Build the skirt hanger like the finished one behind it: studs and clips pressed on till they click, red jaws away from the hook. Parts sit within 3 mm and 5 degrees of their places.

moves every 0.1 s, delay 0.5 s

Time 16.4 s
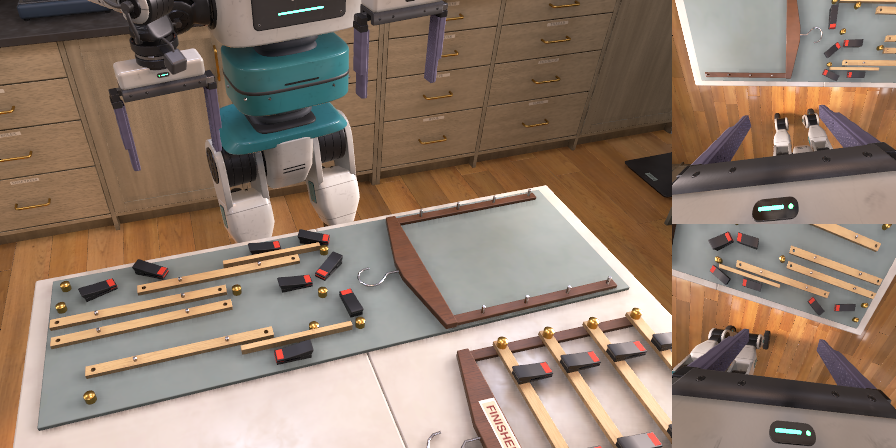C540 R432639457500600500410500457128e367565494 L527620484500600500410500457128e575570540

hold
B500500502
B500500506
B501500512
B502500519
B502500525
R501500500 B502500530
B502500536
L501500501 B503500542
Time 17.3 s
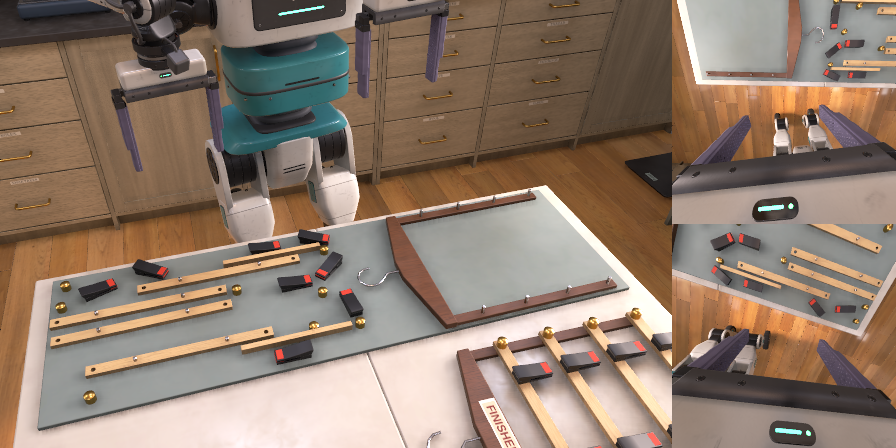C540 R434639457500600500410500456128e367565493 L528620485500600500410500455128e575570541

B503500547
B504500551
R501500500 B504500556
B504501561
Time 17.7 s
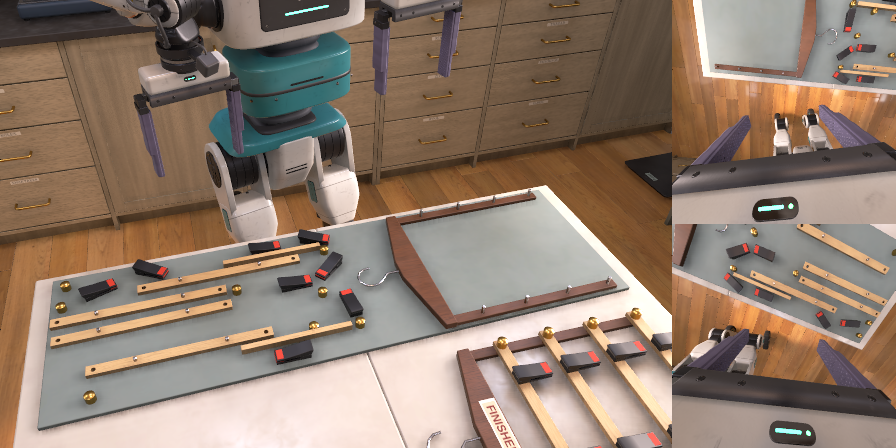C540 R444639454500600500414500448128e374565485 L536620490500600500414500448128e578570548

B504501565
B505500568
B505500572
L500500500 B505500575
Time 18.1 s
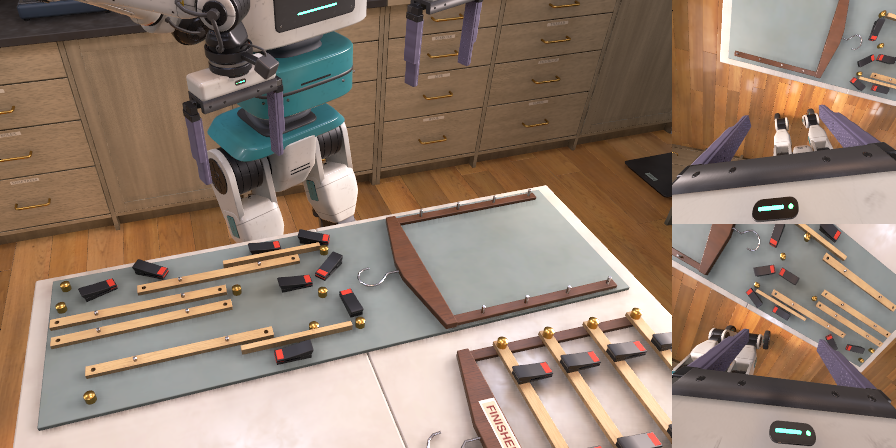C540 R464639451500600500423500436128e389565471 L549620500500600500423500436128e582571563

B505500577
B506501579
B506501580
B506500581
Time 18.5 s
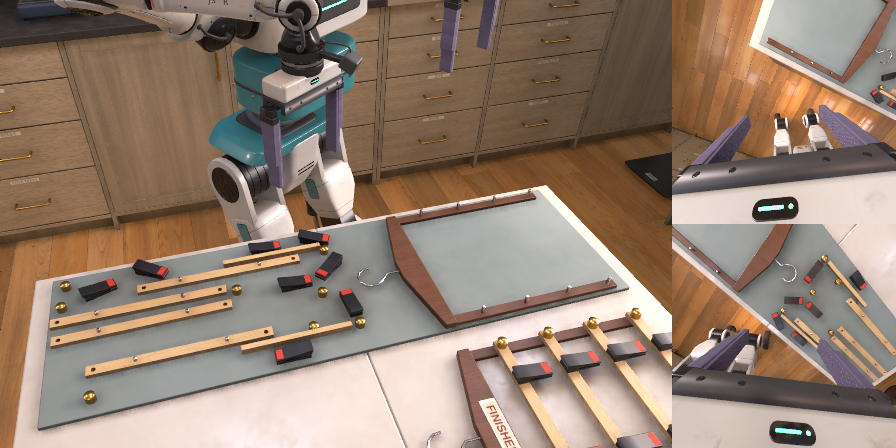C540 R491639451500600500438500422128e413565456 L564620517500600500438500421128e583571585

B505500582
R500500500 B505501583
B506501583
B506500582
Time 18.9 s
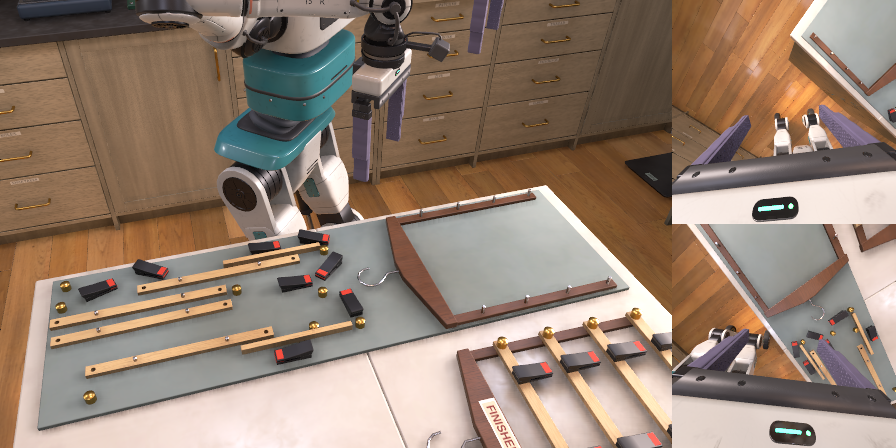C540 R522639459500600500459500409128e445565445 L577620541500600500459500409128e579571611

B506500580
B505500579
B505500577
B505501574
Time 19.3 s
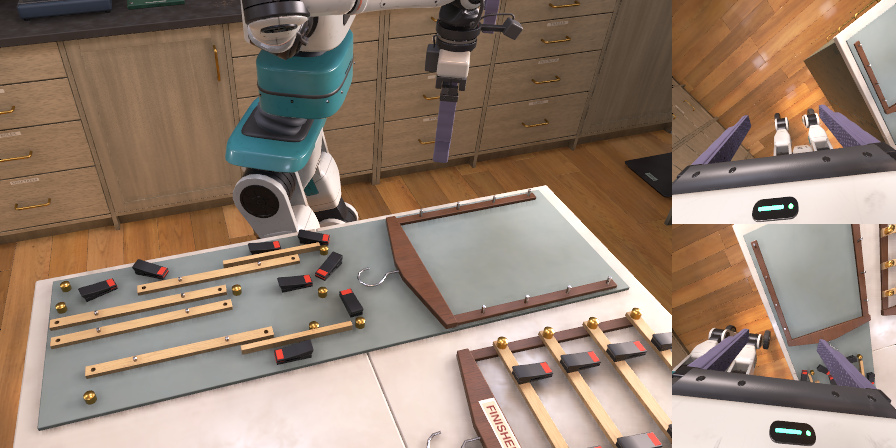C540 R552639475500600500483500401128e480565442 L584620568500600500484500401128e568571636

B505501571
B505500568
B505500565
B504500560
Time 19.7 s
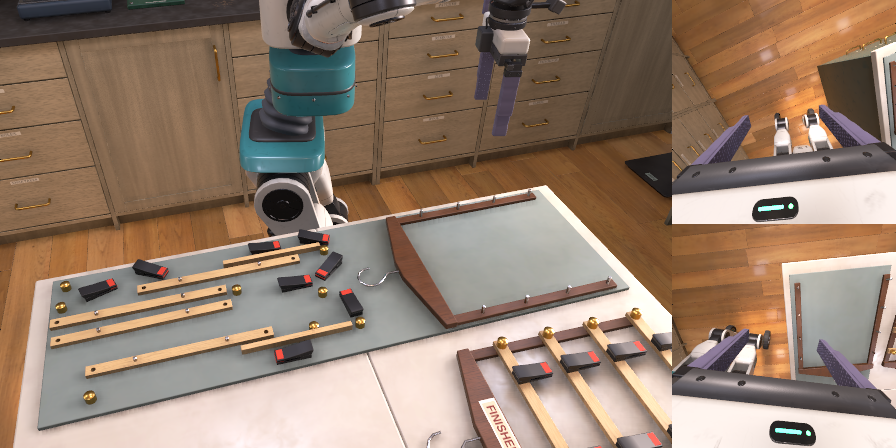C540 R576639497500600500508500400128e515565447 L584620595500600500509500400128e551571657

B504500556
B503500551
R500500499 B503500546
L500500499 B503500541
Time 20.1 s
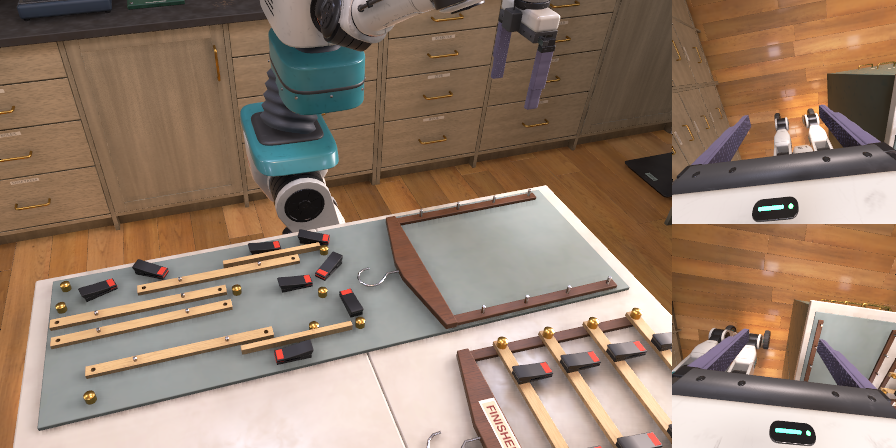C540 R592639521500600500530500405128e544565460 L578620619500600500530500405128e532571672

B503500536
B502500530
B502500524
B501500518
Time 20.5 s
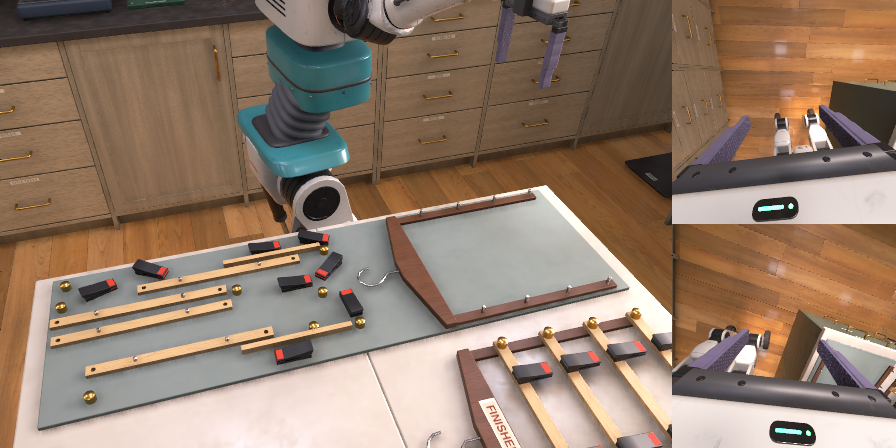C540 R600639542500600500546500411128e564565474 L570620636500600500546500411128e515571681

R500500499 L501500499 B501500512
B500500506
R500500499 B500500499
B502500492
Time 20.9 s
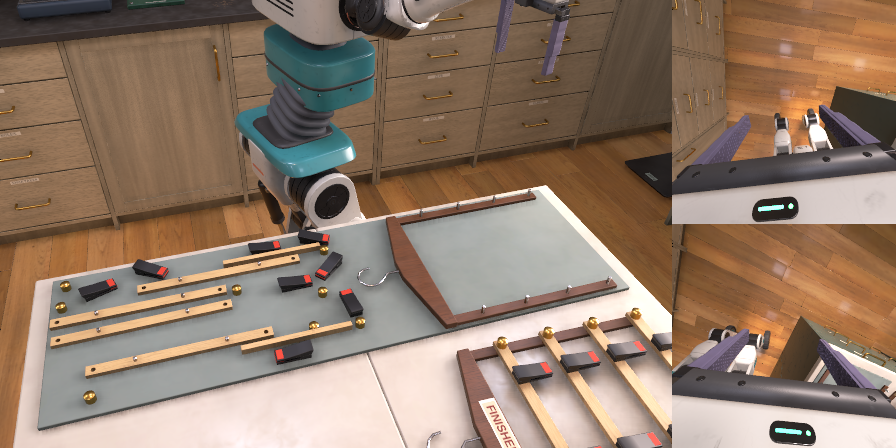C540 R604639555500600500555500416128e576565484 L564620645500600500555500417128e503571685

B504500485
B505500478
L501500500 B506500470
R500500499 B508500463
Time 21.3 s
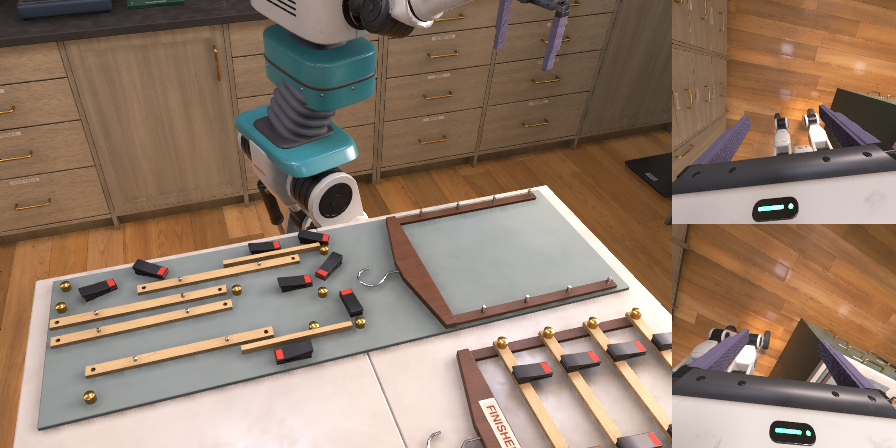C540 R604639559500600500557500418128e580565488 L562620648500600500558500418128e499571685

R500500499 B510500456
B511500450
B512499445
L500500499 B513499440
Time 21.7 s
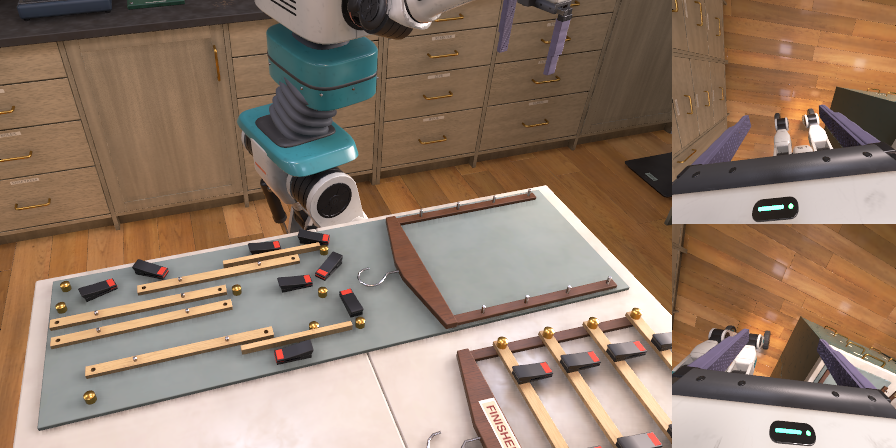C540 R605639553500600500553500415128e577565485 L567620644500600500553500415128e505571685

R500500499 B514499435
B515499430
B516499427
B517499424
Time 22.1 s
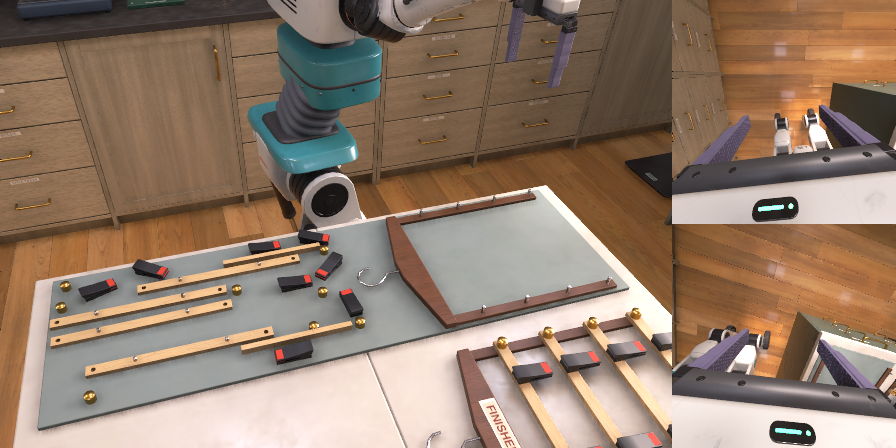C540 R604639538500600500540500408128e568566475 L581620633500600500540500409128e524571683

B517499422
L500500499 B517499420
R499500499 B518499419
B518498419
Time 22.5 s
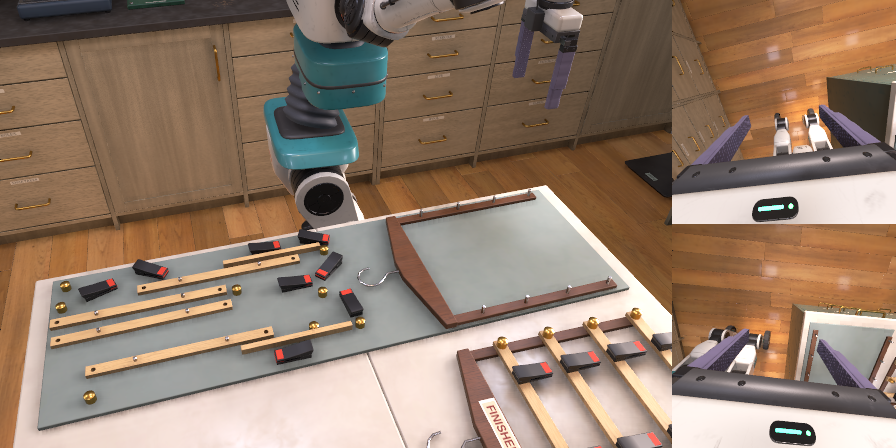C540 R601639519500600500523500403128e552566462 L595620617500600500523500403128e551571675

B518498419
R500500500 B517499421
B517499423
B516499425
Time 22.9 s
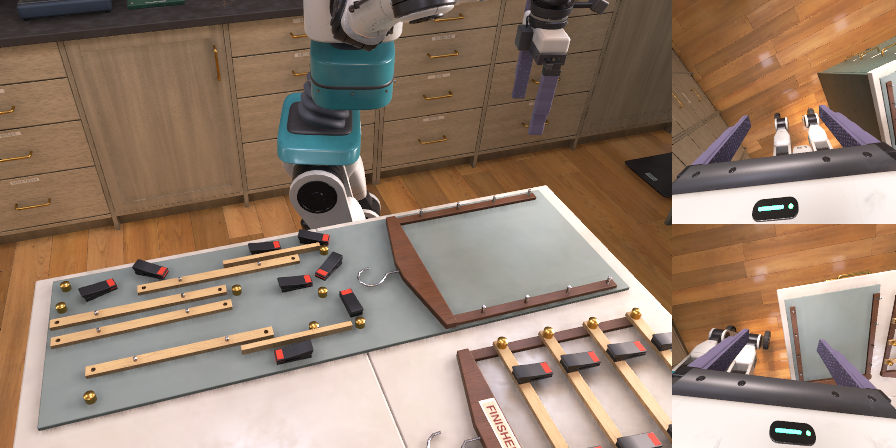C540 R589639492500600500496500400128e529566452 L610620588500600500496500400128e580571659

B515499428
B515499432
B514499437
L501500501 B513499442
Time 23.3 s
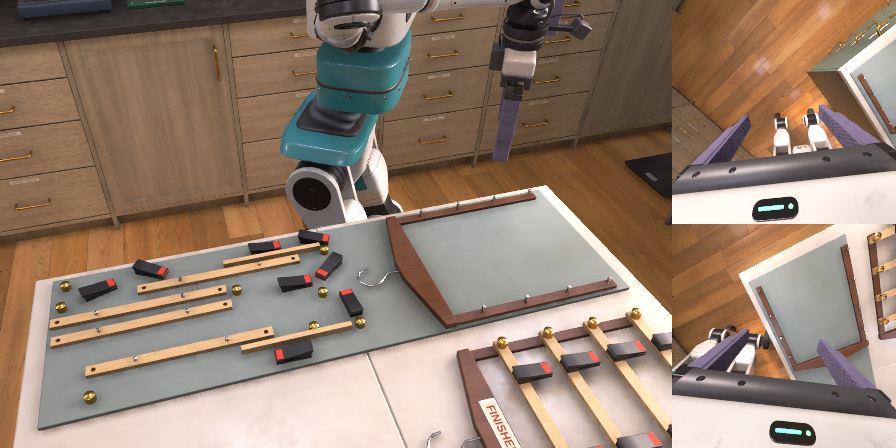C540 R573639471500600500471500404128e505566447 L617620559500600500471500404128e606570635

B511500448
B510500454
R501500501 B509500460
B507499466
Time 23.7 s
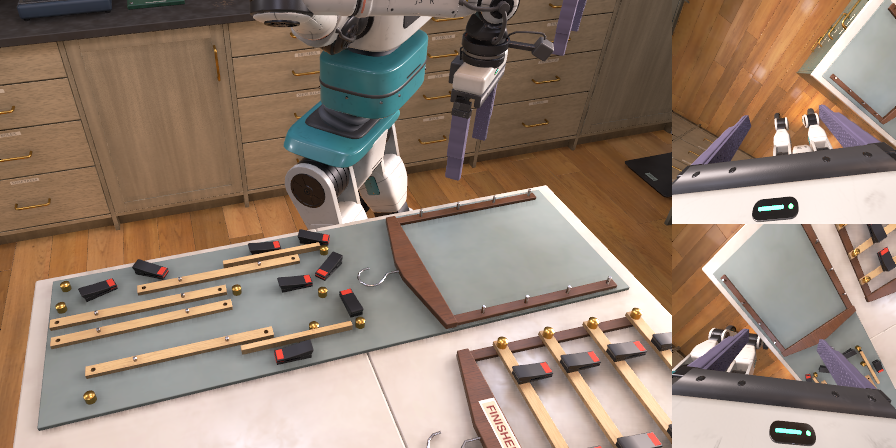C540 R554639457500600500451500413128e482566449 L617620533500600500451500413128e623570609

B506500473
B504500481
B503500488
R501500500 L501500501
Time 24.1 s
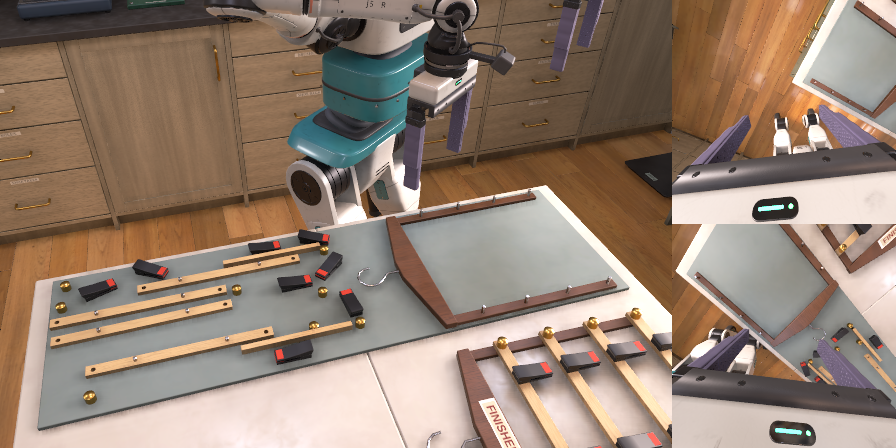C540 R540639450500600500438500422128e466566453 L613620515500600500438500422128e631571588

R501500500
hold
hold
hold
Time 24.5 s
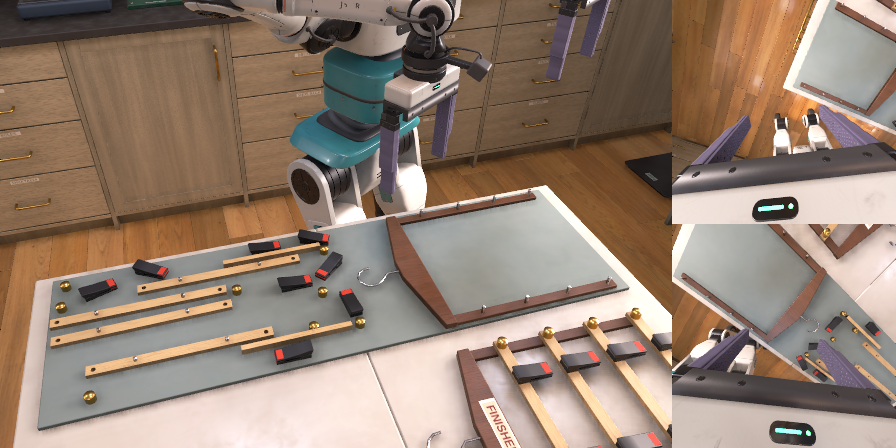C540 R532639447500600500432500427128e458566456 L611620507500600500432500427128e634571576

hold
hold
R499499498
R496499496499499500500
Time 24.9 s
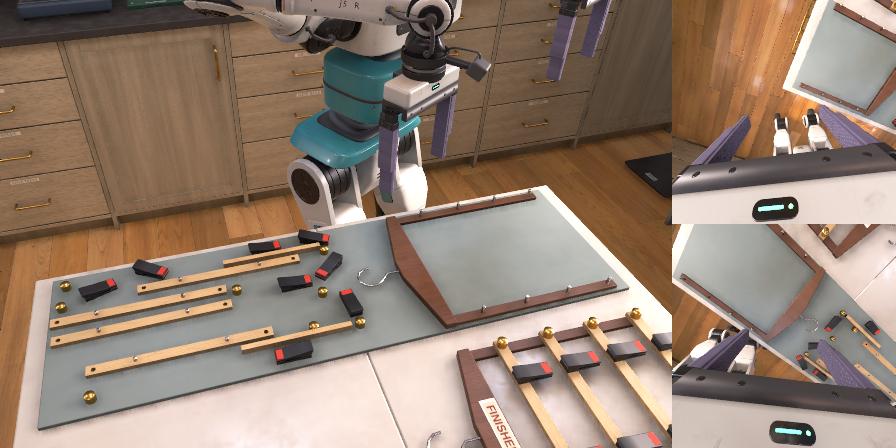C540 R532639447500600500432500427128e458565456 L611620506500600500432500427128e635571575

R493498493498497501500e496496504
R490497490497496502500e496493507
R488495487496496502500e494494507
R485495485496495502500e492495508
R481494483496494503500e490494510
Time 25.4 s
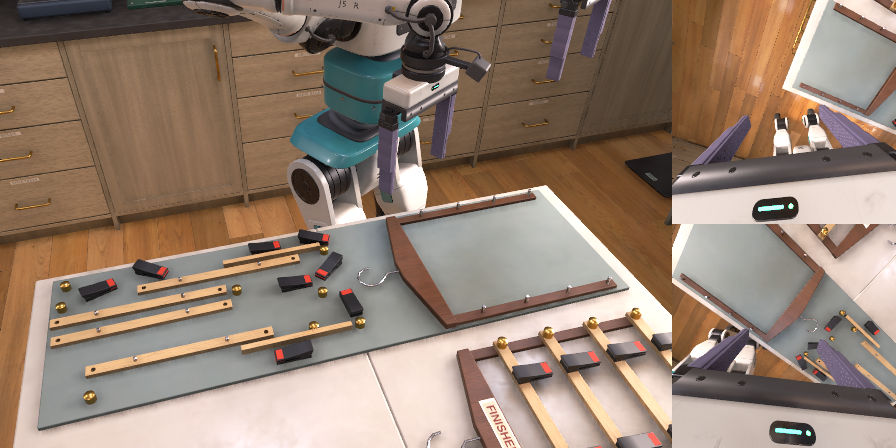C540 R532639446500600500432500427128e458565456 L611620506500600500432500427128e635571575

R477493481495493503500e489494512
R474492480495493504500e487493513
R471491480495493504500e487494514
R468491480496492505500e485495516
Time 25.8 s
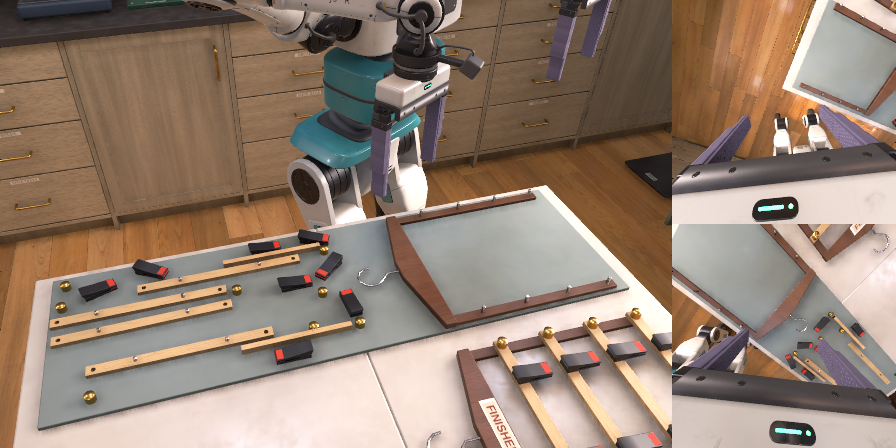C540 R527637441498600495437495423128e456564459 L611620506500600500432500427128e635571575

R464491481496492505500e484496518
R461491482496492505500e482498519
R458492484497492505500e481500519
R455495486499492505500e481502520
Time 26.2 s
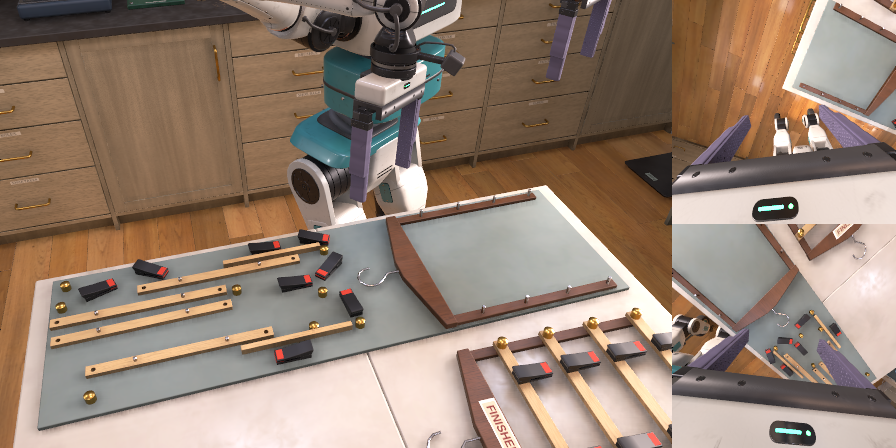C540 R517634433494599488446487417128e450562464 L611620506500600500432500427128e635570575

R454497488499492505500e481504521
R454499492500491505500e480507521
R454502496501491505500e480510520
R455506499502491504500e481513519
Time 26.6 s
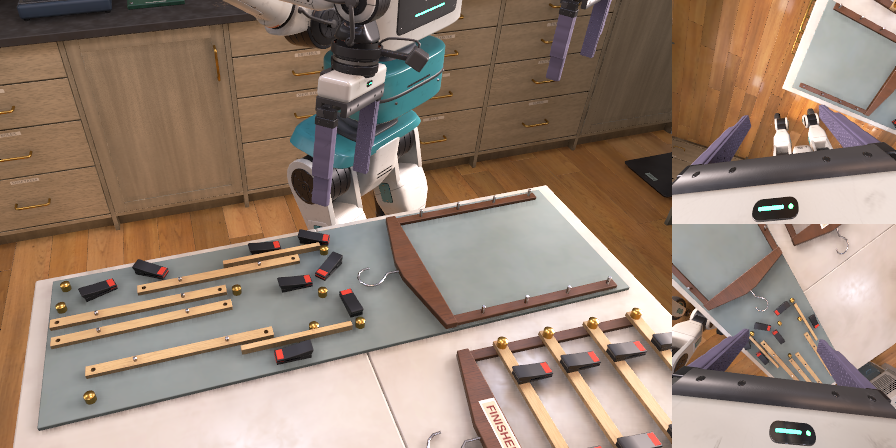C540 R503631425490598482456479412128e442561471 L611620506500600500432500427128e635571575

R457510501504491503500e481516518
R459513504504491502500e483518517
R463516507505490501500e484519517
R468519509505489501500e485521515
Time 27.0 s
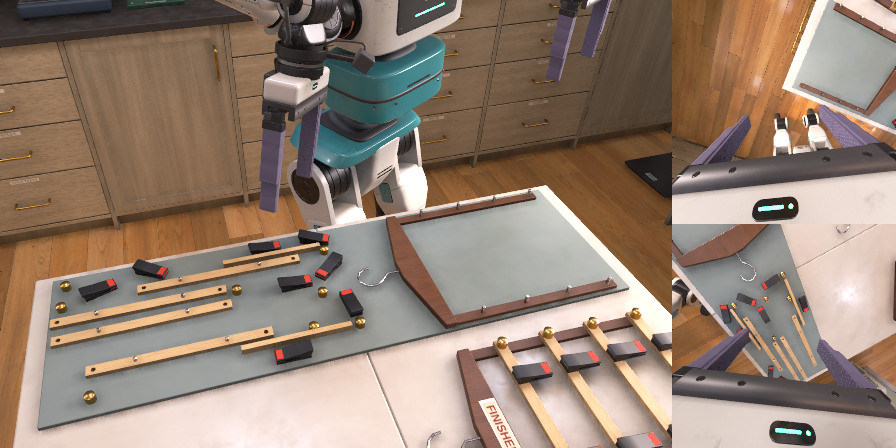C540 R482629420487597479470476408128e433563481 L611620506500600500432500427128e635571575

R472522510505490500500e487522513
R476524510506490499500e489521511
R481524511506489498500e490522510
R485524511505489498500e491524509
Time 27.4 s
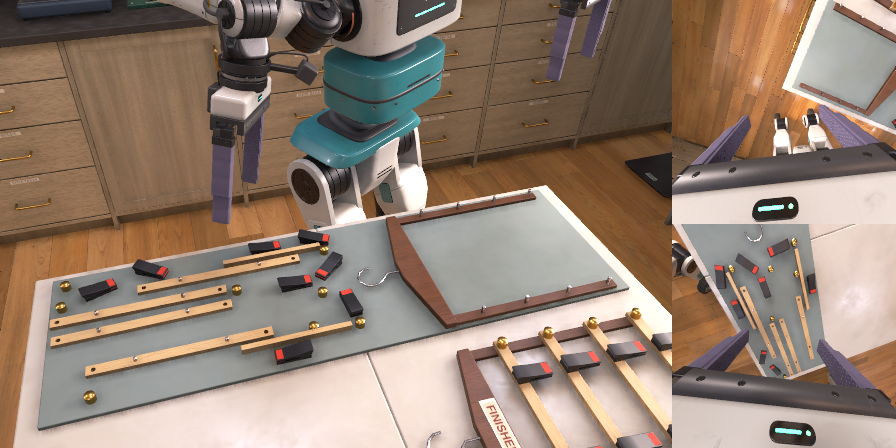C540 R461634421487598483486481403128e424570489 L611620506500600500432500427128e635571575

R489523510505490498500e493522507
R492522509504491498500e495519506
R495520509504492498500e496516505
R497517508503493498500e497514504
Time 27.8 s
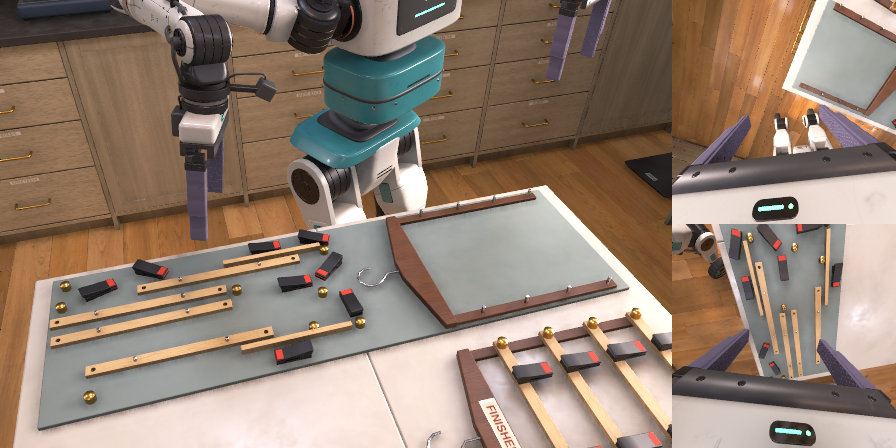C540 R450643424490599489500489401128e417580496 L611620506500600500432500427128e635571575

R498515507503494498500e498513502
R499512506502494498500e499512501
R500509504501496498500e499509502
R500505502501498499500
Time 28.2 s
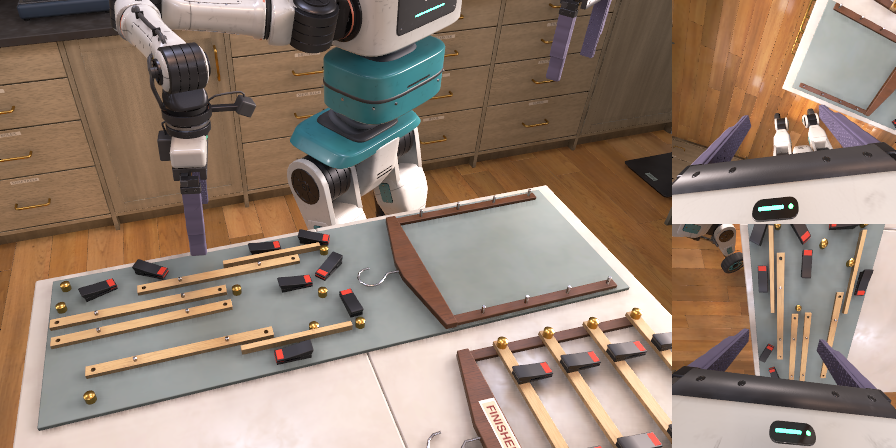C540 R445655430496600496518496402128e414590499 L611620506500600500432500427128e635571575

R500502501
hold
hold
R500500500500500500460
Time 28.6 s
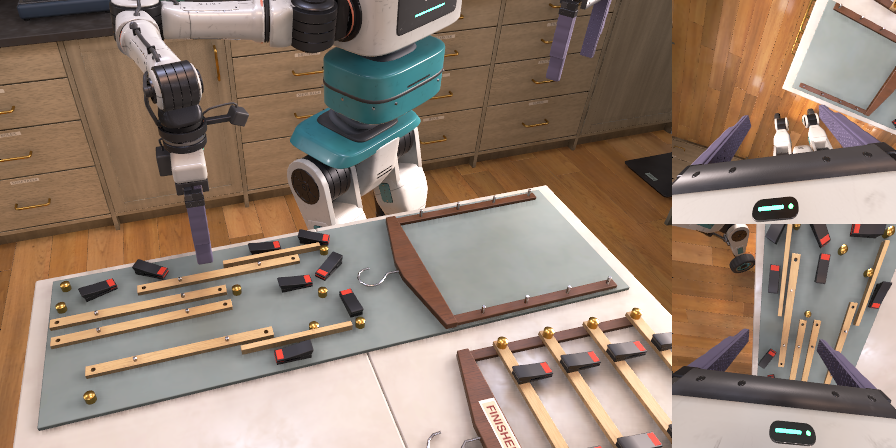C540 R444661432499600499527499404128e413596501 L611620506500600500432500427128e635571575

R500500500500500500460 L501500503
R500501500500500500460 L503500507
R500503499500500500460 L506500517
R500506499500500500460 L510500527
R501508499500500500460 L513500536
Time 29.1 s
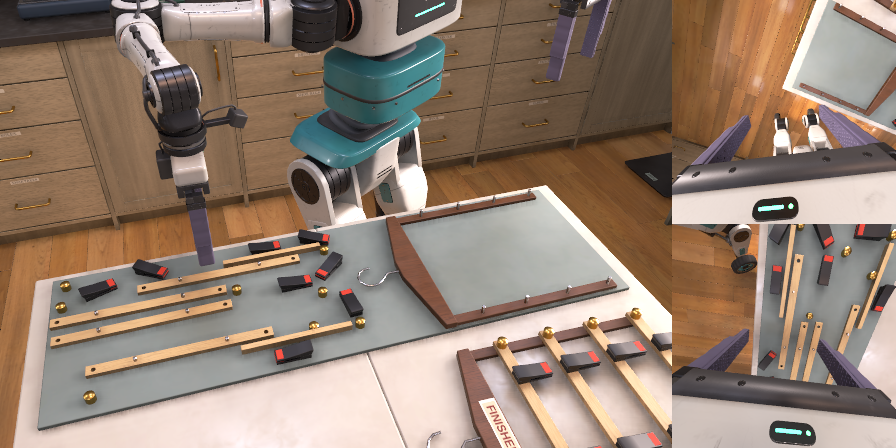C540 R444662433500600500528500404128e413597501 L611620506500600500432500427128e635571575

R501508499500500500472 L515499541e512503540
R500508499 L516499542e507496545
R500509499 L515500542e505498545
R500509499 L515500542e505505542
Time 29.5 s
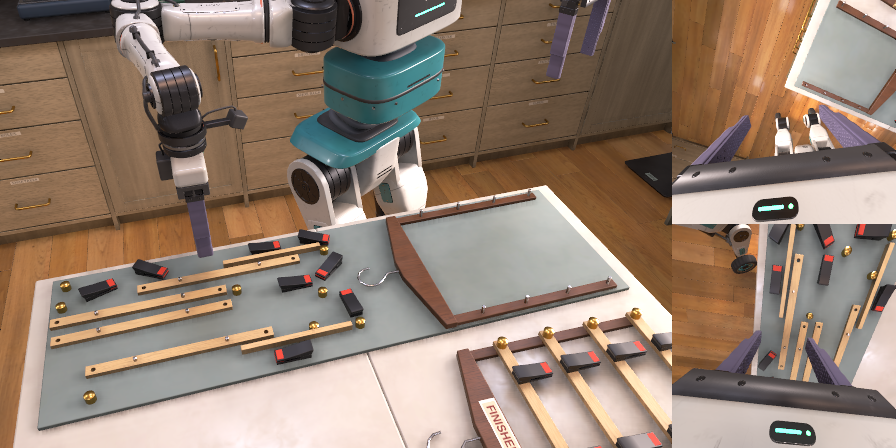C540 R444663433500600500528500404075e413597501 L612620510500600500432500427128e637571579

R500508498 L516500542e504511541
R500509498 L516500542e501511541
R500509498 L515500542
R500508499 L515500542
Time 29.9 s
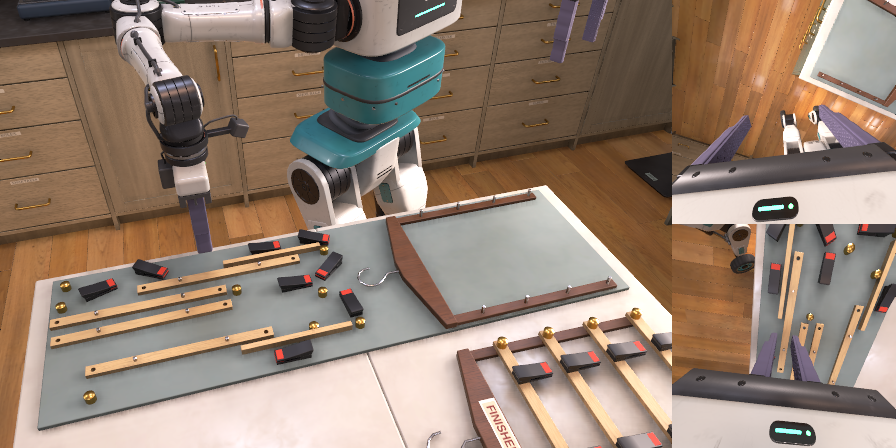C540 R444666432500600500528500404026e413597500 L619620527500600499432500427128e642572597

R501508499 L516500541
R501508499 L514500537
R500507499 L511500531
R500504499 L508500520
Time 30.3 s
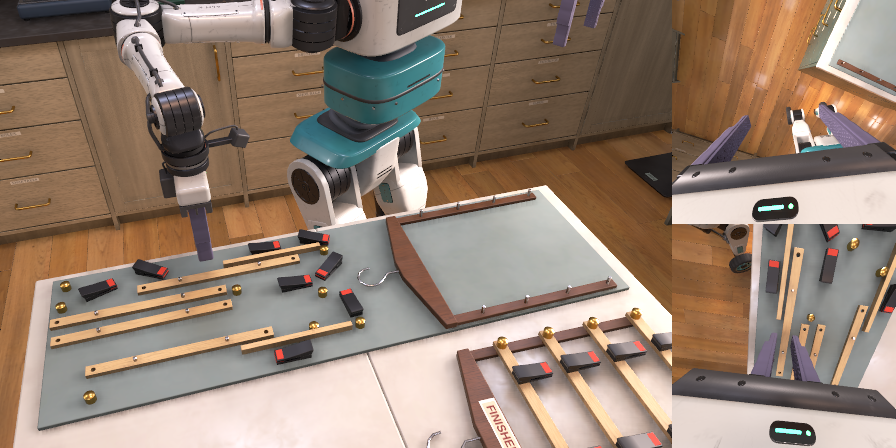C540 R444671432500600500528500404026e413598500 L625620546500600499432499427128e643575616

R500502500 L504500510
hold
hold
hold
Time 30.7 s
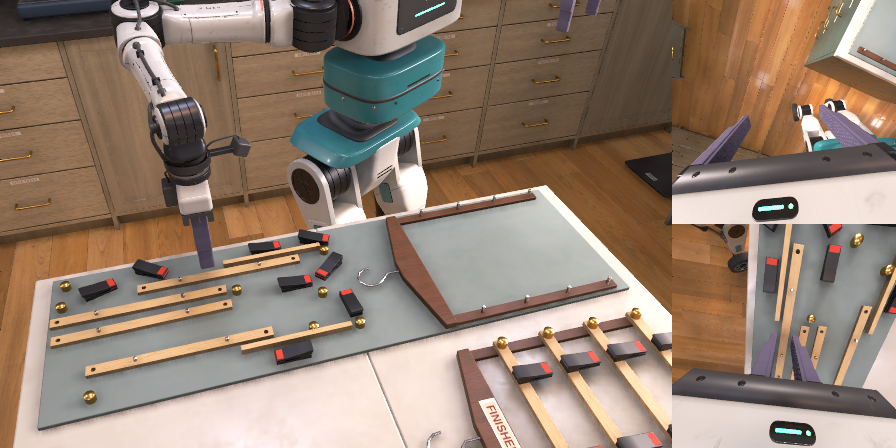C540 R444674431500600500528500404026e413598499 L632620564500600499432499427128e641583633

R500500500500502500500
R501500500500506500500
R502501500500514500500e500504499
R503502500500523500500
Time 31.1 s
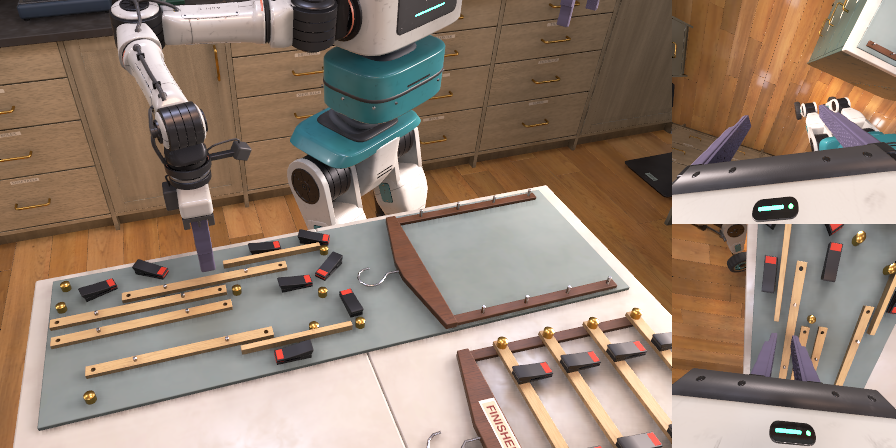C540 R444675431500600500528500404026e413598498 L634620570500600500432500427128e639585638

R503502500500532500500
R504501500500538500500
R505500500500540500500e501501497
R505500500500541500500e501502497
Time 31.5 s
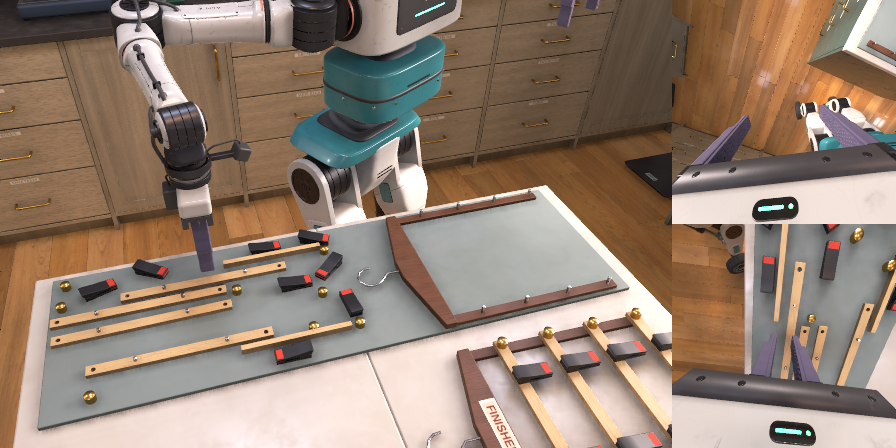C540 R445676431500600500524500403026e413598498 L634620570500600500432500427128e639585638

R505500500500541500500e500502499
R505500500500541500500
R505500500500541500500
R505500500500541500500
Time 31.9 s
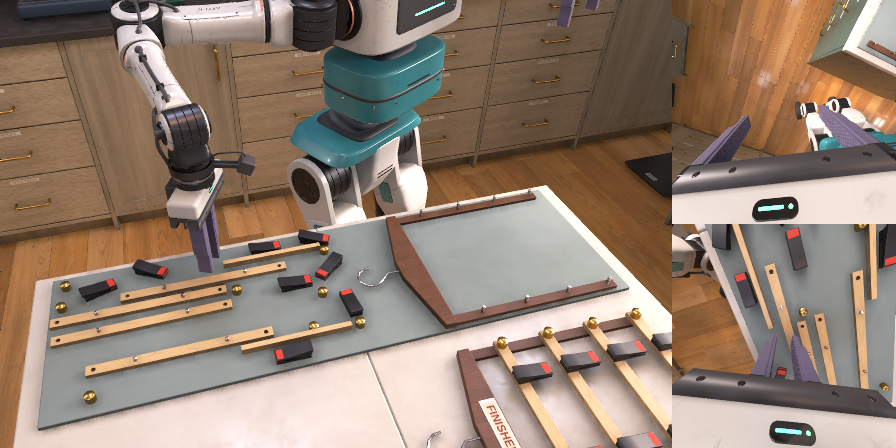C540 R446676431500600500478500402026e414598498 L634620570500600500432500427128e639585638

R505500500500541500500e500500499
R505500500500541500500e500502499
R505500500500542500500e500502498 Le498496502
R505500500500542499500e500502499
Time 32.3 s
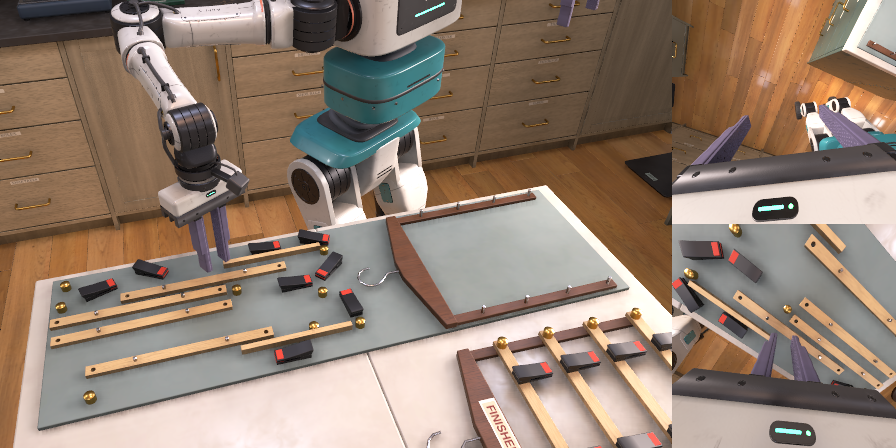C540 R448676431500600500425500434026e414599497 L634620570500600500432500427128e639585637

R505500500500541499500
R505501501500541500500
R505500500500541500500
R505500500500540500500e501501497
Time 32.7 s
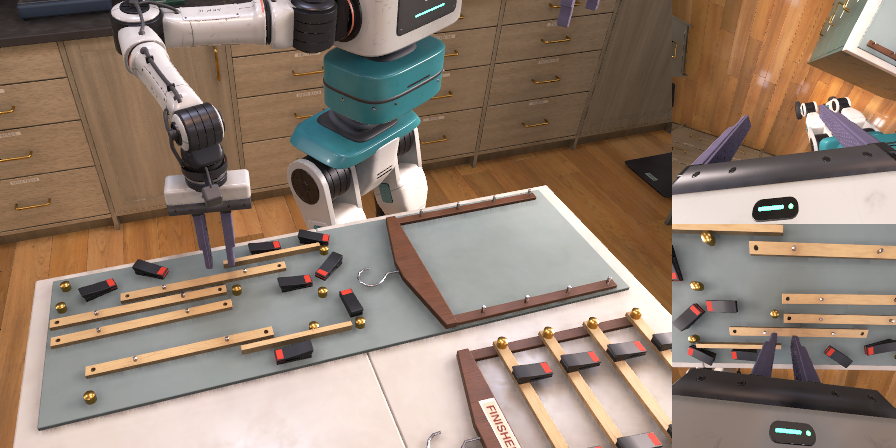C540 R450676431500600500400500492026e414598496 L634620570500600500432500427128e639585637

R504500500500537500500e501503497
R503500500500532499500e500501500
R503500500500524499500
R502500500500516500500
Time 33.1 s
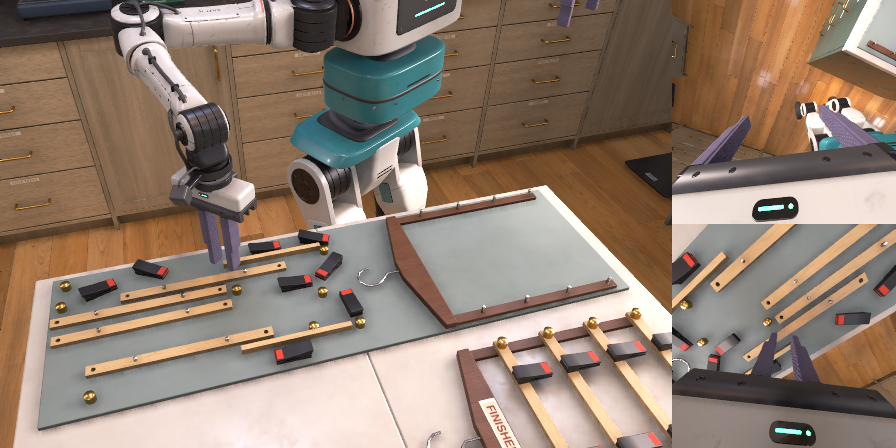C540 R453676431500600500415500553026e414598495 L634620570500600500432500427128e639584638

R501500500500509500500
hold
hold
R500500500500500500500
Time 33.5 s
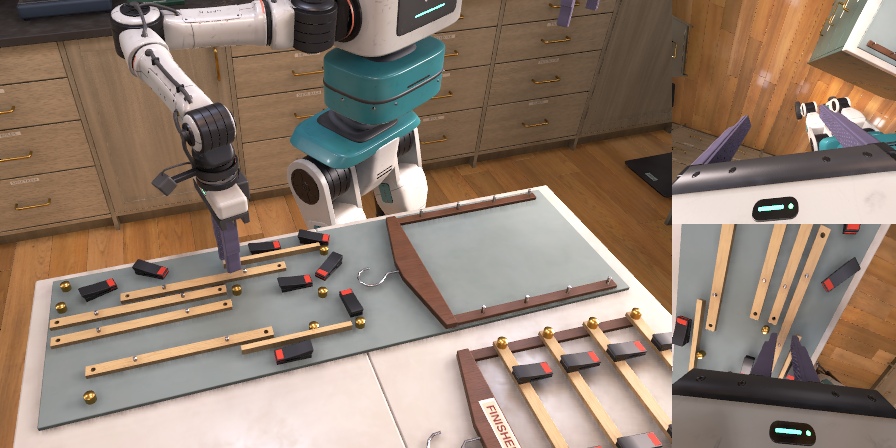C540 R455676431500600500456500590026e415598494 L634620570500600500432500427128e639584638

hold
hold
R500501499
R500503498
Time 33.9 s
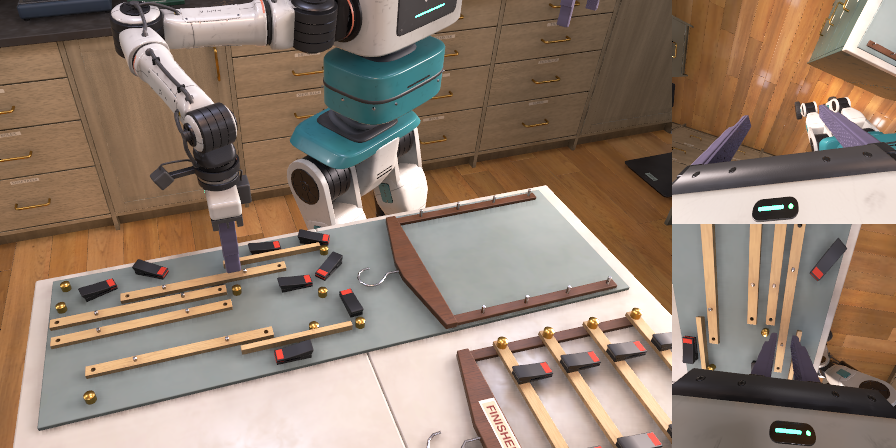C540 R455676431500600500472500596026e415598494 L634620570500600500432500427128e639584638

R500505499
R501506500
R501506500
R500505500
R500505500
R500506500
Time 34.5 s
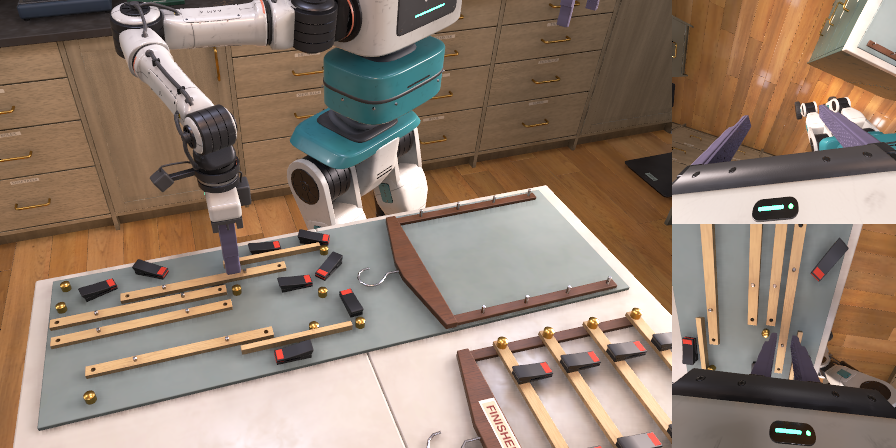C540 R455677431500600500472500596026e415598493 L634620570500600500432500427128e639584638

R500506500
R500505500
R500505500
R500506500e500505499
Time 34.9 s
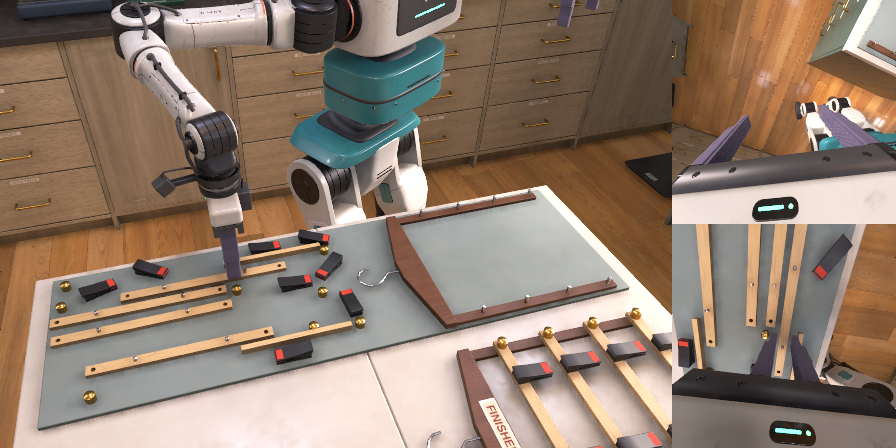C540 R455680431500600500472500596026e415598493 L634620570500600500432500427128e639584638

R500506500e500504499
R500505500
R500505500
R500505500
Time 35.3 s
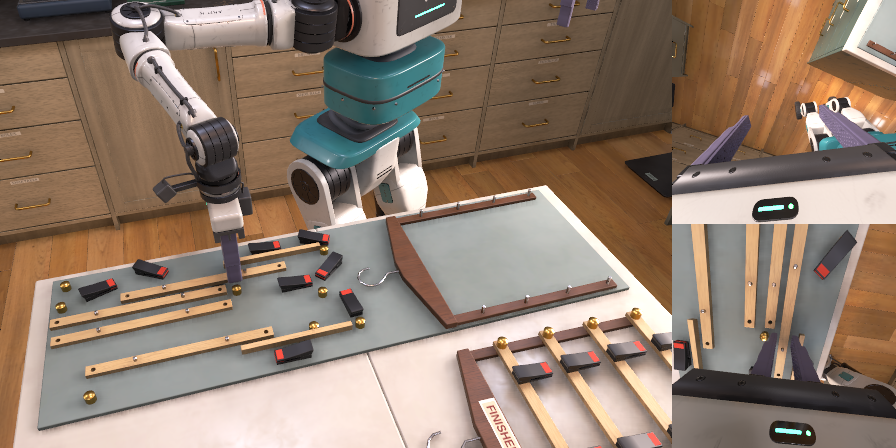C540 R455682431500600500472500596026e415598492 L634620570500600500432500427128e639584638

R500505500
R500500500
hold
hold
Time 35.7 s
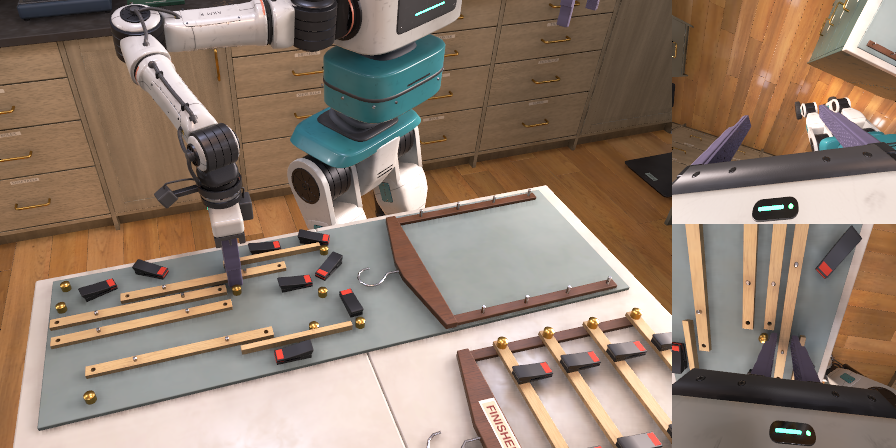C540 R455685431500600500472500596026e415599492 L634620570500600500432500427128e639584638

hold
hold
hold
hold
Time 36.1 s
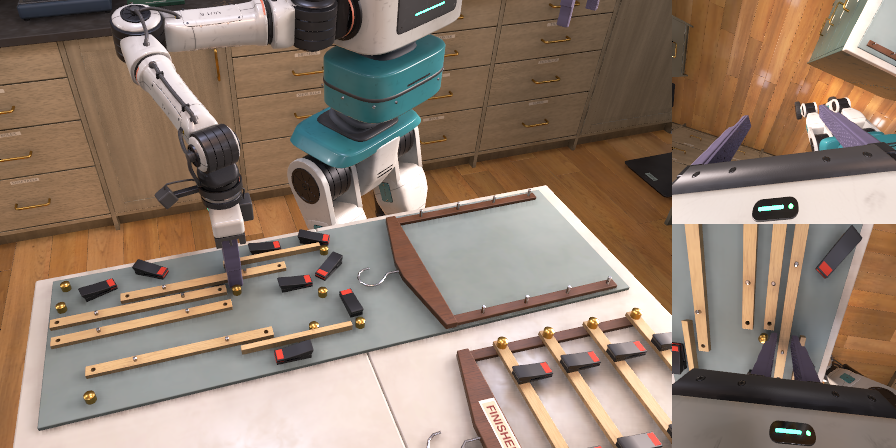C540 R455685431500600500472500596026e415599491 L634620570500600500432500427128e639584638

R500499500
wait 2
R500499500500500500474
hold
R500500500
hold
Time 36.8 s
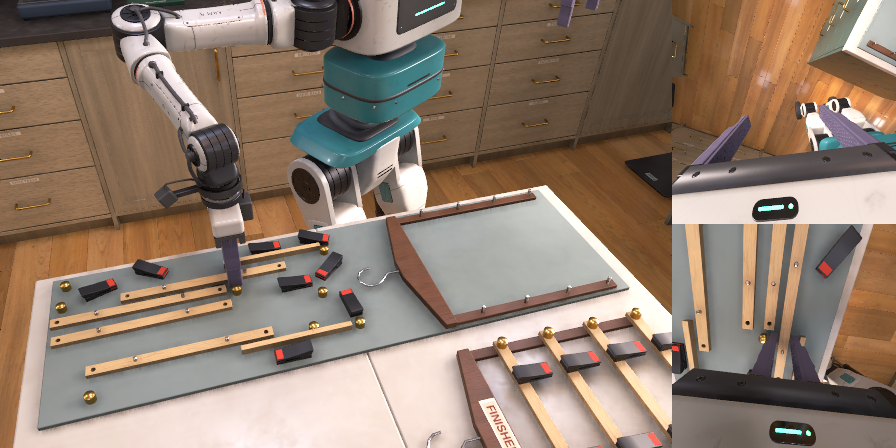C540 R455685431500600500472500596026e415599492 L634620570500600500432500427128e639584638

hold
hold
hold
hold
R500497500
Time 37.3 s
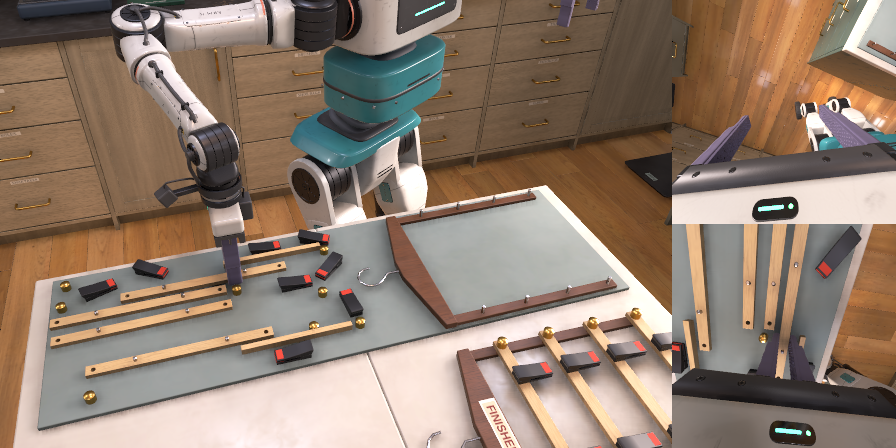C540 R455684431500600500472500596017e415599492 L634620570500600500432500427128e639584638

R500493500
R500484500
R502476501500499500500
R509476502500496501500
R518481504500491501500
R532490507500484500500e504502488
R544497510501479500500e508506478
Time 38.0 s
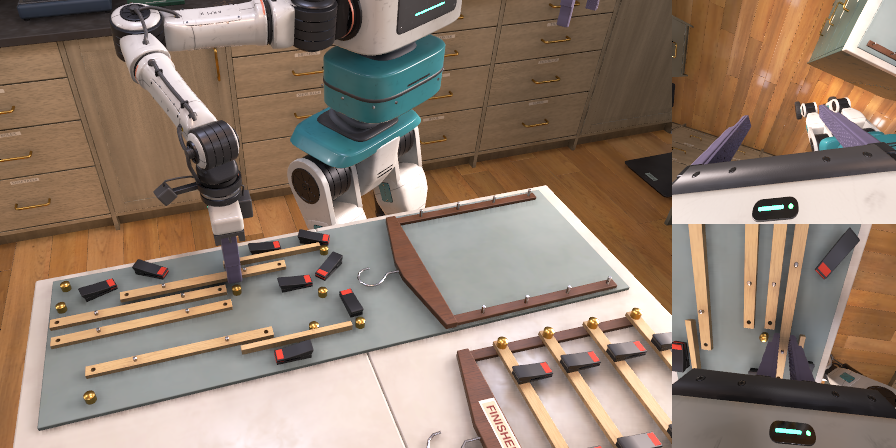C540 R455683431500600500472500596017e415599492 L634620570500600500432500427128e639584638

R552499511501476500500
R555500512500474499500
R555500513500473499500
R555500512500473500500
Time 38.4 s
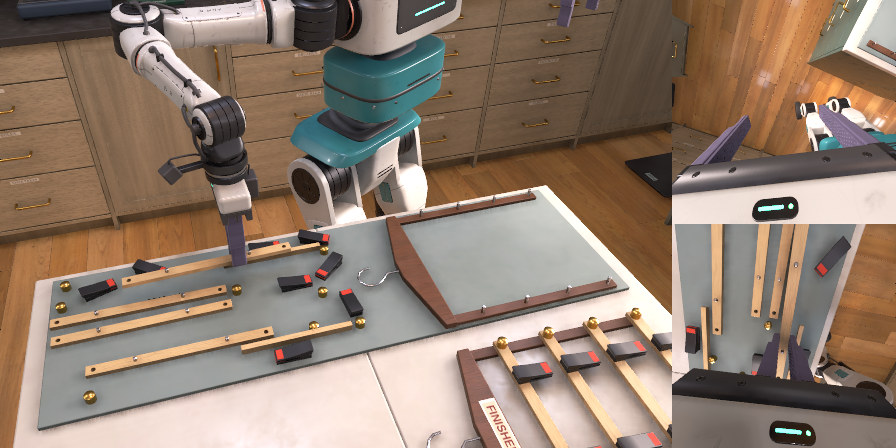C540 R459673432500600500465500594017e415598492 L634620570500600500432500427128e639584638

R555500512500473500500
R555500512500474499500
R555500512500474499500
R555500513501473499500
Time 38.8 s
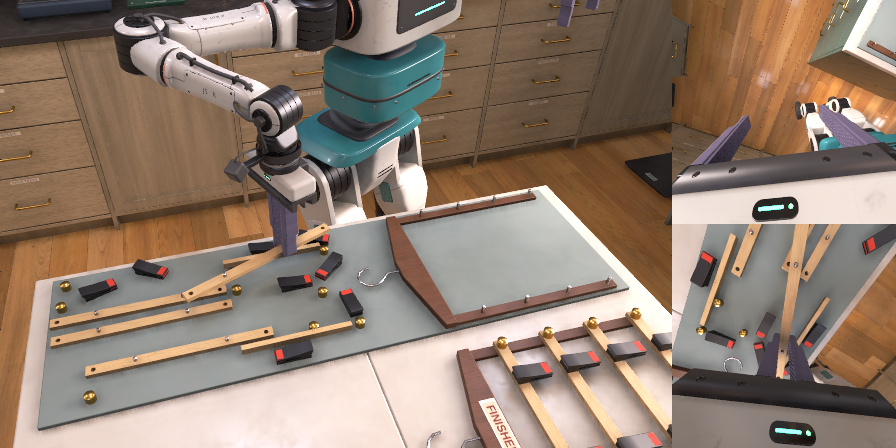C540 R481672437499600500434500575017e421599480 L634620570500600500432500427128e639584638

R555500512501473500500
R555500512500474500500e551503469
R551500512500476499500e550501477
R546499510500478499500
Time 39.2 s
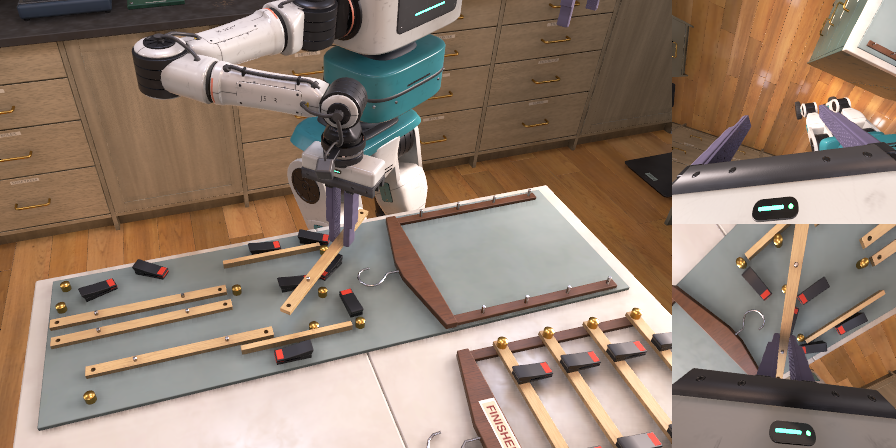C540 R506672442499600500409500542017e434601462 L634620570500600500432500427128e639584638

R535500508500483499500
R525500505499488499500
R514502503500494499500
R505505501500498499500
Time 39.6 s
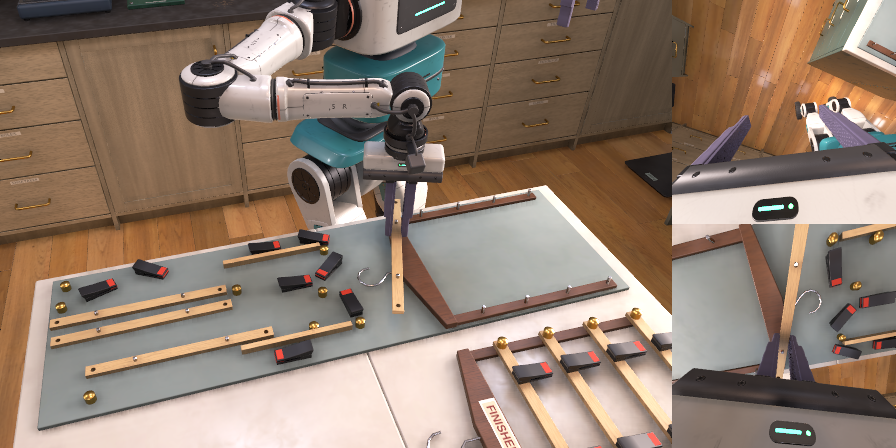C540 R530672448499600500400499501017e456604447 L634620570500600500432500427128e639584638

R501506500
R500506500
R500505500
hold
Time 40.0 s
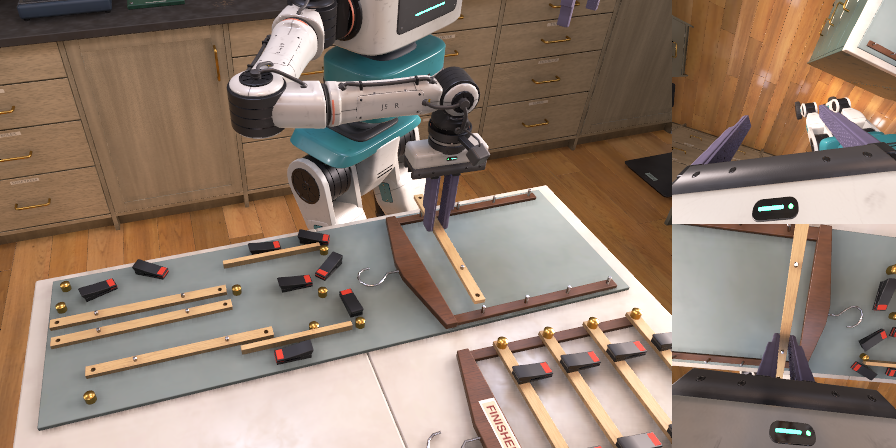C540 R547672452499600500403499474017e473605441 L634620570500600500432500427128e639584638

hold
R500500500
hold
hold
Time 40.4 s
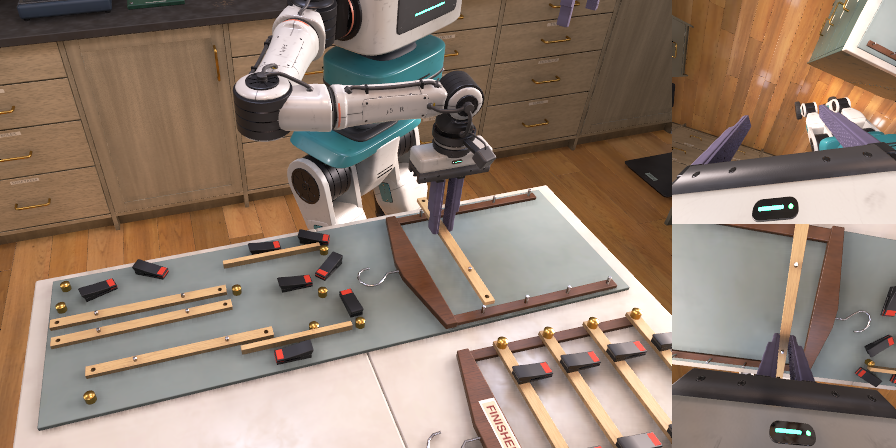C540 R548675452500600500404500472017e474606441 L634620570500600500432500427128e639584638

R500501501500499500500
R499503501
R499505501
R499505501
R500505500
R500506500
R500506500
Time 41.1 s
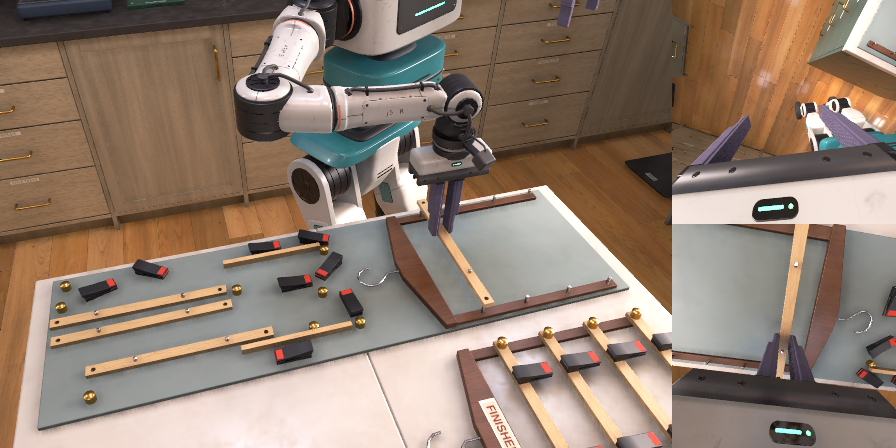C540 R548676452500600500404500472017e474606441 L634620570500600500432500427128e639584638

R500505500
R500505500
R500505500
R500505500
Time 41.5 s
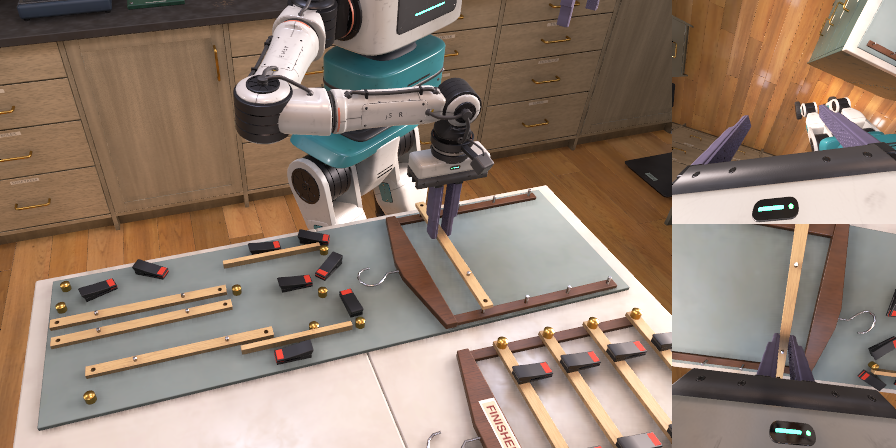C540 R548678452500600500404500472017e474607441 L634620570500600500432500427128e639584638

R500505500
R500504500
R500502500
R500501500
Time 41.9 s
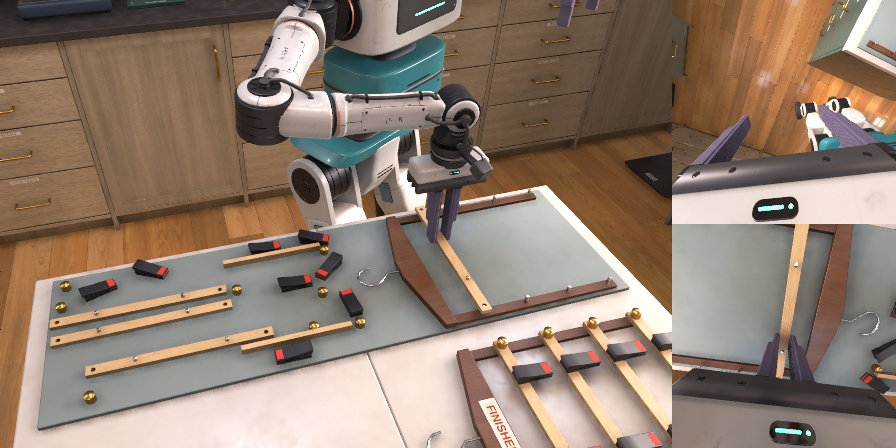C540 R548680452500600500404500472017e474608441 L634620570500600500432500427128e639584638

hold
hold
R500501500500500500511
hold
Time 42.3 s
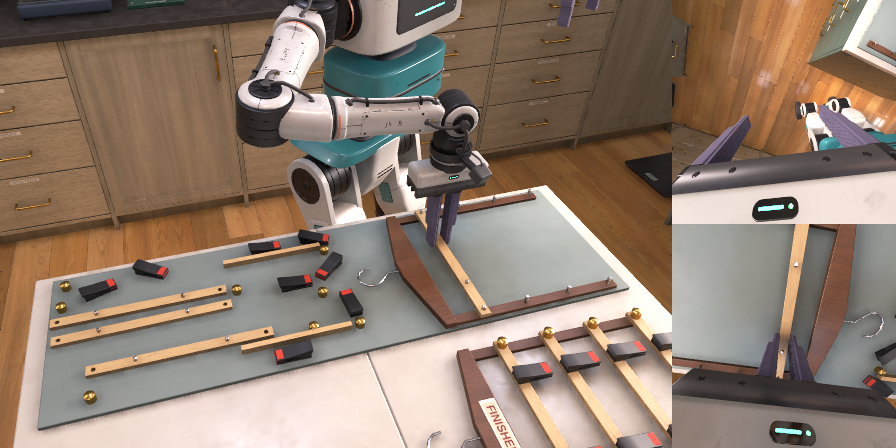C540 R548682452500600500404500472017e474609441 L634620570500600500432500427128e639584638

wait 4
R500499500
R500497500
R501492500
R500485500
R496482497500502500500
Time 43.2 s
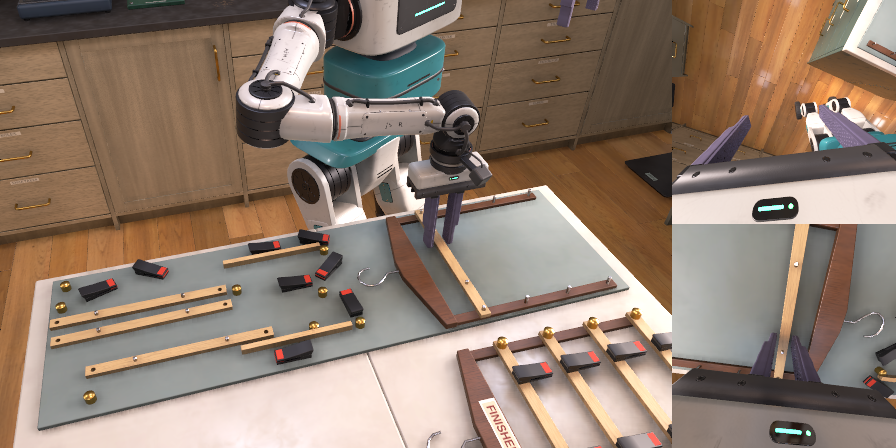C540 R548683452500600500404500472028e474609441 L634620570500600500432500427128e639584638

R488484493500506500500
R476489486500510500500
R463495478500516500500
R453498472500521500500
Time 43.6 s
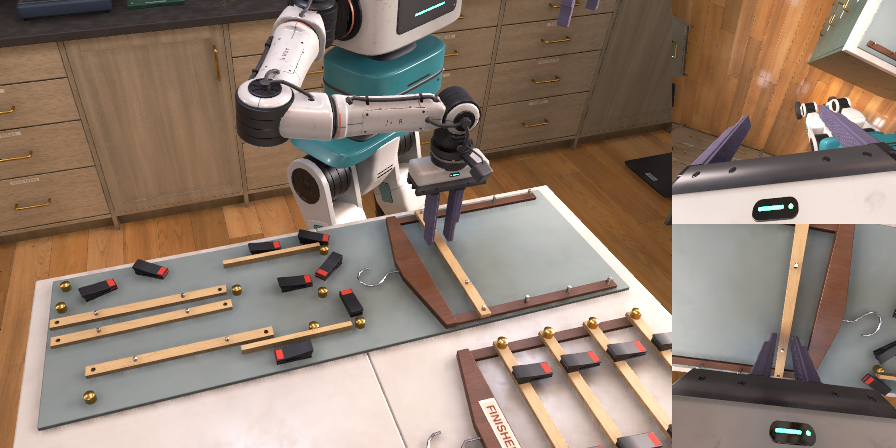C540 R548680452500600500404500472028e474608441 L634620570500600500432500427128e639584638

R447500469500523501500
R445500467500524501500
R446500467500524500500
R446500468500524500500
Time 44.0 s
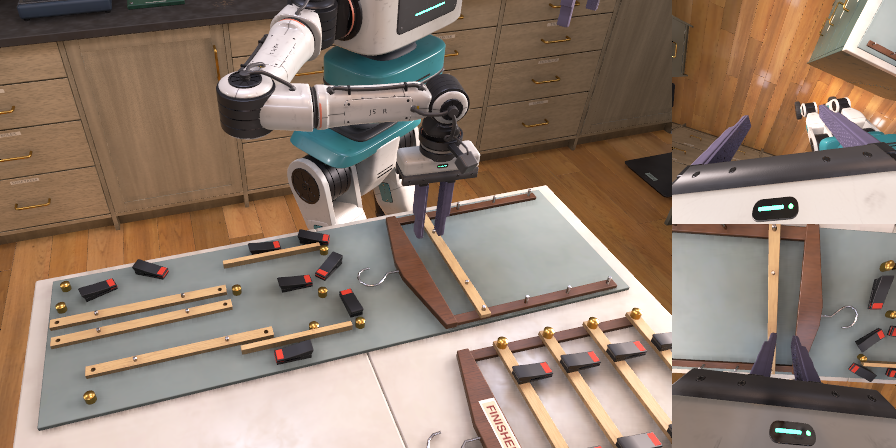C540 R540674448500600500401500483028e467606443 L634620570500600500432500427128e639584638

R445500467500524501500
R445500467500524501500
R445501467500524501500e481498518
R446500467499524501500e485500514
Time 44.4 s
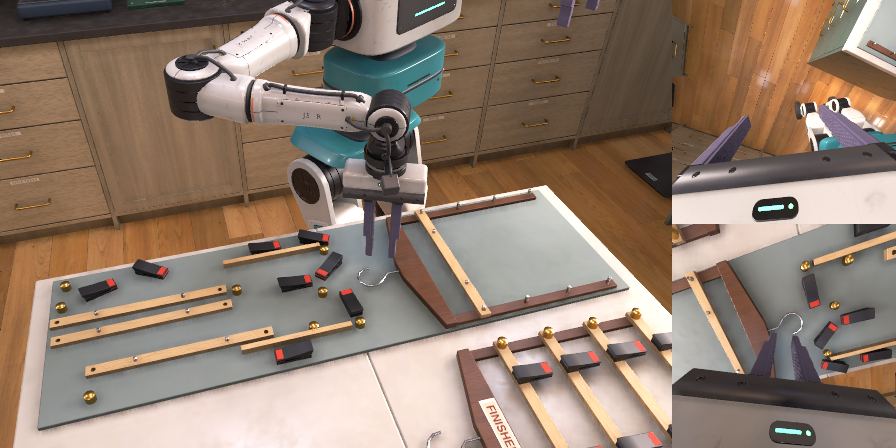C540 R517674433500600500402500519028e447604452 L634620570500600500432500427128e639584638

R446500467499524501500e490500511
R445500467499524500500
R445500468500524500500
R449500469500522501500
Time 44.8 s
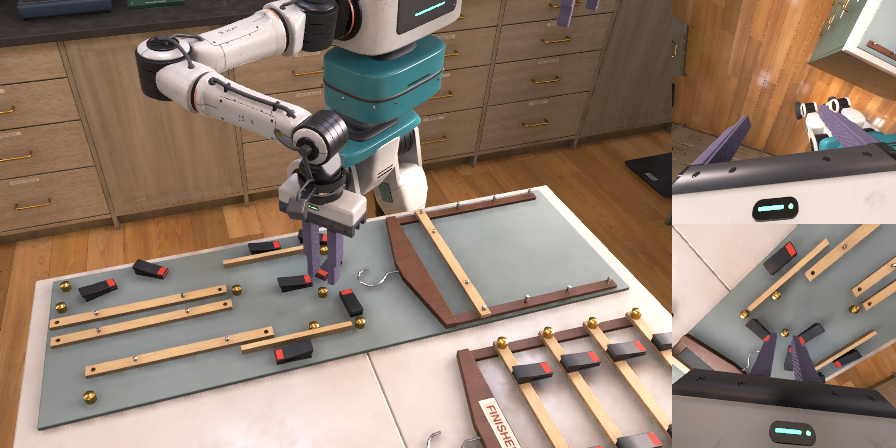C540 R492674419500600501416500554028e433601463 L634620570500600500432500427128e639584638

R454501471499520501500
R462502476499517501500
R473504483499512501500
R485507489499507501500
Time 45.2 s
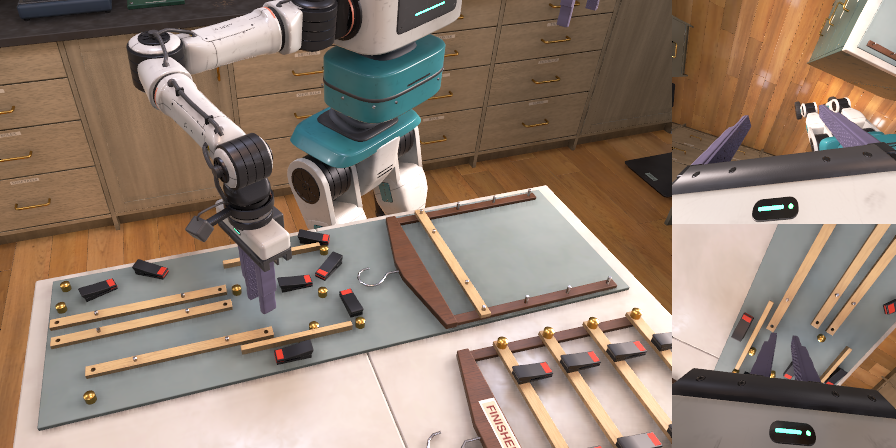C540 R468674404501600500442500581028e429601468 L634620570500600500432500427128e639584638

R493508495
R498507498500501501500
R500504499
R501502499
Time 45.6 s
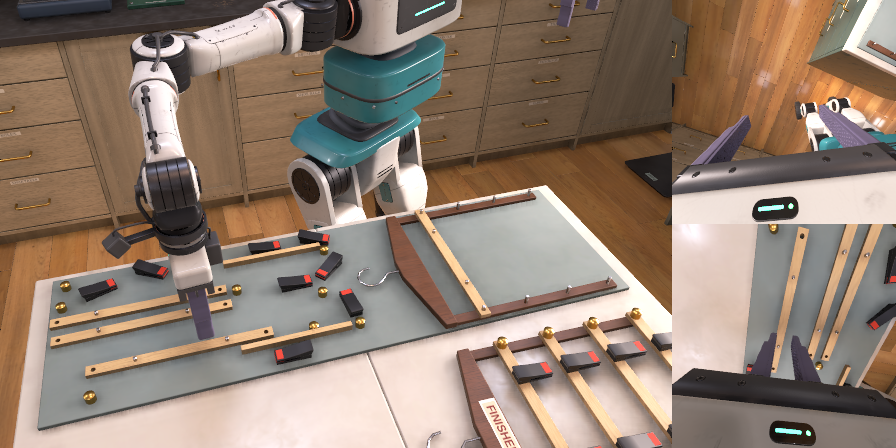C540 R448674393501600501468500595028e431601466 L634620570500600500432500427128e639584638

hold
hold
R500504501
R500509501
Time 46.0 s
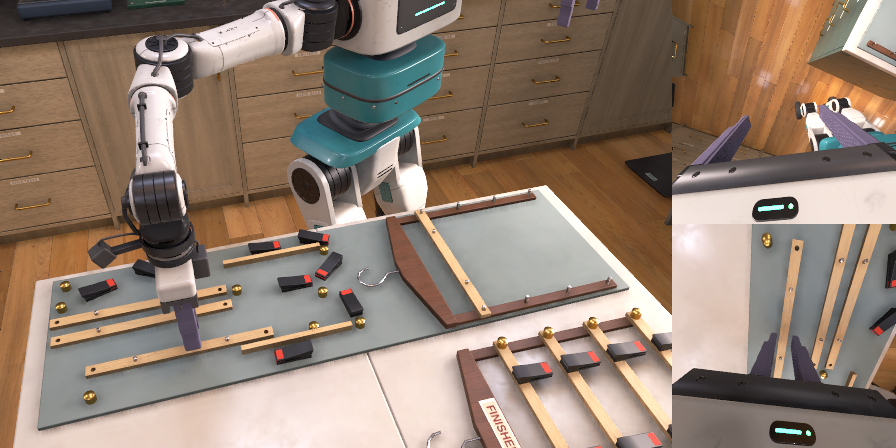C540 R446677390500600500472500596028e432601464 L634620570500600500432500427128e639584638

R500512500
R501513500
R500511500
R500506500
R500502500
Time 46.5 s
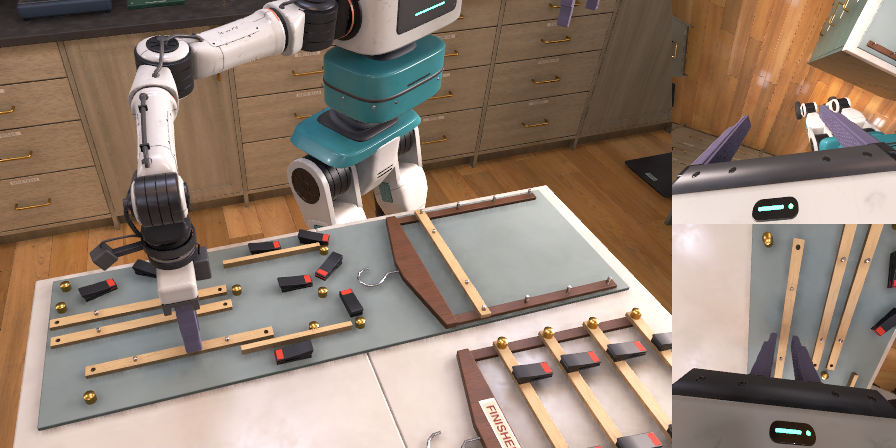C540 R446678390500600500472500596028e433601464 L634620570500600500432500427128e639584638

R500501500
R500500500500500499472
R500500500
hold
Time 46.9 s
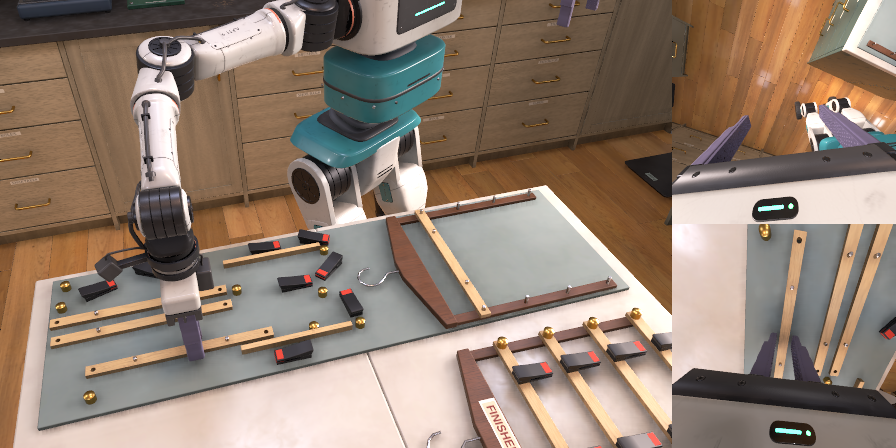C540 R446684390500600500472500596028e433601463 L634620570500600500432500427128e639584638

hold
hold
hold
hold
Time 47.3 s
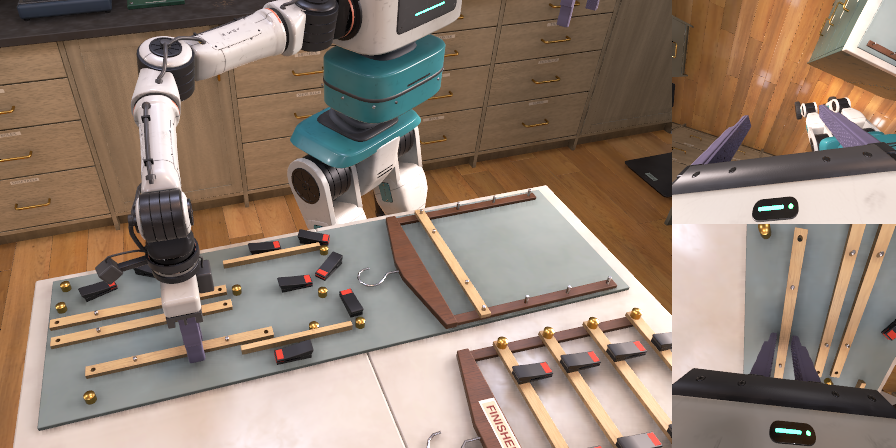C540 R446684391500600500472500596028e433601463 L634620570500600500432500427128e639584638

hold
R500497500
R500492500
R500483500
R502476501500499500500
R509477504500497500500
R518481509500494500500
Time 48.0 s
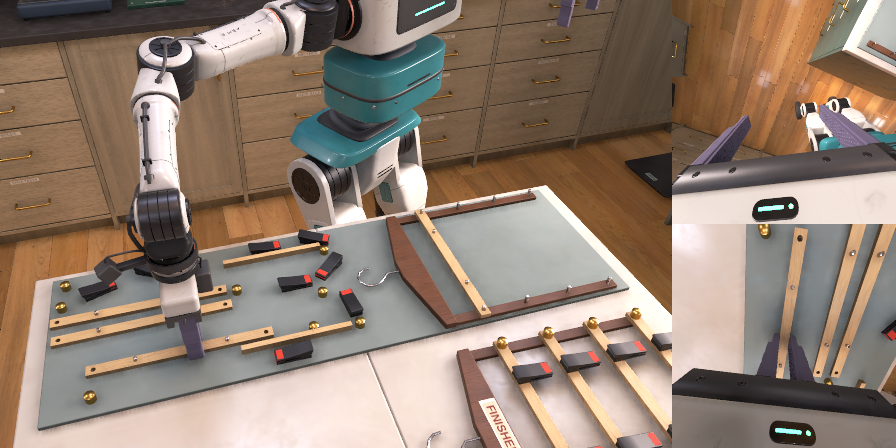C540 R446684391501600500472500596017e433601463 L634620570500600500432500427128e639584638

R530489515500489501500
R542496520500484500500e495501504
R549499523501482500500e499503501
R552500525501482499500e502502498
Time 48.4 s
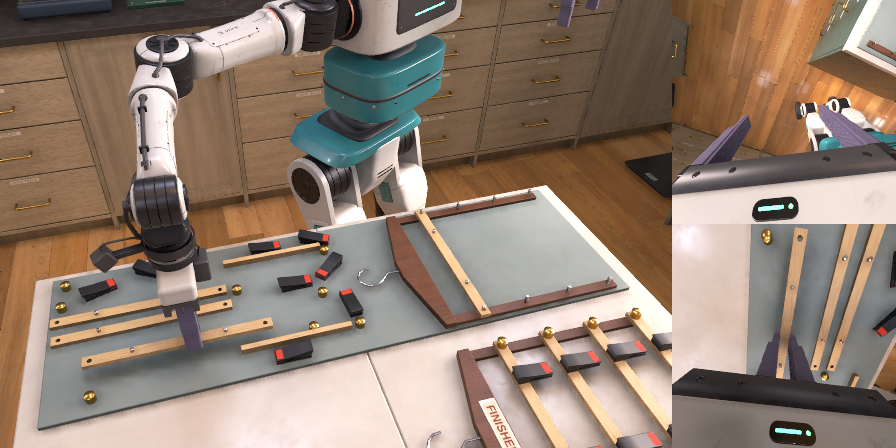C540 R446677391501600500472500596017e432601464 L634620570500600500432500427128e639584638

R553501526501481499500
R552500526501480500500
R553500525500481500500
R553500525500481499500
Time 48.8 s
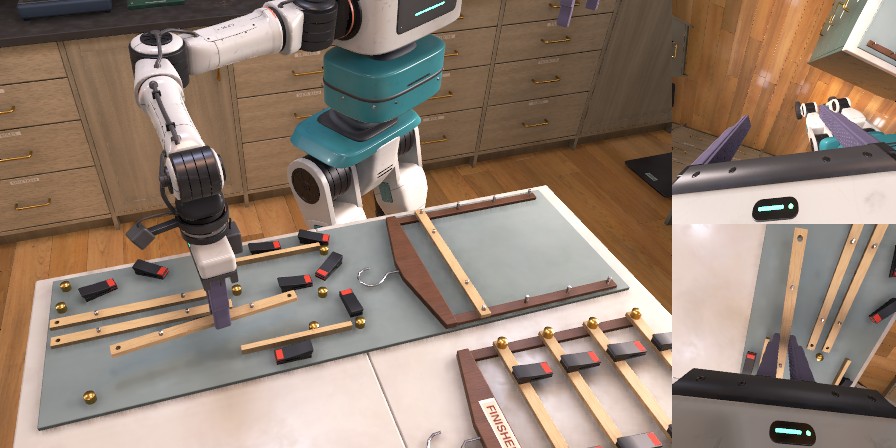C540 R459672397500600499456501590017e430600466 L634620570500600500432500427128e639584638

R553500525501481499500
R552500525501481500500
R552500525501481500500
R553500525500481499500
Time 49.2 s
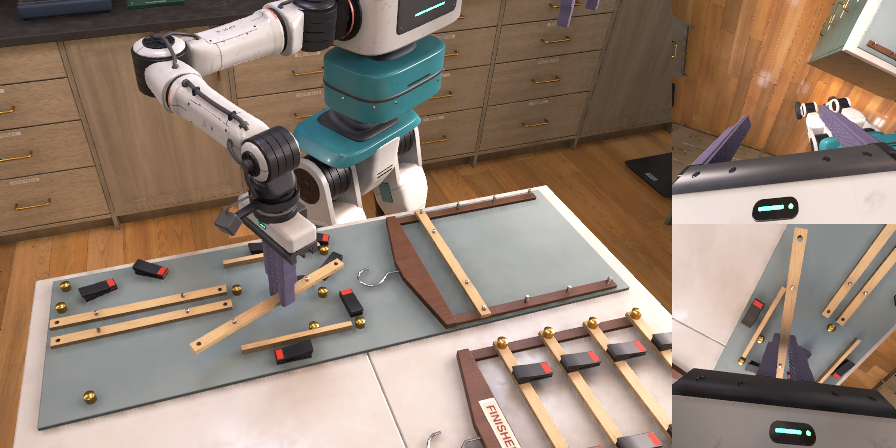C540 R482672408500600500432500573017e432601464 L634620570500600500432500427128e639584638

R553500525500481499500e533502478
R552500525500481500500e538500479
R553499525500481500500e543501480
R553500526501481500500
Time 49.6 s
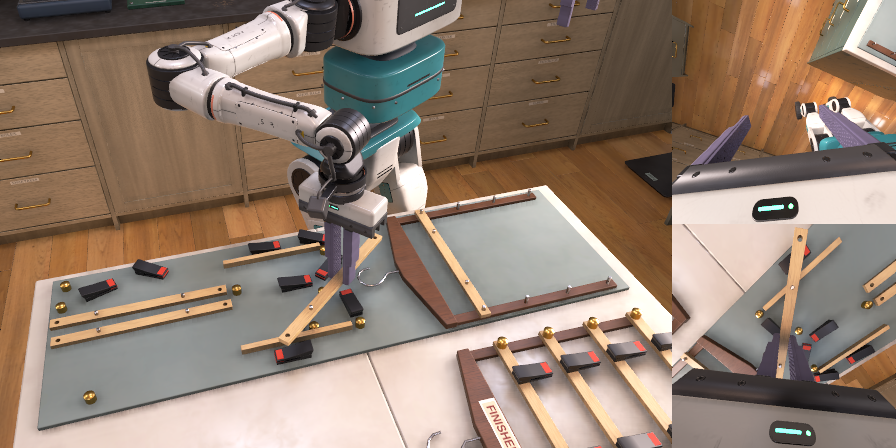C540 R506672420499600500413500550017e440603456 L634620570500600500432500427128e639584638

R552500525501481499500
R551500525500481499500
R548500523500483499500
R544500520500485499500
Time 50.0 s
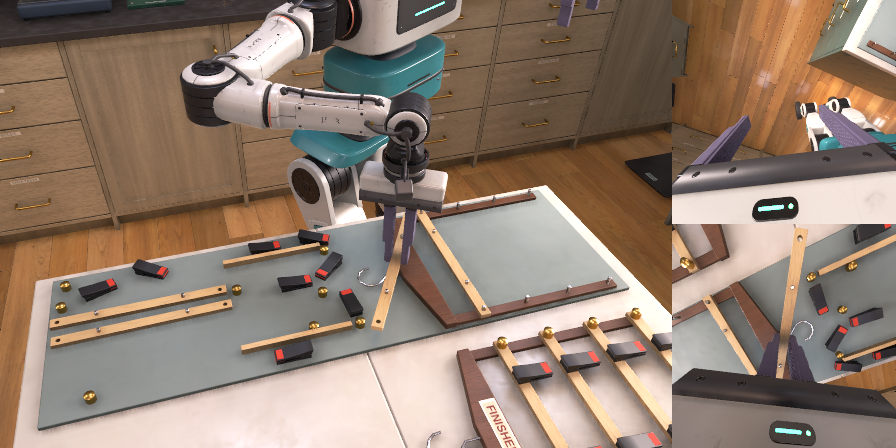C540 R529672431500600500403500522017e456604447 L634620570500600500432500427128e639584638

R534500516500488499500e533497499
R523500511500491499500e524497501
R513502506500495499500 Le500499501
R505506503500498500500
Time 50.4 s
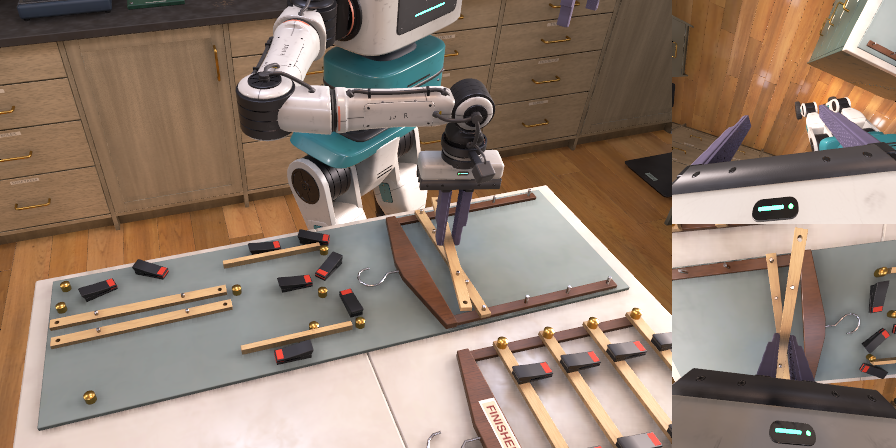C540 R553672443499600500400499493017e478605440 L634620570500600500432500427128e639584638

R501507501
R500505500
R500505500
hold
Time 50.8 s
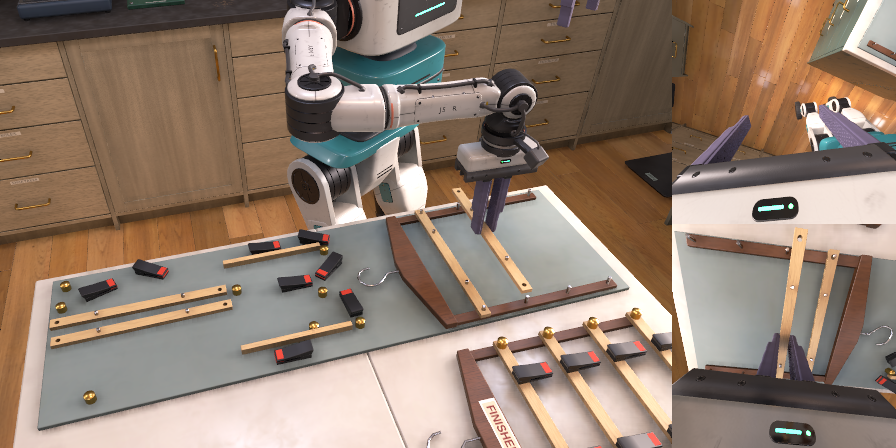C540 R568672450500600500404500474017e494605440 L634620570500600500432500427128e639583638

R500501499
hold
R500500500
hold
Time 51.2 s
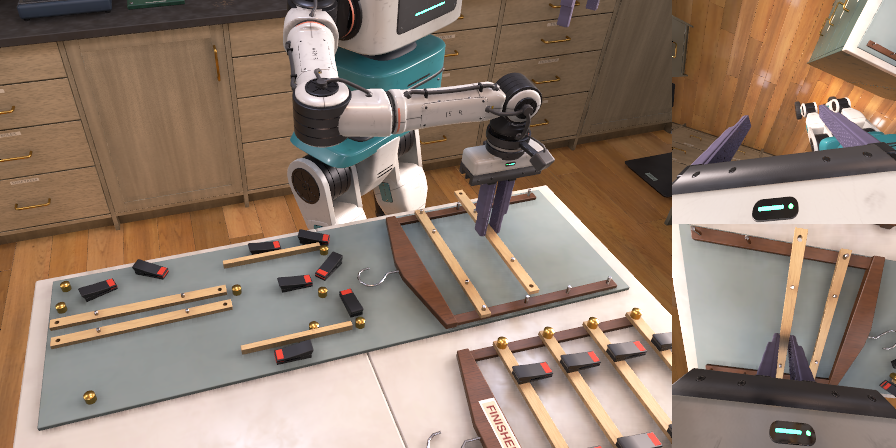C540 R569675451500600500404500472017e495608440 L634620570500600500432500427128e639584638

hold
R500502501e500498500
R499504501e500499500
R499505500e500501500
R499505500e500501500
R500505500
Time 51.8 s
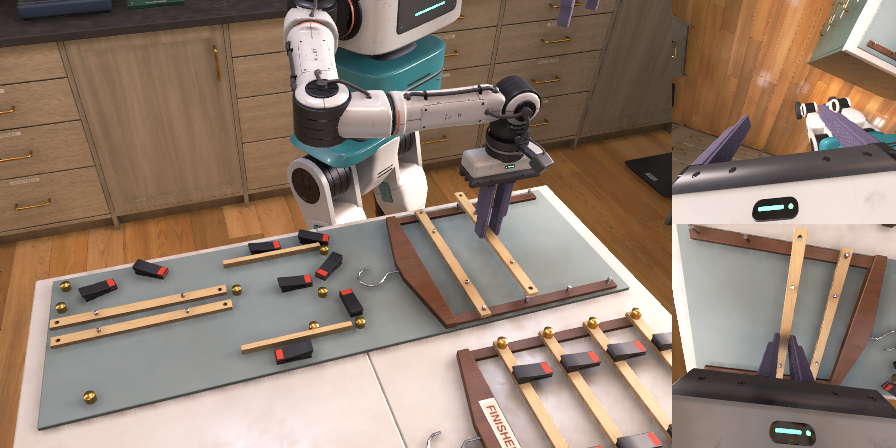C540 R569676451500600500404500472017e495608440 L634620570500600500432500427128e639584638

R500505500
R500506500
R500506500
R500505500
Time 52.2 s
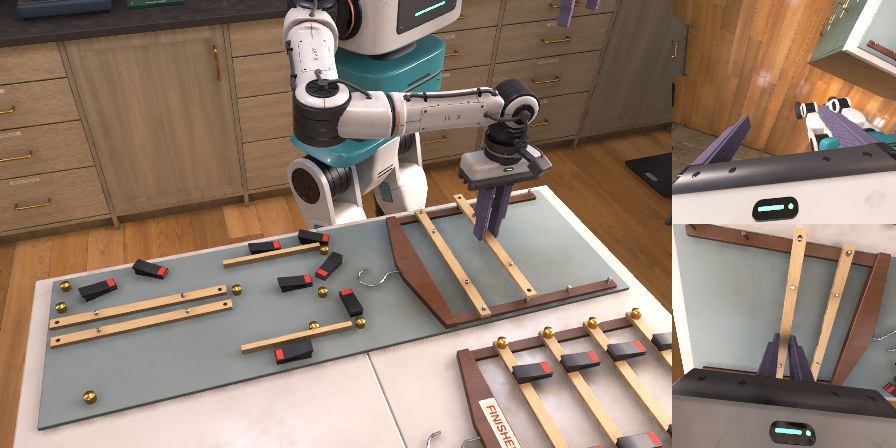C540 R569677451500600500404500472017e495608440 L634620570500600500432500427128e639584638

R500505500
R500506500
R500505500
hold
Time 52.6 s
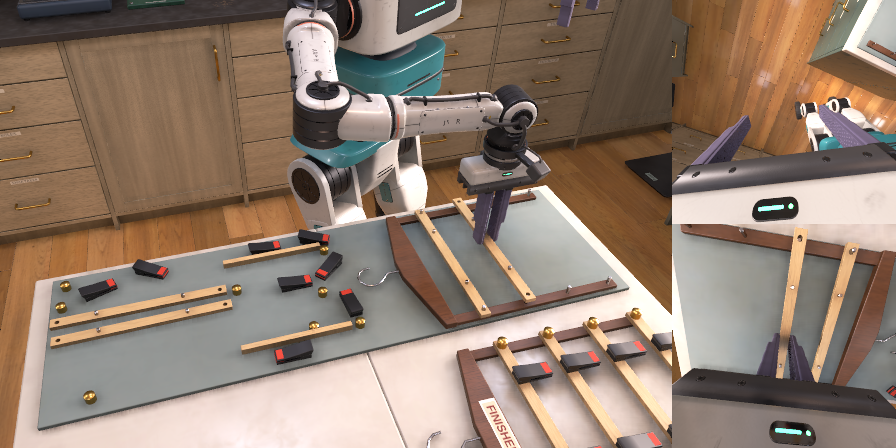C540 R569680451500600500404500472017e495609440 L634620570500600500432500427128e639584638

R500501500
hold
hold
R500501500499500500511
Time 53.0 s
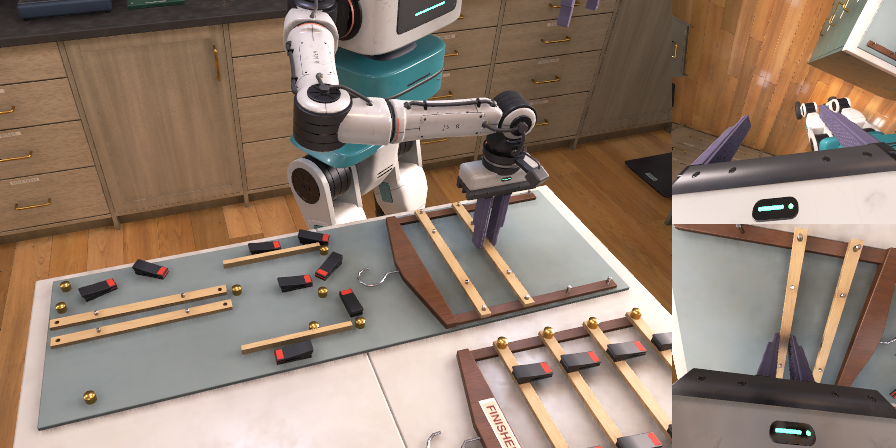C540 R569682451500600500404500472017e495610440 L634620570500600500432500427128e639584638

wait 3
R500499500
R501496500
R501491500
R500485500
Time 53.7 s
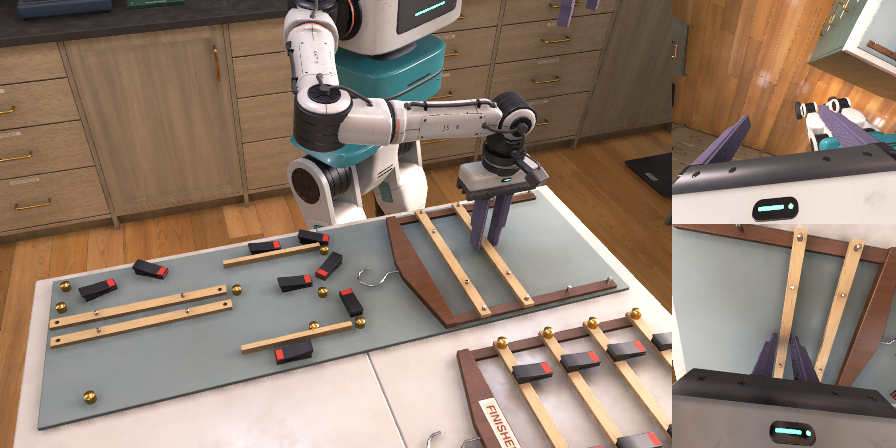C540 R569683451499600500404499472028e495610440 L634620570500600500432500427128e639584638

R494482498500501500500
R486484496501504500500
R474489492501508500500
R461495487500512500500
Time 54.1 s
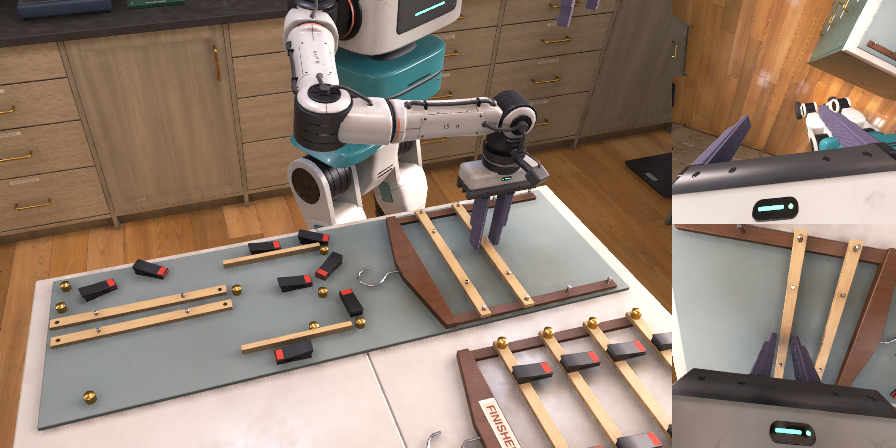C540 R569681451500600500404500472028e495610440 L634620570500600500432500427128e639584638

R452499484500515500500
R446500483500517500500
R444500483500518500500
R444500483500518501500
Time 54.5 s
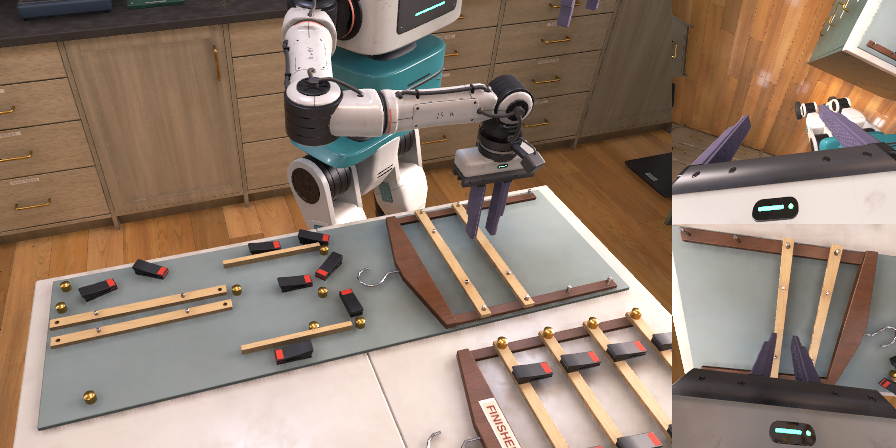C540 R565674450500600500403500476028e492607440 L634620570500600500432500427128e639584638

R444500483500517501500
R445500482500517501500
R445501482501518500500
R444500482501518500500
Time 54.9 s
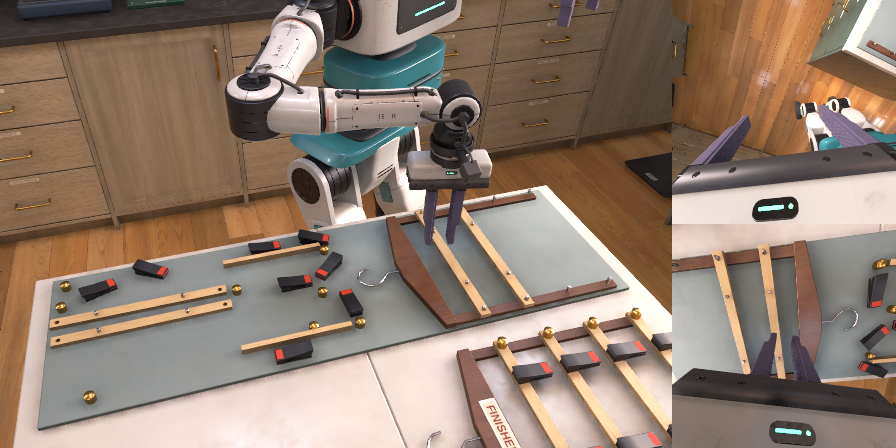C540 R543674442501600500400501500028e471606442 L634620570500600500432500427128e639584638

R444500482500517501500
R444500482500517501500e470495529
R444500482500518501500e474497528
R445500483500518501500e478498527
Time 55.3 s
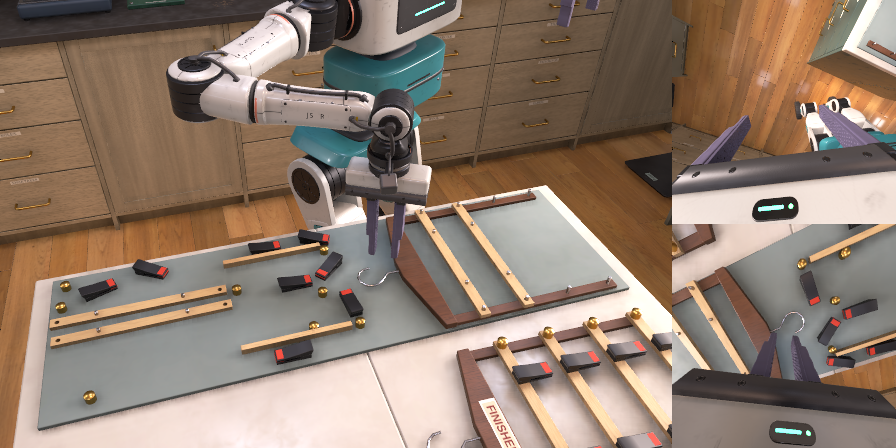C540 R518674434501600500404501527028e448604451 L634620570500600500432500427128e639584638

R445500483500517501500e482498524
R444500482500517500500
R444500482499517500500
R444501482499518501500
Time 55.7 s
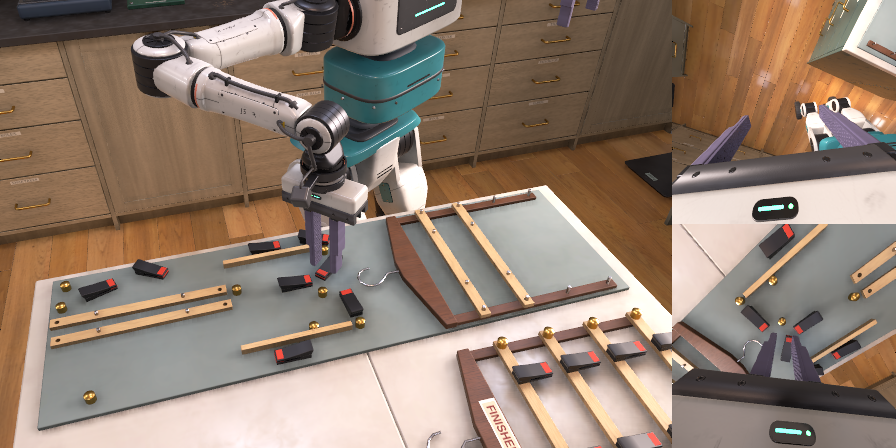C540 R493674426501600500415500552028e431601465 L634620570500600500432500427128e639584638

R445500482500518501500
R445500482500517501500
R447500483500516501500e499501502
R452500485499515501500e500504499
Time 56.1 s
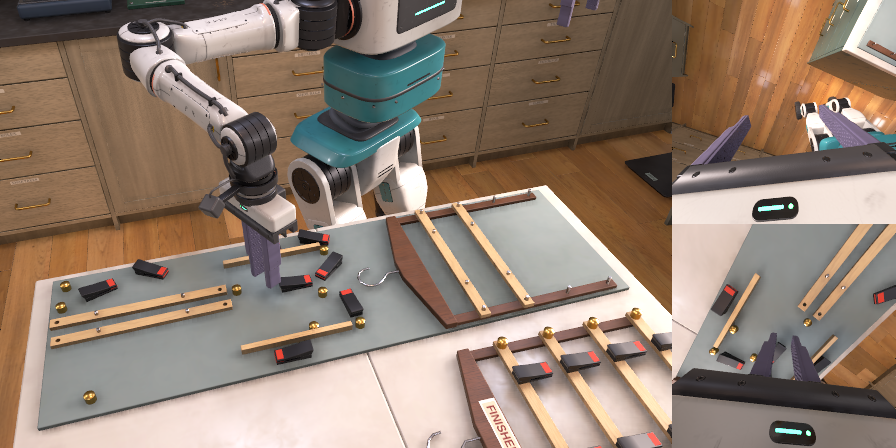C540 R468674418501600501432500573028e423600476 L634620570500600500432500427128e639583638

R462502488499512501500
R474505492500508501500
R485507495500505501500
R493508497
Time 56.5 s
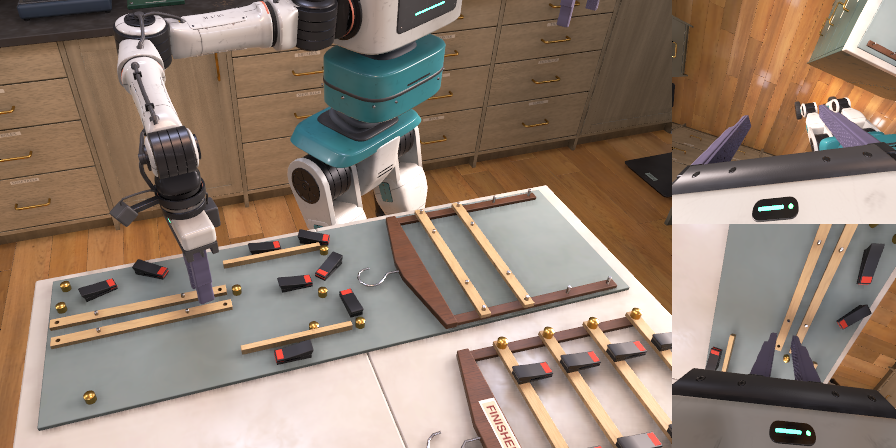C540 R443674410501600501454500589028e420598481 L634620570500600500432500427128e639584638

R498507499
R500504499
hold
R500501500
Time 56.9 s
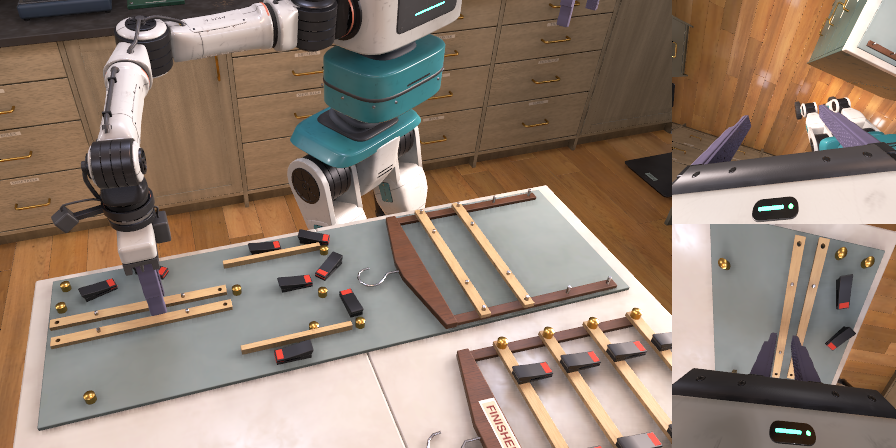C540 R428675406500600500469500595028e421599480 L634620570500600500432500427128e639584638

hold
hold
hold
R500503500
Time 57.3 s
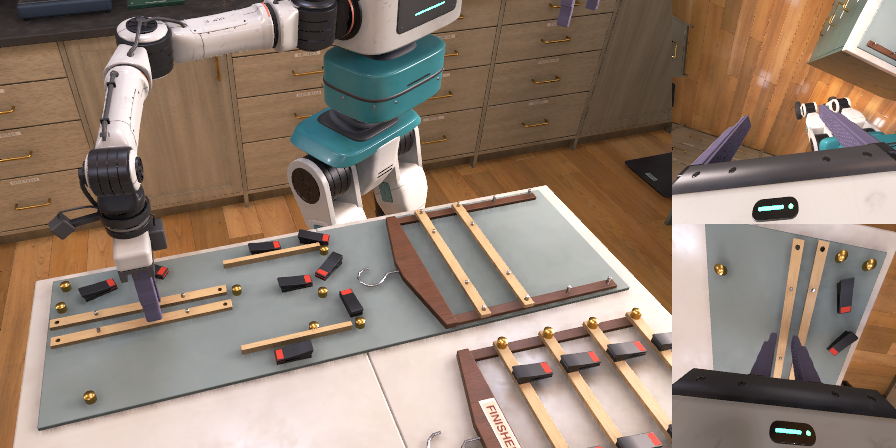C540 R427678405500600500470500595028e421599479 L634620570500600500432500427128e639584638

R500508500
R501512499
R501513499
R500510500500501500500
R499506501
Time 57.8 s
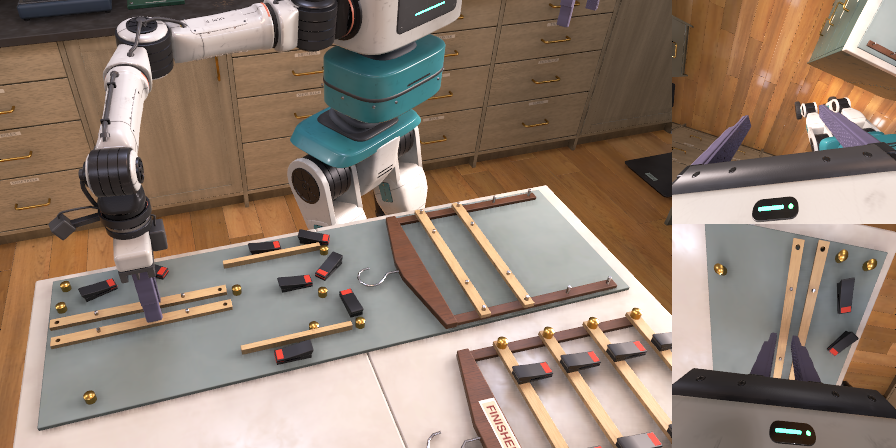C540 R427678405500600500470500595028e421599479 L634620570500600500432500427128e639584638

hold
R500501500
R500500500500500500472
R500500500
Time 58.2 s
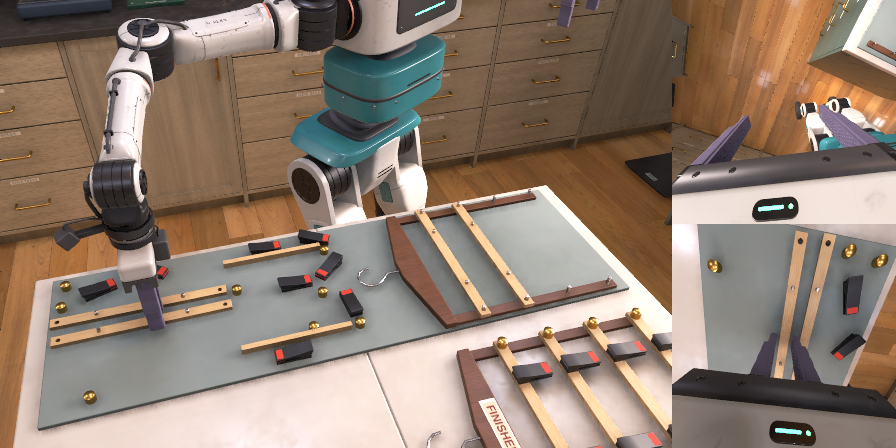C540 R427683405500600500470500596028e422600478 L634620570500600500432500427128e639584638

hold
hold
hold
hold
R500497500
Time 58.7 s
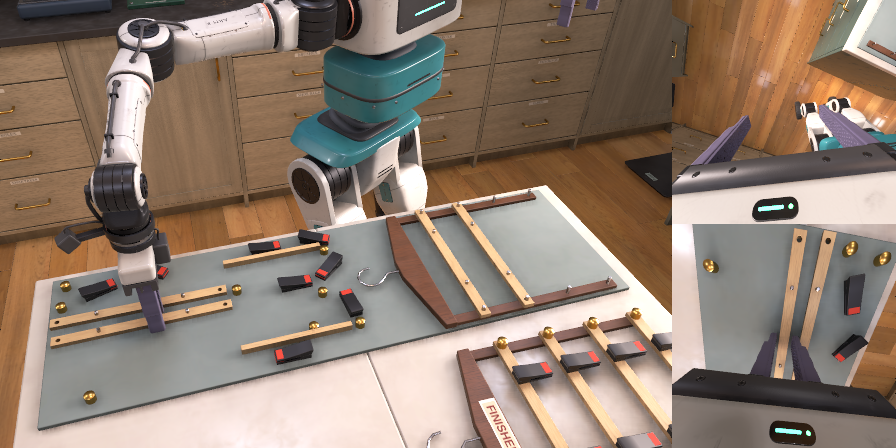C540 R427684405500600500471500596028e422600478 L634620570500600500432500427128e639584638

R500492500
R500483500
R502477501500499500500
R510477503500497500500
R520481506500495500500
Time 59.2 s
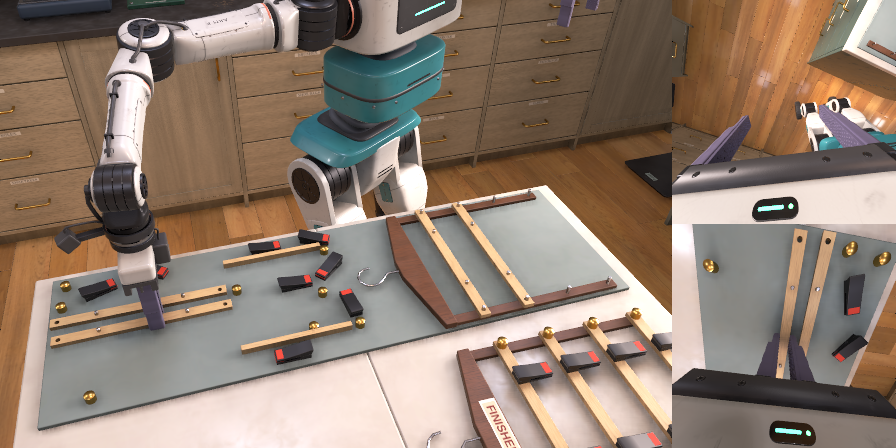C540 R427684405500600500471500596017e422600478 L634620570500600500432500427128e639584638

R533489510500491500500
R545496514500487500500e498503503
R554499517501485499500
R557500517501484499500
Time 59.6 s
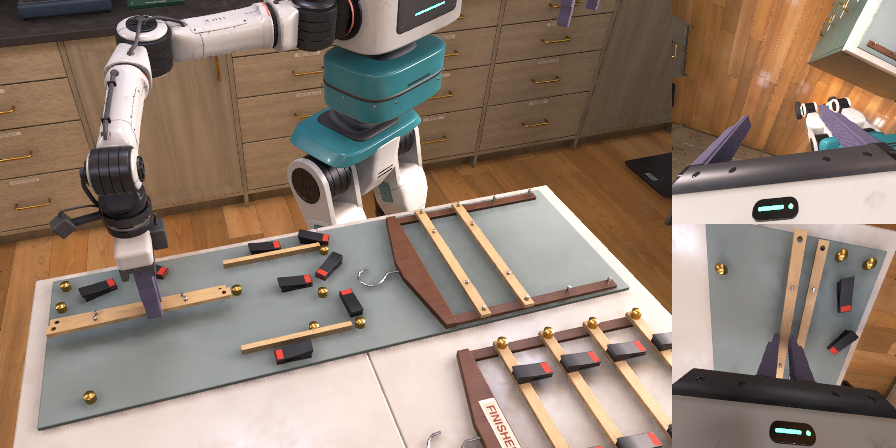C540 R428676405500600500470500595017e421599479 L634620570500600500432500427128e639584638

R558501518501484499500
R558500518500484499500
R558500518500484499500
R558500518501485500500
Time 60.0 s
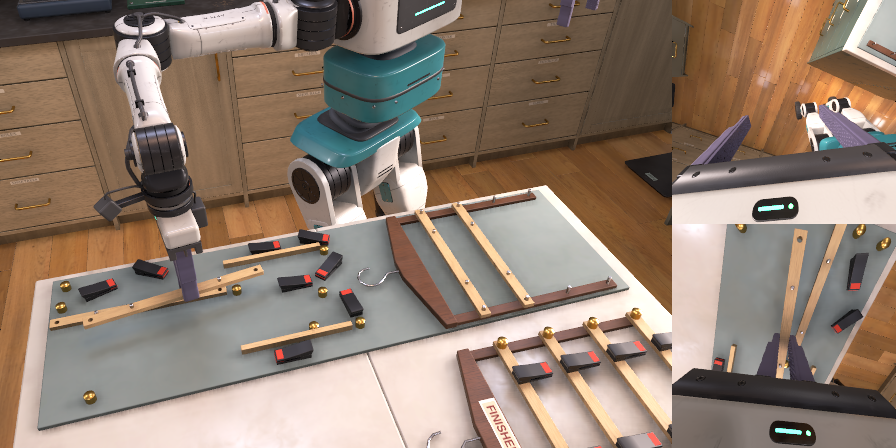C540 R445672410499600499455500589017e420599481 L634620570500600500432500427128e639584638

R558500518501485500500
R557500518500484499500
R557500518500484499500
R558500518500484499500
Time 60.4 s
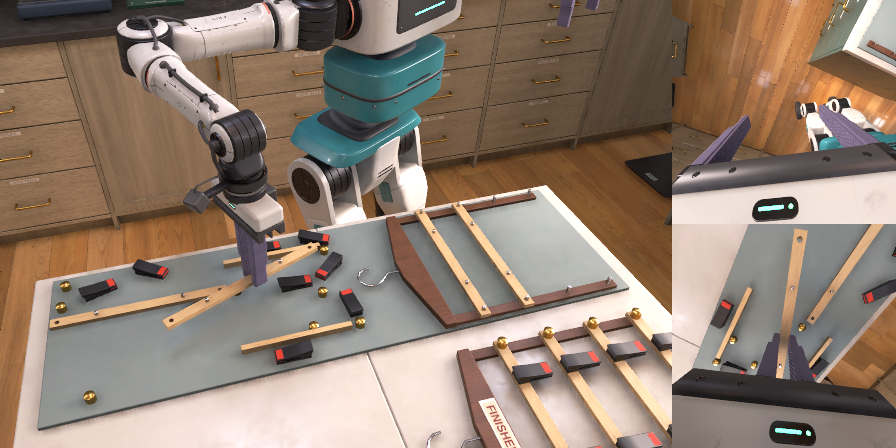C540 R470672419500600499434500575017e422599478 L634620570500600500432500427128e639584638

R558500518501484500500
R557500518500484500500
R557500518500484499500e544506471
R557500518500484499500e548502474
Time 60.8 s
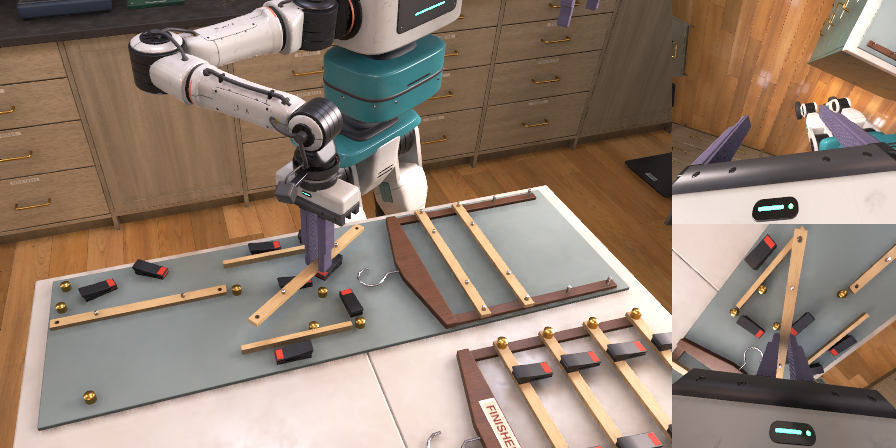C540 R496672427500600500418500557017e430600466 L634620570500600500432500427128e639584638

R558499517500484499500e553502477
R558500518500484499500e553506482
R557500518500484499500e556506487
R557500518500484499500e557502491
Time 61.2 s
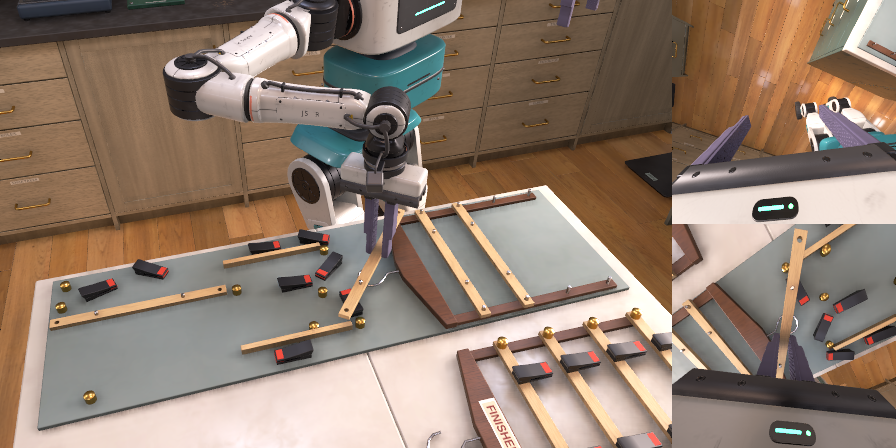C540 R522672435499600500406500535017e446603452 L634620570500600500432500427128e639584638

R558500518500484499500e559502496
R557499517500485500500e558503501
R553500517500486499500e554501505
R547501515500487499500e545498507
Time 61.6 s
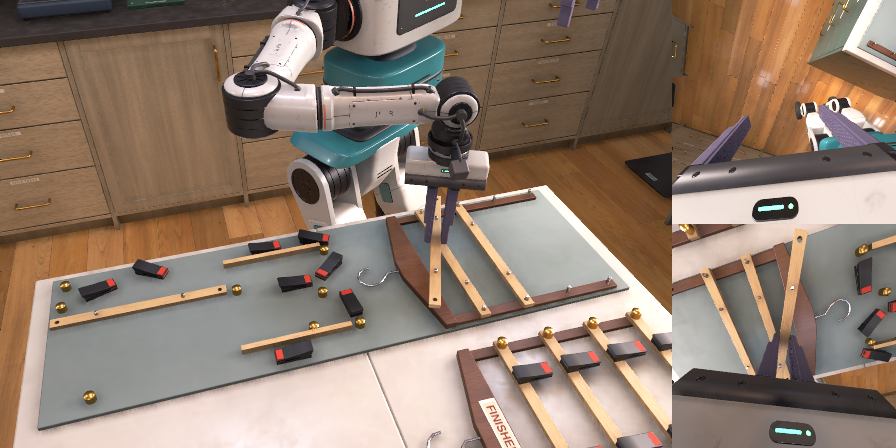C540 R548672443500600500401500511017e470605442 L634620570500600500432500427128e639584638

R537499511500489499500e535500508
R526499508499493499500e524500507
R514503504499496499500
R506506501
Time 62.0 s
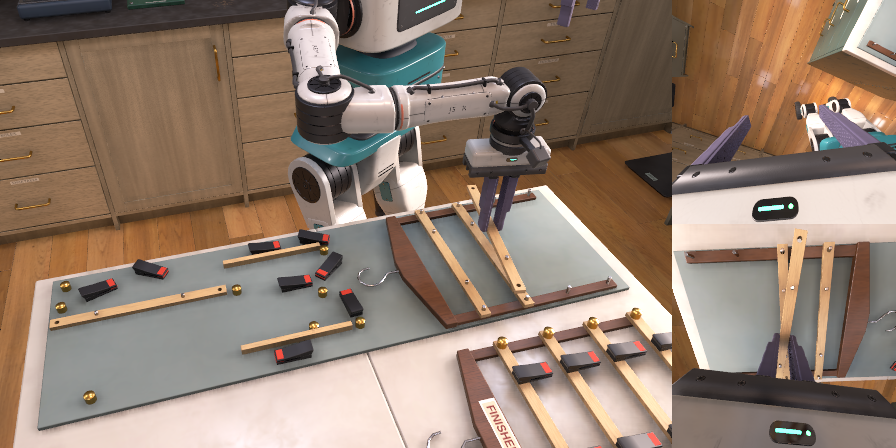C540 R573672451499600501401499487017e496606440 L634620570500600500432500427128e639583638

R502507500
R500506500
R499504500
R500502500
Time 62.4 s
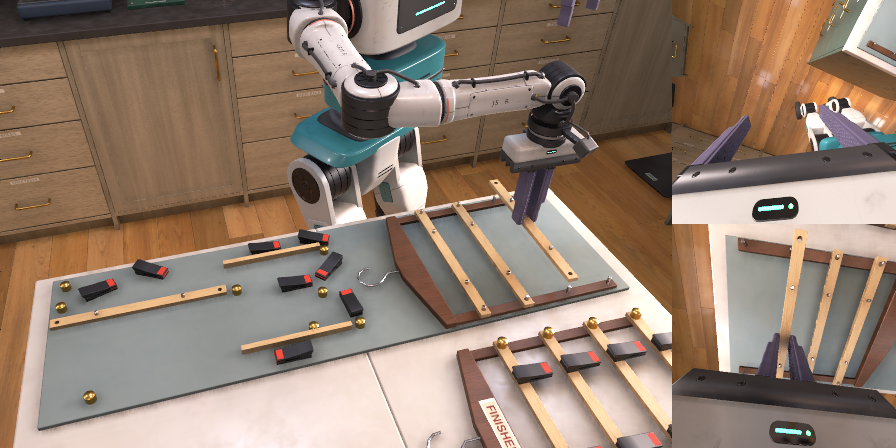C540 R588672456500600500404500473017e513606444 L634620570500600500432500427128e639583638

R500501500
hold
hold
hold
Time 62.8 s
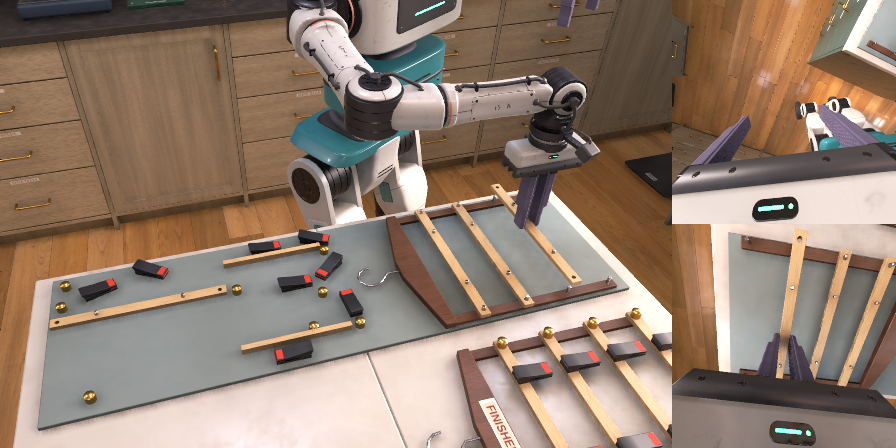C540 R589675456500600500404500472017e515607444 L634620570500600500432500427128e639584638

R500502500
R499505500
R499506500
R500505500
R500505500
R500505500
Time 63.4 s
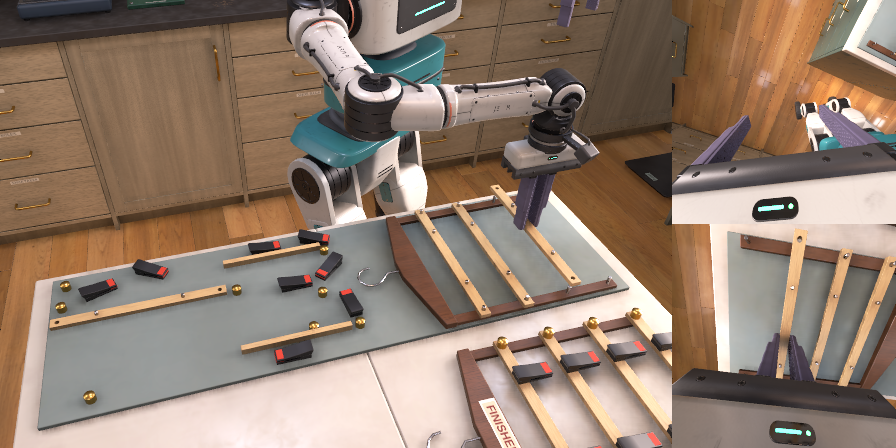C540 R589675456500600500404500472017e514608444 L634620570500600500432500427128e639584638

R500505500
R500506501501500500500
R500506500
R500505500
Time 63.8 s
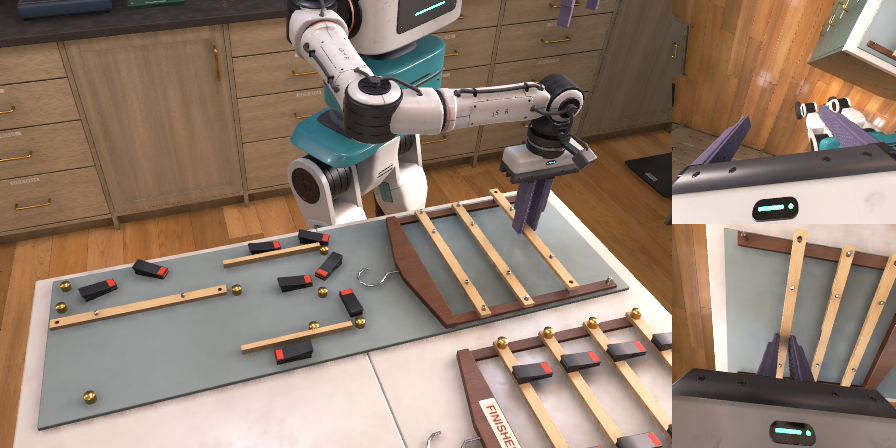C540 R588678456500600500404500472017e514609444 L634620570500600500432500427128e639584638

R500505500
R500505500
hold
hold
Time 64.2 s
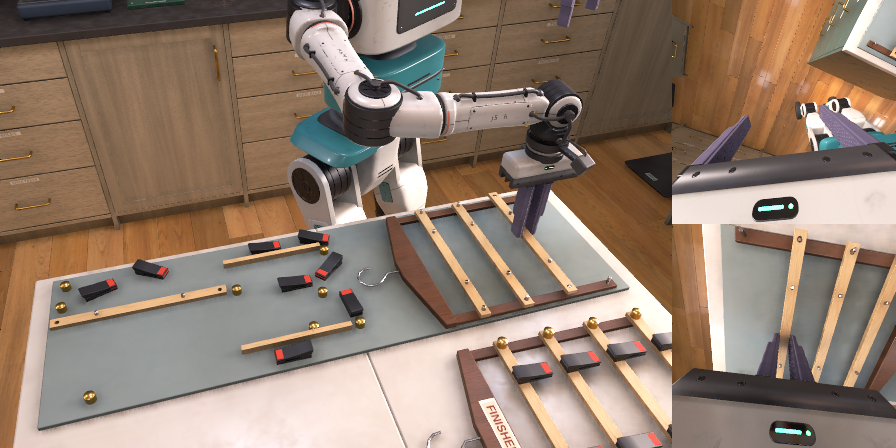C540 R588680456500600500404500472017e514610444 L634620570500600500432500427128e639584638

R500501500500500500511
hold
hold
hold
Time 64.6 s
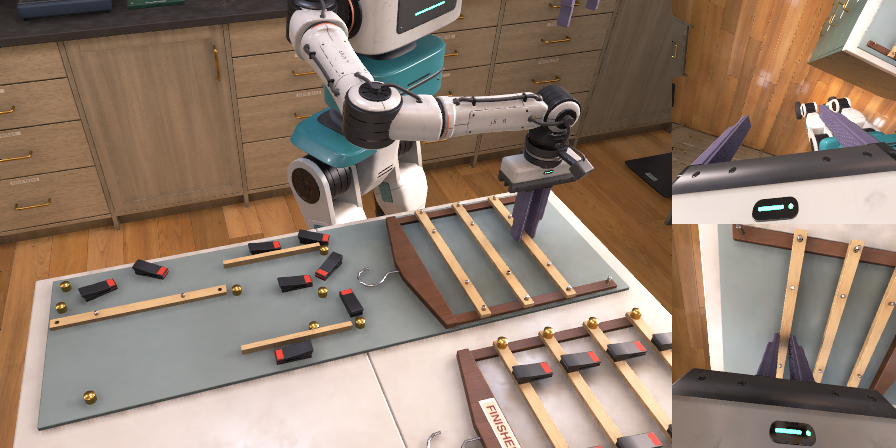C540 R589682456500600500404500472017e514611444 L634620570500600500432500427128e639584638

R500501500
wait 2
R500498500
R500494500
R500487500
R498482500
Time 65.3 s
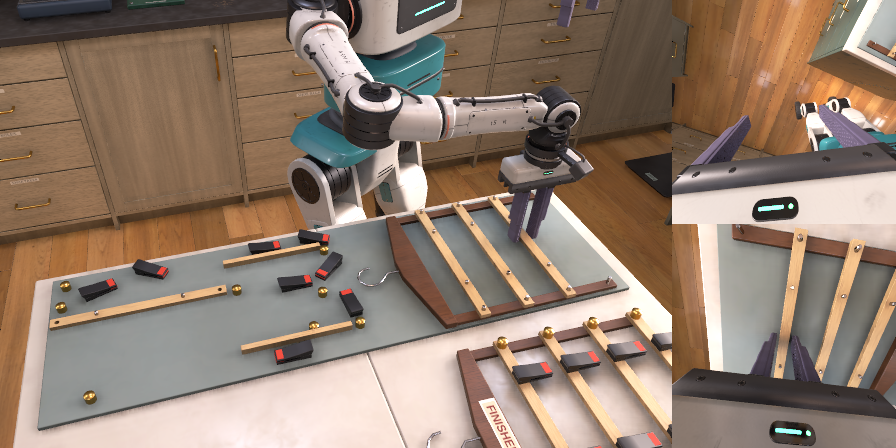C540 R588683456500600500404500472028e514611444 L634620570500600500432500427128e639584638

R491483498500502500500
R480487495500506500500
R465492491501510500500
R453497488501513500500e454496491
R445500486500515501500e445494493
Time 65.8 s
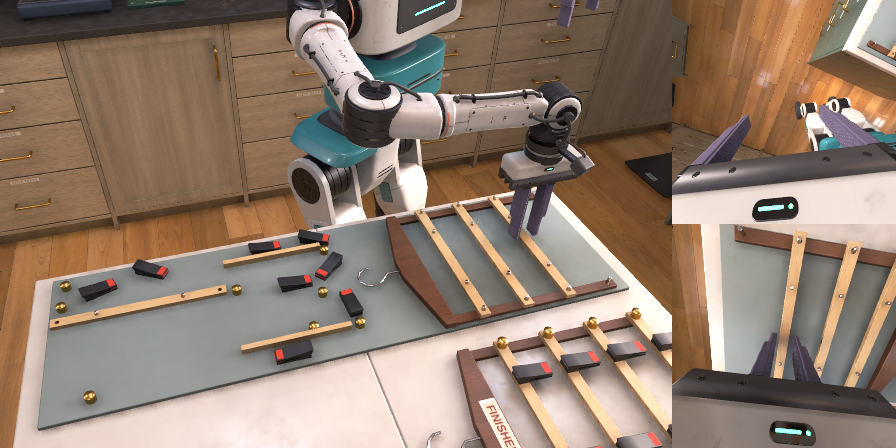C540 R588680456500600500404500472028e514610444 L634620570500600500432500427128e639584638

R441500485500516501500
R440500485501516501500
R440500485501516501500
R441501485500516501500
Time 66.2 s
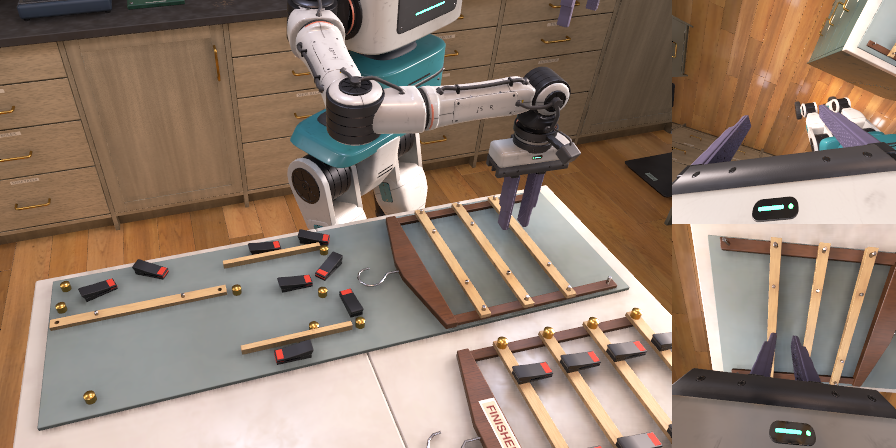C540 R579674454501600500402501480028e505608441 L634620570500600500432500427128e639584638

R441500485500516501500
R440500485500516501500
R440500485500516501500
R441500485500516500500
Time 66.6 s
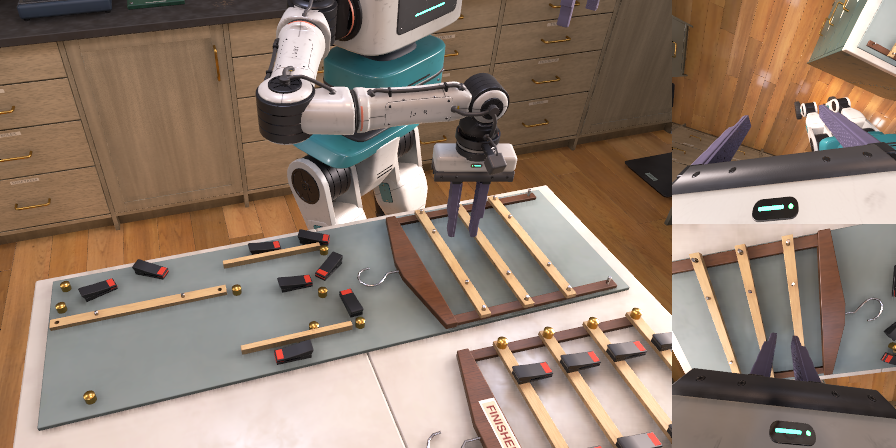C540 R554674447501600500400501504028e479606440 L634620570500600500432500427128e639584638

R441500485500517500500
R440500485500517501500
R440500484500516501500
R441501485500516501500e472495535
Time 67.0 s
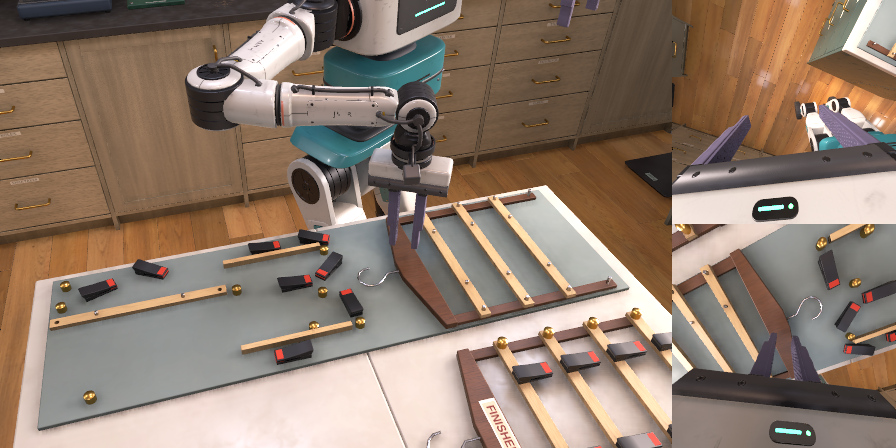C540 R527674441500600500404500529028e452605449 L634620570500600500432500427128e639584638

R441500485500516501500e477498533
R440500485500516501500e481497531
R440500485500516501500e486497526
R441500484500516500500
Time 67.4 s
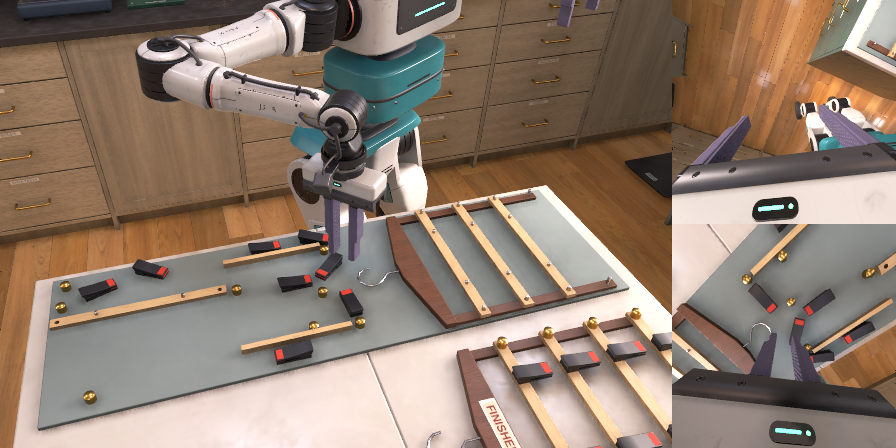C540 R501674434501600500415501553028e432600465 L634620570500600500432500427128e639584638

R441500485500516500500
R440500485500516501500
R442500485500516501500
R447501487500515501500e498502505
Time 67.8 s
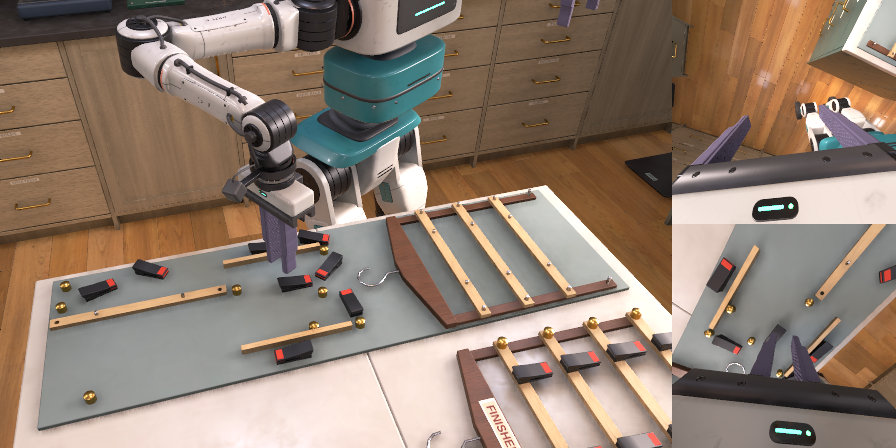C540 R474674427501600500431500572028e421598480 L634620570500600500432500427128e639584638

R453501488499513501500e499504502
R465503491499509501500
R478506494500506501500
R489508496500503501500
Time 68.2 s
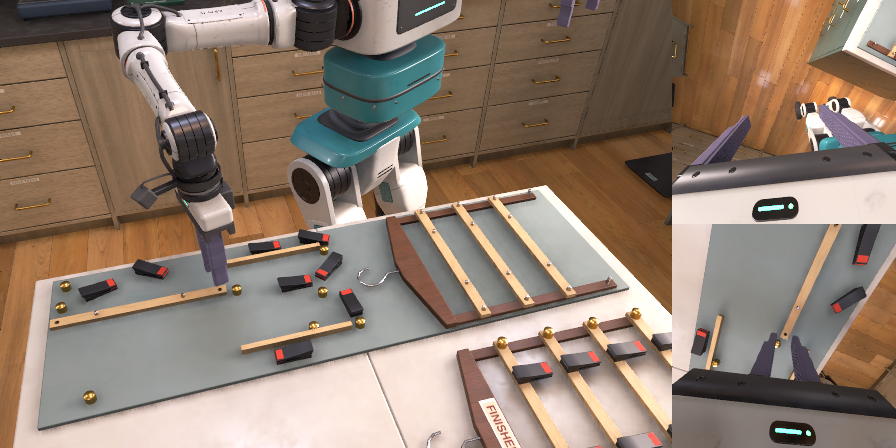C540 R447674420501600500451500587028e417597488 L634620570500600500432500427128e639584638

R496508498
R499505499
R500502500
R500501500
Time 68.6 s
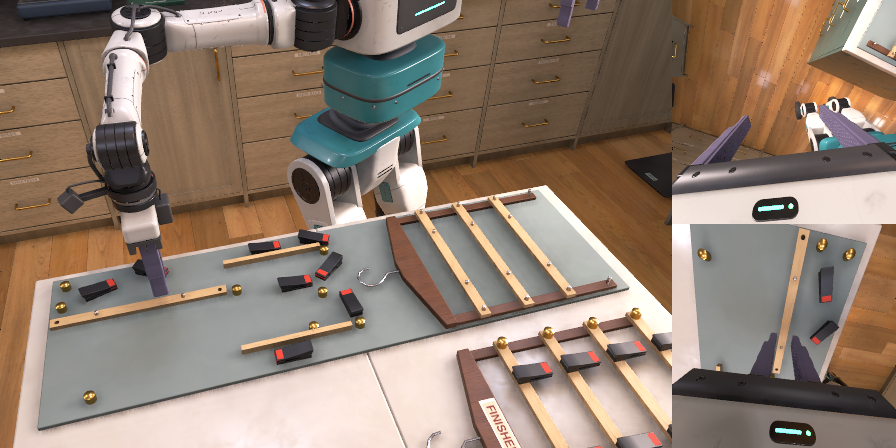C540 R427674415501600500469500595028e416598489 L634620570500600500432500427128e639584638

R500501500500501500500
hold
hold
R500504500
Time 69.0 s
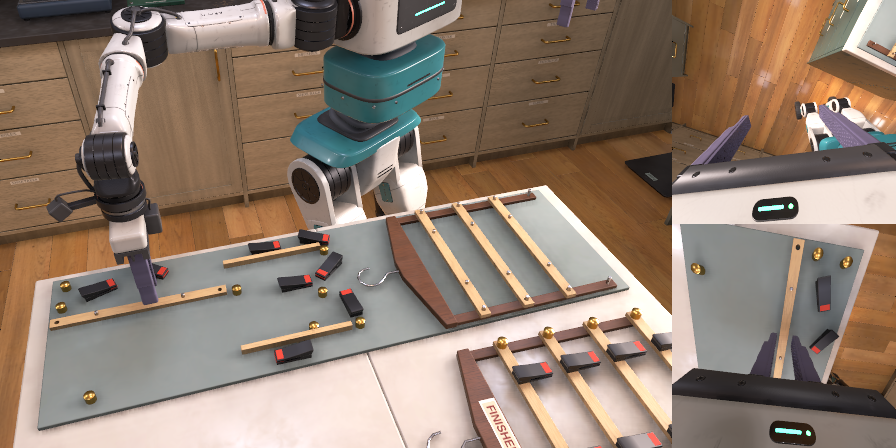C540 R423677414500600500471500596028e417598488 L634620570500600500432500427128e639584638

R500508500
R500512500
R500513500
R500510500
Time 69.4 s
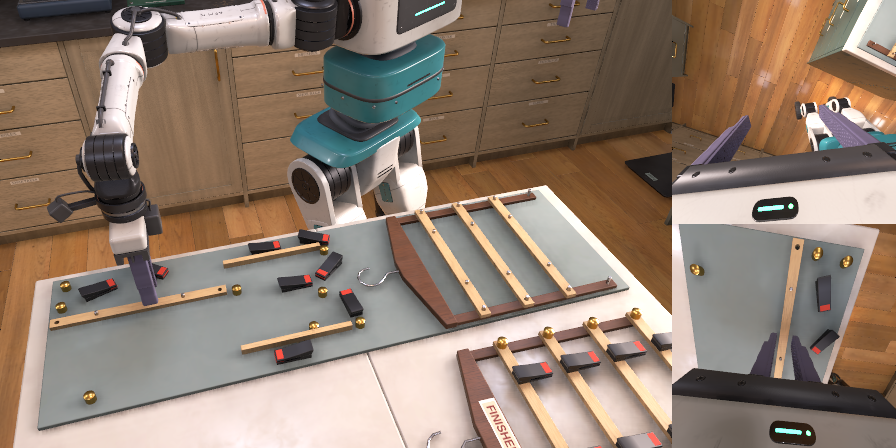C540 R423678414500600500472500596028e417598488 L634620570500600500432500427128e639584638

R500506499
hold
R501501500
R501500500500500500472
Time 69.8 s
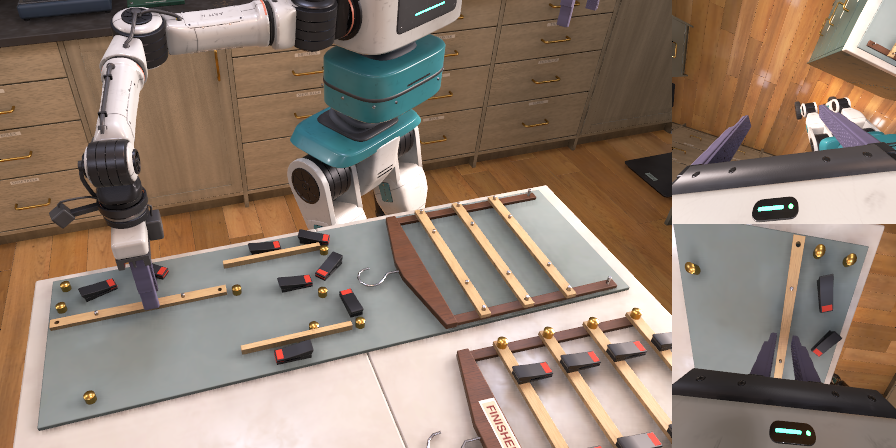C540 R424681414500600500472500596028e417599487 L634620570500600500432500427128e639584638

hold
hold
hold
hold
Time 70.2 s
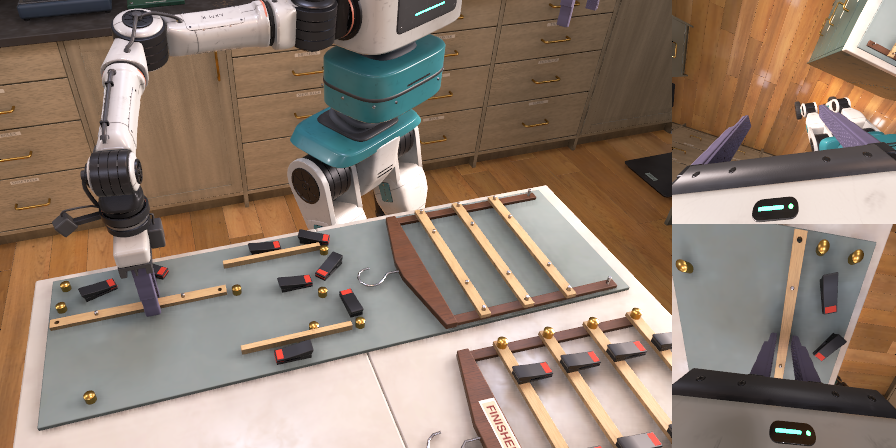C540 R423684414500600500472500596028e417599486 L634620570500600500432500427128e639584638

hold
hold
hold
R500497500
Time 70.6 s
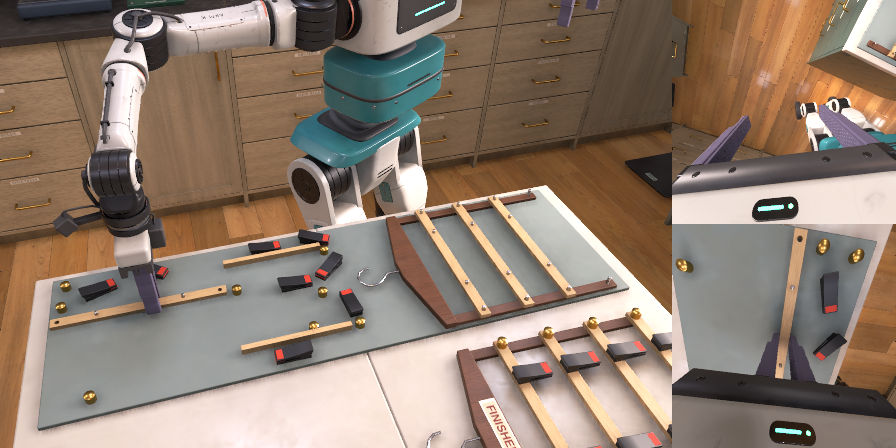C540 R424684414500600500472500596017e417599486 L634620570500600500432500427128e639584638

R500493500
R500484501
R502476501500499500500
R509476503500497500500
R520481506500495500500
R535489509500492500500e499499503
R548496512500489500500e500501500
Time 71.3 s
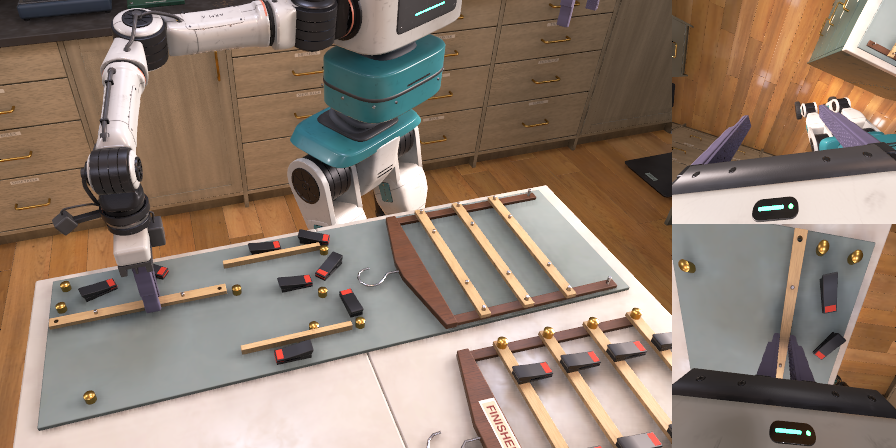C540 R424683413500600500472500596017e417599487 L634620570500600500432500427128e639584638

R557499514500486500500e501501497
R561500515501485499500e503503491
R561500516501485499500
R561500516501485499500
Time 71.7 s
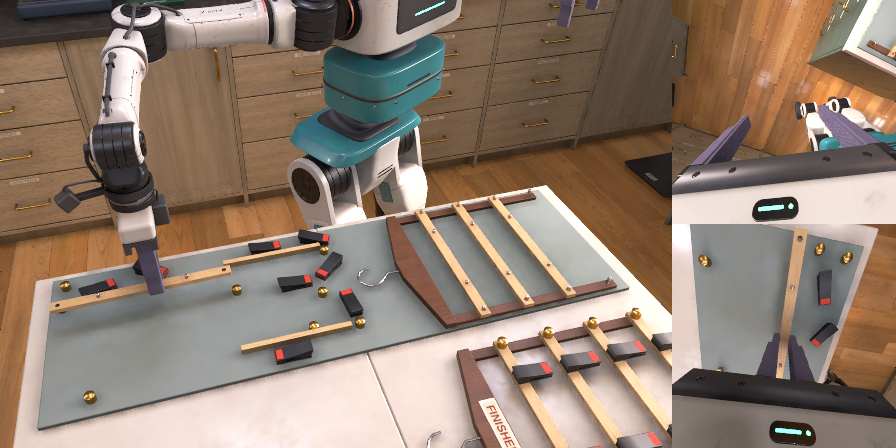C540 R428673415500600500468500595017e417597489 L634620570500600500432500427128e639584638

R561501516500485499500
R561500515500485499500
R561500515501485500500
R561500516501485500500
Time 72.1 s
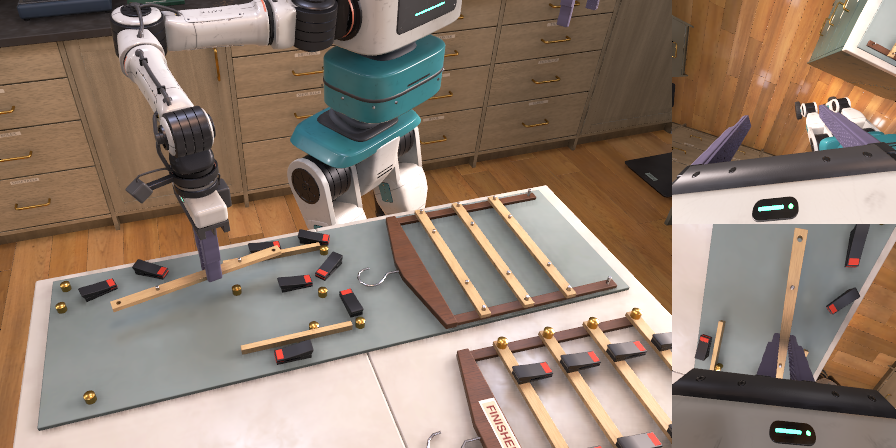C540 R452672421500600499450500586017e417597487 L634620570500600500432500427128e639584638

R561500516500485499500
R561500516500486499500
R561500515500486499500
R560500515500485500500
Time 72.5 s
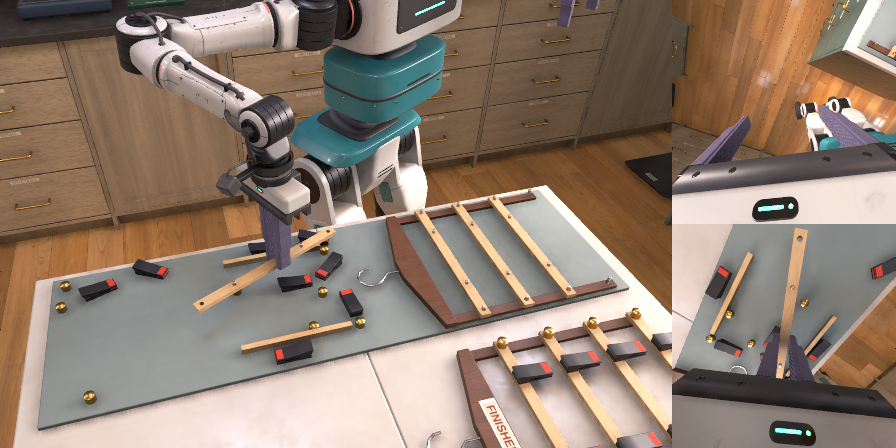C540 R479672428500600499431500572017e422598477 L634620570500600500432500427128e639584638

R560500516500485500500
R561500516500485499500e553506472
R561500515500485499500e557503477
R561499515500485499500e560503482
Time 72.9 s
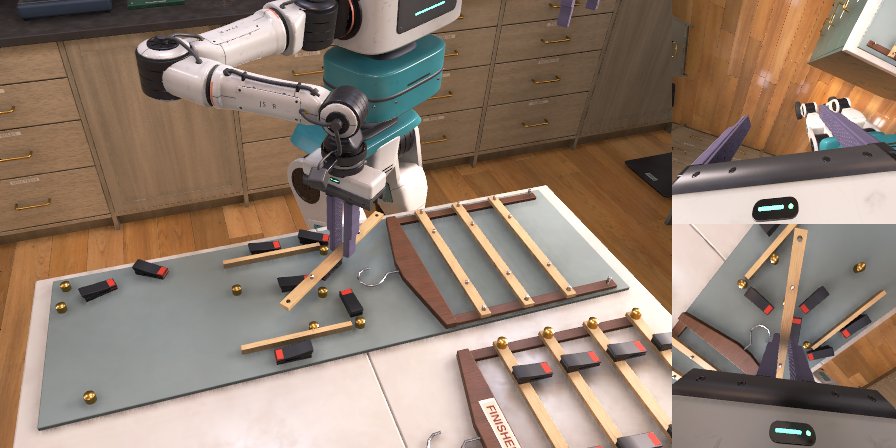C540 R507672436500600500416500555017e436601460 L634620570500600500432500427128e639584638

R561500516500485499500e562504488
R561500516500485499500e560502493
R561500516500485499500
R561499515500485499500
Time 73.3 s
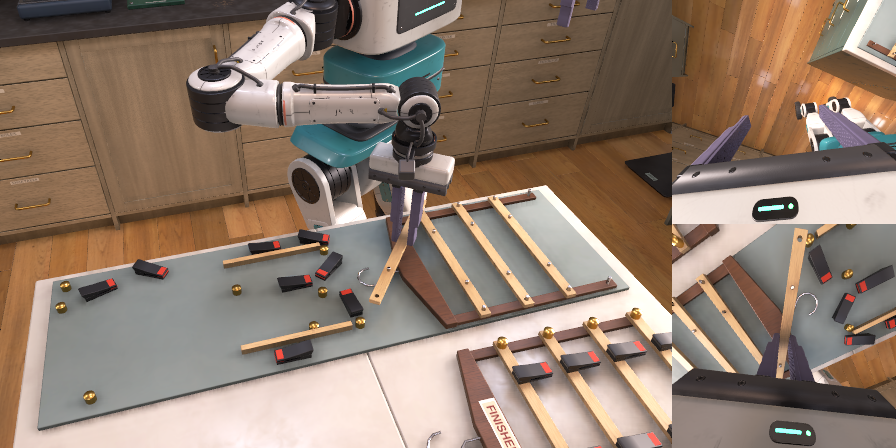C540 R534672443499600500406499534017e459605445 L634620570500600500432500427128e639584638

R562499515500485499500
R560500515499486499500
R556500514499487499500
R551500513500487498500
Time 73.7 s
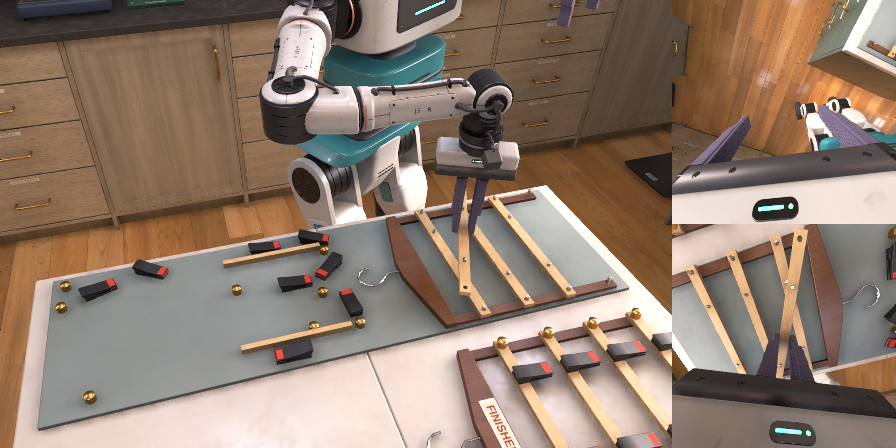C540 R561672450499600500401499511017e487606440 L634620570500600500432500427128e639584638

R539500510500490498500
R527500506499493499500e523495514
R515502502
R507505501500499499500
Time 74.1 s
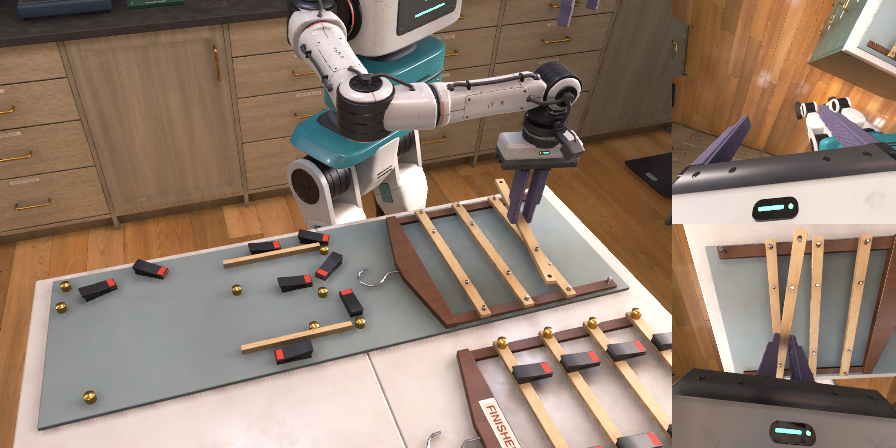C540 R588672457499600501401499488017e515607444 L634620570500600500432500427128e639584638

R502507500
R500506499
R500504500
R500502500
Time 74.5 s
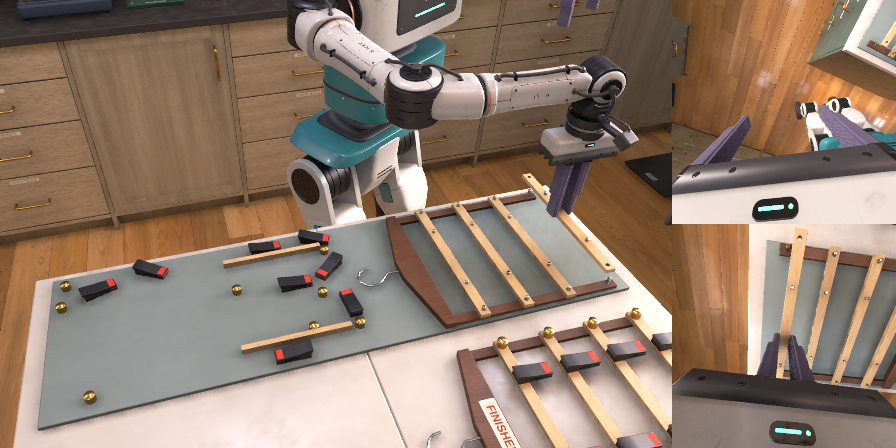C540 R606672462499600500404500473017e532607453 L634620570500600500432500427128e639584638

R500501500
hold
hold
hold
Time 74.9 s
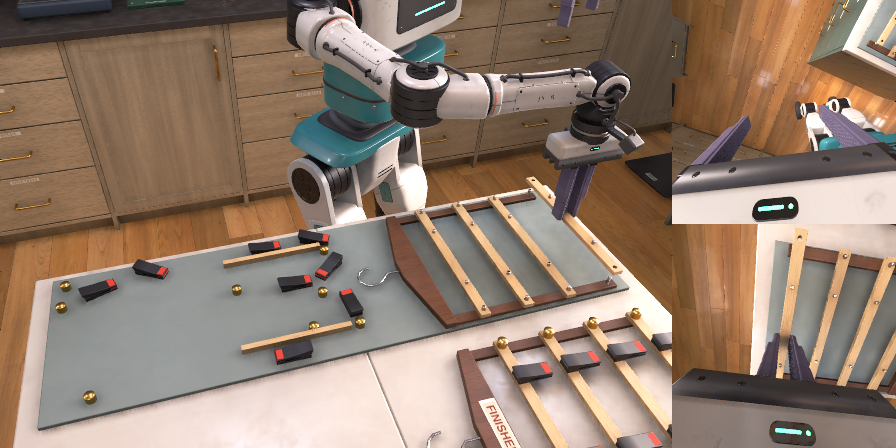C540 R608675462500600500404500472017e533607454 L634620570500600500432500427128e639584638

R500502501
R499505501
R499506501
R500505500
R500505500
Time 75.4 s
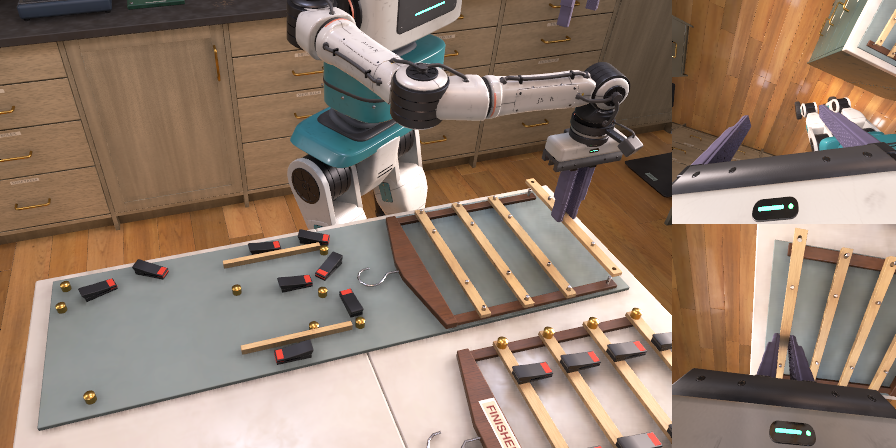C540 R608675462500600500404500472017e533608454 L634620570500600500432500427128e639584638

R500505500
R500505500
R500506500
R500506500
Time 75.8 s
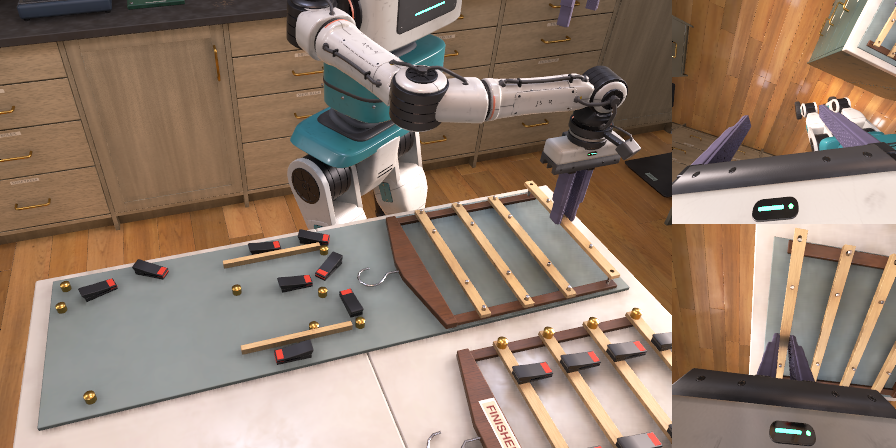C540 R608677462500600500404500472017e533609454 L634620570500600500432500427128e639584638

R500505500
R500505500
R500505500
R500503500
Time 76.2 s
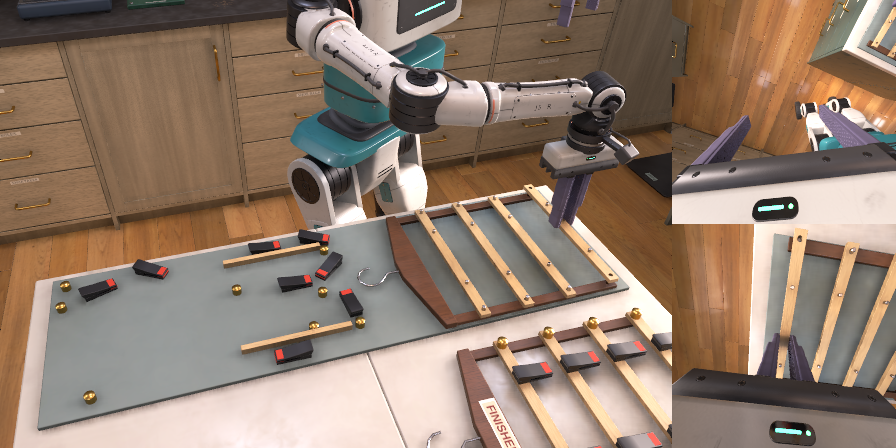C540 R608680462500600500404500472017e533610454 L634620570500600500432500427128e639584638

hold
hold
R500501500500500500511
hold
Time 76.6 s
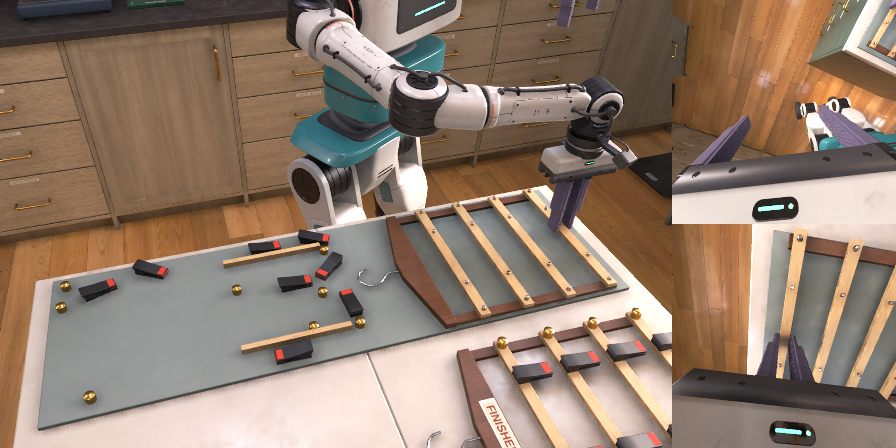C540 R608682462500600500404500472017e533611454 L634620570500600500432500427128e639584638

hold
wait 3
R500498500
R500496500
R500492500
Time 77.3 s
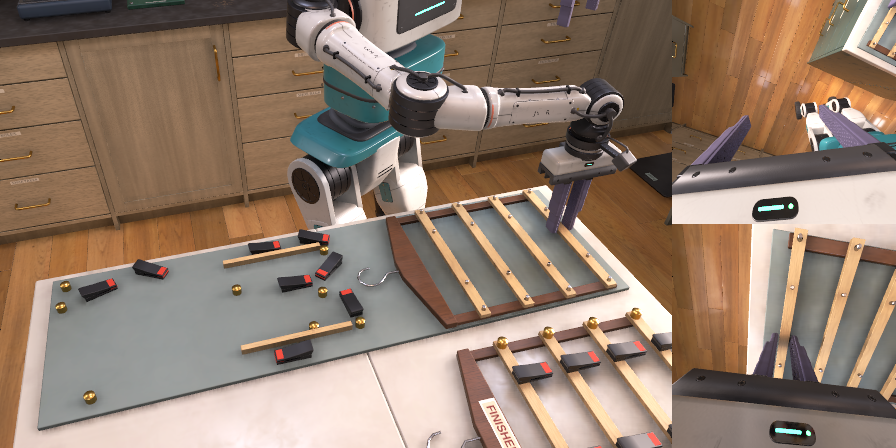C540 R608682462500600500404500472028e533612454 L634620570500600500432500427128e639584638

R499485499
R494482497
R486484495
R473489490500501500500
R458495485500502500500e461497479
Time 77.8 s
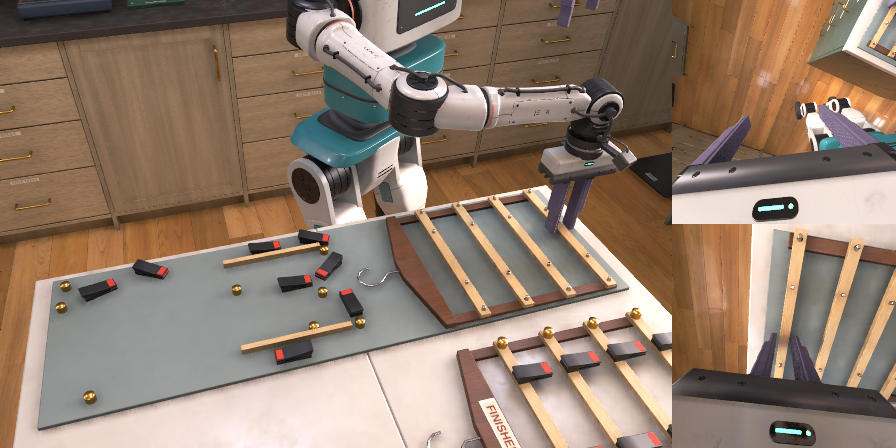C540 R608682462500600500404500472028e533611454 L634620570500600500432500427128e639584638

R447499481500503501500e450497478
R442500479501503501500e445498481
R440501478501503501500
R439501478500503501500
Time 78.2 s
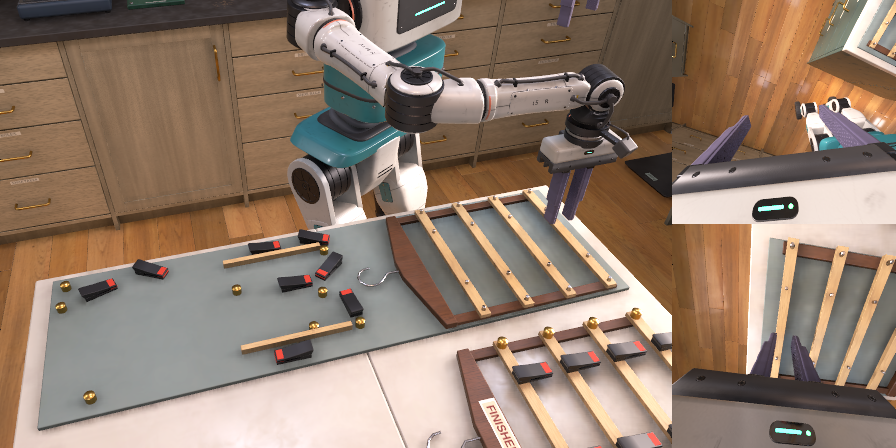C540 R605675461500600500404500472028e530608452 L634620570500600500432500427128e639584638

R439500478500504501500
R439500478500504501500
R439501478501503501500
R440501478501503501500
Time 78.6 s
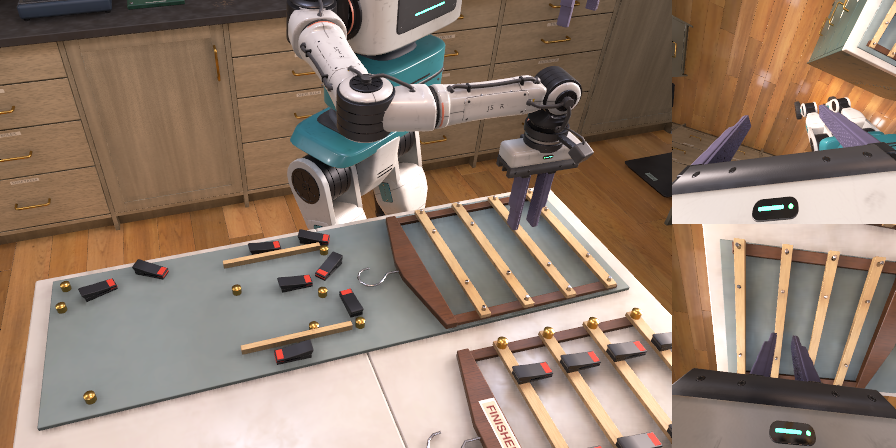C540 R583673453501600500403501476028e508607442 L634620570500600500432500427128e639584638

R440500478500503501500
R440500478500503501500
R440500478500503501500
R440500478500503500500
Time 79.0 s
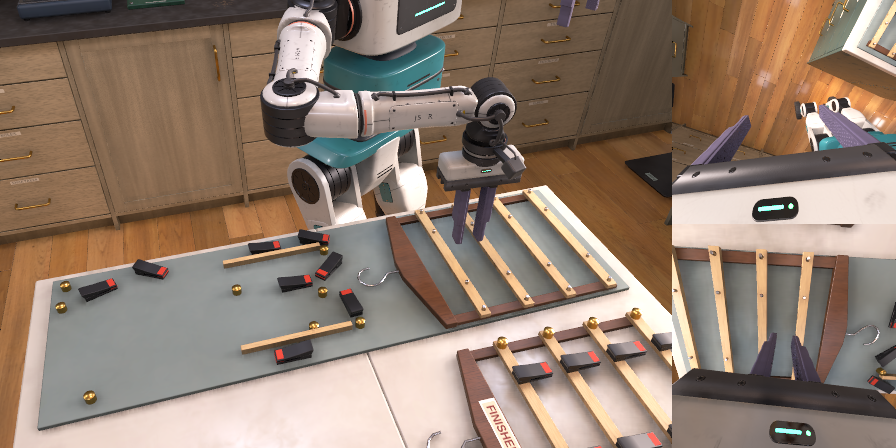C540 R556673443501600499402501481028e480607440 L634620570500600500432500427128e639584638

R443500479500503500500
R449500481500503501500
R459502485500502501500
R471505489500502501500
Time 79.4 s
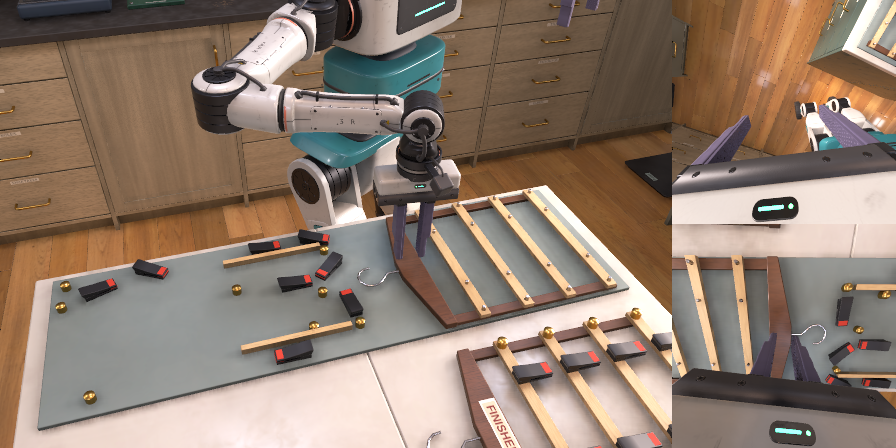C540 R529674433500600500401500486028e455605447 L634620570500600500432500427128e639584638

R483507494
R492508497
R497507499
R500505500
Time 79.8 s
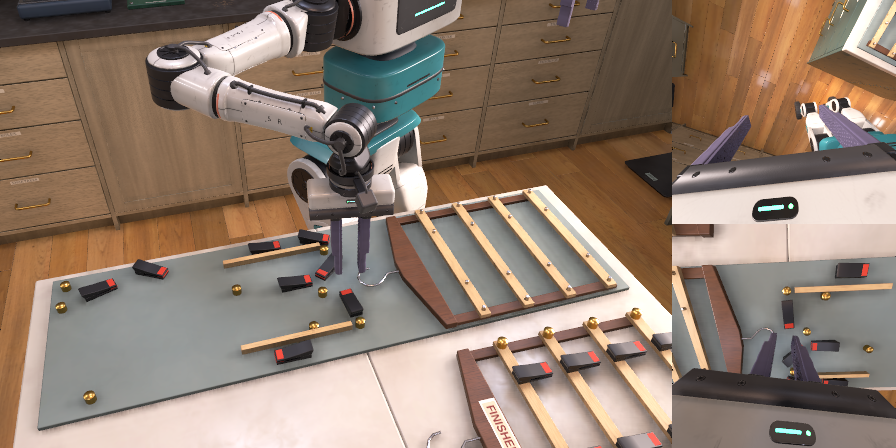C540 R504674424501600500400501490028e437602459 L634620570500600500432500427128e639584638

hold
hold
hold
R500504500
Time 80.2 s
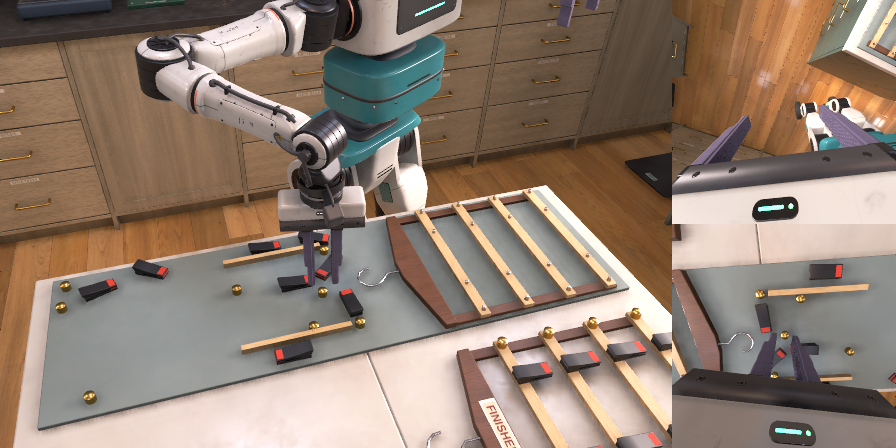C540 R495676420500600500400500492028e433601463 L634620570500600500432500427128e639584638

R500508499
R499512499
R500513500
R500510501
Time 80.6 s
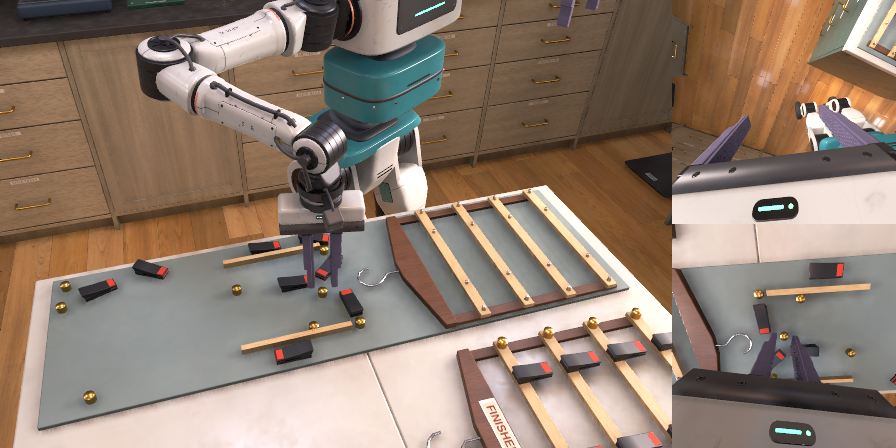C540 R495678420500600500400500492028e433601463 L634620570500600500432500427128e639584638

R500506500
R500503500
hold
hold
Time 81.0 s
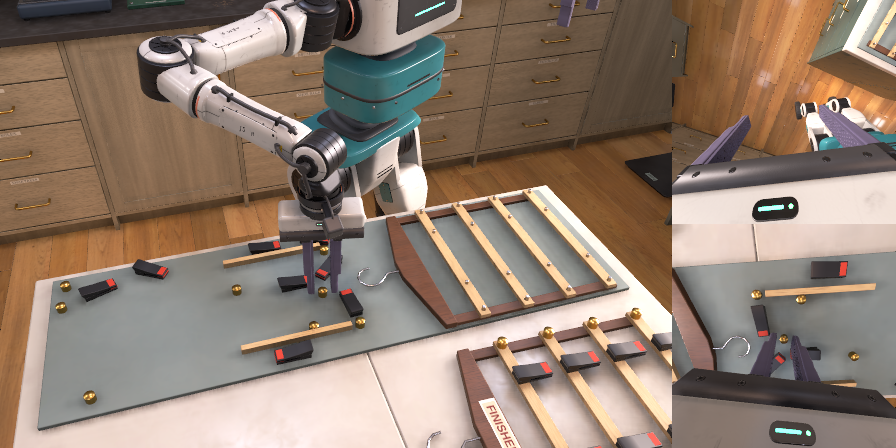C540 R495682420500600500400500492028e434601462 L634620570500600500432500427128e639584638

R500500500500500500472
hold
hold
hold
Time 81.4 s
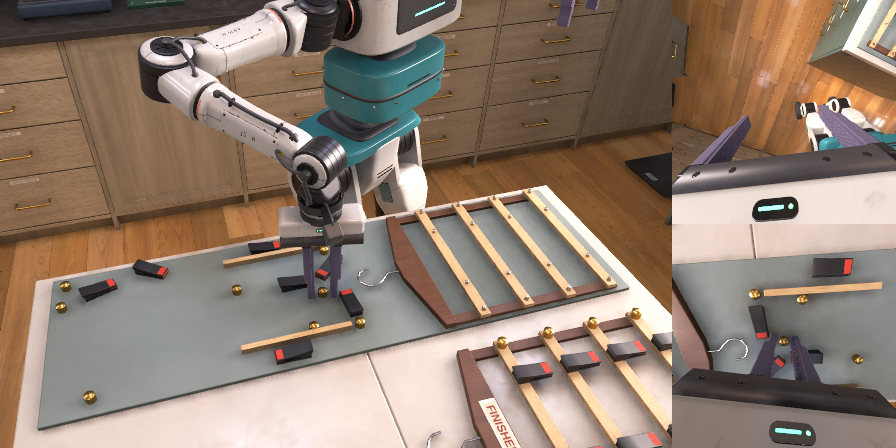C540 R495684420500600500400500492028e434601462 L634620570500600500432500427128e639584638

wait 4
R500497500
R500493500
R500485500
R502479502
R506479507
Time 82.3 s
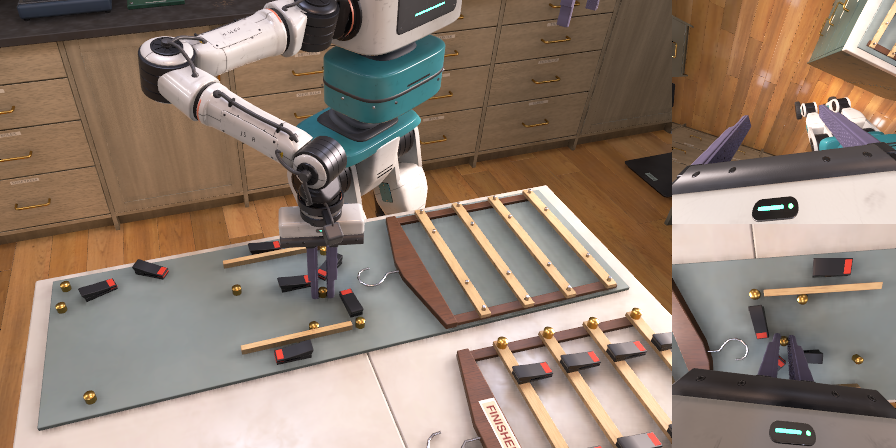C540 R495684420500600500400500492015e434601462 L634620570500600500432500427128e639584638

R512483514
R523490524
R532496533
R536499538
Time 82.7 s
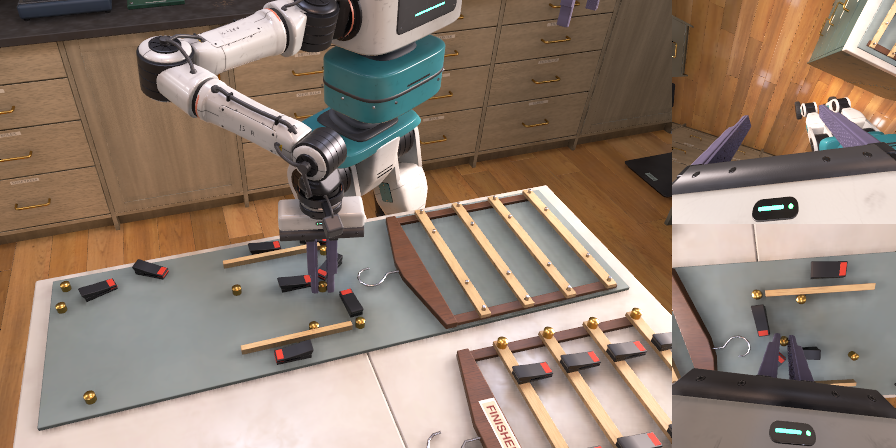C540 R495679420500600500400500492015e434601462 L634620570500600500432500427128e639584638

R538500540
R538501541
R539501542e529504479 Le500500500
R539500542
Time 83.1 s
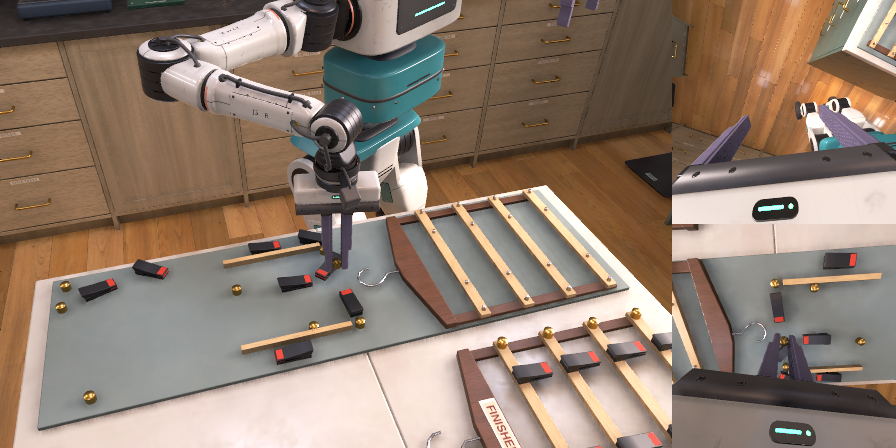C540 R503673429500600500400500492015e434601462 L634620570500600500432500427128e639584638

R539499540
R535500539
R532500534
R525500527
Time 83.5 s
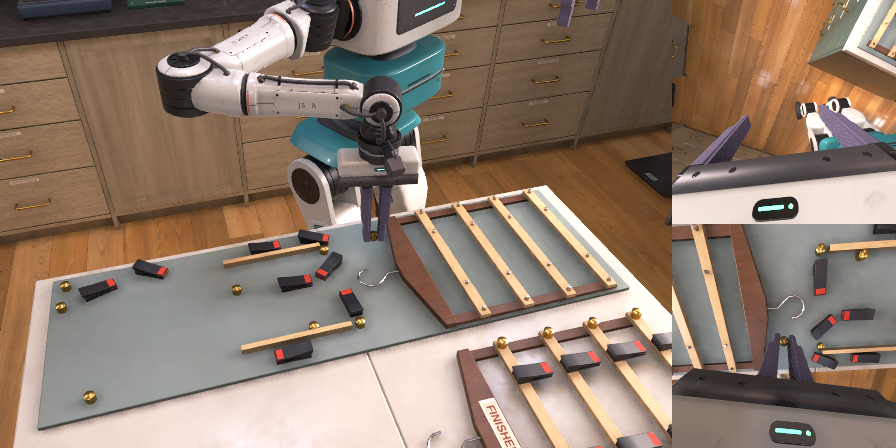C540 R519673447499600500400499492015e443604454 L634620570500600500432500427128e639584638

R517501519e524500493
R510503510
R504504504
R501505501
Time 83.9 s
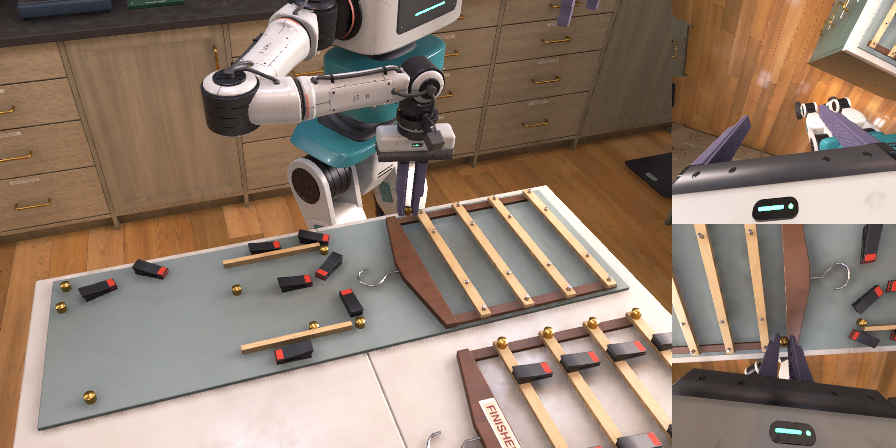C540 R536673465499600500400499492015e461606445 L634620570500600500432500427128e639584638

R500505500
R500504500
hold
hold
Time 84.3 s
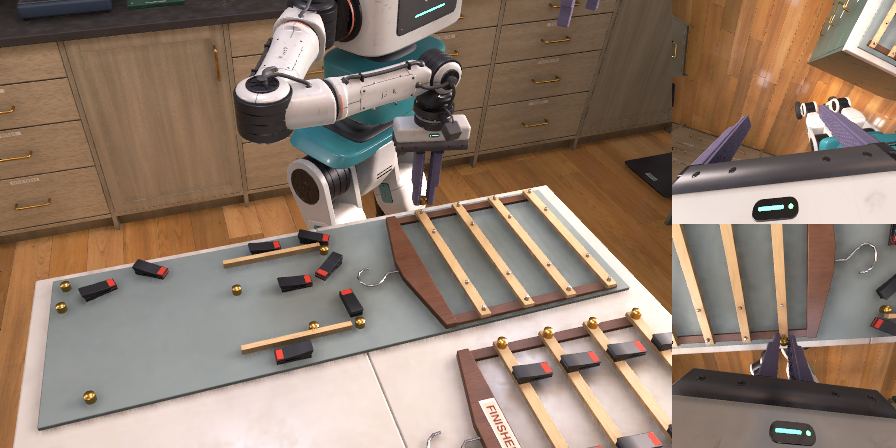C540 R542674472500600500400500492015e474607441 L634620570500600500432500427128e639584638

hold
R500502499
R500504499500501500500
R499506500
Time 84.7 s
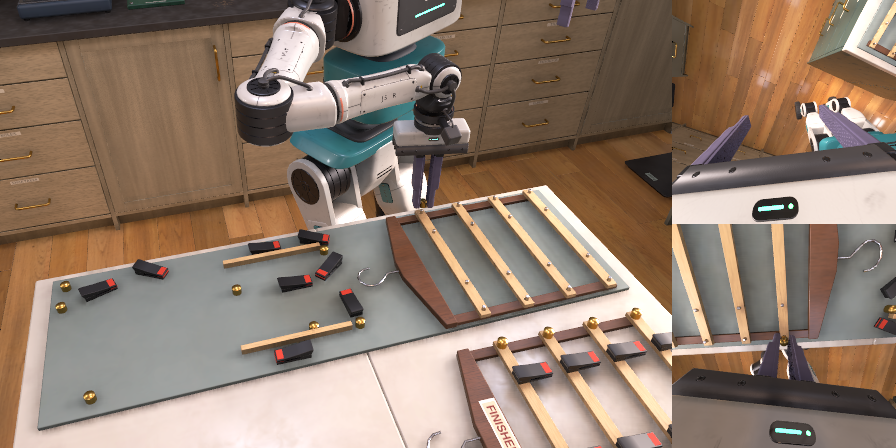C540 R542676472500600500400500492015e474608441 L634620570500600500432500427128e639584638

R499506500
R500508500
R500509500
R500506500
hold
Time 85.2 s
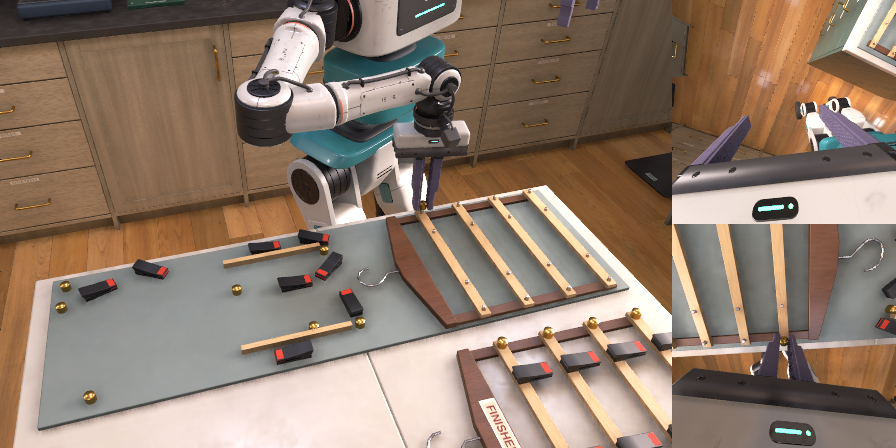C540 R542677472500600500400500493015e474608441 L634620570500600500432500427128e639584638

hold
R500506500
R500509500
R500512500
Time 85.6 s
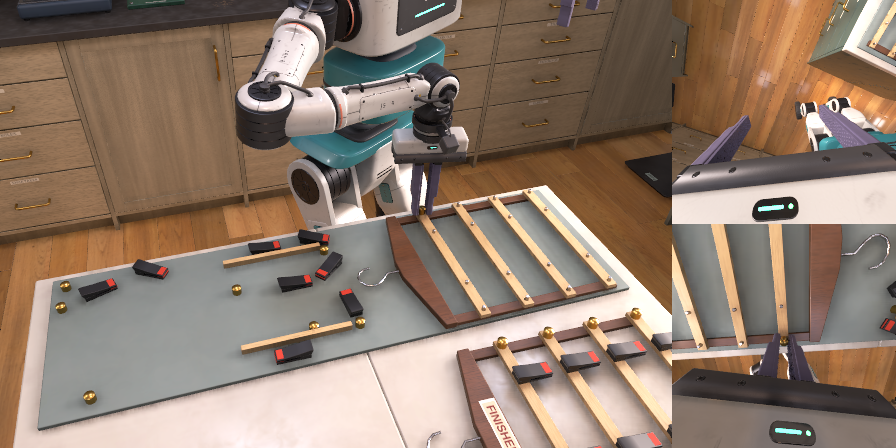C540 R542680472500600500400500493015e474609441 L634620570500600500432500427128e639584638

R500515500
hold
R500513500
hold
hold
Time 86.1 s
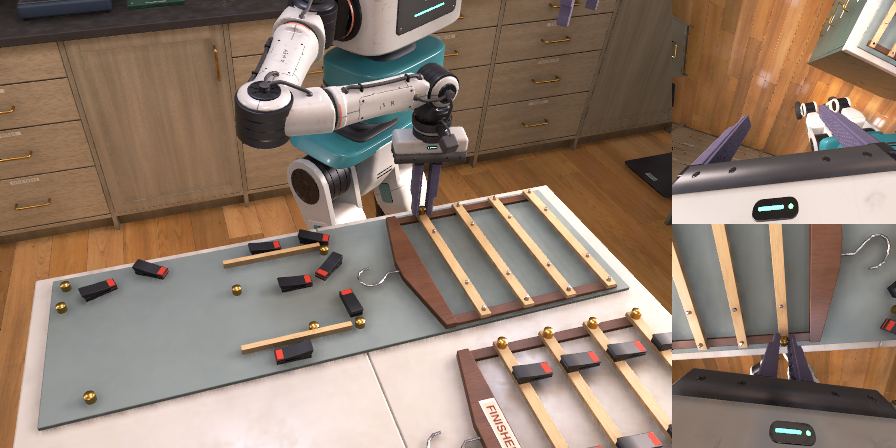C540 R542680472500600500400500493015e474610441 L634620570500600500432500427128e639584638

R500506500
R500502500500500500511
R500501500
hold
hold
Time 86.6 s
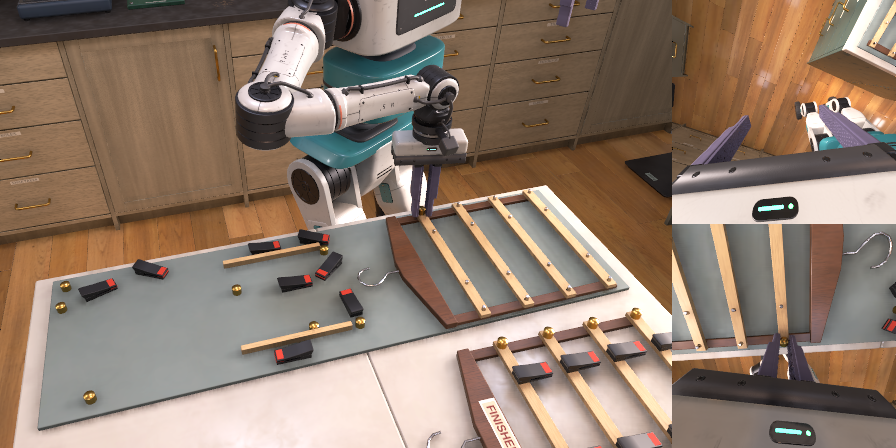C540 R542681472500600500400500493015e474610441 L634620571500600500432500427128e639584638

hold
hold
R500499500
R500498500
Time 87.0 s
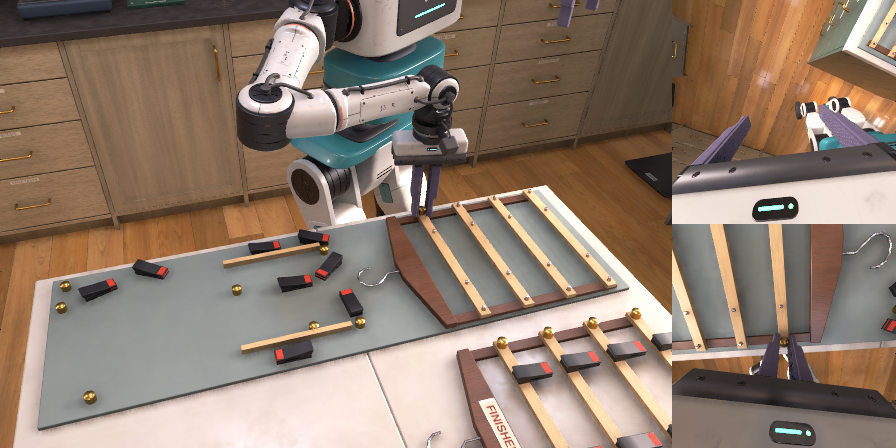C540 R542681472500600500400500493015e474610441 L634620570500600500432500427128e639584638

R500495500
R500490500
R499486499500499500500
R492486496500497500500
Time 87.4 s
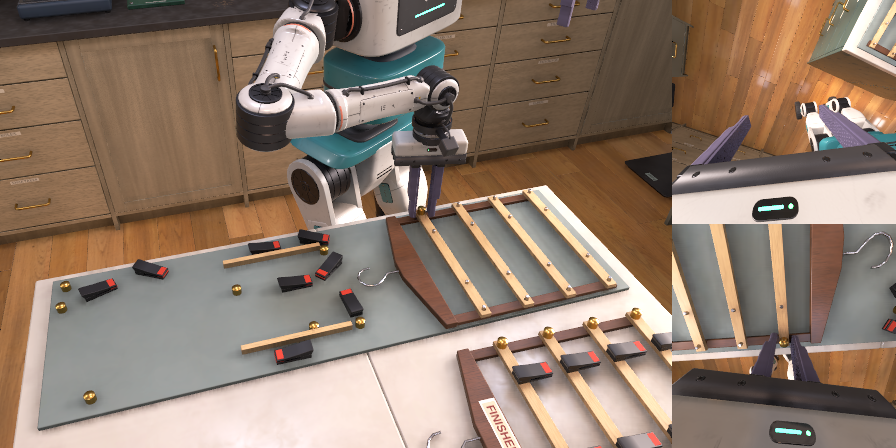C540 R542681472500600500400500493026e474610441 L634620570500600500432500427128e639584638

R484489491500495500500
R473494485500491500500
R462498479500488500500
R455500476501486500500
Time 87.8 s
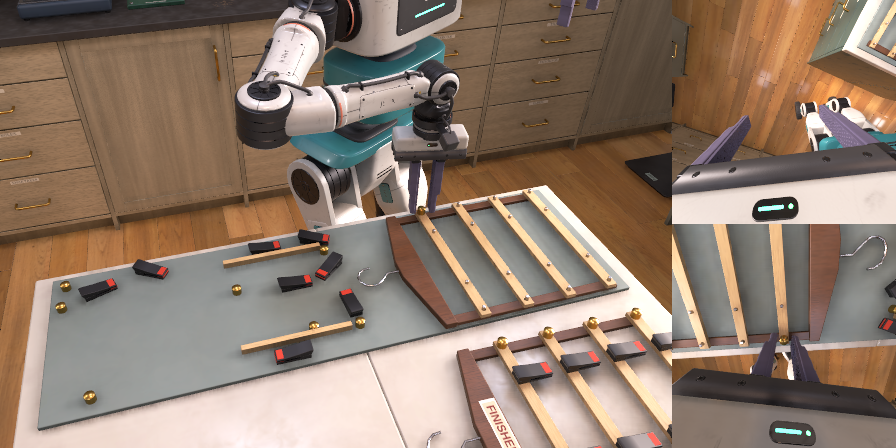C540 R542678472500600500400500493026e474609441 L634620570500600500432500427128e639584638

R453500475500485500500
R453500474499484501500
R454500474500484501500
R457500476500486501500
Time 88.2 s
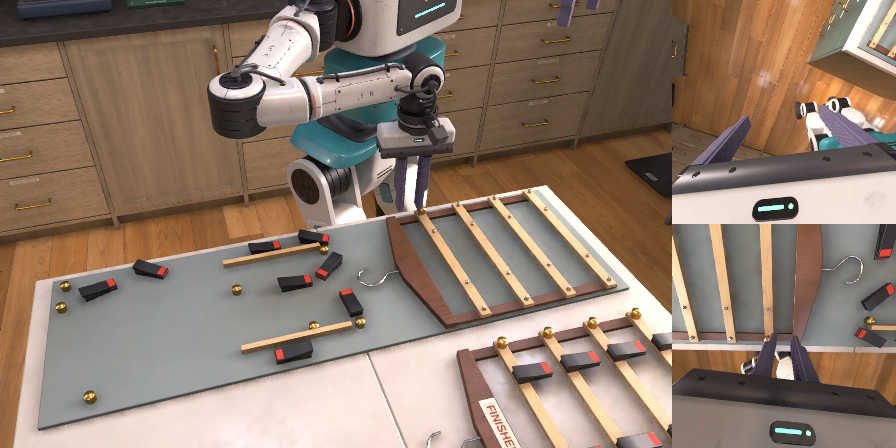C540 R533674466500600500402500482026e464607444 L634620570500600500432500427128e639584638

R462501480500488501500
R472504485499491501500
R482507490499493500500
R490508494
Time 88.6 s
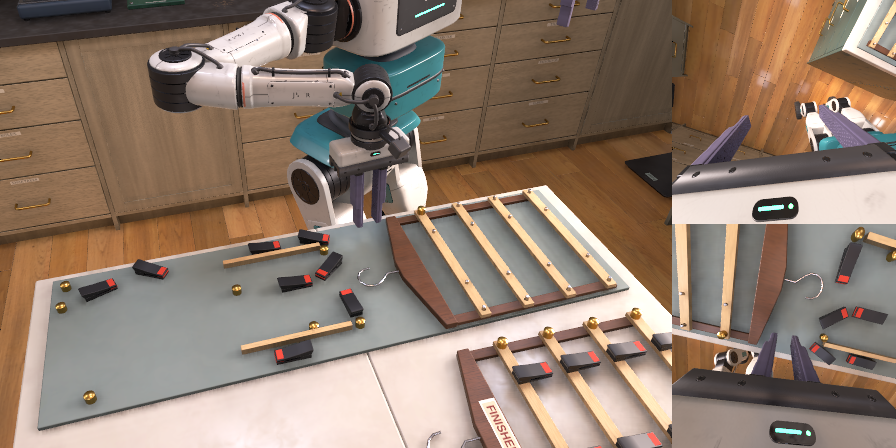C540 R515674456501600500407501462026e439603457 L634620570500600500432500427128e639584638

R496508498
R499505500500500501500
R500502500
R501501500
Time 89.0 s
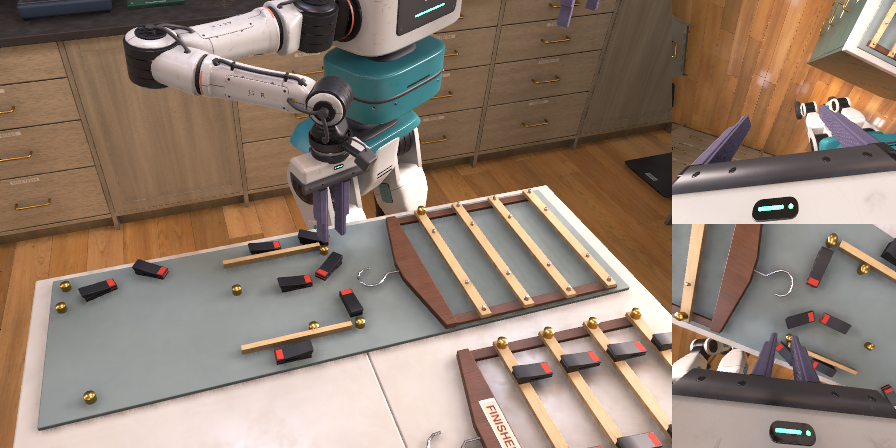C540 R498675447501600500416500445026e427599470 L634620570500600500432500427128e639584638

hold
hold
hold
R500504500
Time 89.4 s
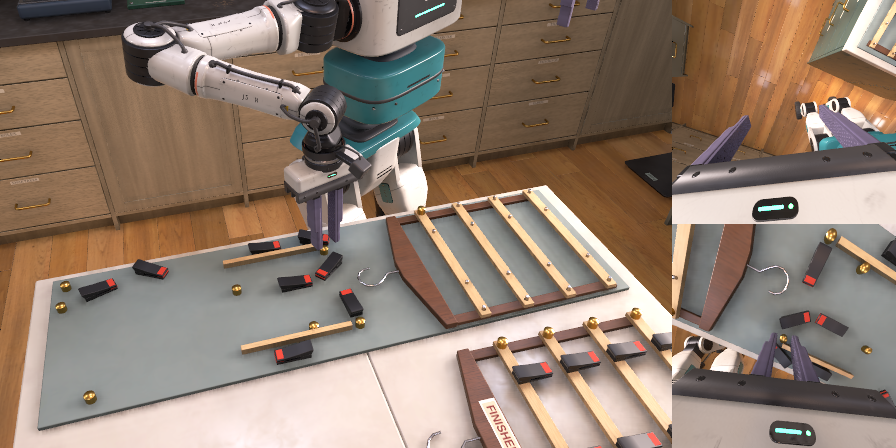C540 R496677446500600500418500443026e426599472 L634620570500600500432500427128e639584638

R500509500
R500512500
R500512500
R500510499
R500506500
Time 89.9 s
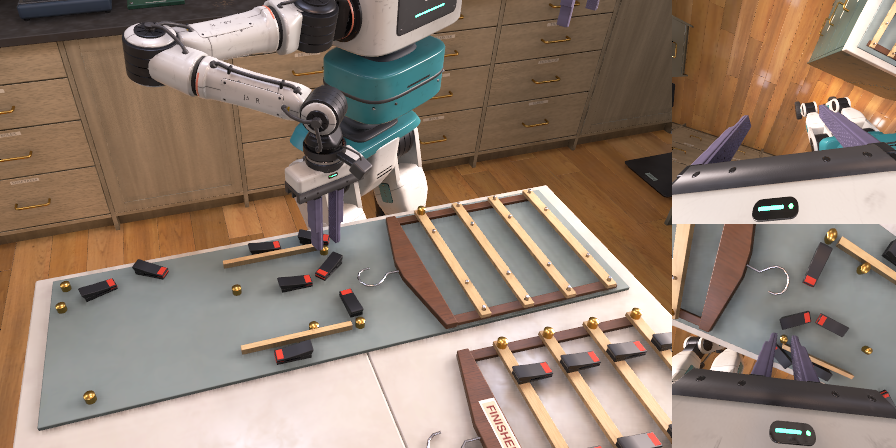C540 R496678446500600500417500444026e426599471 L634620570500600500432500427128e639584638

R500503500
hold
hold
R500500500500500500474
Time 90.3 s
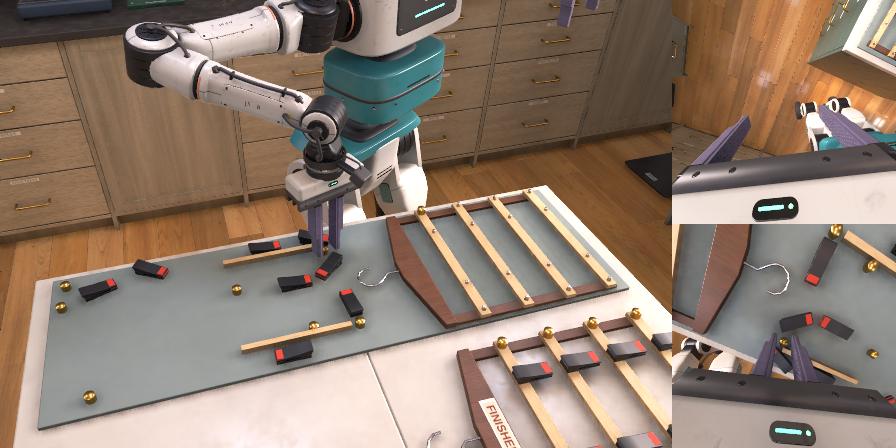C540 R496682446500600500418500443026e427599471 L634620570500600500432500427128e639584638

hold
hold
hold
hold
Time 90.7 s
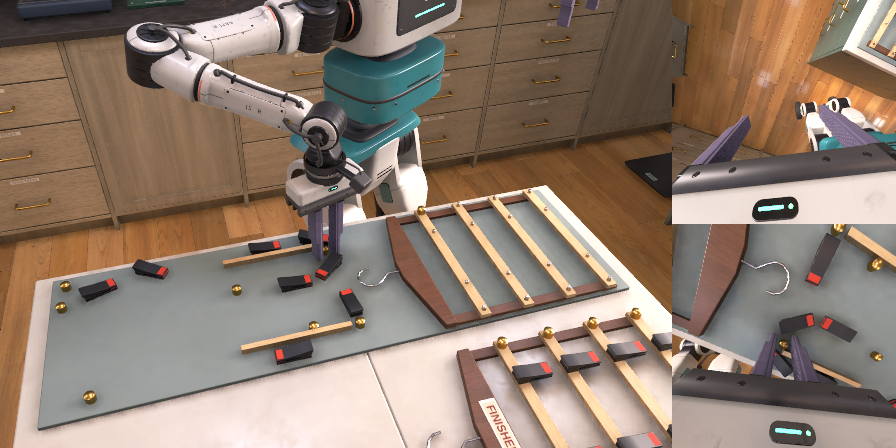C540 R496684446500600500418500443026e427599470 L634620570500600500432500427128e639584638

hold
R500497500
R500493500
R500485500
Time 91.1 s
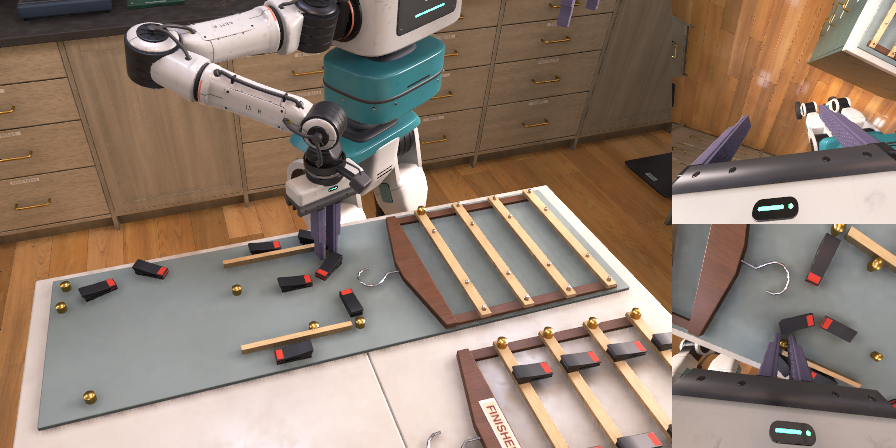C540 R496684446500600500417500443015e427599470 L634620570500600500432500427128e639584638

R502479499
R508479495500501500500
R518483489500502500500
R531490481500503500500
R542497475500504500500
R549500471500504500500e545510459
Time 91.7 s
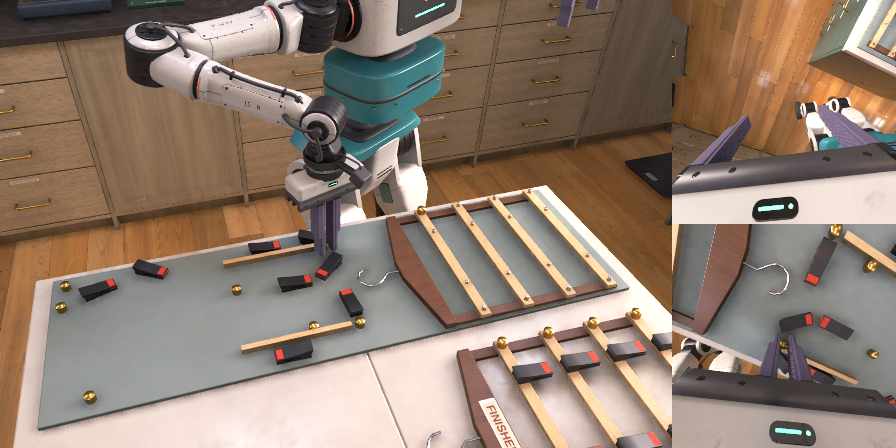C540 R496681446500600500417500444015e426598471 L634620570500600500432500427128e639584638

R552500469500504500500e549507463
R553500468499505499500e551505469
R553500468499505499500e554505474
R553500468499505500500e555504479
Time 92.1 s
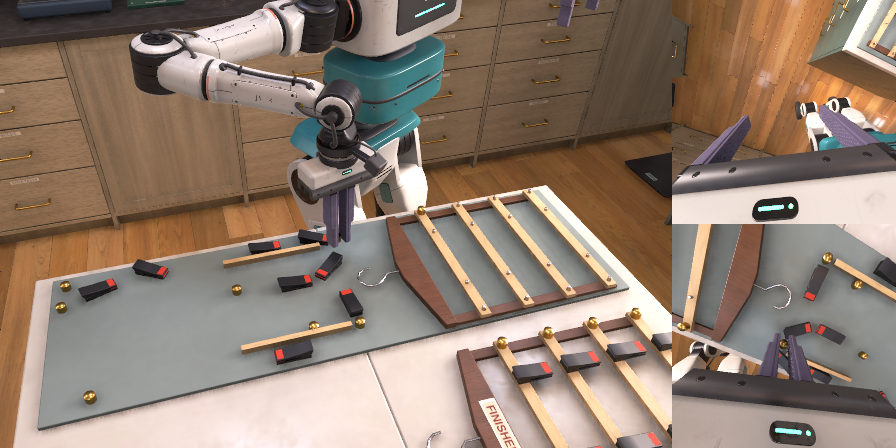C540 R504673441500600500416500446015e432601464 L634620570500600500432500427128e639584638

R553500468499505499500e556504484
R549500470498504499500e554502489
R543500473498504499500e548501494
R534500478498503499500e538501498
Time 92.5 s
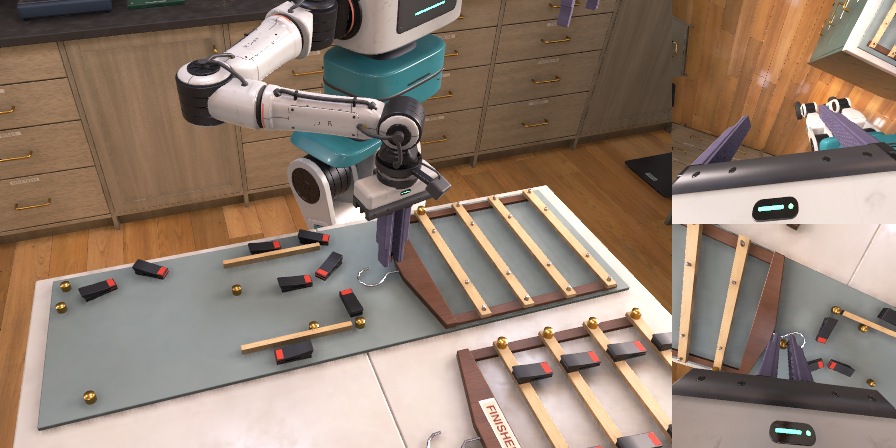C540 R527673428500600501412500452015e454604448 L634620570500600500432500427128e639584638

R523501484499502499500e529500499
R512503491
R505505496499501500500
R502505498
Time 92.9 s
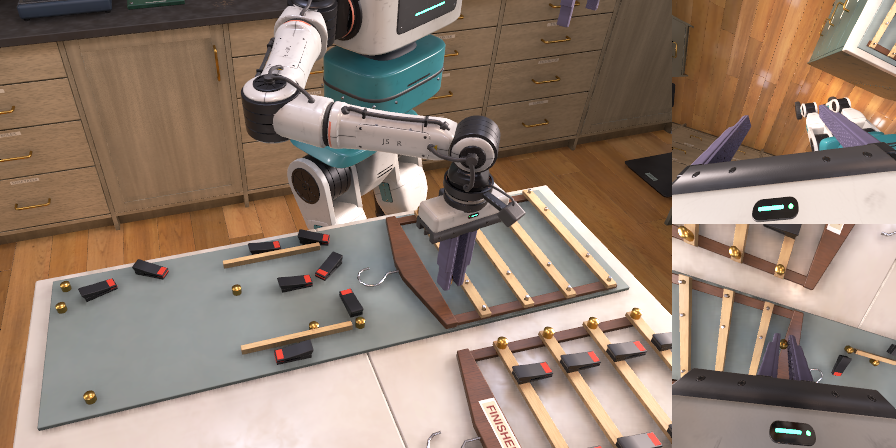C540 R550673414499600501409500458015e480606440 L634620570500600500432500427128e639584638

R500506499
hold
R500502500
R500501500
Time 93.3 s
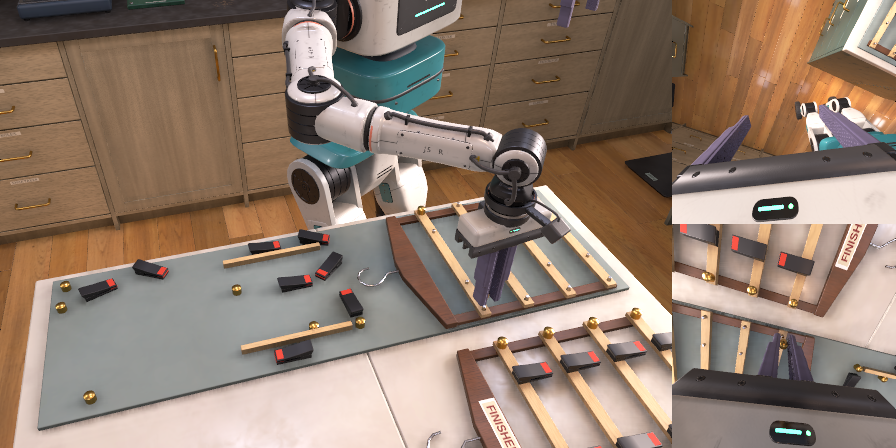C540 R561674408500600501408500461015e493606440 L634620570500600500432500427128e639584638

hold
hold
R500502500
R501504501
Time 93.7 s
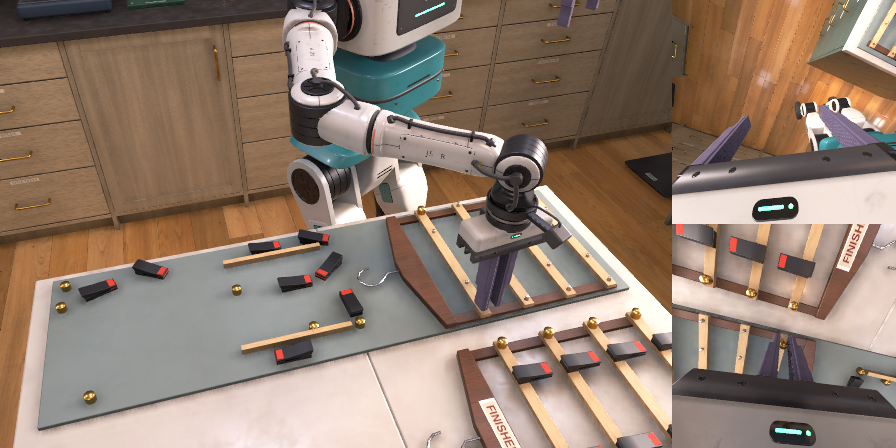C540 R561676407500600500407500462015e494607440 L634620570500600500432500427128e639584638

R501506501
R500506500
R500508499
R500509499
hold
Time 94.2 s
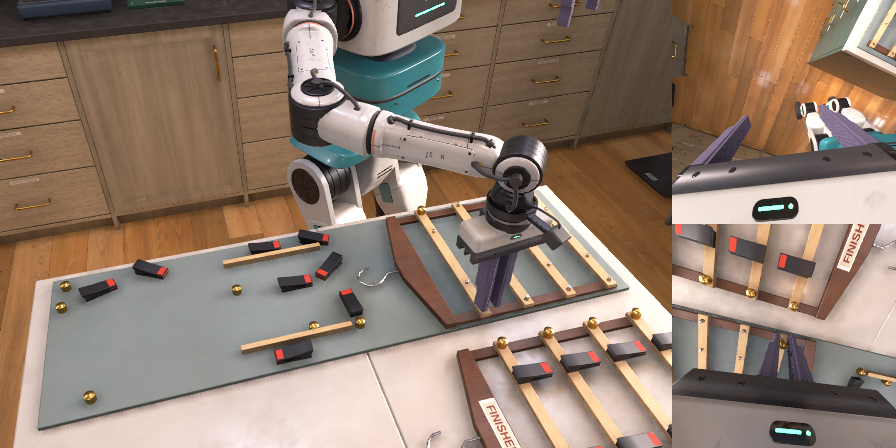C540 R561676407500600500407500462015e494607440 L634620570500600500432500427128e639584638

R500503500
hold
hold
R500506500
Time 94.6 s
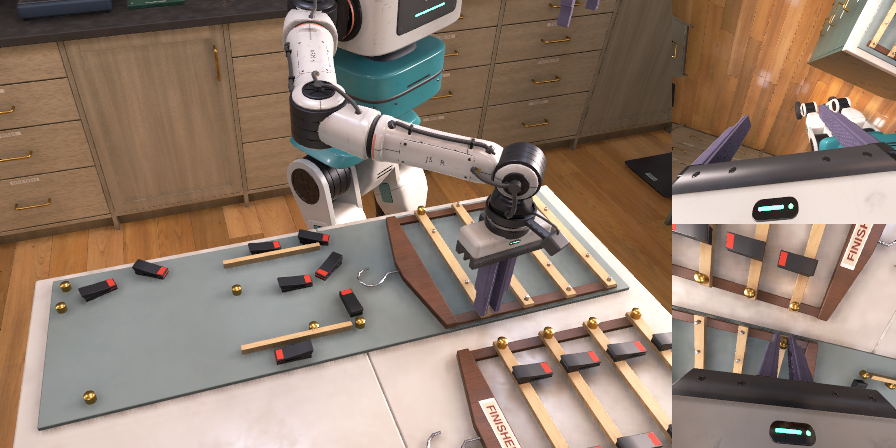C540 R562679407500600500407500462015e494609440 L634620570500600500432500427128e639584638

R500509500
R500513500
R500515500
R499516500
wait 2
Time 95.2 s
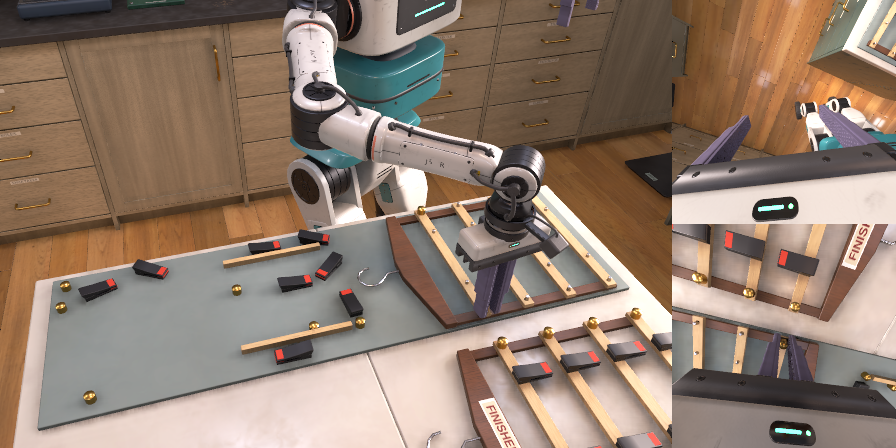C540 R562680407500600500407500462015e494609440 L634620570500600500432500427128e639584638

hold
R500508500
R500502500501500500511
R500501500
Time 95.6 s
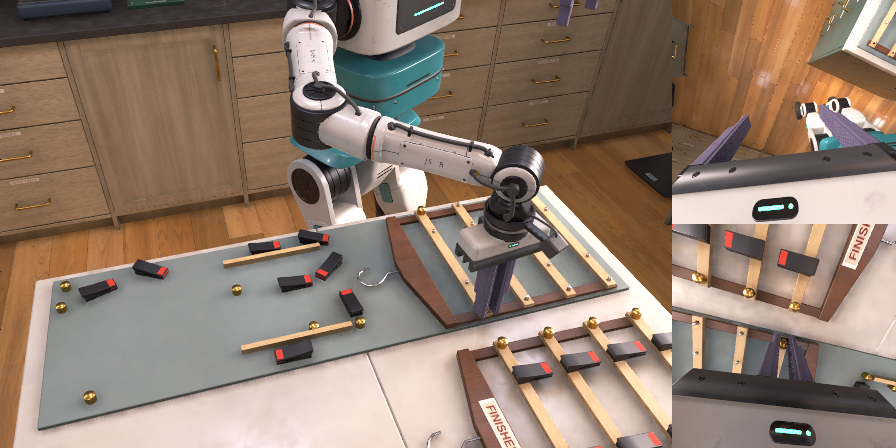C540 R562680407500600500407500462015e495609440 L634620571500600500432500427128e639584638

hold
R500500500
hold
R500498500
R500496500
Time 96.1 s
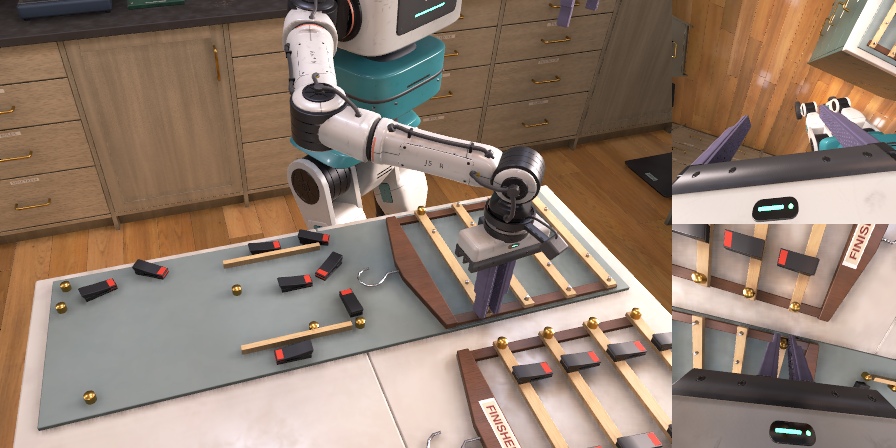C540 R562680407500600501407500462017e494609440 L634620570500600500432500427128e639584638

R500491500
R498487501
R490487502
R479490503
R463494505
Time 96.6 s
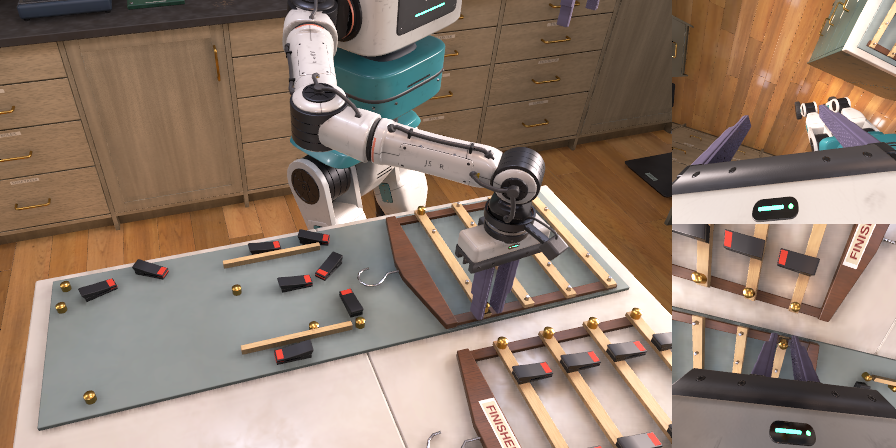C540 R562680407500600501407500462026e494609440 L634620570500600500432500427128e639584638

R450498507500500500500e450496504
R442500508e444495509
R438500509e441495515
R436501510e442495520
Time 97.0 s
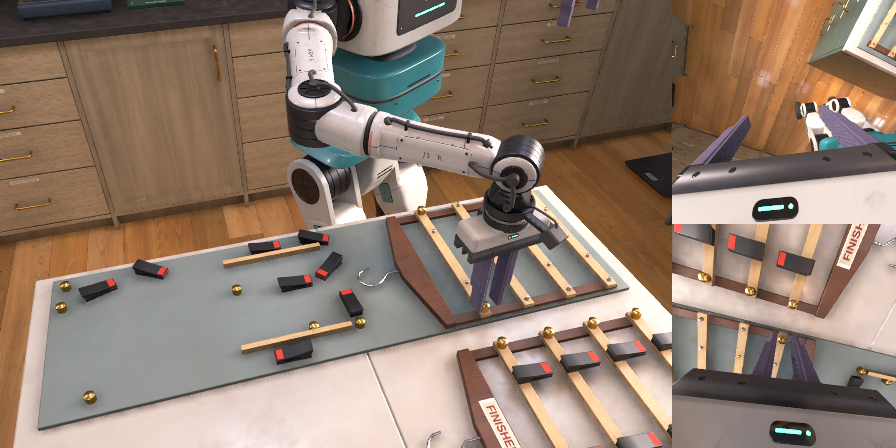C540 R560675408500600500407500462026e492608440 L634620570500600500432500427128e639584638

R437501509
R438500509
R437500509
R437500509
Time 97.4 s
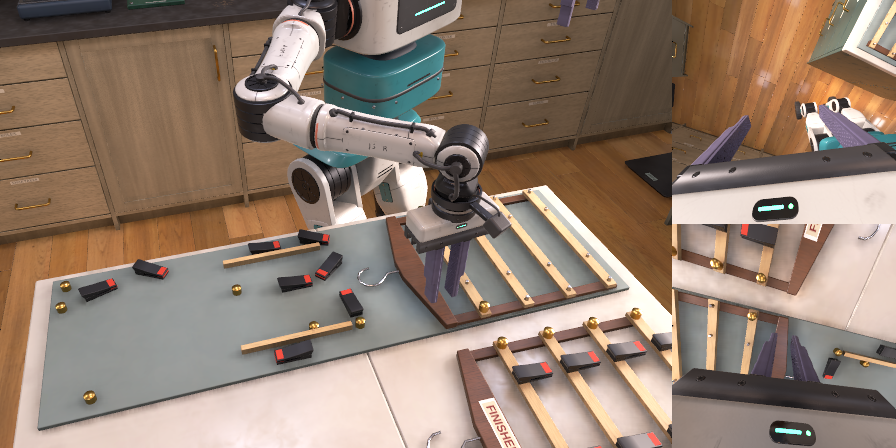C540 R539674410501600500407500462026e471606442 L634620570500600500432500427128e639584638

R437500509
R437500509
R438500509e470493539
R444500508e476496536
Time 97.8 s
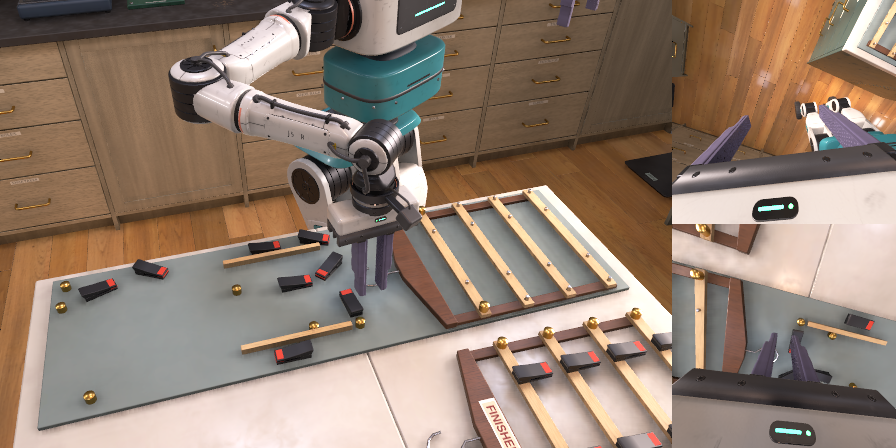C540 R511674414501600500407501462026e446603452 L634620570500600500432500427128e639584638

R451501507
R463504505
R476507503
R487508501500500501500
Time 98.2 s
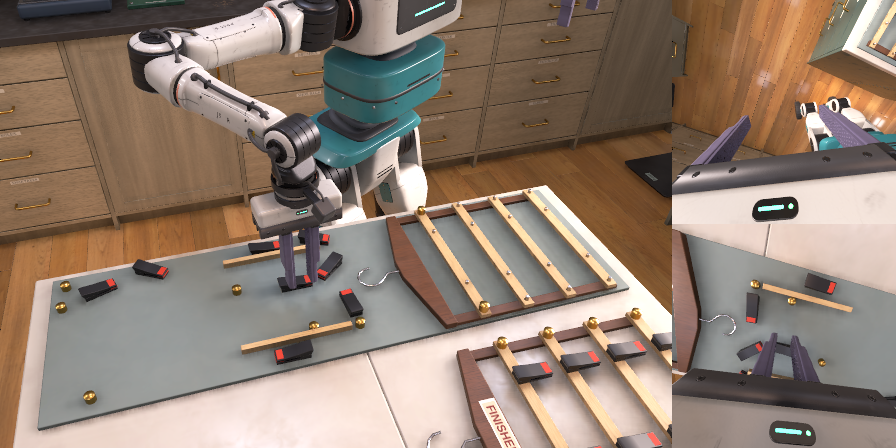C540 R483674418501600500407501462026e428599469 L634620570500600500432500427128e639584638

R495507501
R499505501
R500503500
hold
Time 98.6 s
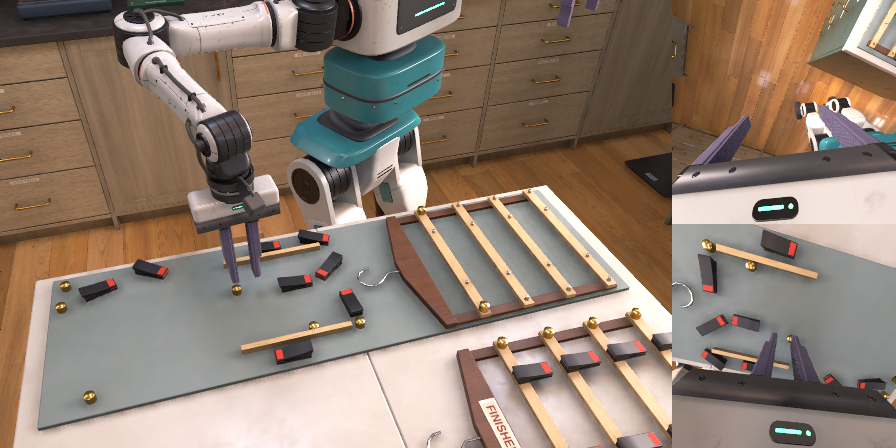C540 R461674421501600500408501462026e419597483 L634620570500600500432500427128e639584638

hold
hold
R500504500
R501508500
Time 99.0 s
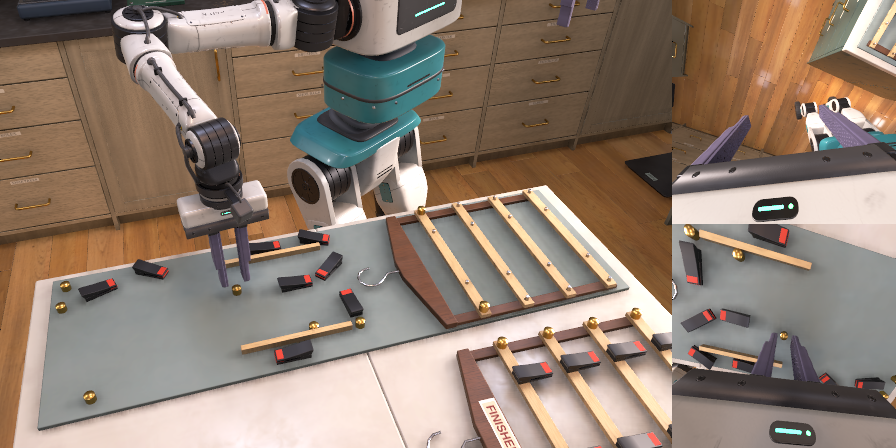C540 R458677422500600500408500462026e418597485 L634620570500600500432500427128e639584638

R501512500
R500513500
R500510500
R500506500
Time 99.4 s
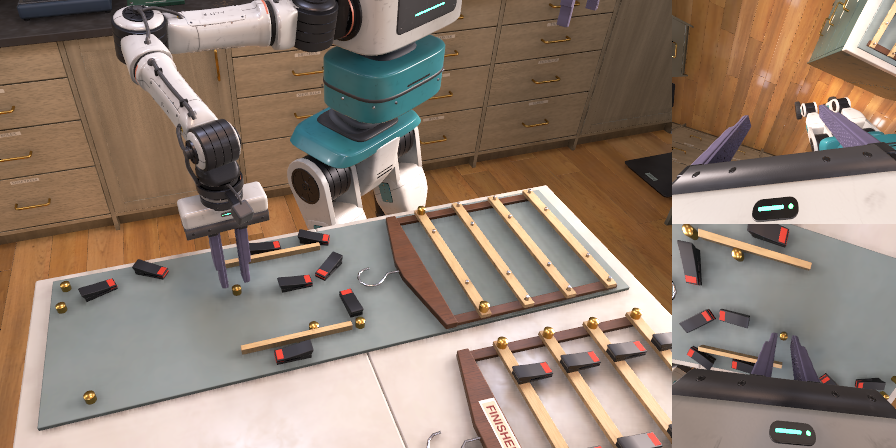C540 R458678422500600500408500462026e419597484 L634620570500600500432500427128e639584638

hold
R500501500
R500500500500500500474
hold
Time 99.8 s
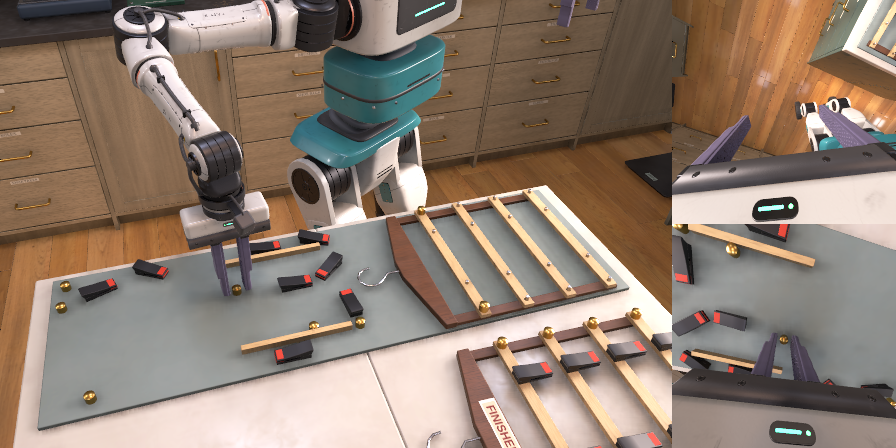C540 R458683422500600500408500462026e419597483 L634620570500600500432500427128e639584638

hold
hold
hold
hold
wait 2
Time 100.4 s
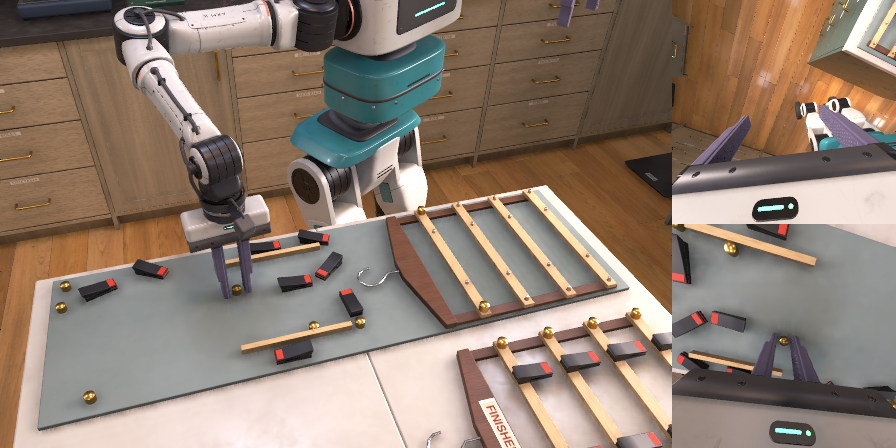C540 R458684422500600500408500462026e419597483 L634620570500600500432500427128e639584638

R500497500
R500493500
R501486500
R503479501e498501504
R509479505e499503502
R517483510
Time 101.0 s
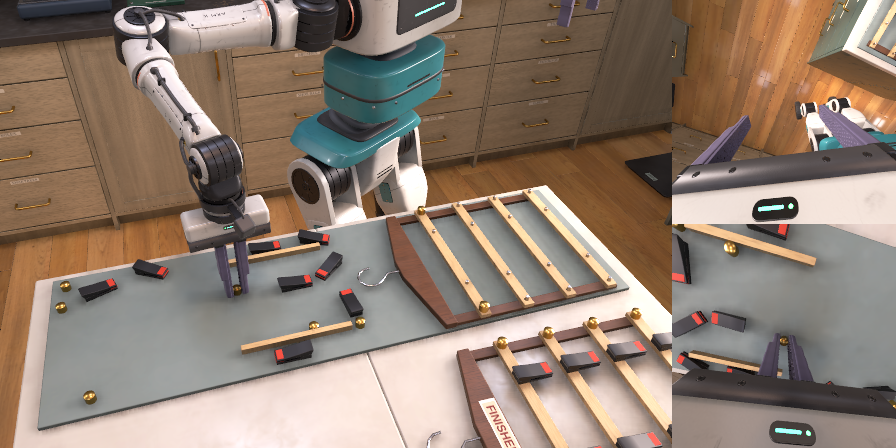C540 R458684422500600500408500462015e419597483 L634620570500600500432500427128e639584638

R531490517
R544497523
R551500526
R554500528
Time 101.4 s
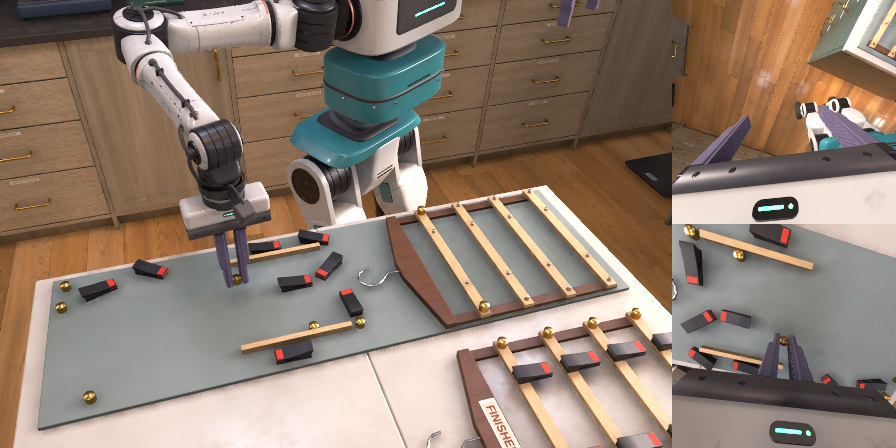C540 R459677422500600500408500462015e419597484 L634620570500600500432500427128e639584638

R554500529
R554500529
R555500529
R555500529
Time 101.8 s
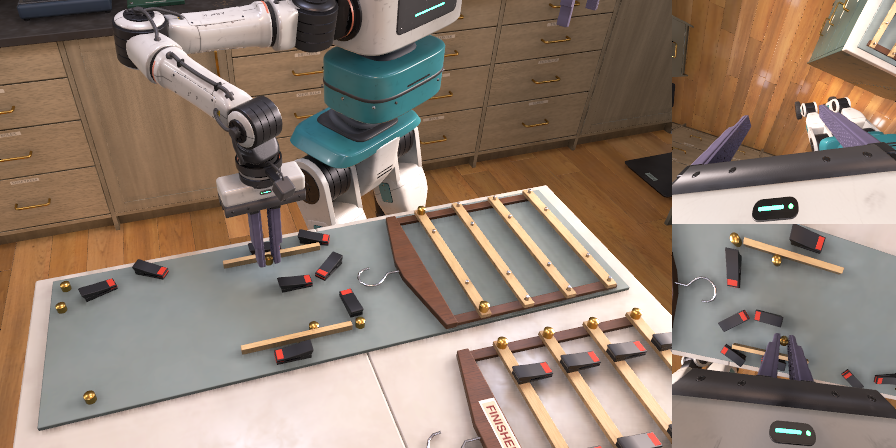C540 R474673431499600500408499462015e419597482 L634620570500600500432500427128e639584638

R555500529
R555500529e547511460
R554500529e553509464
R554500529e559506468
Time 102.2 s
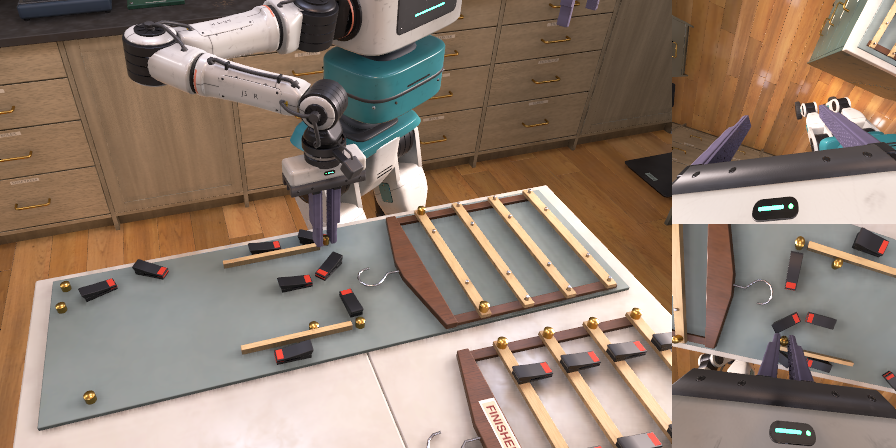C540 R498673444499600500408499462015e427598471 L634620570500600500432500427128e639584638

R555501529e565509474
R555500528e567509481
R550500528e562505488
R545500525
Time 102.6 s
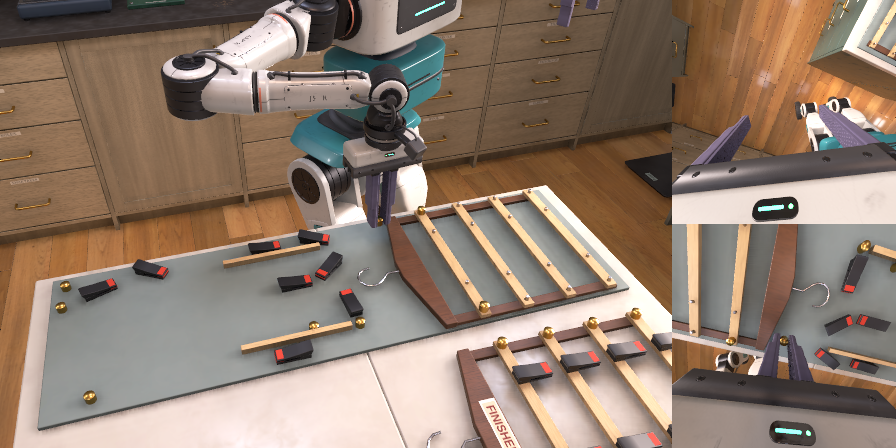C540 R523673457499600500408499462015e445604453 L634620570500600500432500427128e639584638

R535500519
R524500513
R513502507
R506504503
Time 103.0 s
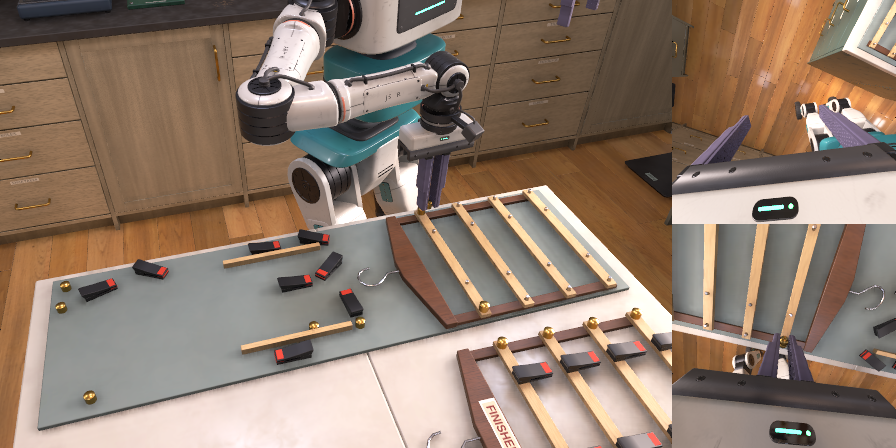C540 R547673469499600500408499462015e475607441 L634620570500600500432500427128e639583638

R502506501
R501506500
hold
R500501500
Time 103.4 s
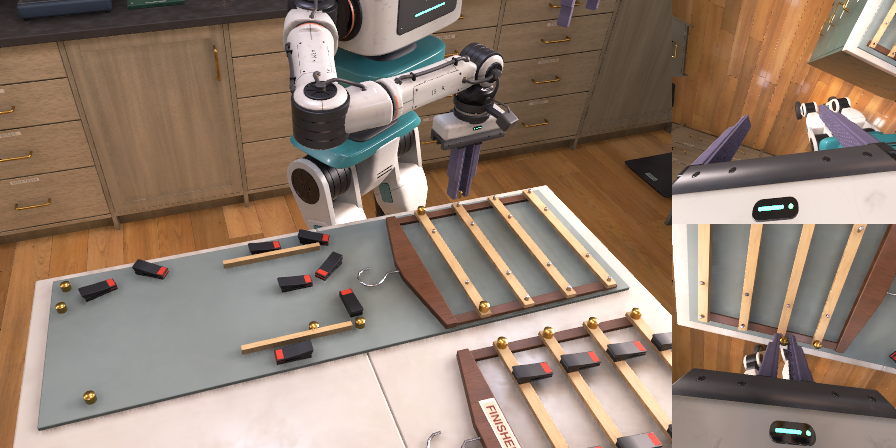C540 R561673477500600500408500462015e495609440 L634620570500600500432500427128e639584638

hold
hold
hold
R499502500
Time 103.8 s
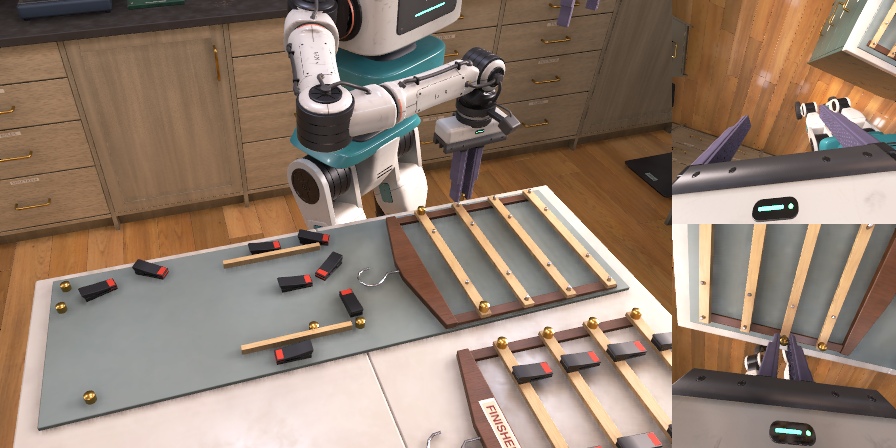C540 R562676478500600500408500462015e496610440 L634620570500600500432500427128e639584638

R499504499
R499506500
R500507500
R500508500
R500508500
R500505500
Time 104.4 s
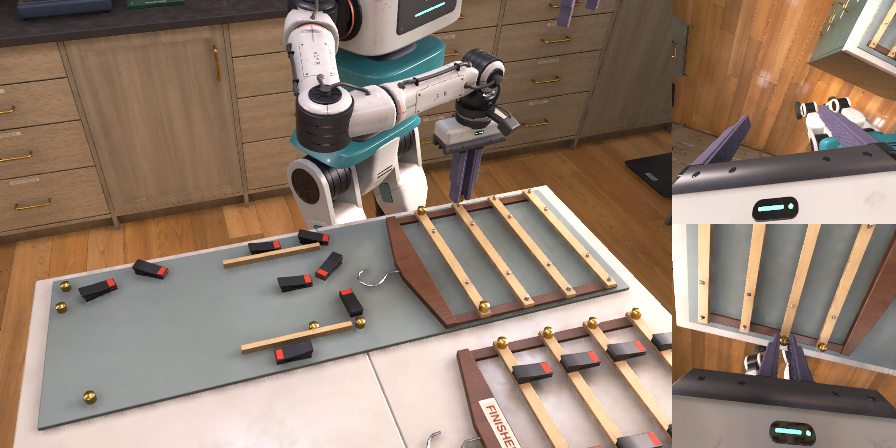C540 R561676478500600500408500462015e496610440 L634620570500600500432500427128e639584638

R500503500
hold
hold
R500506500
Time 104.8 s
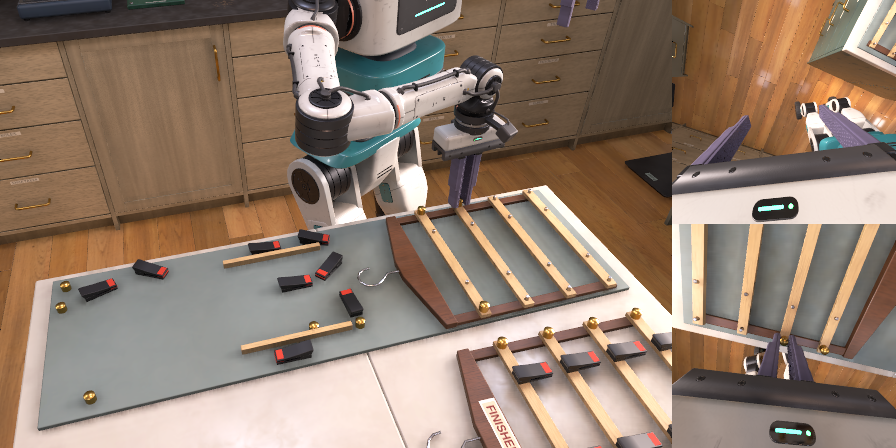C540 R561680477500600500408500462015e496612440 L634620570500600500432500427128e639584638

R500509500
R500512500
R500515500
R500515500
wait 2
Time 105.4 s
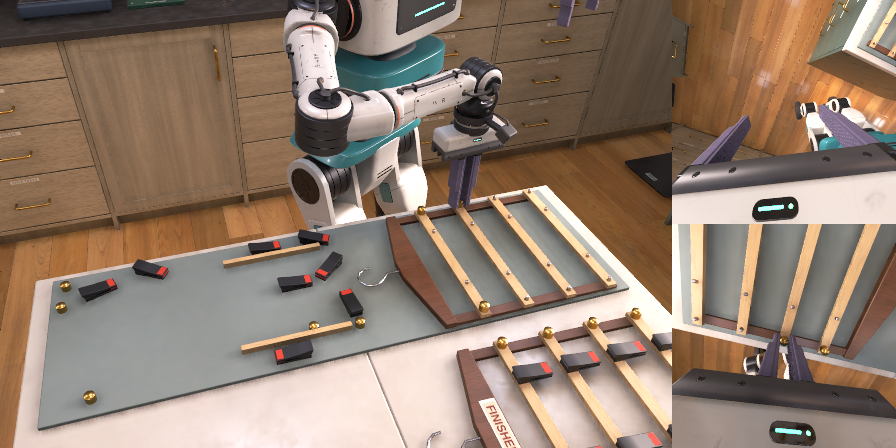C540 R561680477500600500408500462015e496612440 L634620570500600500432500427128e639584638

hold
R500507500
R500502500500500500511
R500501500
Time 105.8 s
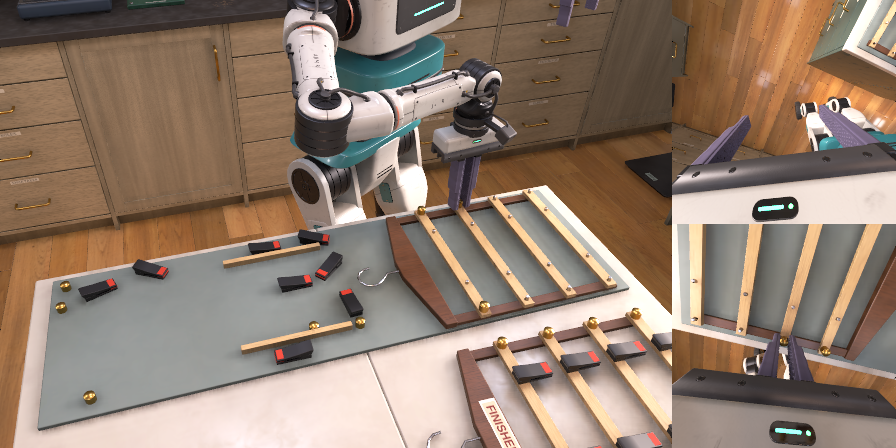C540 R561681477500600500408500462015e496613441 L633620570500600500432500427128e639584638

hold
hold
hold
R500500500
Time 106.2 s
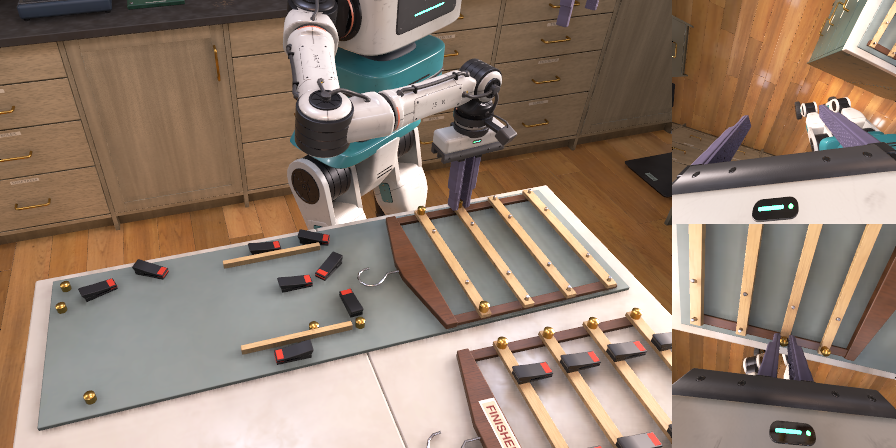C540 R561681477500600500408500462015e496613441 L634620570500600500432500427128e639584638

hold
R500498500
R500495500
R500490500
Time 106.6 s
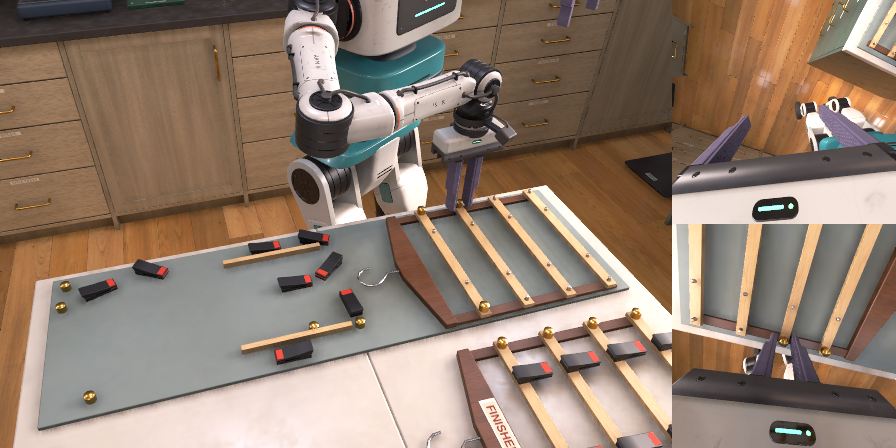C540 R561681477500600500408500462026e496613441 L634620570500600500432500427128e639584638

R498487499
R491487496
R481489492
R466494485
R454498479e444492504
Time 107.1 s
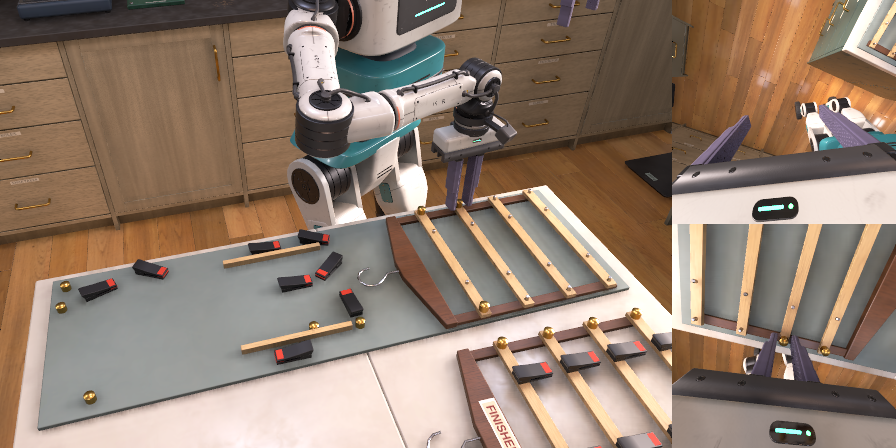C540 R561680478500600500408500462026e496612441 L634620570500600500432500427128e639584638

R447500477e434490510
R443500476
R442500476
R442500476
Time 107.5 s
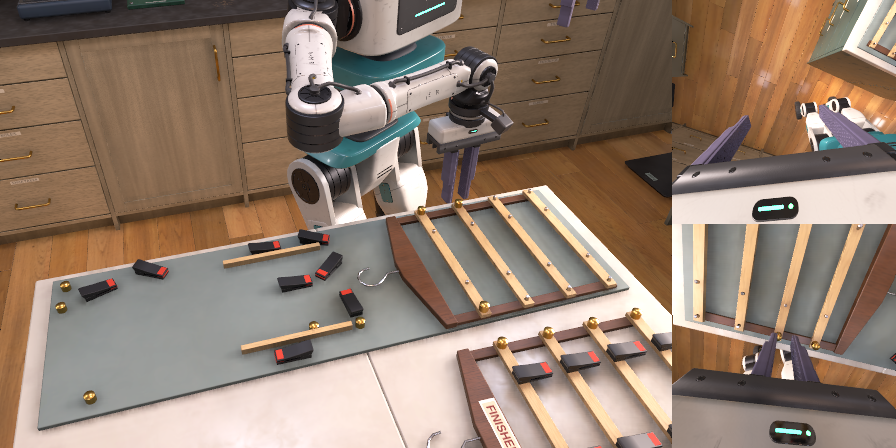C540 R557674476500600500408500462026e491610440 L634620570500600500432500427128e639584638

R442500476
R442500476
R441501476
R441500477e463490548
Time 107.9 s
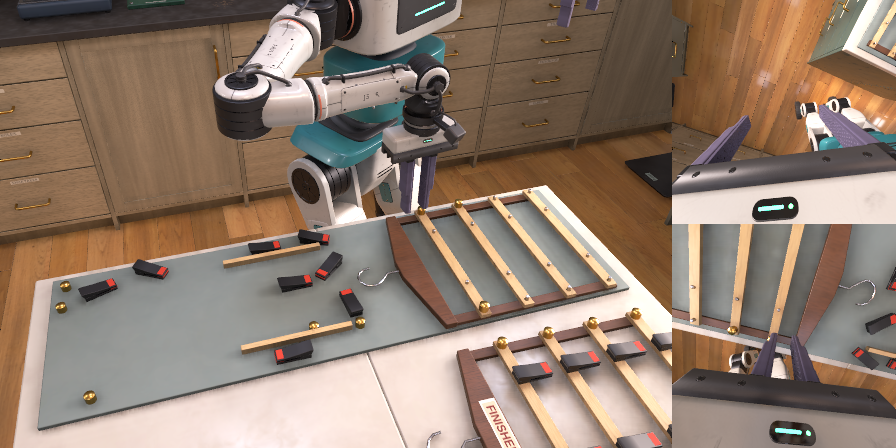C540 R534674466501600500408501462026e462606444 L634620570500600500432500427128e639584638

R441500477e471492546
R441500477e477493543
R441500478e482494539
R441500478e487495533
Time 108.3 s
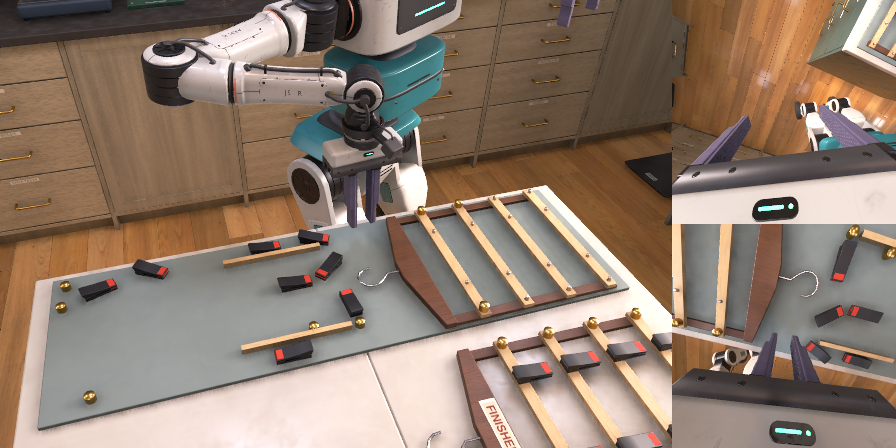C540 R509674455501600500408501462026e433601463 L634620570500600500432500427128e639584638

R441500478e492497525
R442500478e495498518
R441500479e496498515
R441500479e498500508
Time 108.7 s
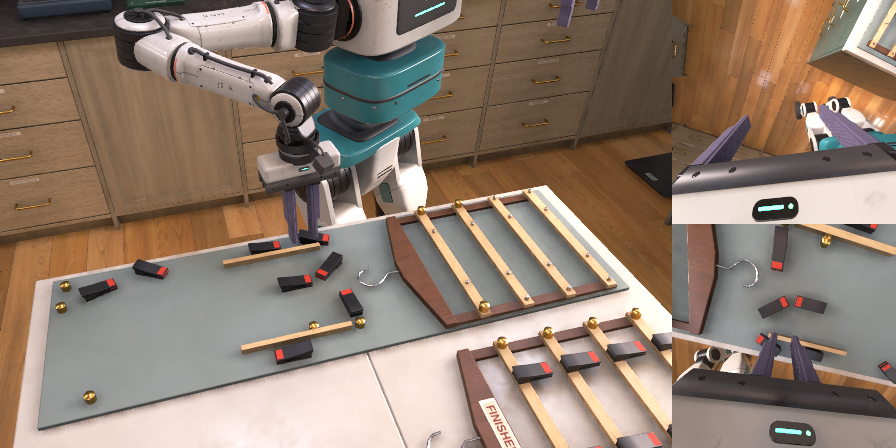C540 R482674444501600500408501462026e419597484 L634620570500600500432500427128e639584638

R441500480e499502503
R441500480e500502499
R440501480e502502491
R441500479e503505487
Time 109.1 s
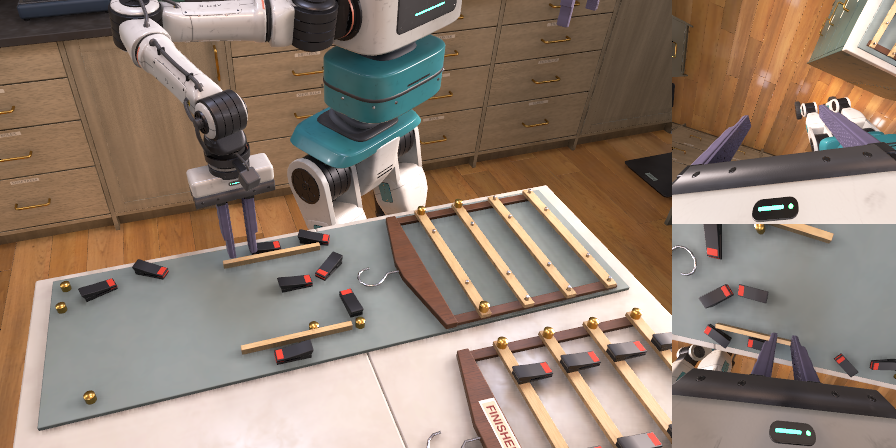C540 R456674435501600500408501462026e414595496 L634620570500600500432500427128e639584638

R441500480
R442501481
R447501482
R454501484
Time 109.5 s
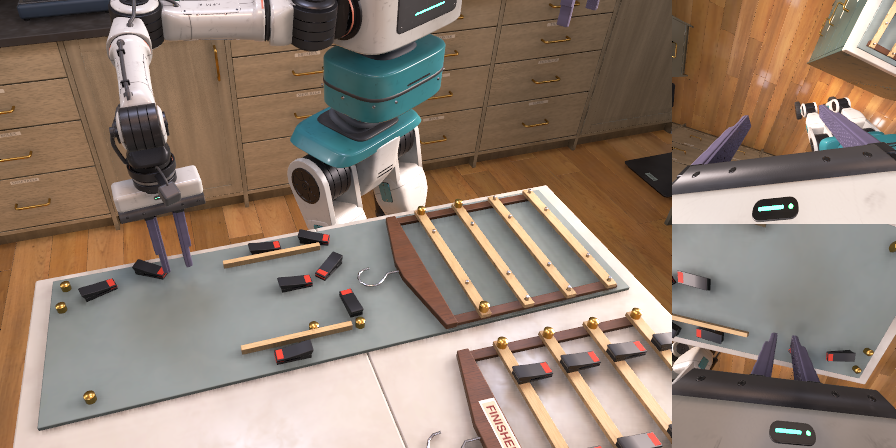C540 R429674426501600500408501462026e414596498 L634620570500600500432500427128e639584638

R466503488
R478506491
R489508494
R496508497
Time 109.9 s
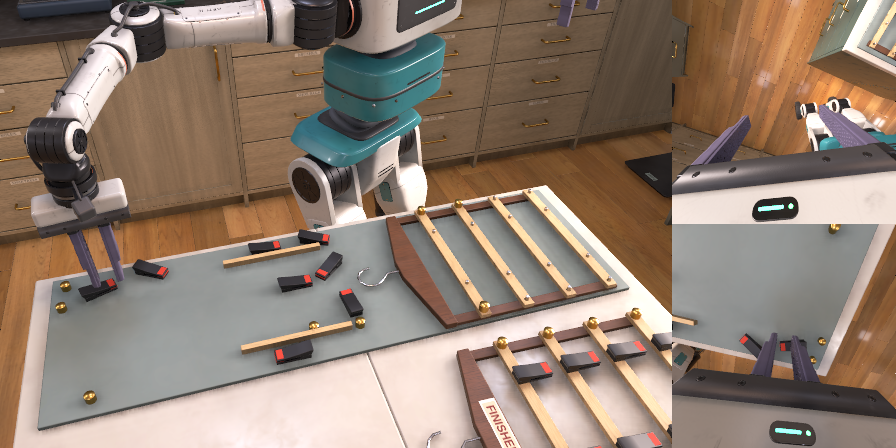C540 R403674417502600500408502462026e416598490 L634620570500600500432500427128e639583638

R499505498
R500502499500500501500
hold
R500501500
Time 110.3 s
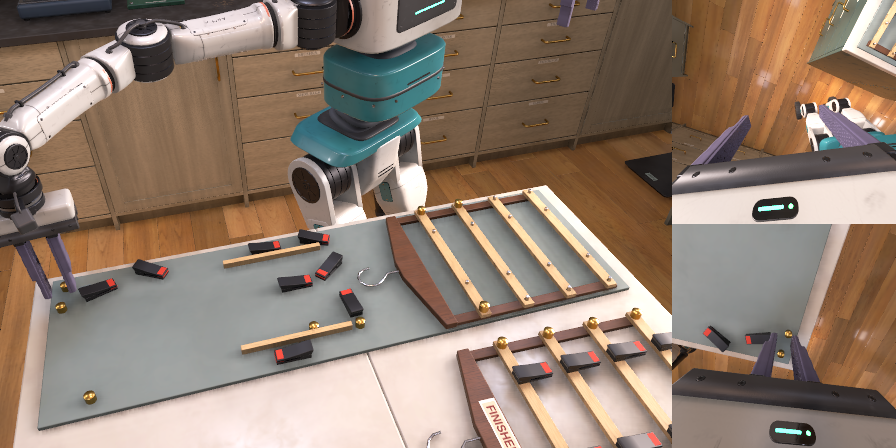C540 R387675412502600500408501462026e422601478 L634620570500600500432500427128e639583638

hold
hold
R501503499
R501508499
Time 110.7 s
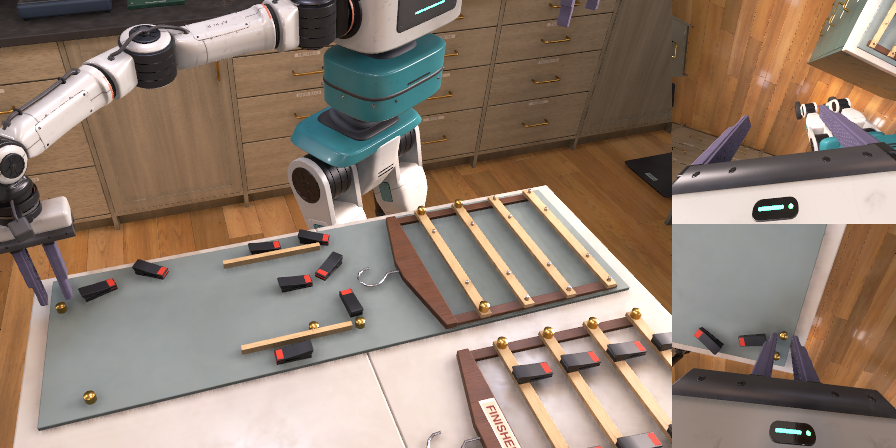C540 R386678411500600500408500462026e423602476 L634620570500600500432500427128e639583638

R500512499
R500513500
R500509500
R500505500
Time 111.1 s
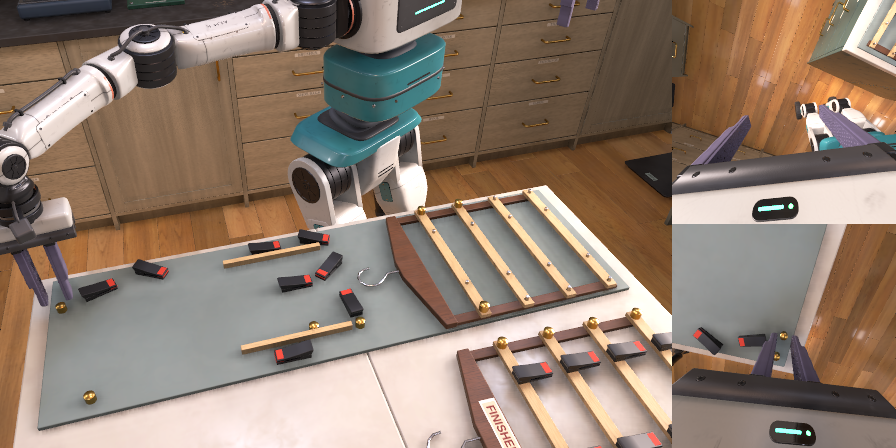C540 R386678411500600500408500462026e423602476 L634620570500600500432500427128e639583638

R500503500
hold
R500500500
R500500500500500500474
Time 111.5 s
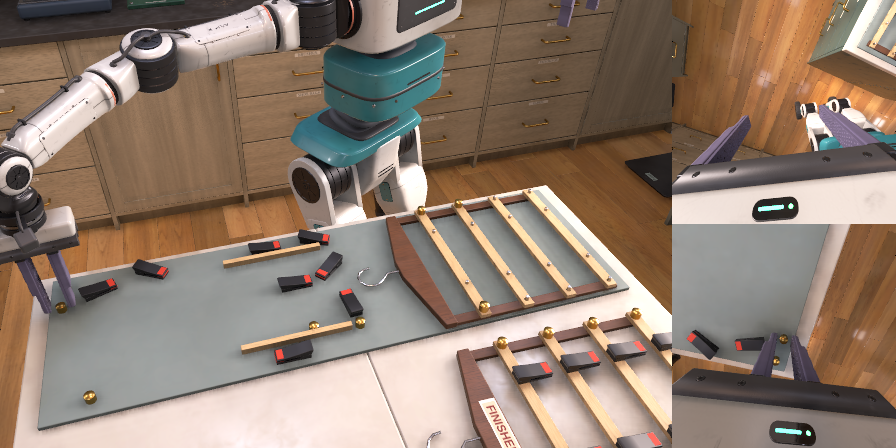C540 R386682411500600500408500462026e423604475 L634620570500600500432500427128e639583638

hold
hold
hold
hold
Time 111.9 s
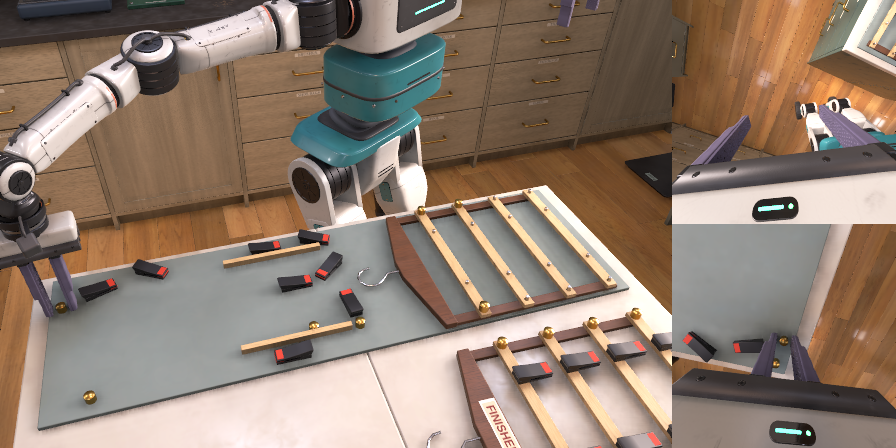C540 R386684411500600500408500462026e423604475 L634620570500600500432500427128e639583638

hold
hold
hold
R500497500
R500493500
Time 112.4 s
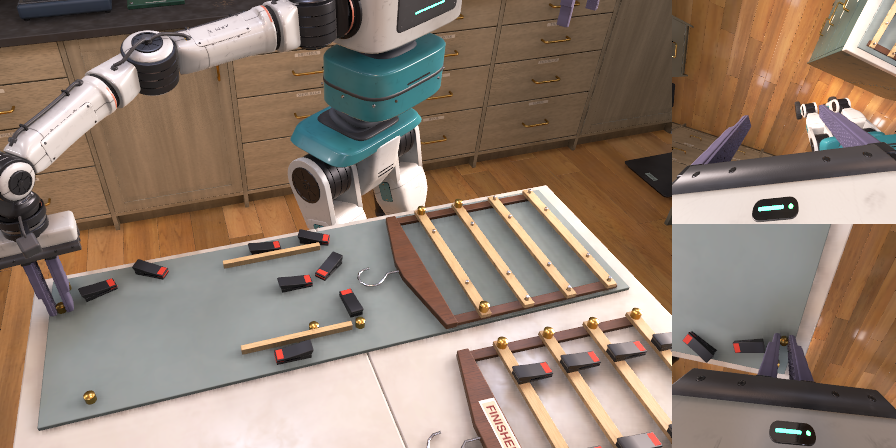C540 R386684411500600500408500462015e423604475 L634620570500600500432500427128e639583638

R500485500
R503479500
R510479501
R520483501
R534490500
R547497500
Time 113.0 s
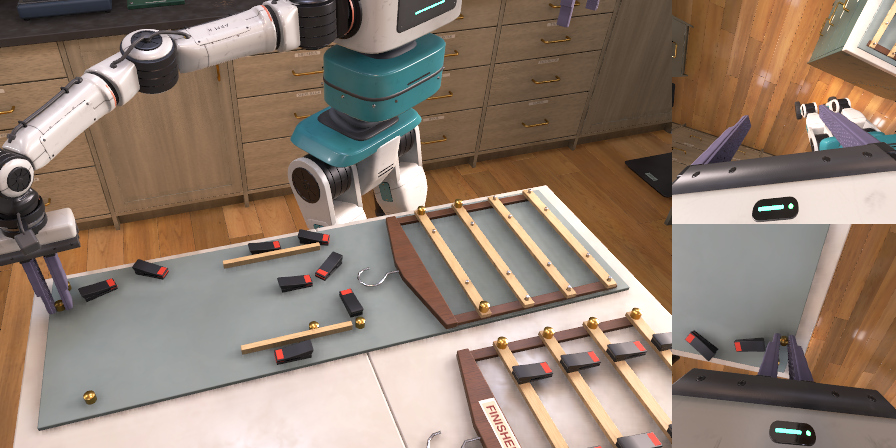C540 R386682411500600500408500462015e423604475 L634620570500600500432500427128e639583638

R556500501
R560500501
R561500501
R561500500
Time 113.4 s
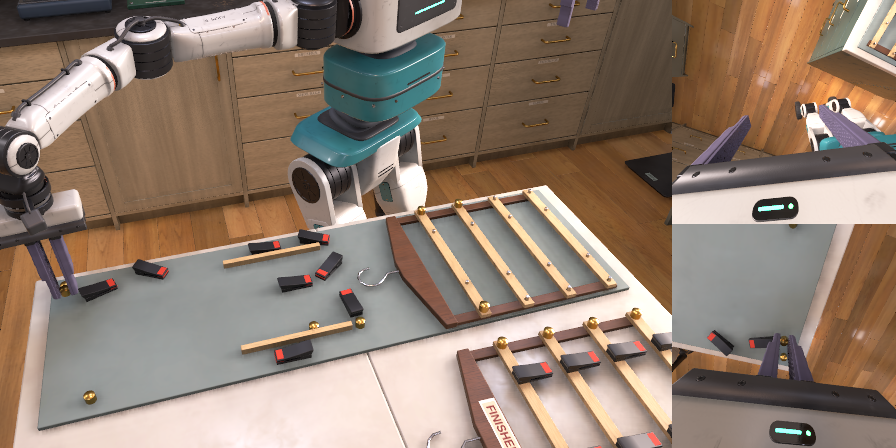C540 R392673411500600500408499462015e420600480 L634620570500600500432500427128e639583638

R561501500
R561501501e505504489
R560500501
R560500500
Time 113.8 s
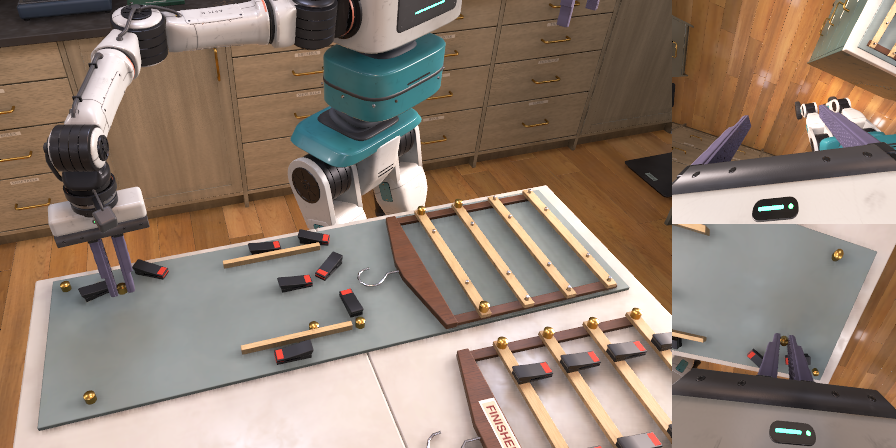C540 R417673412499600500408499462015e417597487 L634620570500600500432500427128e639583638

R560500500
R560500501
R560500501
R560500500
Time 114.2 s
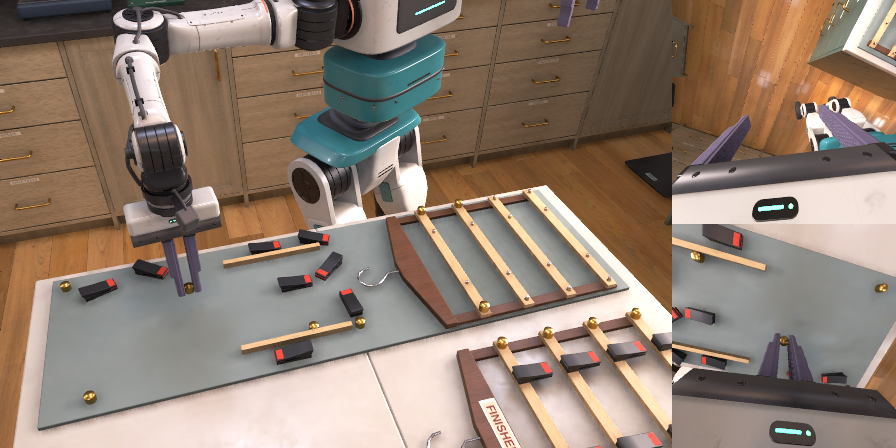C540 R444673412499600499408499462015e419597484 L634620570500600500432500427128e639584638

R559500500
R559500501
R560500501
R560500500
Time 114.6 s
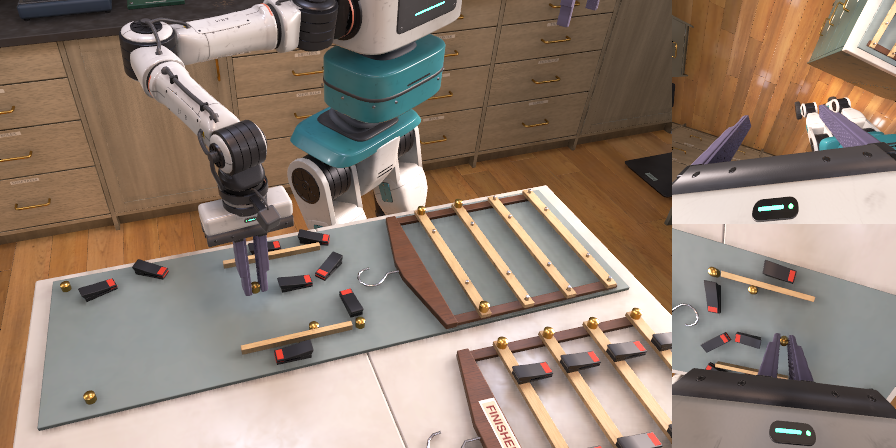C540 R471673412499600500408499462015e425598474 L634620570500600500432500427128e639584638

R559500500
R559500500
R559500501e546502477
R560500500e548500481
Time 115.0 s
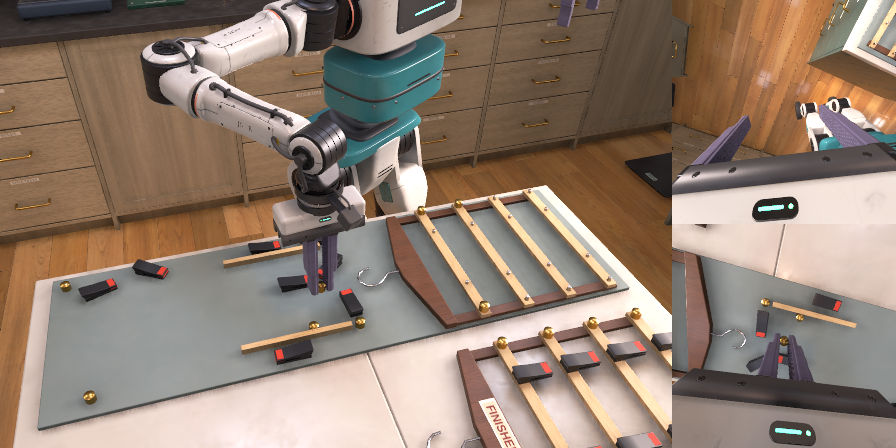C540 R494673413500600500408500462015e436601460 L634620570500600500432500427128e639584638

R560499500
R559500501
R559500500
R559500500
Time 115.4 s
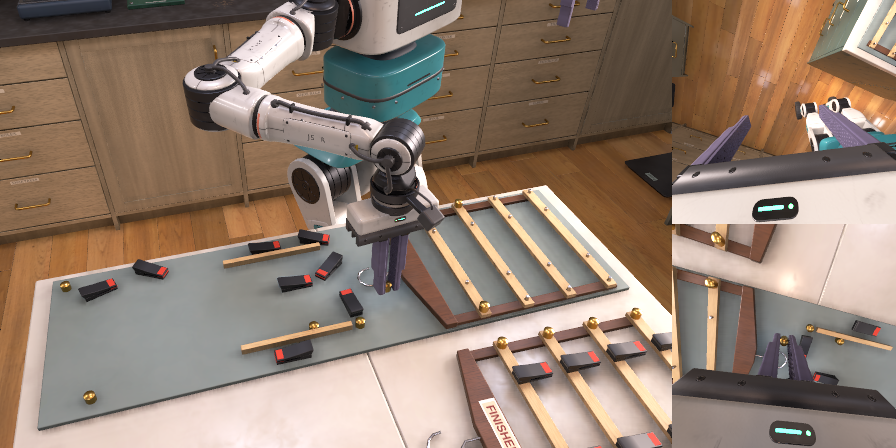C540 R524673413500600500408500462015e455605448 L634620570500600500432500427128e639584638

R556500501
R550500501
R538500500
R526501500
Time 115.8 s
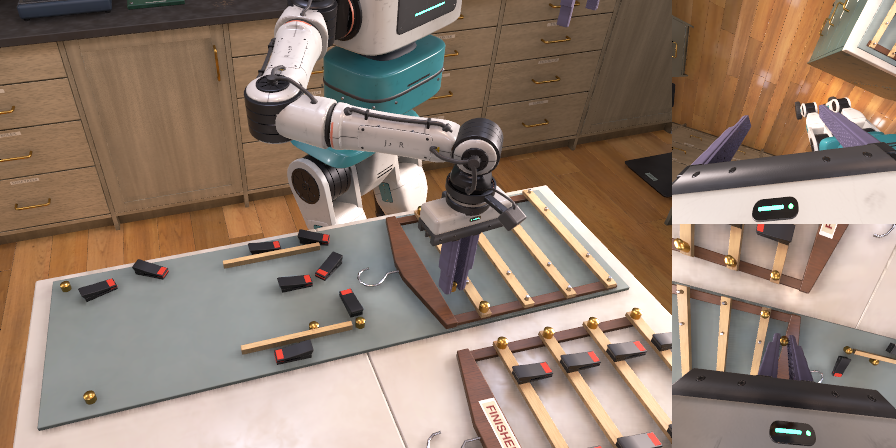C540 R551673414499600500408500462015e478606440 L634620570500600500432500427128e639584638

R514502499
R506504499
R502506500
R500506500
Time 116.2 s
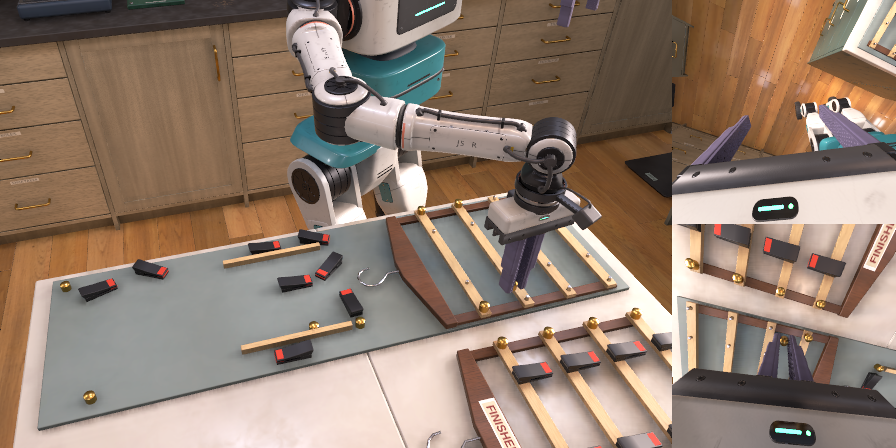C540 R575673414499600500408500462015e503607441 L634620570500600500432500427128e639584638

R499504500
R500502500
R500501500
hold
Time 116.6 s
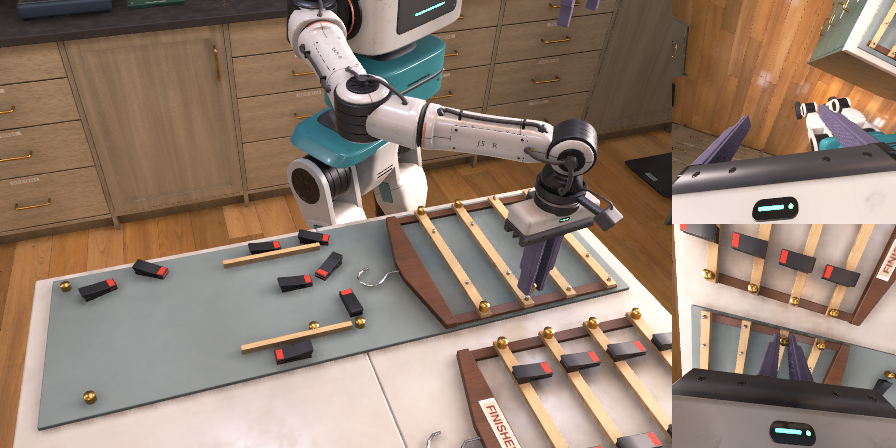C540 R580674414500600500408500462015e511608443 L634620570500600500432500427128e639584638

hold
R500502500
R500504500
R500505500
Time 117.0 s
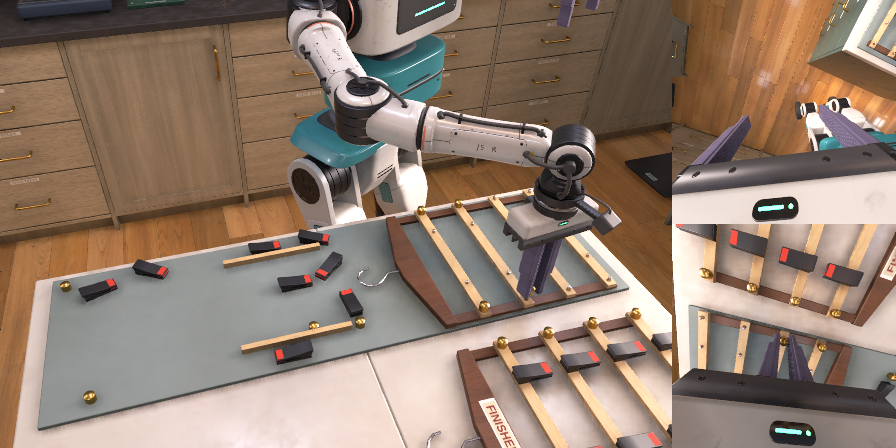C540 R580676414500600500408500462015e511608443 L634620570500600500432500427128e639584638

R500506500
R500508500
R500509500
R500509500
hold
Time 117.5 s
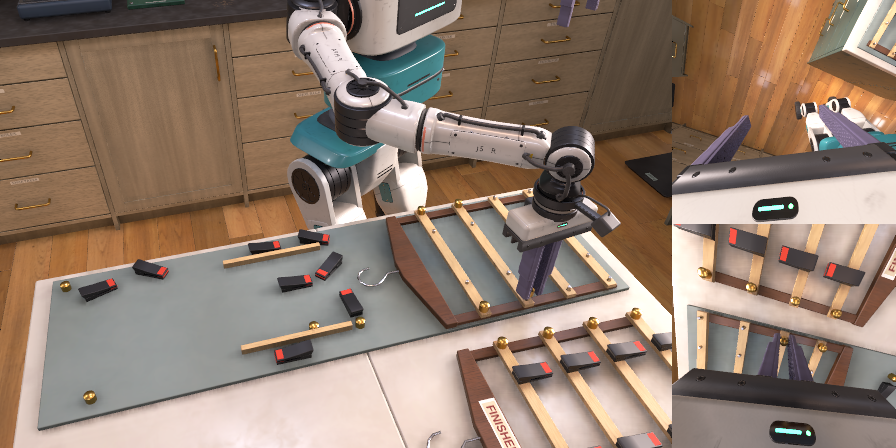C540 R580677414500600500408500462015e511609443 L634620570500600500432500427128e639584638

hold
hold
R500501499501500500511
hold
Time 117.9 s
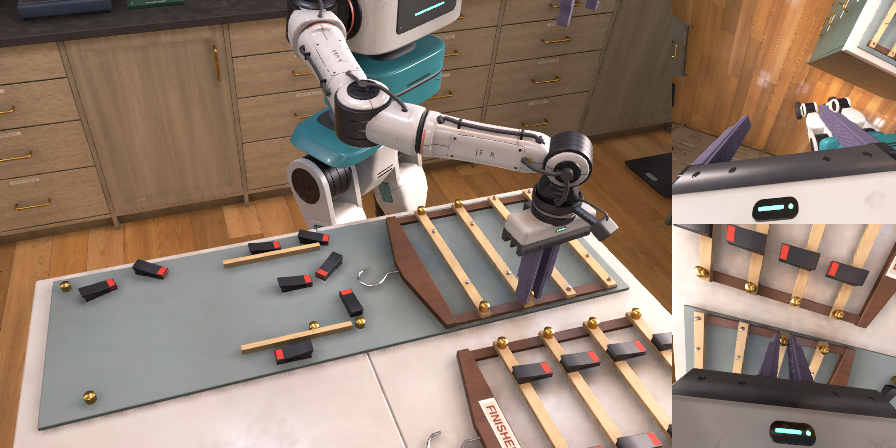C540 R580680414500600500408500462015e511610443 L634620570500600500432500427128e639584638

hold
R500500500
hold
R500497500
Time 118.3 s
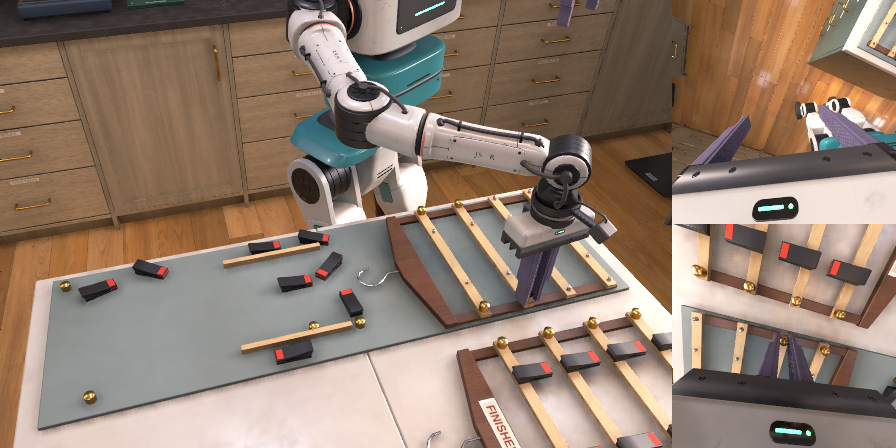C540 R580680414500600500408500462015e511611443 L634620570500600500432500427128e639584638

R500495500e501494499
R500491500
R498487500
R490487501
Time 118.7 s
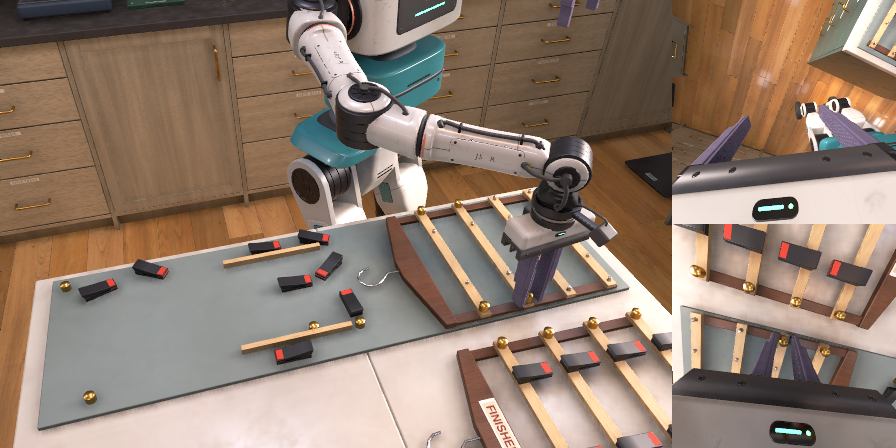C540 R580681414500600500408500462026e511611443 L634620570500600500432500427128e639584638

R480490501
R465494502
R451498503
R442500503
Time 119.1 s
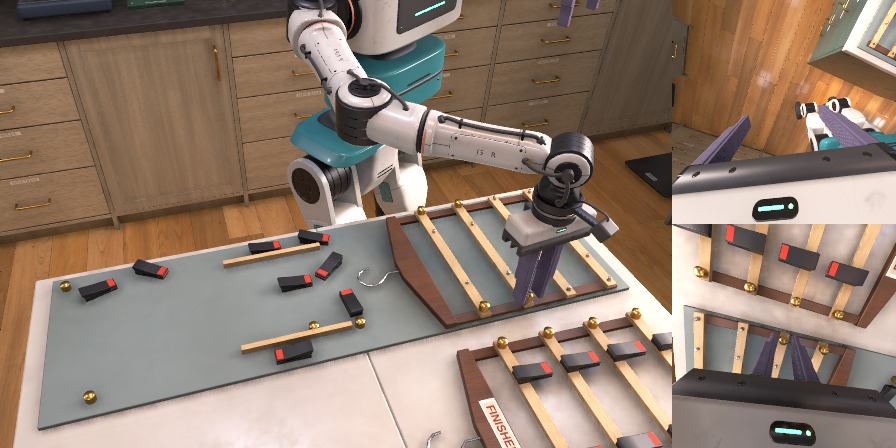C540 R580678414500600500408500462026e511609443 L634620570500600500432500427128e639584638

R439500503
R439500503e441495507
R439501503e442493512
R439500504
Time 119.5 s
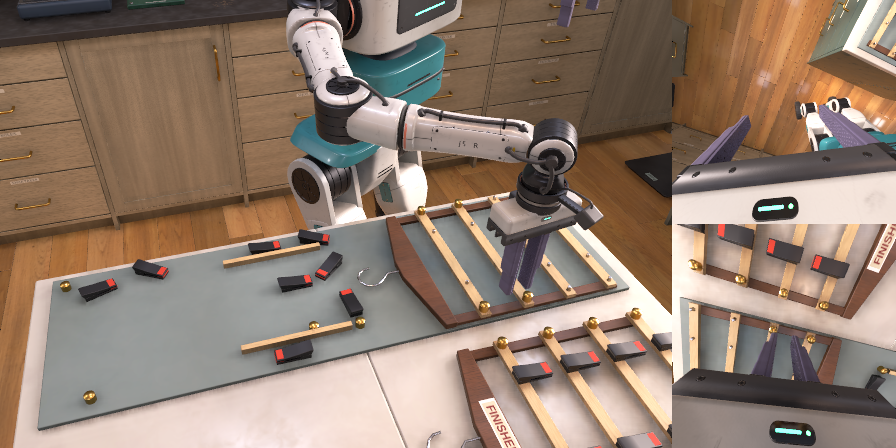C540 R571674415500600500408500462026e500607441 L634620570500600500432500427128e639584638

R438500504
R438500503
R439501503
R439501503
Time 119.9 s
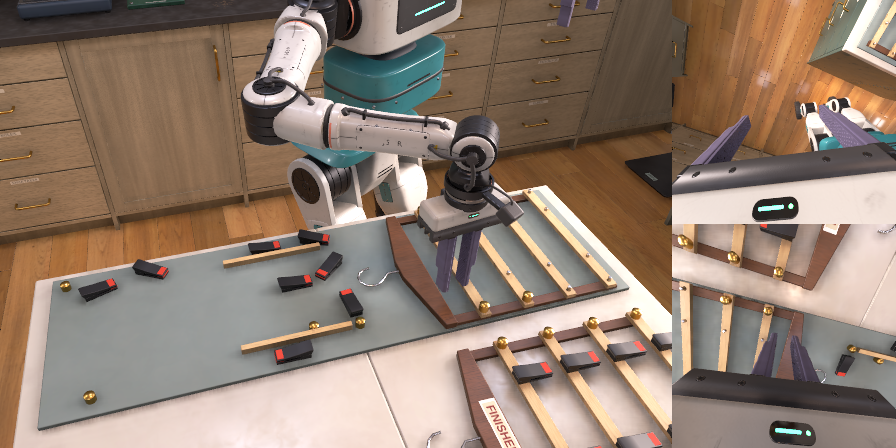C540 R545674416501600500408500462026e474607441 L634620570500600500432500427128e639584638

R439500503
R439500504
R439500504
R439500503e473495535
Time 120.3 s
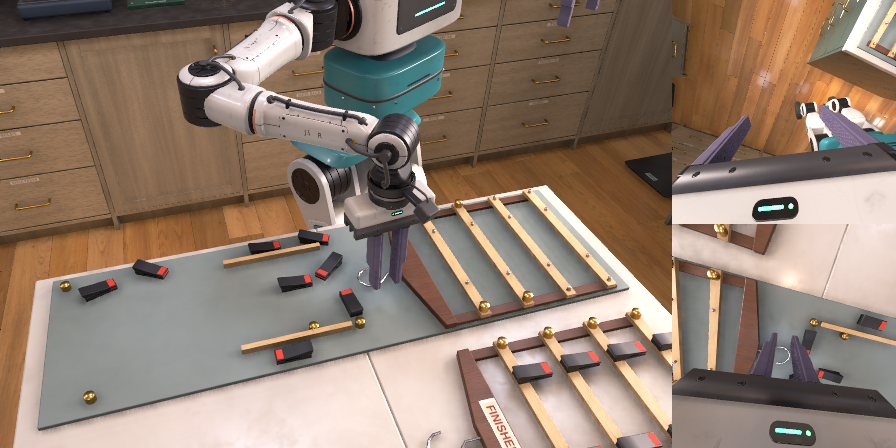C540 R517673417501600500408501462026e449604450 L634620570500600500432500427128e639584638

R439500503
R439500503
R439500503
R439500503
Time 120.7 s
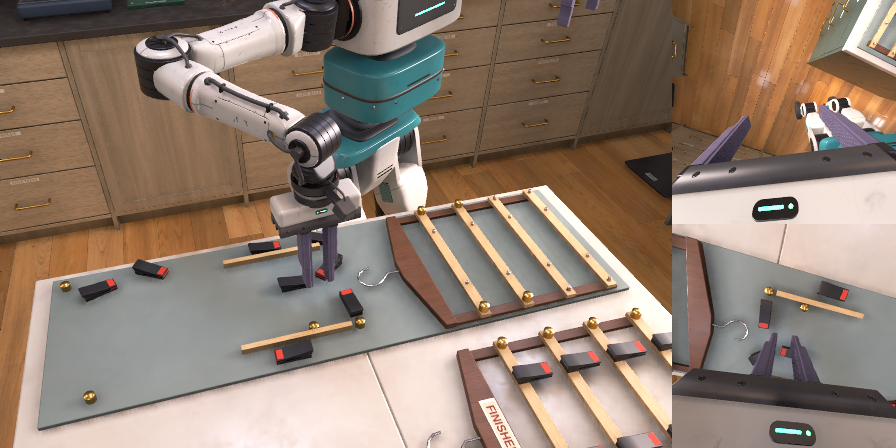C540 R490674419501600500408501462026e431600465 L634620570500600500432500427128e639584638

R439500503
R439500503e492500522
R439500503e494502518
R439500503e496502513
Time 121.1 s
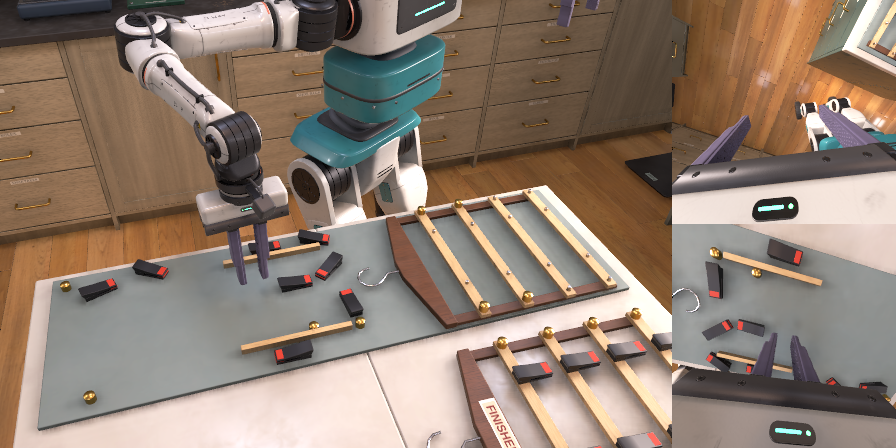C540 R462674420501600501408501462026e420597481 L634620570500600500432500427128e639584638

R439500503
R439500503
R440500503
R446500503499500501500
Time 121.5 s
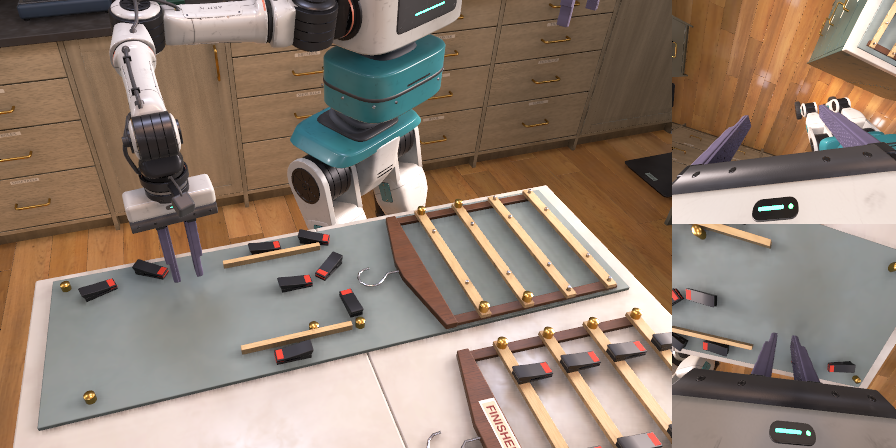C540 R435674421501600501408501462026e415596493 L634620570500600500432500427128e639584638

R453501502
R465504501
R477506499
R488507498
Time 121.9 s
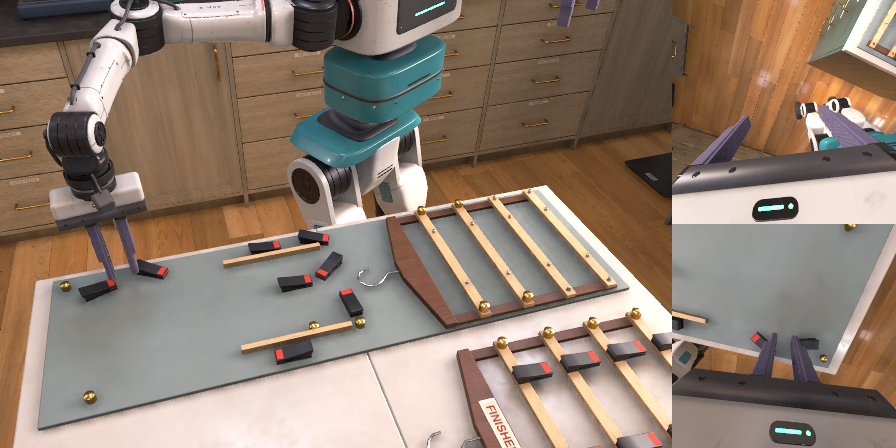C540 R408674423501600501408501462026e414597496 L634620570500600500432500427128e639584638

R495508499
R499506499
R500503500
hold
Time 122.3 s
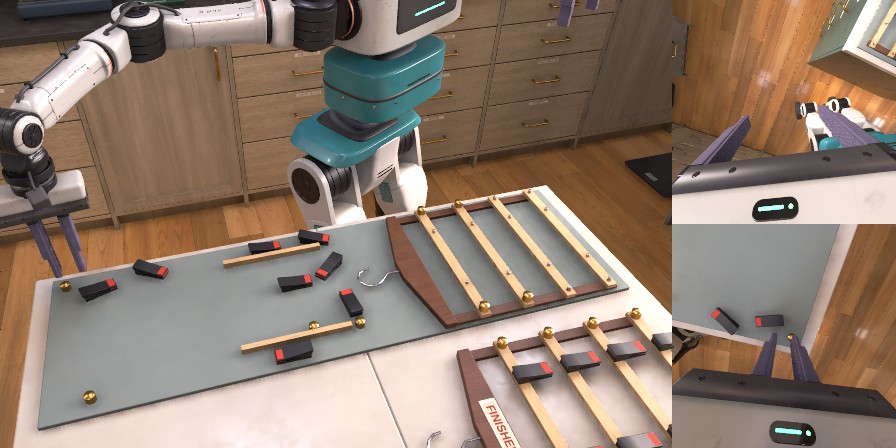C540 R387674424501600500408501462026e415599493 L634620570500600500432500427128e639584638

hold
hold
R501504499
R501508499
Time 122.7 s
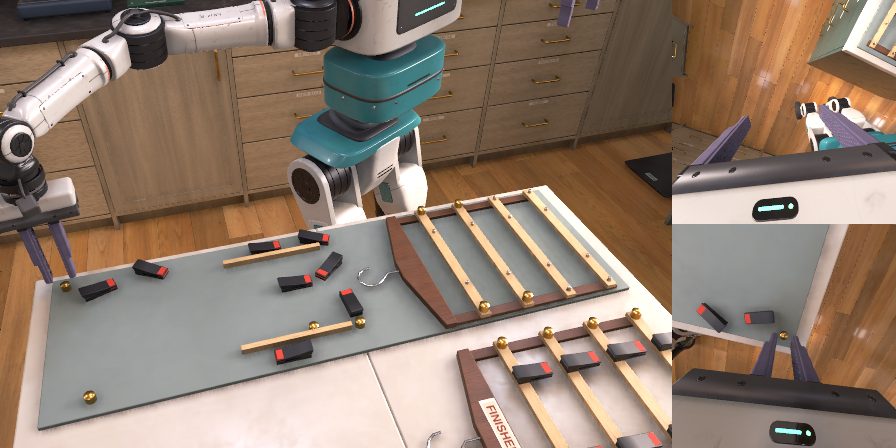C540 R383677424500600500408500462026e416600491 L634620570500600500432500427128e639584638

R501511499
R500513500
R500510500
R500506500
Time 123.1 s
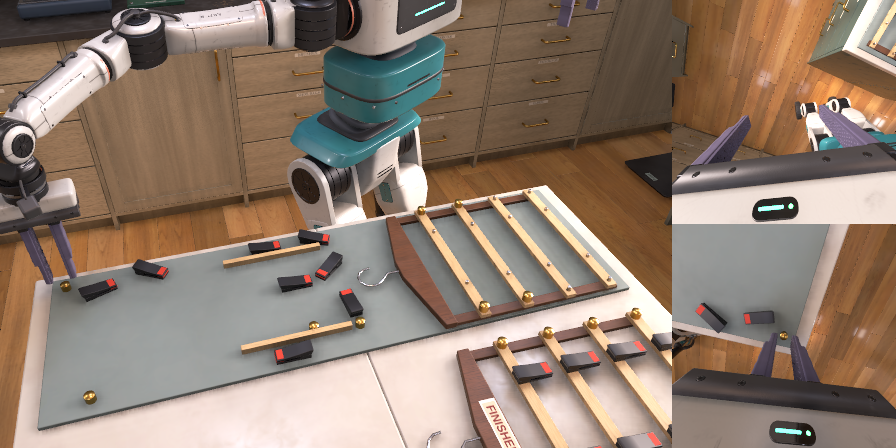C540 R383678424500600500408500462026e416600491 L634620570500600500432500427128e639584638

R500503500
hold
hold
R500500500500500500474
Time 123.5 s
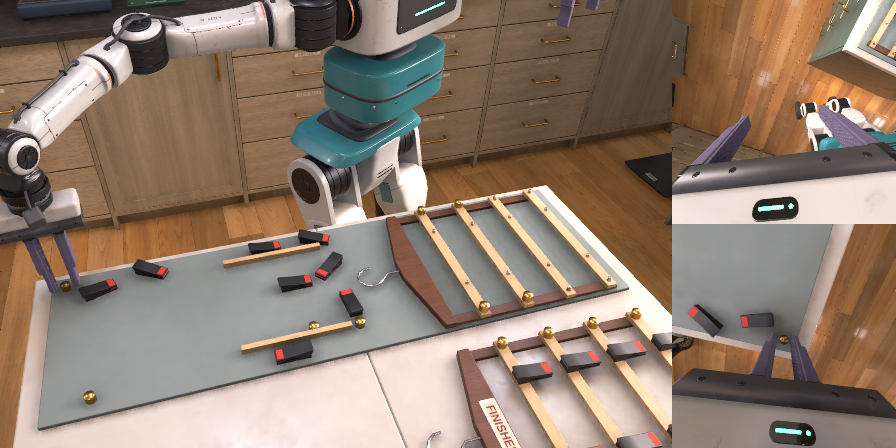C540 R383683424500600500408500462026e416602490 L634620570500600500432500427128e639584638

hold
hold
hold
hold
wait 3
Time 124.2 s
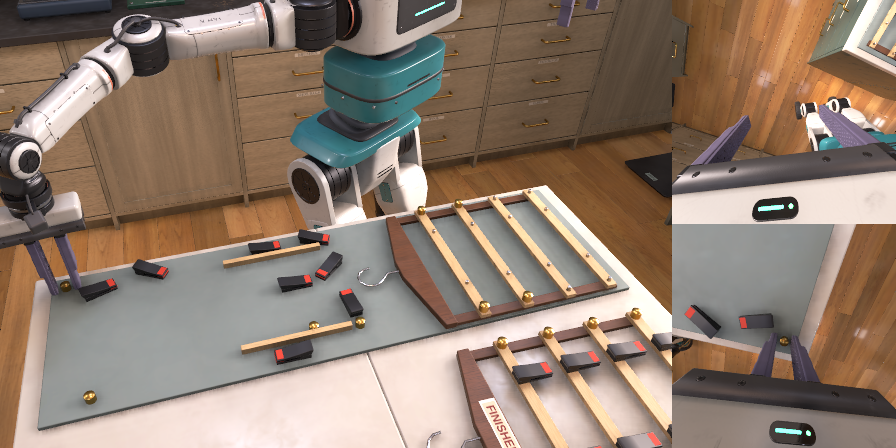C540 R384684423500600500408500462026e416603490 L634620570500600500432500427128e639584638

R500497500
R500493500
R500485500
R502479501
R510479502
R519483503
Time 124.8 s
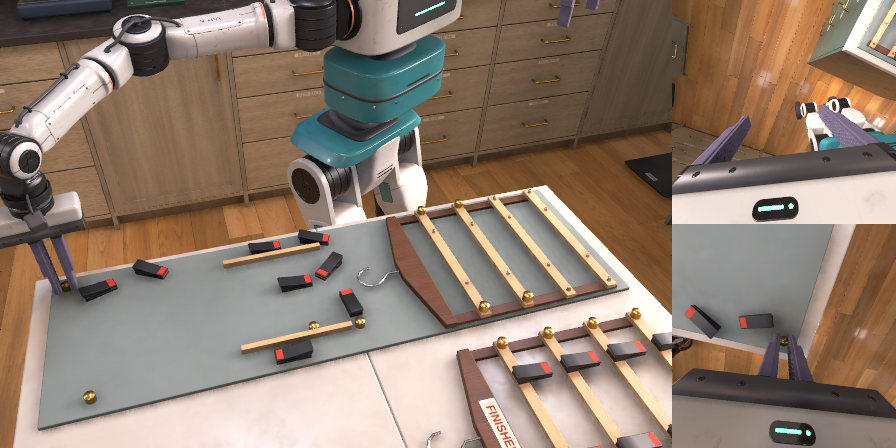C540 R384684423500600500408500462015e416603490 L634620570500600500432500427128e639584638

R534490505
R547497507
R554500509
R558500510
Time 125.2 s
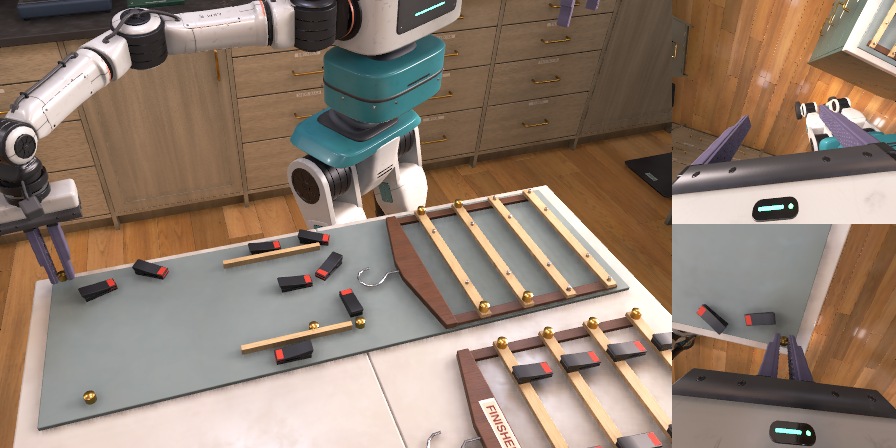C540 R384677424500600500408500462014e416600491 L634620570500600500432500427128e639584638

R559500511
R559501511e499499506
R559501512e500501500
R560500512e501500495
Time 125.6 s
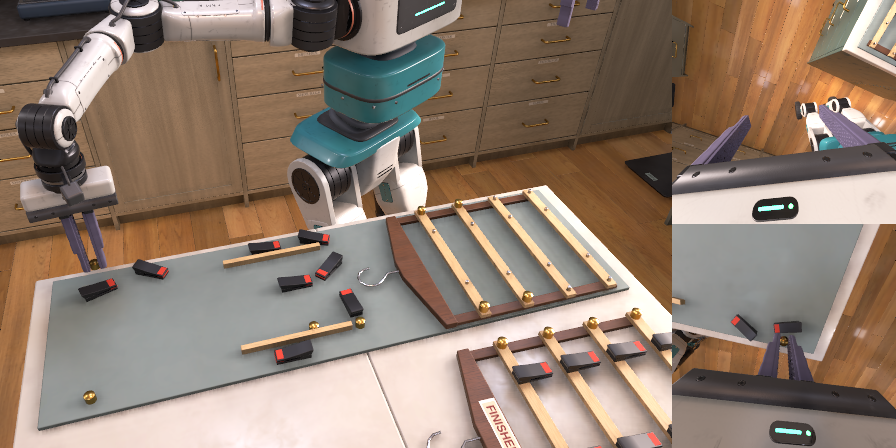C540 R401673426499600500408499462014e413596499 L634620570500600500432500427128e639584638

R559500513e502499491
R559501514e503501486
R558500514
R558500514
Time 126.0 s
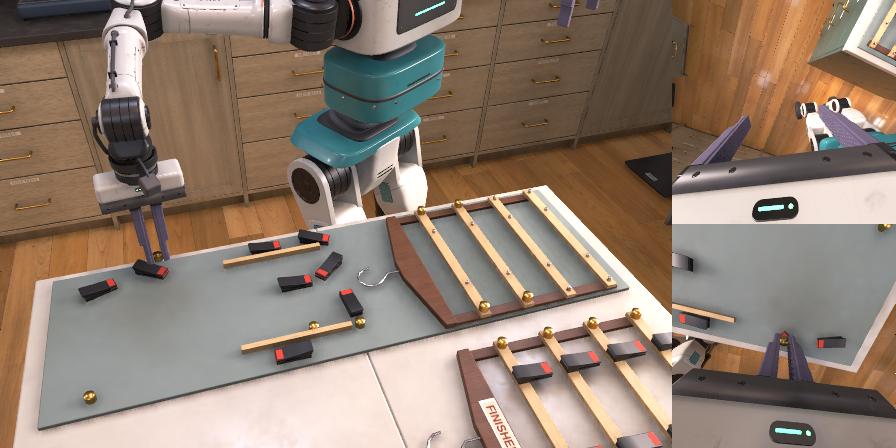C540 R427673431499600499408499462014e413594504 L634620570500600500432500427128e639584638

R558501516
R558500516e511507467
R557500516e515511462
R558500516
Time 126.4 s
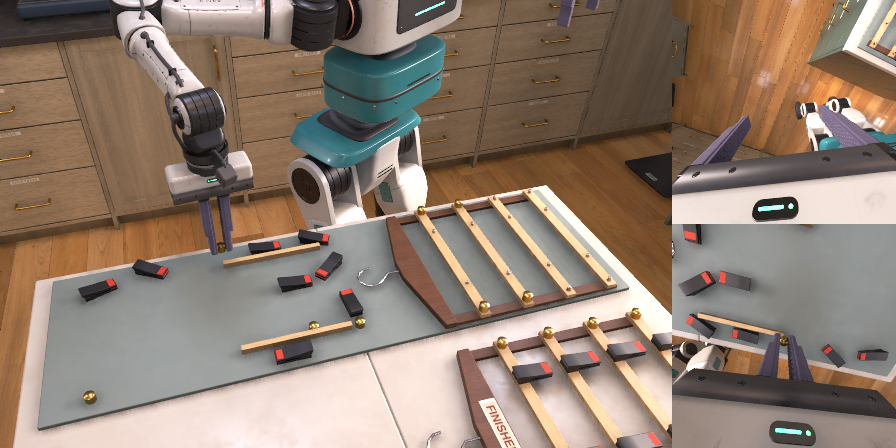C540 R453673437499600499408499462014e413594501 L634620570500600500432500427128e639584638

R557500517
R556500518
R557500519
R557500520
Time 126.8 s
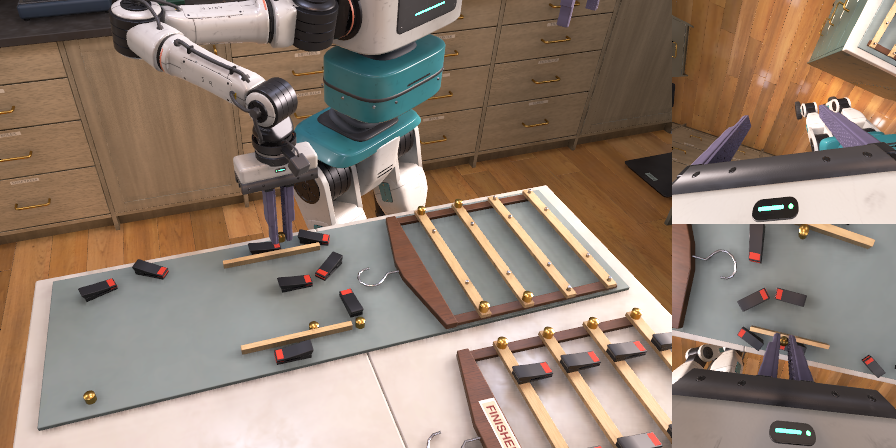C540 R479673444499600500408499462014e417595489 L634620570500600500432500427128e639584638

R556500520
R556500520
R556500520e563511468
R556500521e565508475
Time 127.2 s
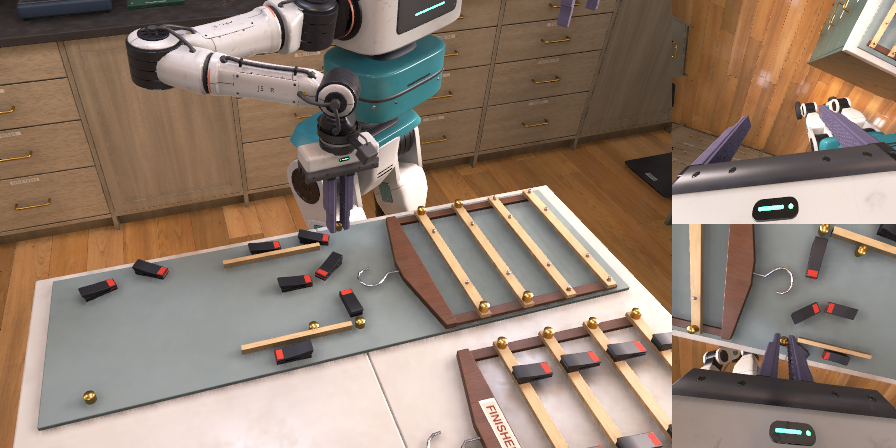C540 R504673452499600500408499462014e429599468 L634620570500600500432500427128e639584638

R556500522e566508482
R556501523e564506488
R555500522
R554499522
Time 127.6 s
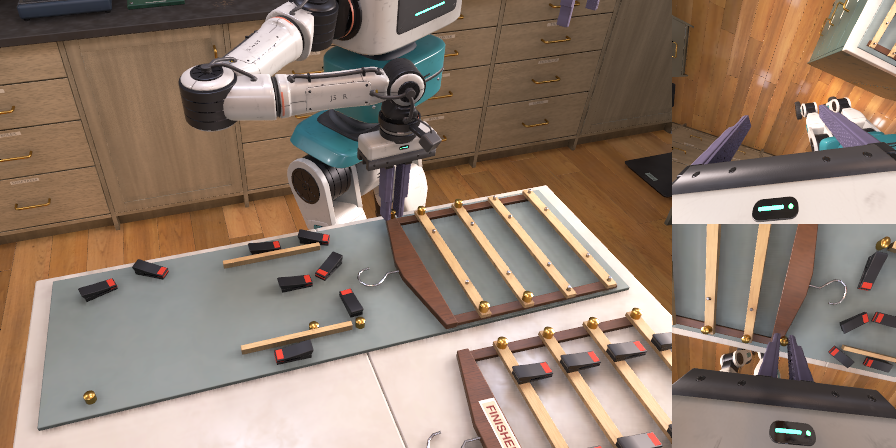C540 R529673462499600500408499462014e453606449 L634620570500600500432500427128e639584638

R551500522
R546500520
R535500515
R524500511
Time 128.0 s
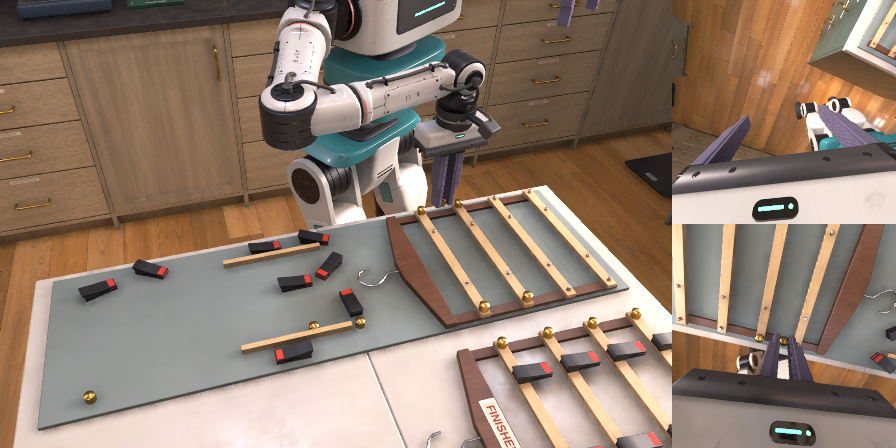C540 R554673471499600500408499462014e483609440 L634620570500600500432500427128e639584638

R513502506
R506504502
R502506500
R500506500
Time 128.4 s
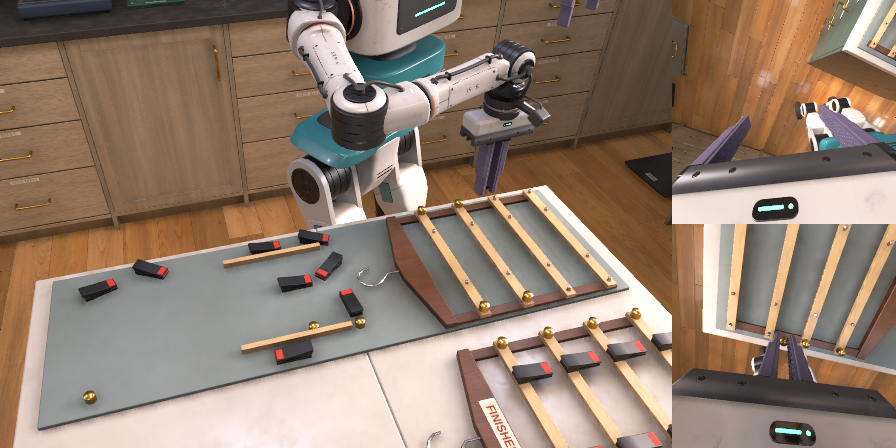C540 R576673481499600500408499462014e509611443 L634620570500600500432500427128e639584638

hold
R500502500
hold
hold
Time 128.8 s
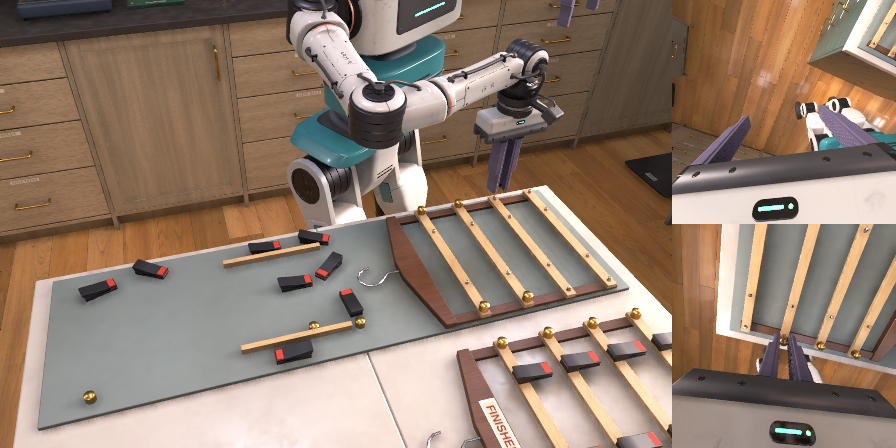C540 R581674483500600500408500462014e516612445 L634620570500600500432500427128e639584638

hold
R499501500
R499504500
R499506500
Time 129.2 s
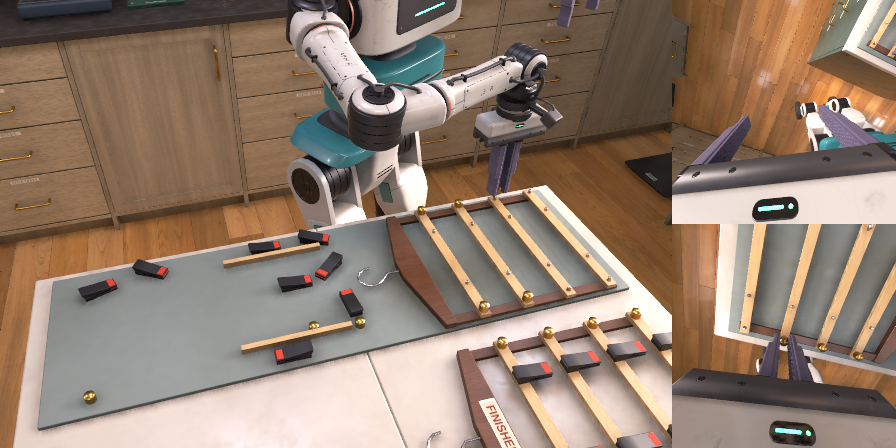C540 R581676483500600500408500462014e516613445 L634620570500600500432500427128e639584638

R500506499
R500508499
R500509500
R500507500
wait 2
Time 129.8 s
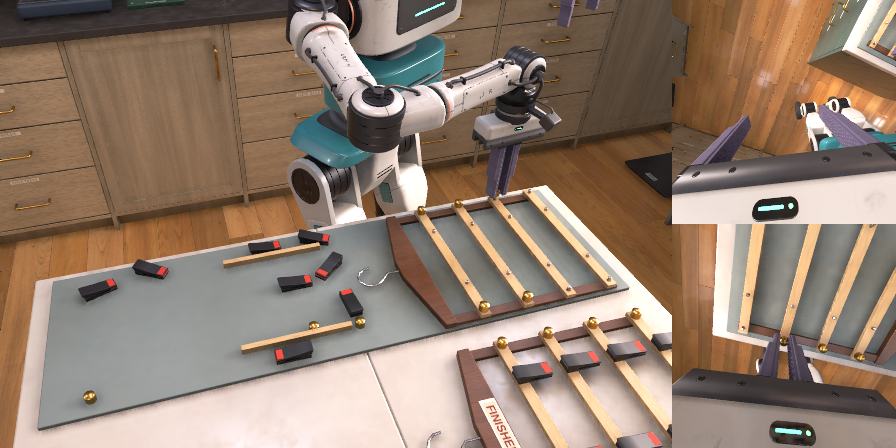C540 R581677483500600500408500462014e516613445 L634620570500600500432500427128e639584638

R500506500e500499500
R500509500
R500512500
R500515500
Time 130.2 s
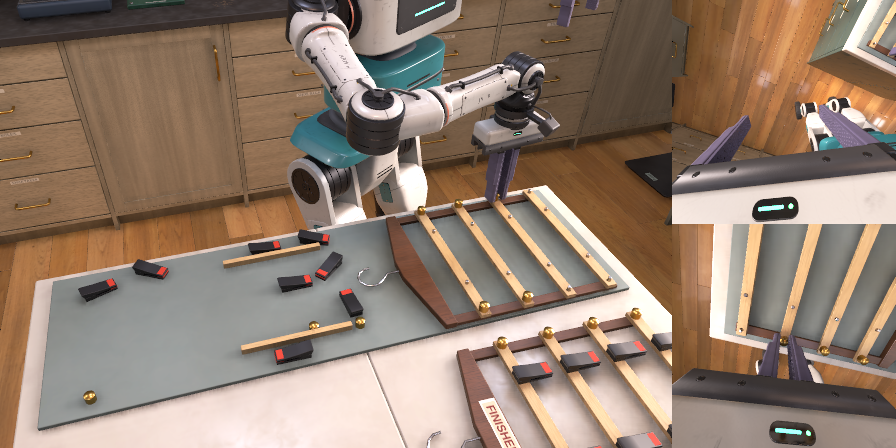C540 R581680483500600500408500462015e516615445 L634620570500600500432500427128e639584638

hold
hold
hold
R500507500
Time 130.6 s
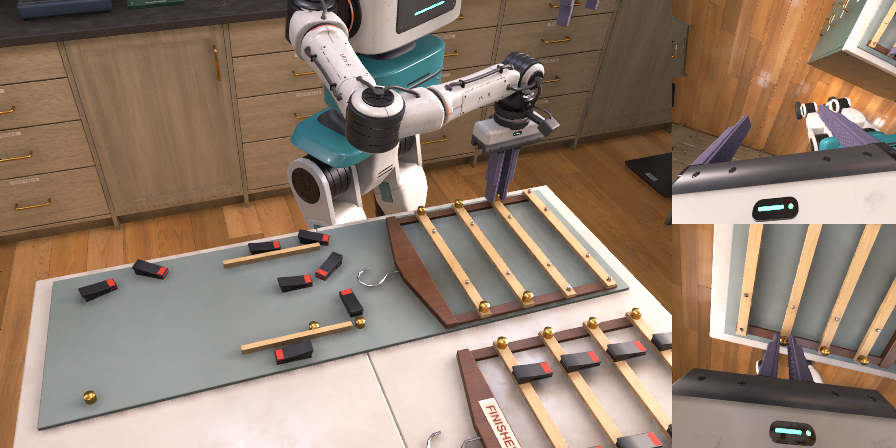C540 R581680483500600499408500462015e516614445 L633620570500600500432500427128e639584638

R500502500501500500511
R500500500
hold
hold
hold
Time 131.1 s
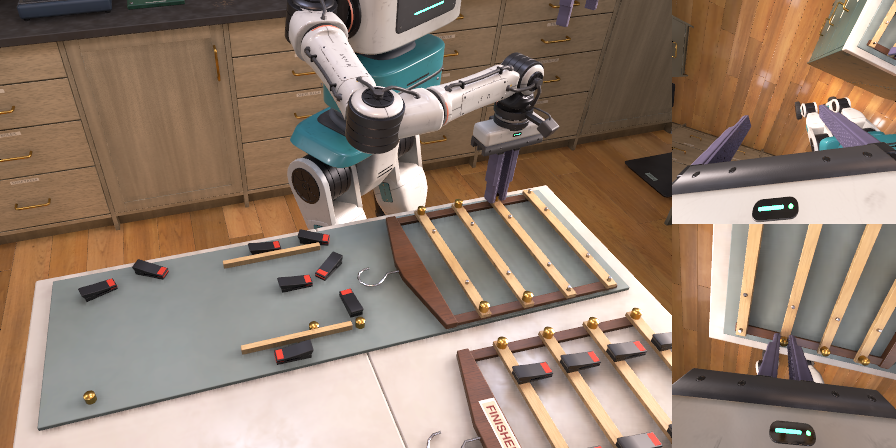C540 R581680483500600499408500462015e516614445 L633620570500600500432500427128e639584638

R500498500
R500495500
R500489500
R499485499
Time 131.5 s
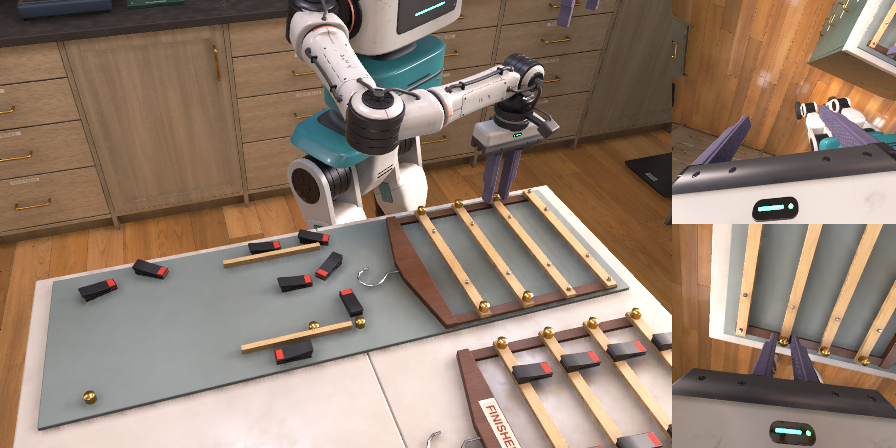C540 R581680483500600500408500462026e515614445 L634620570500600500432500427128e639584638

R493485494499501500500
R484488489
R473493481498502499500
R463498474498503499500
R456500470498503500500e447494491
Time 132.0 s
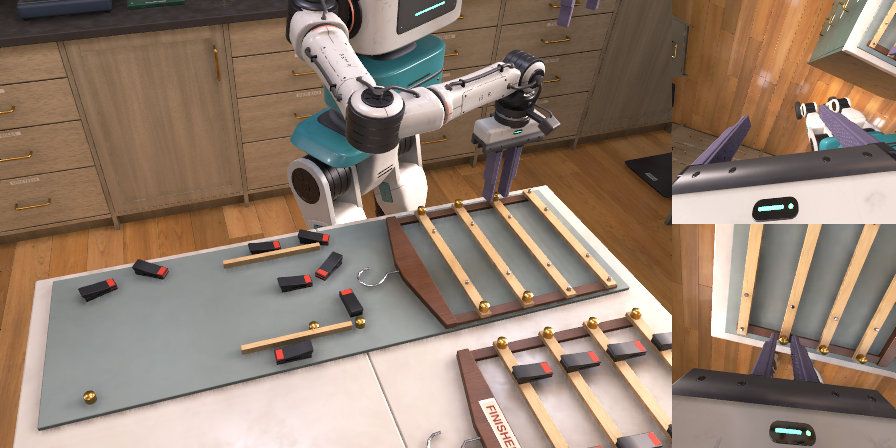C540 R581678483500600500408500462026e515613445 L634620570500600500432500427128e639584638

R454500468497503500500
R453500467497504499500
R452501467497504500500
R452501467497503500500
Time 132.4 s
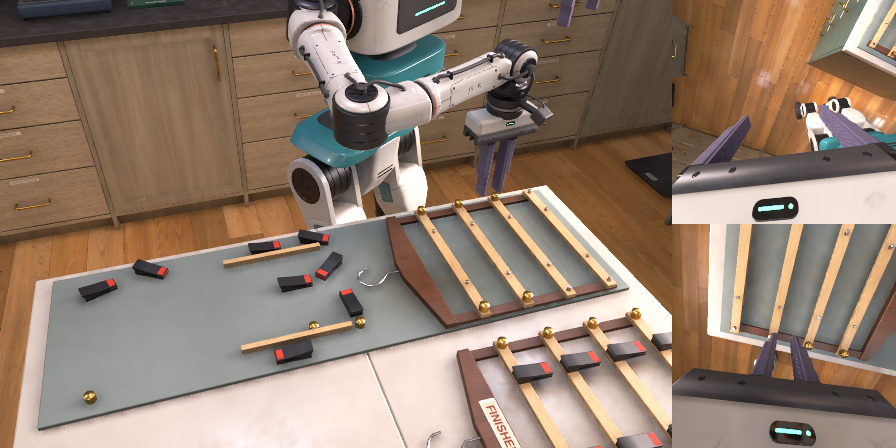C540 R574673478501600498407501464026e507611442 L634620570500600500432500427128e639584638

R453500467497503500500
R453499466497504500500
R452500466497504500500
R451501467497503500500
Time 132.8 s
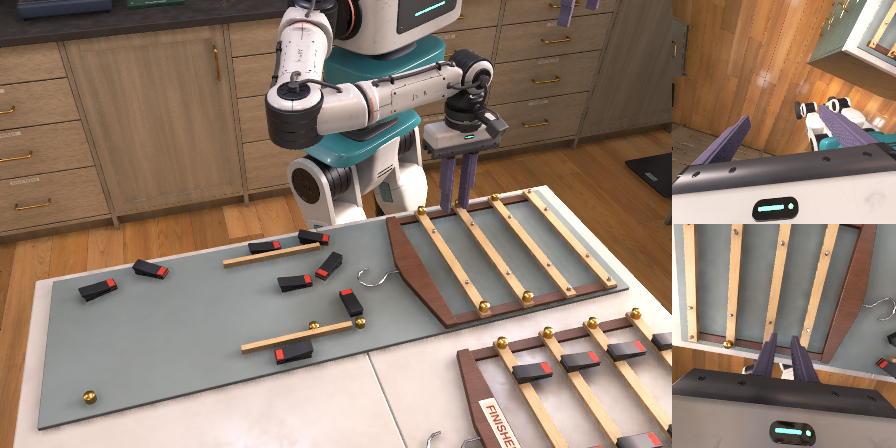C540 R554672464503600494405501469026e482608440 L634620570500600500432500427128e639584638

R452500467496503500500
R452500467496504500500
R451500466497504500500
R451500466497504500500e472493530
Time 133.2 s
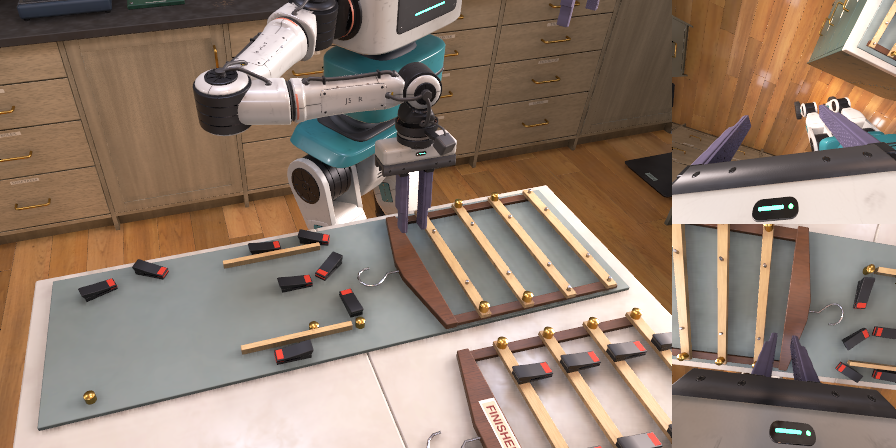C540 R532672449504599490404501474026e455606447 L634620570500600500432500427128e639584638

R451500467497504500500e477497528
R451500467497503500500e482497525
R450500467496503500500e485495523
R450500467496504500500e489497518
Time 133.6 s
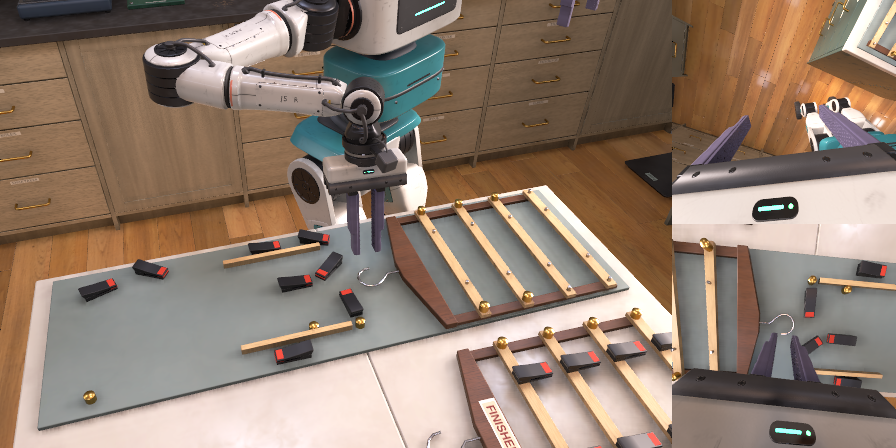C540 R511673434504599485402500479026e435601461 L634620570500600500432500427128e639584638

R450500467496504500500
R450500467497504500500
R450500467497504500500
R450500466496503500500
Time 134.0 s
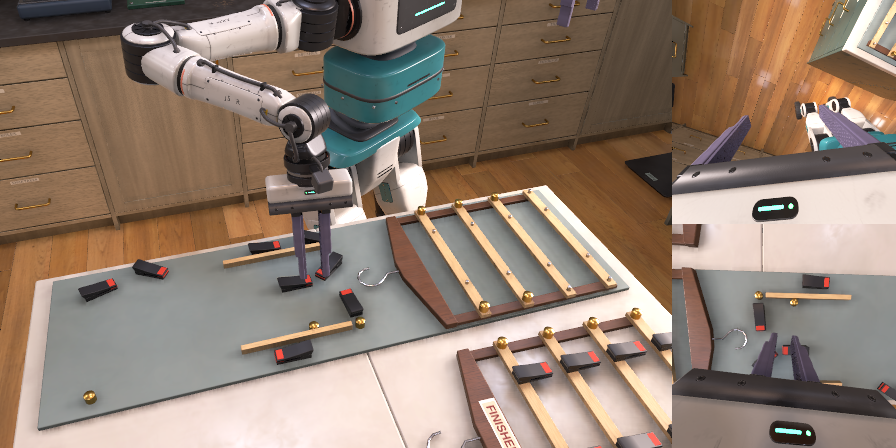C540 R489673419504598481401501484026e424598474 L634620570500600500432500427128e639584638

R449500467496503501500e500503500
R449500467496504501500e502506496
R450500466496504500500e505506490
R450499467497503500500e508506486
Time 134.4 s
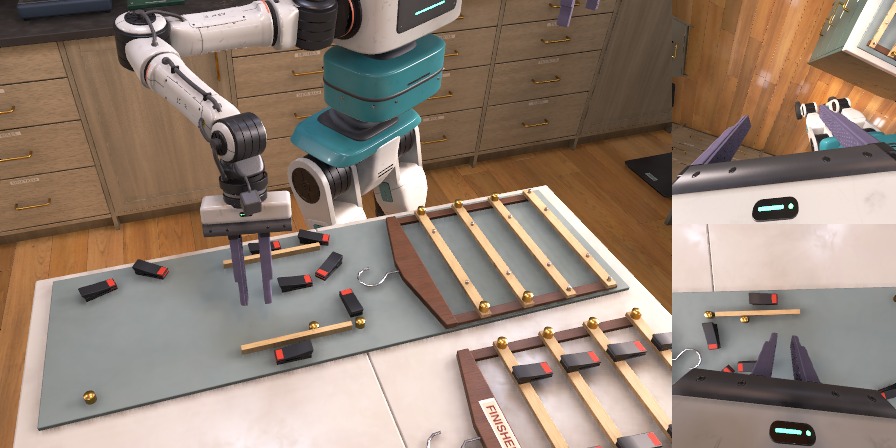C540 R466673404503597476401501490026e421597480 L634620570500600500432500427128e639584638

R451500468497503501500
R455500470496504501500
R461501473497503501500
R471504480498502501500
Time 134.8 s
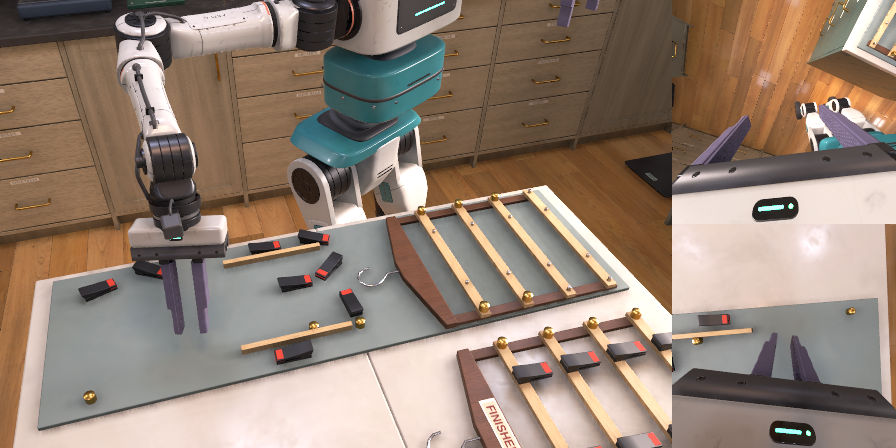C540 R443673389502596471400500495026e421598480 L634620570500600500432500427128e639584638

R481506486498502501500
R490507492
R497507497
R499506499
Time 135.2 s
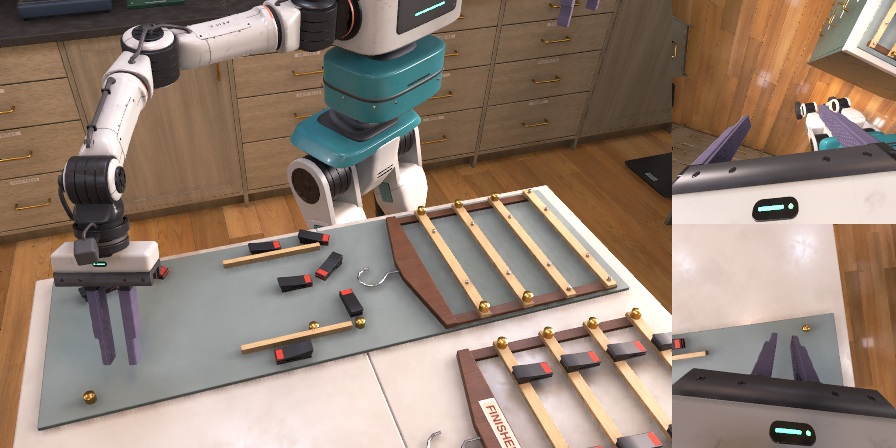C540 R421673375501594467400501500026e426601472 L634620570500600500432500427128e639584638

hold
R501501500
hold
hold
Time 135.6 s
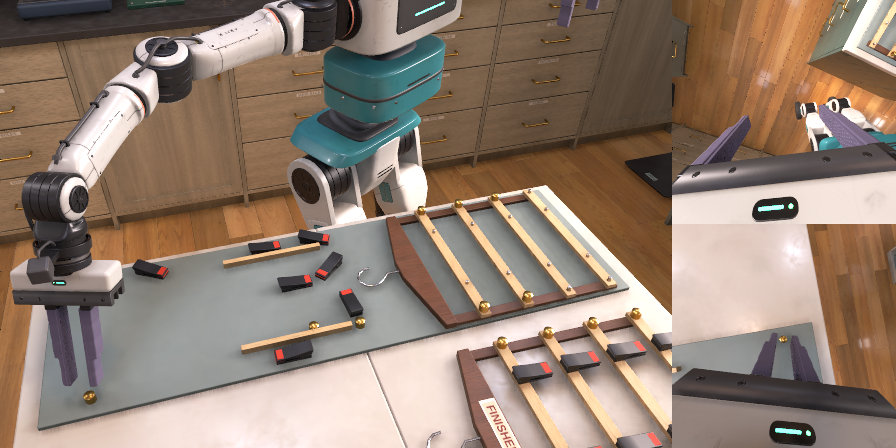C540 R412675368499593464400500502026e432602464 L634620570500600500432500427128e639584638

R501504500
R501509500
R501512500
R500513500
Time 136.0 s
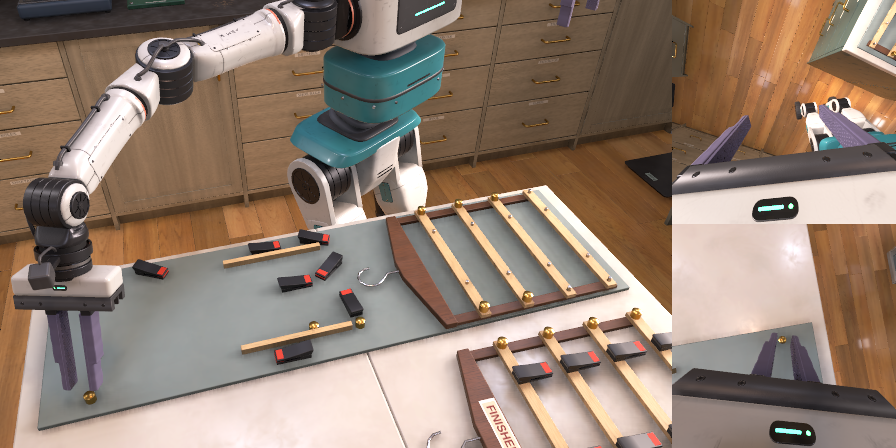C540 R412676368499593464400500503026e432602464 L634620570500600500432500427128e639584638

R500510500
R500506500
hold
hold
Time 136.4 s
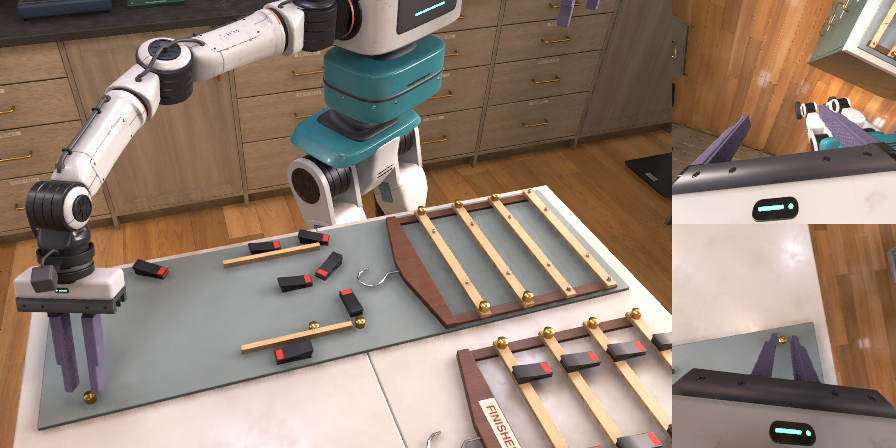C540 R412678368499593464400500503026e433603464 L634620570500600500432500427128e639584638

R500500500500500500475
hold
hold
hold
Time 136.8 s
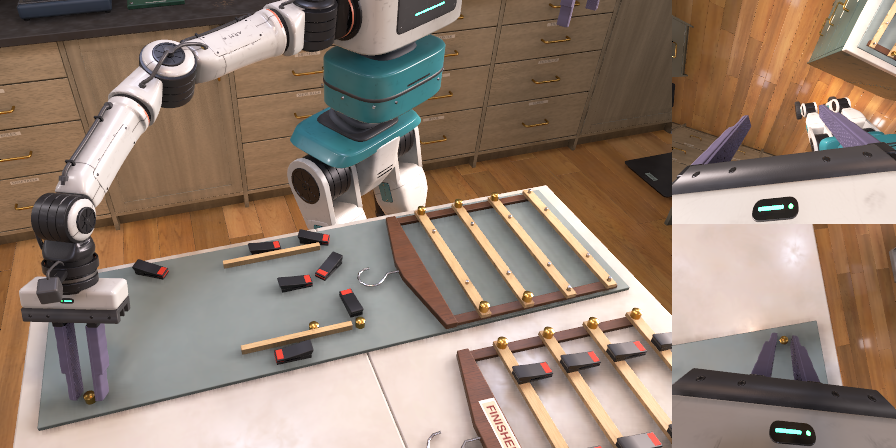C540 R412683368499593464400500503026e434603462 L634620570500600500432500427128e639584638

hold
hold
hold
hold
R500497500
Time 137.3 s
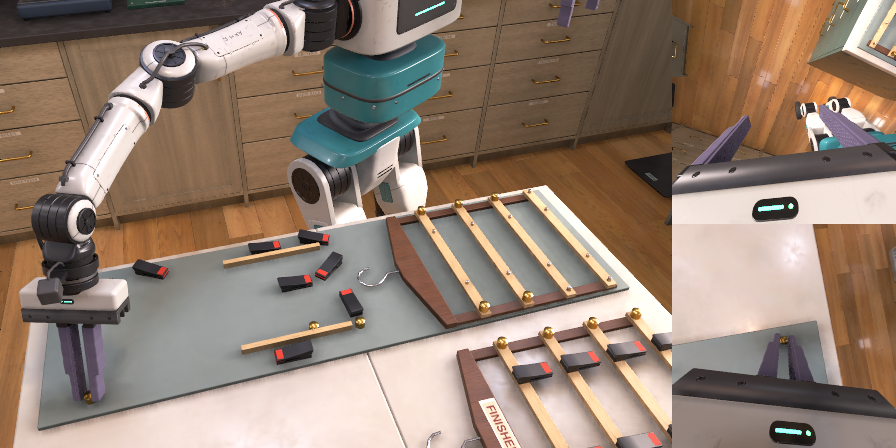C540 R412683368499593464400500503015e434603462 L634620570500600500432500427128e639584638

R500493500
R501486501
R502479501
R509479503500499499500
R519483505
R533490509500499500500
R546496512
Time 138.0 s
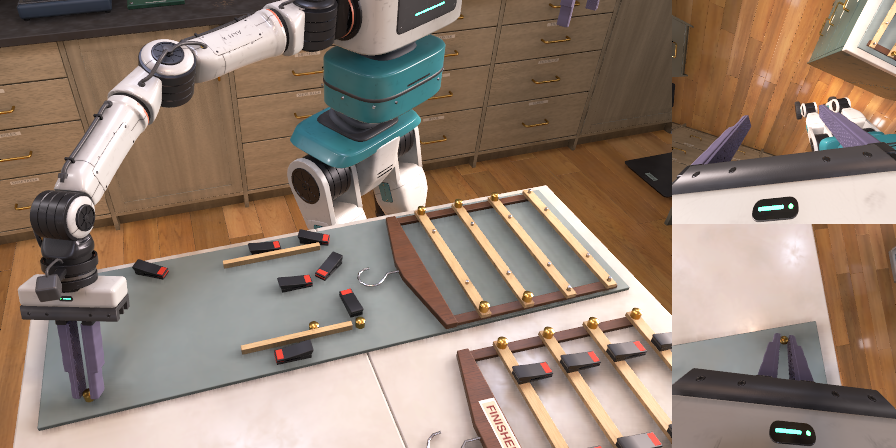C540 R412681368499593464400500503014e433603463 L634620570500600500432500427128e639584638

R553499514500498500500e490498513
R557500515e494501508
R559501516501498499500
R559501516501497499500
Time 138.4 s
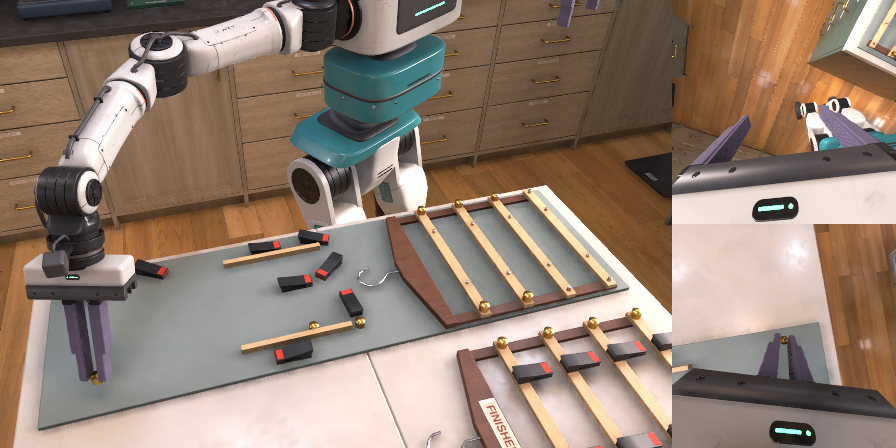C540 R418672370500593464400500502014e429601467 L634620570500600500432500427128e639584638

R559501515
R559500515500498499500
R558500516
R558501516501498499500
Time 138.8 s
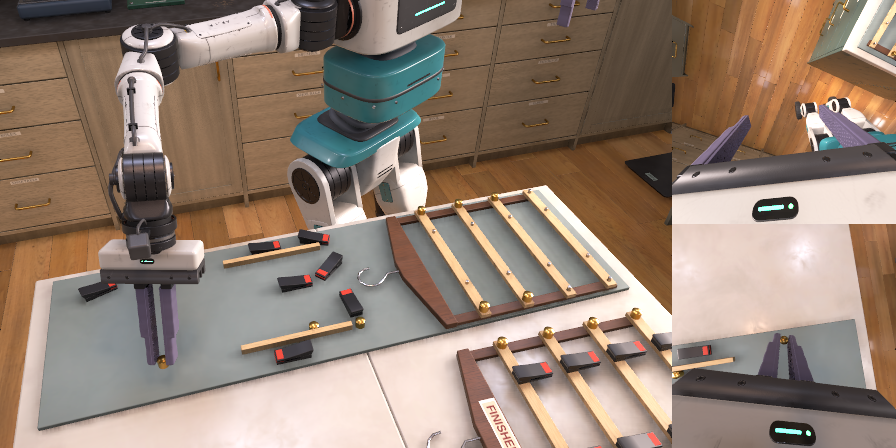C540 R442672376500593464400499500014e425600473 L634620570500600500432500427128e639584638

R558500515501498500500
R557500515500498500500
R557500516500498499500
R558500516500498499500
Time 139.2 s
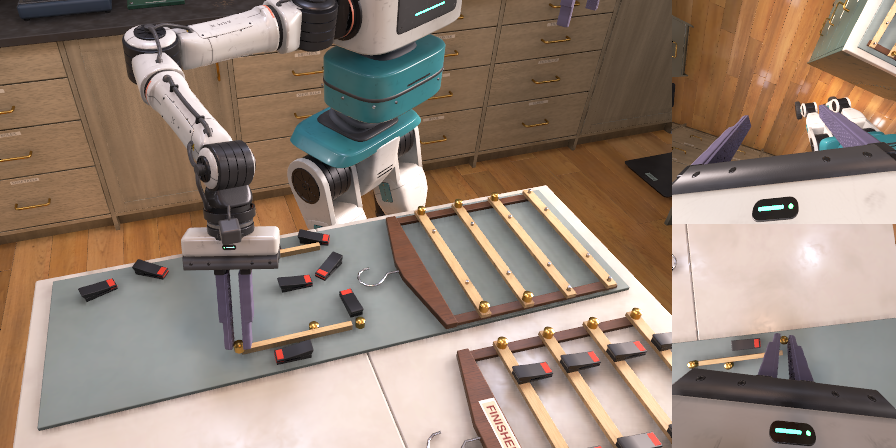C540 R468672383501593464400500496014e426599471 L634620570500600500432500427128e639584638

R558500515500498500500
R558501515501497500500
R557500515e536506476
R557500516500498499500e539503478
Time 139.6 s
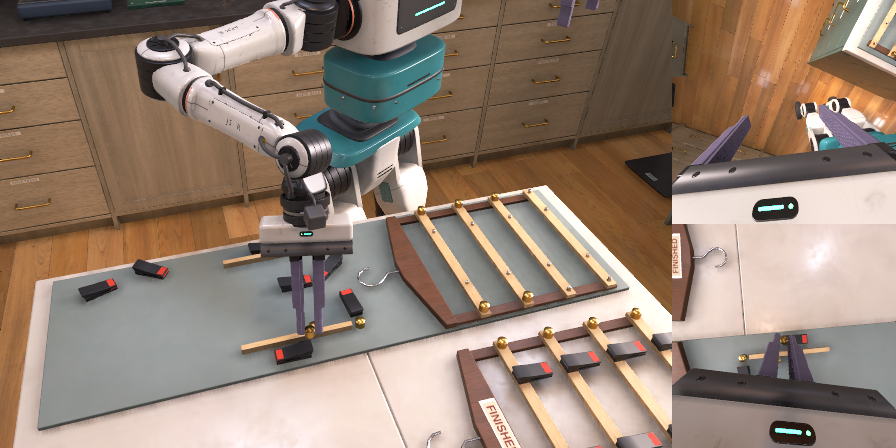C540 R494672390502593464400500494014e433601463 L634620570500600500432500427128e639584638

R557500516
R557500515500498500500
R558500515500497500500
R558500516
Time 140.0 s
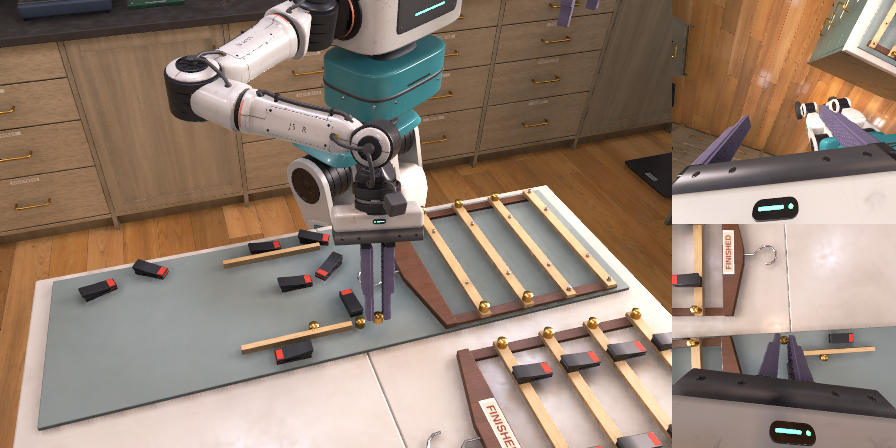C540 R520672398503594465400500490014e446604452 L634620570500600500432500427128e639584638

R557500516500498500500e552502493
R558500515e553501497
R558500515500498499500e554502501
R557500516499498499500e553502505
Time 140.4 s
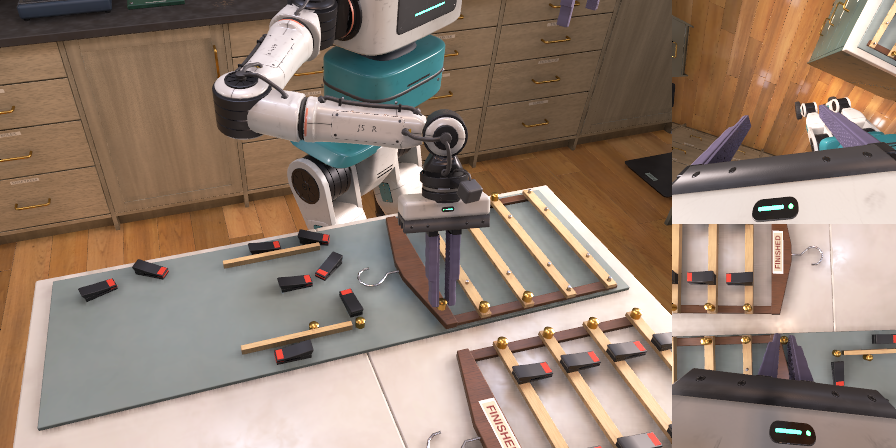C540 R545672405504593465401500488014e466606443 L634620570500600500432500427128e639584638

R553499515499498499500e549498508
R547499513500498499500e546501511
R537499510500498499500e536502511
R525501507e523500508
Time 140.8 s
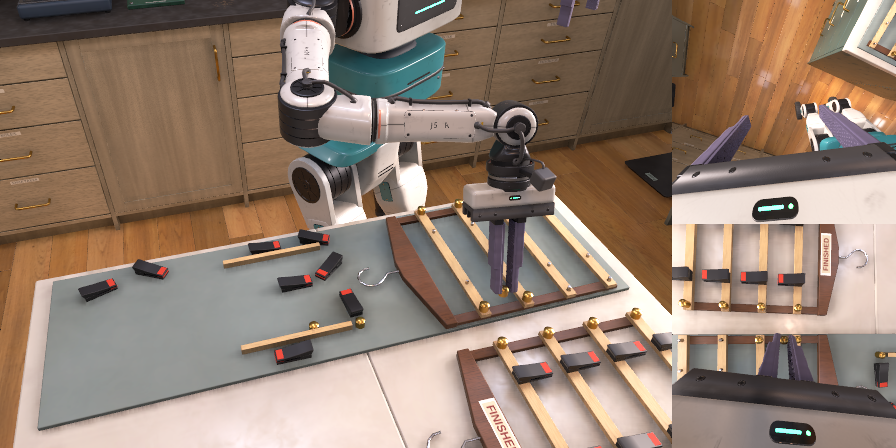C540 R568672411505594465401500486014e490607440 L634620570500600500432500427128e639583638

R514503503
R506504501
R502505501
R500505501
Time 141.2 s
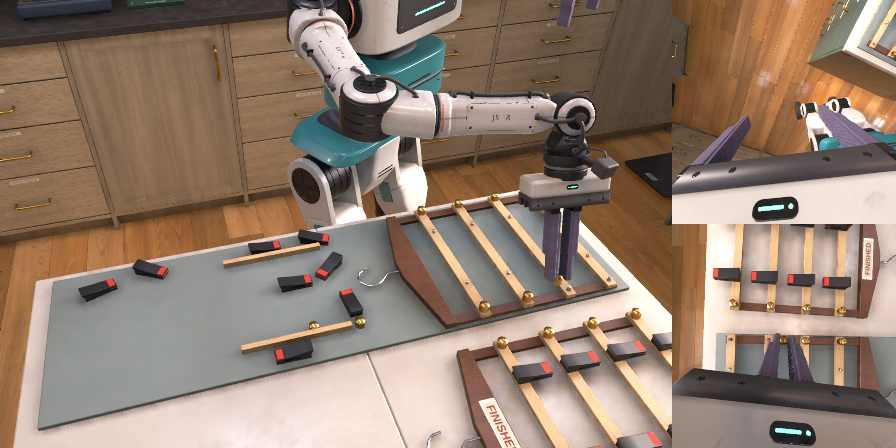C540 R594672418506594465402500483014e513608444 L634620570500600500432500427128e639584638

R500504500
hold
hold
R500500500
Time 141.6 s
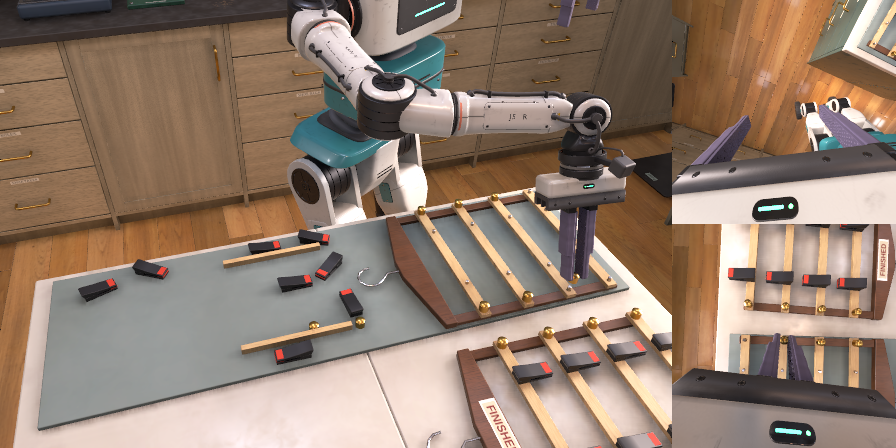C540 R599673419507593465402500482014e520608446 L634620570500600500432500427128e639584638

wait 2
R500502500
R499504500
R500506500
R500506500
R500508501
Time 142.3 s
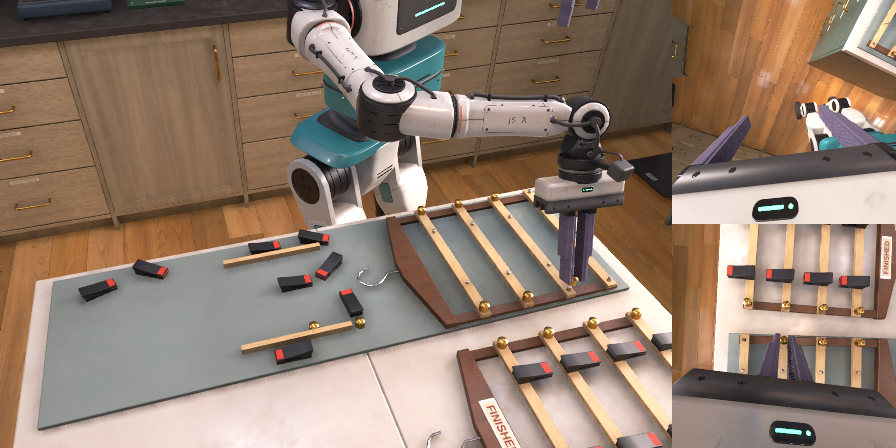C540 R599675420507593465402501482014e520609446 L634620570500600500432500427128e639584638

R500509500
R500509500500500501500
hold
hold
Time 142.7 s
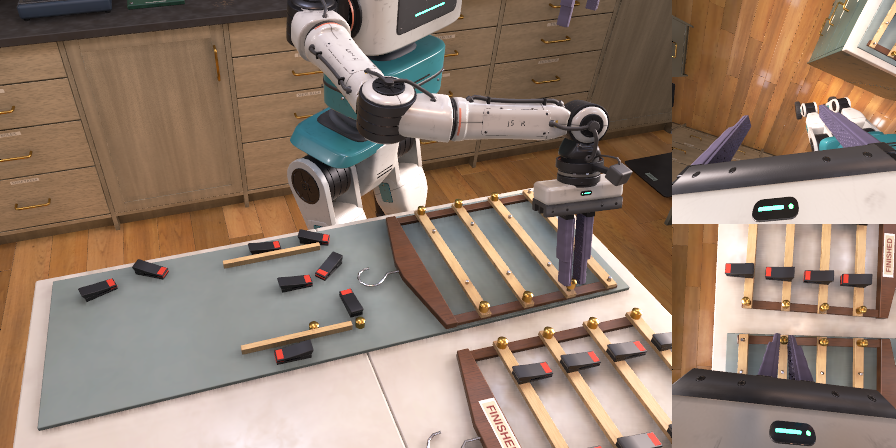C540 R599677420507593465402501482014e520610446 L634620570500600500432500427128e639584638

hold
R500502499
R500501499501500500512
hold
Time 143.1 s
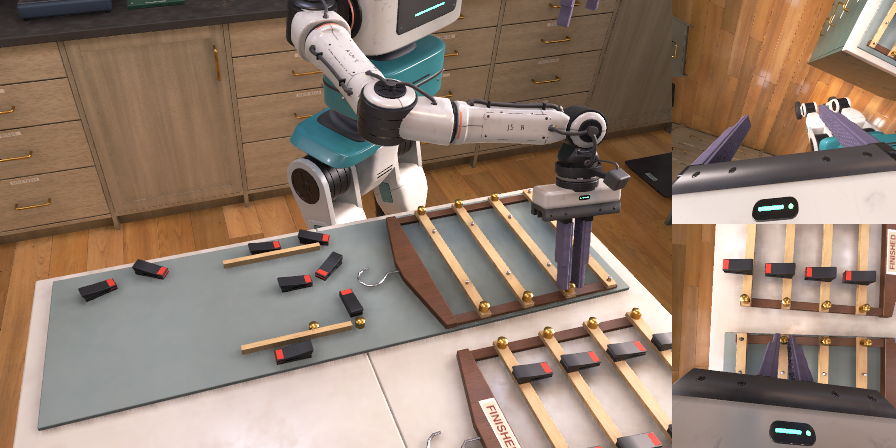C540 R599679420507593464402500482015e520611447 L634620570500600500432500427128e639584638

hold
hold
hold
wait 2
R500498500
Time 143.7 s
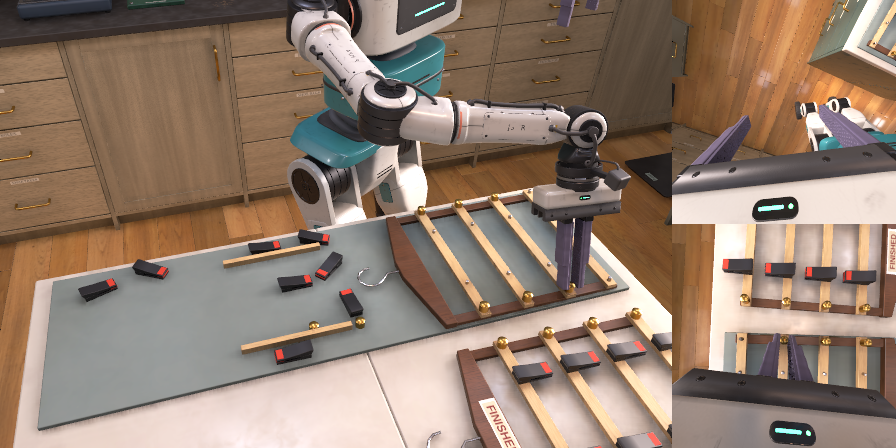C540 R599679420506593465402500482014e520611447 L634620570500600500432500427128e639584638

R500495500
R500491500
R499488501500499500500
R494487501501497500500
R488489501501493500506
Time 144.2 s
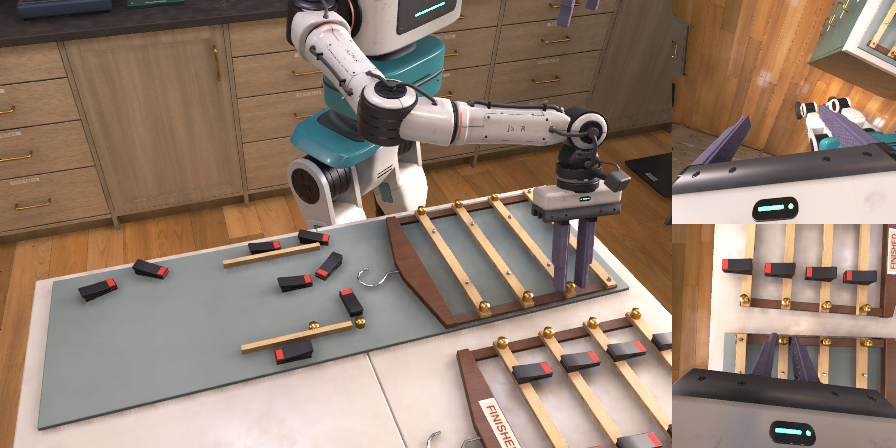C540 R599679420506593465402500482026e520611447 L634620570500600500432500427128e639584638

R478494503502488501500
R470498505504484501500
R464500506504481502500e453495489
R460501508504479502500 Le500499501
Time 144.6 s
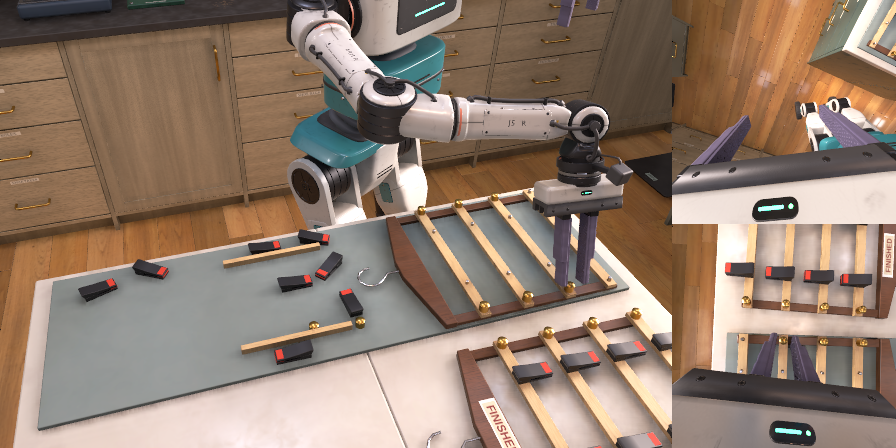C540 R599676420507593465402500481026e520610446 L634620570500600500432500427128e639584638

R457500508505479503500e451498496
R455500508505479503500
R452502508504479504500
R451500507503480504500
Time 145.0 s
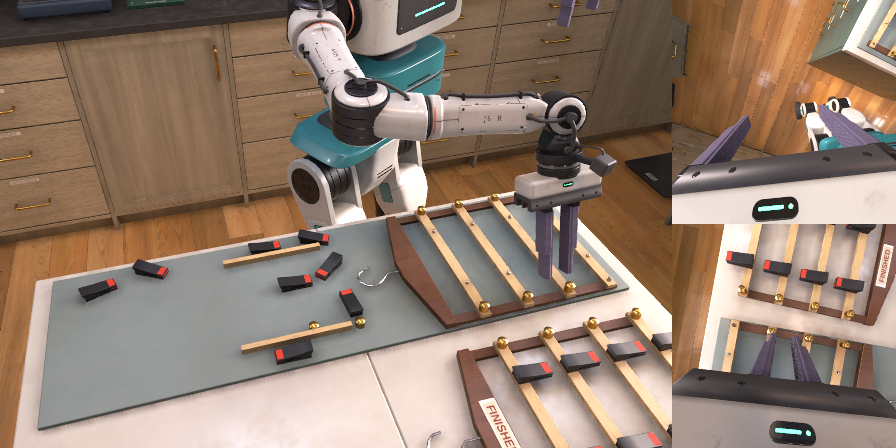C540 R590672421512595470406500465032e507609442 L634620570500600500432500427128e639584638

R449501507503480504500
R448501506503479504500
R446500505503479505500
R444500504503479505500
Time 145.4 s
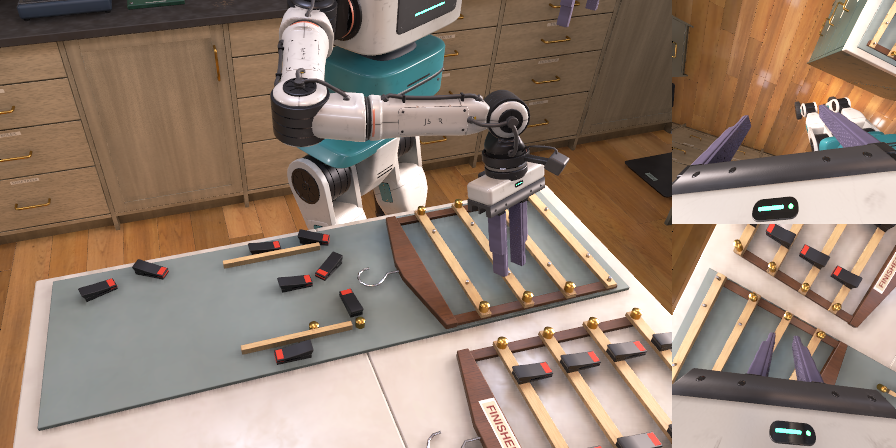C540 R571673425517597480423500436032e485607440 L634620570500600500432500427128e639584638

R443500503502479505500
R442500501502479505500
R441500499501479505500
R441500498501479505500
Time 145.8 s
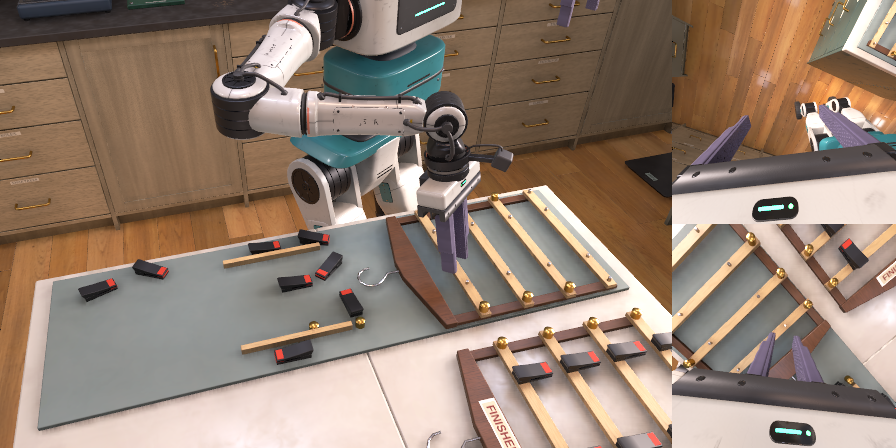C540 R548673427517598489447500415032e463606444 L634620570500600500432500427128e639584638

R441501497501479506500
R441501495500479506500
R445500494499481505500e477497526
R452501494499484504500
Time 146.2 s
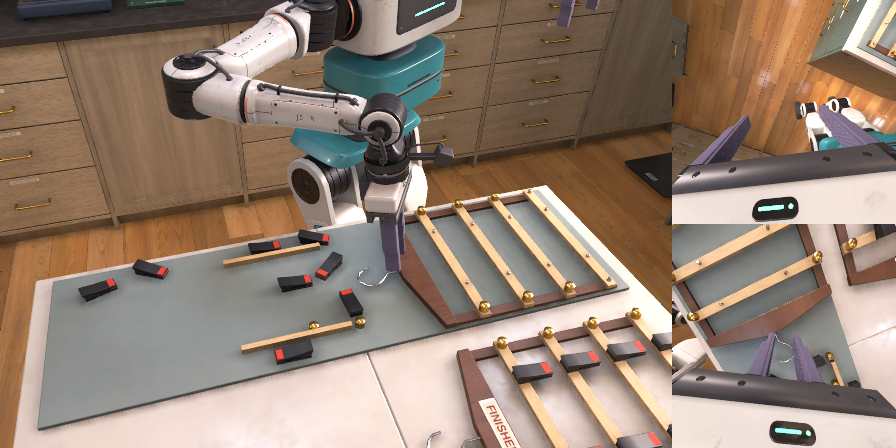C540 R523672429512599497477500403032e443603454 L634620570500600500432500427128e639584638

R465504495500488503500
R477508496500492502500
R488510497499495502500
R495510499
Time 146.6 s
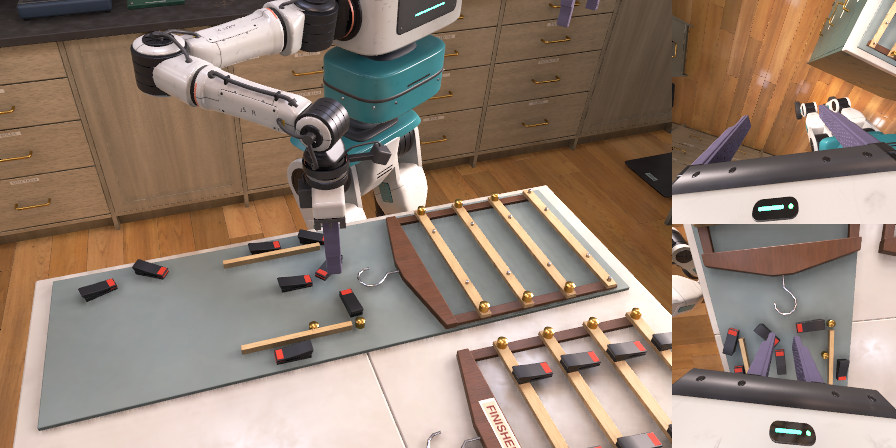C540 R496673427505600501509500400032e430600467 L634620570500600500432500427128e639584638

R499507500
R500504500
hold
hold
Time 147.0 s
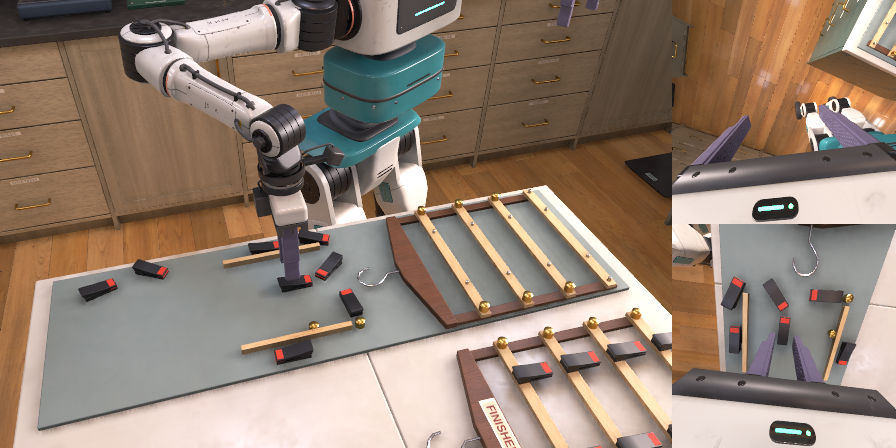C540 R480674425501600501527500404032e424599474 L634620570500600500432500427128e639584638

hold
R501504500
R501508501500501500500
R500511501
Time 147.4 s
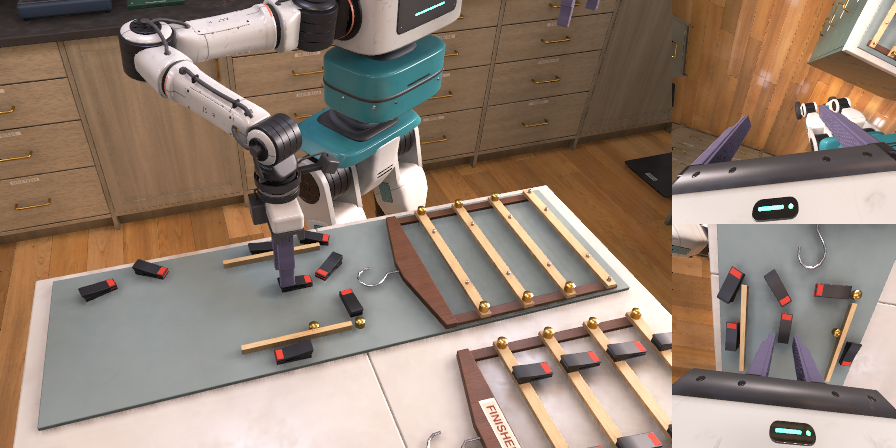C540 R479678425500600500529500404032e424598475 L634620570500600500432500427128e639584638

R500512500
R500510500
R500507500
hold
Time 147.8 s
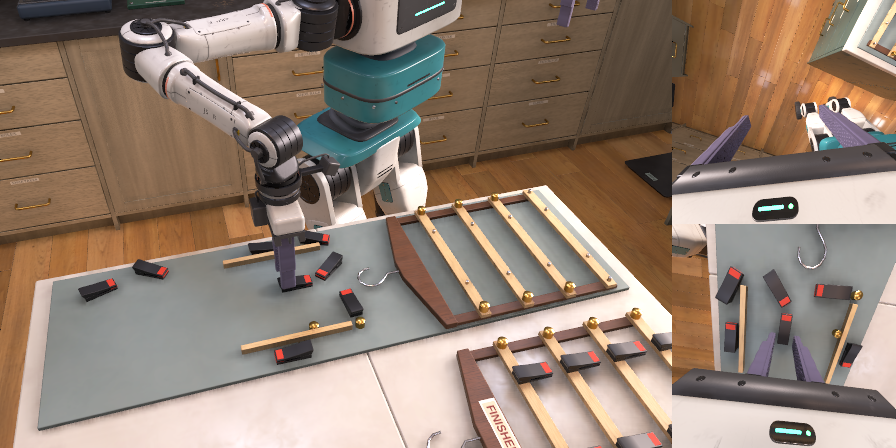C540 R479679425500600500529500404032e424598474 L634620570500600500432500427128e639584638

hold
R500500500500500499468
hold
hold
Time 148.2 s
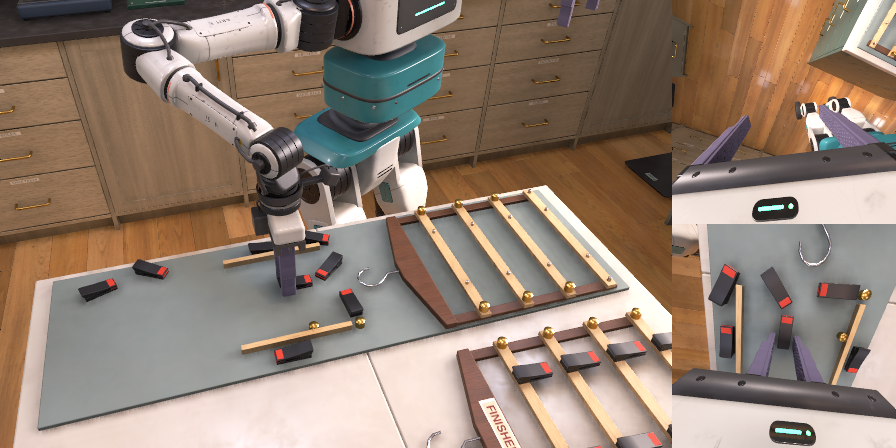C540 R479684425500600500528500404032e425598474 L634620570500600500432500427128e639584638

hold
hold
hold
hold
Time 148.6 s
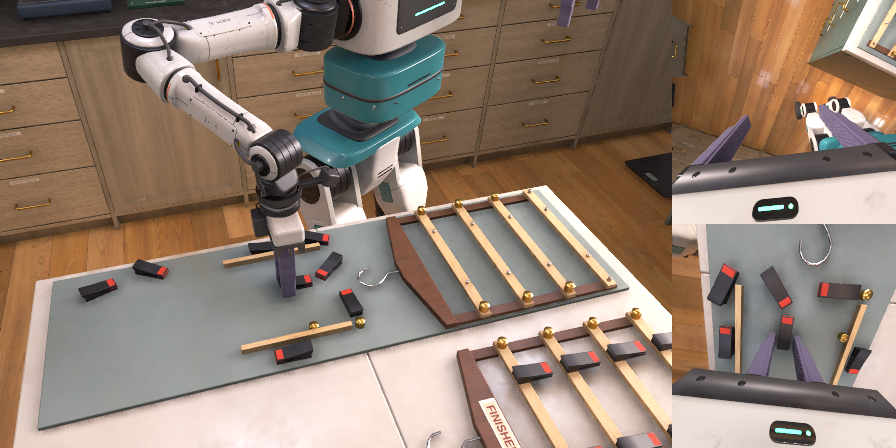C540 R479684425500600500528500404032e425598474 L634620570500600500432500427128e639584638

hold
R500497500
R500493500
R500485500
R502479501
R509479504
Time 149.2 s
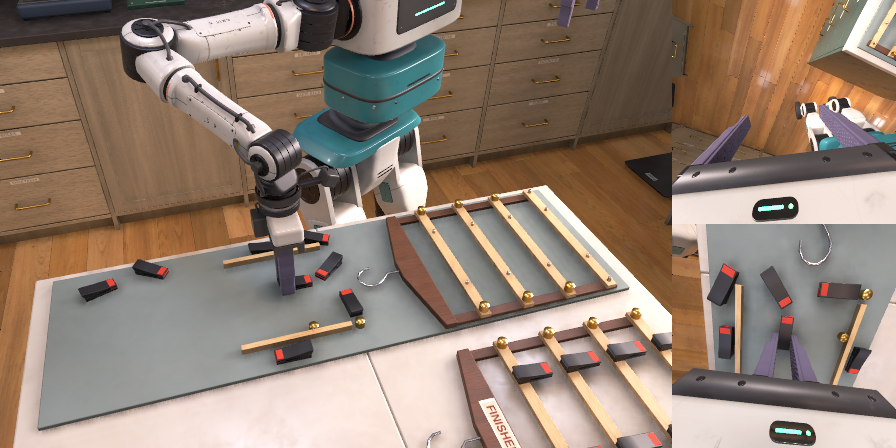C540 R479684425500600500528500404021e424598474 L634620570500600500432500427128e639584638

R518482509
R532490515
R544497520
R552500524
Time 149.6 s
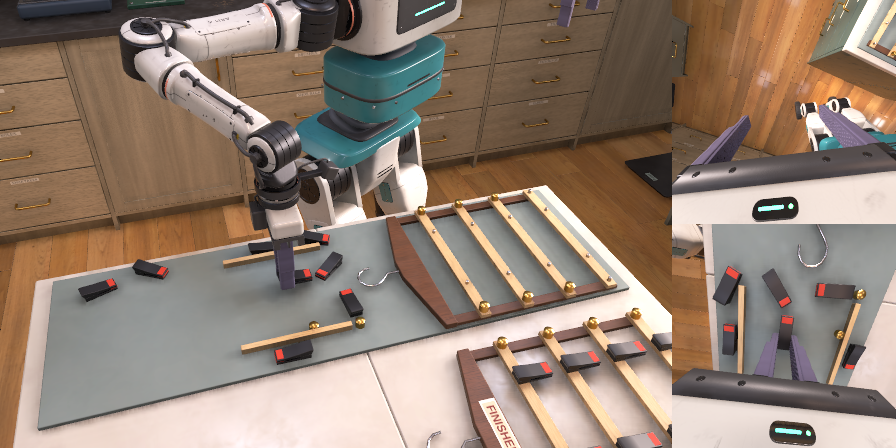C540 R479679425501600500528500404021e424598474 L634620570500600500432500427128e639584638

R555500526501500500500
R555500526
R555500526
R555500526e543508467
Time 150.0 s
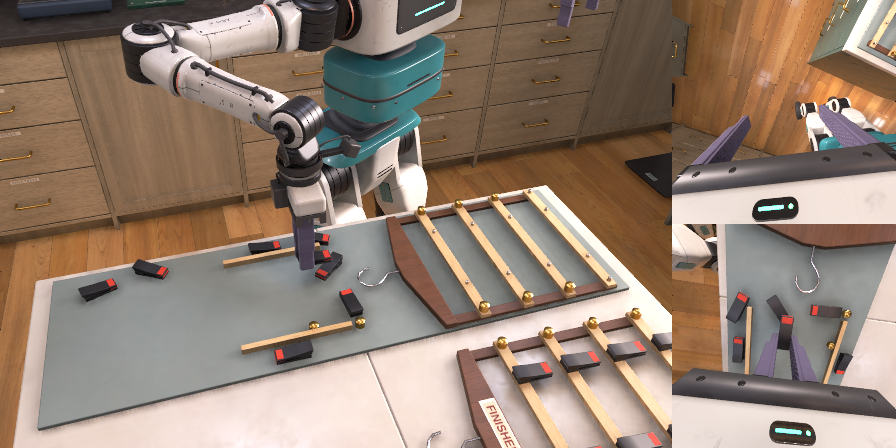C540 R487673429500600499528499404021e426598472 L634620570500600500432500427128e639584638

R554500526e549507471
R550500523e548506476
R545501521e546506482
R536500516e538504488
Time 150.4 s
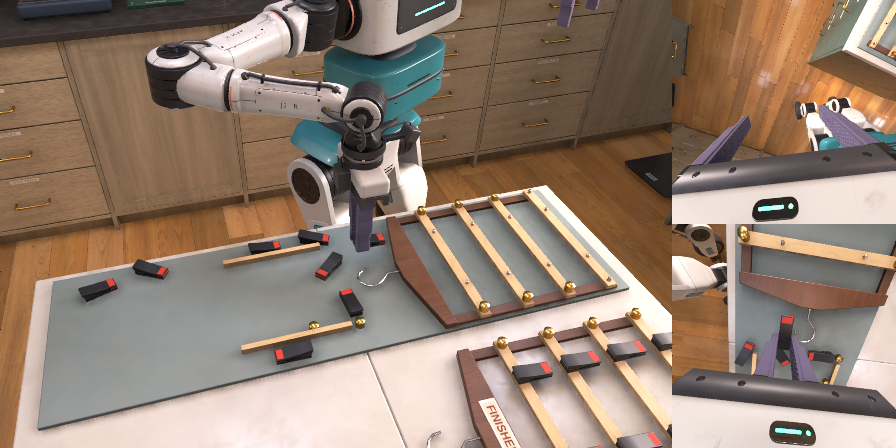C540 R514673441499600500528500404021e438602458 L634620570500600500432500427128e639584638

R524501512e527503493
R513502506e515501497
R506504503
R502506501
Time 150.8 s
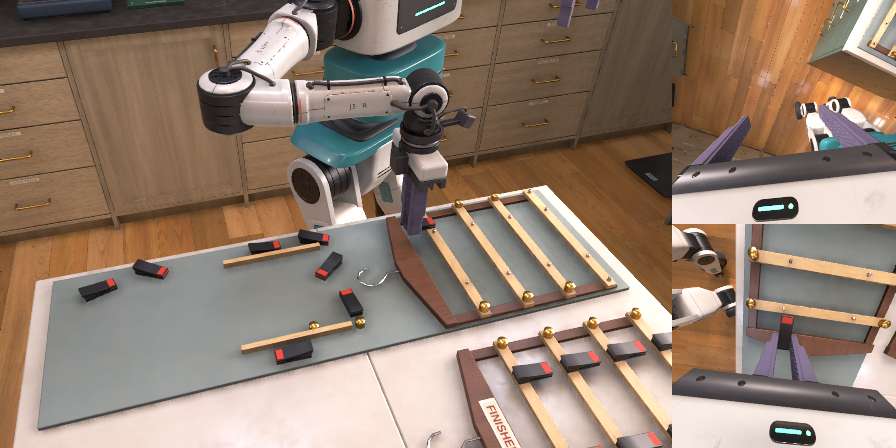C540 R534673451499600500528500404021e460605445 L634620570500600500432500427128e639584638

R500507500
R500504499
hold
hold
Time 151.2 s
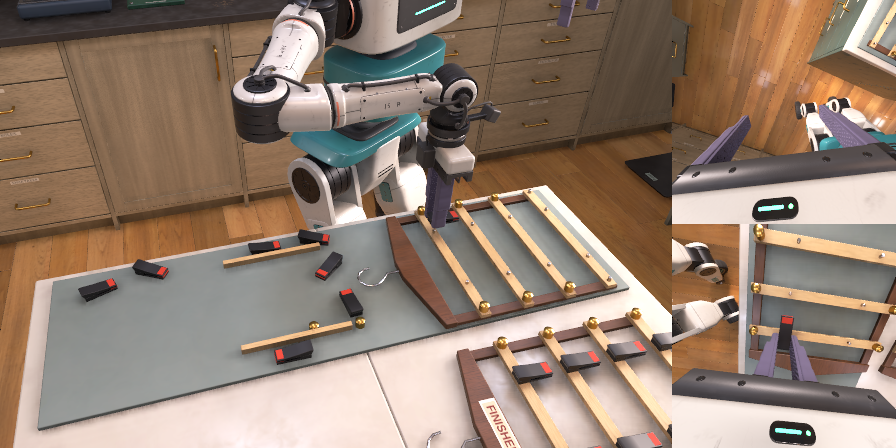C540 R546673457499600500528500404021e473607441 L634620570500600500432500427128e639584638

R500502500
R500504500
R500506500
R500507500
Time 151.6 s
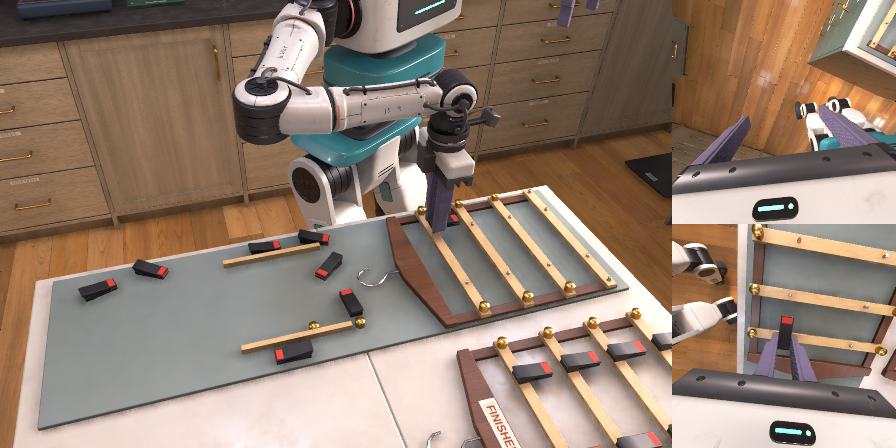C540 R547676457500600500528500404021e473608441 L634620570500600500432500427128e639583638

R500508500
R500508500
hold
R500503500
hold
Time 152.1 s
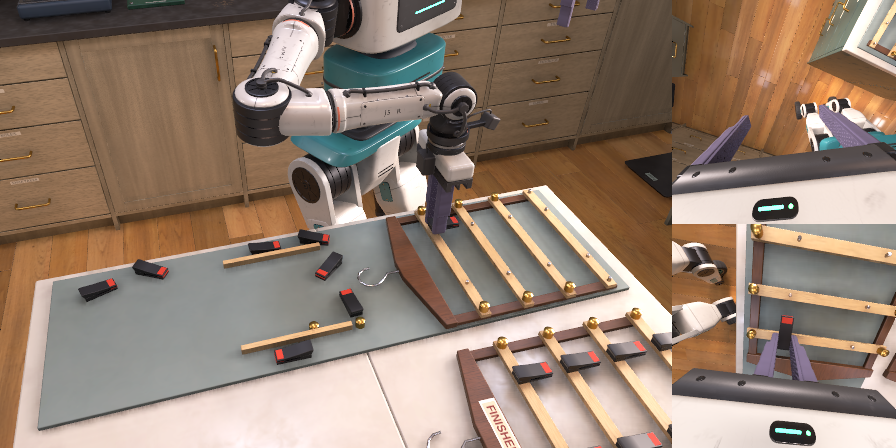C540 R547677457500600500528500404021e473608441 L634620570500600500432500427128e639583638

hold
R499506500
R499510500
R499513500
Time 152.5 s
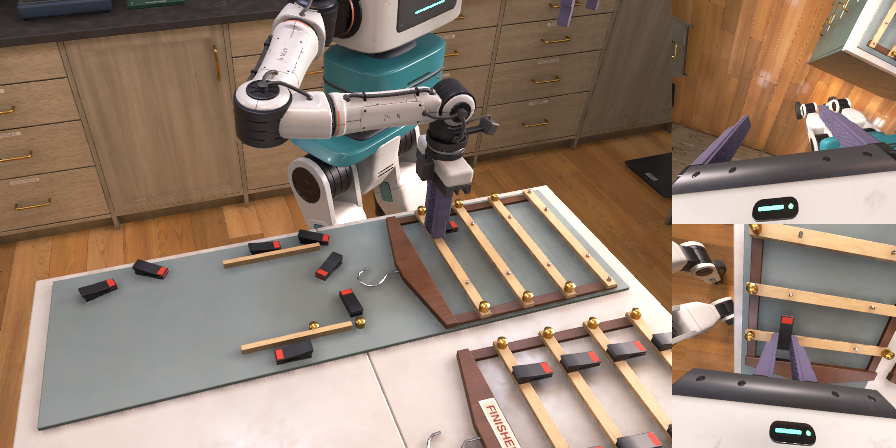C540 R547680457500600500528500404021e473609442 L634620570500600500432500427128e639583638

R499515500
R499516500
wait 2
R499508500
R499502500501500501511
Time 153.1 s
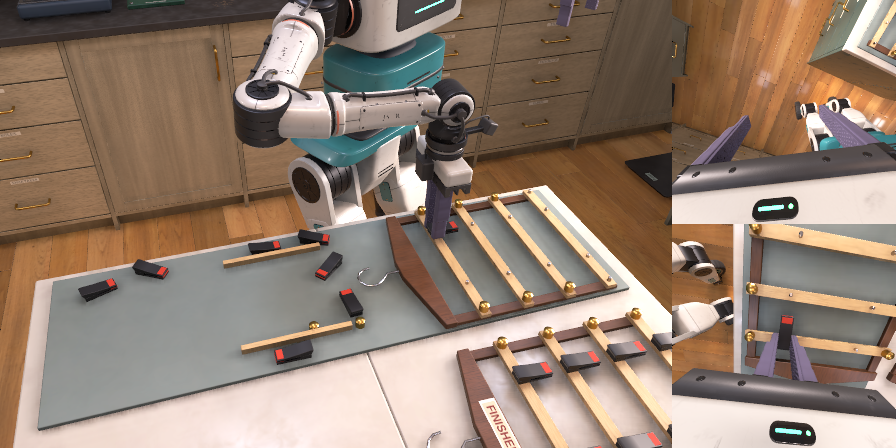C540 R547680457500600500528500404021e473609442 L634620571500600500432500427128e639583638

R499501500
hold
hold
R500499500
R501498500
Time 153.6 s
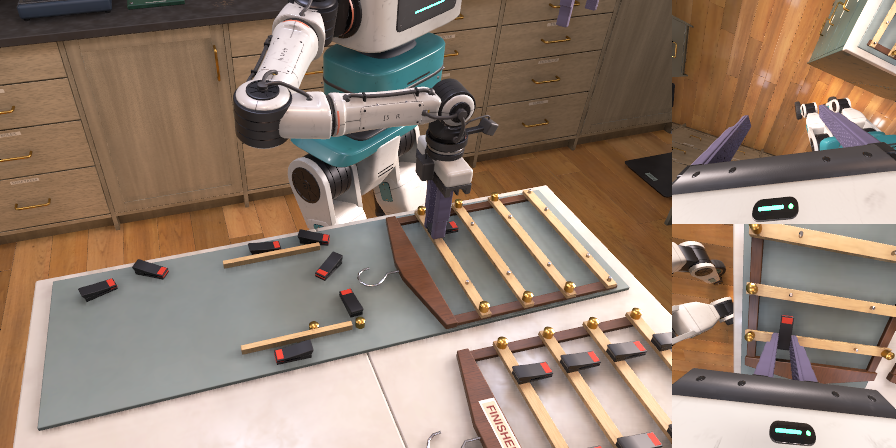C540 R547680457500600500528500404021e473609442 L634620570500600500432500427128e639583638

R501496499
R500491499
R498487498500502500500
R493487493499507500500
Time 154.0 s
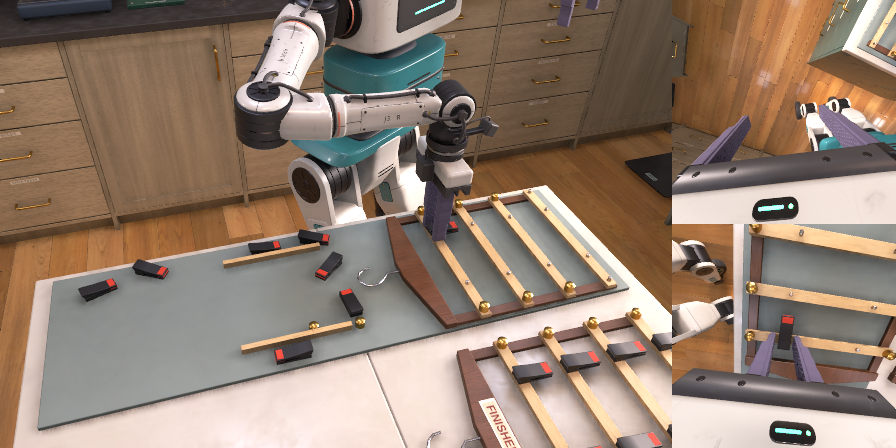C540 R546680457500600500528500404032e473609442 L634620570500600500432500427128e639583638

R487490485500514500500
R478495473500525500500
R469498461500535500500
R463500456500541500500
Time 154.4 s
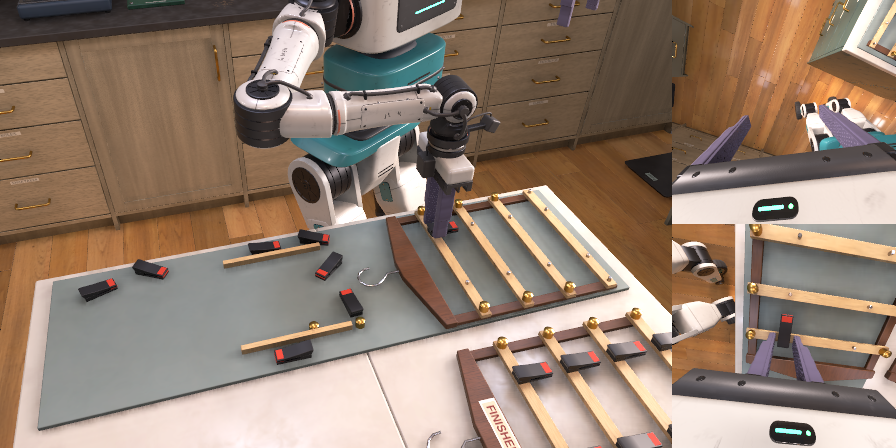C540 R547677457500600501528501404032e473609441 L634620570500600500432500427128e639583638

R461500454500544500500
R461500453500544500500
R461500454500543500500
R465501457499539500500
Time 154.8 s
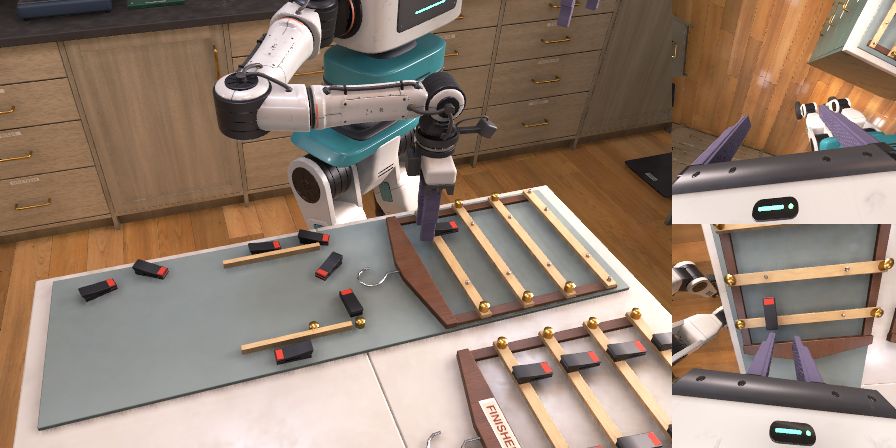C540 R539674447500600500498500400032e466607443 L634620570500600500432500427128e639583638

R470501463499534501500
R477503472499526501500
R485506482499517500500
R492508490500509500500
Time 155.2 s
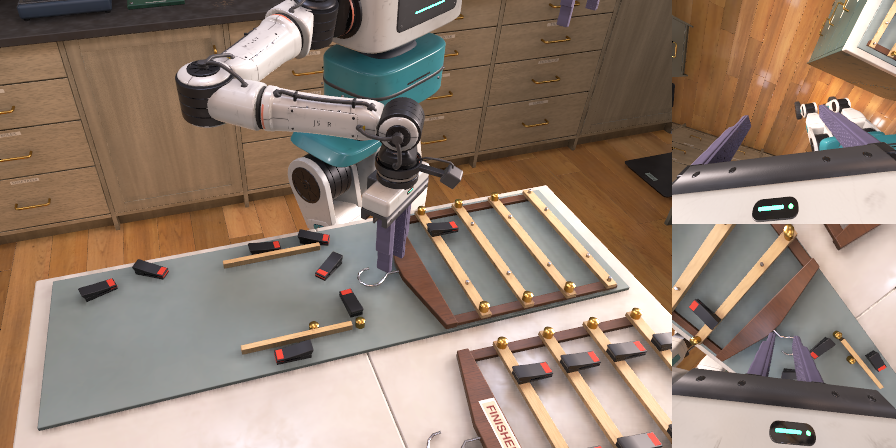C540 R522674427500600501436501423032e451604449 L634620570500600500432500427128e639583638

R497508496
R500506499
R500503500
hold
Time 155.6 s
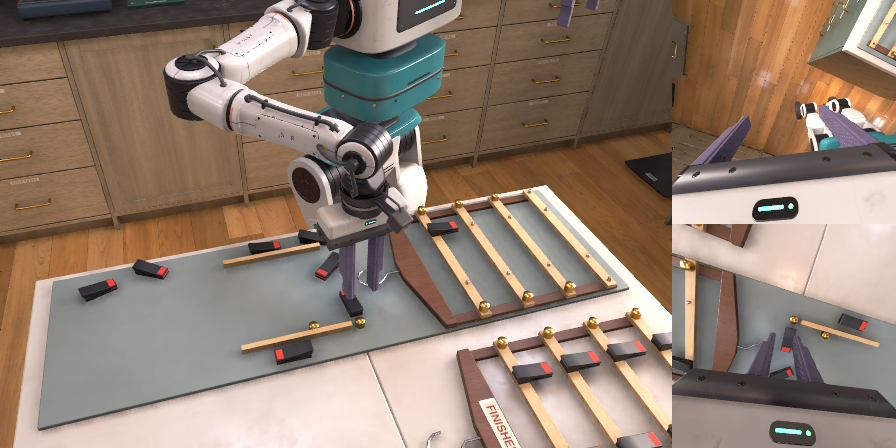C540 R510675412500600500408500461032e446604452 L634620570500600500432500427128e639583638

hold
R500504501
R500508501
R500512500
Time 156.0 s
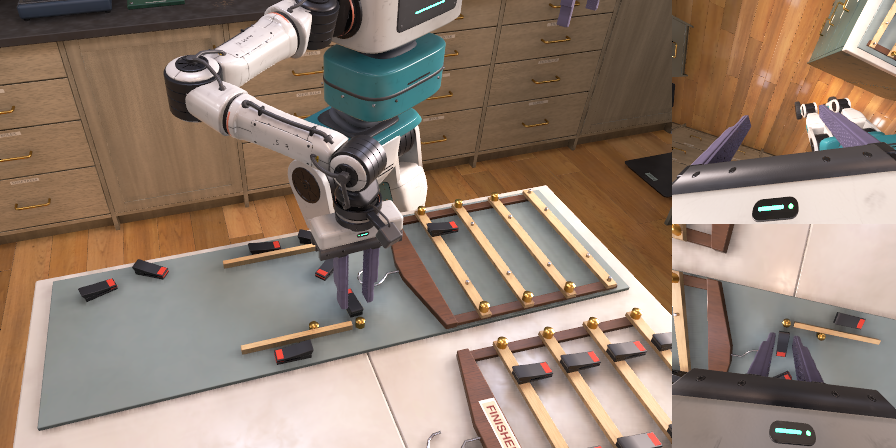C540 R508678410500600501406500466032e446604452 L634620570500600500432500427128e639583638

R500513500
R500510500
R500506500
hold
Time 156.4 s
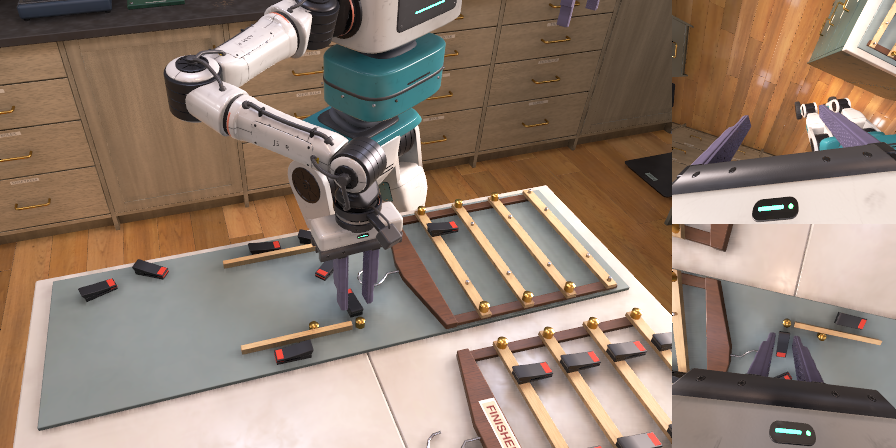C540 R508679410500600500406500465032e446604452 L634620570500600500432500427128e639583638

hold
R501500500500500500468
hold
hold
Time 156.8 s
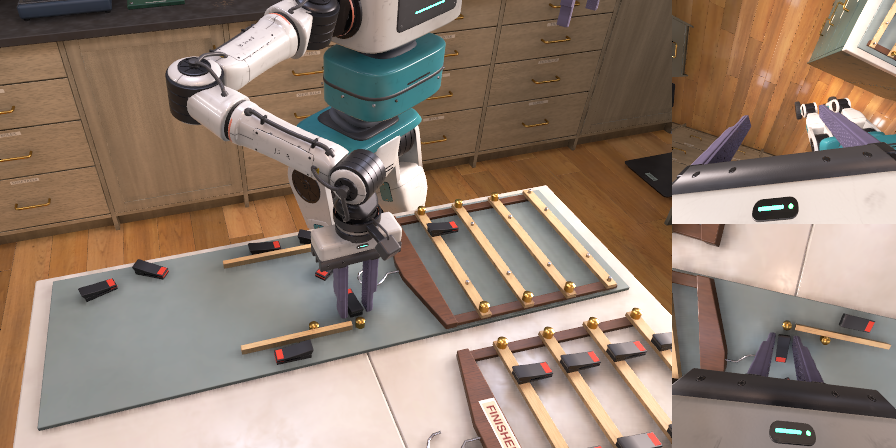C540 R508683410500600500406500465032e447605452 L634620570500600500432500427128e639583638

hold
hold
hold
hold
hold
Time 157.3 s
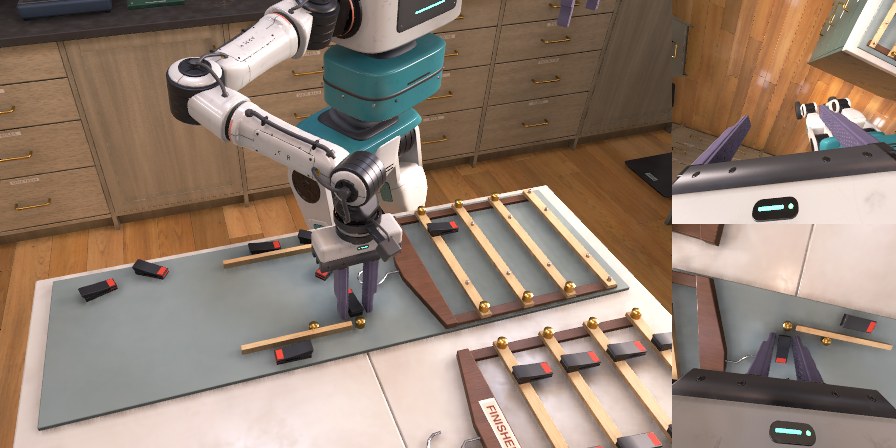C540 R508684410500600500406500465032e447605452 L634620570500600500432500427128e639583638

R500497500
R500493500
R500486500
R501479501500502500500
R506478502500507500500
R513483503500512500500
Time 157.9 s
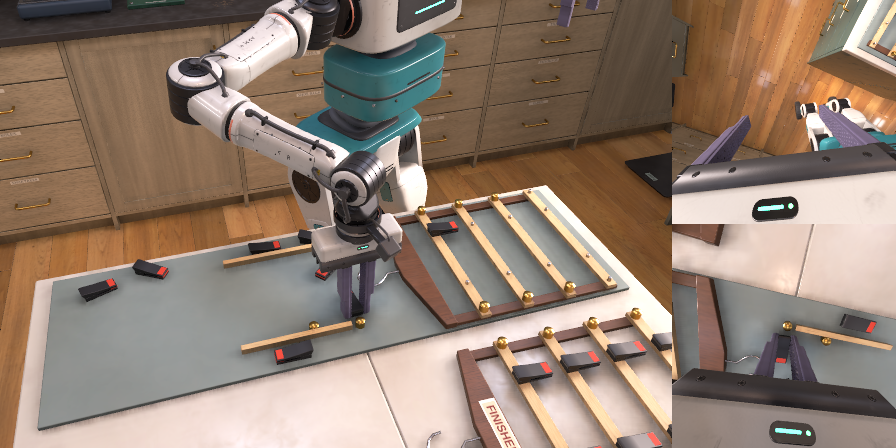C540 R508684410500600500406500465021e447605452 L634620570500600500432500427128e639583638

R523490505500521500500
R531497508500530500500e520501488 Le499500500
R537500510500535500500
R539499510500537500500
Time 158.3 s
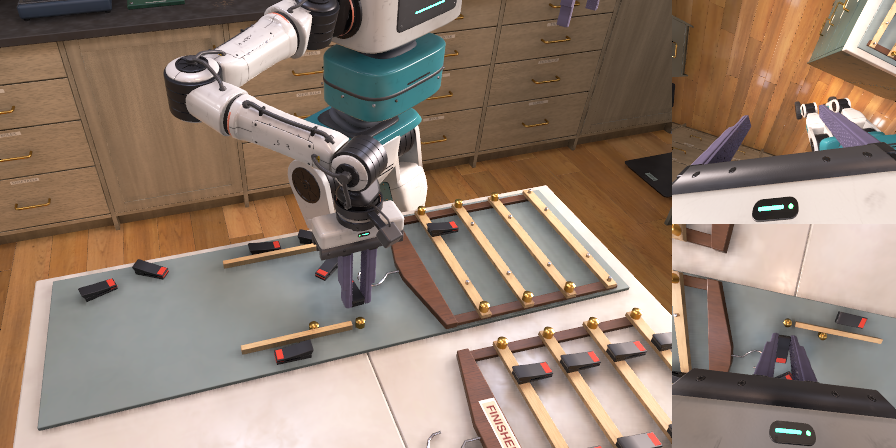C540 R509677411500600500405500468021e446604452 L634620570500600500432500427128e639583638

R539500511501538500500
R539501510500539499500
R539500510500539499500
R539500510500538499500e533501491
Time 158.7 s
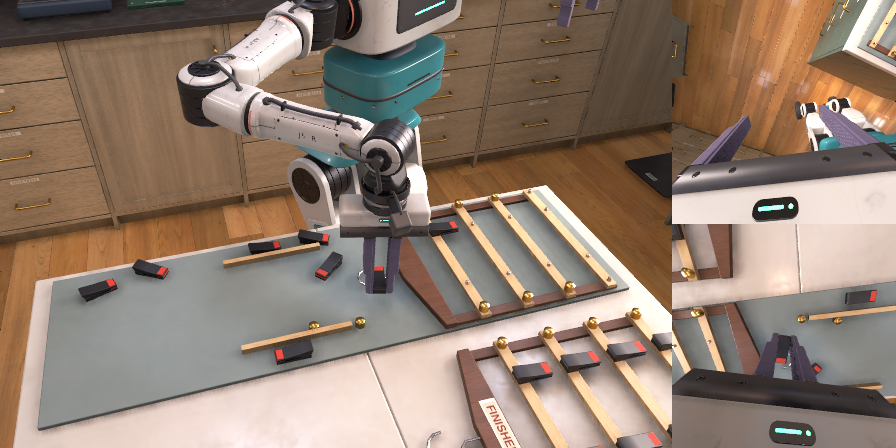C540 R520673413500600500400500505021e452604449 L634620570500600500432500427128e639583638

R536500510500535500500e531498493
R532500509500531500500e529501495
R525500507500525499500
R517501504500518499500
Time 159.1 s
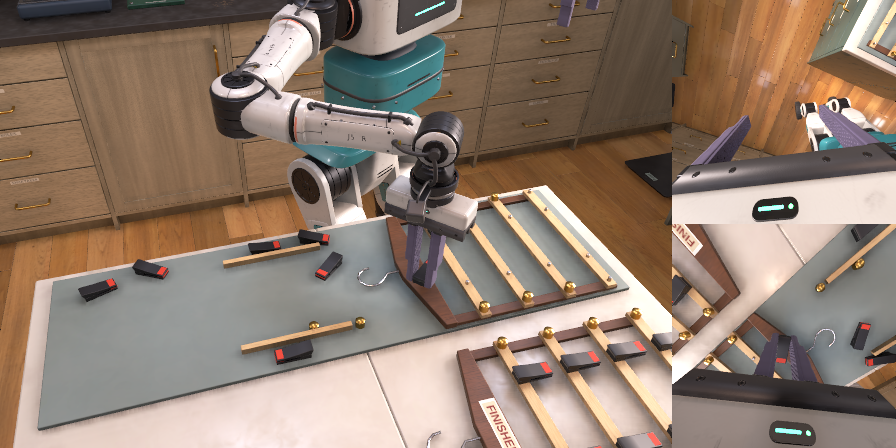C540 R538673418500600500419500559021e465606443 L634620570500600500432500427128e639583638

R509503502500510500500
R504505501500504500500
R501506501
R500505500
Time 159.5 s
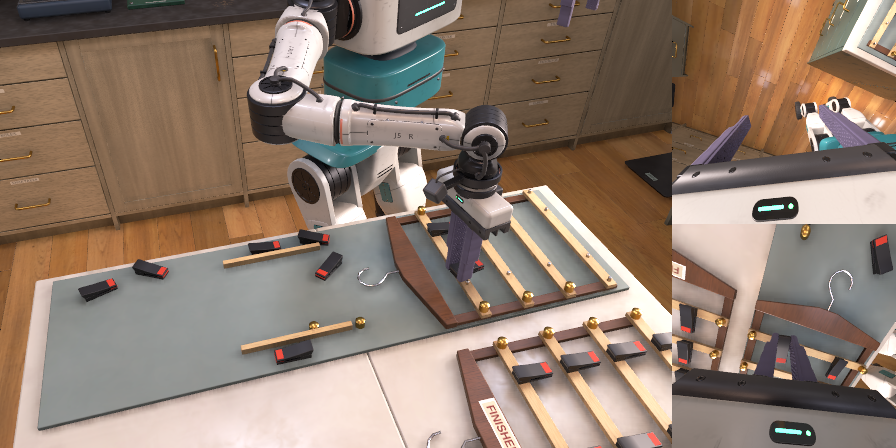C540 R553673422500600500458500591021e479607440 L634620570500600500432500427128e639583638

R500504500
hold
hold
hold
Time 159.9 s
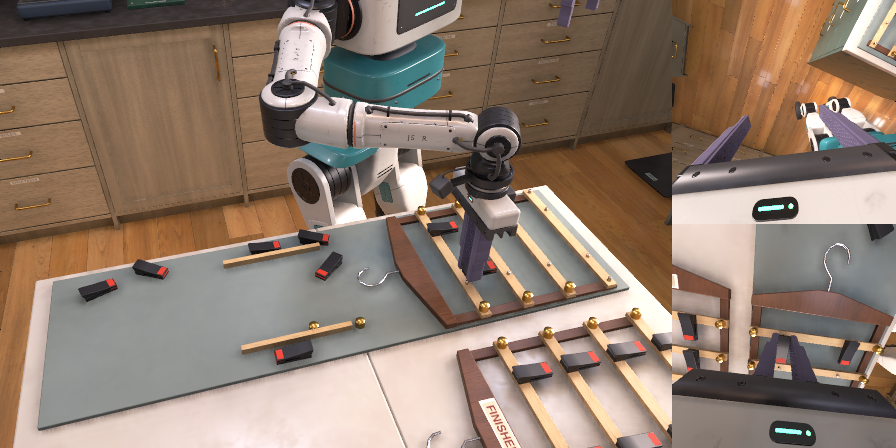C540 R557675423500600500471500596021e483608440 L634620570500600500432500427128e639583638

R500502499500501500500
R499504499
R499506500
R500506500
R500507500
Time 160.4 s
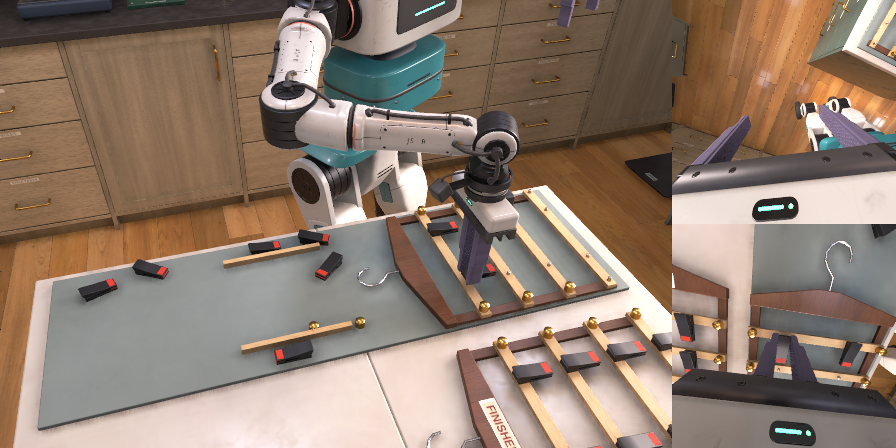C540 R557676424500600500471500596021e483608440 L634620570500600500432500427128e639583638

R500508501
R500506501
R500503500
R500503500500500501500
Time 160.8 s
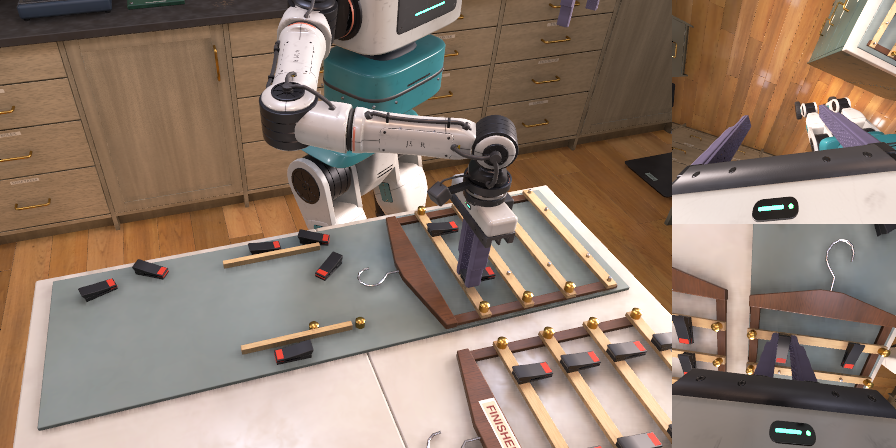C540 R557678423500600500472500596021e483609440 L634620570500600500432500427128e639583638

hold
hold
R500506500
R500510500
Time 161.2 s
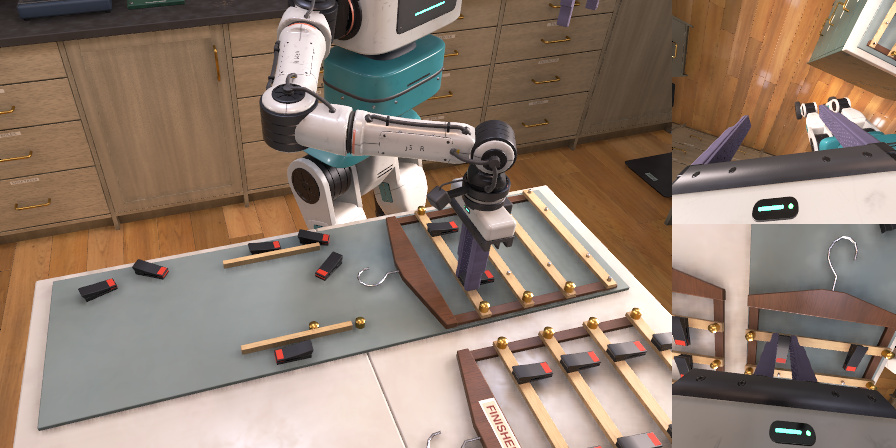C540 R557680423500600500472500596021e483610440 L634620570500600500432500427128e639583638

R500513500
R499516500
R499516500
hold
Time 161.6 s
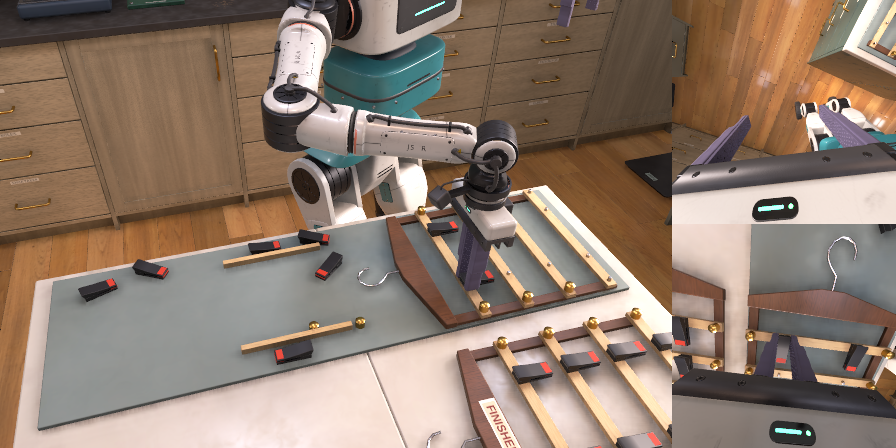C540 R557680423500600500472500596021e484610440 L634620570500600500432500427128e639583638

hold
R500508500
R500502500500500500511
R500501500
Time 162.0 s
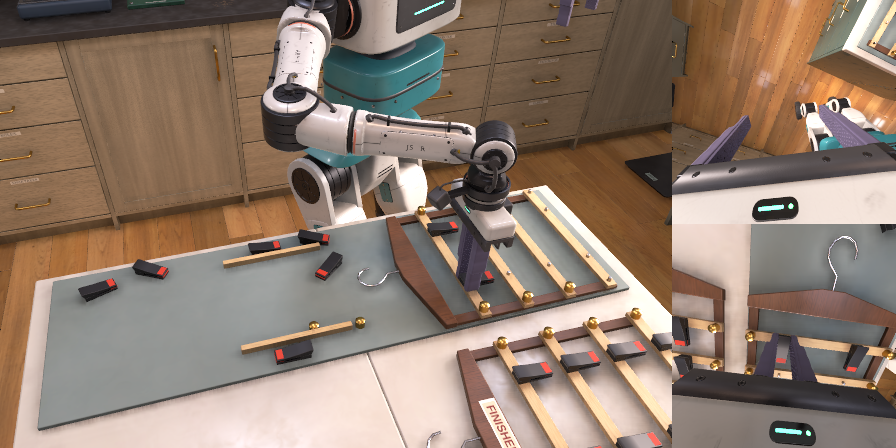C540 R557680423500600499472500596021e484610440 L634620571500600500432500427128e639583638

hold
hold
R500499500
R500498500
R500496500
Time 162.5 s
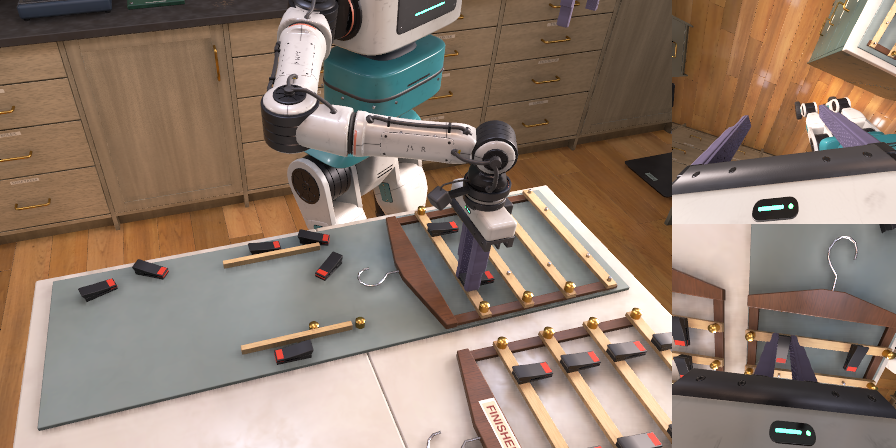C540 R557680423500600500472500596021e484610440 L634620570500600500432500427128e639583638

R500491500
R498487499
R490487496500499500500
R479490491500498500494
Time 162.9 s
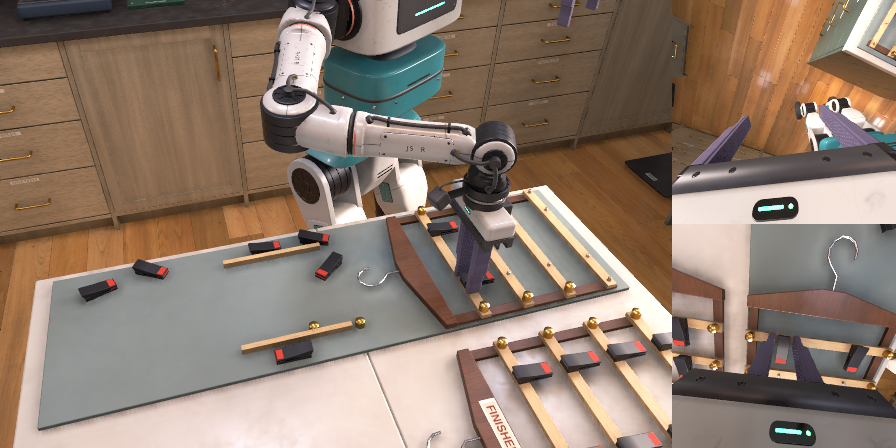C540 R557680423500600500472500596032e483610440 L634620570500600500432500427128e639583638

R464495484501498500500e470494504
R451499479501497500500e462494507
R443500476500496500500e458493510
R442500475500496500500
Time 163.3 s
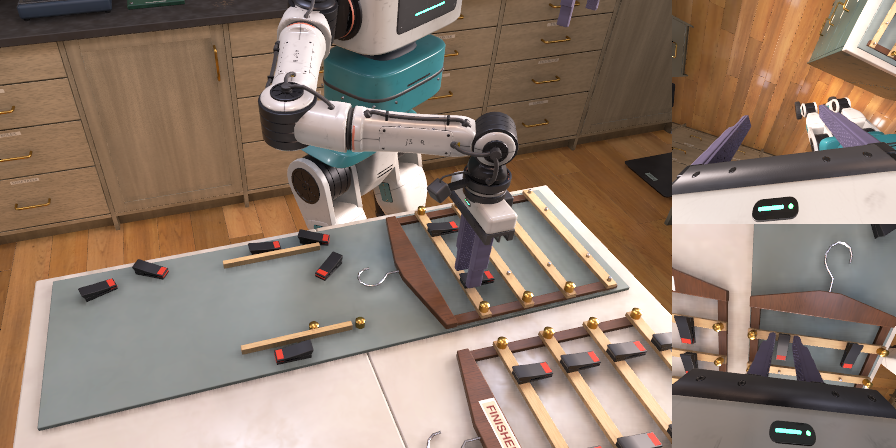C540 R556676423500600499472501596032e483609440 L634620570500600500432500427128e639583638

R446500477500496501500
R452501480500497501500
R464504485500498500500
R476506490
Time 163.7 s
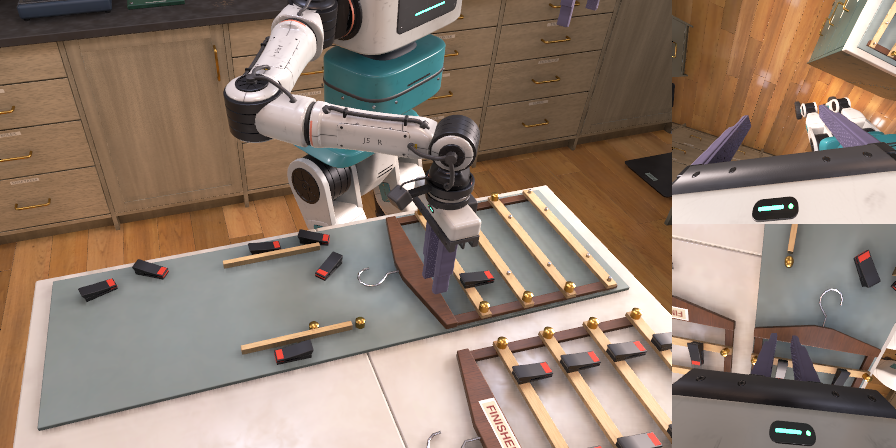C540 R538674415500600500468500595026e470607442 L634620570500600500432500427128e639583638

R488508494500499501500
R495508498
R499506500
R500503500
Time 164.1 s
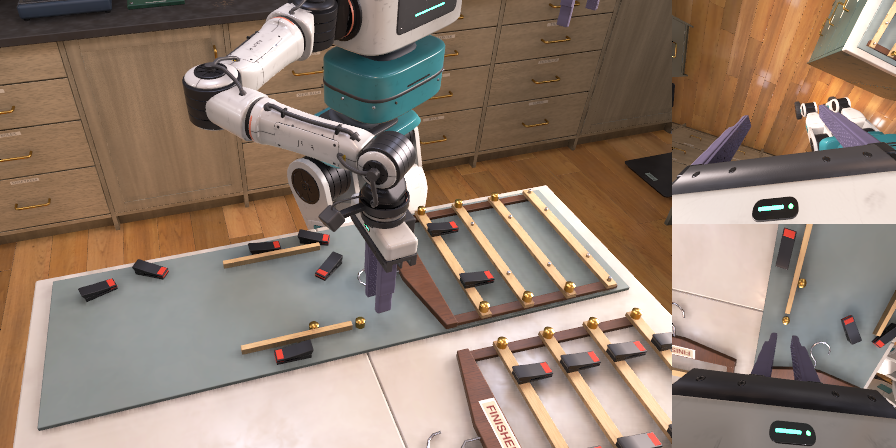C540 R515674405500600500463500593026e454605448 L634620570500600500432500427128e639583638

hold
hold
R500504500
R500508500
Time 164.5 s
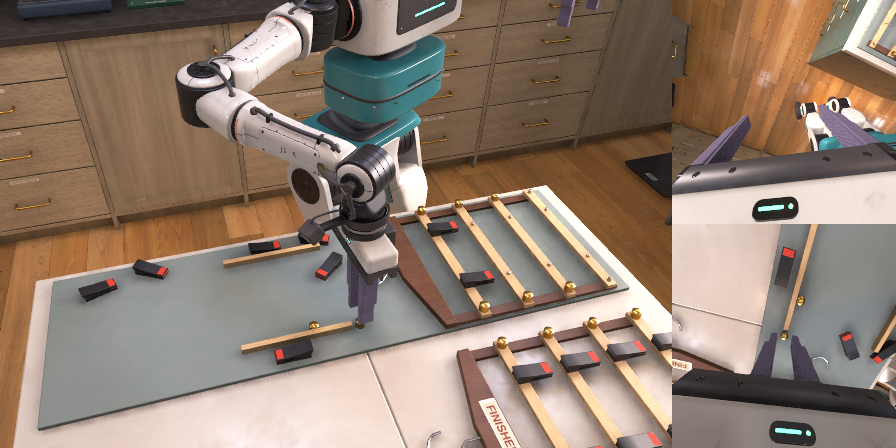C540 R510677403500600500461500592026e451605449 L634620570500600500432500427128e639583638

R500512500
R500514500
R500511500
R500506500
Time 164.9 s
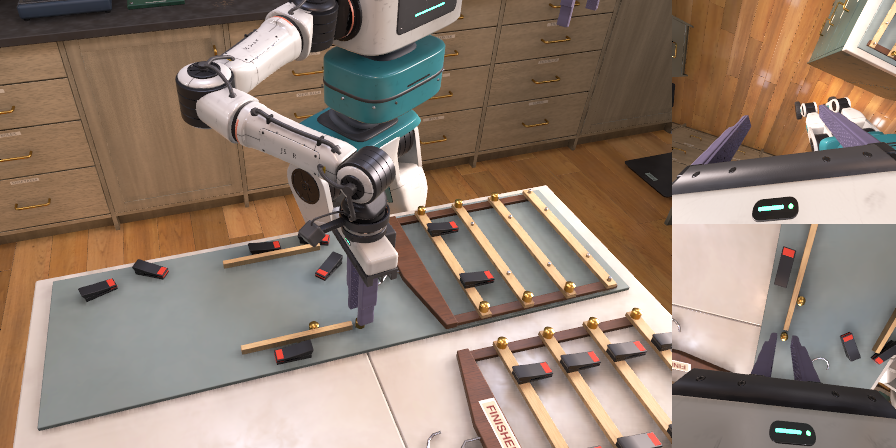C540 R510678403500600500462500592026e451605449 L634620570500600500432500427128e639583638

R500502500
hold
R500500500500500500474
hold
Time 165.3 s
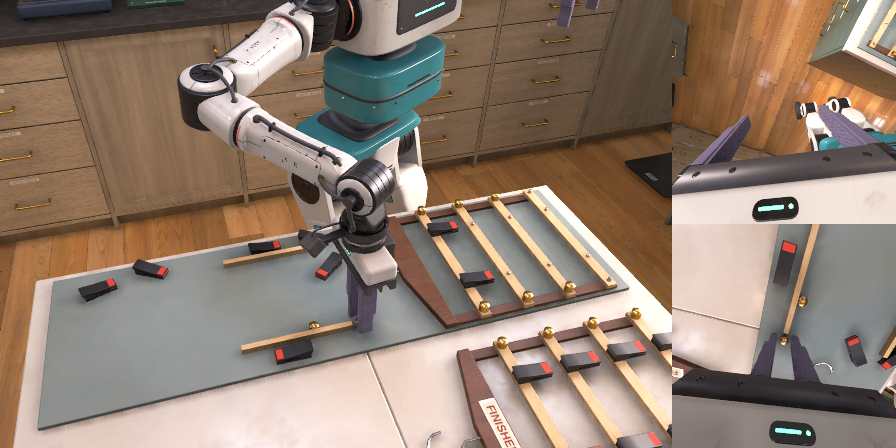C540 R510683403500600500462500592026e452606449 L634620570500600500432500427128e639583638

hold
hold
hold
hold
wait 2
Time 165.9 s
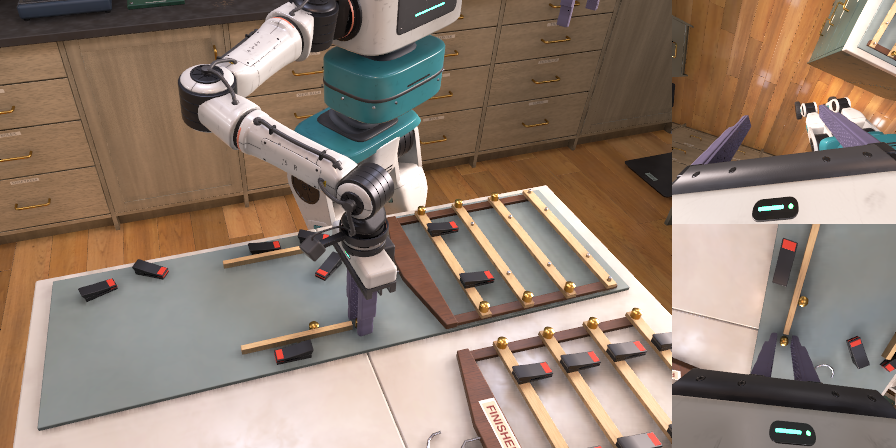C540 R510684403500600500461500592026e452606449 L634620570500600500432500427128e639583638

R500497500
R500493500
R500485500
R501479501
R507479507500498500500
R514482514500494500500
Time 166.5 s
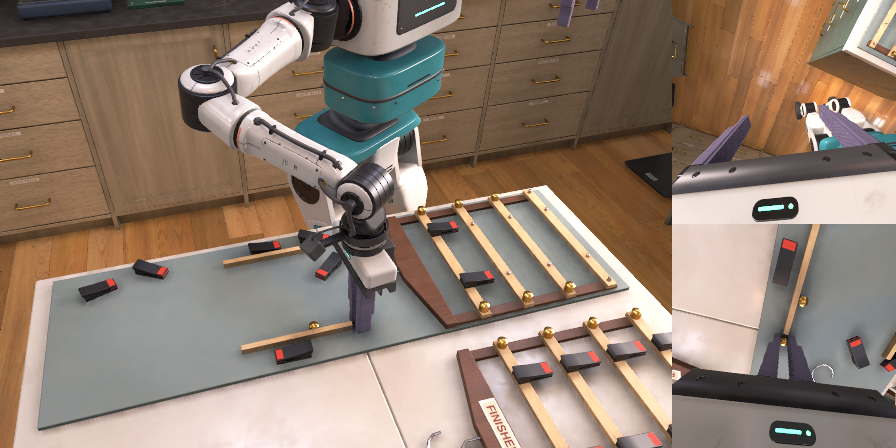C540 R510684403500600500461500592014e452606449 L634620570500600500432500427128e639583638

R525490523500490500500
R534497532500487500500
R539500537500484500500e518500491
R541500539501483500500e522501490
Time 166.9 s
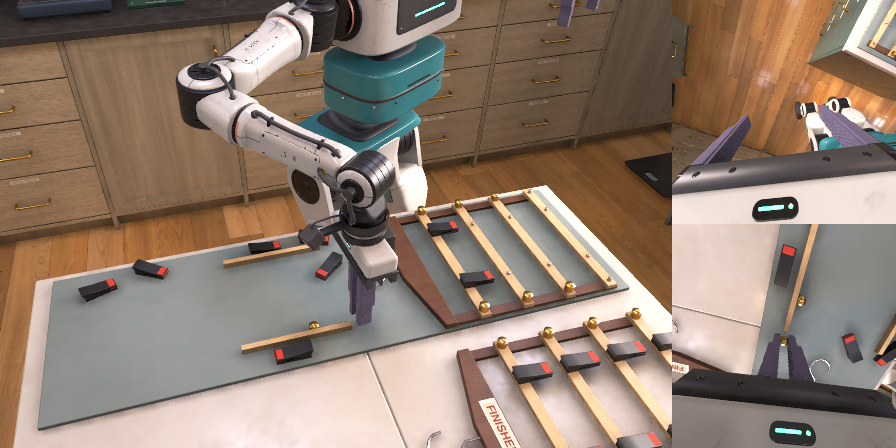C540 R510678404500600500461500592014e451605449 L634620570500600500432500427128e639583638

R542500540501483500500e526501489
R542500540500483500500
R543500539500483499500
R543500540501484499500
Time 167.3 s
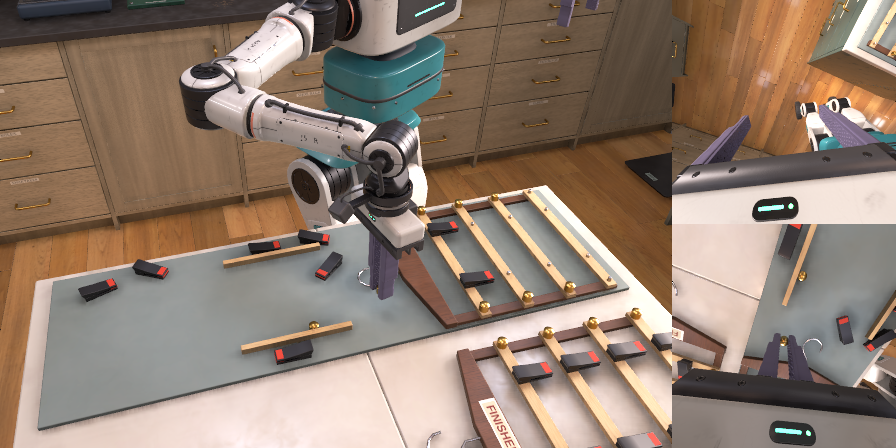C540 R521673414500600499449501586014e454605448 L634620570500600500432500427128e639583638

R542500540501484500500
R542500540500483500500
R542500540500483500500e545500497
R542500539501483500500
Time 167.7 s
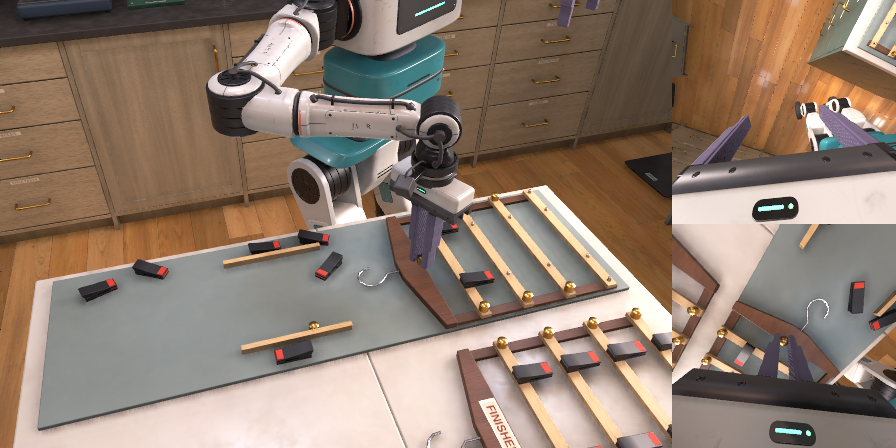C540 R539673431499600499428500569014e465606443 L634620570500600500432500427128e639583638

R542500539501483499500
R542500540500483499500
R542500540500483499500
R542500539500484499500
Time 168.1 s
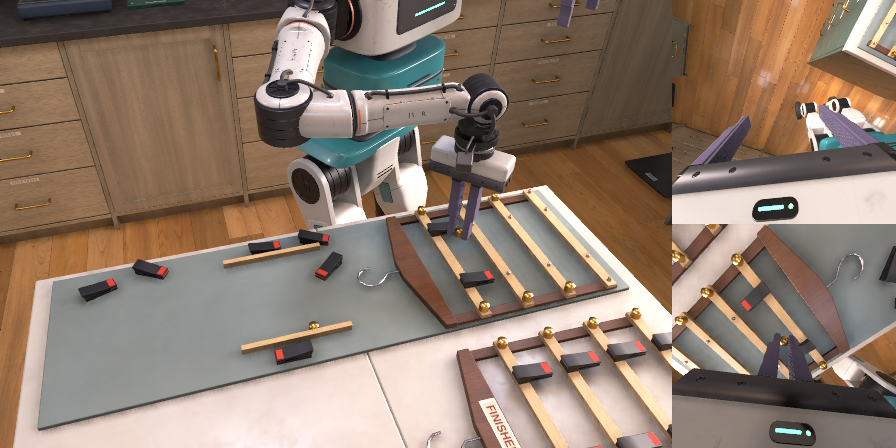C540 R556673447500600500414500552014e484608440 L634620570500600500432500427128e639583638

R539500536500485499500e545497518
R535500533500486499500
R527499526500489499500
R519500518500492500500
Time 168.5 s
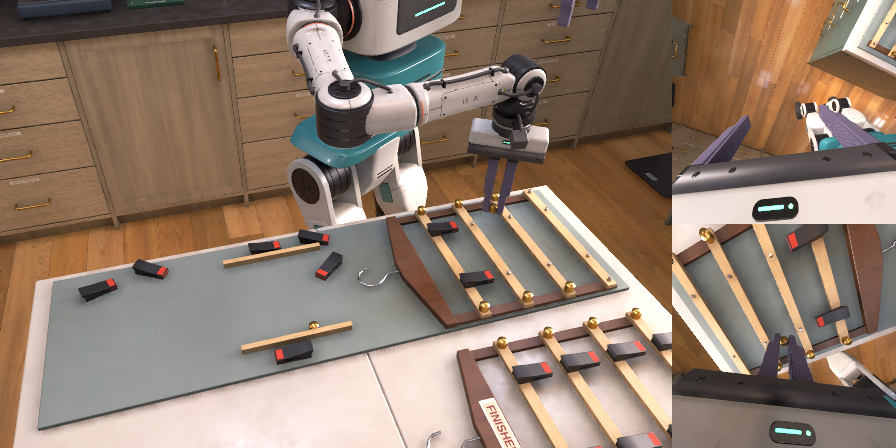C540 R577673467500600500403500524014e507609442 L634620570500600500432500427128e639583638

R510502509
R504505503501499499500
R501506501
R500505500
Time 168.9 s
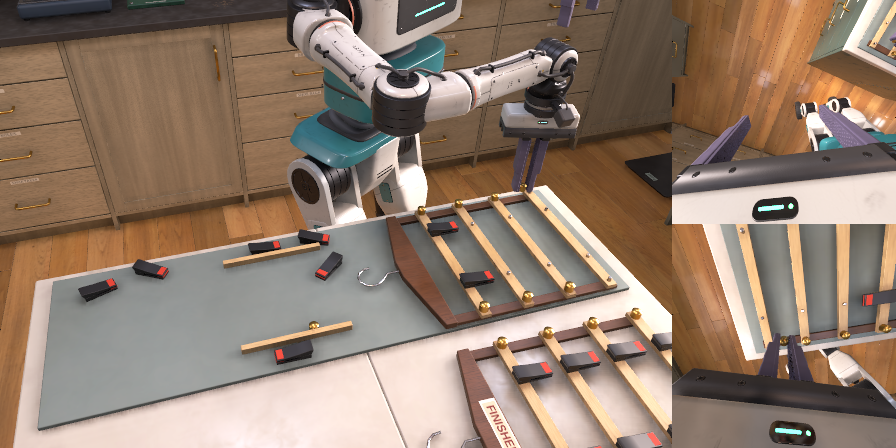C540 R594673484500600500400500500014e527608450 L634620570500600500432500427128e639583638

R500504500
hold
hold
hold
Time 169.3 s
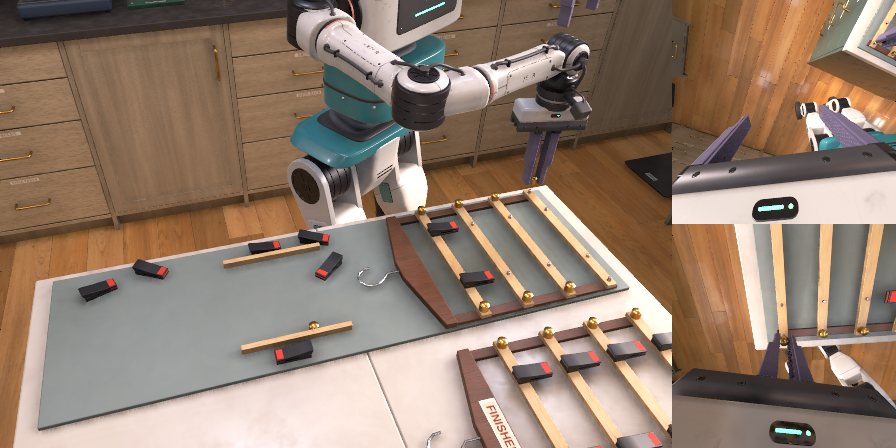C540 R600674489500600500400500493014e533609454 L634620570500600500432500427128e639583638

R500502500
R499504500499500500500
R499506500
R500507500
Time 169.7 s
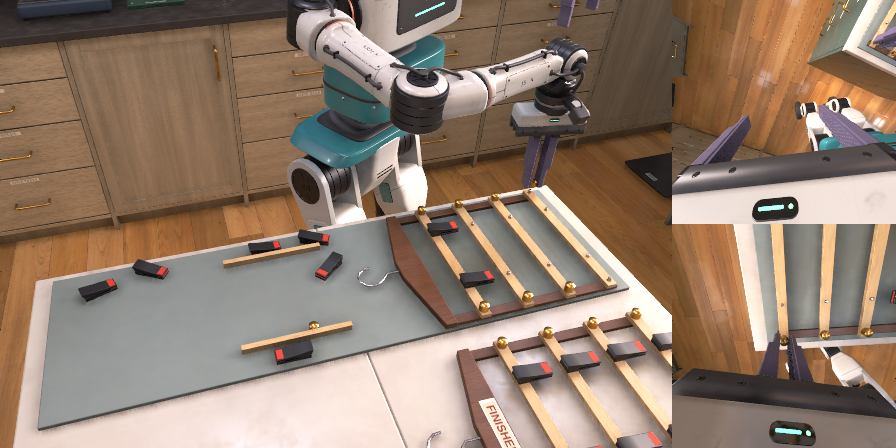C540 R600676489500600500400500493014e533610454 L634620570500600500432500427128e639583638

R500508500
R500509500
hold
R500503500
hold
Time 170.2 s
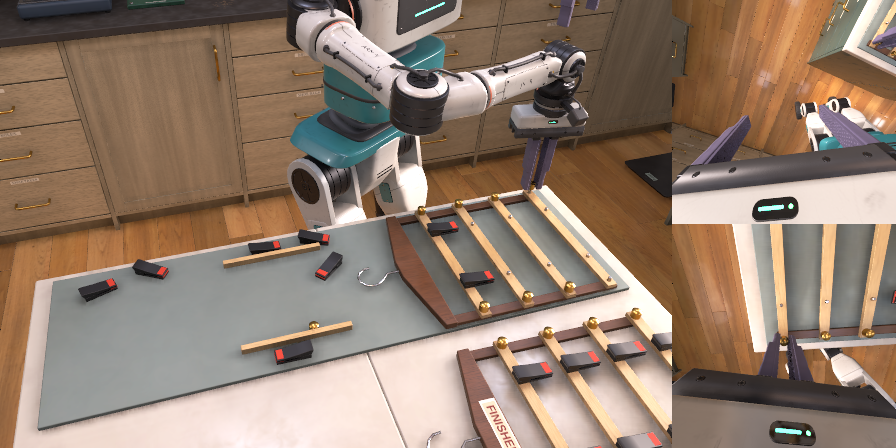C540 R600677489500600500400500493014e533611454 L634620570500600500432500427128e639583638

hold
R500506500
R500509500
R500512500
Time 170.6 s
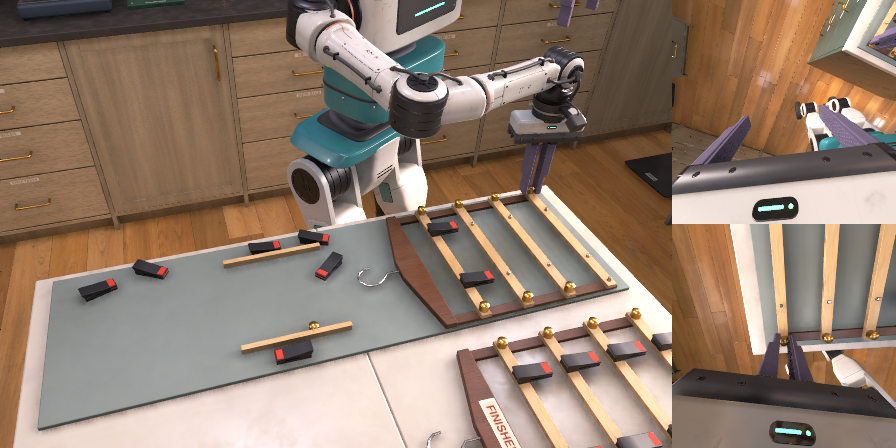C540 R600680489501600499400500493014e533612454 L634620570500600500432500427128e639583638

R500515500
R500515500
hold
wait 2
R500507500
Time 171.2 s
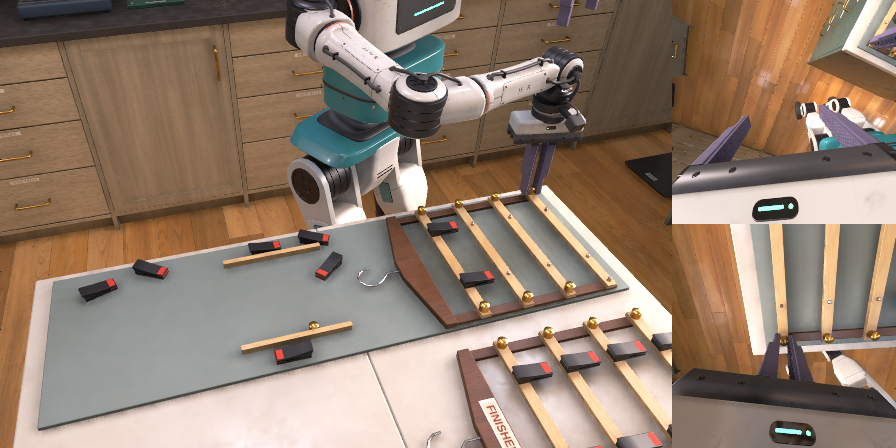C540 R600680489501600499400501493014e533613454 L633620570500600500432500427128e639583638

R500502500501500501512
R500501500
hold
R500500500
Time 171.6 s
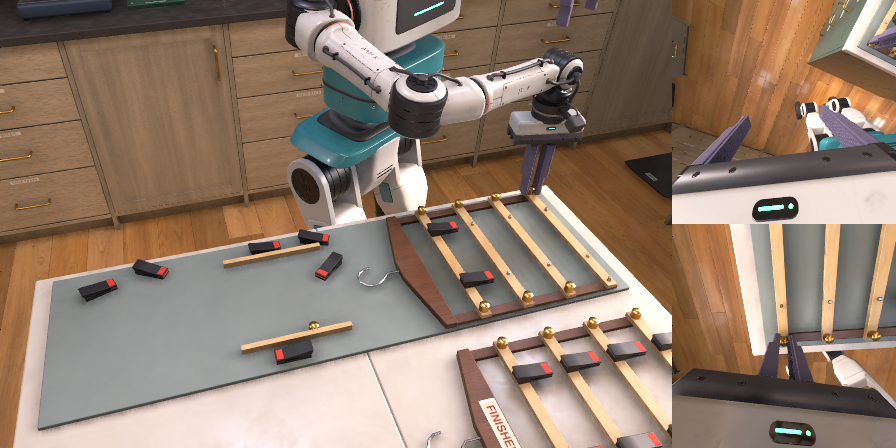C540 R600681489501600499400501493014e533613454 L633620570500600500432500427128e639583638

hold
R500498500
R500495500
R500490500
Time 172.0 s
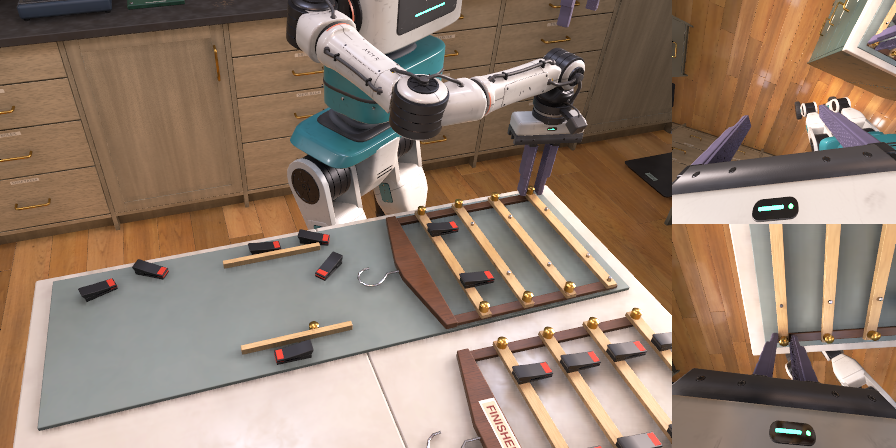C540 R600681489500600500400500493026e533613454 L634620570500600500432500427128e639584638

R498485498
R492485494499499500500
R484488488499499500497e485489489
R472493478499498500500
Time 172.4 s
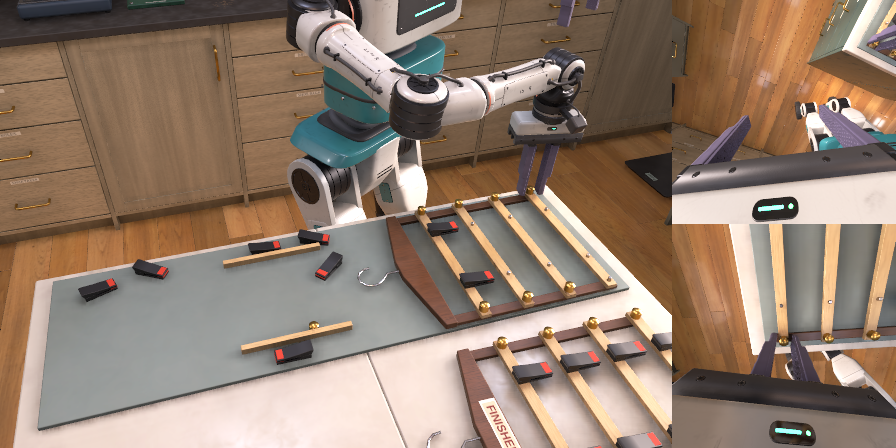C540 R600680489500600500400500493026e533613454 L634620570500600500432500427128e639583638

R462498470499498500500
R456501466498498500500
R453501464498497501500
R452500463498497501500
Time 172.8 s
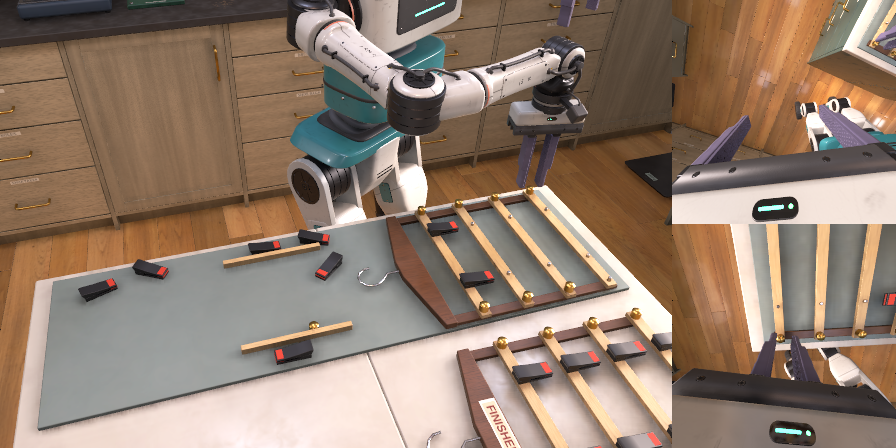C540 R597674487500600499400500492026e532610453 L634620570500600500432500427128e639583638

R452500463497498500500e445494491
R453500463497498500500
R453500463498497501500
R453501463498497501500
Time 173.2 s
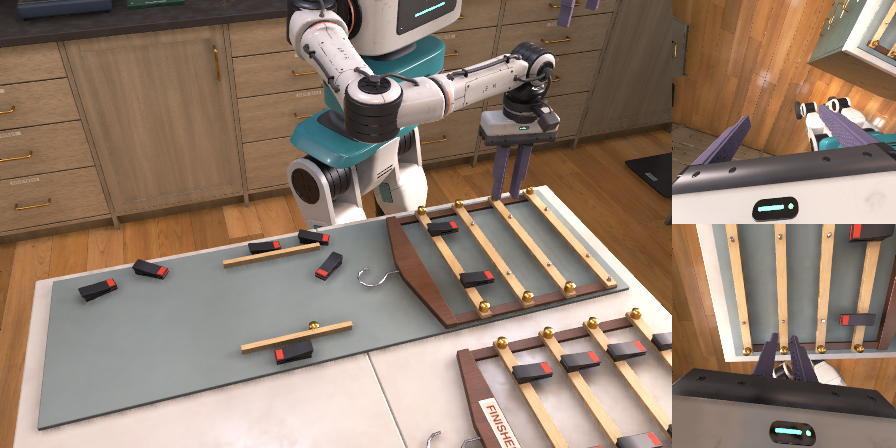C540 R580673473501600496401501489023e515608444 L634620570500600500432500427128e639583638

R453500463497498500500
R453500463497498500500
R453500463498497500500
R454500463498497501500
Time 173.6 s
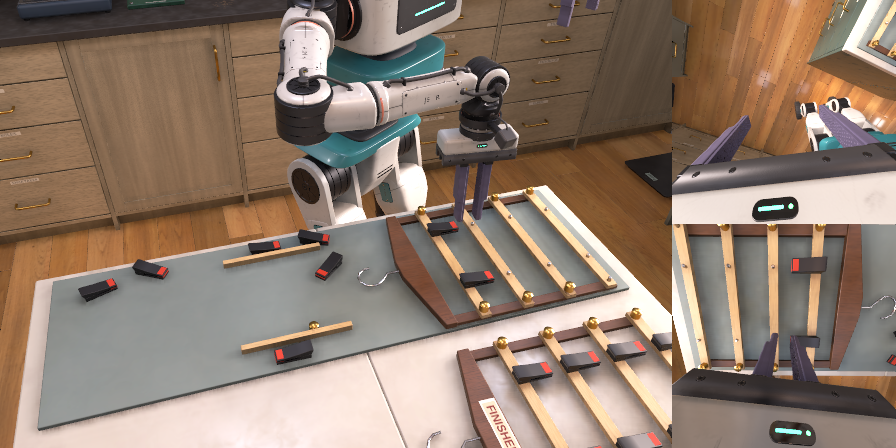C540 R562673459502600493401501485023e489607440 L634620570500600500432500427128e639583638

R454500463497498500500
R454500463497498500500
R453500463497497500500
R454500463497497500500
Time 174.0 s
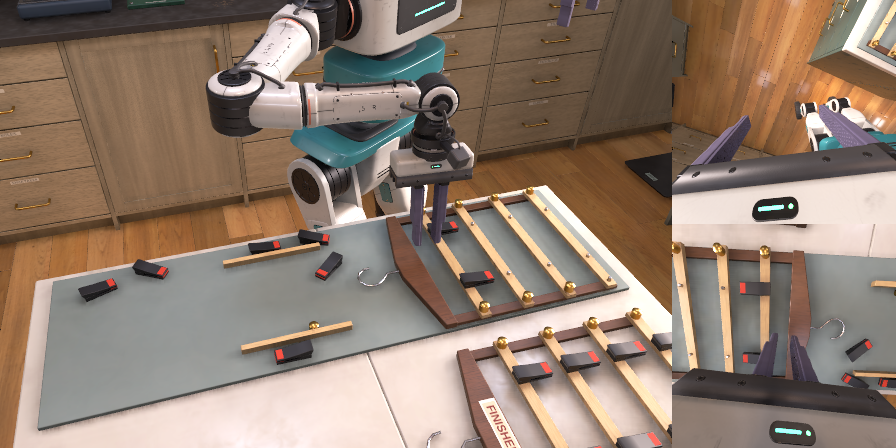C540 R538673440503599489402501480023e464606444 L634620570500600500432500427128e639583638

R455500464498498500500
R459500467498498500500
R465501471497498500500
R473504479
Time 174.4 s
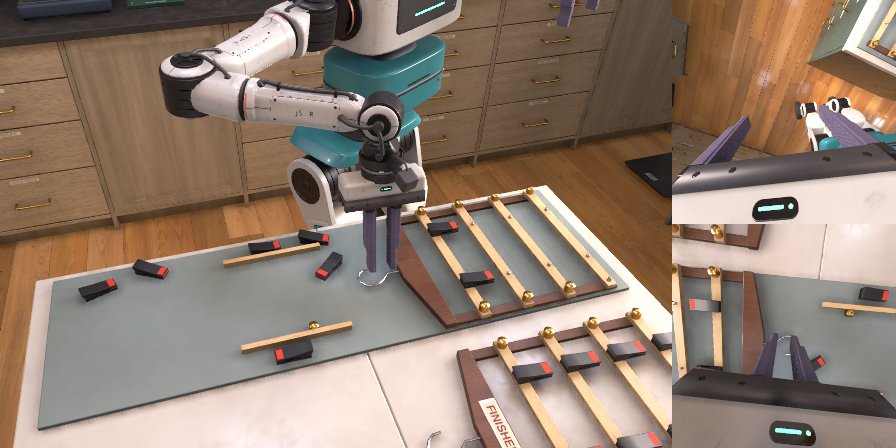C540 R517673423504599486403501476023e444603453 L634620570500600500432500427128e639583638

R482506486499499500500e495502504
R491507492
R496508497
R499506500
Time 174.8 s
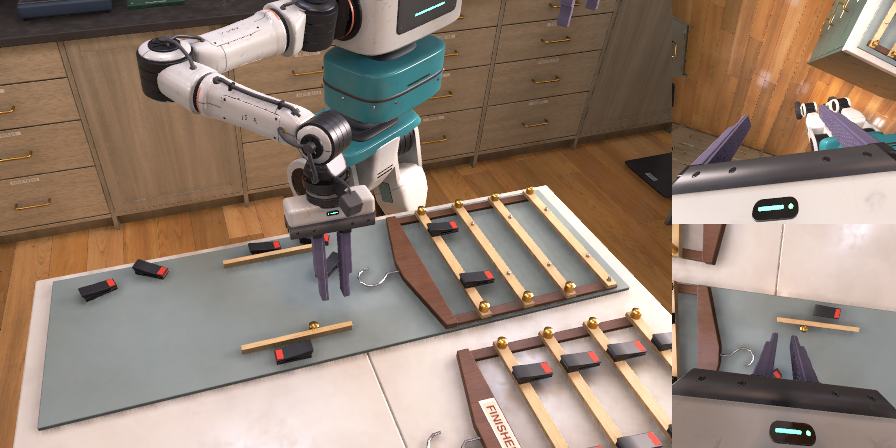C540 R498673408505598483404501473023e434601462 L634620570500600500432500427128e639583638

hold
hold
R500501500
hold
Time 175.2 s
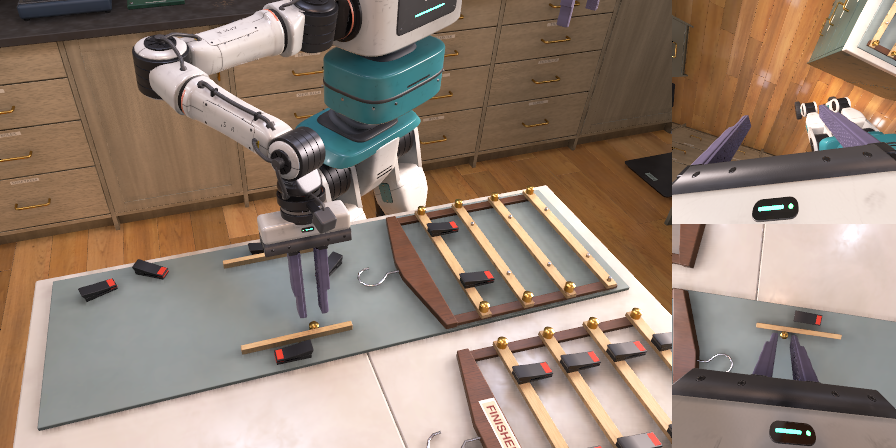C540 R491676402506598482404501471023e432601464 L634620570500600500432500427128e639584638

hold
R500504501
R501508501
R501511500
R500513500
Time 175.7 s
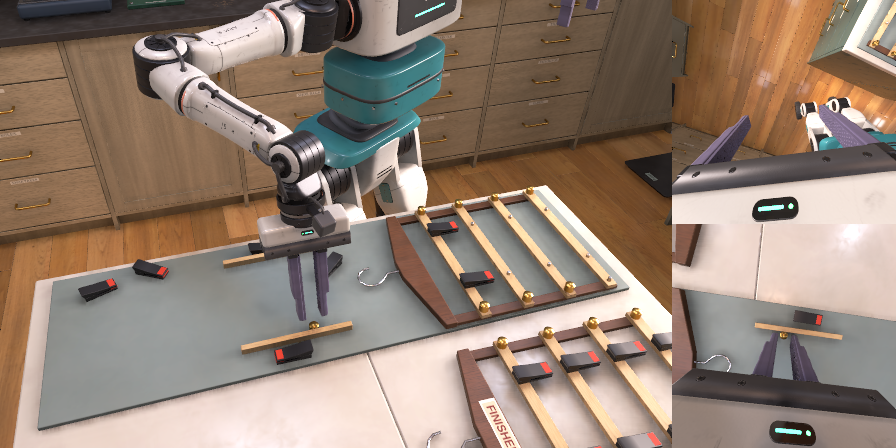C540 R491677402506598482404500472023e432601464 L634620570500600500432500427128e639584638

R500510500
R500506500
R500503500
hold
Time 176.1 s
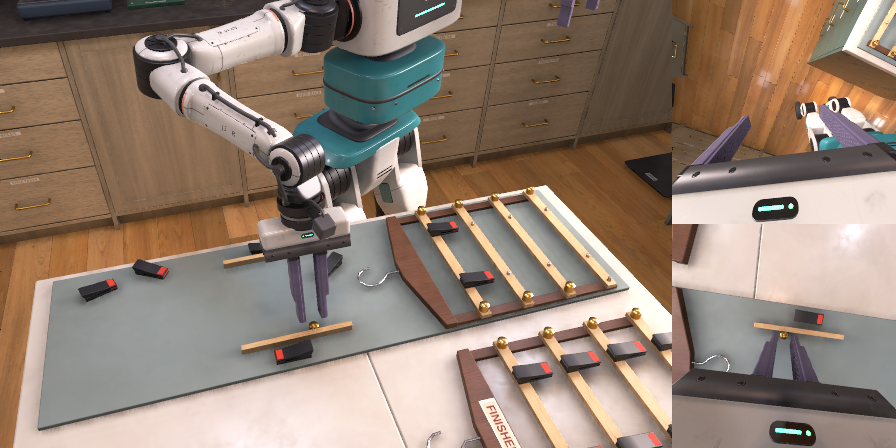C540 R491679403506598482404500471023e432601464 L634620570500600500432500427128e639584638

hold
R500500500500500500477
hold
hold
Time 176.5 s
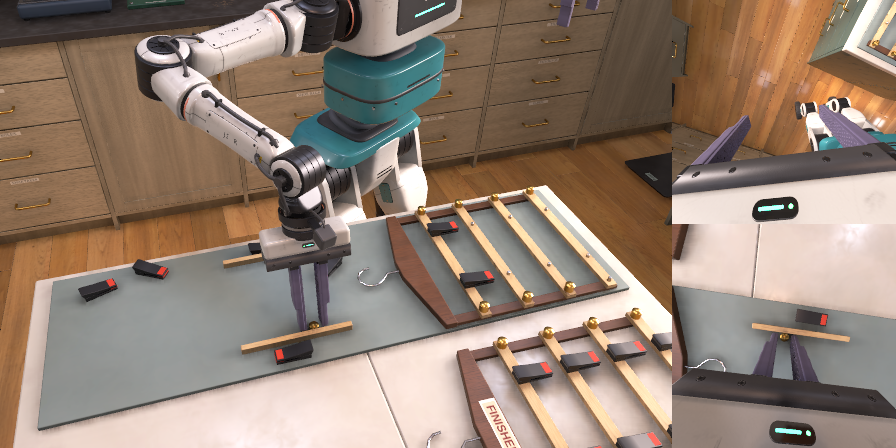C540 R491683403506598482404500472023e432601464 L634620570500600500432500427128e639584638

hold
hold
hold
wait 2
R500497500
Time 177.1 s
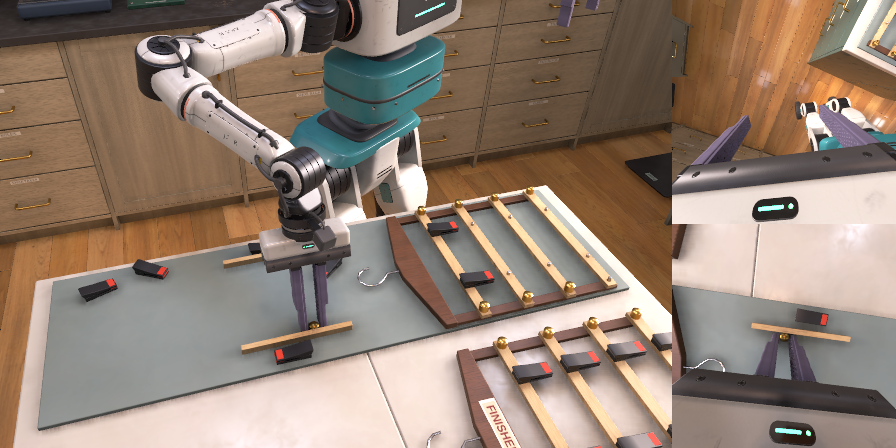C540 R491684403506598482404500472015e433601464 L634620570500600500432500427128e639584638

R500493500
R501485500
R502479501
R509479502
R520483504
R535490506
R547496508
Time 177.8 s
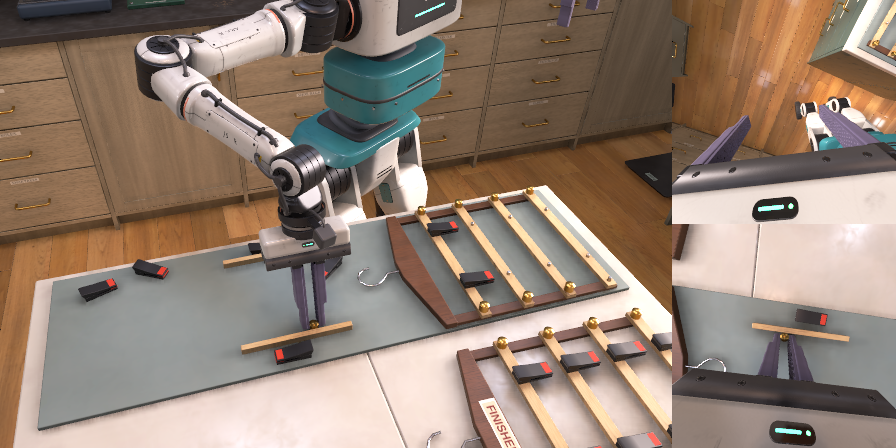C540 R491682403506598482404500472015e432601464 L634620570500600500432500427128e639584638

R555500510e531505473
R559500511e537503472
R560500511e541504474
R560500511e545503476
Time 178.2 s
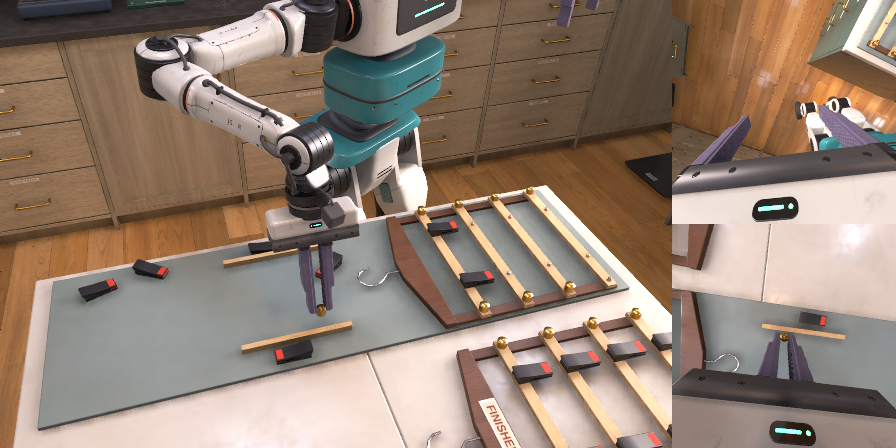C540 R496673404506598482404500472015e433601463 L634620570500600500432500427128e639584638

R559500511
R559500511
R559501511
R560500511
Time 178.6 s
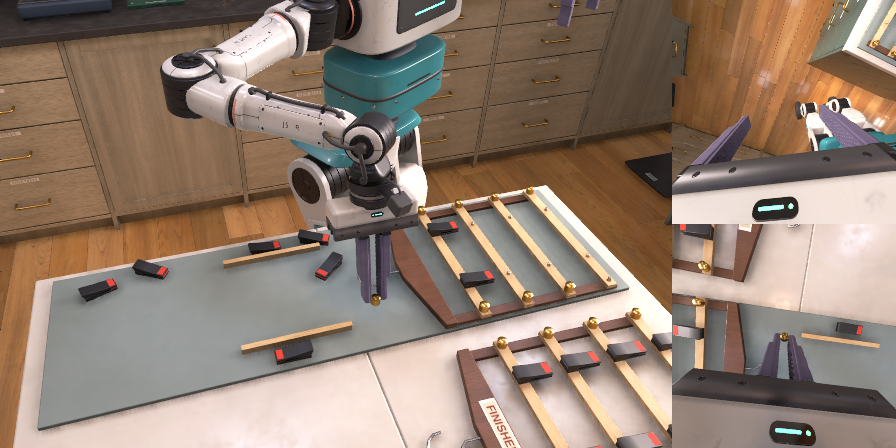C540 R519672408505598482404500472015e447603451 L634620570500600500432500427128e639583638

R560499511
R559500511
R560500511e558497504
R560500511
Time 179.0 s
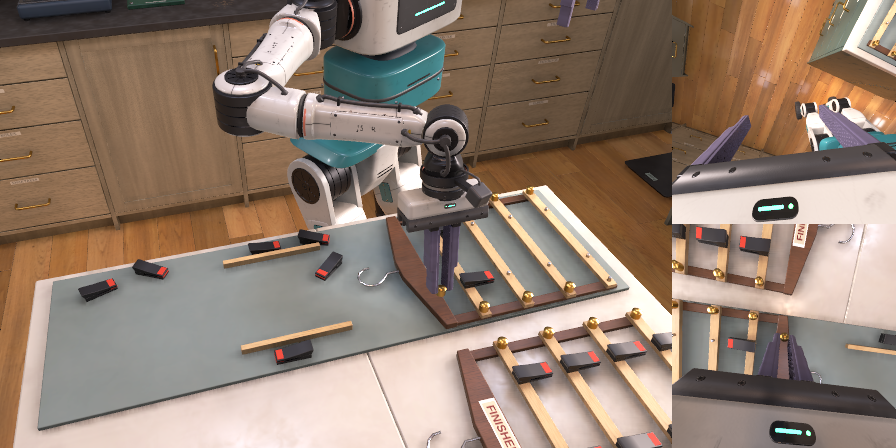C540 R546673413505598482404500472015e469605442 L634620570500600500432500427128e639583638

R560498511
R559499511
R555500510
R549500509
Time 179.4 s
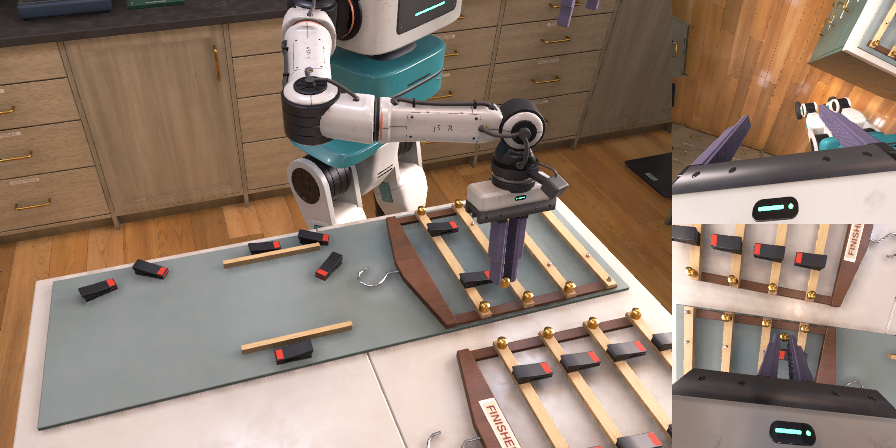C540 R572673418505598482404500472015e495607440 L634620570500600500432500427128e639583638

R539500507
R527501504
R515502502
R506504500
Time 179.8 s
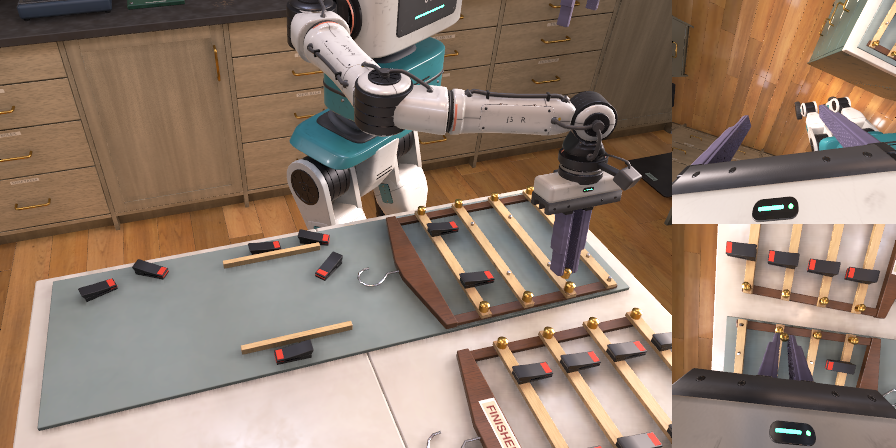C540 R599672423505598483404500472015e522606447 L634620570500600500432500427128e639584638

R502506499
R500506500
R500504500
hold
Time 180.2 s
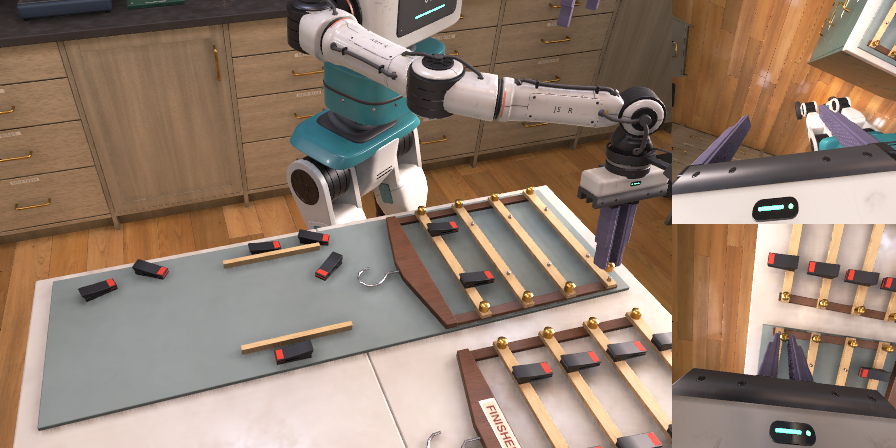C540 R616673427505598482404500472015e541606460 L634620570500600500432500427128e639584638

R500501500
hold
hold
hold
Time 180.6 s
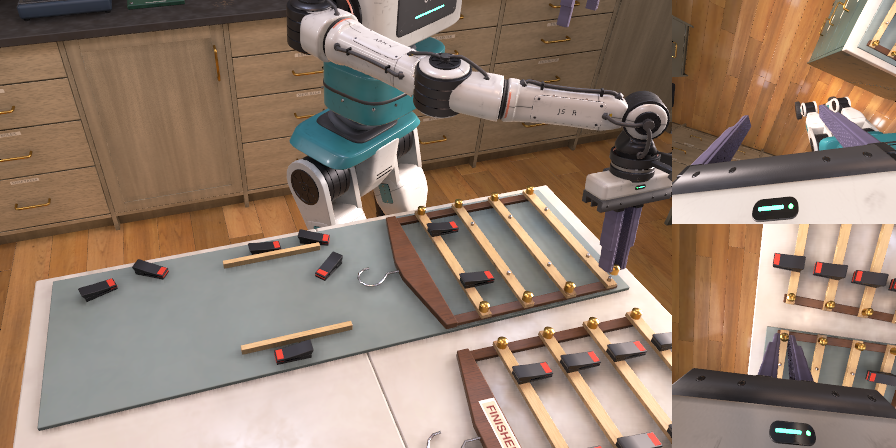C540 R618675427506598482404500472015e543607461 L634620570500600500432500427128e639584638

R499502501
R499504501
R500506500
R500507500
R501508500
R500509500
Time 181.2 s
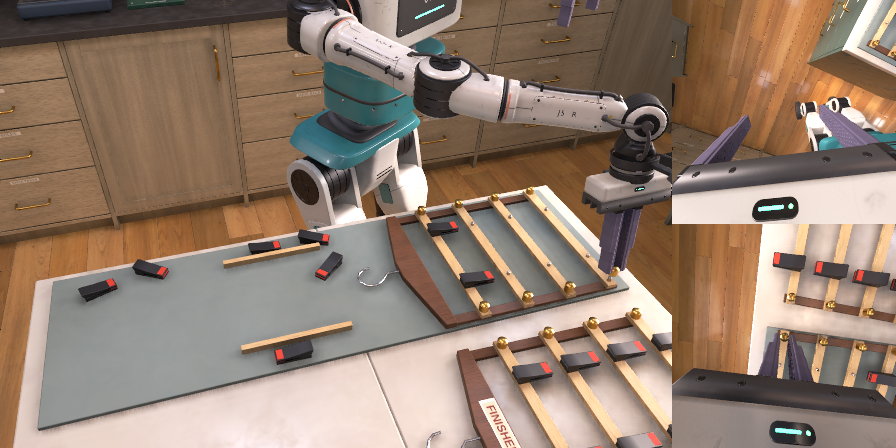C540 R618675427506598482404500472015e543608462 L634620570500600500432500427128e639584638

R500506500
hold
hold
R499507500
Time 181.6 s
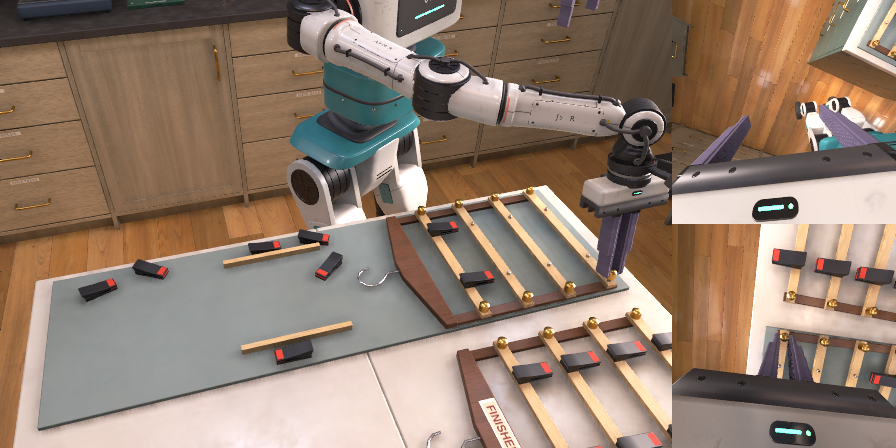C540 R618678427506598482404500472015e542609461 L634620570500600500432500427128e639584638

R499510500
R499513500
R499515500
R499516500501500501500
hold
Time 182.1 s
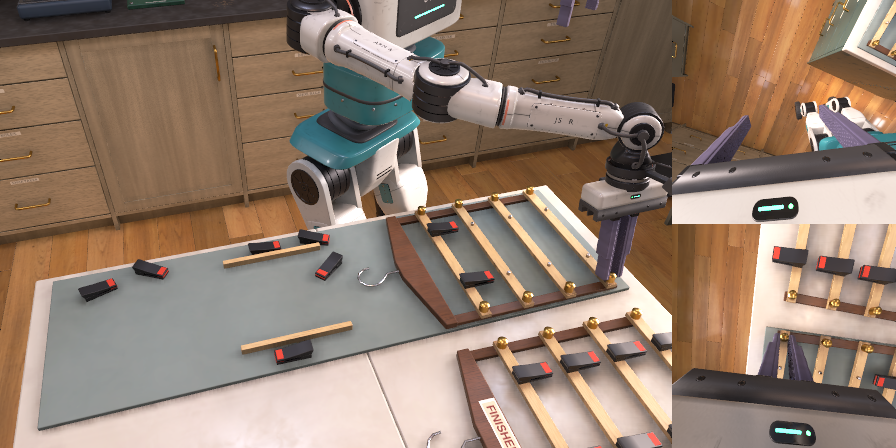C540 R618679427506598482404500472015e543610462 L634620570500600500432500427128e639584638

hold
R500508500
R500502500502500501511
R500501500
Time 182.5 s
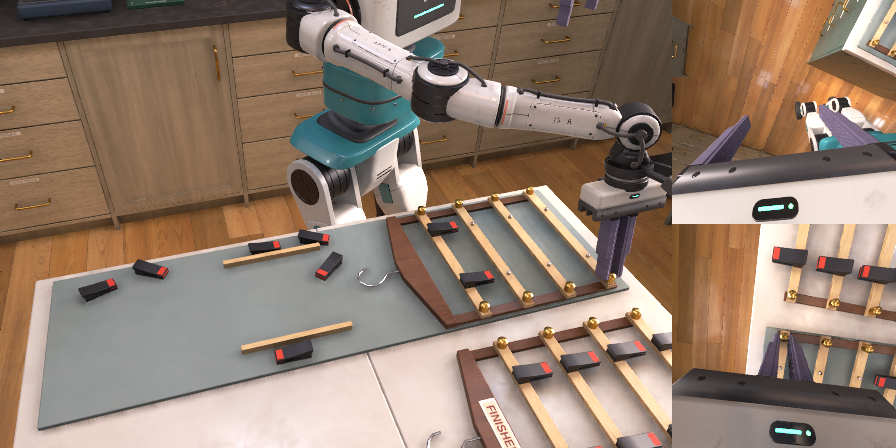C540 R618680427506598481404501472015e542610462 L633620571500600500432500427128e639584638

hold
hold
hold
hold
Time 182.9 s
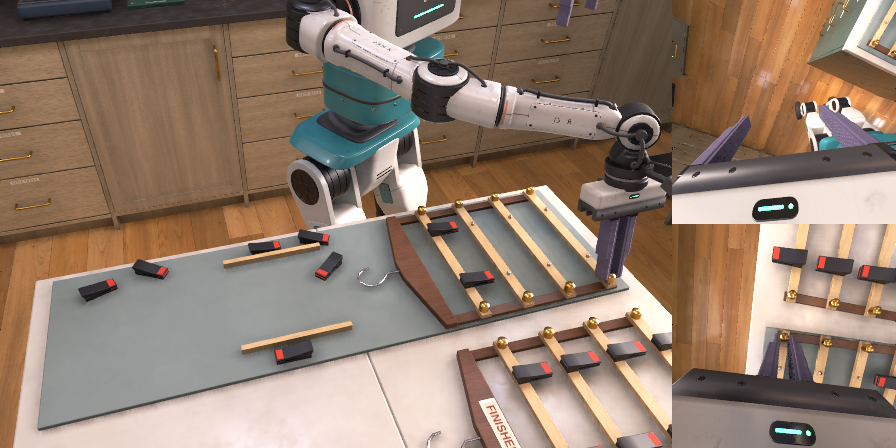C540 R618680427506598480404500472015e543610462 L633620570500600500432500427128e639584638

hold
R500498500
R500496500
R500491500
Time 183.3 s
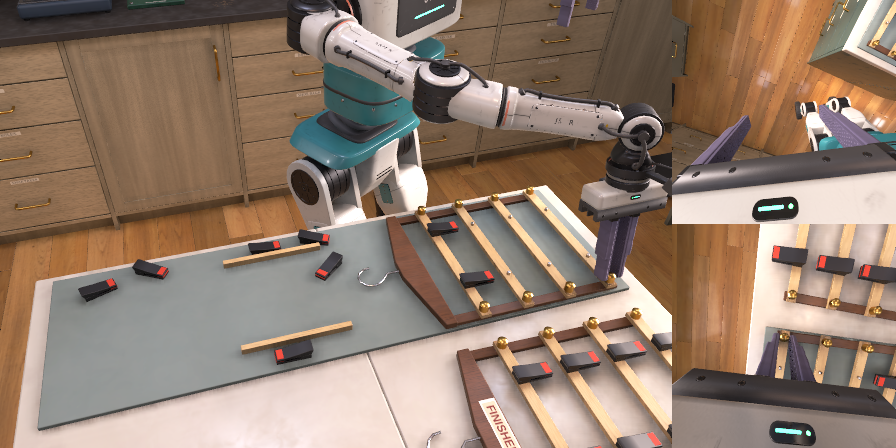C540 R618680427506598482404500472019e543610462 L634620570500600500432500427128e639584638

R498487500
R490486500500502500500
R479489501501504500506
R464494503502507500500e461497470
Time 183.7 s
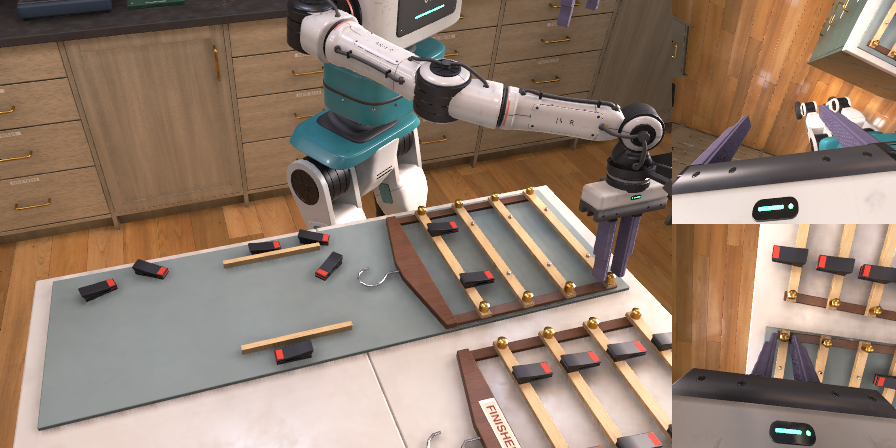C540 R618679427505598482404500472026e543610462 L634620570500600500432500427128e639584638

R451499504502510501500
R444500505503511501500
R441500506504512501500
R440501507504512501500
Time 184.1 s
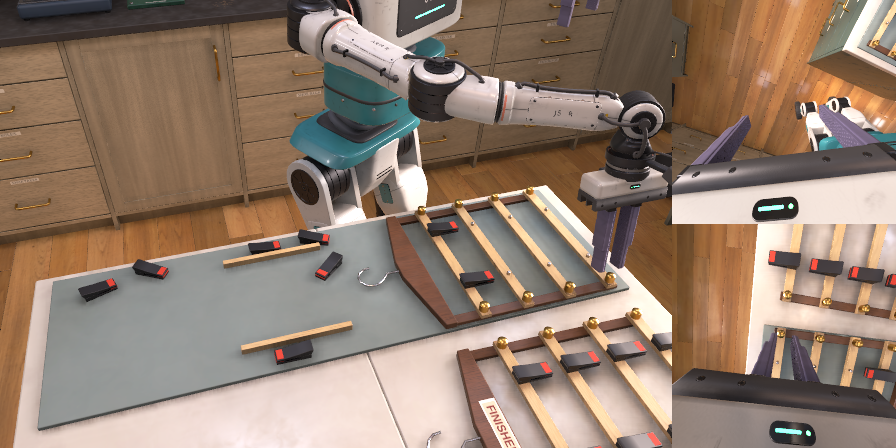C540 R615674427505598482403500474026e540608459 L634620570500600500432500427128e639584638

R441501507504512501500
R441501507504512501500e446499492
R442501507503512500500e446496496
R442501507503512500500
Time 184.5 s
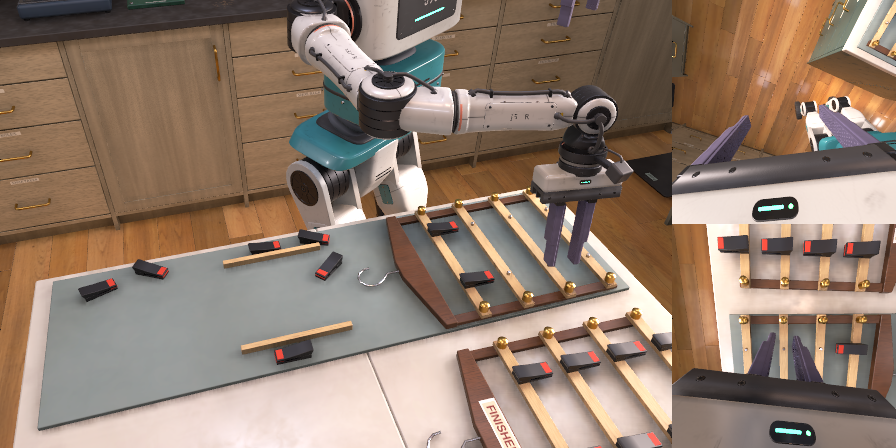C540 R593673429502599484401501489032e520608446 L634620570500600500432500427128e639585638

R443501507504512501500
R444500507504512501500
R444500507503512500500
R444500507503512500500
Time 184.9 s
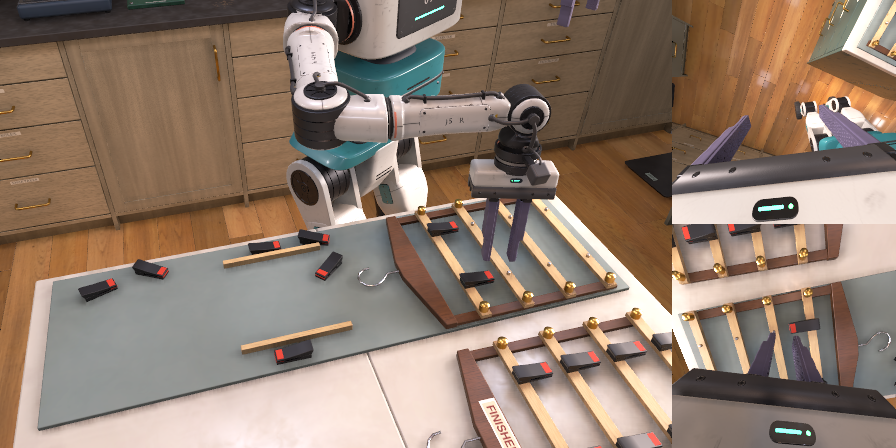C540 R567673432500599488400501507032e495609440 L634620570500600500432500427128e639584638

R446501507504512500500
R447501507504512499500
R448500506503512500500
R453500506502511500500
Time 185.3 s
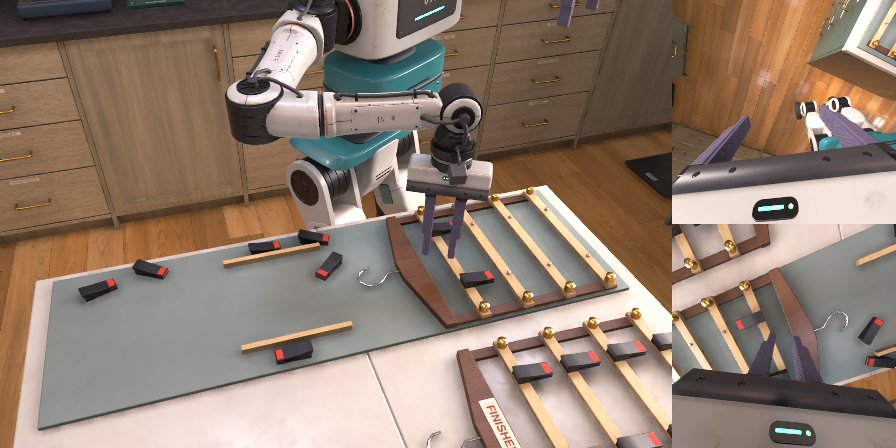C540 R542673435499600492403501525032e471608442 L634620570500600500432500427128e639585638

R460501504502509500500
R470504503502507500500
R480507502501505500500
R489509501
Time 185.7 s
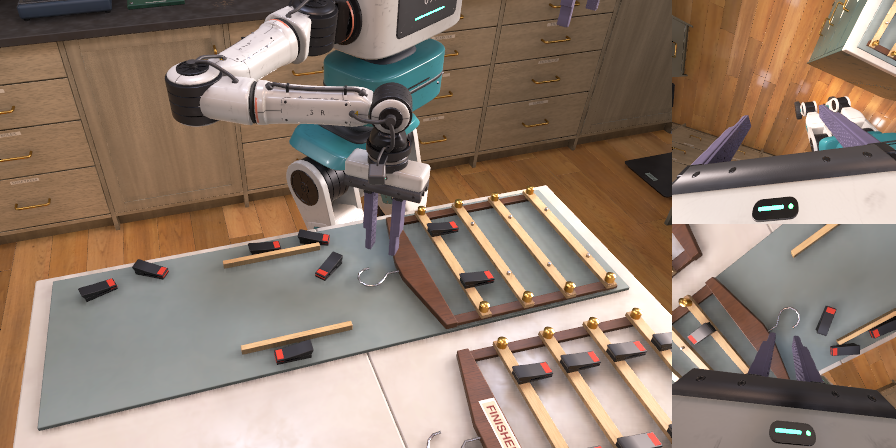C540 R517673438499600497410501543032e447606452 L634620570500600500432500427128e639585638

R496509500
R499507500
R500504500
hold
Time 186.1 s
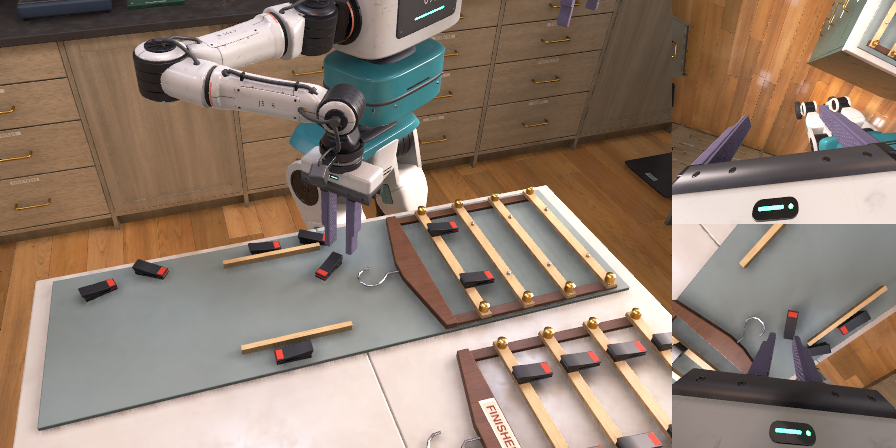C540 R502674439500600499416500554032e432602464 L634620570500600500432500427128e639585638

hold
R500504500501501500500
R500508500
R500511500
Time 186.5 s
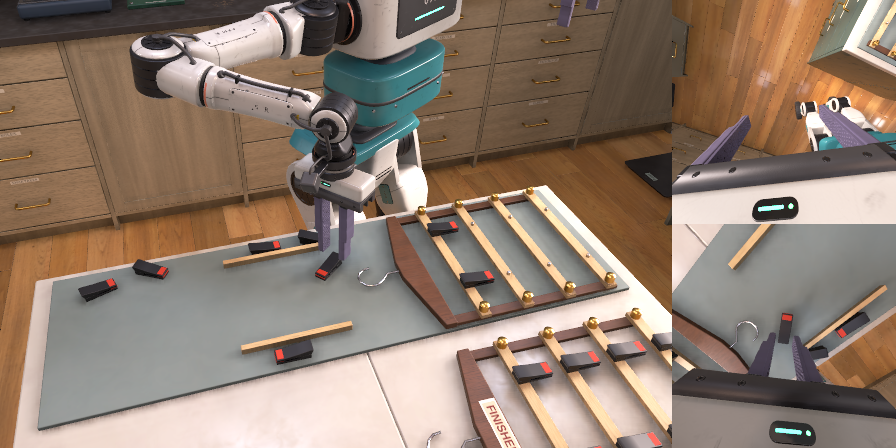C540 R500678440500600499416500555032e430602466 L634620570500600500432500427128e639585638

R500512500
R500510500
R500506500
R500503500
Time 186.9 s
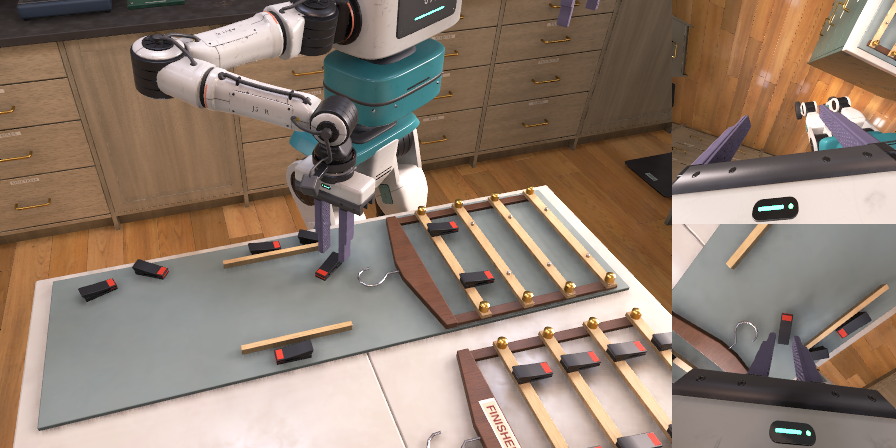C540 R500679440500600500417500556032e430602466 L634620570500600500432500427128e639585638

hold
hold
R500500500500500500468
hold
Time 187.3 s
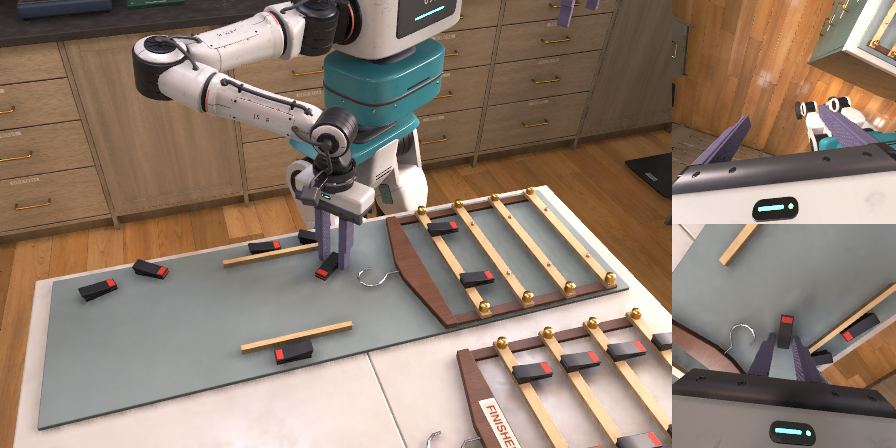C540 R500684440500600500417499556032e431602466 L634620570500600500432500427128e639585638

hold
hold
hold
hold
R500497500
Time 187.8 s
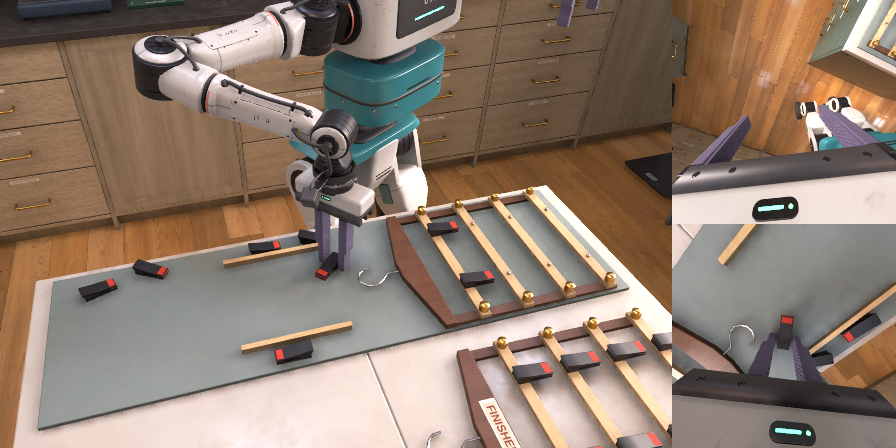C540 R500684440500600500417500556031e431602465 L634620570500600500432500427128e639585638

R500493500
R501485500
R502479501500499500500
R506479502500493500500
R512483504500486500500
R523490507500476500500
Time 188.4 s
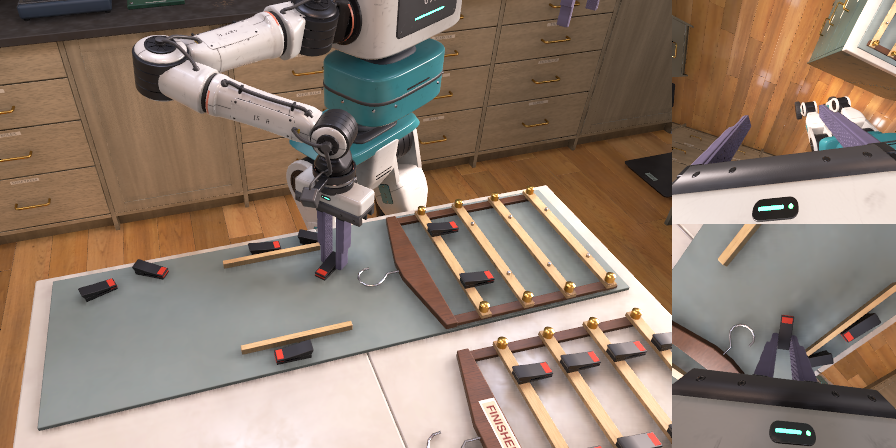C540 R500684440500600500417499556021e431602466 L634620570500600500432500427128e639585638

R532496511500467500500
R537500513500462500500
R539501513500459500500e531506474
R539500513500458500500e534504475
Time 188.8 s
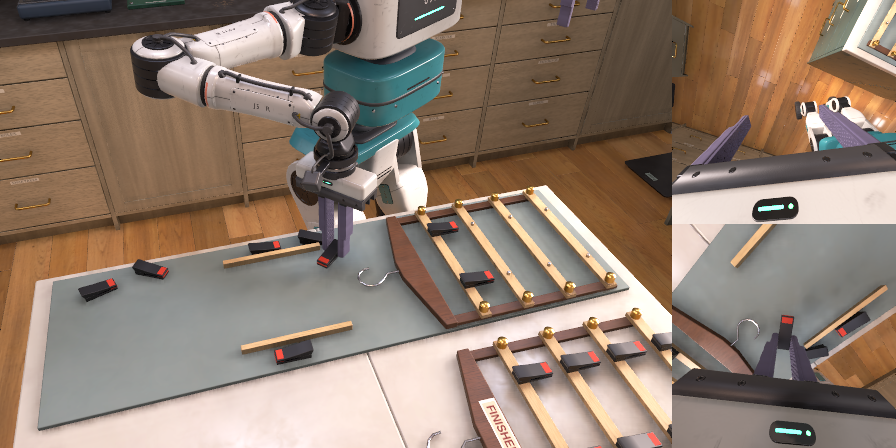C540 R500677440500600500416500554021e431602466 L634620570500600500432500427128e639585638

R539500513500459499500e536504478
R539500514500459499500e539504480
R539500514500458499500
R539500513500458500500
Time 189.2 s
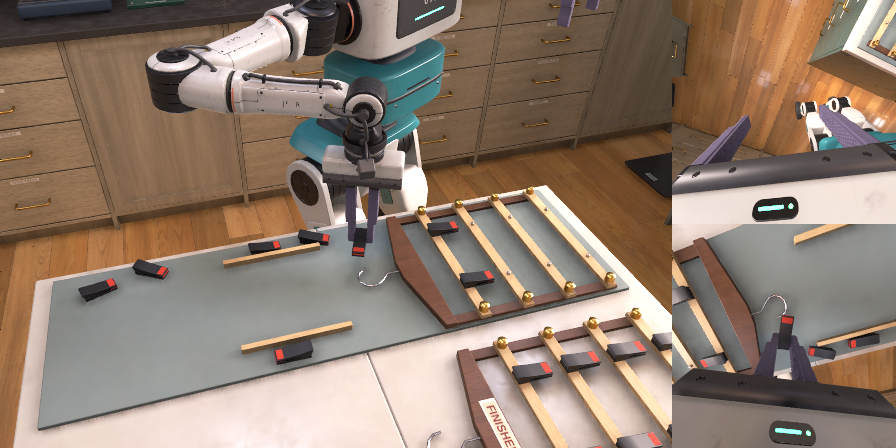C540 R514673445500600500400500507021e440604457 L634620570500600500432500427128e639585638

R539500514500458500500
R540500514500459499500
R539500513500459499500
R536500512500461499500
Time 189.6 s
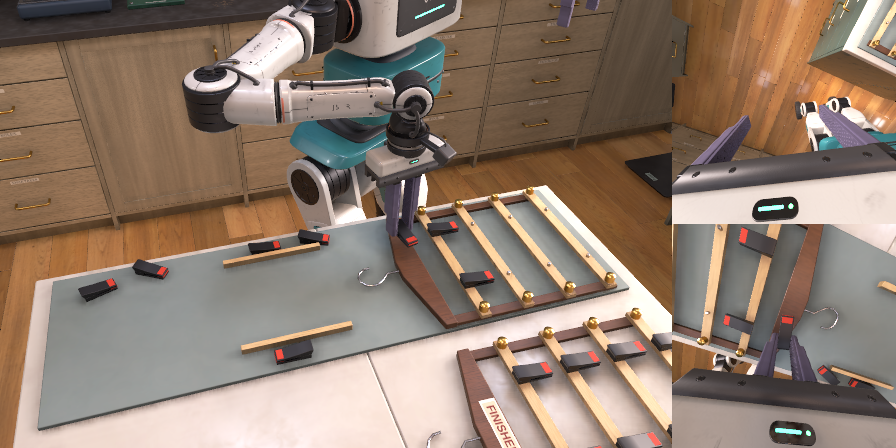C540 R531673451500600500416500445021e456606447 L634620570500600500432500427128e639584638

R532500511500465499500
R525500508499473499500e528497500
R518500506499482499500
R510502504500490500500
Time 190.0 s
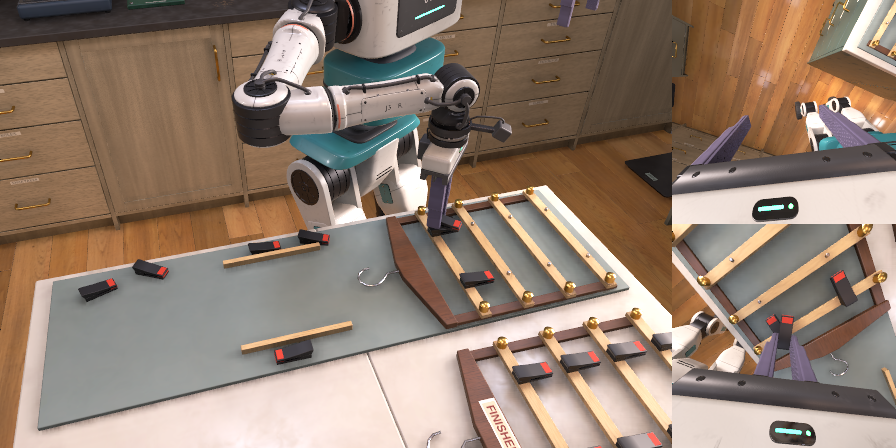C540 R549673457500600500466500406021e476609441 L634620570500600500432500427128e639584638

R504505501500495500500
R501506500
R500506500
R499505500
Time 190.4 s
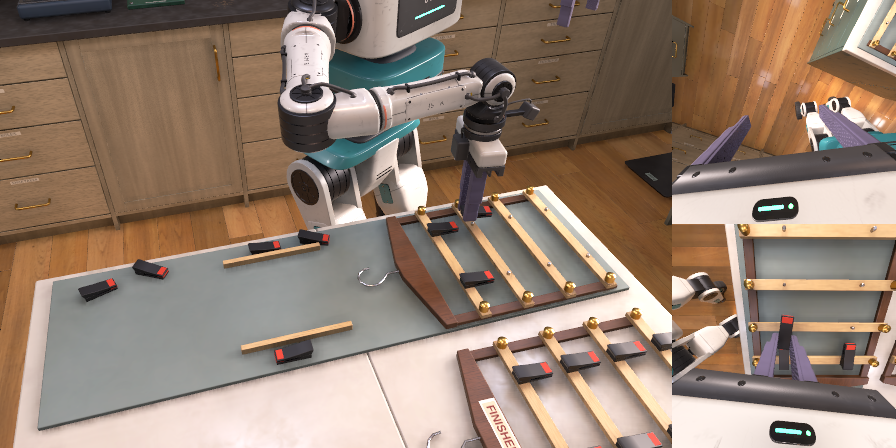C540 R563673462500600500518500402021e491609440 L634620570500600500432500427128e639584638

hold
R500501500
hold
hold
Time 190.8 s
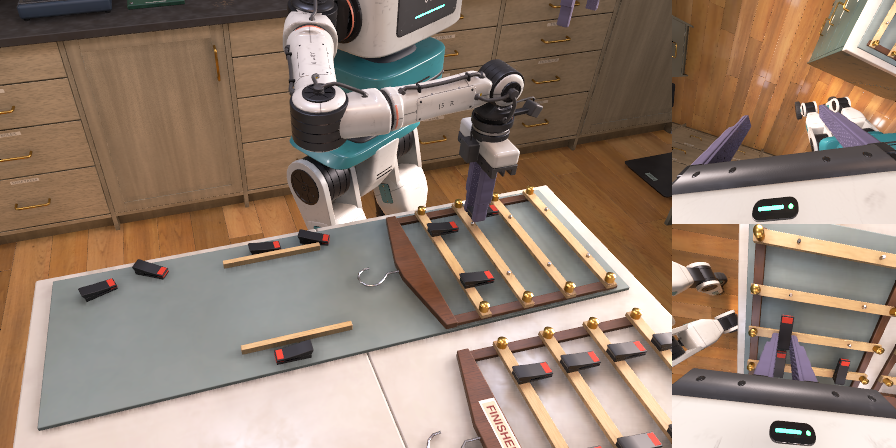C540 R566675463500600500529500404021e494610440 L634620570500600500432500427128e639584638

hold
R500501500
R500504500
R500506500
R500506500
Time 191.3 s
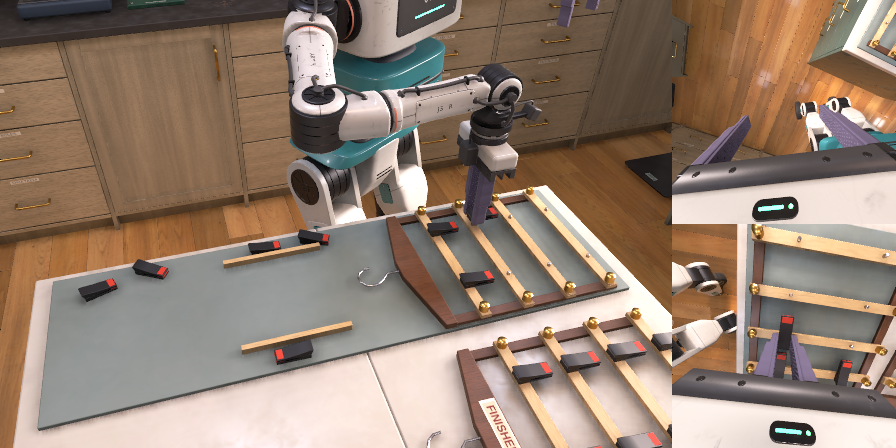C540 R566676463500600500528500404021e494610440 L634620570500600500432500427128e639584638

R500507500
R500508500
hold
R500503500
hold
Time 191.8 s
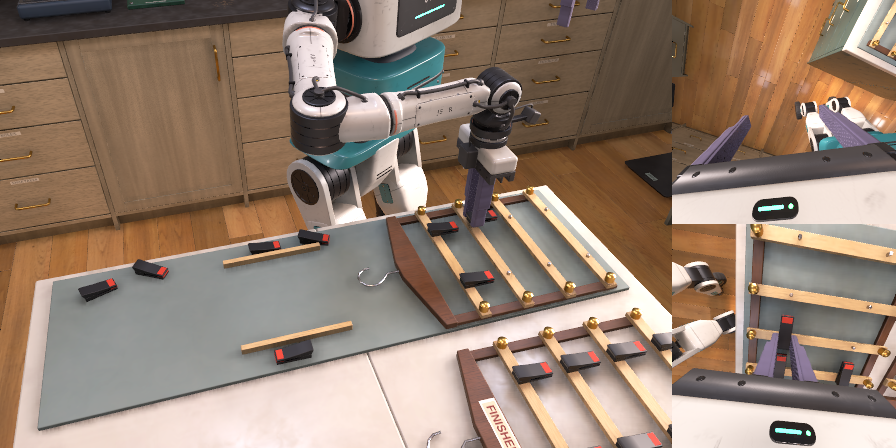C540 R566678463500600500528500404021e494611440 L634620570500600500432500427128e639584638

hold
R500506500
R500510500
R500513500
R500516500501500501500
R500516500
hold
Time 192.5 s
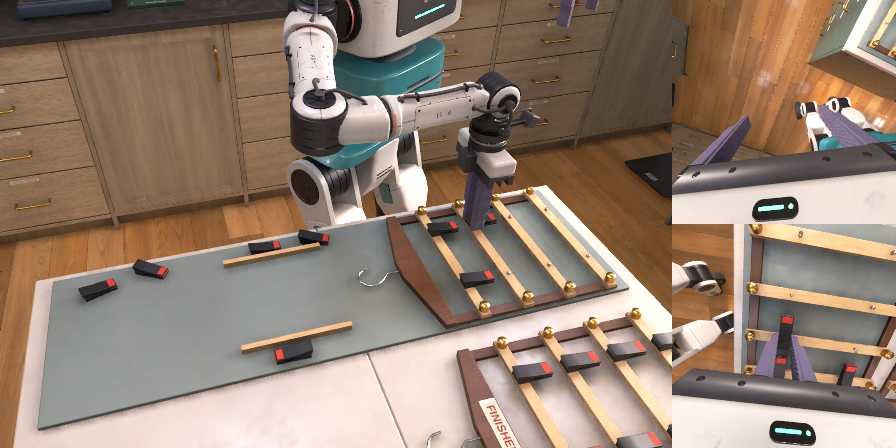C540 R566680463500600499528499404021e494612440 L634620570500600500432500427128e639584638

hold
R500508500
R500502500501500500511
R500501500
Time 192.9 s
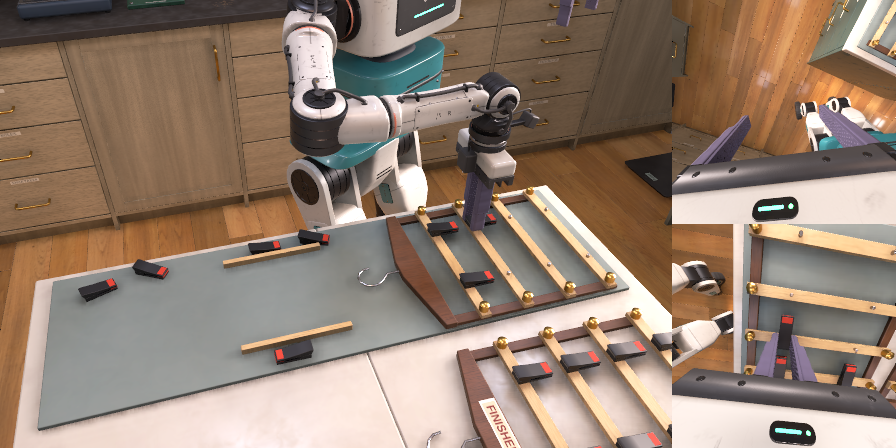C540 R566680463500600499528500404021e494612440 L633620571500600500432500427128e639584638

hold
hold
hold
hold
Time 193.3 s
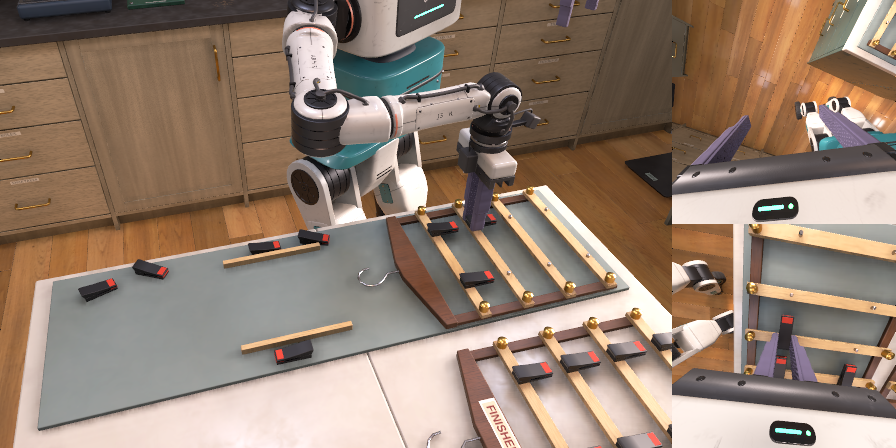C540 R566680463500600500528500404021e495612440 L634620570500600500432500427128e639584638

hold
hold
R500499500
R500498500
R500496500
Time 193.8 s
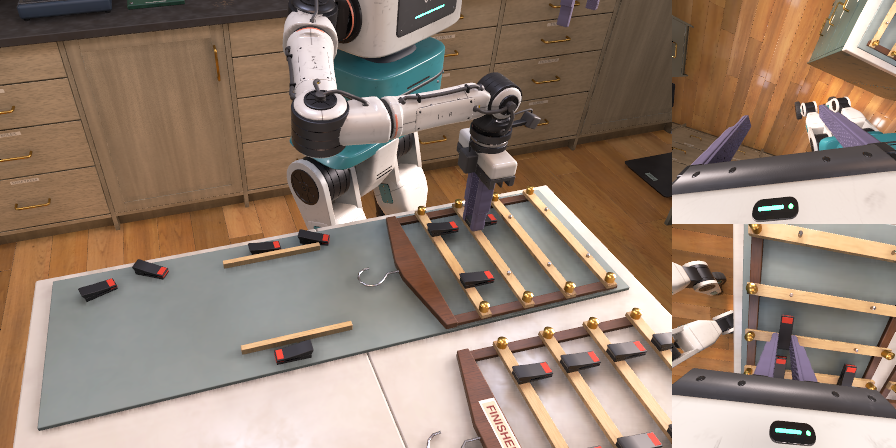C540 R566680463500600500528500404021e494612440 L634620570500600500432500427128e639584638

R500491500
R498487499
R490488499500502500500
R481490498500503500500
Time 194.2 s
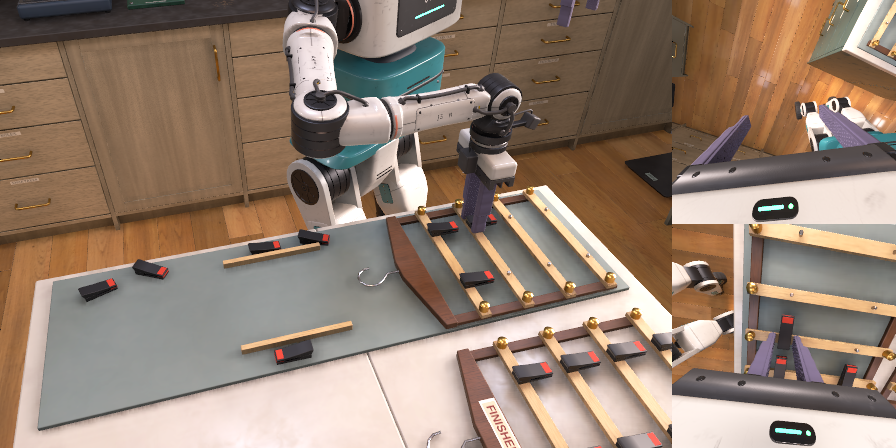C540 R566680463500600500528500404032e494612440 L634620570500600500432500427128e639584638

R468494497500505500500
R455498496500507500500
R447500495500508500500
R444500495500508500500
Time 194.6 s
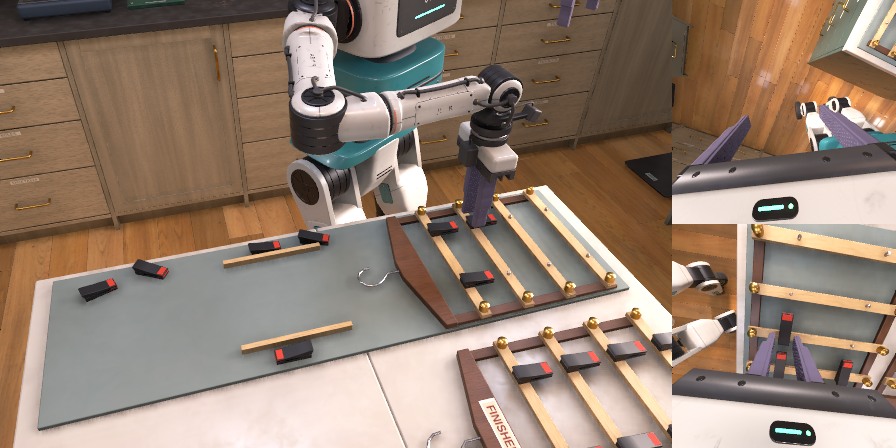C540 R565676463500600500528500404032e494611440 L634620570500600500432500427128e639584638

R444500496500508501500
R443500496501508501500
R443501496501508501500
R443501496500508501500
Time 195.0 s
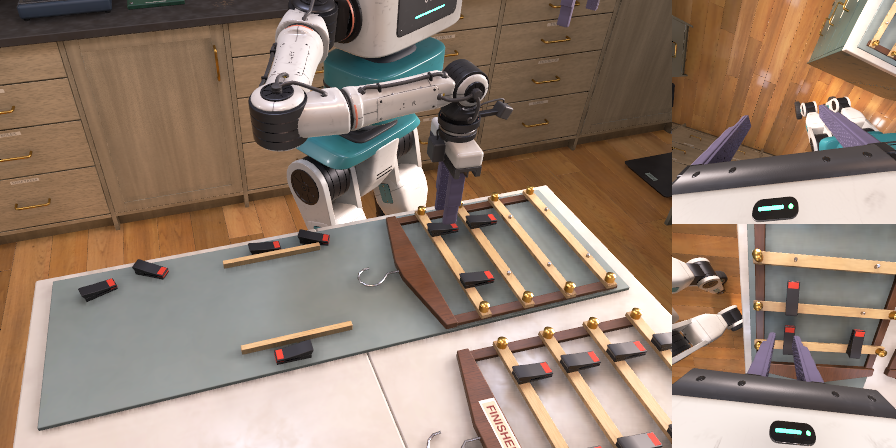C540 R552674461500600500521500402032e479609440 L634620570500600500432500427128e639584638

R444500496500508501500
R444500496500508501500e451488552
R449500497500508501500e461491551
R456501498500507500500e472492547
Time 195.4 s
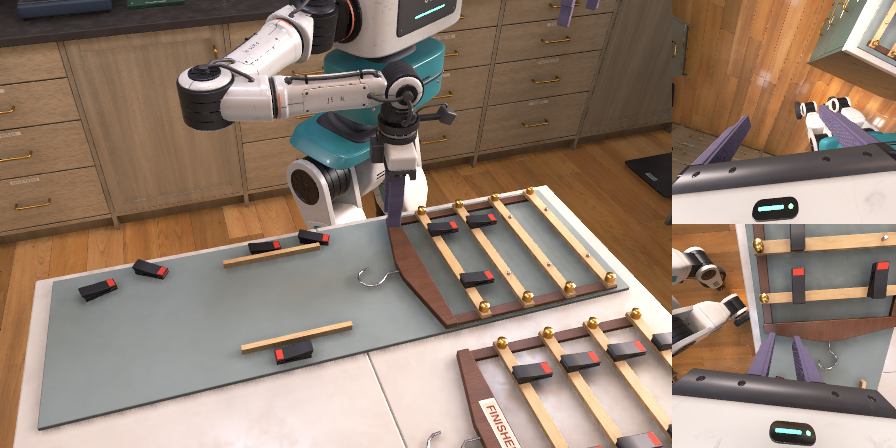C540 R523674459501600500507500400032e452606449 L634620570500600500432500427128e639584638

R467503498500505501500e480495535
R477506499500503501500
R488508498
R495508499500501501500
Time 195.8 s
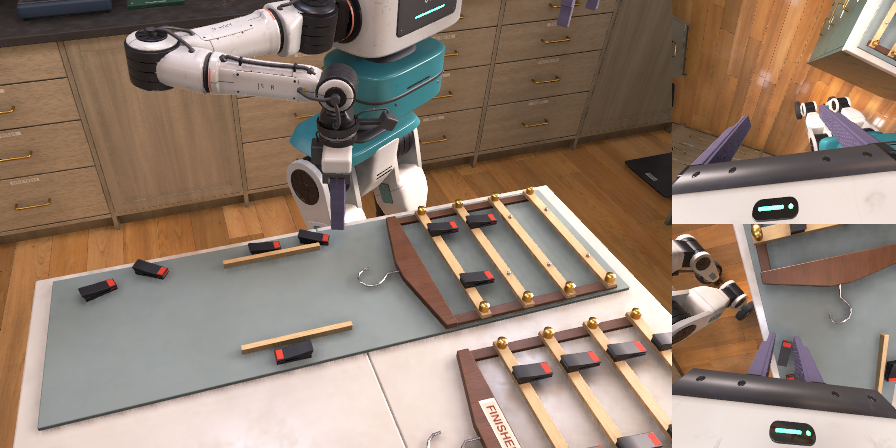C540 R498674457500600500494500400032e427600470 L634620570500600500432500427128e639584638

R499505500
R500503500
hold
hold
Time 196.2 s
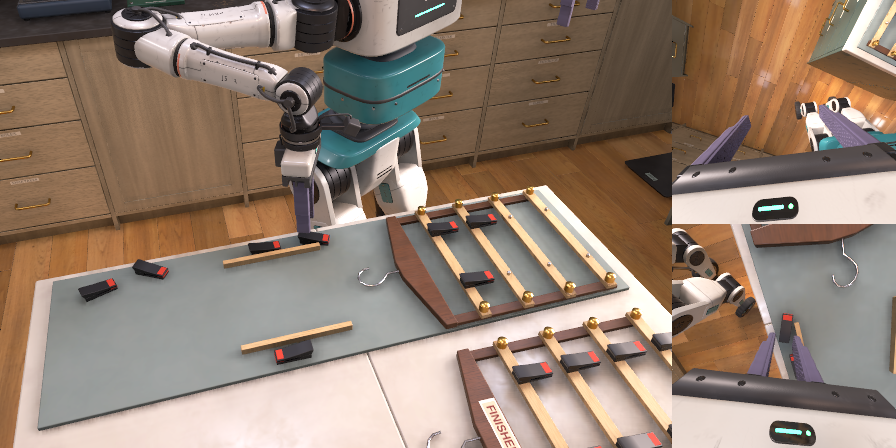C540 R486676456501600500488500401032e418598486 L634620570500600500432500427128e639584638

hold
R501503500
R501505500
R500507500
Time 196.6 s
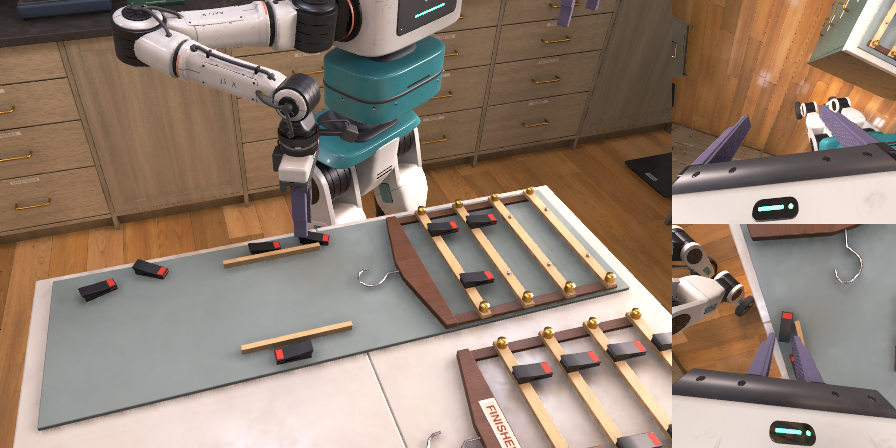C540 R485678456500600500487500401032e417597487 L634620570500600500432500427128e639584638

R500508500
R500506500
R500504500
hold
hold
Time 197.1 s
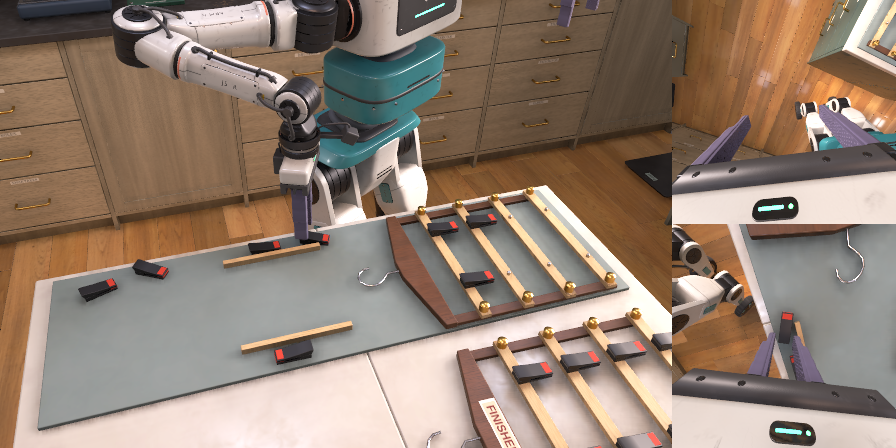C540 R485679456500600500487500401032e418597486 L634620570500600500432500427128e639584638

R500500500500500500468
hold
hold
hold
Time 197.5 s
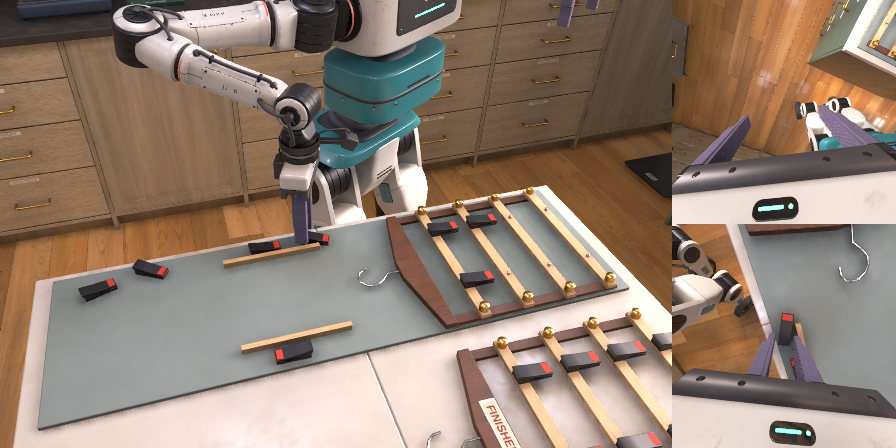C540 R485682456500600500487500401032e418597485 L634620570500600500432500427128e639584638

hold
hold
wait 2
R500497500
R500493500
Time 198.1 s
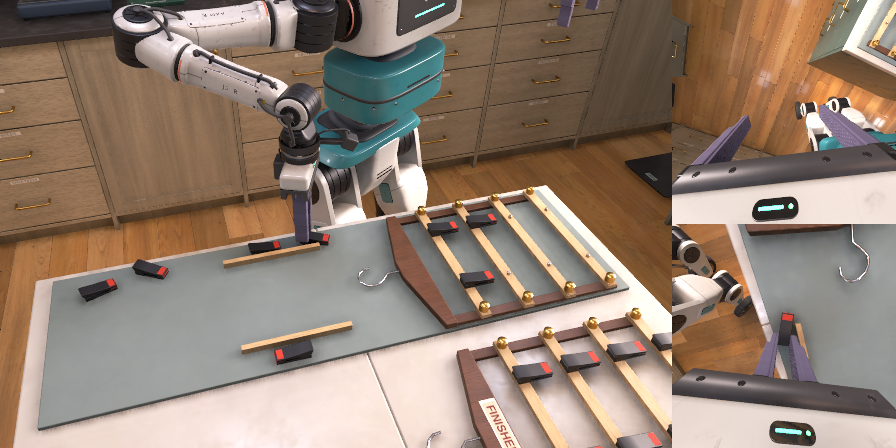C540 R485682456500600500487500401021e418597485 L634620570500600500432500427128e639584638

R501485500
R502479499
R510479497500499500500
R520483494500497500500
R536490488501495500500e523510457
R549497484501493500500e536513444
R557500482500492500500
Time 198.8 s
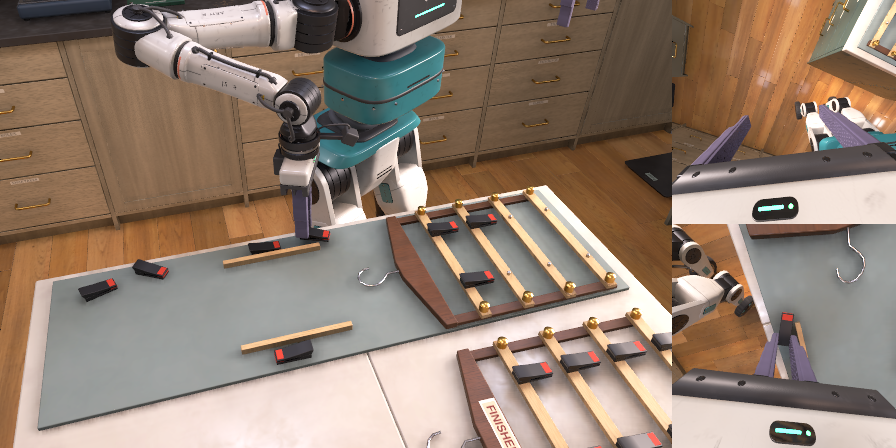C540 R485678456500600500487500401021e418597486 L634620570500600500432500427128e639584638

R561500482499492499500
R562500481499492499500
R562500481499492499500
R562500481500492499500e558507470
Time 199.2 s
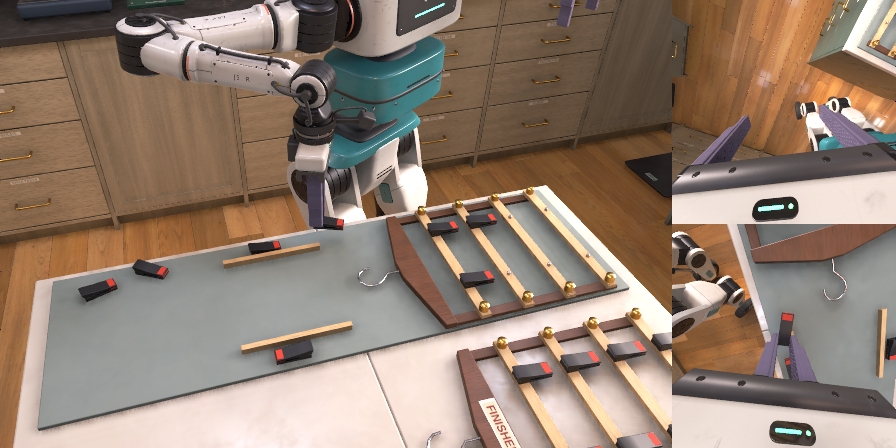C540 R494671453500600500491500400021e423599476 L634620570500600500432500427128e639584638

R561500481499492499500e559503477
R561500481499491499500e560504483
R561501481499491499500e561502488
R557501481499492499500
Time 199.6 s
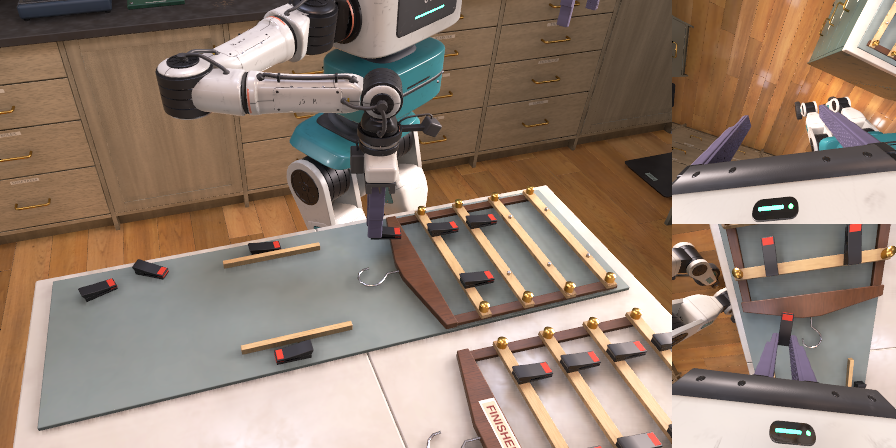C540 R517670446500600500502500400021e446605452 L634620570500600500432500427128e639584638

R551499483499494499500
R539499487499495499500
R527501491499496499500
R515503494
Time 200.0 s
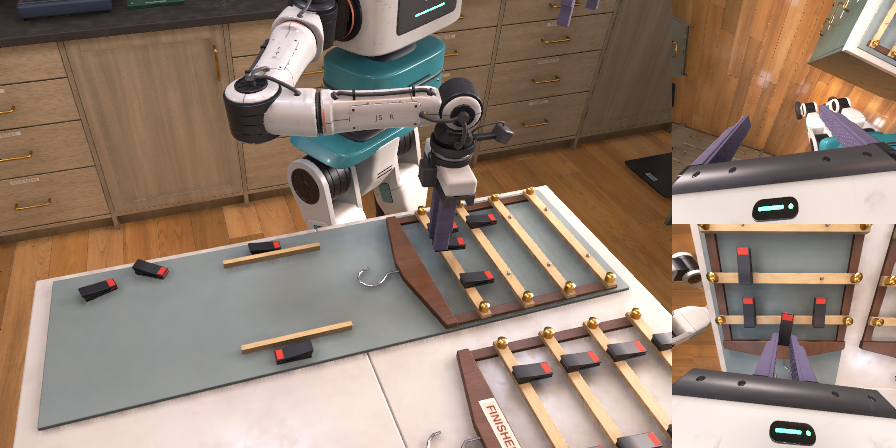C540 R548670437499600501516501401021e474608441 L634620570500600500432500427128e639584638

R506505497499499499500
R502506498
R500506499
R500504500
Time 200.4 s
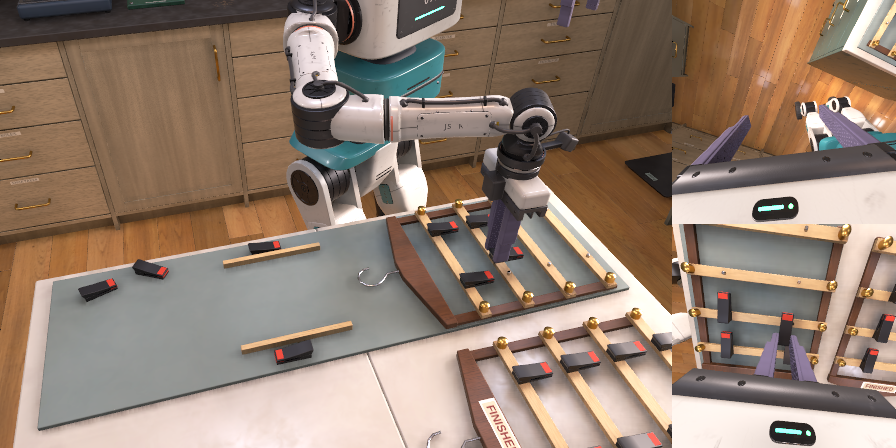C540 R571670431499600501526501403021e497608440 L634620570500600500432500427128e639584638

R500502500
hold
hold
R500502500
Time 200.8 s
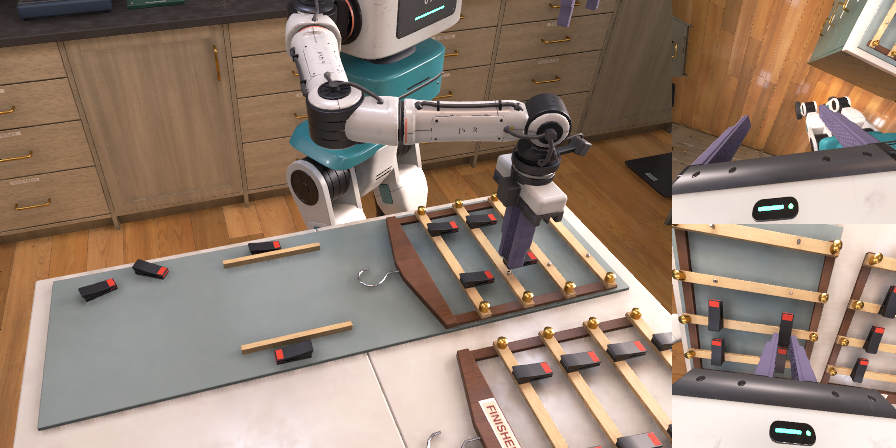C540 R575672429500600500528500404021e501609441 L634620570500600500432500427128e639585638

R500504500
R500506500
R500506500
R501507500
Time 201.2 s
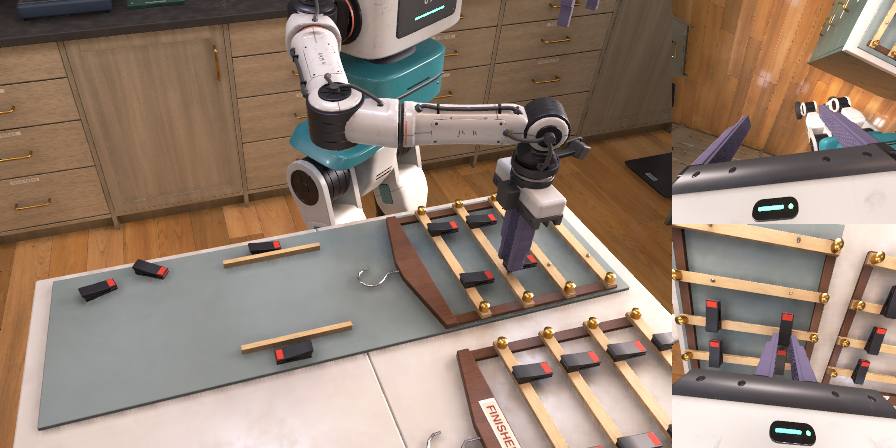C540 R575674429500600500528500404021e501609441 L634620570500600500432500427128e639585638

R500508500
hold
R500502500
hold
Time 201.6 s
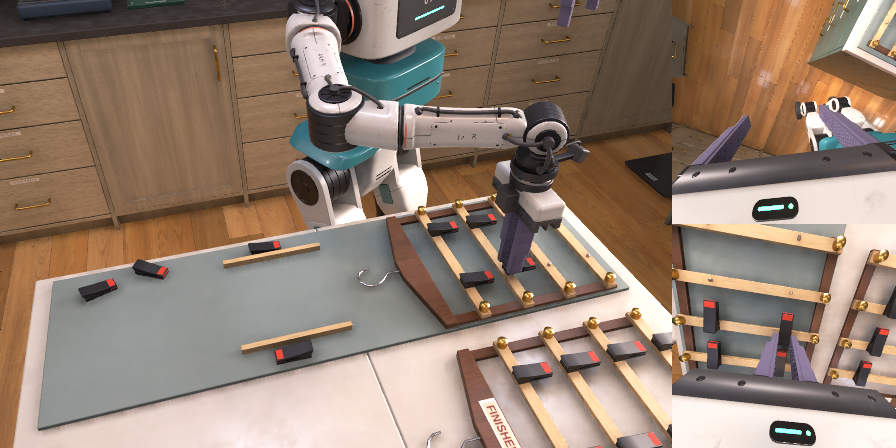C540 R575676429500600500528500404021e501610441 L634620570500600500432500427128e639585638

hold
R499506500
R499510500
R499513500
R500515500
hold
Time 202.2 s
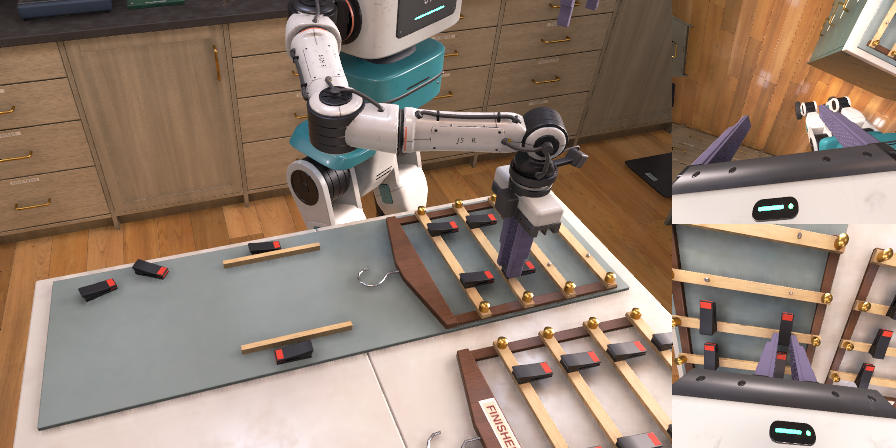C540 R575677429500600500528500404021e501611441 L634620570500600500432500427128e639585638

R500516500
hold
hold
R500508500
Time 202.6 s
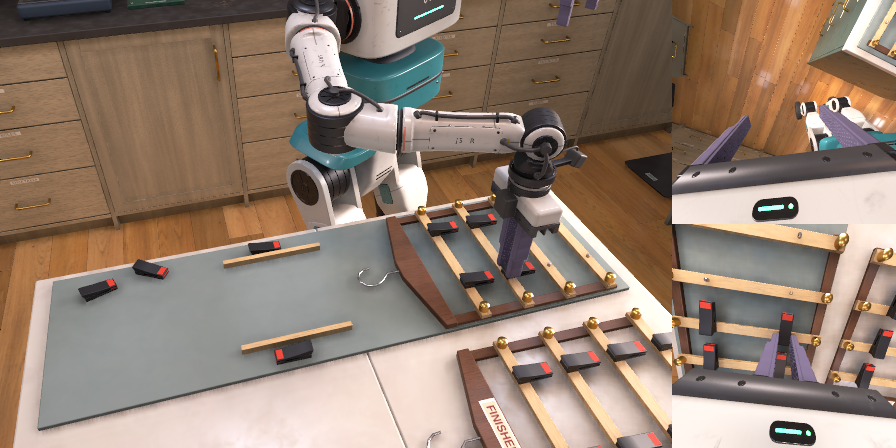C540 R575678429501600500528499404021e501612441 L633620571500600500432500427128e639584638

R500502500501500501512
R500501500
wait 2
R500499500
R500498500
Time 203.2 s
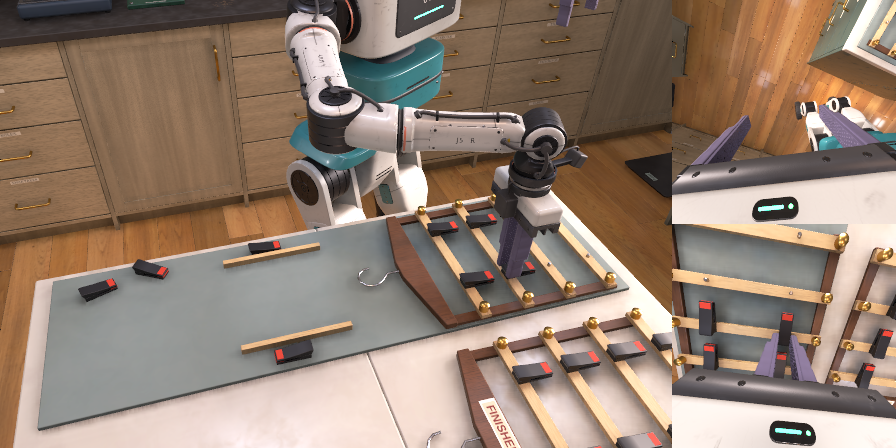C540 R575678429501600499528499404021e501612441 L633620571500600500432500427128e639585638

R499497500
R494494501
R486492502
R471492504e469493497
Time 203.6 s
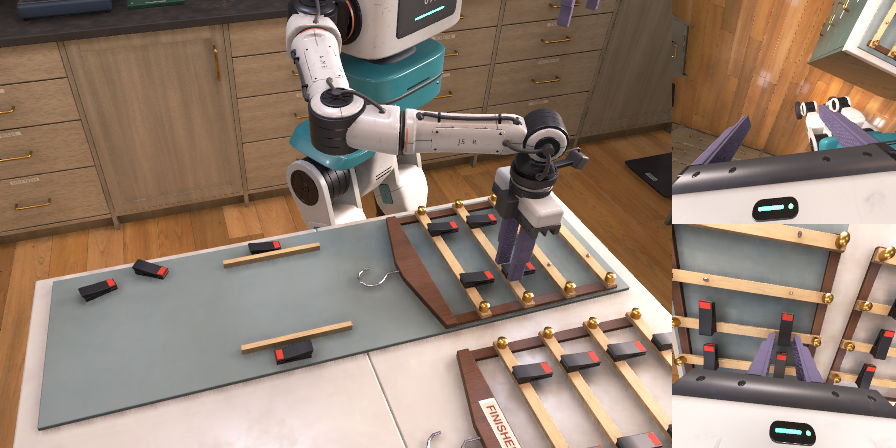C540 R575678429500600500528500404033e501612441 L634620570500600500432500427128e639585638

R457494507
R446496509500500500500
R440499510
R438500511
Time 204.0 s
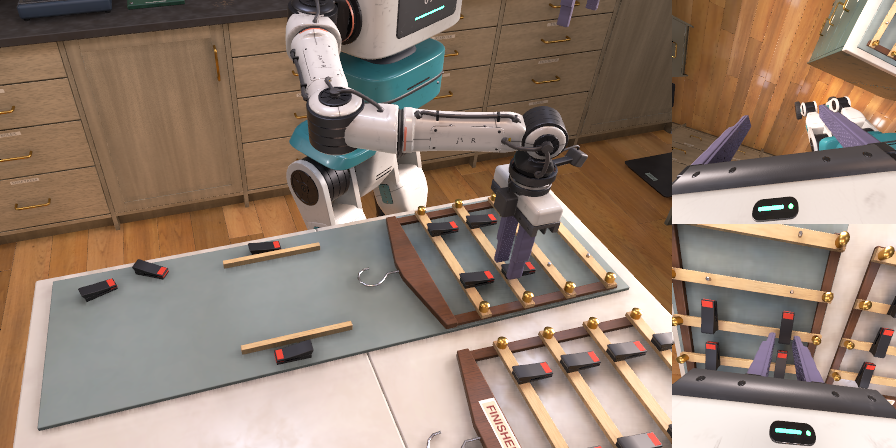C540 R574676429500600500528500404033e500611441 L634620570500600500432500427128e639584638

R438501511
R438501511
R438500510
R438500510
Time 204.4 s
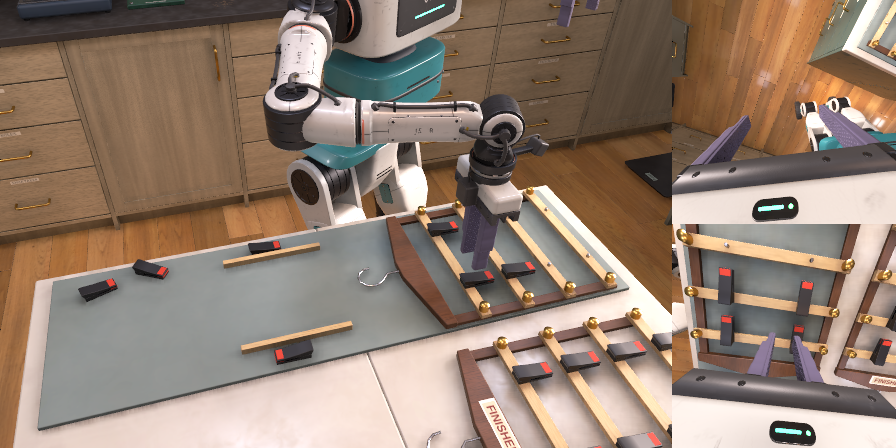C540 R556674432500600500528499404033e481609440 L634620570500600500432500427128e639584638

R438500510
R438500511e452488546
R438500511
R438500510
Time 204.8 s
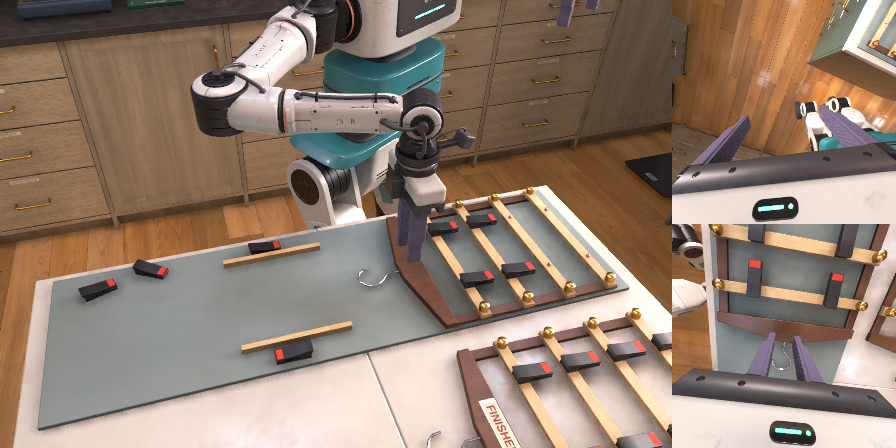C540 R529674436501600499528499404033e454607448 L634620570500600500432500427128e639584638

R439501510
R444501509e478492552
R451501508e485496545
R464503506
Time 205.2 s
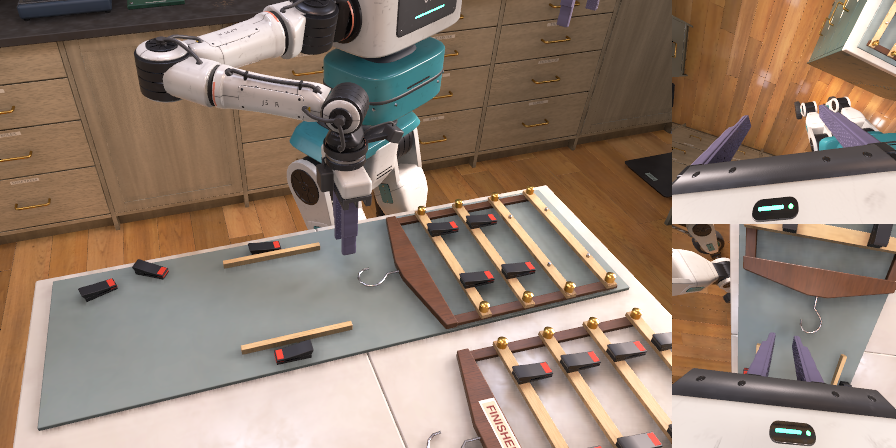C540 R501674441500600500528500404033e430601466 L634620570500600500432500427128e639584638

R476506504
R487508502
R495508501
R499505499
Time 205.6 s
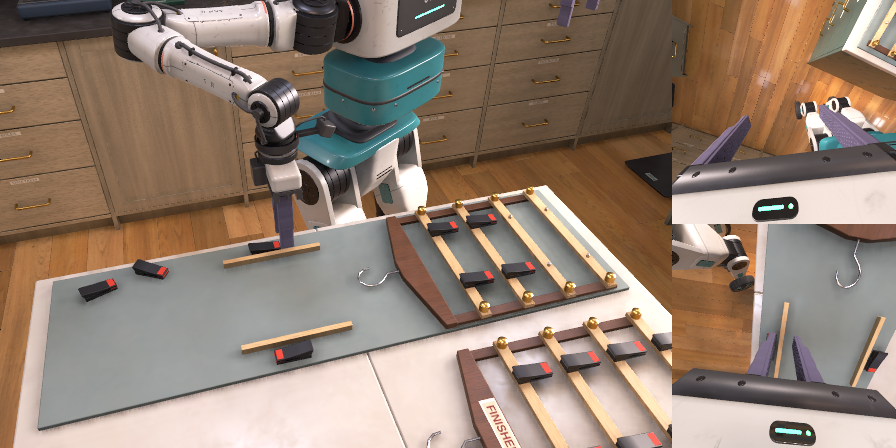C540 R474674445501600500528500404033e416596491 L634620570500600500432500427128e639584638

R500503499
hold
hold
hold
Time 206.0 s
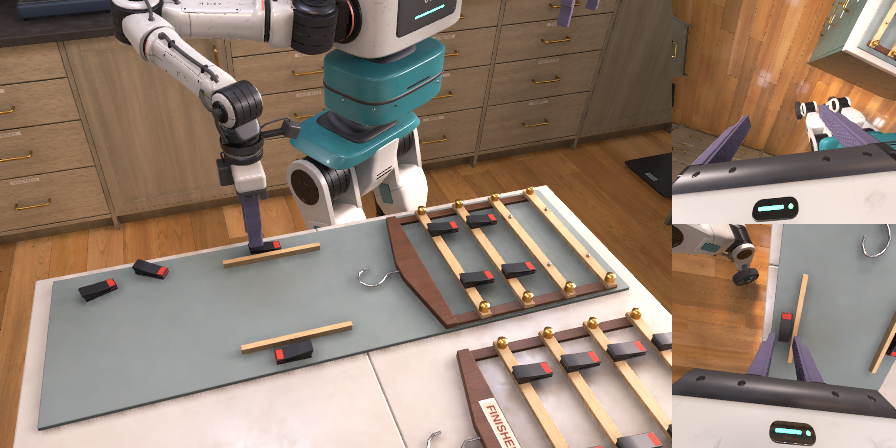C540 R463676447500600500528500404033e413595502 L634620570500600500432500427128e639584638

R501502500
R501505500
R500507500
R500508500
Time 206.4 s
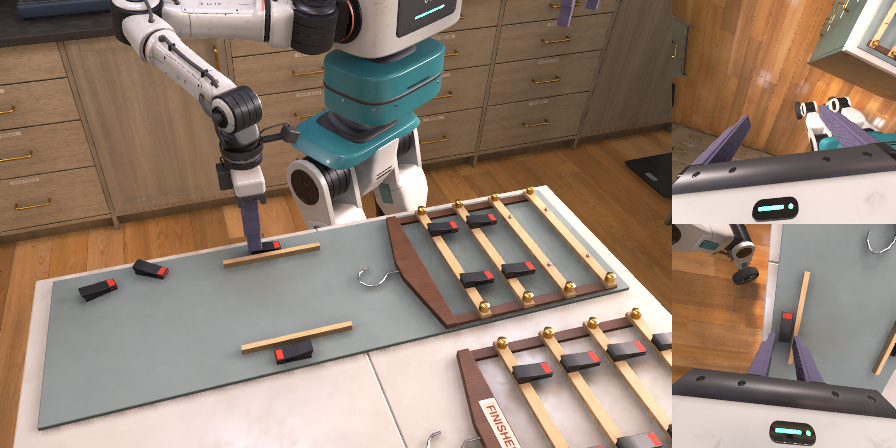C540 R462678447500600500528500404033e413595501 L634620570500600500432500427128e639584638

R500506500
R500504500
hold
hold
R500500500500500500467
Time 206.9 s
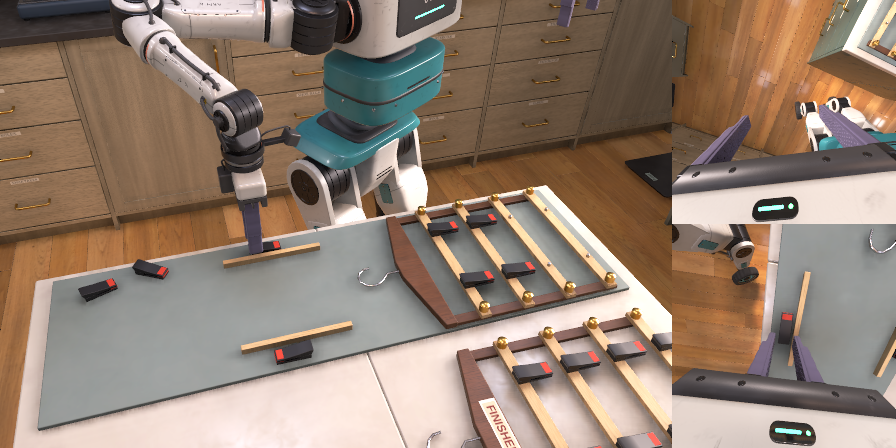C540 R463680447500600500528500404033e413595501 L634620570500600500432500427128e639584638

hold
hold
hold
hold
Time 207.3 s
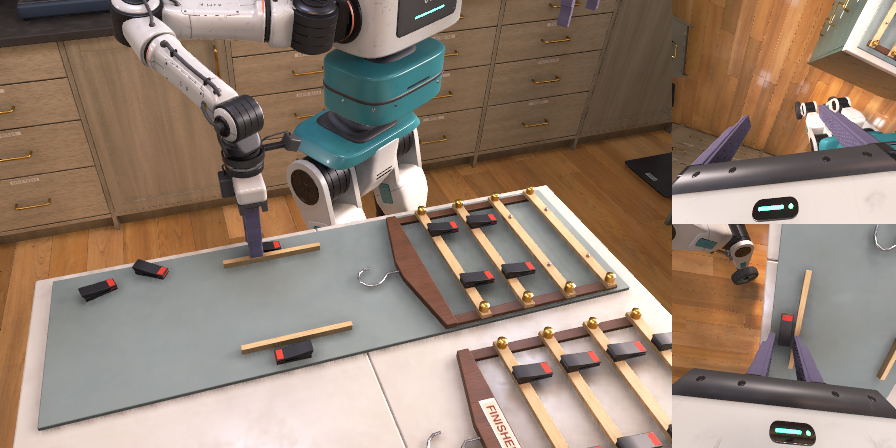C540 R463682447500600500528500404033e413595500 L634620570500600500432500427128e639584638

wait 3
R500497500
R500493500
R500485501e498502506
R502479501
R509479501
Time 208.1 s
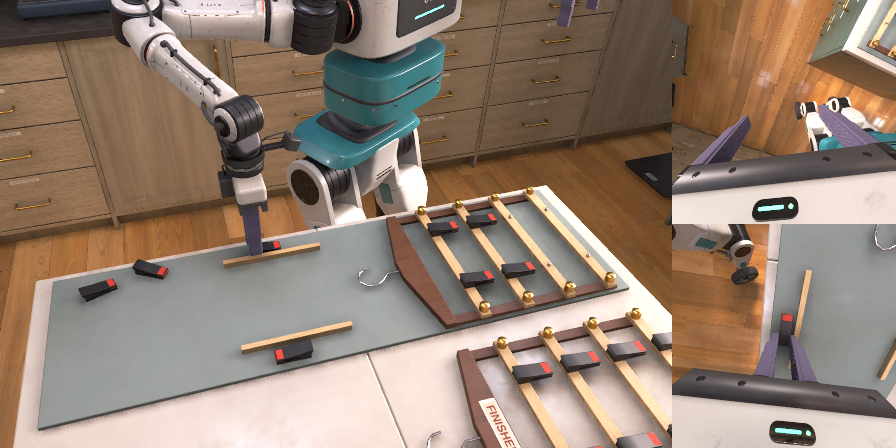C540 R463682447500600500528500404021e413595500 L634620570500600500432500427128e639584638

R519483502
R534490503
R546497505
R554500506
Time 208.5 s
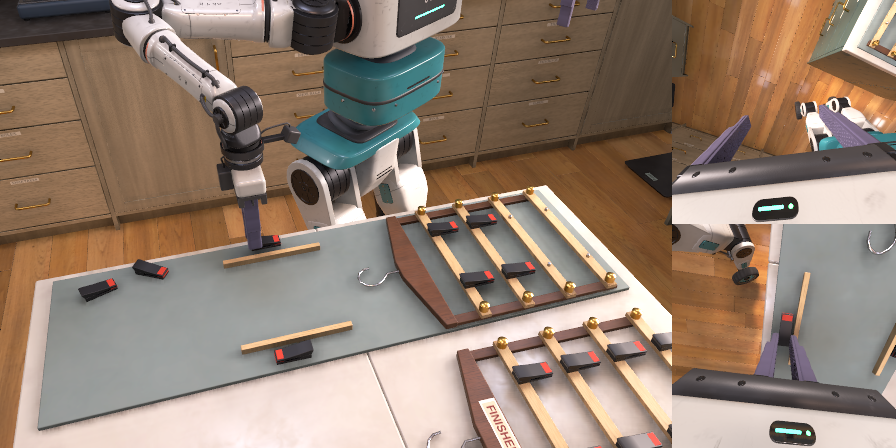C540 R463677447500600500528500404021e413595502 L634620570500600500432500427128e639584638

R557500507e521512449
R557500508
R557500508
R558500509
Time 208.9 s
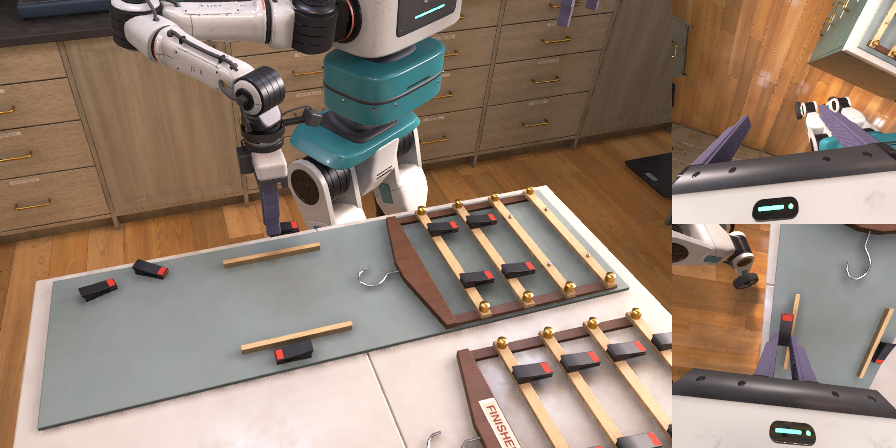C540 R474670448500600500528500404021e414595496 L634620570500600500432500427128e639584638

R558500509
R557501509
R557500509
R558500510e561509470
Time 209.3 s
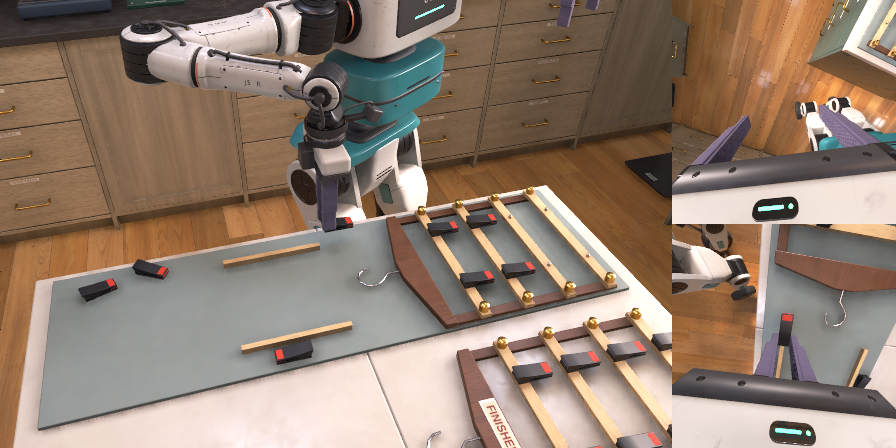C540 R499670452499600500528500404021e425599473 L634620570500600500432500427128e639584638

R558500511
R558499511
R557500511
R557500511
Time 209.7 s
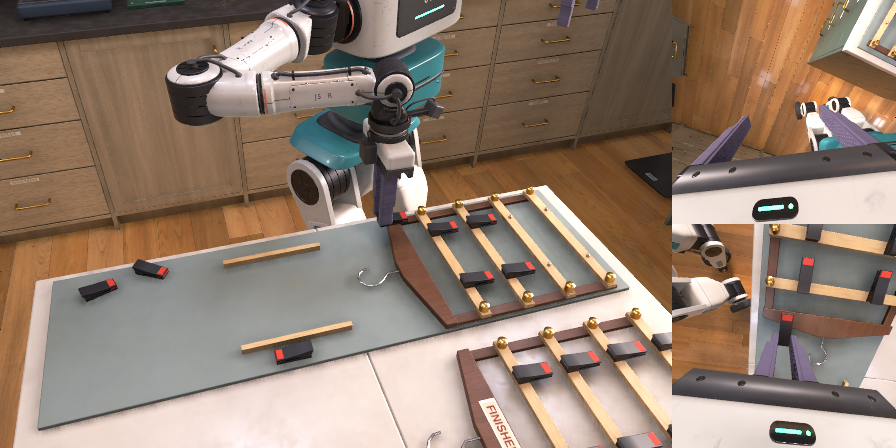C540 R525671456499600500528500404021e447606452 L634620570500600500432500427128e639584638

R556500511
R552500511
R547500510e544497507
R537500508
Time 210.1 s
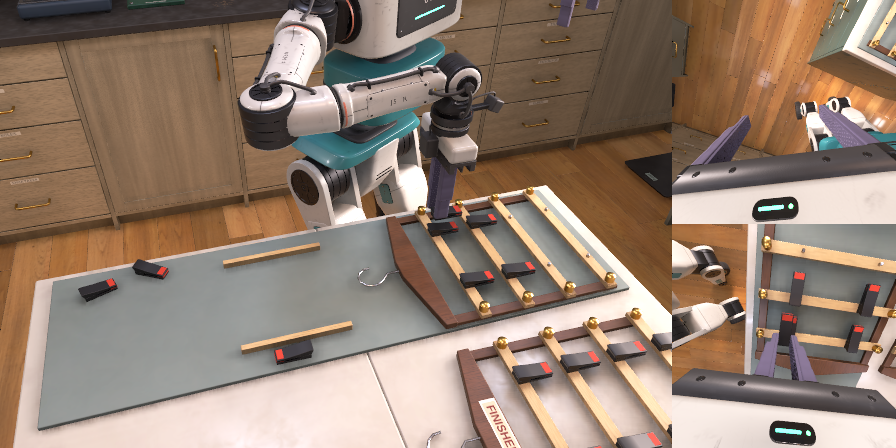C540 R551670461499600500528500404021e476610441 L634620570500600500432500427128e639584638

R525501506
R513503503
R506505501
R502506500
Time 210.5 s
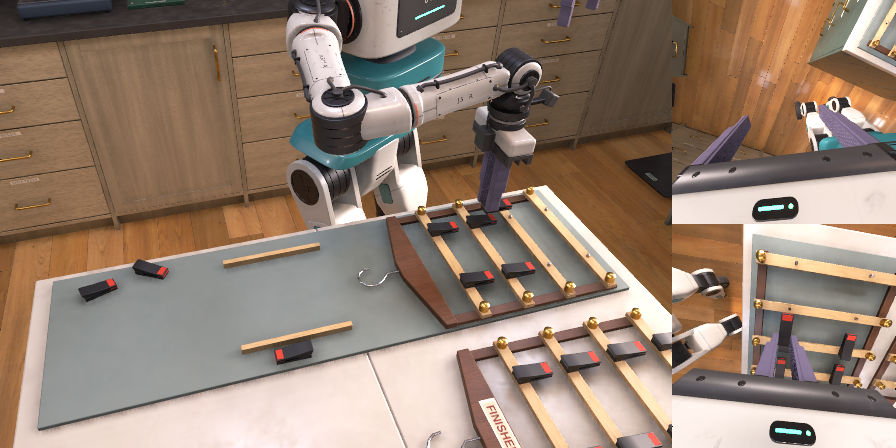C540 R575671466499600500528501404021e502612441 L634620570500600500432500427128e639584638

R500506500
R500504500
R500502500
hold
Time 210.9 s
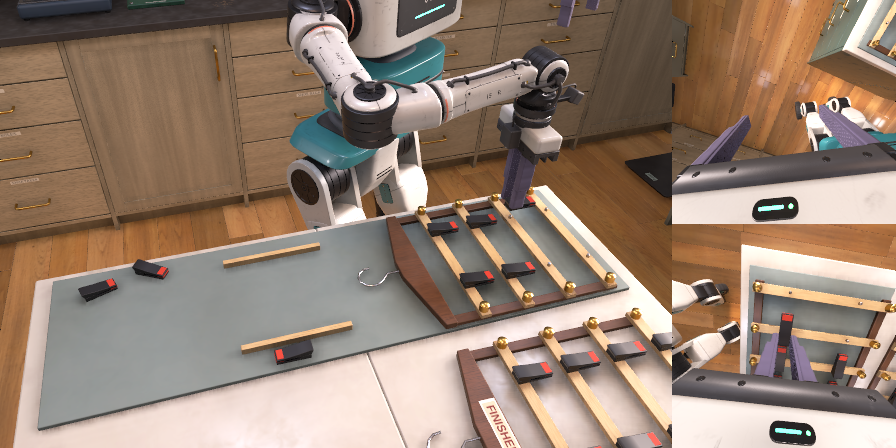C540 R584671468500600500528500404021e513611444 L634620570500600500432500427128e639584638

hold
hold
R499502499
R499504499
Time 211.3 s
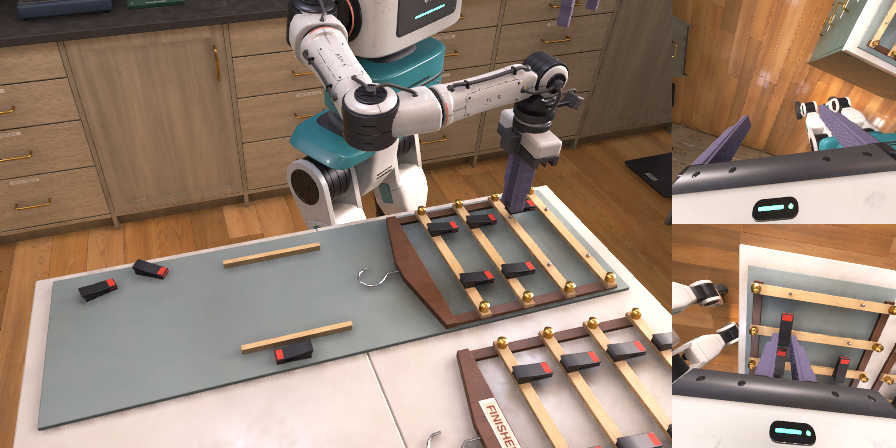C540 R585673468500600500528500404021e514612444 L634620570500600500432500427128e639584638

R500505500
R500506500
R500508500
R500508500
R500505500
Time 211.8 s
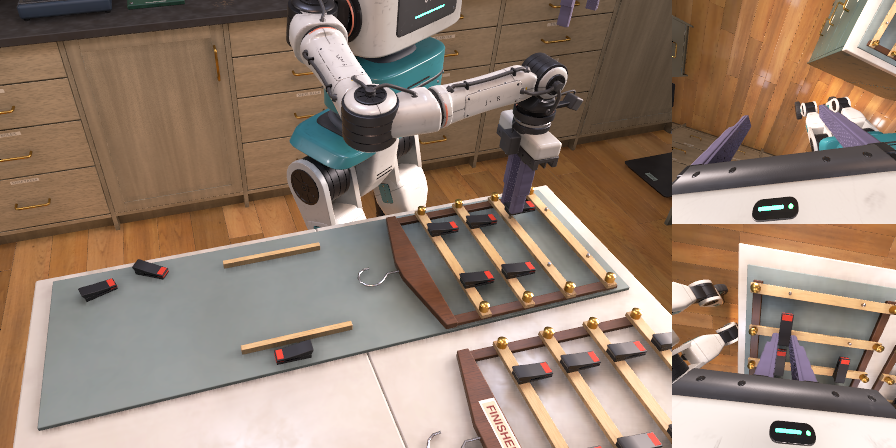C540 R584674468500600500528500404021e514612444 L634620570500600500432500427128e639584638

hold
hold
R500506500
R500510500
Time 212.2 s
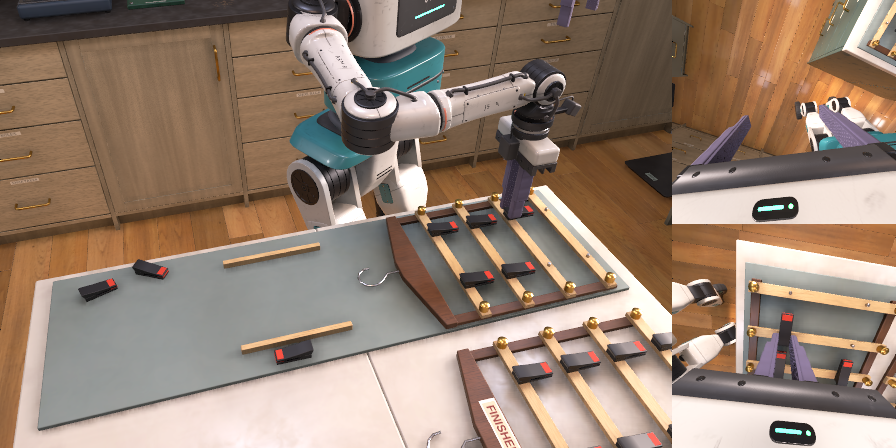C540 R584677468500600500528500404021e513614444 L634620570500600500432500427128e639584638

R500513500
R500515500
R500516500
hold
hold
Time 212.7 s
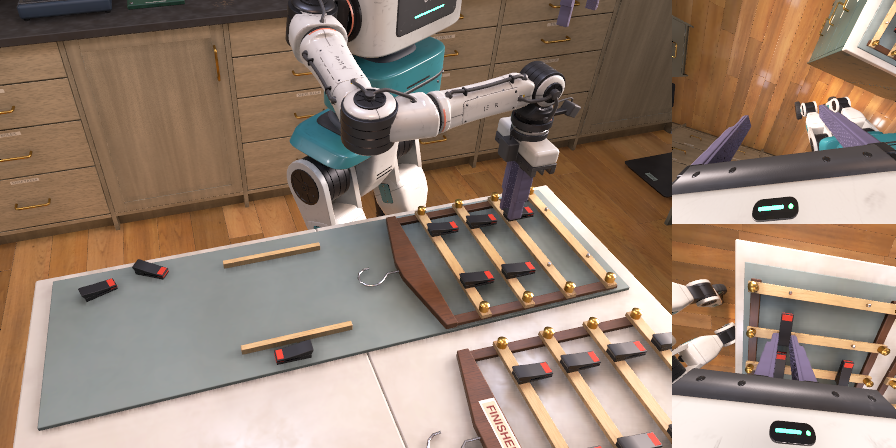C540 R584677468500600500528500404021e513614444 L634620570500600500432500427128e639584638

R500508500
R500502500501500501512
R500501500
hold
hold
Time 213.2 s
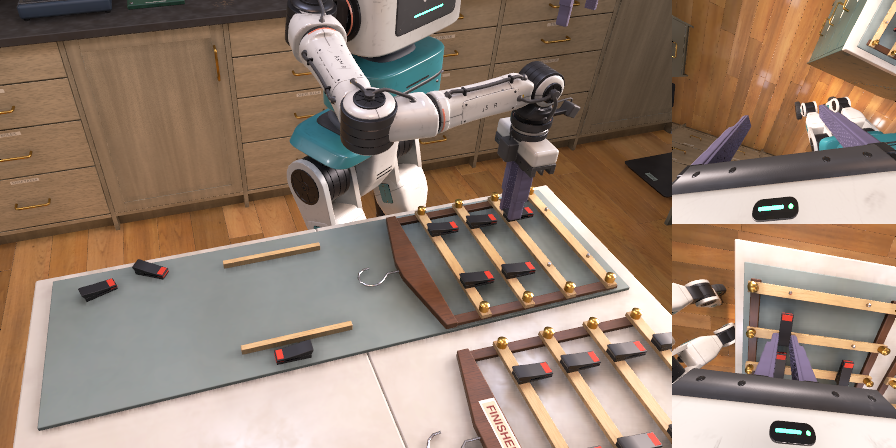C540 R584678468500600499528499404021e513614444 L633620571500600500432500427128e639584638

R500500500
hold
hold
R500499500
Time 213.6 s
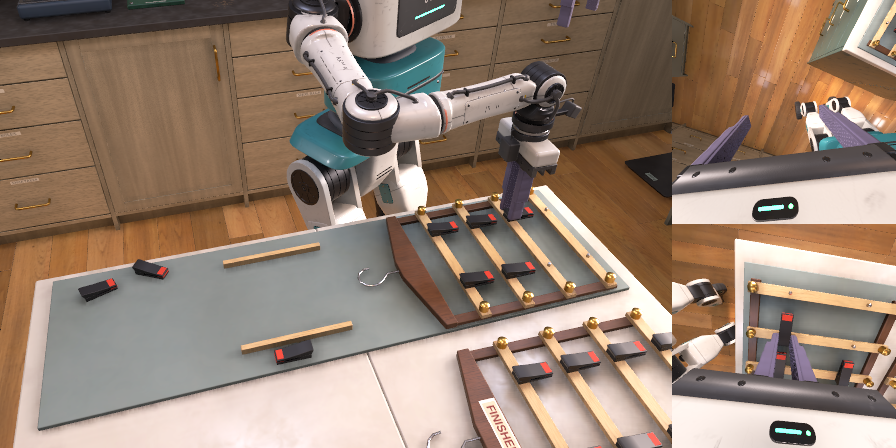C540 R585678468499600500528500404021e514614444 L634620570500600500432500427128e639584638

R499498500
R495494499
R487492497500501500500
R473492495500503500500
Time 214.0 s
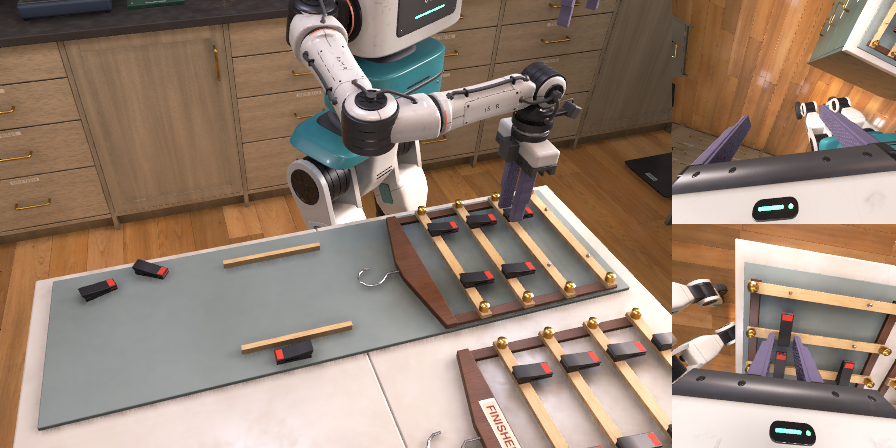C540 R584678468499600500528500404033e514614444 L634620570500600500432500427128e639584638

R459494493500504500500
R449497490500504500500
R444499489500505500500e442495495
R442500490500506501500e441494500
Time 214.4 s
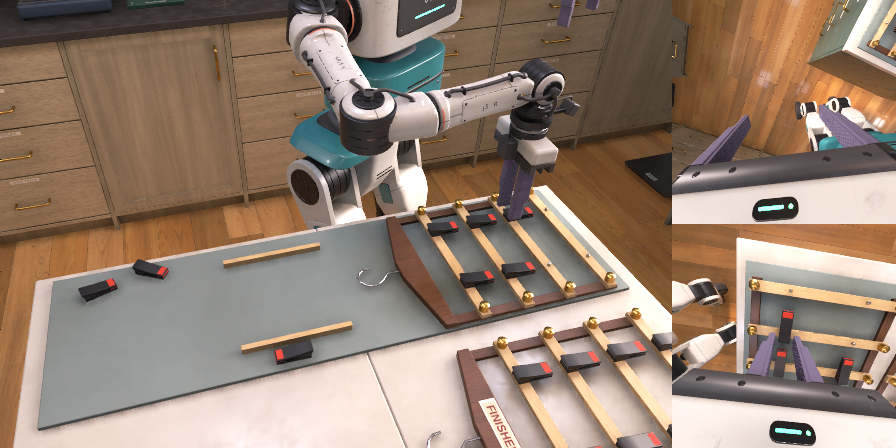C540 R583676468500600500528500404033e513614444 L634620570500600500432500427128e639584638

R442500490500506501500e437493505
R442500489501505501500e437493512
R441500489501505501500e435492519
R441501489500505501500
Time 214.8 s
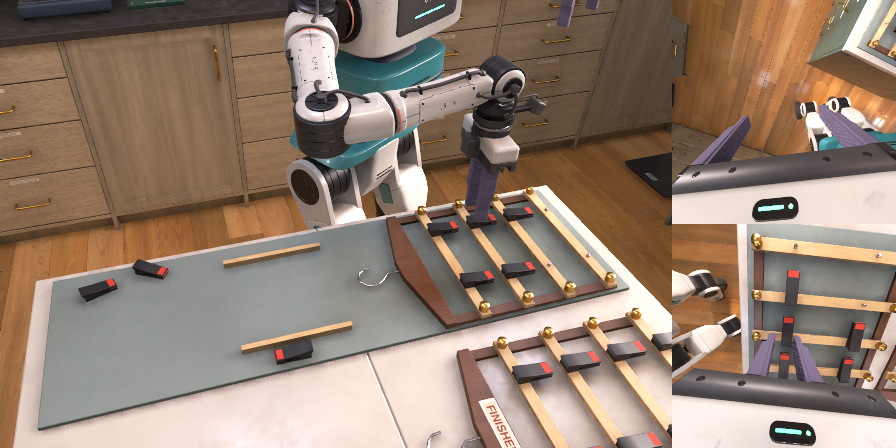C540 R564674464501600500522500402033e496613440 L634620570500600500432500427128e639584638

R442501489500506501500
R442500489500506501500
R442500489500505501500e447484544
R442500489500505501500e453487548
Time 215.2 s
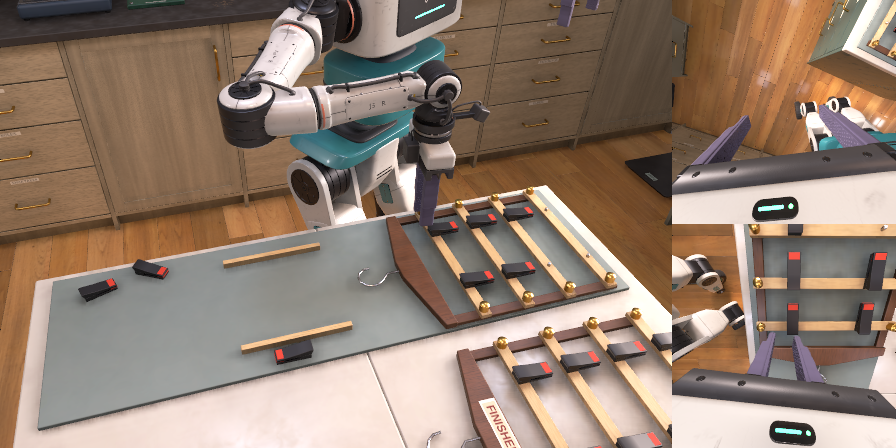C540 R538673459501600500513500401033e467610443 L634620570500600500432500427128e639584638

R442500488500506500500
R441500488500506500500
R441500489500506501500
R442500489500505501500e481490547
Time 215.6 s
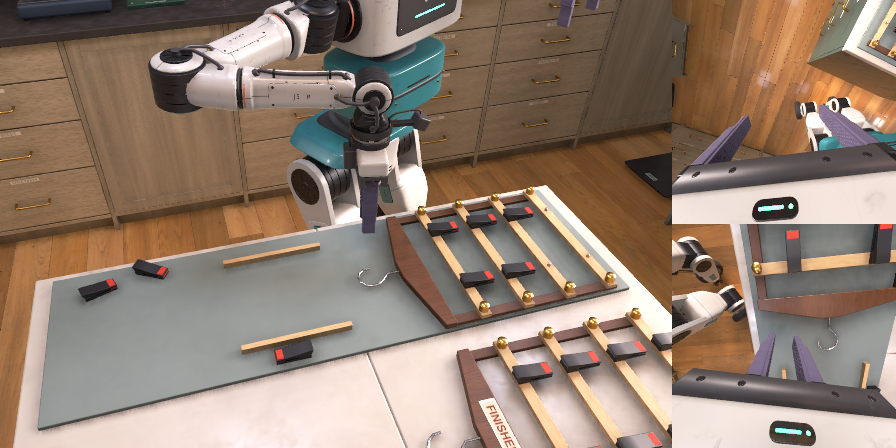C540 R512674454500600500505500400033e440603457 L634620570500600500432500427128e639584638

R441500489500505501500e486493543
R441500489500506501500e490496537
R442500489500506501500e493497531
R442500489500505501500e496498524
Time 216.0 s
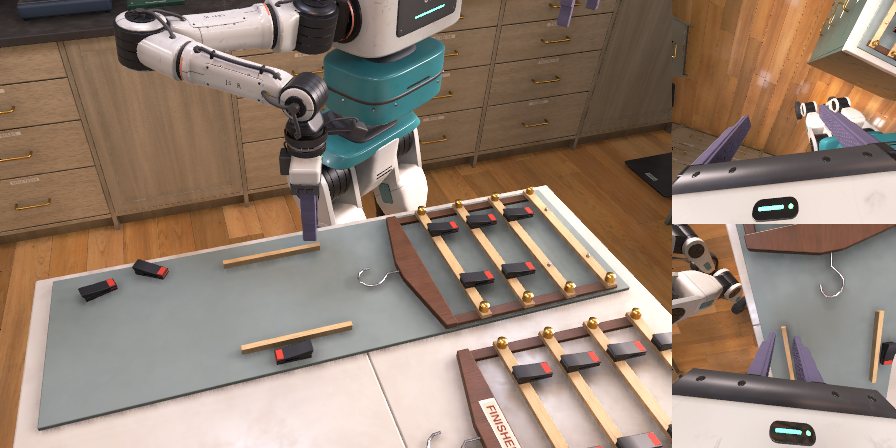C540 R489674449501600500497500400033e421597481 L634620570500600500432500427128e639584638

R442500489500505501500e497498520
R442500489499505501500e498501515
R443500489499505501500
R448500489500505501500
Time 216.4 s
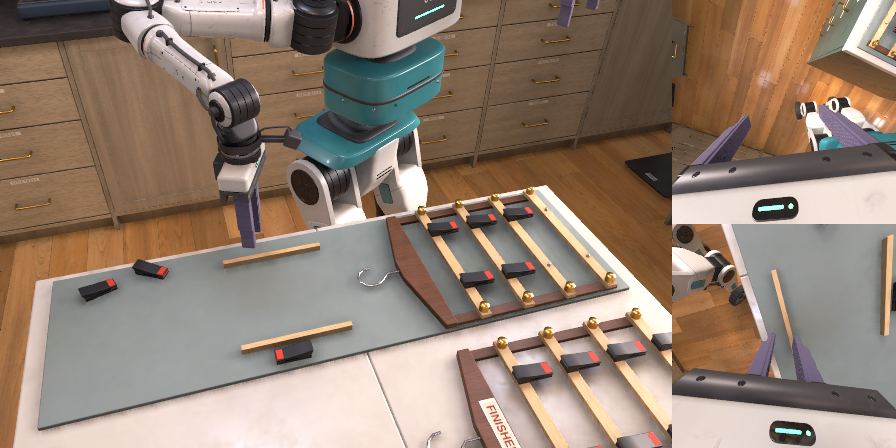C540 R459674444501600500487500401033e414593500 L634620570500600500432500427128e639584638

R455501491500505501500
R467504493500503501500
R478506495500502501500
R489507497
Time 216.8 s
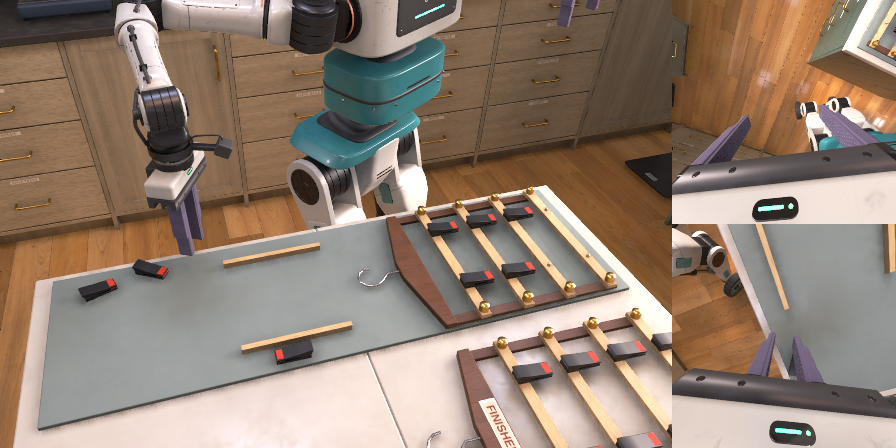C540 R433674439501600500480500402033e412593509 L634620570500600500432500427128e639584638

R496507499
R499506500
hold
hold
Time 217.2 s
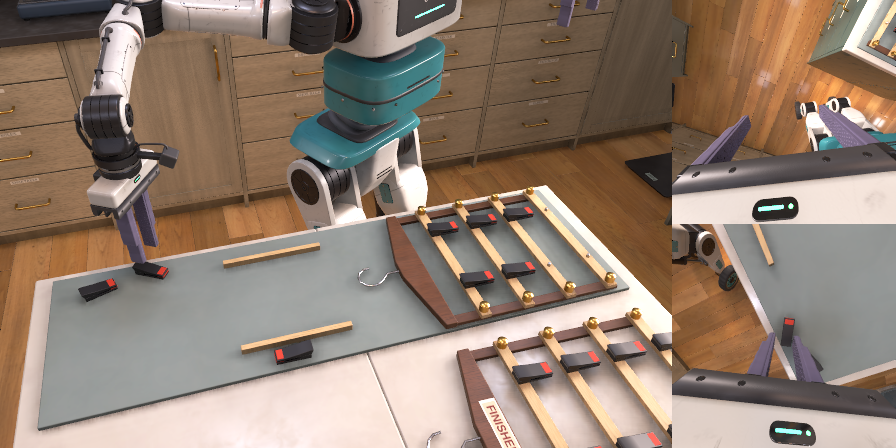C540 R417674436501600500474501403033e412594509 L634620570500600500432500427128e639584638

hold
R501504499
R501509499
R500512499
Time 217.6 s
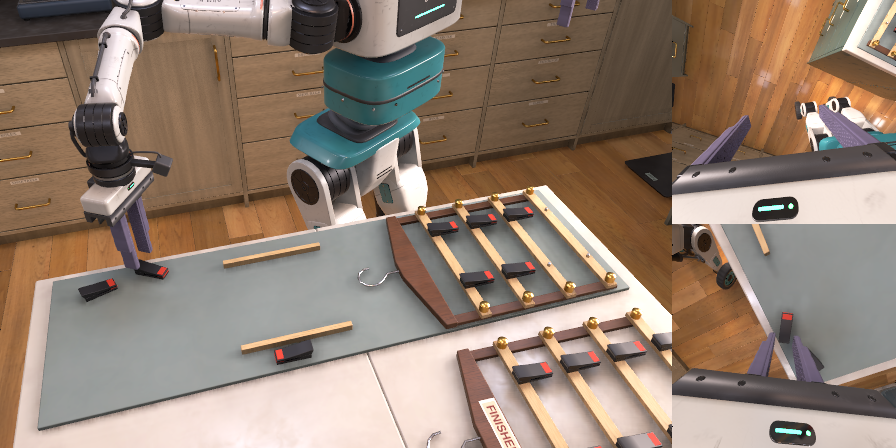C540 R414678435500600501473501404033e412595508 L634620570500600500432500427128e639584638

R500513500
R500510500
R500506500
hold
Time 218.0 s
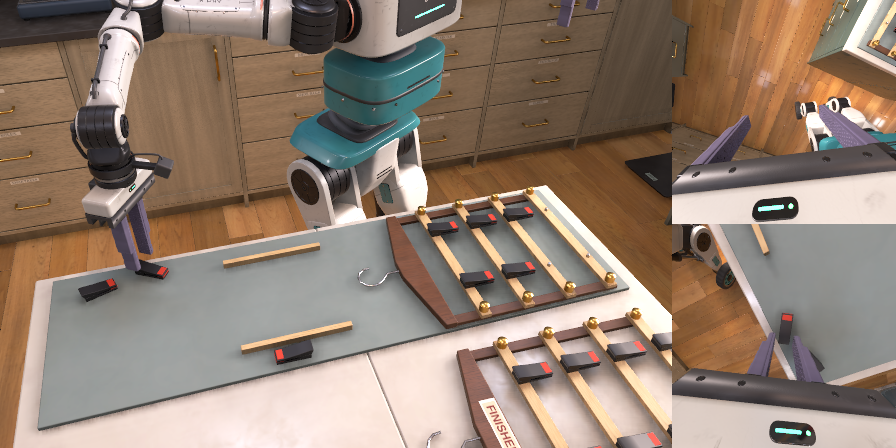C540 R414679435500600500473500404033e412595508 L634620570500600500432500427128e639584638

hold
R500500500499500500467
hold
hold
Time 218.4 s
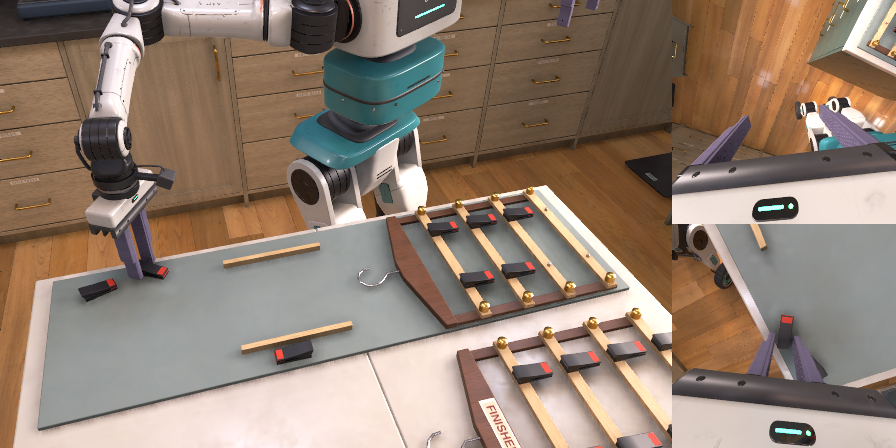C540 R414684435500600500473500404033e412596507 L634620570500600500432500427128e639584638

hold
hold
hold
hold
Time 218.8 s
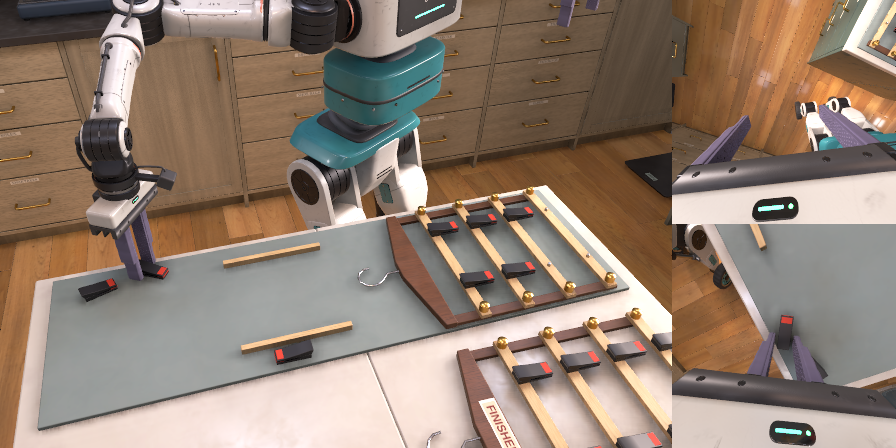C540 R414684435500600500473500404033e412596507 L634620570500600500432500427128e639584638

hold
R500497500
R500493500
R501485500
R503479500
R510479501501499500500e500498503
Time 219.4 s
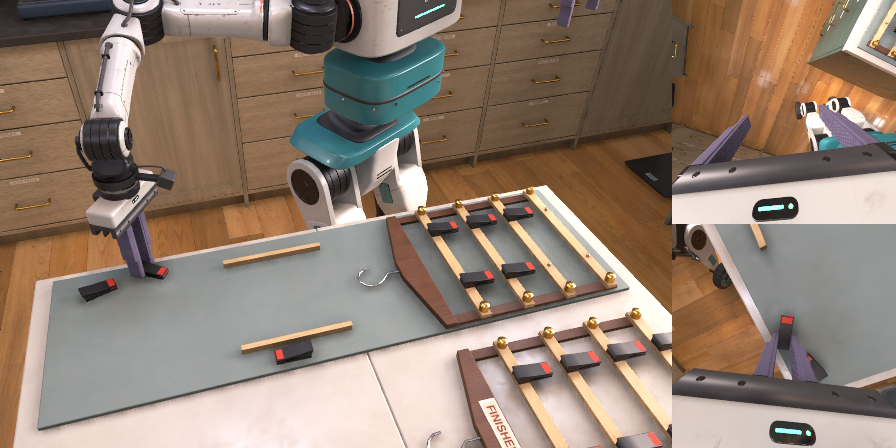C540 R414684435500600500473500404021e412596507 L634620570500600500432500427128e639584638

R519483501501498500500e500499502
R534490499500497500500e501496497
R548497499500496499500
R556500500501495499500
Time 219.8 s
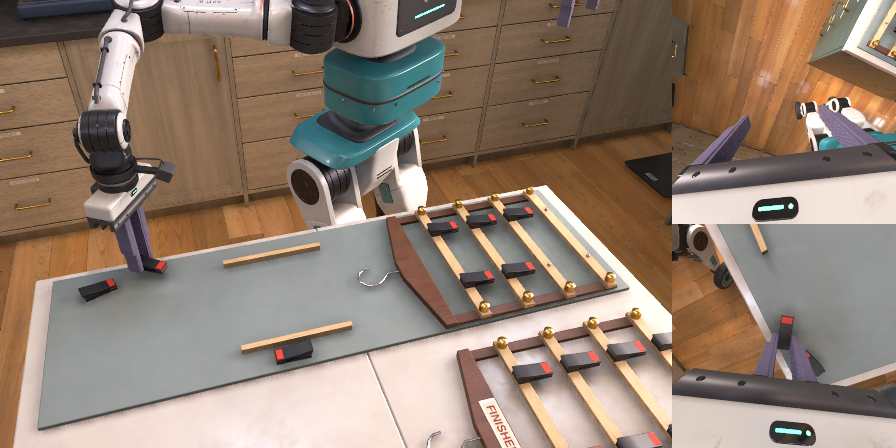C540 R414679435500600499473499404021e412595508 L634620570500600500432500427128e639584638

R559500500500494499500
R560500500500494499500
R560500499500495499500e506505471
R560501499500495500500e509508465
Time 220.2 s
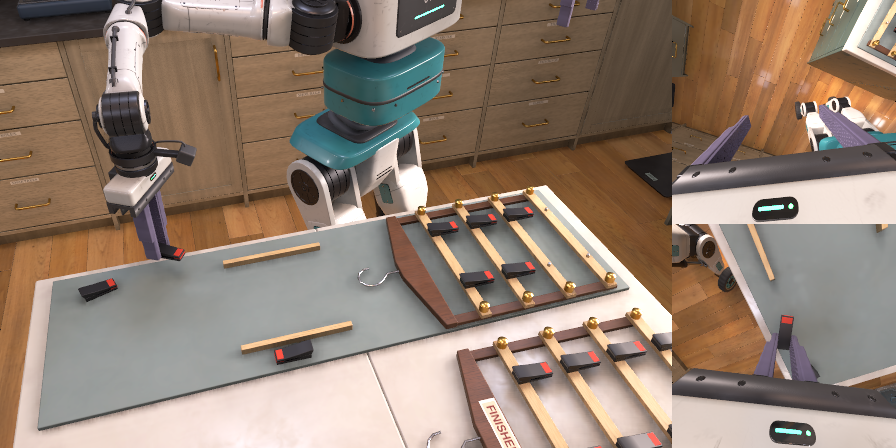C540 R426673435499600500477499403021e412594508 L634620570500600500432500427128e639584638

R560500499500495500500
R559500500501495499500
R559500500500495499500
R560500500500495499500
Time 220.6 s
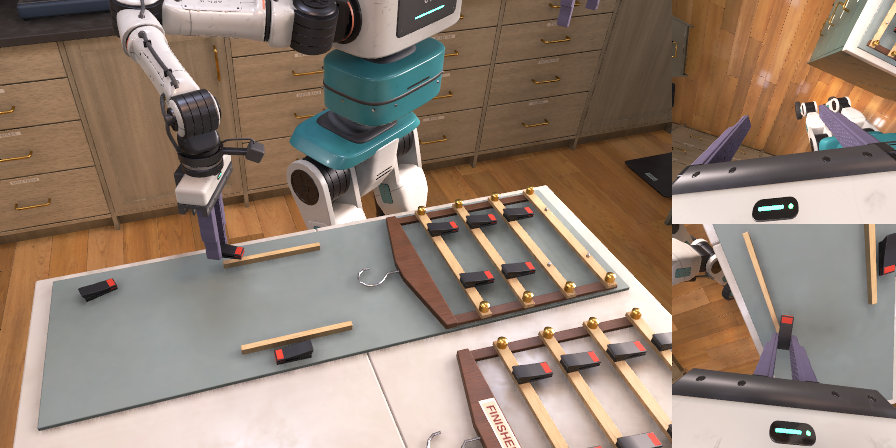C540 R452673435500600500485500401021e414593500 L634620570500600500432500427128e639584638

R560500500500495499500
R559500499500494500500
R559500499500494500500
R560500500500495499500
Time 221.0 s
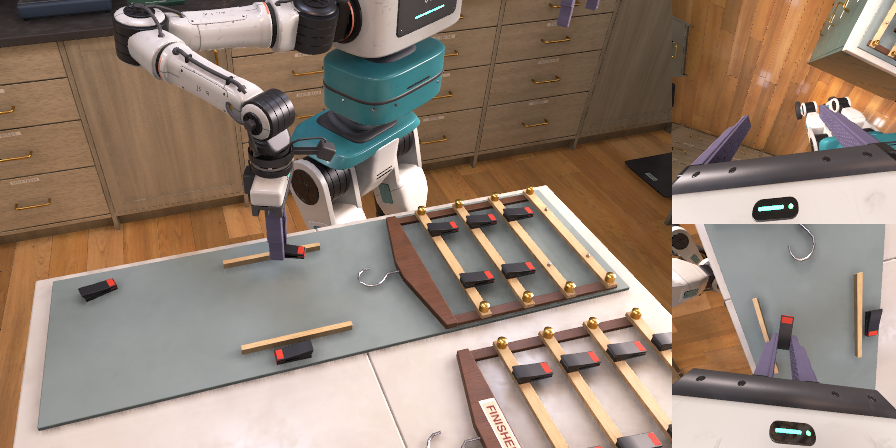C540 R479673435499600500493500400021e419596483 L634620570500600500432500427128e639584638

R560500500500495499500
R560500499500495499500e551511470
R560500499500495499500e553507475
R560500499499495499500
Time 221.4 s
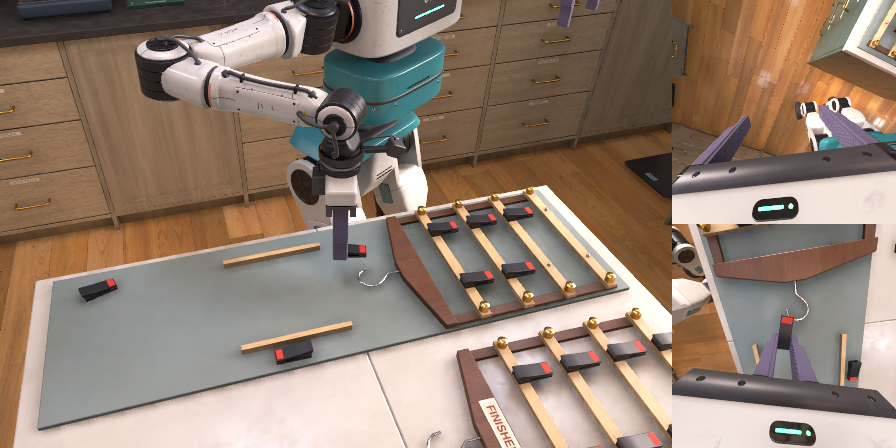C540 R506673435499600500501500400021e433601463 L634620570500600500432500427128e639584638

R560500500499494500500
R560500500499494500500
R560500500500495499500
R559500500500495499500
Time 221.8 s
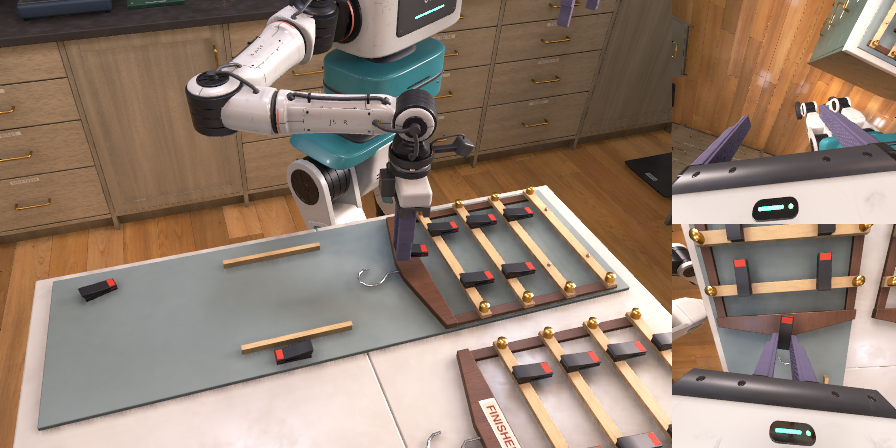C540 R532673435500600501509501400021e455608447 L634620570500600500432500427128e639584638

R559500499499495499500
R556500499499495499500
R550500500499495499500e548496512
R538500499499496499500e536493511
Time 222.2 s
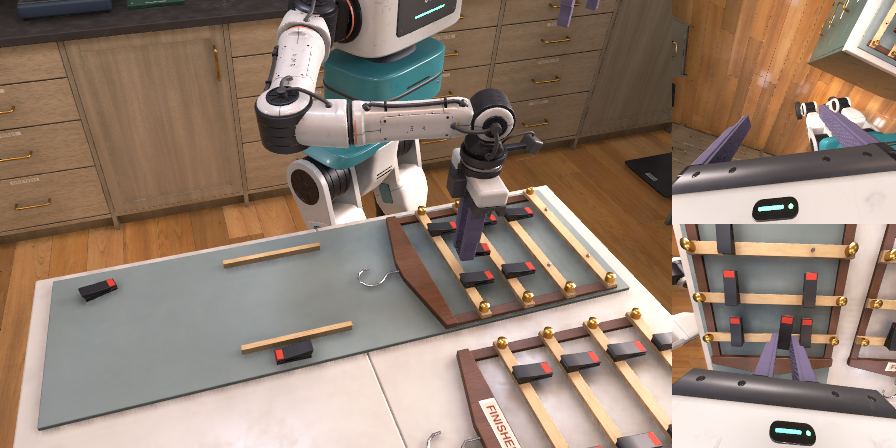C540 R559673435499600500517501402021e482611440 L634620570500600500432500427128e639584638

R527500499e524496509
R515503499500499499500
R506504499500499499500
R501506499
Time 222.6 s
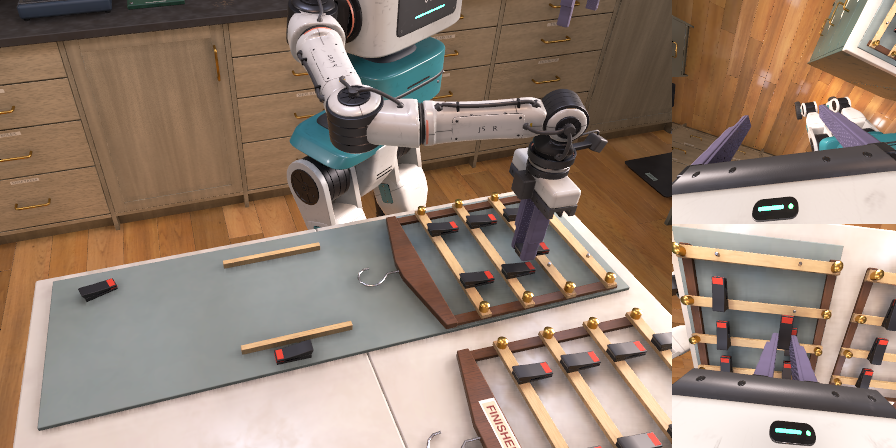C540 R584673435499600501525501403021e508612442 L634620570500600500432500427128e639584638

R500506500
R500504500
R500502500
hold
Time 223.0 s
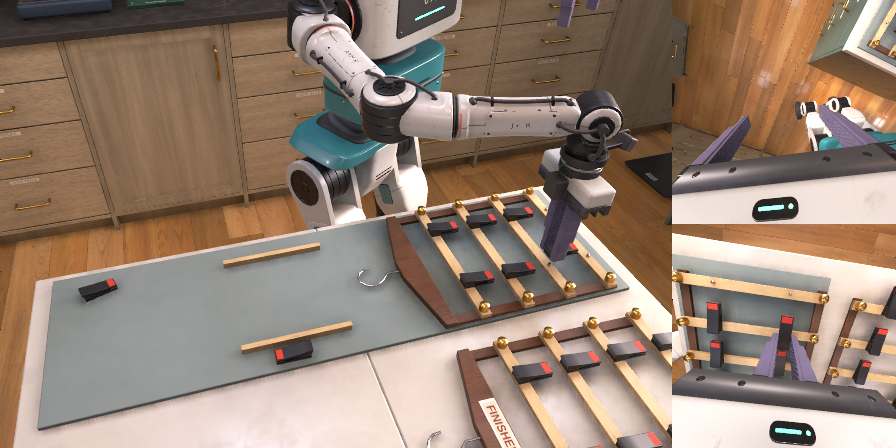C540 R595674435500600500528500404021e521610447 L634620570500600500432500427128e639585638

hold
hold
R500502500
R500504499
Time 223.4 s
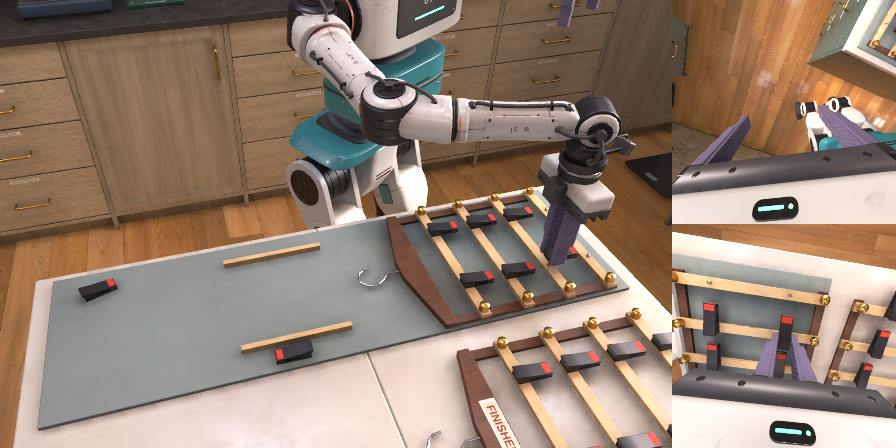C540 R595676435500600500528500404021e521611447 L634620570500600500432500427128e639585638

R500506499
R500507500
R500508501
R500508500
hold
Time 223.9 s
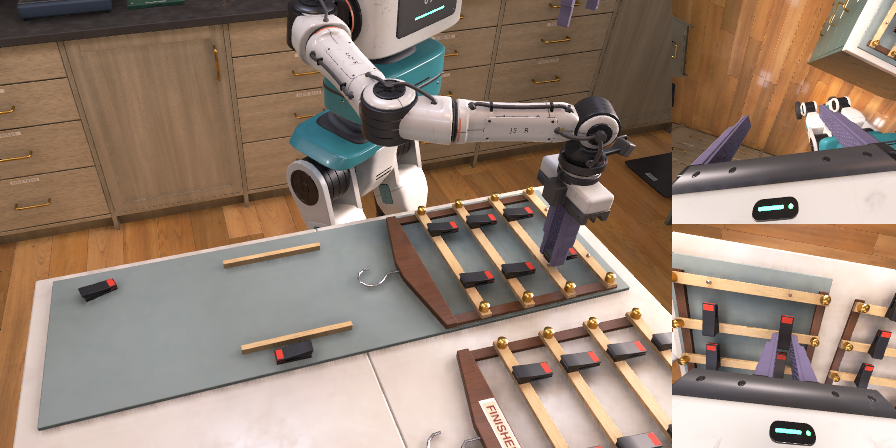C540 R595676435500600500528500404021e521611447 L634620570500600500432500427128e639585638

hold
R499503500
hold
hold
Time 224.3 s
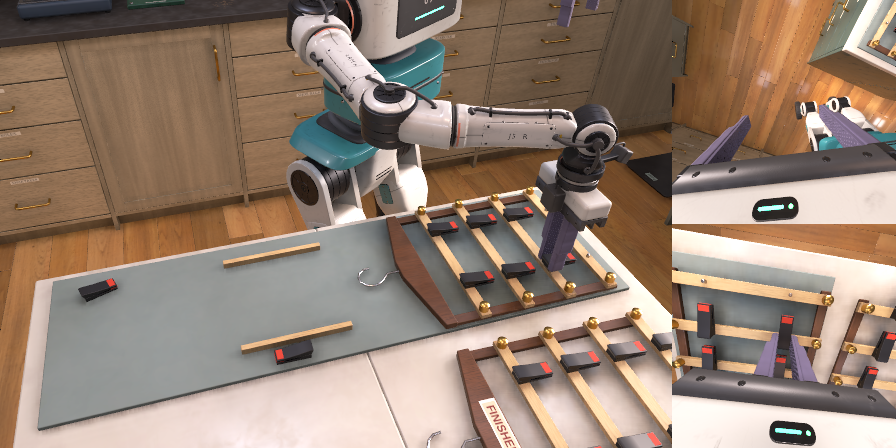C540 R595680435500600500528500404021e521613447 L634620570500600500432500427128e639585638

R499506500
R499510500
R499513500
R499516500
hold
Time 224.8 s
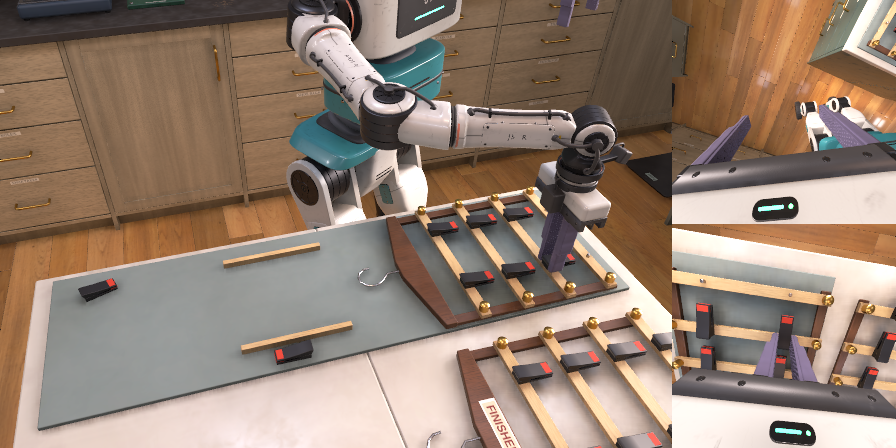C540 R595680435500600500528500404021e521613447 L634620570500600500432500427128e639585638

hold
hold
R500508500
R500502500500500501511
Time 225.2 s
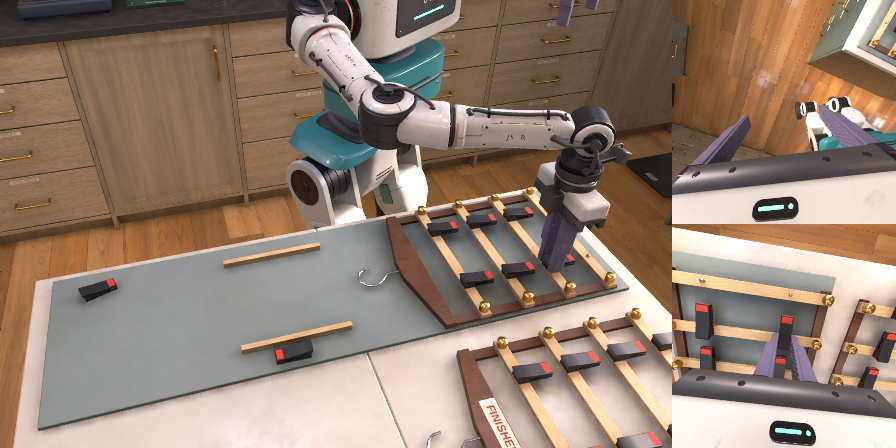C540 R595680435501600500528499404021e521613447 L633620570500600500432500427128e639585638

R500501500
hold
hold
hold
R500499500
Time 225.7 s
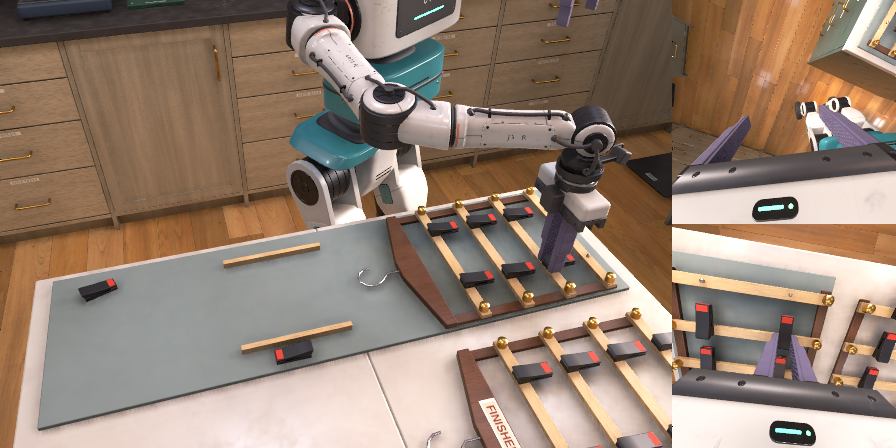C540 R595680435500600500528500404021e521614447 L634620570500600500432500427128e639585638

hold
R500498500
R500496500
R500491500
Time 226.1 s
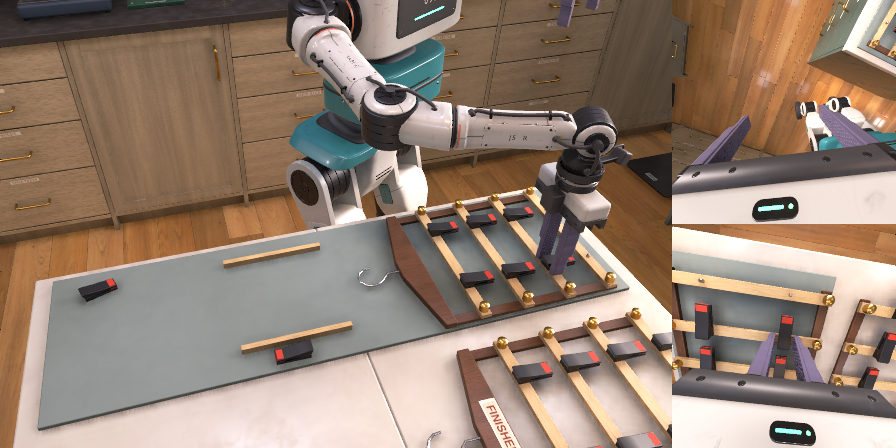C540 R595680435500600500528500404032e521614447 L634620570500600500432500427128e639585638

R498487500
R490488499
R479491498500499500500
R464494497501498500500
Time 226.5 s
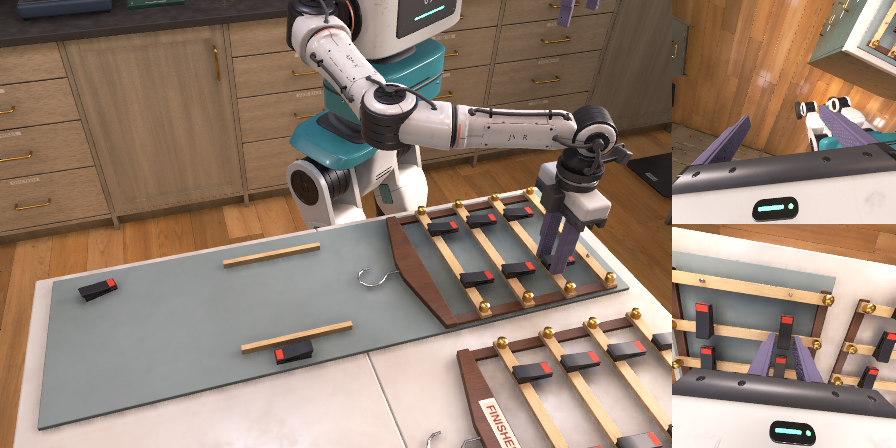C540 R595680435500600500528500404032e521613447 L634620570500600500432500427128e639585638

R450498496501498500500e450498486
R442500496500497500500
R438501496500497500500
R437501496501497501500
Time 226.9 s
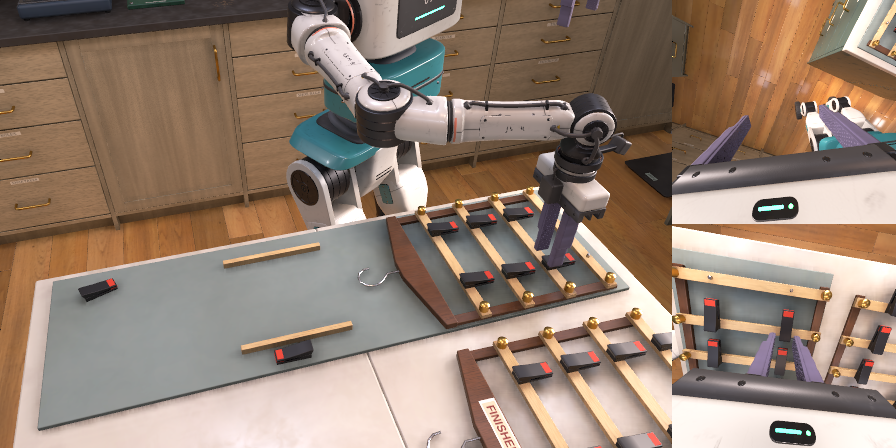C540 R592675434500600499528499404032e519611446 L634620570500600500432500427128e639585638

R437501496501497501500
R438500496501497501500
R438500496501497501500
R438500495500497501500
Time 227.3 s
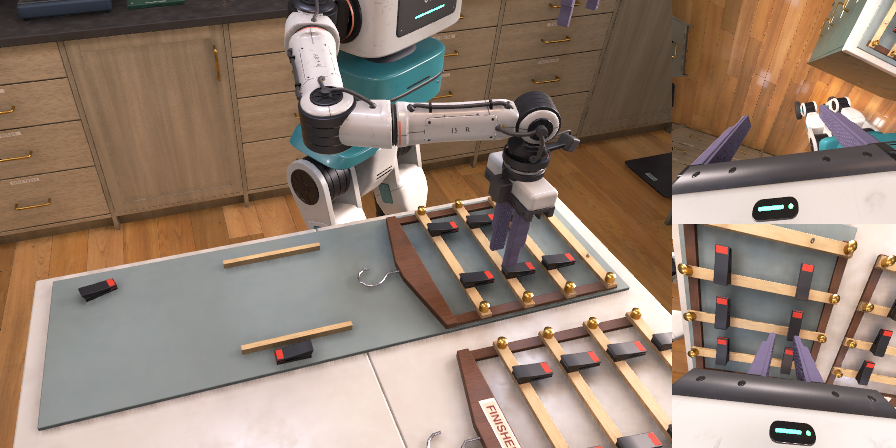C540 R569673433501600499532499405032e498611440 L634620570500600500432500427128e639584638

R437500495500497500500
R438501496501497500500
R438501496501497501500
R438500496500497501500
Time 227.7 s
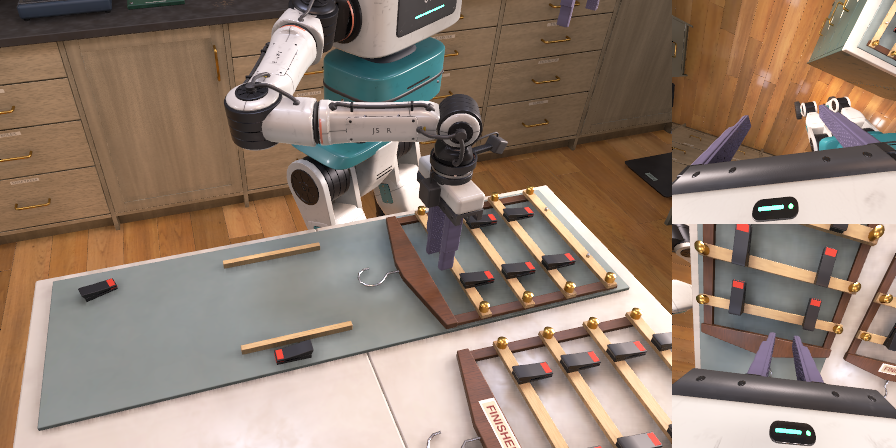C540 R541673431500600500536500407032e470610442 L634620570500600500432500427128e639584638

R438500496500497501500
R438500495500497501500e466490538
R437500495500497500500
R438500495500497500500
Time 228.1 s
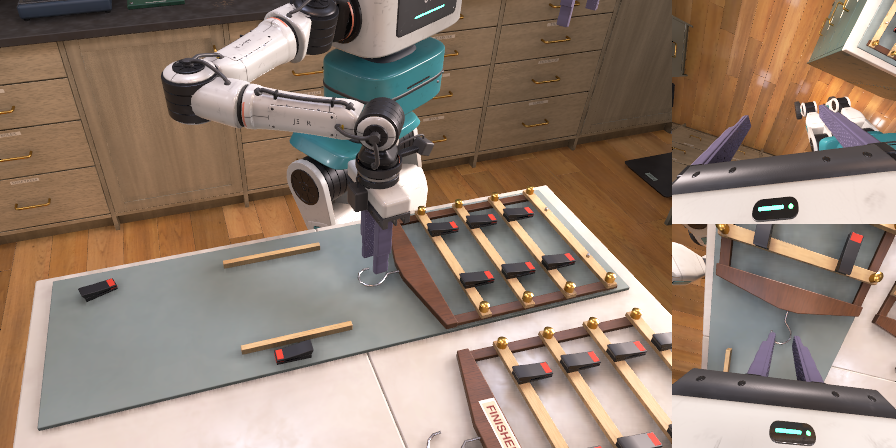C540 R513674428501600500541499409032e445606453 L634620570500600500432500427128e639584638

R438500496501497501500
R438500495500497501500
R438500495500497501500
R438500496500497501500e491499523
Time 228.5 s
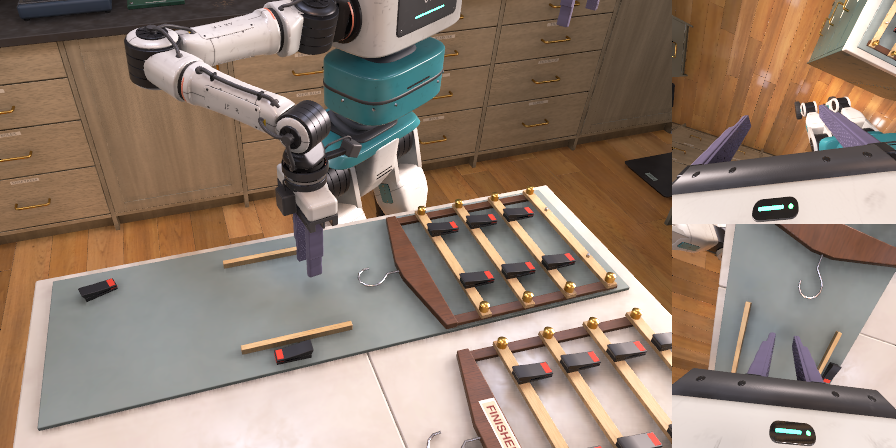C540 R489674427500600500544500410032e428599470 L634620570500600500432500427128e639584638

R438500496500497500500
R438500495500497500500
R438500495500496501500
R438500495499496501500
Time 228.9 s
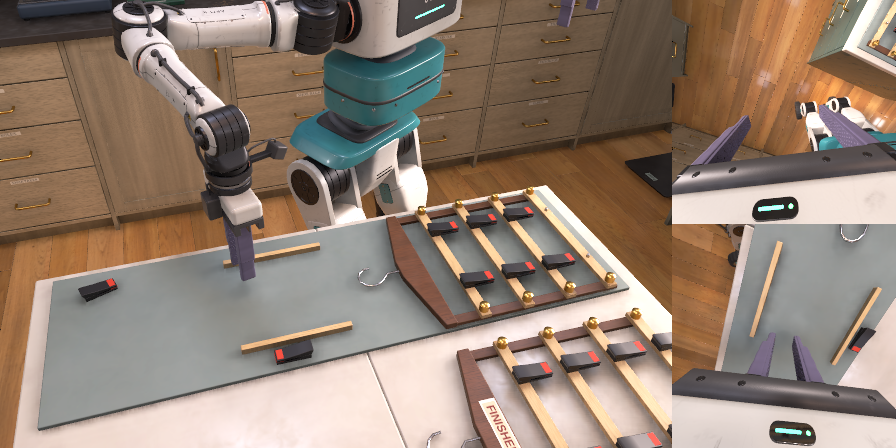C540 R458674424501600500549500413032e418595485 L634620570500600500432500427128e639584638

R439500496499497501500
R444500496500498501500
R452501496500498501500
R465504496500498501500
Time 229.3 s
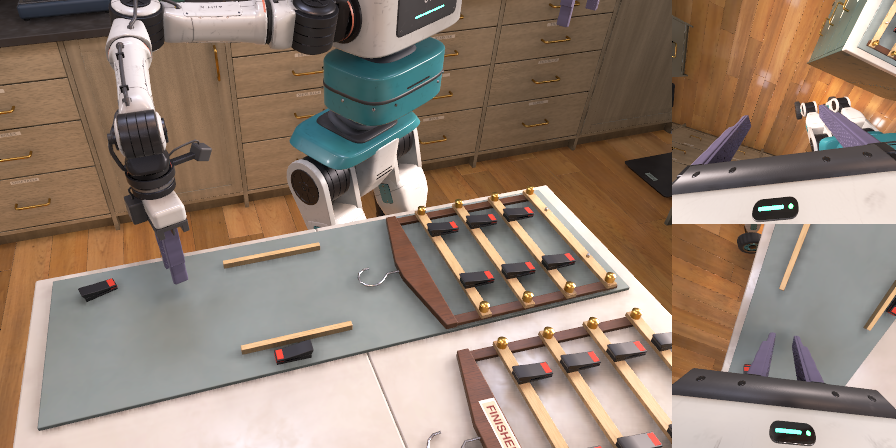C540 R430674422501600501553500415032e415595494 L634620570500600500432500427128e639584638

R477506497500498501500
R488508498
R495508499
R499505499
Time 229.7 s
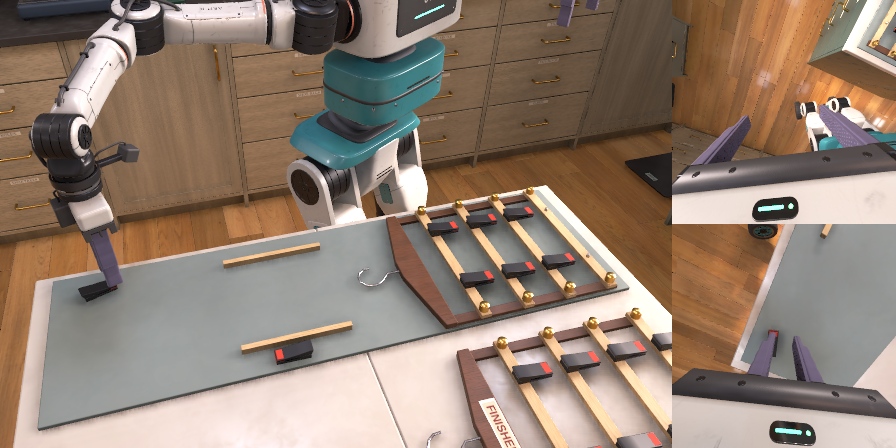C540 R404674420501600500556500417032e415596494 L634620570500600500432500427128e639584638

R501503499
hold
hold
hold
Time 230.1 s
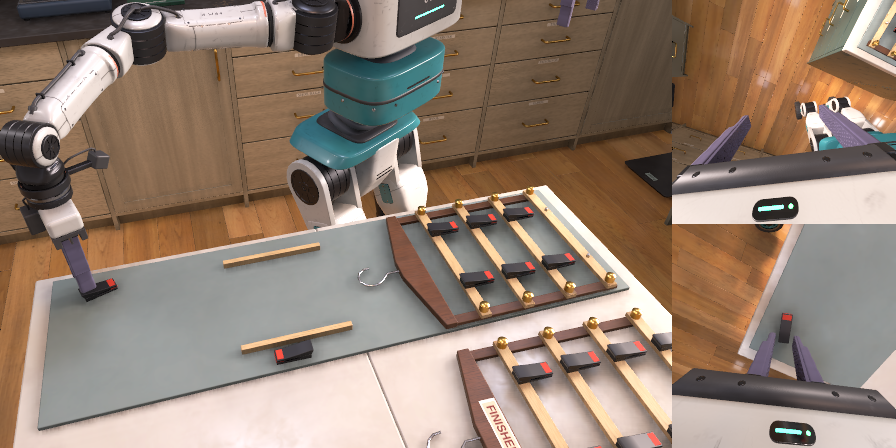C540 R395676420501600501558500418032e416598490 L634620570500600500432500427128e639584638

R500503500
R500508500
R501512500
R500513500
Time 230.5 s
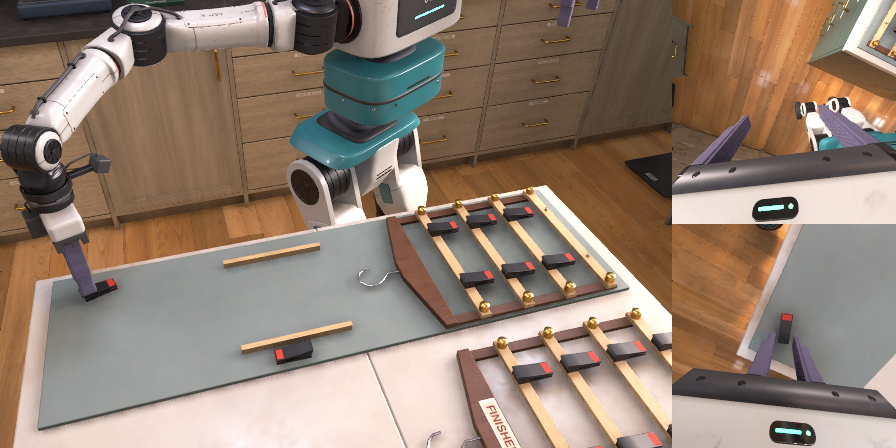C540 R395678419500600500558500418032e416598490 L634620570500600500432500427128e639584638

R500510500
R500505500
R500502500
hold
hold
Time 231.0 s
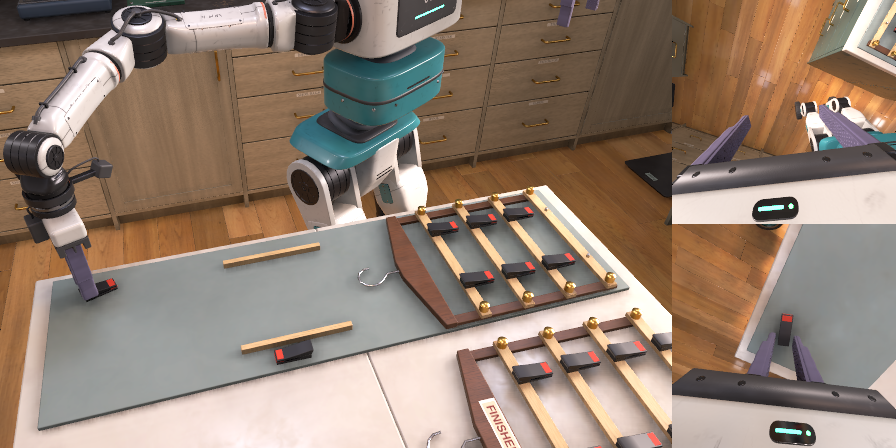C540 R395681419500600500558500418032e416599490 L634620570500600500432500427128e639584638

R500500500500500500468
hold
hold
hold
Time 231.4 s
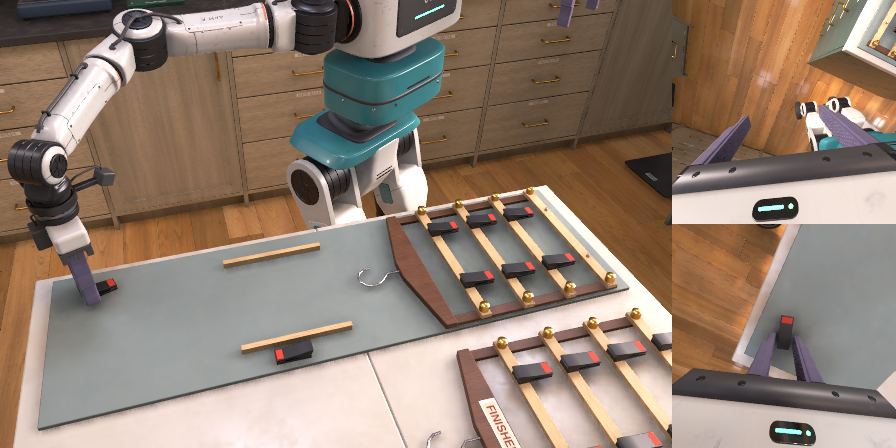C540 R395684419500600500558500418032e416600489 L634620570500600500432500427128e639584638

hold
hold
R499497500
R500493500
R500485501
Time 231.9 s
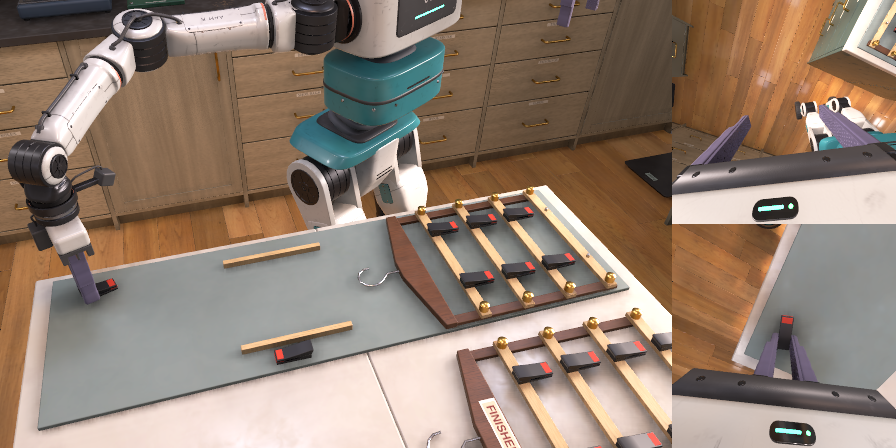C540 R395684419500600500558500418021e416600489 L634620570500600500432500427128e639584638

R502479501
R510479503500501500500
R521483505
R535490509500502500500
R548497512e495497519
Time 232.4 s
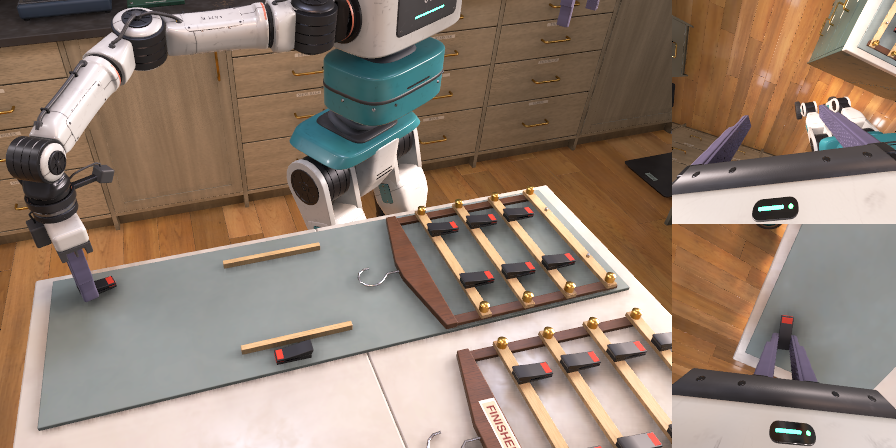C540 R395682419500600500558500418021e416600490 L634620570500600500432500427128e639584638

R556500514500502499500
R560500515500503499500
R561500515501503499500
R561500515501503499500
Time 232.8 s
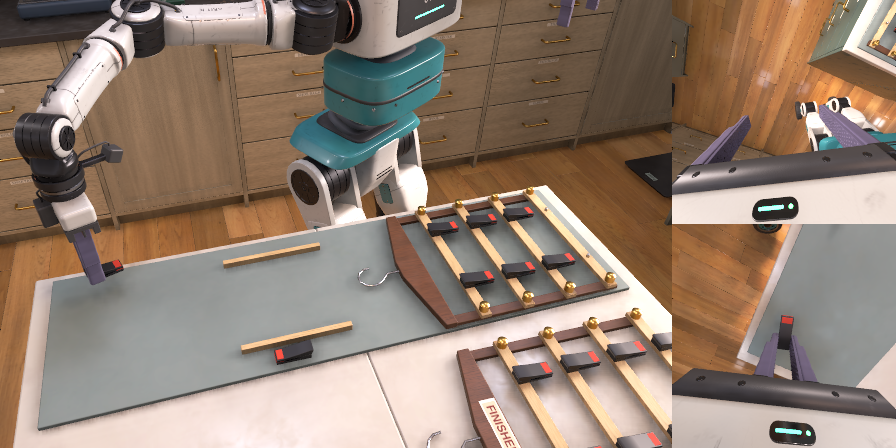C540 R401673421500600500557500418021e415596494 L634620570500600500432500427128e639584638

R561501515501503499500
R561501516501503499500e502500490
R562501516500503499500e503504485
R562500515500502499500e506506477
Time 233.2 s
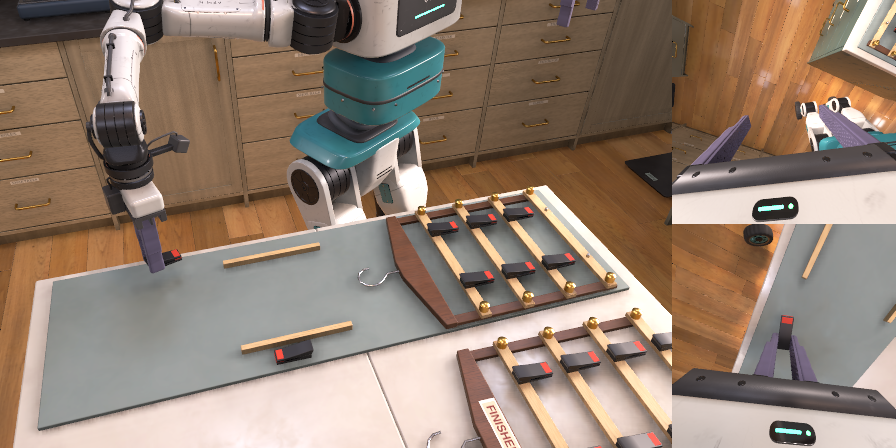C540 R426673428499600499554500416021e413594501 L634620570500600500432500427128e639584638

R561500515501502499500
R560500515501503499500
R560500515500503499500
R561500516500503499500
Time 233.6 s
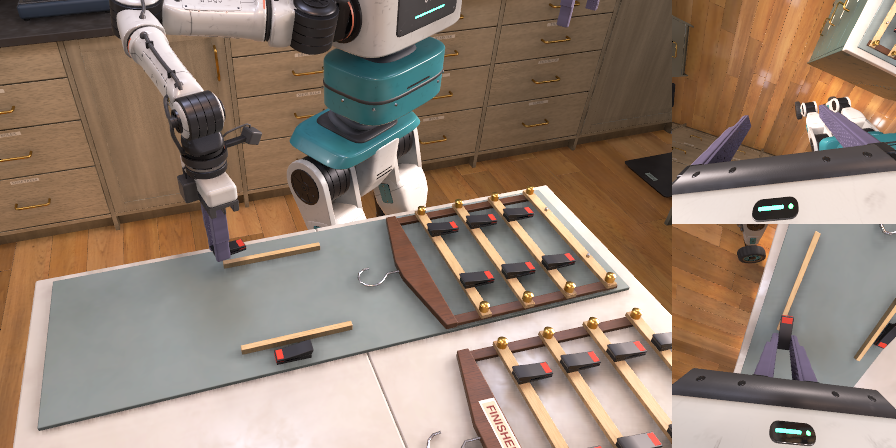C540 R453673435499600500550500413021e414592498 L634620570500600500432500427128e639584638

R561500516501503499500
R561500515501503499500
R560501515500503499500
R560501516500503500500
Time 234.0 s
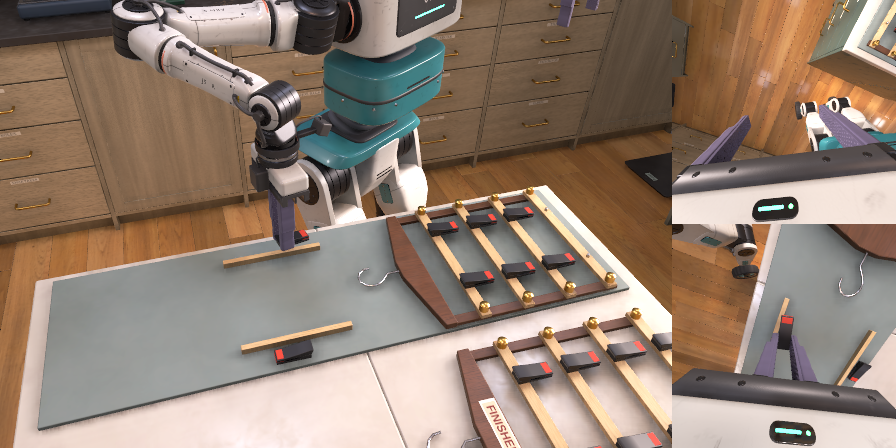C540 R481673442499600500546500411021e418594486 L634620570500600500432500427128e639584638

R560500516500503500500
R561500515500503499500e560516466
R561500515500503499500e565512473
R561499515500503499500e565509479
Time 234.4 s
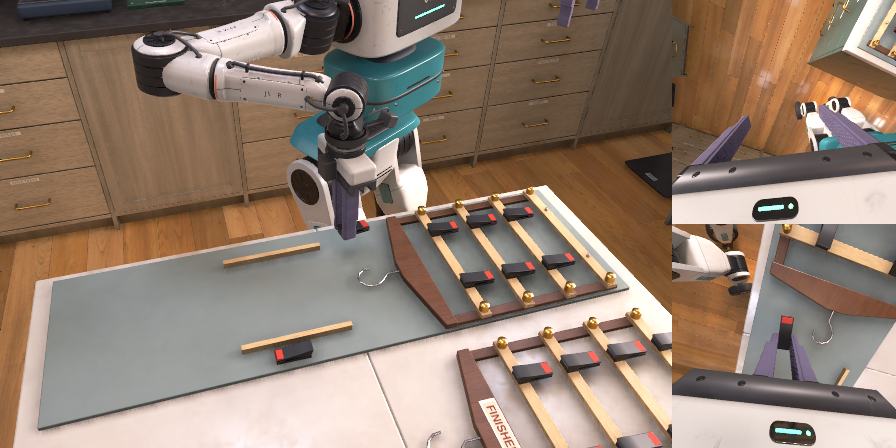C540 R508673449500600500543500410021e432600465 L634620570500600500432500427128e639584638

R561500516500502499500
R560500516500502499500
R560500516500503499500
R560500516500503499500
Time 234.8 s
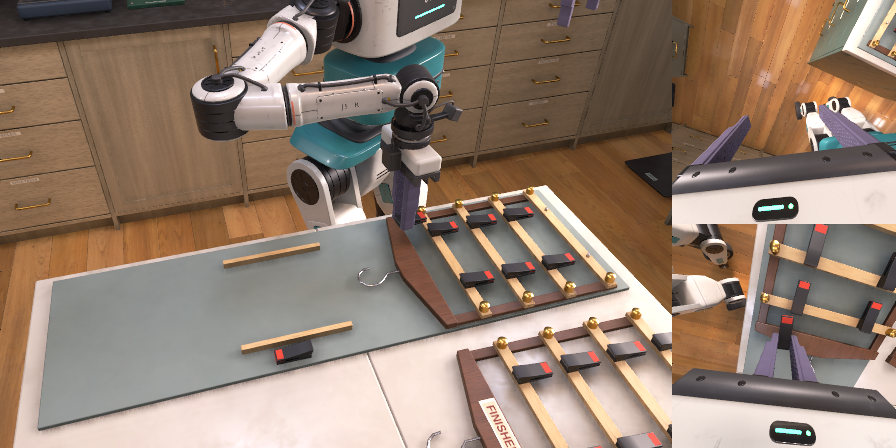C540 R535673456499600500538500408021e457609447 L634620570500600500432500427128e639584638

R561500515500502499500
R561500515500502499500
R557500514500502499500
R550500512499502498500
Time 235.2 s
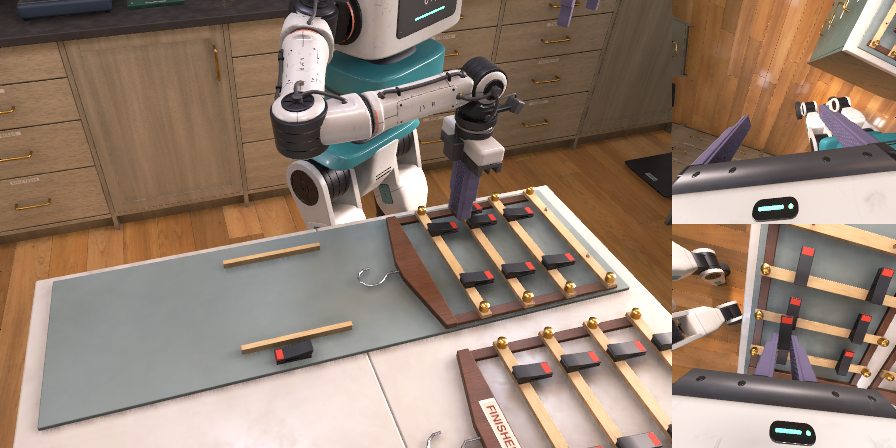C540 R562673463499600500534500406021e487613440 L634620570500600500432500427128e639585638

R539500509499502498500
R527501506e523494513
R515503503e511497507
R507505501
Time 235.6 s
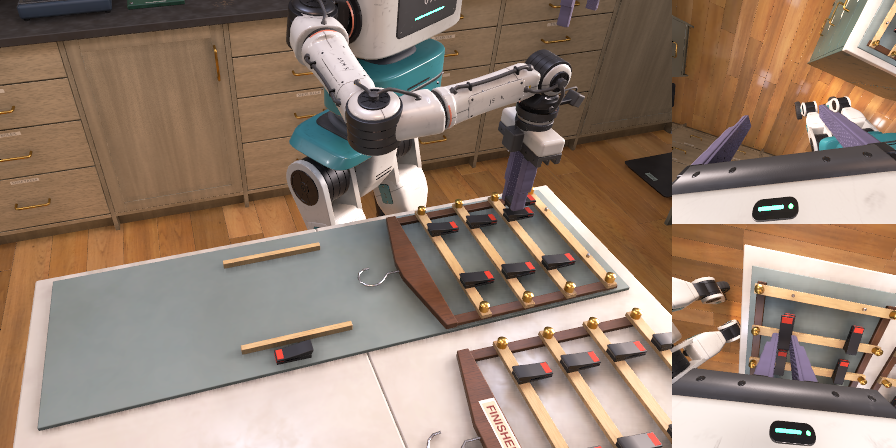C540 R588673470498600501531501405021e515614445 L634620570500600500432500427128e639585638

R502507500
R500506500
R500504500
hold
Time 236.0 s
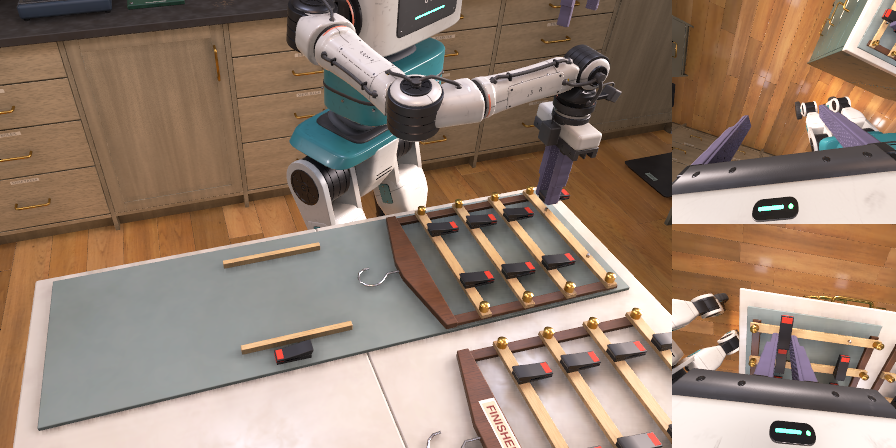C540 R604673474499600500528500404021e531613453 L634620570500600500432500427128e639584638

hold
hold
R500502500
R500504500
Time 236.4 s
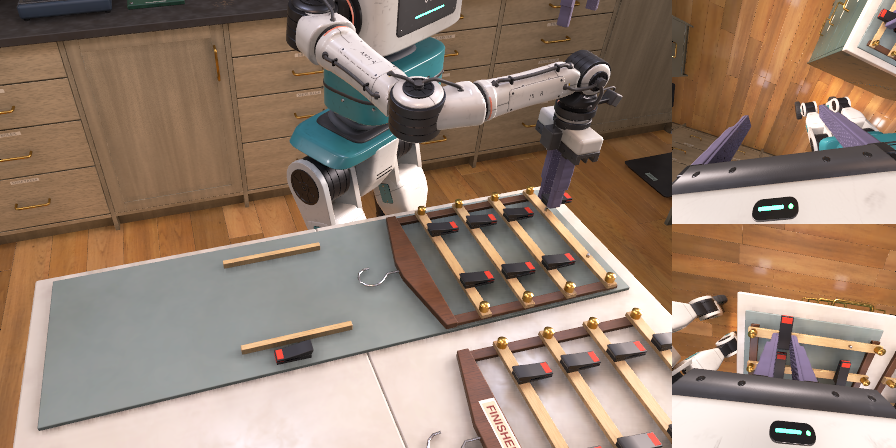C540 R604676474500600500529500404021e532614454 L634620570500600500432500427128e639584638

R500506500
R500507500
R500508500
R500508500
hold
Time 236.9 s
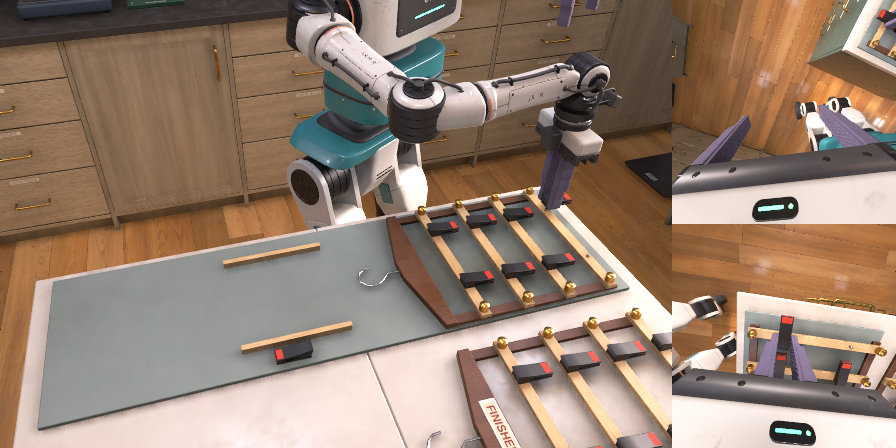C540 R605676474500600500529500404021e532614454 L634620570500600500432500427128e639584638

hold
hold
R500506500
R500510500
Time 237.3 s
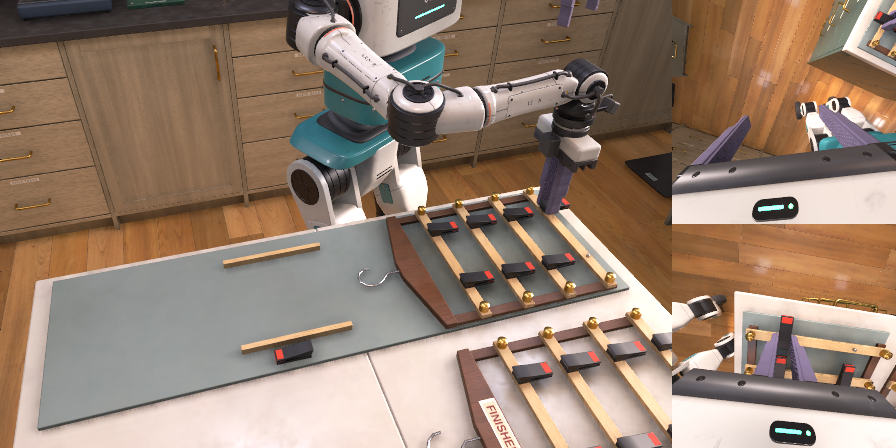C540 R605680474500600500529500404021e532616454 L634620570500600500432500427128e639584638

R500513500
R499516500501500501500
hold
R500516500
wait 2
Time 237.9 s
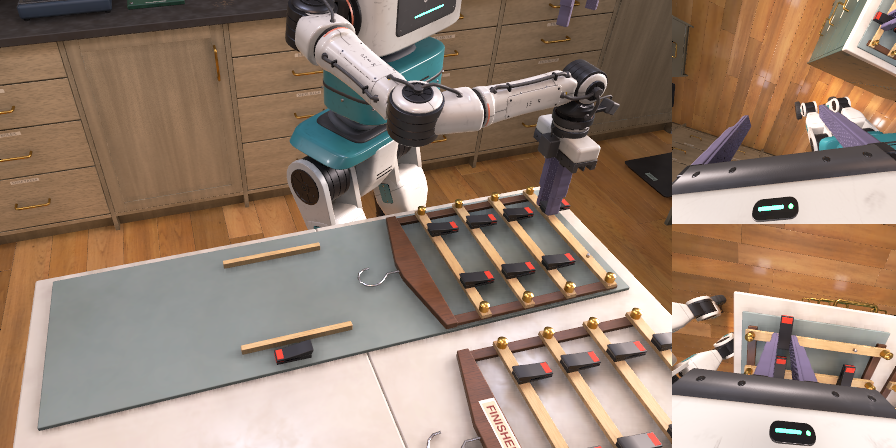C540 R605680474501600499529499404021e532616454 L633620570500600500432500427128e639584638

R500508500
R500502500501500500511
R500501500
R500501500500500500500
hold
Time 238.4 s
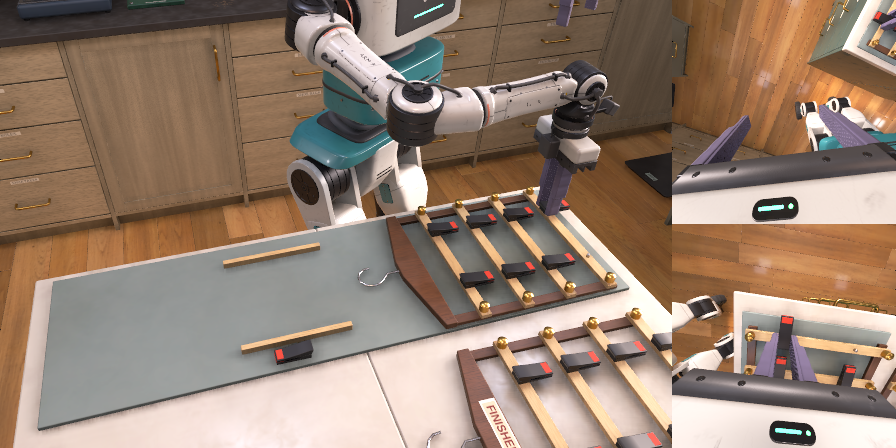C540 R604680474500600500529500404021e532616454 L633620570500600500432500427128e639584638

hold
hold
R500499500
R500498500
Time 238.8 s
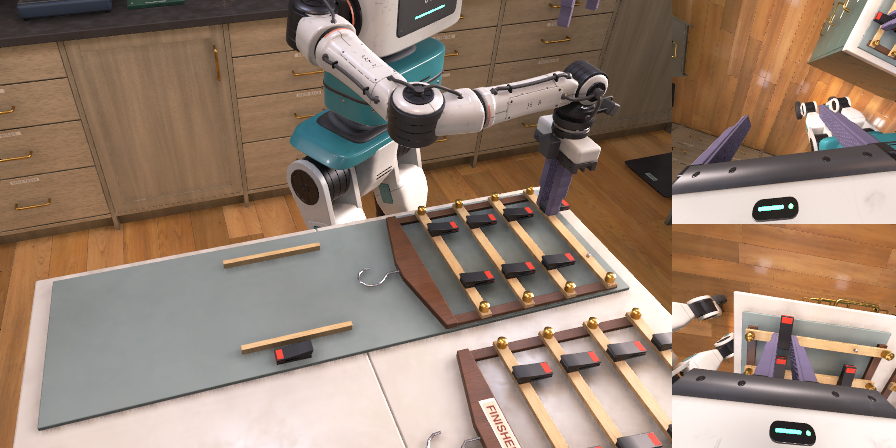C540 R605680474500600500528500404021e532616454 L634620570500600500432500427128e639584638

R500496499
R500491499
R498487499
R492488494
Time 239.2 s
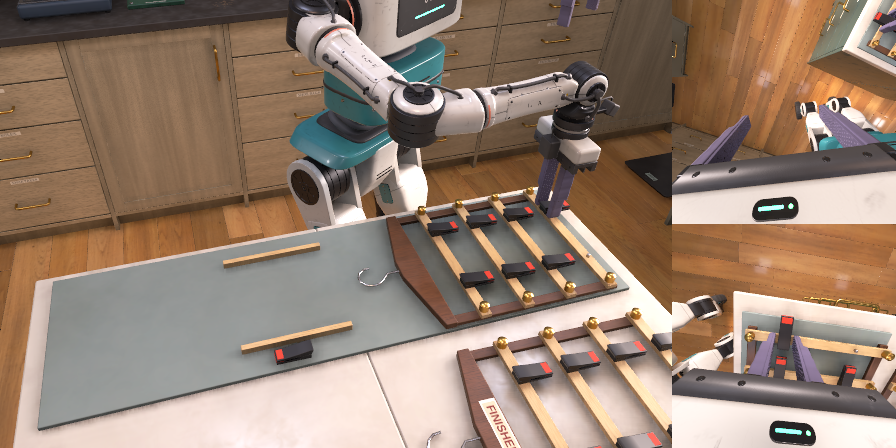C540 R605680474500600500529500404032e532617454 L634620570500600500432500427128e639584638

R484490488
R471494479e469496482
R460498471e459498479
R453500466e452500480
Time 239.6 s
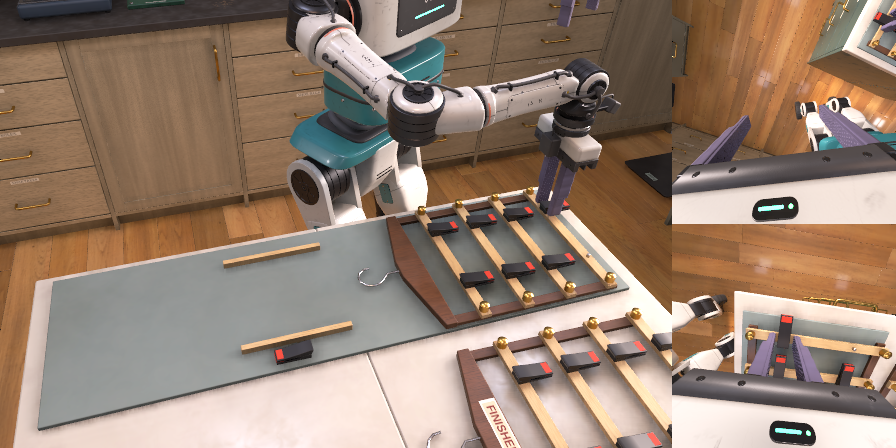C540 R604678474500600500528500404032e532616454 L634620570500600500432500427128e639584638

R451501465e448499483
R450501464e447498487
R450500464500501501500e446496491
R451500464
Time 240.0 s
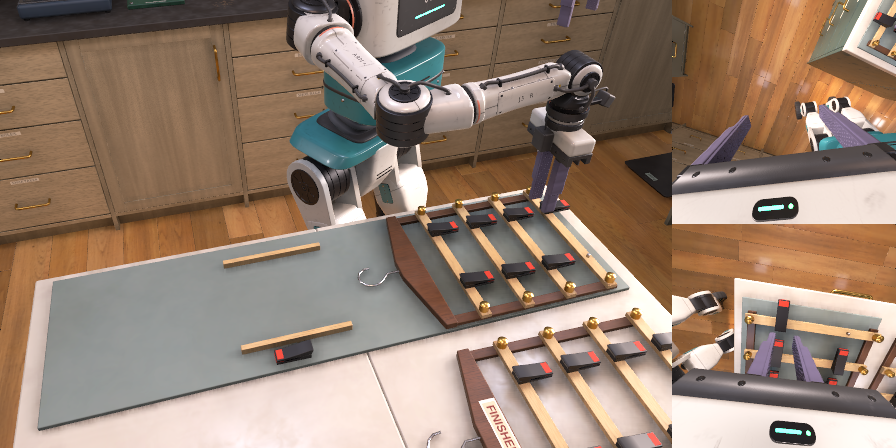C540 R597674468500600500528500404032e525613449 L634620570500600500432500427128e639584638

R451500464
R450500464
R450500464
R450500464
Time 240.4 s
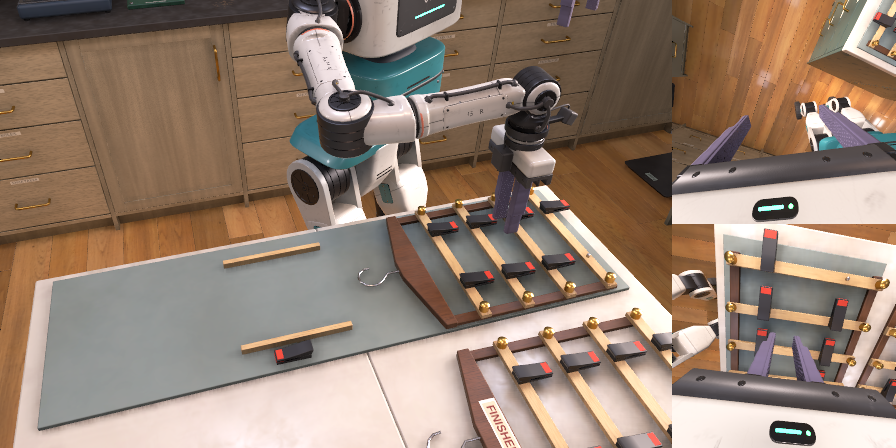C540 R575674453500600500528500404032e501613441 L634620570500600500432500427128e639584638

R450500464
R450501464
R451500464
R451500464
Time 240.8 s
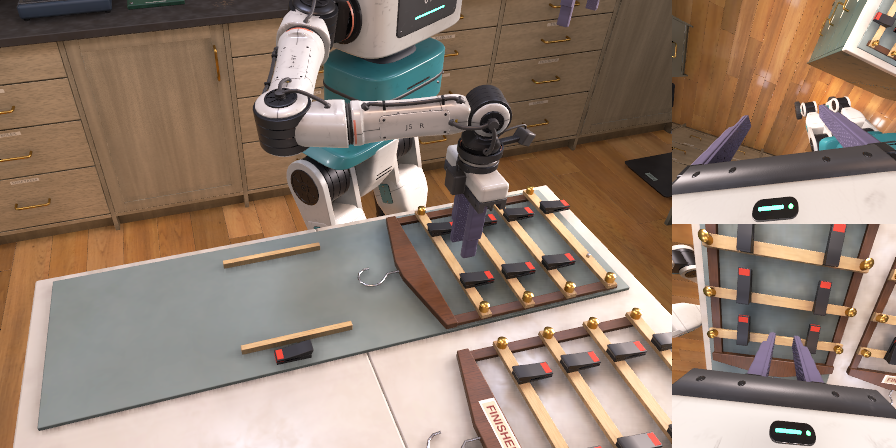C540 R553674436500600500528500404032e478611441 L634620570500600500432500427128e639584638

R450500464
R450500464
R452500464
R456501467
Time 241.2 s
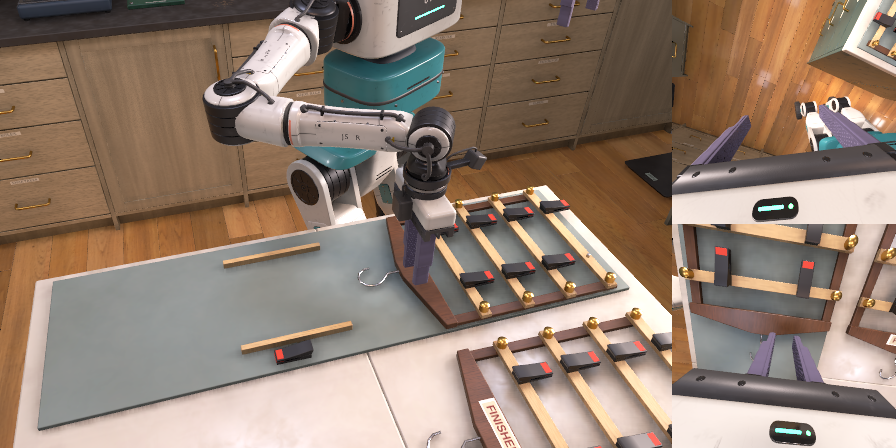C540 R531674420500600500528500404032e460609445 L634620570500600500432500427128e639584638

R461501472
R471503479
R481506486
R491508493
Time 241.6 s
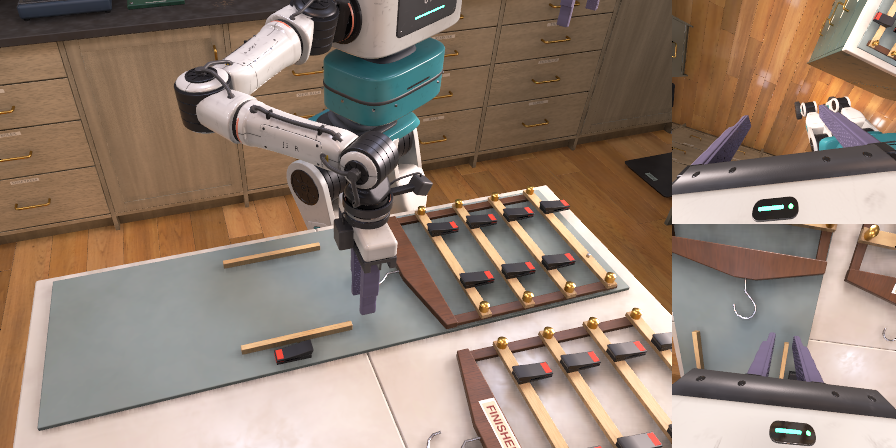C540 R509674404500600501528500404032e450607450 L634620570500600500432500427128e639584638

R497508497
R499506499
R500503500
hold
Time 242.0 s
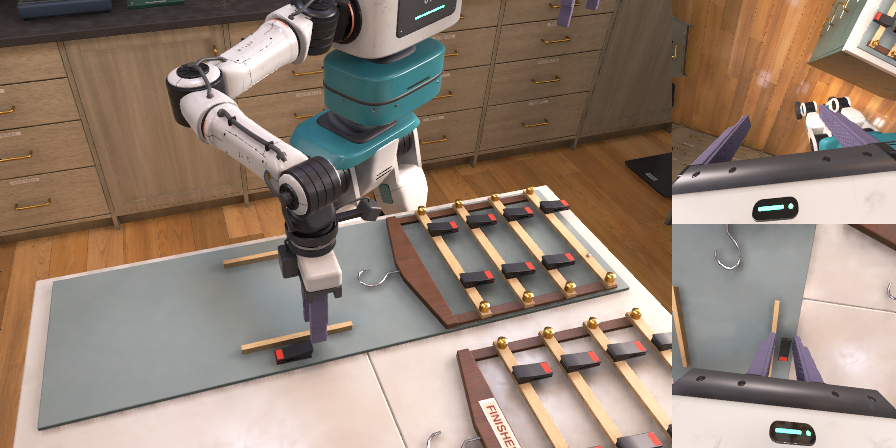C540 R491674391500600501528501404032e447607452 L634620570500600500432500427128e639584638

hold
hold
R500503500500501500500
R501505500
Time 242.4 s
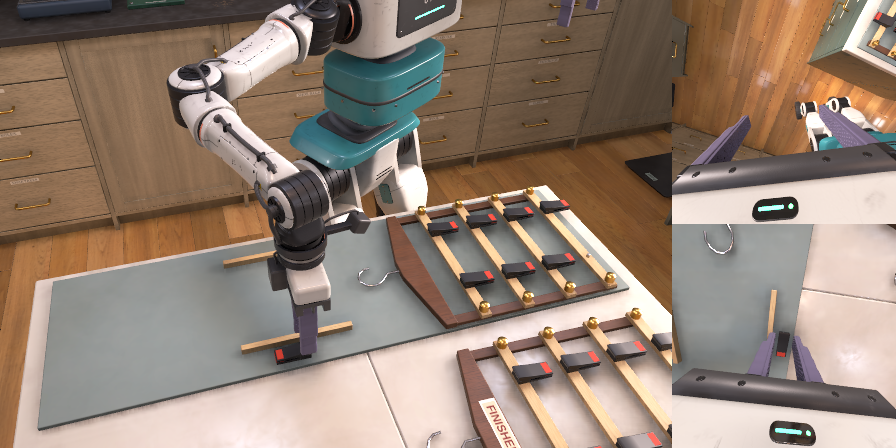C540 R489677389500600500528500404032e447607452 L634620570500600500432500427128e639584638

R501507501
R500508501e499498500
R500506500e500497500
R500503499
R500502500
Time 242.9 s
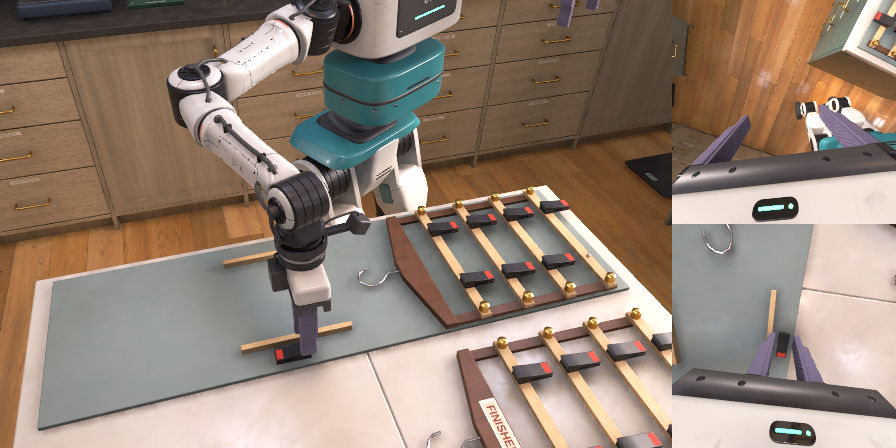C540 R489678389500600500527500404032e447607452 L634620570500600500432500427128e639584638

R500501500
hold
R500500500500500500468
hold
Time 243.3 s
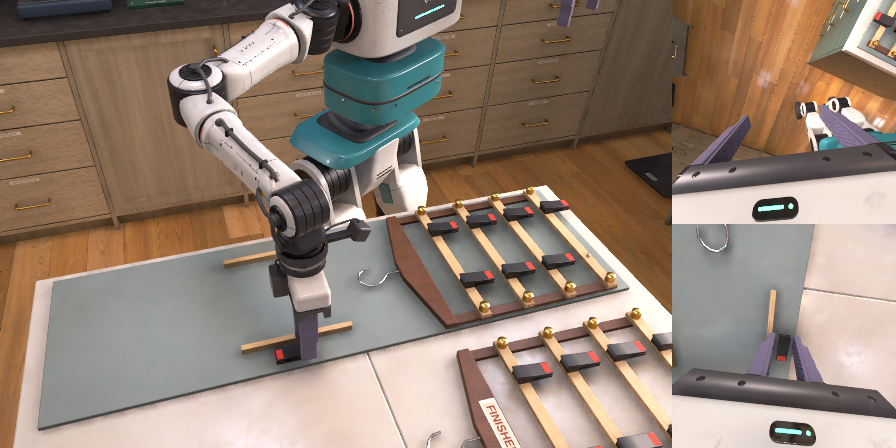C540 R489681390500600500527500404032e447607452 L634620570500600500432500427128e639584638

hold
hold
hold
hold
R500497500
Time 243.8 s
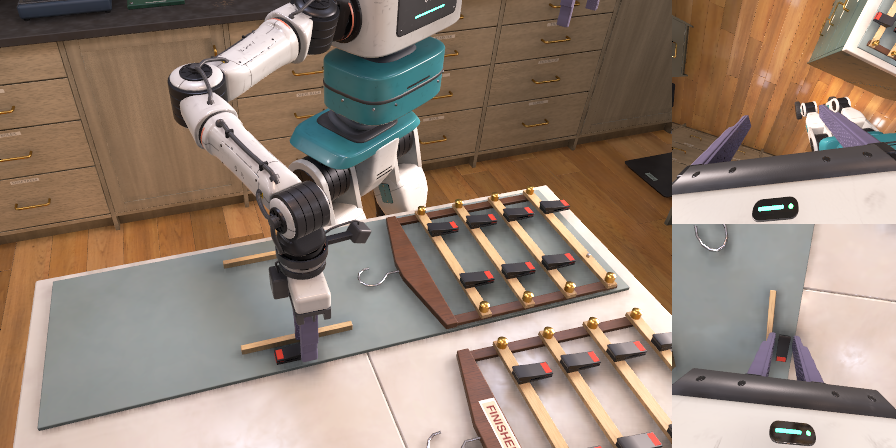C540 R489682390500600500527500404032e447607451 L634620570500600500432500427128e639584638

R500493500
R500485500
R502479501500501500500
R510479504500507500500
R520483508500514500500
R534490513500524500500
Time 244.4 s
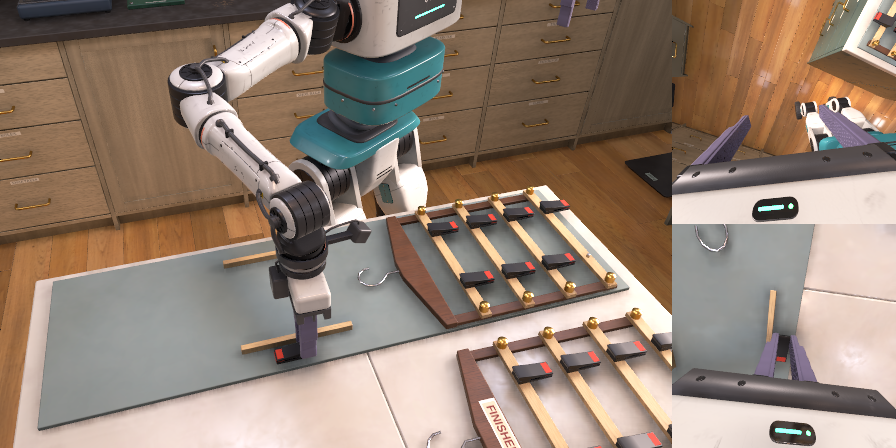C540 R489681390500600500527500404021e447607452 L634620570500600500432500427128e639584638

R546496518500533500500
R554500522501539500500
R557501524501542499500
R559500524500543499500e529502487
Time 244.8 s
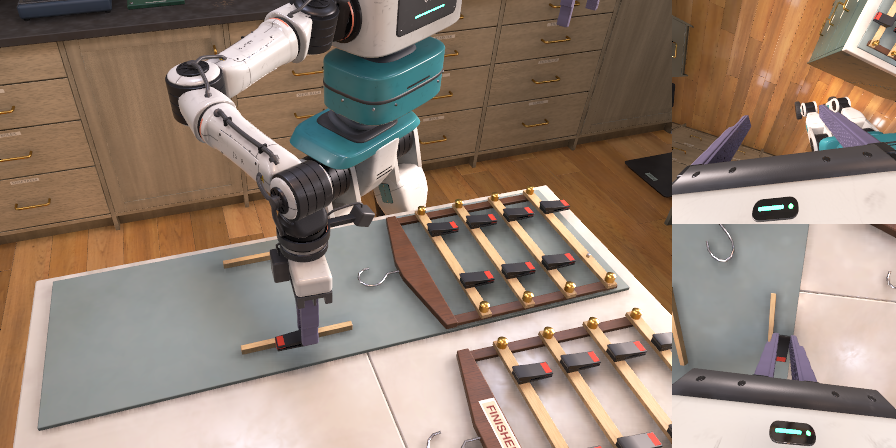C540 R491673390500600500522500402021e447606452 L634620570500600500432500427128e639584638

R559500523500543500500
R559499523500543500500
R558500524501543499500
R558500524500543499500
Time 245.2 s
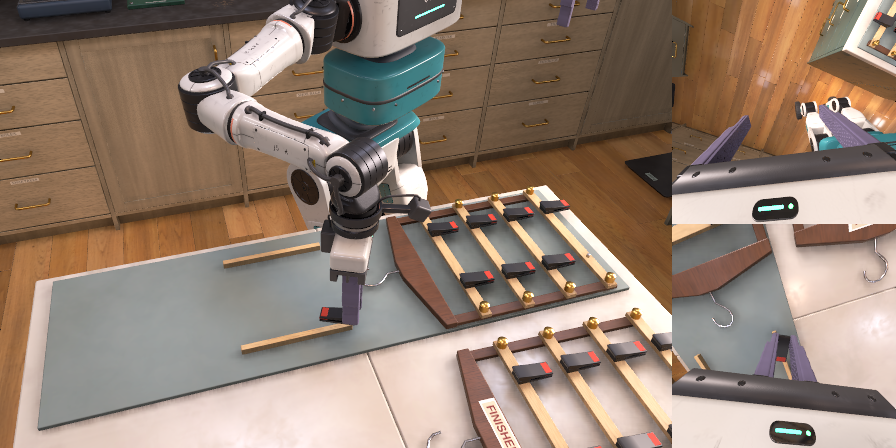C540 R510670398499600500476500403021e454607448 L634620570500600500432500427128e639584638

R558501523500543499500
R558500523500543499500e548502498
R558500523500543499500e549501502
R558500523500543499500e551502506
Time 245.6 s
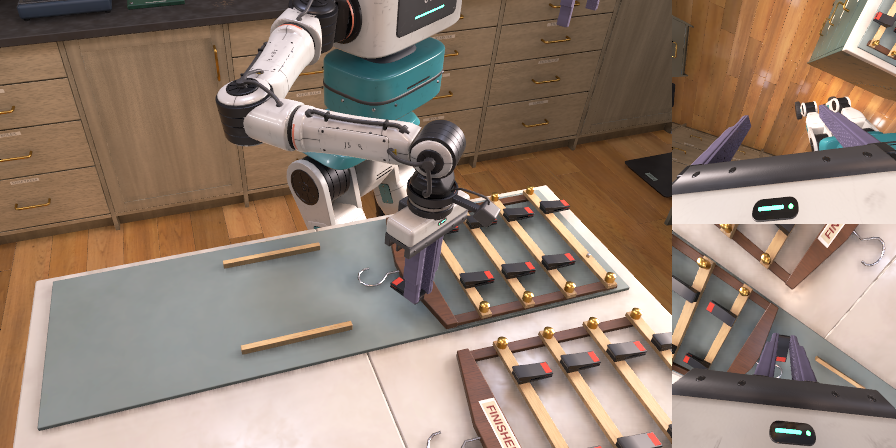C540 R536671409499600500422499438021e470609442 L634620570500600500432500427128e639584638

R558500523500543499500e553501510
R559500523499542500500e555498515
R558500523499542500500
R554499522499540499500
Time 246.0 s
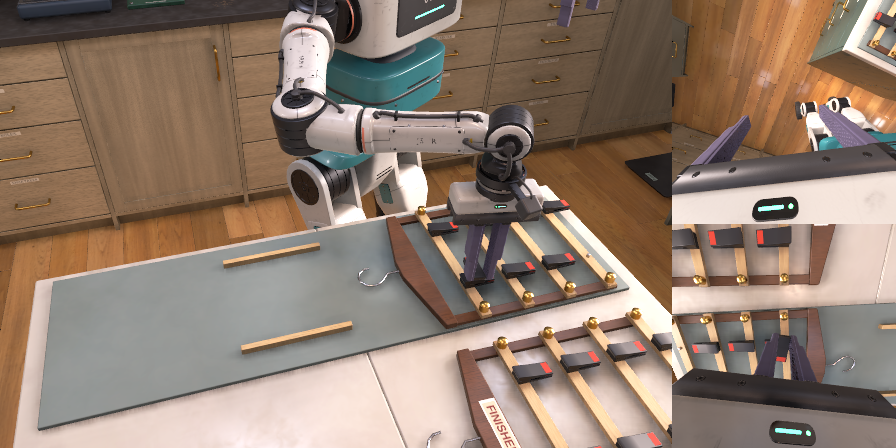C540 R562671419499600500400499499021e491611440 L634620570500600500432500427128e639584638

R548499519499535499500
R538500515500527499500
R527501510500519499500
R514503505499511499500
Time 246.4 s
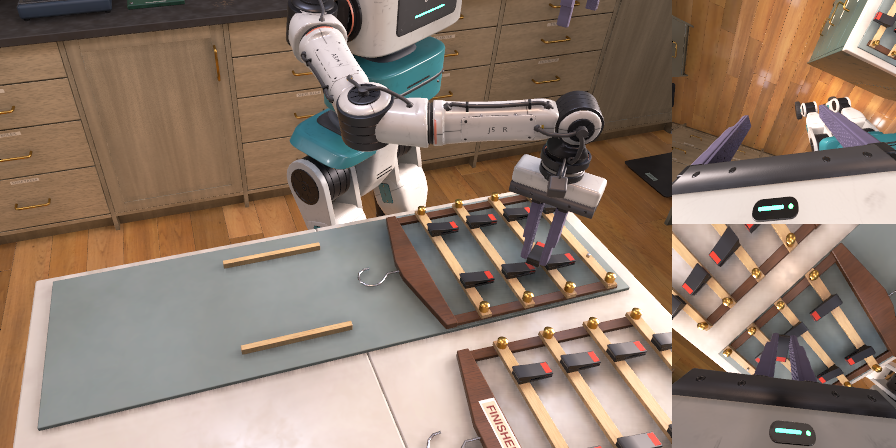C540 R588671430499600501420499560021e516611445 L634620570500600500432500427128e639584638

R506504501499505499500
R502506500
R500506500
R500504500
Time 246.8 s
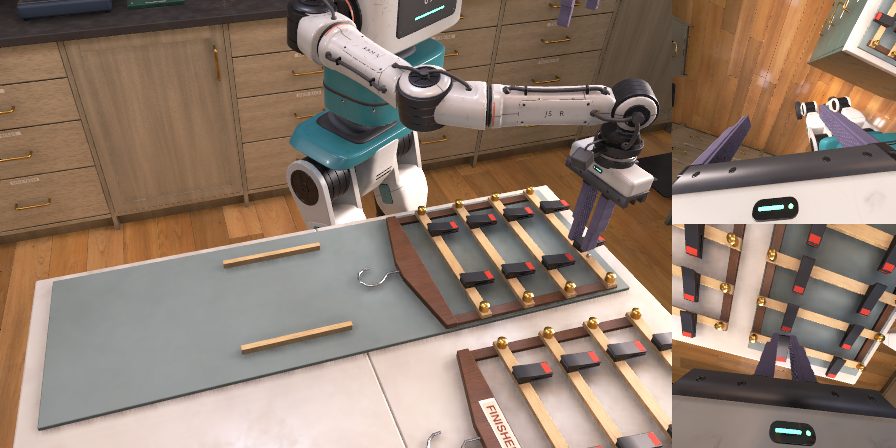C540 R609671439499600501462499592021e537610457 L634620570500600500432500427128e639584638

R500502500
R500501500
hold
hold
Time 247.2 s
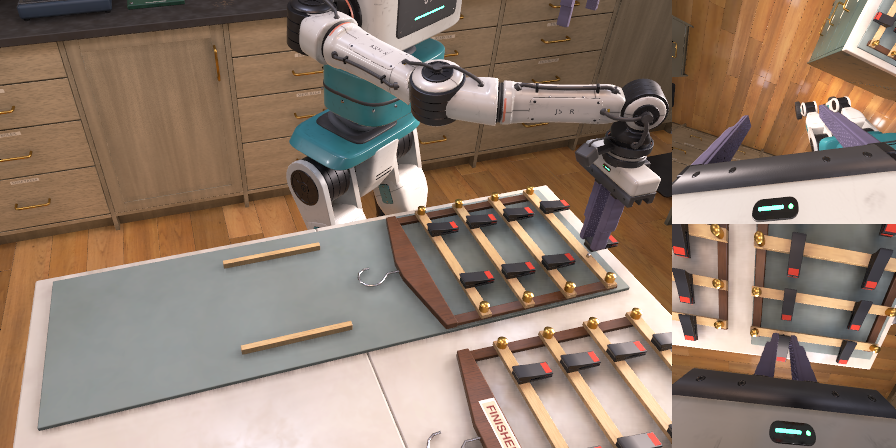C540 R613672440500600500472500596021e541610460 L634620570500600500432500427128e639585638

R500502500
R500504500
R500505500
R500506500
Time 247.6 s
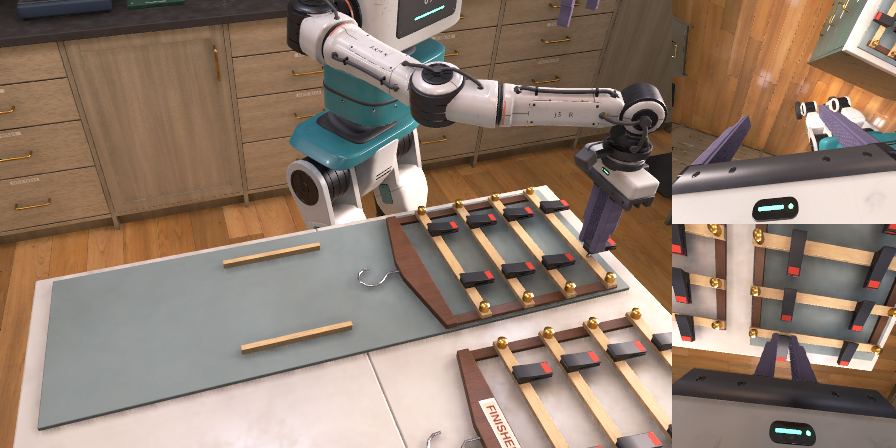C540 R613674440500600500472500596021e541611460 L634620570500600500432500427128e639585638

R500507500
R500508500
hold
R499503500
hold
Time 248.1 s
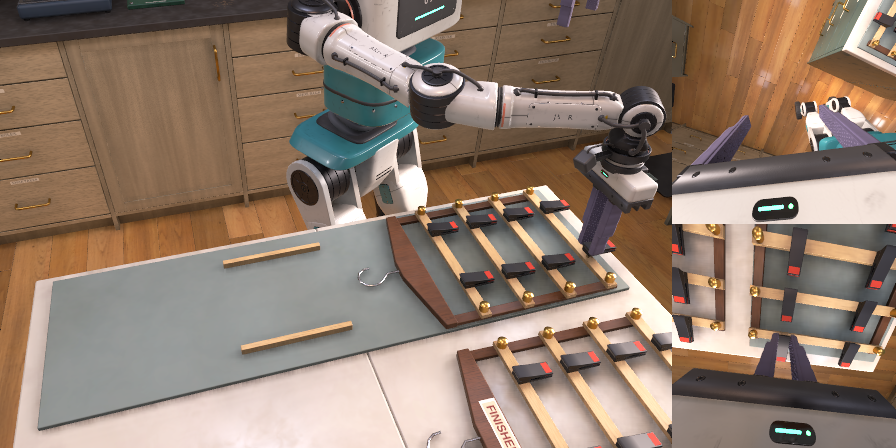C540 R613675440500600500472500596021e541611460 L634620570500600500432500427128e639585638

hold
R500506500
R500510500
R499513500
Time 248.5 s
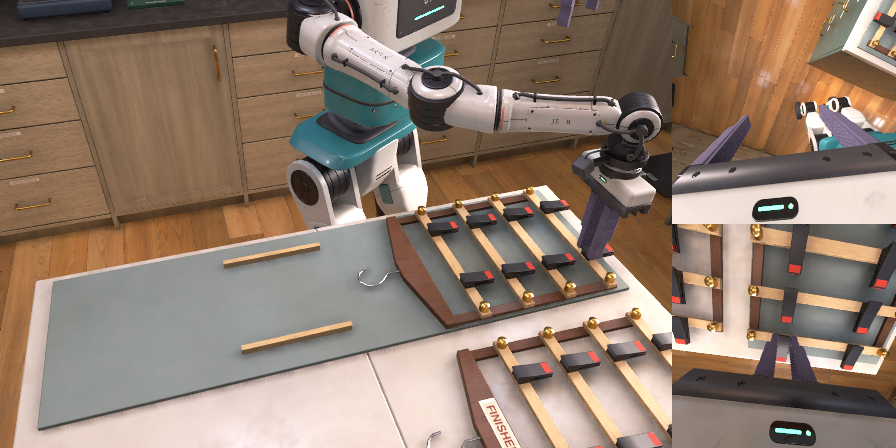C540 R613677440500600500472500596021e541613460 L634620570500600500432500427128e639585638

R499516500
hold
R499516500
hold
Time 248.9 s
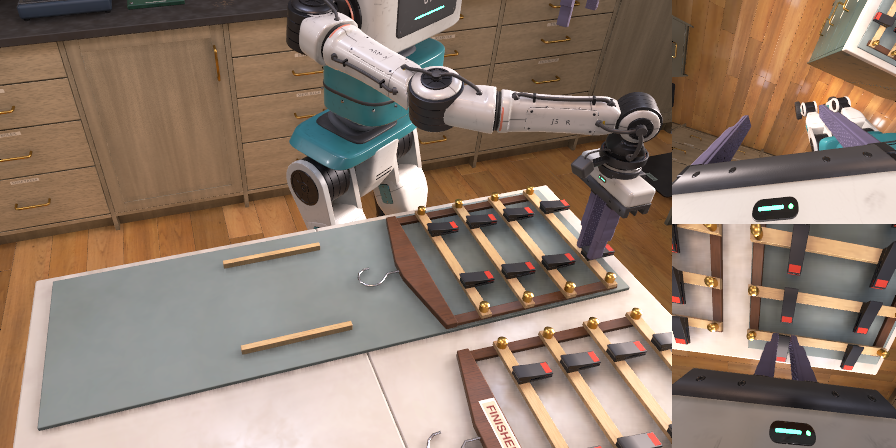C540 R613677440500600500472500596021e541613460 L634620570500600500432500427128e639585638

hold
R499508500
R499502500501500501512
R500501500
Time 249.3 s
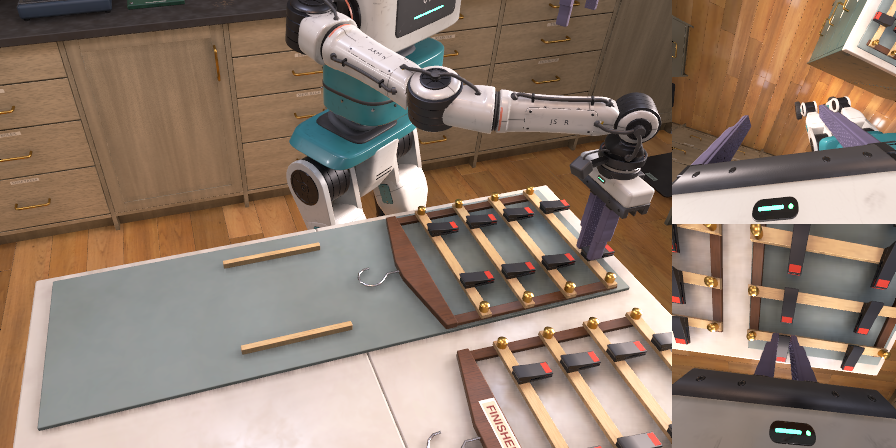C540 R613678440501600499472501596021e541613460 L633620570500600500432500427128e639585638

hold
hold
hold
hold
R500498500
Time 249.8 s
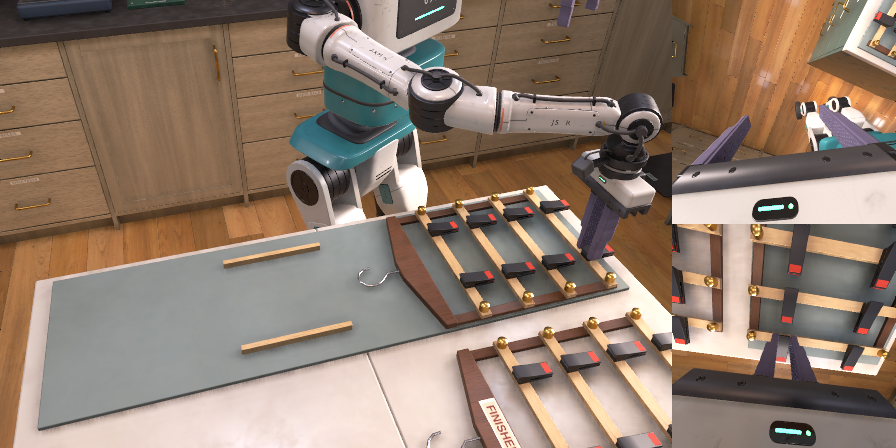C540 R613678440500600500472500596021e541613460 L634620570500600500432500427128e639585638

R500493500
R500484500e498488498
R499466500
R497451500
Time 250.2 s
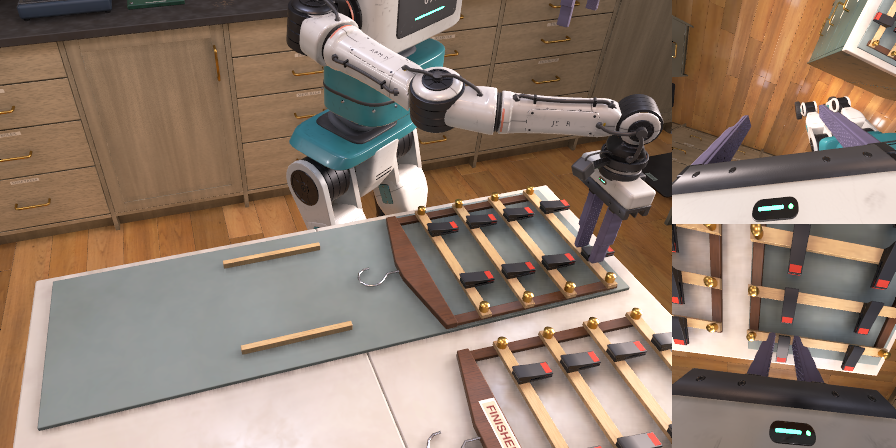C540 R613678440500600500472500596033e541613461 L634620570500600500432500427128e639585638

R490451500
R481460499500500500517
R466477497
R453492496
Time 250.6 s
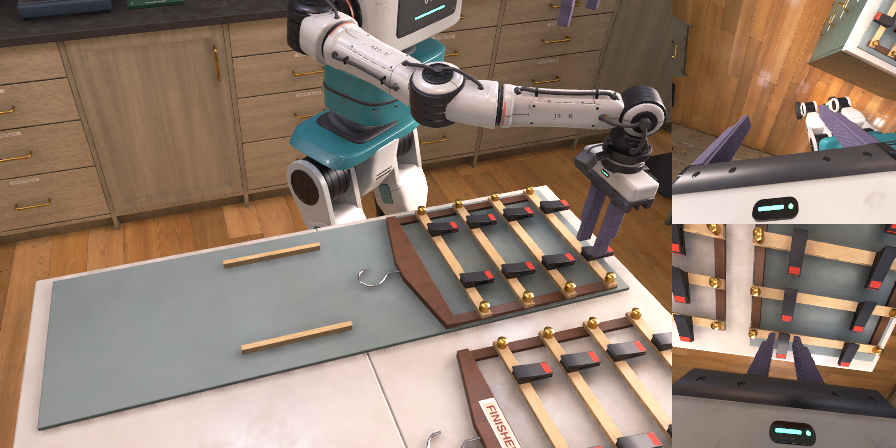C540 R613672440500600500472500596033e541611460 L634620570500600500432500427128e639584638

R445500496e446508471
R442501496e443506476
R440501496e441500481
R440501496e443499487
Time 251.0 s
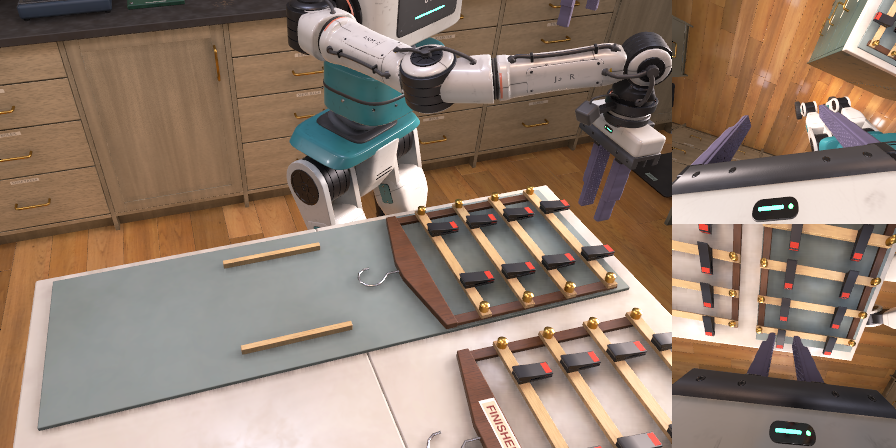C540 R607653440501600500471501596033e537602456 L634620570500600500432500427128e639584638

R440501496e443500492
R440502496
R441501496
R441501496
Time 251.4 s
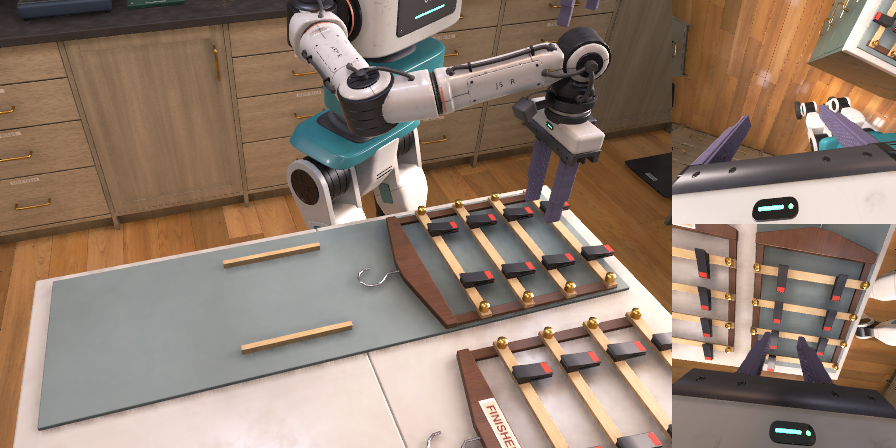C540 R583652438501600499472501596050e513605444 L634620570500600500432500427128e639584638

R441501496
R441501495
R441501495
R441501496
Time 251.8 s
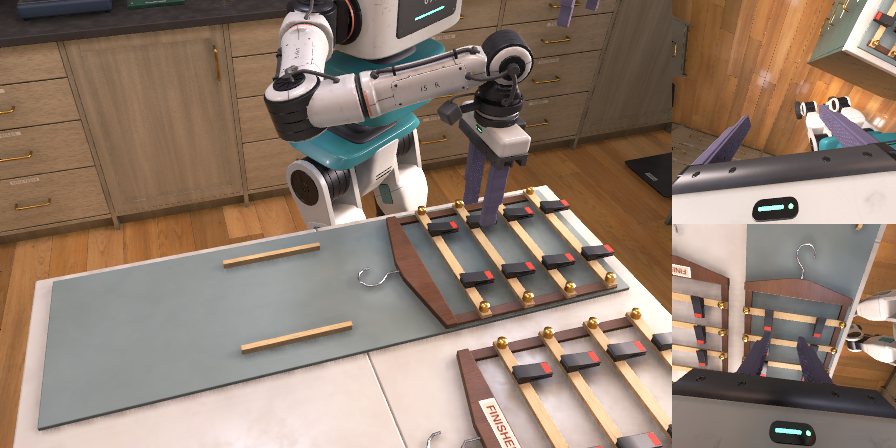C540 R556652436501600499472501596050e487605440 L634620570500600500432500427128e639585638

R443500496
R446500496
R455500496
R468500498
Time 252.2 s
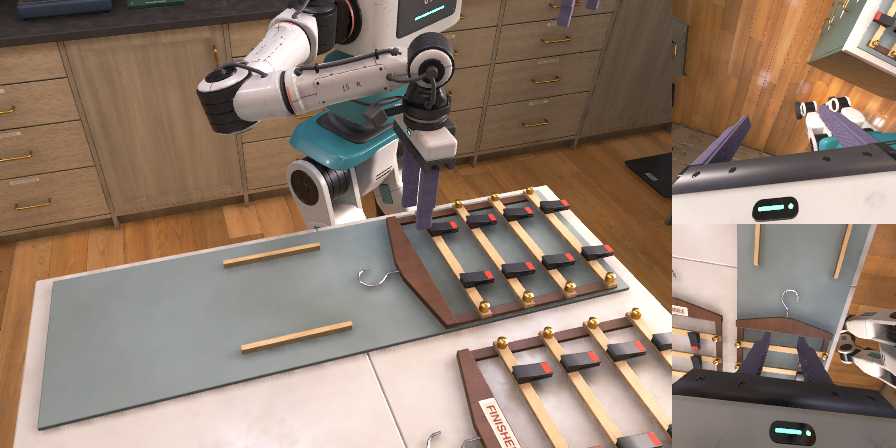C540 R530652433501600500472501596050e461605445 L634620570500600500432500427128e639585638

R482500499
R493500499
R498501499
hold
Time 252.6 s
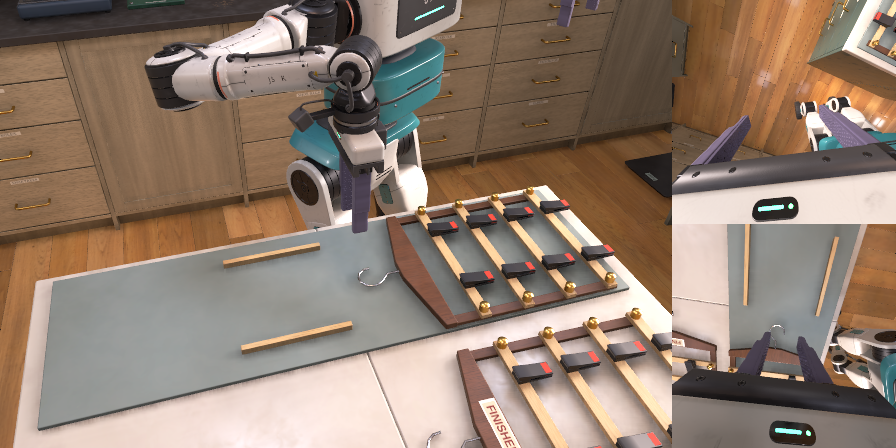C540 R505652432501600500472500596050e439603458 L634620570500600500432500427128e639585638

R500500500
hold
hold
hold
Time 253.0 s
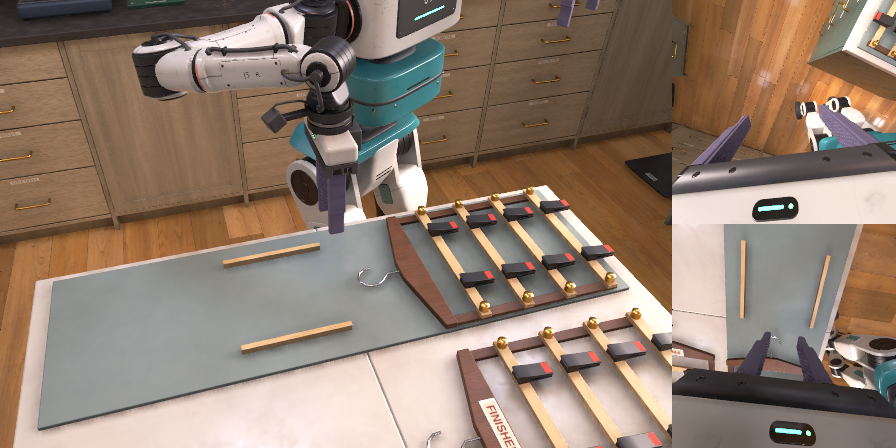C540 R498652431501600500471500596050e432601464 L634620570500600500432500427128e639585638

hold
hold
hold
hold
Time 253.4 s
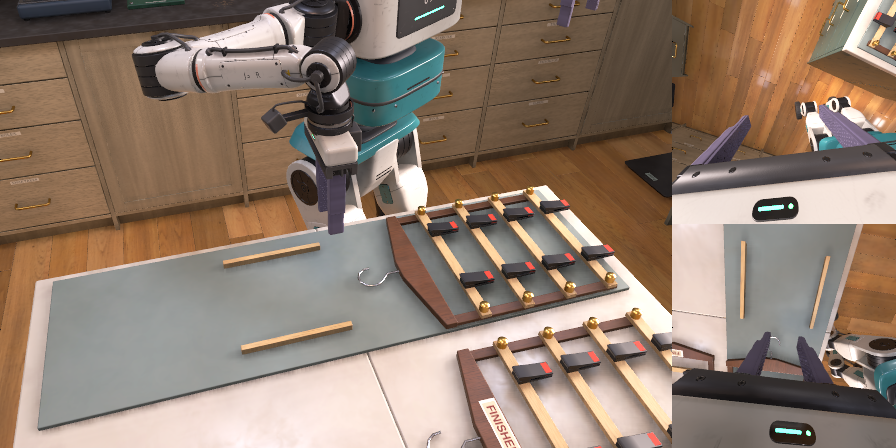C540 R498652431500600500472500596050e432601464 L634620570500600500432500427128e639585638

hold
hold
hold
hold
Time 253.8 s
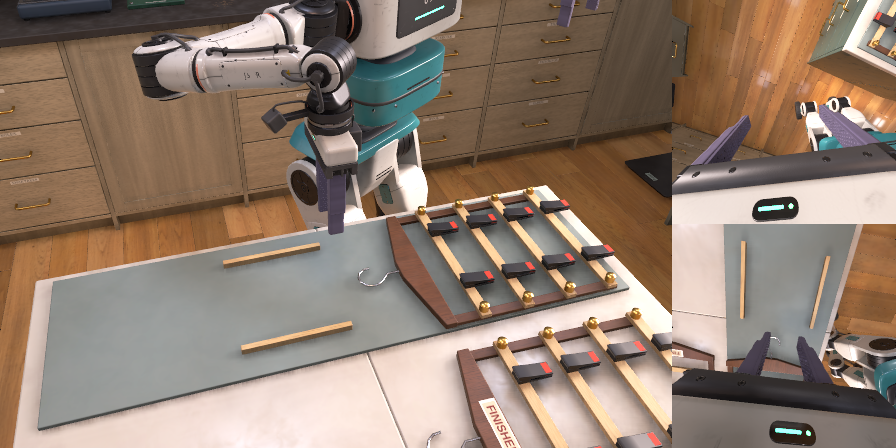C540 R498652431500600500472500596050e433601464 L634620570500600500432500427128e639585638

done
